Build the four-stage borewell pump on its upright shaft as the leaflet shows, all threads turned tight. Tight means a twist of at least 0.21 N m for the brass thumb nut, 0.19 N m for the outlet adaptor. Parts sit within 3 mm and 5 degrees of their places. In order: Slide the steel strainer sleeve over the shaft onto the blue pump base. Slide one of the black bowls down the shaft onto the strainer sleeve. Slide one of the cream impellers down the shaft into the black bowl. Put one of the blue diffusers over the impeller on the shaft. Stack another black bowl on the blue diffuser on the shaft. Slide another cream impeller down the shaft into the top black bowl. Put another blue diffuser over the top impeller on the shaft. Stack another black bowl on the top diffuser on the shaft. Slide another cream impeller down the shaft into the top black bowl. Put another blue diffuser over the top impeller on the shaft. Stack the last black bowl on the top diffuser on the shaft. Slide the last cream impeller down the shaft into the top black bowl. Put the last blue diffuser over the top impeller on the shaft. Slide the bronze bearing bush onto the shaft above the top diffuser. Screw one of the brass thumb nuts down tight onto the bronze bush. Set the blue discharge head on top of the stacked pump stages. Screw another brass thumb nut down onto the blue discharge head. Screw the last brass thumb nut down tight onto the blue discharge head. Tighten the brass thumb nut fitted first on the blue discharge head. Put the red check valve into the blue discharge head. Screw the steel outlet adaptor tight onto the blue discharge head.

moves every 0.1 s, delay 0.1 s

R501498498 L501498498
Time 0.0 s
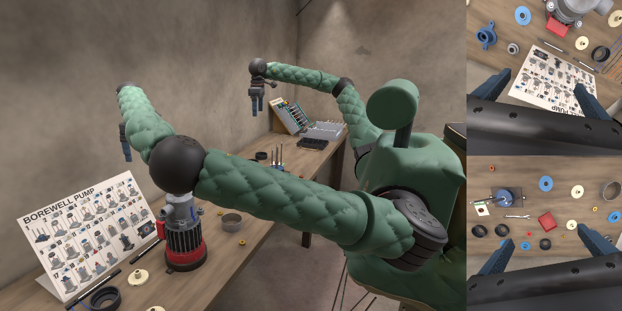C522 R531574586500600500468500405110e649550618 L414587481500600500468500405110e476551371

R501497498 L501497498
R501494498e494494500 L501495499e498500509
R501490499e494489500 L501491499e498496509
R501486499e494486500 L501486498e498492509
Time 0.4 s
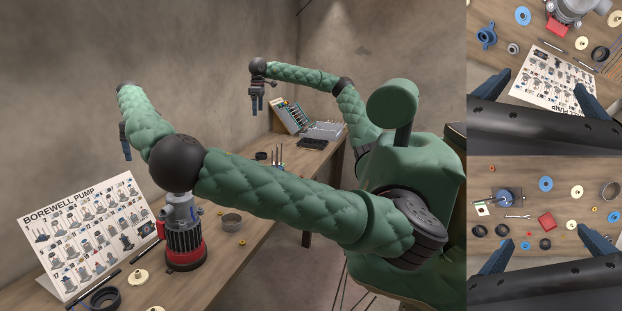C522 R531573586500600500468500405110e649550618 L414586481500600500468500405110e476550371

R501483498e494483500 L501483498e498489509
R501479498e494479500 L501479498e498485509
R500475498e493475500 L501476498e498482510
R501473498e493475499 L501474498e499481510
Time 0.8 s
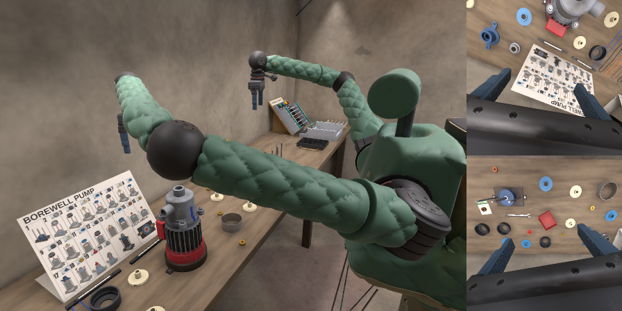C522 R531565586500600500468500405110e649543618 L414578481500600500468500405110e476544371

R501473498e493476499 L501473499e499482511
R501474499e493476499 L501474499e499483511
R501479499e494478500 L501479499e498485510
R501480498e494478500 L500480498e498485509
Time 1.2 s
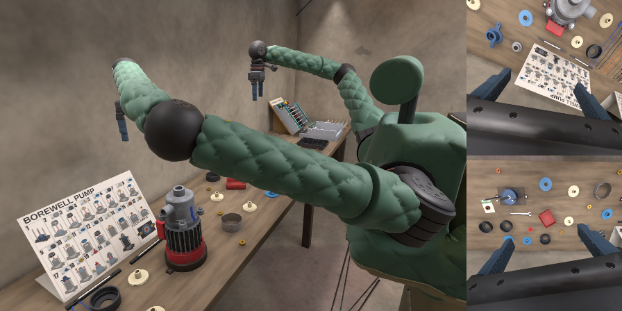C522 R531555586500600500468500405110e649533618 L414567481500600500468500405110e476534371

R500478498e493477500 L500478498e498484509
R501477498e493477500 L501477498e498483509
R501477498e494477500 L502477498e498483510
R501477498e494477500 L501478498e498483510
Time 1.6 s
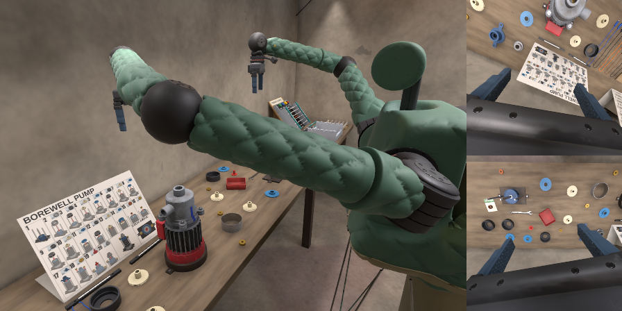C522 R531546586500600500468500405110e649524618 L414559481500600500468500405110e476525371

R501477498e493477500 L501478498e498483510
R501477498e493476500 L501478499e498483510
R501477498e493476500 L501477499e498483510
R501475498e493475499 L501476498e498482510
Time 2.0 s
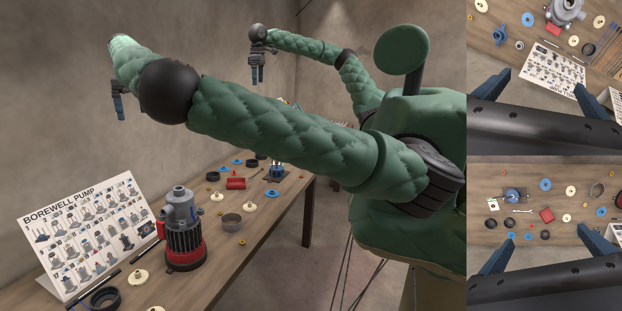C522 R531537586500600500468500405110e649515618 L414550481500600500468500405110e476516371

R501476498e493476499 L501476498e498482510
R501479498e493477500 L501479498e498484510
R501478498e493477500 L501478498e498484510
R501476499e493476499 L501477498e498483511
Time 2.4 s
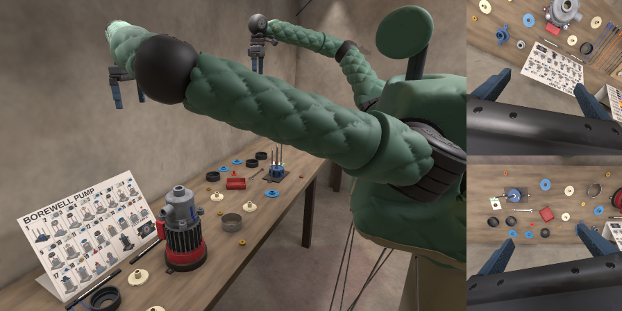C522 R531526586500600500468500405110e649503618 L414539481500600500468500405110e476504371

R501478498e493477500 L501478498e498484511
R501478498e493477500 L501479498e498484511
R501478498e493477500 L501478498e498484511
R501478498e493477500 L501478498e498484511
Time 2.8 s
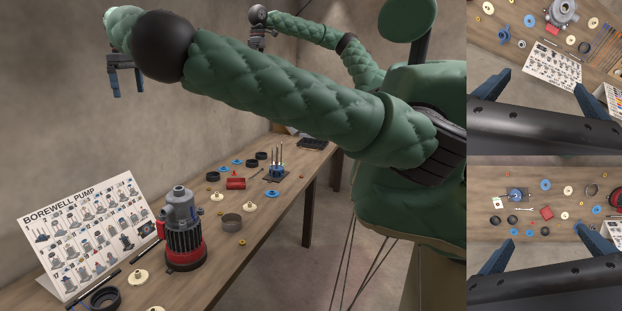C522 R530518586500600500468500405110e649496618 L414531481500600500468500405110e476497371

R501477498e493476500 L501477498e498483511
R501476498e493476500 L501477498e498483511
R501477498e493476500 L501478498e498483511
R501476498e493475499 L501477498e498482511
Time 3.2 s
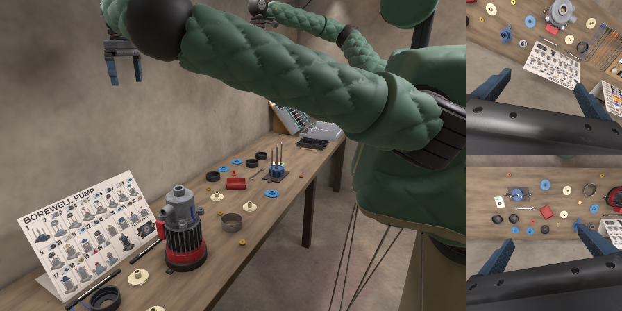C522 R531509586500600500468500405110e649487618 L414522481500600500468500405110e476488371

R501478498e493476500 L501478498e498484511
R501478498e493476500 L501477498e498483511
R501480498e493477500 L501480498e498484511
R501482498e493478500 L501482498e497485511
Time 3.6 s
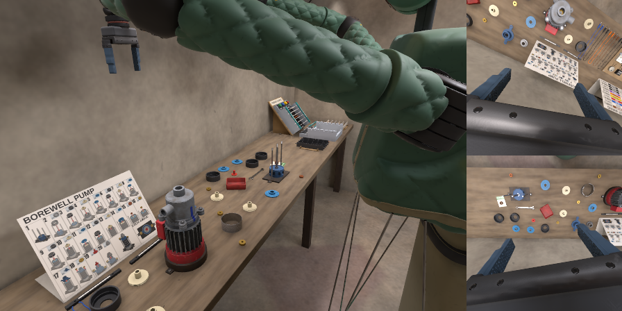C522 R530500586500600500468500405110e649478618 L414513481500600500468500405110e476479371

R501487498e493484500 L501488498e497491511
R501490498e492488500 L500491498e498496511
L500495498
hold
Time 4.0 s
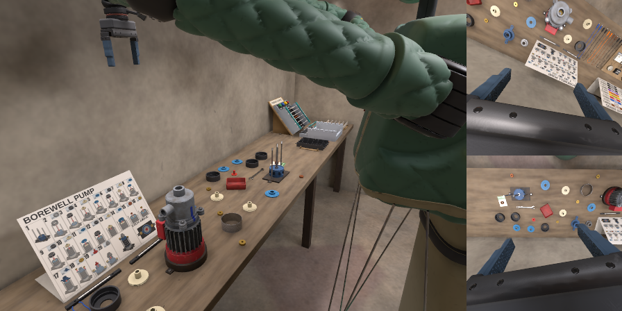C522 R531496586500600500468500405110e649472618 L414508481500600500468500405110e476472370

hold
hold
hold
hold
B501497497
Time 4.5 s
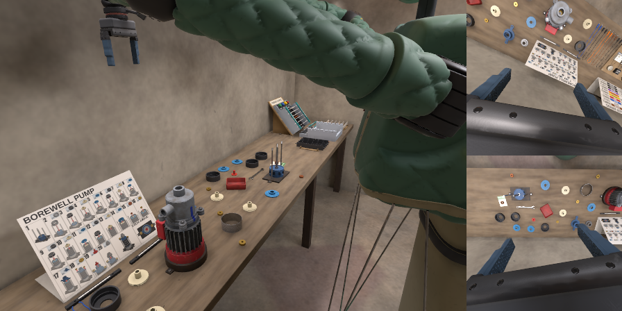C522 R531496586500600500468500405110e650472618 L414508481500600500468500405110e476472370

B502490492
B503482486
B504475480
R503500505 L504498505 B506468474
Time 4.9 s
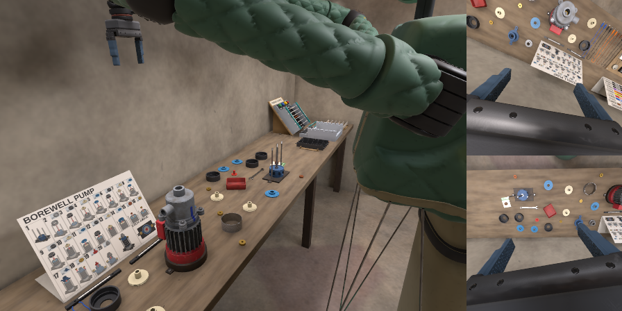C522 R537495595500600500465500406110e658472625 L416508495500600500465500406110e475472384

B507461468
B507457465
B507454463
B507453462
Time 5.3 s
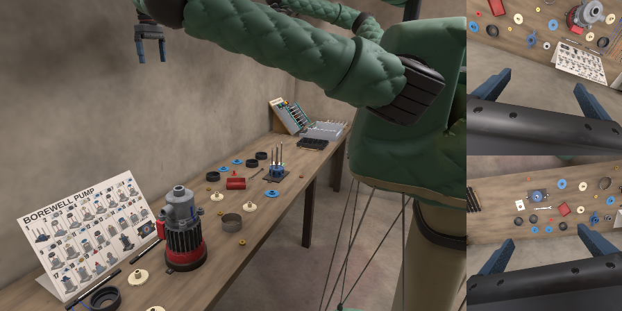C522 R555496621500600500456500410110e675472636 L426508532500600500457500410110e474472410

B507453461
B507454461
B507457464
B507461468
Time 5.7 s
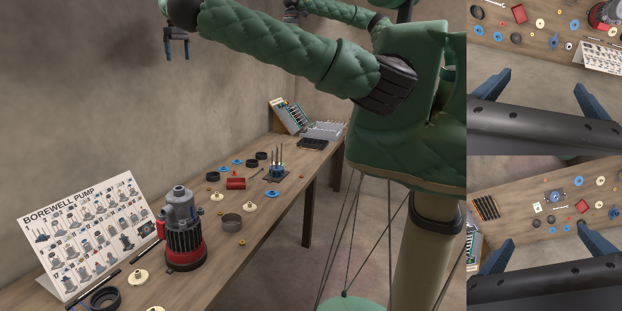C522 R582495649500600500446500416110e702472650 L443508575500600500446500416110e476472448

B506467473
B505474478
B503481484
B502489491
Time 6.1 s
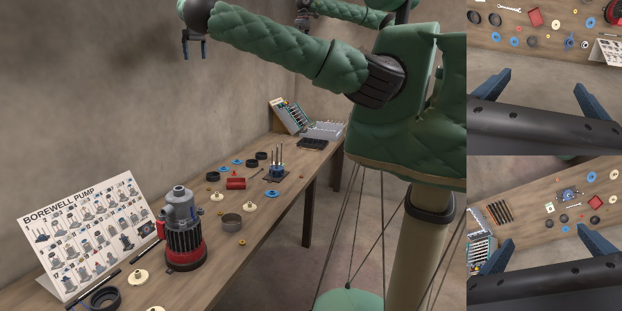C522 R601496666500600500440500420110e722471658 L457508603500600499440499420110e481472475

hold
hold
hold
hold
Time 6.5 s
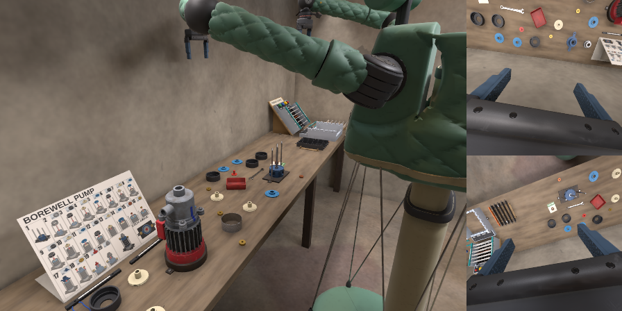C522 R602495666500600500439500420110e726471659 L458508605500600500439500420110e482472480

hold
hold
hold
hold
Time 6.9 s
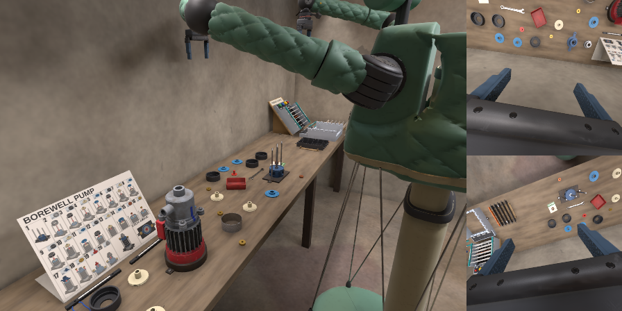C522 R603496668500600500439500420110e726472660 L459508606500600499439500420110e482472482

hold
hold
R498506500500501499500e490505507 L502506493500500499500
R496517504499503498500e487511511 L504515490499501498500
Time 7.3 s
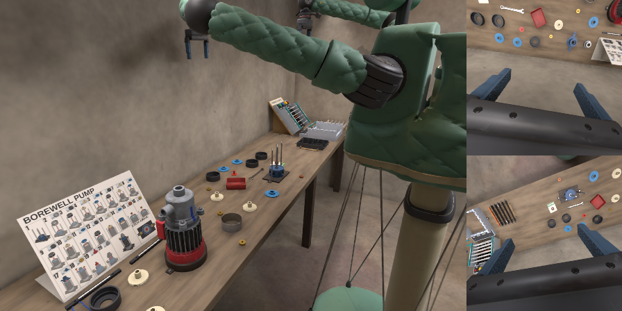C522 R603495667500600500439500420110e726471660 L459508605500600500440500420110e482472481

R493530508497505497500 L505527483497502497500
R489540511497507496500 L507537477496502496500
R487546511496509496500e479503510 L508543472496502495500e488524488
R486548510496509496500e477502510 L508544469496502494500e489523488
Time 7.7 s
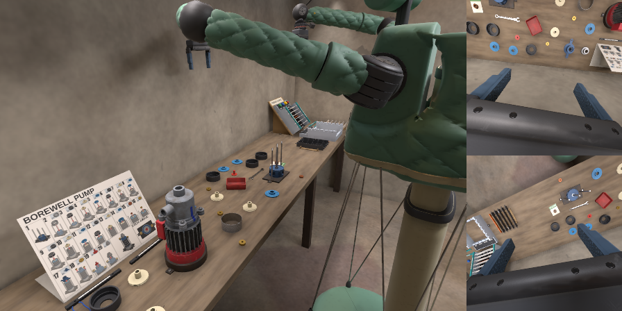C522 R599510672505600496433500426110e722476663 L461522598505600495438500422110e478478475

R486549510496509496500e475503511 L508546467495502494500e489525488
R486548510496509497500e473503512 L508544469495502494500e491526491
R486549512496509497500e471504512 L509545470495502494500e491527492
R487549513495509497500e468505512 L509545470495502495500e492527492
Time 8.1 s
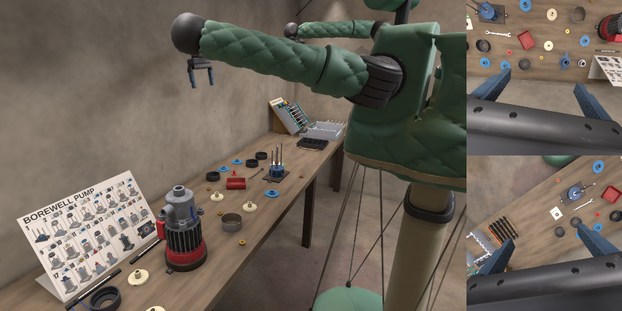C522 R592533677510599488423500436110e714478667 L465542585514598488435500424110e474487465

R486550513495509497500e465505512 L508546470495502495500e492527492
R486549512495509497500e464507512 L508545470495502495500e493526493
R485549511495509497500e462509512 L508546469495502494500e493526493
R485549511495509497500e461511512 L508545469495503494500e494526494
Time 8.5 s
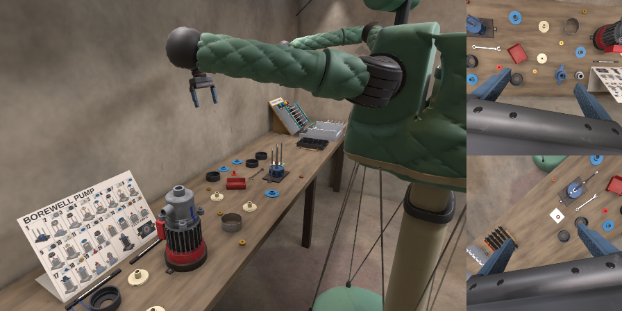C522 R585555683513597479415500447110e704481670 L469563573521596481433500426110e470497457

R485549511495509498500e460512512 L507545469495503495500e495526495
R485548511495508498500e459515511 L508545470495502495500e495526496
R486548512495508498500e458518511 L508544470495502495500e497526496
R486549512495509498500e457522511 L508546470495502495500e497527497
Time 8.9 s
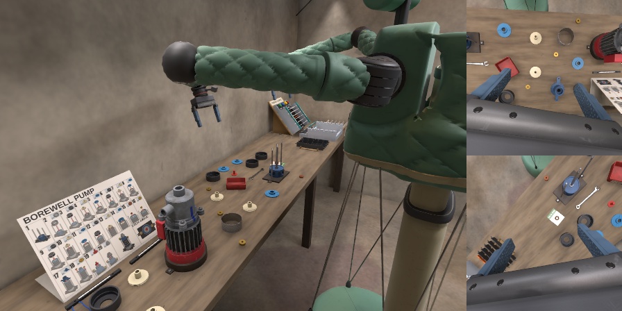C522 R577580689515593468408500460110e687488675 L473586559529592472430500429110e468509449

R485548512495509499500e457524510 L508544471495502496500e498526498
R485548511495509499500e457527509 L508545470495502496500e499525499
R484549511495509499500e455531508 L508546469495502495500e499527500
R484547512495509499500e457533506 L507544470495502495500e498526501
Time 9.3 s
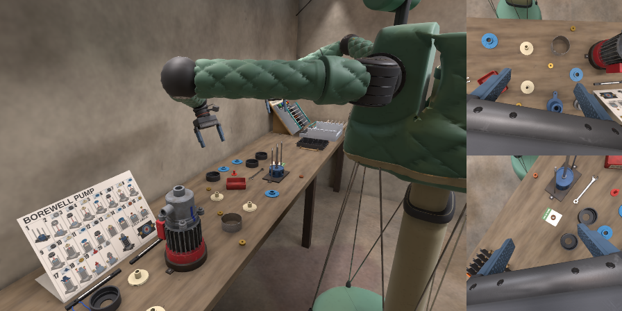C522 R571599694513590459404500471110e677496677 L477604548533588465428500431110e467516446

R484549512494509499500e455538505 L508546468494502495500e500527502
R484549512494509499500e455541503 L508545469495503495500e500527503
R485548512495509500500e455544501 L507544471495503496500e502527503
R485550512494509500500e455548499 L508546470494502496500e501529504
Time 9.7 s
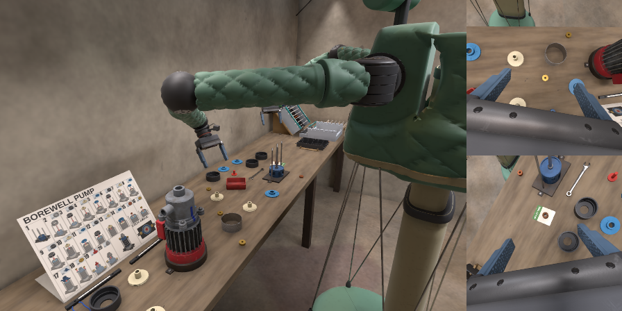C522 R564621700508586449401501484110e663509679 L480624536538582457425500434110e467526442

R484549512494509500500e455552497 L508545470494502496500e502528505
R484549512495509500500e454556493 L507545469495502495500e502527507
R484548512495509500500e453559489 L507545470495502496500e503527508
R484547512494509501500e451565484 L508545470495502496500e504529509
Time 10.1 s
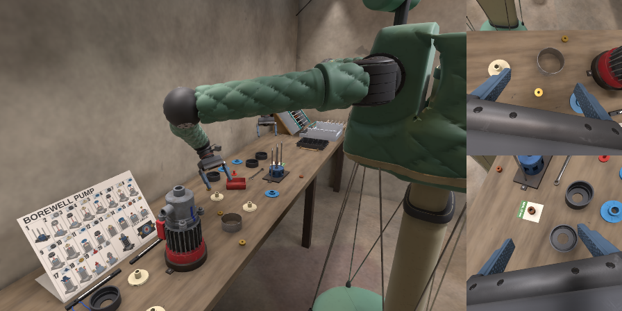C522 R557644705502581441400501498110e648528678 L484644523543575450423500436110e468536441

R484546511494509501500e449570478 L508543471495502496500e505528510
R486541510496508501500 L506538475495502497500e504526511
R490530506497506501500 L505529480496502498500e504523510
R495518503498504500500e464554472 L503518486498501498500e503516510
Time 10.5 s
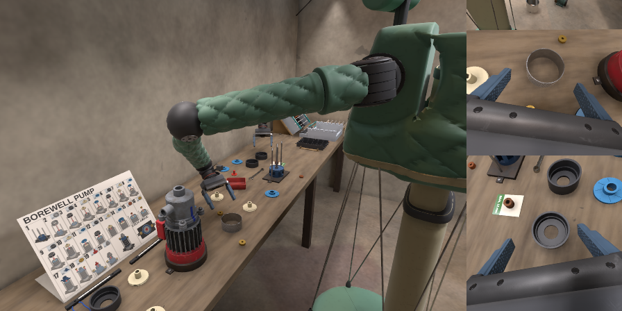C522 R550664711494575435401500510110e633552670 L487662512545568442421500438110e469546442

R499506500499502500500 L502507493
L501501497
hold
hold
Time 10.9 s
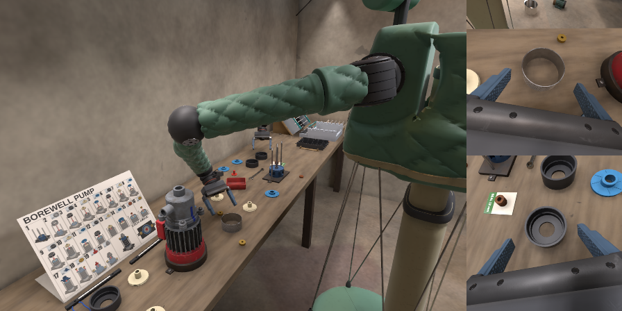C522 R548667711492574433401500513110e628562666 L488666510546567442421500439110e470549442

hold
hold
hold
L501498499
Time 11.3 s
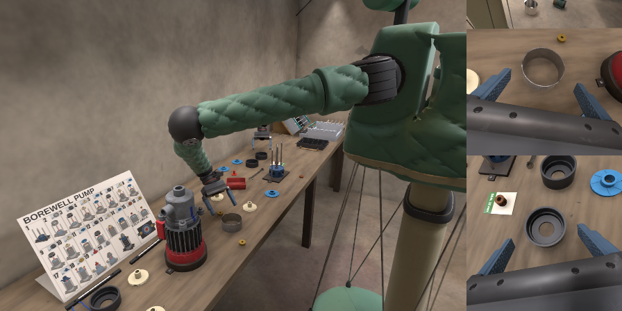C522 R548667711492574433401500513110e628562666 L488666510546567442421500439110e470549442

R502497497 L501498499
hold
hold
L503503496
L506507493499501501500
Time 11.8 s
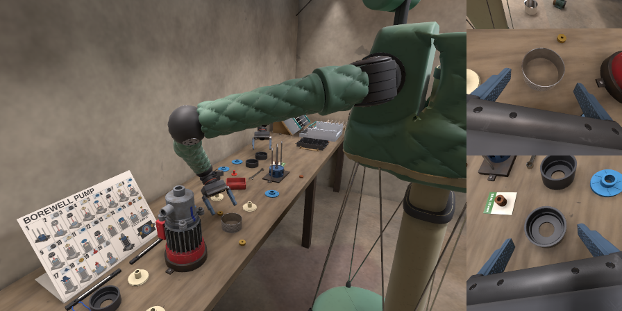C522 R548667711492574433401500513110e628562666 L488666510546567442421500439110e470549442

L509512488
L512515486
L512517484
L511515485
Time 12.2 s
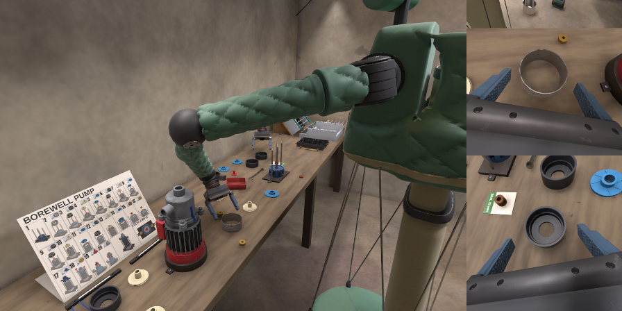C522 R548667711492574433401500513110e628562666 L492671506545567441421499439110e470552440

L508511488
L505506493
L502502496
hold
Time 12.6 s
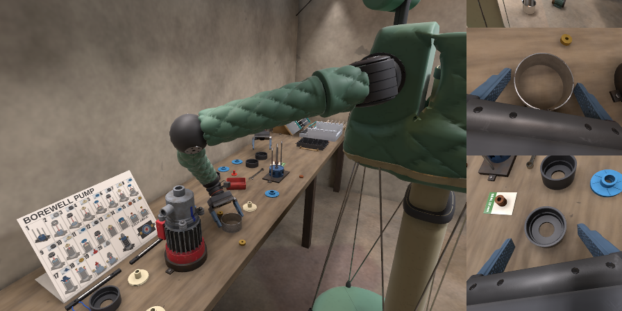C522 R548667711492574433401500513110e628562666 L495676501545567441421499439110e471555438

hold
L501499500500500500476
hold
hold
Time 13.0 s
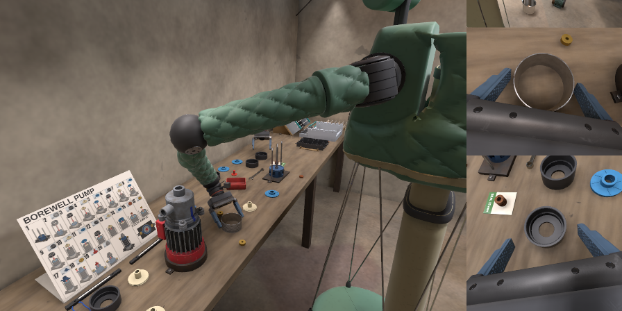C522 R548667711492574433401500513110e628562666 L496676501545567441421499439106e471555438

hold
hold
hold
hold
L500498499500500500490
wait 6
L501499499
hold
hold
L501498499
hold
hold
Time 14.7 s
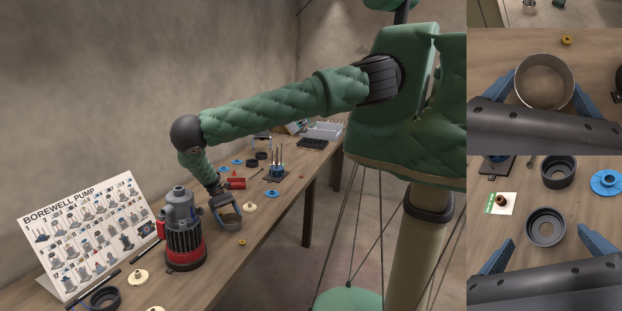C522 R548667711492574433401500513110e628562666 L496676501545567441421499439092e471555438

L501493500e499497508
L502485502
L506477509
L511472516
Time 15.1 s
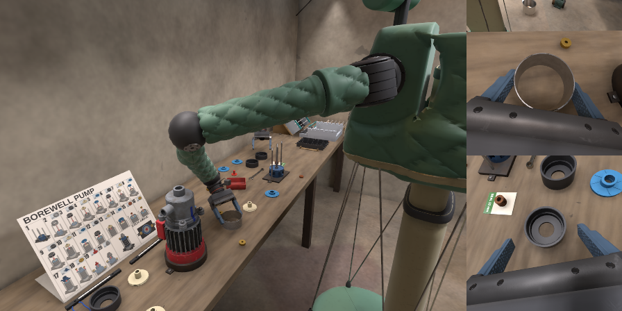C522 R548667711492574433401500513110e628562666 L496672502545567441421499439092e471553438

L517470527
L522472534e499496530
L525473539e500497537
L525473541e501497538
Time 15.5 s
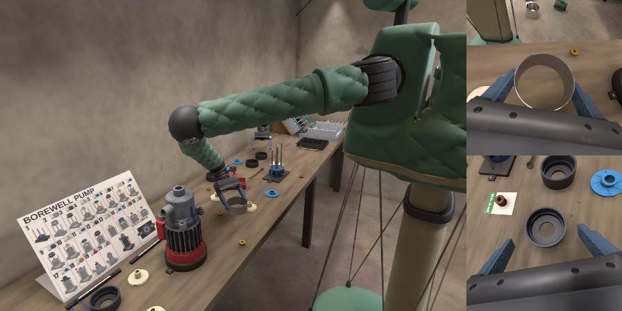C522 R548667711492574433401500513110e628562666 L505659517545567440420499439092e469548447

L525475540e502498537
L525475539e503498537
L524474539e504498537
L524474539e506500540
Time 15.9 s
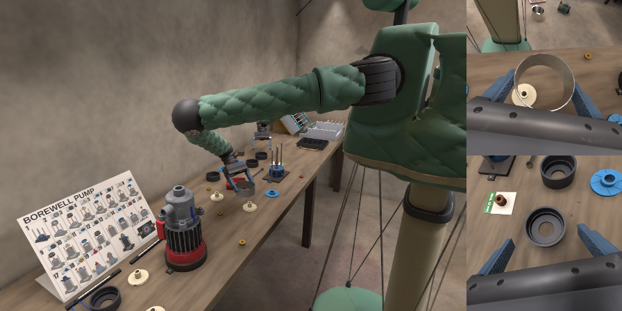C522 R548668711492574433401500513110e628562666 L513650533545567441421499439092e469546458

L525475539e507499541
L525475539e508497541
L524476539e509498539
L525475541501499500500e511499541
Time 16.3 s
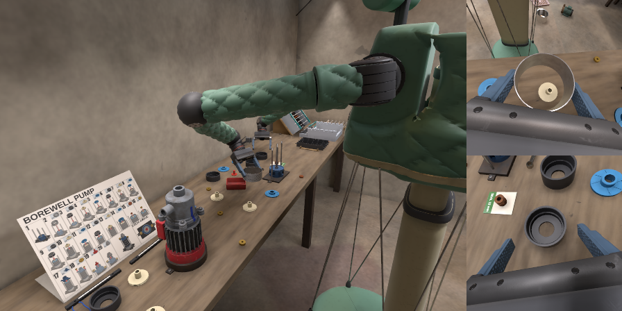C522 R548668711492574433401500513110e628562666 L523639552545567440421499439092e471544473

L525476540e512500540
L525476540500498499500e514500542
L526478540500498499500e515501540
L526478541500498500500e517502541
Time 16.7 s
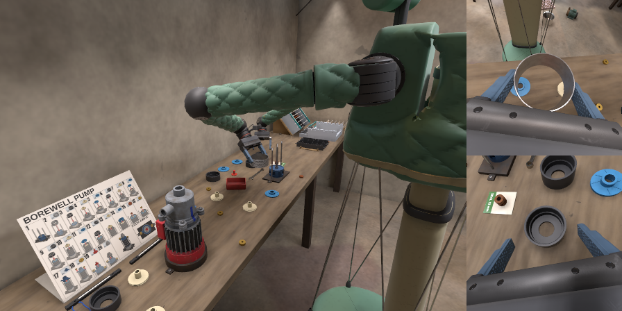C522 R548667712492574433401500513110e629561666 L533629570547566441422500438092e474542488

L526480541500497500500e518501540
L527481543500496500500e521501543
L527483543501495500500e522502542
L528485543501493500500
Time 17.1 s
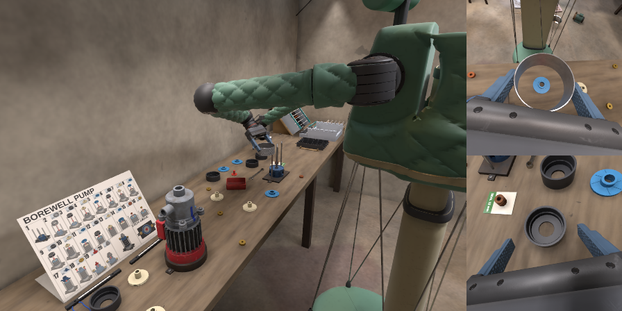C522 R548667712492574433401500513110e629561666 L544621590549566444425499434092e480540505

L528489543500491500500
L528492544500490500500e526510538
L528496545500489500500e528511538
L528498544501489500500e528513535
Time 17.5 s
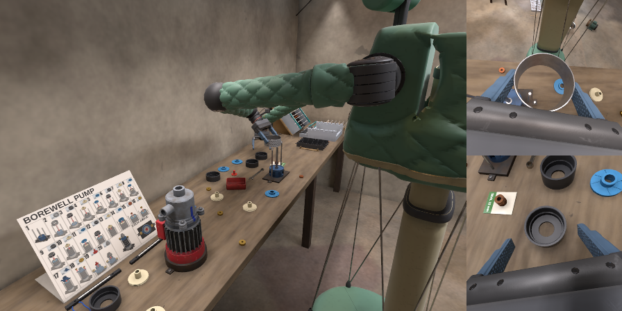C522 R548667712492574433401500513110e629561667 L555618610556566450434499425092e488541519

L524503536501490500500e525515528
L519507528501492500500e523516524
L511509517500494500500e518515517
L505508507
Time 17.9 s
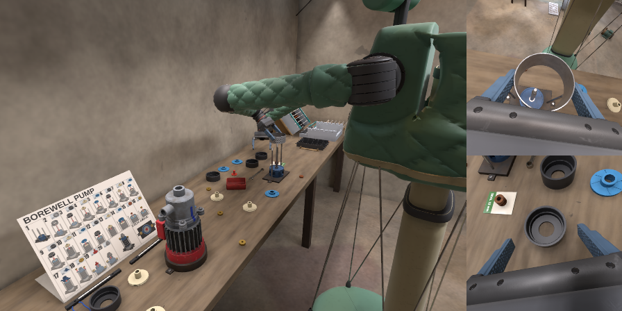C522 R548668712492574433401500513110e629561667 L564620626562566458445499417092e497545530

L501504501
L501500498501500500500
L500499498
hold
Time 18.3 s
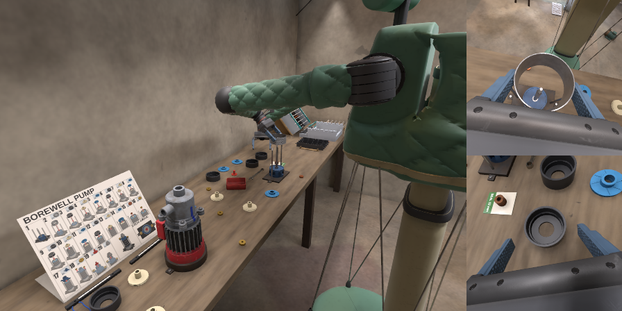C522 R548667711492574433401500513110e629561667 L565622627563567460446500416092e498547532

hold
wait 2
L500498497
hold
hold
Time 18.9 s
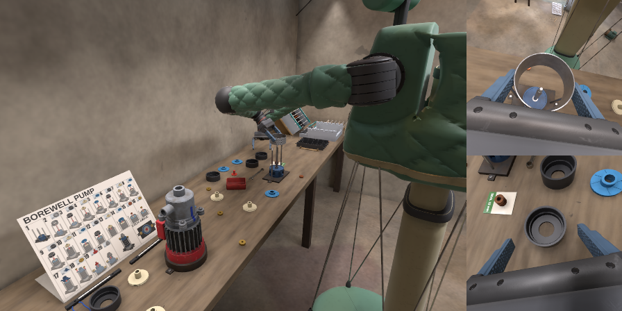C522 R548668711492574433401500513110e629561667 L565622627563567460446500416092e498547532

hold
R501500495 L500501499
R500505492 L499504500
R500510488 L499512500500499500500
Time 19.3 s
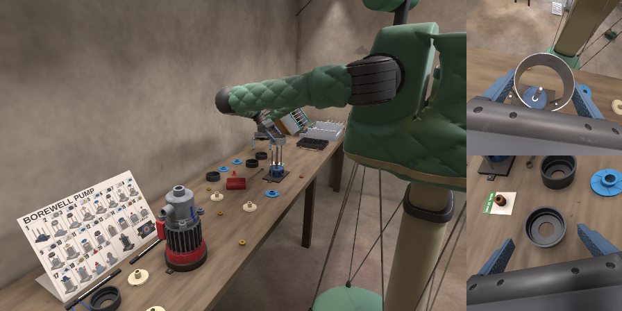C522 R548668711492574433401500513110e629561666 L564623627563567460446500416092e498547531

R499513485 L498520500
R499514484 L499527499e514521509
R499512485 L500532499e516522510
R500509488 L501534498e517525510
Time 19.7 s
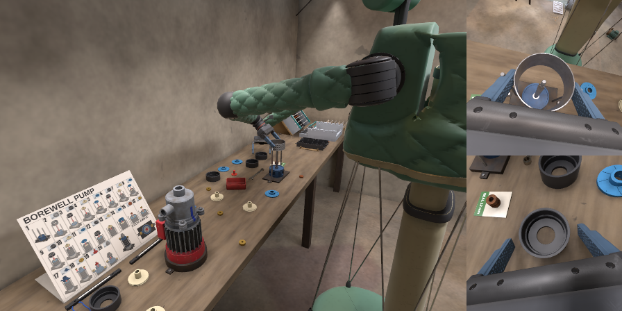C522 R547675706492574433401500513110e629564665 L564633628563566460447500415092e500552532

R500504492501500500471 L500533499e518526509
R501500495 L500534498e519526509
L500534498e520525510
L501532498e520525510
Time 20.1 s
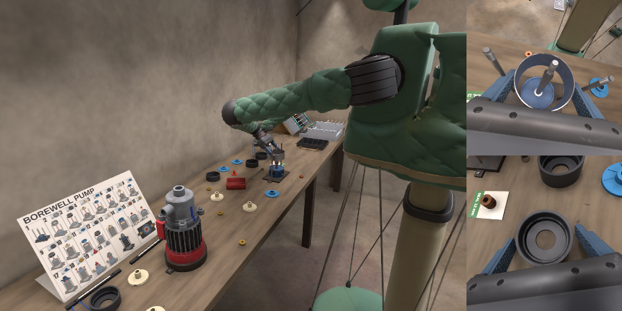C522 R547678703492575434401500513091e629565665 L564649628563566460447500415092e504561534

R501497498500500500500 L500528499e520523510
L500523498e519520509
L500515499e517515508
R501497497500500500490 L501510498e515512508
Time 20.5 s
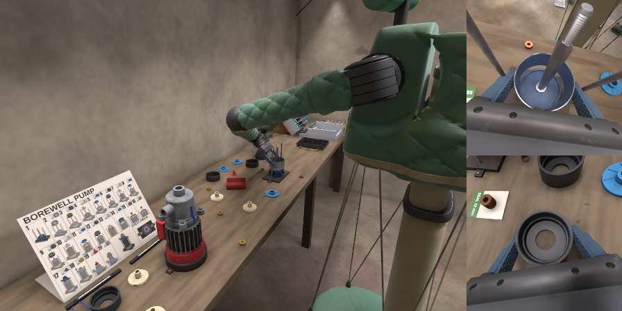C522 R547678704492574434401500513088e629565665 L564660628563566460447500415092e509568535

L501504498
L500500499
hold
hold
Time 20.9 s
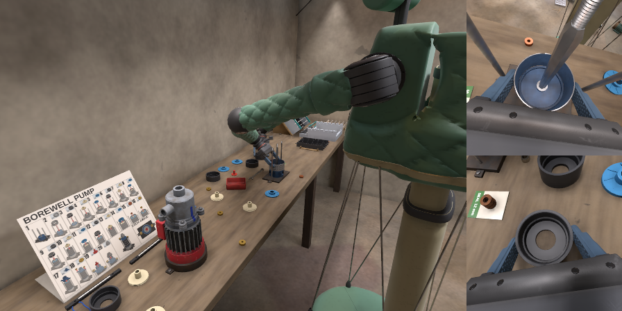C522 R547678703492574434401500513087e629565665 L564663628563567460447500415092e510570536

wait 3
L500502498
L500508498
L500515499
L500519499
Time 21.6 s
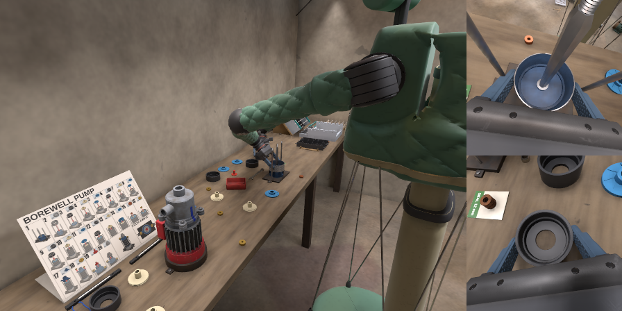C522 R547678703492574434401500513087e629566665 L564666628563567460447500415092e511571536

L500518498
L500514498501500500500
L500508498e515510509
L500504498e514506509
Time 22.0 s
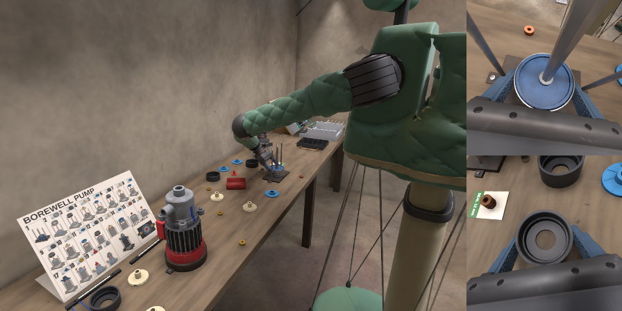C522 R547678703492574434401500513087e629565665 L564673628563567460447500415092e514577537

L500500499
hold
hold
L500499498501500500510
L500498498501500500506
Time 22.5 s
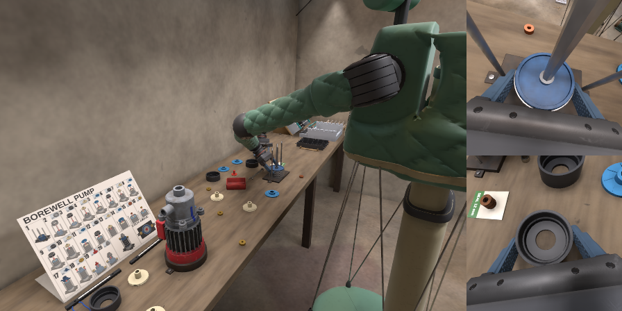C522 R547678703492574434401500513087e629566665 L564674628563566460447500415092e515577538

hold
L500498499
hold
hold
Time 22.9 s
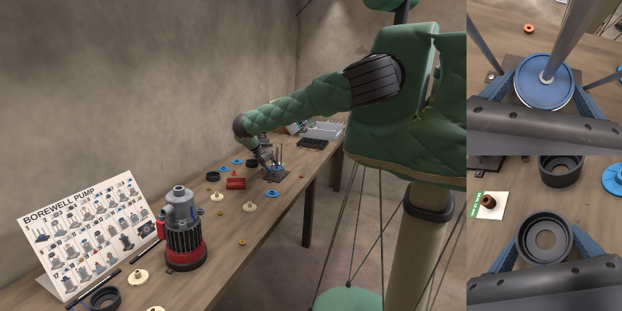C522 R547678703492574434401500513087e629566665 L564674628563567460447500415098e515577537

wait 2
R502490497 L496494501
R502482496501499500500 L491488504
R502471493501496500500 L483480508
R503462486500493500500 L475476508500500500460
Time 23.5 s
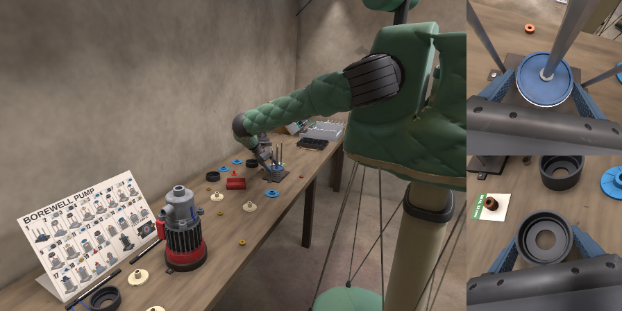C522 R547675703492575434401500512087e631562667 L562672629563567461447500415098e515576538

R505455481500490500500e501475507 L467478500500500500460e501491506
R506452475500486500500e500472507 L461482490500500501460
R505451472500484500500e497473505 L458488480501500501465
R506451471500483499500e497474503 L455494471501500501500
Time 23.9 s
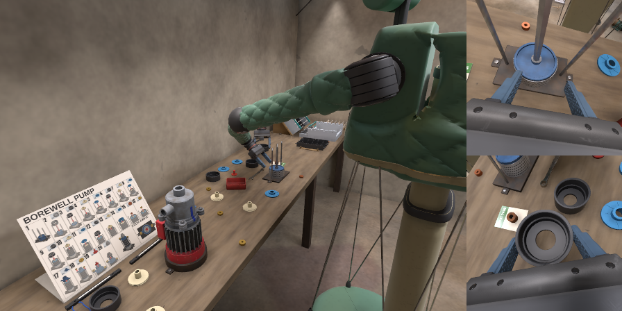C522 R549658696501575434400499498087e639546673 L548663629563567461447500415064e509569536

R506451470499483499500e503485502 L457498464501500501500
R507452470499483499500 L461499461
R508453470499483499500 L465499458500500502500
R507454469500483500500 L469499454501500502500e477496469
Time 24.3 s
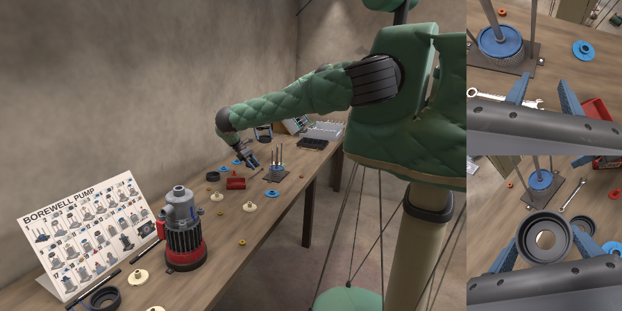C522 R552636682520575437405500470087e647529677 L529662613562568462447500415050e493565517

R508459464500482500500 L475499450501500502500e476493465
R508466459499482499500 L481499446501500501500e477495463
R508477453499482499500 L488499445501500501500e479497461
R508487451500483499500 L492499446e482497461
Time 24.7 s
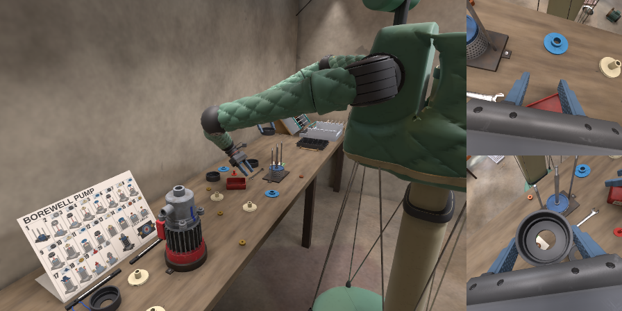C522 R556622669534575443414500449087e649521678 L520663593560571463447500415050e484561502

R509493449500483499500 L495501444500500501500e483496460
R509497447499483500500 L495502443501500502500e485498461
R509499447499484500500 L493502444e487498460
R508500450500485500500 L490505446501500501500e490499462
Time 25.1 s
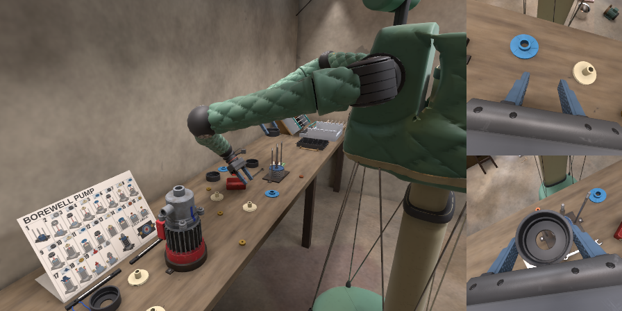C522 R560619648547575453430500429087e647517677 L518663570559572464447500415050e475557481

R507504457500487500500 L487508449e492500464
R505506467500490500500 L485508456500500501500
R503509480500494499500 L486507466500501501500
R501507490500497499500 L490505478
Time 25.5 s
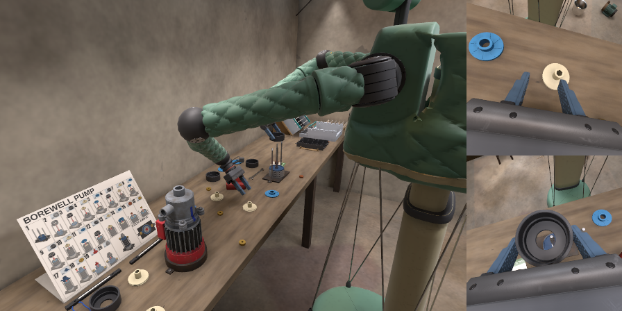C522 R564621630555575464445500417087e641516676 L514667548558574464447500415050e472555463

R501504498 L496502490
hold
hold
hold
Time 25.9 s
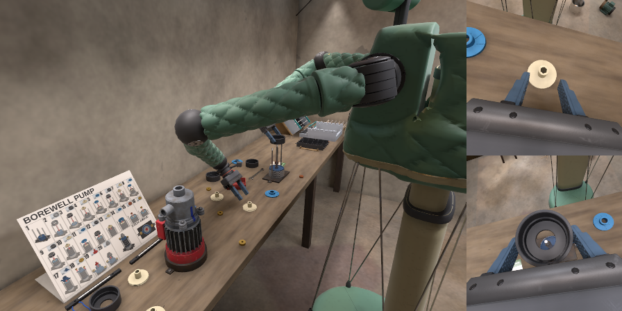C522 R564624628557574465447501415087e639518675 L511668542557574464447500415050e471555457

hold
hold
R501497499
L501499500
R501497499
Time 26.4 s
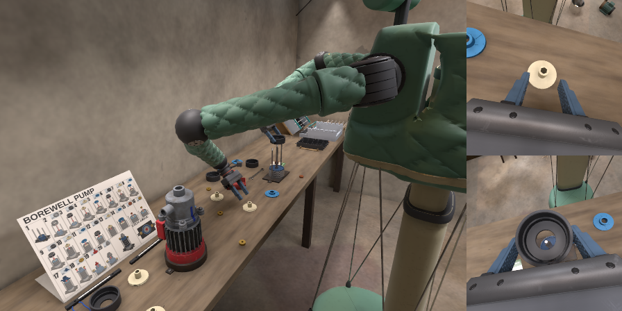C522 R564623628557574465447501415087e639518675 L511668542557574464447500415050e471555457

hold
R501498499
hold
R501500499 L501500499
R500503499499500501500 L503503497
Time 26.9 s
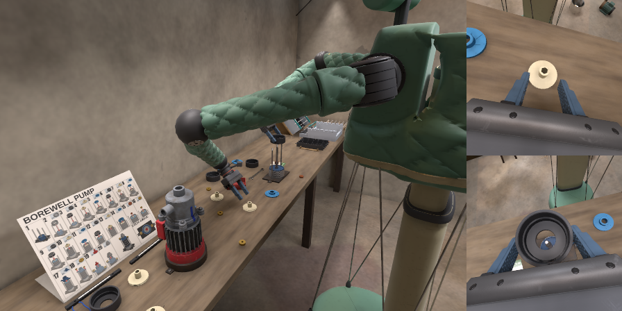C522 R564623628557574465447501415087e639518675 L511668543557574464447500415050e471555458

R500509499e490510498 L507508495
R500518500e486514497 L510512493
R500527500e483519496 L512514492501501501500
R500533499e482523495 L511515491
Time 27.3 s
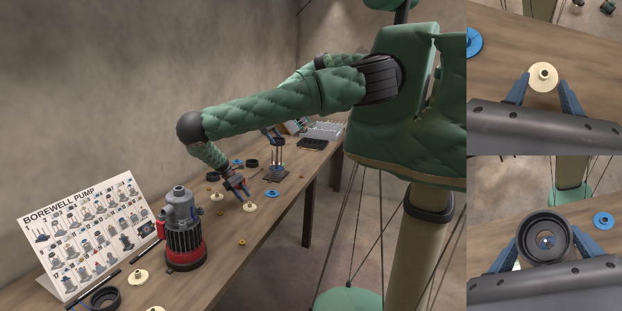C522 R564630628557574464447500415087e637522675 L514673541557574464446500416050e472558458

R501535499e483525495 L509512492
R501535499e490535496 L507508495
R501535499e494541496 L505504497500500500460
R501536499e489536494
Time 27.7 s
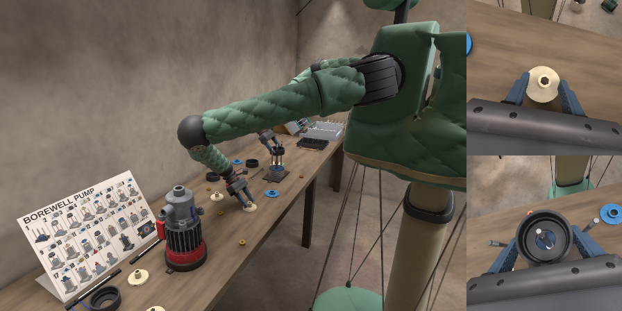C522 R564645628557574464447500415087e635534674 L518678538556575464446500416050e473561457

R500534499e486527493 L500498499
R500530499e484525492
R501524498e487521493
R501517499e488516494
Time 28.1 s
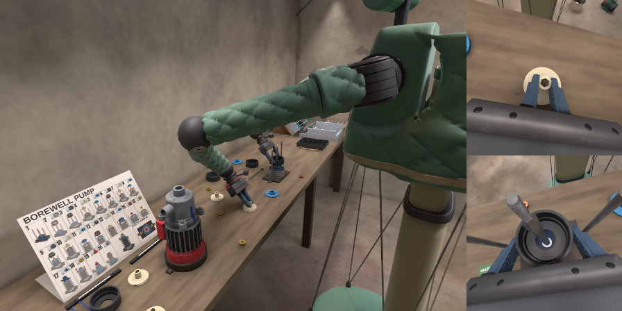C522 R564659628557574464447500415087e632542672 L518678538556575464446500416018e472560457

R501511499e490512495
R500505500
hold
R500502499
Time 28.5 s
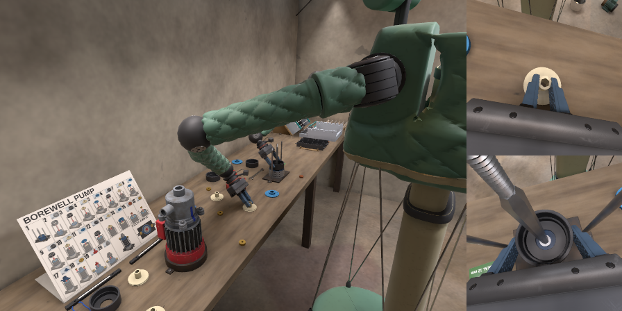C522 R564664628557573463447499415087e630545671 L518678538556575464446500416018e473560457

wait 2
R501501499
R501500499
R501498499
R500496499
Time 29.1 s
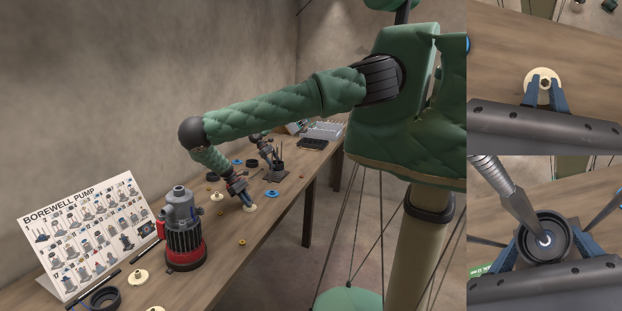C522 R564664628557574464447499415087e630545671 L518678538556575464446500416018e473561457

R500495499
R501495499
R501496499
hold
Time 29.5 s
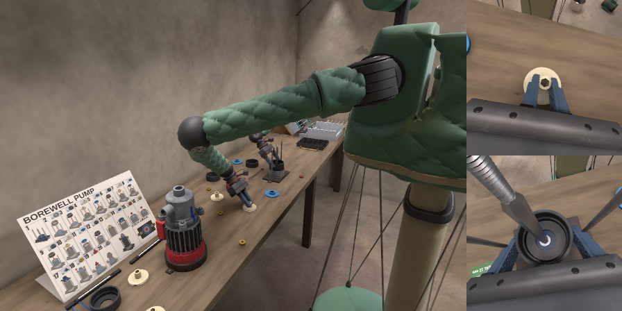C522 R564663628556574464447500415087e631544671 L518678538556575464446500416018e472560457

hold
hold
R501499499
R501501499
R501503500
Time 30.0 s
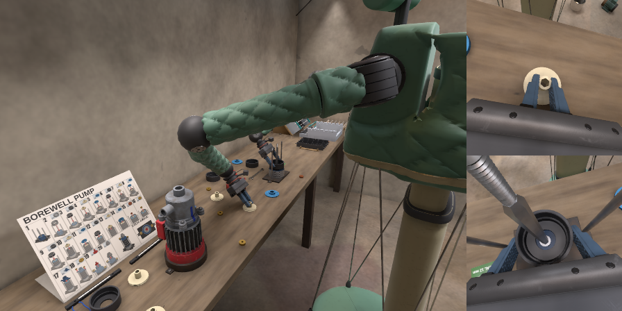C522 R564663627556574464447500415087e631544671 L518678538556575464446500416018e472560457

R501504500
R501502500
R501498499500500500500
R501498499501500500500
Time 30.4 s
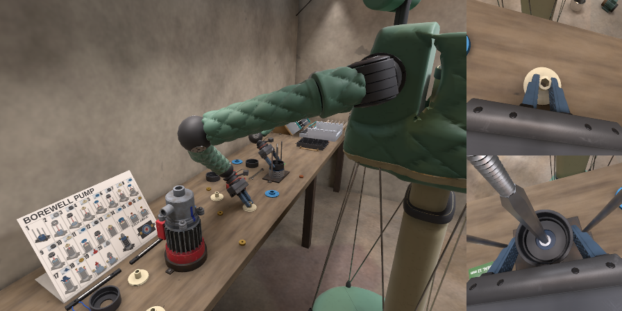C522 R564664628557574463447499415087e631545671 L518678538556575464446500416018e472560457

hold
hold
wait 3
R501499500501501500500
R501500500
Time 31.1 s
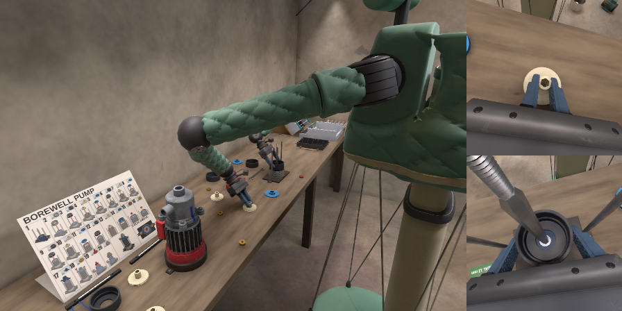C522 R564664628557574464447500415087e631545671 L518678538556575464446500416018e472560457

R501501500
R501501499
hold
R501501499
hold
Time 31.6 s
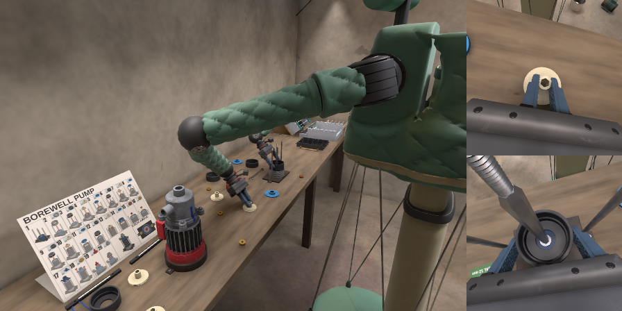C522 R564664628557573463446500416087e631545671 L518678538556575464446500416018e472560457

R501502500
hold
R502501499
hold
hold
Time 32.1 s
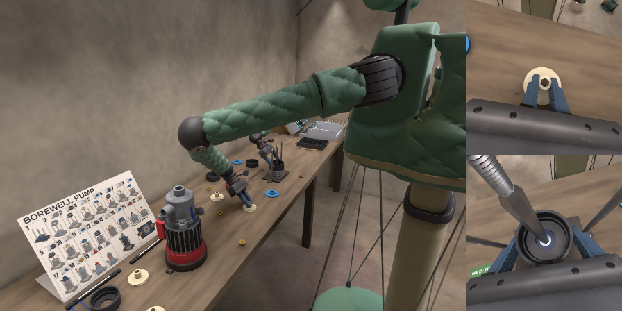C522 R564664628557574463446500416087e631546671 L518678538556575464446500416018e473561457

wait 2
R501502499
R502501499
R502501498501501501500
R502501497
R501502497
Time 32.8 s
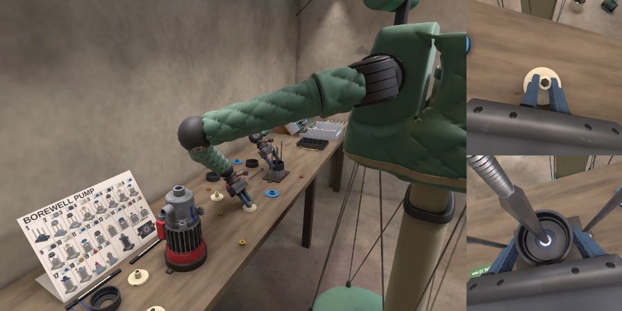C522 R564664628557574463446500416087e631545671 L518678538556575464446500416018e472560457

R500502498
R500501498
R499501498
R499501498501500501500
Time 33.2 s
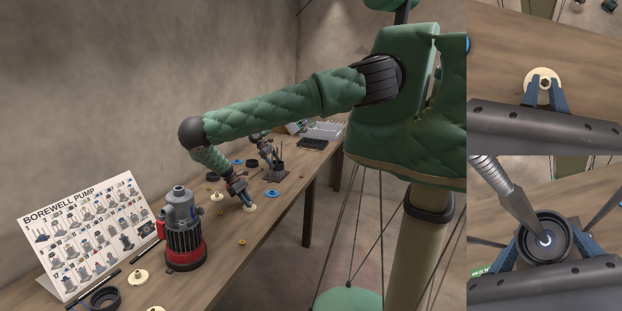C522 R564664628557573463446500416087e631546671 L518678538556575464446500416018e472561457

R500501499
R502501499
R502500499500499500500
R502500499500498500500
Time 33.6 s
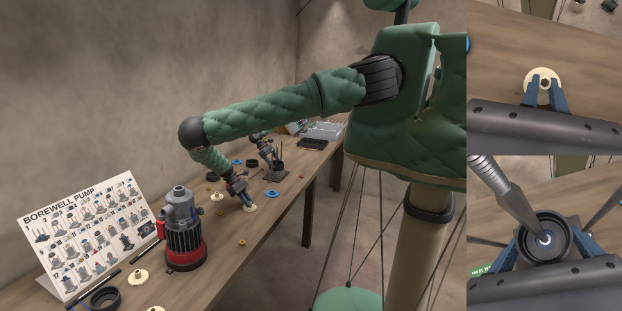C522 R564664628556574464446500416087e631546671 L518678538556575464446500416018e473561457

R501501499
hold
R501502499
R501503499
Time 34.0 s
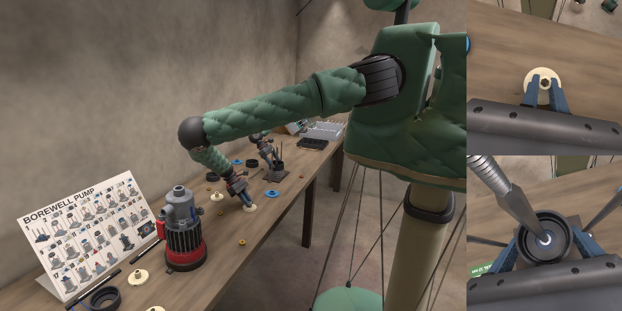C522 R564664628557575465447500415087e631545671 L518678538556575464446500416018e473561457

R502503499500500500500
R502502499501500500500
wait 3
R501501499
hold
hold
R502501499
R501501498
R501501499
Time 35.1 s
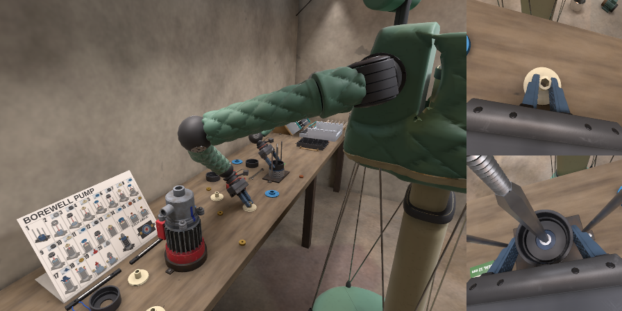C522 R563664628556575465447500415087e631546671 L518678538556575464446500416018e472561457

hold
R502501500
hold
R503501500
R503501499
hold
R502501497
hold
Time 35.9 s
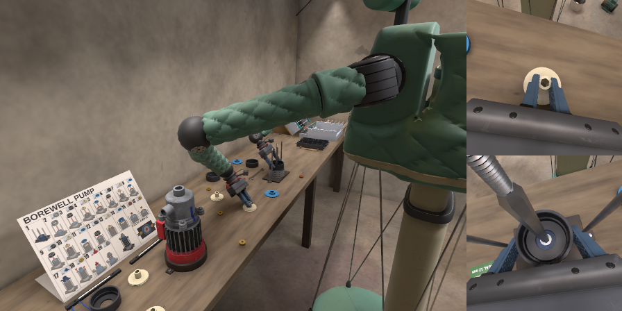C522 R564664628556575465447500415087e631546671 L518678538556575464446500416018e472560457

R501502497
R500501498
R500501498
hold
R499501499
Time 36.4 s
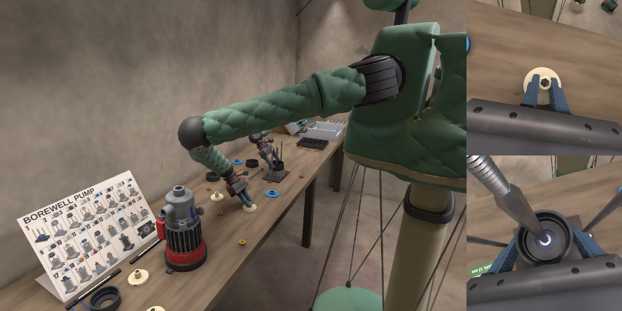C522 R564664628557575465447500415087e631546671 L518678538556575464446500416018e472561457

R499501500
R499501500
R499501501
R500501502
hold
R501501502
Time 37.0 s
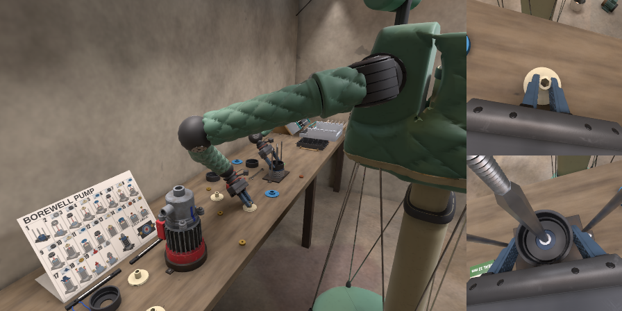C522 R563664628557575465448500415087e631546671 L518678538556575464446500416018e473561457

R501500503
R502500503
R503501502
R503501501
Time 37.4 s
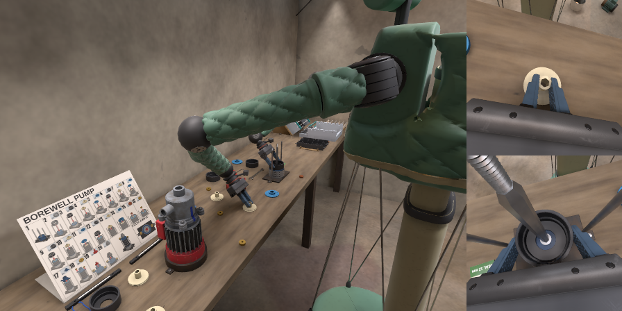C522 R564664628557575465447500415087e631546671 L518678538556575464446500416018e473561457

R503501500
R503501499
R503501498
R502501497
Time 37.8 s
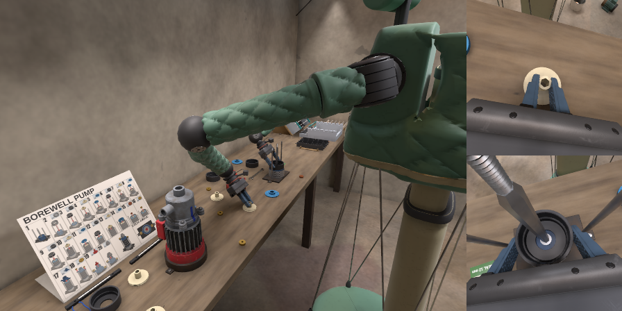C522 R564664628556575465447500415087e631546671 L518678538556575464446500416018e472560457

hold
L501499499
hold
R502502497
hold
R502501496
R502501495
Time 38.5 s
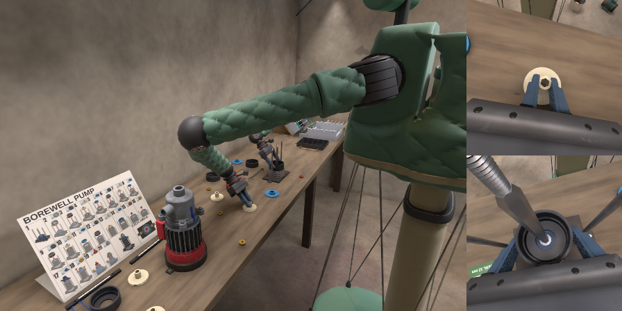C522 R564664628557575465447500415087e631546671 L518678538556575464446500416018e472560457

R501502495
R501502494
hold
R501498499500500500500
hold
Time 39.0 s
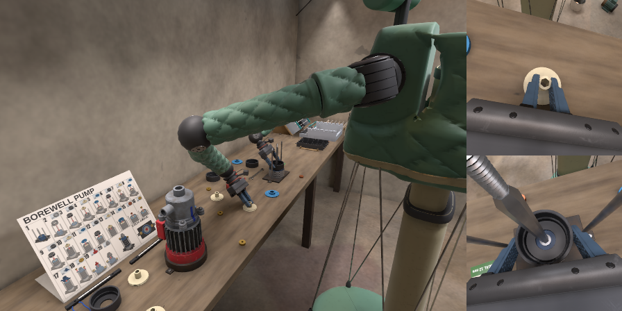C522 R564664628557575466447501415087e631546671 L518678538556575464446500416018e472560457

hold
hold
hold
R500499498499500500510
R500498498499500501506
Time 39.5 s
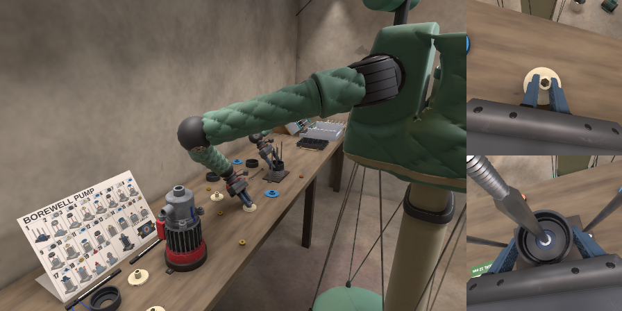C522 R564664628557575466448501415087e631546671 L518678538556575464446500416018e472560457

hold
hold
hold
hold
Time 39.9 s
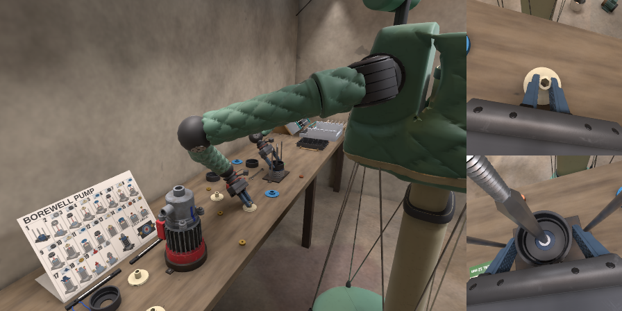C522 R564664627556575465448500415093e631546671 L518678538556575464446500416018e472560457

hold
hold
R497494502 L501492500
R493488505 L502483501
R487479509 L505472506
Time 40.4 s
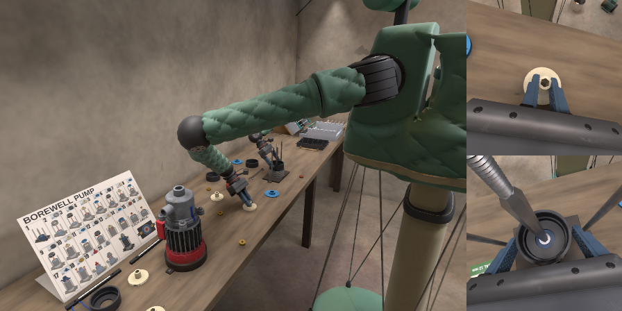C522 R562663628556575465447500415093e631545671 L518676538556575464446500416018e472560457

R483472512 L508463511e497485508
R486468518502500502500 L512458519e498484515
R492468524504500505500 L515456525e499484520
R501469532505500508500 L517455527e500485523
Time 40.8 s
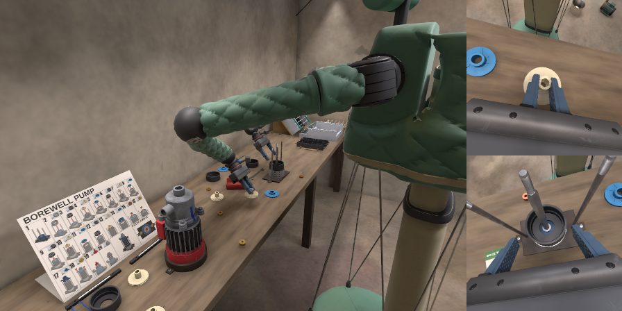C522 R556651635554577466447500415093e631540672 L522661545556575464446500416018e471553458

R509471539506500510500 L518454529e501486524
R516474542507500511500 L519456529e502486526
R519475544508500512500 L519456531e503486528
R523476540509500512500 L519460531e505490531
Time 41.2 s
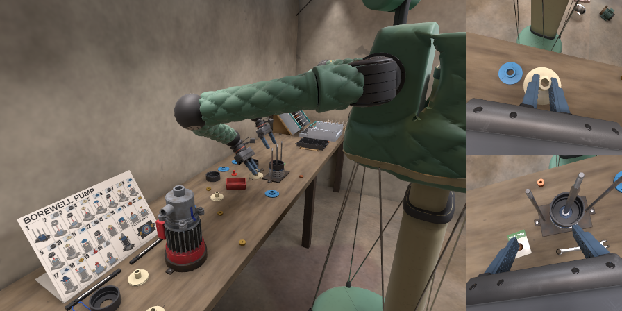C522 R559640652542587474447499415093e644529677 L528641558556575464446500416018e470544466

R527474536509500512500 L520461534e506489533
R532474527509500512500 L522466535500499500500e508493535
R537473521509500512500 L523469538e511493541
R541473513508500512500 L524475540
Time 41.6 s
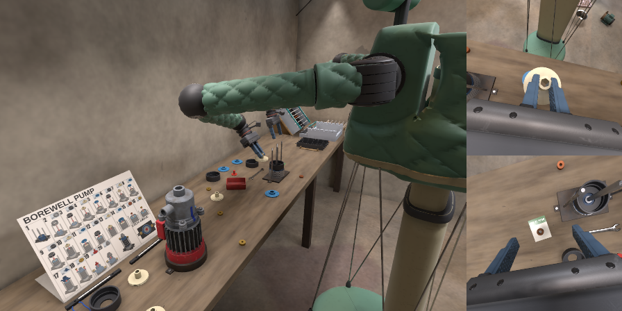C522 R571629667524596485447500415093e669521680 L537626574556575464446500416018e471538479

R543474507508500512500 L525479543
R542476503507500511500 L525485543e519502547
R539477502507500509500e556499488 L526489545e522503549
R530483500505500507500e539500489 L526493546e526507551
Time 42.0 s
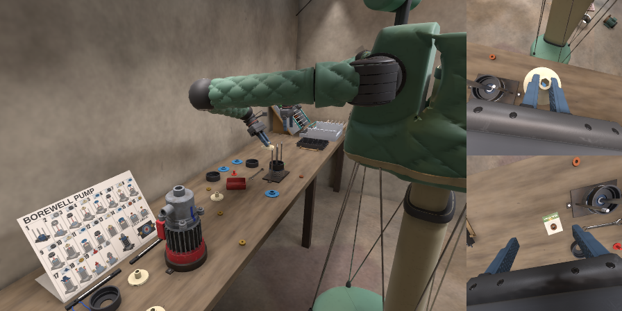C522 R589619672506600496448500415093e701518678 L547618594556575464446500416018e477536497

R518489499503500504500 L526496545e528510549
R509494499501500502500 L526498546e531511549
L525499544501499500500e532509547
L523503539
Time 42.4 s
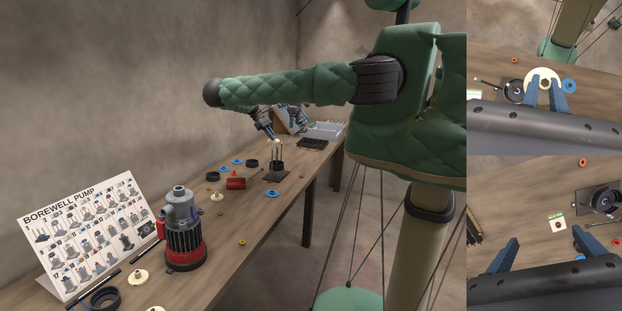C522 R596615673500600499448499415093e716518674 L558617615556574464446500416018e486538516

L519507531
L512508518
L506507507
hold
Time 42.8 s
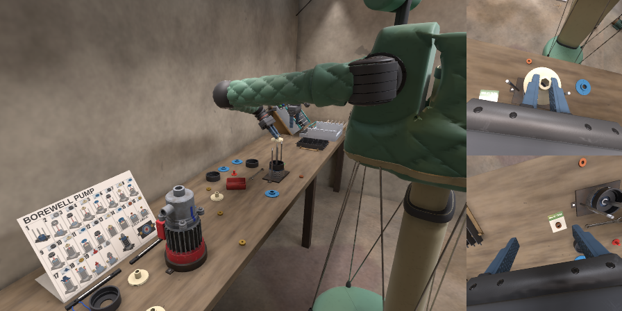C522 R596615673500600499448499415093e716518674 L564620627556575465447500415018e496541530

hold
L500499498
hold
hold
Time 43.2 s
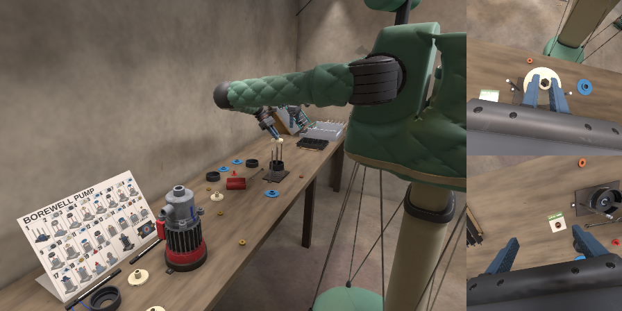C522 R596615672500600499448499415093e716518674 L564621627556575465447500415018e496542530

hold
R500498498
L500498497
hold
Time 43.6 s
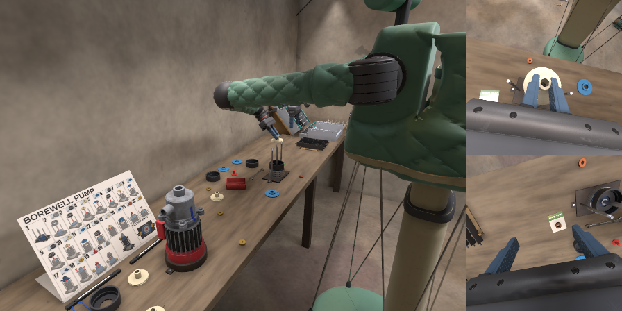C522 R596615673500600499448499415093e716518674 L564621627556575465447500415018e496542530

hold
hold
hold
L500500499
L500502499
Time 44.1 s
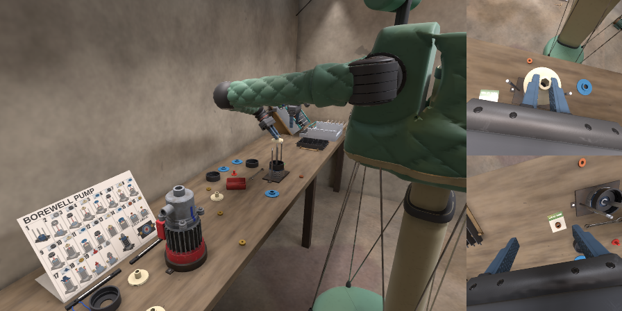C522 R596615672500600499448499415093e716518674 L564621627556575465447500415018e496542530

L501506499
L501509499
L500511499
L500513499500500500500e510510509
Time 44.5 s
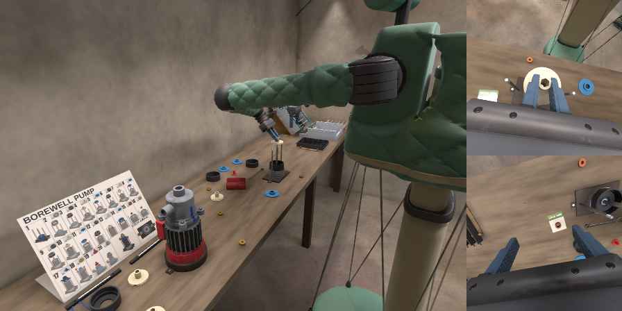C522 R596615672500600499448499415093e716518674 L564625628556575465447500415018e497544530

L500513499
L500511499
L500510498
L500508498
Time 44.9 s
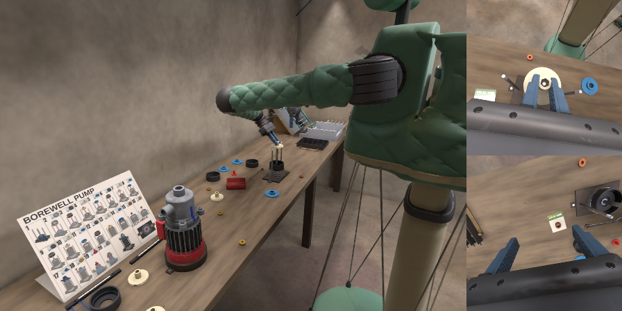C522 R596615673500600499448499415093e716518674 L564631628556575465447500415018e498547531

L500505498
L500502498
R500499498 L500502498
hold
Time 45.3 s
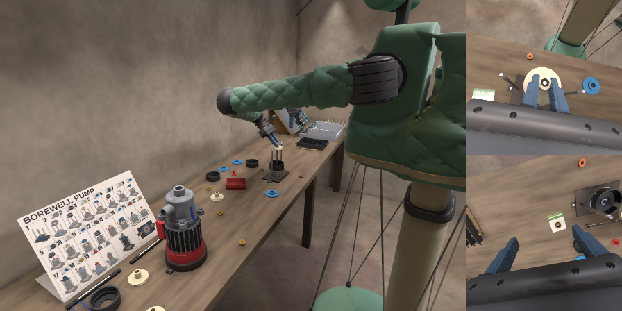C522 R596615672500600499448499415093e716518674 L564633628557574465447500415018e499549532

hold
hold
L500505499
L500510499
L500517498
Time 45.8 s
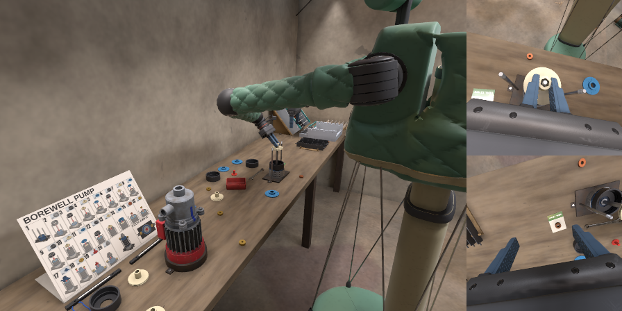C522 R596615672500600499448499415093e716518674 L564634628557574464447500415018e499549532

L500525498e511516507
L500531498e513518509
L500532499
L500532499
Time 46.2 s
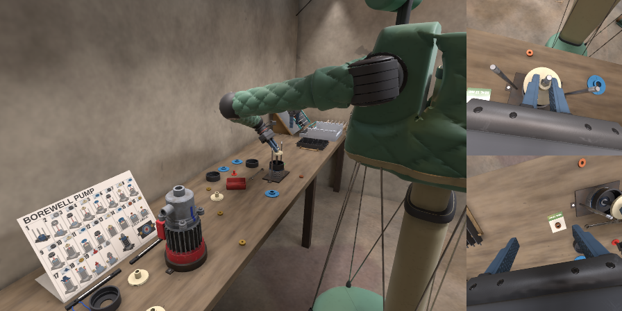C522 R596615672500600499448499415093e716518674 L564642628557574464447500415018e501554533

L500533498
L500533498
L500532498e515519508
L500528498
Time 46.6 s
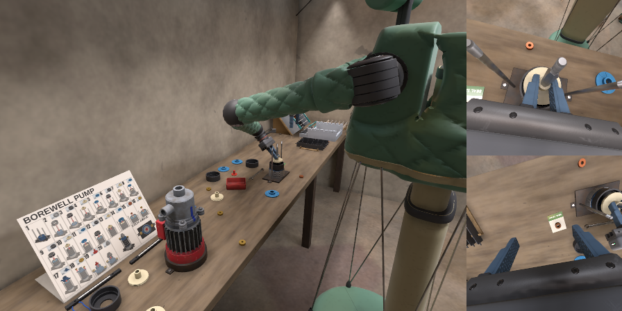C522 R596615672500600499448499415093e716518674 L564654628557574464447500415018e504561534

L501525498
L501521498
L502517497
L502512497
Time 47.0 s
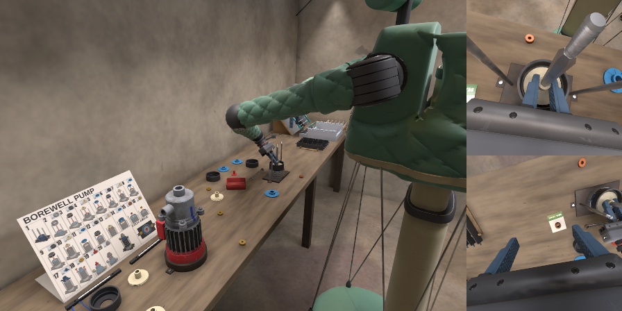C522 R596615672500600499448499415093e716518674 L564662628557574464447500415018e507566535

L502509497
L502507497
hold
L501503498
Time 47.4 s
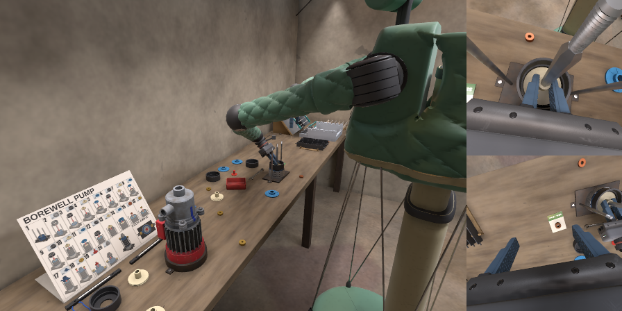C522 R596615672500600499448499415093e716518674 L564663628557574464447500415018e508567535

L500500499
L500499499
hold
hold
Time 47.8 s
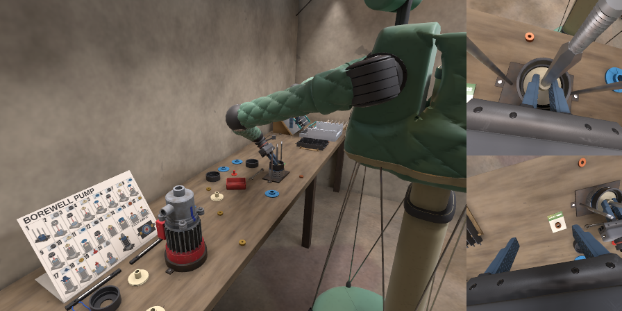C522 R596615672500600499448499415093e716518674 L564663628557574464447500415018e507567535

L501498498500500500500
hold
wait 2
L500498498500500500510
L500498499500500500509
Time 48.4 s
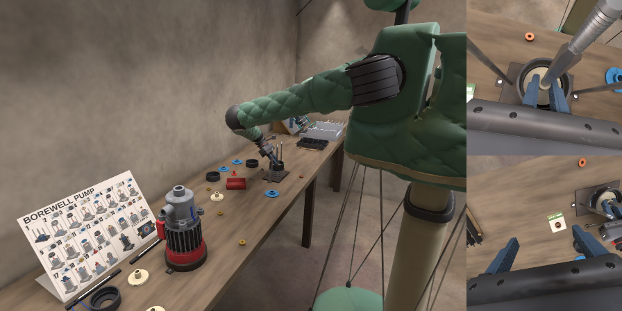C522 R596615672500600499448499415093e716518674 L564663628557574464447500415018e507567535

hold
hold
hold
hold
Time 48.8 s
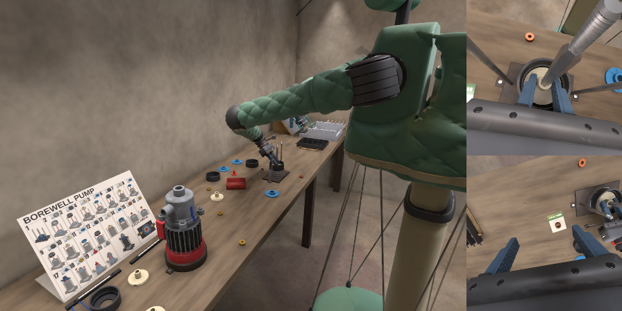C522 R596615672500600499448499415093e716518674 L564662628557574464447500415027e507567535

L496494501501500501500
L491487504
L483479507500500500500
L476475506500500500531
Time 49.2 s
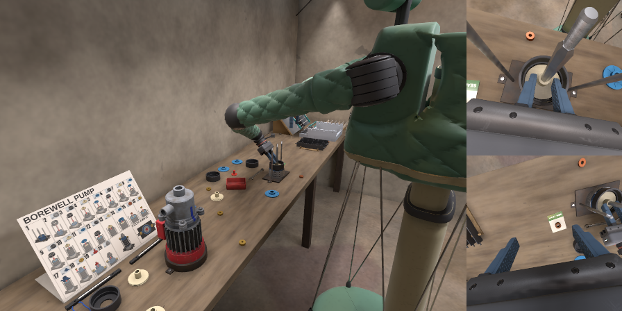C522 R596615672500600499448499415093e716518674 L562659629556575465447500415027e507565535

L468478498e496492501
L463488487e490494492
L460498475e485499484
L463506464e482504477
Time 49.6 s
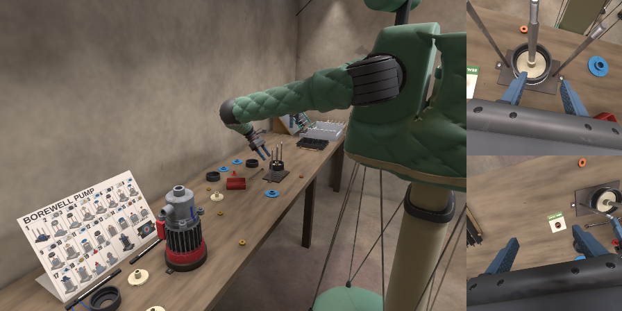C522 R596615672500600499448499415093e716518674 L547652627556575465447500415058e501560531

L472511456e480506472
L483512452e480505469
L498513450e482506469
R501498499 L509513448e485508472
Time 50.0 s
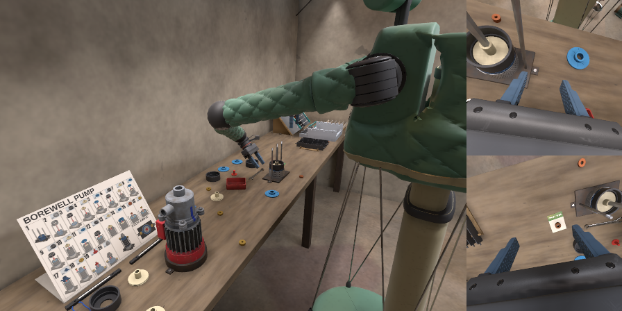C522 R596615672500600499448499415093e716518674 L538658605556575465447500415058e488559511

L516515449e488510473
L516516451e490511474
L512521452e492513476
L506522458e495514480
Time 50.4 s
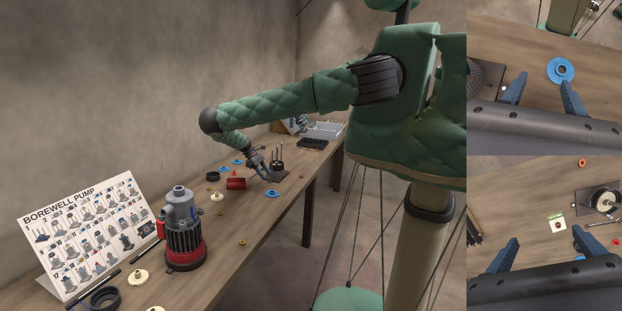C522 R596615672500600499448499415093e716518674 L545665586556575465447500415058e483561500

L501518468e497511484
L498513479
L499506489
hold
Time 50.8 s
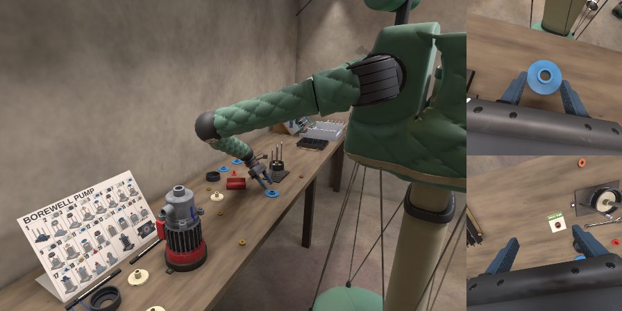C522 R596615672500600499448499415093e716518674 L546673574556575465447500415058e481564491

hold
hold
L502502497
L505506495
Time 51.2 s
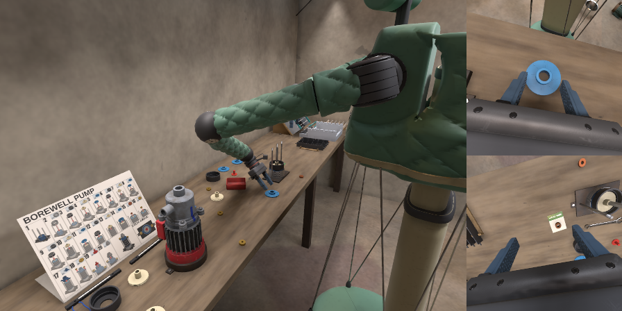C522 R596615672500600499448499415093e716518674 L546673574556575465447500415058e480565491

L508510493500500499500
L510512492
L509510492
L506507494
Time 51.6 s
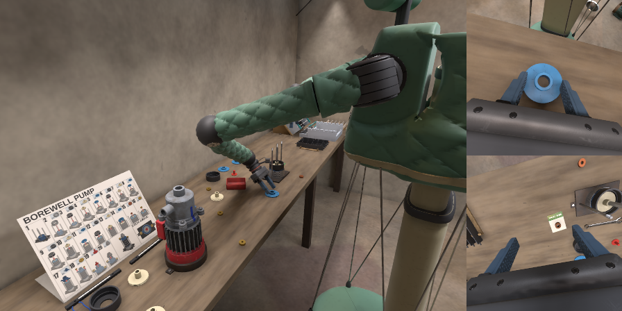C522 R596615672500600499448499415093e716518674 L549677572557574465447500415058e481568490

hold
hold
L500498499500500500468
hold
hold
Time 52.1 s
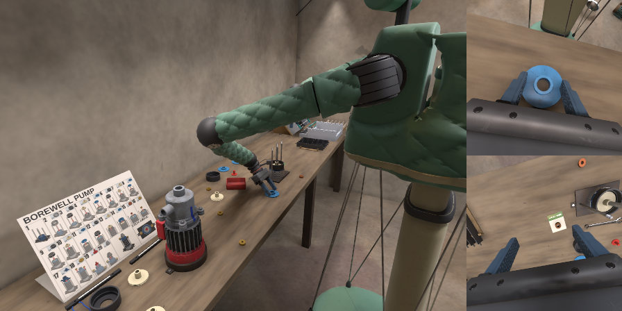C522 R596615672500600499448499415093e716518674 L550679571557574465447500415058e482570490

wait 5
L500499499500500500490
hold
hold
hold
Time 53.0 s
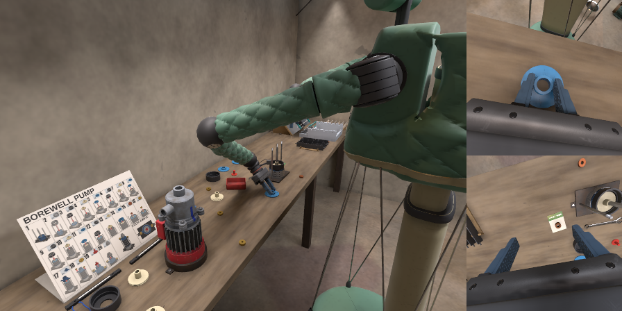C522 R596615672500600499448499415093e716518674 L550679571557574464447500415032e482570490

hold
R494503499500502498517 L501493499
R486509500499503496500 L501485500e499492505
R475518502497505495500 L501474503
R466525503495507493500 L502464507
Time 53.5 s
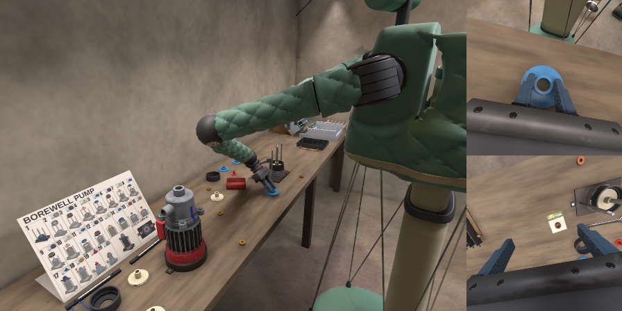C522 R592618673504600498445500417110e711518676 L550675571557574465447500415032e481568490

R460529502494509492500 L504457512
R458530502493509492500e425510511 L505453516e499478514
R459530503493509492500e427514507 L506451518e500477516
R459530503493509493500e429520503 L507450518e501479516
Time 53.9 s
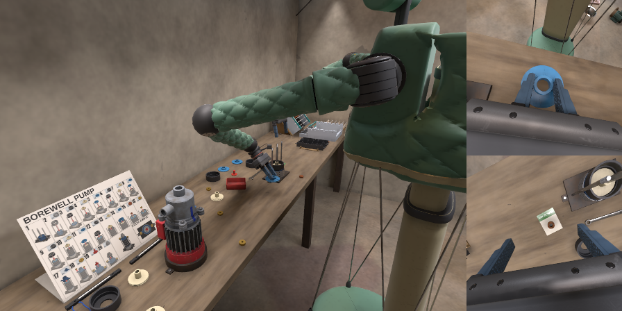C522 R574632674516598487434500424110e684520680 L552656578557574464447500415032e479558492

R460530501493509493500 L507452518e502480516
R458530502493509493500 L507451519e503481516
R457530502492509494500 L507453520e505483518
R456531502492510494500 L508454524e507484521
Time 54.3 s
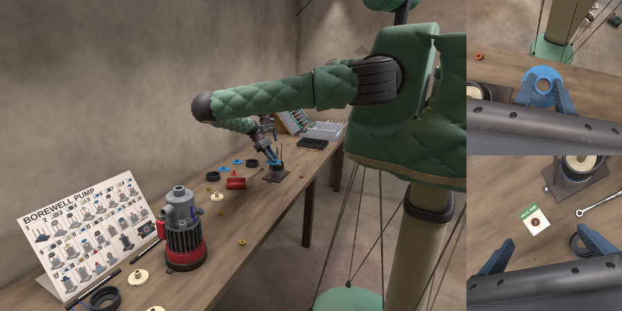C522 R556646675524593473425501434110e657528679 L554636586557574464447500415032e478547497

R457530502492510494500 L509461529e511487527
R457530502492509495500 L511469534e515491532
R459529503492509495500 L513480539
R463526502492508496500 L514489544500500500500
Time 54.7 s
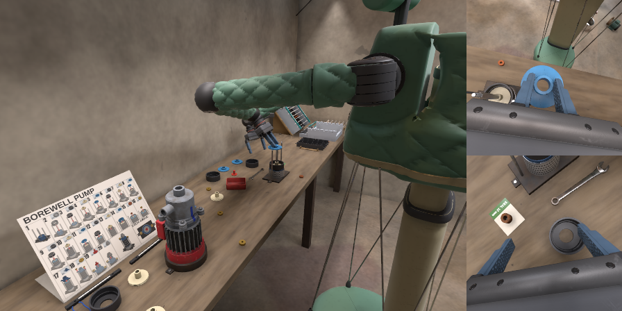C522 R537660675528586458416501445110e631544671 L557621601557574464447500415032e481539506

R471519500494506497500 L515495546
R482511500497504498500 L515499545e532510544
R493503500499502500500 L513504537e529510536
L510507528e526513530
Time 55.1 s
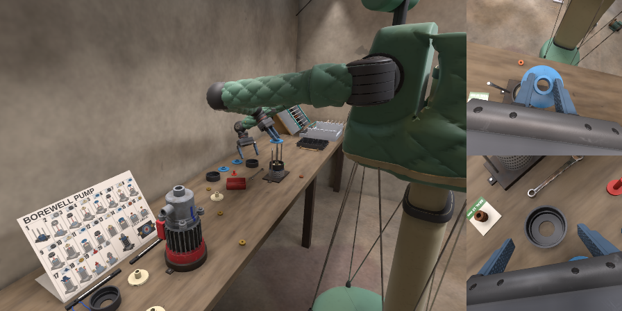C522 R525668676528581448412500453110e613558660 L562620621557574464446500416032e491541523

L506508515
R500497498 L502507506
L500505500
hold
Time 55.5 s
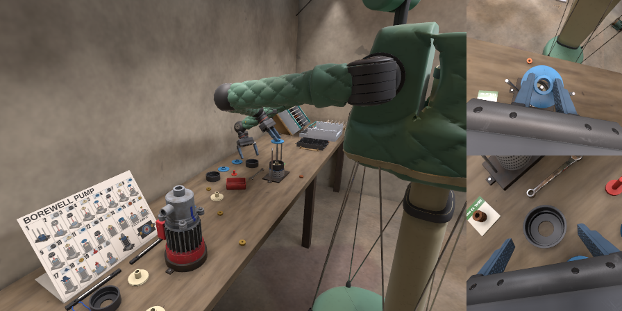C522 R525668676528581448412500453110e613559660 L564624628557574464447500415032e497544531

hold
L500498499
hold
R502501497 L500501499
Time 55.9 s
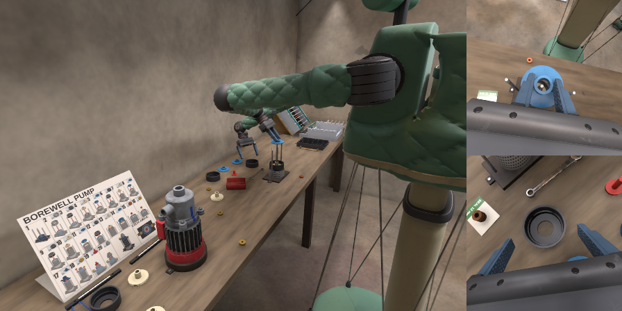C522 R525668676528581448412500453110e613559660 L564624628557574464447500415032e497544531

R503505494 L500505498
R504511491500500499500 L500513498
R505513489 L500520498
R506514488 L501526498e512520508
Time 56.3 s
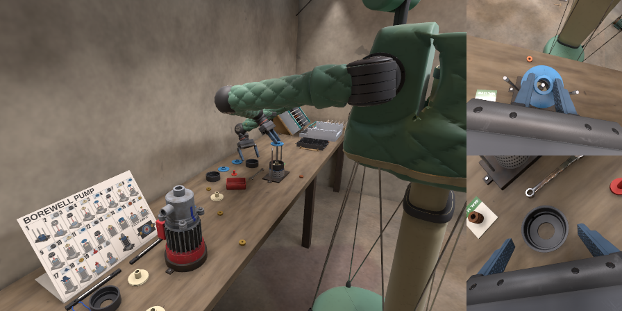C522 R527672674528581448412500453110e613560659 L564629628557574464447500415032e498546531

R506513490 L501530499e514521509
R505510491 L501532499e515524509
R503504494500500500471 L501531498e515525508
R502501497 L500528498e514523507
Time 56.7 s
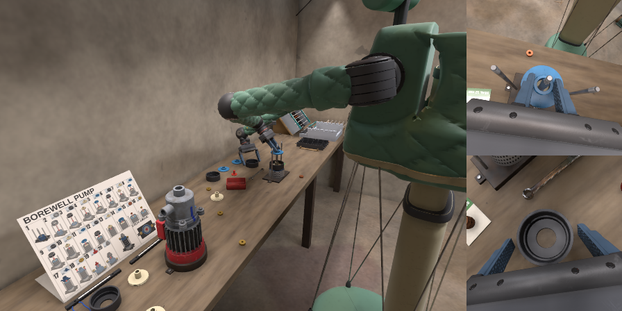C522 R529678670528581448412500453110e614564659 L564644628557574464447500415032e502556533

L500525498e514521507
R500498498 L500520498
L500513499
L500507499
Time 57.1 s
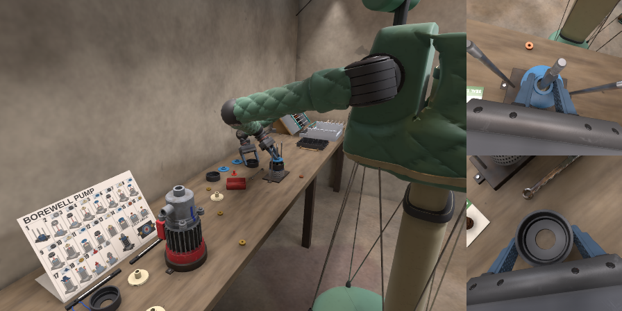C522 R529678670528581448412500453088e614564659 L564653628557574464447500415032e504560534

R501497499 L501503499
R501497499500500500490
hold
hold
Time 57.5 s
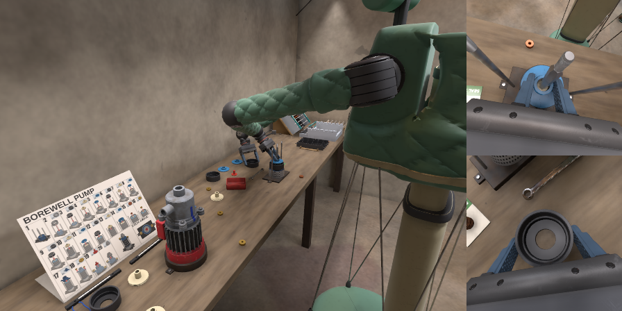C522 R529678670528581448412500453088e614564659 L564655628557574464447500415032e505562534

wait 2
L500500498
L500502498
L500503498
L500503498
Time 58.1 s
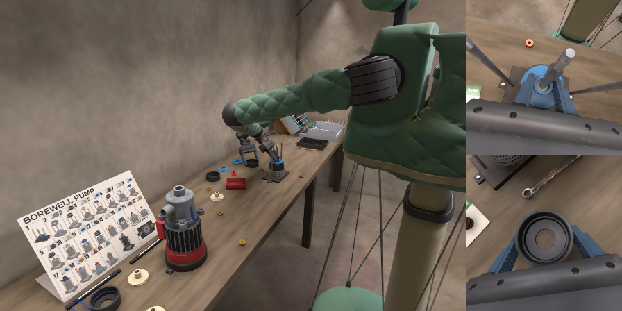C522 R529678670528581448412500453087e614564659 L564656628557574464447500415032e505562534

L500503498
L500504499
L500504499
L500504498
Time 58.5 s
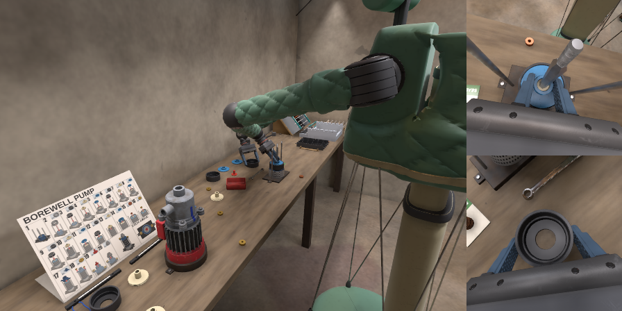C522 R529678670528581448412500453087e614564659 L564658628557574464447500415032e505564534

L500503498
L500503498
L500503498
L500503498
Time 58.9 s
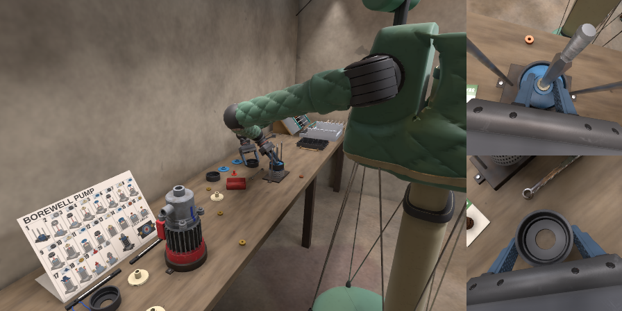C522 R529678670528581448412500453087e614564659 L564660627557574464447500415032e506566534

L500502498
hold
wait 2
L500499498500500500510
L500498498500500500508
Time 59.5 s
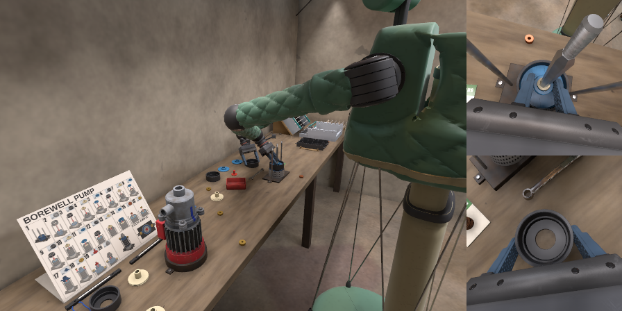C522 R529678670528581448412500453087e614564659 L564661627557574464447500415032e507566534

hold
hold
hold
hold
hold
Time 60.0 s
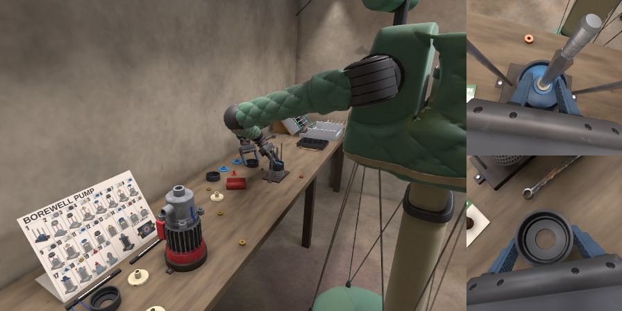C522 R529678670528581448412500453087e614564659 L564661627557574464447500415040e506566534

L496493502e508499508
L492487504
L485478507
R501497498 L480472506500500501510
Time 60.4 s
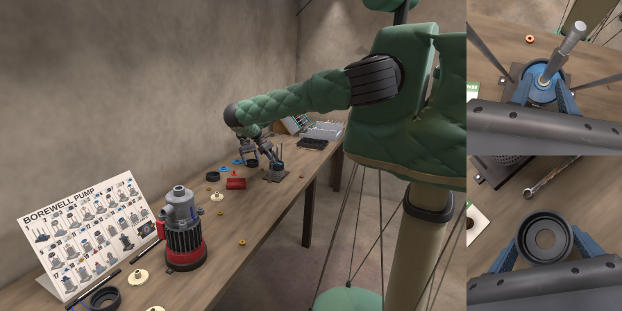C522 R529678670528581448412500453087e614564659 L562657629557574464447500415040e506564535

R501491498 L477465500
R501482498501499500500 L477462490501500500500e486481492
R503470495501497500500 L477462477e478479483
R507460491500496500500 L478461469e475479477
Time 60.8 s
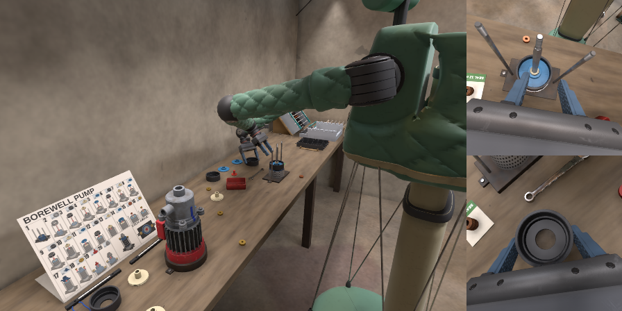C522 R529674670529581449412500452087e616561660 L552643627557574465447500415050e500556531

R510453488500494500500 L479463464e474480471
R512449485499492500500 L481463463500500501500
R514448483499492499500e507474508 L481465461
R514449482500491499500e506472506 L480467461
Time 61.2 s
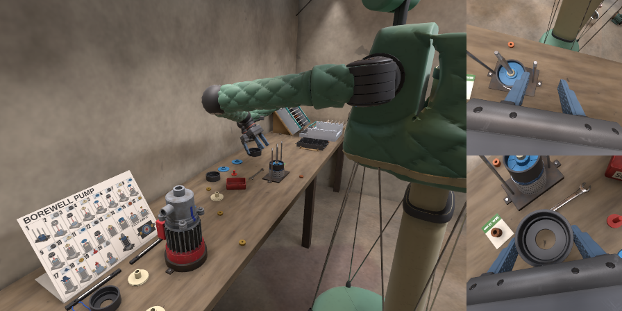C522 R534654664533581452418500443087e624548668 L544627612556575465447500415050e487543516

R515449481500490500500e507473506 L479468458
R516450478499490500500 L479470455500500500500
R519454475499491499500 L480475453
R522457472499490499500 L480477452e483489458
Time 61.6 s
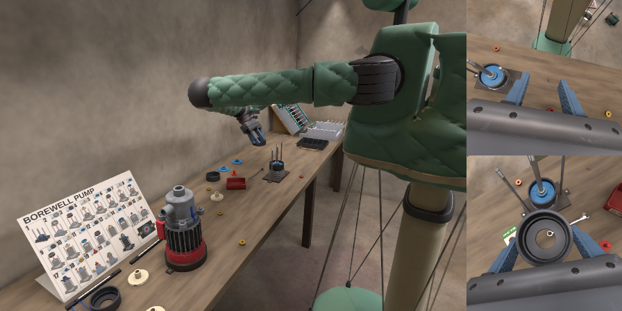C522 R540634656539581457426500432087e633533673 L535615594556576466447500415050e477534497

R525465467500489499500 L480481451e485487458
R527473463500489499500e509486503 L480483451
R530482459499490499500e508491502 L481486449500501501500e495497480
R530491459499491499500e506497501 L481488449
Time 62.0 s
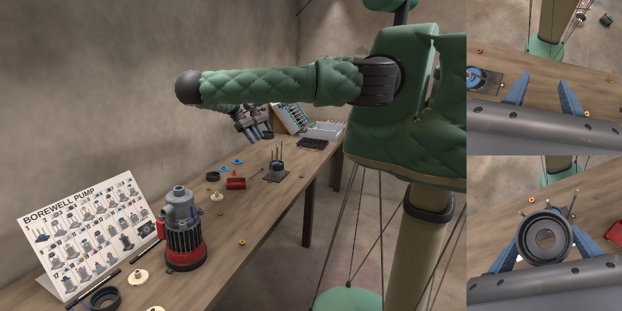C522 R552620642546581464438501422087e641524676 L528607572555576465447500415050e470527476

R527501464499492499500e501502500 L481492448
R521507470500494500500 L480493447
R513509481500496500500 L482494447500500500500
R506508491 L482495447e499499452
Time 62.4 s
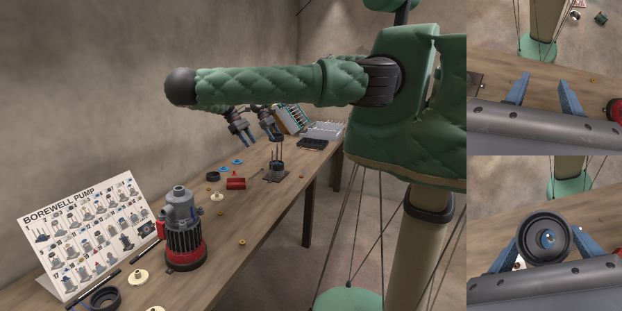C522 R563621629550581469447501416087e646522677 L520604550555576466447500415050e467523453

R503504496 L482497447e501498453
L482498447500500501500e503498451
L482498448e505498452
L482500449e507501454
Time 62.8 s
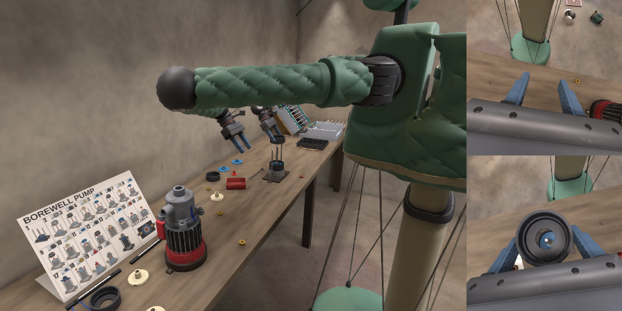C522 R564623628550581469447500415087e646523677 L513603527554577467447500415050e469522428

L481499449e509501455
L480499449
L479498450
L478499451500500501500
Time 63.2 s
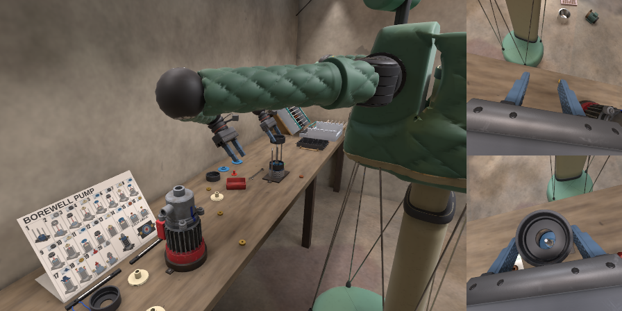C522 R564623628550581469447500415087e646523677 L505603504554577467447501415050e475521404

R501499500e493504500 L477499452e515501461
Re493505499 L476499453e516501465
L476498453500501501500e517501466
L474499452e518503467
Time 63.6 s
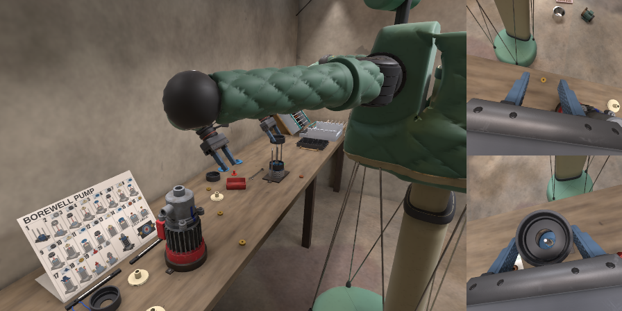C522 R564623627550581469447500415087e646523677 L495604483554578467447501415050e484522383

L473498453e518502469
L472499454e517503473
L471498454500500501500e517502476
L470498455
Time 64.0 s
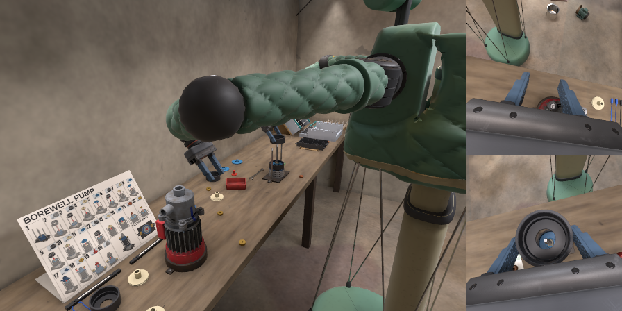C522 R564623627550581469447501415087e646523677 L484604462553578467447501415050e495523367

L468499455
L469499457
L468499457
L468499459500500501500
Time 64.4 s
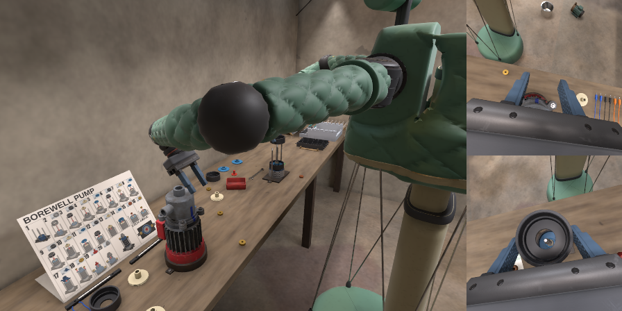C522 R564623627550581469447501415087e646523677 L469604439553578468447501415050e506525354

L467501458
L467503459500501502500
L467506460
L467509460
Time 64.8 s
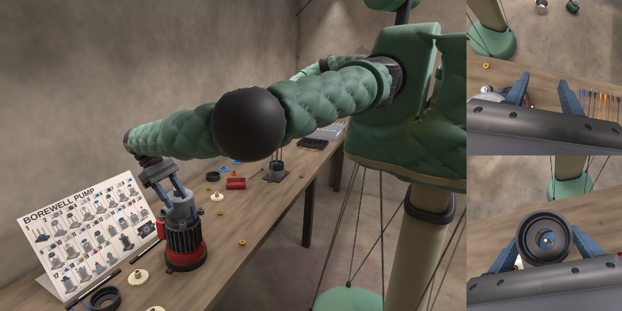C522 R564623627550581469447501415087e646523677 L456605423552579468447501415050e510526350

L468514460
L469519462500500501500
L471526466
L475532471500501502500e484501516
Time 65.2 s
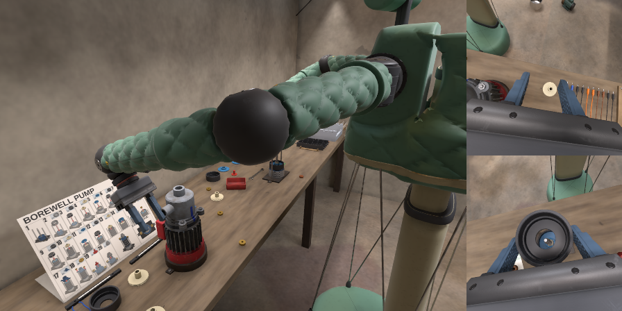C522 R564623627550581469447501415087e646523677 L443613405552579469447501415050e511527349

L480540477e481501519
L485546483e479503524
L491549491501500502500e477506526
L496552495
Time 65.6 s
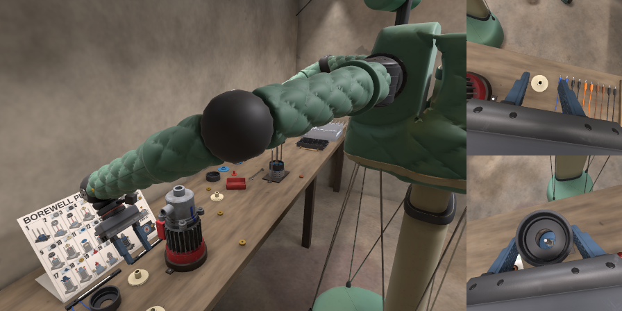C522 R564623628550581469447501415087e646523677 L435632395551580468447500415050e506528354

L499551498
L501553500
L501549501
L502545501
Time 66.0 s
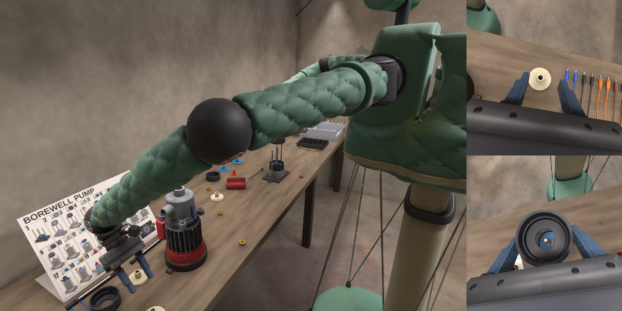C522 R564623628550581469447501415087e646523677 L434655394551580469447501415050e498532363

L502534500
L502522500
L501509500
hold
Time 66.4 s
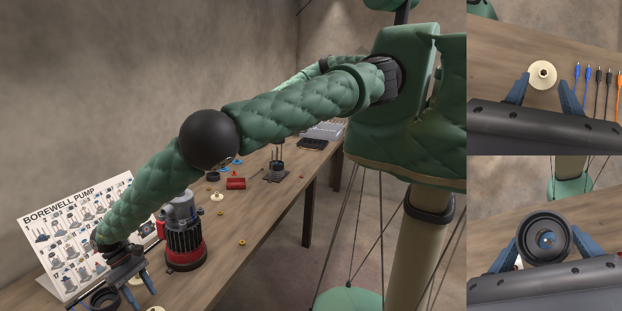C522 R564623627550581469447501415087e646523677 L434669394551581469447500415050e493538371

hold
L501497500500500501500
hold
hold
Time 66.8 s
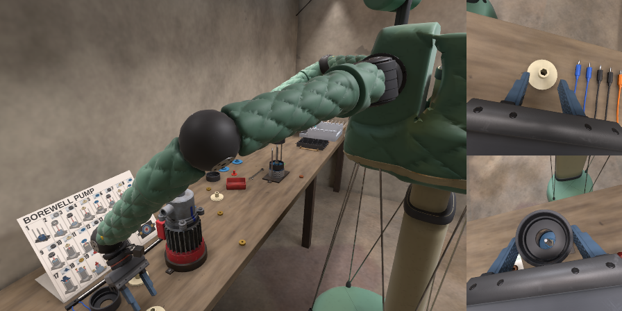C522 R564623627550581469447500415087e646523677 L434669394550581469447500415050e492539371

hold
R502499501 L502497501
L503497502
R502499501
hold
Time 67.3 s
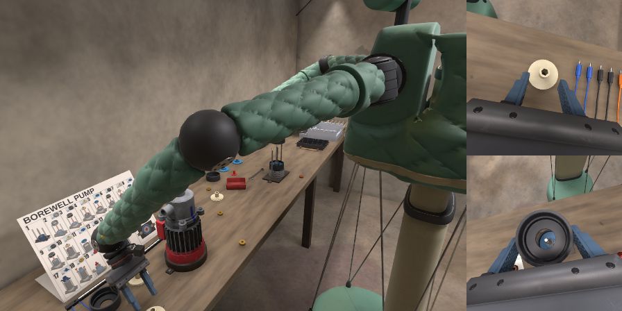C522 R564623628550581469447500415087e646523677 L434669395550581469447500415050e493539371

hold
hold
R502502500 L502498499500497500500
R502507500 L502499498500494500500
R501516501 L503501497500489500500
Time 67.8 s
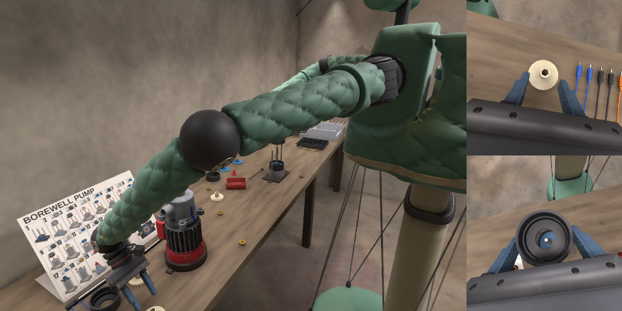C522 R564625628550581469447501415087e646524677 L434669394551581470450500414050e493539371

R501524501 L504503497500485500500
R501532500e483519496 L506506496500483500500
R501534500e484518496 L507508496500484500500
R502535500e483522495 L509511495500487500500
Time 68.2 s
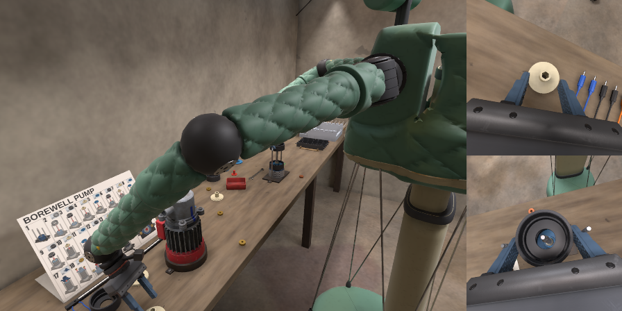C522 R564636628551580469447501415087e643529676 L436672393556581482470500405050e493540370

R502534500e486523495 L511512496500491500500
R502531500e484522494 L510510497500495500500
R502528500e486518495 L508507498500498500460
R501520501e486515495 L505503500
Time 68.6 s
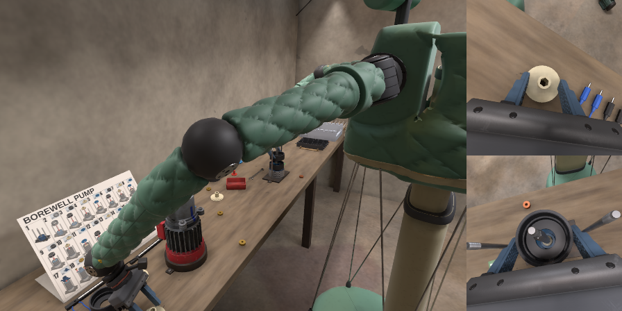C522 R564652628550581469447501415087e639538675 L440678392558581489481500402050e494543370

R501514500e490512496
R501506500e492506497 L501497500
R501503500
hold
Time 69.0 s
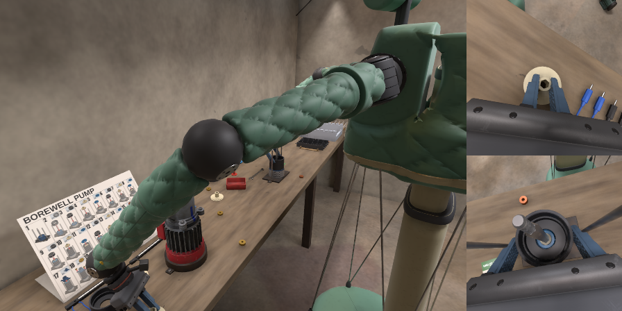C522 R564656628550581469447500415087e638541674 L440678392558581489481500402018e494543370

hold
hold
R502500500499500499510
R502499500500500499506
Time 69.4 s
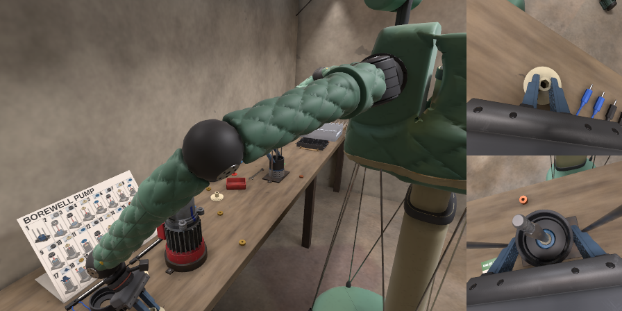C522 R564656628550581469447500415087e638541674 L440678392558581489481500402018e494543370

R502499499500500500500
hold
R502497500
hold
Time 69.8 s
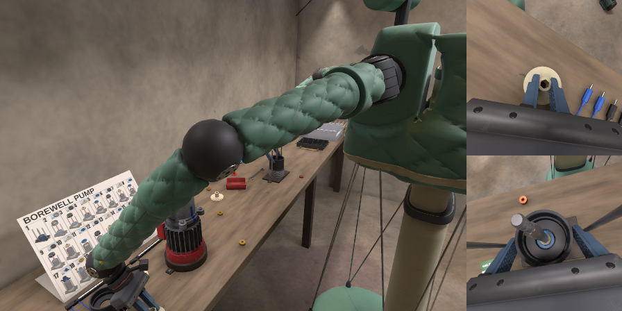C522 R564656628550581469447500415093e638541674 L440678392558581489481500402018e494543370

hold
hold
R498494502 L501491500
R494487505 L501482500
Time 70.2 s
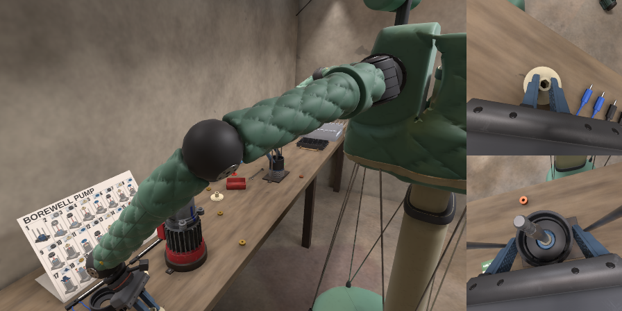C522 R564656628550581469447500415093e638541674 L440678392558581489481500402018e494543370

R488479510500501500500 L502468500500500501500
R483475514500503500465 L502457500
R480478518500507500500 L502448499500501500500
R479486522500511500500e485500496 L502444500500502499500
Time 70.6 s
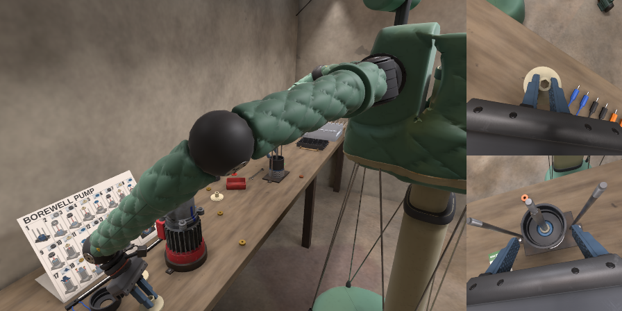C522 R557647633549581467444500417081e637538674 L440664391557581489481500402018e499537363

R479497524500515500500e488505496 L502442501
R479506525500518500500e487512495 L502443502500502499500
R481511524500519500500 L505444504
R482511523501518501500 L509445508500502500500
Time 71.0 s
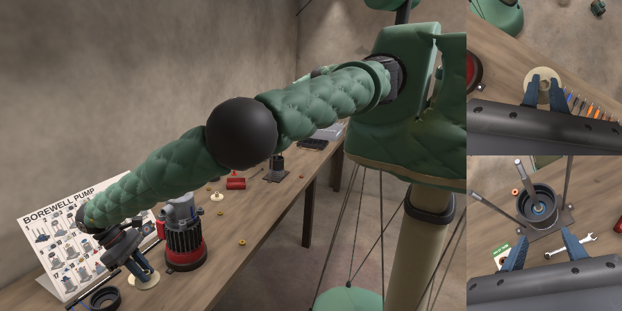C522 R547647643541580456426500432058e635538673 L440640392557581487478500403018e507530352

R483512523501519501500 L517449514500502500500
R482512524500519500500 L523454521500503499500
R482512524500519500500 L529463528
R481512523501519501500 L533471533500502499500
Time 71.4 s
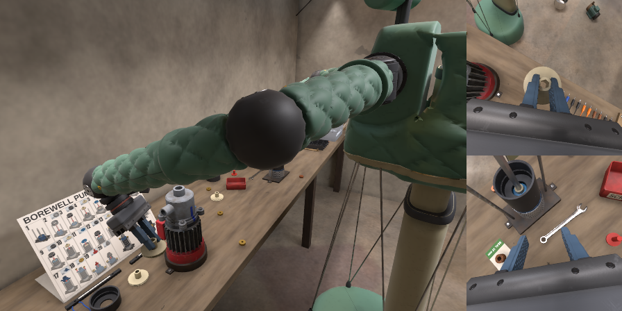C522 R538653653527580447410500456058e634544672 L447619400556581485474500403018e516527345

R481512524501518501500e486515493 L536479536500502499500
R481512525500519500500e484516492 L539485539500502499500
R482512524500519500500e486518491 L539491540500502499500
R481511524501519501500e486518491 L540494541
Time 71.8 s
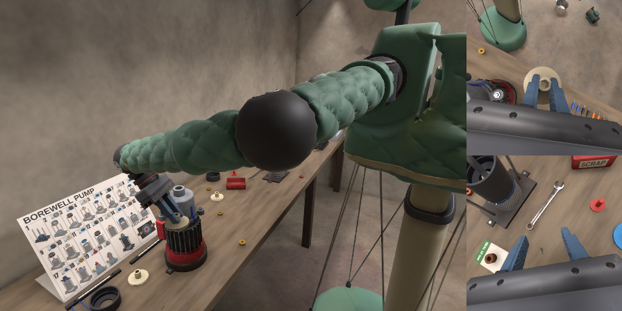C522 R529658663511580441402501482058e631550670 L462612416556581483471500404018e519527342

R481511525501519501500e484518490 L540497542500501500500
R482512525500519500500e481520489 L539499542501502500500
R481512525500519500500 L538499544
R481512525501519501500 L536499545500501499500
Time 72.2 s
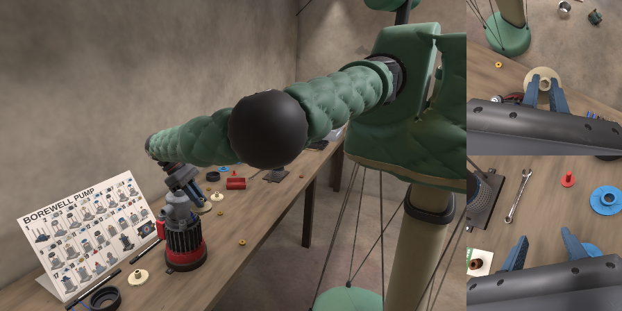C522 R519664673494580441401501511058e628556668 L477611434555581481468500405018e517527344

R482511525501519501500 L533499546500502499500e471501528
R482511525501519500500 L532499548e469500531
R483512523501517500500 L530499547501501500500e469500535
R484510523501516500500 L529499549501502500500e467501539
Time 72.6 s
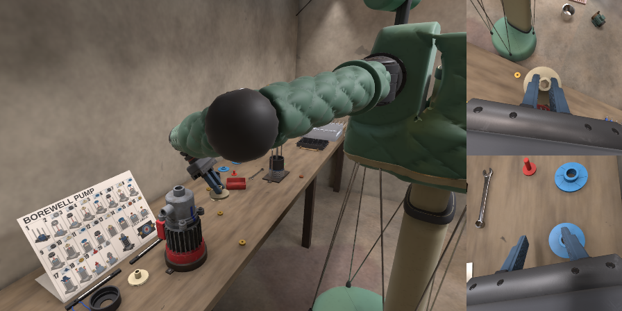C522 R510670684478581445408501538058e623562664 L490611455555581480466500406018e507527352

R489506517500513501500 L526498550500502500500e465500544
R494503510500509501500 L524498550500501500500
R498500505 L524498552500501500500
R500499500501501500500 L522499552501502500500
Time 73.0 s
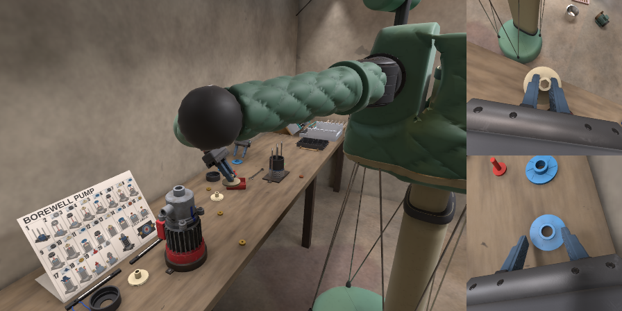C522 R505673691469581449415501553058e619567660 L500611477555581478463499407018e494527368

L520499553501502500500
L519499552e472504560
L518499552500501500500e474501561
L519498552500502500500e477504563
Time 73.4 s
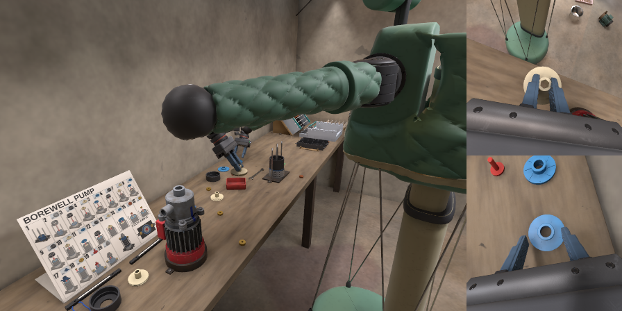C522 R505673691469581450415500553058e619567660 L507611500554581477461500408018e481529389

L520499551500502500500e481507562
L521500552501502500500e483506563
Re484511490 L522500551e487505563
L523500550500501500500e490507563
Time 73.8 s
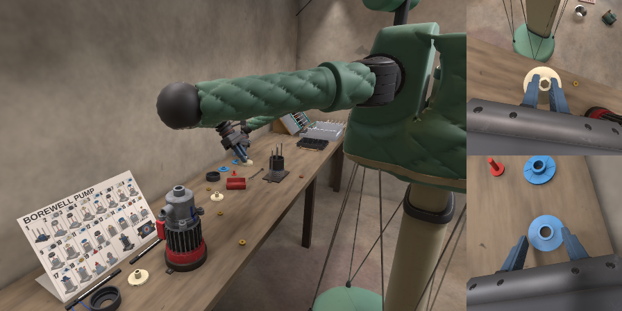C522 R505674690469581450415500553058e619567661 L515612526554581475458500409018e471531419

L524498551501502500500e493506565
L524502549501502500500e496510562
L525501550500502500500e499510564
L525501549e502509563
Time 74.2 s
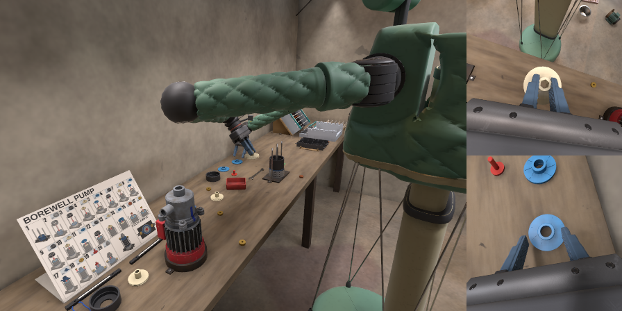C522 R505673691469581450415500553058e619566661 L523612546553580474456500410018e468532438

L526501549501501500500e505509562
L526501547501502500500e508511560
L527501547e511509562
L527502547500501501500
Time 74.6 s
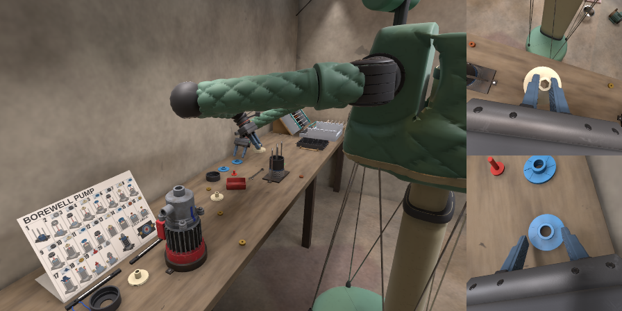C522 R505673691469581450415500553058e619566661 L533613568553580472453500412018e468534463

L527502546501502501500
L528502546501502500500
L528502546e521511556
L528502546501501500500e524508557
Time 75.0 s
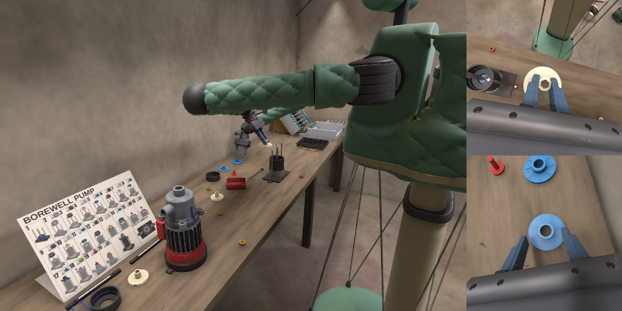C522 R505673691469581450415500553058e620566661 L544614589552580470451500413018e473538487

L529502547501502500500
L529502547501502500500
L528502545
L527502545500502500500e534511550
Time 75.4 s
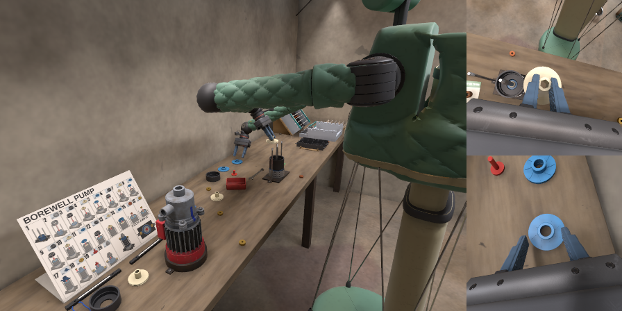C522 R505673691469581450415500553058e620566661 L555616611551580469449500414018e483540509

L522506537e532511543
L518510529501501500500e528511535
L511510516e520513523
L505508507
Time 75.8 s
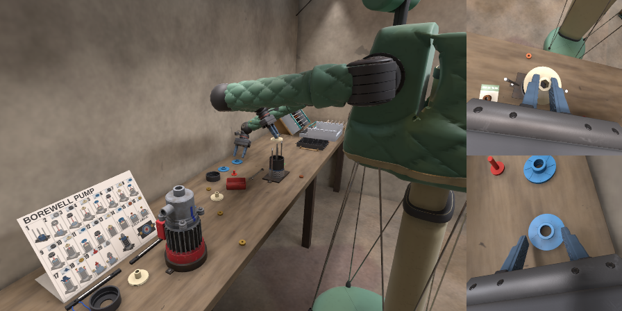C522 R505673691469581450415500553058e620566661 L564620627550580468447500415018e494543527

hold
hold
hold
hold
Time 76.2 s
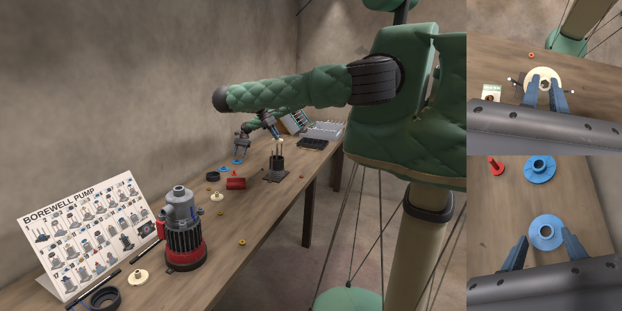C522 R505673691469581450415500553058e620566661 L564622628550580469447500415018e496545529

hold
L500499499
L499500498
hold
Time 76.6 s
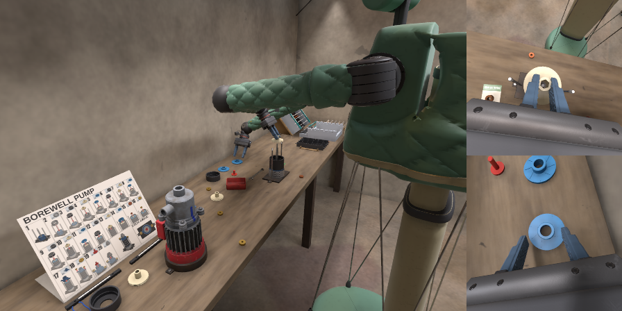C522 R505673691469581450415500553058e620566661 L564622628550580469447500415018e496545529

hold
hold
hold
R499500496 L500501498
R496504494 L501503497500501501500
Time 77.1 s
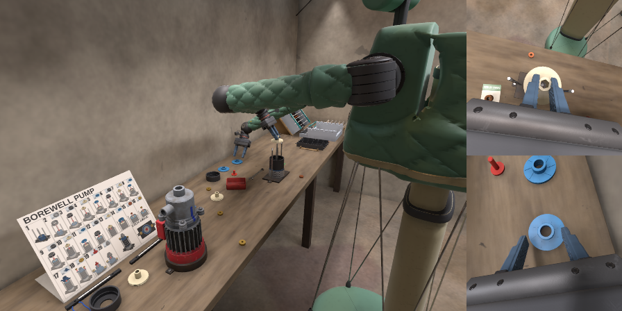C522 R505673691469581450415500553058e620566661 L564622628550580469447500415018e496545529

R494507491 L501508497
R494509490 L501511497
R496508491 L500514498
R498505493500500500468 L500515498
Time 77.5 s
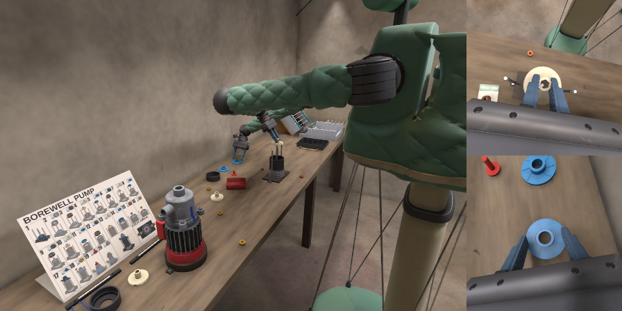C522 R503678688469581450415500553058e616569658 L564627627550581468446500416018e496547529

R499501495 L501513498
L501510498
L500507498e508508508
L500504499e507505507
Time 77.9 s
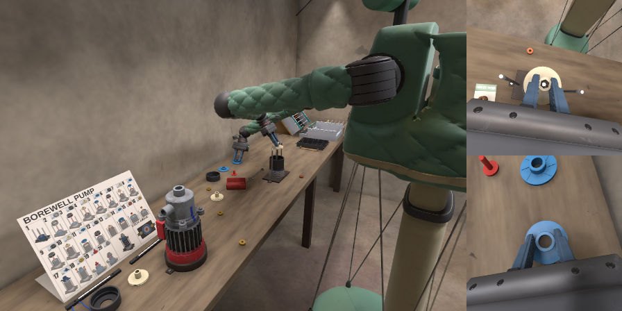C522 R502679687469581450415500553033e615570657 L564632627550581468446500416018e497551529

L500501499
hold
R501497498501500500490
hold
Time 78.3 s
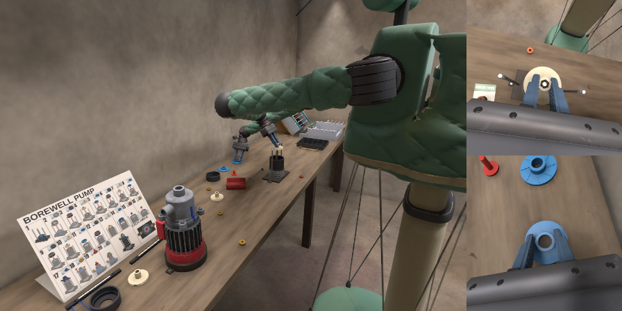C522 R502679687469581450415500553033e616570657 L564633627550581468446500416018e498551530

R501497499 L500500498
hold
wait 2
L500503498
L500508498
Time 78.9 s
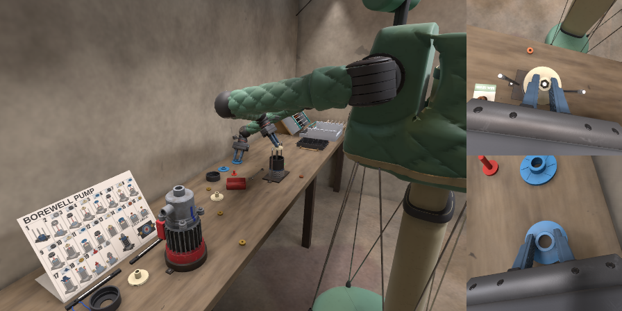C522 R502679687469581450415500553033e615570657 L564633627550581468446500416018e498551530

L500515498
L500521498
L500526498
L500528498e512519506
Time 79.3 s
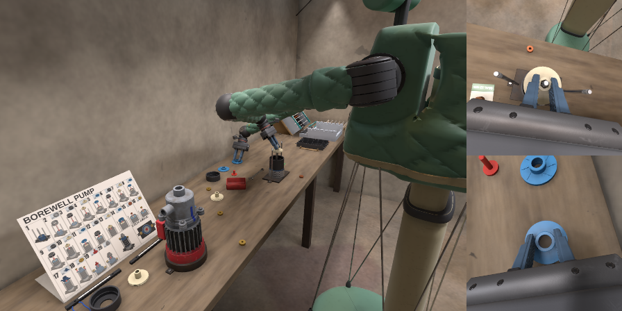C522 R502679687469581450415500553033e615570657 L564638627550581468446500416018e499554530

L500527498e512518506
L500526498e512518506
L500524497e512518506
L501520497
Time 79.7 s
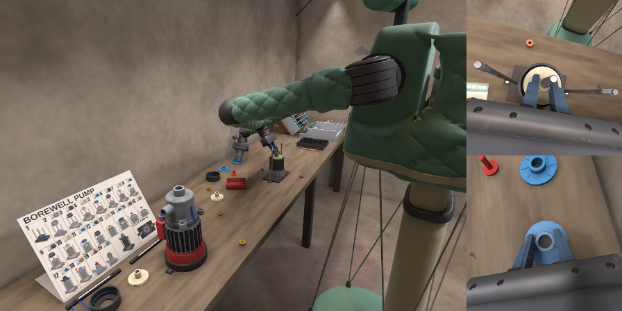C522 R502679687469581450415500553033e615570657 L564649628550581468446500416018e501560531

L501515497
L501512497
L502509497
L502507497
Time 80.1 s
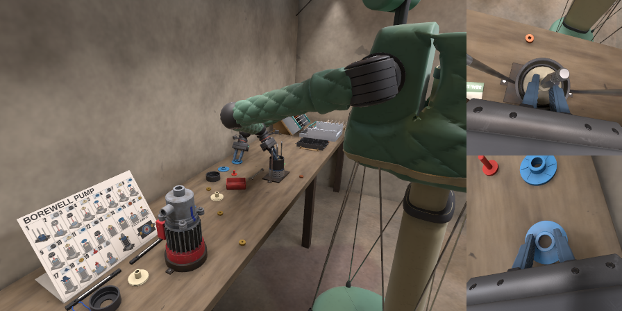C522 R502679687469581450415500553033e615570657 L564655627550581468446500416018e503564531

hold
hold
L501503497
L500500498
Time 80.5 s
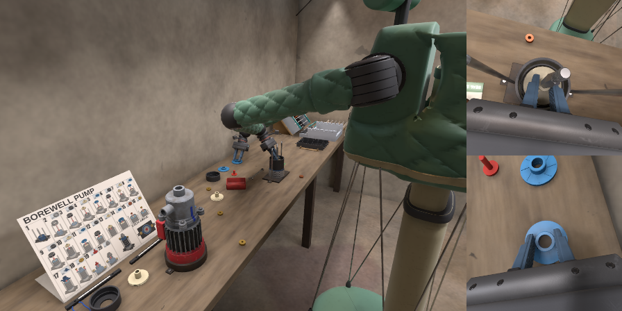C522 R502679687469581450415500553033e615571657 L564655627550581468446500416018e503564531

L499499498
hold
hold
hold
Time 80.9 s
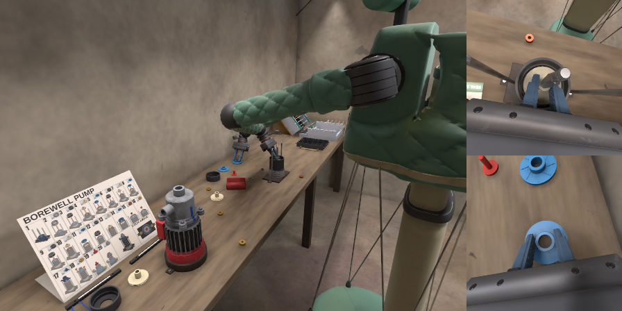C522 R502679687469581450415500553033e615570657 L564655627550581468446500416018e503564531

L500499498500500500510
L500499498500500500509
L500498499
hold
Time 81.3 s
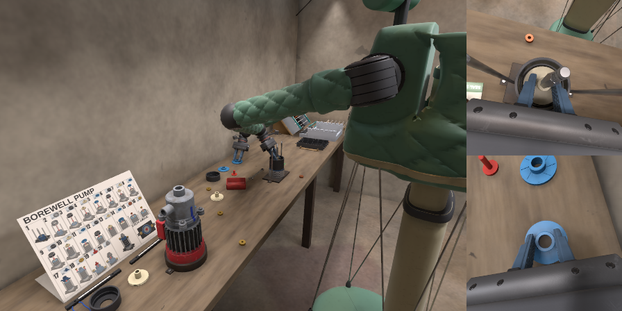C522 R502679687469581450415500553033e615570657 L564655627550580468446500416028e503564531

hold
hold
hold
L500499498
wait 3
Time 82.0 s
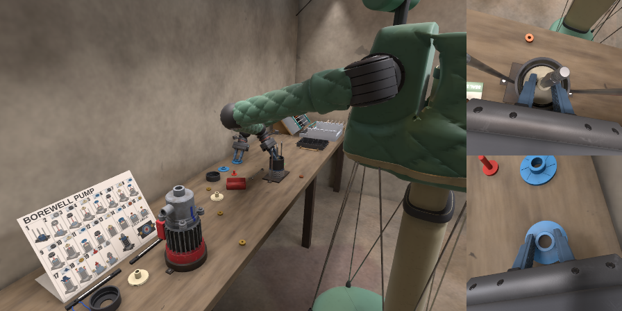C522 R502679687469581450415500553033e615570657 L564655627550580468446500416027e503564531

hold
hold
L501498498
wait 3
R502491497 L497493501
R503484496500499500500 L493486504
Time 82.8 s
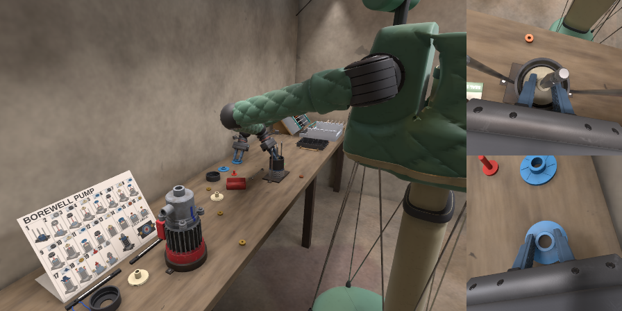C522 R502679687469581450415500553033e616569658 L564655627550580468446500416027e503563531

R506474493500495500500 L488476507e503490508
R511469487500491500500 L484468509e502485508
R517465482500487500500 L480463506501501501500e498482504
R521467477500484500500 L478465498501503502500e495483500
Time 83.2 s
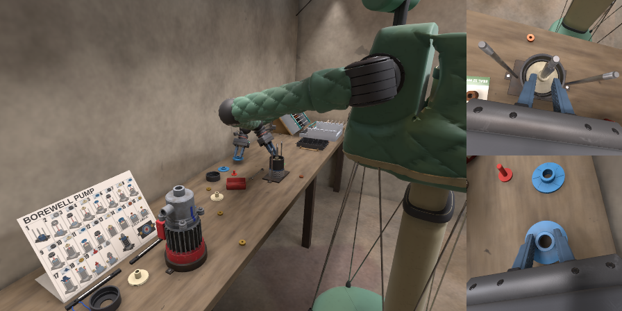C522 R505670684472581448412500547033e621563663 L559646631550581468446500416027e501558532

R522468474500482500500 L471471488501504502500e490486493
R523469473500481499500 L464479478502505502500e484488484
R523471474499481499500 L459490471502505502500e482492479
R524470474499481499500 L456496468502505502500e482495477
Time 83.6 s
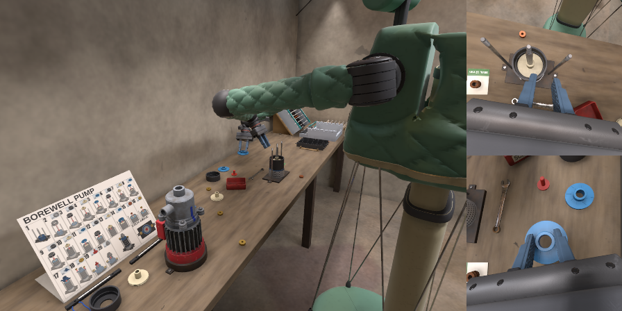C522 R515656673488581443402500520033e631550670 L545634624545583467441500419027e491547522

R524470474499481500500 L455499467502505502500e483495477
R525470475500481500500 L455499466501505503500
R524470475500481500500e499485502 L455499466501505503500
R524470476500481499500 L457499467502505502500
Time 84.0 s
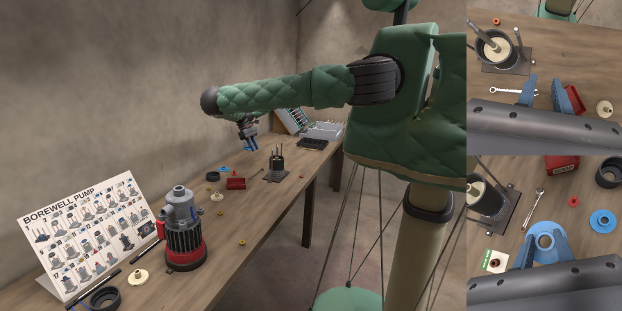C522 R526644663504581442400499493033e638540674 L526633610539585466435500424027e482543508

R524470474500481499500 L454499466502505502500
R524472474499481499500 L455499466502505502500e488498476
R525473475499481499500 L455499467502505502500e489495476
R525474475500481500500 L456499467502505502500e490496476
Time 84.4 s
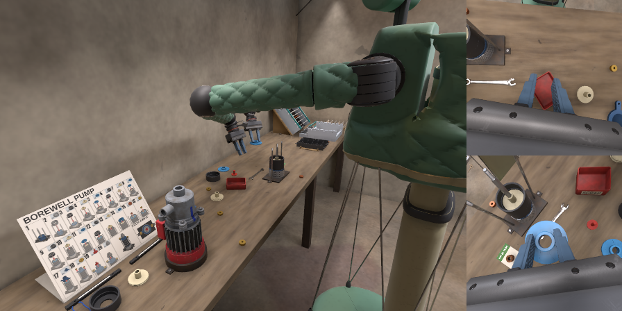C522 R535633654518581444405500469033e641534676 L509634597535587466430500428027e477541496

R525476474500481500500 L455498466502505503500e490496474
R525478474500481499500e497491501 L456498466502505503500e492497476
R526482473500481499500e496492498 L457499465502505502500e492498473
R526485472499482499500e496493498 L458499464502505502500e493498473
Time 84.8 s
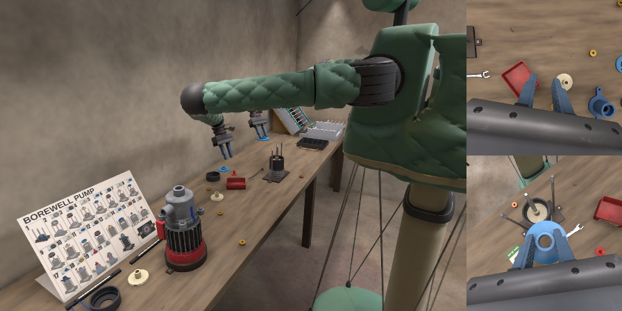C522 R546624644533581452418500443033e646527677 L490634582529590466425500434027e472537481

R528491471499482499500e496496500 L458500462502505502500e494500474
R527494471500482500500e496498500 L459498463503505502500e494499473
R524501474500484500500e494502499 L461499462503505502500e495499473
R520507479500487500500e492506499 L462499460502505502500e496500472
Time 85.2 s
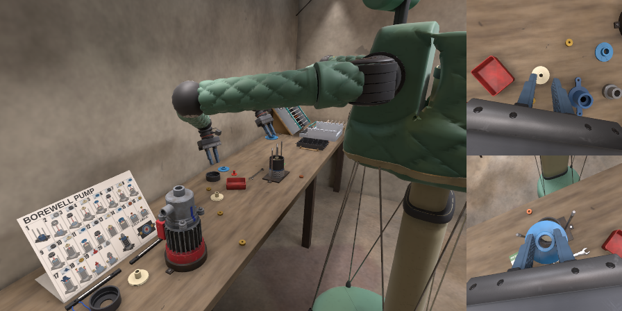C522 R560620632546581464438500421033e648523678 L471634563524592468420500440027e468534461

R512507487500492500500 L463498460502505502500e497498473
R507508493 L464500459503506502500e498500471
R503504497500499500500 L465499459503505502500e499500470
L466499457502505502500e500500470
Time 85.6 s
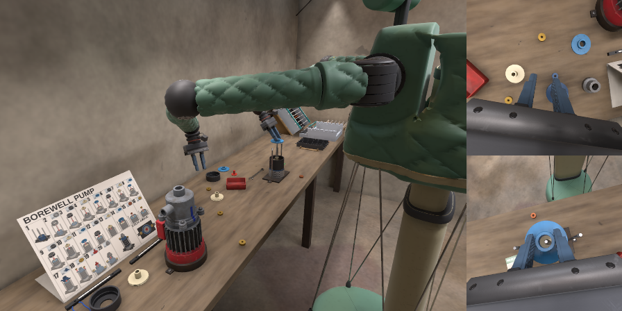C522 R565624627549581469446500416033e648524677 L457634548519593470416500446027e467532449

R501499499 L468499456502505501500e500501472
L469498455503505501500e501499471
L471498455503505502500
L471497453503506502500
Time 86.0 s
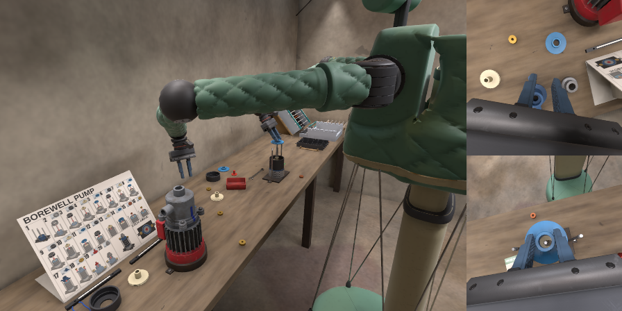C522 R565624627550581469447500415033e648525678 L443634528516595472412500452027e468530431

L474500453502505501500
L474498453502505501500e505499473
L476498452503505502500
L477498451503505502500
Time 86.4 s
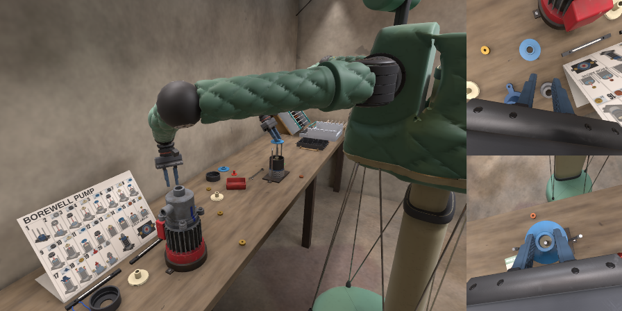C522 R565624627549581469447500415033e648524677 L432634508511596475409500460027e472529414

L479499451503505501500
L480498452502505501500e509500473
L482498451502505501500e509499475
L482498449503505501500e510500474
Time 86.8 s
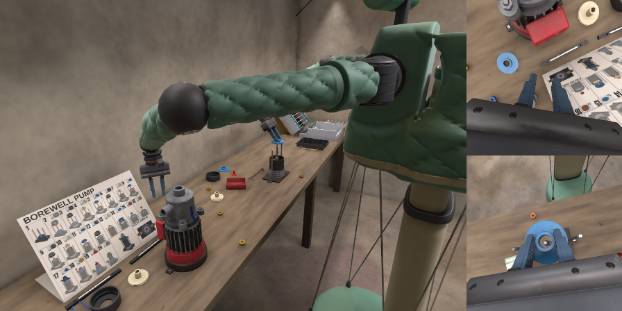C522 R565624627549581469447500415033e648524677 L423634486508597479406500467027e478528397

L483498449503505501500
L483498449503505502500
L484498450502505501500
L484499448502505501540
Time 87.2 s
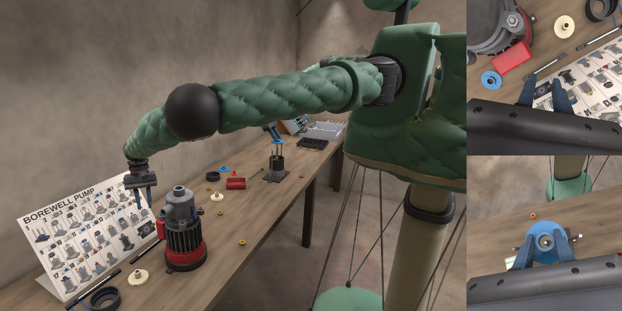C522 R565624627549581469447500415033e648524677 L415634464505598483403500474027e485528381

L485499450503505501540e511500481
L484499449503505501540e511498482
L484499451503505501540
L484502448503505501540
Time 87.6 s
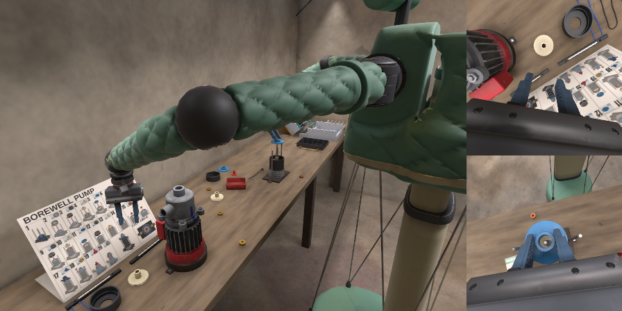C522 R565624627549581469447500415033e648525677 L408635438502599487402500483061e495528366

L485505450503505500540
L485510452503505500522
L486517454503506501500
L487524460504507501500
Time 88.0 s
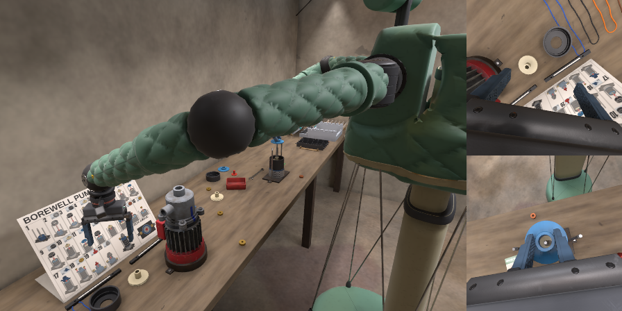C522 R565624627549581469447500415033e648525678 L401639416501600492400500490110e500530360

L491533470504506500500e491507513
L494541480503506500500e485511521
L498544491503505501500e482514525
L500544496502504501500
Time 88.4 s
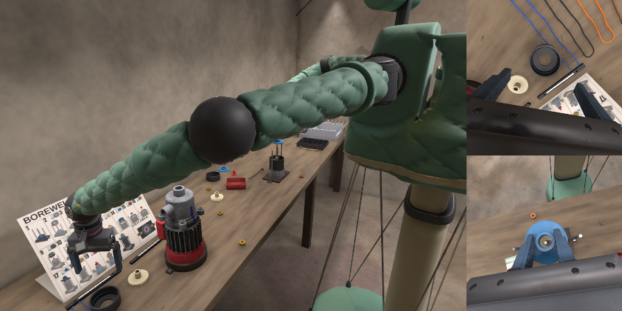C522 R565624627549581469447500415033e648525677 L398655405500600498400500500110e497533364

L501532500502503501500
L503521500501502500500
L502508500
hold
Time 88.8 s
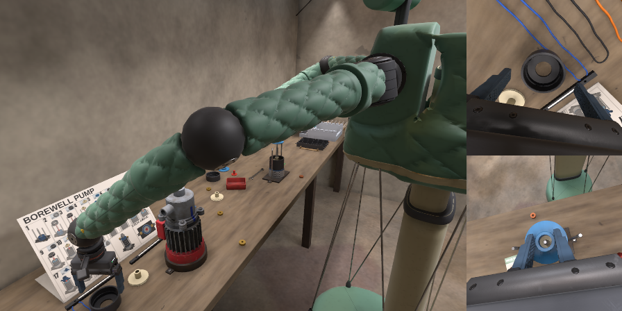C522 R564624627550581469447500415033e648524677 L398668404500600500400500504110e495537368

hold
hold
hold
hold
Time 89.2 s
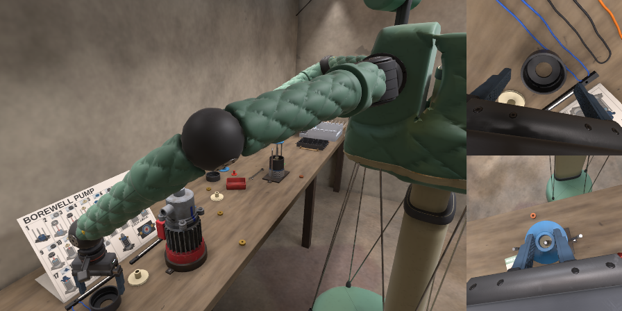C522 R565624627549581469447500415033e648524677 L398669404500600500400500504110e494537368

L502498501
L502497502
hold
hold
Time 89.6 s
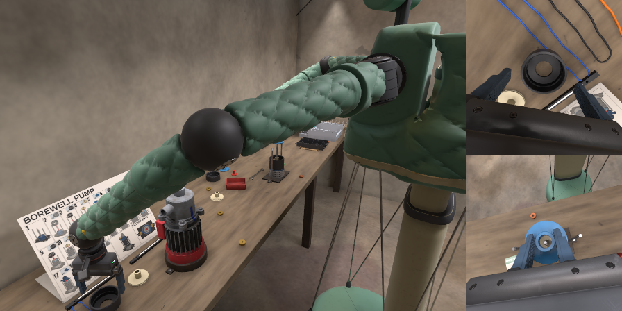C522 R565624627549581469447500415033e648524677 L398669405500600500400500504110e494537368

hold
R502501501 L502503500
R502505501500500499500 L502508499501501500500
R502513501 L502514499
R501520501 L502517499
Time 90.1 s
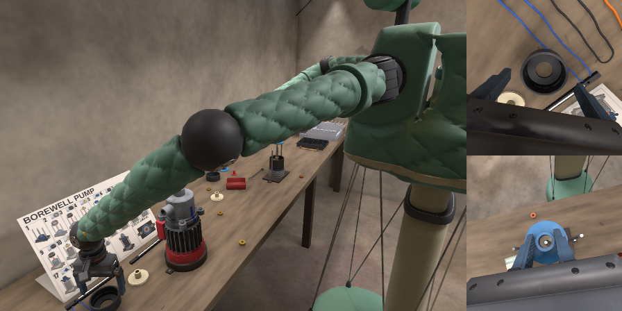C522 R565625627550581469447500415033e647525677 L398671404500600500400500504110e494538369

R501526501 L502514501
R502530501 L502508499500500501471
R503530500e485517496 L502502500
R502525500e485513496
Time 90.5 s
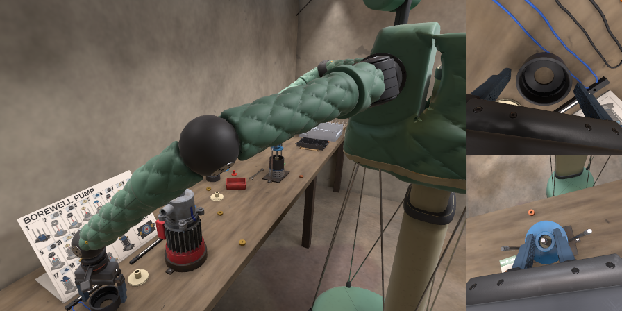C522 R565636627550580469447500415033e645532677 L398678404500600501400500505110e492542372

R501519500
R501514500
R501509500
R501504500
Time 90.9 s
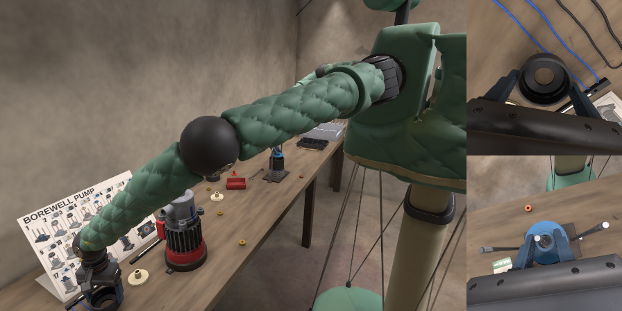C522 R565646627550581469447500415033e642536676 L398678404500600501400500505087e492542372

L501498500500500500490
hold
hold
L502498500
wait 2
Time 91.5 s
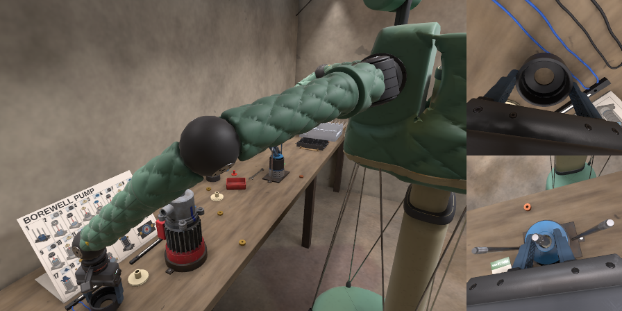C522 R565647627550581469447500415033e642537675 L398678404500600501400500505087e492542372

R502499500
R502501500
R502503500
R501504500
R501504500
R501504500
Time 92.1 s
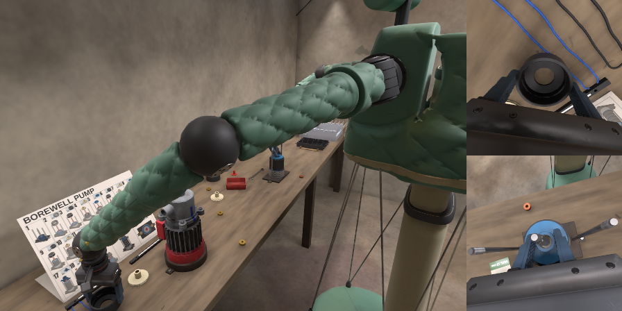C522 R565648627550581469447500415033e641537675 L398678404500600501400500505087e492542372

R502504500
R502504500
R502504500
R501503500
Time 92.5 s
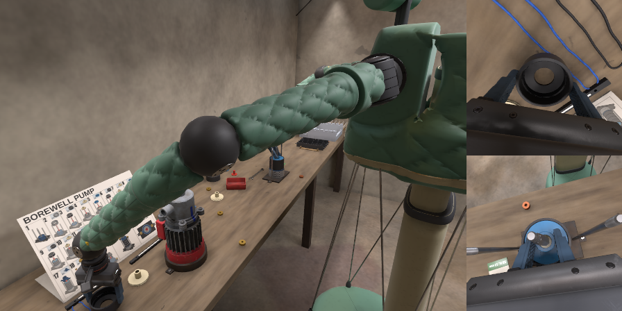C522 R565651627550581469447500415033e641539675 L398678404500600501400500505087e492542372

R501503500
R502504500
R502504500
hold
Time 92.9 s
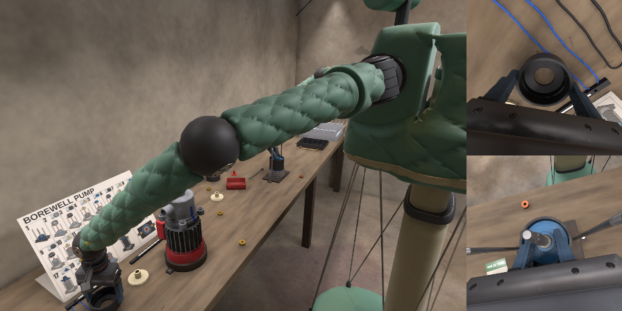C522 R565653627550581469447500415033e640540675 L398678404500600501400500505087e492542372

hold
R501499501500500501510
R501499501500500501507
hold
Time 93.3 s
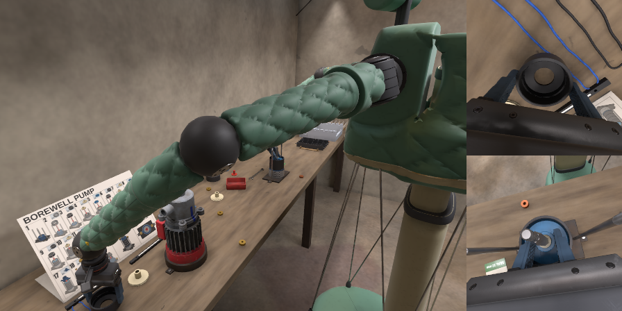C522 R565653627550581469447500415033e641540675 L398678404500600501400500505087e492542372

R502499500
hold
hold
R501498500
hold
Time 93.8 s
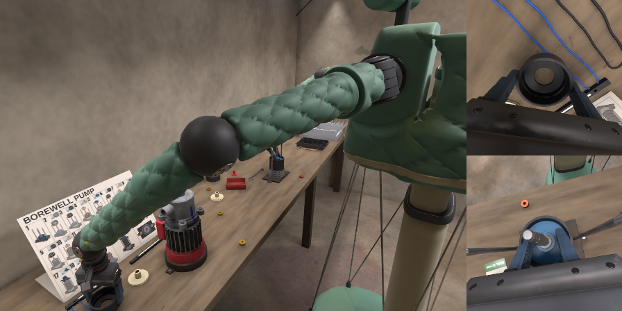C522 R565653627550581469447500415040e641540675 L398678404500600501400500505087e492542372

hold
hold
R498494502 L502491500
R494487505 L502482500
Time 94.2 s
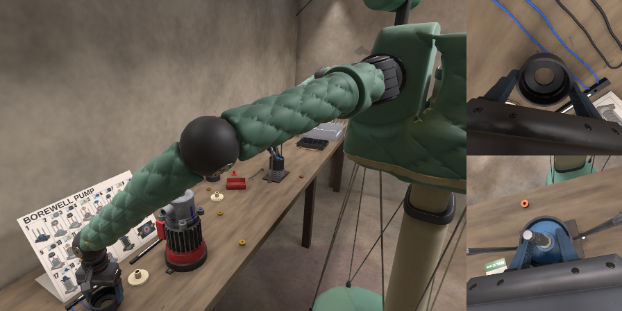C522 R565653627550581469447500415040e641540675 L398678404500600501400500505087e492542372

R489476509e487490498 L501468500e499490498
R487468511500500500520e486487498 L501457500
R488460512e491484499 L501447500
R494458512501500502500e499482501 L503445500
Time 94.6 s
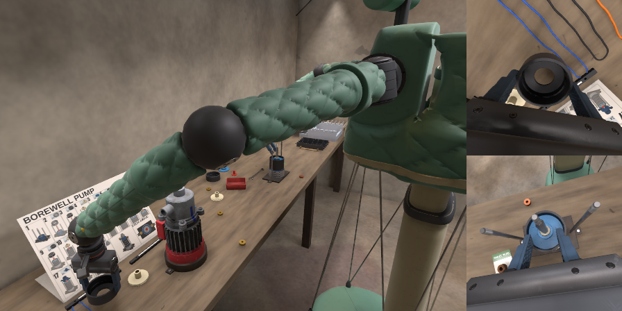C522 R559642631550581469447500415053e639535675 L398664404500600501400499505087e495536367

R506459516503500505500 L503442503
R520465521505500507500 L504445506
R530472528507500510500 L507448514
R537481532508500512500e554483505 L510453522
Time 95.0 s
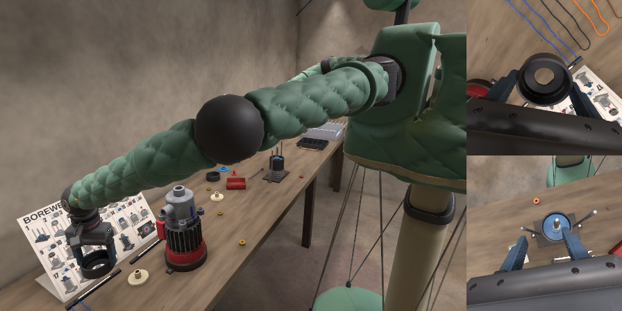C522 R564625641540588475447500415060e656523679 L399638407499600501400499505087e504529356

R540486535509500513500 L513460532
R540488536510500514500 L516467541
R539490535509500514500 L518477545
R539489535509500514500e563499492 L519482548
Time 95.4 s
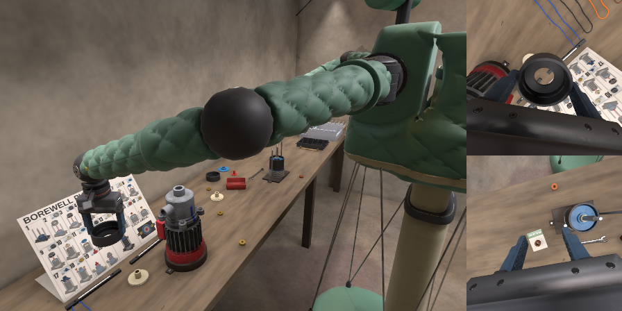C522 R579620655523596485447500415060e679520680 L404625421499600501400499505087e505527354

R538488534510500513500e562499489 L520486550e484498518
R535489530509500512500e554502487 L520489549e482496522
R527491524506500509500 L520490551
R518495516504500506500 L521494551
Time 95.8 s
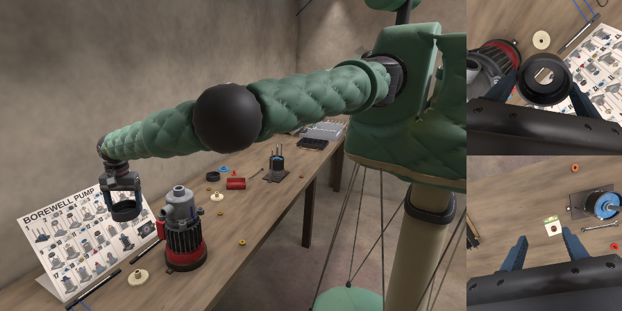C522 R593616669504600497447500415060e708519676 L411620443500600501400500505087e501526359

R508497508 L520496552
R503498502501500501500 L520497552
L520498550e478497532
L522497551
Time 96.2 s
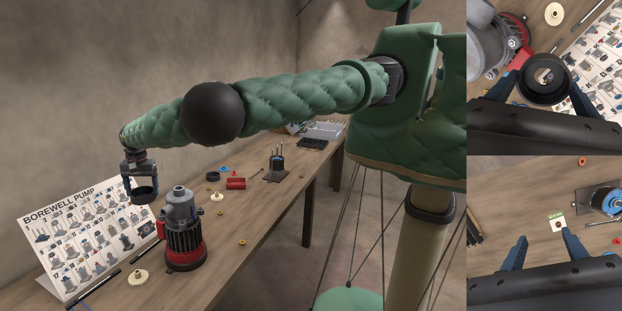C522 R596615672500600500447500415060e717520674 L419619466500600501400500505087e494526368

L523496550500500500500
L524497549
R502499500 L524498550e479499539
L525499549e480497541
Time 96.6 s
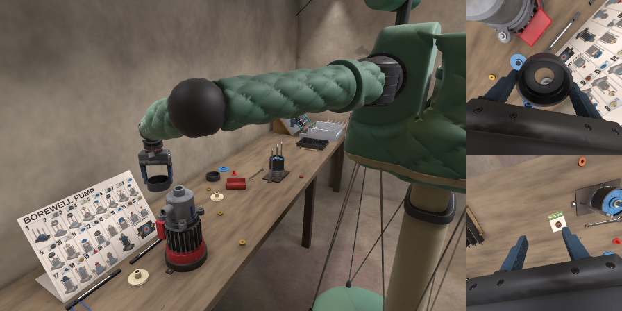C522 R596615672500600500447500415060e717520674 L427618488500600500400500505087e486525379

L526498549
L527498548
L529498547
L530498545e485501543
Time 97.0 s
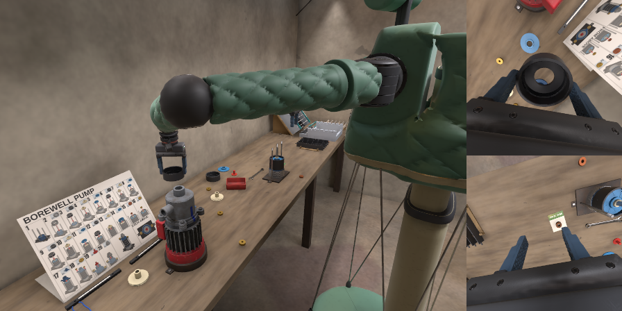C522 R596615673500600500447500415060e717520674 L437619510500600500400500505087e479525394

L531498544e486500545
L532498544e488502543
L534499544e489503544
L534499543e490502546
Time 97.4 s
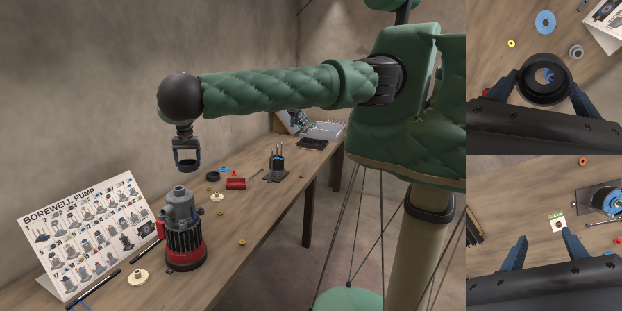C522 R596615673500600500447500415060e717520674 L450619530500600500400500505087e473525409

L534498540e492503545
L536498539e493503546
L538498540e495504548
L538499538e496504545
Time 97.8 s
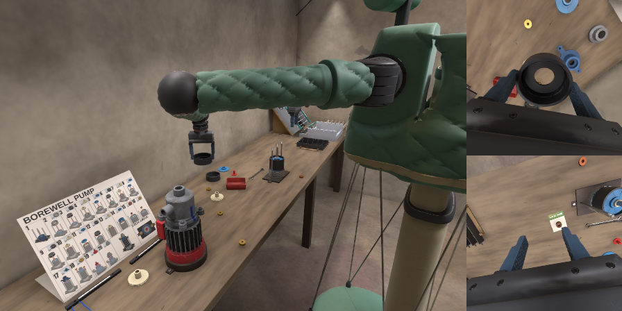C522 R596615673500600500447500415060e717521674 L464619550500600500400500505087e469524426

L539498536e498505547
L541499535e499505546
L541498534e501503548
L543499533
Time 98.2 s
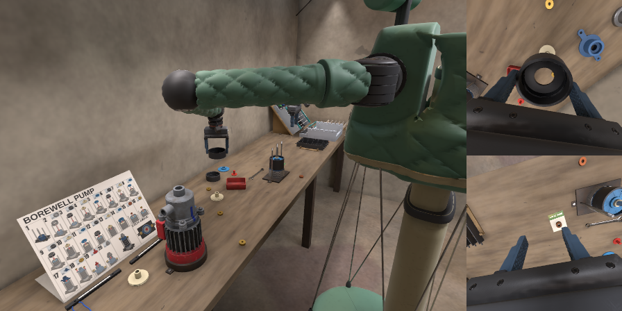C522 R596615673500600500447500415060e717520674 L481619567500600500400500505087e467525444

R500497498 L544497533
L544500531e506506549
L544499530
L546498530
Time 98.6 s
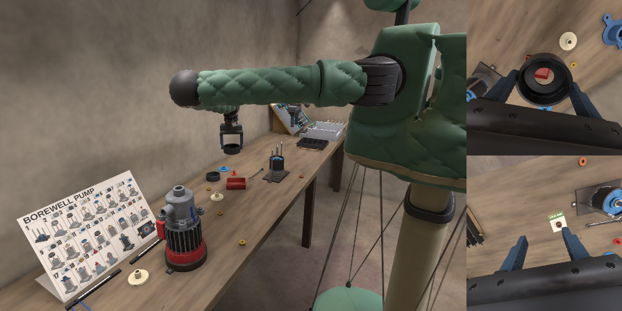C522 R596615673500600500447500415060e717521674 L499619582500600500400500505087e468526462

L546498529e511506548
L546498529e513505549
L547498529e515506549
L546499528e517509548
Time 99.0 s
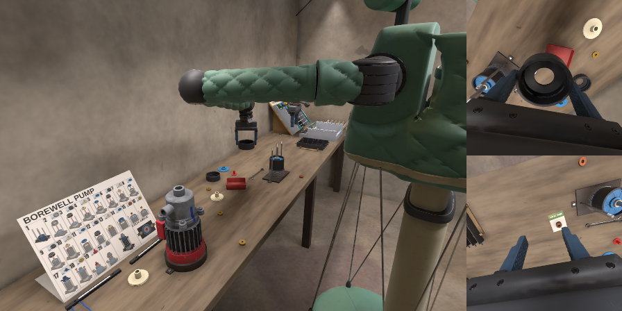C522 R596615673500600500447500415060e717520674 L519619597500600500400500505087e471527481

L545498528e519508548
L546498528e521510547
L545498528e522509545
L546498529e526509548
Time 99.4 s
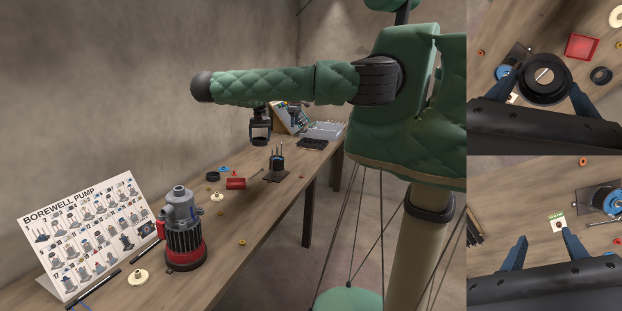C522 R596615673500600500447500415060e717520674 L538618610500600500400500505087e478530501

L546501528e527510546
L544499528e529508545
L539503523e526511537
L531506518e523513530
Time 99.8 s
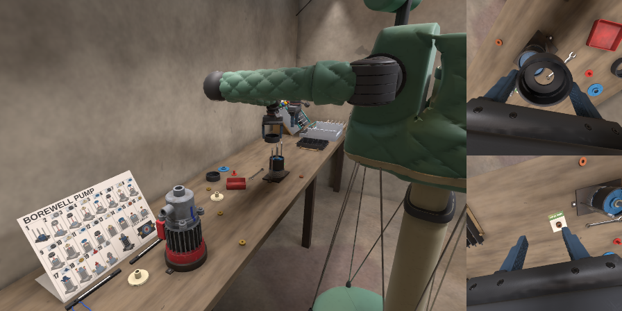C522 R596615673500600500447500415060e717521674 L557619624500600500400500505087e488531520

L518508510e517512521
L509507504
L503503500
hold
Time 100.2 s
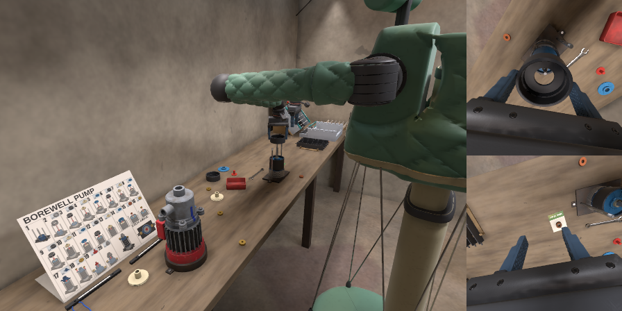C522 R596615673500600500447500415060e717520674 L564623629500600500400500505087e493535528

hold
hold
hold
hold
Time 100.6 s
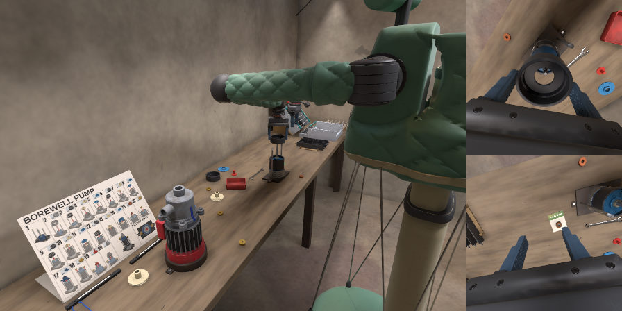C522 R596615673500600500447500415060e717520674 L564623629500600500400500505087e494535528

R500498498 L499499498
R499497497 L498499497500499500500
L499499497
hold
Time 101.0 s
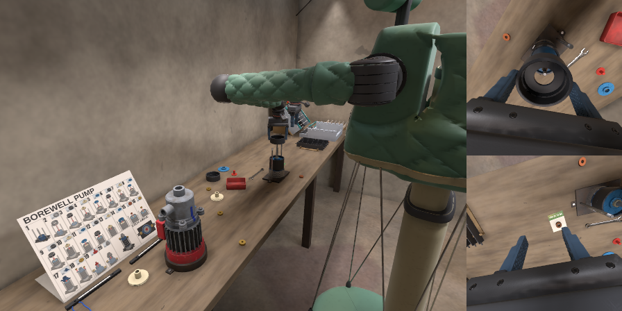C522 R596615672500600500447500415060e717520674 L563624629500600500400500504087e493535528

L501498498
hold
L500499498
L500503499
L499509499
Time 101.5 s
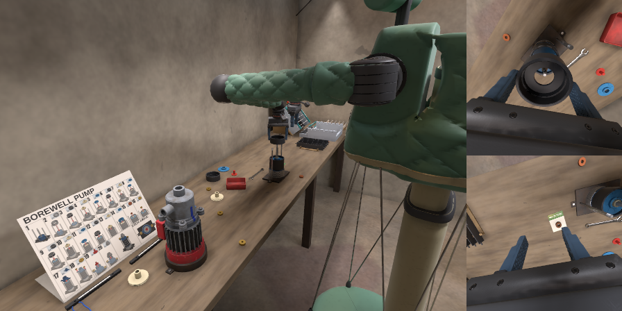C522 R596615672500600500447500415060e717520674 L563624628500600500400500504087e493535528

L499517498501500500500
L499525498
L500531499e509522507
L501532499e509522506
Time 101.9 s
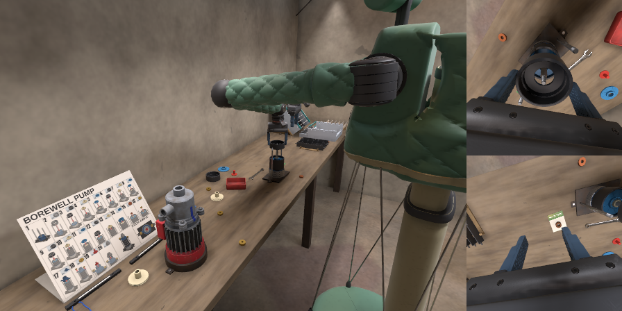C522 R596615672500600500447500415060e717520674 L563633628500600501400500504087e494540528

L501530498e509521506
L500523498e508518505
L500516498e507513505
L500510498e506511504
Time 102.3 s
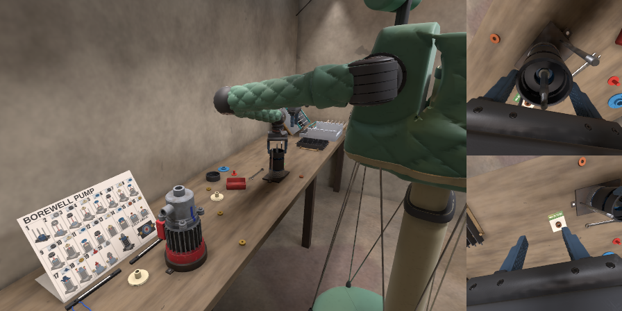C522 R596615673500600500447500415060e717520674 L563646628500600501400500504087e496547529

L501505499
L501501499
L500500499
L500500499
hold
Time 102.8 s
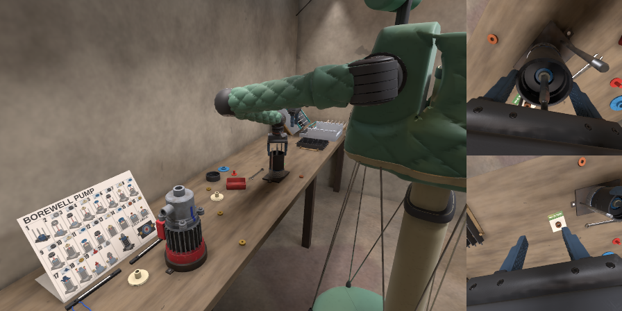C522 R596615672500600500447500415060e717520674 L563648628500600501400500504087e497549529

hold
L500499499500500500510
L500498498500500500506
hold
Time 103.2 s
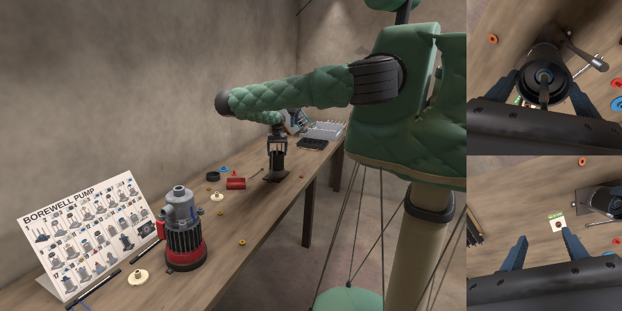C522 R596615672500600500447500415060e717520674 L563648629500600501400500504095e497549529

hold
hold
hold
L500498499
R500499498
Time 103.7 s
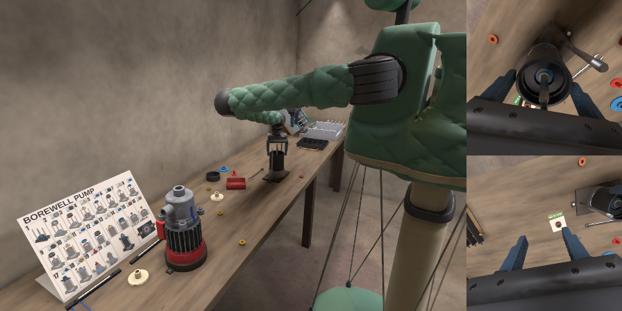C522 R596615672500600500447500415060e717520674 L563648628500600501400500504093e496549529

hold
hold
hold
L501491498
L500482498
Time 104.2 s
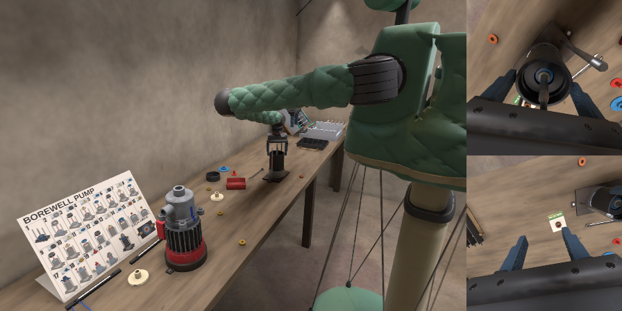C522 R596615672500600500447500415060e717520674 L563648628500600501400500504093e496549529

L499471498
L497464495499501501465e497481501
L492464488498504501500e493479496
L483470481496507501500e490482491
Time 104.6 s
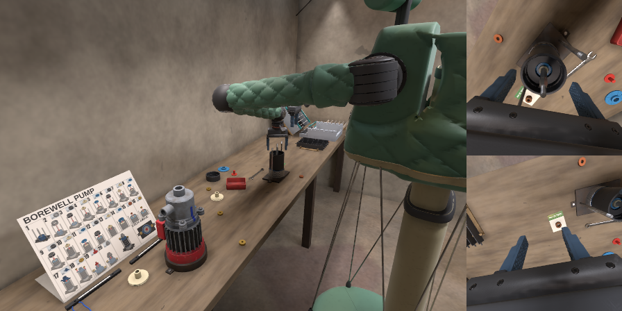C522 R596615672500600500447500415060e717520674 L563637628500600500400500505093e494543528

L475486471493511501500e488489486
R499498498500500500490 L468498464491514501500e487493483
R494498494500502500500 L464507461491515502500e487498481
R487498487500505500500 L463511461491514503500e489500483
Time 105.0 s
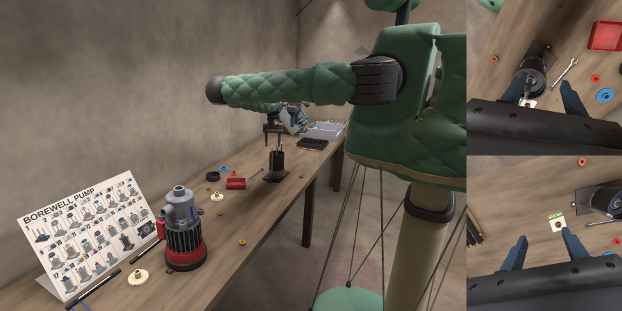C522 R596615672500600500447500415060e717520674 L553630616498600492402500520058e488535520

R476499479500509500500 L463514460492513503500e489500482
R467499472500513500500 L463513460493511503500e487500478
R461499467501515500500 L464513461495509502500e488501478
R458500464501517500500 L463514460495508502500e487500475
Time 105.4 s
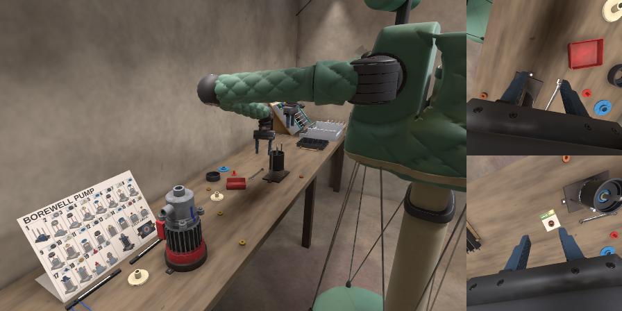C522 R587615664500600500436500423050e706519677 L537636599492598481408500539058e482534509

R459502464500517500500 L464512462496506502500e488500475
R459505463500517500500 L464513461497505502500e488501473
R459508465500517500500 L464513462498504502500
R459511465500517500500 L464513462498504502500
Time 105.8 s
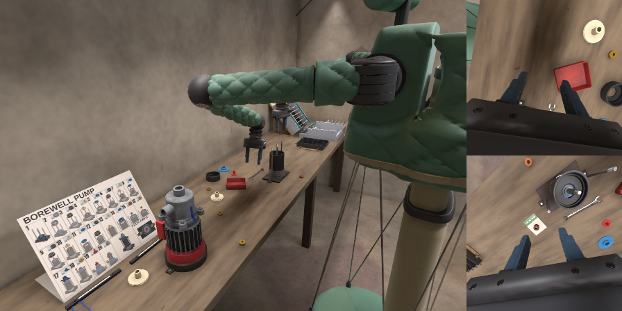C522 R569617648500600500419501441050e683518680 L522643582487596476412500548058e476532495

R461514466500517501500e442508500 L465514462498503501500
R461515466500517501500 L465513462499502501500
R460516466500517500500 L464514461499502501500e491503467
R461518466500516500500 L464513462e493501470
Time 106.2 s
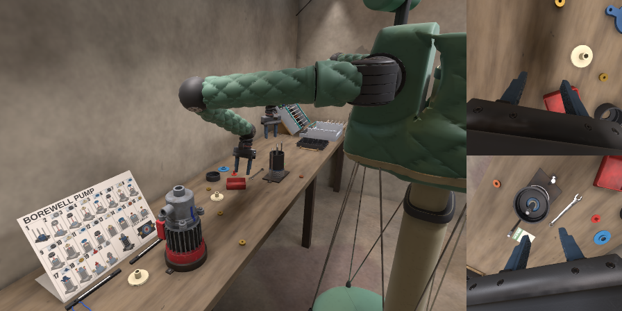C522 R552623633500600500407500464050e660521679 L507649565485595475415500552058e471533479

R461519466500517501500 L464513462500501501500e493502466
R462519468500517501500 L465513462e495506468
R463520468500516501500 L465514462e496506469
R462521467500517501500 L464514462e497506469
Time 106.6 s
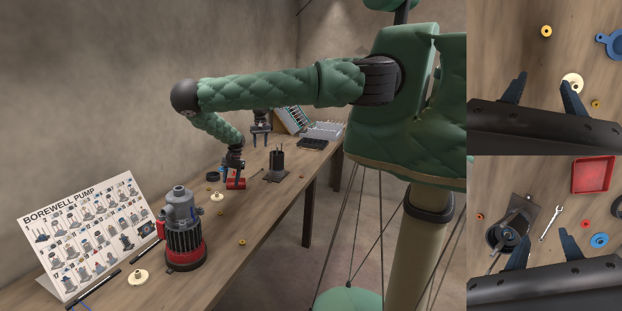C522 R533633617501600500400500492050e632529673 L490656546483595474416500553058e468532458

R462522467500517500500 L465514462e498514461
R462522468500517500500 L465513462e500521458
R462523468500516501500 L464514461
R464523469501516501500 L465513463
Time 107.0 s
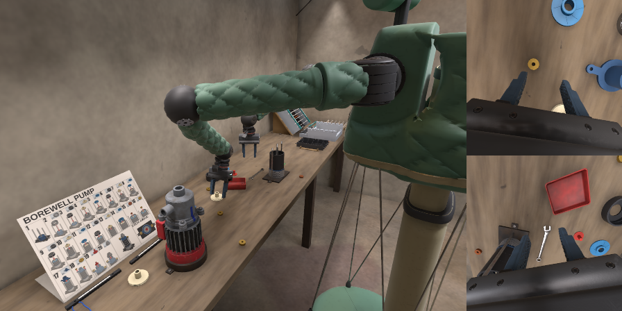C522 R519642604501600500401501514050e616536666 L477662531484595474415500553058e468536443

R464522470501516501500 L465512464
R464522469500517501500 L466513464
R463523469500517501500 L467513465e505516472
R464523470500516501500e458525464 L471511469e505516477
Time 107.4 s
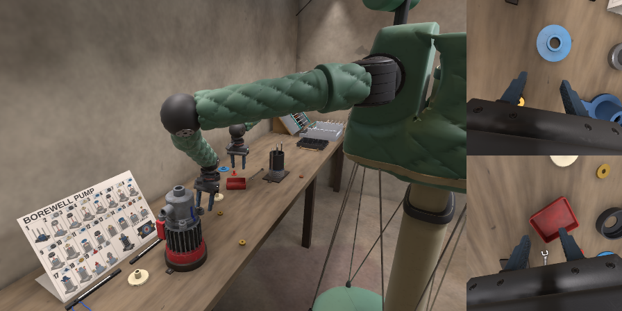C522 R503652589501600500408500538050e599546654 L461669515484595474415500553058e470539428

R463523469500516500500 L478508475
R463522469500516501500 L486504485
R467521471500516501500 L494501494
R469519474500515501500
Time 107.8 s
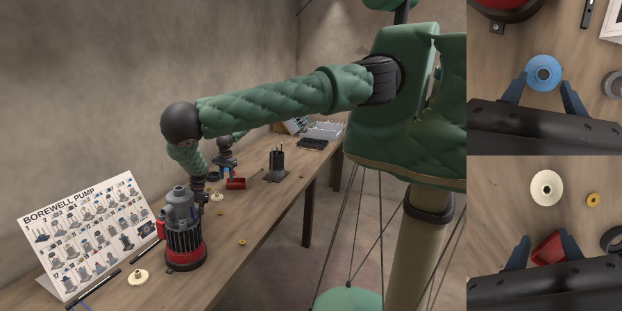C522 R487663575501600500420501560050e584556639 L451673504484595475416500553058e472542418

R476514480500511501500 L502497500
R486508487500507501500
R494503494
hold
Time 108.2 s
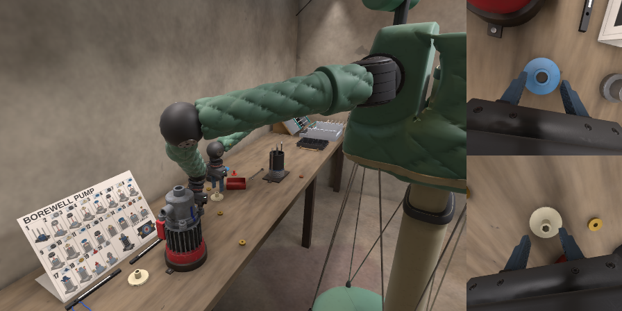C522 R476670566501600500431501573050e575563627 L451673503483595475416500553058e472542418

R501498500
hold
hold
hold
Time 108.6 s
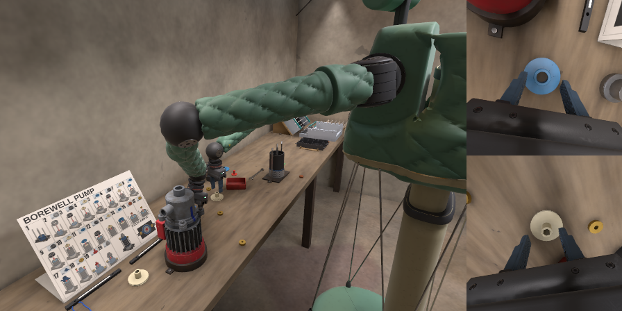C522 R475670565500600500432500573050e575563626 L451673503483595475415500553058e472542418

R502499501 L502499501
R503499502 L503498502
hold
hold
R501498500
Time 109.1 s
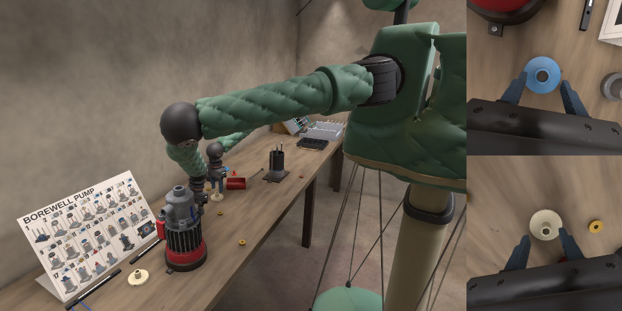C522 R476671566500600500432500573050e575563627 L451673504483595474415500553058e472542418

hold
R501500500500499500500
R501504501500496500500
R500510501500493500500
R500516501500492500500
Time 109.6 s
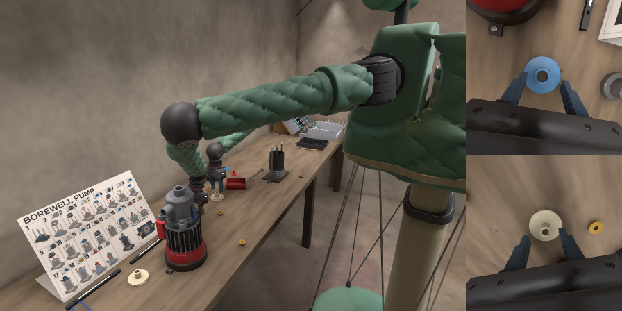C522 R475672566500600500429500570050e575564625 L451673504483595475415500553058e472542418

R500518501500493500500
R501514501
R501507500500499501500
R501502500
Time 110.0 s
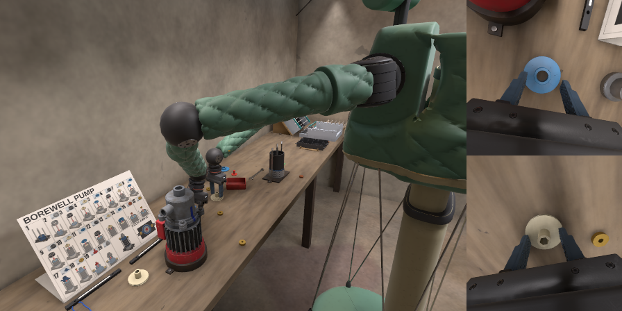C522 R475679566501600500424501565050e574568623 L451673504483595475415500553058e472542418

hold
hold
R502498500501500500460
hold
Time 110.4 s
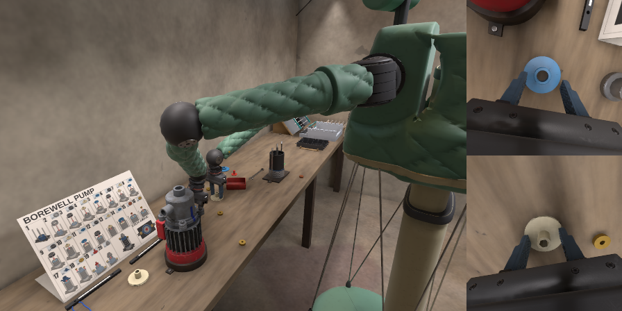C522 R475680566500600500424500564050e575568623 L451673504483595475415499553058e472542418

hold
R501499500
hold
hold
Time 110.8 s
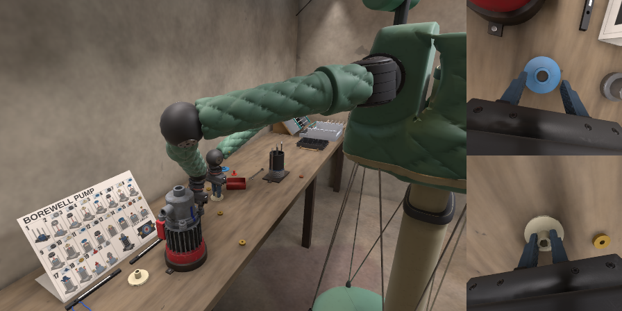C522 R475680566500600501424500564021e574568623 L451673504483595475415500553058e472542418

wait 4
R502492501
R505484502
R511474506499499500500
R518467511
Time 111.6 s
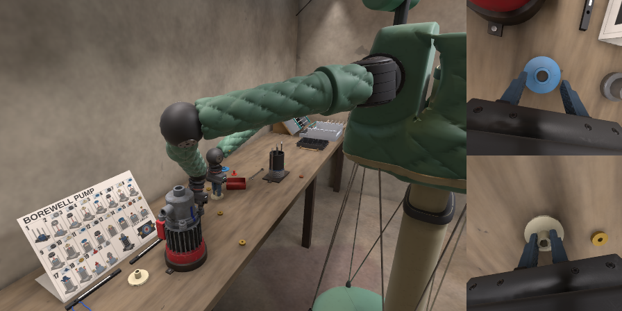C522 R475677567500600501423500564021e575566624 L451673504483595475416500553058e472542418

R527465517500499500500 L502498500
R535465522500499500500
R539466525500498499500
R539467525500498499500e528478530
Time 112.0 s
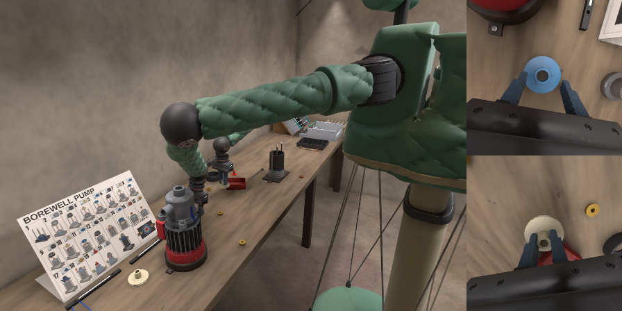C522 R486663574499600500422499563021e584557638 L451673504483595475416500553058e472542418

R539468524e528477528
R539466525500499500500
R540467525500498499500
R540467526500498499500
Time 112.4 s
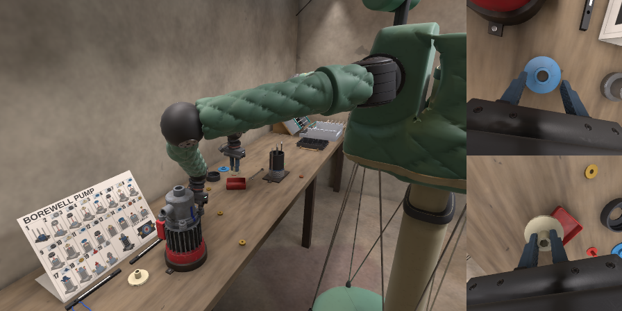C522 R501649585499600500421499561021e597545653 L451673504483595475415500553058e472542418

R540468525499498499500
R540469526
R541470526500498500500
R541471526e541482518
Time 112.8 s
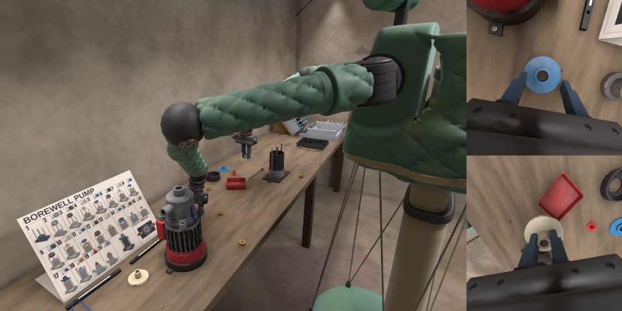C522 R518636597500600500419500559021e615536665 L451673504483595475416500553058e472542418

R542473527500498499500e541480516
R543475527500498499500
R544479528
R546482529500499500500
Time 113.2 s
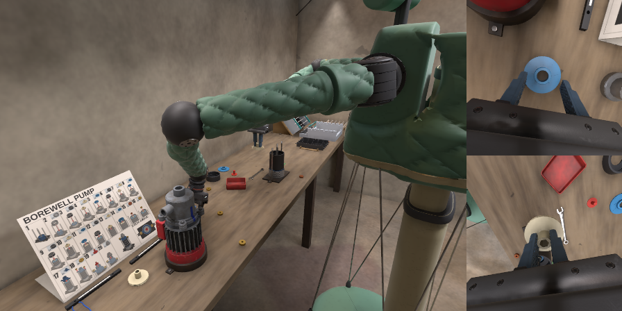C522 R535625609500600500417500556021e635527674 L451673504483595475415500553058e472542418

R547488530500498499500
R545493528500498499500e546496506
R538500524e539498504
R531505519500499500500e528501502
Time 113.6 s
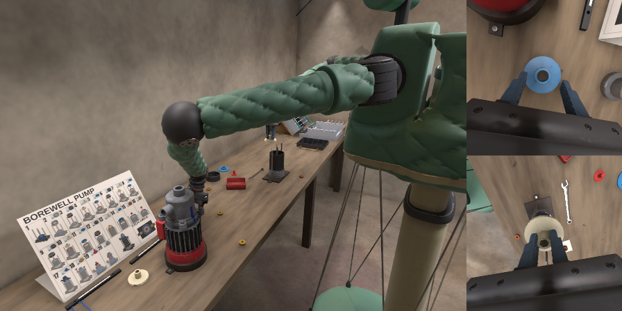C522 R554619622500600500416500555021e660524679 L451673504483595475415499553058e472542418

R520508513e518504501
R510507506
R504505501
hold
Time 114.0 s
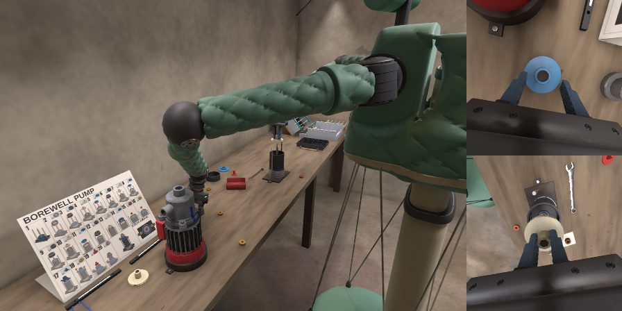C522 R563623629500600500416500554021e670525680 L451673504483595474415500553058e472543418

hold
hold
hold
hold
hold
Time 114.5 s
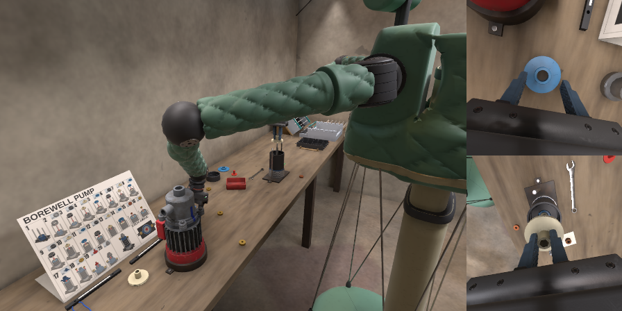C522 R563623629500600500416500554021e670525680 L451673504483595474416499553058e472542418

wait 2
R501501499 L501502498499500500500
R501504498 L500506496
R501509499 L500510496
R501512499 L499511496
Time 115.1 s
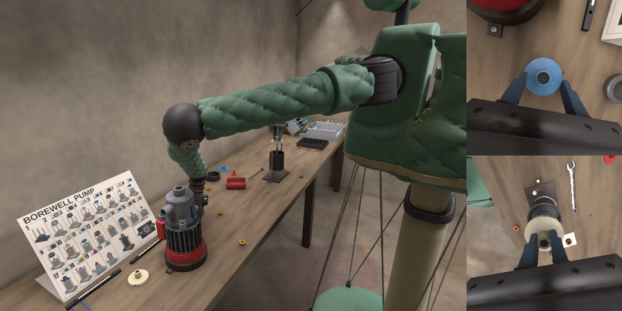C522 R563625628500600500416500554021e670526680 L451676503484595474415500553058e472543418

R501515499 L499510496
R501515500 L500506497500500500468
R501514500 L501503498
R501511500
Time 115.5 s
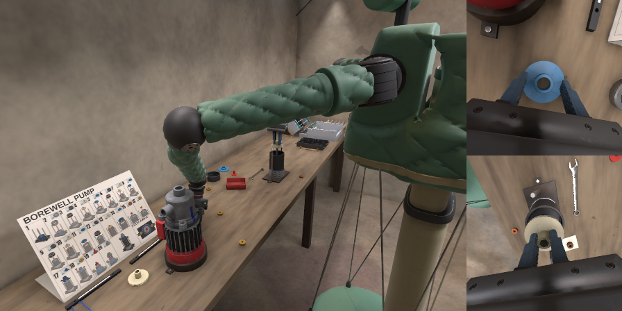C522 R563632628501600500416500554021e668529680 L451680501484595473415500553052e472546419

R501507500 L501498500
R501505499
hold
hold
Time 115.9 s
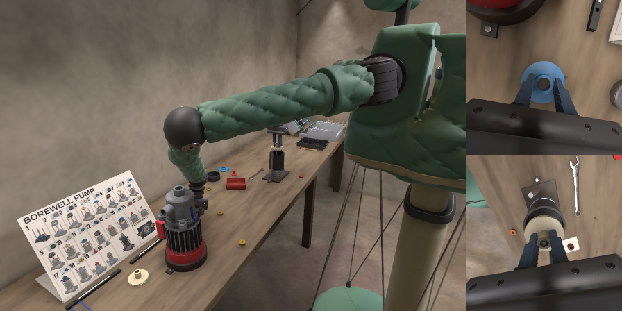C522 R563635628500600500416500554021e668531680 L451680501484595474415500553033e472546419

L501499500500500500490
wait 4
R501504499
R501508499
R501513499e490507499
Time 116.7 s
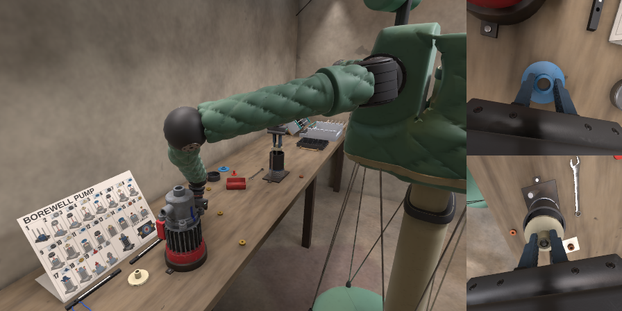C522 R563635628500600500416500554021e667531680 L451680501484595474415500553033e472546419

R501519499e488508499
R501523499
R501522499
R501520499
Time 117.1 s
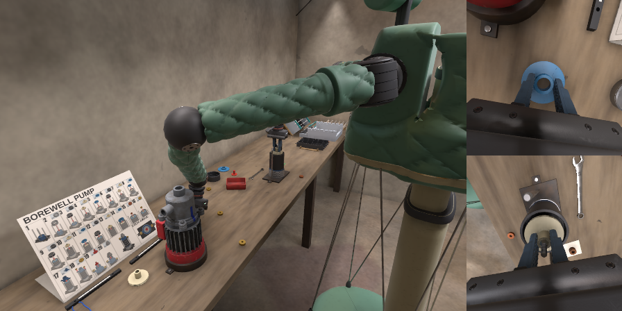C522 R563642628500600500416500554021e666533680 L451680501484595474415500553033e472546419

R501518499
R501515499
R501511499
R501508499
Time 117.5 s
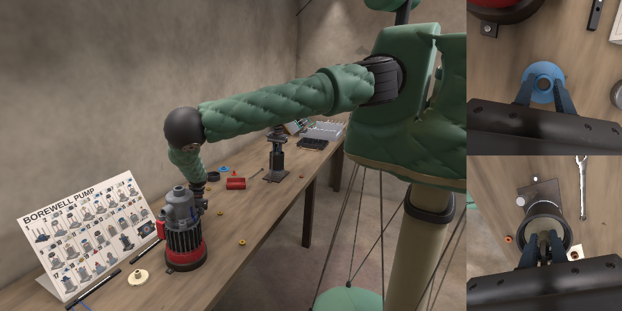C522 R563648628500600500416500554021e664537679 L451680501484595474415500553033e472546419

R501508499
hold
R501507499
R501504499 L500498500
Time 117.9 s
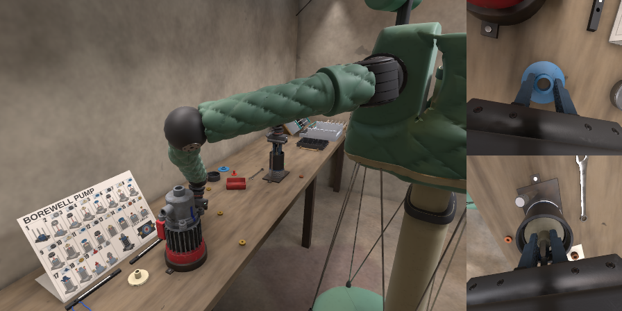C522 R563648628500600500416500554021e664537679 L451680501484595474415500553033e472546419

R501501499
R501500499
hold
hold
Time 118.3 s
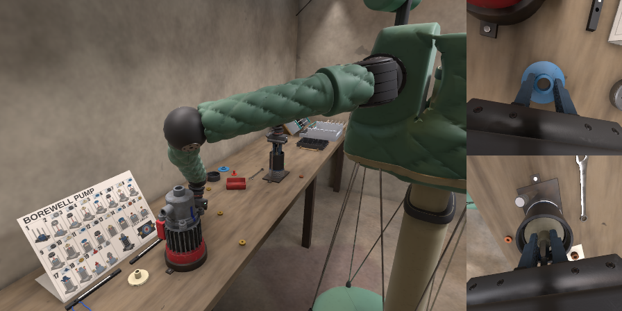C522 R563648628500600500416500554021e664537679 L451680501484595474415500553033e472546419

R501498499
hold
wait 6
R501498499500500500510
R501499499500500500506
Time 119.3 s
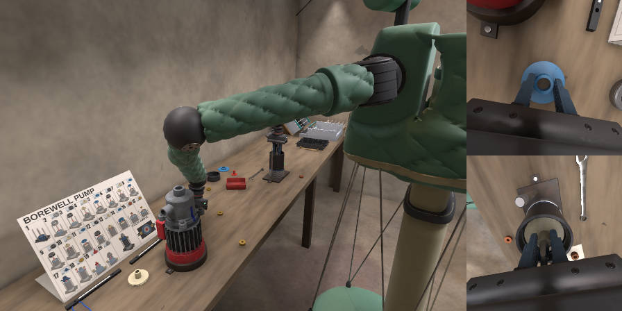C522 R563648628500600500416500554021e664537679 L451680501484595474415500553033e472546419

hold
hold
hold
hold
R501491500 L502492501
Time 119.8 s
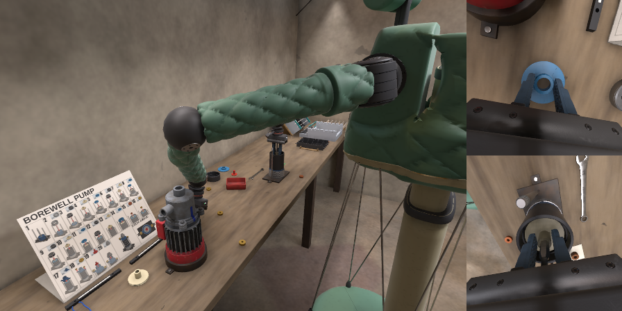C522 R563648628500600500416500554027e664537679 L451680501484595474415500553033e472546419

R501481500 L504485503
R501468500 L510477508
R502459500500500500534 L517473515
R504453502e507480501 L524472524
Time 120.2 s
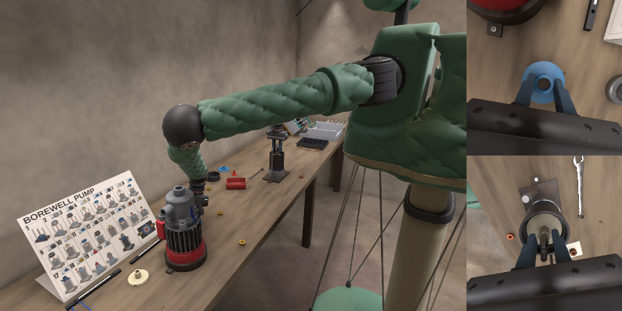C522 R563641628500600500416500554027e666534680 L452675503484595474416500553033e472544418

R508454507e512479501 L530474531
R515462518e523482501 L535476535
R524474528e533490499 L536477535e495497534
R532484537500500500500e541496497 L536476536
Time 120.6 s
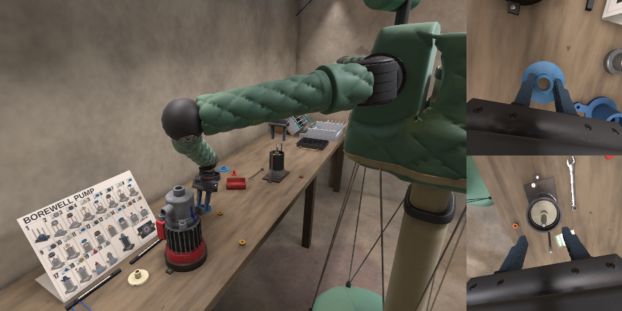C522 R566623632500600500416500554061e675525680 L464664516484595474416500554033e470541425

R536491542 L536476536
R537496542 L535478535
R537495543e539499492 L535477535e498503524
R536495542e536498492 L534477534e500499540
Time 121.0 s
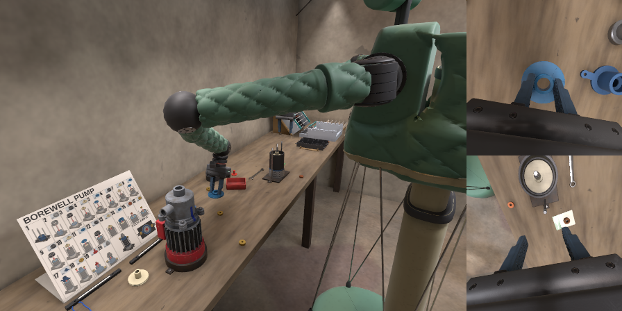C522 R581618653500600500416500554061e702524678 L480653534483595474415500553033e468539441

R535495541e534500492 L534479534e500493545
R535495541e532501490 L534478535
R536494543e529501490 L535477535
R535495541e525501491 L535478534
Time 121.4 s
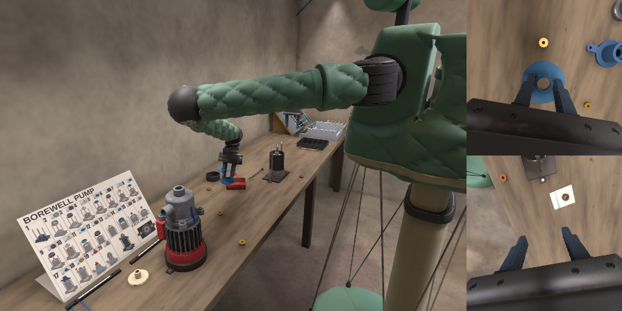C522 R594617669500600500416500554061e715523675 L492645548483595473415500553033e468537454

R532495537 L535479534
R524496526 L534480534
R515496517 L534480534
R507497508 L535480535
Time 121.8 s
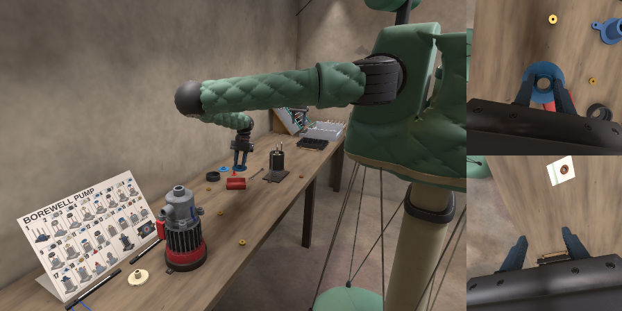C522 R607616686500600500416500554061e728524670 L507636565483595473415500553033e470535471

L535481535e514497548
R500498498 L535483534
L535483535
L536484536
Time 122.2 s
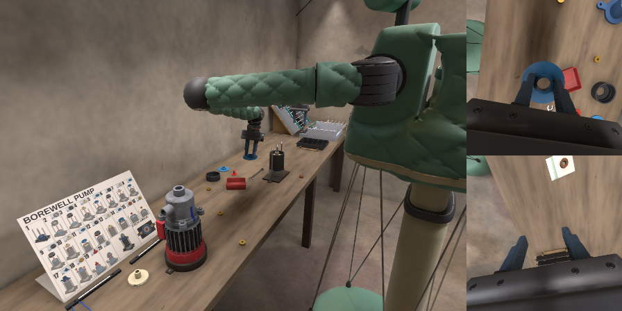C522 R608615689500600500416500554061e729525670 L523628583484595473415500553033e476534495

L536486535e523501548
L538488536e525501548
L537489536e528504548
L537493537e530507547
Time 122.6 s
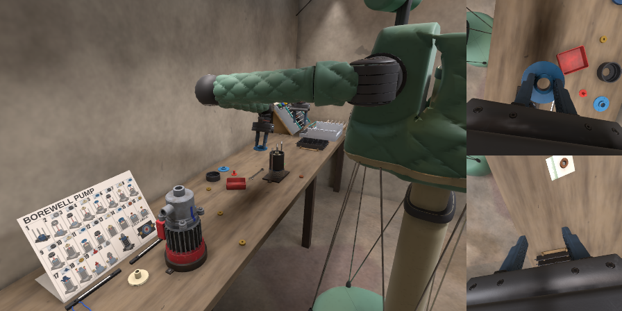C522 R609615689500600500416500554061e729524670 L537623598483595473415500553033e482533509

L537495537e532507546
L537498536
L536499535
L530504529
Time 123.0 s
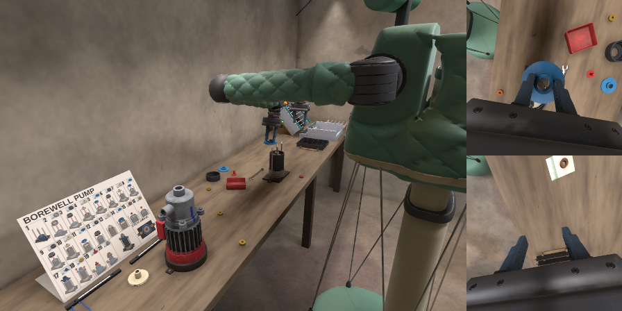C522 R608615689500600500416500554061e729525670 L554621618484595473415501553033e497536532

L524507522
L515508513
L507507505
hold
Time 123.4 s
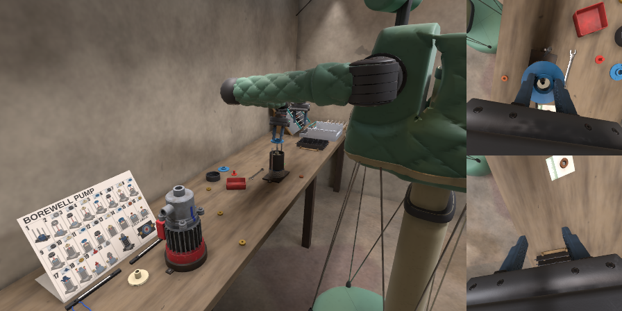C522 R608615689500600500416500554061e729525670 L562624627483595473415500553033e503540539

L500500499
Le506499506
hold
hold
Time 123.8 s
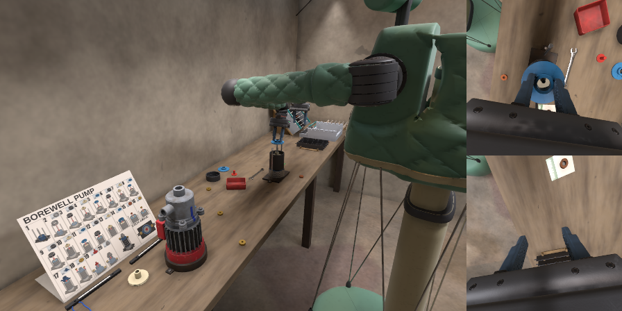C522 R608615688500600500416500554061e729524670 L563626627484595473415500553033e504540540

hold
hold
R499498498 L500498497
R499497497 L499498496
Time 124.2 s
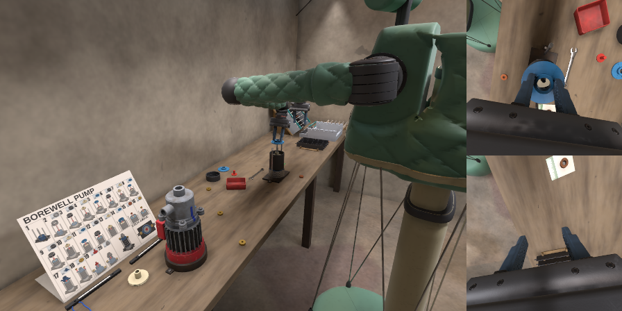C522 R609615689500600500416500554061e729524670 L563626628484595473415500553033e504539540

hold
R500498498
hold
hold
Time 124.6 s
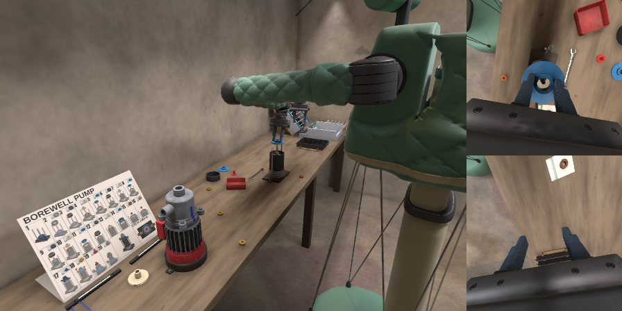C522 R608615688500600500416500554061e729524670 L562626627484595473415500553033e503539539

L500501499500500501500
L500504499
L500511500
L500517500
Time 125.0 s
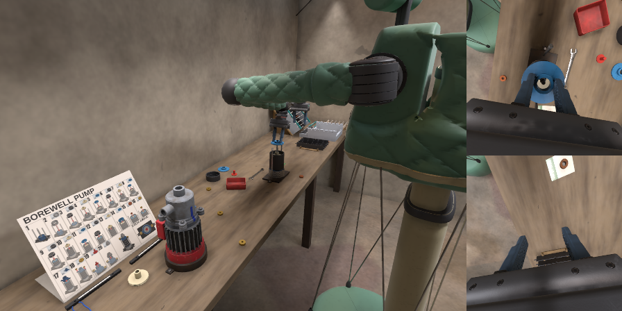C522 R608615688500600500416500554061e729524670 L562627627483595473415500553033e504540540

L500520499
L500521499
L500517498
L500513498
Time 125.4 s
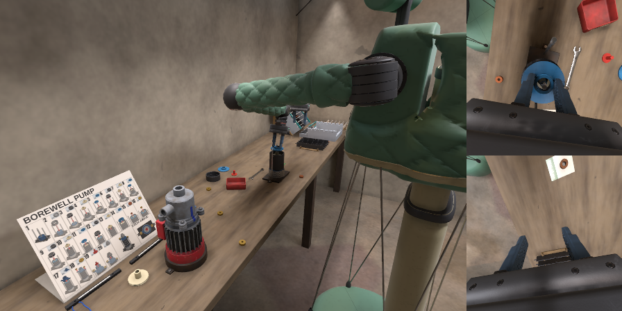C522 R608615688500600500416500554061e729524670 L562637627483595473415500553033e505545540

L500507498
L500503498
hold
L500499499
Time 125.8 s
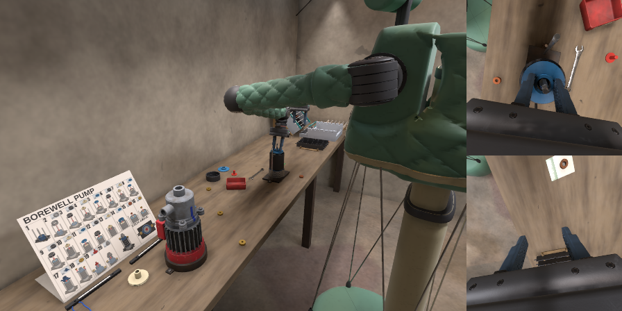C522 R608615688500600500416500554061e729524670 L562640627483595473415500553033e506548540

hold
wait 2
L500500498
L500503498
L500504499
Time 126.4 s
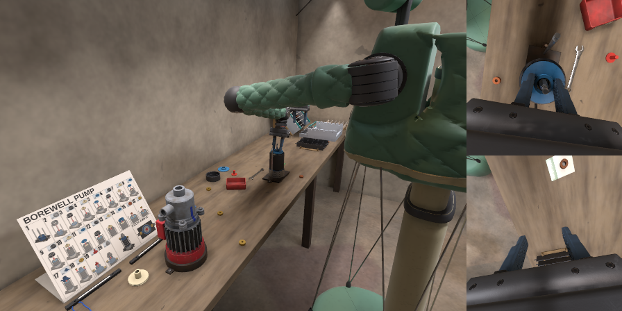C522 R608615688500600500416500554061e729524670 L562641627483595473415500553033e506548540

L500504499
L500504499
L501504498e506505504
L501504498e506505504
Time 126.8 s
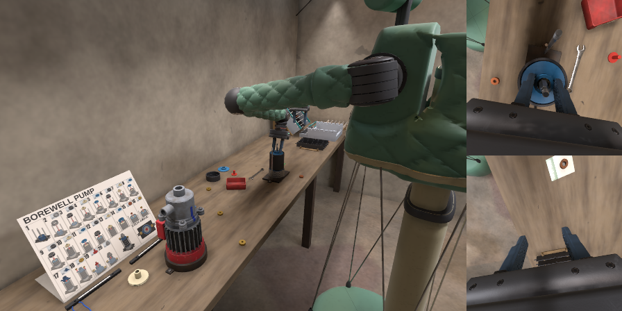C522 R608615688500600500416500554061e729524670 L562644627483595473415500553033e507550541

L500504499e506505504
L500504499e507506505
L500504499e507506505
hold
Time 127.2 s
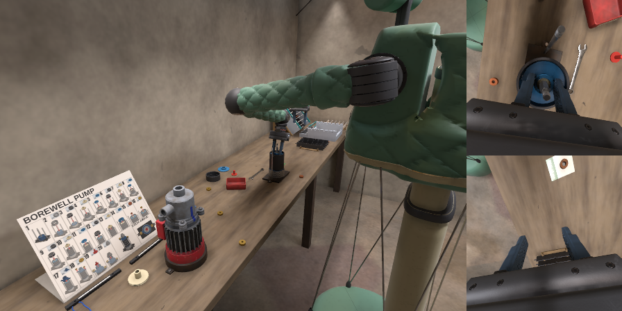C522 R608615688500600500416500554061e729524670 L562646627483595473415500553033e507551541

hold
L501499498501500500510
L501498498501500500507
hold
hold
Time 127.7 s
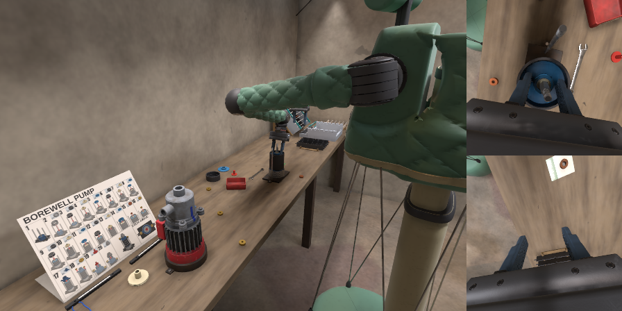C522 R608615688500600500416500554061e729524670 L562646627483595474416500553042e507551541

hold
hold
hold
R492501495500502500540 L500491499
R483504491500504500540 L499482499
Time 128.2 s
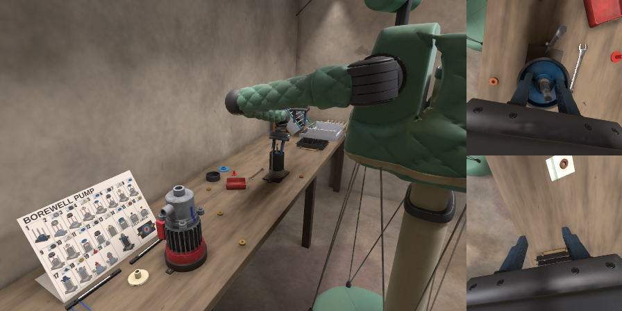C522 R608615688500600500416500554061e729524670 L562646627483595474416500553040e507551541

R471509486500507500540e464499516 L498470497500500499500
R461513482500510500522e453500519 L497461495500500499510
R454515480500512500500e447501519 L491459488
R451516478501513500500e443504517 L485463479
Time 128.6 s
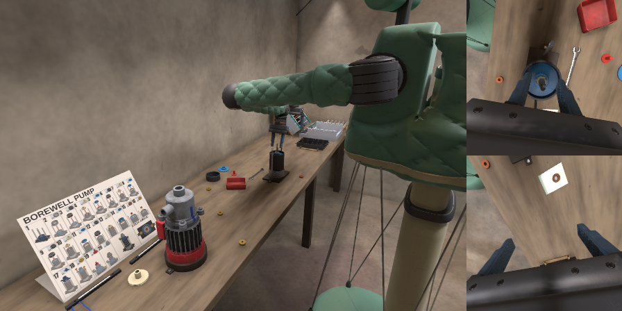C522 R594620682500600500423500564110e716524674 L561632626484595474416500554050e504544539

R452516478501513500500e444507514 L478471470501500499500
R453516478500512501500e442507512 L472478464
R452516478500512501500e442509509 L469484460501500499500e471490464
R451516478500513500500e441511507 L467486458
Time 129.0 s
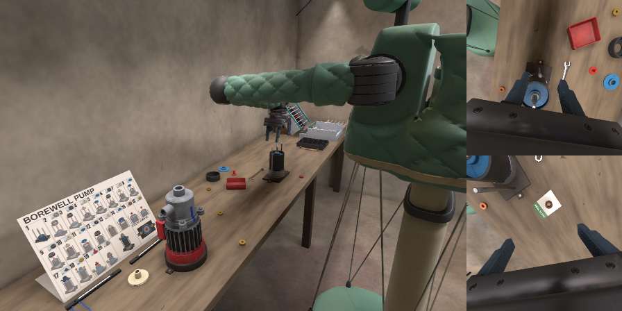C522 R570630671500600500439500579110e687526680 L549621610485596476416500554050e489535522

R452516478500512501500 L467487459501500499500
R452518478500512501500 L467489457e474494456
R452515479500511500500 L467487459501500499500e478490458
R453516479500510500500 L468489459e478492454
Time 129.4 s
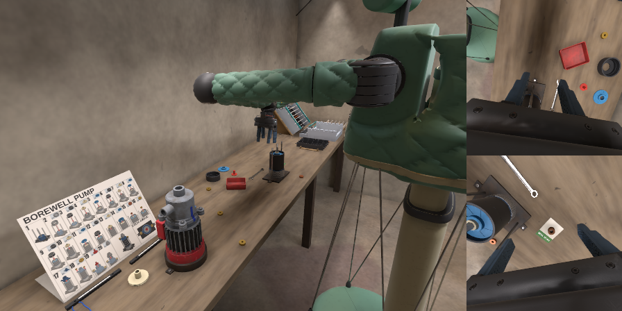C522 R552636662500600500452500588110e670529680 L537616595485596477416500554050e480531506

R451517478501510501500 L467489457501499499500e480494452
R452516479501509501500 L467488459
R451516478500508500500 L465488458501500499500
R452518478500508500500 L464490458
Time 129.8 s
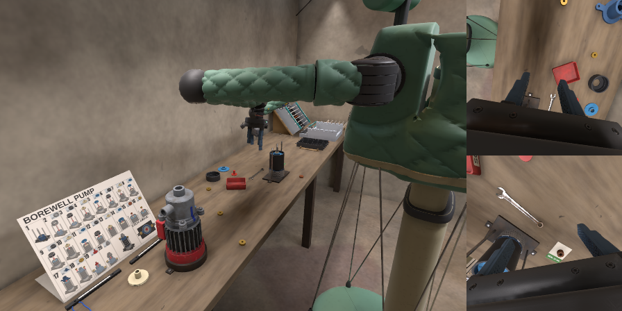C522 R531644653500600500466500594110e647534677 L523612576487597479415500553050e472526484

R452516479501507501500 L464490460501500499500e489494449
R452516479501506501500 L465491461e491494449
R452516479500504501500 L464491461501500500500e494495449
R452517478500503500500 L463492461501500499500e496497447
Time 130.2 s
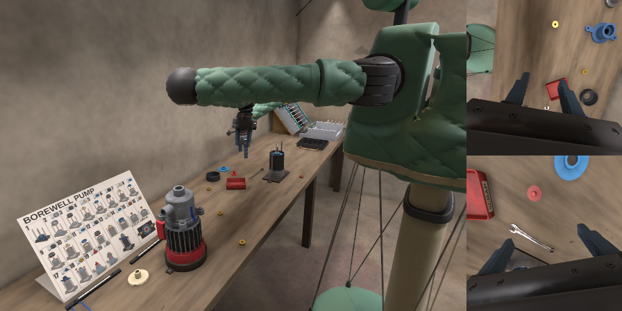C522 R510652643500600500475500597110e625542669 L508608558488597481416500554050e468523459

R452517478500502500500 L462492462501500499500
R452516479501501501500 L461493463501500500500
R452518479501501501500 L460494464501500500500e503500454
R452516480 L460495465501500499500e505499457
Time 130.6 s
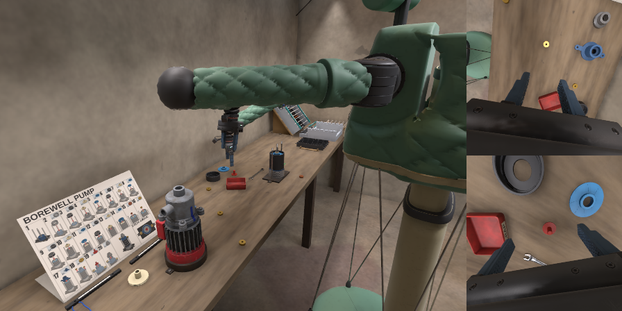C522 R489661633501600500478500598110e605550657 L491606541489598483416500554050e468522434

R455516481e450525456 L460496466501500499500e506499459
R460514483 L460496467501500500500e507502463
R470509487 L460496468501500500500e507501466
R482508492 L461499468501500499500e508504468
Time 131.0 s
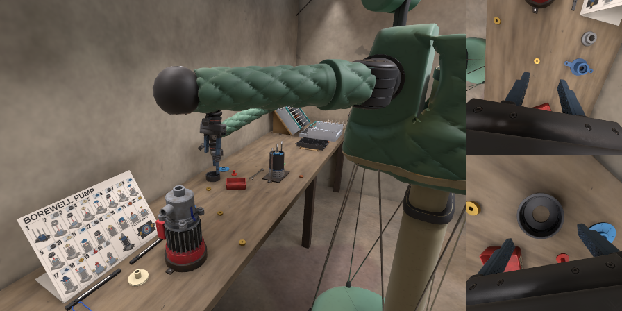C522 R469669623501600500479500598110e584559638 L471605524491598485416500554050e473521409

R491500498 L461497467e509503469
L463499466501500500500e509505471
L462497464501500500500e510503472
L465498462501500499500e511501472
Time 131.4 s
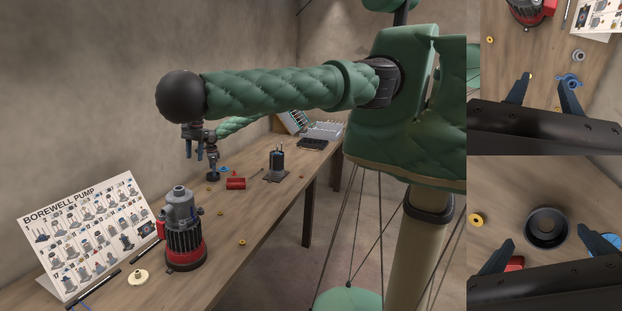C522 R466669622500600500478500598110e582561636 L456604510492599487416500554050e478521396

L466501458501500499500e512504472
L466497458502500500500
L469497458
L471499456501499500500
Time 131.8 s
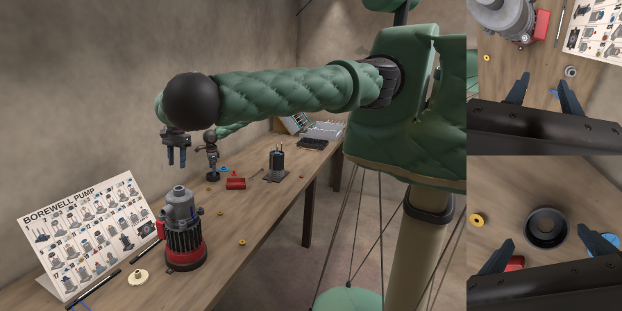C522 R466669622500600500478500598110e582560636 L442605491493599489416500554050e485522381

L473498455501500499500
L475498454501500499500e513501480
L476499452e513500480
L478500452501500500500
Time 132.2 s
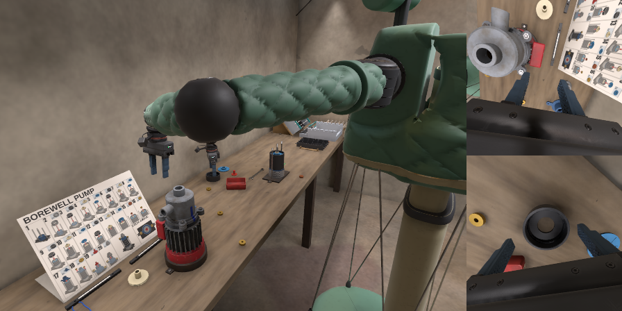C522 R466669622500600500478500598110e582560636 L430605471495599491416500554050e493523368

L479504451501500499500
L479507451502500499500
L481513454
L482519457501500499500
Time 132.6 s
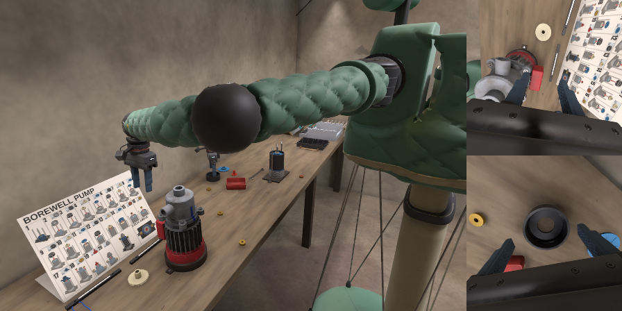C522 R466669622500600500478500598110e582560635 L420609447496600494416500554050e504525356

L484528463501500499500
L487535469502500500500
L491542476502500500500
L495546483501500499500
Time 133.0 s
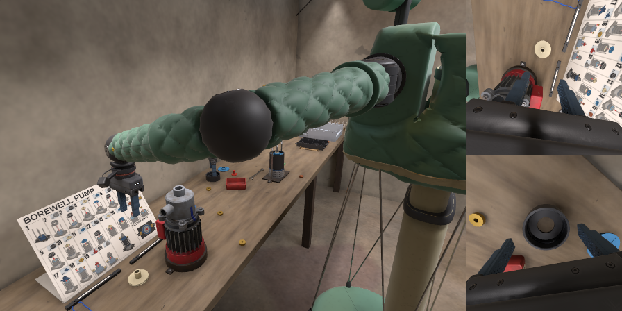C522 R466669622500600500478500598110e582561635 L415622434497600496416500554050e506527354

L498549491501500499500e482506520
L500551496e480506524
L500550499501500500500
L502550499501500499500
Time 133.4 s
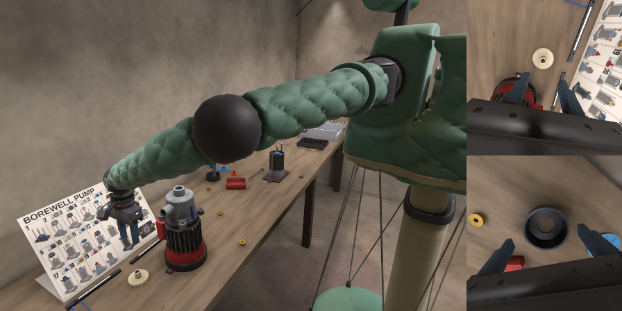C522 R466669622500600500478500598110e582561636 L413645430499600498416501554050e502529358

L502548500502500500500
L502545501502500500500
L502532500
L502520500
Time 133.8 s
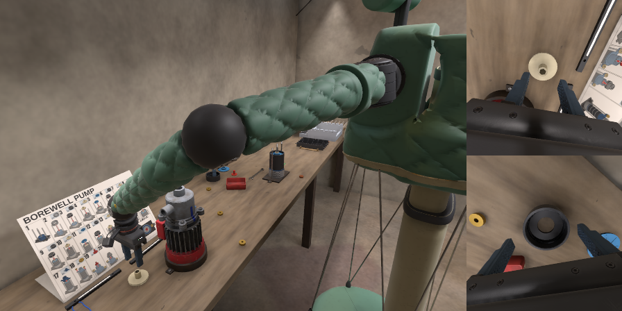C522 R466669622500600500478500598110e582561636 L414667430500600500416500554050e495536367

L502509500
hold
hold
hold
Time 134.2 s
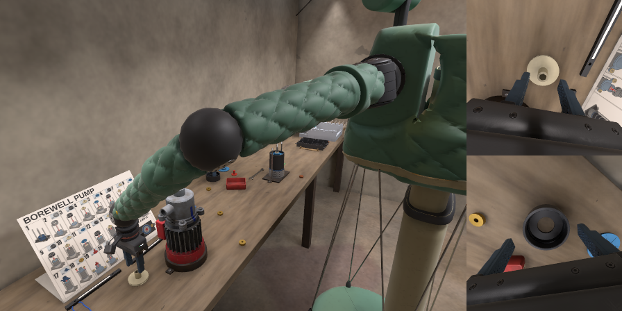C522 R466669622500600500478500598110e582561636 L414670430500600500416500554050e494537368

hold
L502498501
R502499502 L503497502
hold
hold
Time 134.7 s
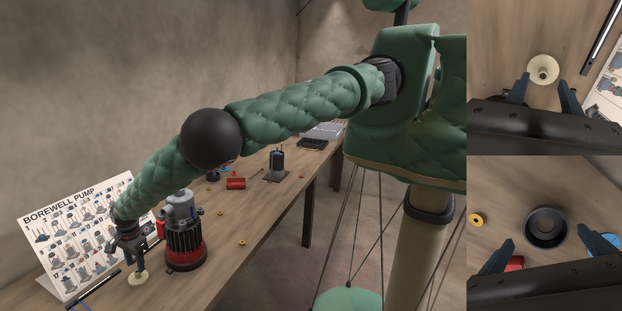C522 R466669622500600500478500598110e582561636 L414670431500600500416500554050e494537368

hold
R502502500 L501498500
R501508500499500500500
R501513500
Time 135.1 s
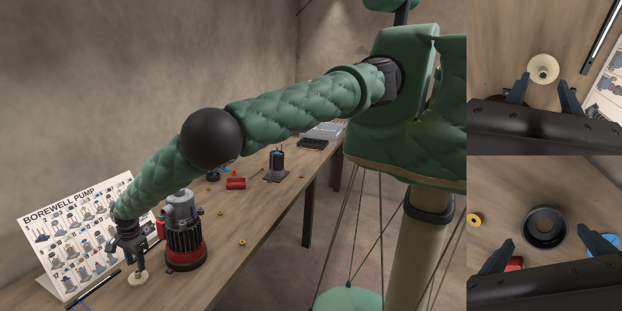C522 R466671623500600500478500598110e582561636 L414670431500600500416500554050e494537368

R501515501
R501512501
R502508500
R502503500
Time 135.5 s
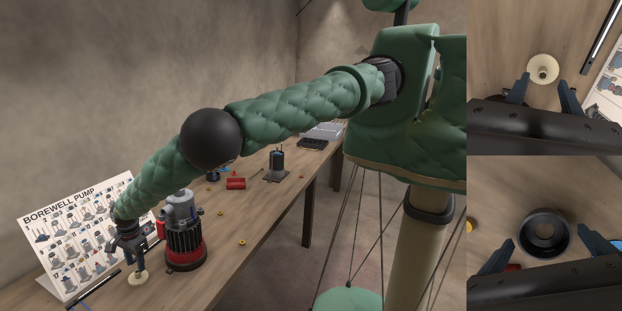C522 R466677623500600499478501598110e581566633 L414670431500600500416500554050e494537368

hold
hold
R501497500500500501471
R501498500
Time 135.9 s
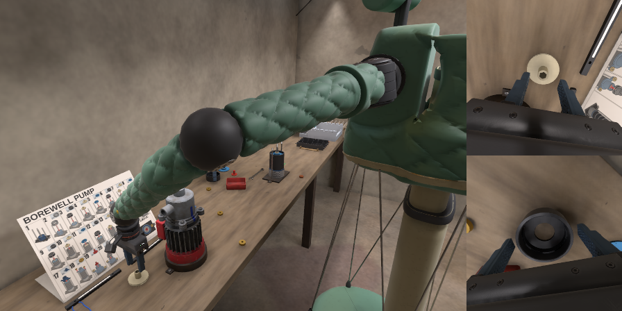C522 R466678623500600499478501598110e581566632 L414670431500600500416500554050e494537368

hold
hold
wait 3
R501498500500500500490
hold
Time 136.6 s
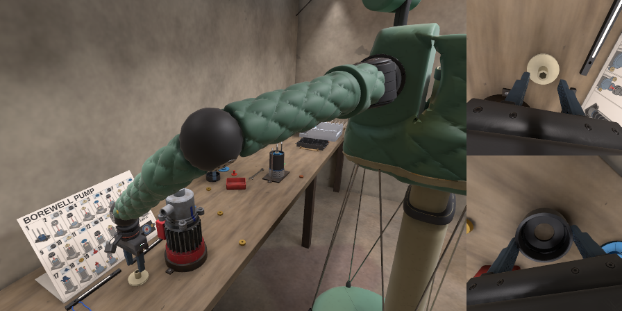C522 R466678623500600500478500598087e581566633 L414670431500600500416500554050e494537368

hold
hold
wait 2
R503491500
R506483500
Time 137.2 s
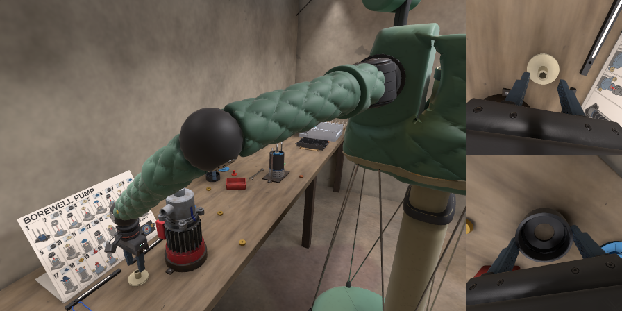C522 R466678623500600499478500598087e581566632 L414670431500600500416500554050e494537368

R513473500
R523466500
R533463501
R541464501
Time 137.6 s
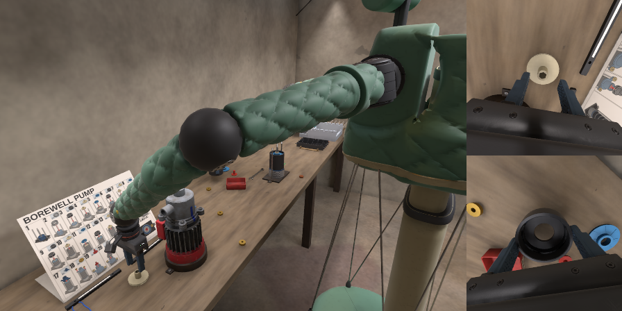C522 R472666623499600500478500598087e587559641 L414670431500600500416500554050e494537368

R545464502
R546465501
R546466501500500499500e529477522
R546465501
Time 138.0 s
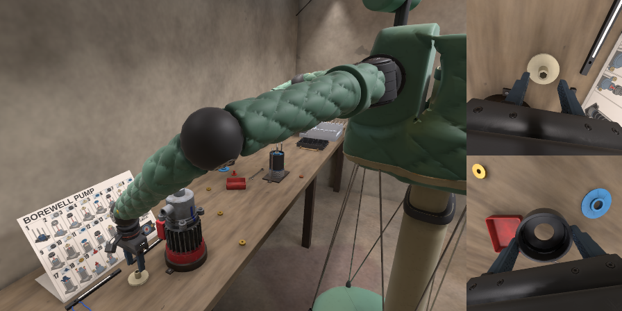C522 R494650624499600500478500598087e606544660 L414670431500600500416500554050e494537368

R547465501
R548467501
R549466502
R549467502
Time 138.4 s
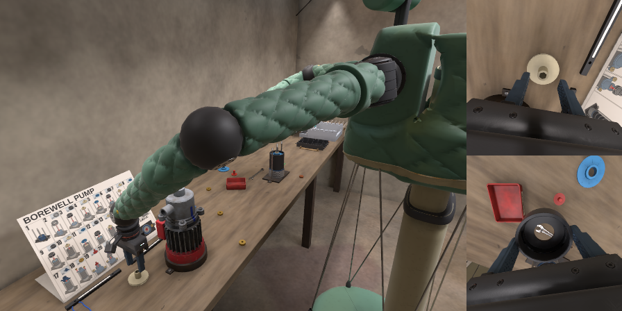C522 R511637625499600500478500598087e620536668 L414670431500600500416500554050e494537368

R550469501
R550471501e537485511
R552474501e540486510
R553478501e543488509
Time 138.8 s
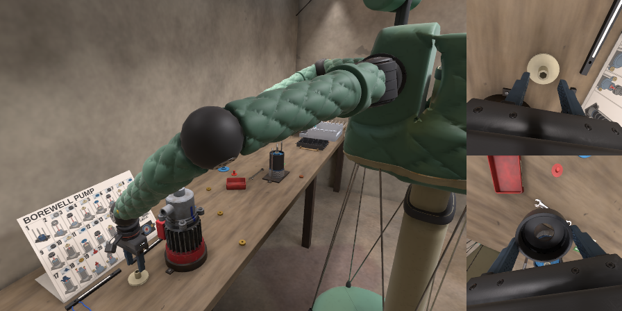C522 R532624627499600500478500598087e639528675 L414670431500600500416500554050e494537368

R555485501e543493507
R554491502e543497506
R549498501e539501504
R540504501e529502502
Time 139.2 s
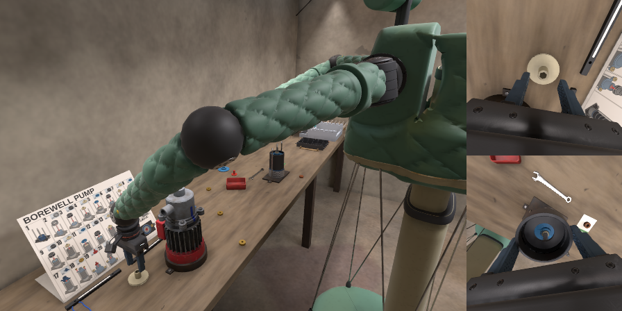C522 R554619628499600500478500598087e661524680 L414670431500600500416500554050e494537369

R525508500
R512508501
R505504500
R502501500
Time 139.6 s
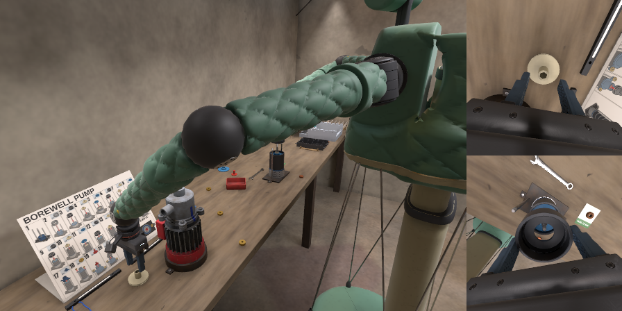C522 R563623629500600500478500598087e671525680 L414670431500600500416500554050e494537369

hold
hold
hold
hold
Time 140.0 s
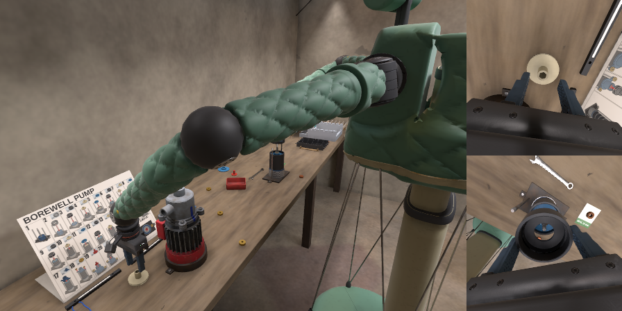C522 R563623628500600500478500598087e671525680 L414670431500600500416500554050e494537369

R502502500 L502503500
R501507500 L502509499
R501517500500500501500 L502515499
R501524500 L502518499
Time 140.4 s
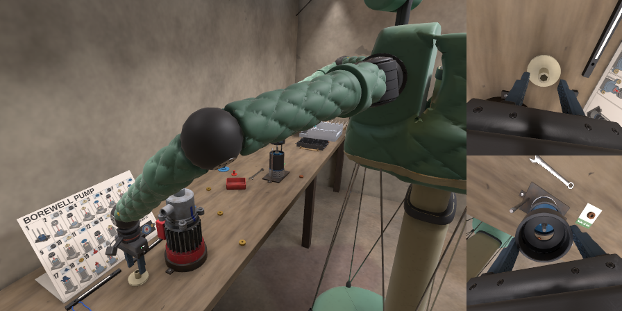C522 R563625628500600500478500598087e671526680 L414673430500600500416500554050e493538370

R502527500 L502515500
R501525500e486512499 L501509499500500500460
R502520500e487509499 L501503500
R502514500
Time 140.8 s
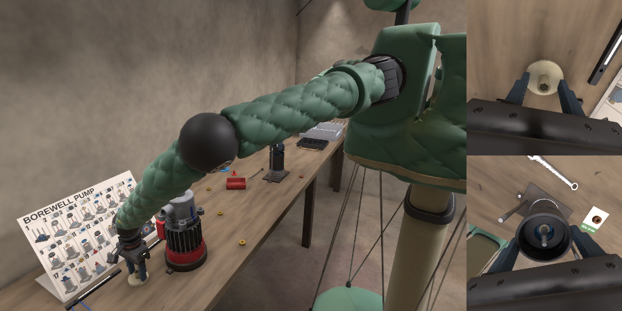C522 R563637628499600500478500598087e668531680 L414680430500600500416500554050e492541373

R502507500
R501502501
R501501501
hold
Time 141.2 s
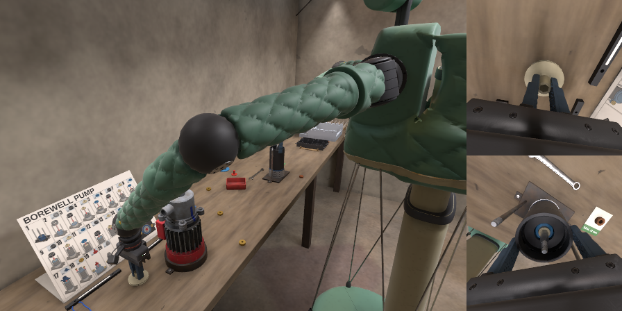C522 R563640628499600500478500598087e667533680 L414680430500600500416500554018e492541373

hold
R502499500500500500510
R502498500500500500506
hold
hold
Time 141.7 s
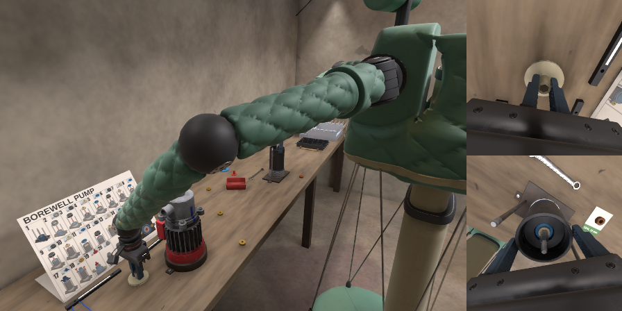C522 R563640628500600499478501598097e667533680 L414680430500600500416500554018e492541373

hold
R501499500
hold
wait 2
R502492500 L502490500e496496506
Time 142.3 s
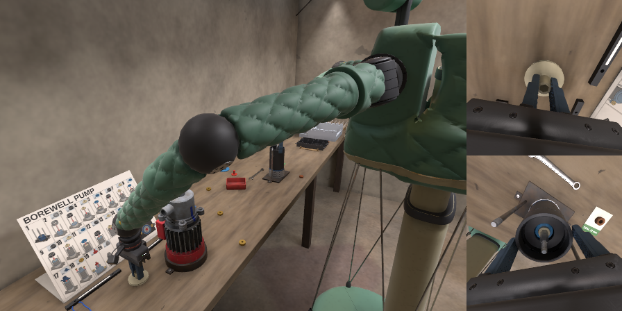C522 R563640628500600500478500598093e667533680 L414680430500600500416500554018e492541373

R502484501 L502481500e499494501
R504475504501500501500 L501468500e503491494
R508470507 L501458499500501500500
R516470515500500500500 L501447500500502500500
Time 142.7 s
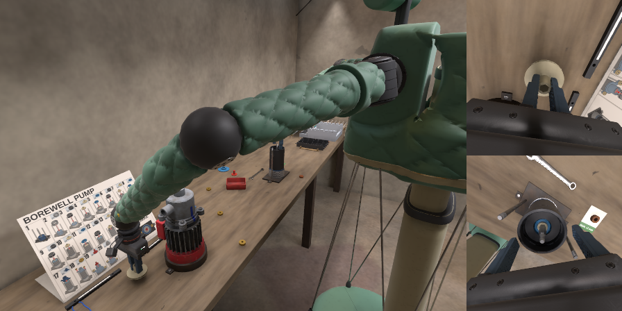C522 R564632630499600500478499598093e670530680 L414671430500600500416500554018e493537370

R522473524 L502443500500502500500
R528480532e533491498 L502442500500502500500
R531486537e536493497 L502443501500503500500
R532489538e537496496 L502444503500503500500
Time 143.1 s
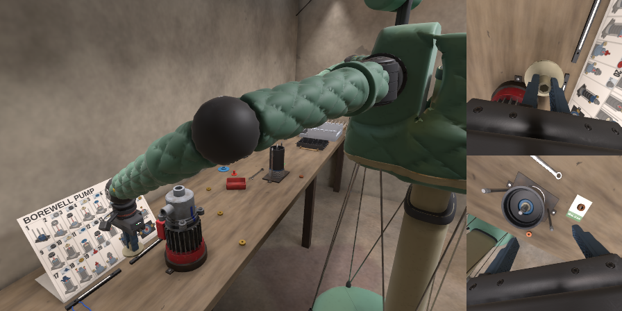C522 R575622643499600500478500598093e689524680 L415644430500600500418500557018e502530358

R532490538e536497494 L503445505500503500500e501496498
R532490539e534497493 L505445510500503500500e502493495
R533490538e532498492 L509449516500503500500e499496501
R532490536 L512452526500503500500e496496504
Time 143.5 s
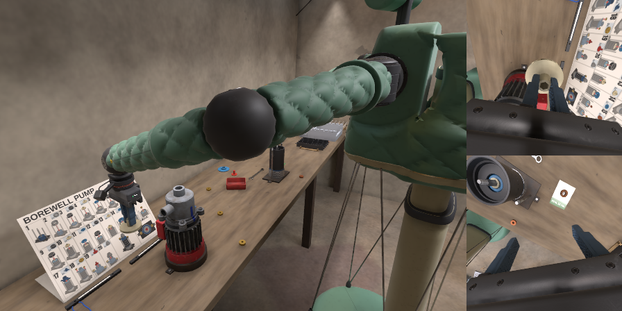C522 R587618660499600500478500598093e707523677 L416621435499600500421499561018e506527353

R528491533 L516459533500503499500e491495510
R521494524 L519469540500503500500e486495514
R514495517 L521476546500504500500e483495520
R506497508 L522484548500503500500
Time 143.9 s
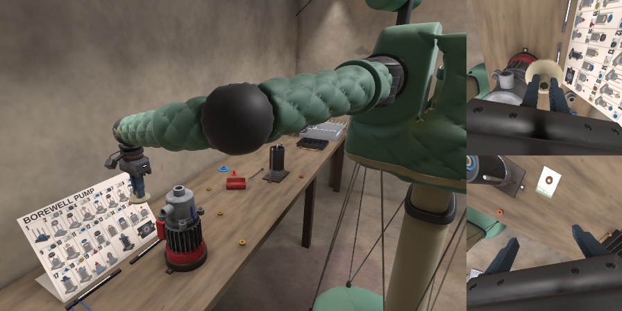C522 R596615671499600500478500598093e717523674 L422608449499600500423500564018e505525355

R502498502 L522489548500503500500
L524495549500503499500
Re494500501 L527496550500503499500e477496532
L529497549501502500500e478496532
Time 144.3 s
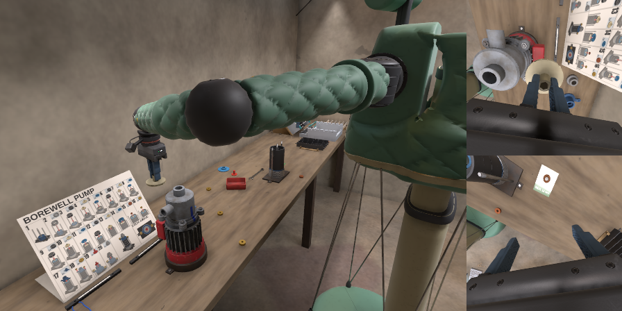C522 R596615672499600500478500598093e718523674 L431605471500600500426500568018e497524363

L529497547501502501500e479497533
L531499546500503500500e479497534
L533499546500503500500
L535499543500503500500
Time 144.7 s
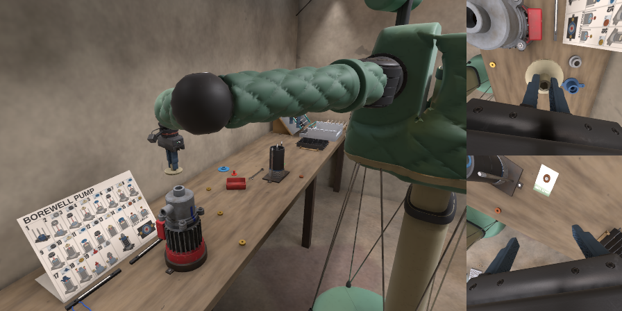C522 R596615672499600500478500598093e718523674 L443605492500600500429500571018e489523375

L536498542500503500500
L538498540501503499500e483498537
L541499539501502499500e483497539
Re492502503 L542498537500502500500e484498540
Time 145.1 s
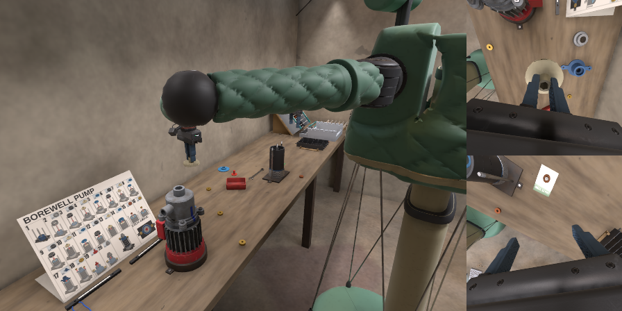C522 R596615672499600500478500598093e718523674 L457605511500600500432500573018e482522388

L544498536500503500500e485500539
L545500534500503500500e486502541
L543498533501502500500e487500542
Re491497503 L543500533501503500500e489500545
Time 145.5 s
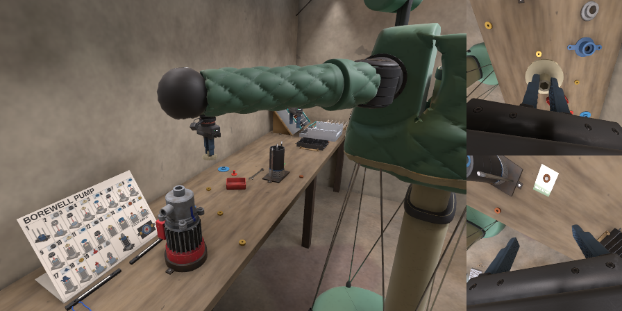C522 R596615673499600500478500598093e719524674 L476605528499600500435500576018e475521402

L544502533500503499500e489503549
Re493505503 L543502534500503499500e490505550
L541499536e492503554
L540502536501502500500e494502556
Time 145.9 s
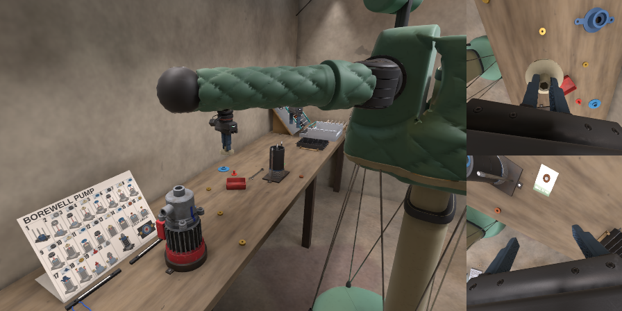C522 R596614673499600500478500598093e719524674 L493605544500600500438500579018e470522420

Re493505504 L541505536500503500500e496507557
Re491498503 L539502537500503500500e498506557
L540503538501503500500e501506560
L538505538501503500500e503508559
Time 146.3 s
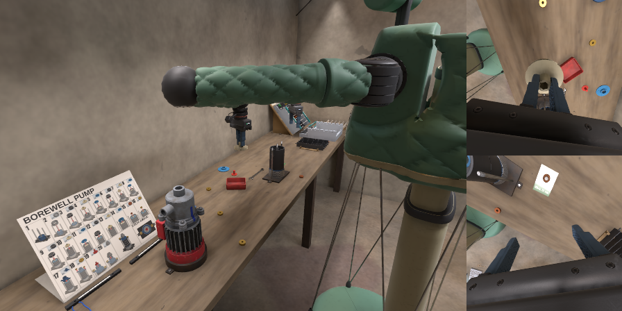C522 R596615673499600500478500598093e719523674 L510607562500600499441500581018e467522443

L538505540e506509560
L537505540500502500500e509508561
Re493504503 L536505540501503500500e512510558
Re492498503 L536505541501503500500e514510558
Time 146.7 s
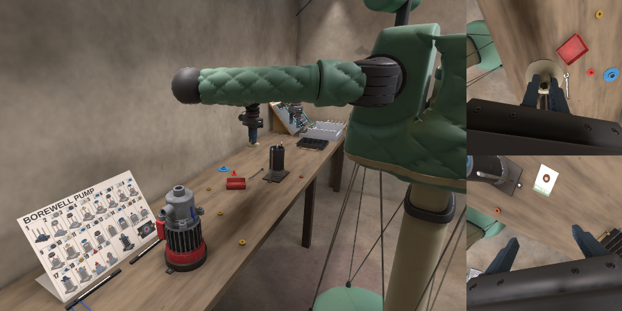C522 R596615673499600500478500598093e719523674 L526610580500600499444500583018e469525468

L535506541501503500500e517511557
L535507541500503500500e520514557
L534505541e521512553
L535506540501502500500e523511551
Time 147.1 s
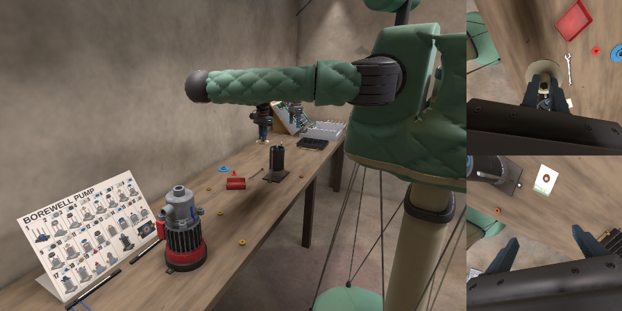C522 R596615673499600500478500598093e719523674 L540613599500600499448501585018e475528492

L536507541501503500500e526512551
L534506541501503500500e529513550
L533507539501502500500e530512547
L529510533501502500500e528515540
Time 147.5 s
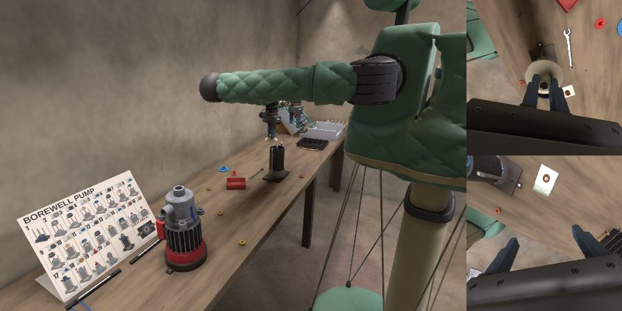C522 R597615673499600500478500598093e718522674 L556618621500600500451500587018e487533518

L522512526501502500500e525515533
L513511515
L506508505
L501504500
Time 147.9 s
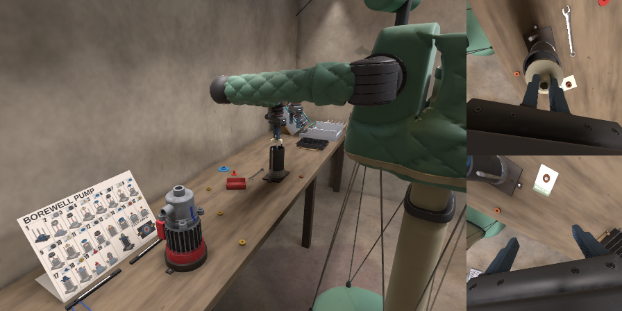C522 R597615673499600500478500598093e718523674 L562622629500600500453500588018e493536527

hold
hold
hold
R501499499 L501498499
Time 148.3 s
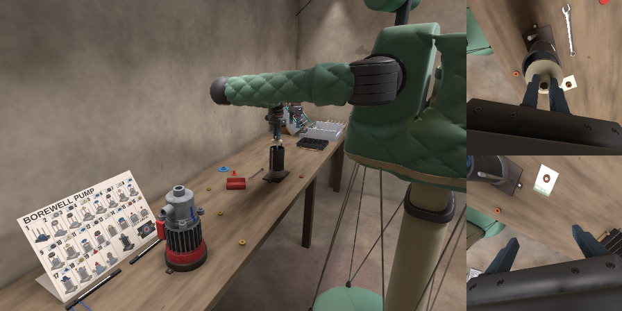C522 R596615673499600500478500598093e718523674 L562623629500600501453499588018e493537527

hold
R500498498 L500498498
R499498497 L499499497
hold
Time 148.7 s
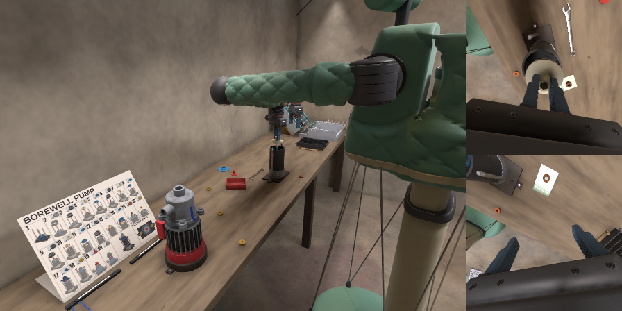C522 R597615673499600500478500598093e718523674 L562623629500600500453499588018e493537527

hold
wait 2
L501499498
L501502497499501499500
L502506496
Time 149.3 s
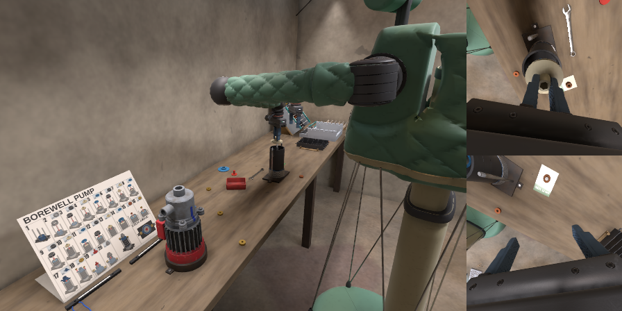C522 R596615672499600500478500598093e718523674 L562624629500600500453500588018e493537527

L502509497
L501512497
L500512498
L500511498
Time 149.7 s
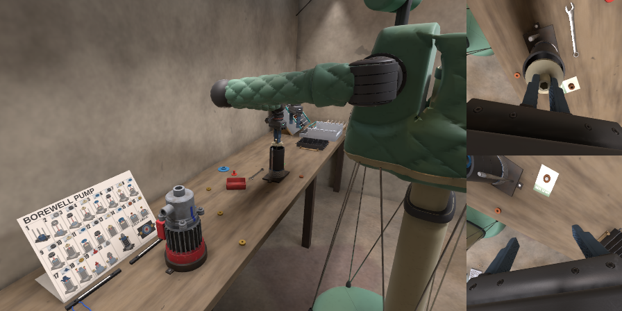C522 R596615672499600500478500598093e718523674 L563628628501600499453501589018e493540527

L501509499
L501507498
L500504498
hold
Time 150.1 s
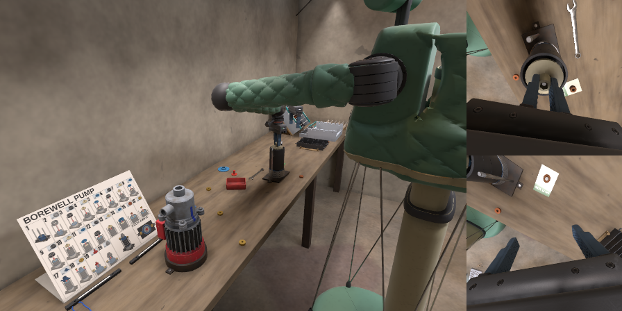C522 R596615672499600500478500598093e718523674 L563633628501600499454501589018e494543527

hold
hold
L500503498e505501506
L500507498e505504505
L500510498
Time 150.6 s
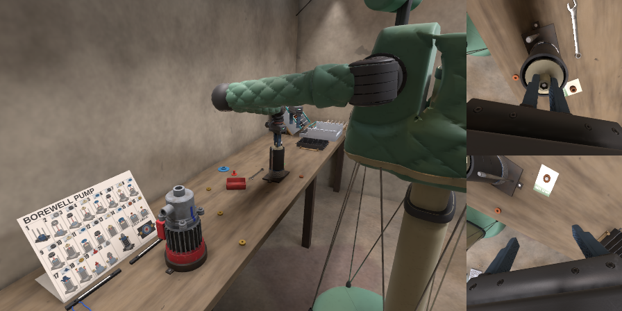C522 R596615672499600500478500598093e718522674 L563634628501600500454501589018e494543527

L499514498
L499514498
L499512498
L500509498
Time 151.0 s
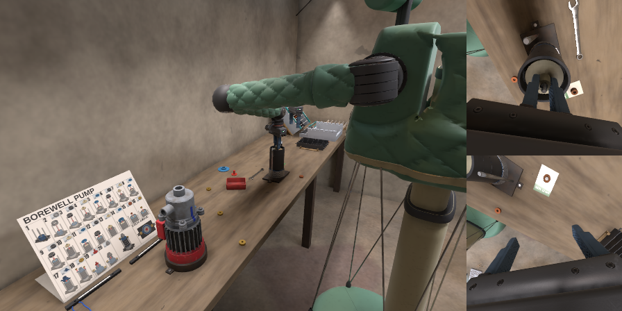C522 R596615672499600500478500598093e718522674 L563638628501600500454501589018e495546528

L500507498
hold
hold
L499502498
L499498498
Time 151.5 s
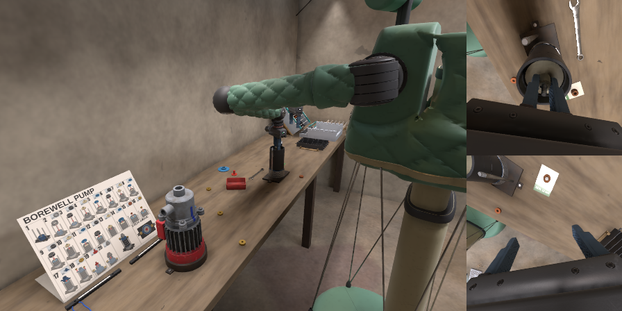C522 R596615672499600500478500598093e718522674 L563639628501600500454501589018e495547528

R500498498
hold
hold
hold
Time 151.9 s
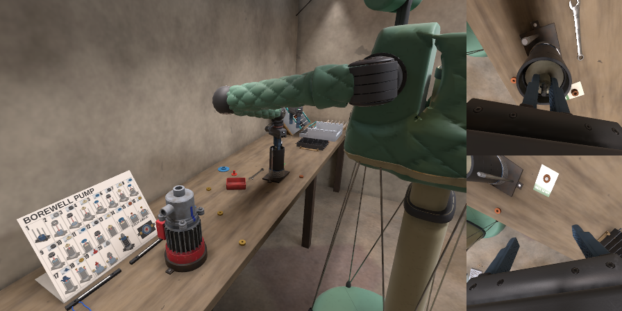C522 R596615672499600500478500598093e718522674 L563639628501600500454501589018e495546527

L500497498501500501510
L500497498500500500509
L500497498500500500500
hold
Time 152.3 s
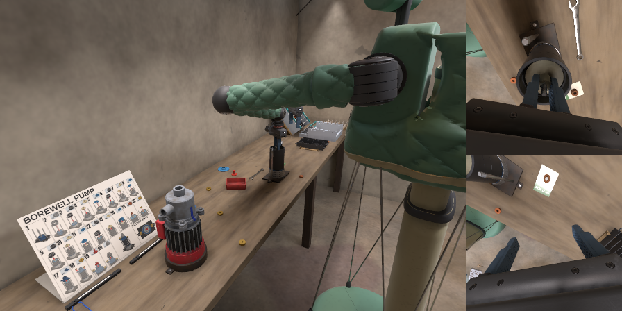C522 R596615672499600500478500598093e718522674 L563639628501600500454501589019e495546527

hold
hold
R494502498500499500465 L500491499
R485506497 L499483498
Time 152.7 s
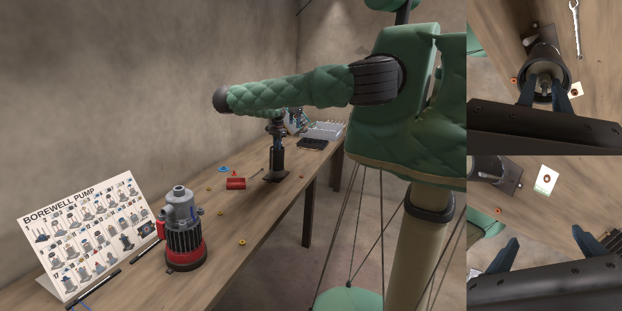C522 R596615672499600500478500598093e718522674 L563639628501600500454500589027e495546527

R473512496500498499500 L495472494e496487498
R463517495 L491464489500500500533e491479493
R457520494500497500500 L484463480
R456521495500497500500 L478467471
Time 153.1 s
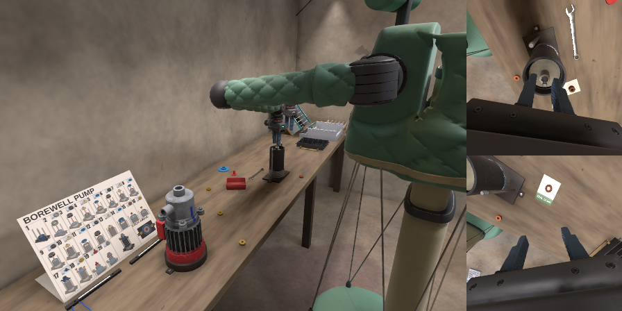C522 R585621671500600500476500597058e704523678 L561628626501600500454500589027e492539524

R453521494500497501500 L473469464
R454522494501497501500 L470472461e478485465
R455522495501497500500 L470476461e479485463
R454523495500497500500 L469476460e479487459
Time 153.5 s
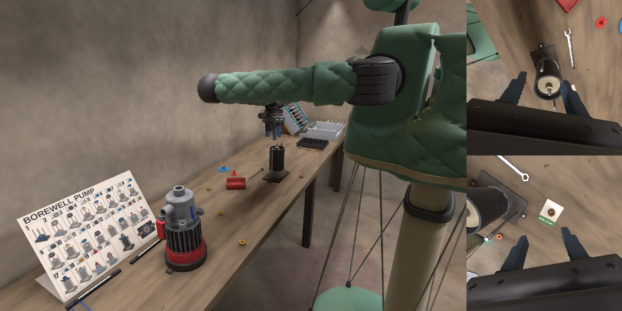C522 R566631668500600499472500596058e683527680 L550615612501600500454500589060e482531509

R454523495500497501500 L468478459e481489458
R454522495501497501500 L468479460e482489456
R454521495501497500500 L468478460e485490456
R454521495500497500500e443518491 L469479460e486491454
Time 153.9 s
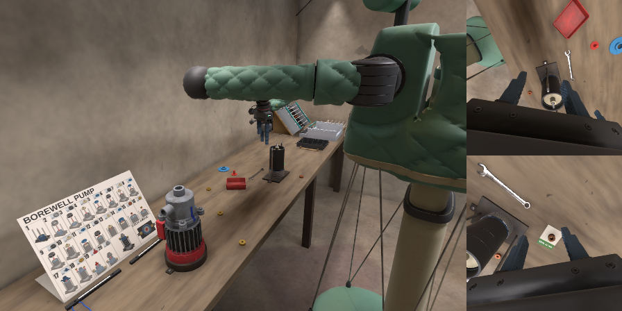C522 R546642666500600500467500595058e660532679 L537606595501600500454500589060e473524488

R455522494500497500500 L469480459e488491453
R454521495501497501500 L468478459
R454523494501497501500 L468480459
R455522495500497501500 L468480461
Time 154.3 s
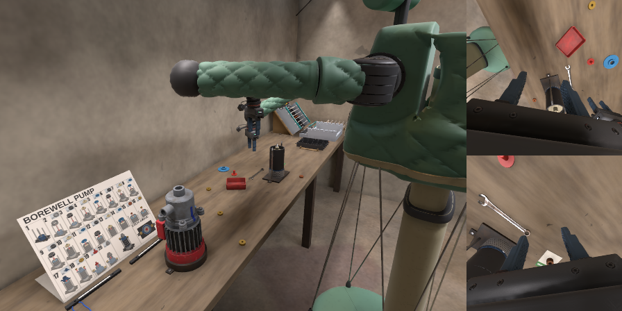C522 R523653663501600500463501593058e634541673 L522596575501600500454500589060e468517460

R454522495500497500500 L468479460e497491451
R455523496501497500500 L468480459
R455522495501497501500 L468480460
R455521495501497501500 L469479460
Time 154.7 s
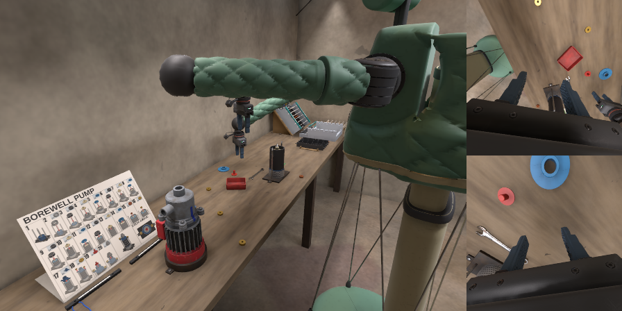C522 R505662661501600499459501591058e618548665 L510589559501600500454500589060e468514441

R458520495501497500500 L469479460e505497453
R462519496500497500500 L468479460e507496453
R473513498500498501500 L472481463e508497460
R483508499 L475482467e508499464
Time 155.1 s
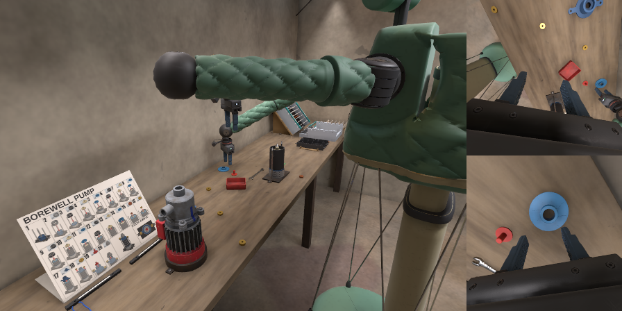C522 R485673658501600499454501589058e597560649 L495580539501600500454500589060e473511413

R493504501501499501500 L481485476e506501474
L488490484e504500487
L495495492e501501497
hold
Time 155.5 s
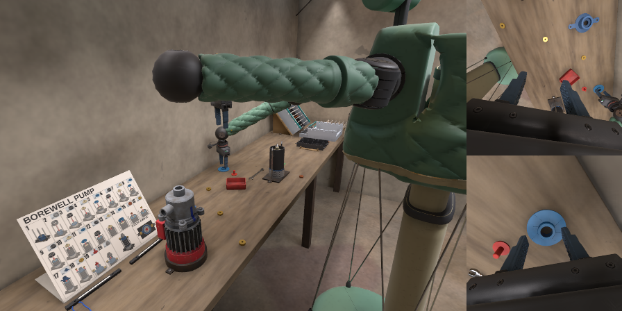C522 R481675657500600500453500588058e595561647 L487575529501600500454500589060e476511403

hold
hold
hold
hold
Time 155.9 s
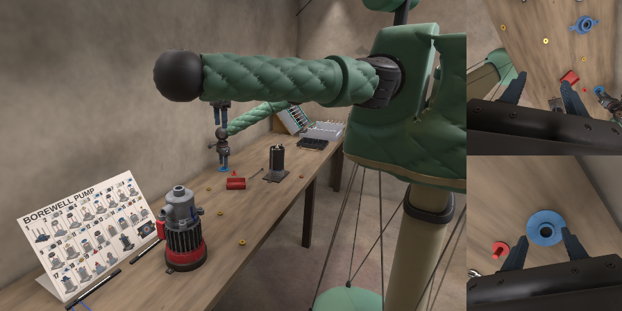C522 R481675657500600500453500588058e595561647 L487575529501600500454501589060e476511403

R503497500 L503498501
R503497501
L503498501
hold
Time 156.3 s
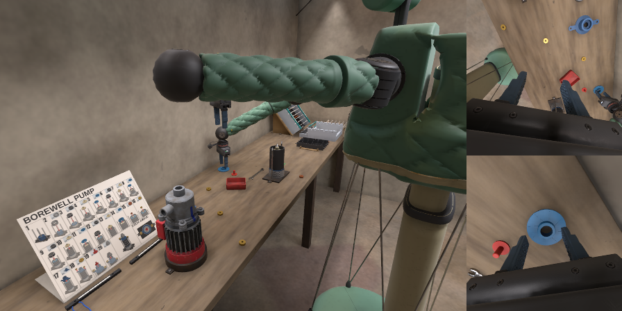C522 R481674658500600500453500588058e595561647 L487575529501600500454500589060e476511403

R502498500
hold
R501499500
R501502500
R501506500
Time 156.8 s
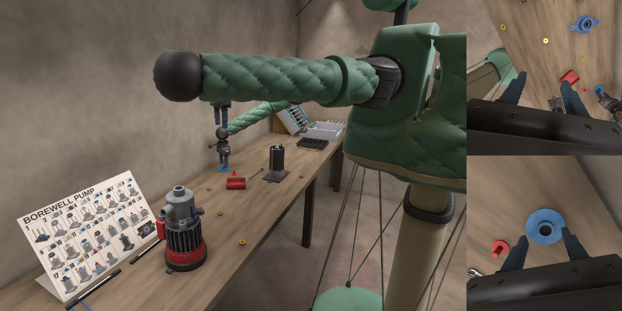C522 R481674658500600500453500588058e595561647 L487575529501600500454500589060e476511403

R500508501500501500500
R500509501
R501508501
R501506500
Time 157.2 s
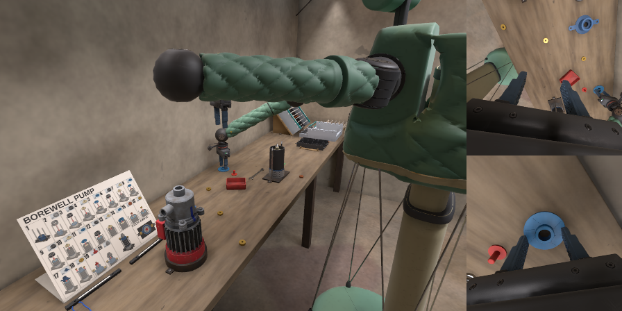C522 R481679658500600500454500589058e594565645 L487575529501600500454500589060e476511403

R501502500
hold
R502497499500500500468
hold
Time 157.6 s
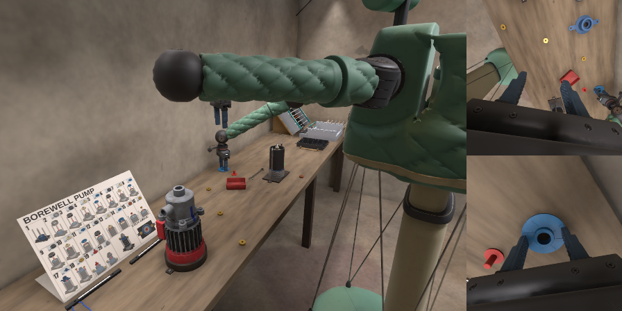C522 R481680658500600500454500589058e593565644 L487575529501600500454500589060e476511403

R501498500
hold
hold
hold
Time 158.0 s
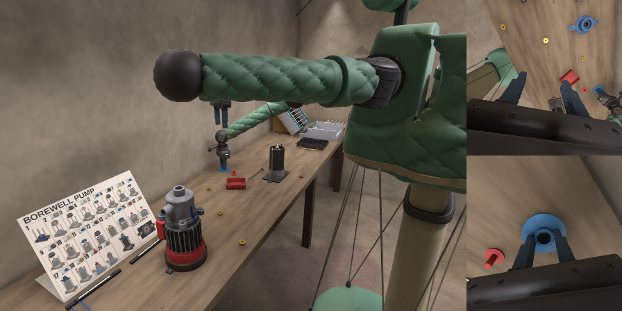C522 R481680658501600500454500589033e593565644 L487575529501600500454500589060e476511403

hold
R502499500500500500490
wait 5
R502492499
R504485498
R510474497
R518467494
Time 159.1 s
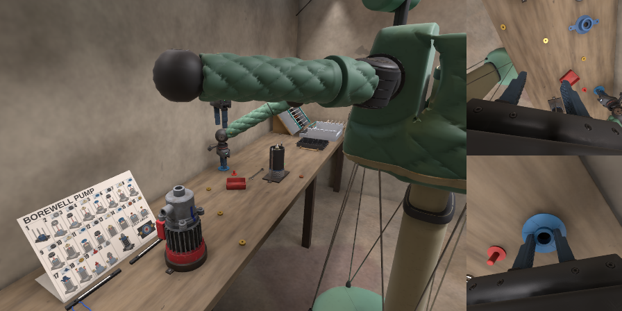C522 R481678658501600500454500589033e594563646 L487575529501600500454500589060e476511403

R527462491
R534463487e525475522
R537463486
R537464485
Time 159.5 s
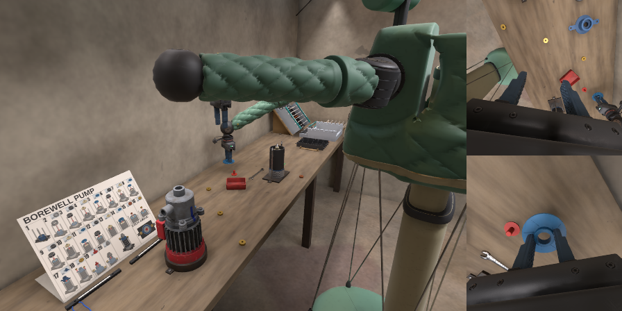C522 R492663654500600501454500589033e606551658 L487575529501600500454500589060e476511403

R539463484
R538464485
R539464485
R540464484
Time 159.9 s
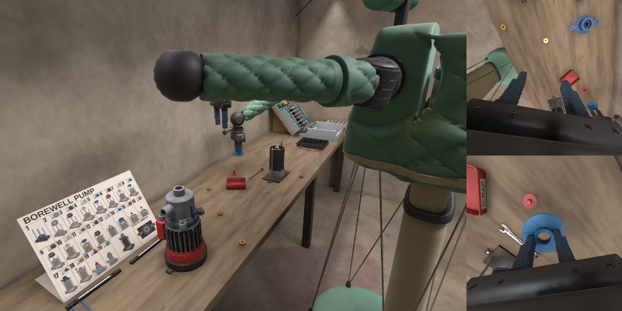C522 R507648648500600500454500589033e622539668 L487575529501600500454500589060e476511403

R541464484e529480511
R540466484e527480509
R541467483
R543470483
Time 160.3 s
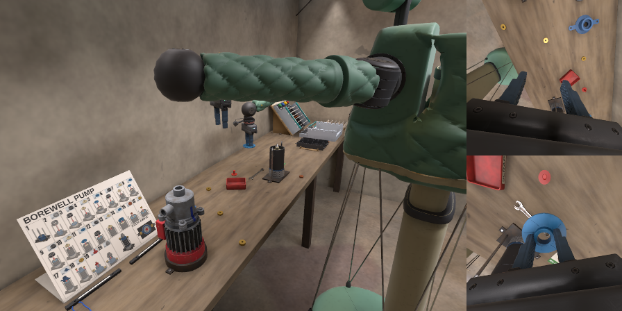C522 R524634642500600500454500589033e637529675 L487575529501600500454500589060e476511403

R545474483
R545479482
R548485481e533494504
R548491481e531495503
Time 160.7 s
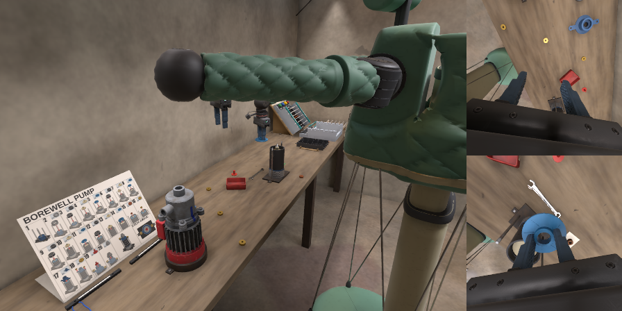C522 R543623635500600500454500589033e654524679 L487575529501600500454500589060e476511403

R540499484
R532507487
R520510492
R510507496
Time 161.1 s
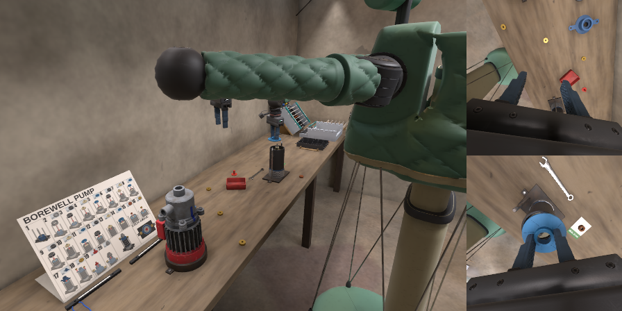C522 R561623629500600500454500589033e667523680 L488575529501600500454500589060e476510403

R504504499
hold
hold
hold
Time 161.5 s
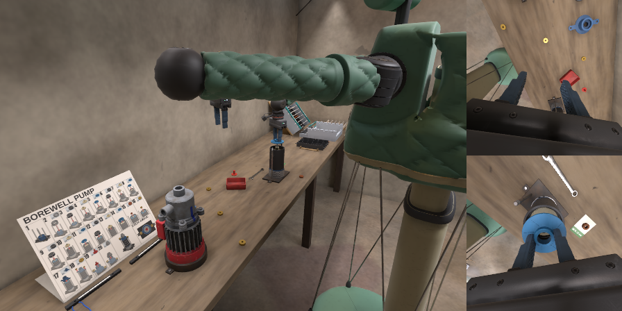C522 R563625629501600500454500589033e669524680 L487575529501600500454501589060e476510403

R501498499
hold
R500499499
R500500499
hold
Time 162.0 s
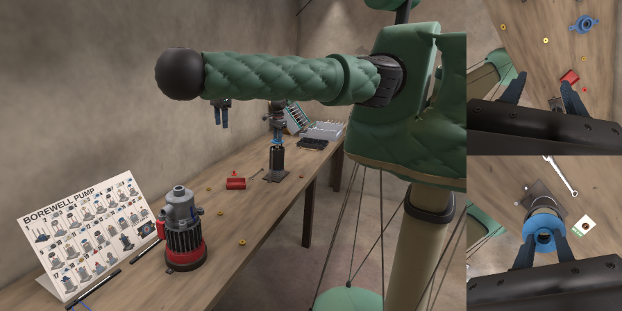C522 R563625628501600500454500589033e669524680 L487575529501600500454500589060e476510403

R501499499
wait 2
R501500500
R501503500
R502507500
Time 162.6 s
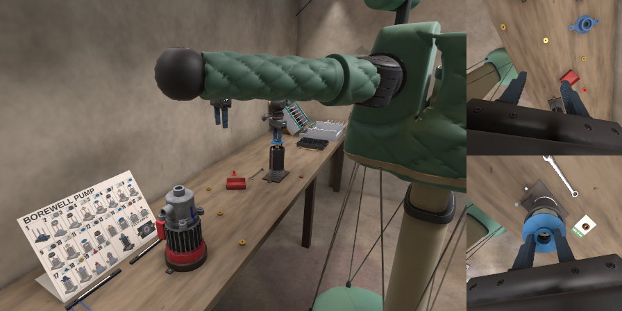C522 R563625628501600500454500589033e669524680 L487575529501600500454500589060e476510403

R502510500
R501511500
R501510500
R501506499e492502500
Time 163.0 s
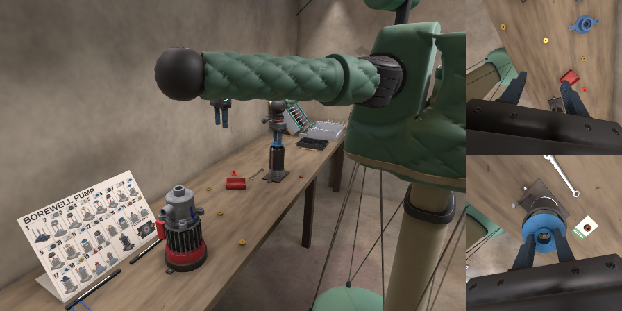C522 R563631628501600500454500589033e668527680 L487575529501600500454500589060e476510403

R501502499
R501500499
hold
hold
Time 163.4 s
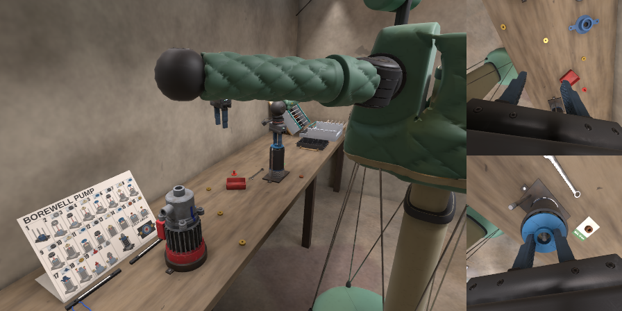C522 R563632628501600500454500589033e667527680 L487575529501600500454500589060e476511403

hold
R501501500
R501503500
R501504499
R501504499501500501500
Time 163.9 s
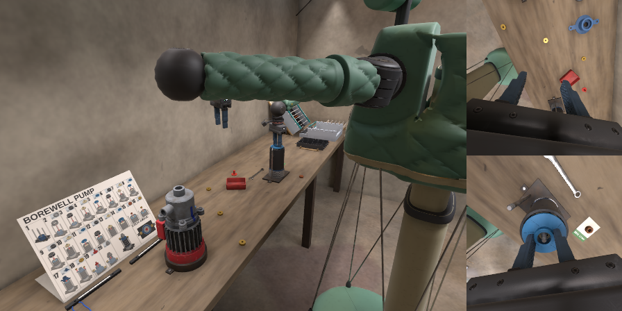C522 R563633628501600500454500589033e667527680 L487575529501600500454500589060e476511403

R501504499
R502503499
R501503499
R501504500
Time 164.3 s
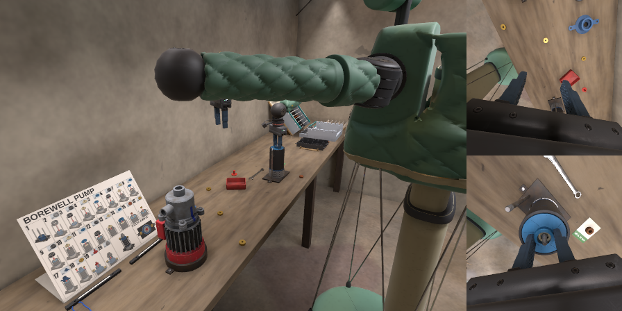C522 R563636628500600501454499589033e666529680 L487575529501600500454500589060e476511403

R501504500
R501504499
R501503499
R501503500
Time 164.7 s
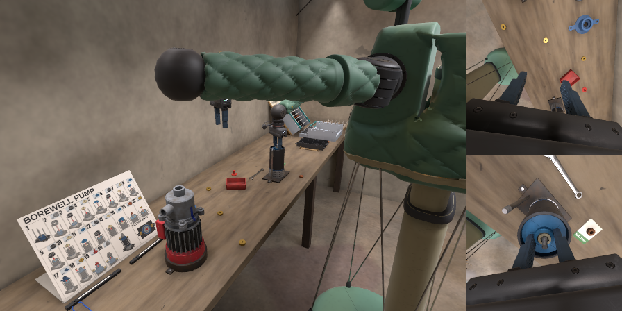C522 R563638628500600501454499589033e666530680 L487575529501600500454500589060e476511403

hold
R501501500500500500500
hold
hold
R501499500500500500510
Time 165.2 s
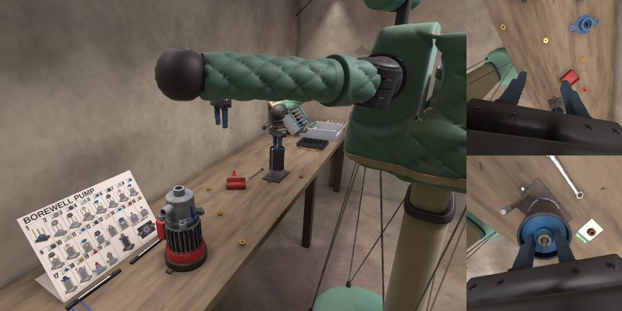C522 R563638628500600500454500589033e666530680 L487575529501600500454500589060e476511403

R501498500500500500508
hold
hold
hold
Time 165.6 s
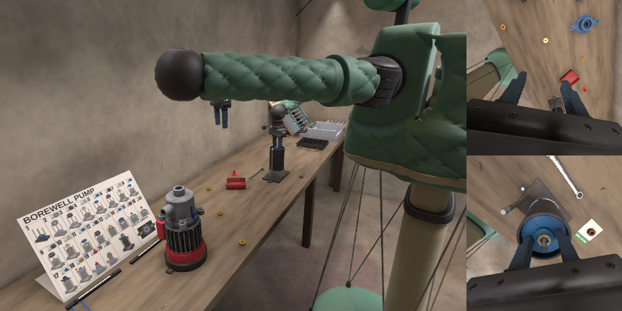C522 R563638628500600500454500589041e666530680 L487575529501600500454500589060e476511403

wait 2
R501492499
R501484499
R503473499e501488500 Le498502506
R506466498500499500510e506484501
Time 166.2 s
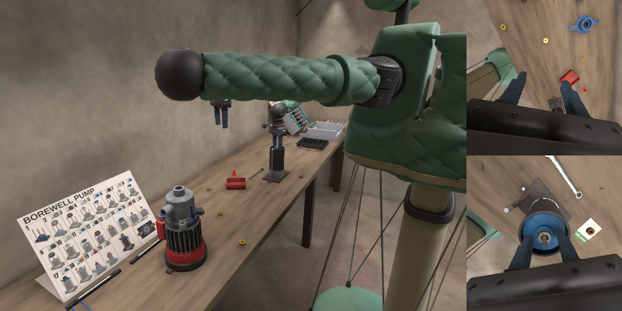C522 R563635628500600500454500589041e667529680 L487575529501600500454500589060e476511403

R515467496500497500500e515486500
R526473494500496500500e523489500
R535488493500496500500 L502498500
R541505492500496500500
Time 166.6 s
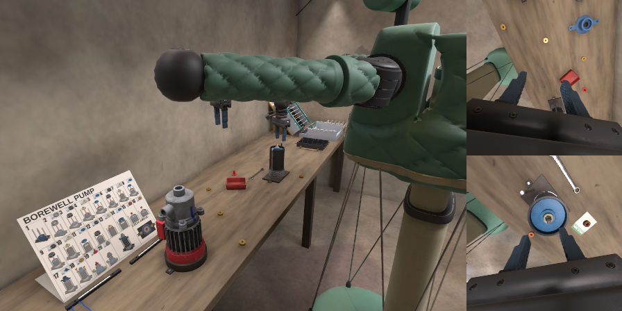C522 R569622627500600500451500587051e675522680 L487575529501600500454500589060e476511403

R540521492500495500500
R535532492500494500500
R527540494500495500500e506515499
R522545495500495500500
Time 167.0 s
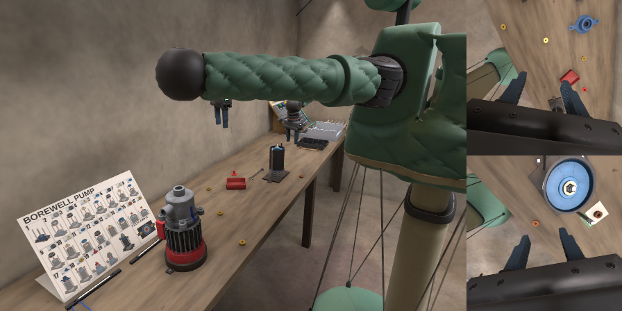C522 R585629624500600500445499583051e688527680 L488574529501600500454500589060e476511403

R517546496500495500500
R517549495500495500500
R515548496500496500500e489520500
R515548496500496500500e486521499
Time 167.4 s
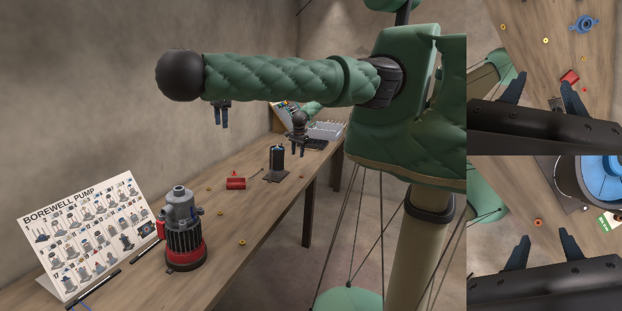C522 R593650623500600500439500579051e689535679 L487575529501600500454501589060e476511403

R513546497500496500500e487521499
R512541497500496500500
R509530497501497500500e495521498
R506519498501498501500e502522496
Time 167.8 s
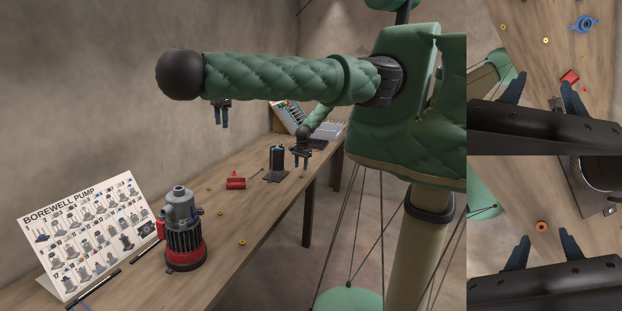C522 R599670622500600500434500575051e686543679 L488575529501600500454500589060e476511403

R503508499e503512498
R502501499e498505499
R500498499500500500500
R500499499
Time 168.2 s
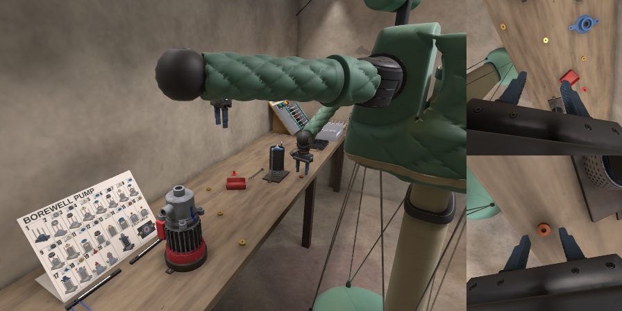C522 R600676622499600501433499574051e688549678 L488574529501600500454500589060e476511403

hold
R500502499
R500506499499500500500
R500510498
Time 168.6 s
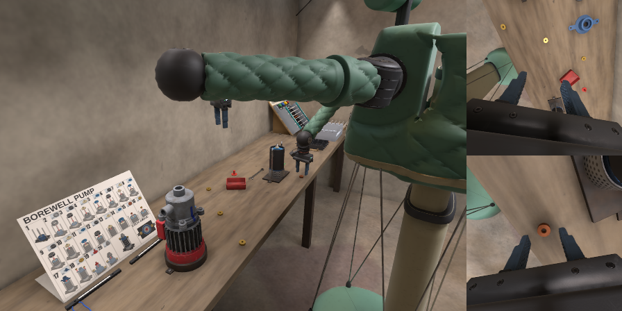C522 R600676622500600500433499574051e688549678 L487575529501600500454500589060e476511403

R500511498
R500509498
R500506499
R500503500
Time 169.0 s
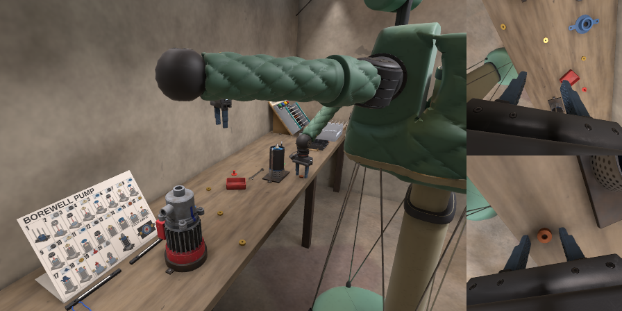C522 R600681621500600499433500574051e686552677 L488575529501600500454500589060e476511403

hold
hold
R501499499500500500467
hold
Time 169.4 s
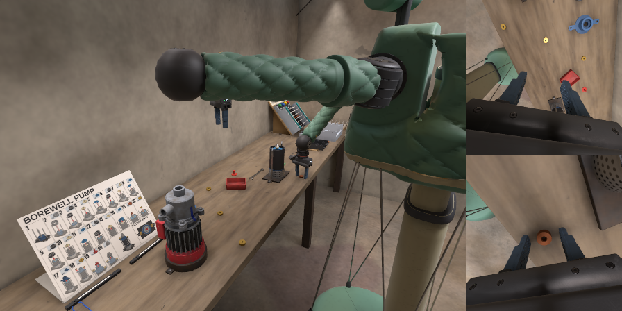C522 R600682621500600499433500574051e685552677 L488575529501600500454500589060e476511403

hold
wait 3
R500498500501500500490
hold
R501499499500500500500
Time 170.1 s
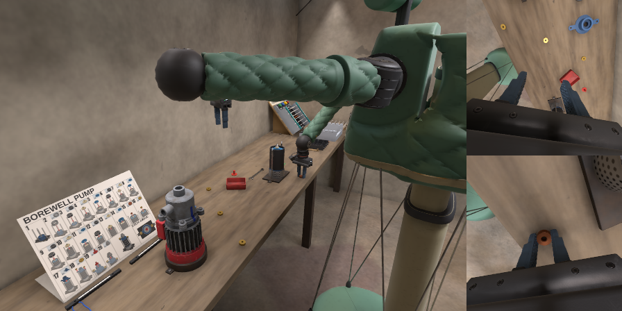C522 R600682622500600500433500574024e685553677 L488575529501600500454500589060e476511403

R501499499
hold
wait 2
R500492499
R500484499
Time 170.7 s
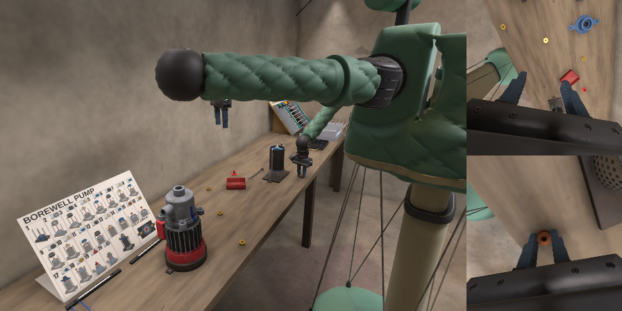C522 R600682622500600500433500574024e685553677 L488575529501600500454500589060e476511403

R498472500e501485503
R494461501
R490453502
R488449502
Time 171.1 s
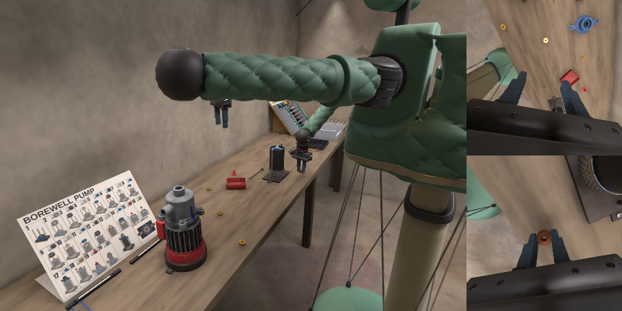C522 R598671622500600500433500574024e688547678 L488575529501600500454500589060e476511403

R487447502e499477503
R485448502e496478503
R483448503e494478503
R482451504e491479503
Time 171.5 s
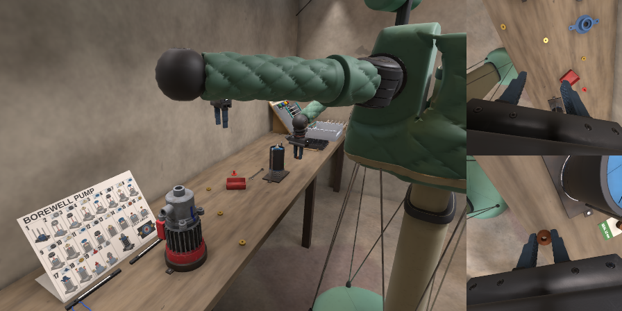C522 R592649623500600500433500574024e690537679 L488575529501600500454500589060e476511403

R476452505
R471457506
R465468507
R460479508
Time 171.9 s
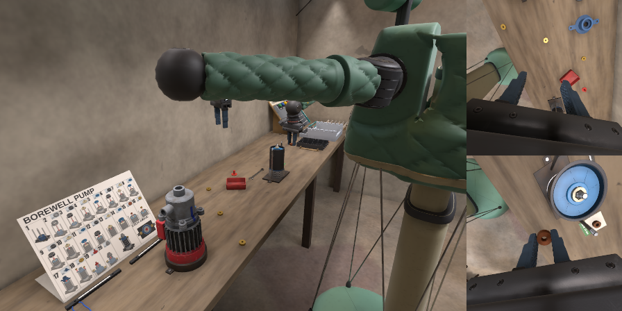C522 R582629625500600500433500574024e686529680 L488575529501600500454500589060e476511403

R462493508e459496502
R467503507
R480507504
R491508502
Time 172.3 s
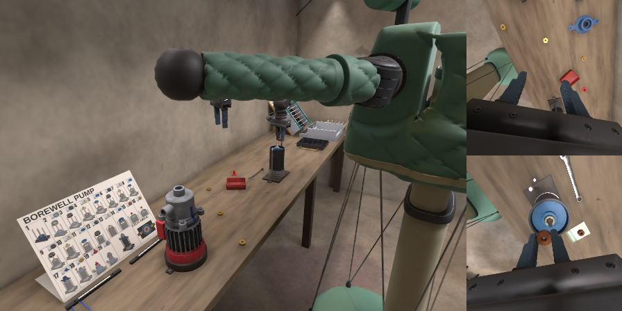C522 R565625628501600500433501574024e672526680 L487575529501600500454500589060e476511404

hold
hold
hold
hold
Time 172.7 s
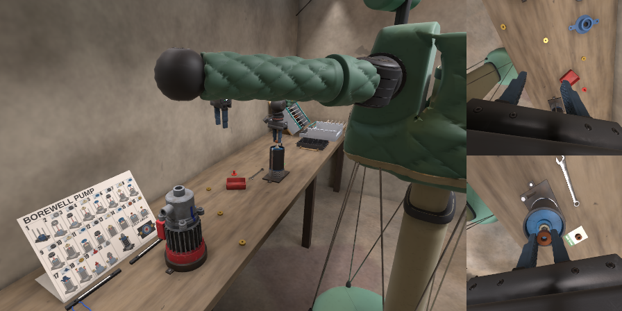C522 R563627628500600500433500574024e669528680 L488575529501600500454500589060e476511403

hold
hold
R501499500
R501499500
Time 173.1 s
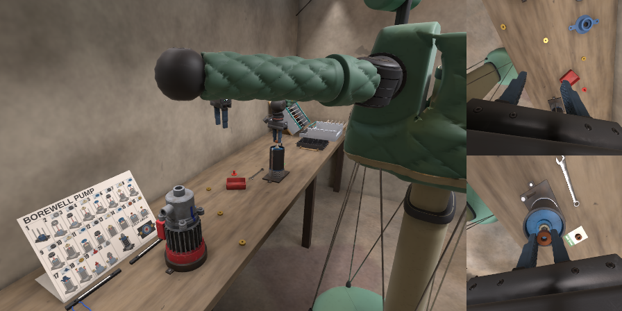C522 R562627628500600500433500574024e669528680 L487575529501600500454500589060e476511403

hold
hold
R501500500
R502502499
R502504499
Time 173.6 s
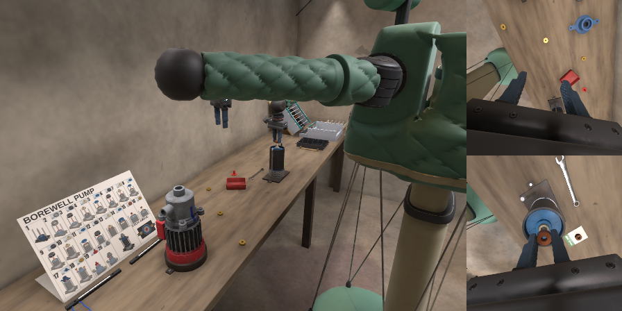C522 R563628628500600500433500574024e669528680 L487575529501600500454500589060e476511403

R502504499
R501504500
R501504500
R501504499
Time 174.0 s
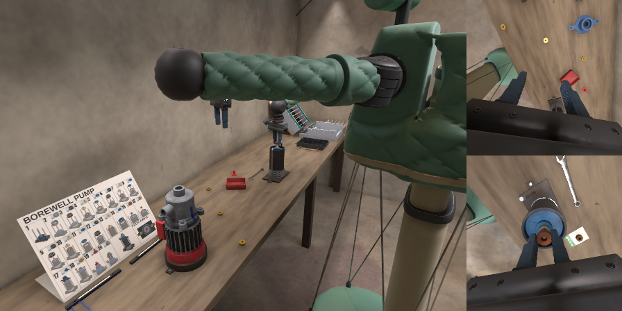C522 R563630628500600500433500574024e669529680 L487575529501600500454500589060e476511403

R501504499
R501504500
R501504500
R501504499
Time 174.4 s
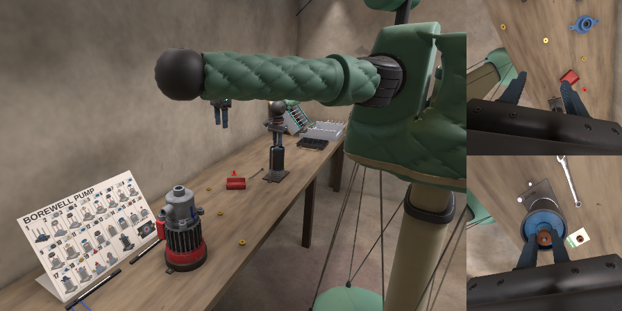C522 R563633629500600500433500574024e669531680 L487575529501600500454500589060e476511403

R501504499
R501504499
R501504499
R501503499
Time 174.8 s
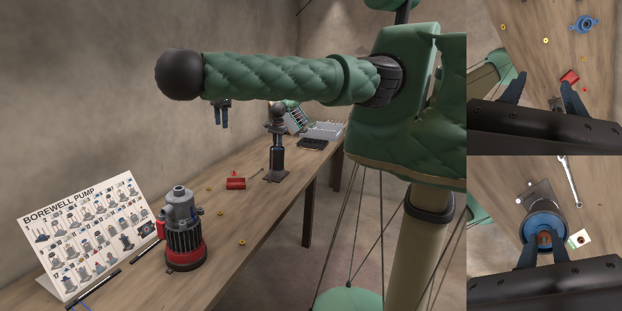C522 R563635628500600500433500574024e668532680 L488575529501600500454500589060e476511403

hold
hold
R502501499500500500510
R502500499500500500509
hold
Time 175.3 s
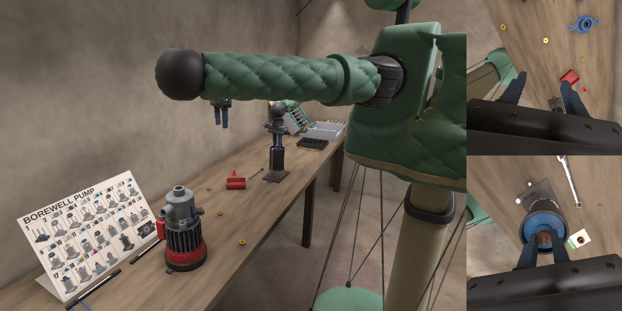C522 R563635628500600500433500574024e668532680 L487575529501600500454500589060e476511403

R501498500
hold
R501498499
hold
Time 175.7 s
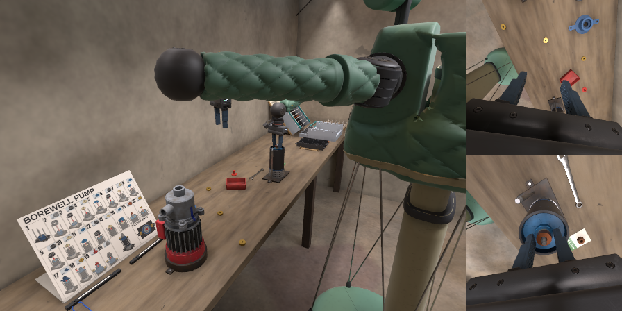C522 R563635628500600500433500574033e668532680 L487575529501600500454500589060e476511403

hold
hold
R501491500e495496500 L497505501501501500520
R501483499e495492500 L493513503501502501500
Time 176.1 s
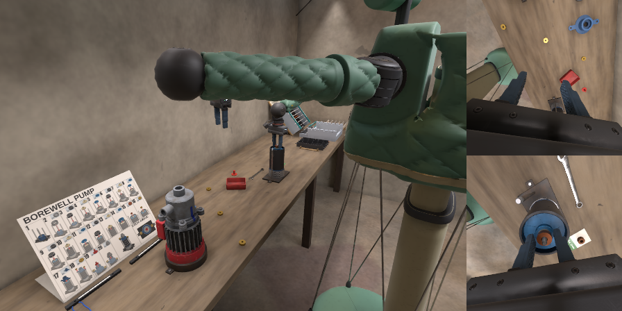C522 R563634628500600500433500574033e668531680 L487576530501600500454500589060e476511403

R497473495500497500500e496489501 L487523506500504501500
R493468490500494500520e489488500 L481532509500506500500
R484472481500491500500e475490499 L477538511500507500500
R476481470500488500500e459493498 L475542511500507500500
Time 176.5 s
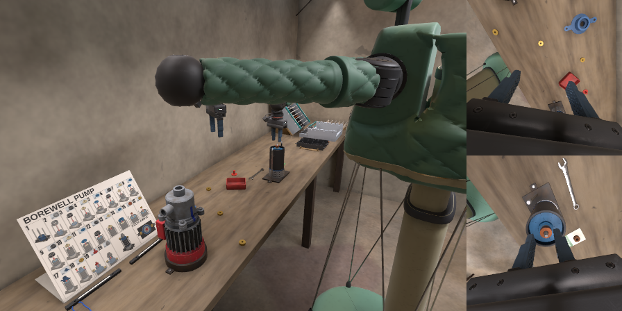C522 R559622624500600500427500568041e665525680 L479589533501600500461500592080e474516407

R469491463500486500500 L475542511500507500500
R466498459500486500500 L474542511501507501500
R466505458500486500500 L475542511501507501500e494518522
R467509459500486500500 L476541511500507501500e495517524
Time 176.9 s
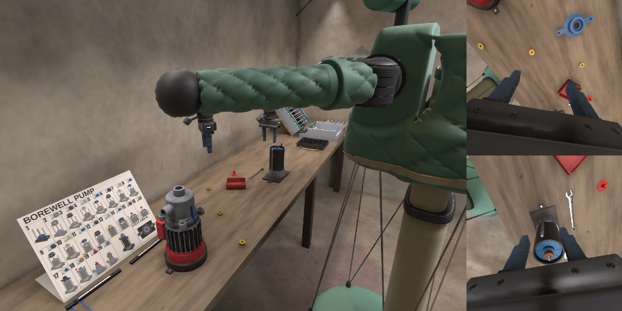C522 R545621607500600500414500552053e643526676 L467608537501600500471500596080e472524414

R467513460500486501500 L477541512500508501500e495519527
R468516461500486501500 L476542512500508501500e496520526
R469518462500486500500 L476541512501507501500e496519529
R470520463500487500500 L476540512501507501500
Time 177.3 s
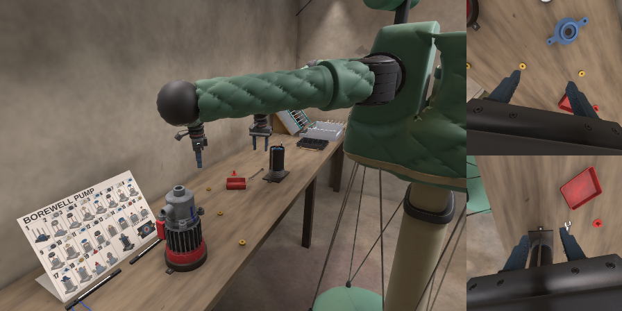C522 R533627591500600500406500535053e625528671 L457624542501600500481500598080e470529420

R470523463499487501500e450521475 L476541512500508501500
R470521464499486501500 L476539513500507501500
R471524464500486501500 L477541512500507501500
R472525465500487501500 L477541511501507501500
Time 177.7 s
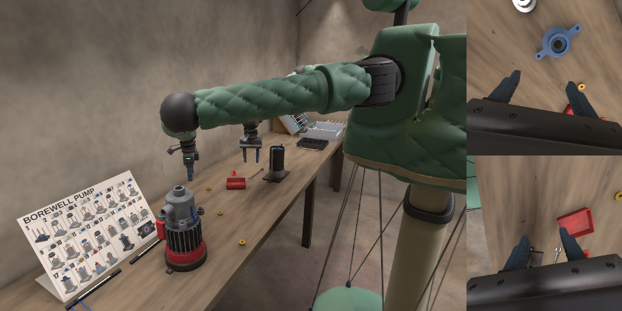C522 R518639573500600500401500512053e601537657 L444646547500600500494500600080e469540433

R471525465500487501500 L478538511501507501500e502525532
R471525465500487500500 L480534511500506501500e503522533
R471526464500486500500 L485525508500505501500e503519528
R471527464500486501500 L491517505500503500500
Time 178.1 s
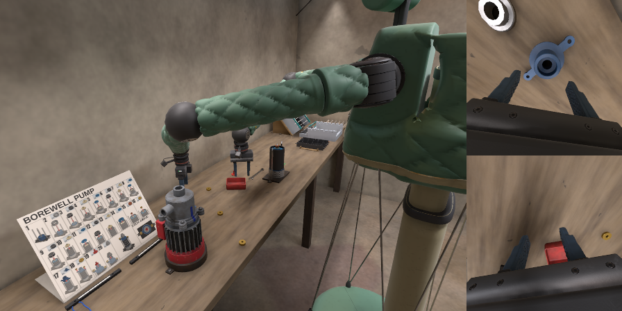C522 R507650559501600500400501495053e588544646 L435660551500600500502500600080e469546440

R472526465500487501500 L497506502
R471526465500487501500 L500500501
R471526465500487501500
R471526465500487501500
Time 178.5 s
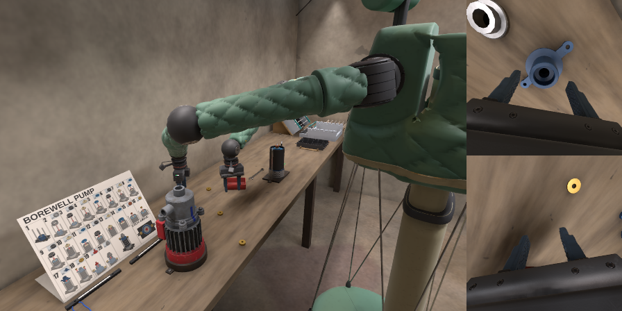C522 R494662543500600500403500475053e574553630 L433664551500600500504500600080e470549444

R473524467500487501500
R475522470500488501500
R481516477500491501500
R488510485500494500500
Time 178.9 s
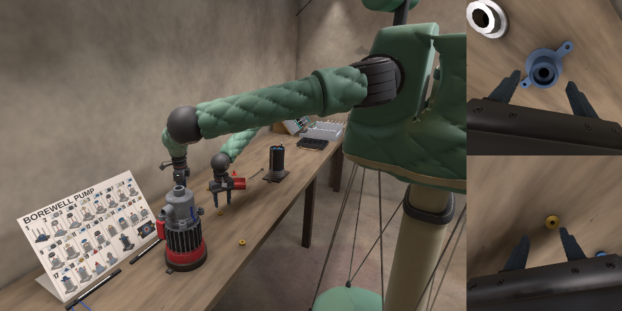C522 R483673528500600500410500457053e564562612 L433664551500600500504500600080e470549444

R495503494
hold
hold
R502498500500500501500
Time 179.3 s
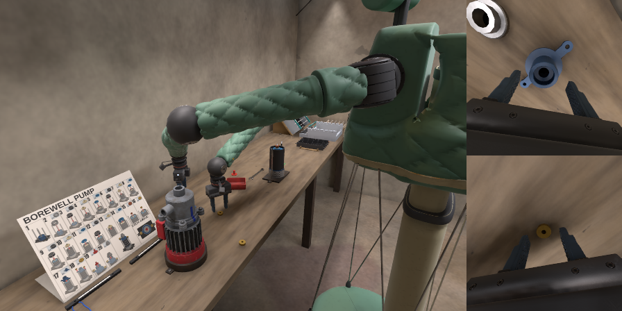C522 R481675526500600500411501454053e562564606 L434663551500600500504500600080e469549444

hold
L501498499
R501499500 L500498499
hold
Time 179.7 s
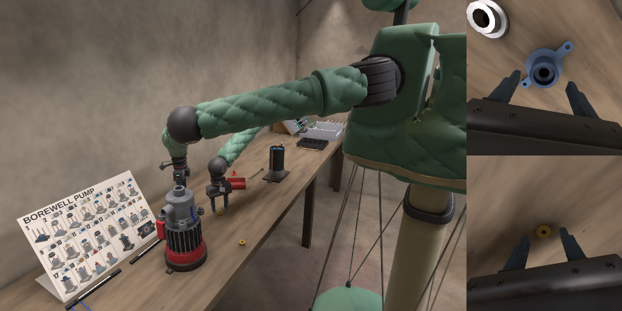C522 R481675526500600500411500454053e562564606 L433663551500600500504500600080e470549444

hold
hold
R502502500
R502506500
R502510500
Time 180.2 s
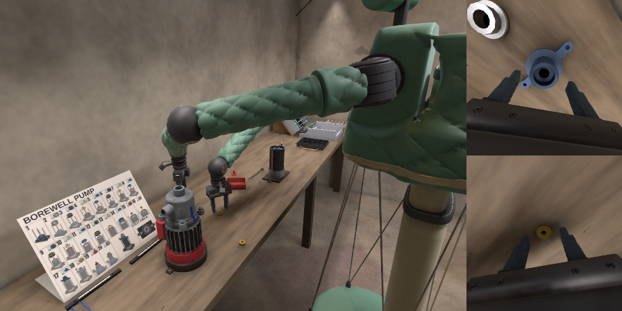C522 R481676526500600500411500454053e562564606 L433663551500600500504500600080e469549444

R502512501
R502510501
R501506500499500500500
R501502500
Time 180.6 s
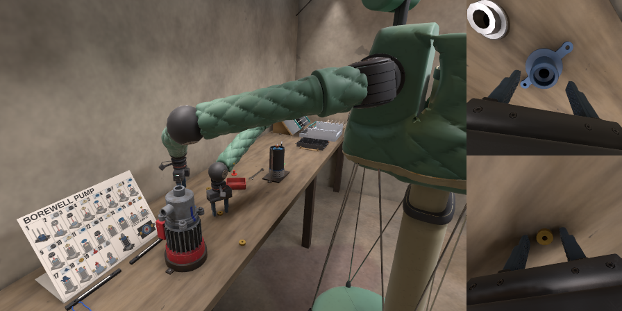C522 R481681526500600500411500454053e563568605 L433663551500600500504500600080e470549444

hold
hold
R501498499500500500468
hold
hold
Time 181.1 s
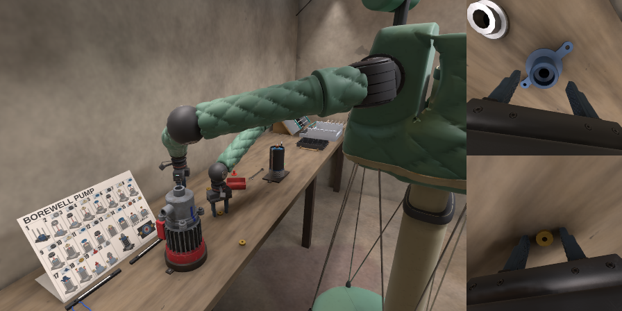C522 R481682526500600499411500454053e563569605 L433663551500600500504500600080e470549444

hold
hold
hold
hold
R502498500500500500490
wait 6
R502497500
hold
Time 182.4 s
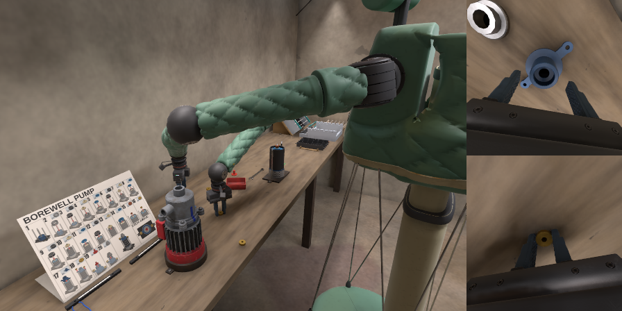C522 R481682526500600499411500454027e563569605 L433663551500600500504500600080e470549444

hold
hold
R502492501
R504485503500499501500
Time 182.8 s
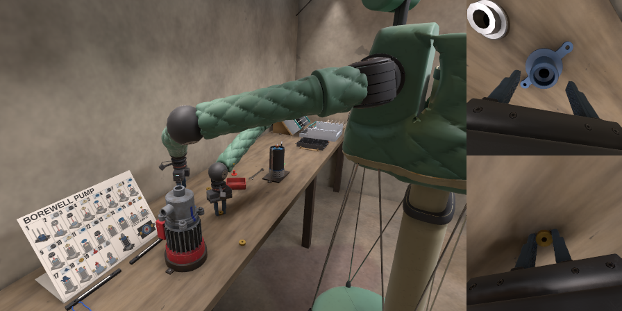C522 R481681526501600499411500454027e563568605 L433663551500600500504500600080e470549444

R509476509500497501500
R515469516500495500500
R522468525500493499500e510478527
R528470532500490499500
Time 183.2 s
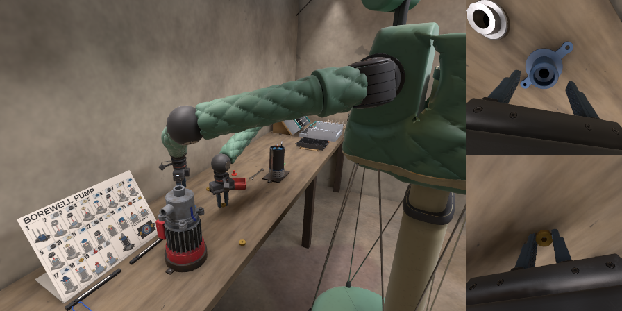C522 R487669533500600499415499448027e566558616 L433663551500600500504500600080e469549444

R531472534500489500500
R532472535500489500500
R533472536500489499500
R532472536500489499500
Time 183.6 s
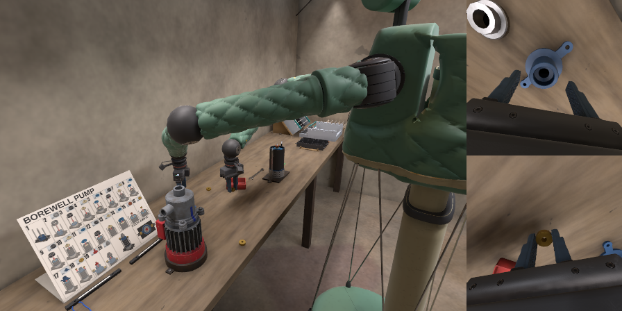C522 R498659546499600499423499436027e573550630 L433663551500600500504500600080e469549444

R533471537501488500500
R533472536500488500500
R533472536500489499500
R532473536500489499500e531477526
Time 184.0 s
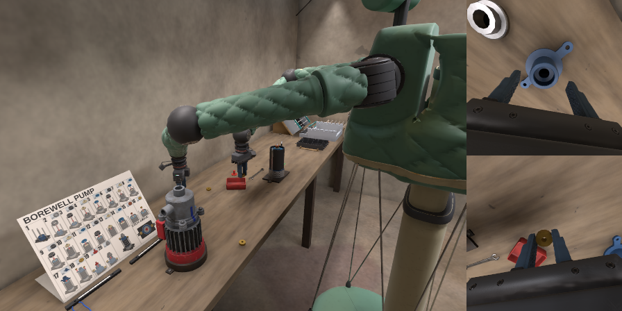C522 R512646564500600499437499422027e590537649 L433663551500600500504500600080e469549443

R533473537500489500500
R533474536500489500500
R533475536500489499500
R533475537500488499500
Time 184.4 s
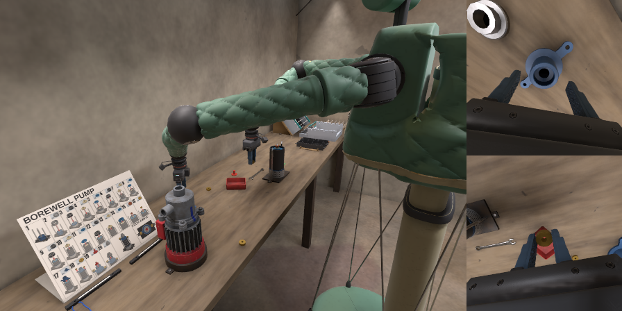C522 R524636579500600499449499414027e603528659 L433663551500600500504500600080e470549443

R534477537500488499500e540483519
R534479538501489500500e542482518
R534481539501489500500
R535483539500488499500
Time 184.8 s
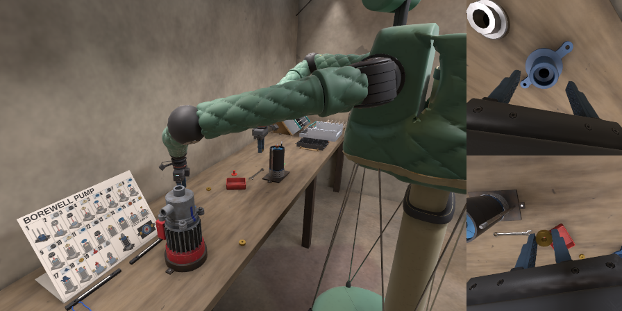C522 R537627596500600500465500406027e622519669 L433663551500600500504500600080e470549443

R536487539500489499500
R536490540500489500500e548494511
R536494539500489500500e545496508
R535498539500489500500e543500506
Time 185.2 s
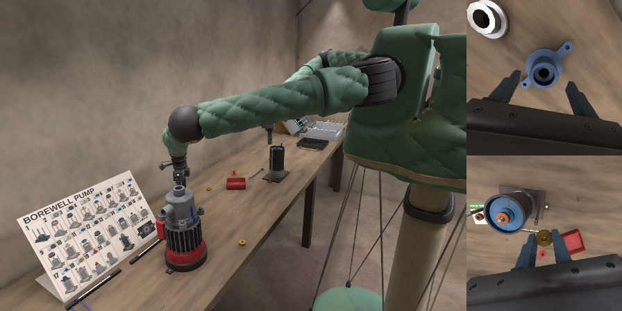C522 R552622614500600500482500402027e645514676 L433663551500600500504500600080e470549443

R530503533500491500500e535504504
R524508526501493500500e525504503
R514509516501496500500
R507508507500498499500
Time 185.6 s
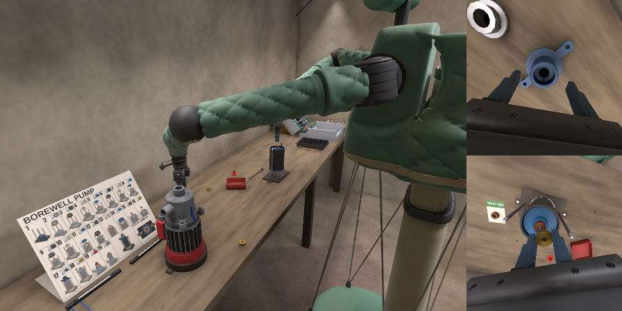C522 R563624627500600500494500400027e663514679 L433663551500600500504500600080e470549443

R503505501500499499500
hold
L501498499
hold
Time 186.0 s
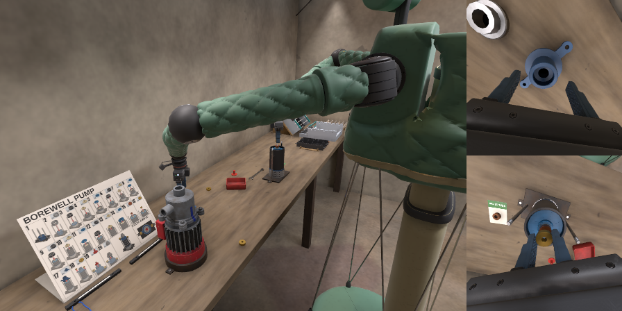C522 R564627629501600500496500400027e665515680 L433664551500600500504500600080e470549444

hold
hold
hold
R500499499
hold
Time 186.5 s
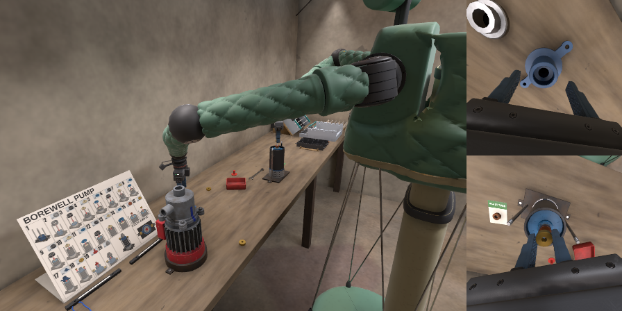C522 R564627629501600500495500400027e665515680 L433663551500600500504500600080e470549444

hold
hold
R501500499
R500502499
R500503499
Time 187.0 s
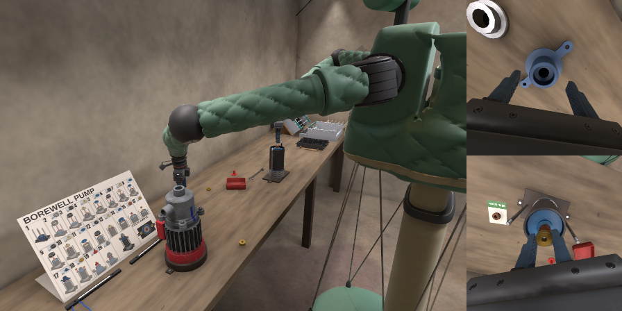C522 R563627628501600500495500400027e665515680 L433663551500600500504500600080e470549444

R500503499
R501503499
R501503499
R501503499
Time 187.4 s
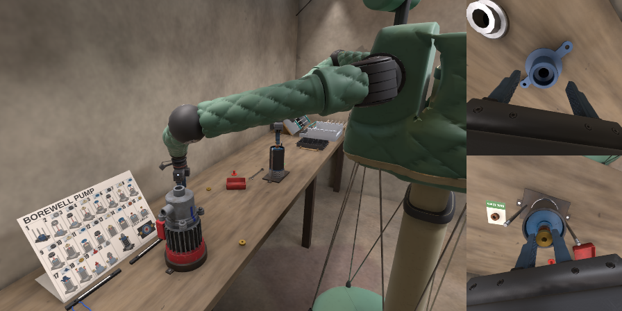C522 R563629628501600500495500400027e664517680 L433663551500600500504500600080e470549444

R501504499
R501503499
hold
hold
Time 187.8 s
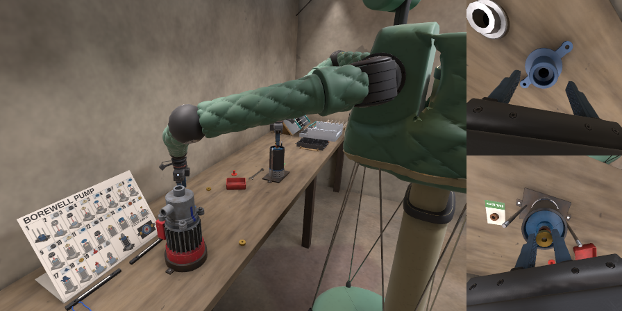C522 R563630628501600500495500400027e663517680 L433663551500600500504500600080e470549444

R502499499500523500500
R502499499500546500500e497508500
R501499498500555500500
R501498498500556500500
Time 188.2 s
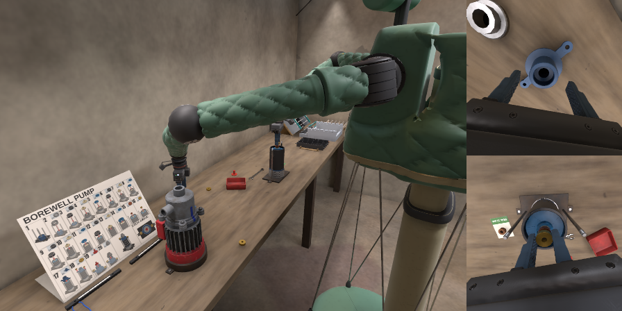C522 R563631628501600500454500411027e664519680 L433663551500600500504500600080e470549444

R501498498500556501500e498509500
R501498498500556501500
R501498498500556500500e497510500
R501498498499555500500
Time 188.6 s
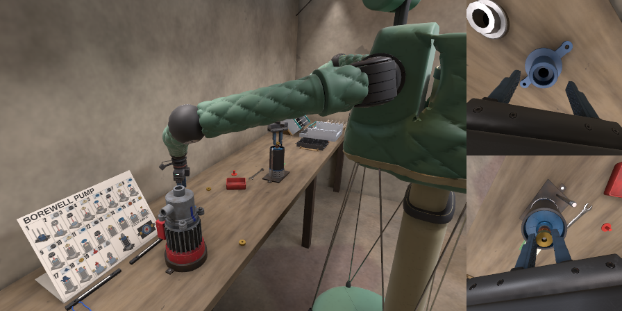C522 R563631628500600500401500484027e666523680 L433663551500600500504500600080e470549443

R501498499499556500500e498509500
R501498499500557500500
R501498499500556500500e498509500
R500498499500555500500
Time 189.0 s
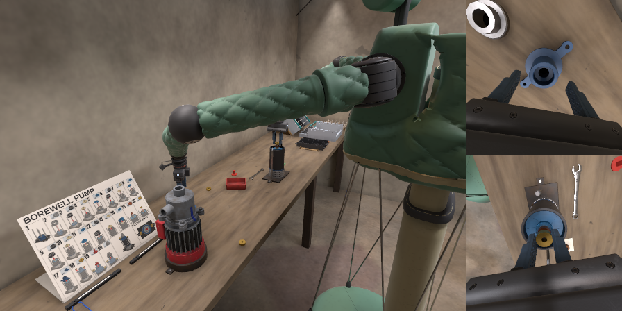C522 R563631628499600499416500554027e668525680 L433663551500600500504500600080e470549443

R501498499500555500500e497509500
R501498499500556501500
R501498499500555500500e497508500
R501498499500556500500
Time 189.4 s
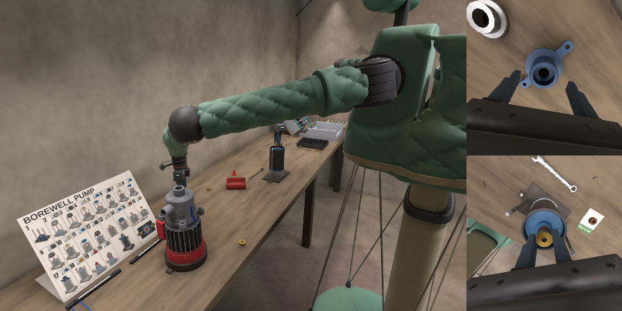C522 R563631628499600500484500599027e669529680 L433664551500600500504500600080e470549443

R501498499500555500500
R501498500500556500500e495511499
R501498500500555500500
R501498500500556500500e497508500
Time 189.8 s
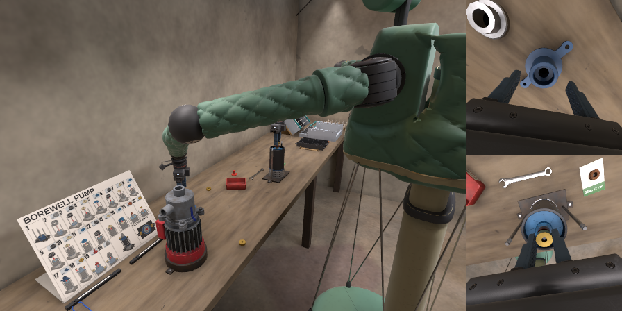C522 R563631629499600501562500579027e671532680 L433663551500600500504500600080e470549443

R501498499500556500500
R501498499500555500500e497508500
R502498499500554500500
R502498499500556500500e496509499
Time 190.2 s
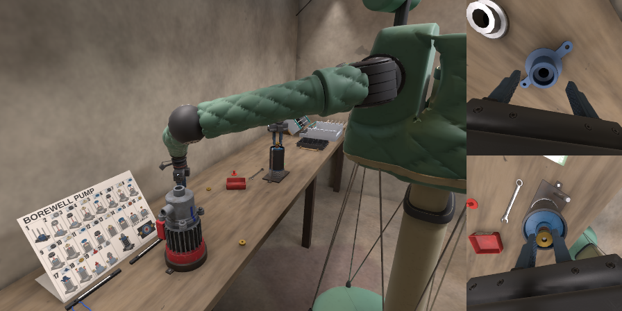C522 R563631629500600501600500508027e672535680 L433663551500600500504500600080e470549444

R502498499500556500500
R502499499500552500510e496510499
R502499499500533500508
R502498499500512500500
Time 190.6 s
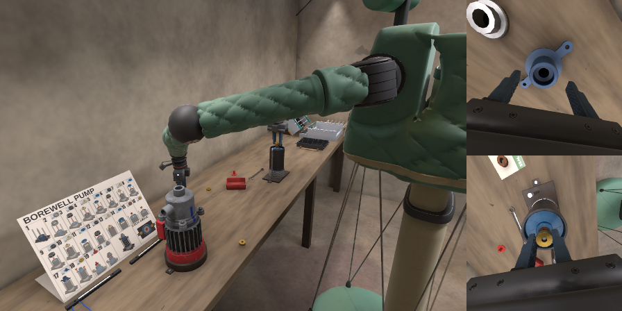C522 R563631629500600501577500437027e673539680 L433663551500600500504500600080e470549444

hold
hold
hold
R500499500500478500500
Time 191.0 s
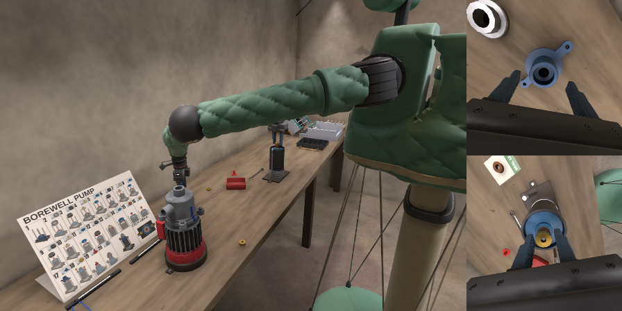C522 R563631629501600501574500433035e673539680 L433663551500600500504500600080e470549444

R499499499500455500500e491494501
R499499499499447501500
R500498499499447500500e492493501
R501499499500445500500
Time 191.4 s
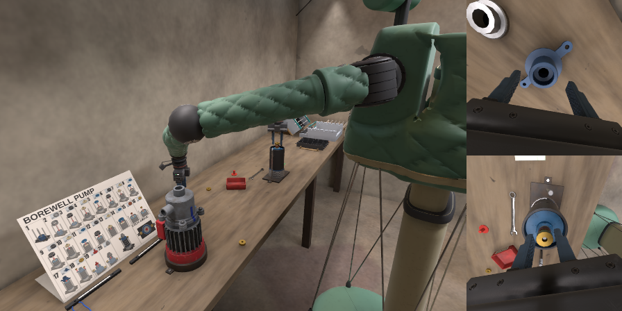C522 R563631629500600500599500488035e672537680 L433663551500600500504500600080e470549444

R501498499500445500500e491492501
R501499499500447500500
R500498499500447500500
R500498499500447500500e489495500
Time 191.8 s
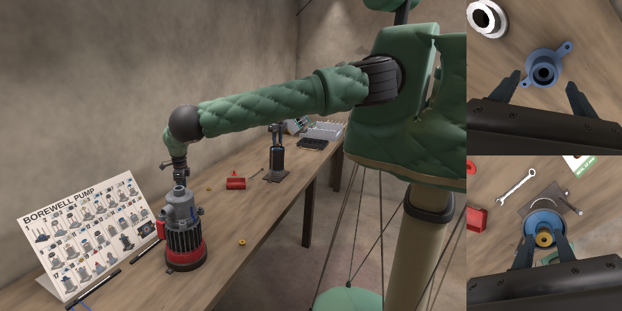C522 R563631629500600500576500565035e671533680 L433663551500600500504500600080e470549444

R501498499500446500500
R501499499500447500500e490495500
R501499499500447501500
R501499499500445501500e490492500
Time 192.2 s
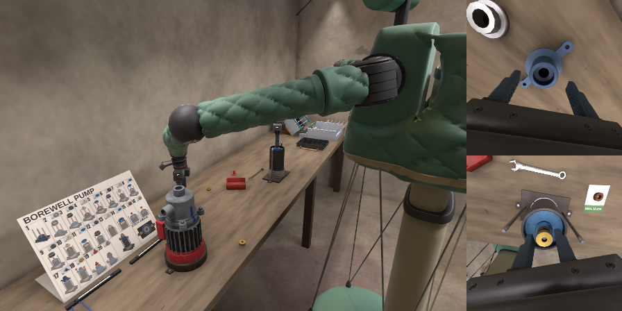C522 R563631628500600500506500600035e669531680 L433663551500600500504500600080e470549444

R502499499500447500500
R500498500500447500500
R501498499500446500500e491495500
R501498499500445500500
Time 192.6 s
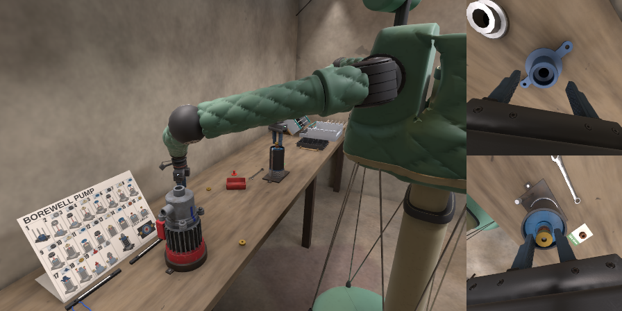C522 R563631628500600500425500566035e668526680 L433663551500600500504500600080e470549444

R501498499501446500500e488493500
R501499499500447500500
R500499499500447500500
R501499500500446500500e489495499
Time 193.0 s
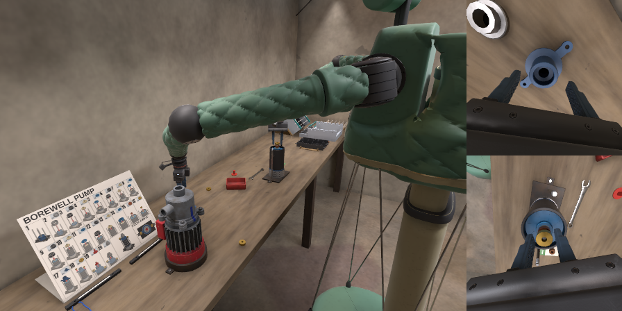C522 R563631628500600500400500501035e667524680 L433663551500600500504500600080e470549444

R501498500500447500500
R501498499500447500500e488493499
R501498499500446500500
R501499499500447500500
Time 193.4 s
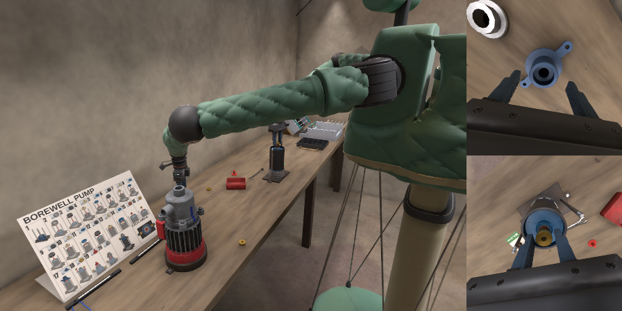C522 R563630628500600500430500429035e665520680 L433663551500600500504500600080e470549443

R501499499500447500500e488495499
R501499500501447500500
R501499500501449500500
R501499499500469500500
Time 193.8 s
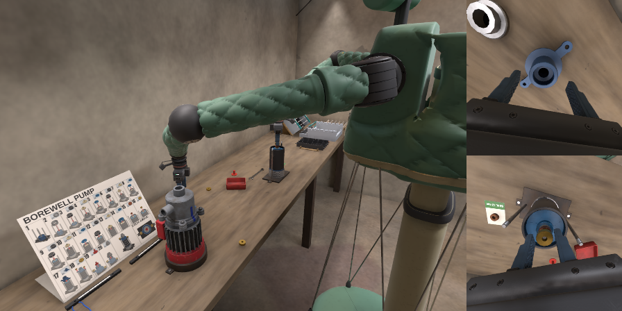C522 R563631629500600500503500400035e663517680 L433663551500600500504500600080e470549444

R500498499500489500500
hold
R501499499500500500483
hold
hold
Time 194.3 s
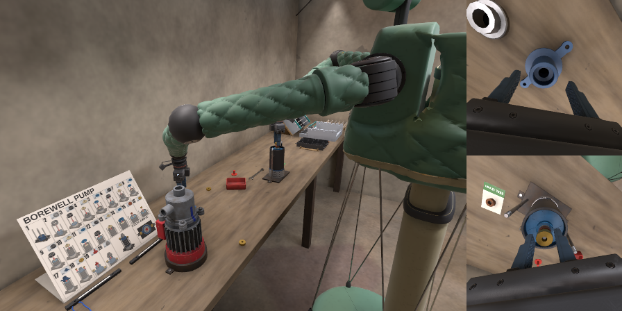C522 R563631629500600500521500402035e663517680 L433663551500600500504500600080e470549444

hold
hold
hold
R501498499500504500500
R501499499500523500500e494502500
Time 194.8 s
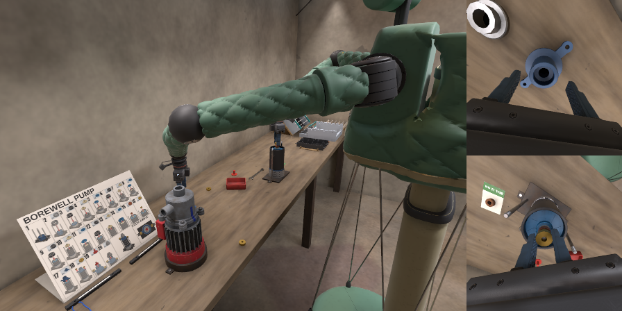C522 R563631628500600500521500402027e663517680 L433663551500600500504500600080e470549444

R501499499500543500500
R501499499500552500500
R501499499500554500500e499510501
R501499499500553500500
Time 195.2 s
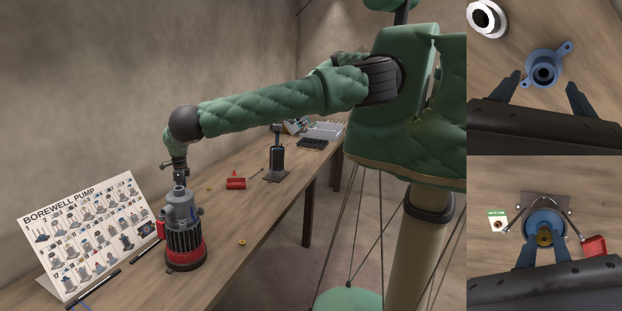C522 R563631629500600500468500405027e664519680 L433663551500600500504500600080e470549444

R501499499500553500500e496508500
R501499499500553500500
R501499499500555500500
R501499499500554500500e497510501
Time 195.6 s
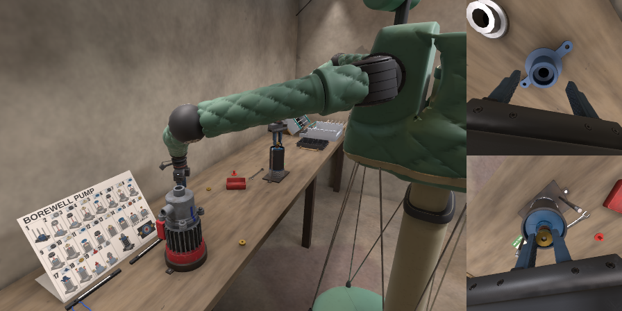C522 R563631629500600500406500466027e666523680 L433663551500600500504500600080e470549444

R501499499500554500500
R500499499500554500500e495507500
R500499499500554500500
R500499499500553500500
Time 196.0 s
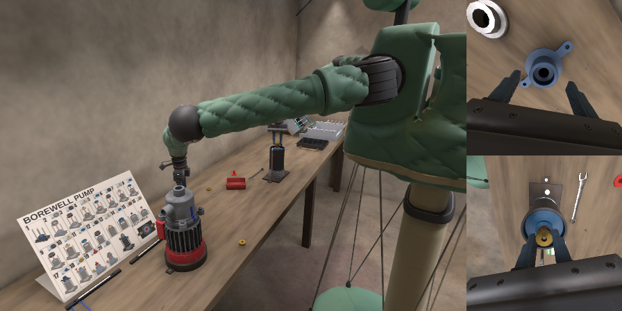C522 R563631629500600500407500536027e667525680 L433663551500600500504500600080e470549444

R500499499500554500500e498511500
R500499499500554500500
R500499499500554500500e497508500
R500499499500554500500
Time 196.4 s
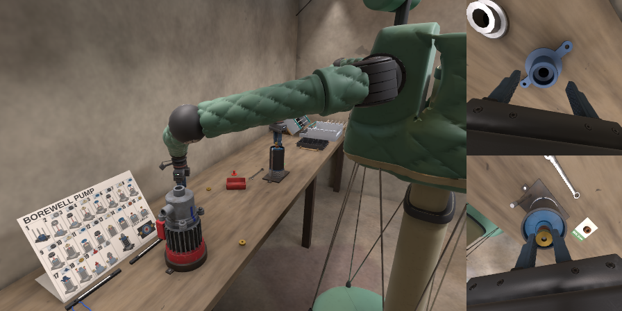C522 R563631629500600500471500596027e669529680 L433663551500600500504500600080e470549444

R500499499500553500500e497508500
R500499499500553501500
R500499499500554500500e498509500
R500499499500554500500
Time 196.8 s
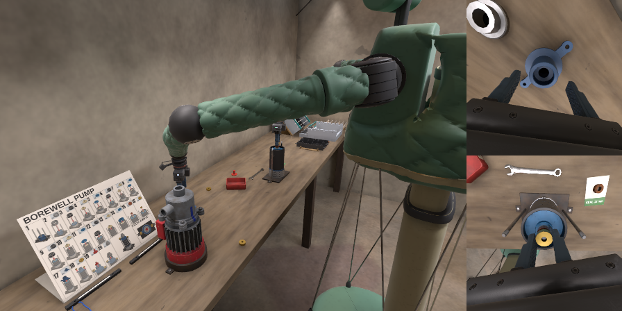C522 R563631628500600500548500588027e670532680 L433663551500600500504500600080e470549444

R500499500500554500500e495509499
R500499500500554500500
R500499500501555500500
R500499500501553500500e495510499
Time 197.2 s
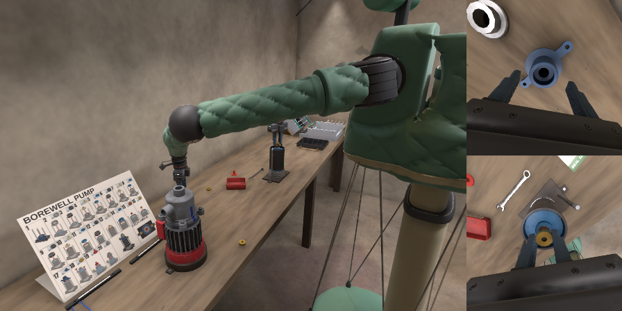C522 R563631628500600499594500535027e671535680 L433663551500600500504500600080e470549444

R500499500500553500500
R501499500500555500500e497509499
R501499500500551500510
R501499500500532500508
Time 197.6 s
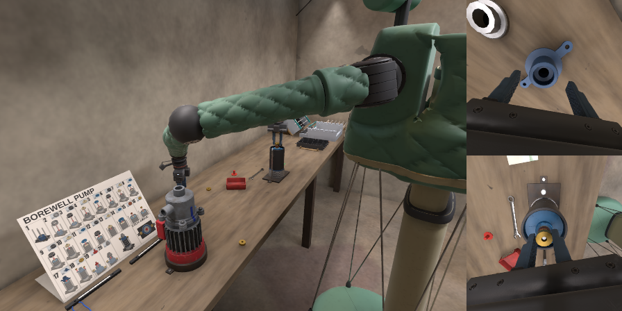C522 R563631628500600500590500457027e673538680 L433663551500600500504500600080e470549444

R501499499500512500500
hold
hold
hold
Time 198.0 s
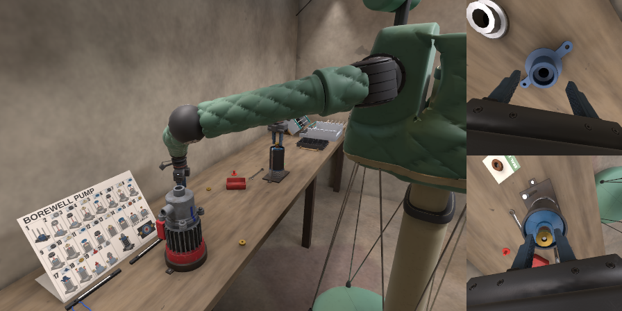C522 R563631628500600500574500433035e673540680 L433663551500600500504500600080e470549444

R501498499501478500500e492495501
R501498500501455500500
R500498500500447500500e491493501
R501499499500446500500
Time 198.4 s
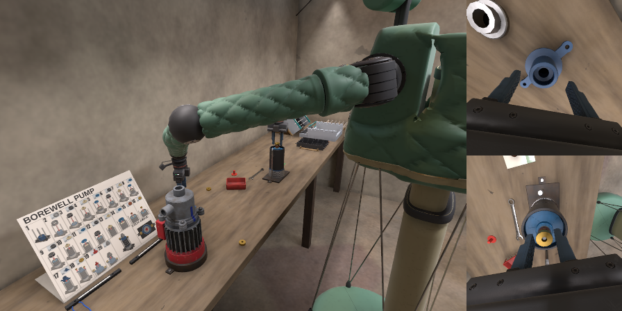C522 R563631629500600500598500479035e672537680 L433663551500600500504500600080e470549444

R501498499500446500500e489494500
R501498499500446500500
R500498499500446500500e489495500
R501499499500446500500
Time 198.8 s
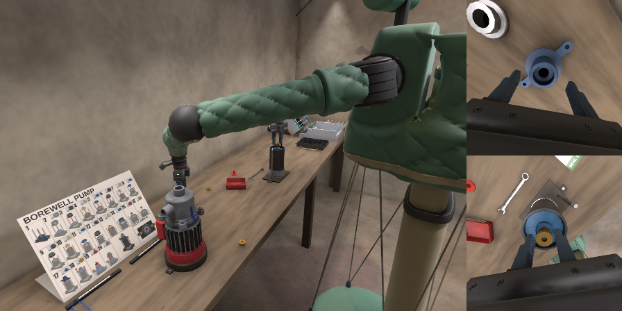C522 R563631629500600500588500548035e671534680 L433663551500600500504500600080e470549444

R501498499500446500500e489493500
R501499499500446500500
R501499499500446500500
R501499499500447500500e489494500
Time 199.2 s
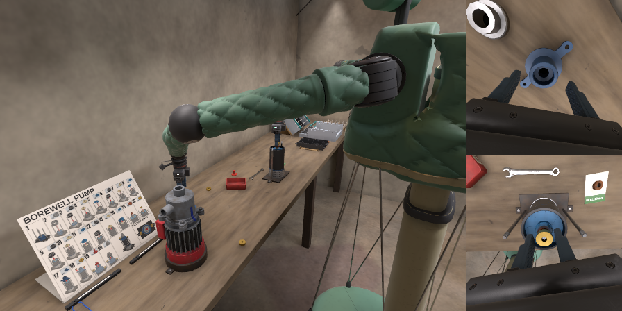C522 R563631628500600500516500599035e670531680 L433663551500600500504500600080e470549444

R501498499500446500500
R501498500500446500500
R501498500500447500500e491494500
R501499499500446500500
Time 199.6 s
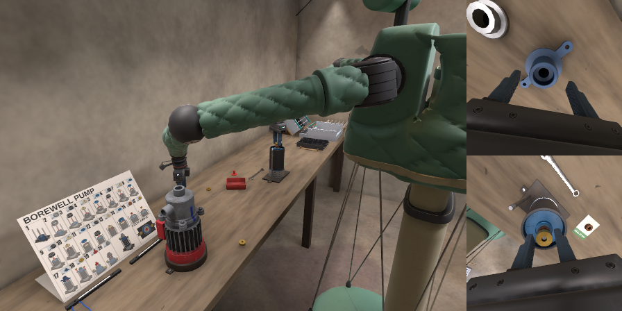C522 R563631629500600500449500586035e669528680 L433663551500600500504500600080e470549444

R500499499500445500500e489494500
R501499499500447500500
R501498499500447500500e490494500
R501499499500447500500
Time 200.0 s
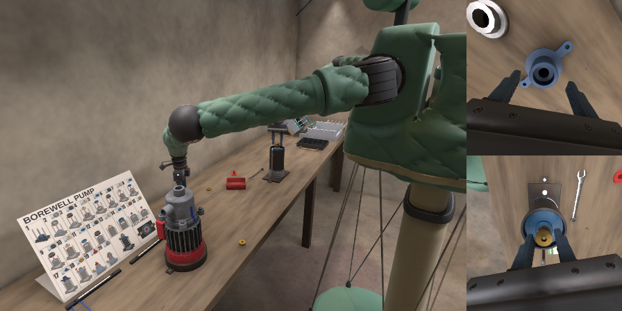C522 R563631628500600500402500522035e667525680 L433663551500600500504500600080e470549444

R500499499500446500500e489493499 Le501506510
R501499499500446500500
R501498499500445500500
R501498500500446500500e489494499
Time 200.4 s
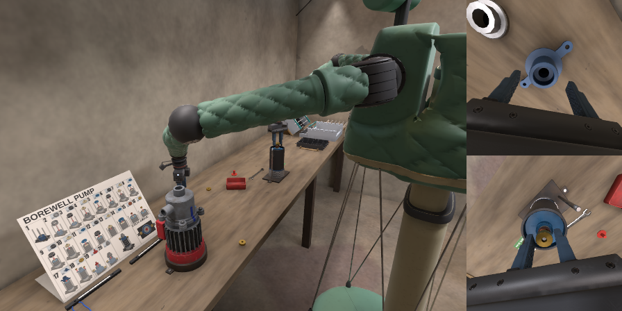C522 R563631628500600500417500444035e665522680 L433663551500600500504500600080e470549444

R501498500500446500500
R501499499500446500500e488493499
R501499499500447500500
R501499499501449500500
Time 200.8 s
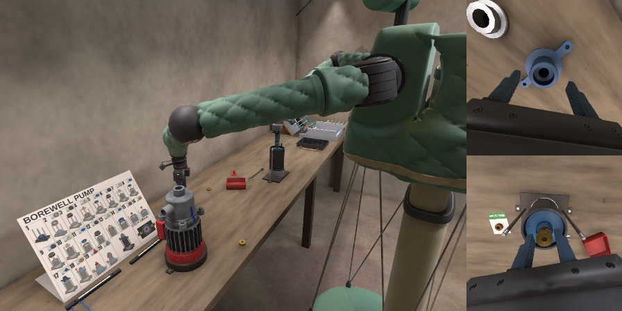C522 R563631628500600500493500400035e663517680 L433663551500600500504500600080e470549444

R501499499501469500500
R501498499500489500500
hold
R501499500500500500483
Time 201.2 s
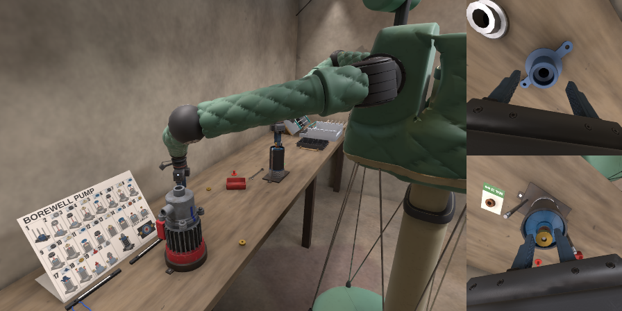C522 R563631628500600500521500402035e663517680 L433663551500600500504500600080e470549444

hold
hold
hold
R501498499500504500500
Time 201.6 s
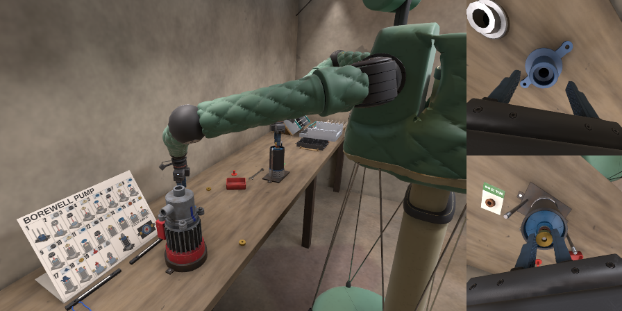C522 R563631628500600500521500402027e663517680 L433663551500600500504500600080e470549444

R501498499500522500500e494502500
R501498499500542500500
R501498499500552500500
R501498499500554500500e496508500
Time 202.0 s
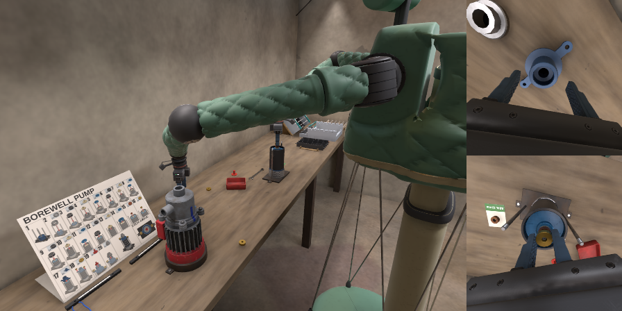C522 R563631628500600500468500405027e664519680 L433663551500600500504500600080e470549444

R501498499500553500500
R501498499500554500500
R501499499500554500500e496509500
R501499499500553500500
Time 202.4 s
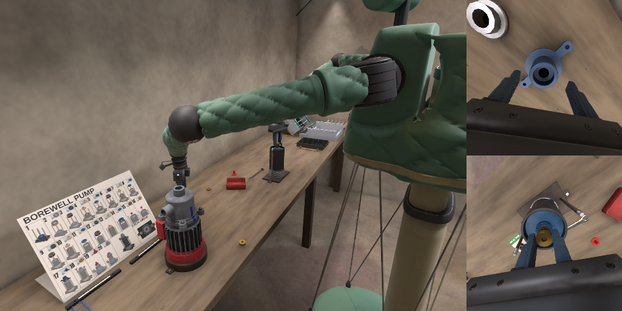C522 R563631628500600500415500448027e665521680 L433663551500600500504500600080e470549444

R501499499500555500500
R501499499500554500500e496509500
R501499499500555500500
R501499499500553500500
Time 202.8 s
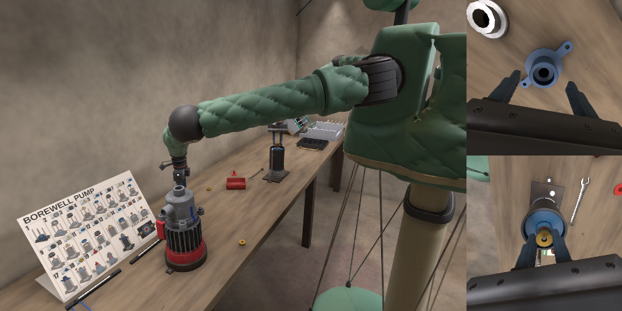C522 R563631628500600500404500527027e667524680 L433663551500600500504500600080e470549444

R501499499500553500500e497509500
R501499499500553500500
R501499499500554500500
R501499499500555500500e497508500
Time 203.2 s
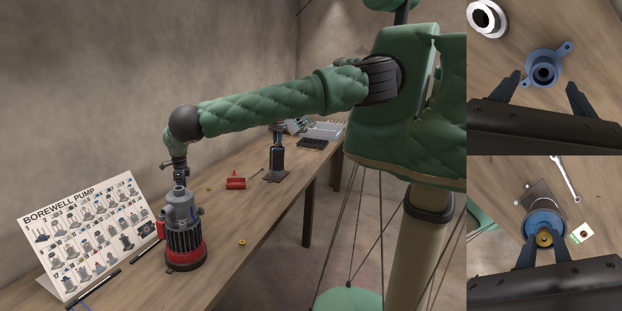C522 R563631628500600500452500587027e668527680 L433663551500600500504500600080e470549444

R501499499500554500500
R501499499500553500500
R501499499500555500500e496511499
R501499499500554500500
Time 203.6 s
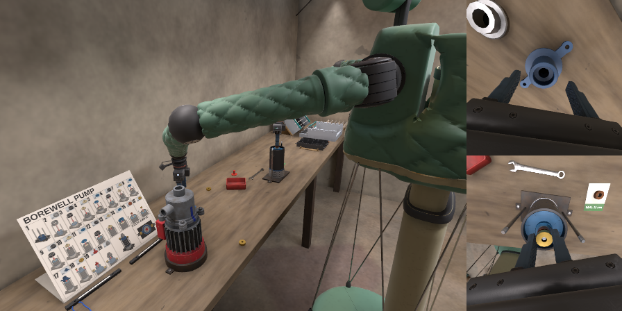C522 R563631628500600500530500596027e670531680 L433663551500600500504500600080e470549444

R501499499500554500500e495509499
R501499499500554500500
R501499499500554500500e495509499
R501499499500554500500
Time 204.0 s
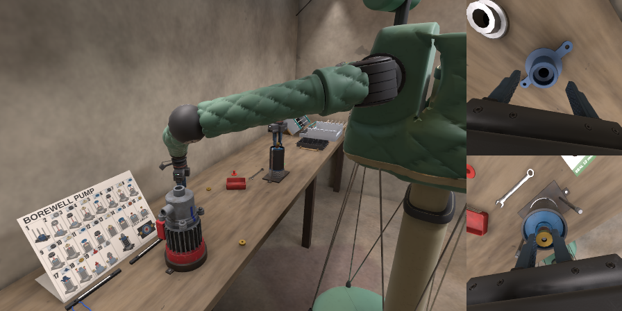C522 R563631629500600500594500535027e671535680 L433663551500600500504500600080e470549444

R501499499500553500500
R501499499500554500500e496509499
R501499499500554500500
R501499499500550500510
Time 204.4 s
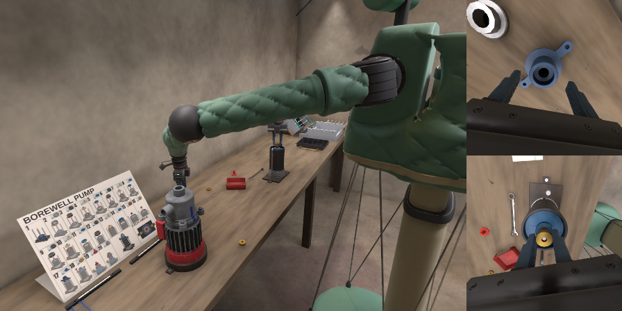C522 R563631629500600500594500465027e672537680 L433663551500600500504500600080e470549444

R501499499500531500508
Re493501500
hold
R500498499
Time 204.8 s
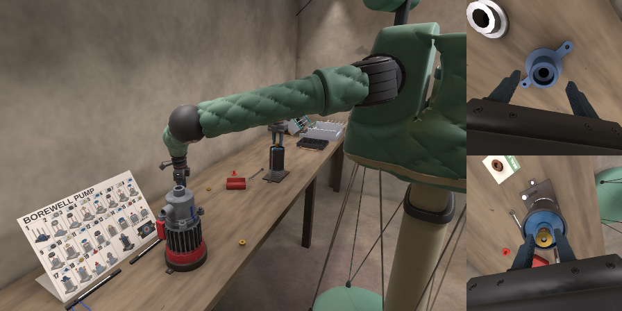C522 R563631628500600500574500433035e673539680 L433663551500600500504500600080e470549444

hold
hold
hold
R501498499500478500500
R501498499500456500500e490496500
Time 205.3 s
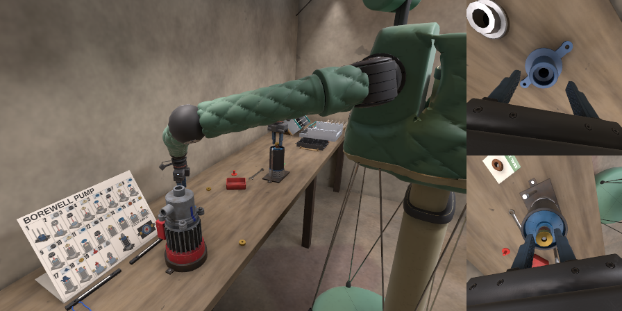C522 R563631628500600500577500436035e673539680 L433663551500600500504500600080e470549444

R501499500501447500500
R501499500501447500500e491493501
R501499499500446500500
R501498499500445500500
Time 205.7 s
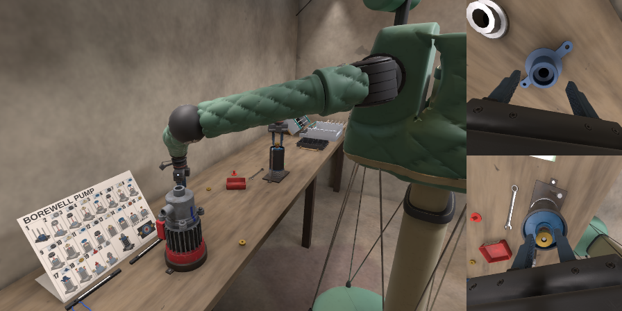C522 R563631629500600500598500519035e672535680 L433663551500600500504500600080e470549444

R501498499500446500500e490495500
R501499499500447500500
R501499499500446500500e488492500
R501498499500445500500
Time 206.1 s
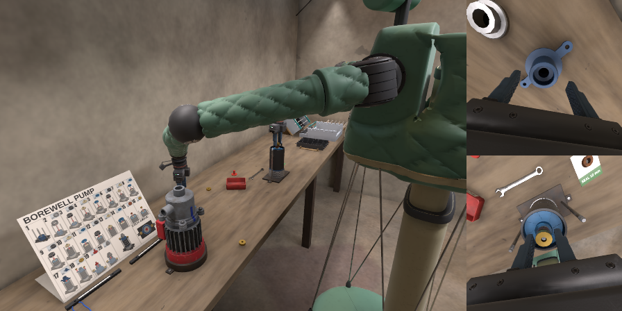C522 R563631629500600500562500578035e671533680 L433663551500600500504500600080e470549444

R500498499500446500500
R501499499500446500500e490495500
R501499499500447500500
R501498499500447500500e490494500
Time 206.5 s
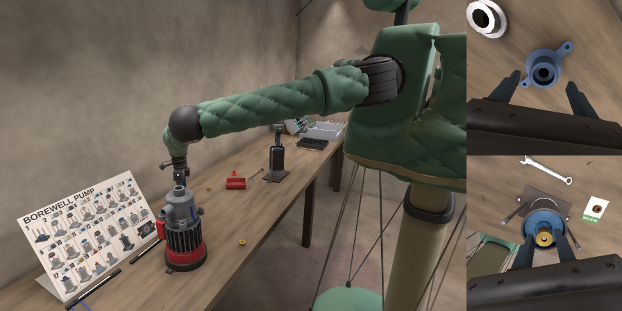C522 R563631628500600500486500599035e669530680 L433663551500600500504500600080e470549444

R501498500500446500500
R501499500500446500500e490493500
R501499499500446500500
R501498499500446500500
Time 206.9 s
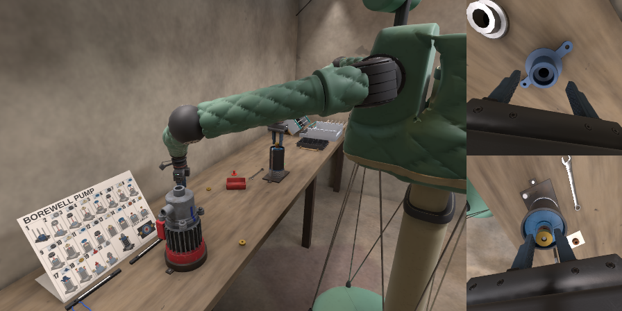C522 R563631629500600500418500558035e668526680 L433663551500600500504500600080e470549444

R501499499500447500500e489495500
R501499499500446500500
R500498499500446500500
R501499499500446500500e488494499
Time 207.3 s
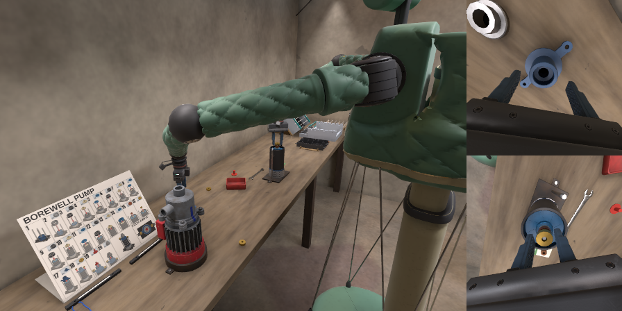C522 R563631628500600500402500481035e666523680 L433663551500600500504500600080e470549444

R501499499501447500500
R500498499501447500500
R501498499500447499500e488496499
R501499500500445499500
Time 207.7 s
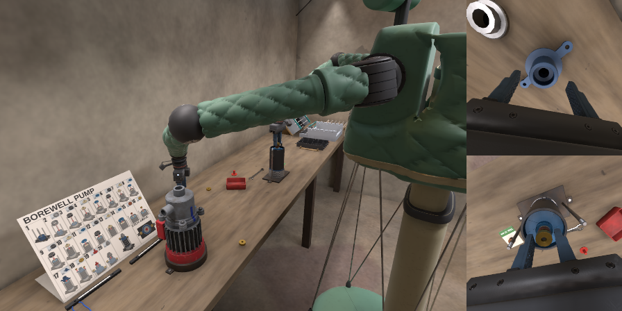C522 R563631628500600500445500417035e665520680 L433663551500600500504500600080e470549444

R501499500500445500500e489493499
R501499499500449500500
R501498499500469500500
hold
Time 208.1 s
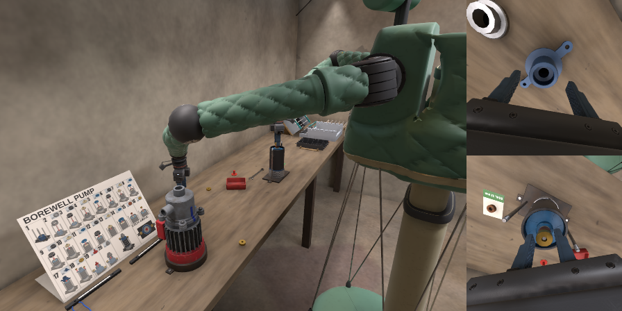C522 R563631628500600500519500402035e663517680 L433663551500600500504500600080e470549444

hold
R501499499500500500483
hold
hold
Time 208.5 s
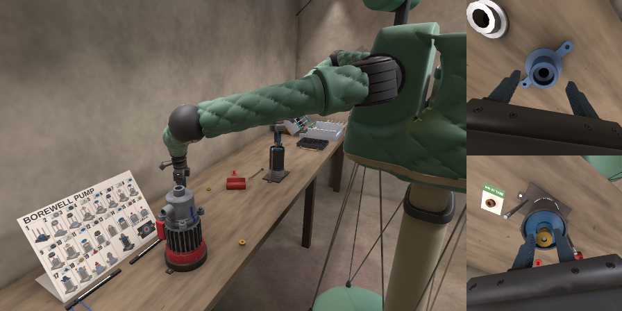C522 R563631628500600500521500402027e663517680 L433663551500600500504500600080e470549444

hold
R501498499500504500500
R501498499500522500500
R501498499500542500500e496508500
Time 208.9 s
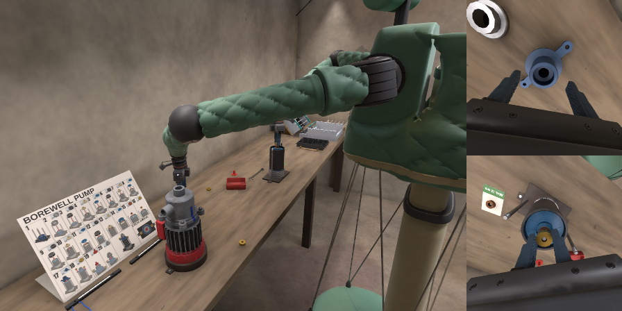C522 R563631628500600500514500401027e663517680 L433663551500600500504500600080e470549444

R501499499500552500500
R501499499500553500500e495507500
R501499499500554500500
R501499499500554500500
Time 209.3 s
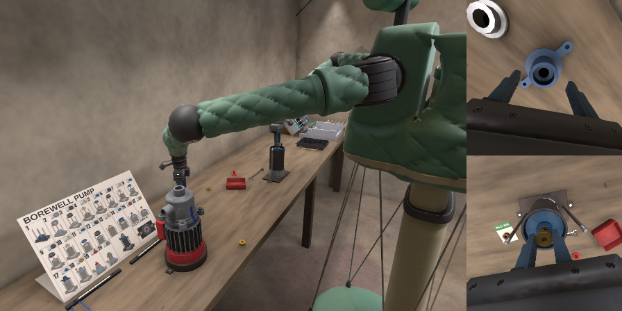C522 R563631628500600500443500418027e664519680 L433663551500600500504500600080e470549444

R501499500500555500500e497509500
R501499500500555500500
R501499500501553500500
R501499500501553500500e497510500
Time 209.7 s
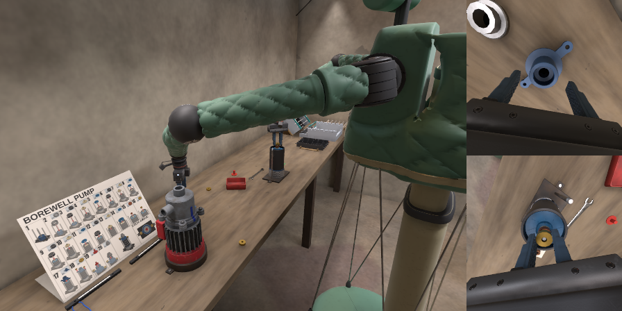C522 R563631628500600500400500495027e666523680 L433663551500600500504500600080e470549444

R501499500500555500500
R501499500500555500500e497508500
R501499500501554500500
R501499500501553500500
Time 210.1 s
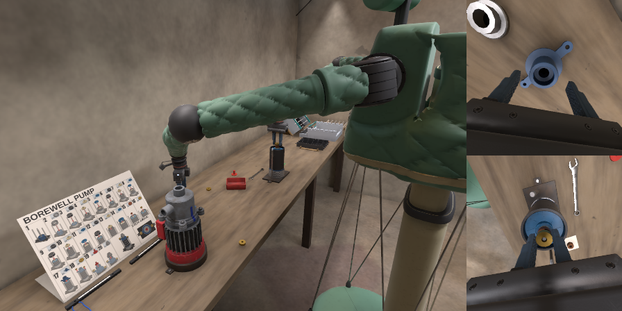C522 R563631628500600500421500562027e667526680 L433663551500600500504500600080e470549444

R501499499501554500500e497510500
R501499499500554501500
R501499499500553501500e498507500
R502499499501553500500
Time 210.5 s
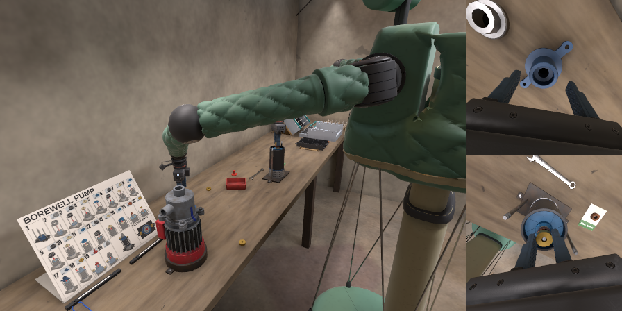C522 R563631628500600500490500600027e669530680 L433663551500600500504500600080e470549444

R501499499501554500500
R501499499500554500500e496511499
R501499499500554500500
R501499499500554500500e495509499
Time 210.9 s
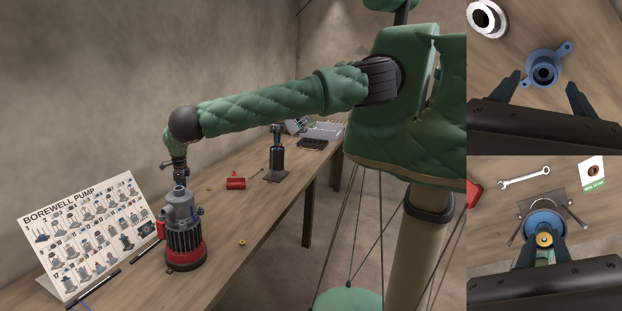C522 R563631629500600500565500576027e670533680 L433663551500600500504500600080e470549444

R501499499500554500500
R501499499500555500500e495509499
R501499499500555500500
R501499499500554500500e496510499
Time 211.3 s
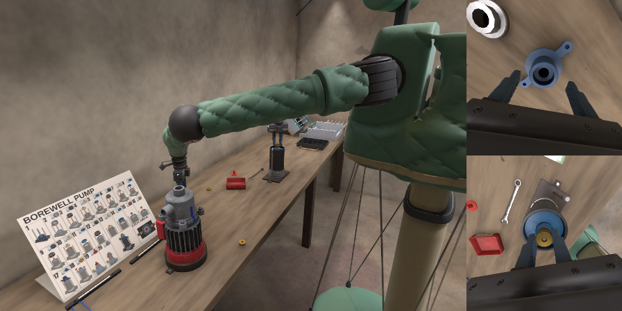C522 R563631629500600500600500494027e672537680 L433663551500600500504500600080e470549444

R501499499500553500500
R501499499500551500510e496509499
R501499499500531500508
R501499499500512500500
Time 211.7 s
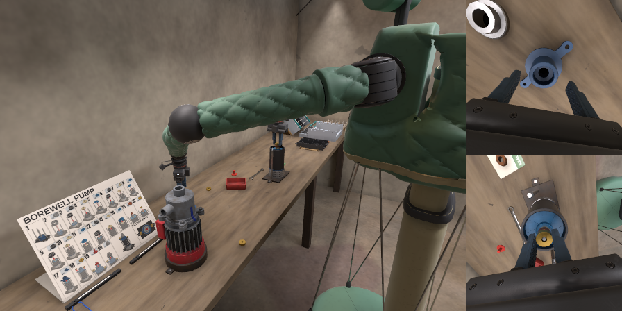C522 R563632629500600500575500434037e673539680 L433663551500600500504500600080e470549444

hold
hold
hold
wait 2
R501498499500478500500
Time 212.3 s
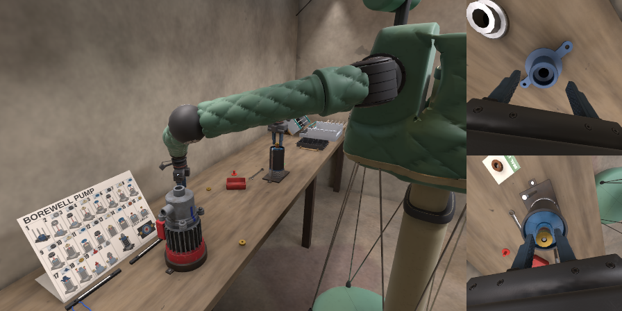C522 R563632629500600500574500433035e673539680 L433663551500600500504500600080e470549444

R501498499500457500500e492494501
R500498499500448500500
R500498499500447500500
R501499499500447500500e492494501
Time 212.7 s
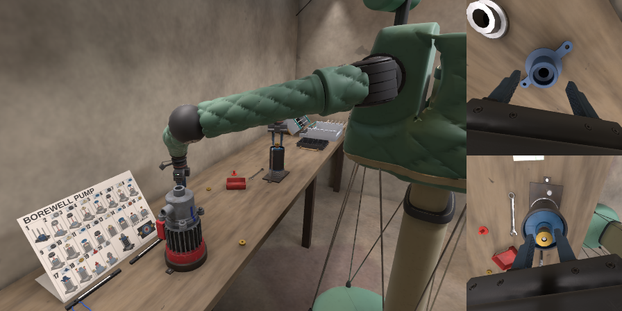C522 R563631628500600500599500487035e672537680 L433663551500600500504500600080e470549444

R501499499500448500500
R500498499500449500500e490492501
R501499499500448500500
R501498499500447500500
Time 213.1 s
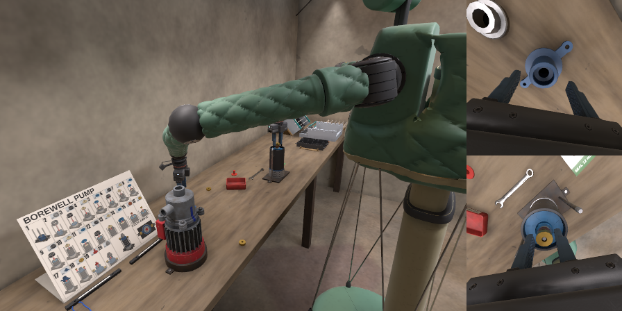C522 R563631628500600500573500568035e670533680 L433663551500600500504500600080e470549444

R501499499500448500500e490495500
R501499499500447500500
R501498500500447501500e491492500
R501498499500449500500
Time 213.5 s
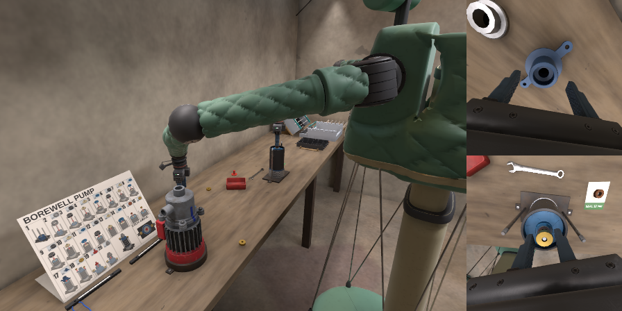C522 R563631628500600500512500599035e669531680 L433663551500600500504500600080e470549444

R501498499500449500500
R501499499500448500500e491496500
R501499500500448500500
R500498500500447500500e490494500
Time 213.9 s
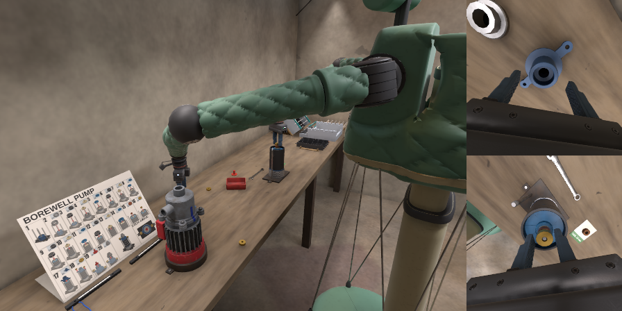C522 R563631628500600500440500580035e668528680 L433663551500600500504500600080e470549444

R501498499500448500500
R501498499500448500500e489494500
R501499499500448500500
R500499499500448500500e490493500
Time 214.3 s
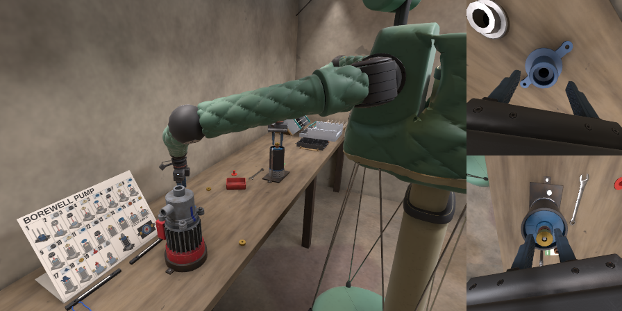C522 R563631628500600500401500513035e667524680 L433663551500600500504500600080e470549444

R501499499500452500500
R501499499501469500500
R501499499500489500500
hold
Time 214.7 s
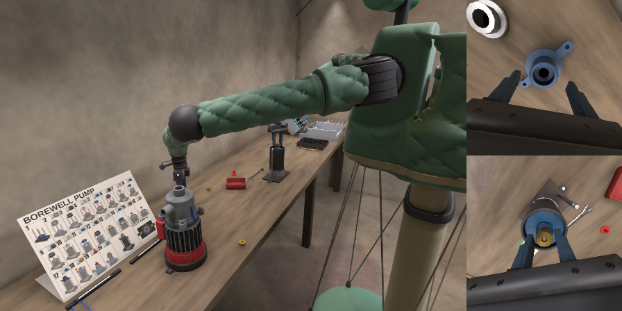C522 R563631628500600500409500458035e665522680 L433663551500600500504500600080e470549444

R501498500500501500483
hold
hold
hold
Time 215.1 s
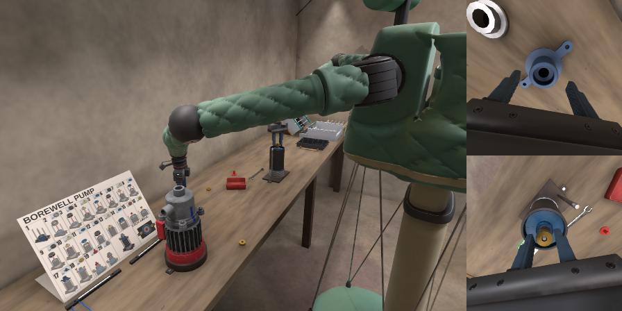C522 R563631629500600500409500459035e666522680 L433663551500600500504500600080e470549444

hold
hold
R501499499500503500500
R501499499500521500500
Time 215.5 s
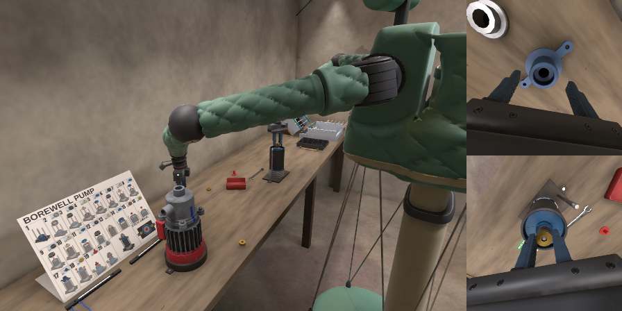C522 R563631628500600500408500461027e666522680 L433663551500600500504500600080e470549444

R501499499500540500500e496507500
R501499499500550500500
R501499499500551500500e497509500
R501499499500551500500
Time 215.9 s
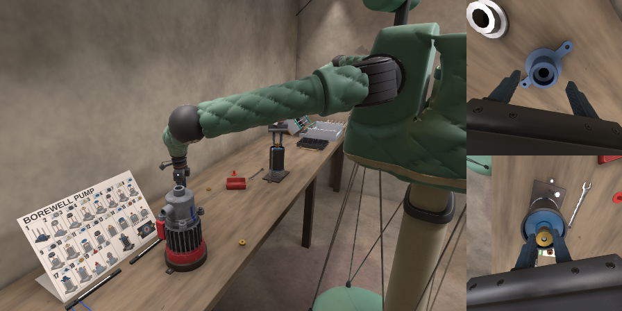C522 R563631628500600500401500517027e666524680 L433663551500600500504500600080e470549444

R501499499500551500500e496507500
R501499499500551500500
R501499499500551500500
R501499499500551500500e497509500
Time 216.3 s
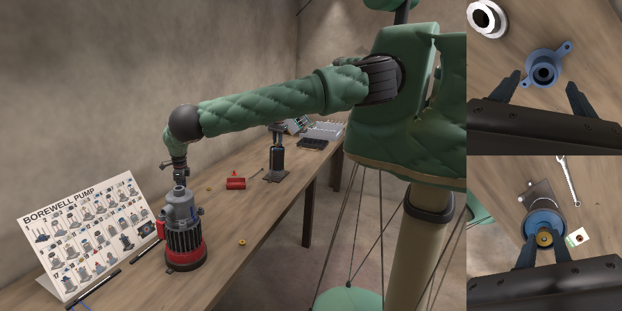C522 R563631628500600500440500580027e668527680 L433663551500600500504500600080e470549444

R501499499500552500500
R501499499500550500500
R501499499500550500500e497508500
R501499499500550500500
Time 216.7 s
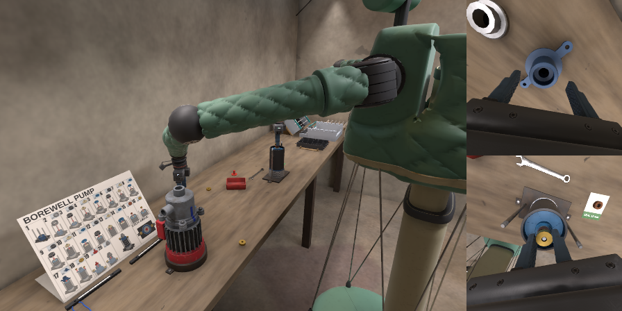C522 R563631628500600500511500599027e669530680 L433663551500600500504500600080e470549444

R501499499500552500500
R501499499500551500500e496510499
R501499499500550500500
R501499499500552500500e495508499
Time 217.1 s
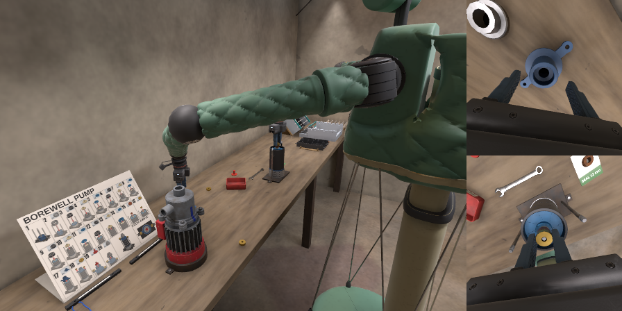C522 R563631628500600500577500564027e671533680 L433663551500600500504500600080e470549444

R501499499500548500500
R501499499501531500500
R501499500501511500500
hold
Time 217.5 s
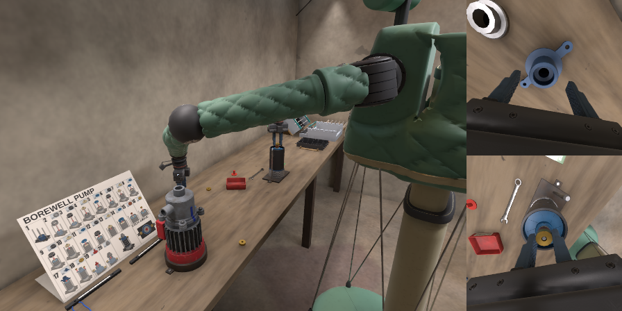C522 R563631628500600500599500515027e672536680 L433663551500600500504500600080e470549444

R501499500
R501499500500501500510
R501499500500501500508
R501498500
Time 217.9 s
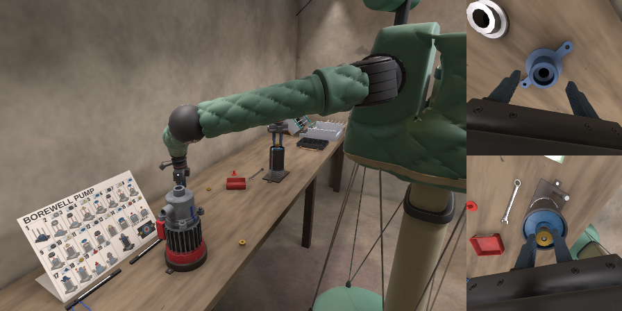C522 R563631628500600500599500514037e672536680 L433663551500600500504500600080e470549444

hold
hold
hold
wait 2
L501504499
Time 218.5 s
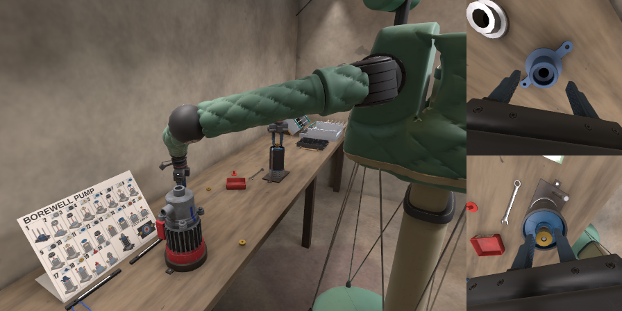C522 R563631628500600500599500513035e672536680 L433663551500600500504500600080e470549444

L502511499
L502518499500501501500
L501521500
L501518500
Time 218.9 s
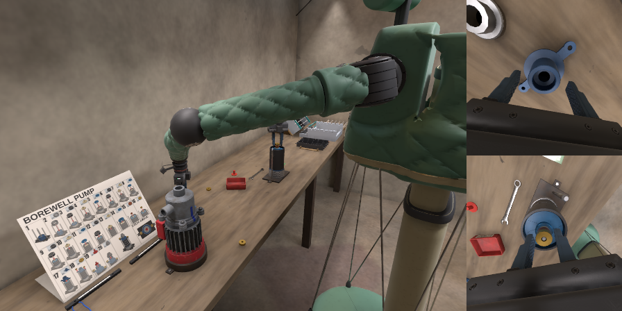C522 R563631629500600500599500514035e672536680 L434670551500600500504500600080e470552445

L501512499
L500504499
hold
L501498499
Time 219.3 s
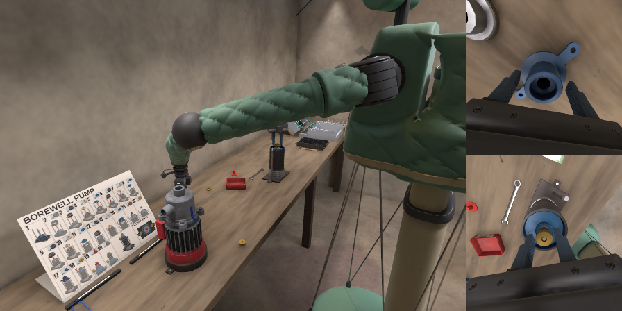C522 R563631628500600500599500514035e672536680 L434674552499600500505500600080e471555447

L501498499500500500469
hold
hold
hold
hold
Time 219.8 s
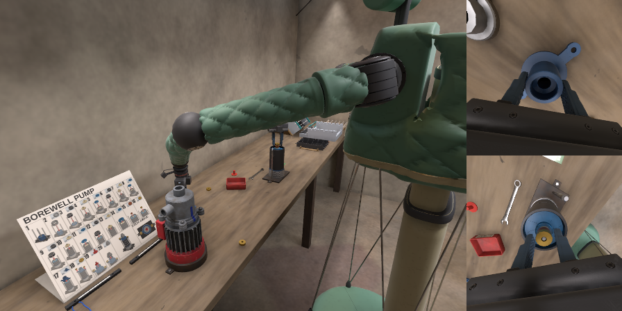C522 R563631629500600500599500514035e672536680 L434674551499600500505500600055e471555447

hold
hold
L501499499500500500490
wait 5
R501492500 L502492500e500499509
R503484502 L504485501500499500500
R509476508 L510475505500496500500
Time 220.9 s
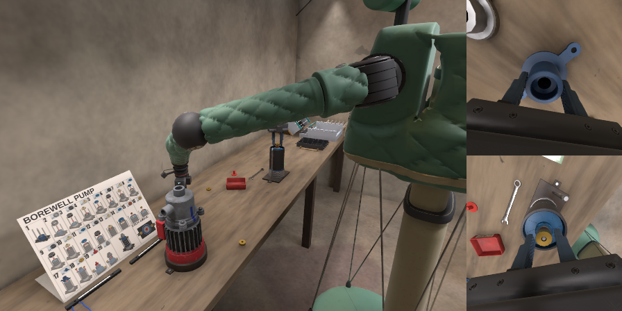C522 R563630629500600500599500514035e672536680 L434674551500600500504500600055e471555447

R516472516500500500525e518487500 L519469508500493500500
R524473526e529487499 L530467515500490500500
R531478534e536490497 L538469520500487500500
R534486539e538495495 L542473522500486500500
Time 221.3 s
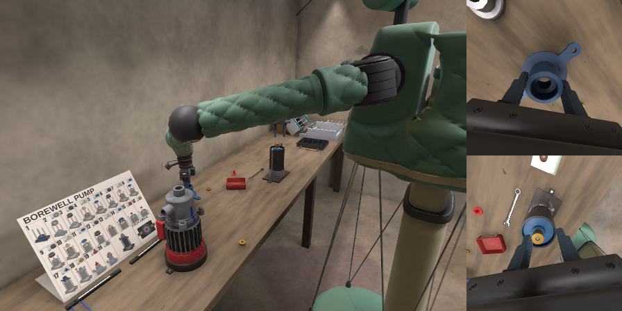C522 R569620636500600500599500514054e683530680 L441662556499600500494500600055e469548446

R534489542e539494494 L542472523500485500500
R534494541e537496493 L542474523500485500500
R535496540500500500500e534499492 L543475522500484499500
R534496538 L542471523501484499500e501494524
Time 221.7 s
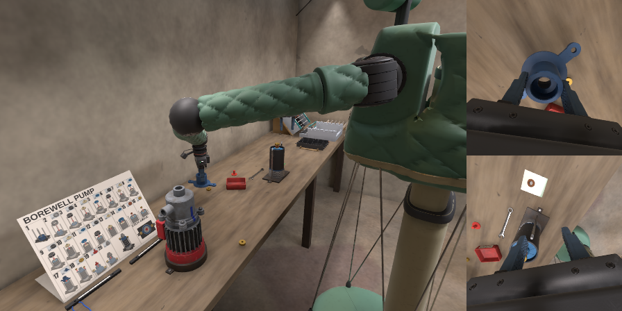C522 R584615657500600500599500514060e708527677 L461651568499600500470500595055e469544452

R530498534 L542473520500485500500e502494527
R523498526 L541472521500485500500e502492528
R515500516 L542475521500485500500
R507498508 L542474522500485500500
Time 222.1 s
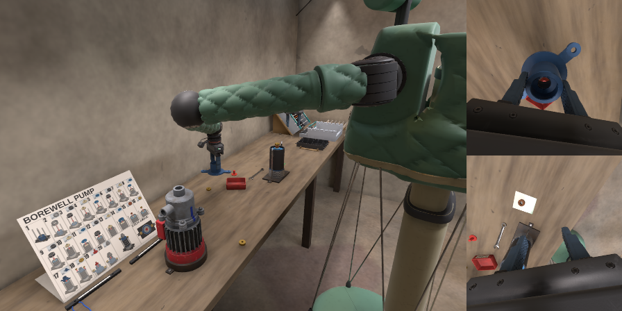C522 R595615670499600500599501514060e717526674 L477641577499600500451500587055e469541458

L542474522500485500500
L542474522501485499500e506496533
L543475521501485499500e507496534
L544476522500485500500e508496536
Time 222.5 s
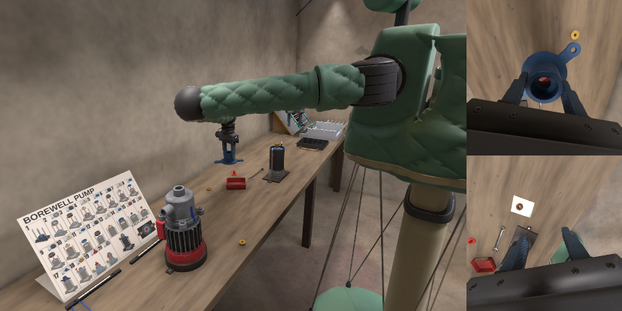C522 R596615673500600500599500514060e719526673 L495631588499600500432500574055e469538469

L544478521500485500500e510500538
Re493504503 L543477522500485500500e511499538
L543478522500485500500e512499538
L545480523501485500500e514499540
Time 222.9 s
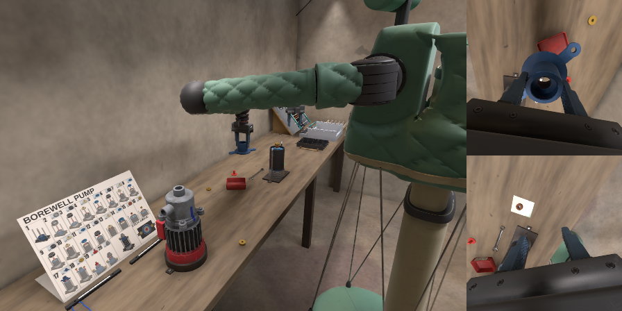C522 R596615672500600500599500514060e719526673 L513621599499600499417500556055e472536483

L546481523501484500500e516501541
L546485523500484500500e518503542
L546488523500485499500e520502543
L546491523500485499500
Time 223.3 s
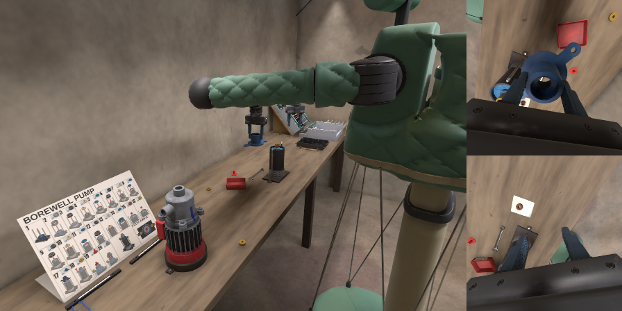C522 R596615672500600500599500514060e719527673 L535614612499600499405500532055e479534504

L546494523500485500500
L545497523501485500500
L544501522501485500500e527509540
L535507517500488500500
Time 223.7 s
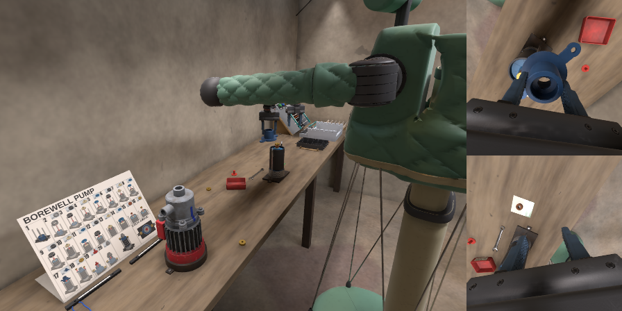C522 R596615672500600500599500514060e719527673 L552613622500600499401500513055e486536516

L524512511500491500500
L513513505501494500500
L505510501
L501504498
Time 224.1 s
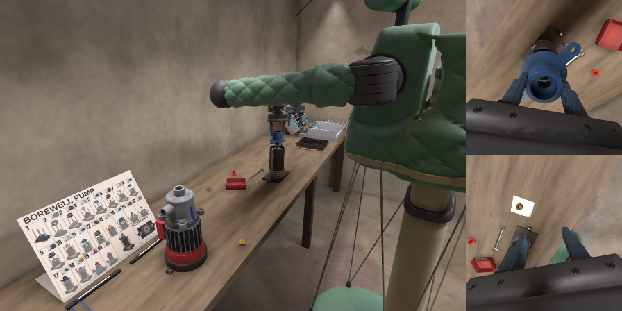C522 R596615672500600500599500514060e719527674 L563619629500600499400500498055e493541526

L500500498500500500500
hold
hold
hold
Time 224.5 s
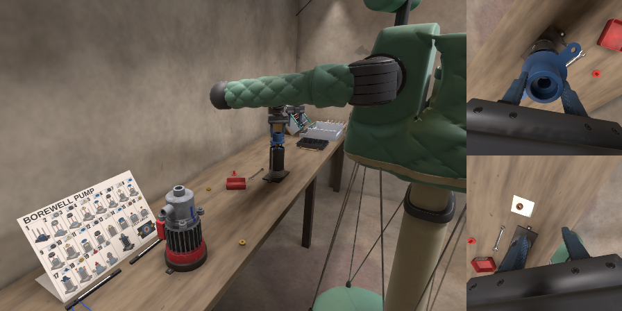C522 R596615672500600500599500514060e719527674 L563620629500600500400500498055e493541526

hold
R499498498
L499497497
hold
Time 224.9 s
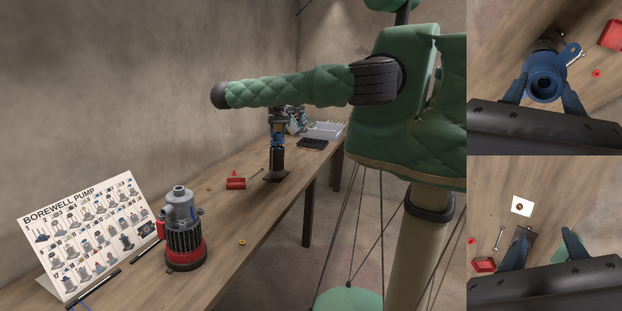C522 R596615672500600500599500514060e719527674 L563620629500600499400500498055e493541526

R500498498
hold
hold
L500499499
L500501498
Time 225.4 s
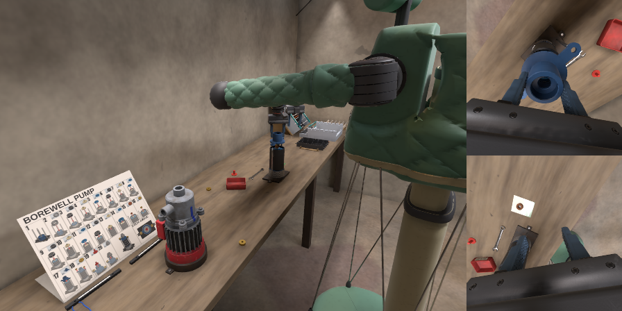C522 R596615672500600500599500514060e719527674 L563620629500600499400500498055e493541526

L500503498
L500503498
L500503498
L500503499
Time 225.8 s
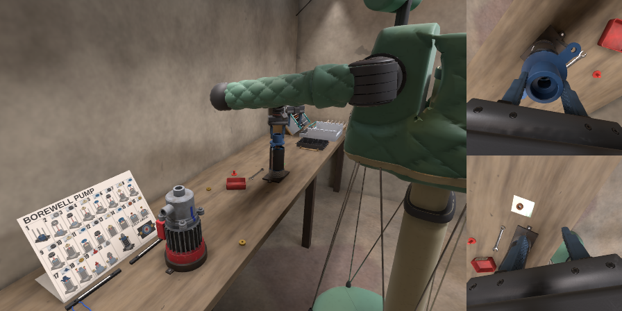C522 R596615672500600500599500514060e719527674 L563622629500600499400500498055e493543526

L501503499
L501503498
L500503498
L499502499
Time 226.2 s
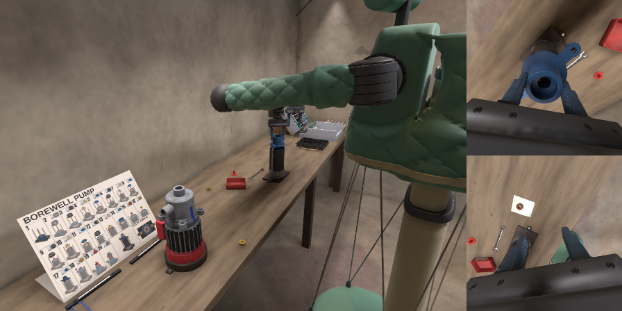C522 R596615672500600500599500514060e719527674 L563625628500600499400500498055e493544526

L500502499
L500503498
L500503498e504503504
L500503498e504503504
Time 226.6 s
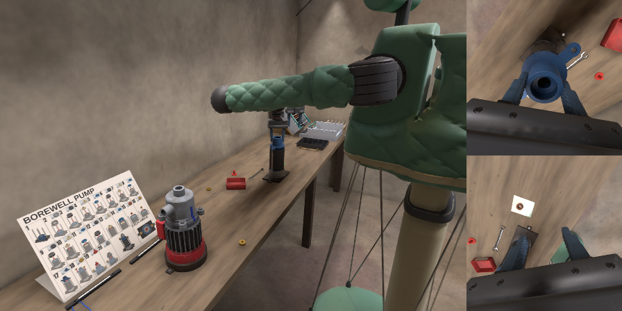C522 R596615672500600500599500514060e719527674 L563627628500600499400500498055e493545526

L500503499e505505505
L500504499e505507505
L500502499e505506505
L500497498
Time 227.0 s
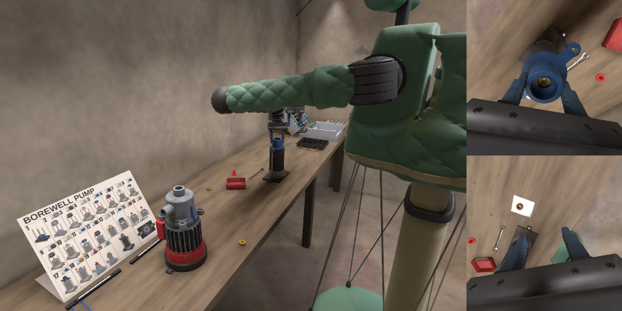C522 R596615672500600500599500514060e719527674 L563629629500600499400500497056e494546526

hold
hold
hold
hold
hold
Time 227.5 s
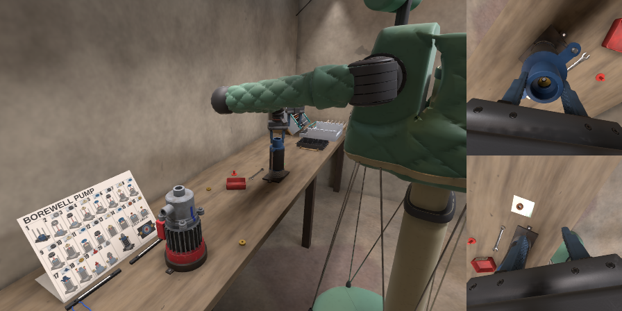C522 R596615672500600500599500514060e719527674 L563629629500600499400500497055e494546526

L500498498500500500510
L500499498500500500507
L500498499
hold
hold
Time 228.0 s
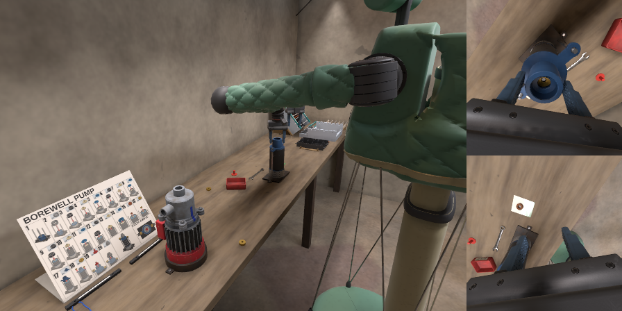C522 R596615672500600500599500514060e719526674 L563629629500600499400500497062e494546526

hold
R493501497500497500493 L501491498
R483505495500494500500 L501483497
R470509491500489500500 L498472495500499500500
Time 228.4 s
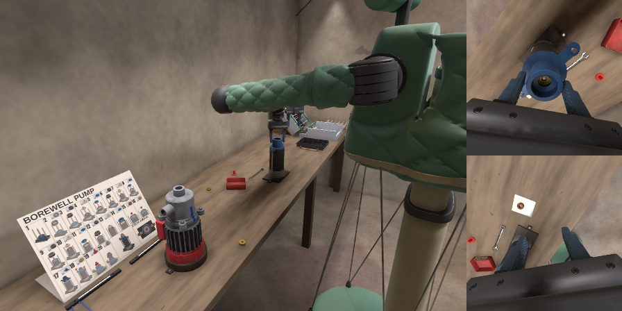C522 R594616672500600500599500517053e717527674 L563626628500600499400500498062e494546526

R459513489500485500500 L495467490500498500490
R452516488501482500500 L491469480500496500500e489485488
R450516487501481500500 L488478468500495500500e485488481
R449517486500481500500e438508510 L484486457500494500500e479493469
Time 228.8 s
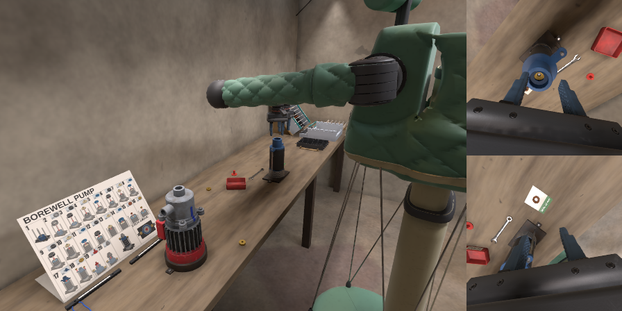C522 R576623667500600500592500539053e699529678 L560614623500600499400500493052e490539522

R451517486500481500500e440509506 L482494451500494500500e478500464
R452516485500481501500e441510503 L481497450500494500500e478503460
R452516484500481501500 L481499449500494500500e479502458
R453516483501481501500 L480499449499494500500e480501456
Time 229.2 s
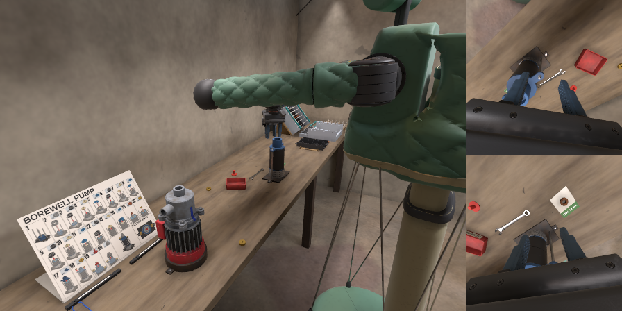C522 R552632660500600500575500567053e669532680 L552612599500600500401500483052e478536499

R455517480501481500500 L480499450499494500500e482502455
R456518477500481500500 L480500449500494500500e484501453
R456517475500481500500 L480501448500494500500e485501450
R458517472500481501500 L480501449500494500500e487501449
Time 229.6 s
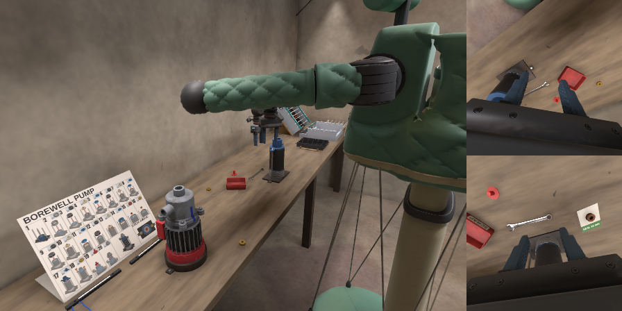C522 R533640650501600500553500585053e647537677 L544613577500600500403500474052e471536477

R459518469500481501500 L480503449499493500500e489502448
R462516469500482501500 L481505451499493500500e492503449
R463516467500481500500 L481507451500494500500e494504445
R464518465501481500500 L482510451500494500500e497506445
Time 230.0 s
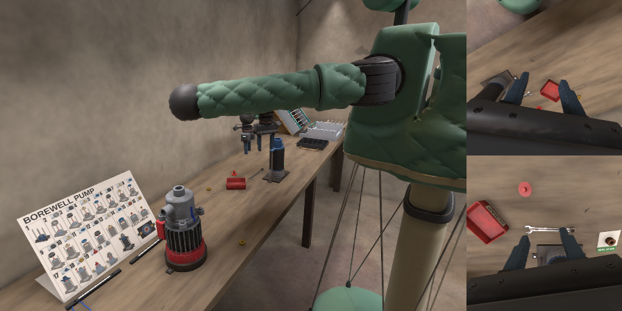C522 R518647638500600499530500595053e632541672 L537615558500600500406500466052e468536459

R464517462501481501500 L481512451500493500500e500506444
R464516462500481501500 L481515452500493500500e502506443
R465517463500481500500 L482517454500494500500e505506446
R465518463500481500500 L483520455499494500500
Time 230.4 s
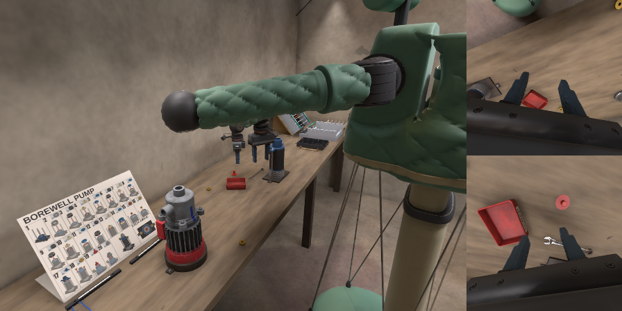C522 R502655621500600500501500600053e613547663 L529621537500600501410500457052e469537433

R464517465500481501500 L483522456499493500500
R464518467500481501500 L484525457500493500500
R462518467500481500500 L485527458500494500500
R461516469500482500500 L485528461500494501500e513505458
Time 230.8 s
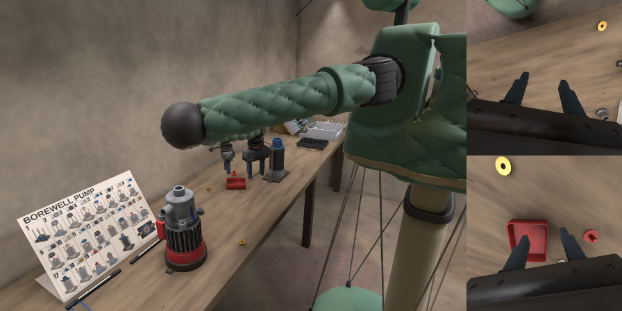C522 R486664605501600500473500596053e596554650 L522632517500600500415501448052e474541409

R460517471500481501500 L485531461500494501500e514504463
R460517474500482501500 L485533462500494500500e515505465
R462516477500483501500 L486534463499494500500e514505468
R472512483500487501500 L486534464500493500500e515506472
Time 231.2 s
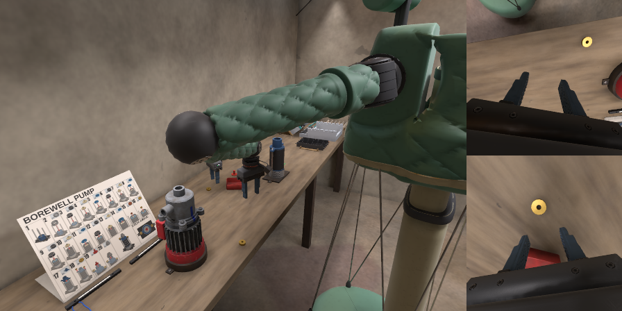C522 R469672592501600500448501585053e580562633 L516646500500600500420500440052e482543391

R483506490500492501500 L487534465500494501500e513504474
R493502495500496501500 L488535464500494501500e513504477
R499499499 L487534465500494500500
L488533466500494500500
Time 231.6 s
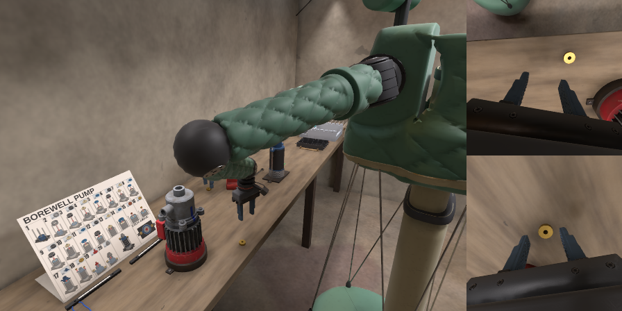C522 R462675588500600500438500579053e573566622 L510662484500600500426500433052e489544378

L489530469500495500500
L491523476500496501500
L494514485500497501500
L498505493
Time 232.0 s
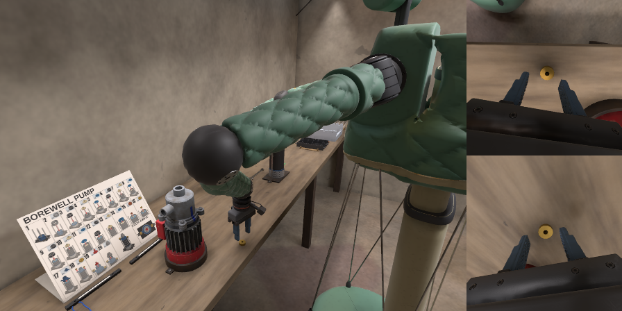C522 R462675588500600500439500579053e573566622 L506674472500600500430500428052e494545370

L501500498
hold
hold
hold
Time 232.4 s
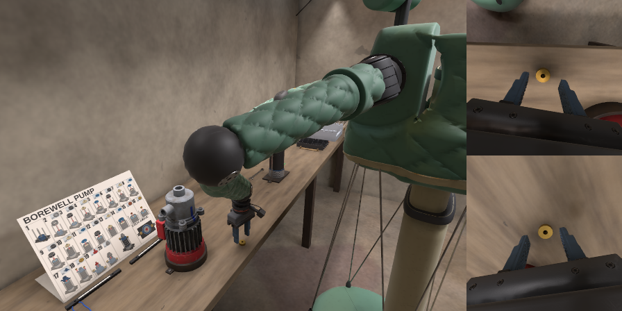C522 R462675588500600500439500579053e573566622 L505675471500600500431500428052e495546369

hold
R502498501 L502499501
L502499502
hold
R502498500
L502498500
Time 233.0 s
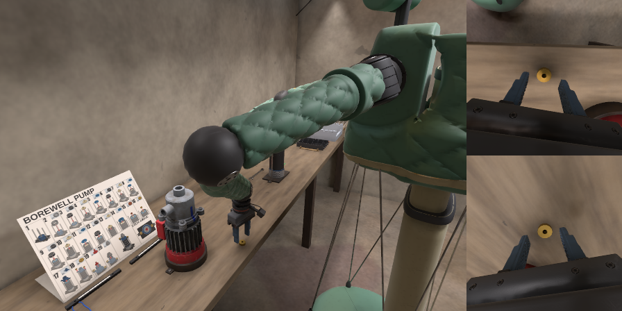C522 R462675588500600500439500579053e573566623 L506675472500600500431500428052e494546370

hold
R502500500
R501504501
R501507501
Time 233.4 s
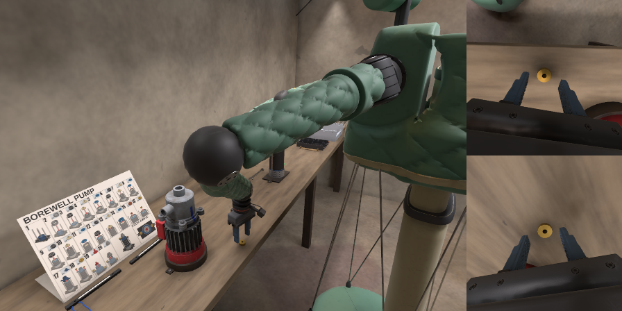C522 R462675588500600500439500579053e573566623 L506675472500600500431500428052e494546370

R501510500
R501511501
R502509500
R502505501
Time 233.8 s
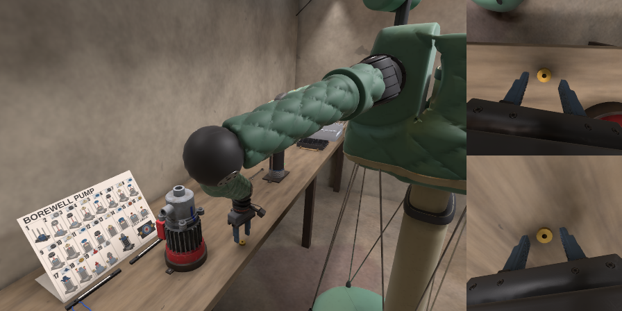C522 R462680588500600500439500579053e573569620 L506675472500600500431500428052e494546370

hold
hold
R501498500500500500468
hold
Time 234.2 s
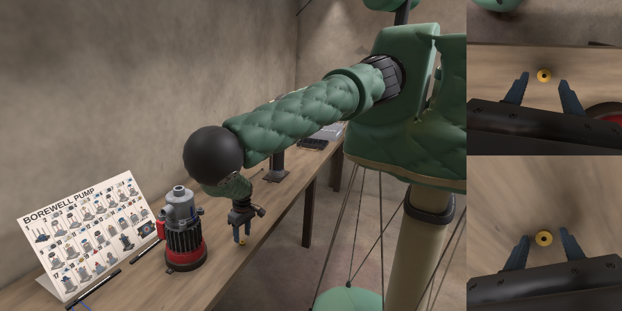C522 R462682588500600500439500579053e573570620 L506675472500600500431500428052e494546370

hold
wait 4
R502498500500500500490
hold
hold
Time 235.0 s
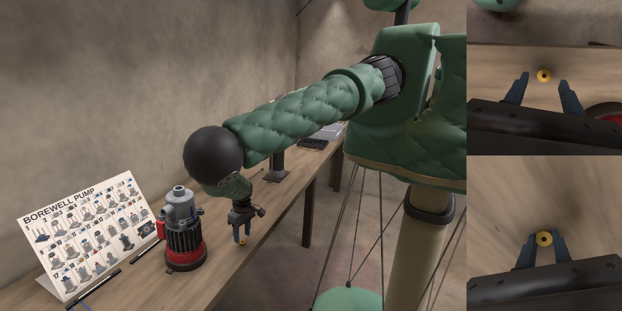C522 R462682588500600500439500579027e572570619 L506675472500600500431500428052e494546370

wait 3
R502491500
R504484500500499500500
R512474503500496500500
R522468505500493500500
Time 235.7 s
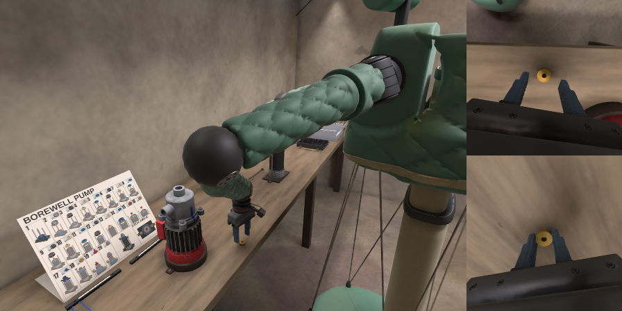C522 R463678588500600500438500578027e573568621 L506675472500600500431500428052e494546370

R531464508500490501500
R539465509500487500500
R543467510500486499500
R544467510500485499500
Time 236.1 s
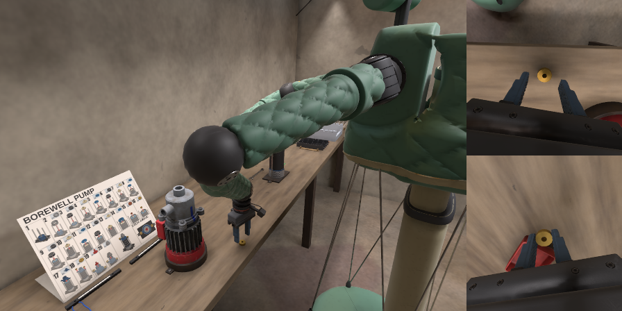C522 R477663592499600501426499567027e582557637 L506675472500600500431500428052e494546370

R545467510499485499500e529477529
R545466510499485500500e530475528
R546466511500485500500
R547467511500484499500
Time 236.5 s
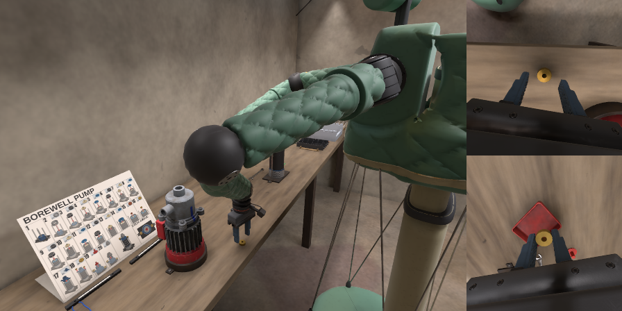C522 R495650597499600500413499549027e596545652 L506675472500600500431500428052e494546370

R546469511500485499500
R547469511500485499500
R547471511500485499500
R548471511499484499500
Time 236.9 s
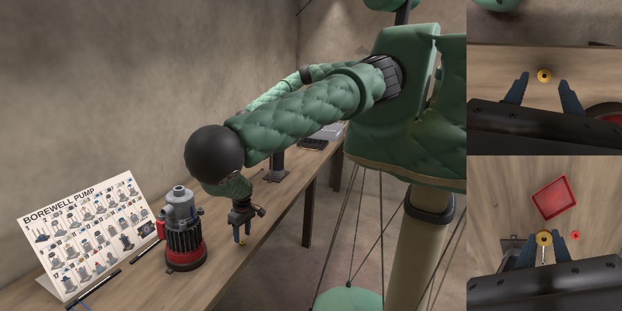C522 R515637603499600501404499528027e612535664 L506675472500600500431500428052e494546370

R550475511499484500500e541482517
R550479512500485500500 Le496500506
R552482512500485499500
R552487512500485499500
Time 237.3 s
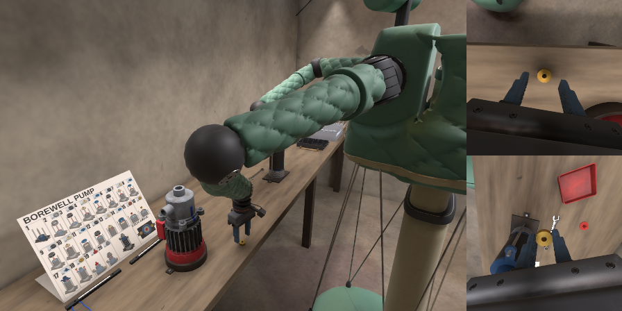C522 R535627609499600501400499506027e631526673 L506675472500600500431500428052e494546370

R545496510500487499500
R536503509500490500500
R523506506500494500500
R512506502500497500500
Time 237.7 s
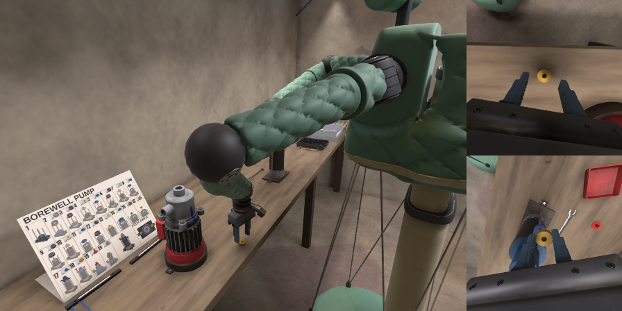C522 R553626614499600500401499488027e649524678 L506675472500600500431500428052e494545370

R504504501
hold
R502499500
hold
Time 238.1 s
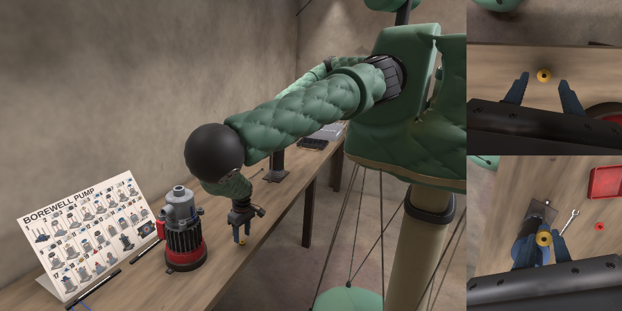C522 R554628614500600500401500487027e652525678 L506675472500600500431500428052e494545370

hold
hold
R501500500
R501502500
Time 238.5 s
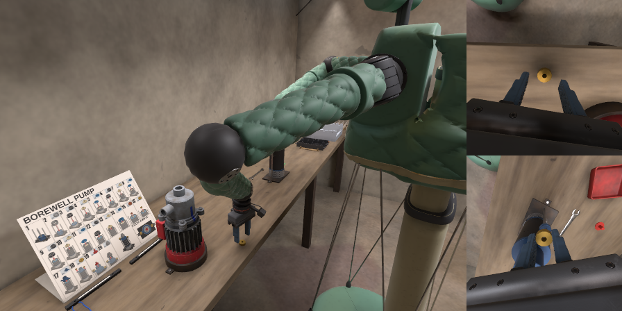C522 R554628614500600500401500487027e652525678 L506675472500600500431500428052e494545370

R501503501499500499500
R501504501
R501504500
R502504500
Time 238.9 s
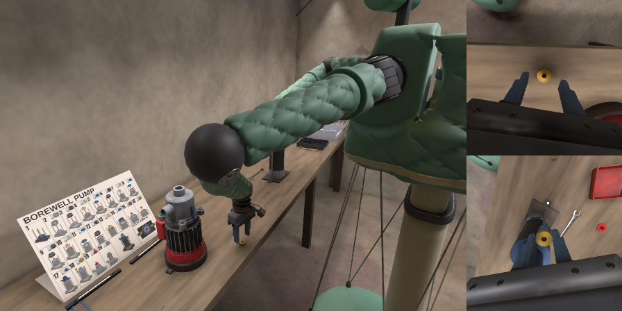C522 R554630614501600500401501487027e651526678 L506675472500600500431500428052e494545370

R502503500
R501504500
R501503500
hold
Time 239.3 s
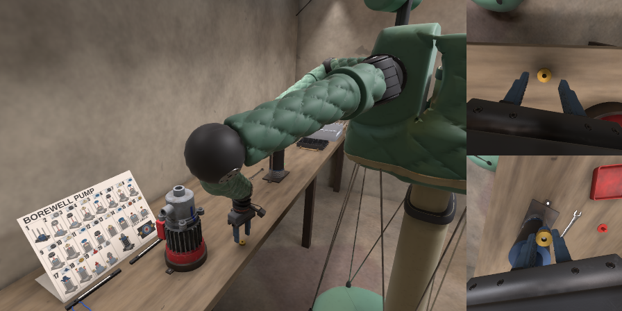C522 R554632614501600500401501487027e651528678 L506675472500600500431500428052e494545370

R501499500
hold
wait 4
R502499500501521501500
R502499500501543501500
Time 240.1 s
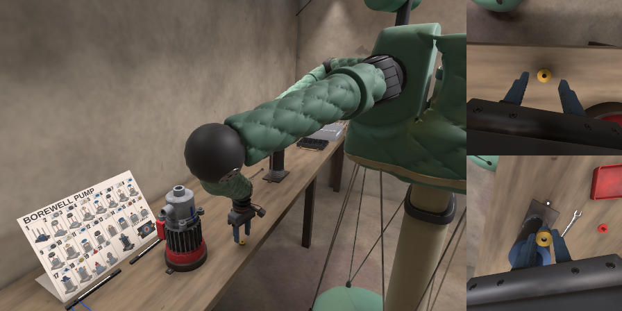C522 R554632614500600500400500499027e652528678 L506675472500600500431500428052e494545370

R502499499500550501500e502511500
R502499499500552501500
R502499499500552501500e499510499
R502499499500552501500
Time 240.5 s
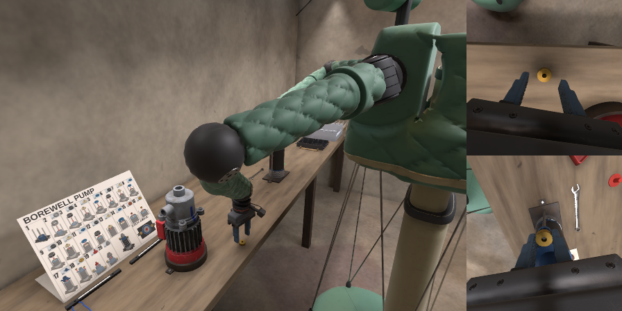C522 R554632614500600500427500568027e654532678 L506675472500600500431500428052e494545370

R502499499500553501500
R502499499500553501500e500511499
R502499499500551500500
R501499499500552500500
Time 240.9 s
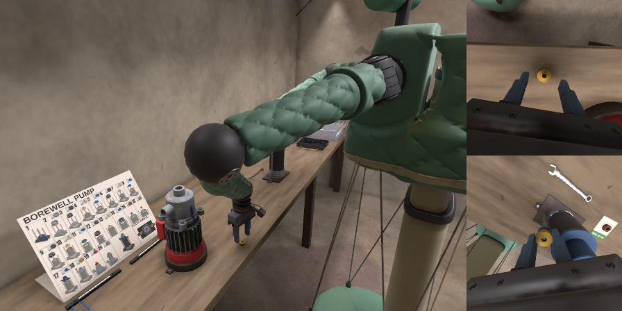C522 R554632614500600500496500600027e655537678 L506675472500600500431500428052e494545370

R501499499500552500500e500513499
R502499500500551500500
R502499500500551500500e500510499
R502499500500551500500
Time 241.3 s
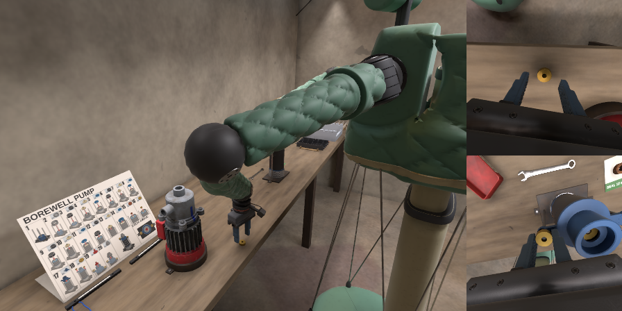C522 R554632614500600500560500580027e657540678 L506675472500600500431500428052e494545370

R501499500500551500500e499510499
R501499500500552500500
R501499500500553501500e499511498
R502499500500552501500
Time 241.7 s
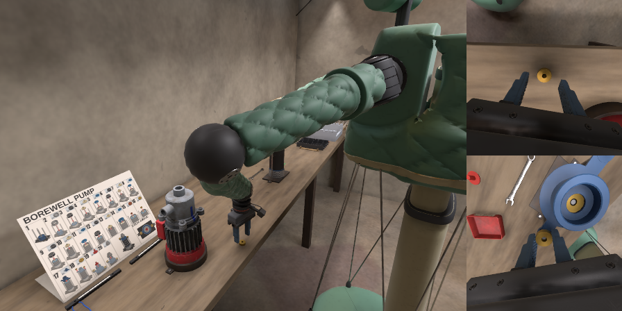C522 R554632614500600500599500517027e658544678 L506675472500600500431500428052e494545370

R502500500500552500500
R502500500500548500510e499512498
R502500500500531501508
R502499500500510500500
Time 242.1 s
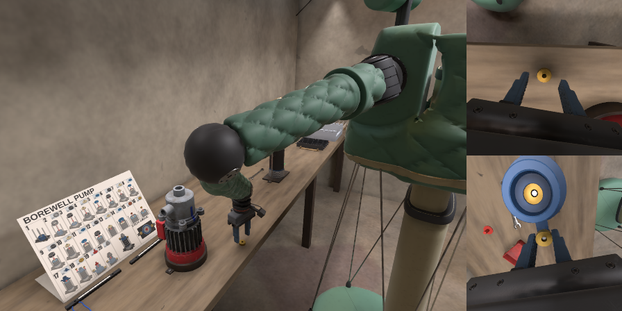C522 R554632614500600501585501447027e660549677 L506675472500600500431500428052e494545370

hold
hold
hold
hold
R501499500500478500500
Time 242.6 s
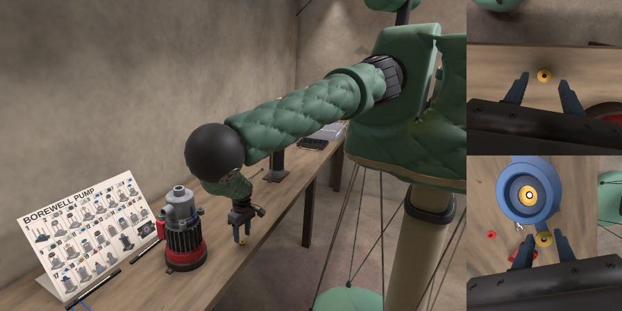C522 R554632614500600501583500444035e660549677 L506675472500600500431500428052e494545370

R501498500500455500500e493492501
R501498500500447500500
R501497500500447500500e492489501
R502498500500447500500
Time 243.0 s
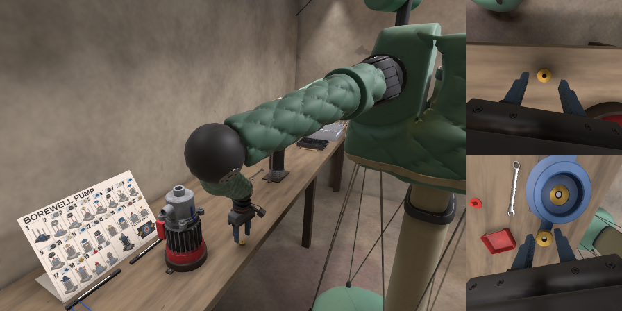C522 R554632614500600500599500513035e658545678 L506675472500600500431500428052e494545370

R502498500500445500500e493489501
R502499500500445500500
R501498500500447500500e493490501
R501499500500446500500
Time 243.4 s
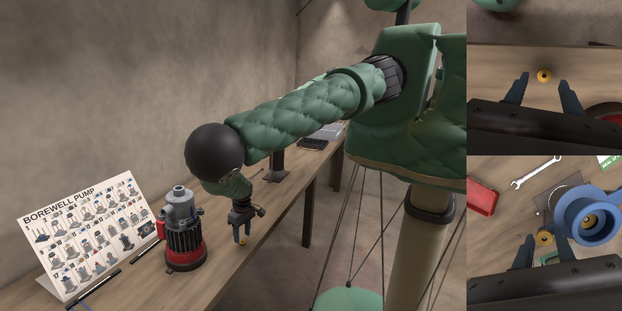C522 R554632614500600500559500581035e657541678 L506675472500600500431500428052e494545370

R501499500500446500500e491490500
R501499501500446500500
R502499501500447500500
R502499500500446500500e493492500
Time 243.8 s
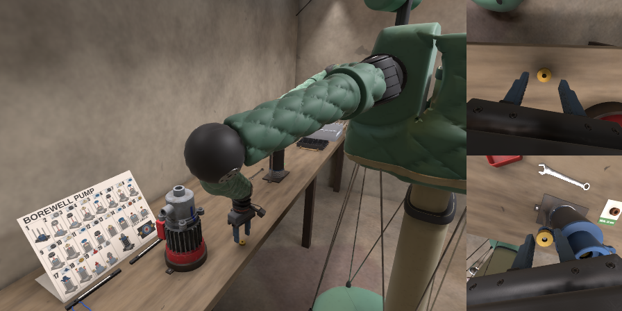C522 R554632614500600500482500598035e655537678 L506675472500600500431500428052e494545370

R502499500500447500500
R501498500500446500500e492490500
R501499500500446500500
R501499499500446500500e490491499
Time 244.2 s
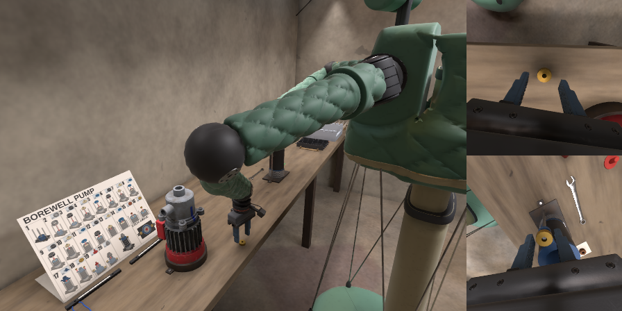C522 R554632614500600500423499564035e654533678 L506675472500600500431500428052e494545370

R502499500500446500500
R502498500500446500500e491490499
R502499500500446500500
R501498500500446500500
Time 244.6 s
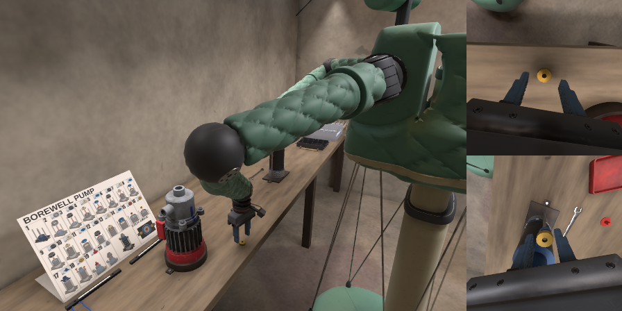C522 R554632614499600500401499488035e652529678 L506675472500600500431500428052e494545370

R502499500500446500500e491492499
R501499501500447500500
R501498500500447500500
R501498500500447500500e490492498
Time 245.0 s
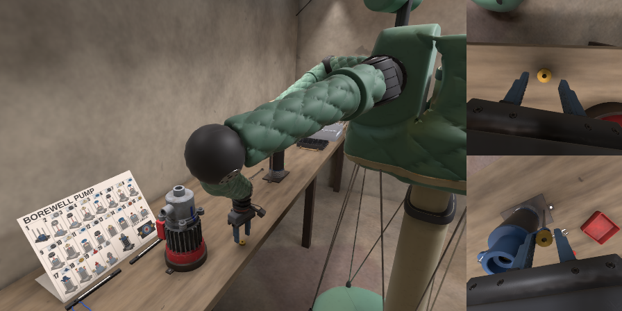C522 R554632614500600500440500420035e650525678 L506675472500600500431500428052e494546370

R501499500500447500500
R502499500501446500500e490493498
R502498500501449500500
R502499500500469500500
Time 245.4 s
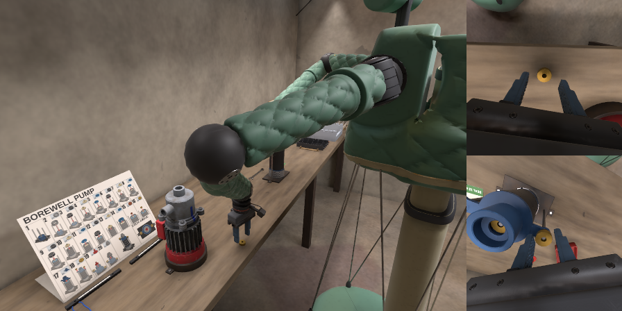C522 R554632614500600500516500401035e648521677 L506675472500600500431500428052e494546370

hold
R501499500500498500500
R501499500500500500483
hold
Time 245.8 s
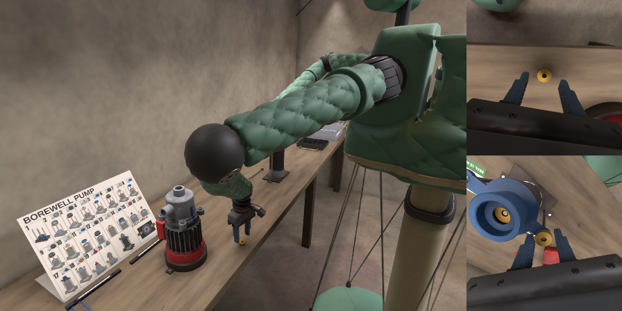C522 R554632614500600500534500406035e647520677 L506675472500600500431500428052e494546370

hold
R502498500
hold
hold
R502498500500503500500e495500499
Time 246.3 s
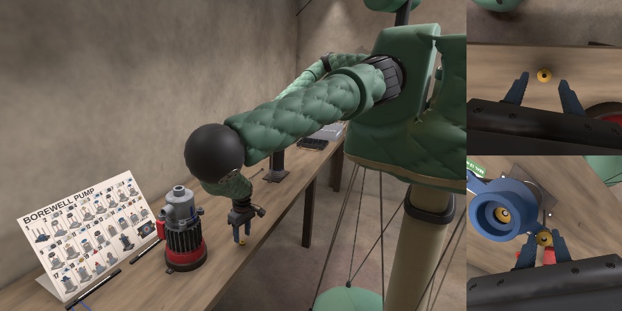C522 R554632614500600500534500406027e647520677 L506675472500600500431500428052e494546370

R502498500500522500500e495502499
R502498500500543501500
R502498500500553501500
R502498500500554500500e499510500
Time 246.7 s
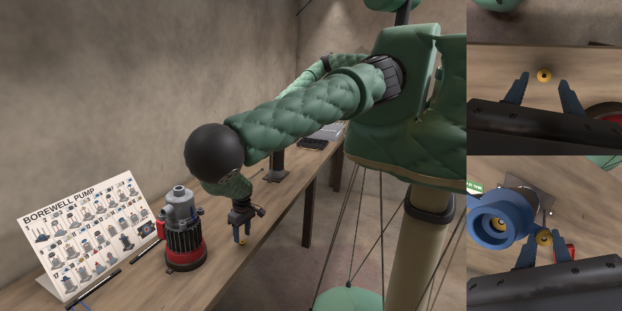C522 R554632614500600500502500400027e648521677 L506675472500600500431500428052e494545370

R502498499499554500500
R502499499499554500500
R502499499500555500500e499510500
R502499499500554500500
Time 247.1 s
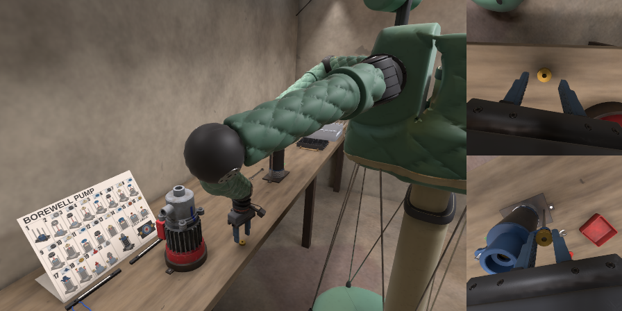C522 R554632614500600500429500429027e650525678 L506675472500600500431500428052e494545370

R502499499499553500500
R502499499499553500500e501512500
R502499499499554500500
R501499499500555501500e501511500
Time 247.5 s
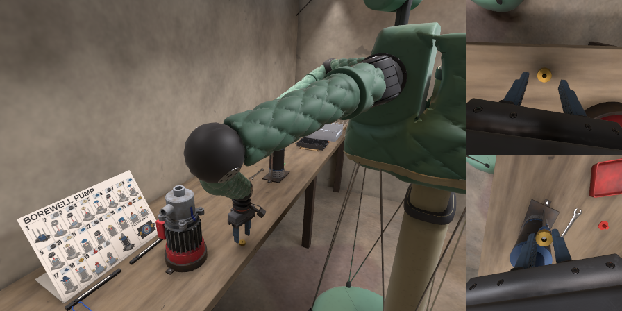C522 R554632614500600500400500501027e652529678 L506675472500600500431500428052e494545370

R501499499500555501500
R501499499499555500500e499511499
R501499499499554501500
R501499499500553501500
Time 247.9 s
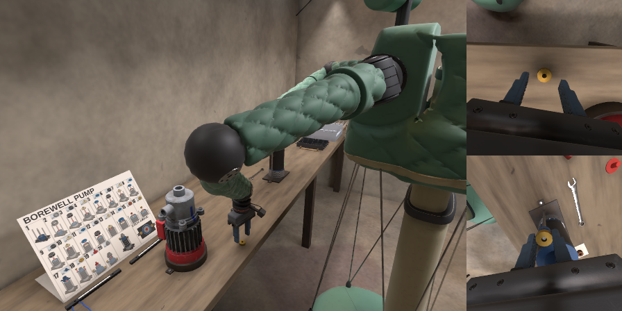C522 R554632614500600500433500574027e654533678 L506675472500600500431500428052e494545370

R501499499500553500500e499512499
R501499499500554500500
R501499499500555500500e499511499
R501499500500555501500
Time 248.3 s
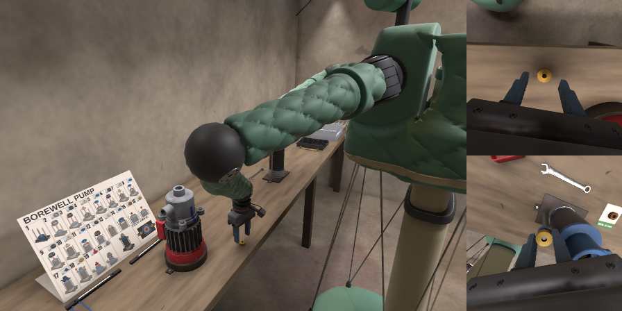C522 R554632614500600500506500600027e655538678 L506675472500600500431500428052e494545370

R501499500500553501500e501511499
R501499500500555500500
R501499500499555500500
R501499500500554501500e500512498
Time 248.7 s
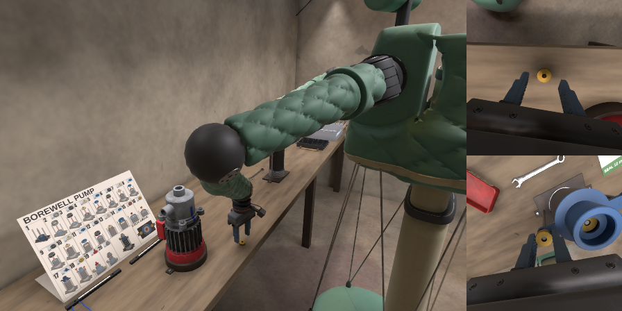C522 R554632614500600500577500564027e657542678 L506675472500600500431500428052e494545370

R501499500500553500500
R501499500500554500500e500510499
R501499500500553501500
R501499500500551501510
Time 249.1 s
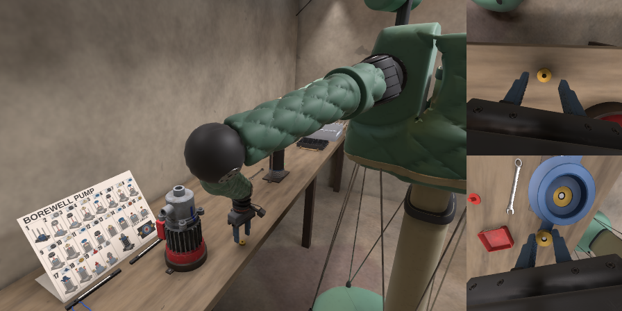C522 R554632614500600500599500490027e659546678 L506675472500600500431500428052e494545370

R502499500500531500508
R502499500500512500500
Re496499500
hold
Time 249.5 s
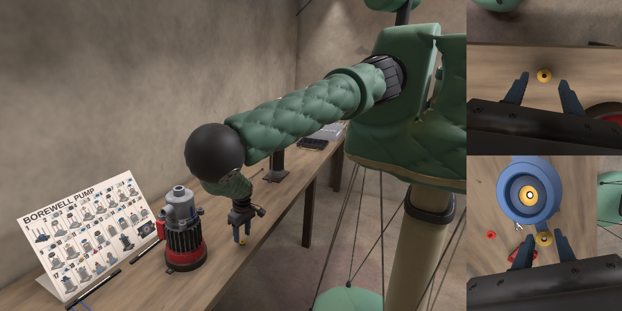C522 R554632614500600500583500444035e660550677 L506675472500600500431500428052e494545370

hold
hold
hold
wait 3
R501499500500478500500
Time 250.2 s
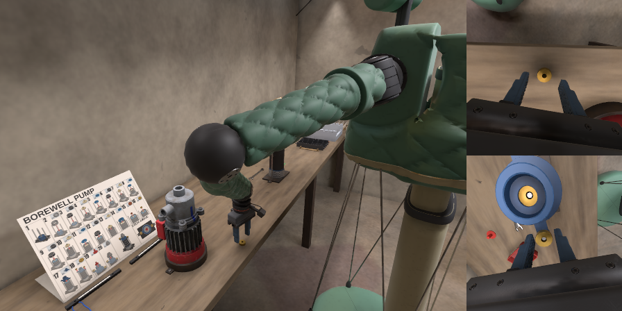C522 R554632614500600500583500444035e660549677 L506675472500600500431500428052e494545370

R501499500500455500500e493492501
R501498500499447500500
R501498500500447500500e493491501
R502499500500447501500
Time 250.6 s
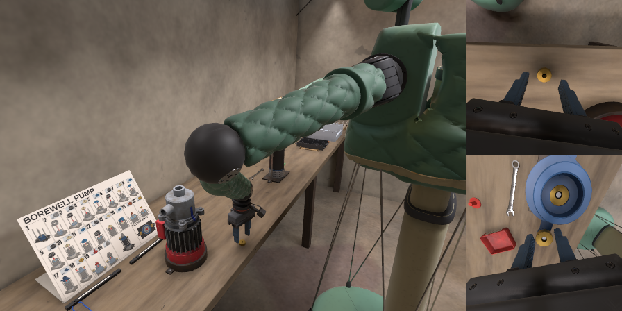C522 R554632614500600500600500503035e659546678 L506675472500600500431500428052e494545370

R502499500500447501500e493488501
R501499500500446500500
R501498500500445500500
R502499500500446500500e492492500
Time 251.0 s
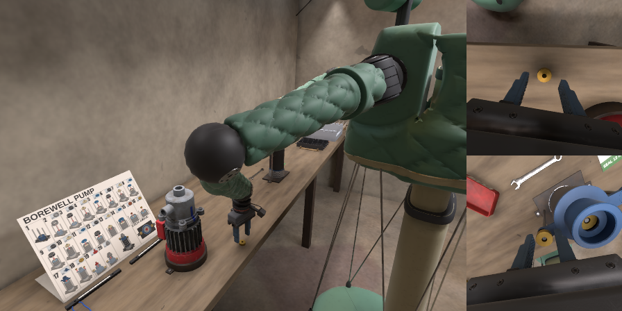C522 R554632614500600500566500575035e657541678 L506675472500600500431500428052e494545370

R502499501500447500500
R501498501500447500500
R502499500500446500500e492491500
R501498500500446501500
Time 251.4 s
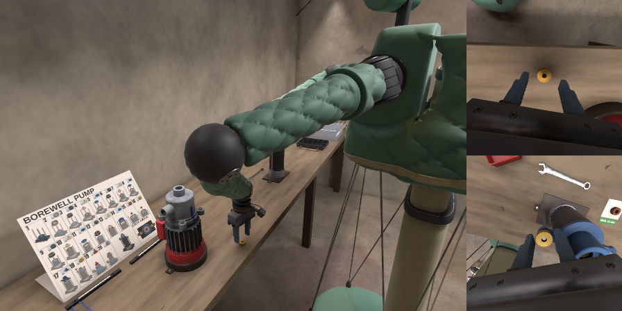C522 R554633614500600500493500600035e656538678 L506675472500600500431500428052e494545370

R501498500500445501500e493490500
R502499500500445500500
R502499500500447500500e490490499
R501499500500447500500
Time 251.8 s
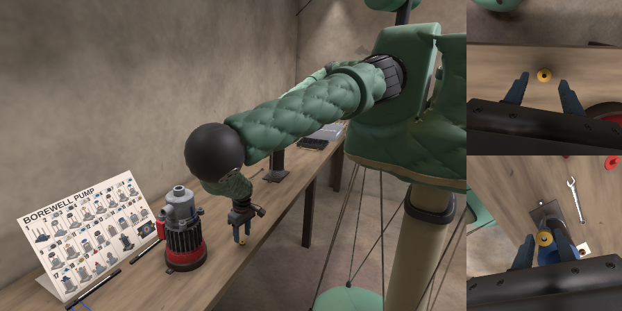C522 R554633614500600500422500563035e654533678 L506675472500600500431500428052e494545370

R501498500500446500500
R502499500500447500500e492494499
R502499500500447500500
R501499500500446500500e490490499
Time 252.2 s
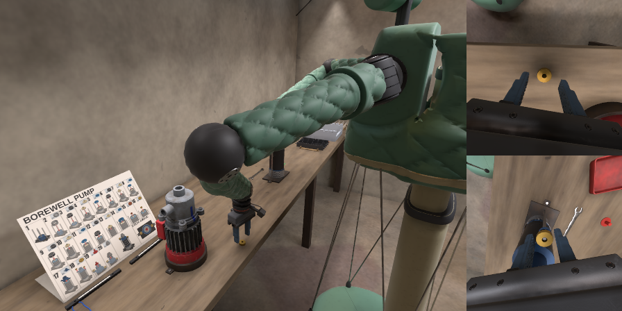C522 R554632614500600500401500488035e652529678 L506675472500600500431500428052e494545370

R501499500500447500500
R501498500500446500500
R502499500500447500500e492493499 Le497502505
R502499500500446500500
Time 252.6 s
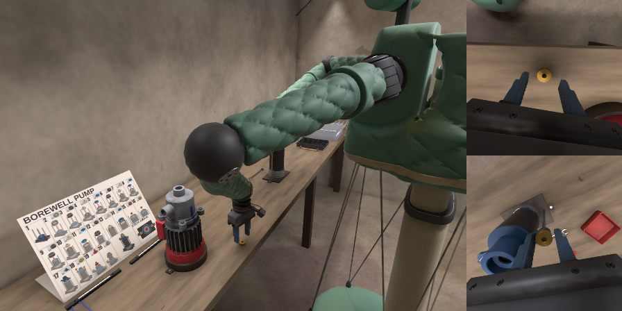C522 R554632614500600500440500420035e650525678 L506675472500600500431500428052e494545370

R501498500500446500500e490492498
R501499500500447500500
R502499500500450501500e492494498
R502498500500468500500
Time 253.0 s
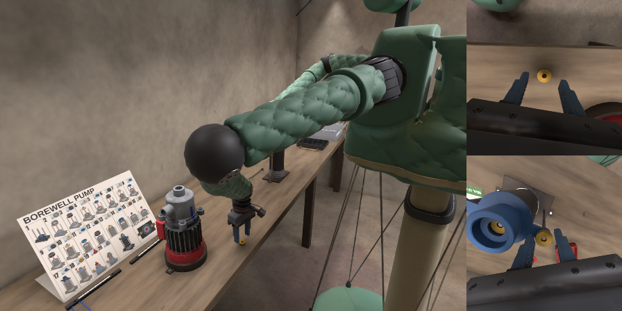C522 R554633614500600500515500401035e648521677 L506675472500600500431500428052e494546370

R502499500500488500500
hold
R501499500500500500483
hold
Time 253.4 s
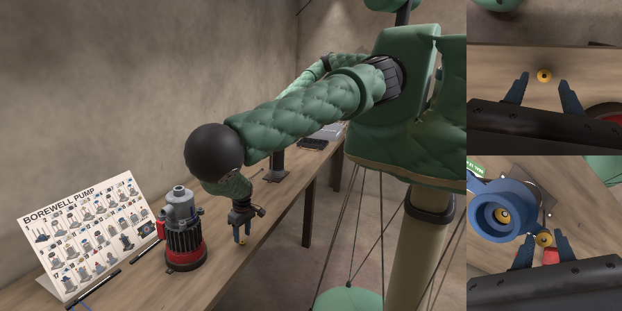C522 R554633614500600500534500406035e647519677 L506675472500600500431500428052e494545370

hold
hold
R502499500500504500500
R502499500500523500500
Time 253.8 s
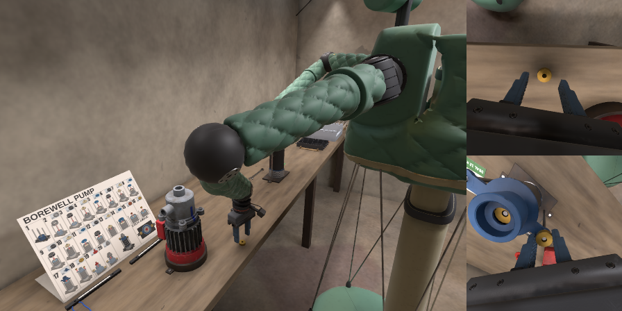C522 R554632614500600500534500406027e647519677 L506675472500600500431500428052e494545370

R502499500500543500500e499509500
R502499500500552500500
R501499500500554500500e499511500
R501499500500554500500
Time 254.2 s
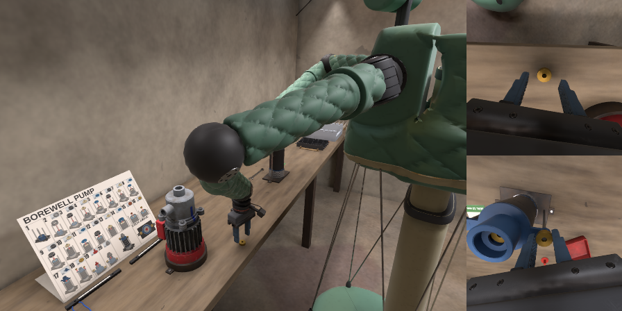C522 R554633614500600500473500404027e649522678 L506675472500600500431500428052e494545370

R501499500500554500500e499509500
R502499500500554500500
R502499500500554500500
R502499500500554500500e501512500
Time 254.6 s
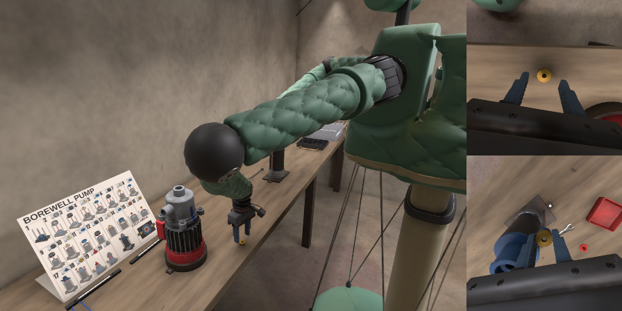C522 R554633614500600500407500462027e651527678 L506675472500600500431500428052e494545370

R502499500500554500500
R502499500500555500500e500509500
R502499500500555500500
R502499500500554500500
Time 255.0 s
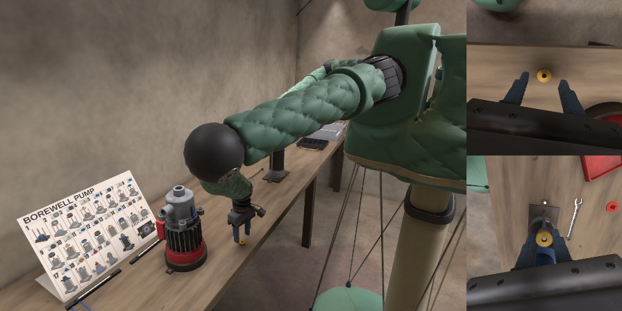C522 R554633614500600500405500531027e652530678 L506675472500600500431500428052e494545370

R502499500500555500500e499511499
R502499500500554500500
R502499500500553500500
R502499500500554500500e500513499
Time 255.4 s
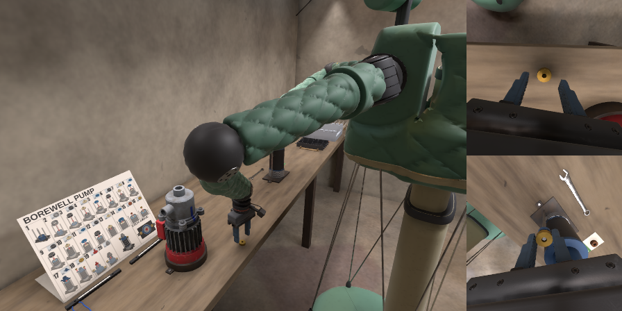C522 R554633614500600500467500594027e655536678 L506675472500600500431500428052e494545370

R502499500500554500500
R502499500500554500500e499510499
R502499500499554500500
R502499500500553500500e499509499
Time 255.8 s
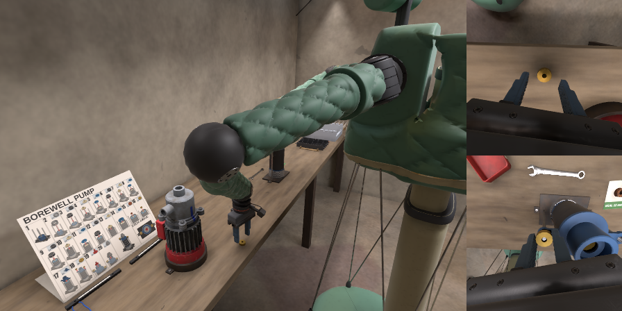C522 R554633614500600500536500593027e656539678 L506675472500600500431500428052e494545370

R502499500500554500500
R502499500500555500500
R502499500500553500500e499512498
R502499500500553500500
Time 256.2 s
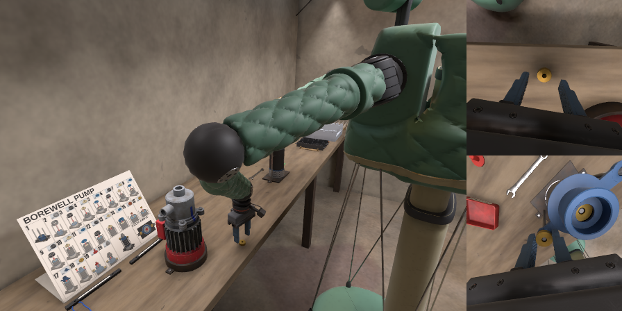C522 R554633614500600500593500538027e658544678 L506675472500600500431500428052e494545370

R502499500500554500500e499511498
R502499500500555500500
R502499500500550500510
R502499500500532500508e498507499
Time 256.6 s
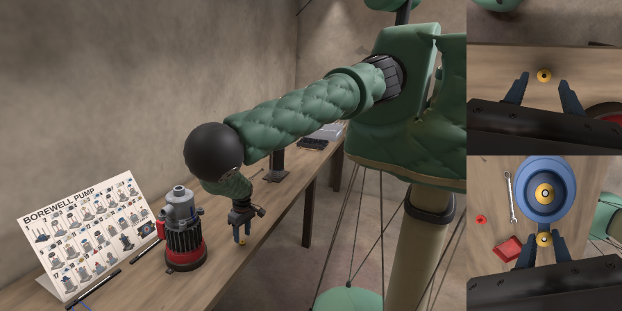C522 R554633614500600500591500460027e660548677 L506675472500600500431500428052e494545370

hold
hold
hold
hold
hold
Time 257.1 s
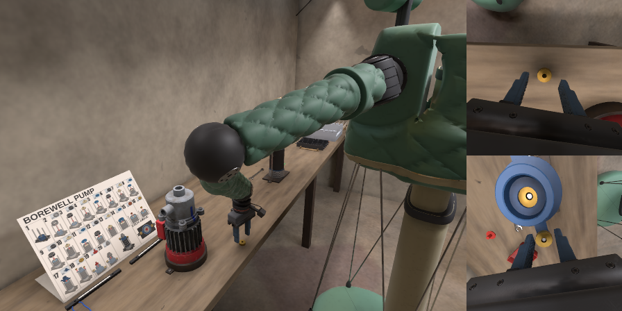C522 R554633614500600500583500444035e660549677 L506675472500600500431500428052e494545370

hold
R501498499500478501500
R501498499500455501500e494492501
R501498500500447500500
R501498501500447500500
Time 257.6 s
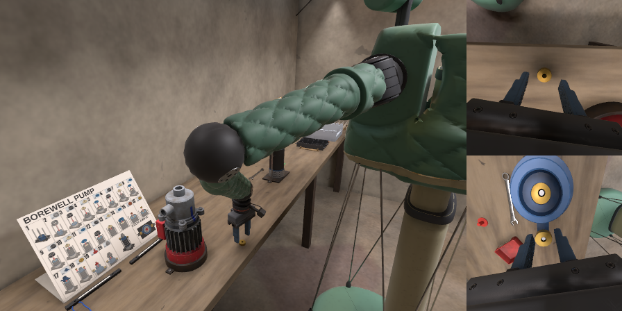C522 R554633614499600500597501474035e659548678 L506675472500600500431500428052e494545370

R501499500500446500500e492490501
R501499500500446500500
R501498500500446500500e490490500
R502499500500446500500
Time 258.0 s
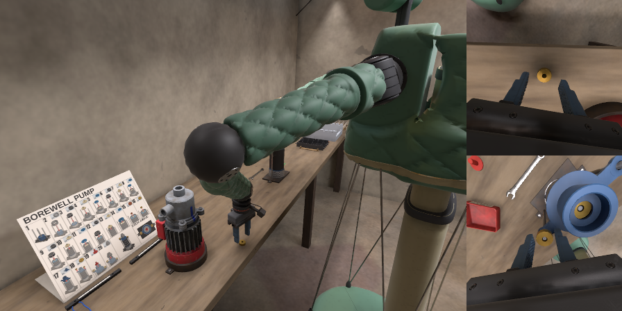C522 R554633614500600500586500551035e657543678 L506675472500600500431500428052e494545370

R502498500500445501500e492490500
R502499500500446501500
R501498501500447501500
R502499500500446500500e492491500
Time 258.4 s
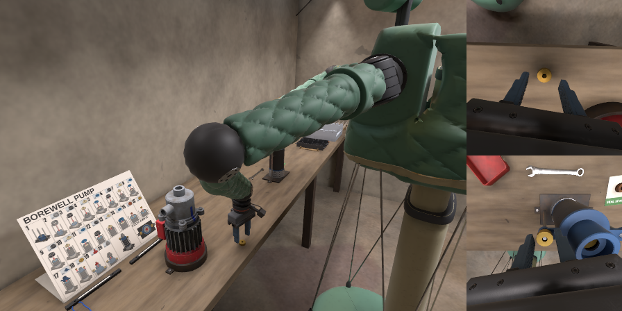C522 R554632614500600500523500597035e656539678 L506675472500600500431500428052e494545370

R501499500500445500500
R501499500500445500500e491490500
R501499500500446500500
R501498500500446500500e490491499
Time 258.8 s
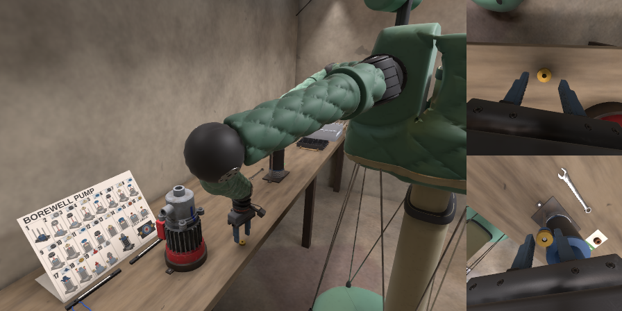C522 R554633614500600500437500578035e654533678 L506675472500600500431500428052e494545370

R502499500500446500500
R502499500500446501500e492492499
R502499500500445501500
R501498500500446500500e490490499
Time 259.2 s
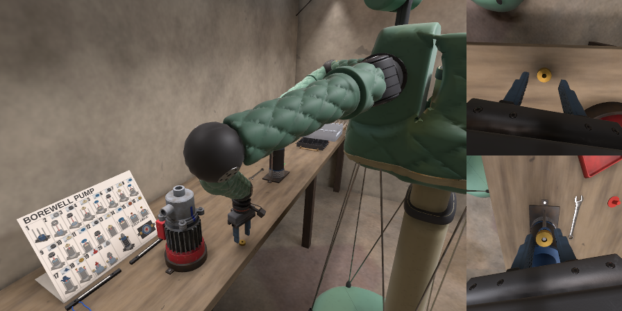C522 R554633614500600500402500519035e652530678 L506675472500600500431500428052e494545371

R501498500500446500500
R501499500500446500500
R502499500500447500500e491492499
R502499500500446500500
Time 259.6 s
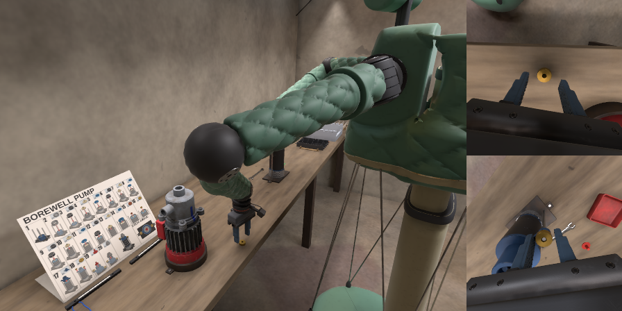C522 R554633614500600500425500434035e650525678 L506675472500600500431500428052e494545370

R502499500500445500500e490492498
R501499500500446501500
R501498500500446501500e491492498
R501498500501449500500
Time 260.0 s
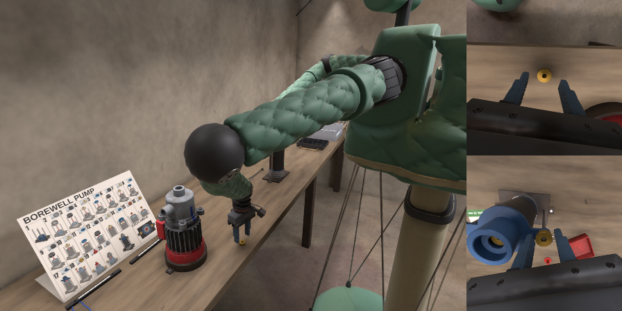C522 R554633614499600499496499400035e648521677 L506675472500600500431500428052e494545370

R501499501501468500500
R502500500
hold
R502498500500500500483
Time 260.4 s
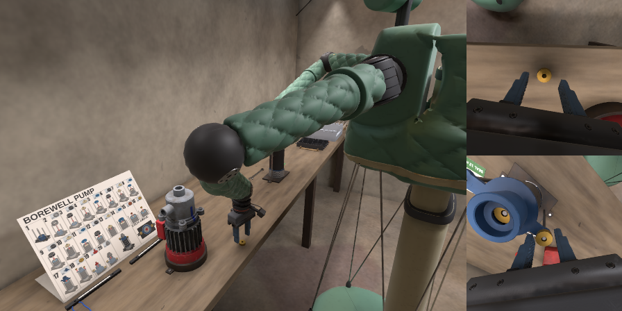C522 R554633614500600500534500406035e647520677 L506675472500600500431500428052e494545370

hold
hold
hold
R501499500500504500500
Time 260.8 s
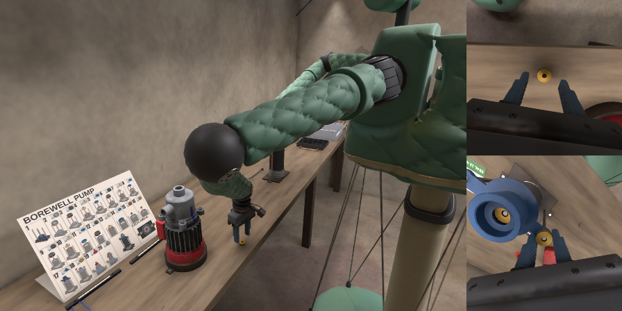C522 R554633614500600500534500406027e647519677 L506675472500600500431500428052e494545370

R501499500500523500500
R501499500499543500500e499508500
R501499500499552500500
R501499500500556500500
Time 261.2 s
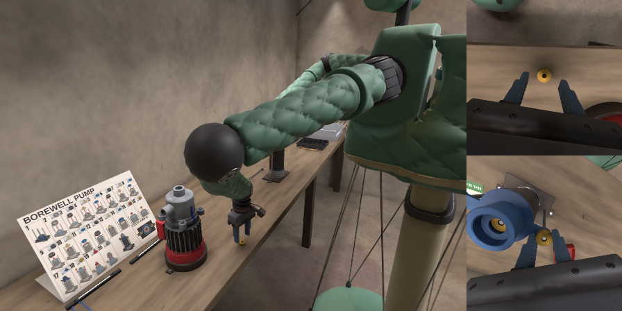C522 R554633614500600500502500400027e648521677 L506675472500600500431500428052e494545370

R501499500500556500500e501511501
R501499499500554501500
R501499499500556501500e500510500
R501499499500556500500
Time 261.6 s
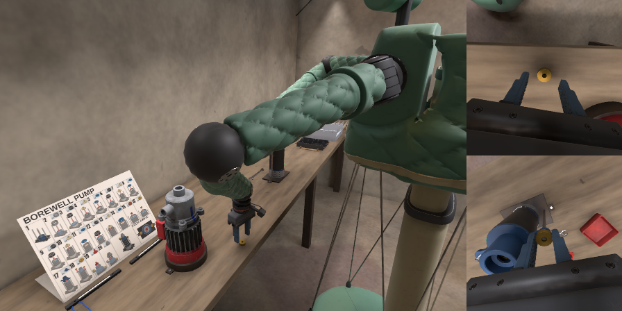C522 R554633614500600500428500430027e650525678 L506675472500600500431500428052e494545370

R501499499499555500500
R501499499499554501500e502511500
R501499500500555501500
R501499500500556500500
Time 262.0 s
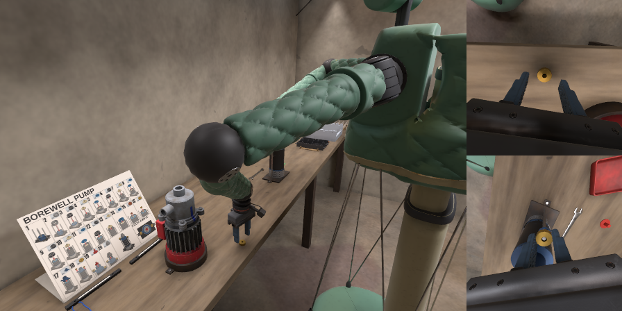C522 R554633614500600500400500505027e652529678 L506675472500600500431500428052e494545370

R501499499500555500500e501512500
R501499499500554501500
R501499499500555501500e502511500
R501499499500555501500
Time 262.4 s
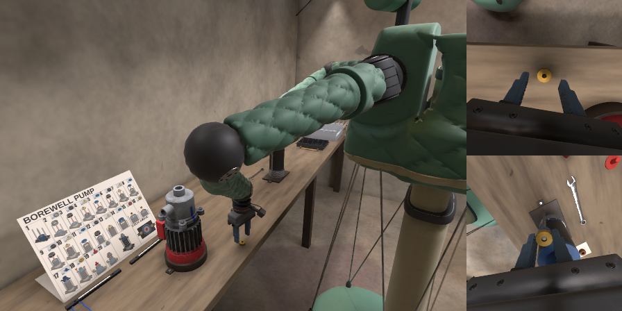C522 R554633614500600500437500577027e654534678 L506675472500600500431500428052e494545370

R501499499500554500500e499511499
R501499499500555500500
R501499500500554500500e501513499
R501499500500555501500e501511499
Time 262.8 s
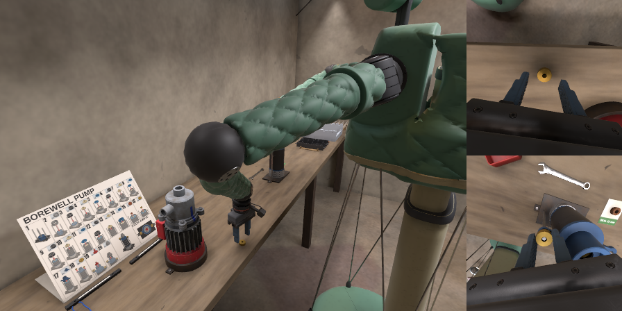C522 R554633614500600500513500599027e655538678 L506675472500600500431500428052e494545370

R501499500500554501500
R501499500500555500500e499513498
R501499500499556500500
R501499499499555500500e500513498
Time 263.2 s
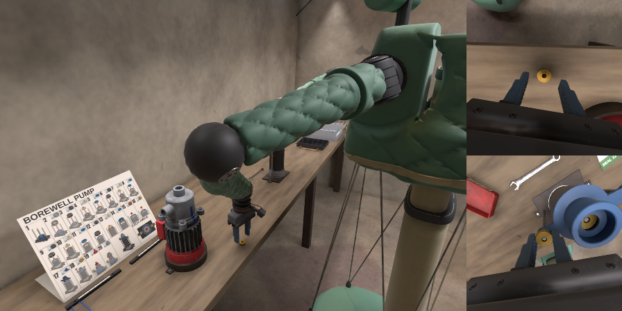C522 R554633614500600500582500558027e657543678 L506675472500600500431500428052e494545370

R501499500500555500500
R501500500500554500500e499511498
R501500500500555500500
R501500500500552500510e499511498
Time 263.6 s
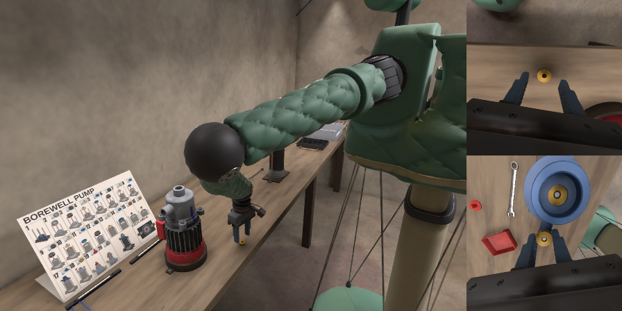C522 R554633614500600500595500470027e660549677 L506675472500600500431500428052e494545370

R501499500500532500508
R501499499500511500500
hold
R502499500
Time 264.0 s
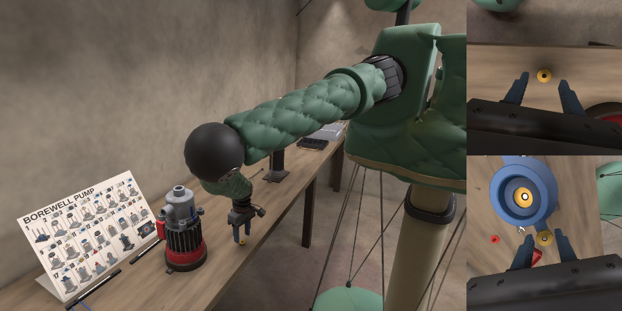C522 R554633614500600500576500436035e660550677 L506675472500600500431500428052e494545370

hold
R502499500
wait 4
R502499500500478500500
R502499500500456500500e493492501
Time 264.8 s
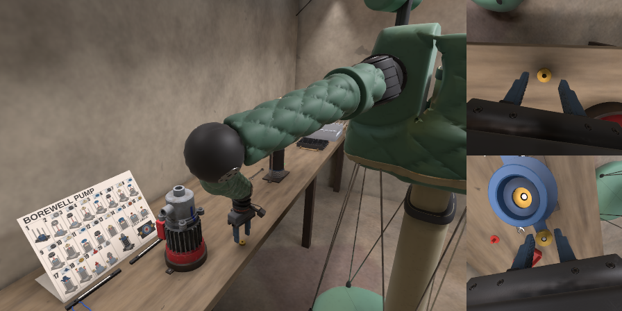C522 R554633614500600500577500436035e660550677 L506675472500600500431500428052e494545370

R501498500500447501500
R501498500500446501500e493490501
R502499500500446500500
R501499501500446500500e492490501
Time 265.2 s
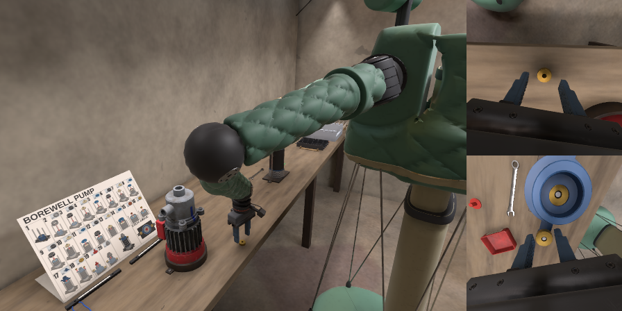C522 R554633614500600500600500502035e659546678 L506675472500600500431500428052e494545370

R501499501500447500500
R501498500500446500500e492489501
R501498500500447501500
R502499500500447501500
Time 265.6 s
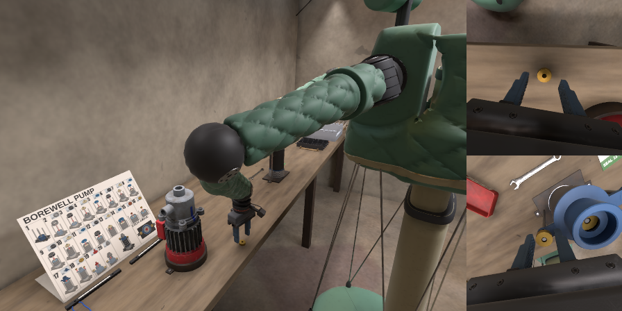C522 R554633614500600500567500574035e657541678 L506675472500600500431500428052e494545370

R502499500500447500500e492492500
R502498500500447500500
R501499500500447500500e491490500
R501499500500447500500
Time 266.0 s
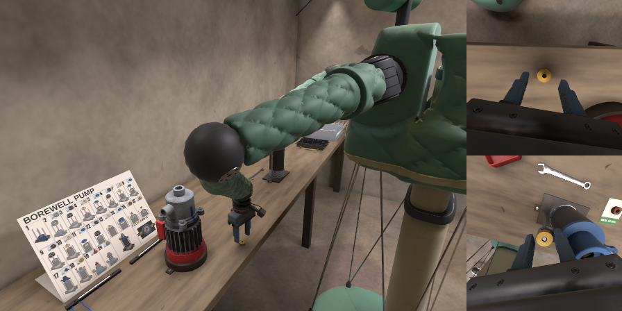C522 R554633614500600500494500600035e655537678 L506675472500600500431500428052e494545370

R501499500500448500500e492492500
R502499500500448500500
R502498500500446501500e491489499
R502498500500451501500
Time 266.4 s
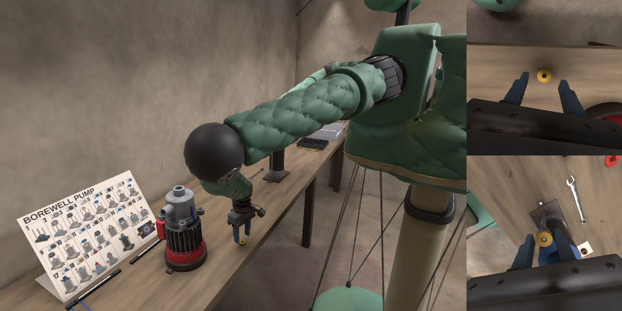C522 R554633614500600500419500558035e653532678 L506675472500600500431500428052e494545370

R501498500500468500500
hold
R501499500500498500500
R502499501500500500483
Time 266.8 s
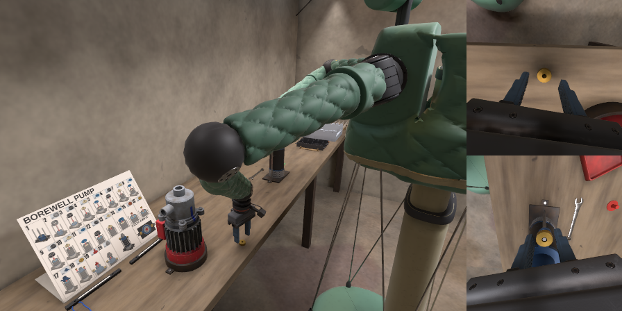C522 R554633614500600500403500523035e652530678 L506675472500600500431500428052e494545371

R502499500
hold
hold
R501499500500503500500
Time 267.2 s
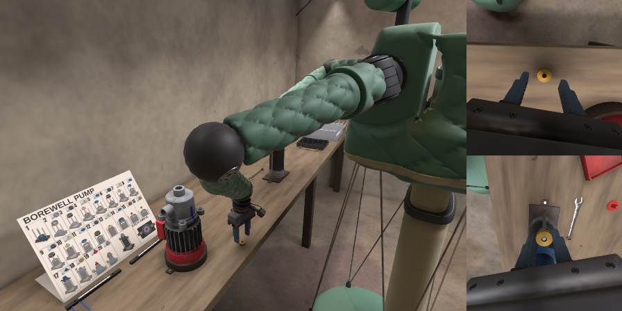C522 R554633614500600500403500523027e652530678 L506675472500600500431500428052e494545371

R501499500500521500500
R501499500500540500500
R501499500500549500500e500509500
R501499500500551500500
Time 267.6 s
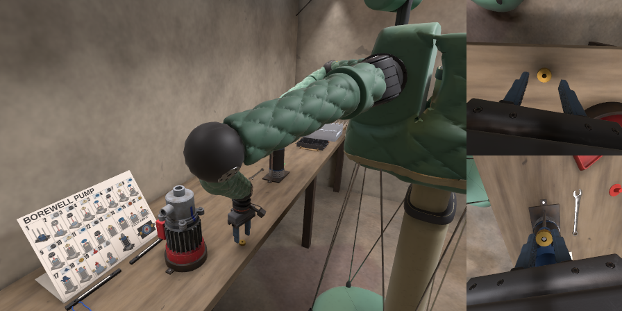C522 R554633614500600500414500551027e653532678 L506675472500600500431500428052e494545370

R501499500500551500500
R501499500500550500500e499510499
R501499500500551500500
R501499500500550500500
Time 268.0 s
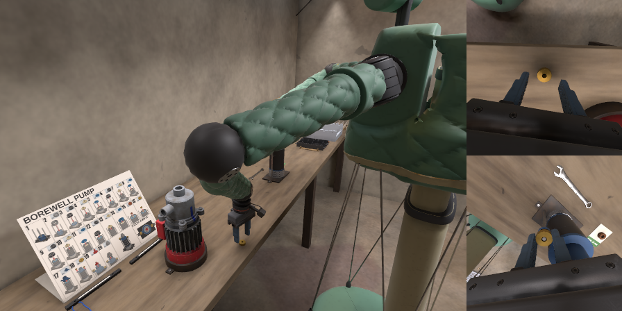C522 R554633614500600500472500596027e655536678 L506675472500600500431500428052e494545370

R501499500500551500500e500511499
R501499500500550500500
R501499500500551500500
R501499500500551500500e498511498
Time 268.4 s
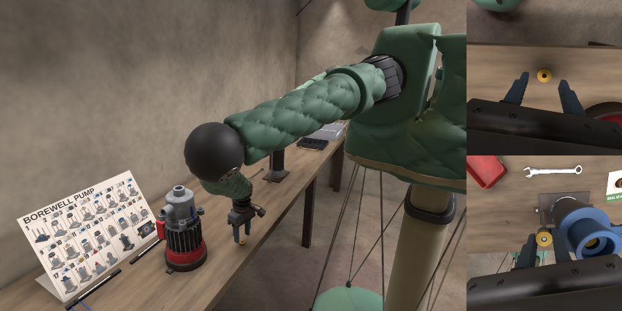C522 R554633614500600500545500589027e656540678 L506675472500600500431500428052e494545370

R501499500500551500500
R501499500500550500500
R501499500500550500500e498510498
R501499500500551500500
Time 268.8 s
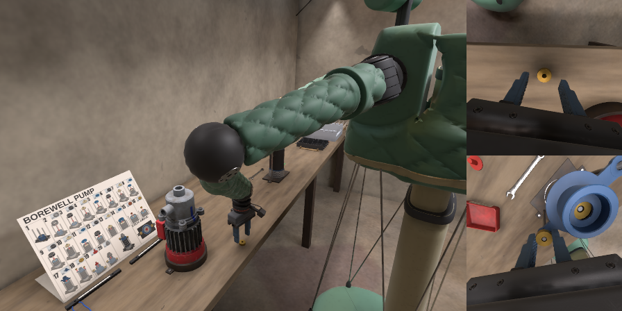C522 R554633614500600500597500524027e659546678 L506675472500600500431500428052e494545370

R501499500500550500500
R501499500500546500510e498510498
R501499500500529500508
hold
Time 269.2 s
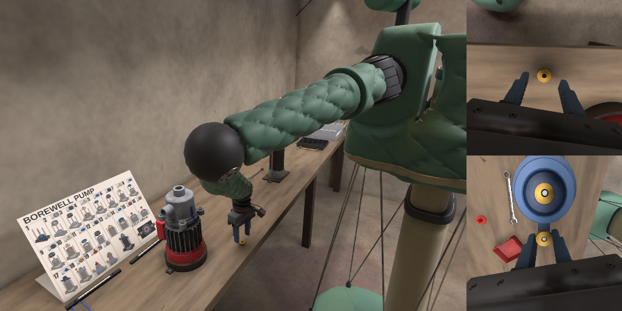C522 R554633614500600500592500461027e660549677 L506675472500600500431500428052e494545370

hold
R502499500500500500500
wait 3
L502502500
L502506500
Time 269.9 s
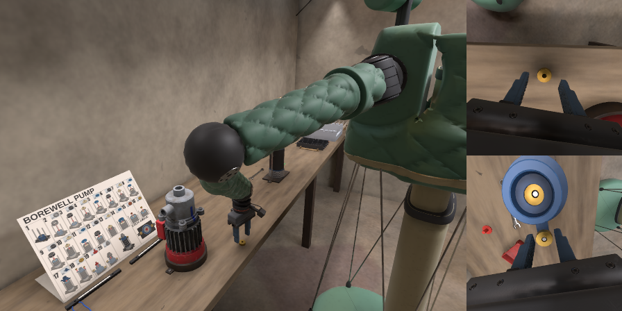C522 R554633614500600500588500453035e660549677 L506675472500600500431500428052e494545370

L501510500
L501512500
L502510500
L502507499
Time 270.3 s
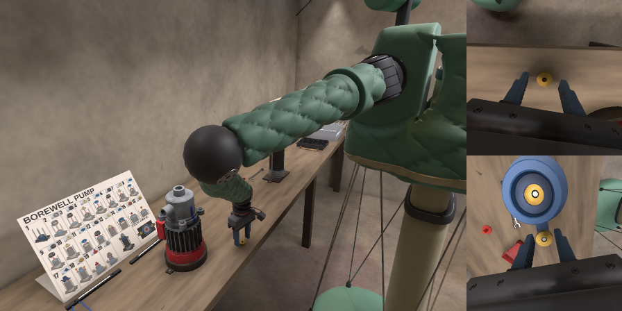C522 R554633614500600500588500453035e660549677 L506679472500600500431500428052e493547372

L501503500500500500500
hold
hold
L502498500500500500468
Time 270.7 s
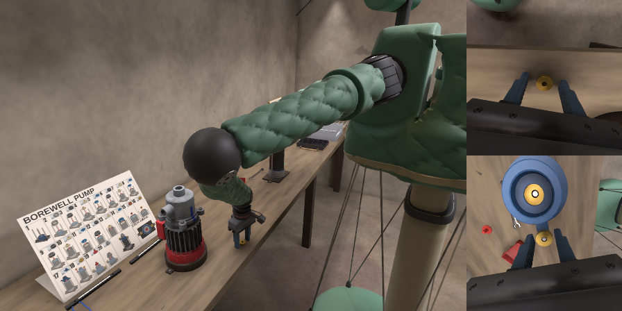C522 R554633614500600500588500453035e660549677 L506682472500600500431500428052e492548373

hold
hold
hold
hold
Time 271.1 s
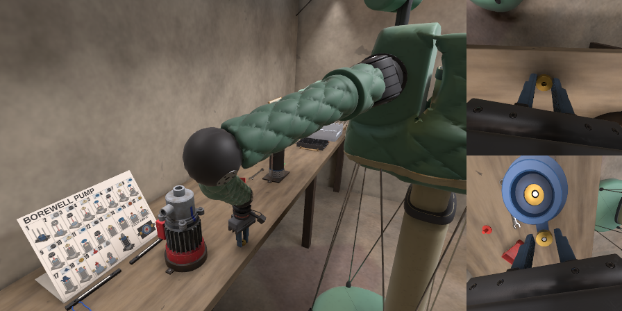C522 R554633614500600500588500453035e660549677 L506682472500600500431500428027e492548373

hold
hold
L501498500500500500490
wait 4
R502492500 L501492501
R503483501 L503485504500499501500
R508472504 L506477511500498501500
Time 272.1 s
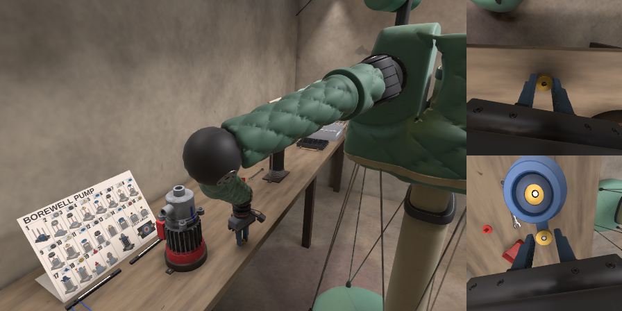C522 R554630614500600500588500453035e660548678 L506679472500600500432500427026e493547373

R516464508500500500525 L510471520500497500500
R527463514e528479504 L516470532499494500500
R535465519 L520472541499493500500
R540469522 L521474545500493500500e480508539
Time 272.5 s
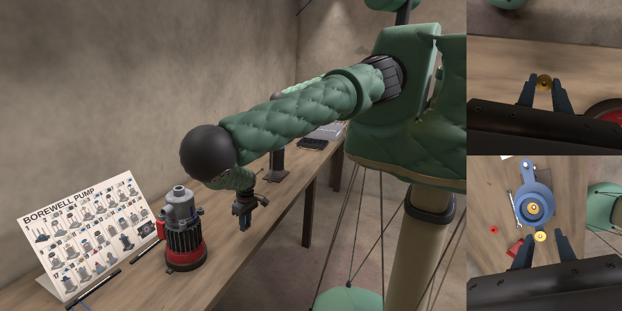C522 R562617619500600500588500453047e669542679 L510669483500600500436499423026e491547376

R542470523 L521474545501492500500e481507542
R543470523 L521475545500492500500
R542470521 L520476544500492500500
R542471521 L520476545500492500500
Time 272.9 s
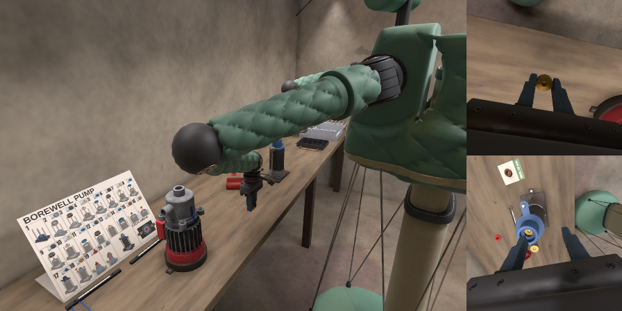C522 R579604629499600500588501453060e692534679 L518658503500600500446499416026e482551392

R542471521 L520476544500492500500e485507550
R542470523 L521475545500492500500e486505554
R542471522 L521475544500493500500e488504553
R542471522 L520475545501493500500e491504554
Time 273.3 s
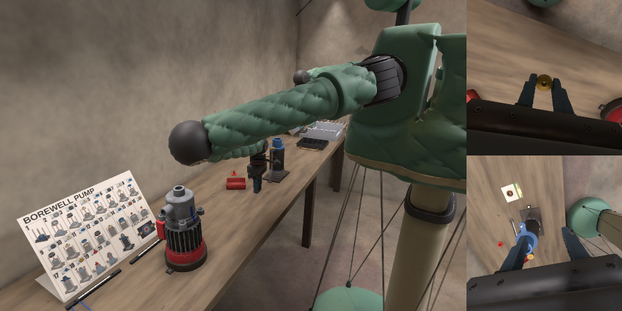C522 R597592640499600500588501453060e716528674 L526648523500600499456499410026e475554412

R542470522 L520476545501492500500e493503555
R539471520 L520476544500492500500
R535474517 L520476544500492500500
R527479513 L520477545501492500500
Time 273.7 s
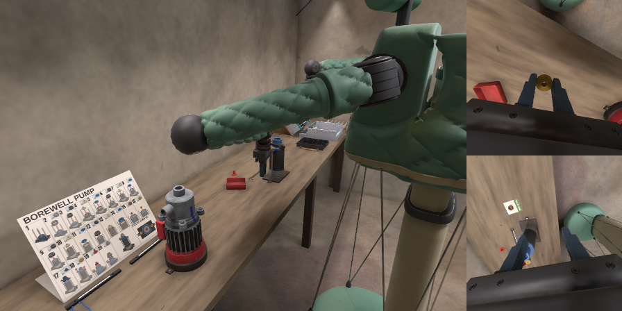C522 R614580651499600500588501453060e738525666 L534637543499600499467499406026e471555435

R518486508 L520477545501492500500e502501555
R508492503 L520478544501492500500e504498555
L519478545501492500500e507499555
R500499498 L520479544500493500500e509500554
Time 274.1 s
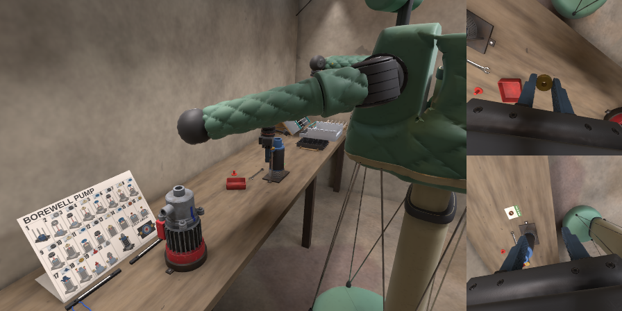C522 R620575655499600500588500453060e747524661 L542628564499600500479500402026e471556458

L521479545500492499500e511498554
L522480546501492500500e514499554
L521481546501492500500e516500552
L522483547501492500500e518499552
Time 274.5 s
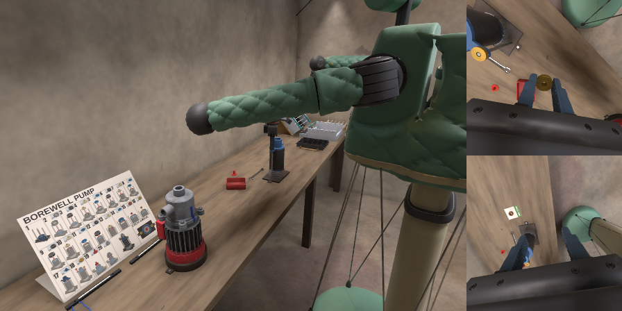C522 R621575655500600500588500453060e747524661 L550620585500600500491500400026e475555481

L521484546501492500500e520498550
L521487546501492500500e523499550
L521489547501492500500
L522492548501492500500
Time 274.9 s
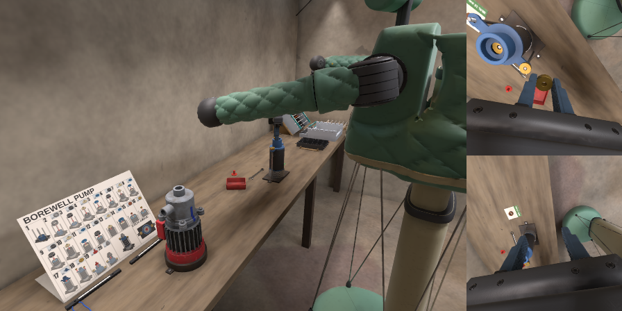C522 R621575655500600500588500453060e747524661 L558614606500600500503500400026e482553502

L522495548500492500500
L522497549500492500500e533501548
L521500547501492501500e533500544
L519508542502492500500e533507538
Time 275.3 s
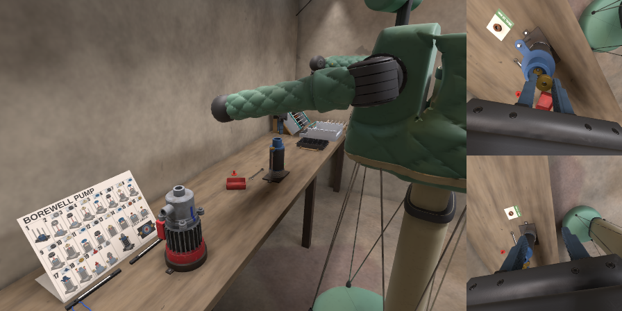C522 R620575655500600500588500453060e747524661 L567613628500600499515499401026e493554523

L517518536501492500500
L510526523501493500500
L505530512501495500500
L501525503501497500500
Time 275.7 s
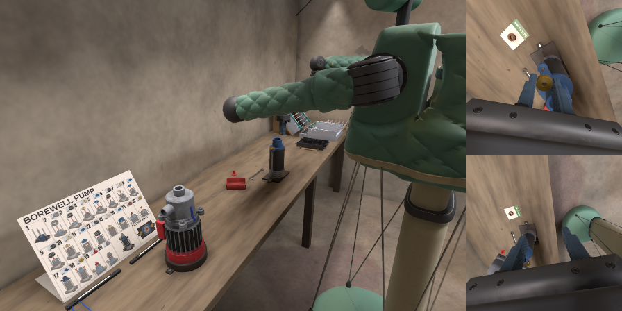C522 R621575655500600500588500453060e746524661 L573622643500600499526499404026e504558535

L500515499
L500507498
hold
hold
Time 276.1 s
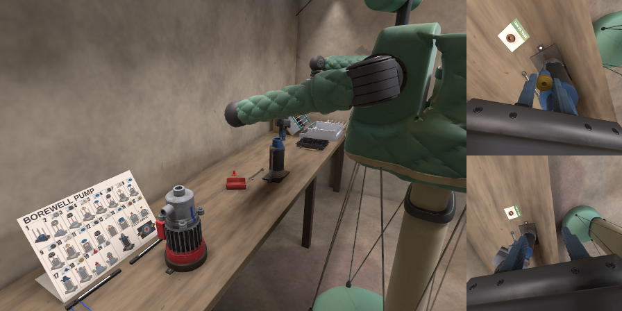C522 R620575654500600500588500453060e746524661 L573628643500600500528500404026e506563536

hold
L500498498500499500500
hold
R499498497
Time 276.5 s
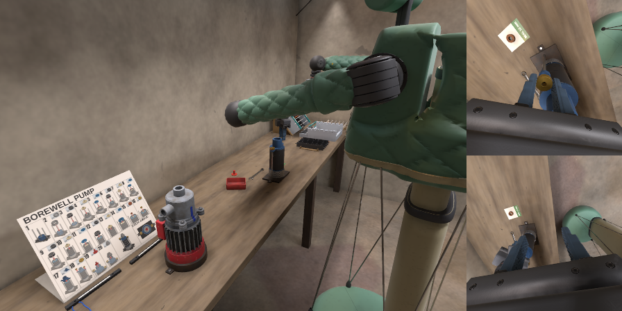C522 R621575655500600500588500453060e746524661 L573628643500600500529500404026e506563536

R498497496
hold
L500498499
hold
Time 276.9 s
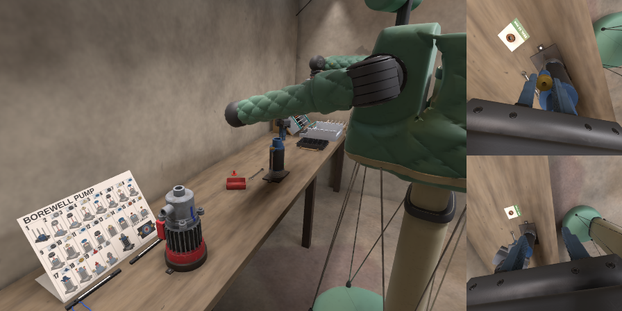C522 R620575654500600500588500453060e746524661 L573628643500600500529500404026e506563536

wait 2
L499500498
L499502497e503500503
L499503497
L499502498
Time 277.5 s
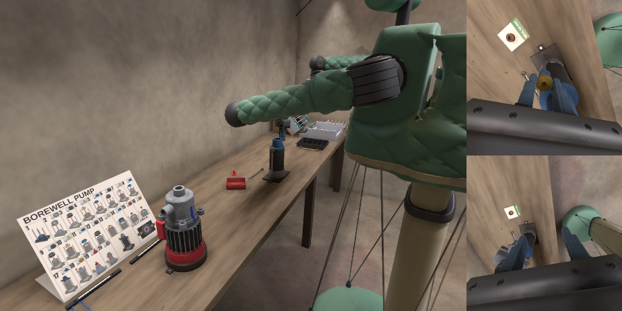C522 R620575654500600500588500453060e746524661 L572629643500600500529500404026e506562535

L500503498
L500503498
L500503499
L500503499
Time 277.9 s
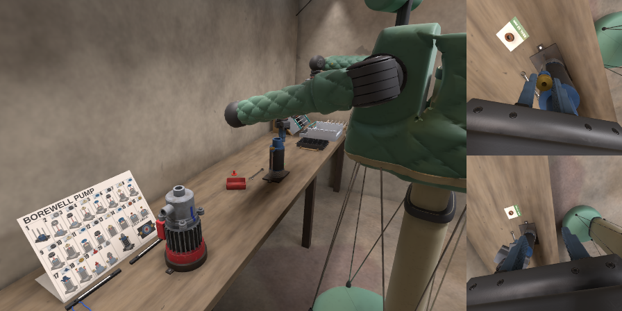C522 R620575654500600500588500453060e746524661 L572631643500600500529500404026e506564535

hold
L500500499
hold
hold
L500500499501523500500
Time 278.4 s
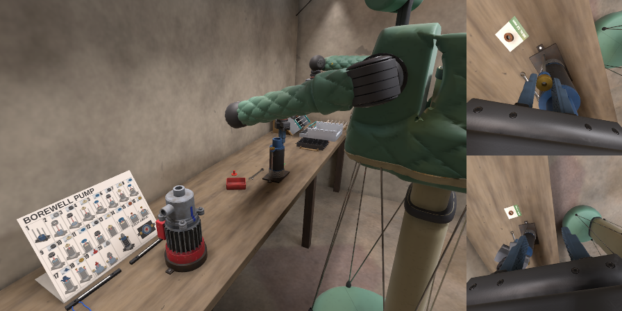C522 R620575654500600500588500453060e746524661 L572632643500600500529500404026e506564535

L500499498501546500500e502491506
L500499498500555500500
L500499498500556500500e502486507
L500499498500556500500
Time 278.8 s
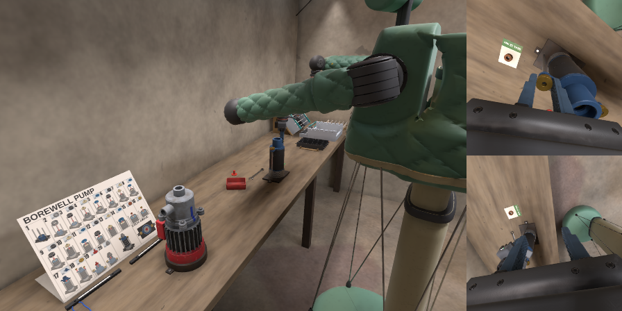C522 R620575654500600500588500453060e746524661 L572632643500600500466500406026e506560536

L500499498500555500500e503489507
L500499498500555500500
L499499498500554500500e504491507
L499499498500555500500
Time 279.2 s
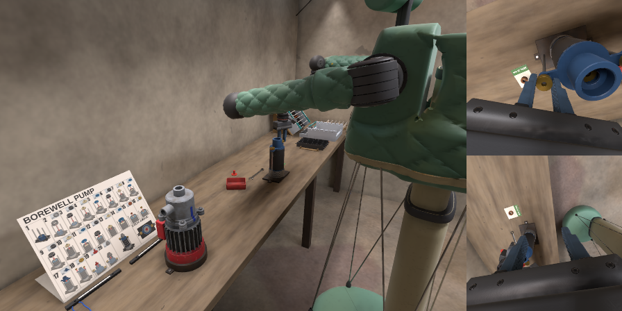C522 R620575654500600500588500453060e746524661 L572632643500600500404500471026e505553537

L499499498500554501500e504492506
L499499499500554501500
L499499499500555500500e505492507
L499499499500556500500
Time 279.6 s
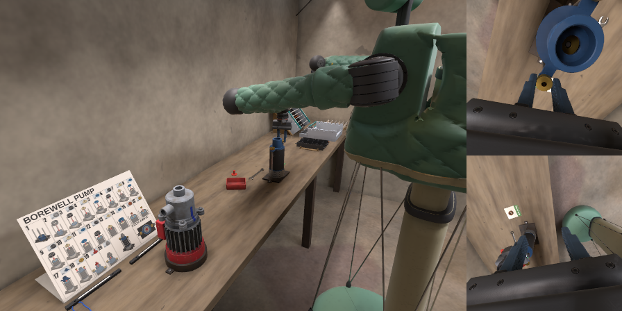C522 R620575654500600500588500453060e746524661 L572632643500600500409500541026e504550538

L499499499500554501500
L499499499500554501500e505494506
L500499499500554501500
L500499499500554501500e506495507
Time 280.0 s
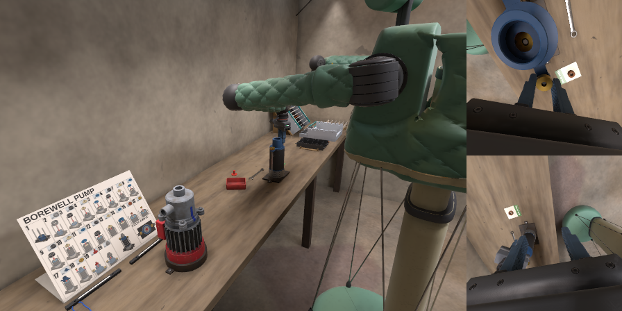C522 R620575654500600500588500453060e746524661 L572632643500600500469500595026e504546539

L500499499500554500500
L500499499500556500500e506495507
L500499499501554501500
L500499499501555501500
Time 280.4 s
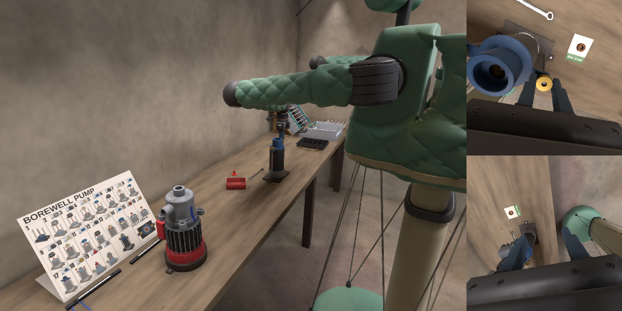C522 R620575654500600500588500453060e746524661 L572632643500600500556500583026e505542541

L500499499500555500500e506498506
L500499499500555500500
L500499499500555500500
L500499499500554500500e506500506
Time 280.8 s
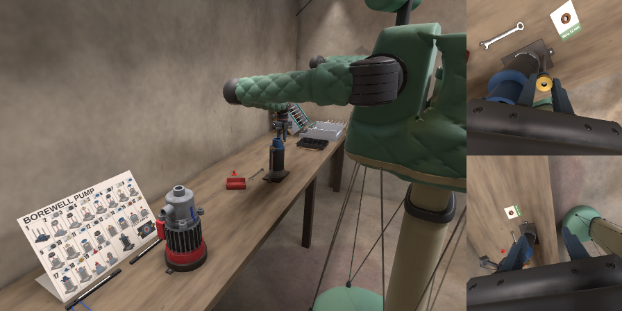C522 R620575654500600500588500453060e746524661 L572632643500600500597500524026e505540541

L500499499500550500510
L500499499500532500508
hold
L500499499501502500500
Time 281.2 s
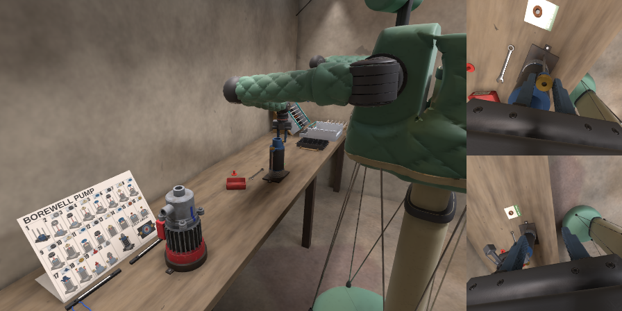C522 R620575654500600500588500453060e746524661 L572632643500600500594500467036e505539542

hold
hold
hold
hold
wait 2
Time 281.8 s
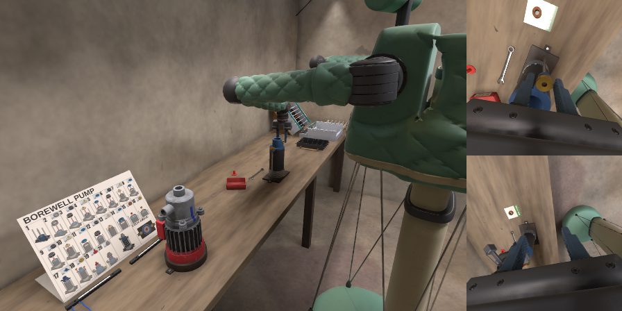C522 R620575654500600500588500453060e746524661 L572632643500600501594500466034e505539541

hold
L500498497
hold
hold
L500499498
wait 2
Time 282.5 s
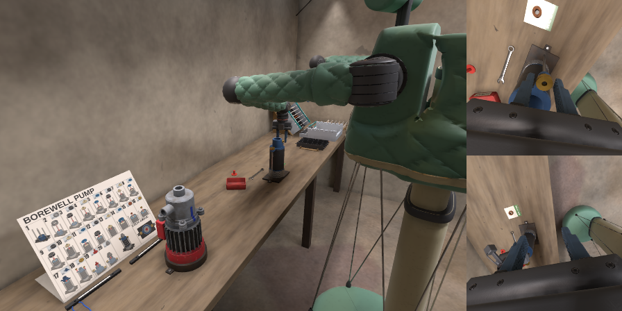C522 R620575654500600500588500453060e746524661 L572632643500600501594500466034e505539541

L500498499500478500500e505504504
L500498498499455500500
L500497498499446500500e506506505
L500498498500446500500
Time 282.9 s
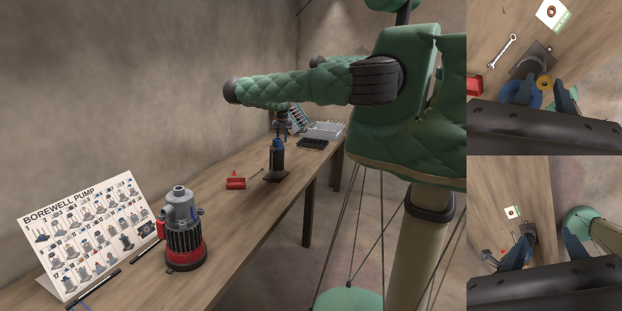C522 R620575654500600500588500453060e746524661 L572632643500600500598500519034e505539541

L500498499500447501500
L500499498500446500500e504510502
L500498499501447500500
L500498499500446500500
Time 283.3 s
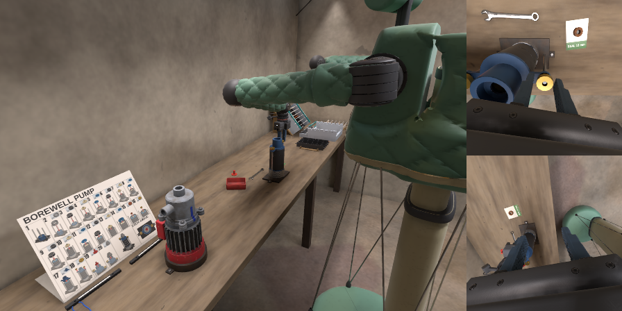C522 R620575654500600500588500453060e746524661 L572632643500600500555500583034e505542540

L501498498500445500500e505510503
L500499498500446501500
L500499499500446501500e506509504
L501499499500446500500
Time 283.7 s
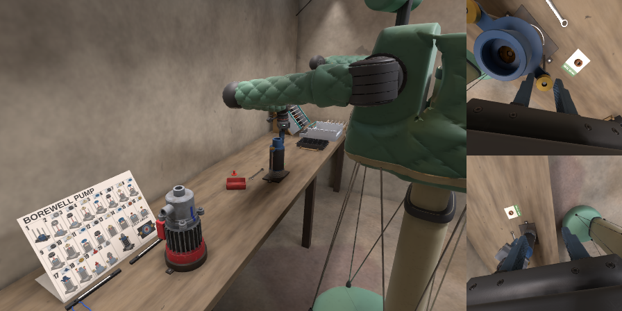C522 R620575654500600500588500453060e746524661 L572632643499600499477500597034e505544540

L500497499501447500500e504510502
L500498498501446500500
L500498498500446500500e505511502
L500499498500445500500
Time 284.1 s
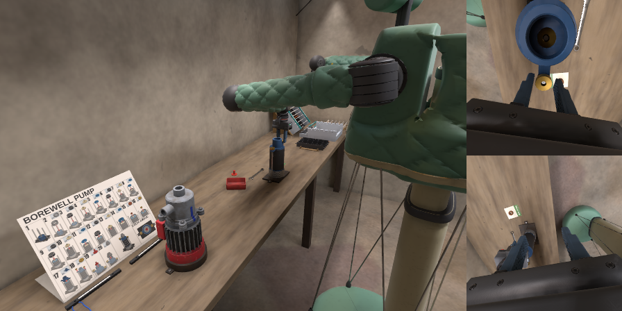C522 R620575654500600500588500453060e746524661 L572632643500600500419500559034e504547539

L500498499501446500500e505512502
L501499498501446500500
L501499498500446500500e505513501
L500499498500447500500
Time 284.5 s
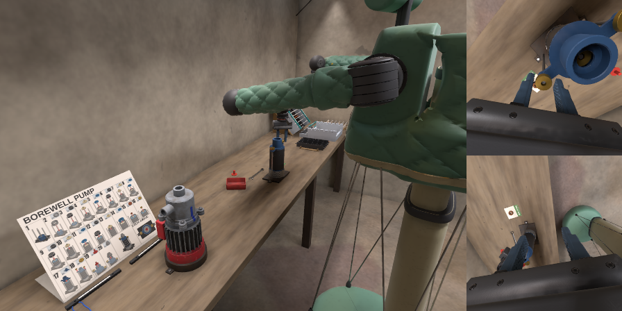C522 R620575654500600500588500453060e746524661 L572632643500600500402500482034e504551538

L499498499500447500500e505512501
L500499499500447500500
L501498499501446500500
L500498498501446500500e506513502
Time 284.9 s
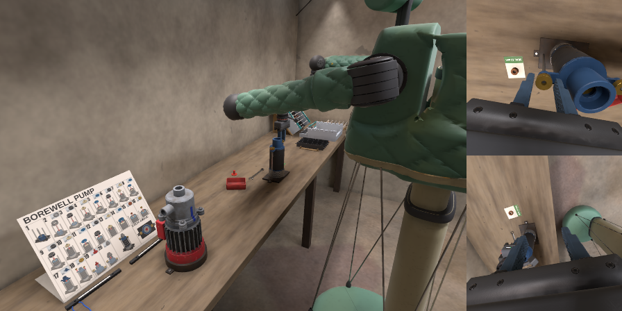C522 R620575654500600500588500453060e746524661 L572632643500600499445499417034e505556537

L500498498500447500500
L500499498500446500500
L500499498501447500500e507517501
L500498499501449500500
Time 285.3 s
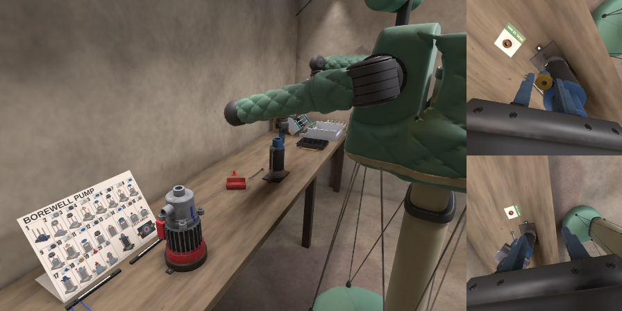C522 R620575654500600500588500453060e746524661 L572632643500600500521500402034e506562535

L500498499500468500500
L500499498500489500500
hold
L501499498500500500483
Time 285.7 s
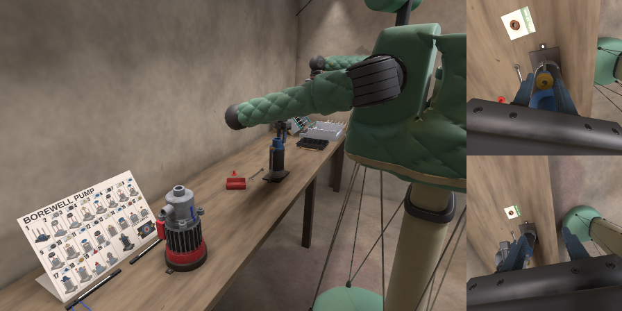C522 R620575654500600500588500453060e746524661 L572632643500600500557500418034e506566534

hold
L500498499
hold
L500498499500504500500
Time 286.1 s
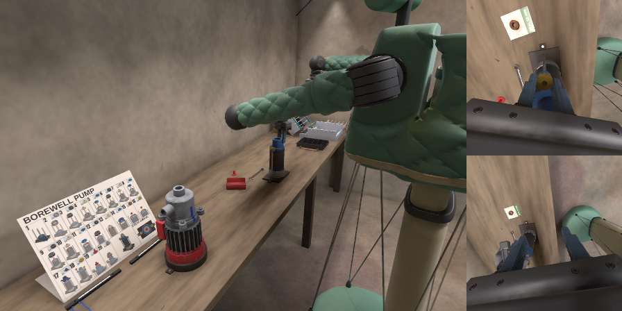C522 R620575654500600500588500453060e746524661 L572632643500600500557500418027e506566534

L500498499500523500500e503492506
L500498499500543500500
L500498498500552501500e503486509
L500498498500553500500
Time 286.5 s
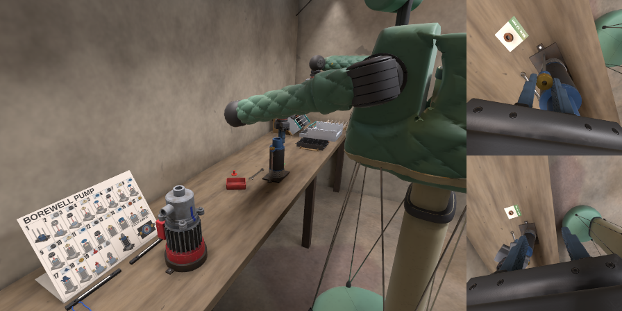C522 R620575654500600500588500453060e746524661 L572632643500600500518500402027e506563535

L500498498500555500500e503487508
L500498498500554500500
L500498498500554500500
L500498497500553500500e504489508
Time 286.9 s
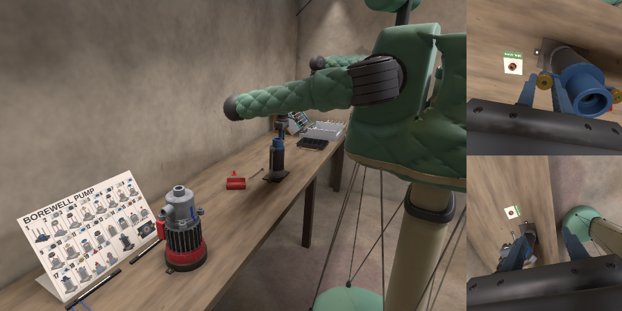C522 R620575654500600500588500453060e746524661 L572632643500600500441500419027e505557537

L500498497500554500500
L500498497500554500500
L500498497500553500500e505493507
L500498497499554500500
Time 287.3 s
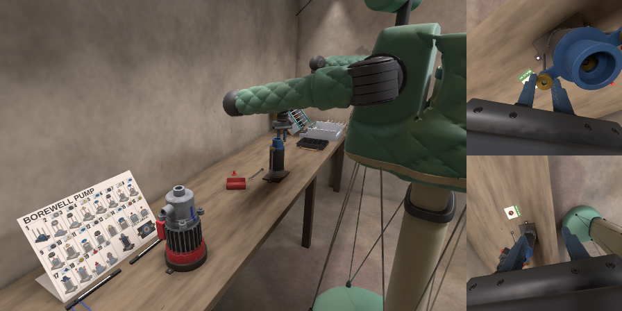C522 R620575654500600500588500453060e746524661 L572632643500600500400500496027e504551538

L499498497499555501500
L499498497500554501500e505494507
L499498497500553500500
L499498497499553501500e506494507
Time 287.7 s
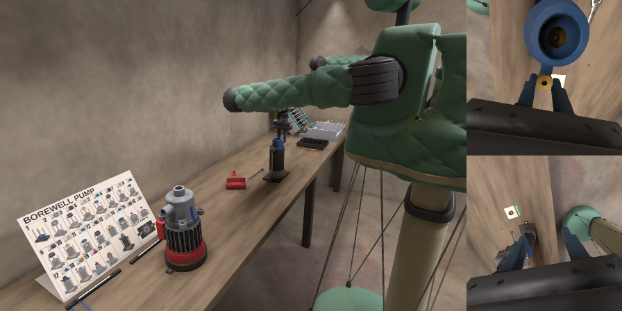C522 R620575654500600500588500453060e746524661 L572632643500600500422500563027e504548539

L498498497500554501500
L498498497500553501500e505494506
L498498498500553501500
L498498498500555501500e506495507
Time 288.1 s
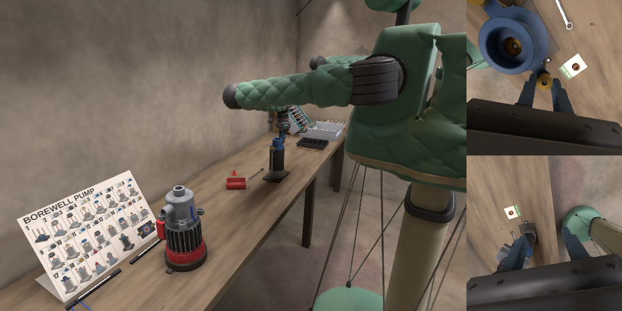C522 R620575654500600500588500453060e746524661 L572632643500600500491500600027e504545540

L498498498500554501500
L498498498500554501500e507496508
L498498498500553501500
L498498499500554501500
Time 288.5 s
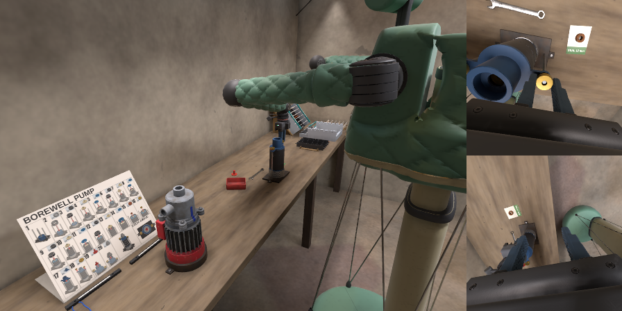C522 R620575654500600500588500453060e746524661 L572632643500600500566500575027e505542540

L498498499500554501500e506498506
L499498499500553501500
L499498499500554501500e506497506
L499498499500550500510
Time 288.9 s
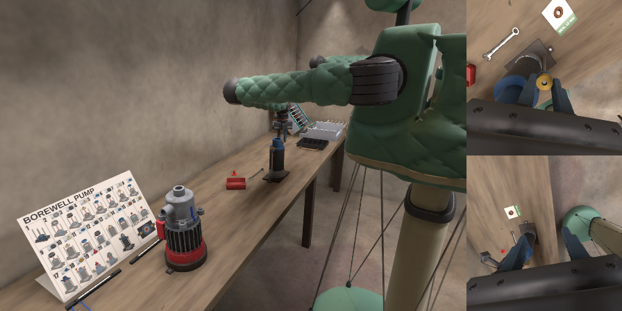C522 R620575654500600500588500453060e746524661 L572632642500600500600500504027e505540541

L499498499500531500508
L499498499501512501500
hold
L501499498500500500500
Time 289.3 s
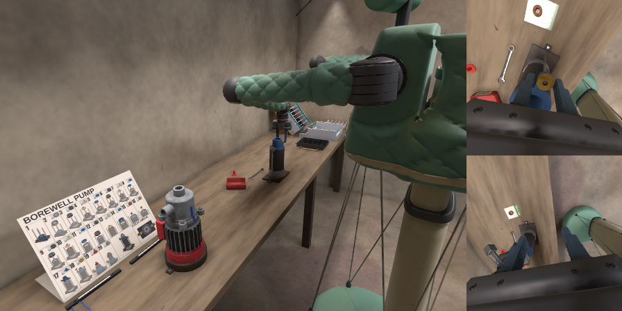C522 R620575654500600500588500453060e746524661 L572632643499600500594501466035e505539541

hold
hold
L500498499
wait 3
L500498498500477500500e505504504
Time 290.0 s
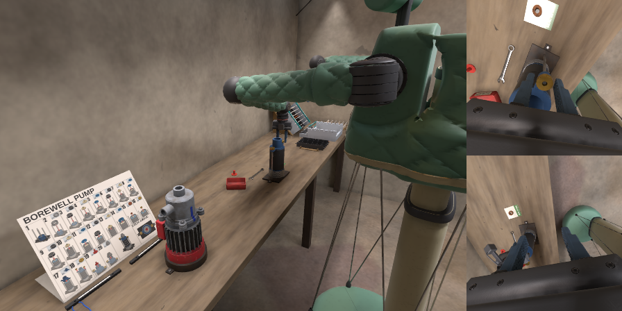C522 R620575654500600500588500453060e746524661 L572632643500600500594500466035e505539542

L500498498501455500500
L500498499501448500500e505507504
L500499498500446500500
L500498499500445500500e504509502
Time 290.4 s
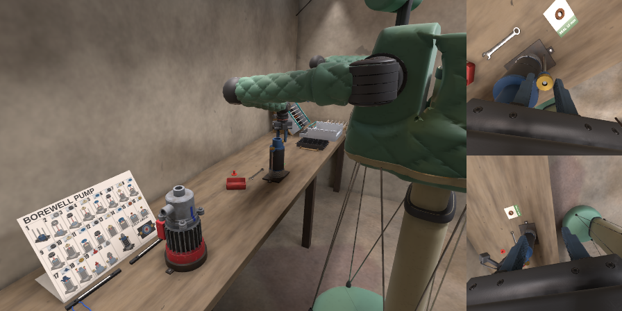C522 R620575654500600500588500453060e746524661 L572632643500600500596500528035e505539541

L500499498500446500500
L500498499500447500500e504508502
L501498499501446500500
L501498499501445500500e504509502
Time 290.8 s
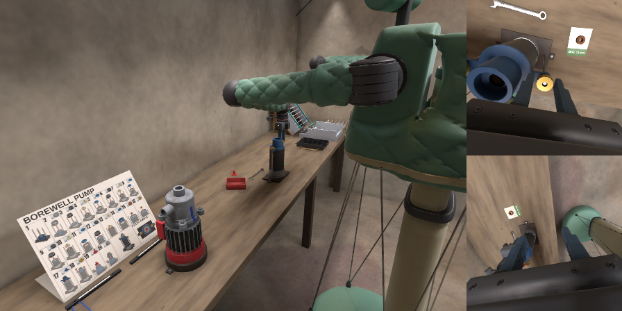C522 R620575654500600500588500453060e746524661 L572632643500600500546500589035e505542540

L500499498500446500500
L500499498500446500500e505510503
L501499498500445500500
L500498499500447500500e505510503
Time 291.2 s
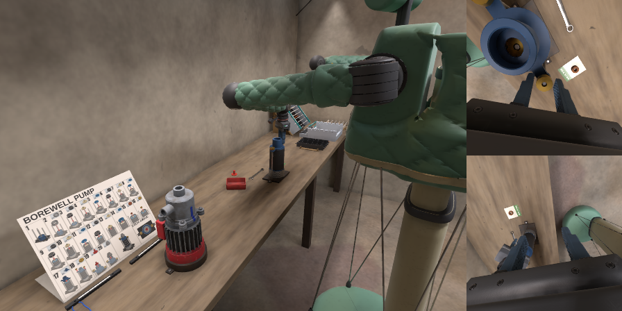C522 R620575654500600500588500453060e746524661 L572633643500600500467500594035e505544540

L500498499500447500500
L500498498500446500500e504511501
L501498498500445500500
L501498499500447500500e505513501
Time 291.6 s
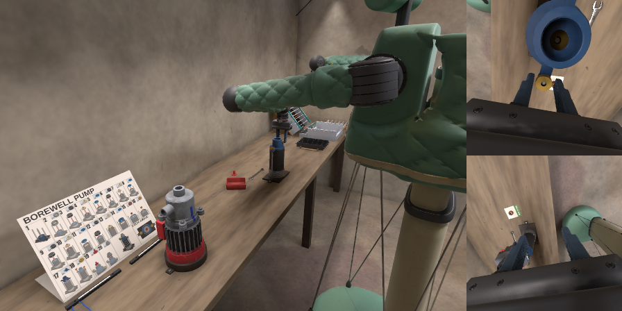C522 R620575654500600500588500453060e746524661 L572632643500600500409500541035e504548539

L500499499501447500500e505511502
L500499498501446500500
L500499498500446500500e505513501
L500498498500447500500
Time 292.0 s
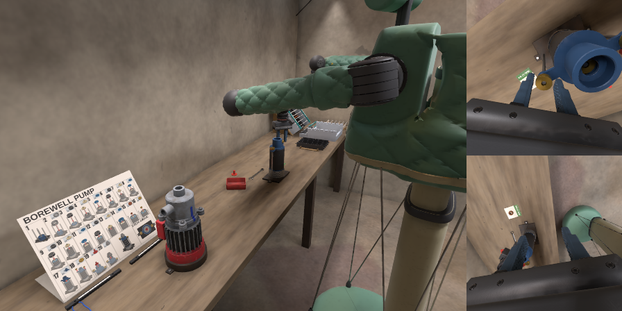C522 R620575654500600500588500453060e746524661 L572632643500600500407500463035e505552538

L500498499500447500500e506513502
L500499498500447500500
L500498499501446500500
L500498498501445500500e506515501
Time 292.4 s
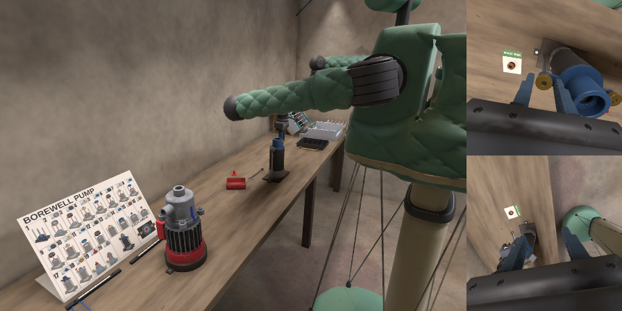C522 R620575654500600500588500453060e746524661 L572632643500600500462500407035e505556537

L500499498500446500500
L500499499500446500500e507515501
L501499499501449500500
L501498498501469500500
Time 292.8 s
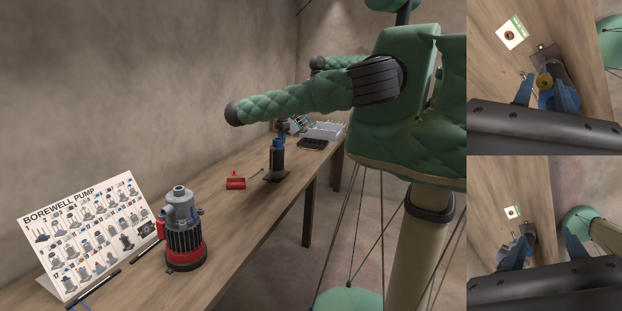C522 R620575654500600500588500453060e746524661 L572632643500600500549500413035e506564535

L500499498500489500500
hold
L500498499500500500483
hold
hold
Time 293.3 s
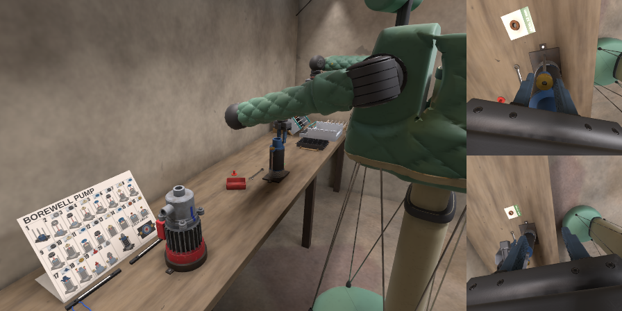C522 R620575654500600500588500453060e746524661 L572632643500600500557500418035e506565535

hold
hold
hold
L500498499500504500500
L500498499500523500500e503493506
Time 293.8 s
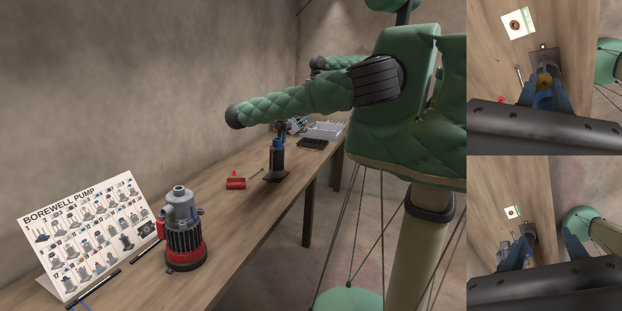C522 R620575654500600500588500453060e746524661 L572632643500600500557500418026e506565535

L500498499500543500500
L500498499500553500500e503487508
L500498498500553500500
L500498498500555500500e503487508
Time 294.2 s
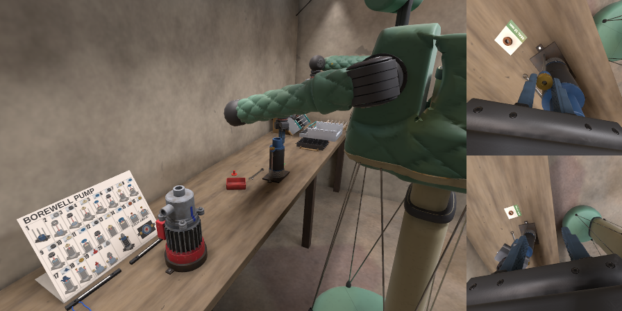C522 R620575654500600500588500453060e746524661 L572632643500600500508500400026e505561536

L500498498500554500500
L500498498500553500500e504488508
L500498498500553500500
L500498498500554500500
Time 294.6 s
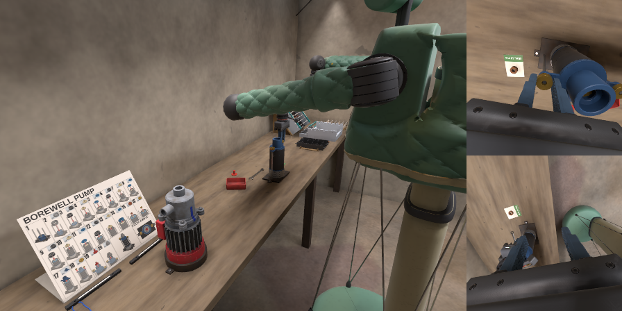C522 R620575654500600500588500453060e746524661 L572632643500600500426500432026e505553538

L500499497500555500500e504493506
L500499497500555500500
L500499497500553500500e505493507
L500499497500554500500
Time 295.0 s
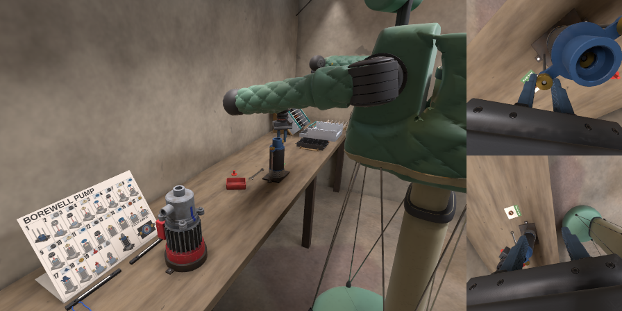C522 R620575654500600500588500453060e746524661 L572632643500600500400500507026e505549539

L499499497500554500500e506494508
L499499497500555501500
L499499498500553501500
L499499498500555501500e506495507
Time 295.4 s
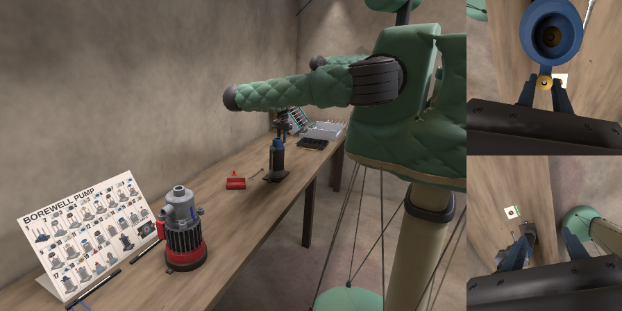C522 R620575654500600500588500453060e746524661 L572633643500600500436500577026e505546539

L499499498500554501500
L499499498500554501500
L499499498500555501500e505497505
L499499498500553500500
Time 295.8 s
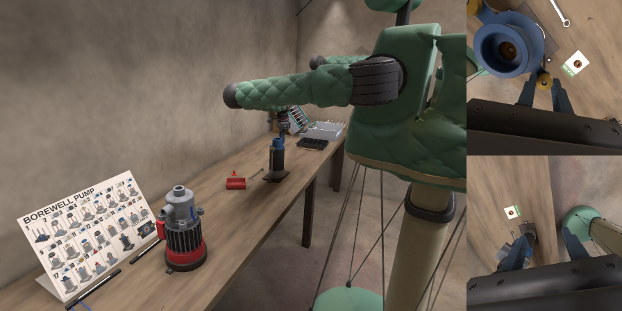C522 R620575654500600500588500453060e746524661 L572633643500600500502500600026e505544540

L499499498500554500500e506495507
L499499498500555501500
L499499499501554501500
L499499499500554500500e506499506
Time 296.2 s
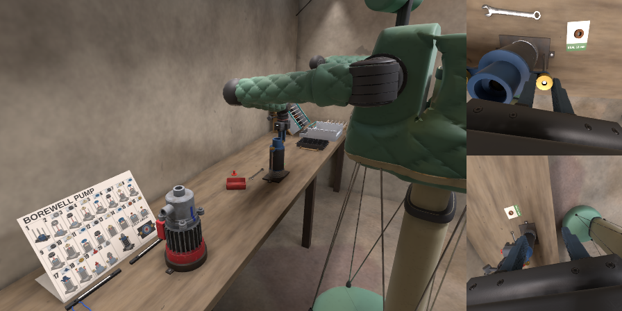C522 R620575654500600500588500453060e746524661 L572633643500600500574500568026e505541541

L499499499500554500500
L499499499500554500500
L499499499501550500510e505500505
L499499499501532500508
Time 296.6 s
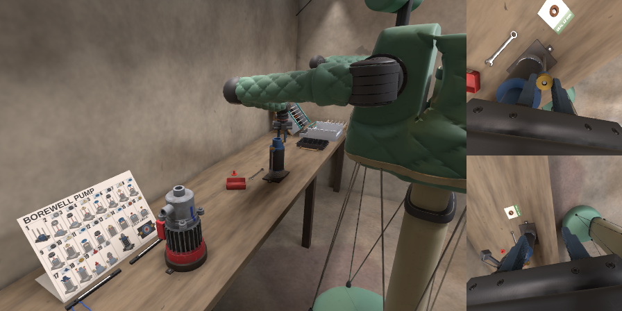C522 R620575654500600500588500453060e746524661 L572633643500600500599500485026e505538542

hold
hold
L501498499500500500500
hold
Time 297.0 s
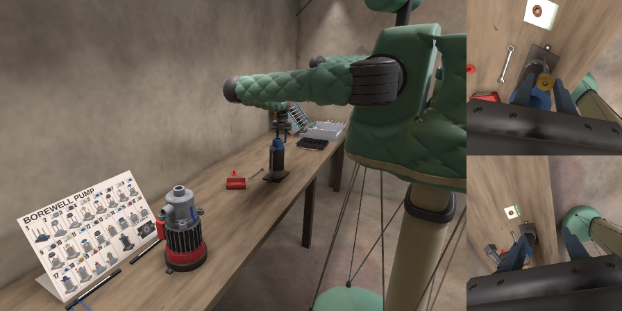C522 R620575654500600500588500453060e746524661 L572633643500600500594500467034e505538542

hold
L500498498
hold
L500498498500496500500
L500498499500477500500
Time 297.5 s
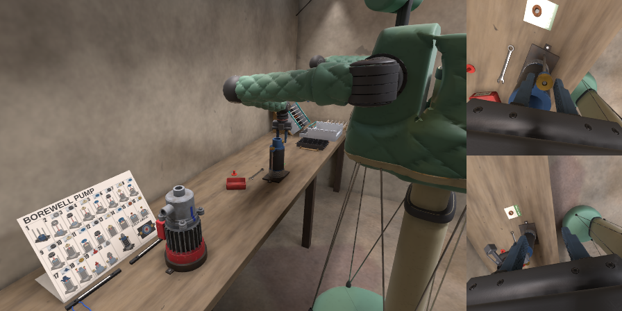C522 R620575654500600500588500453060e746524661 L572633643500600500594500467034e505538542

L500498499500458500500e505506504
L500498498500449501500
L500498498501447501500
L501499498501445500500e504511502
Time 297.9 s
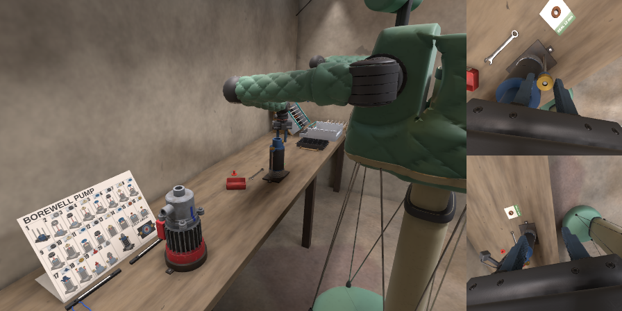C522 R620575654500600500588500453060e746524661 L572632643500600500598500518034e505539542

L500499498500445500500
L500499499500446500500e505509503
L500499499501446500500
L500498499501447500500e504510502
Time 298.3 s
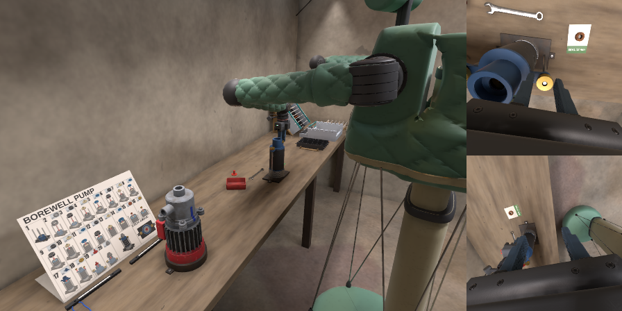C522 R620575654500600500588500453060e746524661 L572633643500600500546500589034e505542540

L501498498500446500500
L501498498500446500500e505509503
L500499498500445500500
L500498499500446500500e504511501
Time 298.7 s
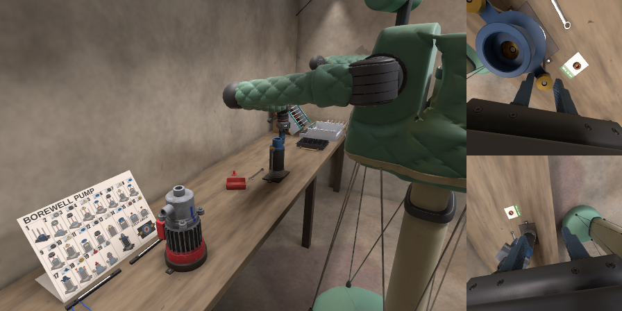C522 R620575654500600500588500453060e746524661 L572633643499600500468500595034e505545540

L500499499500446500500
L500498499501446500500e505509503
L501499498501445500500
L501498498500446500500
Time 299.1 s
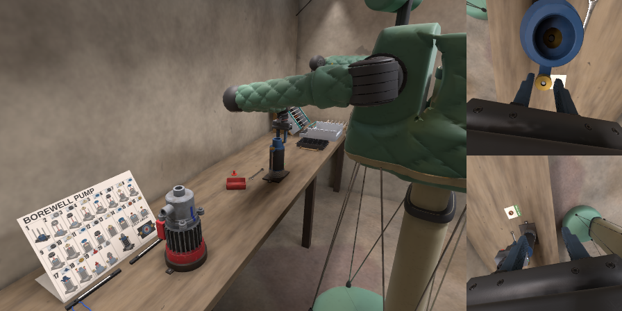C522 R620575654500600500588500453060e746524661 L572633643500600500414500551034e505547539

L500499498500446500500e505514501
L500498499501447500500
L501499498501446500500e505513501
L500499498500447500500e505510502
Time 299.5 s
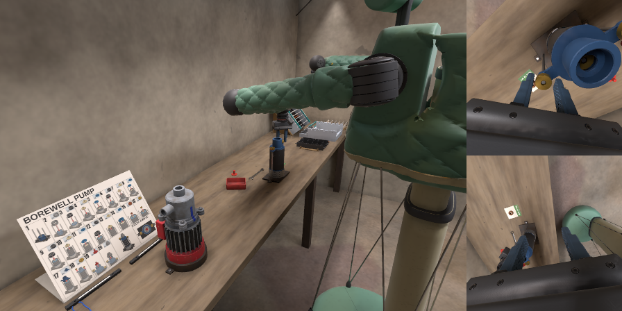C522 R620575654500600500588500453060e746524661 L572632643499600500404499473034e505552538

L499498499500446500500
L500498499501445500500
L501499498501446500500e506515501
L500498498500446500500
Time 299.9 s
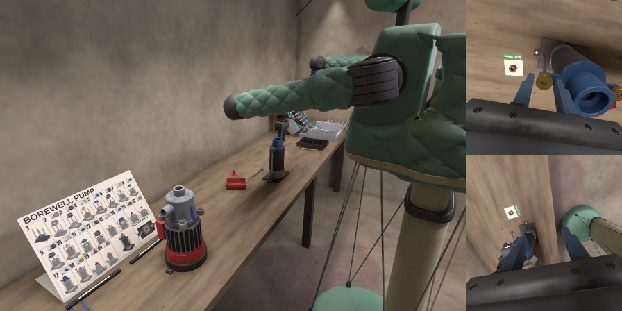C522 R620575654500600500588500453060e746524661 L572633643499600500453500412034e505557537

L500498498500446500500e506515500
L500499498501445500500
L500499499501449500500e507515501
L500499499500469500500
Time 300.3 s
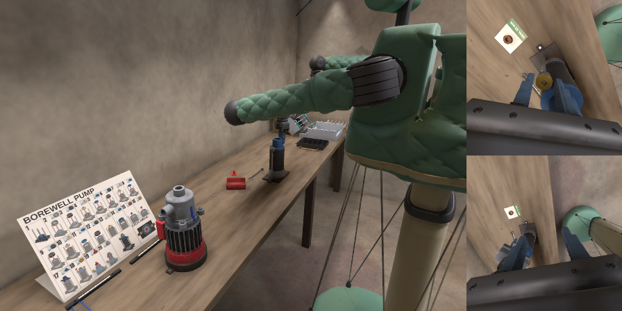C522 R620575654500600500588500453060e746524661 L572632643499600500531500405034e506562535

L500498499500489500500
hold
L500498498501500500483
hold
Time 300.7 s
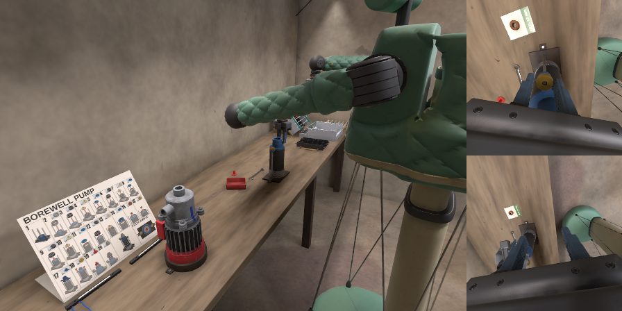C522 R620575654500600500588500453060e746524661 L572633643500600500557500418034e506564535

L500498498500501500500
hold
L500498499500504500500
L500499499500522500500
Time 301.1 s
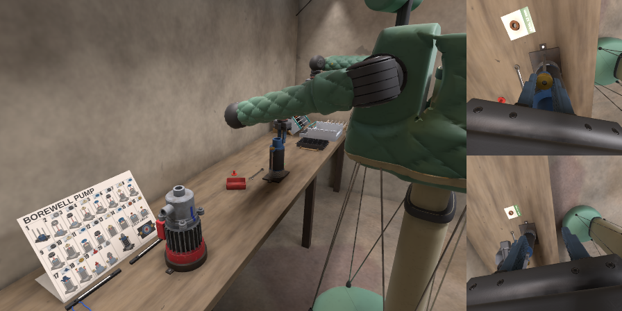C522 R620575654500600500588500453060e746524661 L572633643500600500556500417027e506564535

L500499499500542500500e504489509
L500499499500553500500
L501499499500554500500
L500499498500554501500e504487509
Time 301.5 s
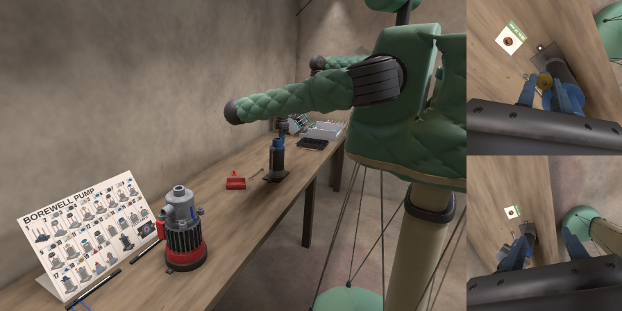C522 R620575654500600500588500453060e746524661 L572633643500600500507500400027e505560536

L500499498500553501500
L500499498500554500500
L500499498499555500500e504493506
L500499498500555500500
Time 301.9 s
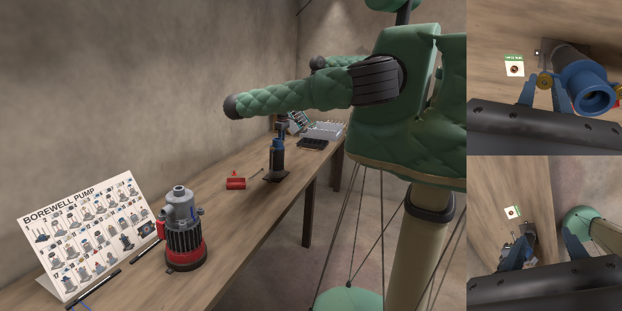C522 R620575654500600500588500453060e746524661 L572633643500600500433500425027e505555537

L500499497500553501500e505491508
L500499497500554501500
L500499497499554501500e506492508
L500499497499554501500
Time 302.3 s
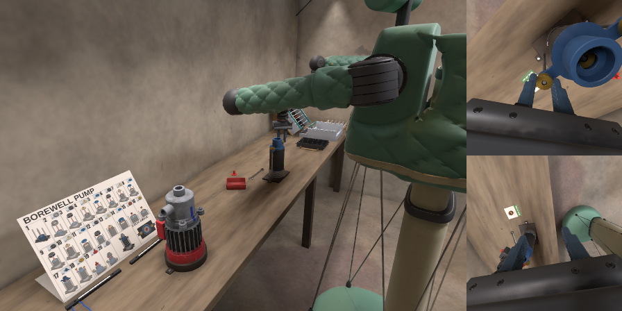C522 R620575654500600500588500453060e746524661 L572633643500600501400500497027e504550538

L499499497500555501500e506493508
L499499497500555501500
L499499497500554501500
L499499498500553501500e506494507
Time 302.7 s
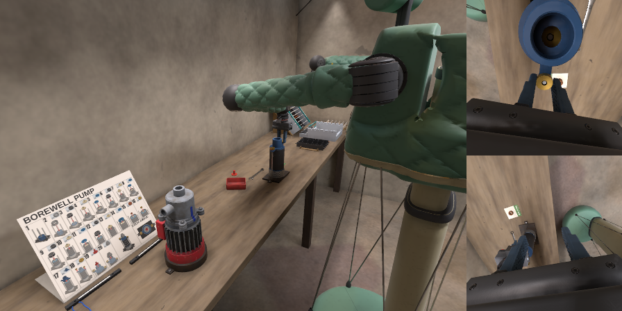C522 R620575654500600500588500453060e746524661 L572633643500600501436500577027e504546539

L499499498500554501500
L499499498500554501500
L498499498500554501500e507497508
L498499498500553501500
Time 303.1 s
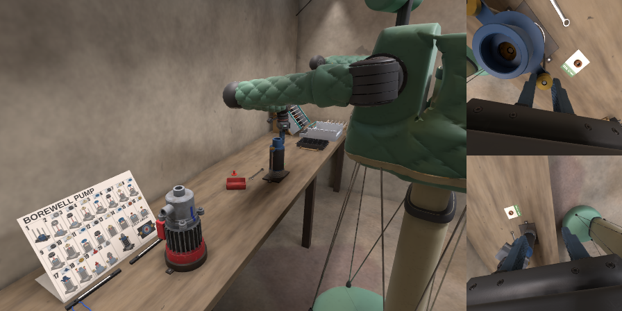C522 R620575654500600500588500453060e746524661 L572633643501600500511500599027e505543540

L498499498500555501500
L499499499500553501500e507497507
L499499499500554501500
L499499499501555501500e505497505
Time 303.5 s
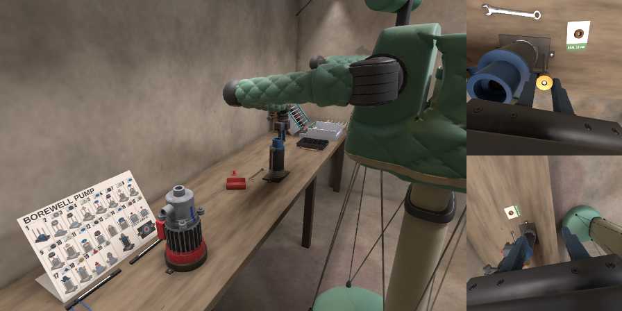C522 R620575654500600500588500453060e746524661 L572633643501600500573500568027e505541541

L499499499501555501500
L499499499500554501500
L499499499500550501510e506498506
L499499499500531500508
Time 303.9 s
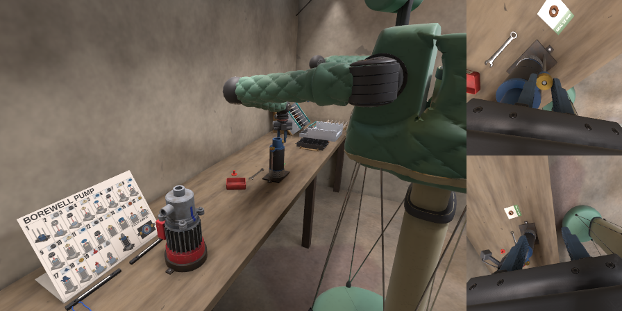C522 R620575654500600500588500453060e746524661 L572633643500600500600500494027e505539541

hold
L500498499
L501497499501500501500
hold
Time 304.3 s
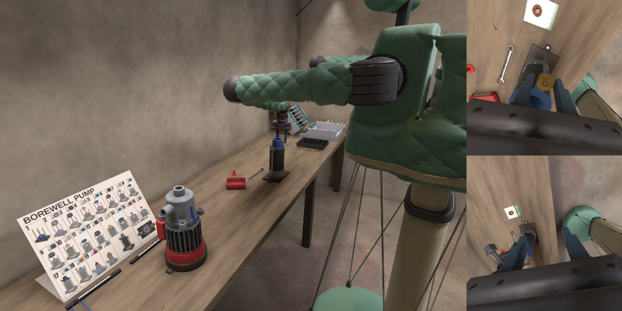C522 R620575654500600500588500453060e746524661 L572633643500600500594500467035e505538542

L500498498500500500500
hold
hold
L501499499500477500500
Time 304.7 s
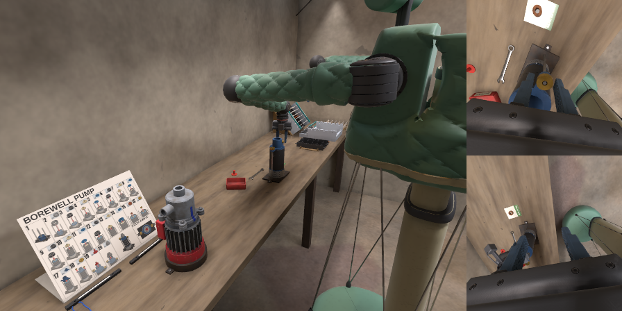C522 R620575654500600500588500453060e746524661 L572633643500600500594500467035e505538542

L501499499500454500500e504509502
L500499498500445500500
L500498498500444500500e504509502
L501498498500445500500
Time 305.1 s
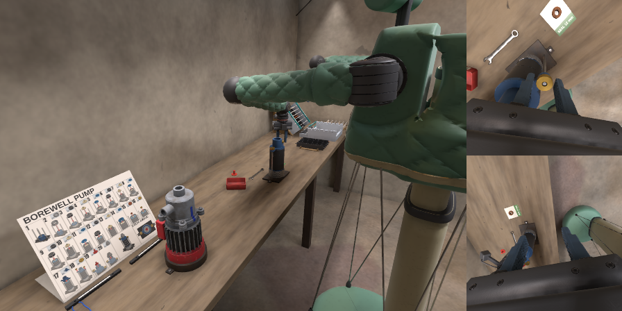C522 R620575654500600500588500453060e746524661 L572633643500600500595500530035e505540541

L500498499500445500500e504508502
L500499498500444500500
L500498499500445501500e504508502
L501499499500444501500
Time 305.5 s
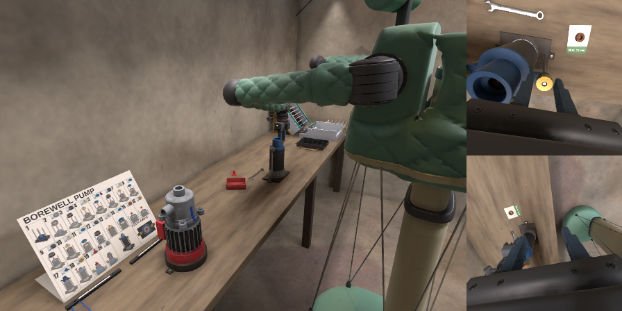C522 R620575654500600500588500453060e746524661 L572633643500600500542500591035e505542541

L501498499501445500500e504509502
L500499498501444500500
L500499498500445500500e505510503
L500499498500444500500
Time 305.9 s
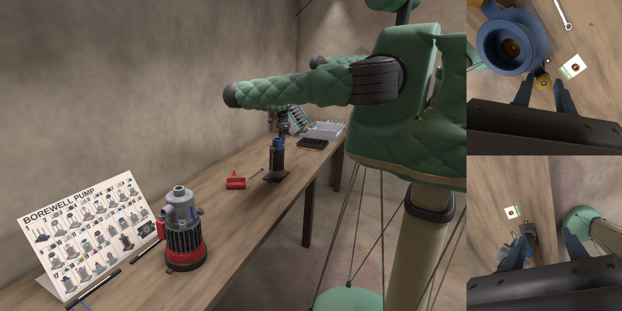C522 R620575654500600500588500453060e746524661 L572633643500600500471500596035e505544540

L500497499500444500500e504511501
L500498499500444500500
L501499498500444500500e505511502
L501499498501444500500
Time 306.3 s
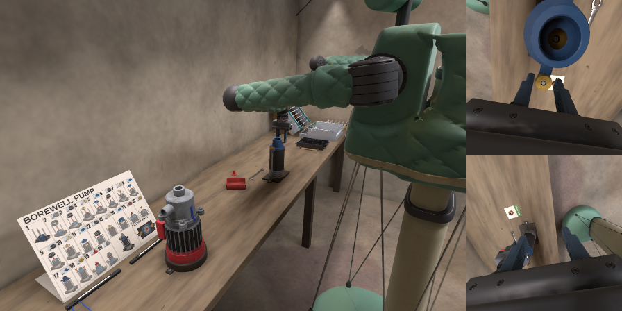C522 R620575654500600500588500453060e746524661 L572633643500600500410500544035e505548539

L500498499501444500500e505512502
L500498498500445500500
L500499498500444500500e505513501
L500499499500444500500
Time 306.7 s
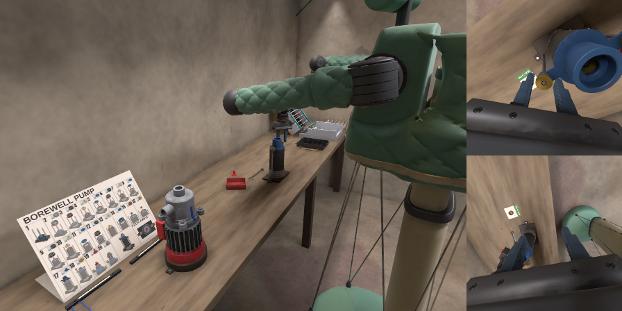C522 R620575654500600500588500453060e746524661 L572633643500600500407500463035e505551538

L500498499501448500500e505513501
L501499498501468500500
hold
L500498499500498500500
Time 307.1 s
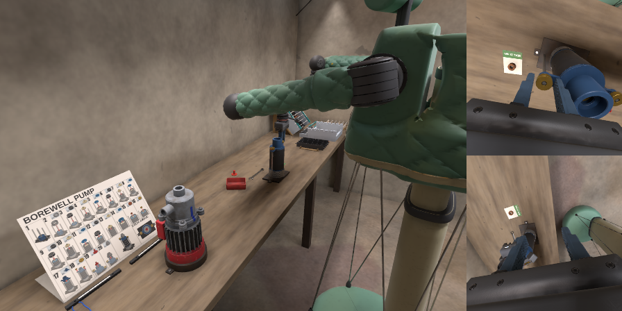C522 R620575654500600500588500453060e746524661 L572633643500600500453500412035e505556537

L500498499500500500483
hold
L500498498
hold
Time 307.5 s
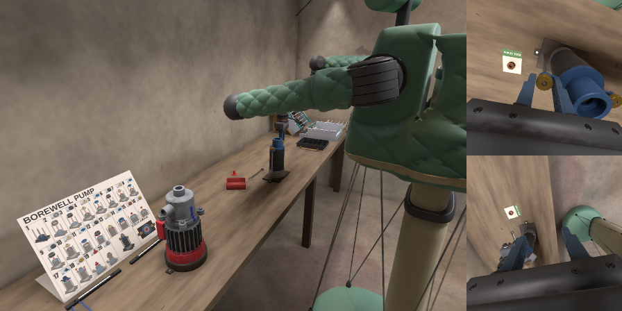C522 R620575654500600500588500453060e746524661 L572633643500600500453500411027e505556537

L500498498500504500500
L500498498500523500500
L500498499500543500500e504493506
L500498499500553500500
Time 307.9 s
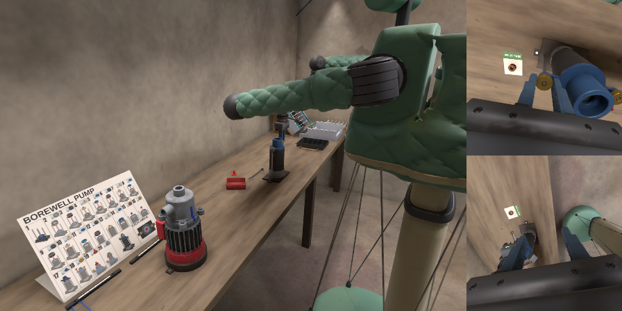C522 R620575654500600500588500453060e746524661 L572633643500600500441500419027e505555537

L500498498500554500500e505490508
L500498498500554500500
L500498498500556500500
L500498498500555500500e506494508
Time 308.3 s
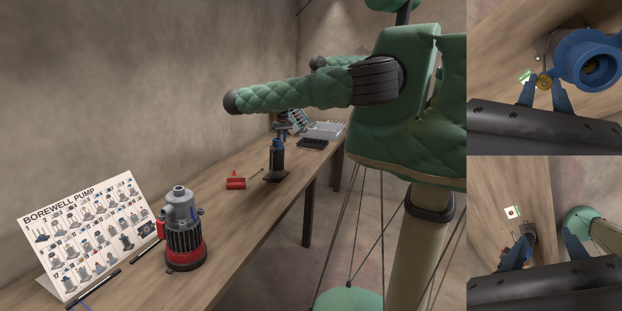C522 R620575654500600500588500453060e746524661 L572633643500600500401500486027e505550538

L500498498500555500500
L500498498500554500500
L500498498500555500500e505495506
L500498498500556500500
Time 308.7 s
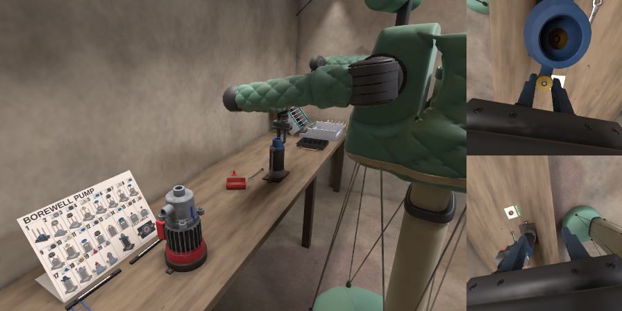C522 R620575654500600500588500453060e746524661 L572633643500600500422500562027e505547539

L500498498500555501500e506495507
L500498499500555501500
L500498499500554501500e506497506
L500498499500555500500
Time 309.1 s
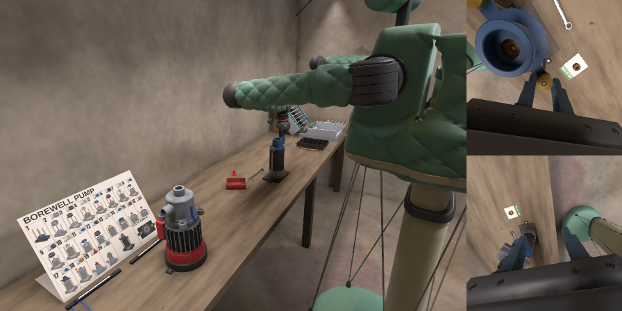C522 R620575654500600500588500453060e746524661 L572633643500600500504500600027e505543540

L500498499500554500500e505497505
L500498499500555500500
L500498499500551500500e505497505
L500498499500533500500
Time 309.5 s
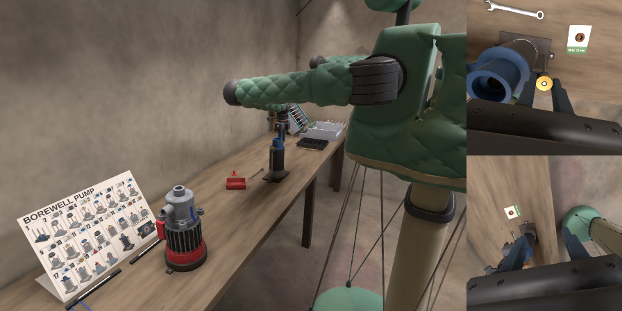C522 R620575654500600500588500453060e746524661 L572633643500600500568500574027e505541541

L500498498500513500500
hold
hold
hold
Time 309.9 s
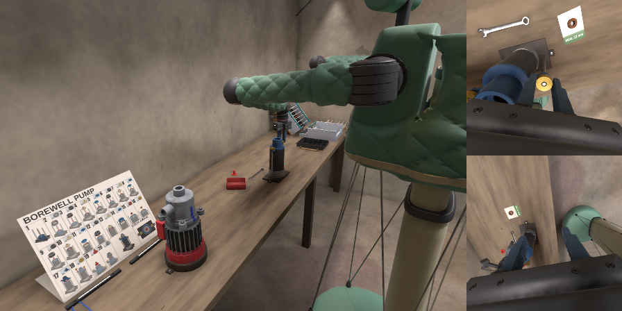C522 R620575654500600500588500453060e746524661 L572633643500600500586500551026e505540541

hold
L500498498500507500500
L500498498500513500500
L500498498500510500500
hold
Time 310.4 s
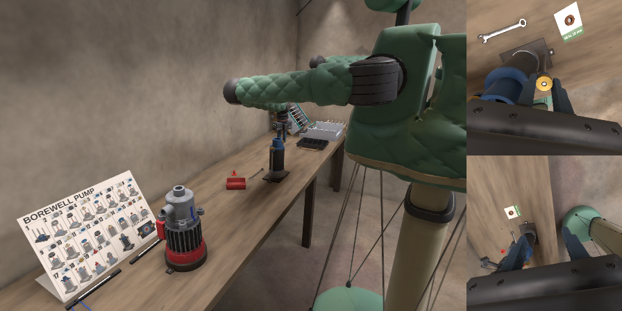C522 R620575654500600500588500453060e746524661 L572633643500600500591500542027e505540541

L500498498501502500500
hold
hold
L500498498500501500510
L500498498500501501508
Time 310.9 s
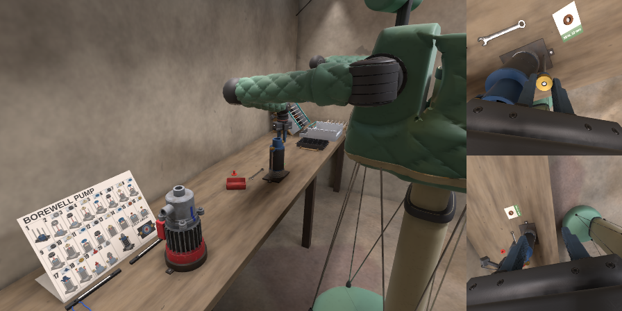C522 R620575654500600500588500453060e746524661 L572633643500600500592500540027e505540541

hold
hold
L500498499
hold
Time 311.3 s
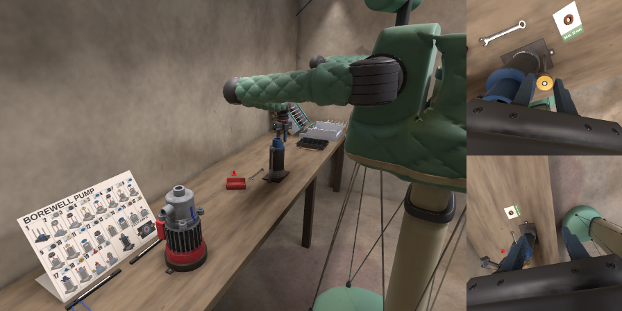C522 R620575654500600500588500453060e746524661 L572633643499600500592501540035e505539541

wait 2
L500493498
L500486498500500499500
L500474499
L500464498500499500500e501483503
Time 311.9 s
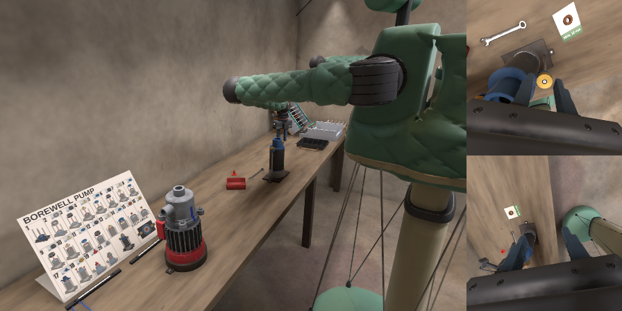C522 R620575654500600500588500453060e746524661 L572630643500600500592500540035e505538541

L498455494500497500500e497477499
L494454488500495500500e492477493
Re496501502 L487461480500491500500e486481487
L482471472500486500500e482487481
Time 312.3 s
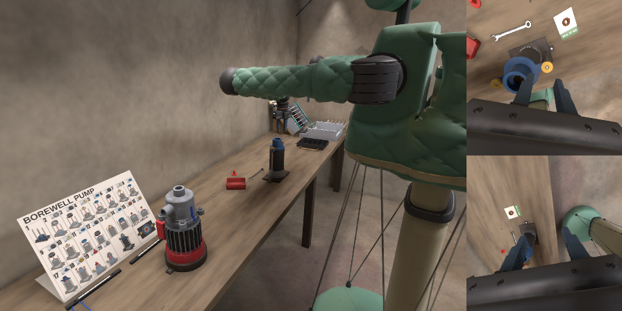C522 R620575654500600500588500453060e746523661 L571613641500600500590500543035e501528538

L478482467499483500500e479494475
L476491465500482500500e479496474
L477504465500482500500e481503475
L478512466499482500500e482508475
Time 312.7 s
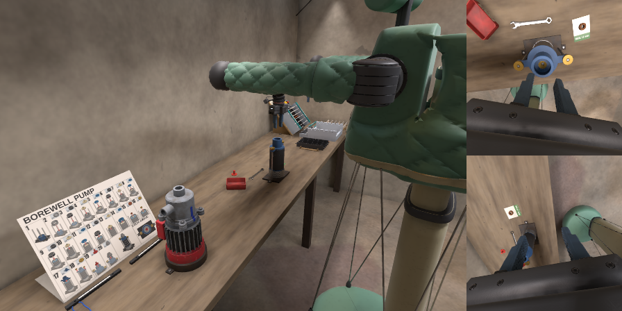C522 R620575654500600500588500453060e746524661 L562605627500600500577500563035e491522525

L483526471499485500500e488517482
Re496501502 L487536478500489500500e492523488
L493540488500494500500e498526496
L496540494e504527504
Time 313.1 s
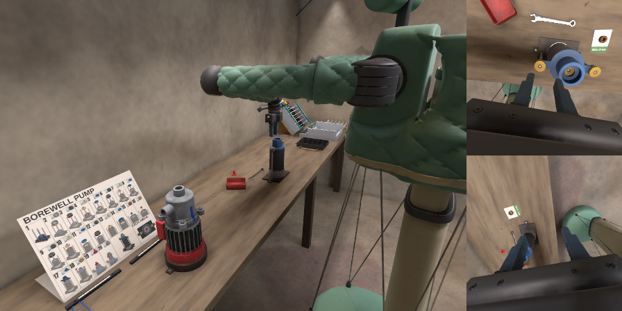C522 R620575654500600500588500453060e746525661 L555616615500600500562500579035e485527515

L499533497e504523504
L500522498e504517504
L501513498e504511505
L501507498
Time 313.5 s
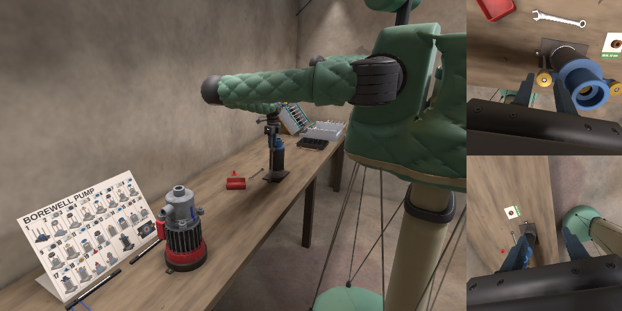C522 R620575654500600500588500453060e746524661 L554631614500600500560500580035e485535515

L500502499
hold
hold
hold
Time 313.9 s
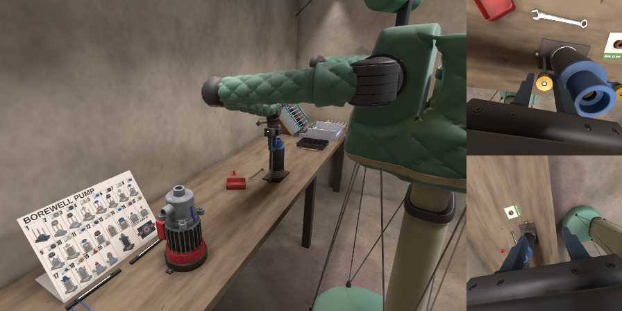C522 R620575654500600500588500453060e746524661 L554633614500600500560500580035e486536515

L501499498500477500500
L501499498500454500500
L500499498500446500500e501513499
L500499499501450500500
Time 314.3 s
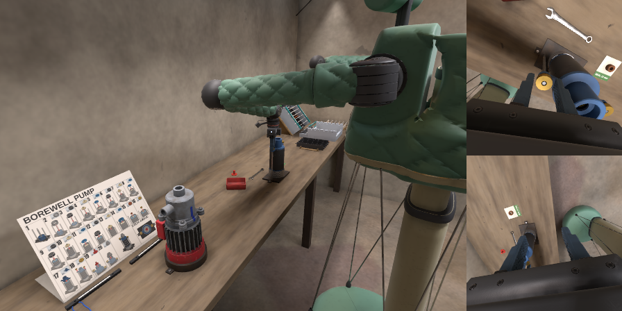C522 R620575654500600500588500453060e746524661 L554633614500600500520500598035e485539515

L500499499501468500500
L500499498500488500500
hold
L500498499500501500483
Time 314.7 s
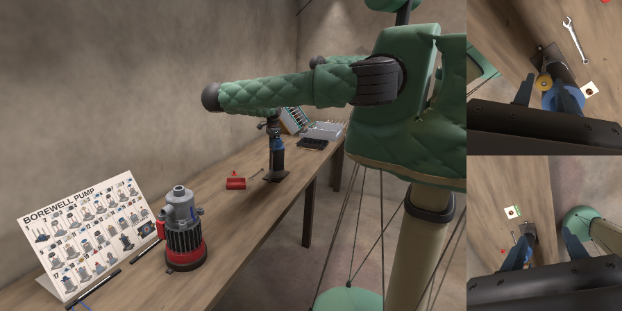C522 R620575654500600500588500453060e746524661 L554633614500600500481500598035e485542514

hold
L500498498500500500500
hold
L500499499500504500500
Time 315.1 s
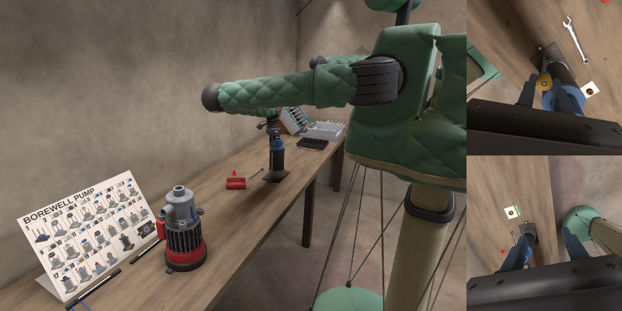C522 R620575654500600500588500453060e746524661 L554633614500600500482500598027e485542514

L500499499500522500500e503496506
L500499499500542500500
L500499499501552500500
L500499499501553500500e503493506
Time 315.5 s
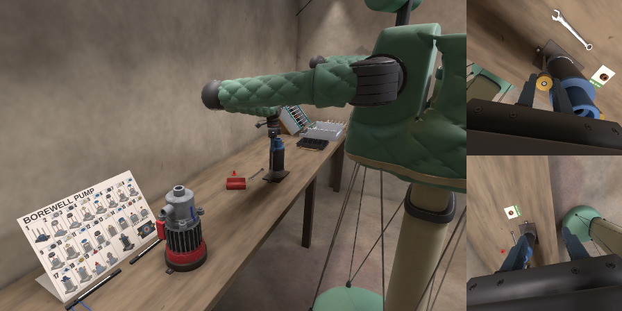C522 R620575654500600500588500453060e746524661 L554633614500600500523500597027e485539515

L500499499500555500500
L501498498500551500500
L501498498500532500500
hold
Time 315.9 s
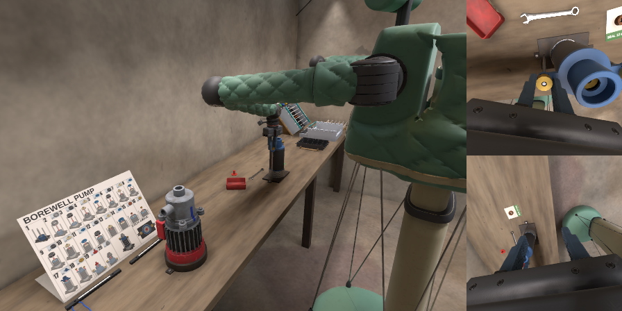C522 R620575654500600500588500453060e746524661 L554633614500600500583500556027e486536516

L500498499501503500500
hold
hold
L500498498500501500510
L500498498500500500508
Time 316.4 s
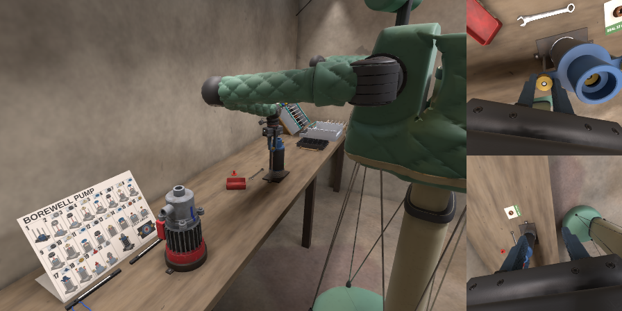C522 R620575654500600500588500453060e746524661 L554633614500600500585500552027e486536516

Le503499505
hold
hold
hold
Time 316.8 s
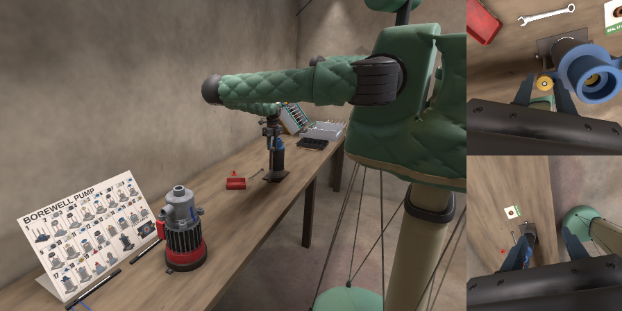C522 R620575654500600500588500453060e746524661 L554633614500600500585500553035e486535516

hold
hold
R493502497500500500483 L500491499
R484506497 L499484498
R473512496 L492480494500497500500
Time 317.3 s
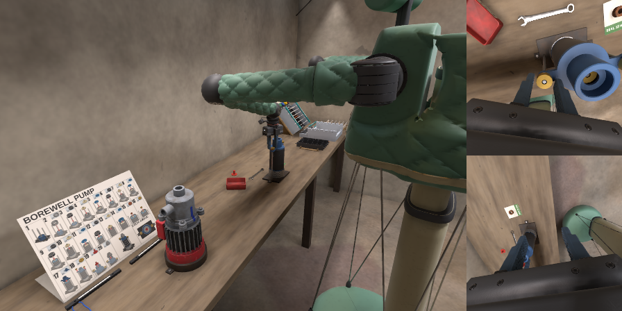C522 R617577654500600500588500453051e742524663 L554630614500600500585500552035e485533515

R463518494 L484480489500492500500
R456521494 L474488483500488500500
R453522493e446505524 L467499478500484500531
R453523493e446504522 L463507475500482500500
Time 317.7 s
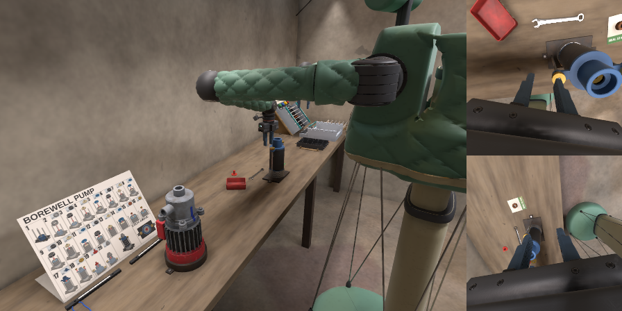C522 R601585652500600499588500453043e728526670 L545625609500600500577500564035e481530509

R453522493 L462510475500482500500e487505472
R454522494 L462511474500482500500
R453523495 L461509475500481501500
R454526494 L461513474500481500500
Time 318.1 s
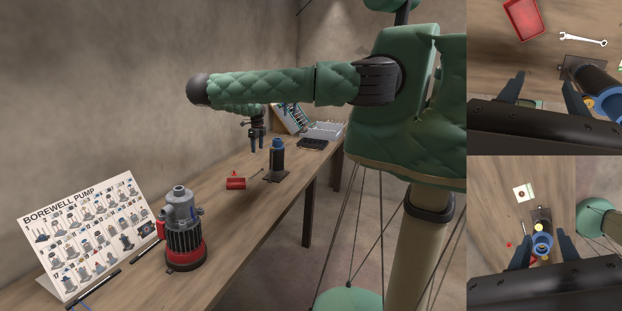C522 R581595649500600499588500453043e706527677 L529630598500600500557500582066e475531494

R455525494 L462512476500481500500
R455527494 L460511475500481500500e492508471
R456528494 L461511475500482500500e493506472
R456530494 L461511474500481500500e494508472
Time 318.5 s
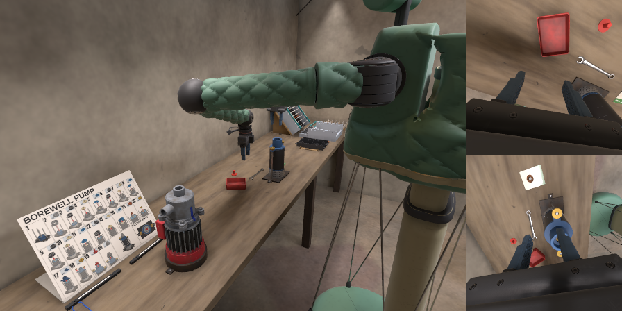C522 R561607646500600499588500453043e684533680 L512635587500600500532500595066e471534478

R457530495 L461511475500481501500e495509473
R458531495 L460511475500481501500e496508474
R461532495 L462511475500482500500e497509475
R461535494 L461511475500481500500e498510476
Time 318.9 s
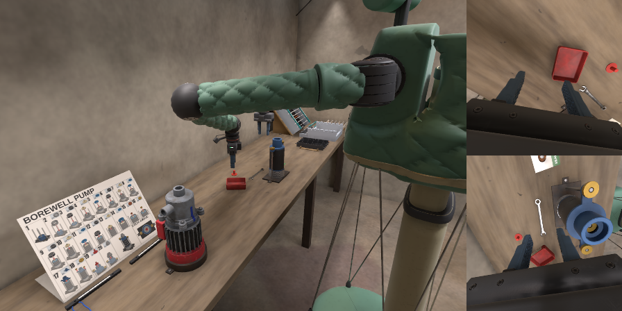C522 R542621643500600499588499453043e664540679 L496641576500600500504500600066e469536464

R462536495 L461511475500481500500e498508476
R464536495 L462512475500482500500e499508479
R465537495 L462512476500482500500e500510481
R465537496 L461511476500482501500e500508482
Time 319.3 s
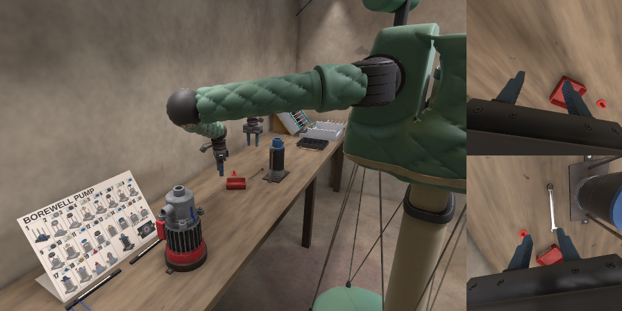C522 R524640641500600499588499453043e642550674 L477647563501600500472500596066e468539448

R466540496 L461511475500481501500e501510483
R467539496 L463510476500481500500e501509485
R467540496 L461511475500481500500e501508488
R469539496 L462512476500482501500
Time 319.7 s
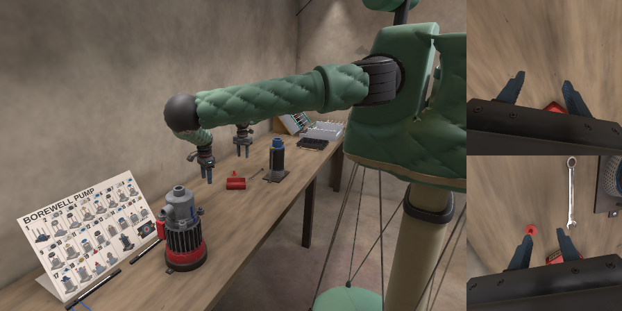C522 R509658638500600499588499453043e626561666 L460653552501600500446500584066e469541438

R471533498 L461510476500481501500
R479524498 L463510477500481500500
R487516499 L463511476500481500500e502511495
R495506500 L463511477500482501500e501508500
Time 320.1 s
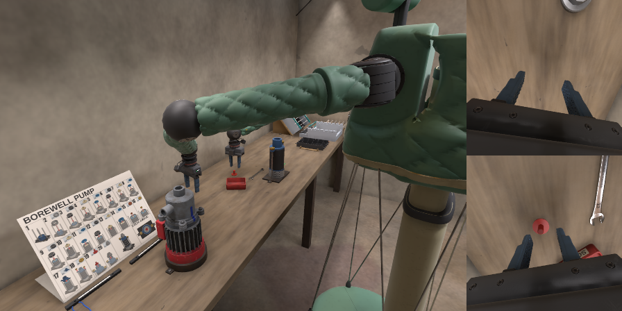C522 R499669637500600500588500453043e617567659 L446658543501600500427500569066e469543432

L462510476500482501500
L462510476500481501500
L463510477500481500500
R501499500 L465511478500483500500e501512508
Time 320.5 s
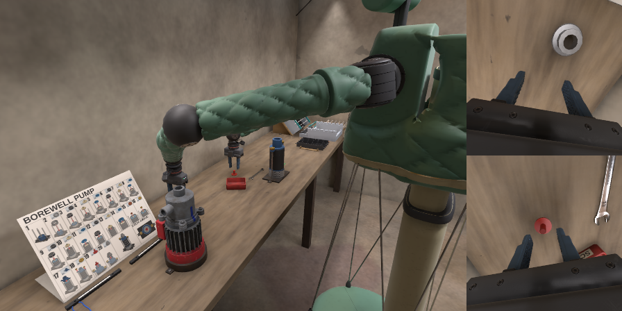C522 R498670637500600500588500453043e615568658 L429663531500600500411500545066e470545428

L467509480500484501500
L475506485500487501500
L484504489500492500500
L493500495
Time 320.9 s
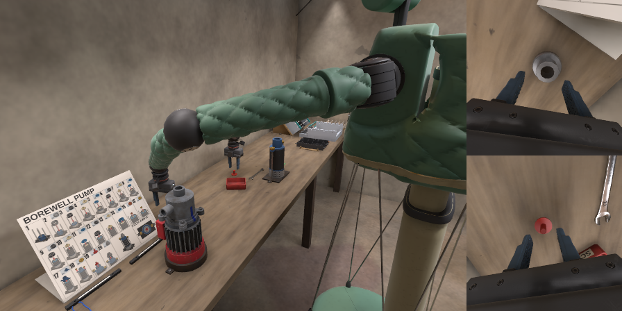C522 R498671637500600500588500453043e615568658 L416668523500600500403500525066e471548426

L499498498500499501500
hold
L502498500
hold
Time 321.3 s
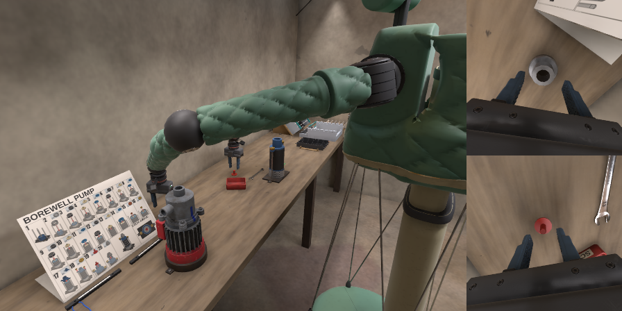C522 R498671637500600500588500453043e615568658 L415668522500600500403500524066e471549426

hold
R502499500 L502498501
R503499501
L502497501
hold
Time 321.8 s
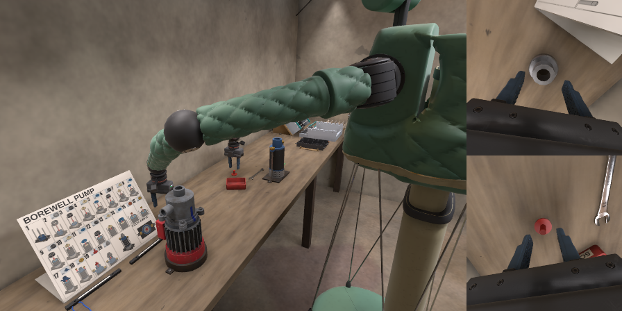C522 R499671637500600500588500453043e616568658 L415668523500600500403500524066e471549426

hold
L502498500
R501500500
R500504501
R500508501
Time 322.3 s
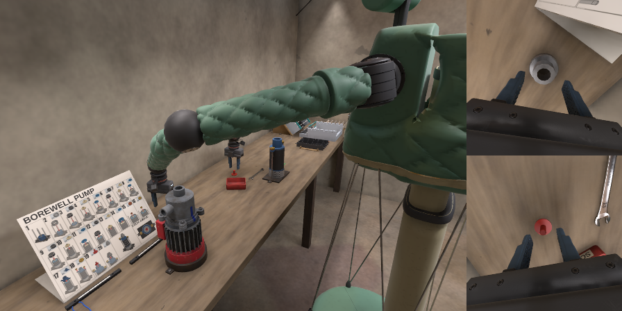C522 R498671637500600500588500453043e616568658 L415668523500600500403500524066e471549426

R500512500
R500512500501500500500
R501509501
R502506501
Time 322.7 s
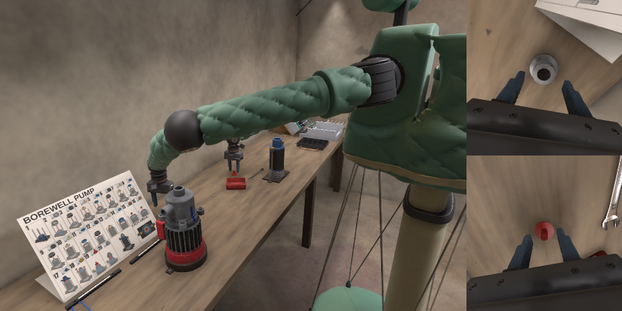C522 R498677637500600500588500453043e614571656 L415668523500600500403500524066e471549426

R502502500500500500500
hold
R501498500500500500465
hold
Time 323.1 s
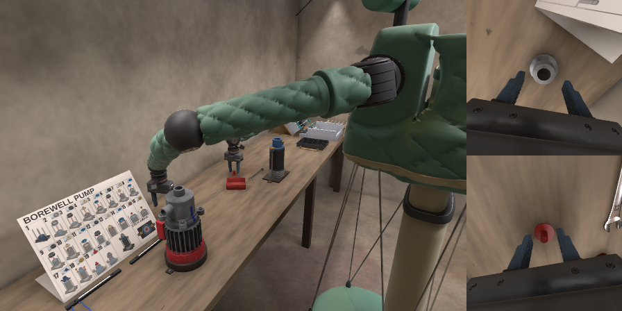C522 R498678637500600500588500453043e614572656 L415668523500600500403500524066e471549426

hold
hold
hold
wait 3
R502492500
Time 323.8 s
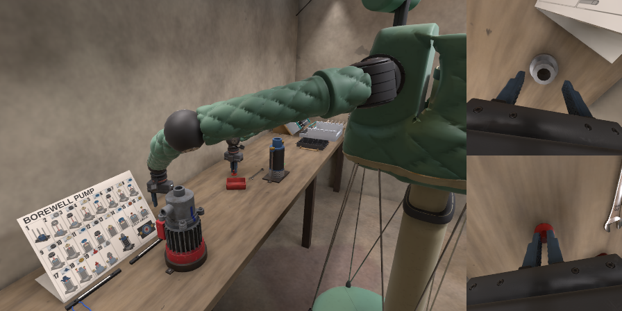C522 R498678637500600500588500453011e614572656 L415668523500600500403500524066e471549426

R503485500
R508474499
R515465497
R522459497e514481513
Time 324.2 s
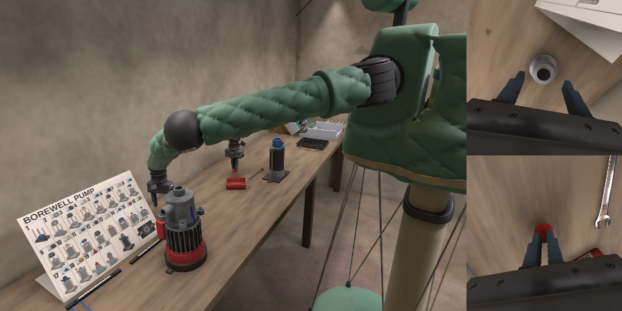C522 R500670637500600501588500453011e616569658 L415668523500600500403500524066e471549426

R529457496e519479515
R531457495
R533458494
R533458494
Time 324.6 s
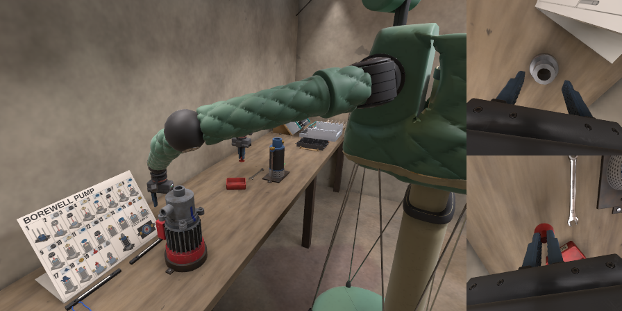C522 R512652636500600501588501453011e627559667 L415668523500600500403500524066e471549426

R533458494
R533456494
R534458494e523481509
R535458494e523480508
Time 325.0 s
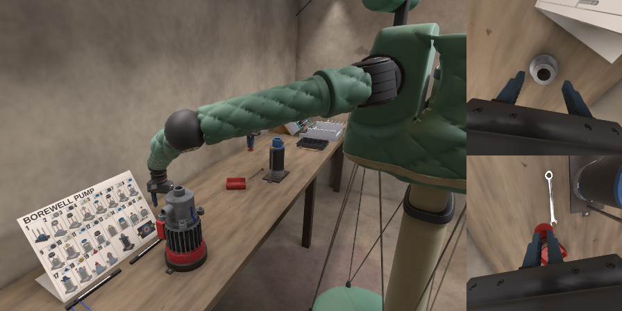C522 R527632634500600501588501453011e644548675 L415668523500600500403500524066e471549426

R536459493e525482507
R538462493e527485506
R541467493e530488505
R544474492e533490504
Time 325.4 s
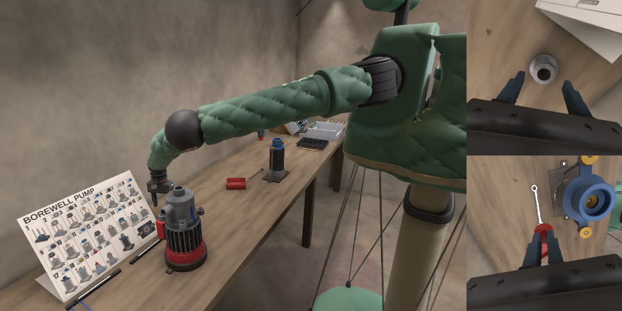C522 R541618632500600501588501453011e655541678 L415668523500600500403500524066e471549426

R546483492e533494502
R542495493e530498501
R534504494
R520508496
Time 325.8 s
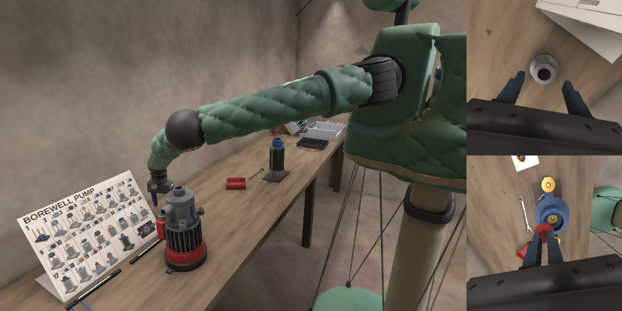C522 R560613629500600501588500453011e675537680 L416668523500600500403500524066e471549426

R511508498
hold
R502501500
hold
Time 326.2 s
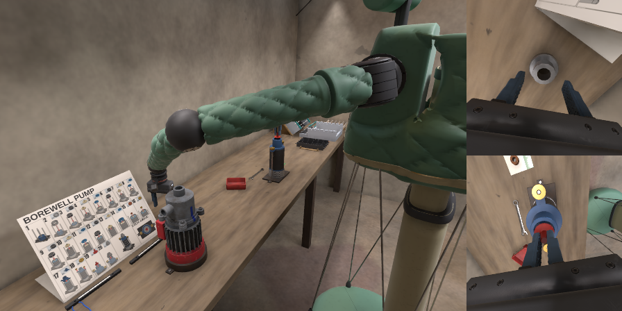C522 R563616629500600500588500453011e677538680 L415668523500600500403500524066e471549427

hold
R501499499
R501501499
R501503498
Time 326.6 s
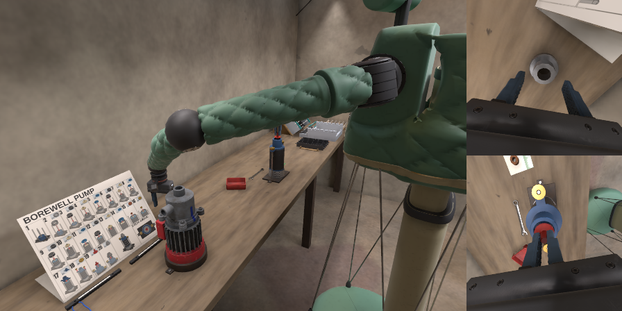C522 R563616629500600500588500453011e677539680 L415668523500600500403500524066e471549427

R501504499
R501504499
R501505499
R501505500
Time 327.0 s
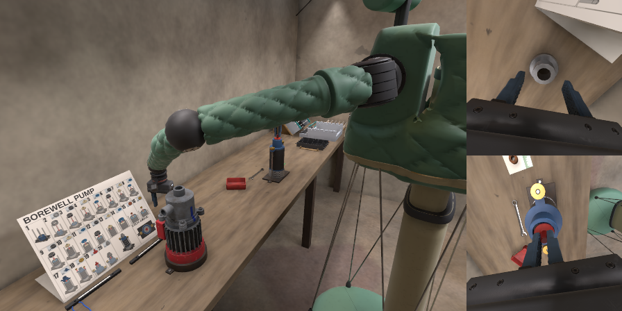C522 R563618628500600500588500453011e676540680 L415668523500600500403500524066e471549427

R501505500
R501504500
R501504500
R501504500
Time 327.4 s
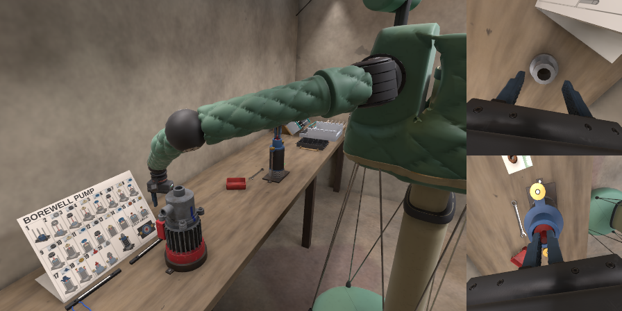C522 R563621628500600500588500453011e676541680 L415668523500600500403500524066e471549427

R501502499
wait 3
R502500500500500500510
R502499500500500500508
hold
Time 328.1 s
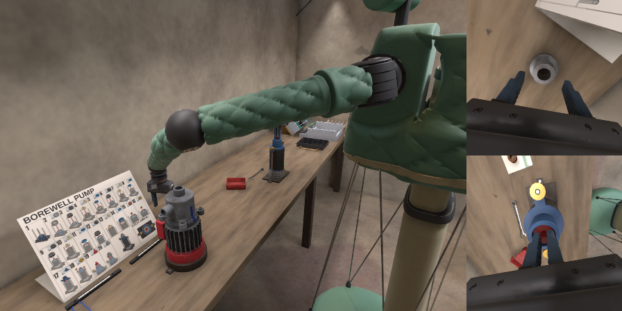C522 R563622628500600500588500453011e676541679 L415668523500600500403500524066e471549427

hold
hold
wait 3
L501503499
L502509498
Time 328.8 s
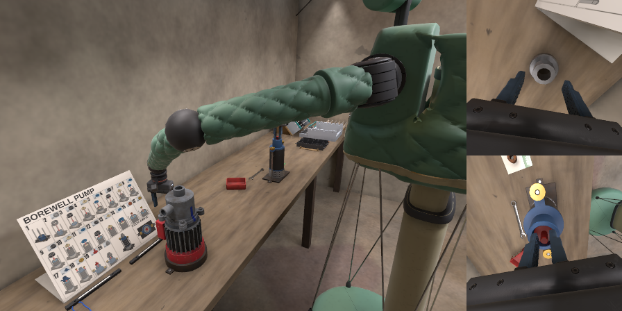C522 R563622628500600500588500453019e676541679 L415668523500600500403500524066e471549427

L502515498
L501518499
L502516499e500512519
L502510500e500509516
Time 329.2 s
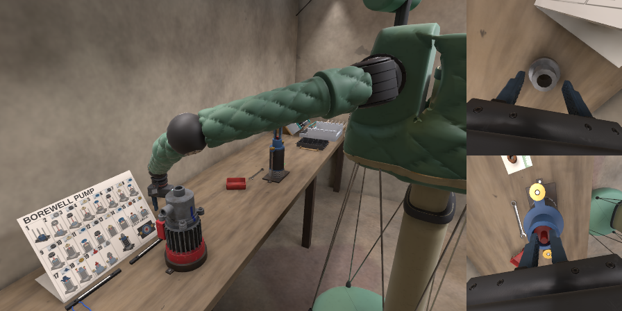C522 R563622628500600500588500453019e676541679 L416674522500600500403500524066e472553428

L501503499500499500500
L501499499
hold
R501499499 L501498500500500500470
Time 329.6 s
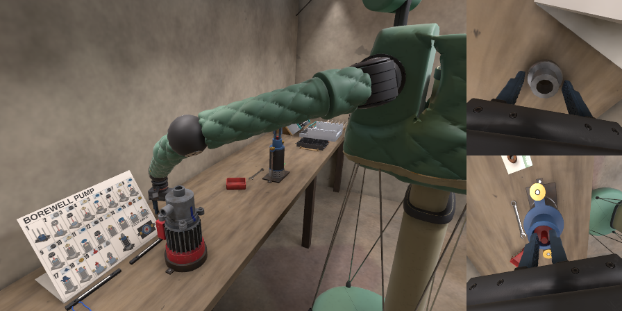C522 R563622628500600500588500453019e676541679 L416677522500600500403500523066e472554430

hold
hold
hold
hold
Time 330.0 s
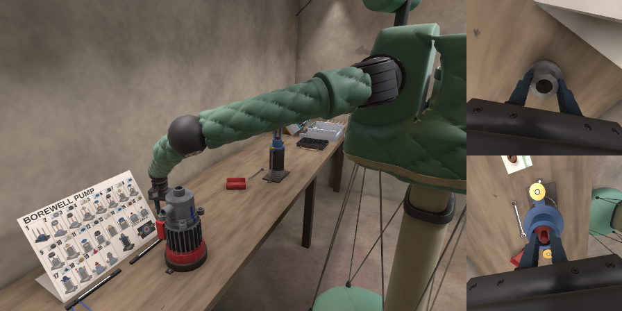C522 R563622628500600500588500453019e676542679 L416677522500600500403500523043e472554430

hold
hold
L501498500500500500490
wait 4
R501492500 L502492500
R503484501e498493501 L504484501500500501500
R510478503e506489501 L511475506500498501500
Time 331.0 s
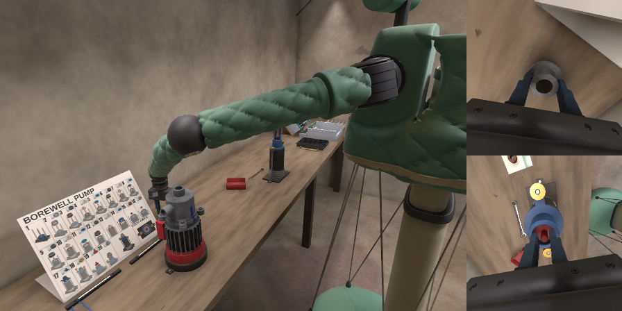C522 R563620628500600500588500453019e676541679 L416676523500600500403500523043e472553430

R519476506500500500540 L519469511500496500500
R531481511500500500540 L529467518500495500500
R541490516500500500540 L536469523500494500500
R547498518500500500540 L539472525500493500500e497493514
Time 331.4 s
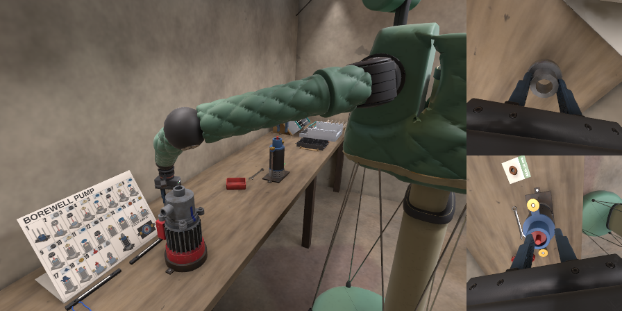C522 R572612632500600501588500453047e686536680 L425664529500600500401499517043e471547427

R548502520500500500540 L540474526500492500500e497492516
R550503520500500500534 L541474526500492500500e497493518
R550503519 L540474526500492499500e497494521
R549502518 L540474526500492499500e497493522
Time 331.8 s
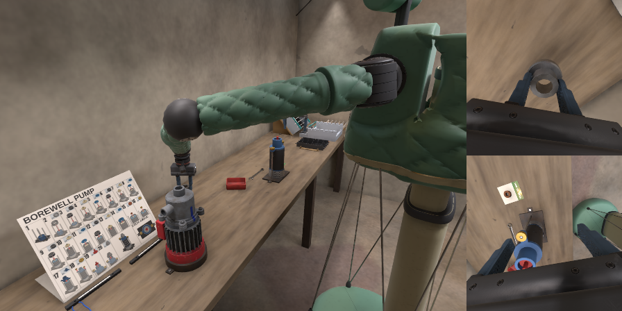C522 R596613643500600501588500453110e716533674 L444652543499600500400499503043e469541430

R547502518 L540474525500492500500
R546502517 L541473525500492500500
R541501515500500500500 L540474524500492499500
R532501512 L540474526500492499500e499496527
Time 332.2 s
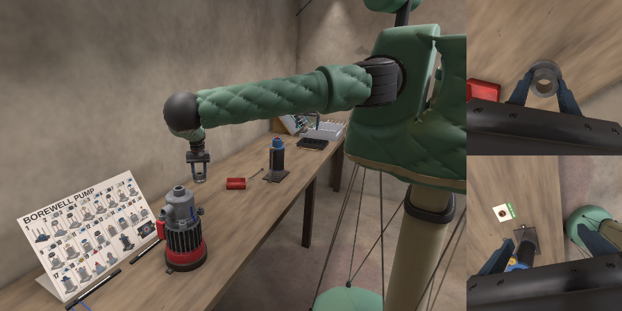C522 R615615652500600500588501453110e738531665 L461641555500600500400500491043e468538437

R520500507 L539475525500492500500e499492529
R509499503 L540475526500492500500e499492529
R502499500e496501503 L539477524500492500500e500496529
R500498498 L540474525500492500500e501495531
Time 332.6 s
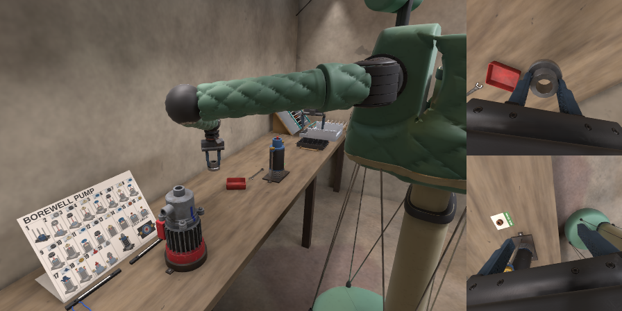C522 R620615654500600500588500453110e743530663 L478632567499600499402499479043e468535447

L540474525500493500500e502494534
L542476525500493499500e503496536
L542476525501492500500e504495537
L542476526501492500500e505497537
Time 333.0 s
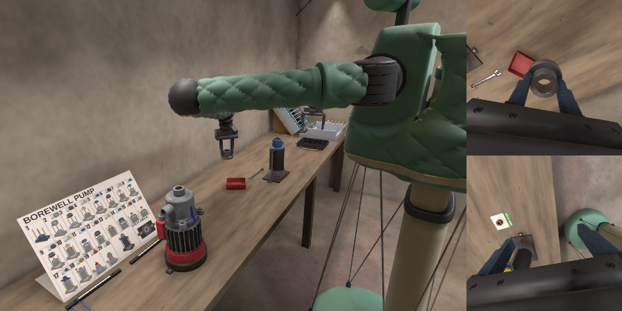C522 R620615654500600500588500453110e743529663 L495622579499600500405499468043e468531460

L541477526500492500500e506497538
L541479525500492499500e508496541
L542480526500492500500e509497541
L542480526500492500500e511499542
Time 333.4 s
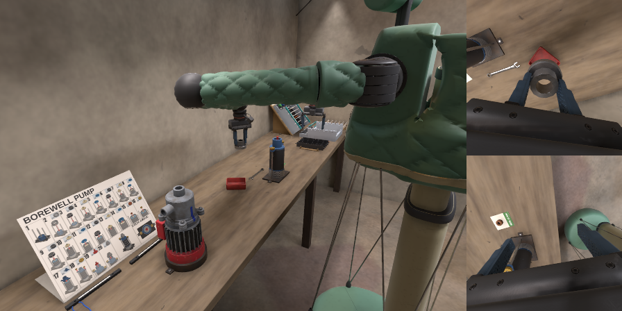C522 R620615654500600500588500453110e743529663 L510614590500600499409500458043e469529472

L543482526501492500500e513497544
L544484527501492500500e515498545
L544486527500492500500e517500546
L544487528500492500500e520500548
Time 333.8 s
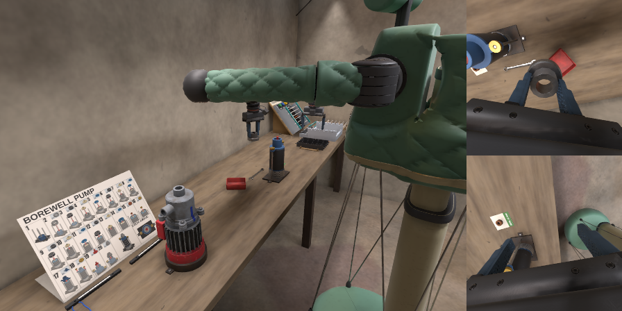C522 R620615654500600500588500453110e743529663 L528608603500600500415499447043e473527489

L544493527501492500500e520504544
L544494527501492499500e523506545
L543496526500492499500e526506546
L543499526500492500500e528507546
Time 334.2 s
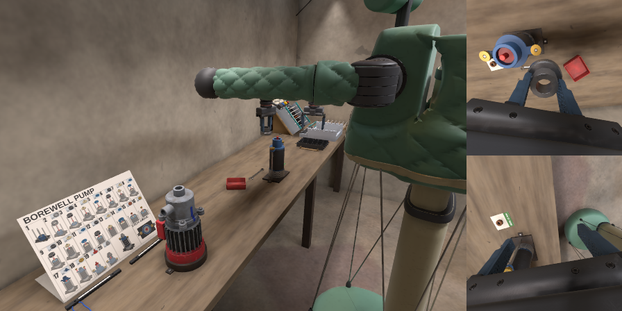C522 R620615654500600500588500453110e743530663 L547605617500600500422500437043e481527508

L540505524501492500500e528511542
L531511518501493500500
L520514512501495500500
L511516505
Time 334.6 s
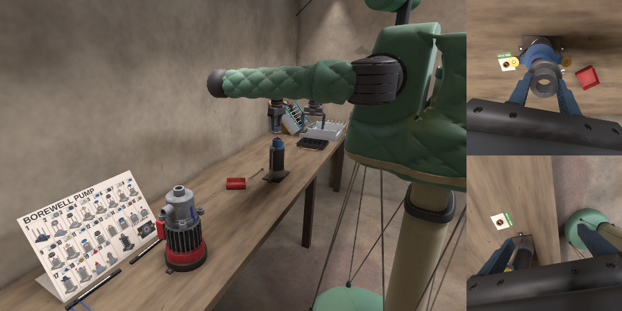C522 R620615655500600500588500453110e743529663 L562609628500600500430499429043e490529524

L503510500500499500500
L500504498
L500500498
hold
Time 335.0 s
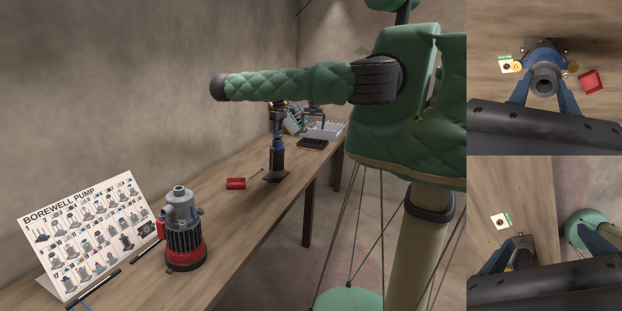C522 R620615654500600500588500453110e742529663 L563614629500600500431500428043e492534527

hold
hold
hold
R499498498 L499498497
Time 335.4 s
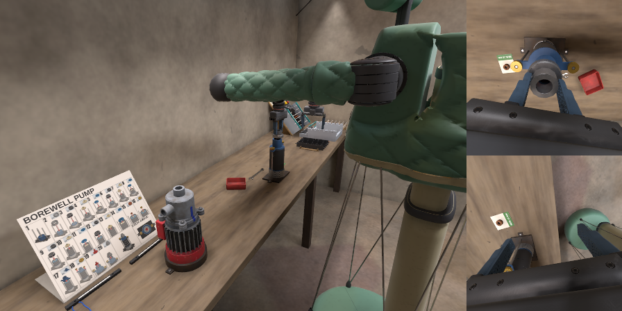C522 R620615654500600500588500453110e743529663 L564614629500600499431499428043e493534527

R498498497 L498498496
hold
L500497498
hold
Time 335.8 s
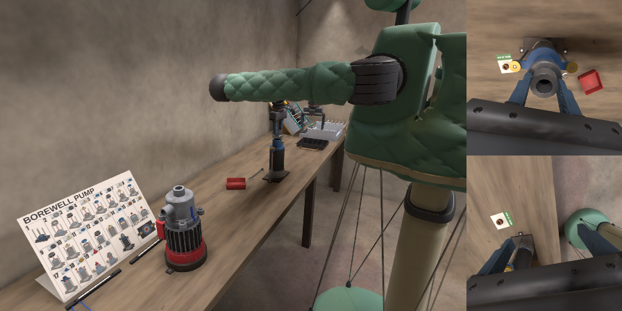C522 R620615654500600500588500453110e742529663 L563614628500600499431500428043e492534526

hold
hold
L500500498
L500502498
L500503498
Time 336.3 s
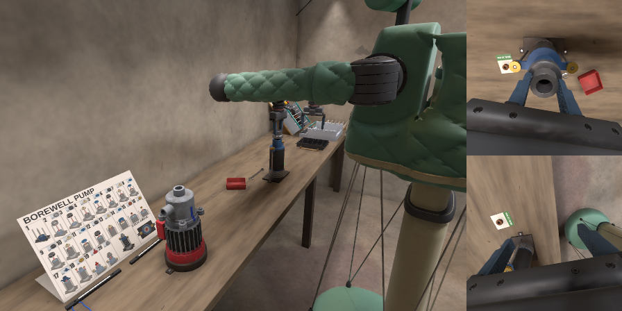C522 R620615654500600500588500453110e742529663 L563615628500600499431499428043e492534526

L500502499
L500502499
L500502498
L501502498
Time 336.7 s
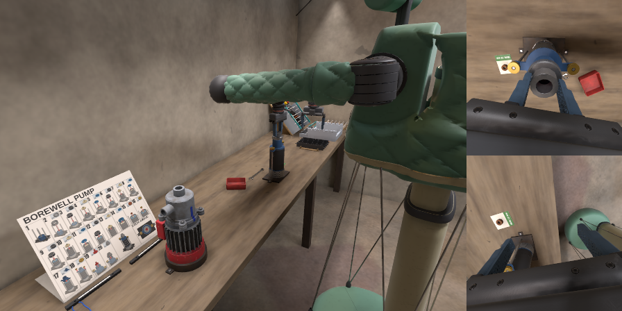C522 R620615654500600500588500453110e742529663 L563617628500600499431499428043e492536526

L501502498
L500503498500500500500
L500504498e504504505
L500498498500500500500e504502505
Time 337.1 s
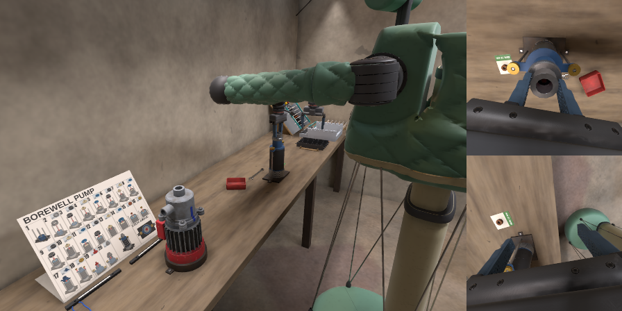C522 R620615654500600500588500453110e742529663 L563618628500600500431500428044e492536526

Le503505503
hold
hold
hold
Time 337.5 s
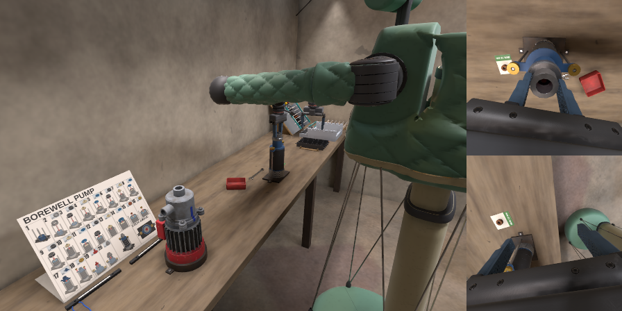C522 R620615654500600500588500453110e742529663 L563618628500600500431500428043e492536526

hold
L501498498500521500500
L501498499499543500500e504499505
L500498499499552500500
L501499499500552500500e505496507
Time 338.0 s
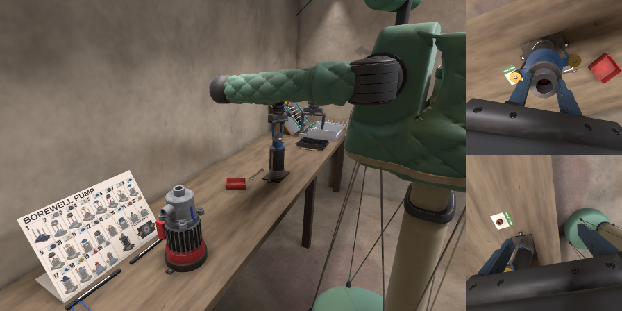C522 R620615654500600500588500453110e742529663 L563618628500600499408500461043e492536526

L501499499500552500500
L501499499501553500500
L501499499501552499500e504501505
L501500499500552499500
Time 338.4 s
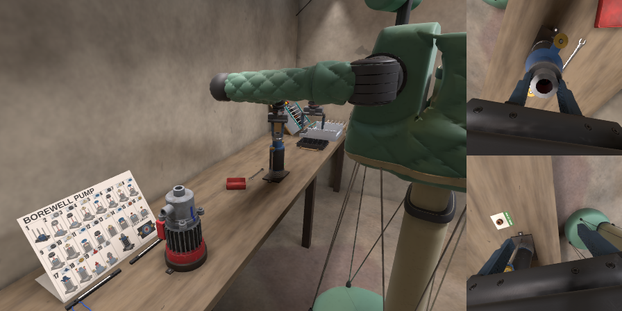C522 R620615654500600500588500453110e742529663 L563618628500600499407500538043e493533527

L501500499500551500500e504500505
L501500499501552499500e503499504
L501500499501553499500
L501500498501552499500e504502505
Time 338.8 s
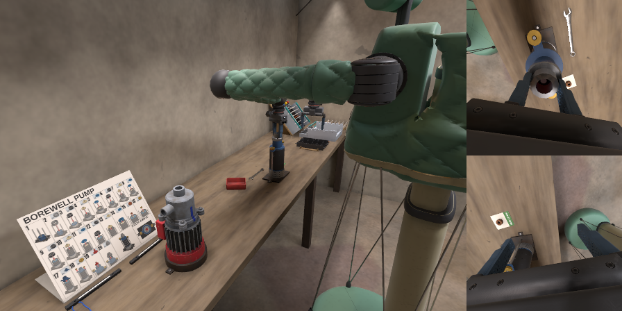C522 R620615654500600500588500453110e742529663 L563618628499600499460501592043e493531528

L501500498500552499500
L501500498500553499500e504502505
L501500498500553499500
L501499498500551499500e502503502
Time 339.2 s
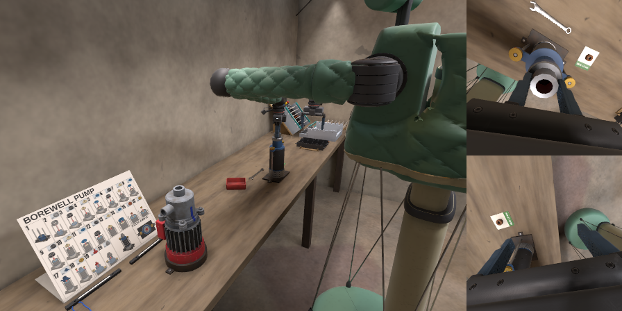C522 R620615654500600500588500453110e742529663 L563618628499600500545501589043e493529528

L501499498500552499500
L501499498500552499500e504501505
L500499498500553499500
L500499498499552499500e504503505
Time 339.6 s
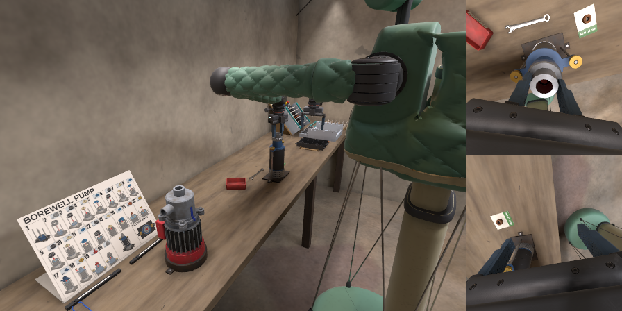C522 R620615654500600500588500453110e742528663 L563618628499600500591501541043e493528528

L500499498499552499500
L501500498500548499510e504502505
L501500498500530499507
L501500498500511500500
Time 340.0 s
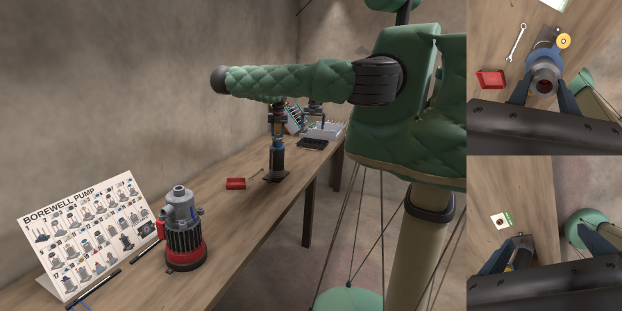C522 R620615654500600500588500453110e742529663 L563618628500600500595500470043e493527528

hold
hold
hold
L499498498500477499500
L499498498500455499500
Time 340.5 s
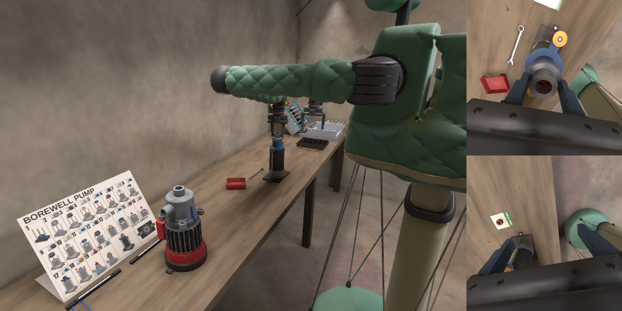C522 R620615654500600500588500453110e742529663 L563619628499600500594500466050e494526529

L500498498500446500500e502507502
L500498499500446500500
L501498499500446500500e504504505
L501499498500447500500
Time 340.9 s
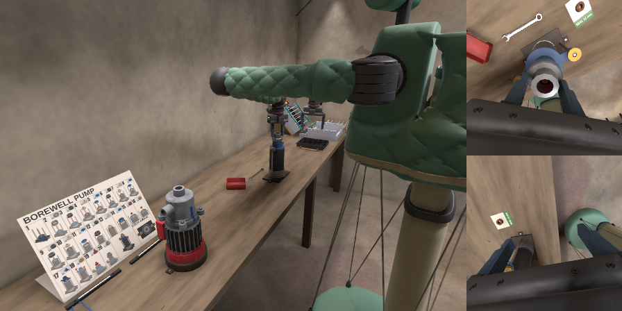C522 R620615654500600500588500453110e742528663 L563619628500600500592500538050e493528528

L501497499500446500500
L499498499500447500500e503506503
L499499498500446500500
L500499498500447500500
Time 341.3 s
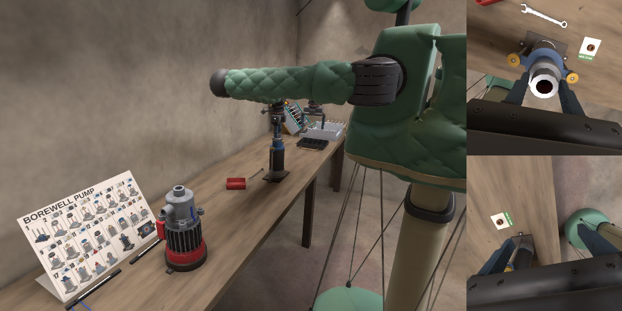C522 R620615654500600500588500453110e742529663 L563619628501600500536500593050e493529527

L501500498499446500500e505508506
L501498499500446500500
L501498499500446501500
L500499498500446500500e503508503
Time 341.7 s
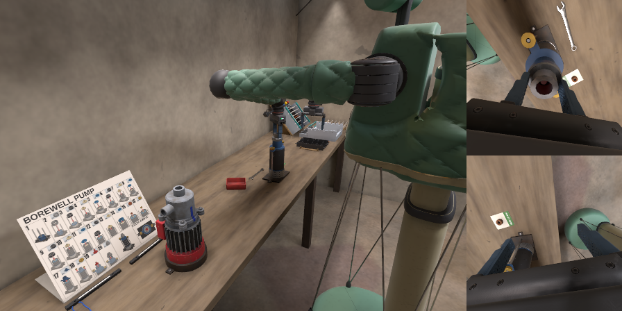C522 R620615654500600500588500453110e742529663 L563619628501600500458500591050e493531527

L500498498500447500500
L500498498500446500500e503507503
L500499498500447500500
L500498499500446500500e503508503
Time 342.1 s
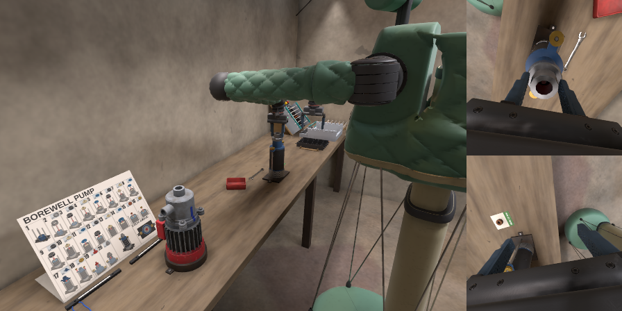C522 R620615654500600500588500453110e742529663 L563619628500600500405500532050e492533527

L501499499500446500500
L501499498500447500500e504509504
L500499498500446500500
L500498499500447500500e504509504
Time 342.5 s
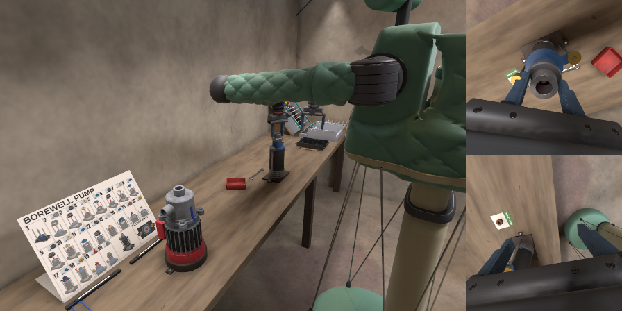C522 R620615654500600500588500453110e742529663 L563619628500600500412500453050e492535526

L500498498500446500500
L500498498500446500500e502509501
L500499498500447500500
L500499499500446500500e504511503
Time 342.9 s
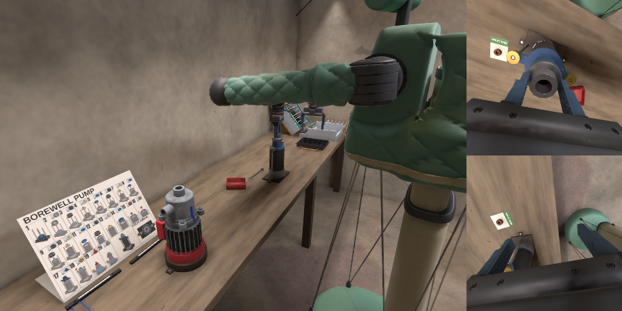C522 R620615654500600500588500453110e742529663 L563619628500600500471500404050e492538526

L500499499500445500500
L500497499500450500500e503509502
L500499498500468500500
hold
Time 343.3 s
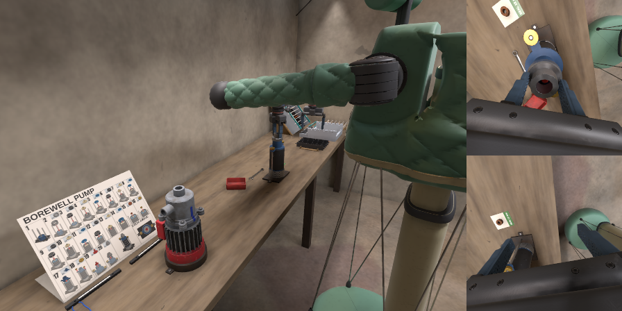C522 R620615654500600500588500453110e742529663 L563619628501600500548499412050e492541525

hold
L500498498500500500488
hold
hold
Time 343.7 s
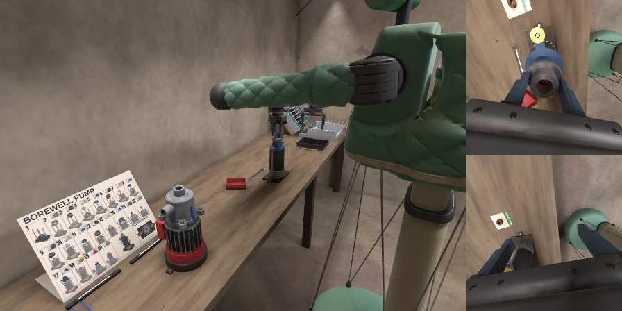C522 R620615654500600500588500453110e742529663 L563619628501600499557499418043e492542525

L501498498500500500492
L501498498500504500500
L501498498501523500500
L501498498501543500500e504496506
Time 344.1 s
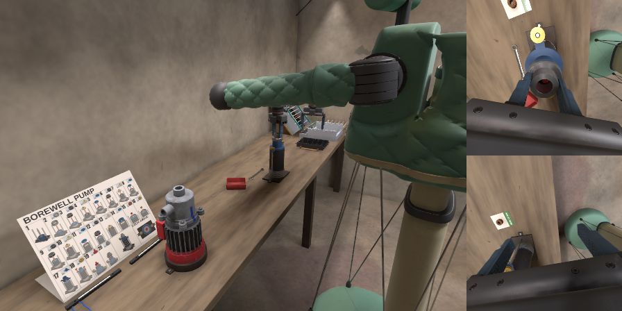C522 R620615654500600500588500453110e742529663 L563619628501600499555499416043e492542525

L501498498501553500500
L501498498501555500500e503494505
L501498498501554500500
L501498497501554500500e504496506
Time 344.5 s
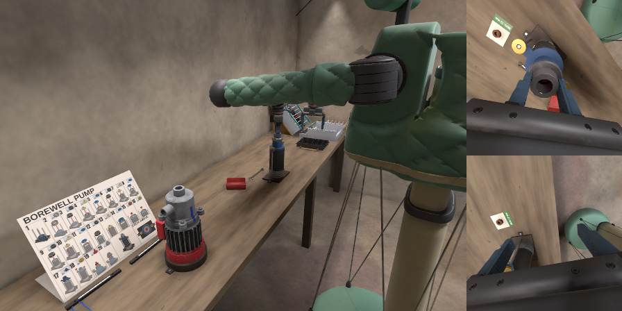C522 R620615654500600500588500453110e742529663 L563619628501600500487500401043e492539525

L501498497501554500500
L501498497500554500500e504496506
L501498497500555500500
L501498497500555500500e503498504
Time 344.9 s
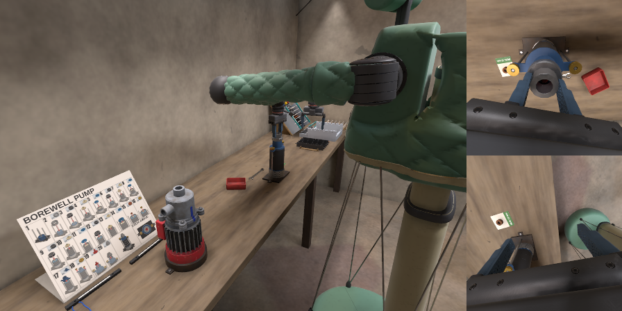C522 R620615654500600500588500453110e742529663 L563619629500600500420500440043e492536526

L500498496500554500500
L500498496500554500500e503498504
L500498496500554500500e503497504
L500498496500554500500e503498504
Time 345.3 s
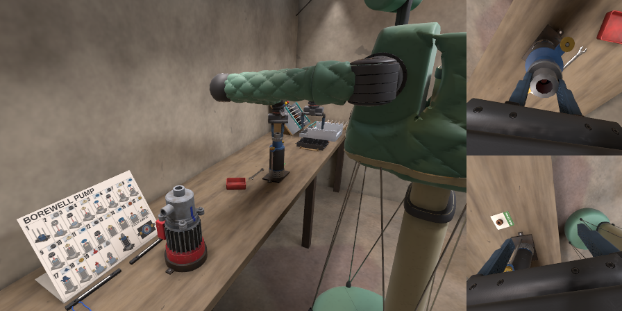C522 R620615654500600500588500453110e742529663 L563619629500600500401500517043e493533527

L500498497500555500500e504500505
L499498497500554500500e504500505
L499498497500554500500
L499498497500555500500e503498504
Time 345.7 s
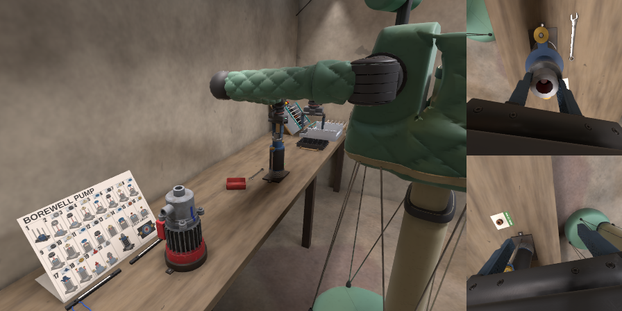C522 R620615654500600500588500453110e742529663 L563619629500600500443500582043e493532527

L499498497500555500500
L499498497500555500500e504499505
L499498498500555500500
L499498498500555500500e504500505
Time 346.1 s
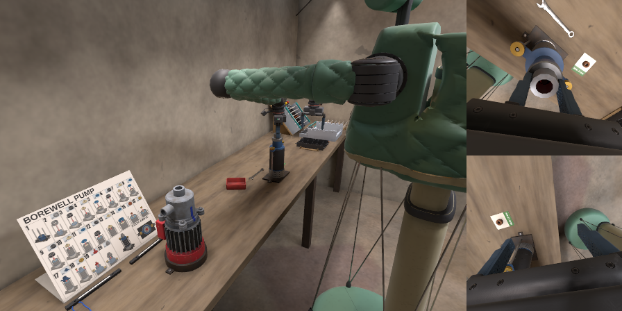C522 R620615654500600500588500453110e742529663 L563619628500600500520500598043e493530528

L499498498500555500500
L499498498500554500500e504501505
L499498498500554500500
L499498498500554500500e504500505
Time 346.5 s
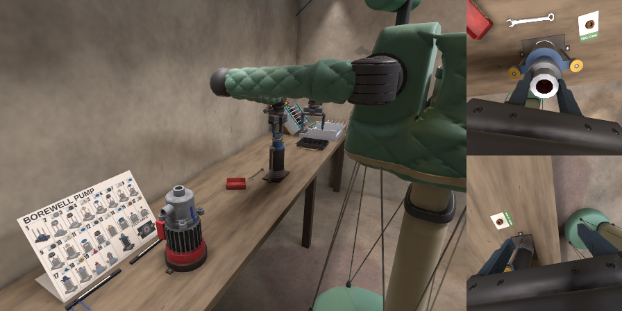C522 R620615654500600500588500453110e742529663 L563619628500600500585500552043e493529528

L499498499500554500500
L500498499500551500510e504499505
L500498499500532500507
hold
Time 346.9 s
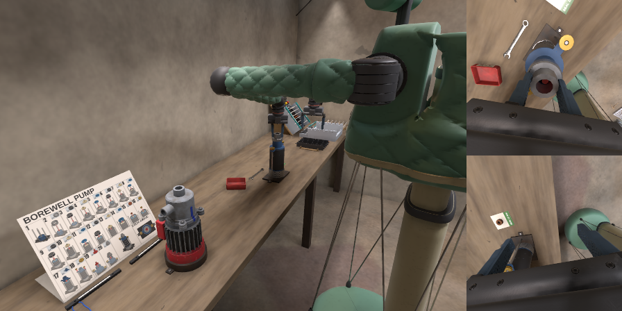C522 R620615654500600500588500453110e742529663 L563619628500600500597500477044e493527528

L500498498
hold
hold
hold
L500499499501478500500
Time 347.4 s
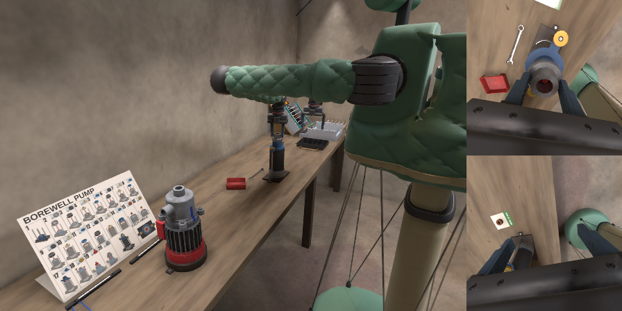C522 R620615654500600500588500453110e742529663 L563619628500600499594500467050e493527528

L500499499501455500500e502509502
L501499498500446499500e502507502
L501498498500446499500
L500499498500446500500e504507505
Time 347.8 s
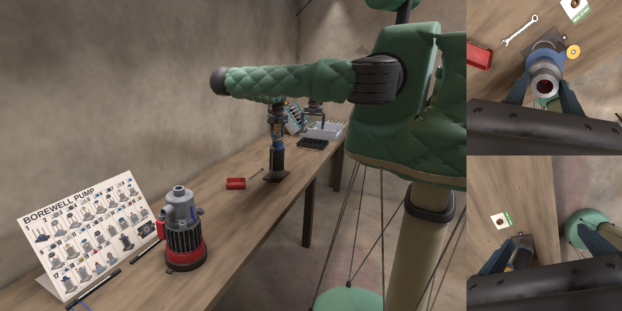C522 R620615654500600500588500453110e742528663 L563619628501600500596499528050e493528528

L500498499500446500500
L501498499500446500500e503507503
L500498499500445500500
L500499498500446500500e503507503
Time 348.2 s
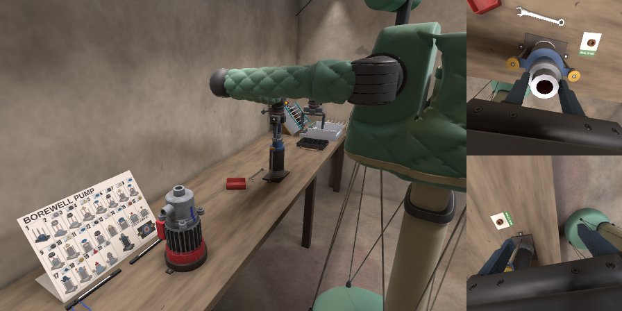C522 R620615654500600500588500453110e742528663 L563619628501600500536499593050e493530527

L500500498500446500500
L500497499500447500500e504506505
L501498498499446500500
L501498498500447500500e503508503
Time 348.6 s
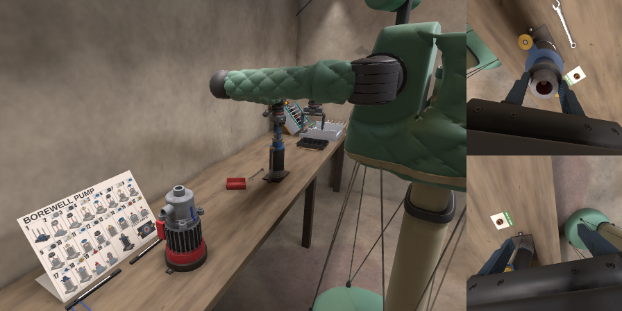C522 R620615654500600500588500453110e742529663 L563619628500600500458500591050e493532527

L500499499500446500500
L500499498500446500500e503508503
L500499498500446500500
L500498499500446500500e503507503
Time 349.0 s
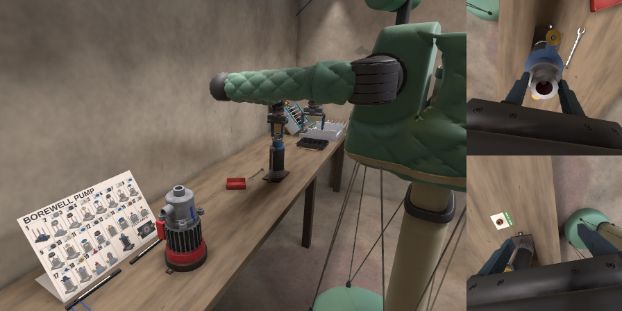C522 R620615654500600500588500453110e742529663 L563619628500600500409500541050e493533527

L501498498500447499500
L501499498500446500500e504509504
L500499498500445500500
L500498499500446500500e504509504
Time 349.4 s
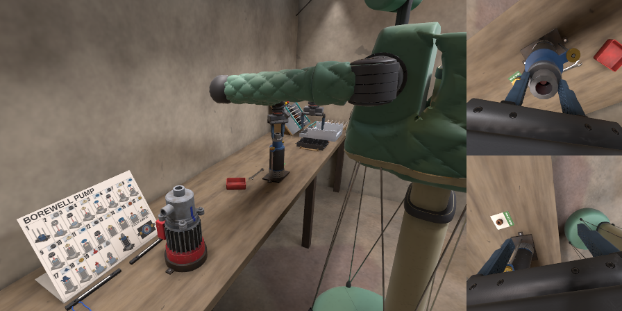C522 R620615654500600500588500453110e742529663 L563619628500600500407500463050e492535526

L500498498500447500500
L500498499500447500500e503510502
L500499498500447500500
L500499498500447500500e503510502
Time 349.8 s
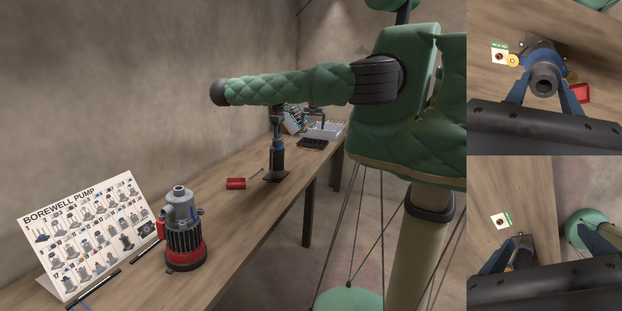C522 R620615654500600500588500453110e742529663 L563619628500600500463500407050e492538526

L500499498500446500500
L500498499500446500500e503510502
L500498499500450500500
L500498499500468500500
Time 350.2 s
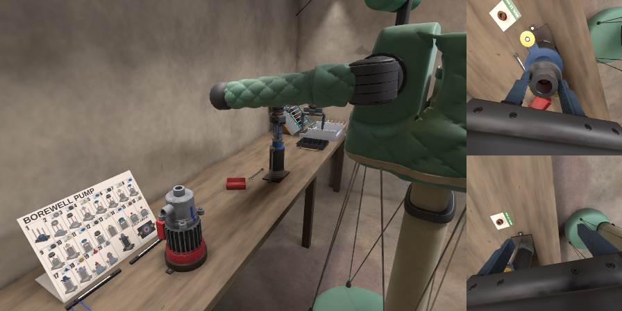C522 R620615654500600500588500453110e742529663 L563619628500600500548499413050e492543525

L501499498
hold
L500498498501500500488
hold
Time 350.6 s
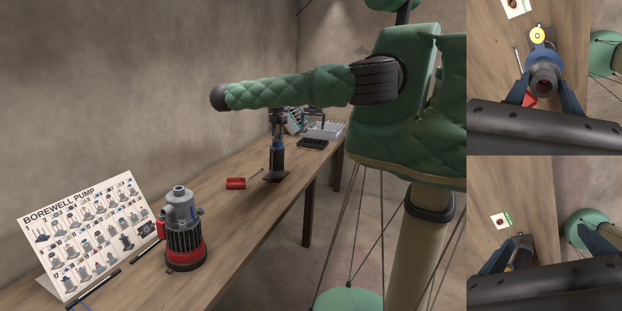C522 R620615654500600500588500453110e742529663 L563619628501600500557499418050e492543525

hold
hold
L501499498500504500500
L501499498500523500500e504497506
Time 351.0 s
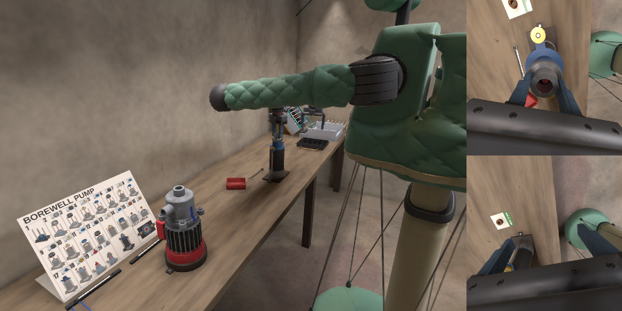C522 R620615654500600500588500453110e742529663 L563619628501600500556500417043e492543524

L501499498500543500492
L501499498500552501500e504495506
L501499498500553501500
L501499498500555500500e503494505
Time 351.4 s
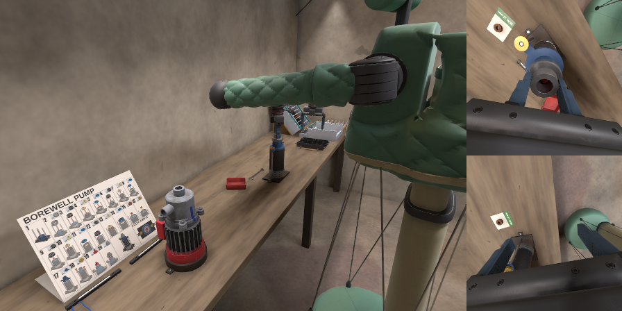C522 R620615654500600500588500453110e742529663 L563619628500600500497500400043e492541525

L501499497500554500500
L501499497501554500500e504495506
L501499497501555500500
L501499497501554500500
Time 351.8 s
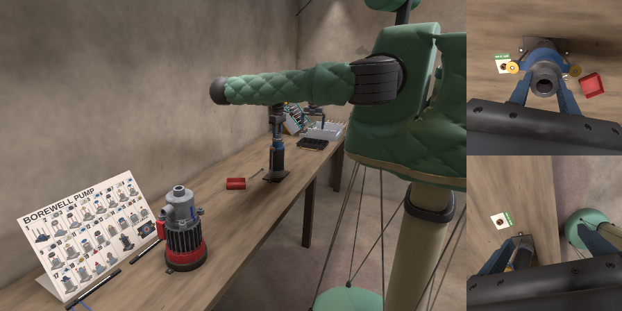C522 R620615654500600500588500453110e742529663 L563619629500600500427500432043e492537526

L501499497501555500500e504497506
L501499497500554500500
L500499497500555500500
L500499496500555500500e504499505
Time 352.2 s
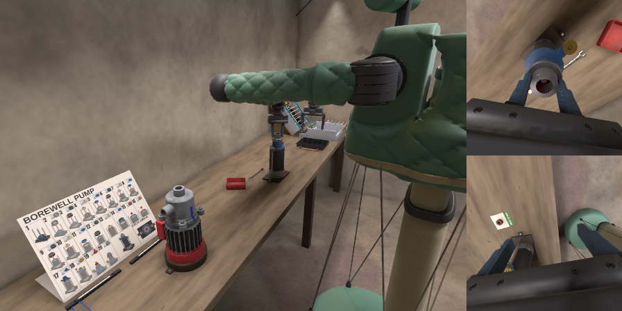C522 R620615654500600500588500453110e742529663 L563619629500600500400500507043e493534527

L500499496500554500500e504498505
L500499497500554500500e504499505
L499498497500554500500
L499498497500553500500e503499504
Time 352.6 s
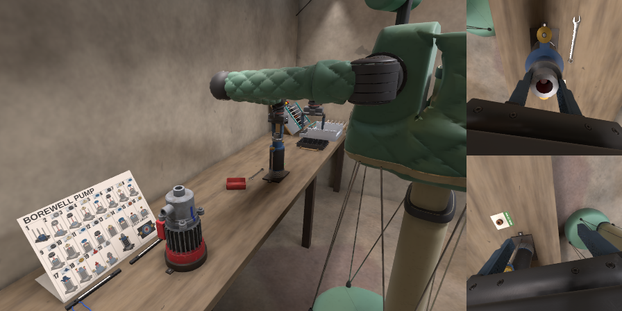C522 R620615654500600500588500453110e742529663 L563619629500600500436500577043e493532527

L499498497500554500500
L499498497500554500500e504499505
L499498497500554500500
L499498498501555500500e504500505
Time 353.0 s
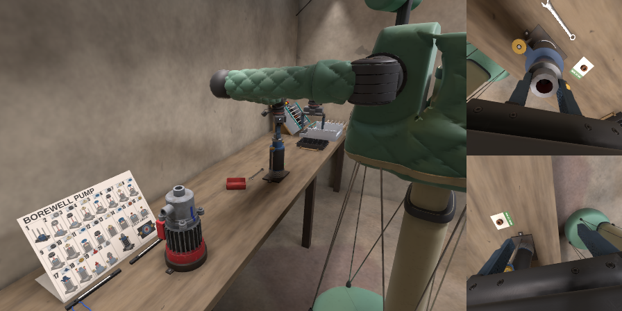C522 R620615654500600500588500453110e742529663 L563619628500600500512500599043e493531527

L499498498501553500500
L499498498501554500500e503499504
L499498498501555500500
L499498499501555500500e504500505
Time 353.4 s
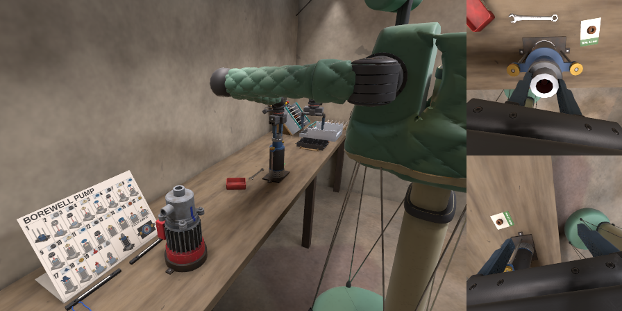C522 R620615654500600500588500453110e742529663 L563620628500600500579500561043e493529528

L499498499501554500500
L500498499501554500500e504501505
L500498499501550500510
L500498499501531500507
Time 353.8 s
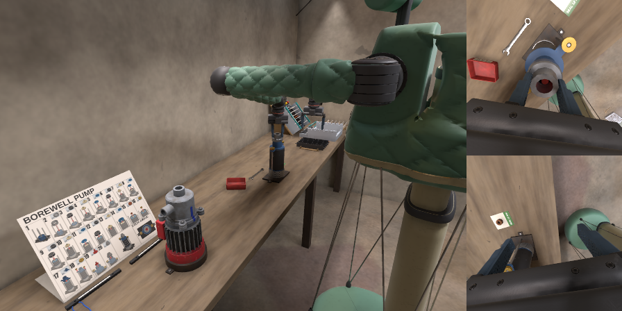C522 R620615654500600500588500453110e742529663 L563620628500600499599500484043e493527528

L500498499501511499500
hold
hold
hold
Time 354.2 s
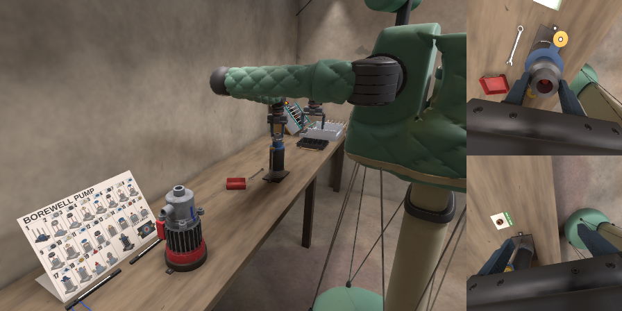C522 R620615654500600500588500453110e742529663 L563619628501600500594499466050e493528528

L501499498500477501500e505502506
L501499498500454501500
L500499498500445500500e504505505
L500499498500444500500
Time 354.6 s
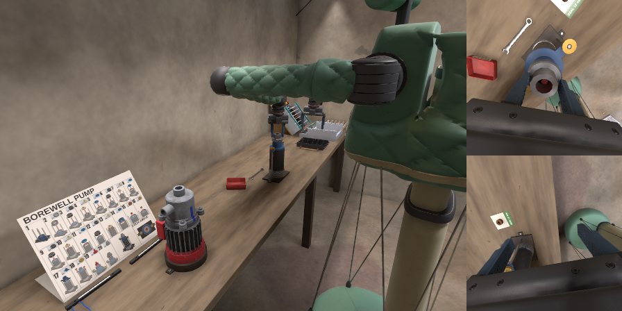C522 R620615654500600500588500453110e742529663 L563620628500600500600500509050e493528528

L500498499500443500500
L500498499500444500500e503508503
L500499498500445500500
L501498498500445500500e503507503
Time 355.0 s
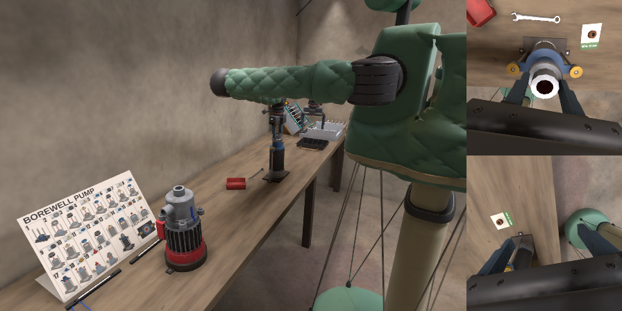C522 R620615654500600500588500453110e742529663 L563619628500600500560500580050e493529528

L501500498500444500500
L500498499500445500500e504506505
L500499499500445500500
L500498499500445501500
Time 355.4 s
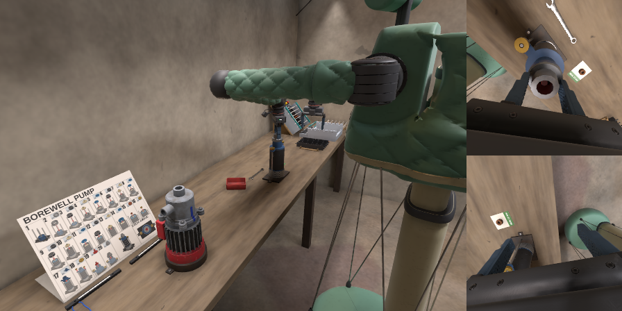C522 R620615654500600500588500453110e742529663 L563620628500600500481500598050e493531528

L500498498500445500500e503507503
L500498498501445500500
L500498498501445500500
L501499498500444500500e504510504
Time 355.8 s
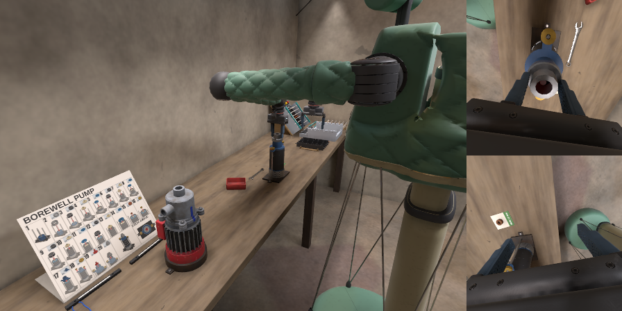C522 R620615654500600500588500453110e742529663 L563620628500600500415500553050e493532527

L501499499500445500500
L501498499500445500500e504508504
L500499498500444500500
L500498498500449500500
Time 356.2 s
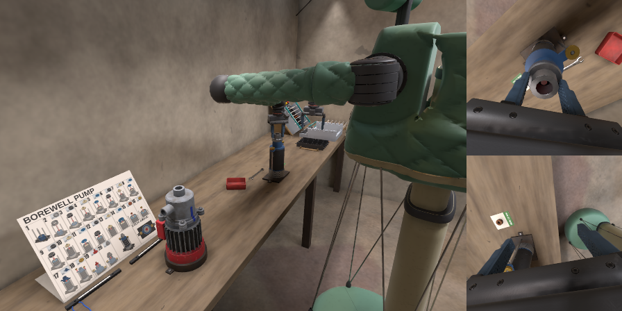C522 R620615654500600500588500453110e742529663 L563620628500600500404500472050e493535527

L500499498500468500500e503506503
L500498498501489500500
hold
L500498499500500500488
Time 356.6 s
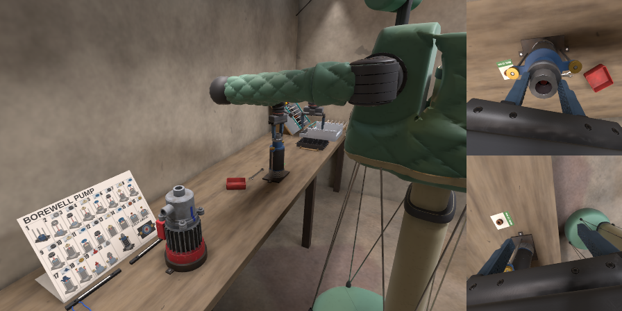C522 R620615654500600500588500453110e742529663 L563620628500600500422500438050e492537526

hold
hold
hold
L500499498500504500500
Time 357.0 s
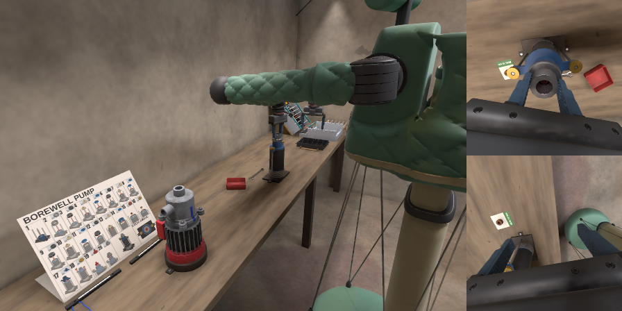C522 R620615654500600500588500453110e742529663 L563620628500600500422500438044e492537526

L500499498500523500500
L500499498500544500490
L500499498500554500500e503497504
L500499498500555500500
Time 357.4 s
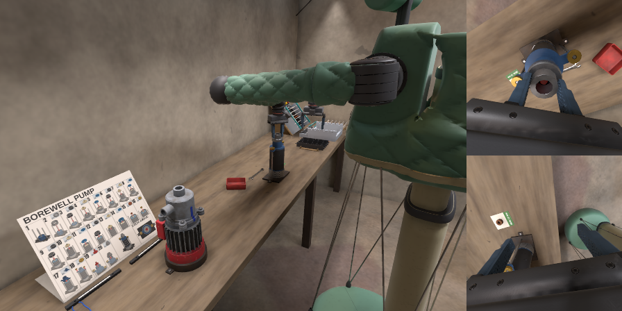C522 R620615654500600500588500453110e742529663 L563620628500600500403500477044e492536526

L500499498500555500500e505496507
L500499498500555500500
L500499498500556500500
L500499498500555500500e504499505
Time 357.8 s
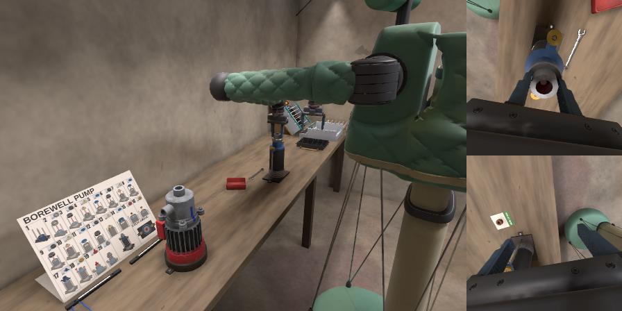C522 R620615654500600500588500453110e742529663 L563620628500600500417500556044e493533527

L501499498500555500500
L501499498500556500500e505496507
L501499498500556500500
L501499498500555501500
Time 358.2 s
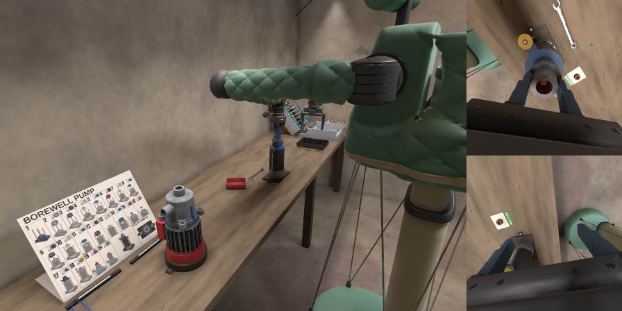C522 R620615654500600500588500453110e742529663 L563620628500600500486500599044e493531528

L501499497500554501500e505500506
L501499497500556500500
L501499497500556500500e504499505
L500499497500551500500
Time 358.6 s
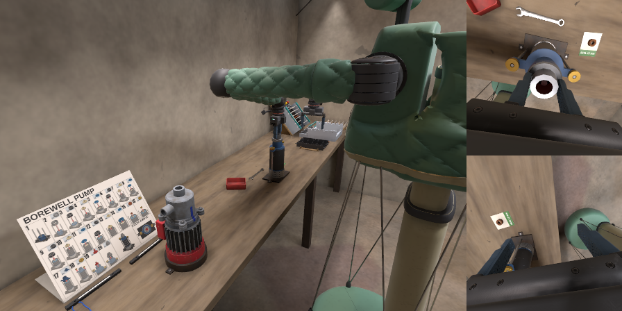C522 R620615654500600500588500453110e742528663 L563620628500600500563500577044e493529528

L501499497500533500500
hold
L501499497500502500500
hold
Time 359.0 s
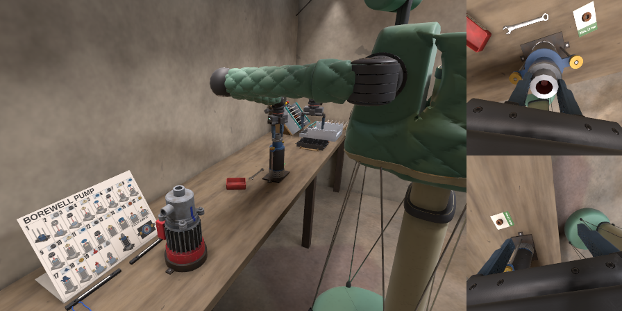C522 R620615654500600500588500453110e742529663 L563620628500600500588500547044e493529528

hold
L500499497500517500500
L500499497500531500500e504501505
L500499497500523500500
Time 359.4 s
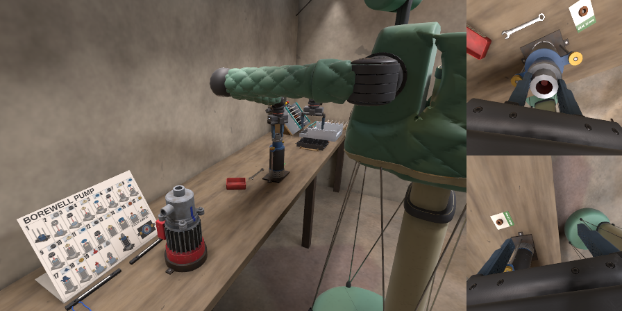C522 R620615654500600500588500453110e742529663 L563620628500600500597500525044e493528528

hold
hold
hold
L500499497500517500500
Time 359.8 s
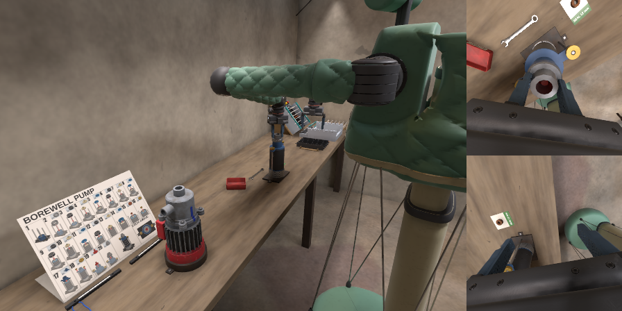C522 R620615654500600500588500453110e742529663 L563620628500600500598500517044e493528528

L500499497500532500500
L500499497500523500500e504501505
L500499497500509500500
hold
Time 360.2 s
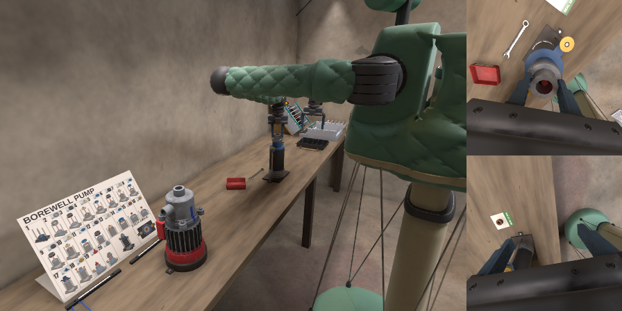C522 R620615654500600500588500453110e742529663 L563620628500600500599500487044e493527528

hold
L500498498500500500500
hold
hold
hold
L500498498500500500500
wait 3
L500498498500500500510
L500498498500499500507
L500498497
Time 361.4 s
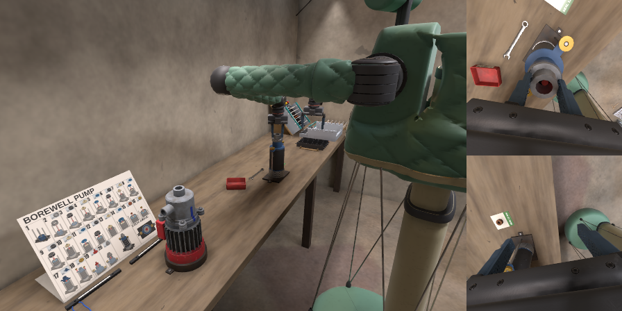C522 R620615654500600500588500453110e742529663 L563620628500600500599500485044e494527529

hold
hold
hold
hold
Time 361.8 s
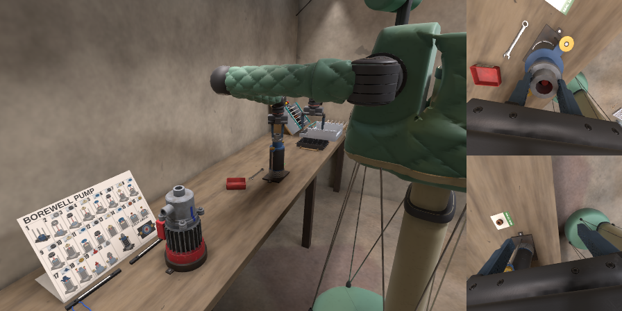C522 R620615654500600500588500453110e742529663 L563620628500600500599500486050e493527528

hold
L500499499500499500500
L501499499500486500500
L501499499500467500500
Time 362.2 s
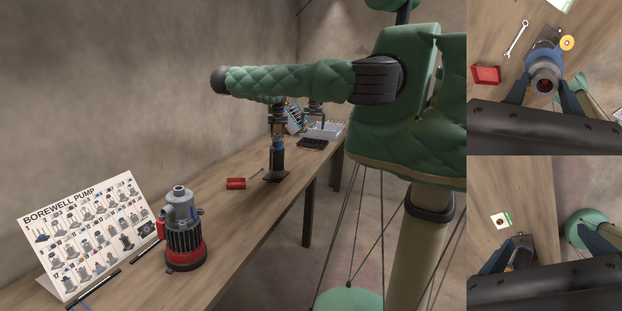C522 R620615654500600500588500453110e742529663 L563620628500600500599500486051e493527528

L500499499501454500500e504505505
L500499498501451500500
L500498498500463500500
L500498498500483500500
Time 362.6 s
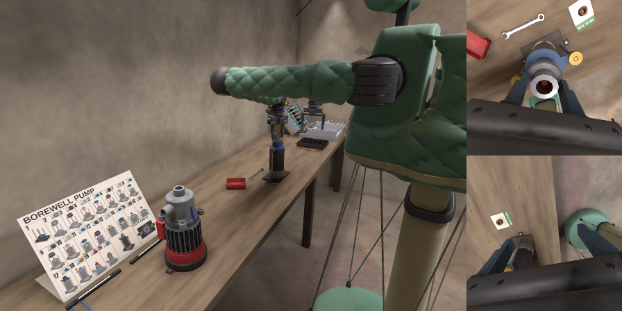C522 R620615654500600500588500453110e742530663 L563620628500600500589500545051e493528528

hold
L500499498500500500487
hold
hold
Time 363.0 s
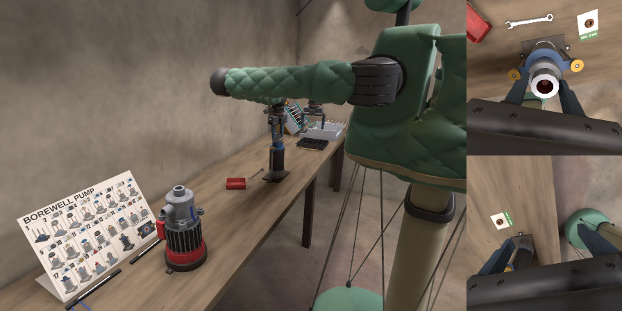C522 R620615654500600500588500453110e742529663 L563620628500600500582500558051e493529528

L500498498
hold
L500498498500503500500
L500498498500508500490
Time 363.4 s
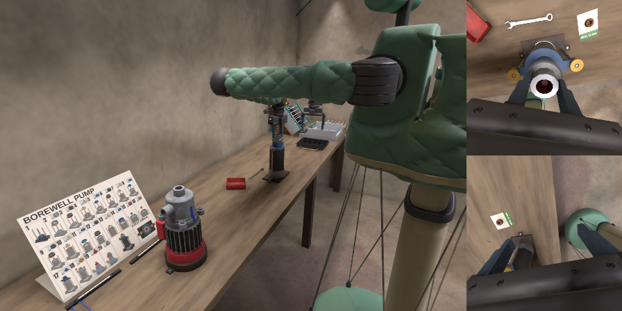C522 R620615654500600500588500453110e742529663 L563620628500600500582500557044e493529528

L500498498500508500500
hold
hold
L500498498500518501500e505500506
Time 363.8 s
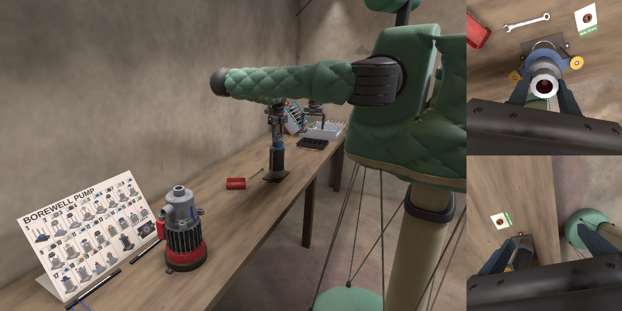C522 R620615654500600500588500453110e742529663 L563620628500600500586500550044e493529528

L500498498500532501500
L500498498500524501500
L500498498500509501500
hold
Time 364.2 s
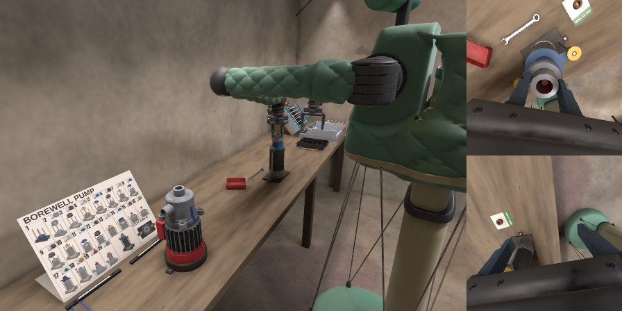C522 R620615654500600500588500453110e742529663 L563620628500600500598500521044e493528528

hold
L500498498500517501500e505500506
L500498498500532501500
L500498498500524501500
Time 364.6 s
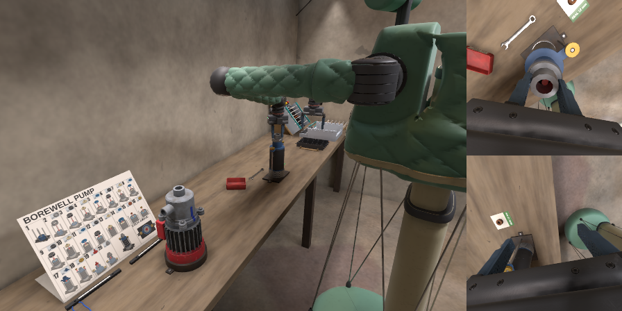C522 R620615654500600500588500453110e742528663 L563620628500600500600500498044e493527528

hold
hold
hold
L500498498500517501500
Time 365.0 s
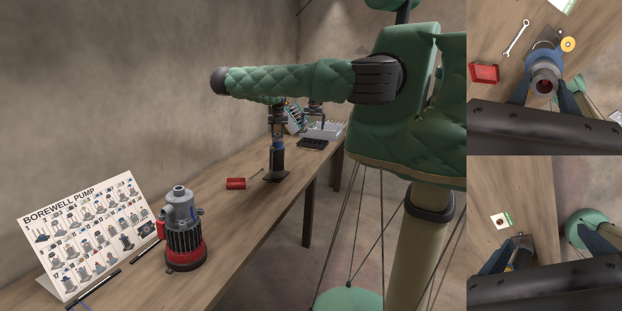C522 R620615654500600500588500453110e742528663 L563620628500600500599500490044e493528528

L500498498500532501500e505500506
L500498498500524501500
hold
hold
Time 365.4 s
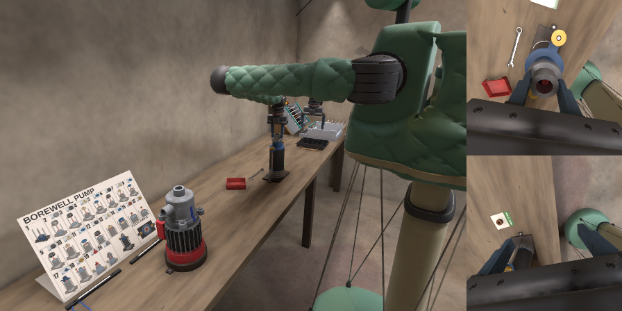C522 R620615654500600500588500453110e742528663 L563620628500600500592500460044e493527528

hold
L500498498500500501510
L500498498500500501507
hold
hold
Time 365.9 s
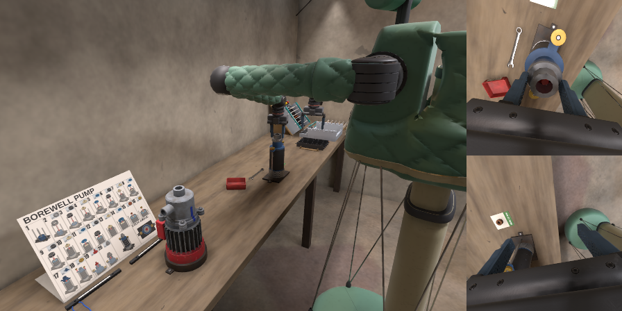C522 R620615654500600500588500453110e742528663 L563620628500600500591500460052e493527528

L500498499500491501500
L500498499500474500500
L501499499501461500500e504505505
L500499499501457500500
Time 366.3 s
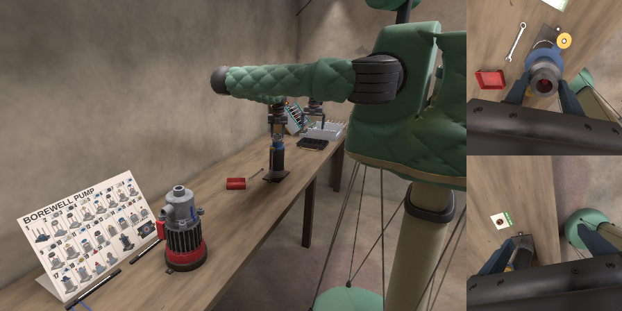C522 R620615654500600500588500453110e742528663 L563620628500600500599500484051e494527529

L500498499500457500500
L500497498500457500500e503506503
Re495500503 L500499498500467500500
L500499498501484500500e504503505
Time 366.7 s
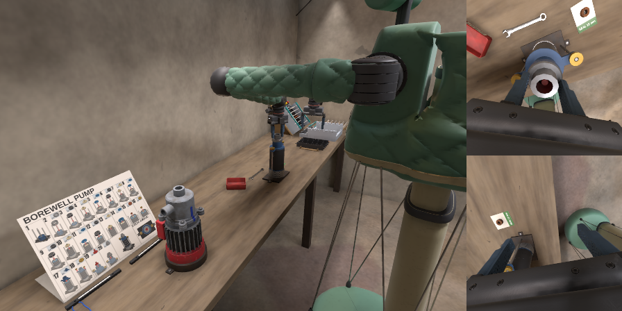C522 R620615654500600500588500453110e742528663 L563619628500600500589501545051e493528528

hold
hold
L501499498500501500487
hold
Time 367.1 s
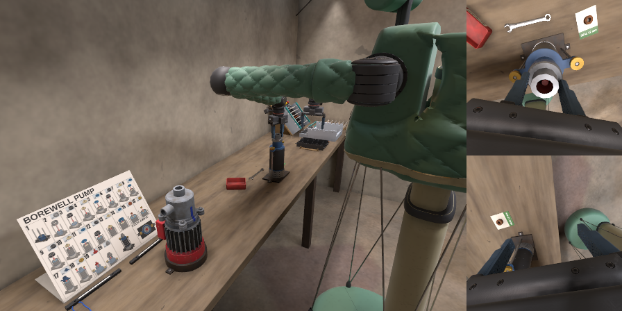C522 R620615654500600500588500453110e742529663 L563620628499600500586500552051e493528528

hold
hold
L500498499500502500500
L500498499500507500492
L500498499500508500500
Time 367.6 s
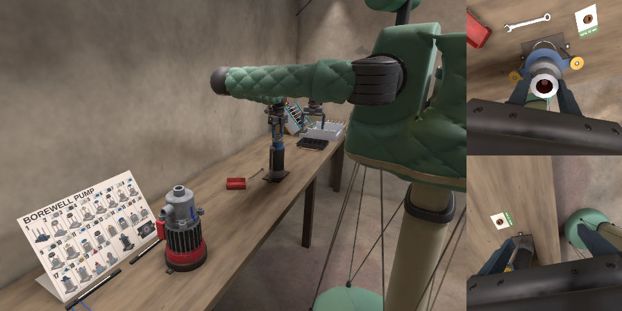C522 R620615654500600500588500453110e742529663 L563620628500600500586500551043e493528528

hold
hold
L500498499500518500500
L500498499500533500500
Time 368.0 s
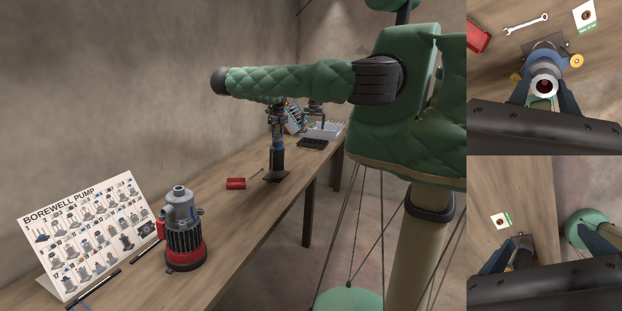C522 R620615654500600500588500453110e742529663 L563620628500600500591500542043e493528528

L500498499500525500500
hold
hold
hold
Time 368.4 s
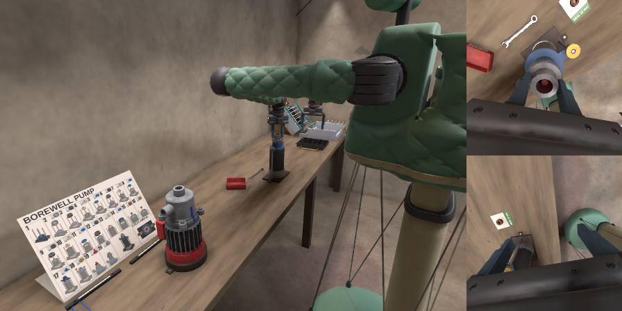C522 R620615654500600500588500453110e742529663 L563620628500600500599500515043e493528528

L500498499500518500500e504499505
L500498499500533500500
L500498499500524501500
hold
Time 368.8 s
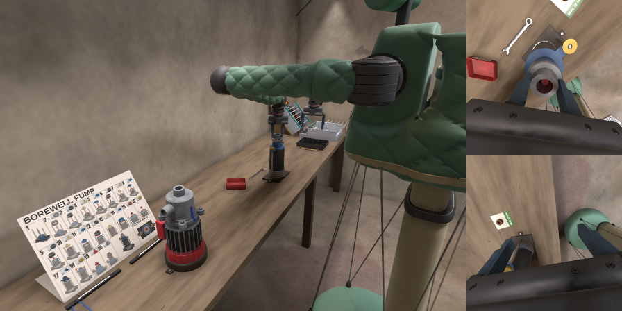C522 R620615654500600500588500453110e742529663 L563620628500600500600500491043e493527529

L500498499500502501500
hold
hold
L500498499500512501500
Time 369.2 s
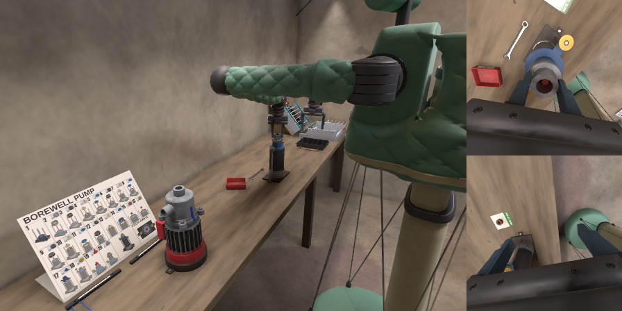C522 R620615654500600500588500453110e742529663 L563620628500600500599500483043e493527529

L500498499500521501500
L500498499500516501500
hold
hold
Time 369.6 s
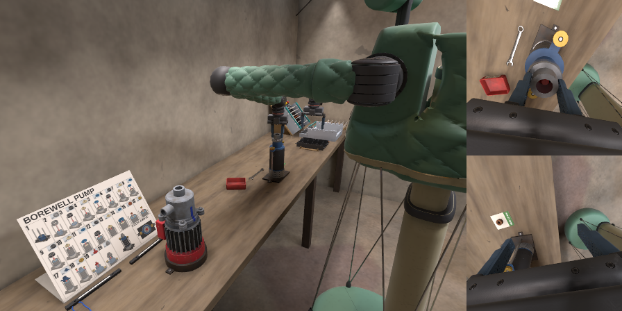C522 R620615654500600500588500453110e742529663 L563620628500600500594500465043e493527528

L500498499500502501510
L500498499500502501507
hold
L501498498
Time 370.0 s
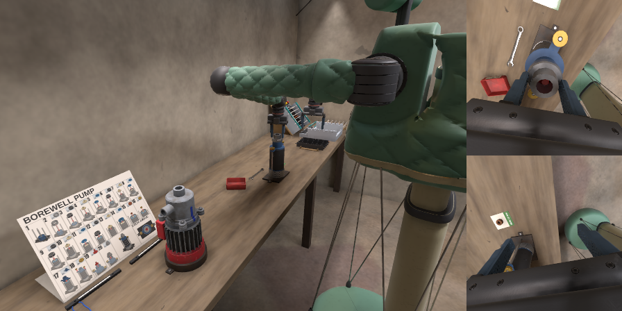C522 R620615654500600500588500453110e742529663 L563620628500600500593501464051e493527528

hold
L500498498500500500500
hold
hold
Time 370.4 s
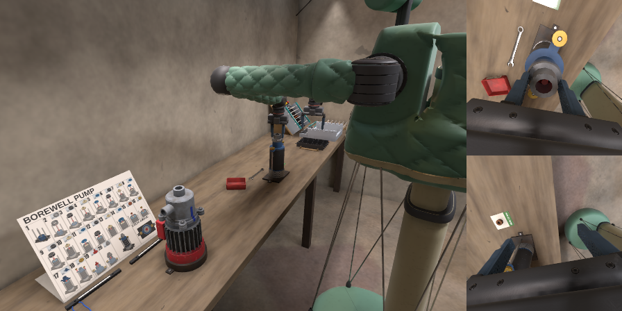C522 R620615654500600500588500453110e742529663 L563620628499600500593501463050e494527529

hold
L500491498e503497504
L499482496e500492503
L494473490e496488495
Re494497504 L487469482500500499540e489486485
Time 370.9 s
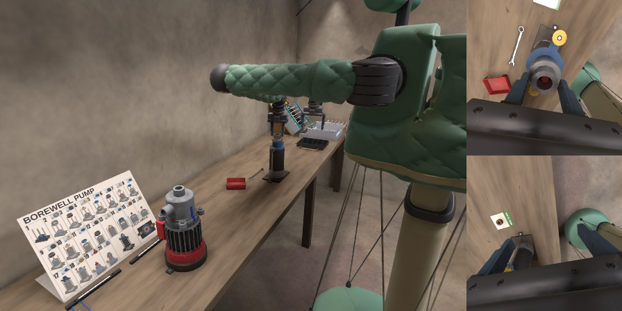C522 R620615654500600500588500453110e742529663 L563617628499600500593501463050e493524528

L477474471500500499540e481488473
L469482462500500500540e476492464
L465488458500500500540e477494462
L464495456499500500536e477497459
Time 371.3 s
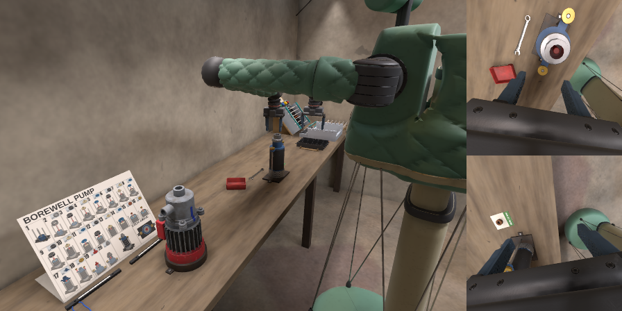C522 R620615654500600500588500453110e742529663 L554607617500600500593500463074e485518515

L465505455e479505459
L466509457e481505459
L468516459e483508460
L471517463e486509464
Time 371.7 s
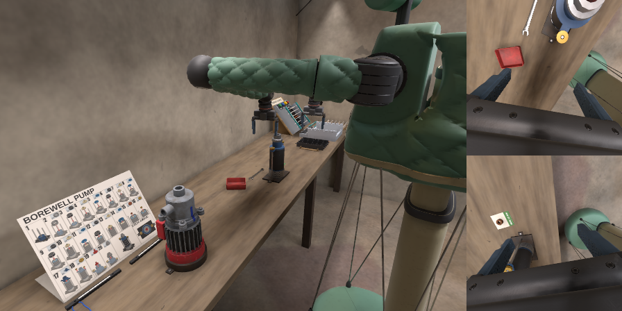C522 R620615654500600500588500453110e742529663 L538609595500600500593500463110e474517490

L478513472
L486509481
L494505490
L499500497
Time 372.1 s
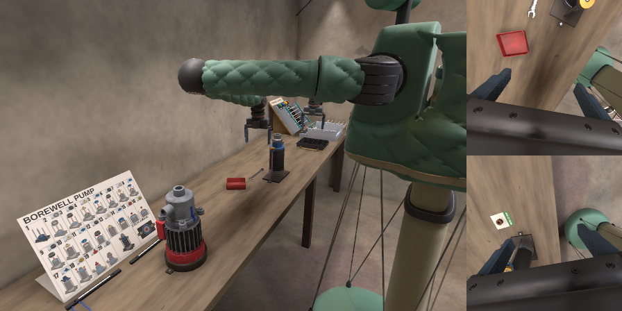C522 R620615654500600500588500453110e742528663 L530614585500600500593500463110e471519481

hold
hold
hold
hold
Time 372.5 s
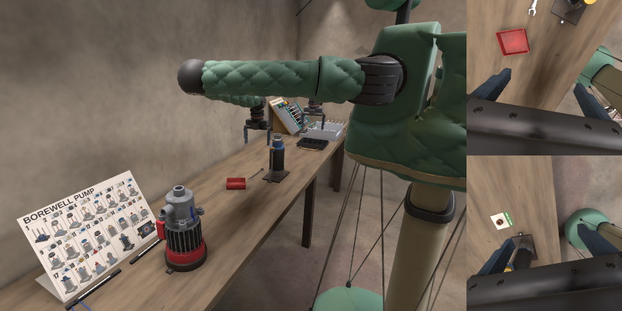C522 R620615654500600500588500453110e742528663 L530615585500600499593500463110e471519480

hold
hold
hold
hold
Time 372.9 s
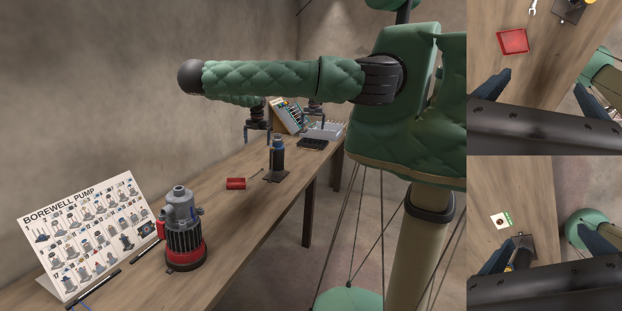C522 R620615654500600500588500453110e742528663 L530615584500600499593500463110e471519480

hold
hold
hold
hold
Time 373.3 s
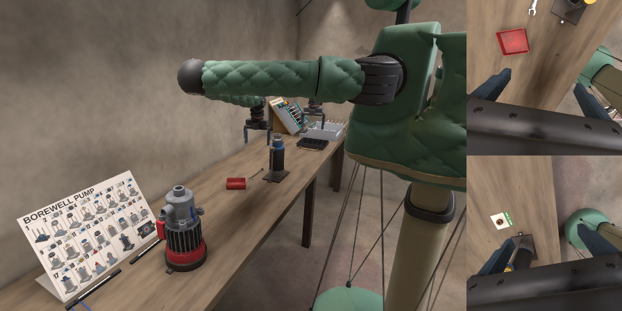C522 R620615654500600500588500453110e742528663 L530615585500600499593500463110e471519480

hold
hold
hold
hold
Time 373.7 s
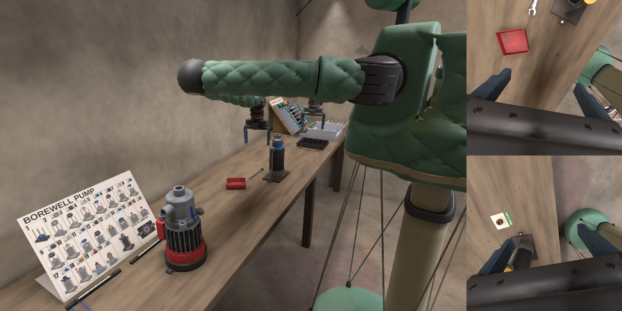C522 R620615654500600500588500453110e742528663 L530615585500600499593500463110e471519480

done
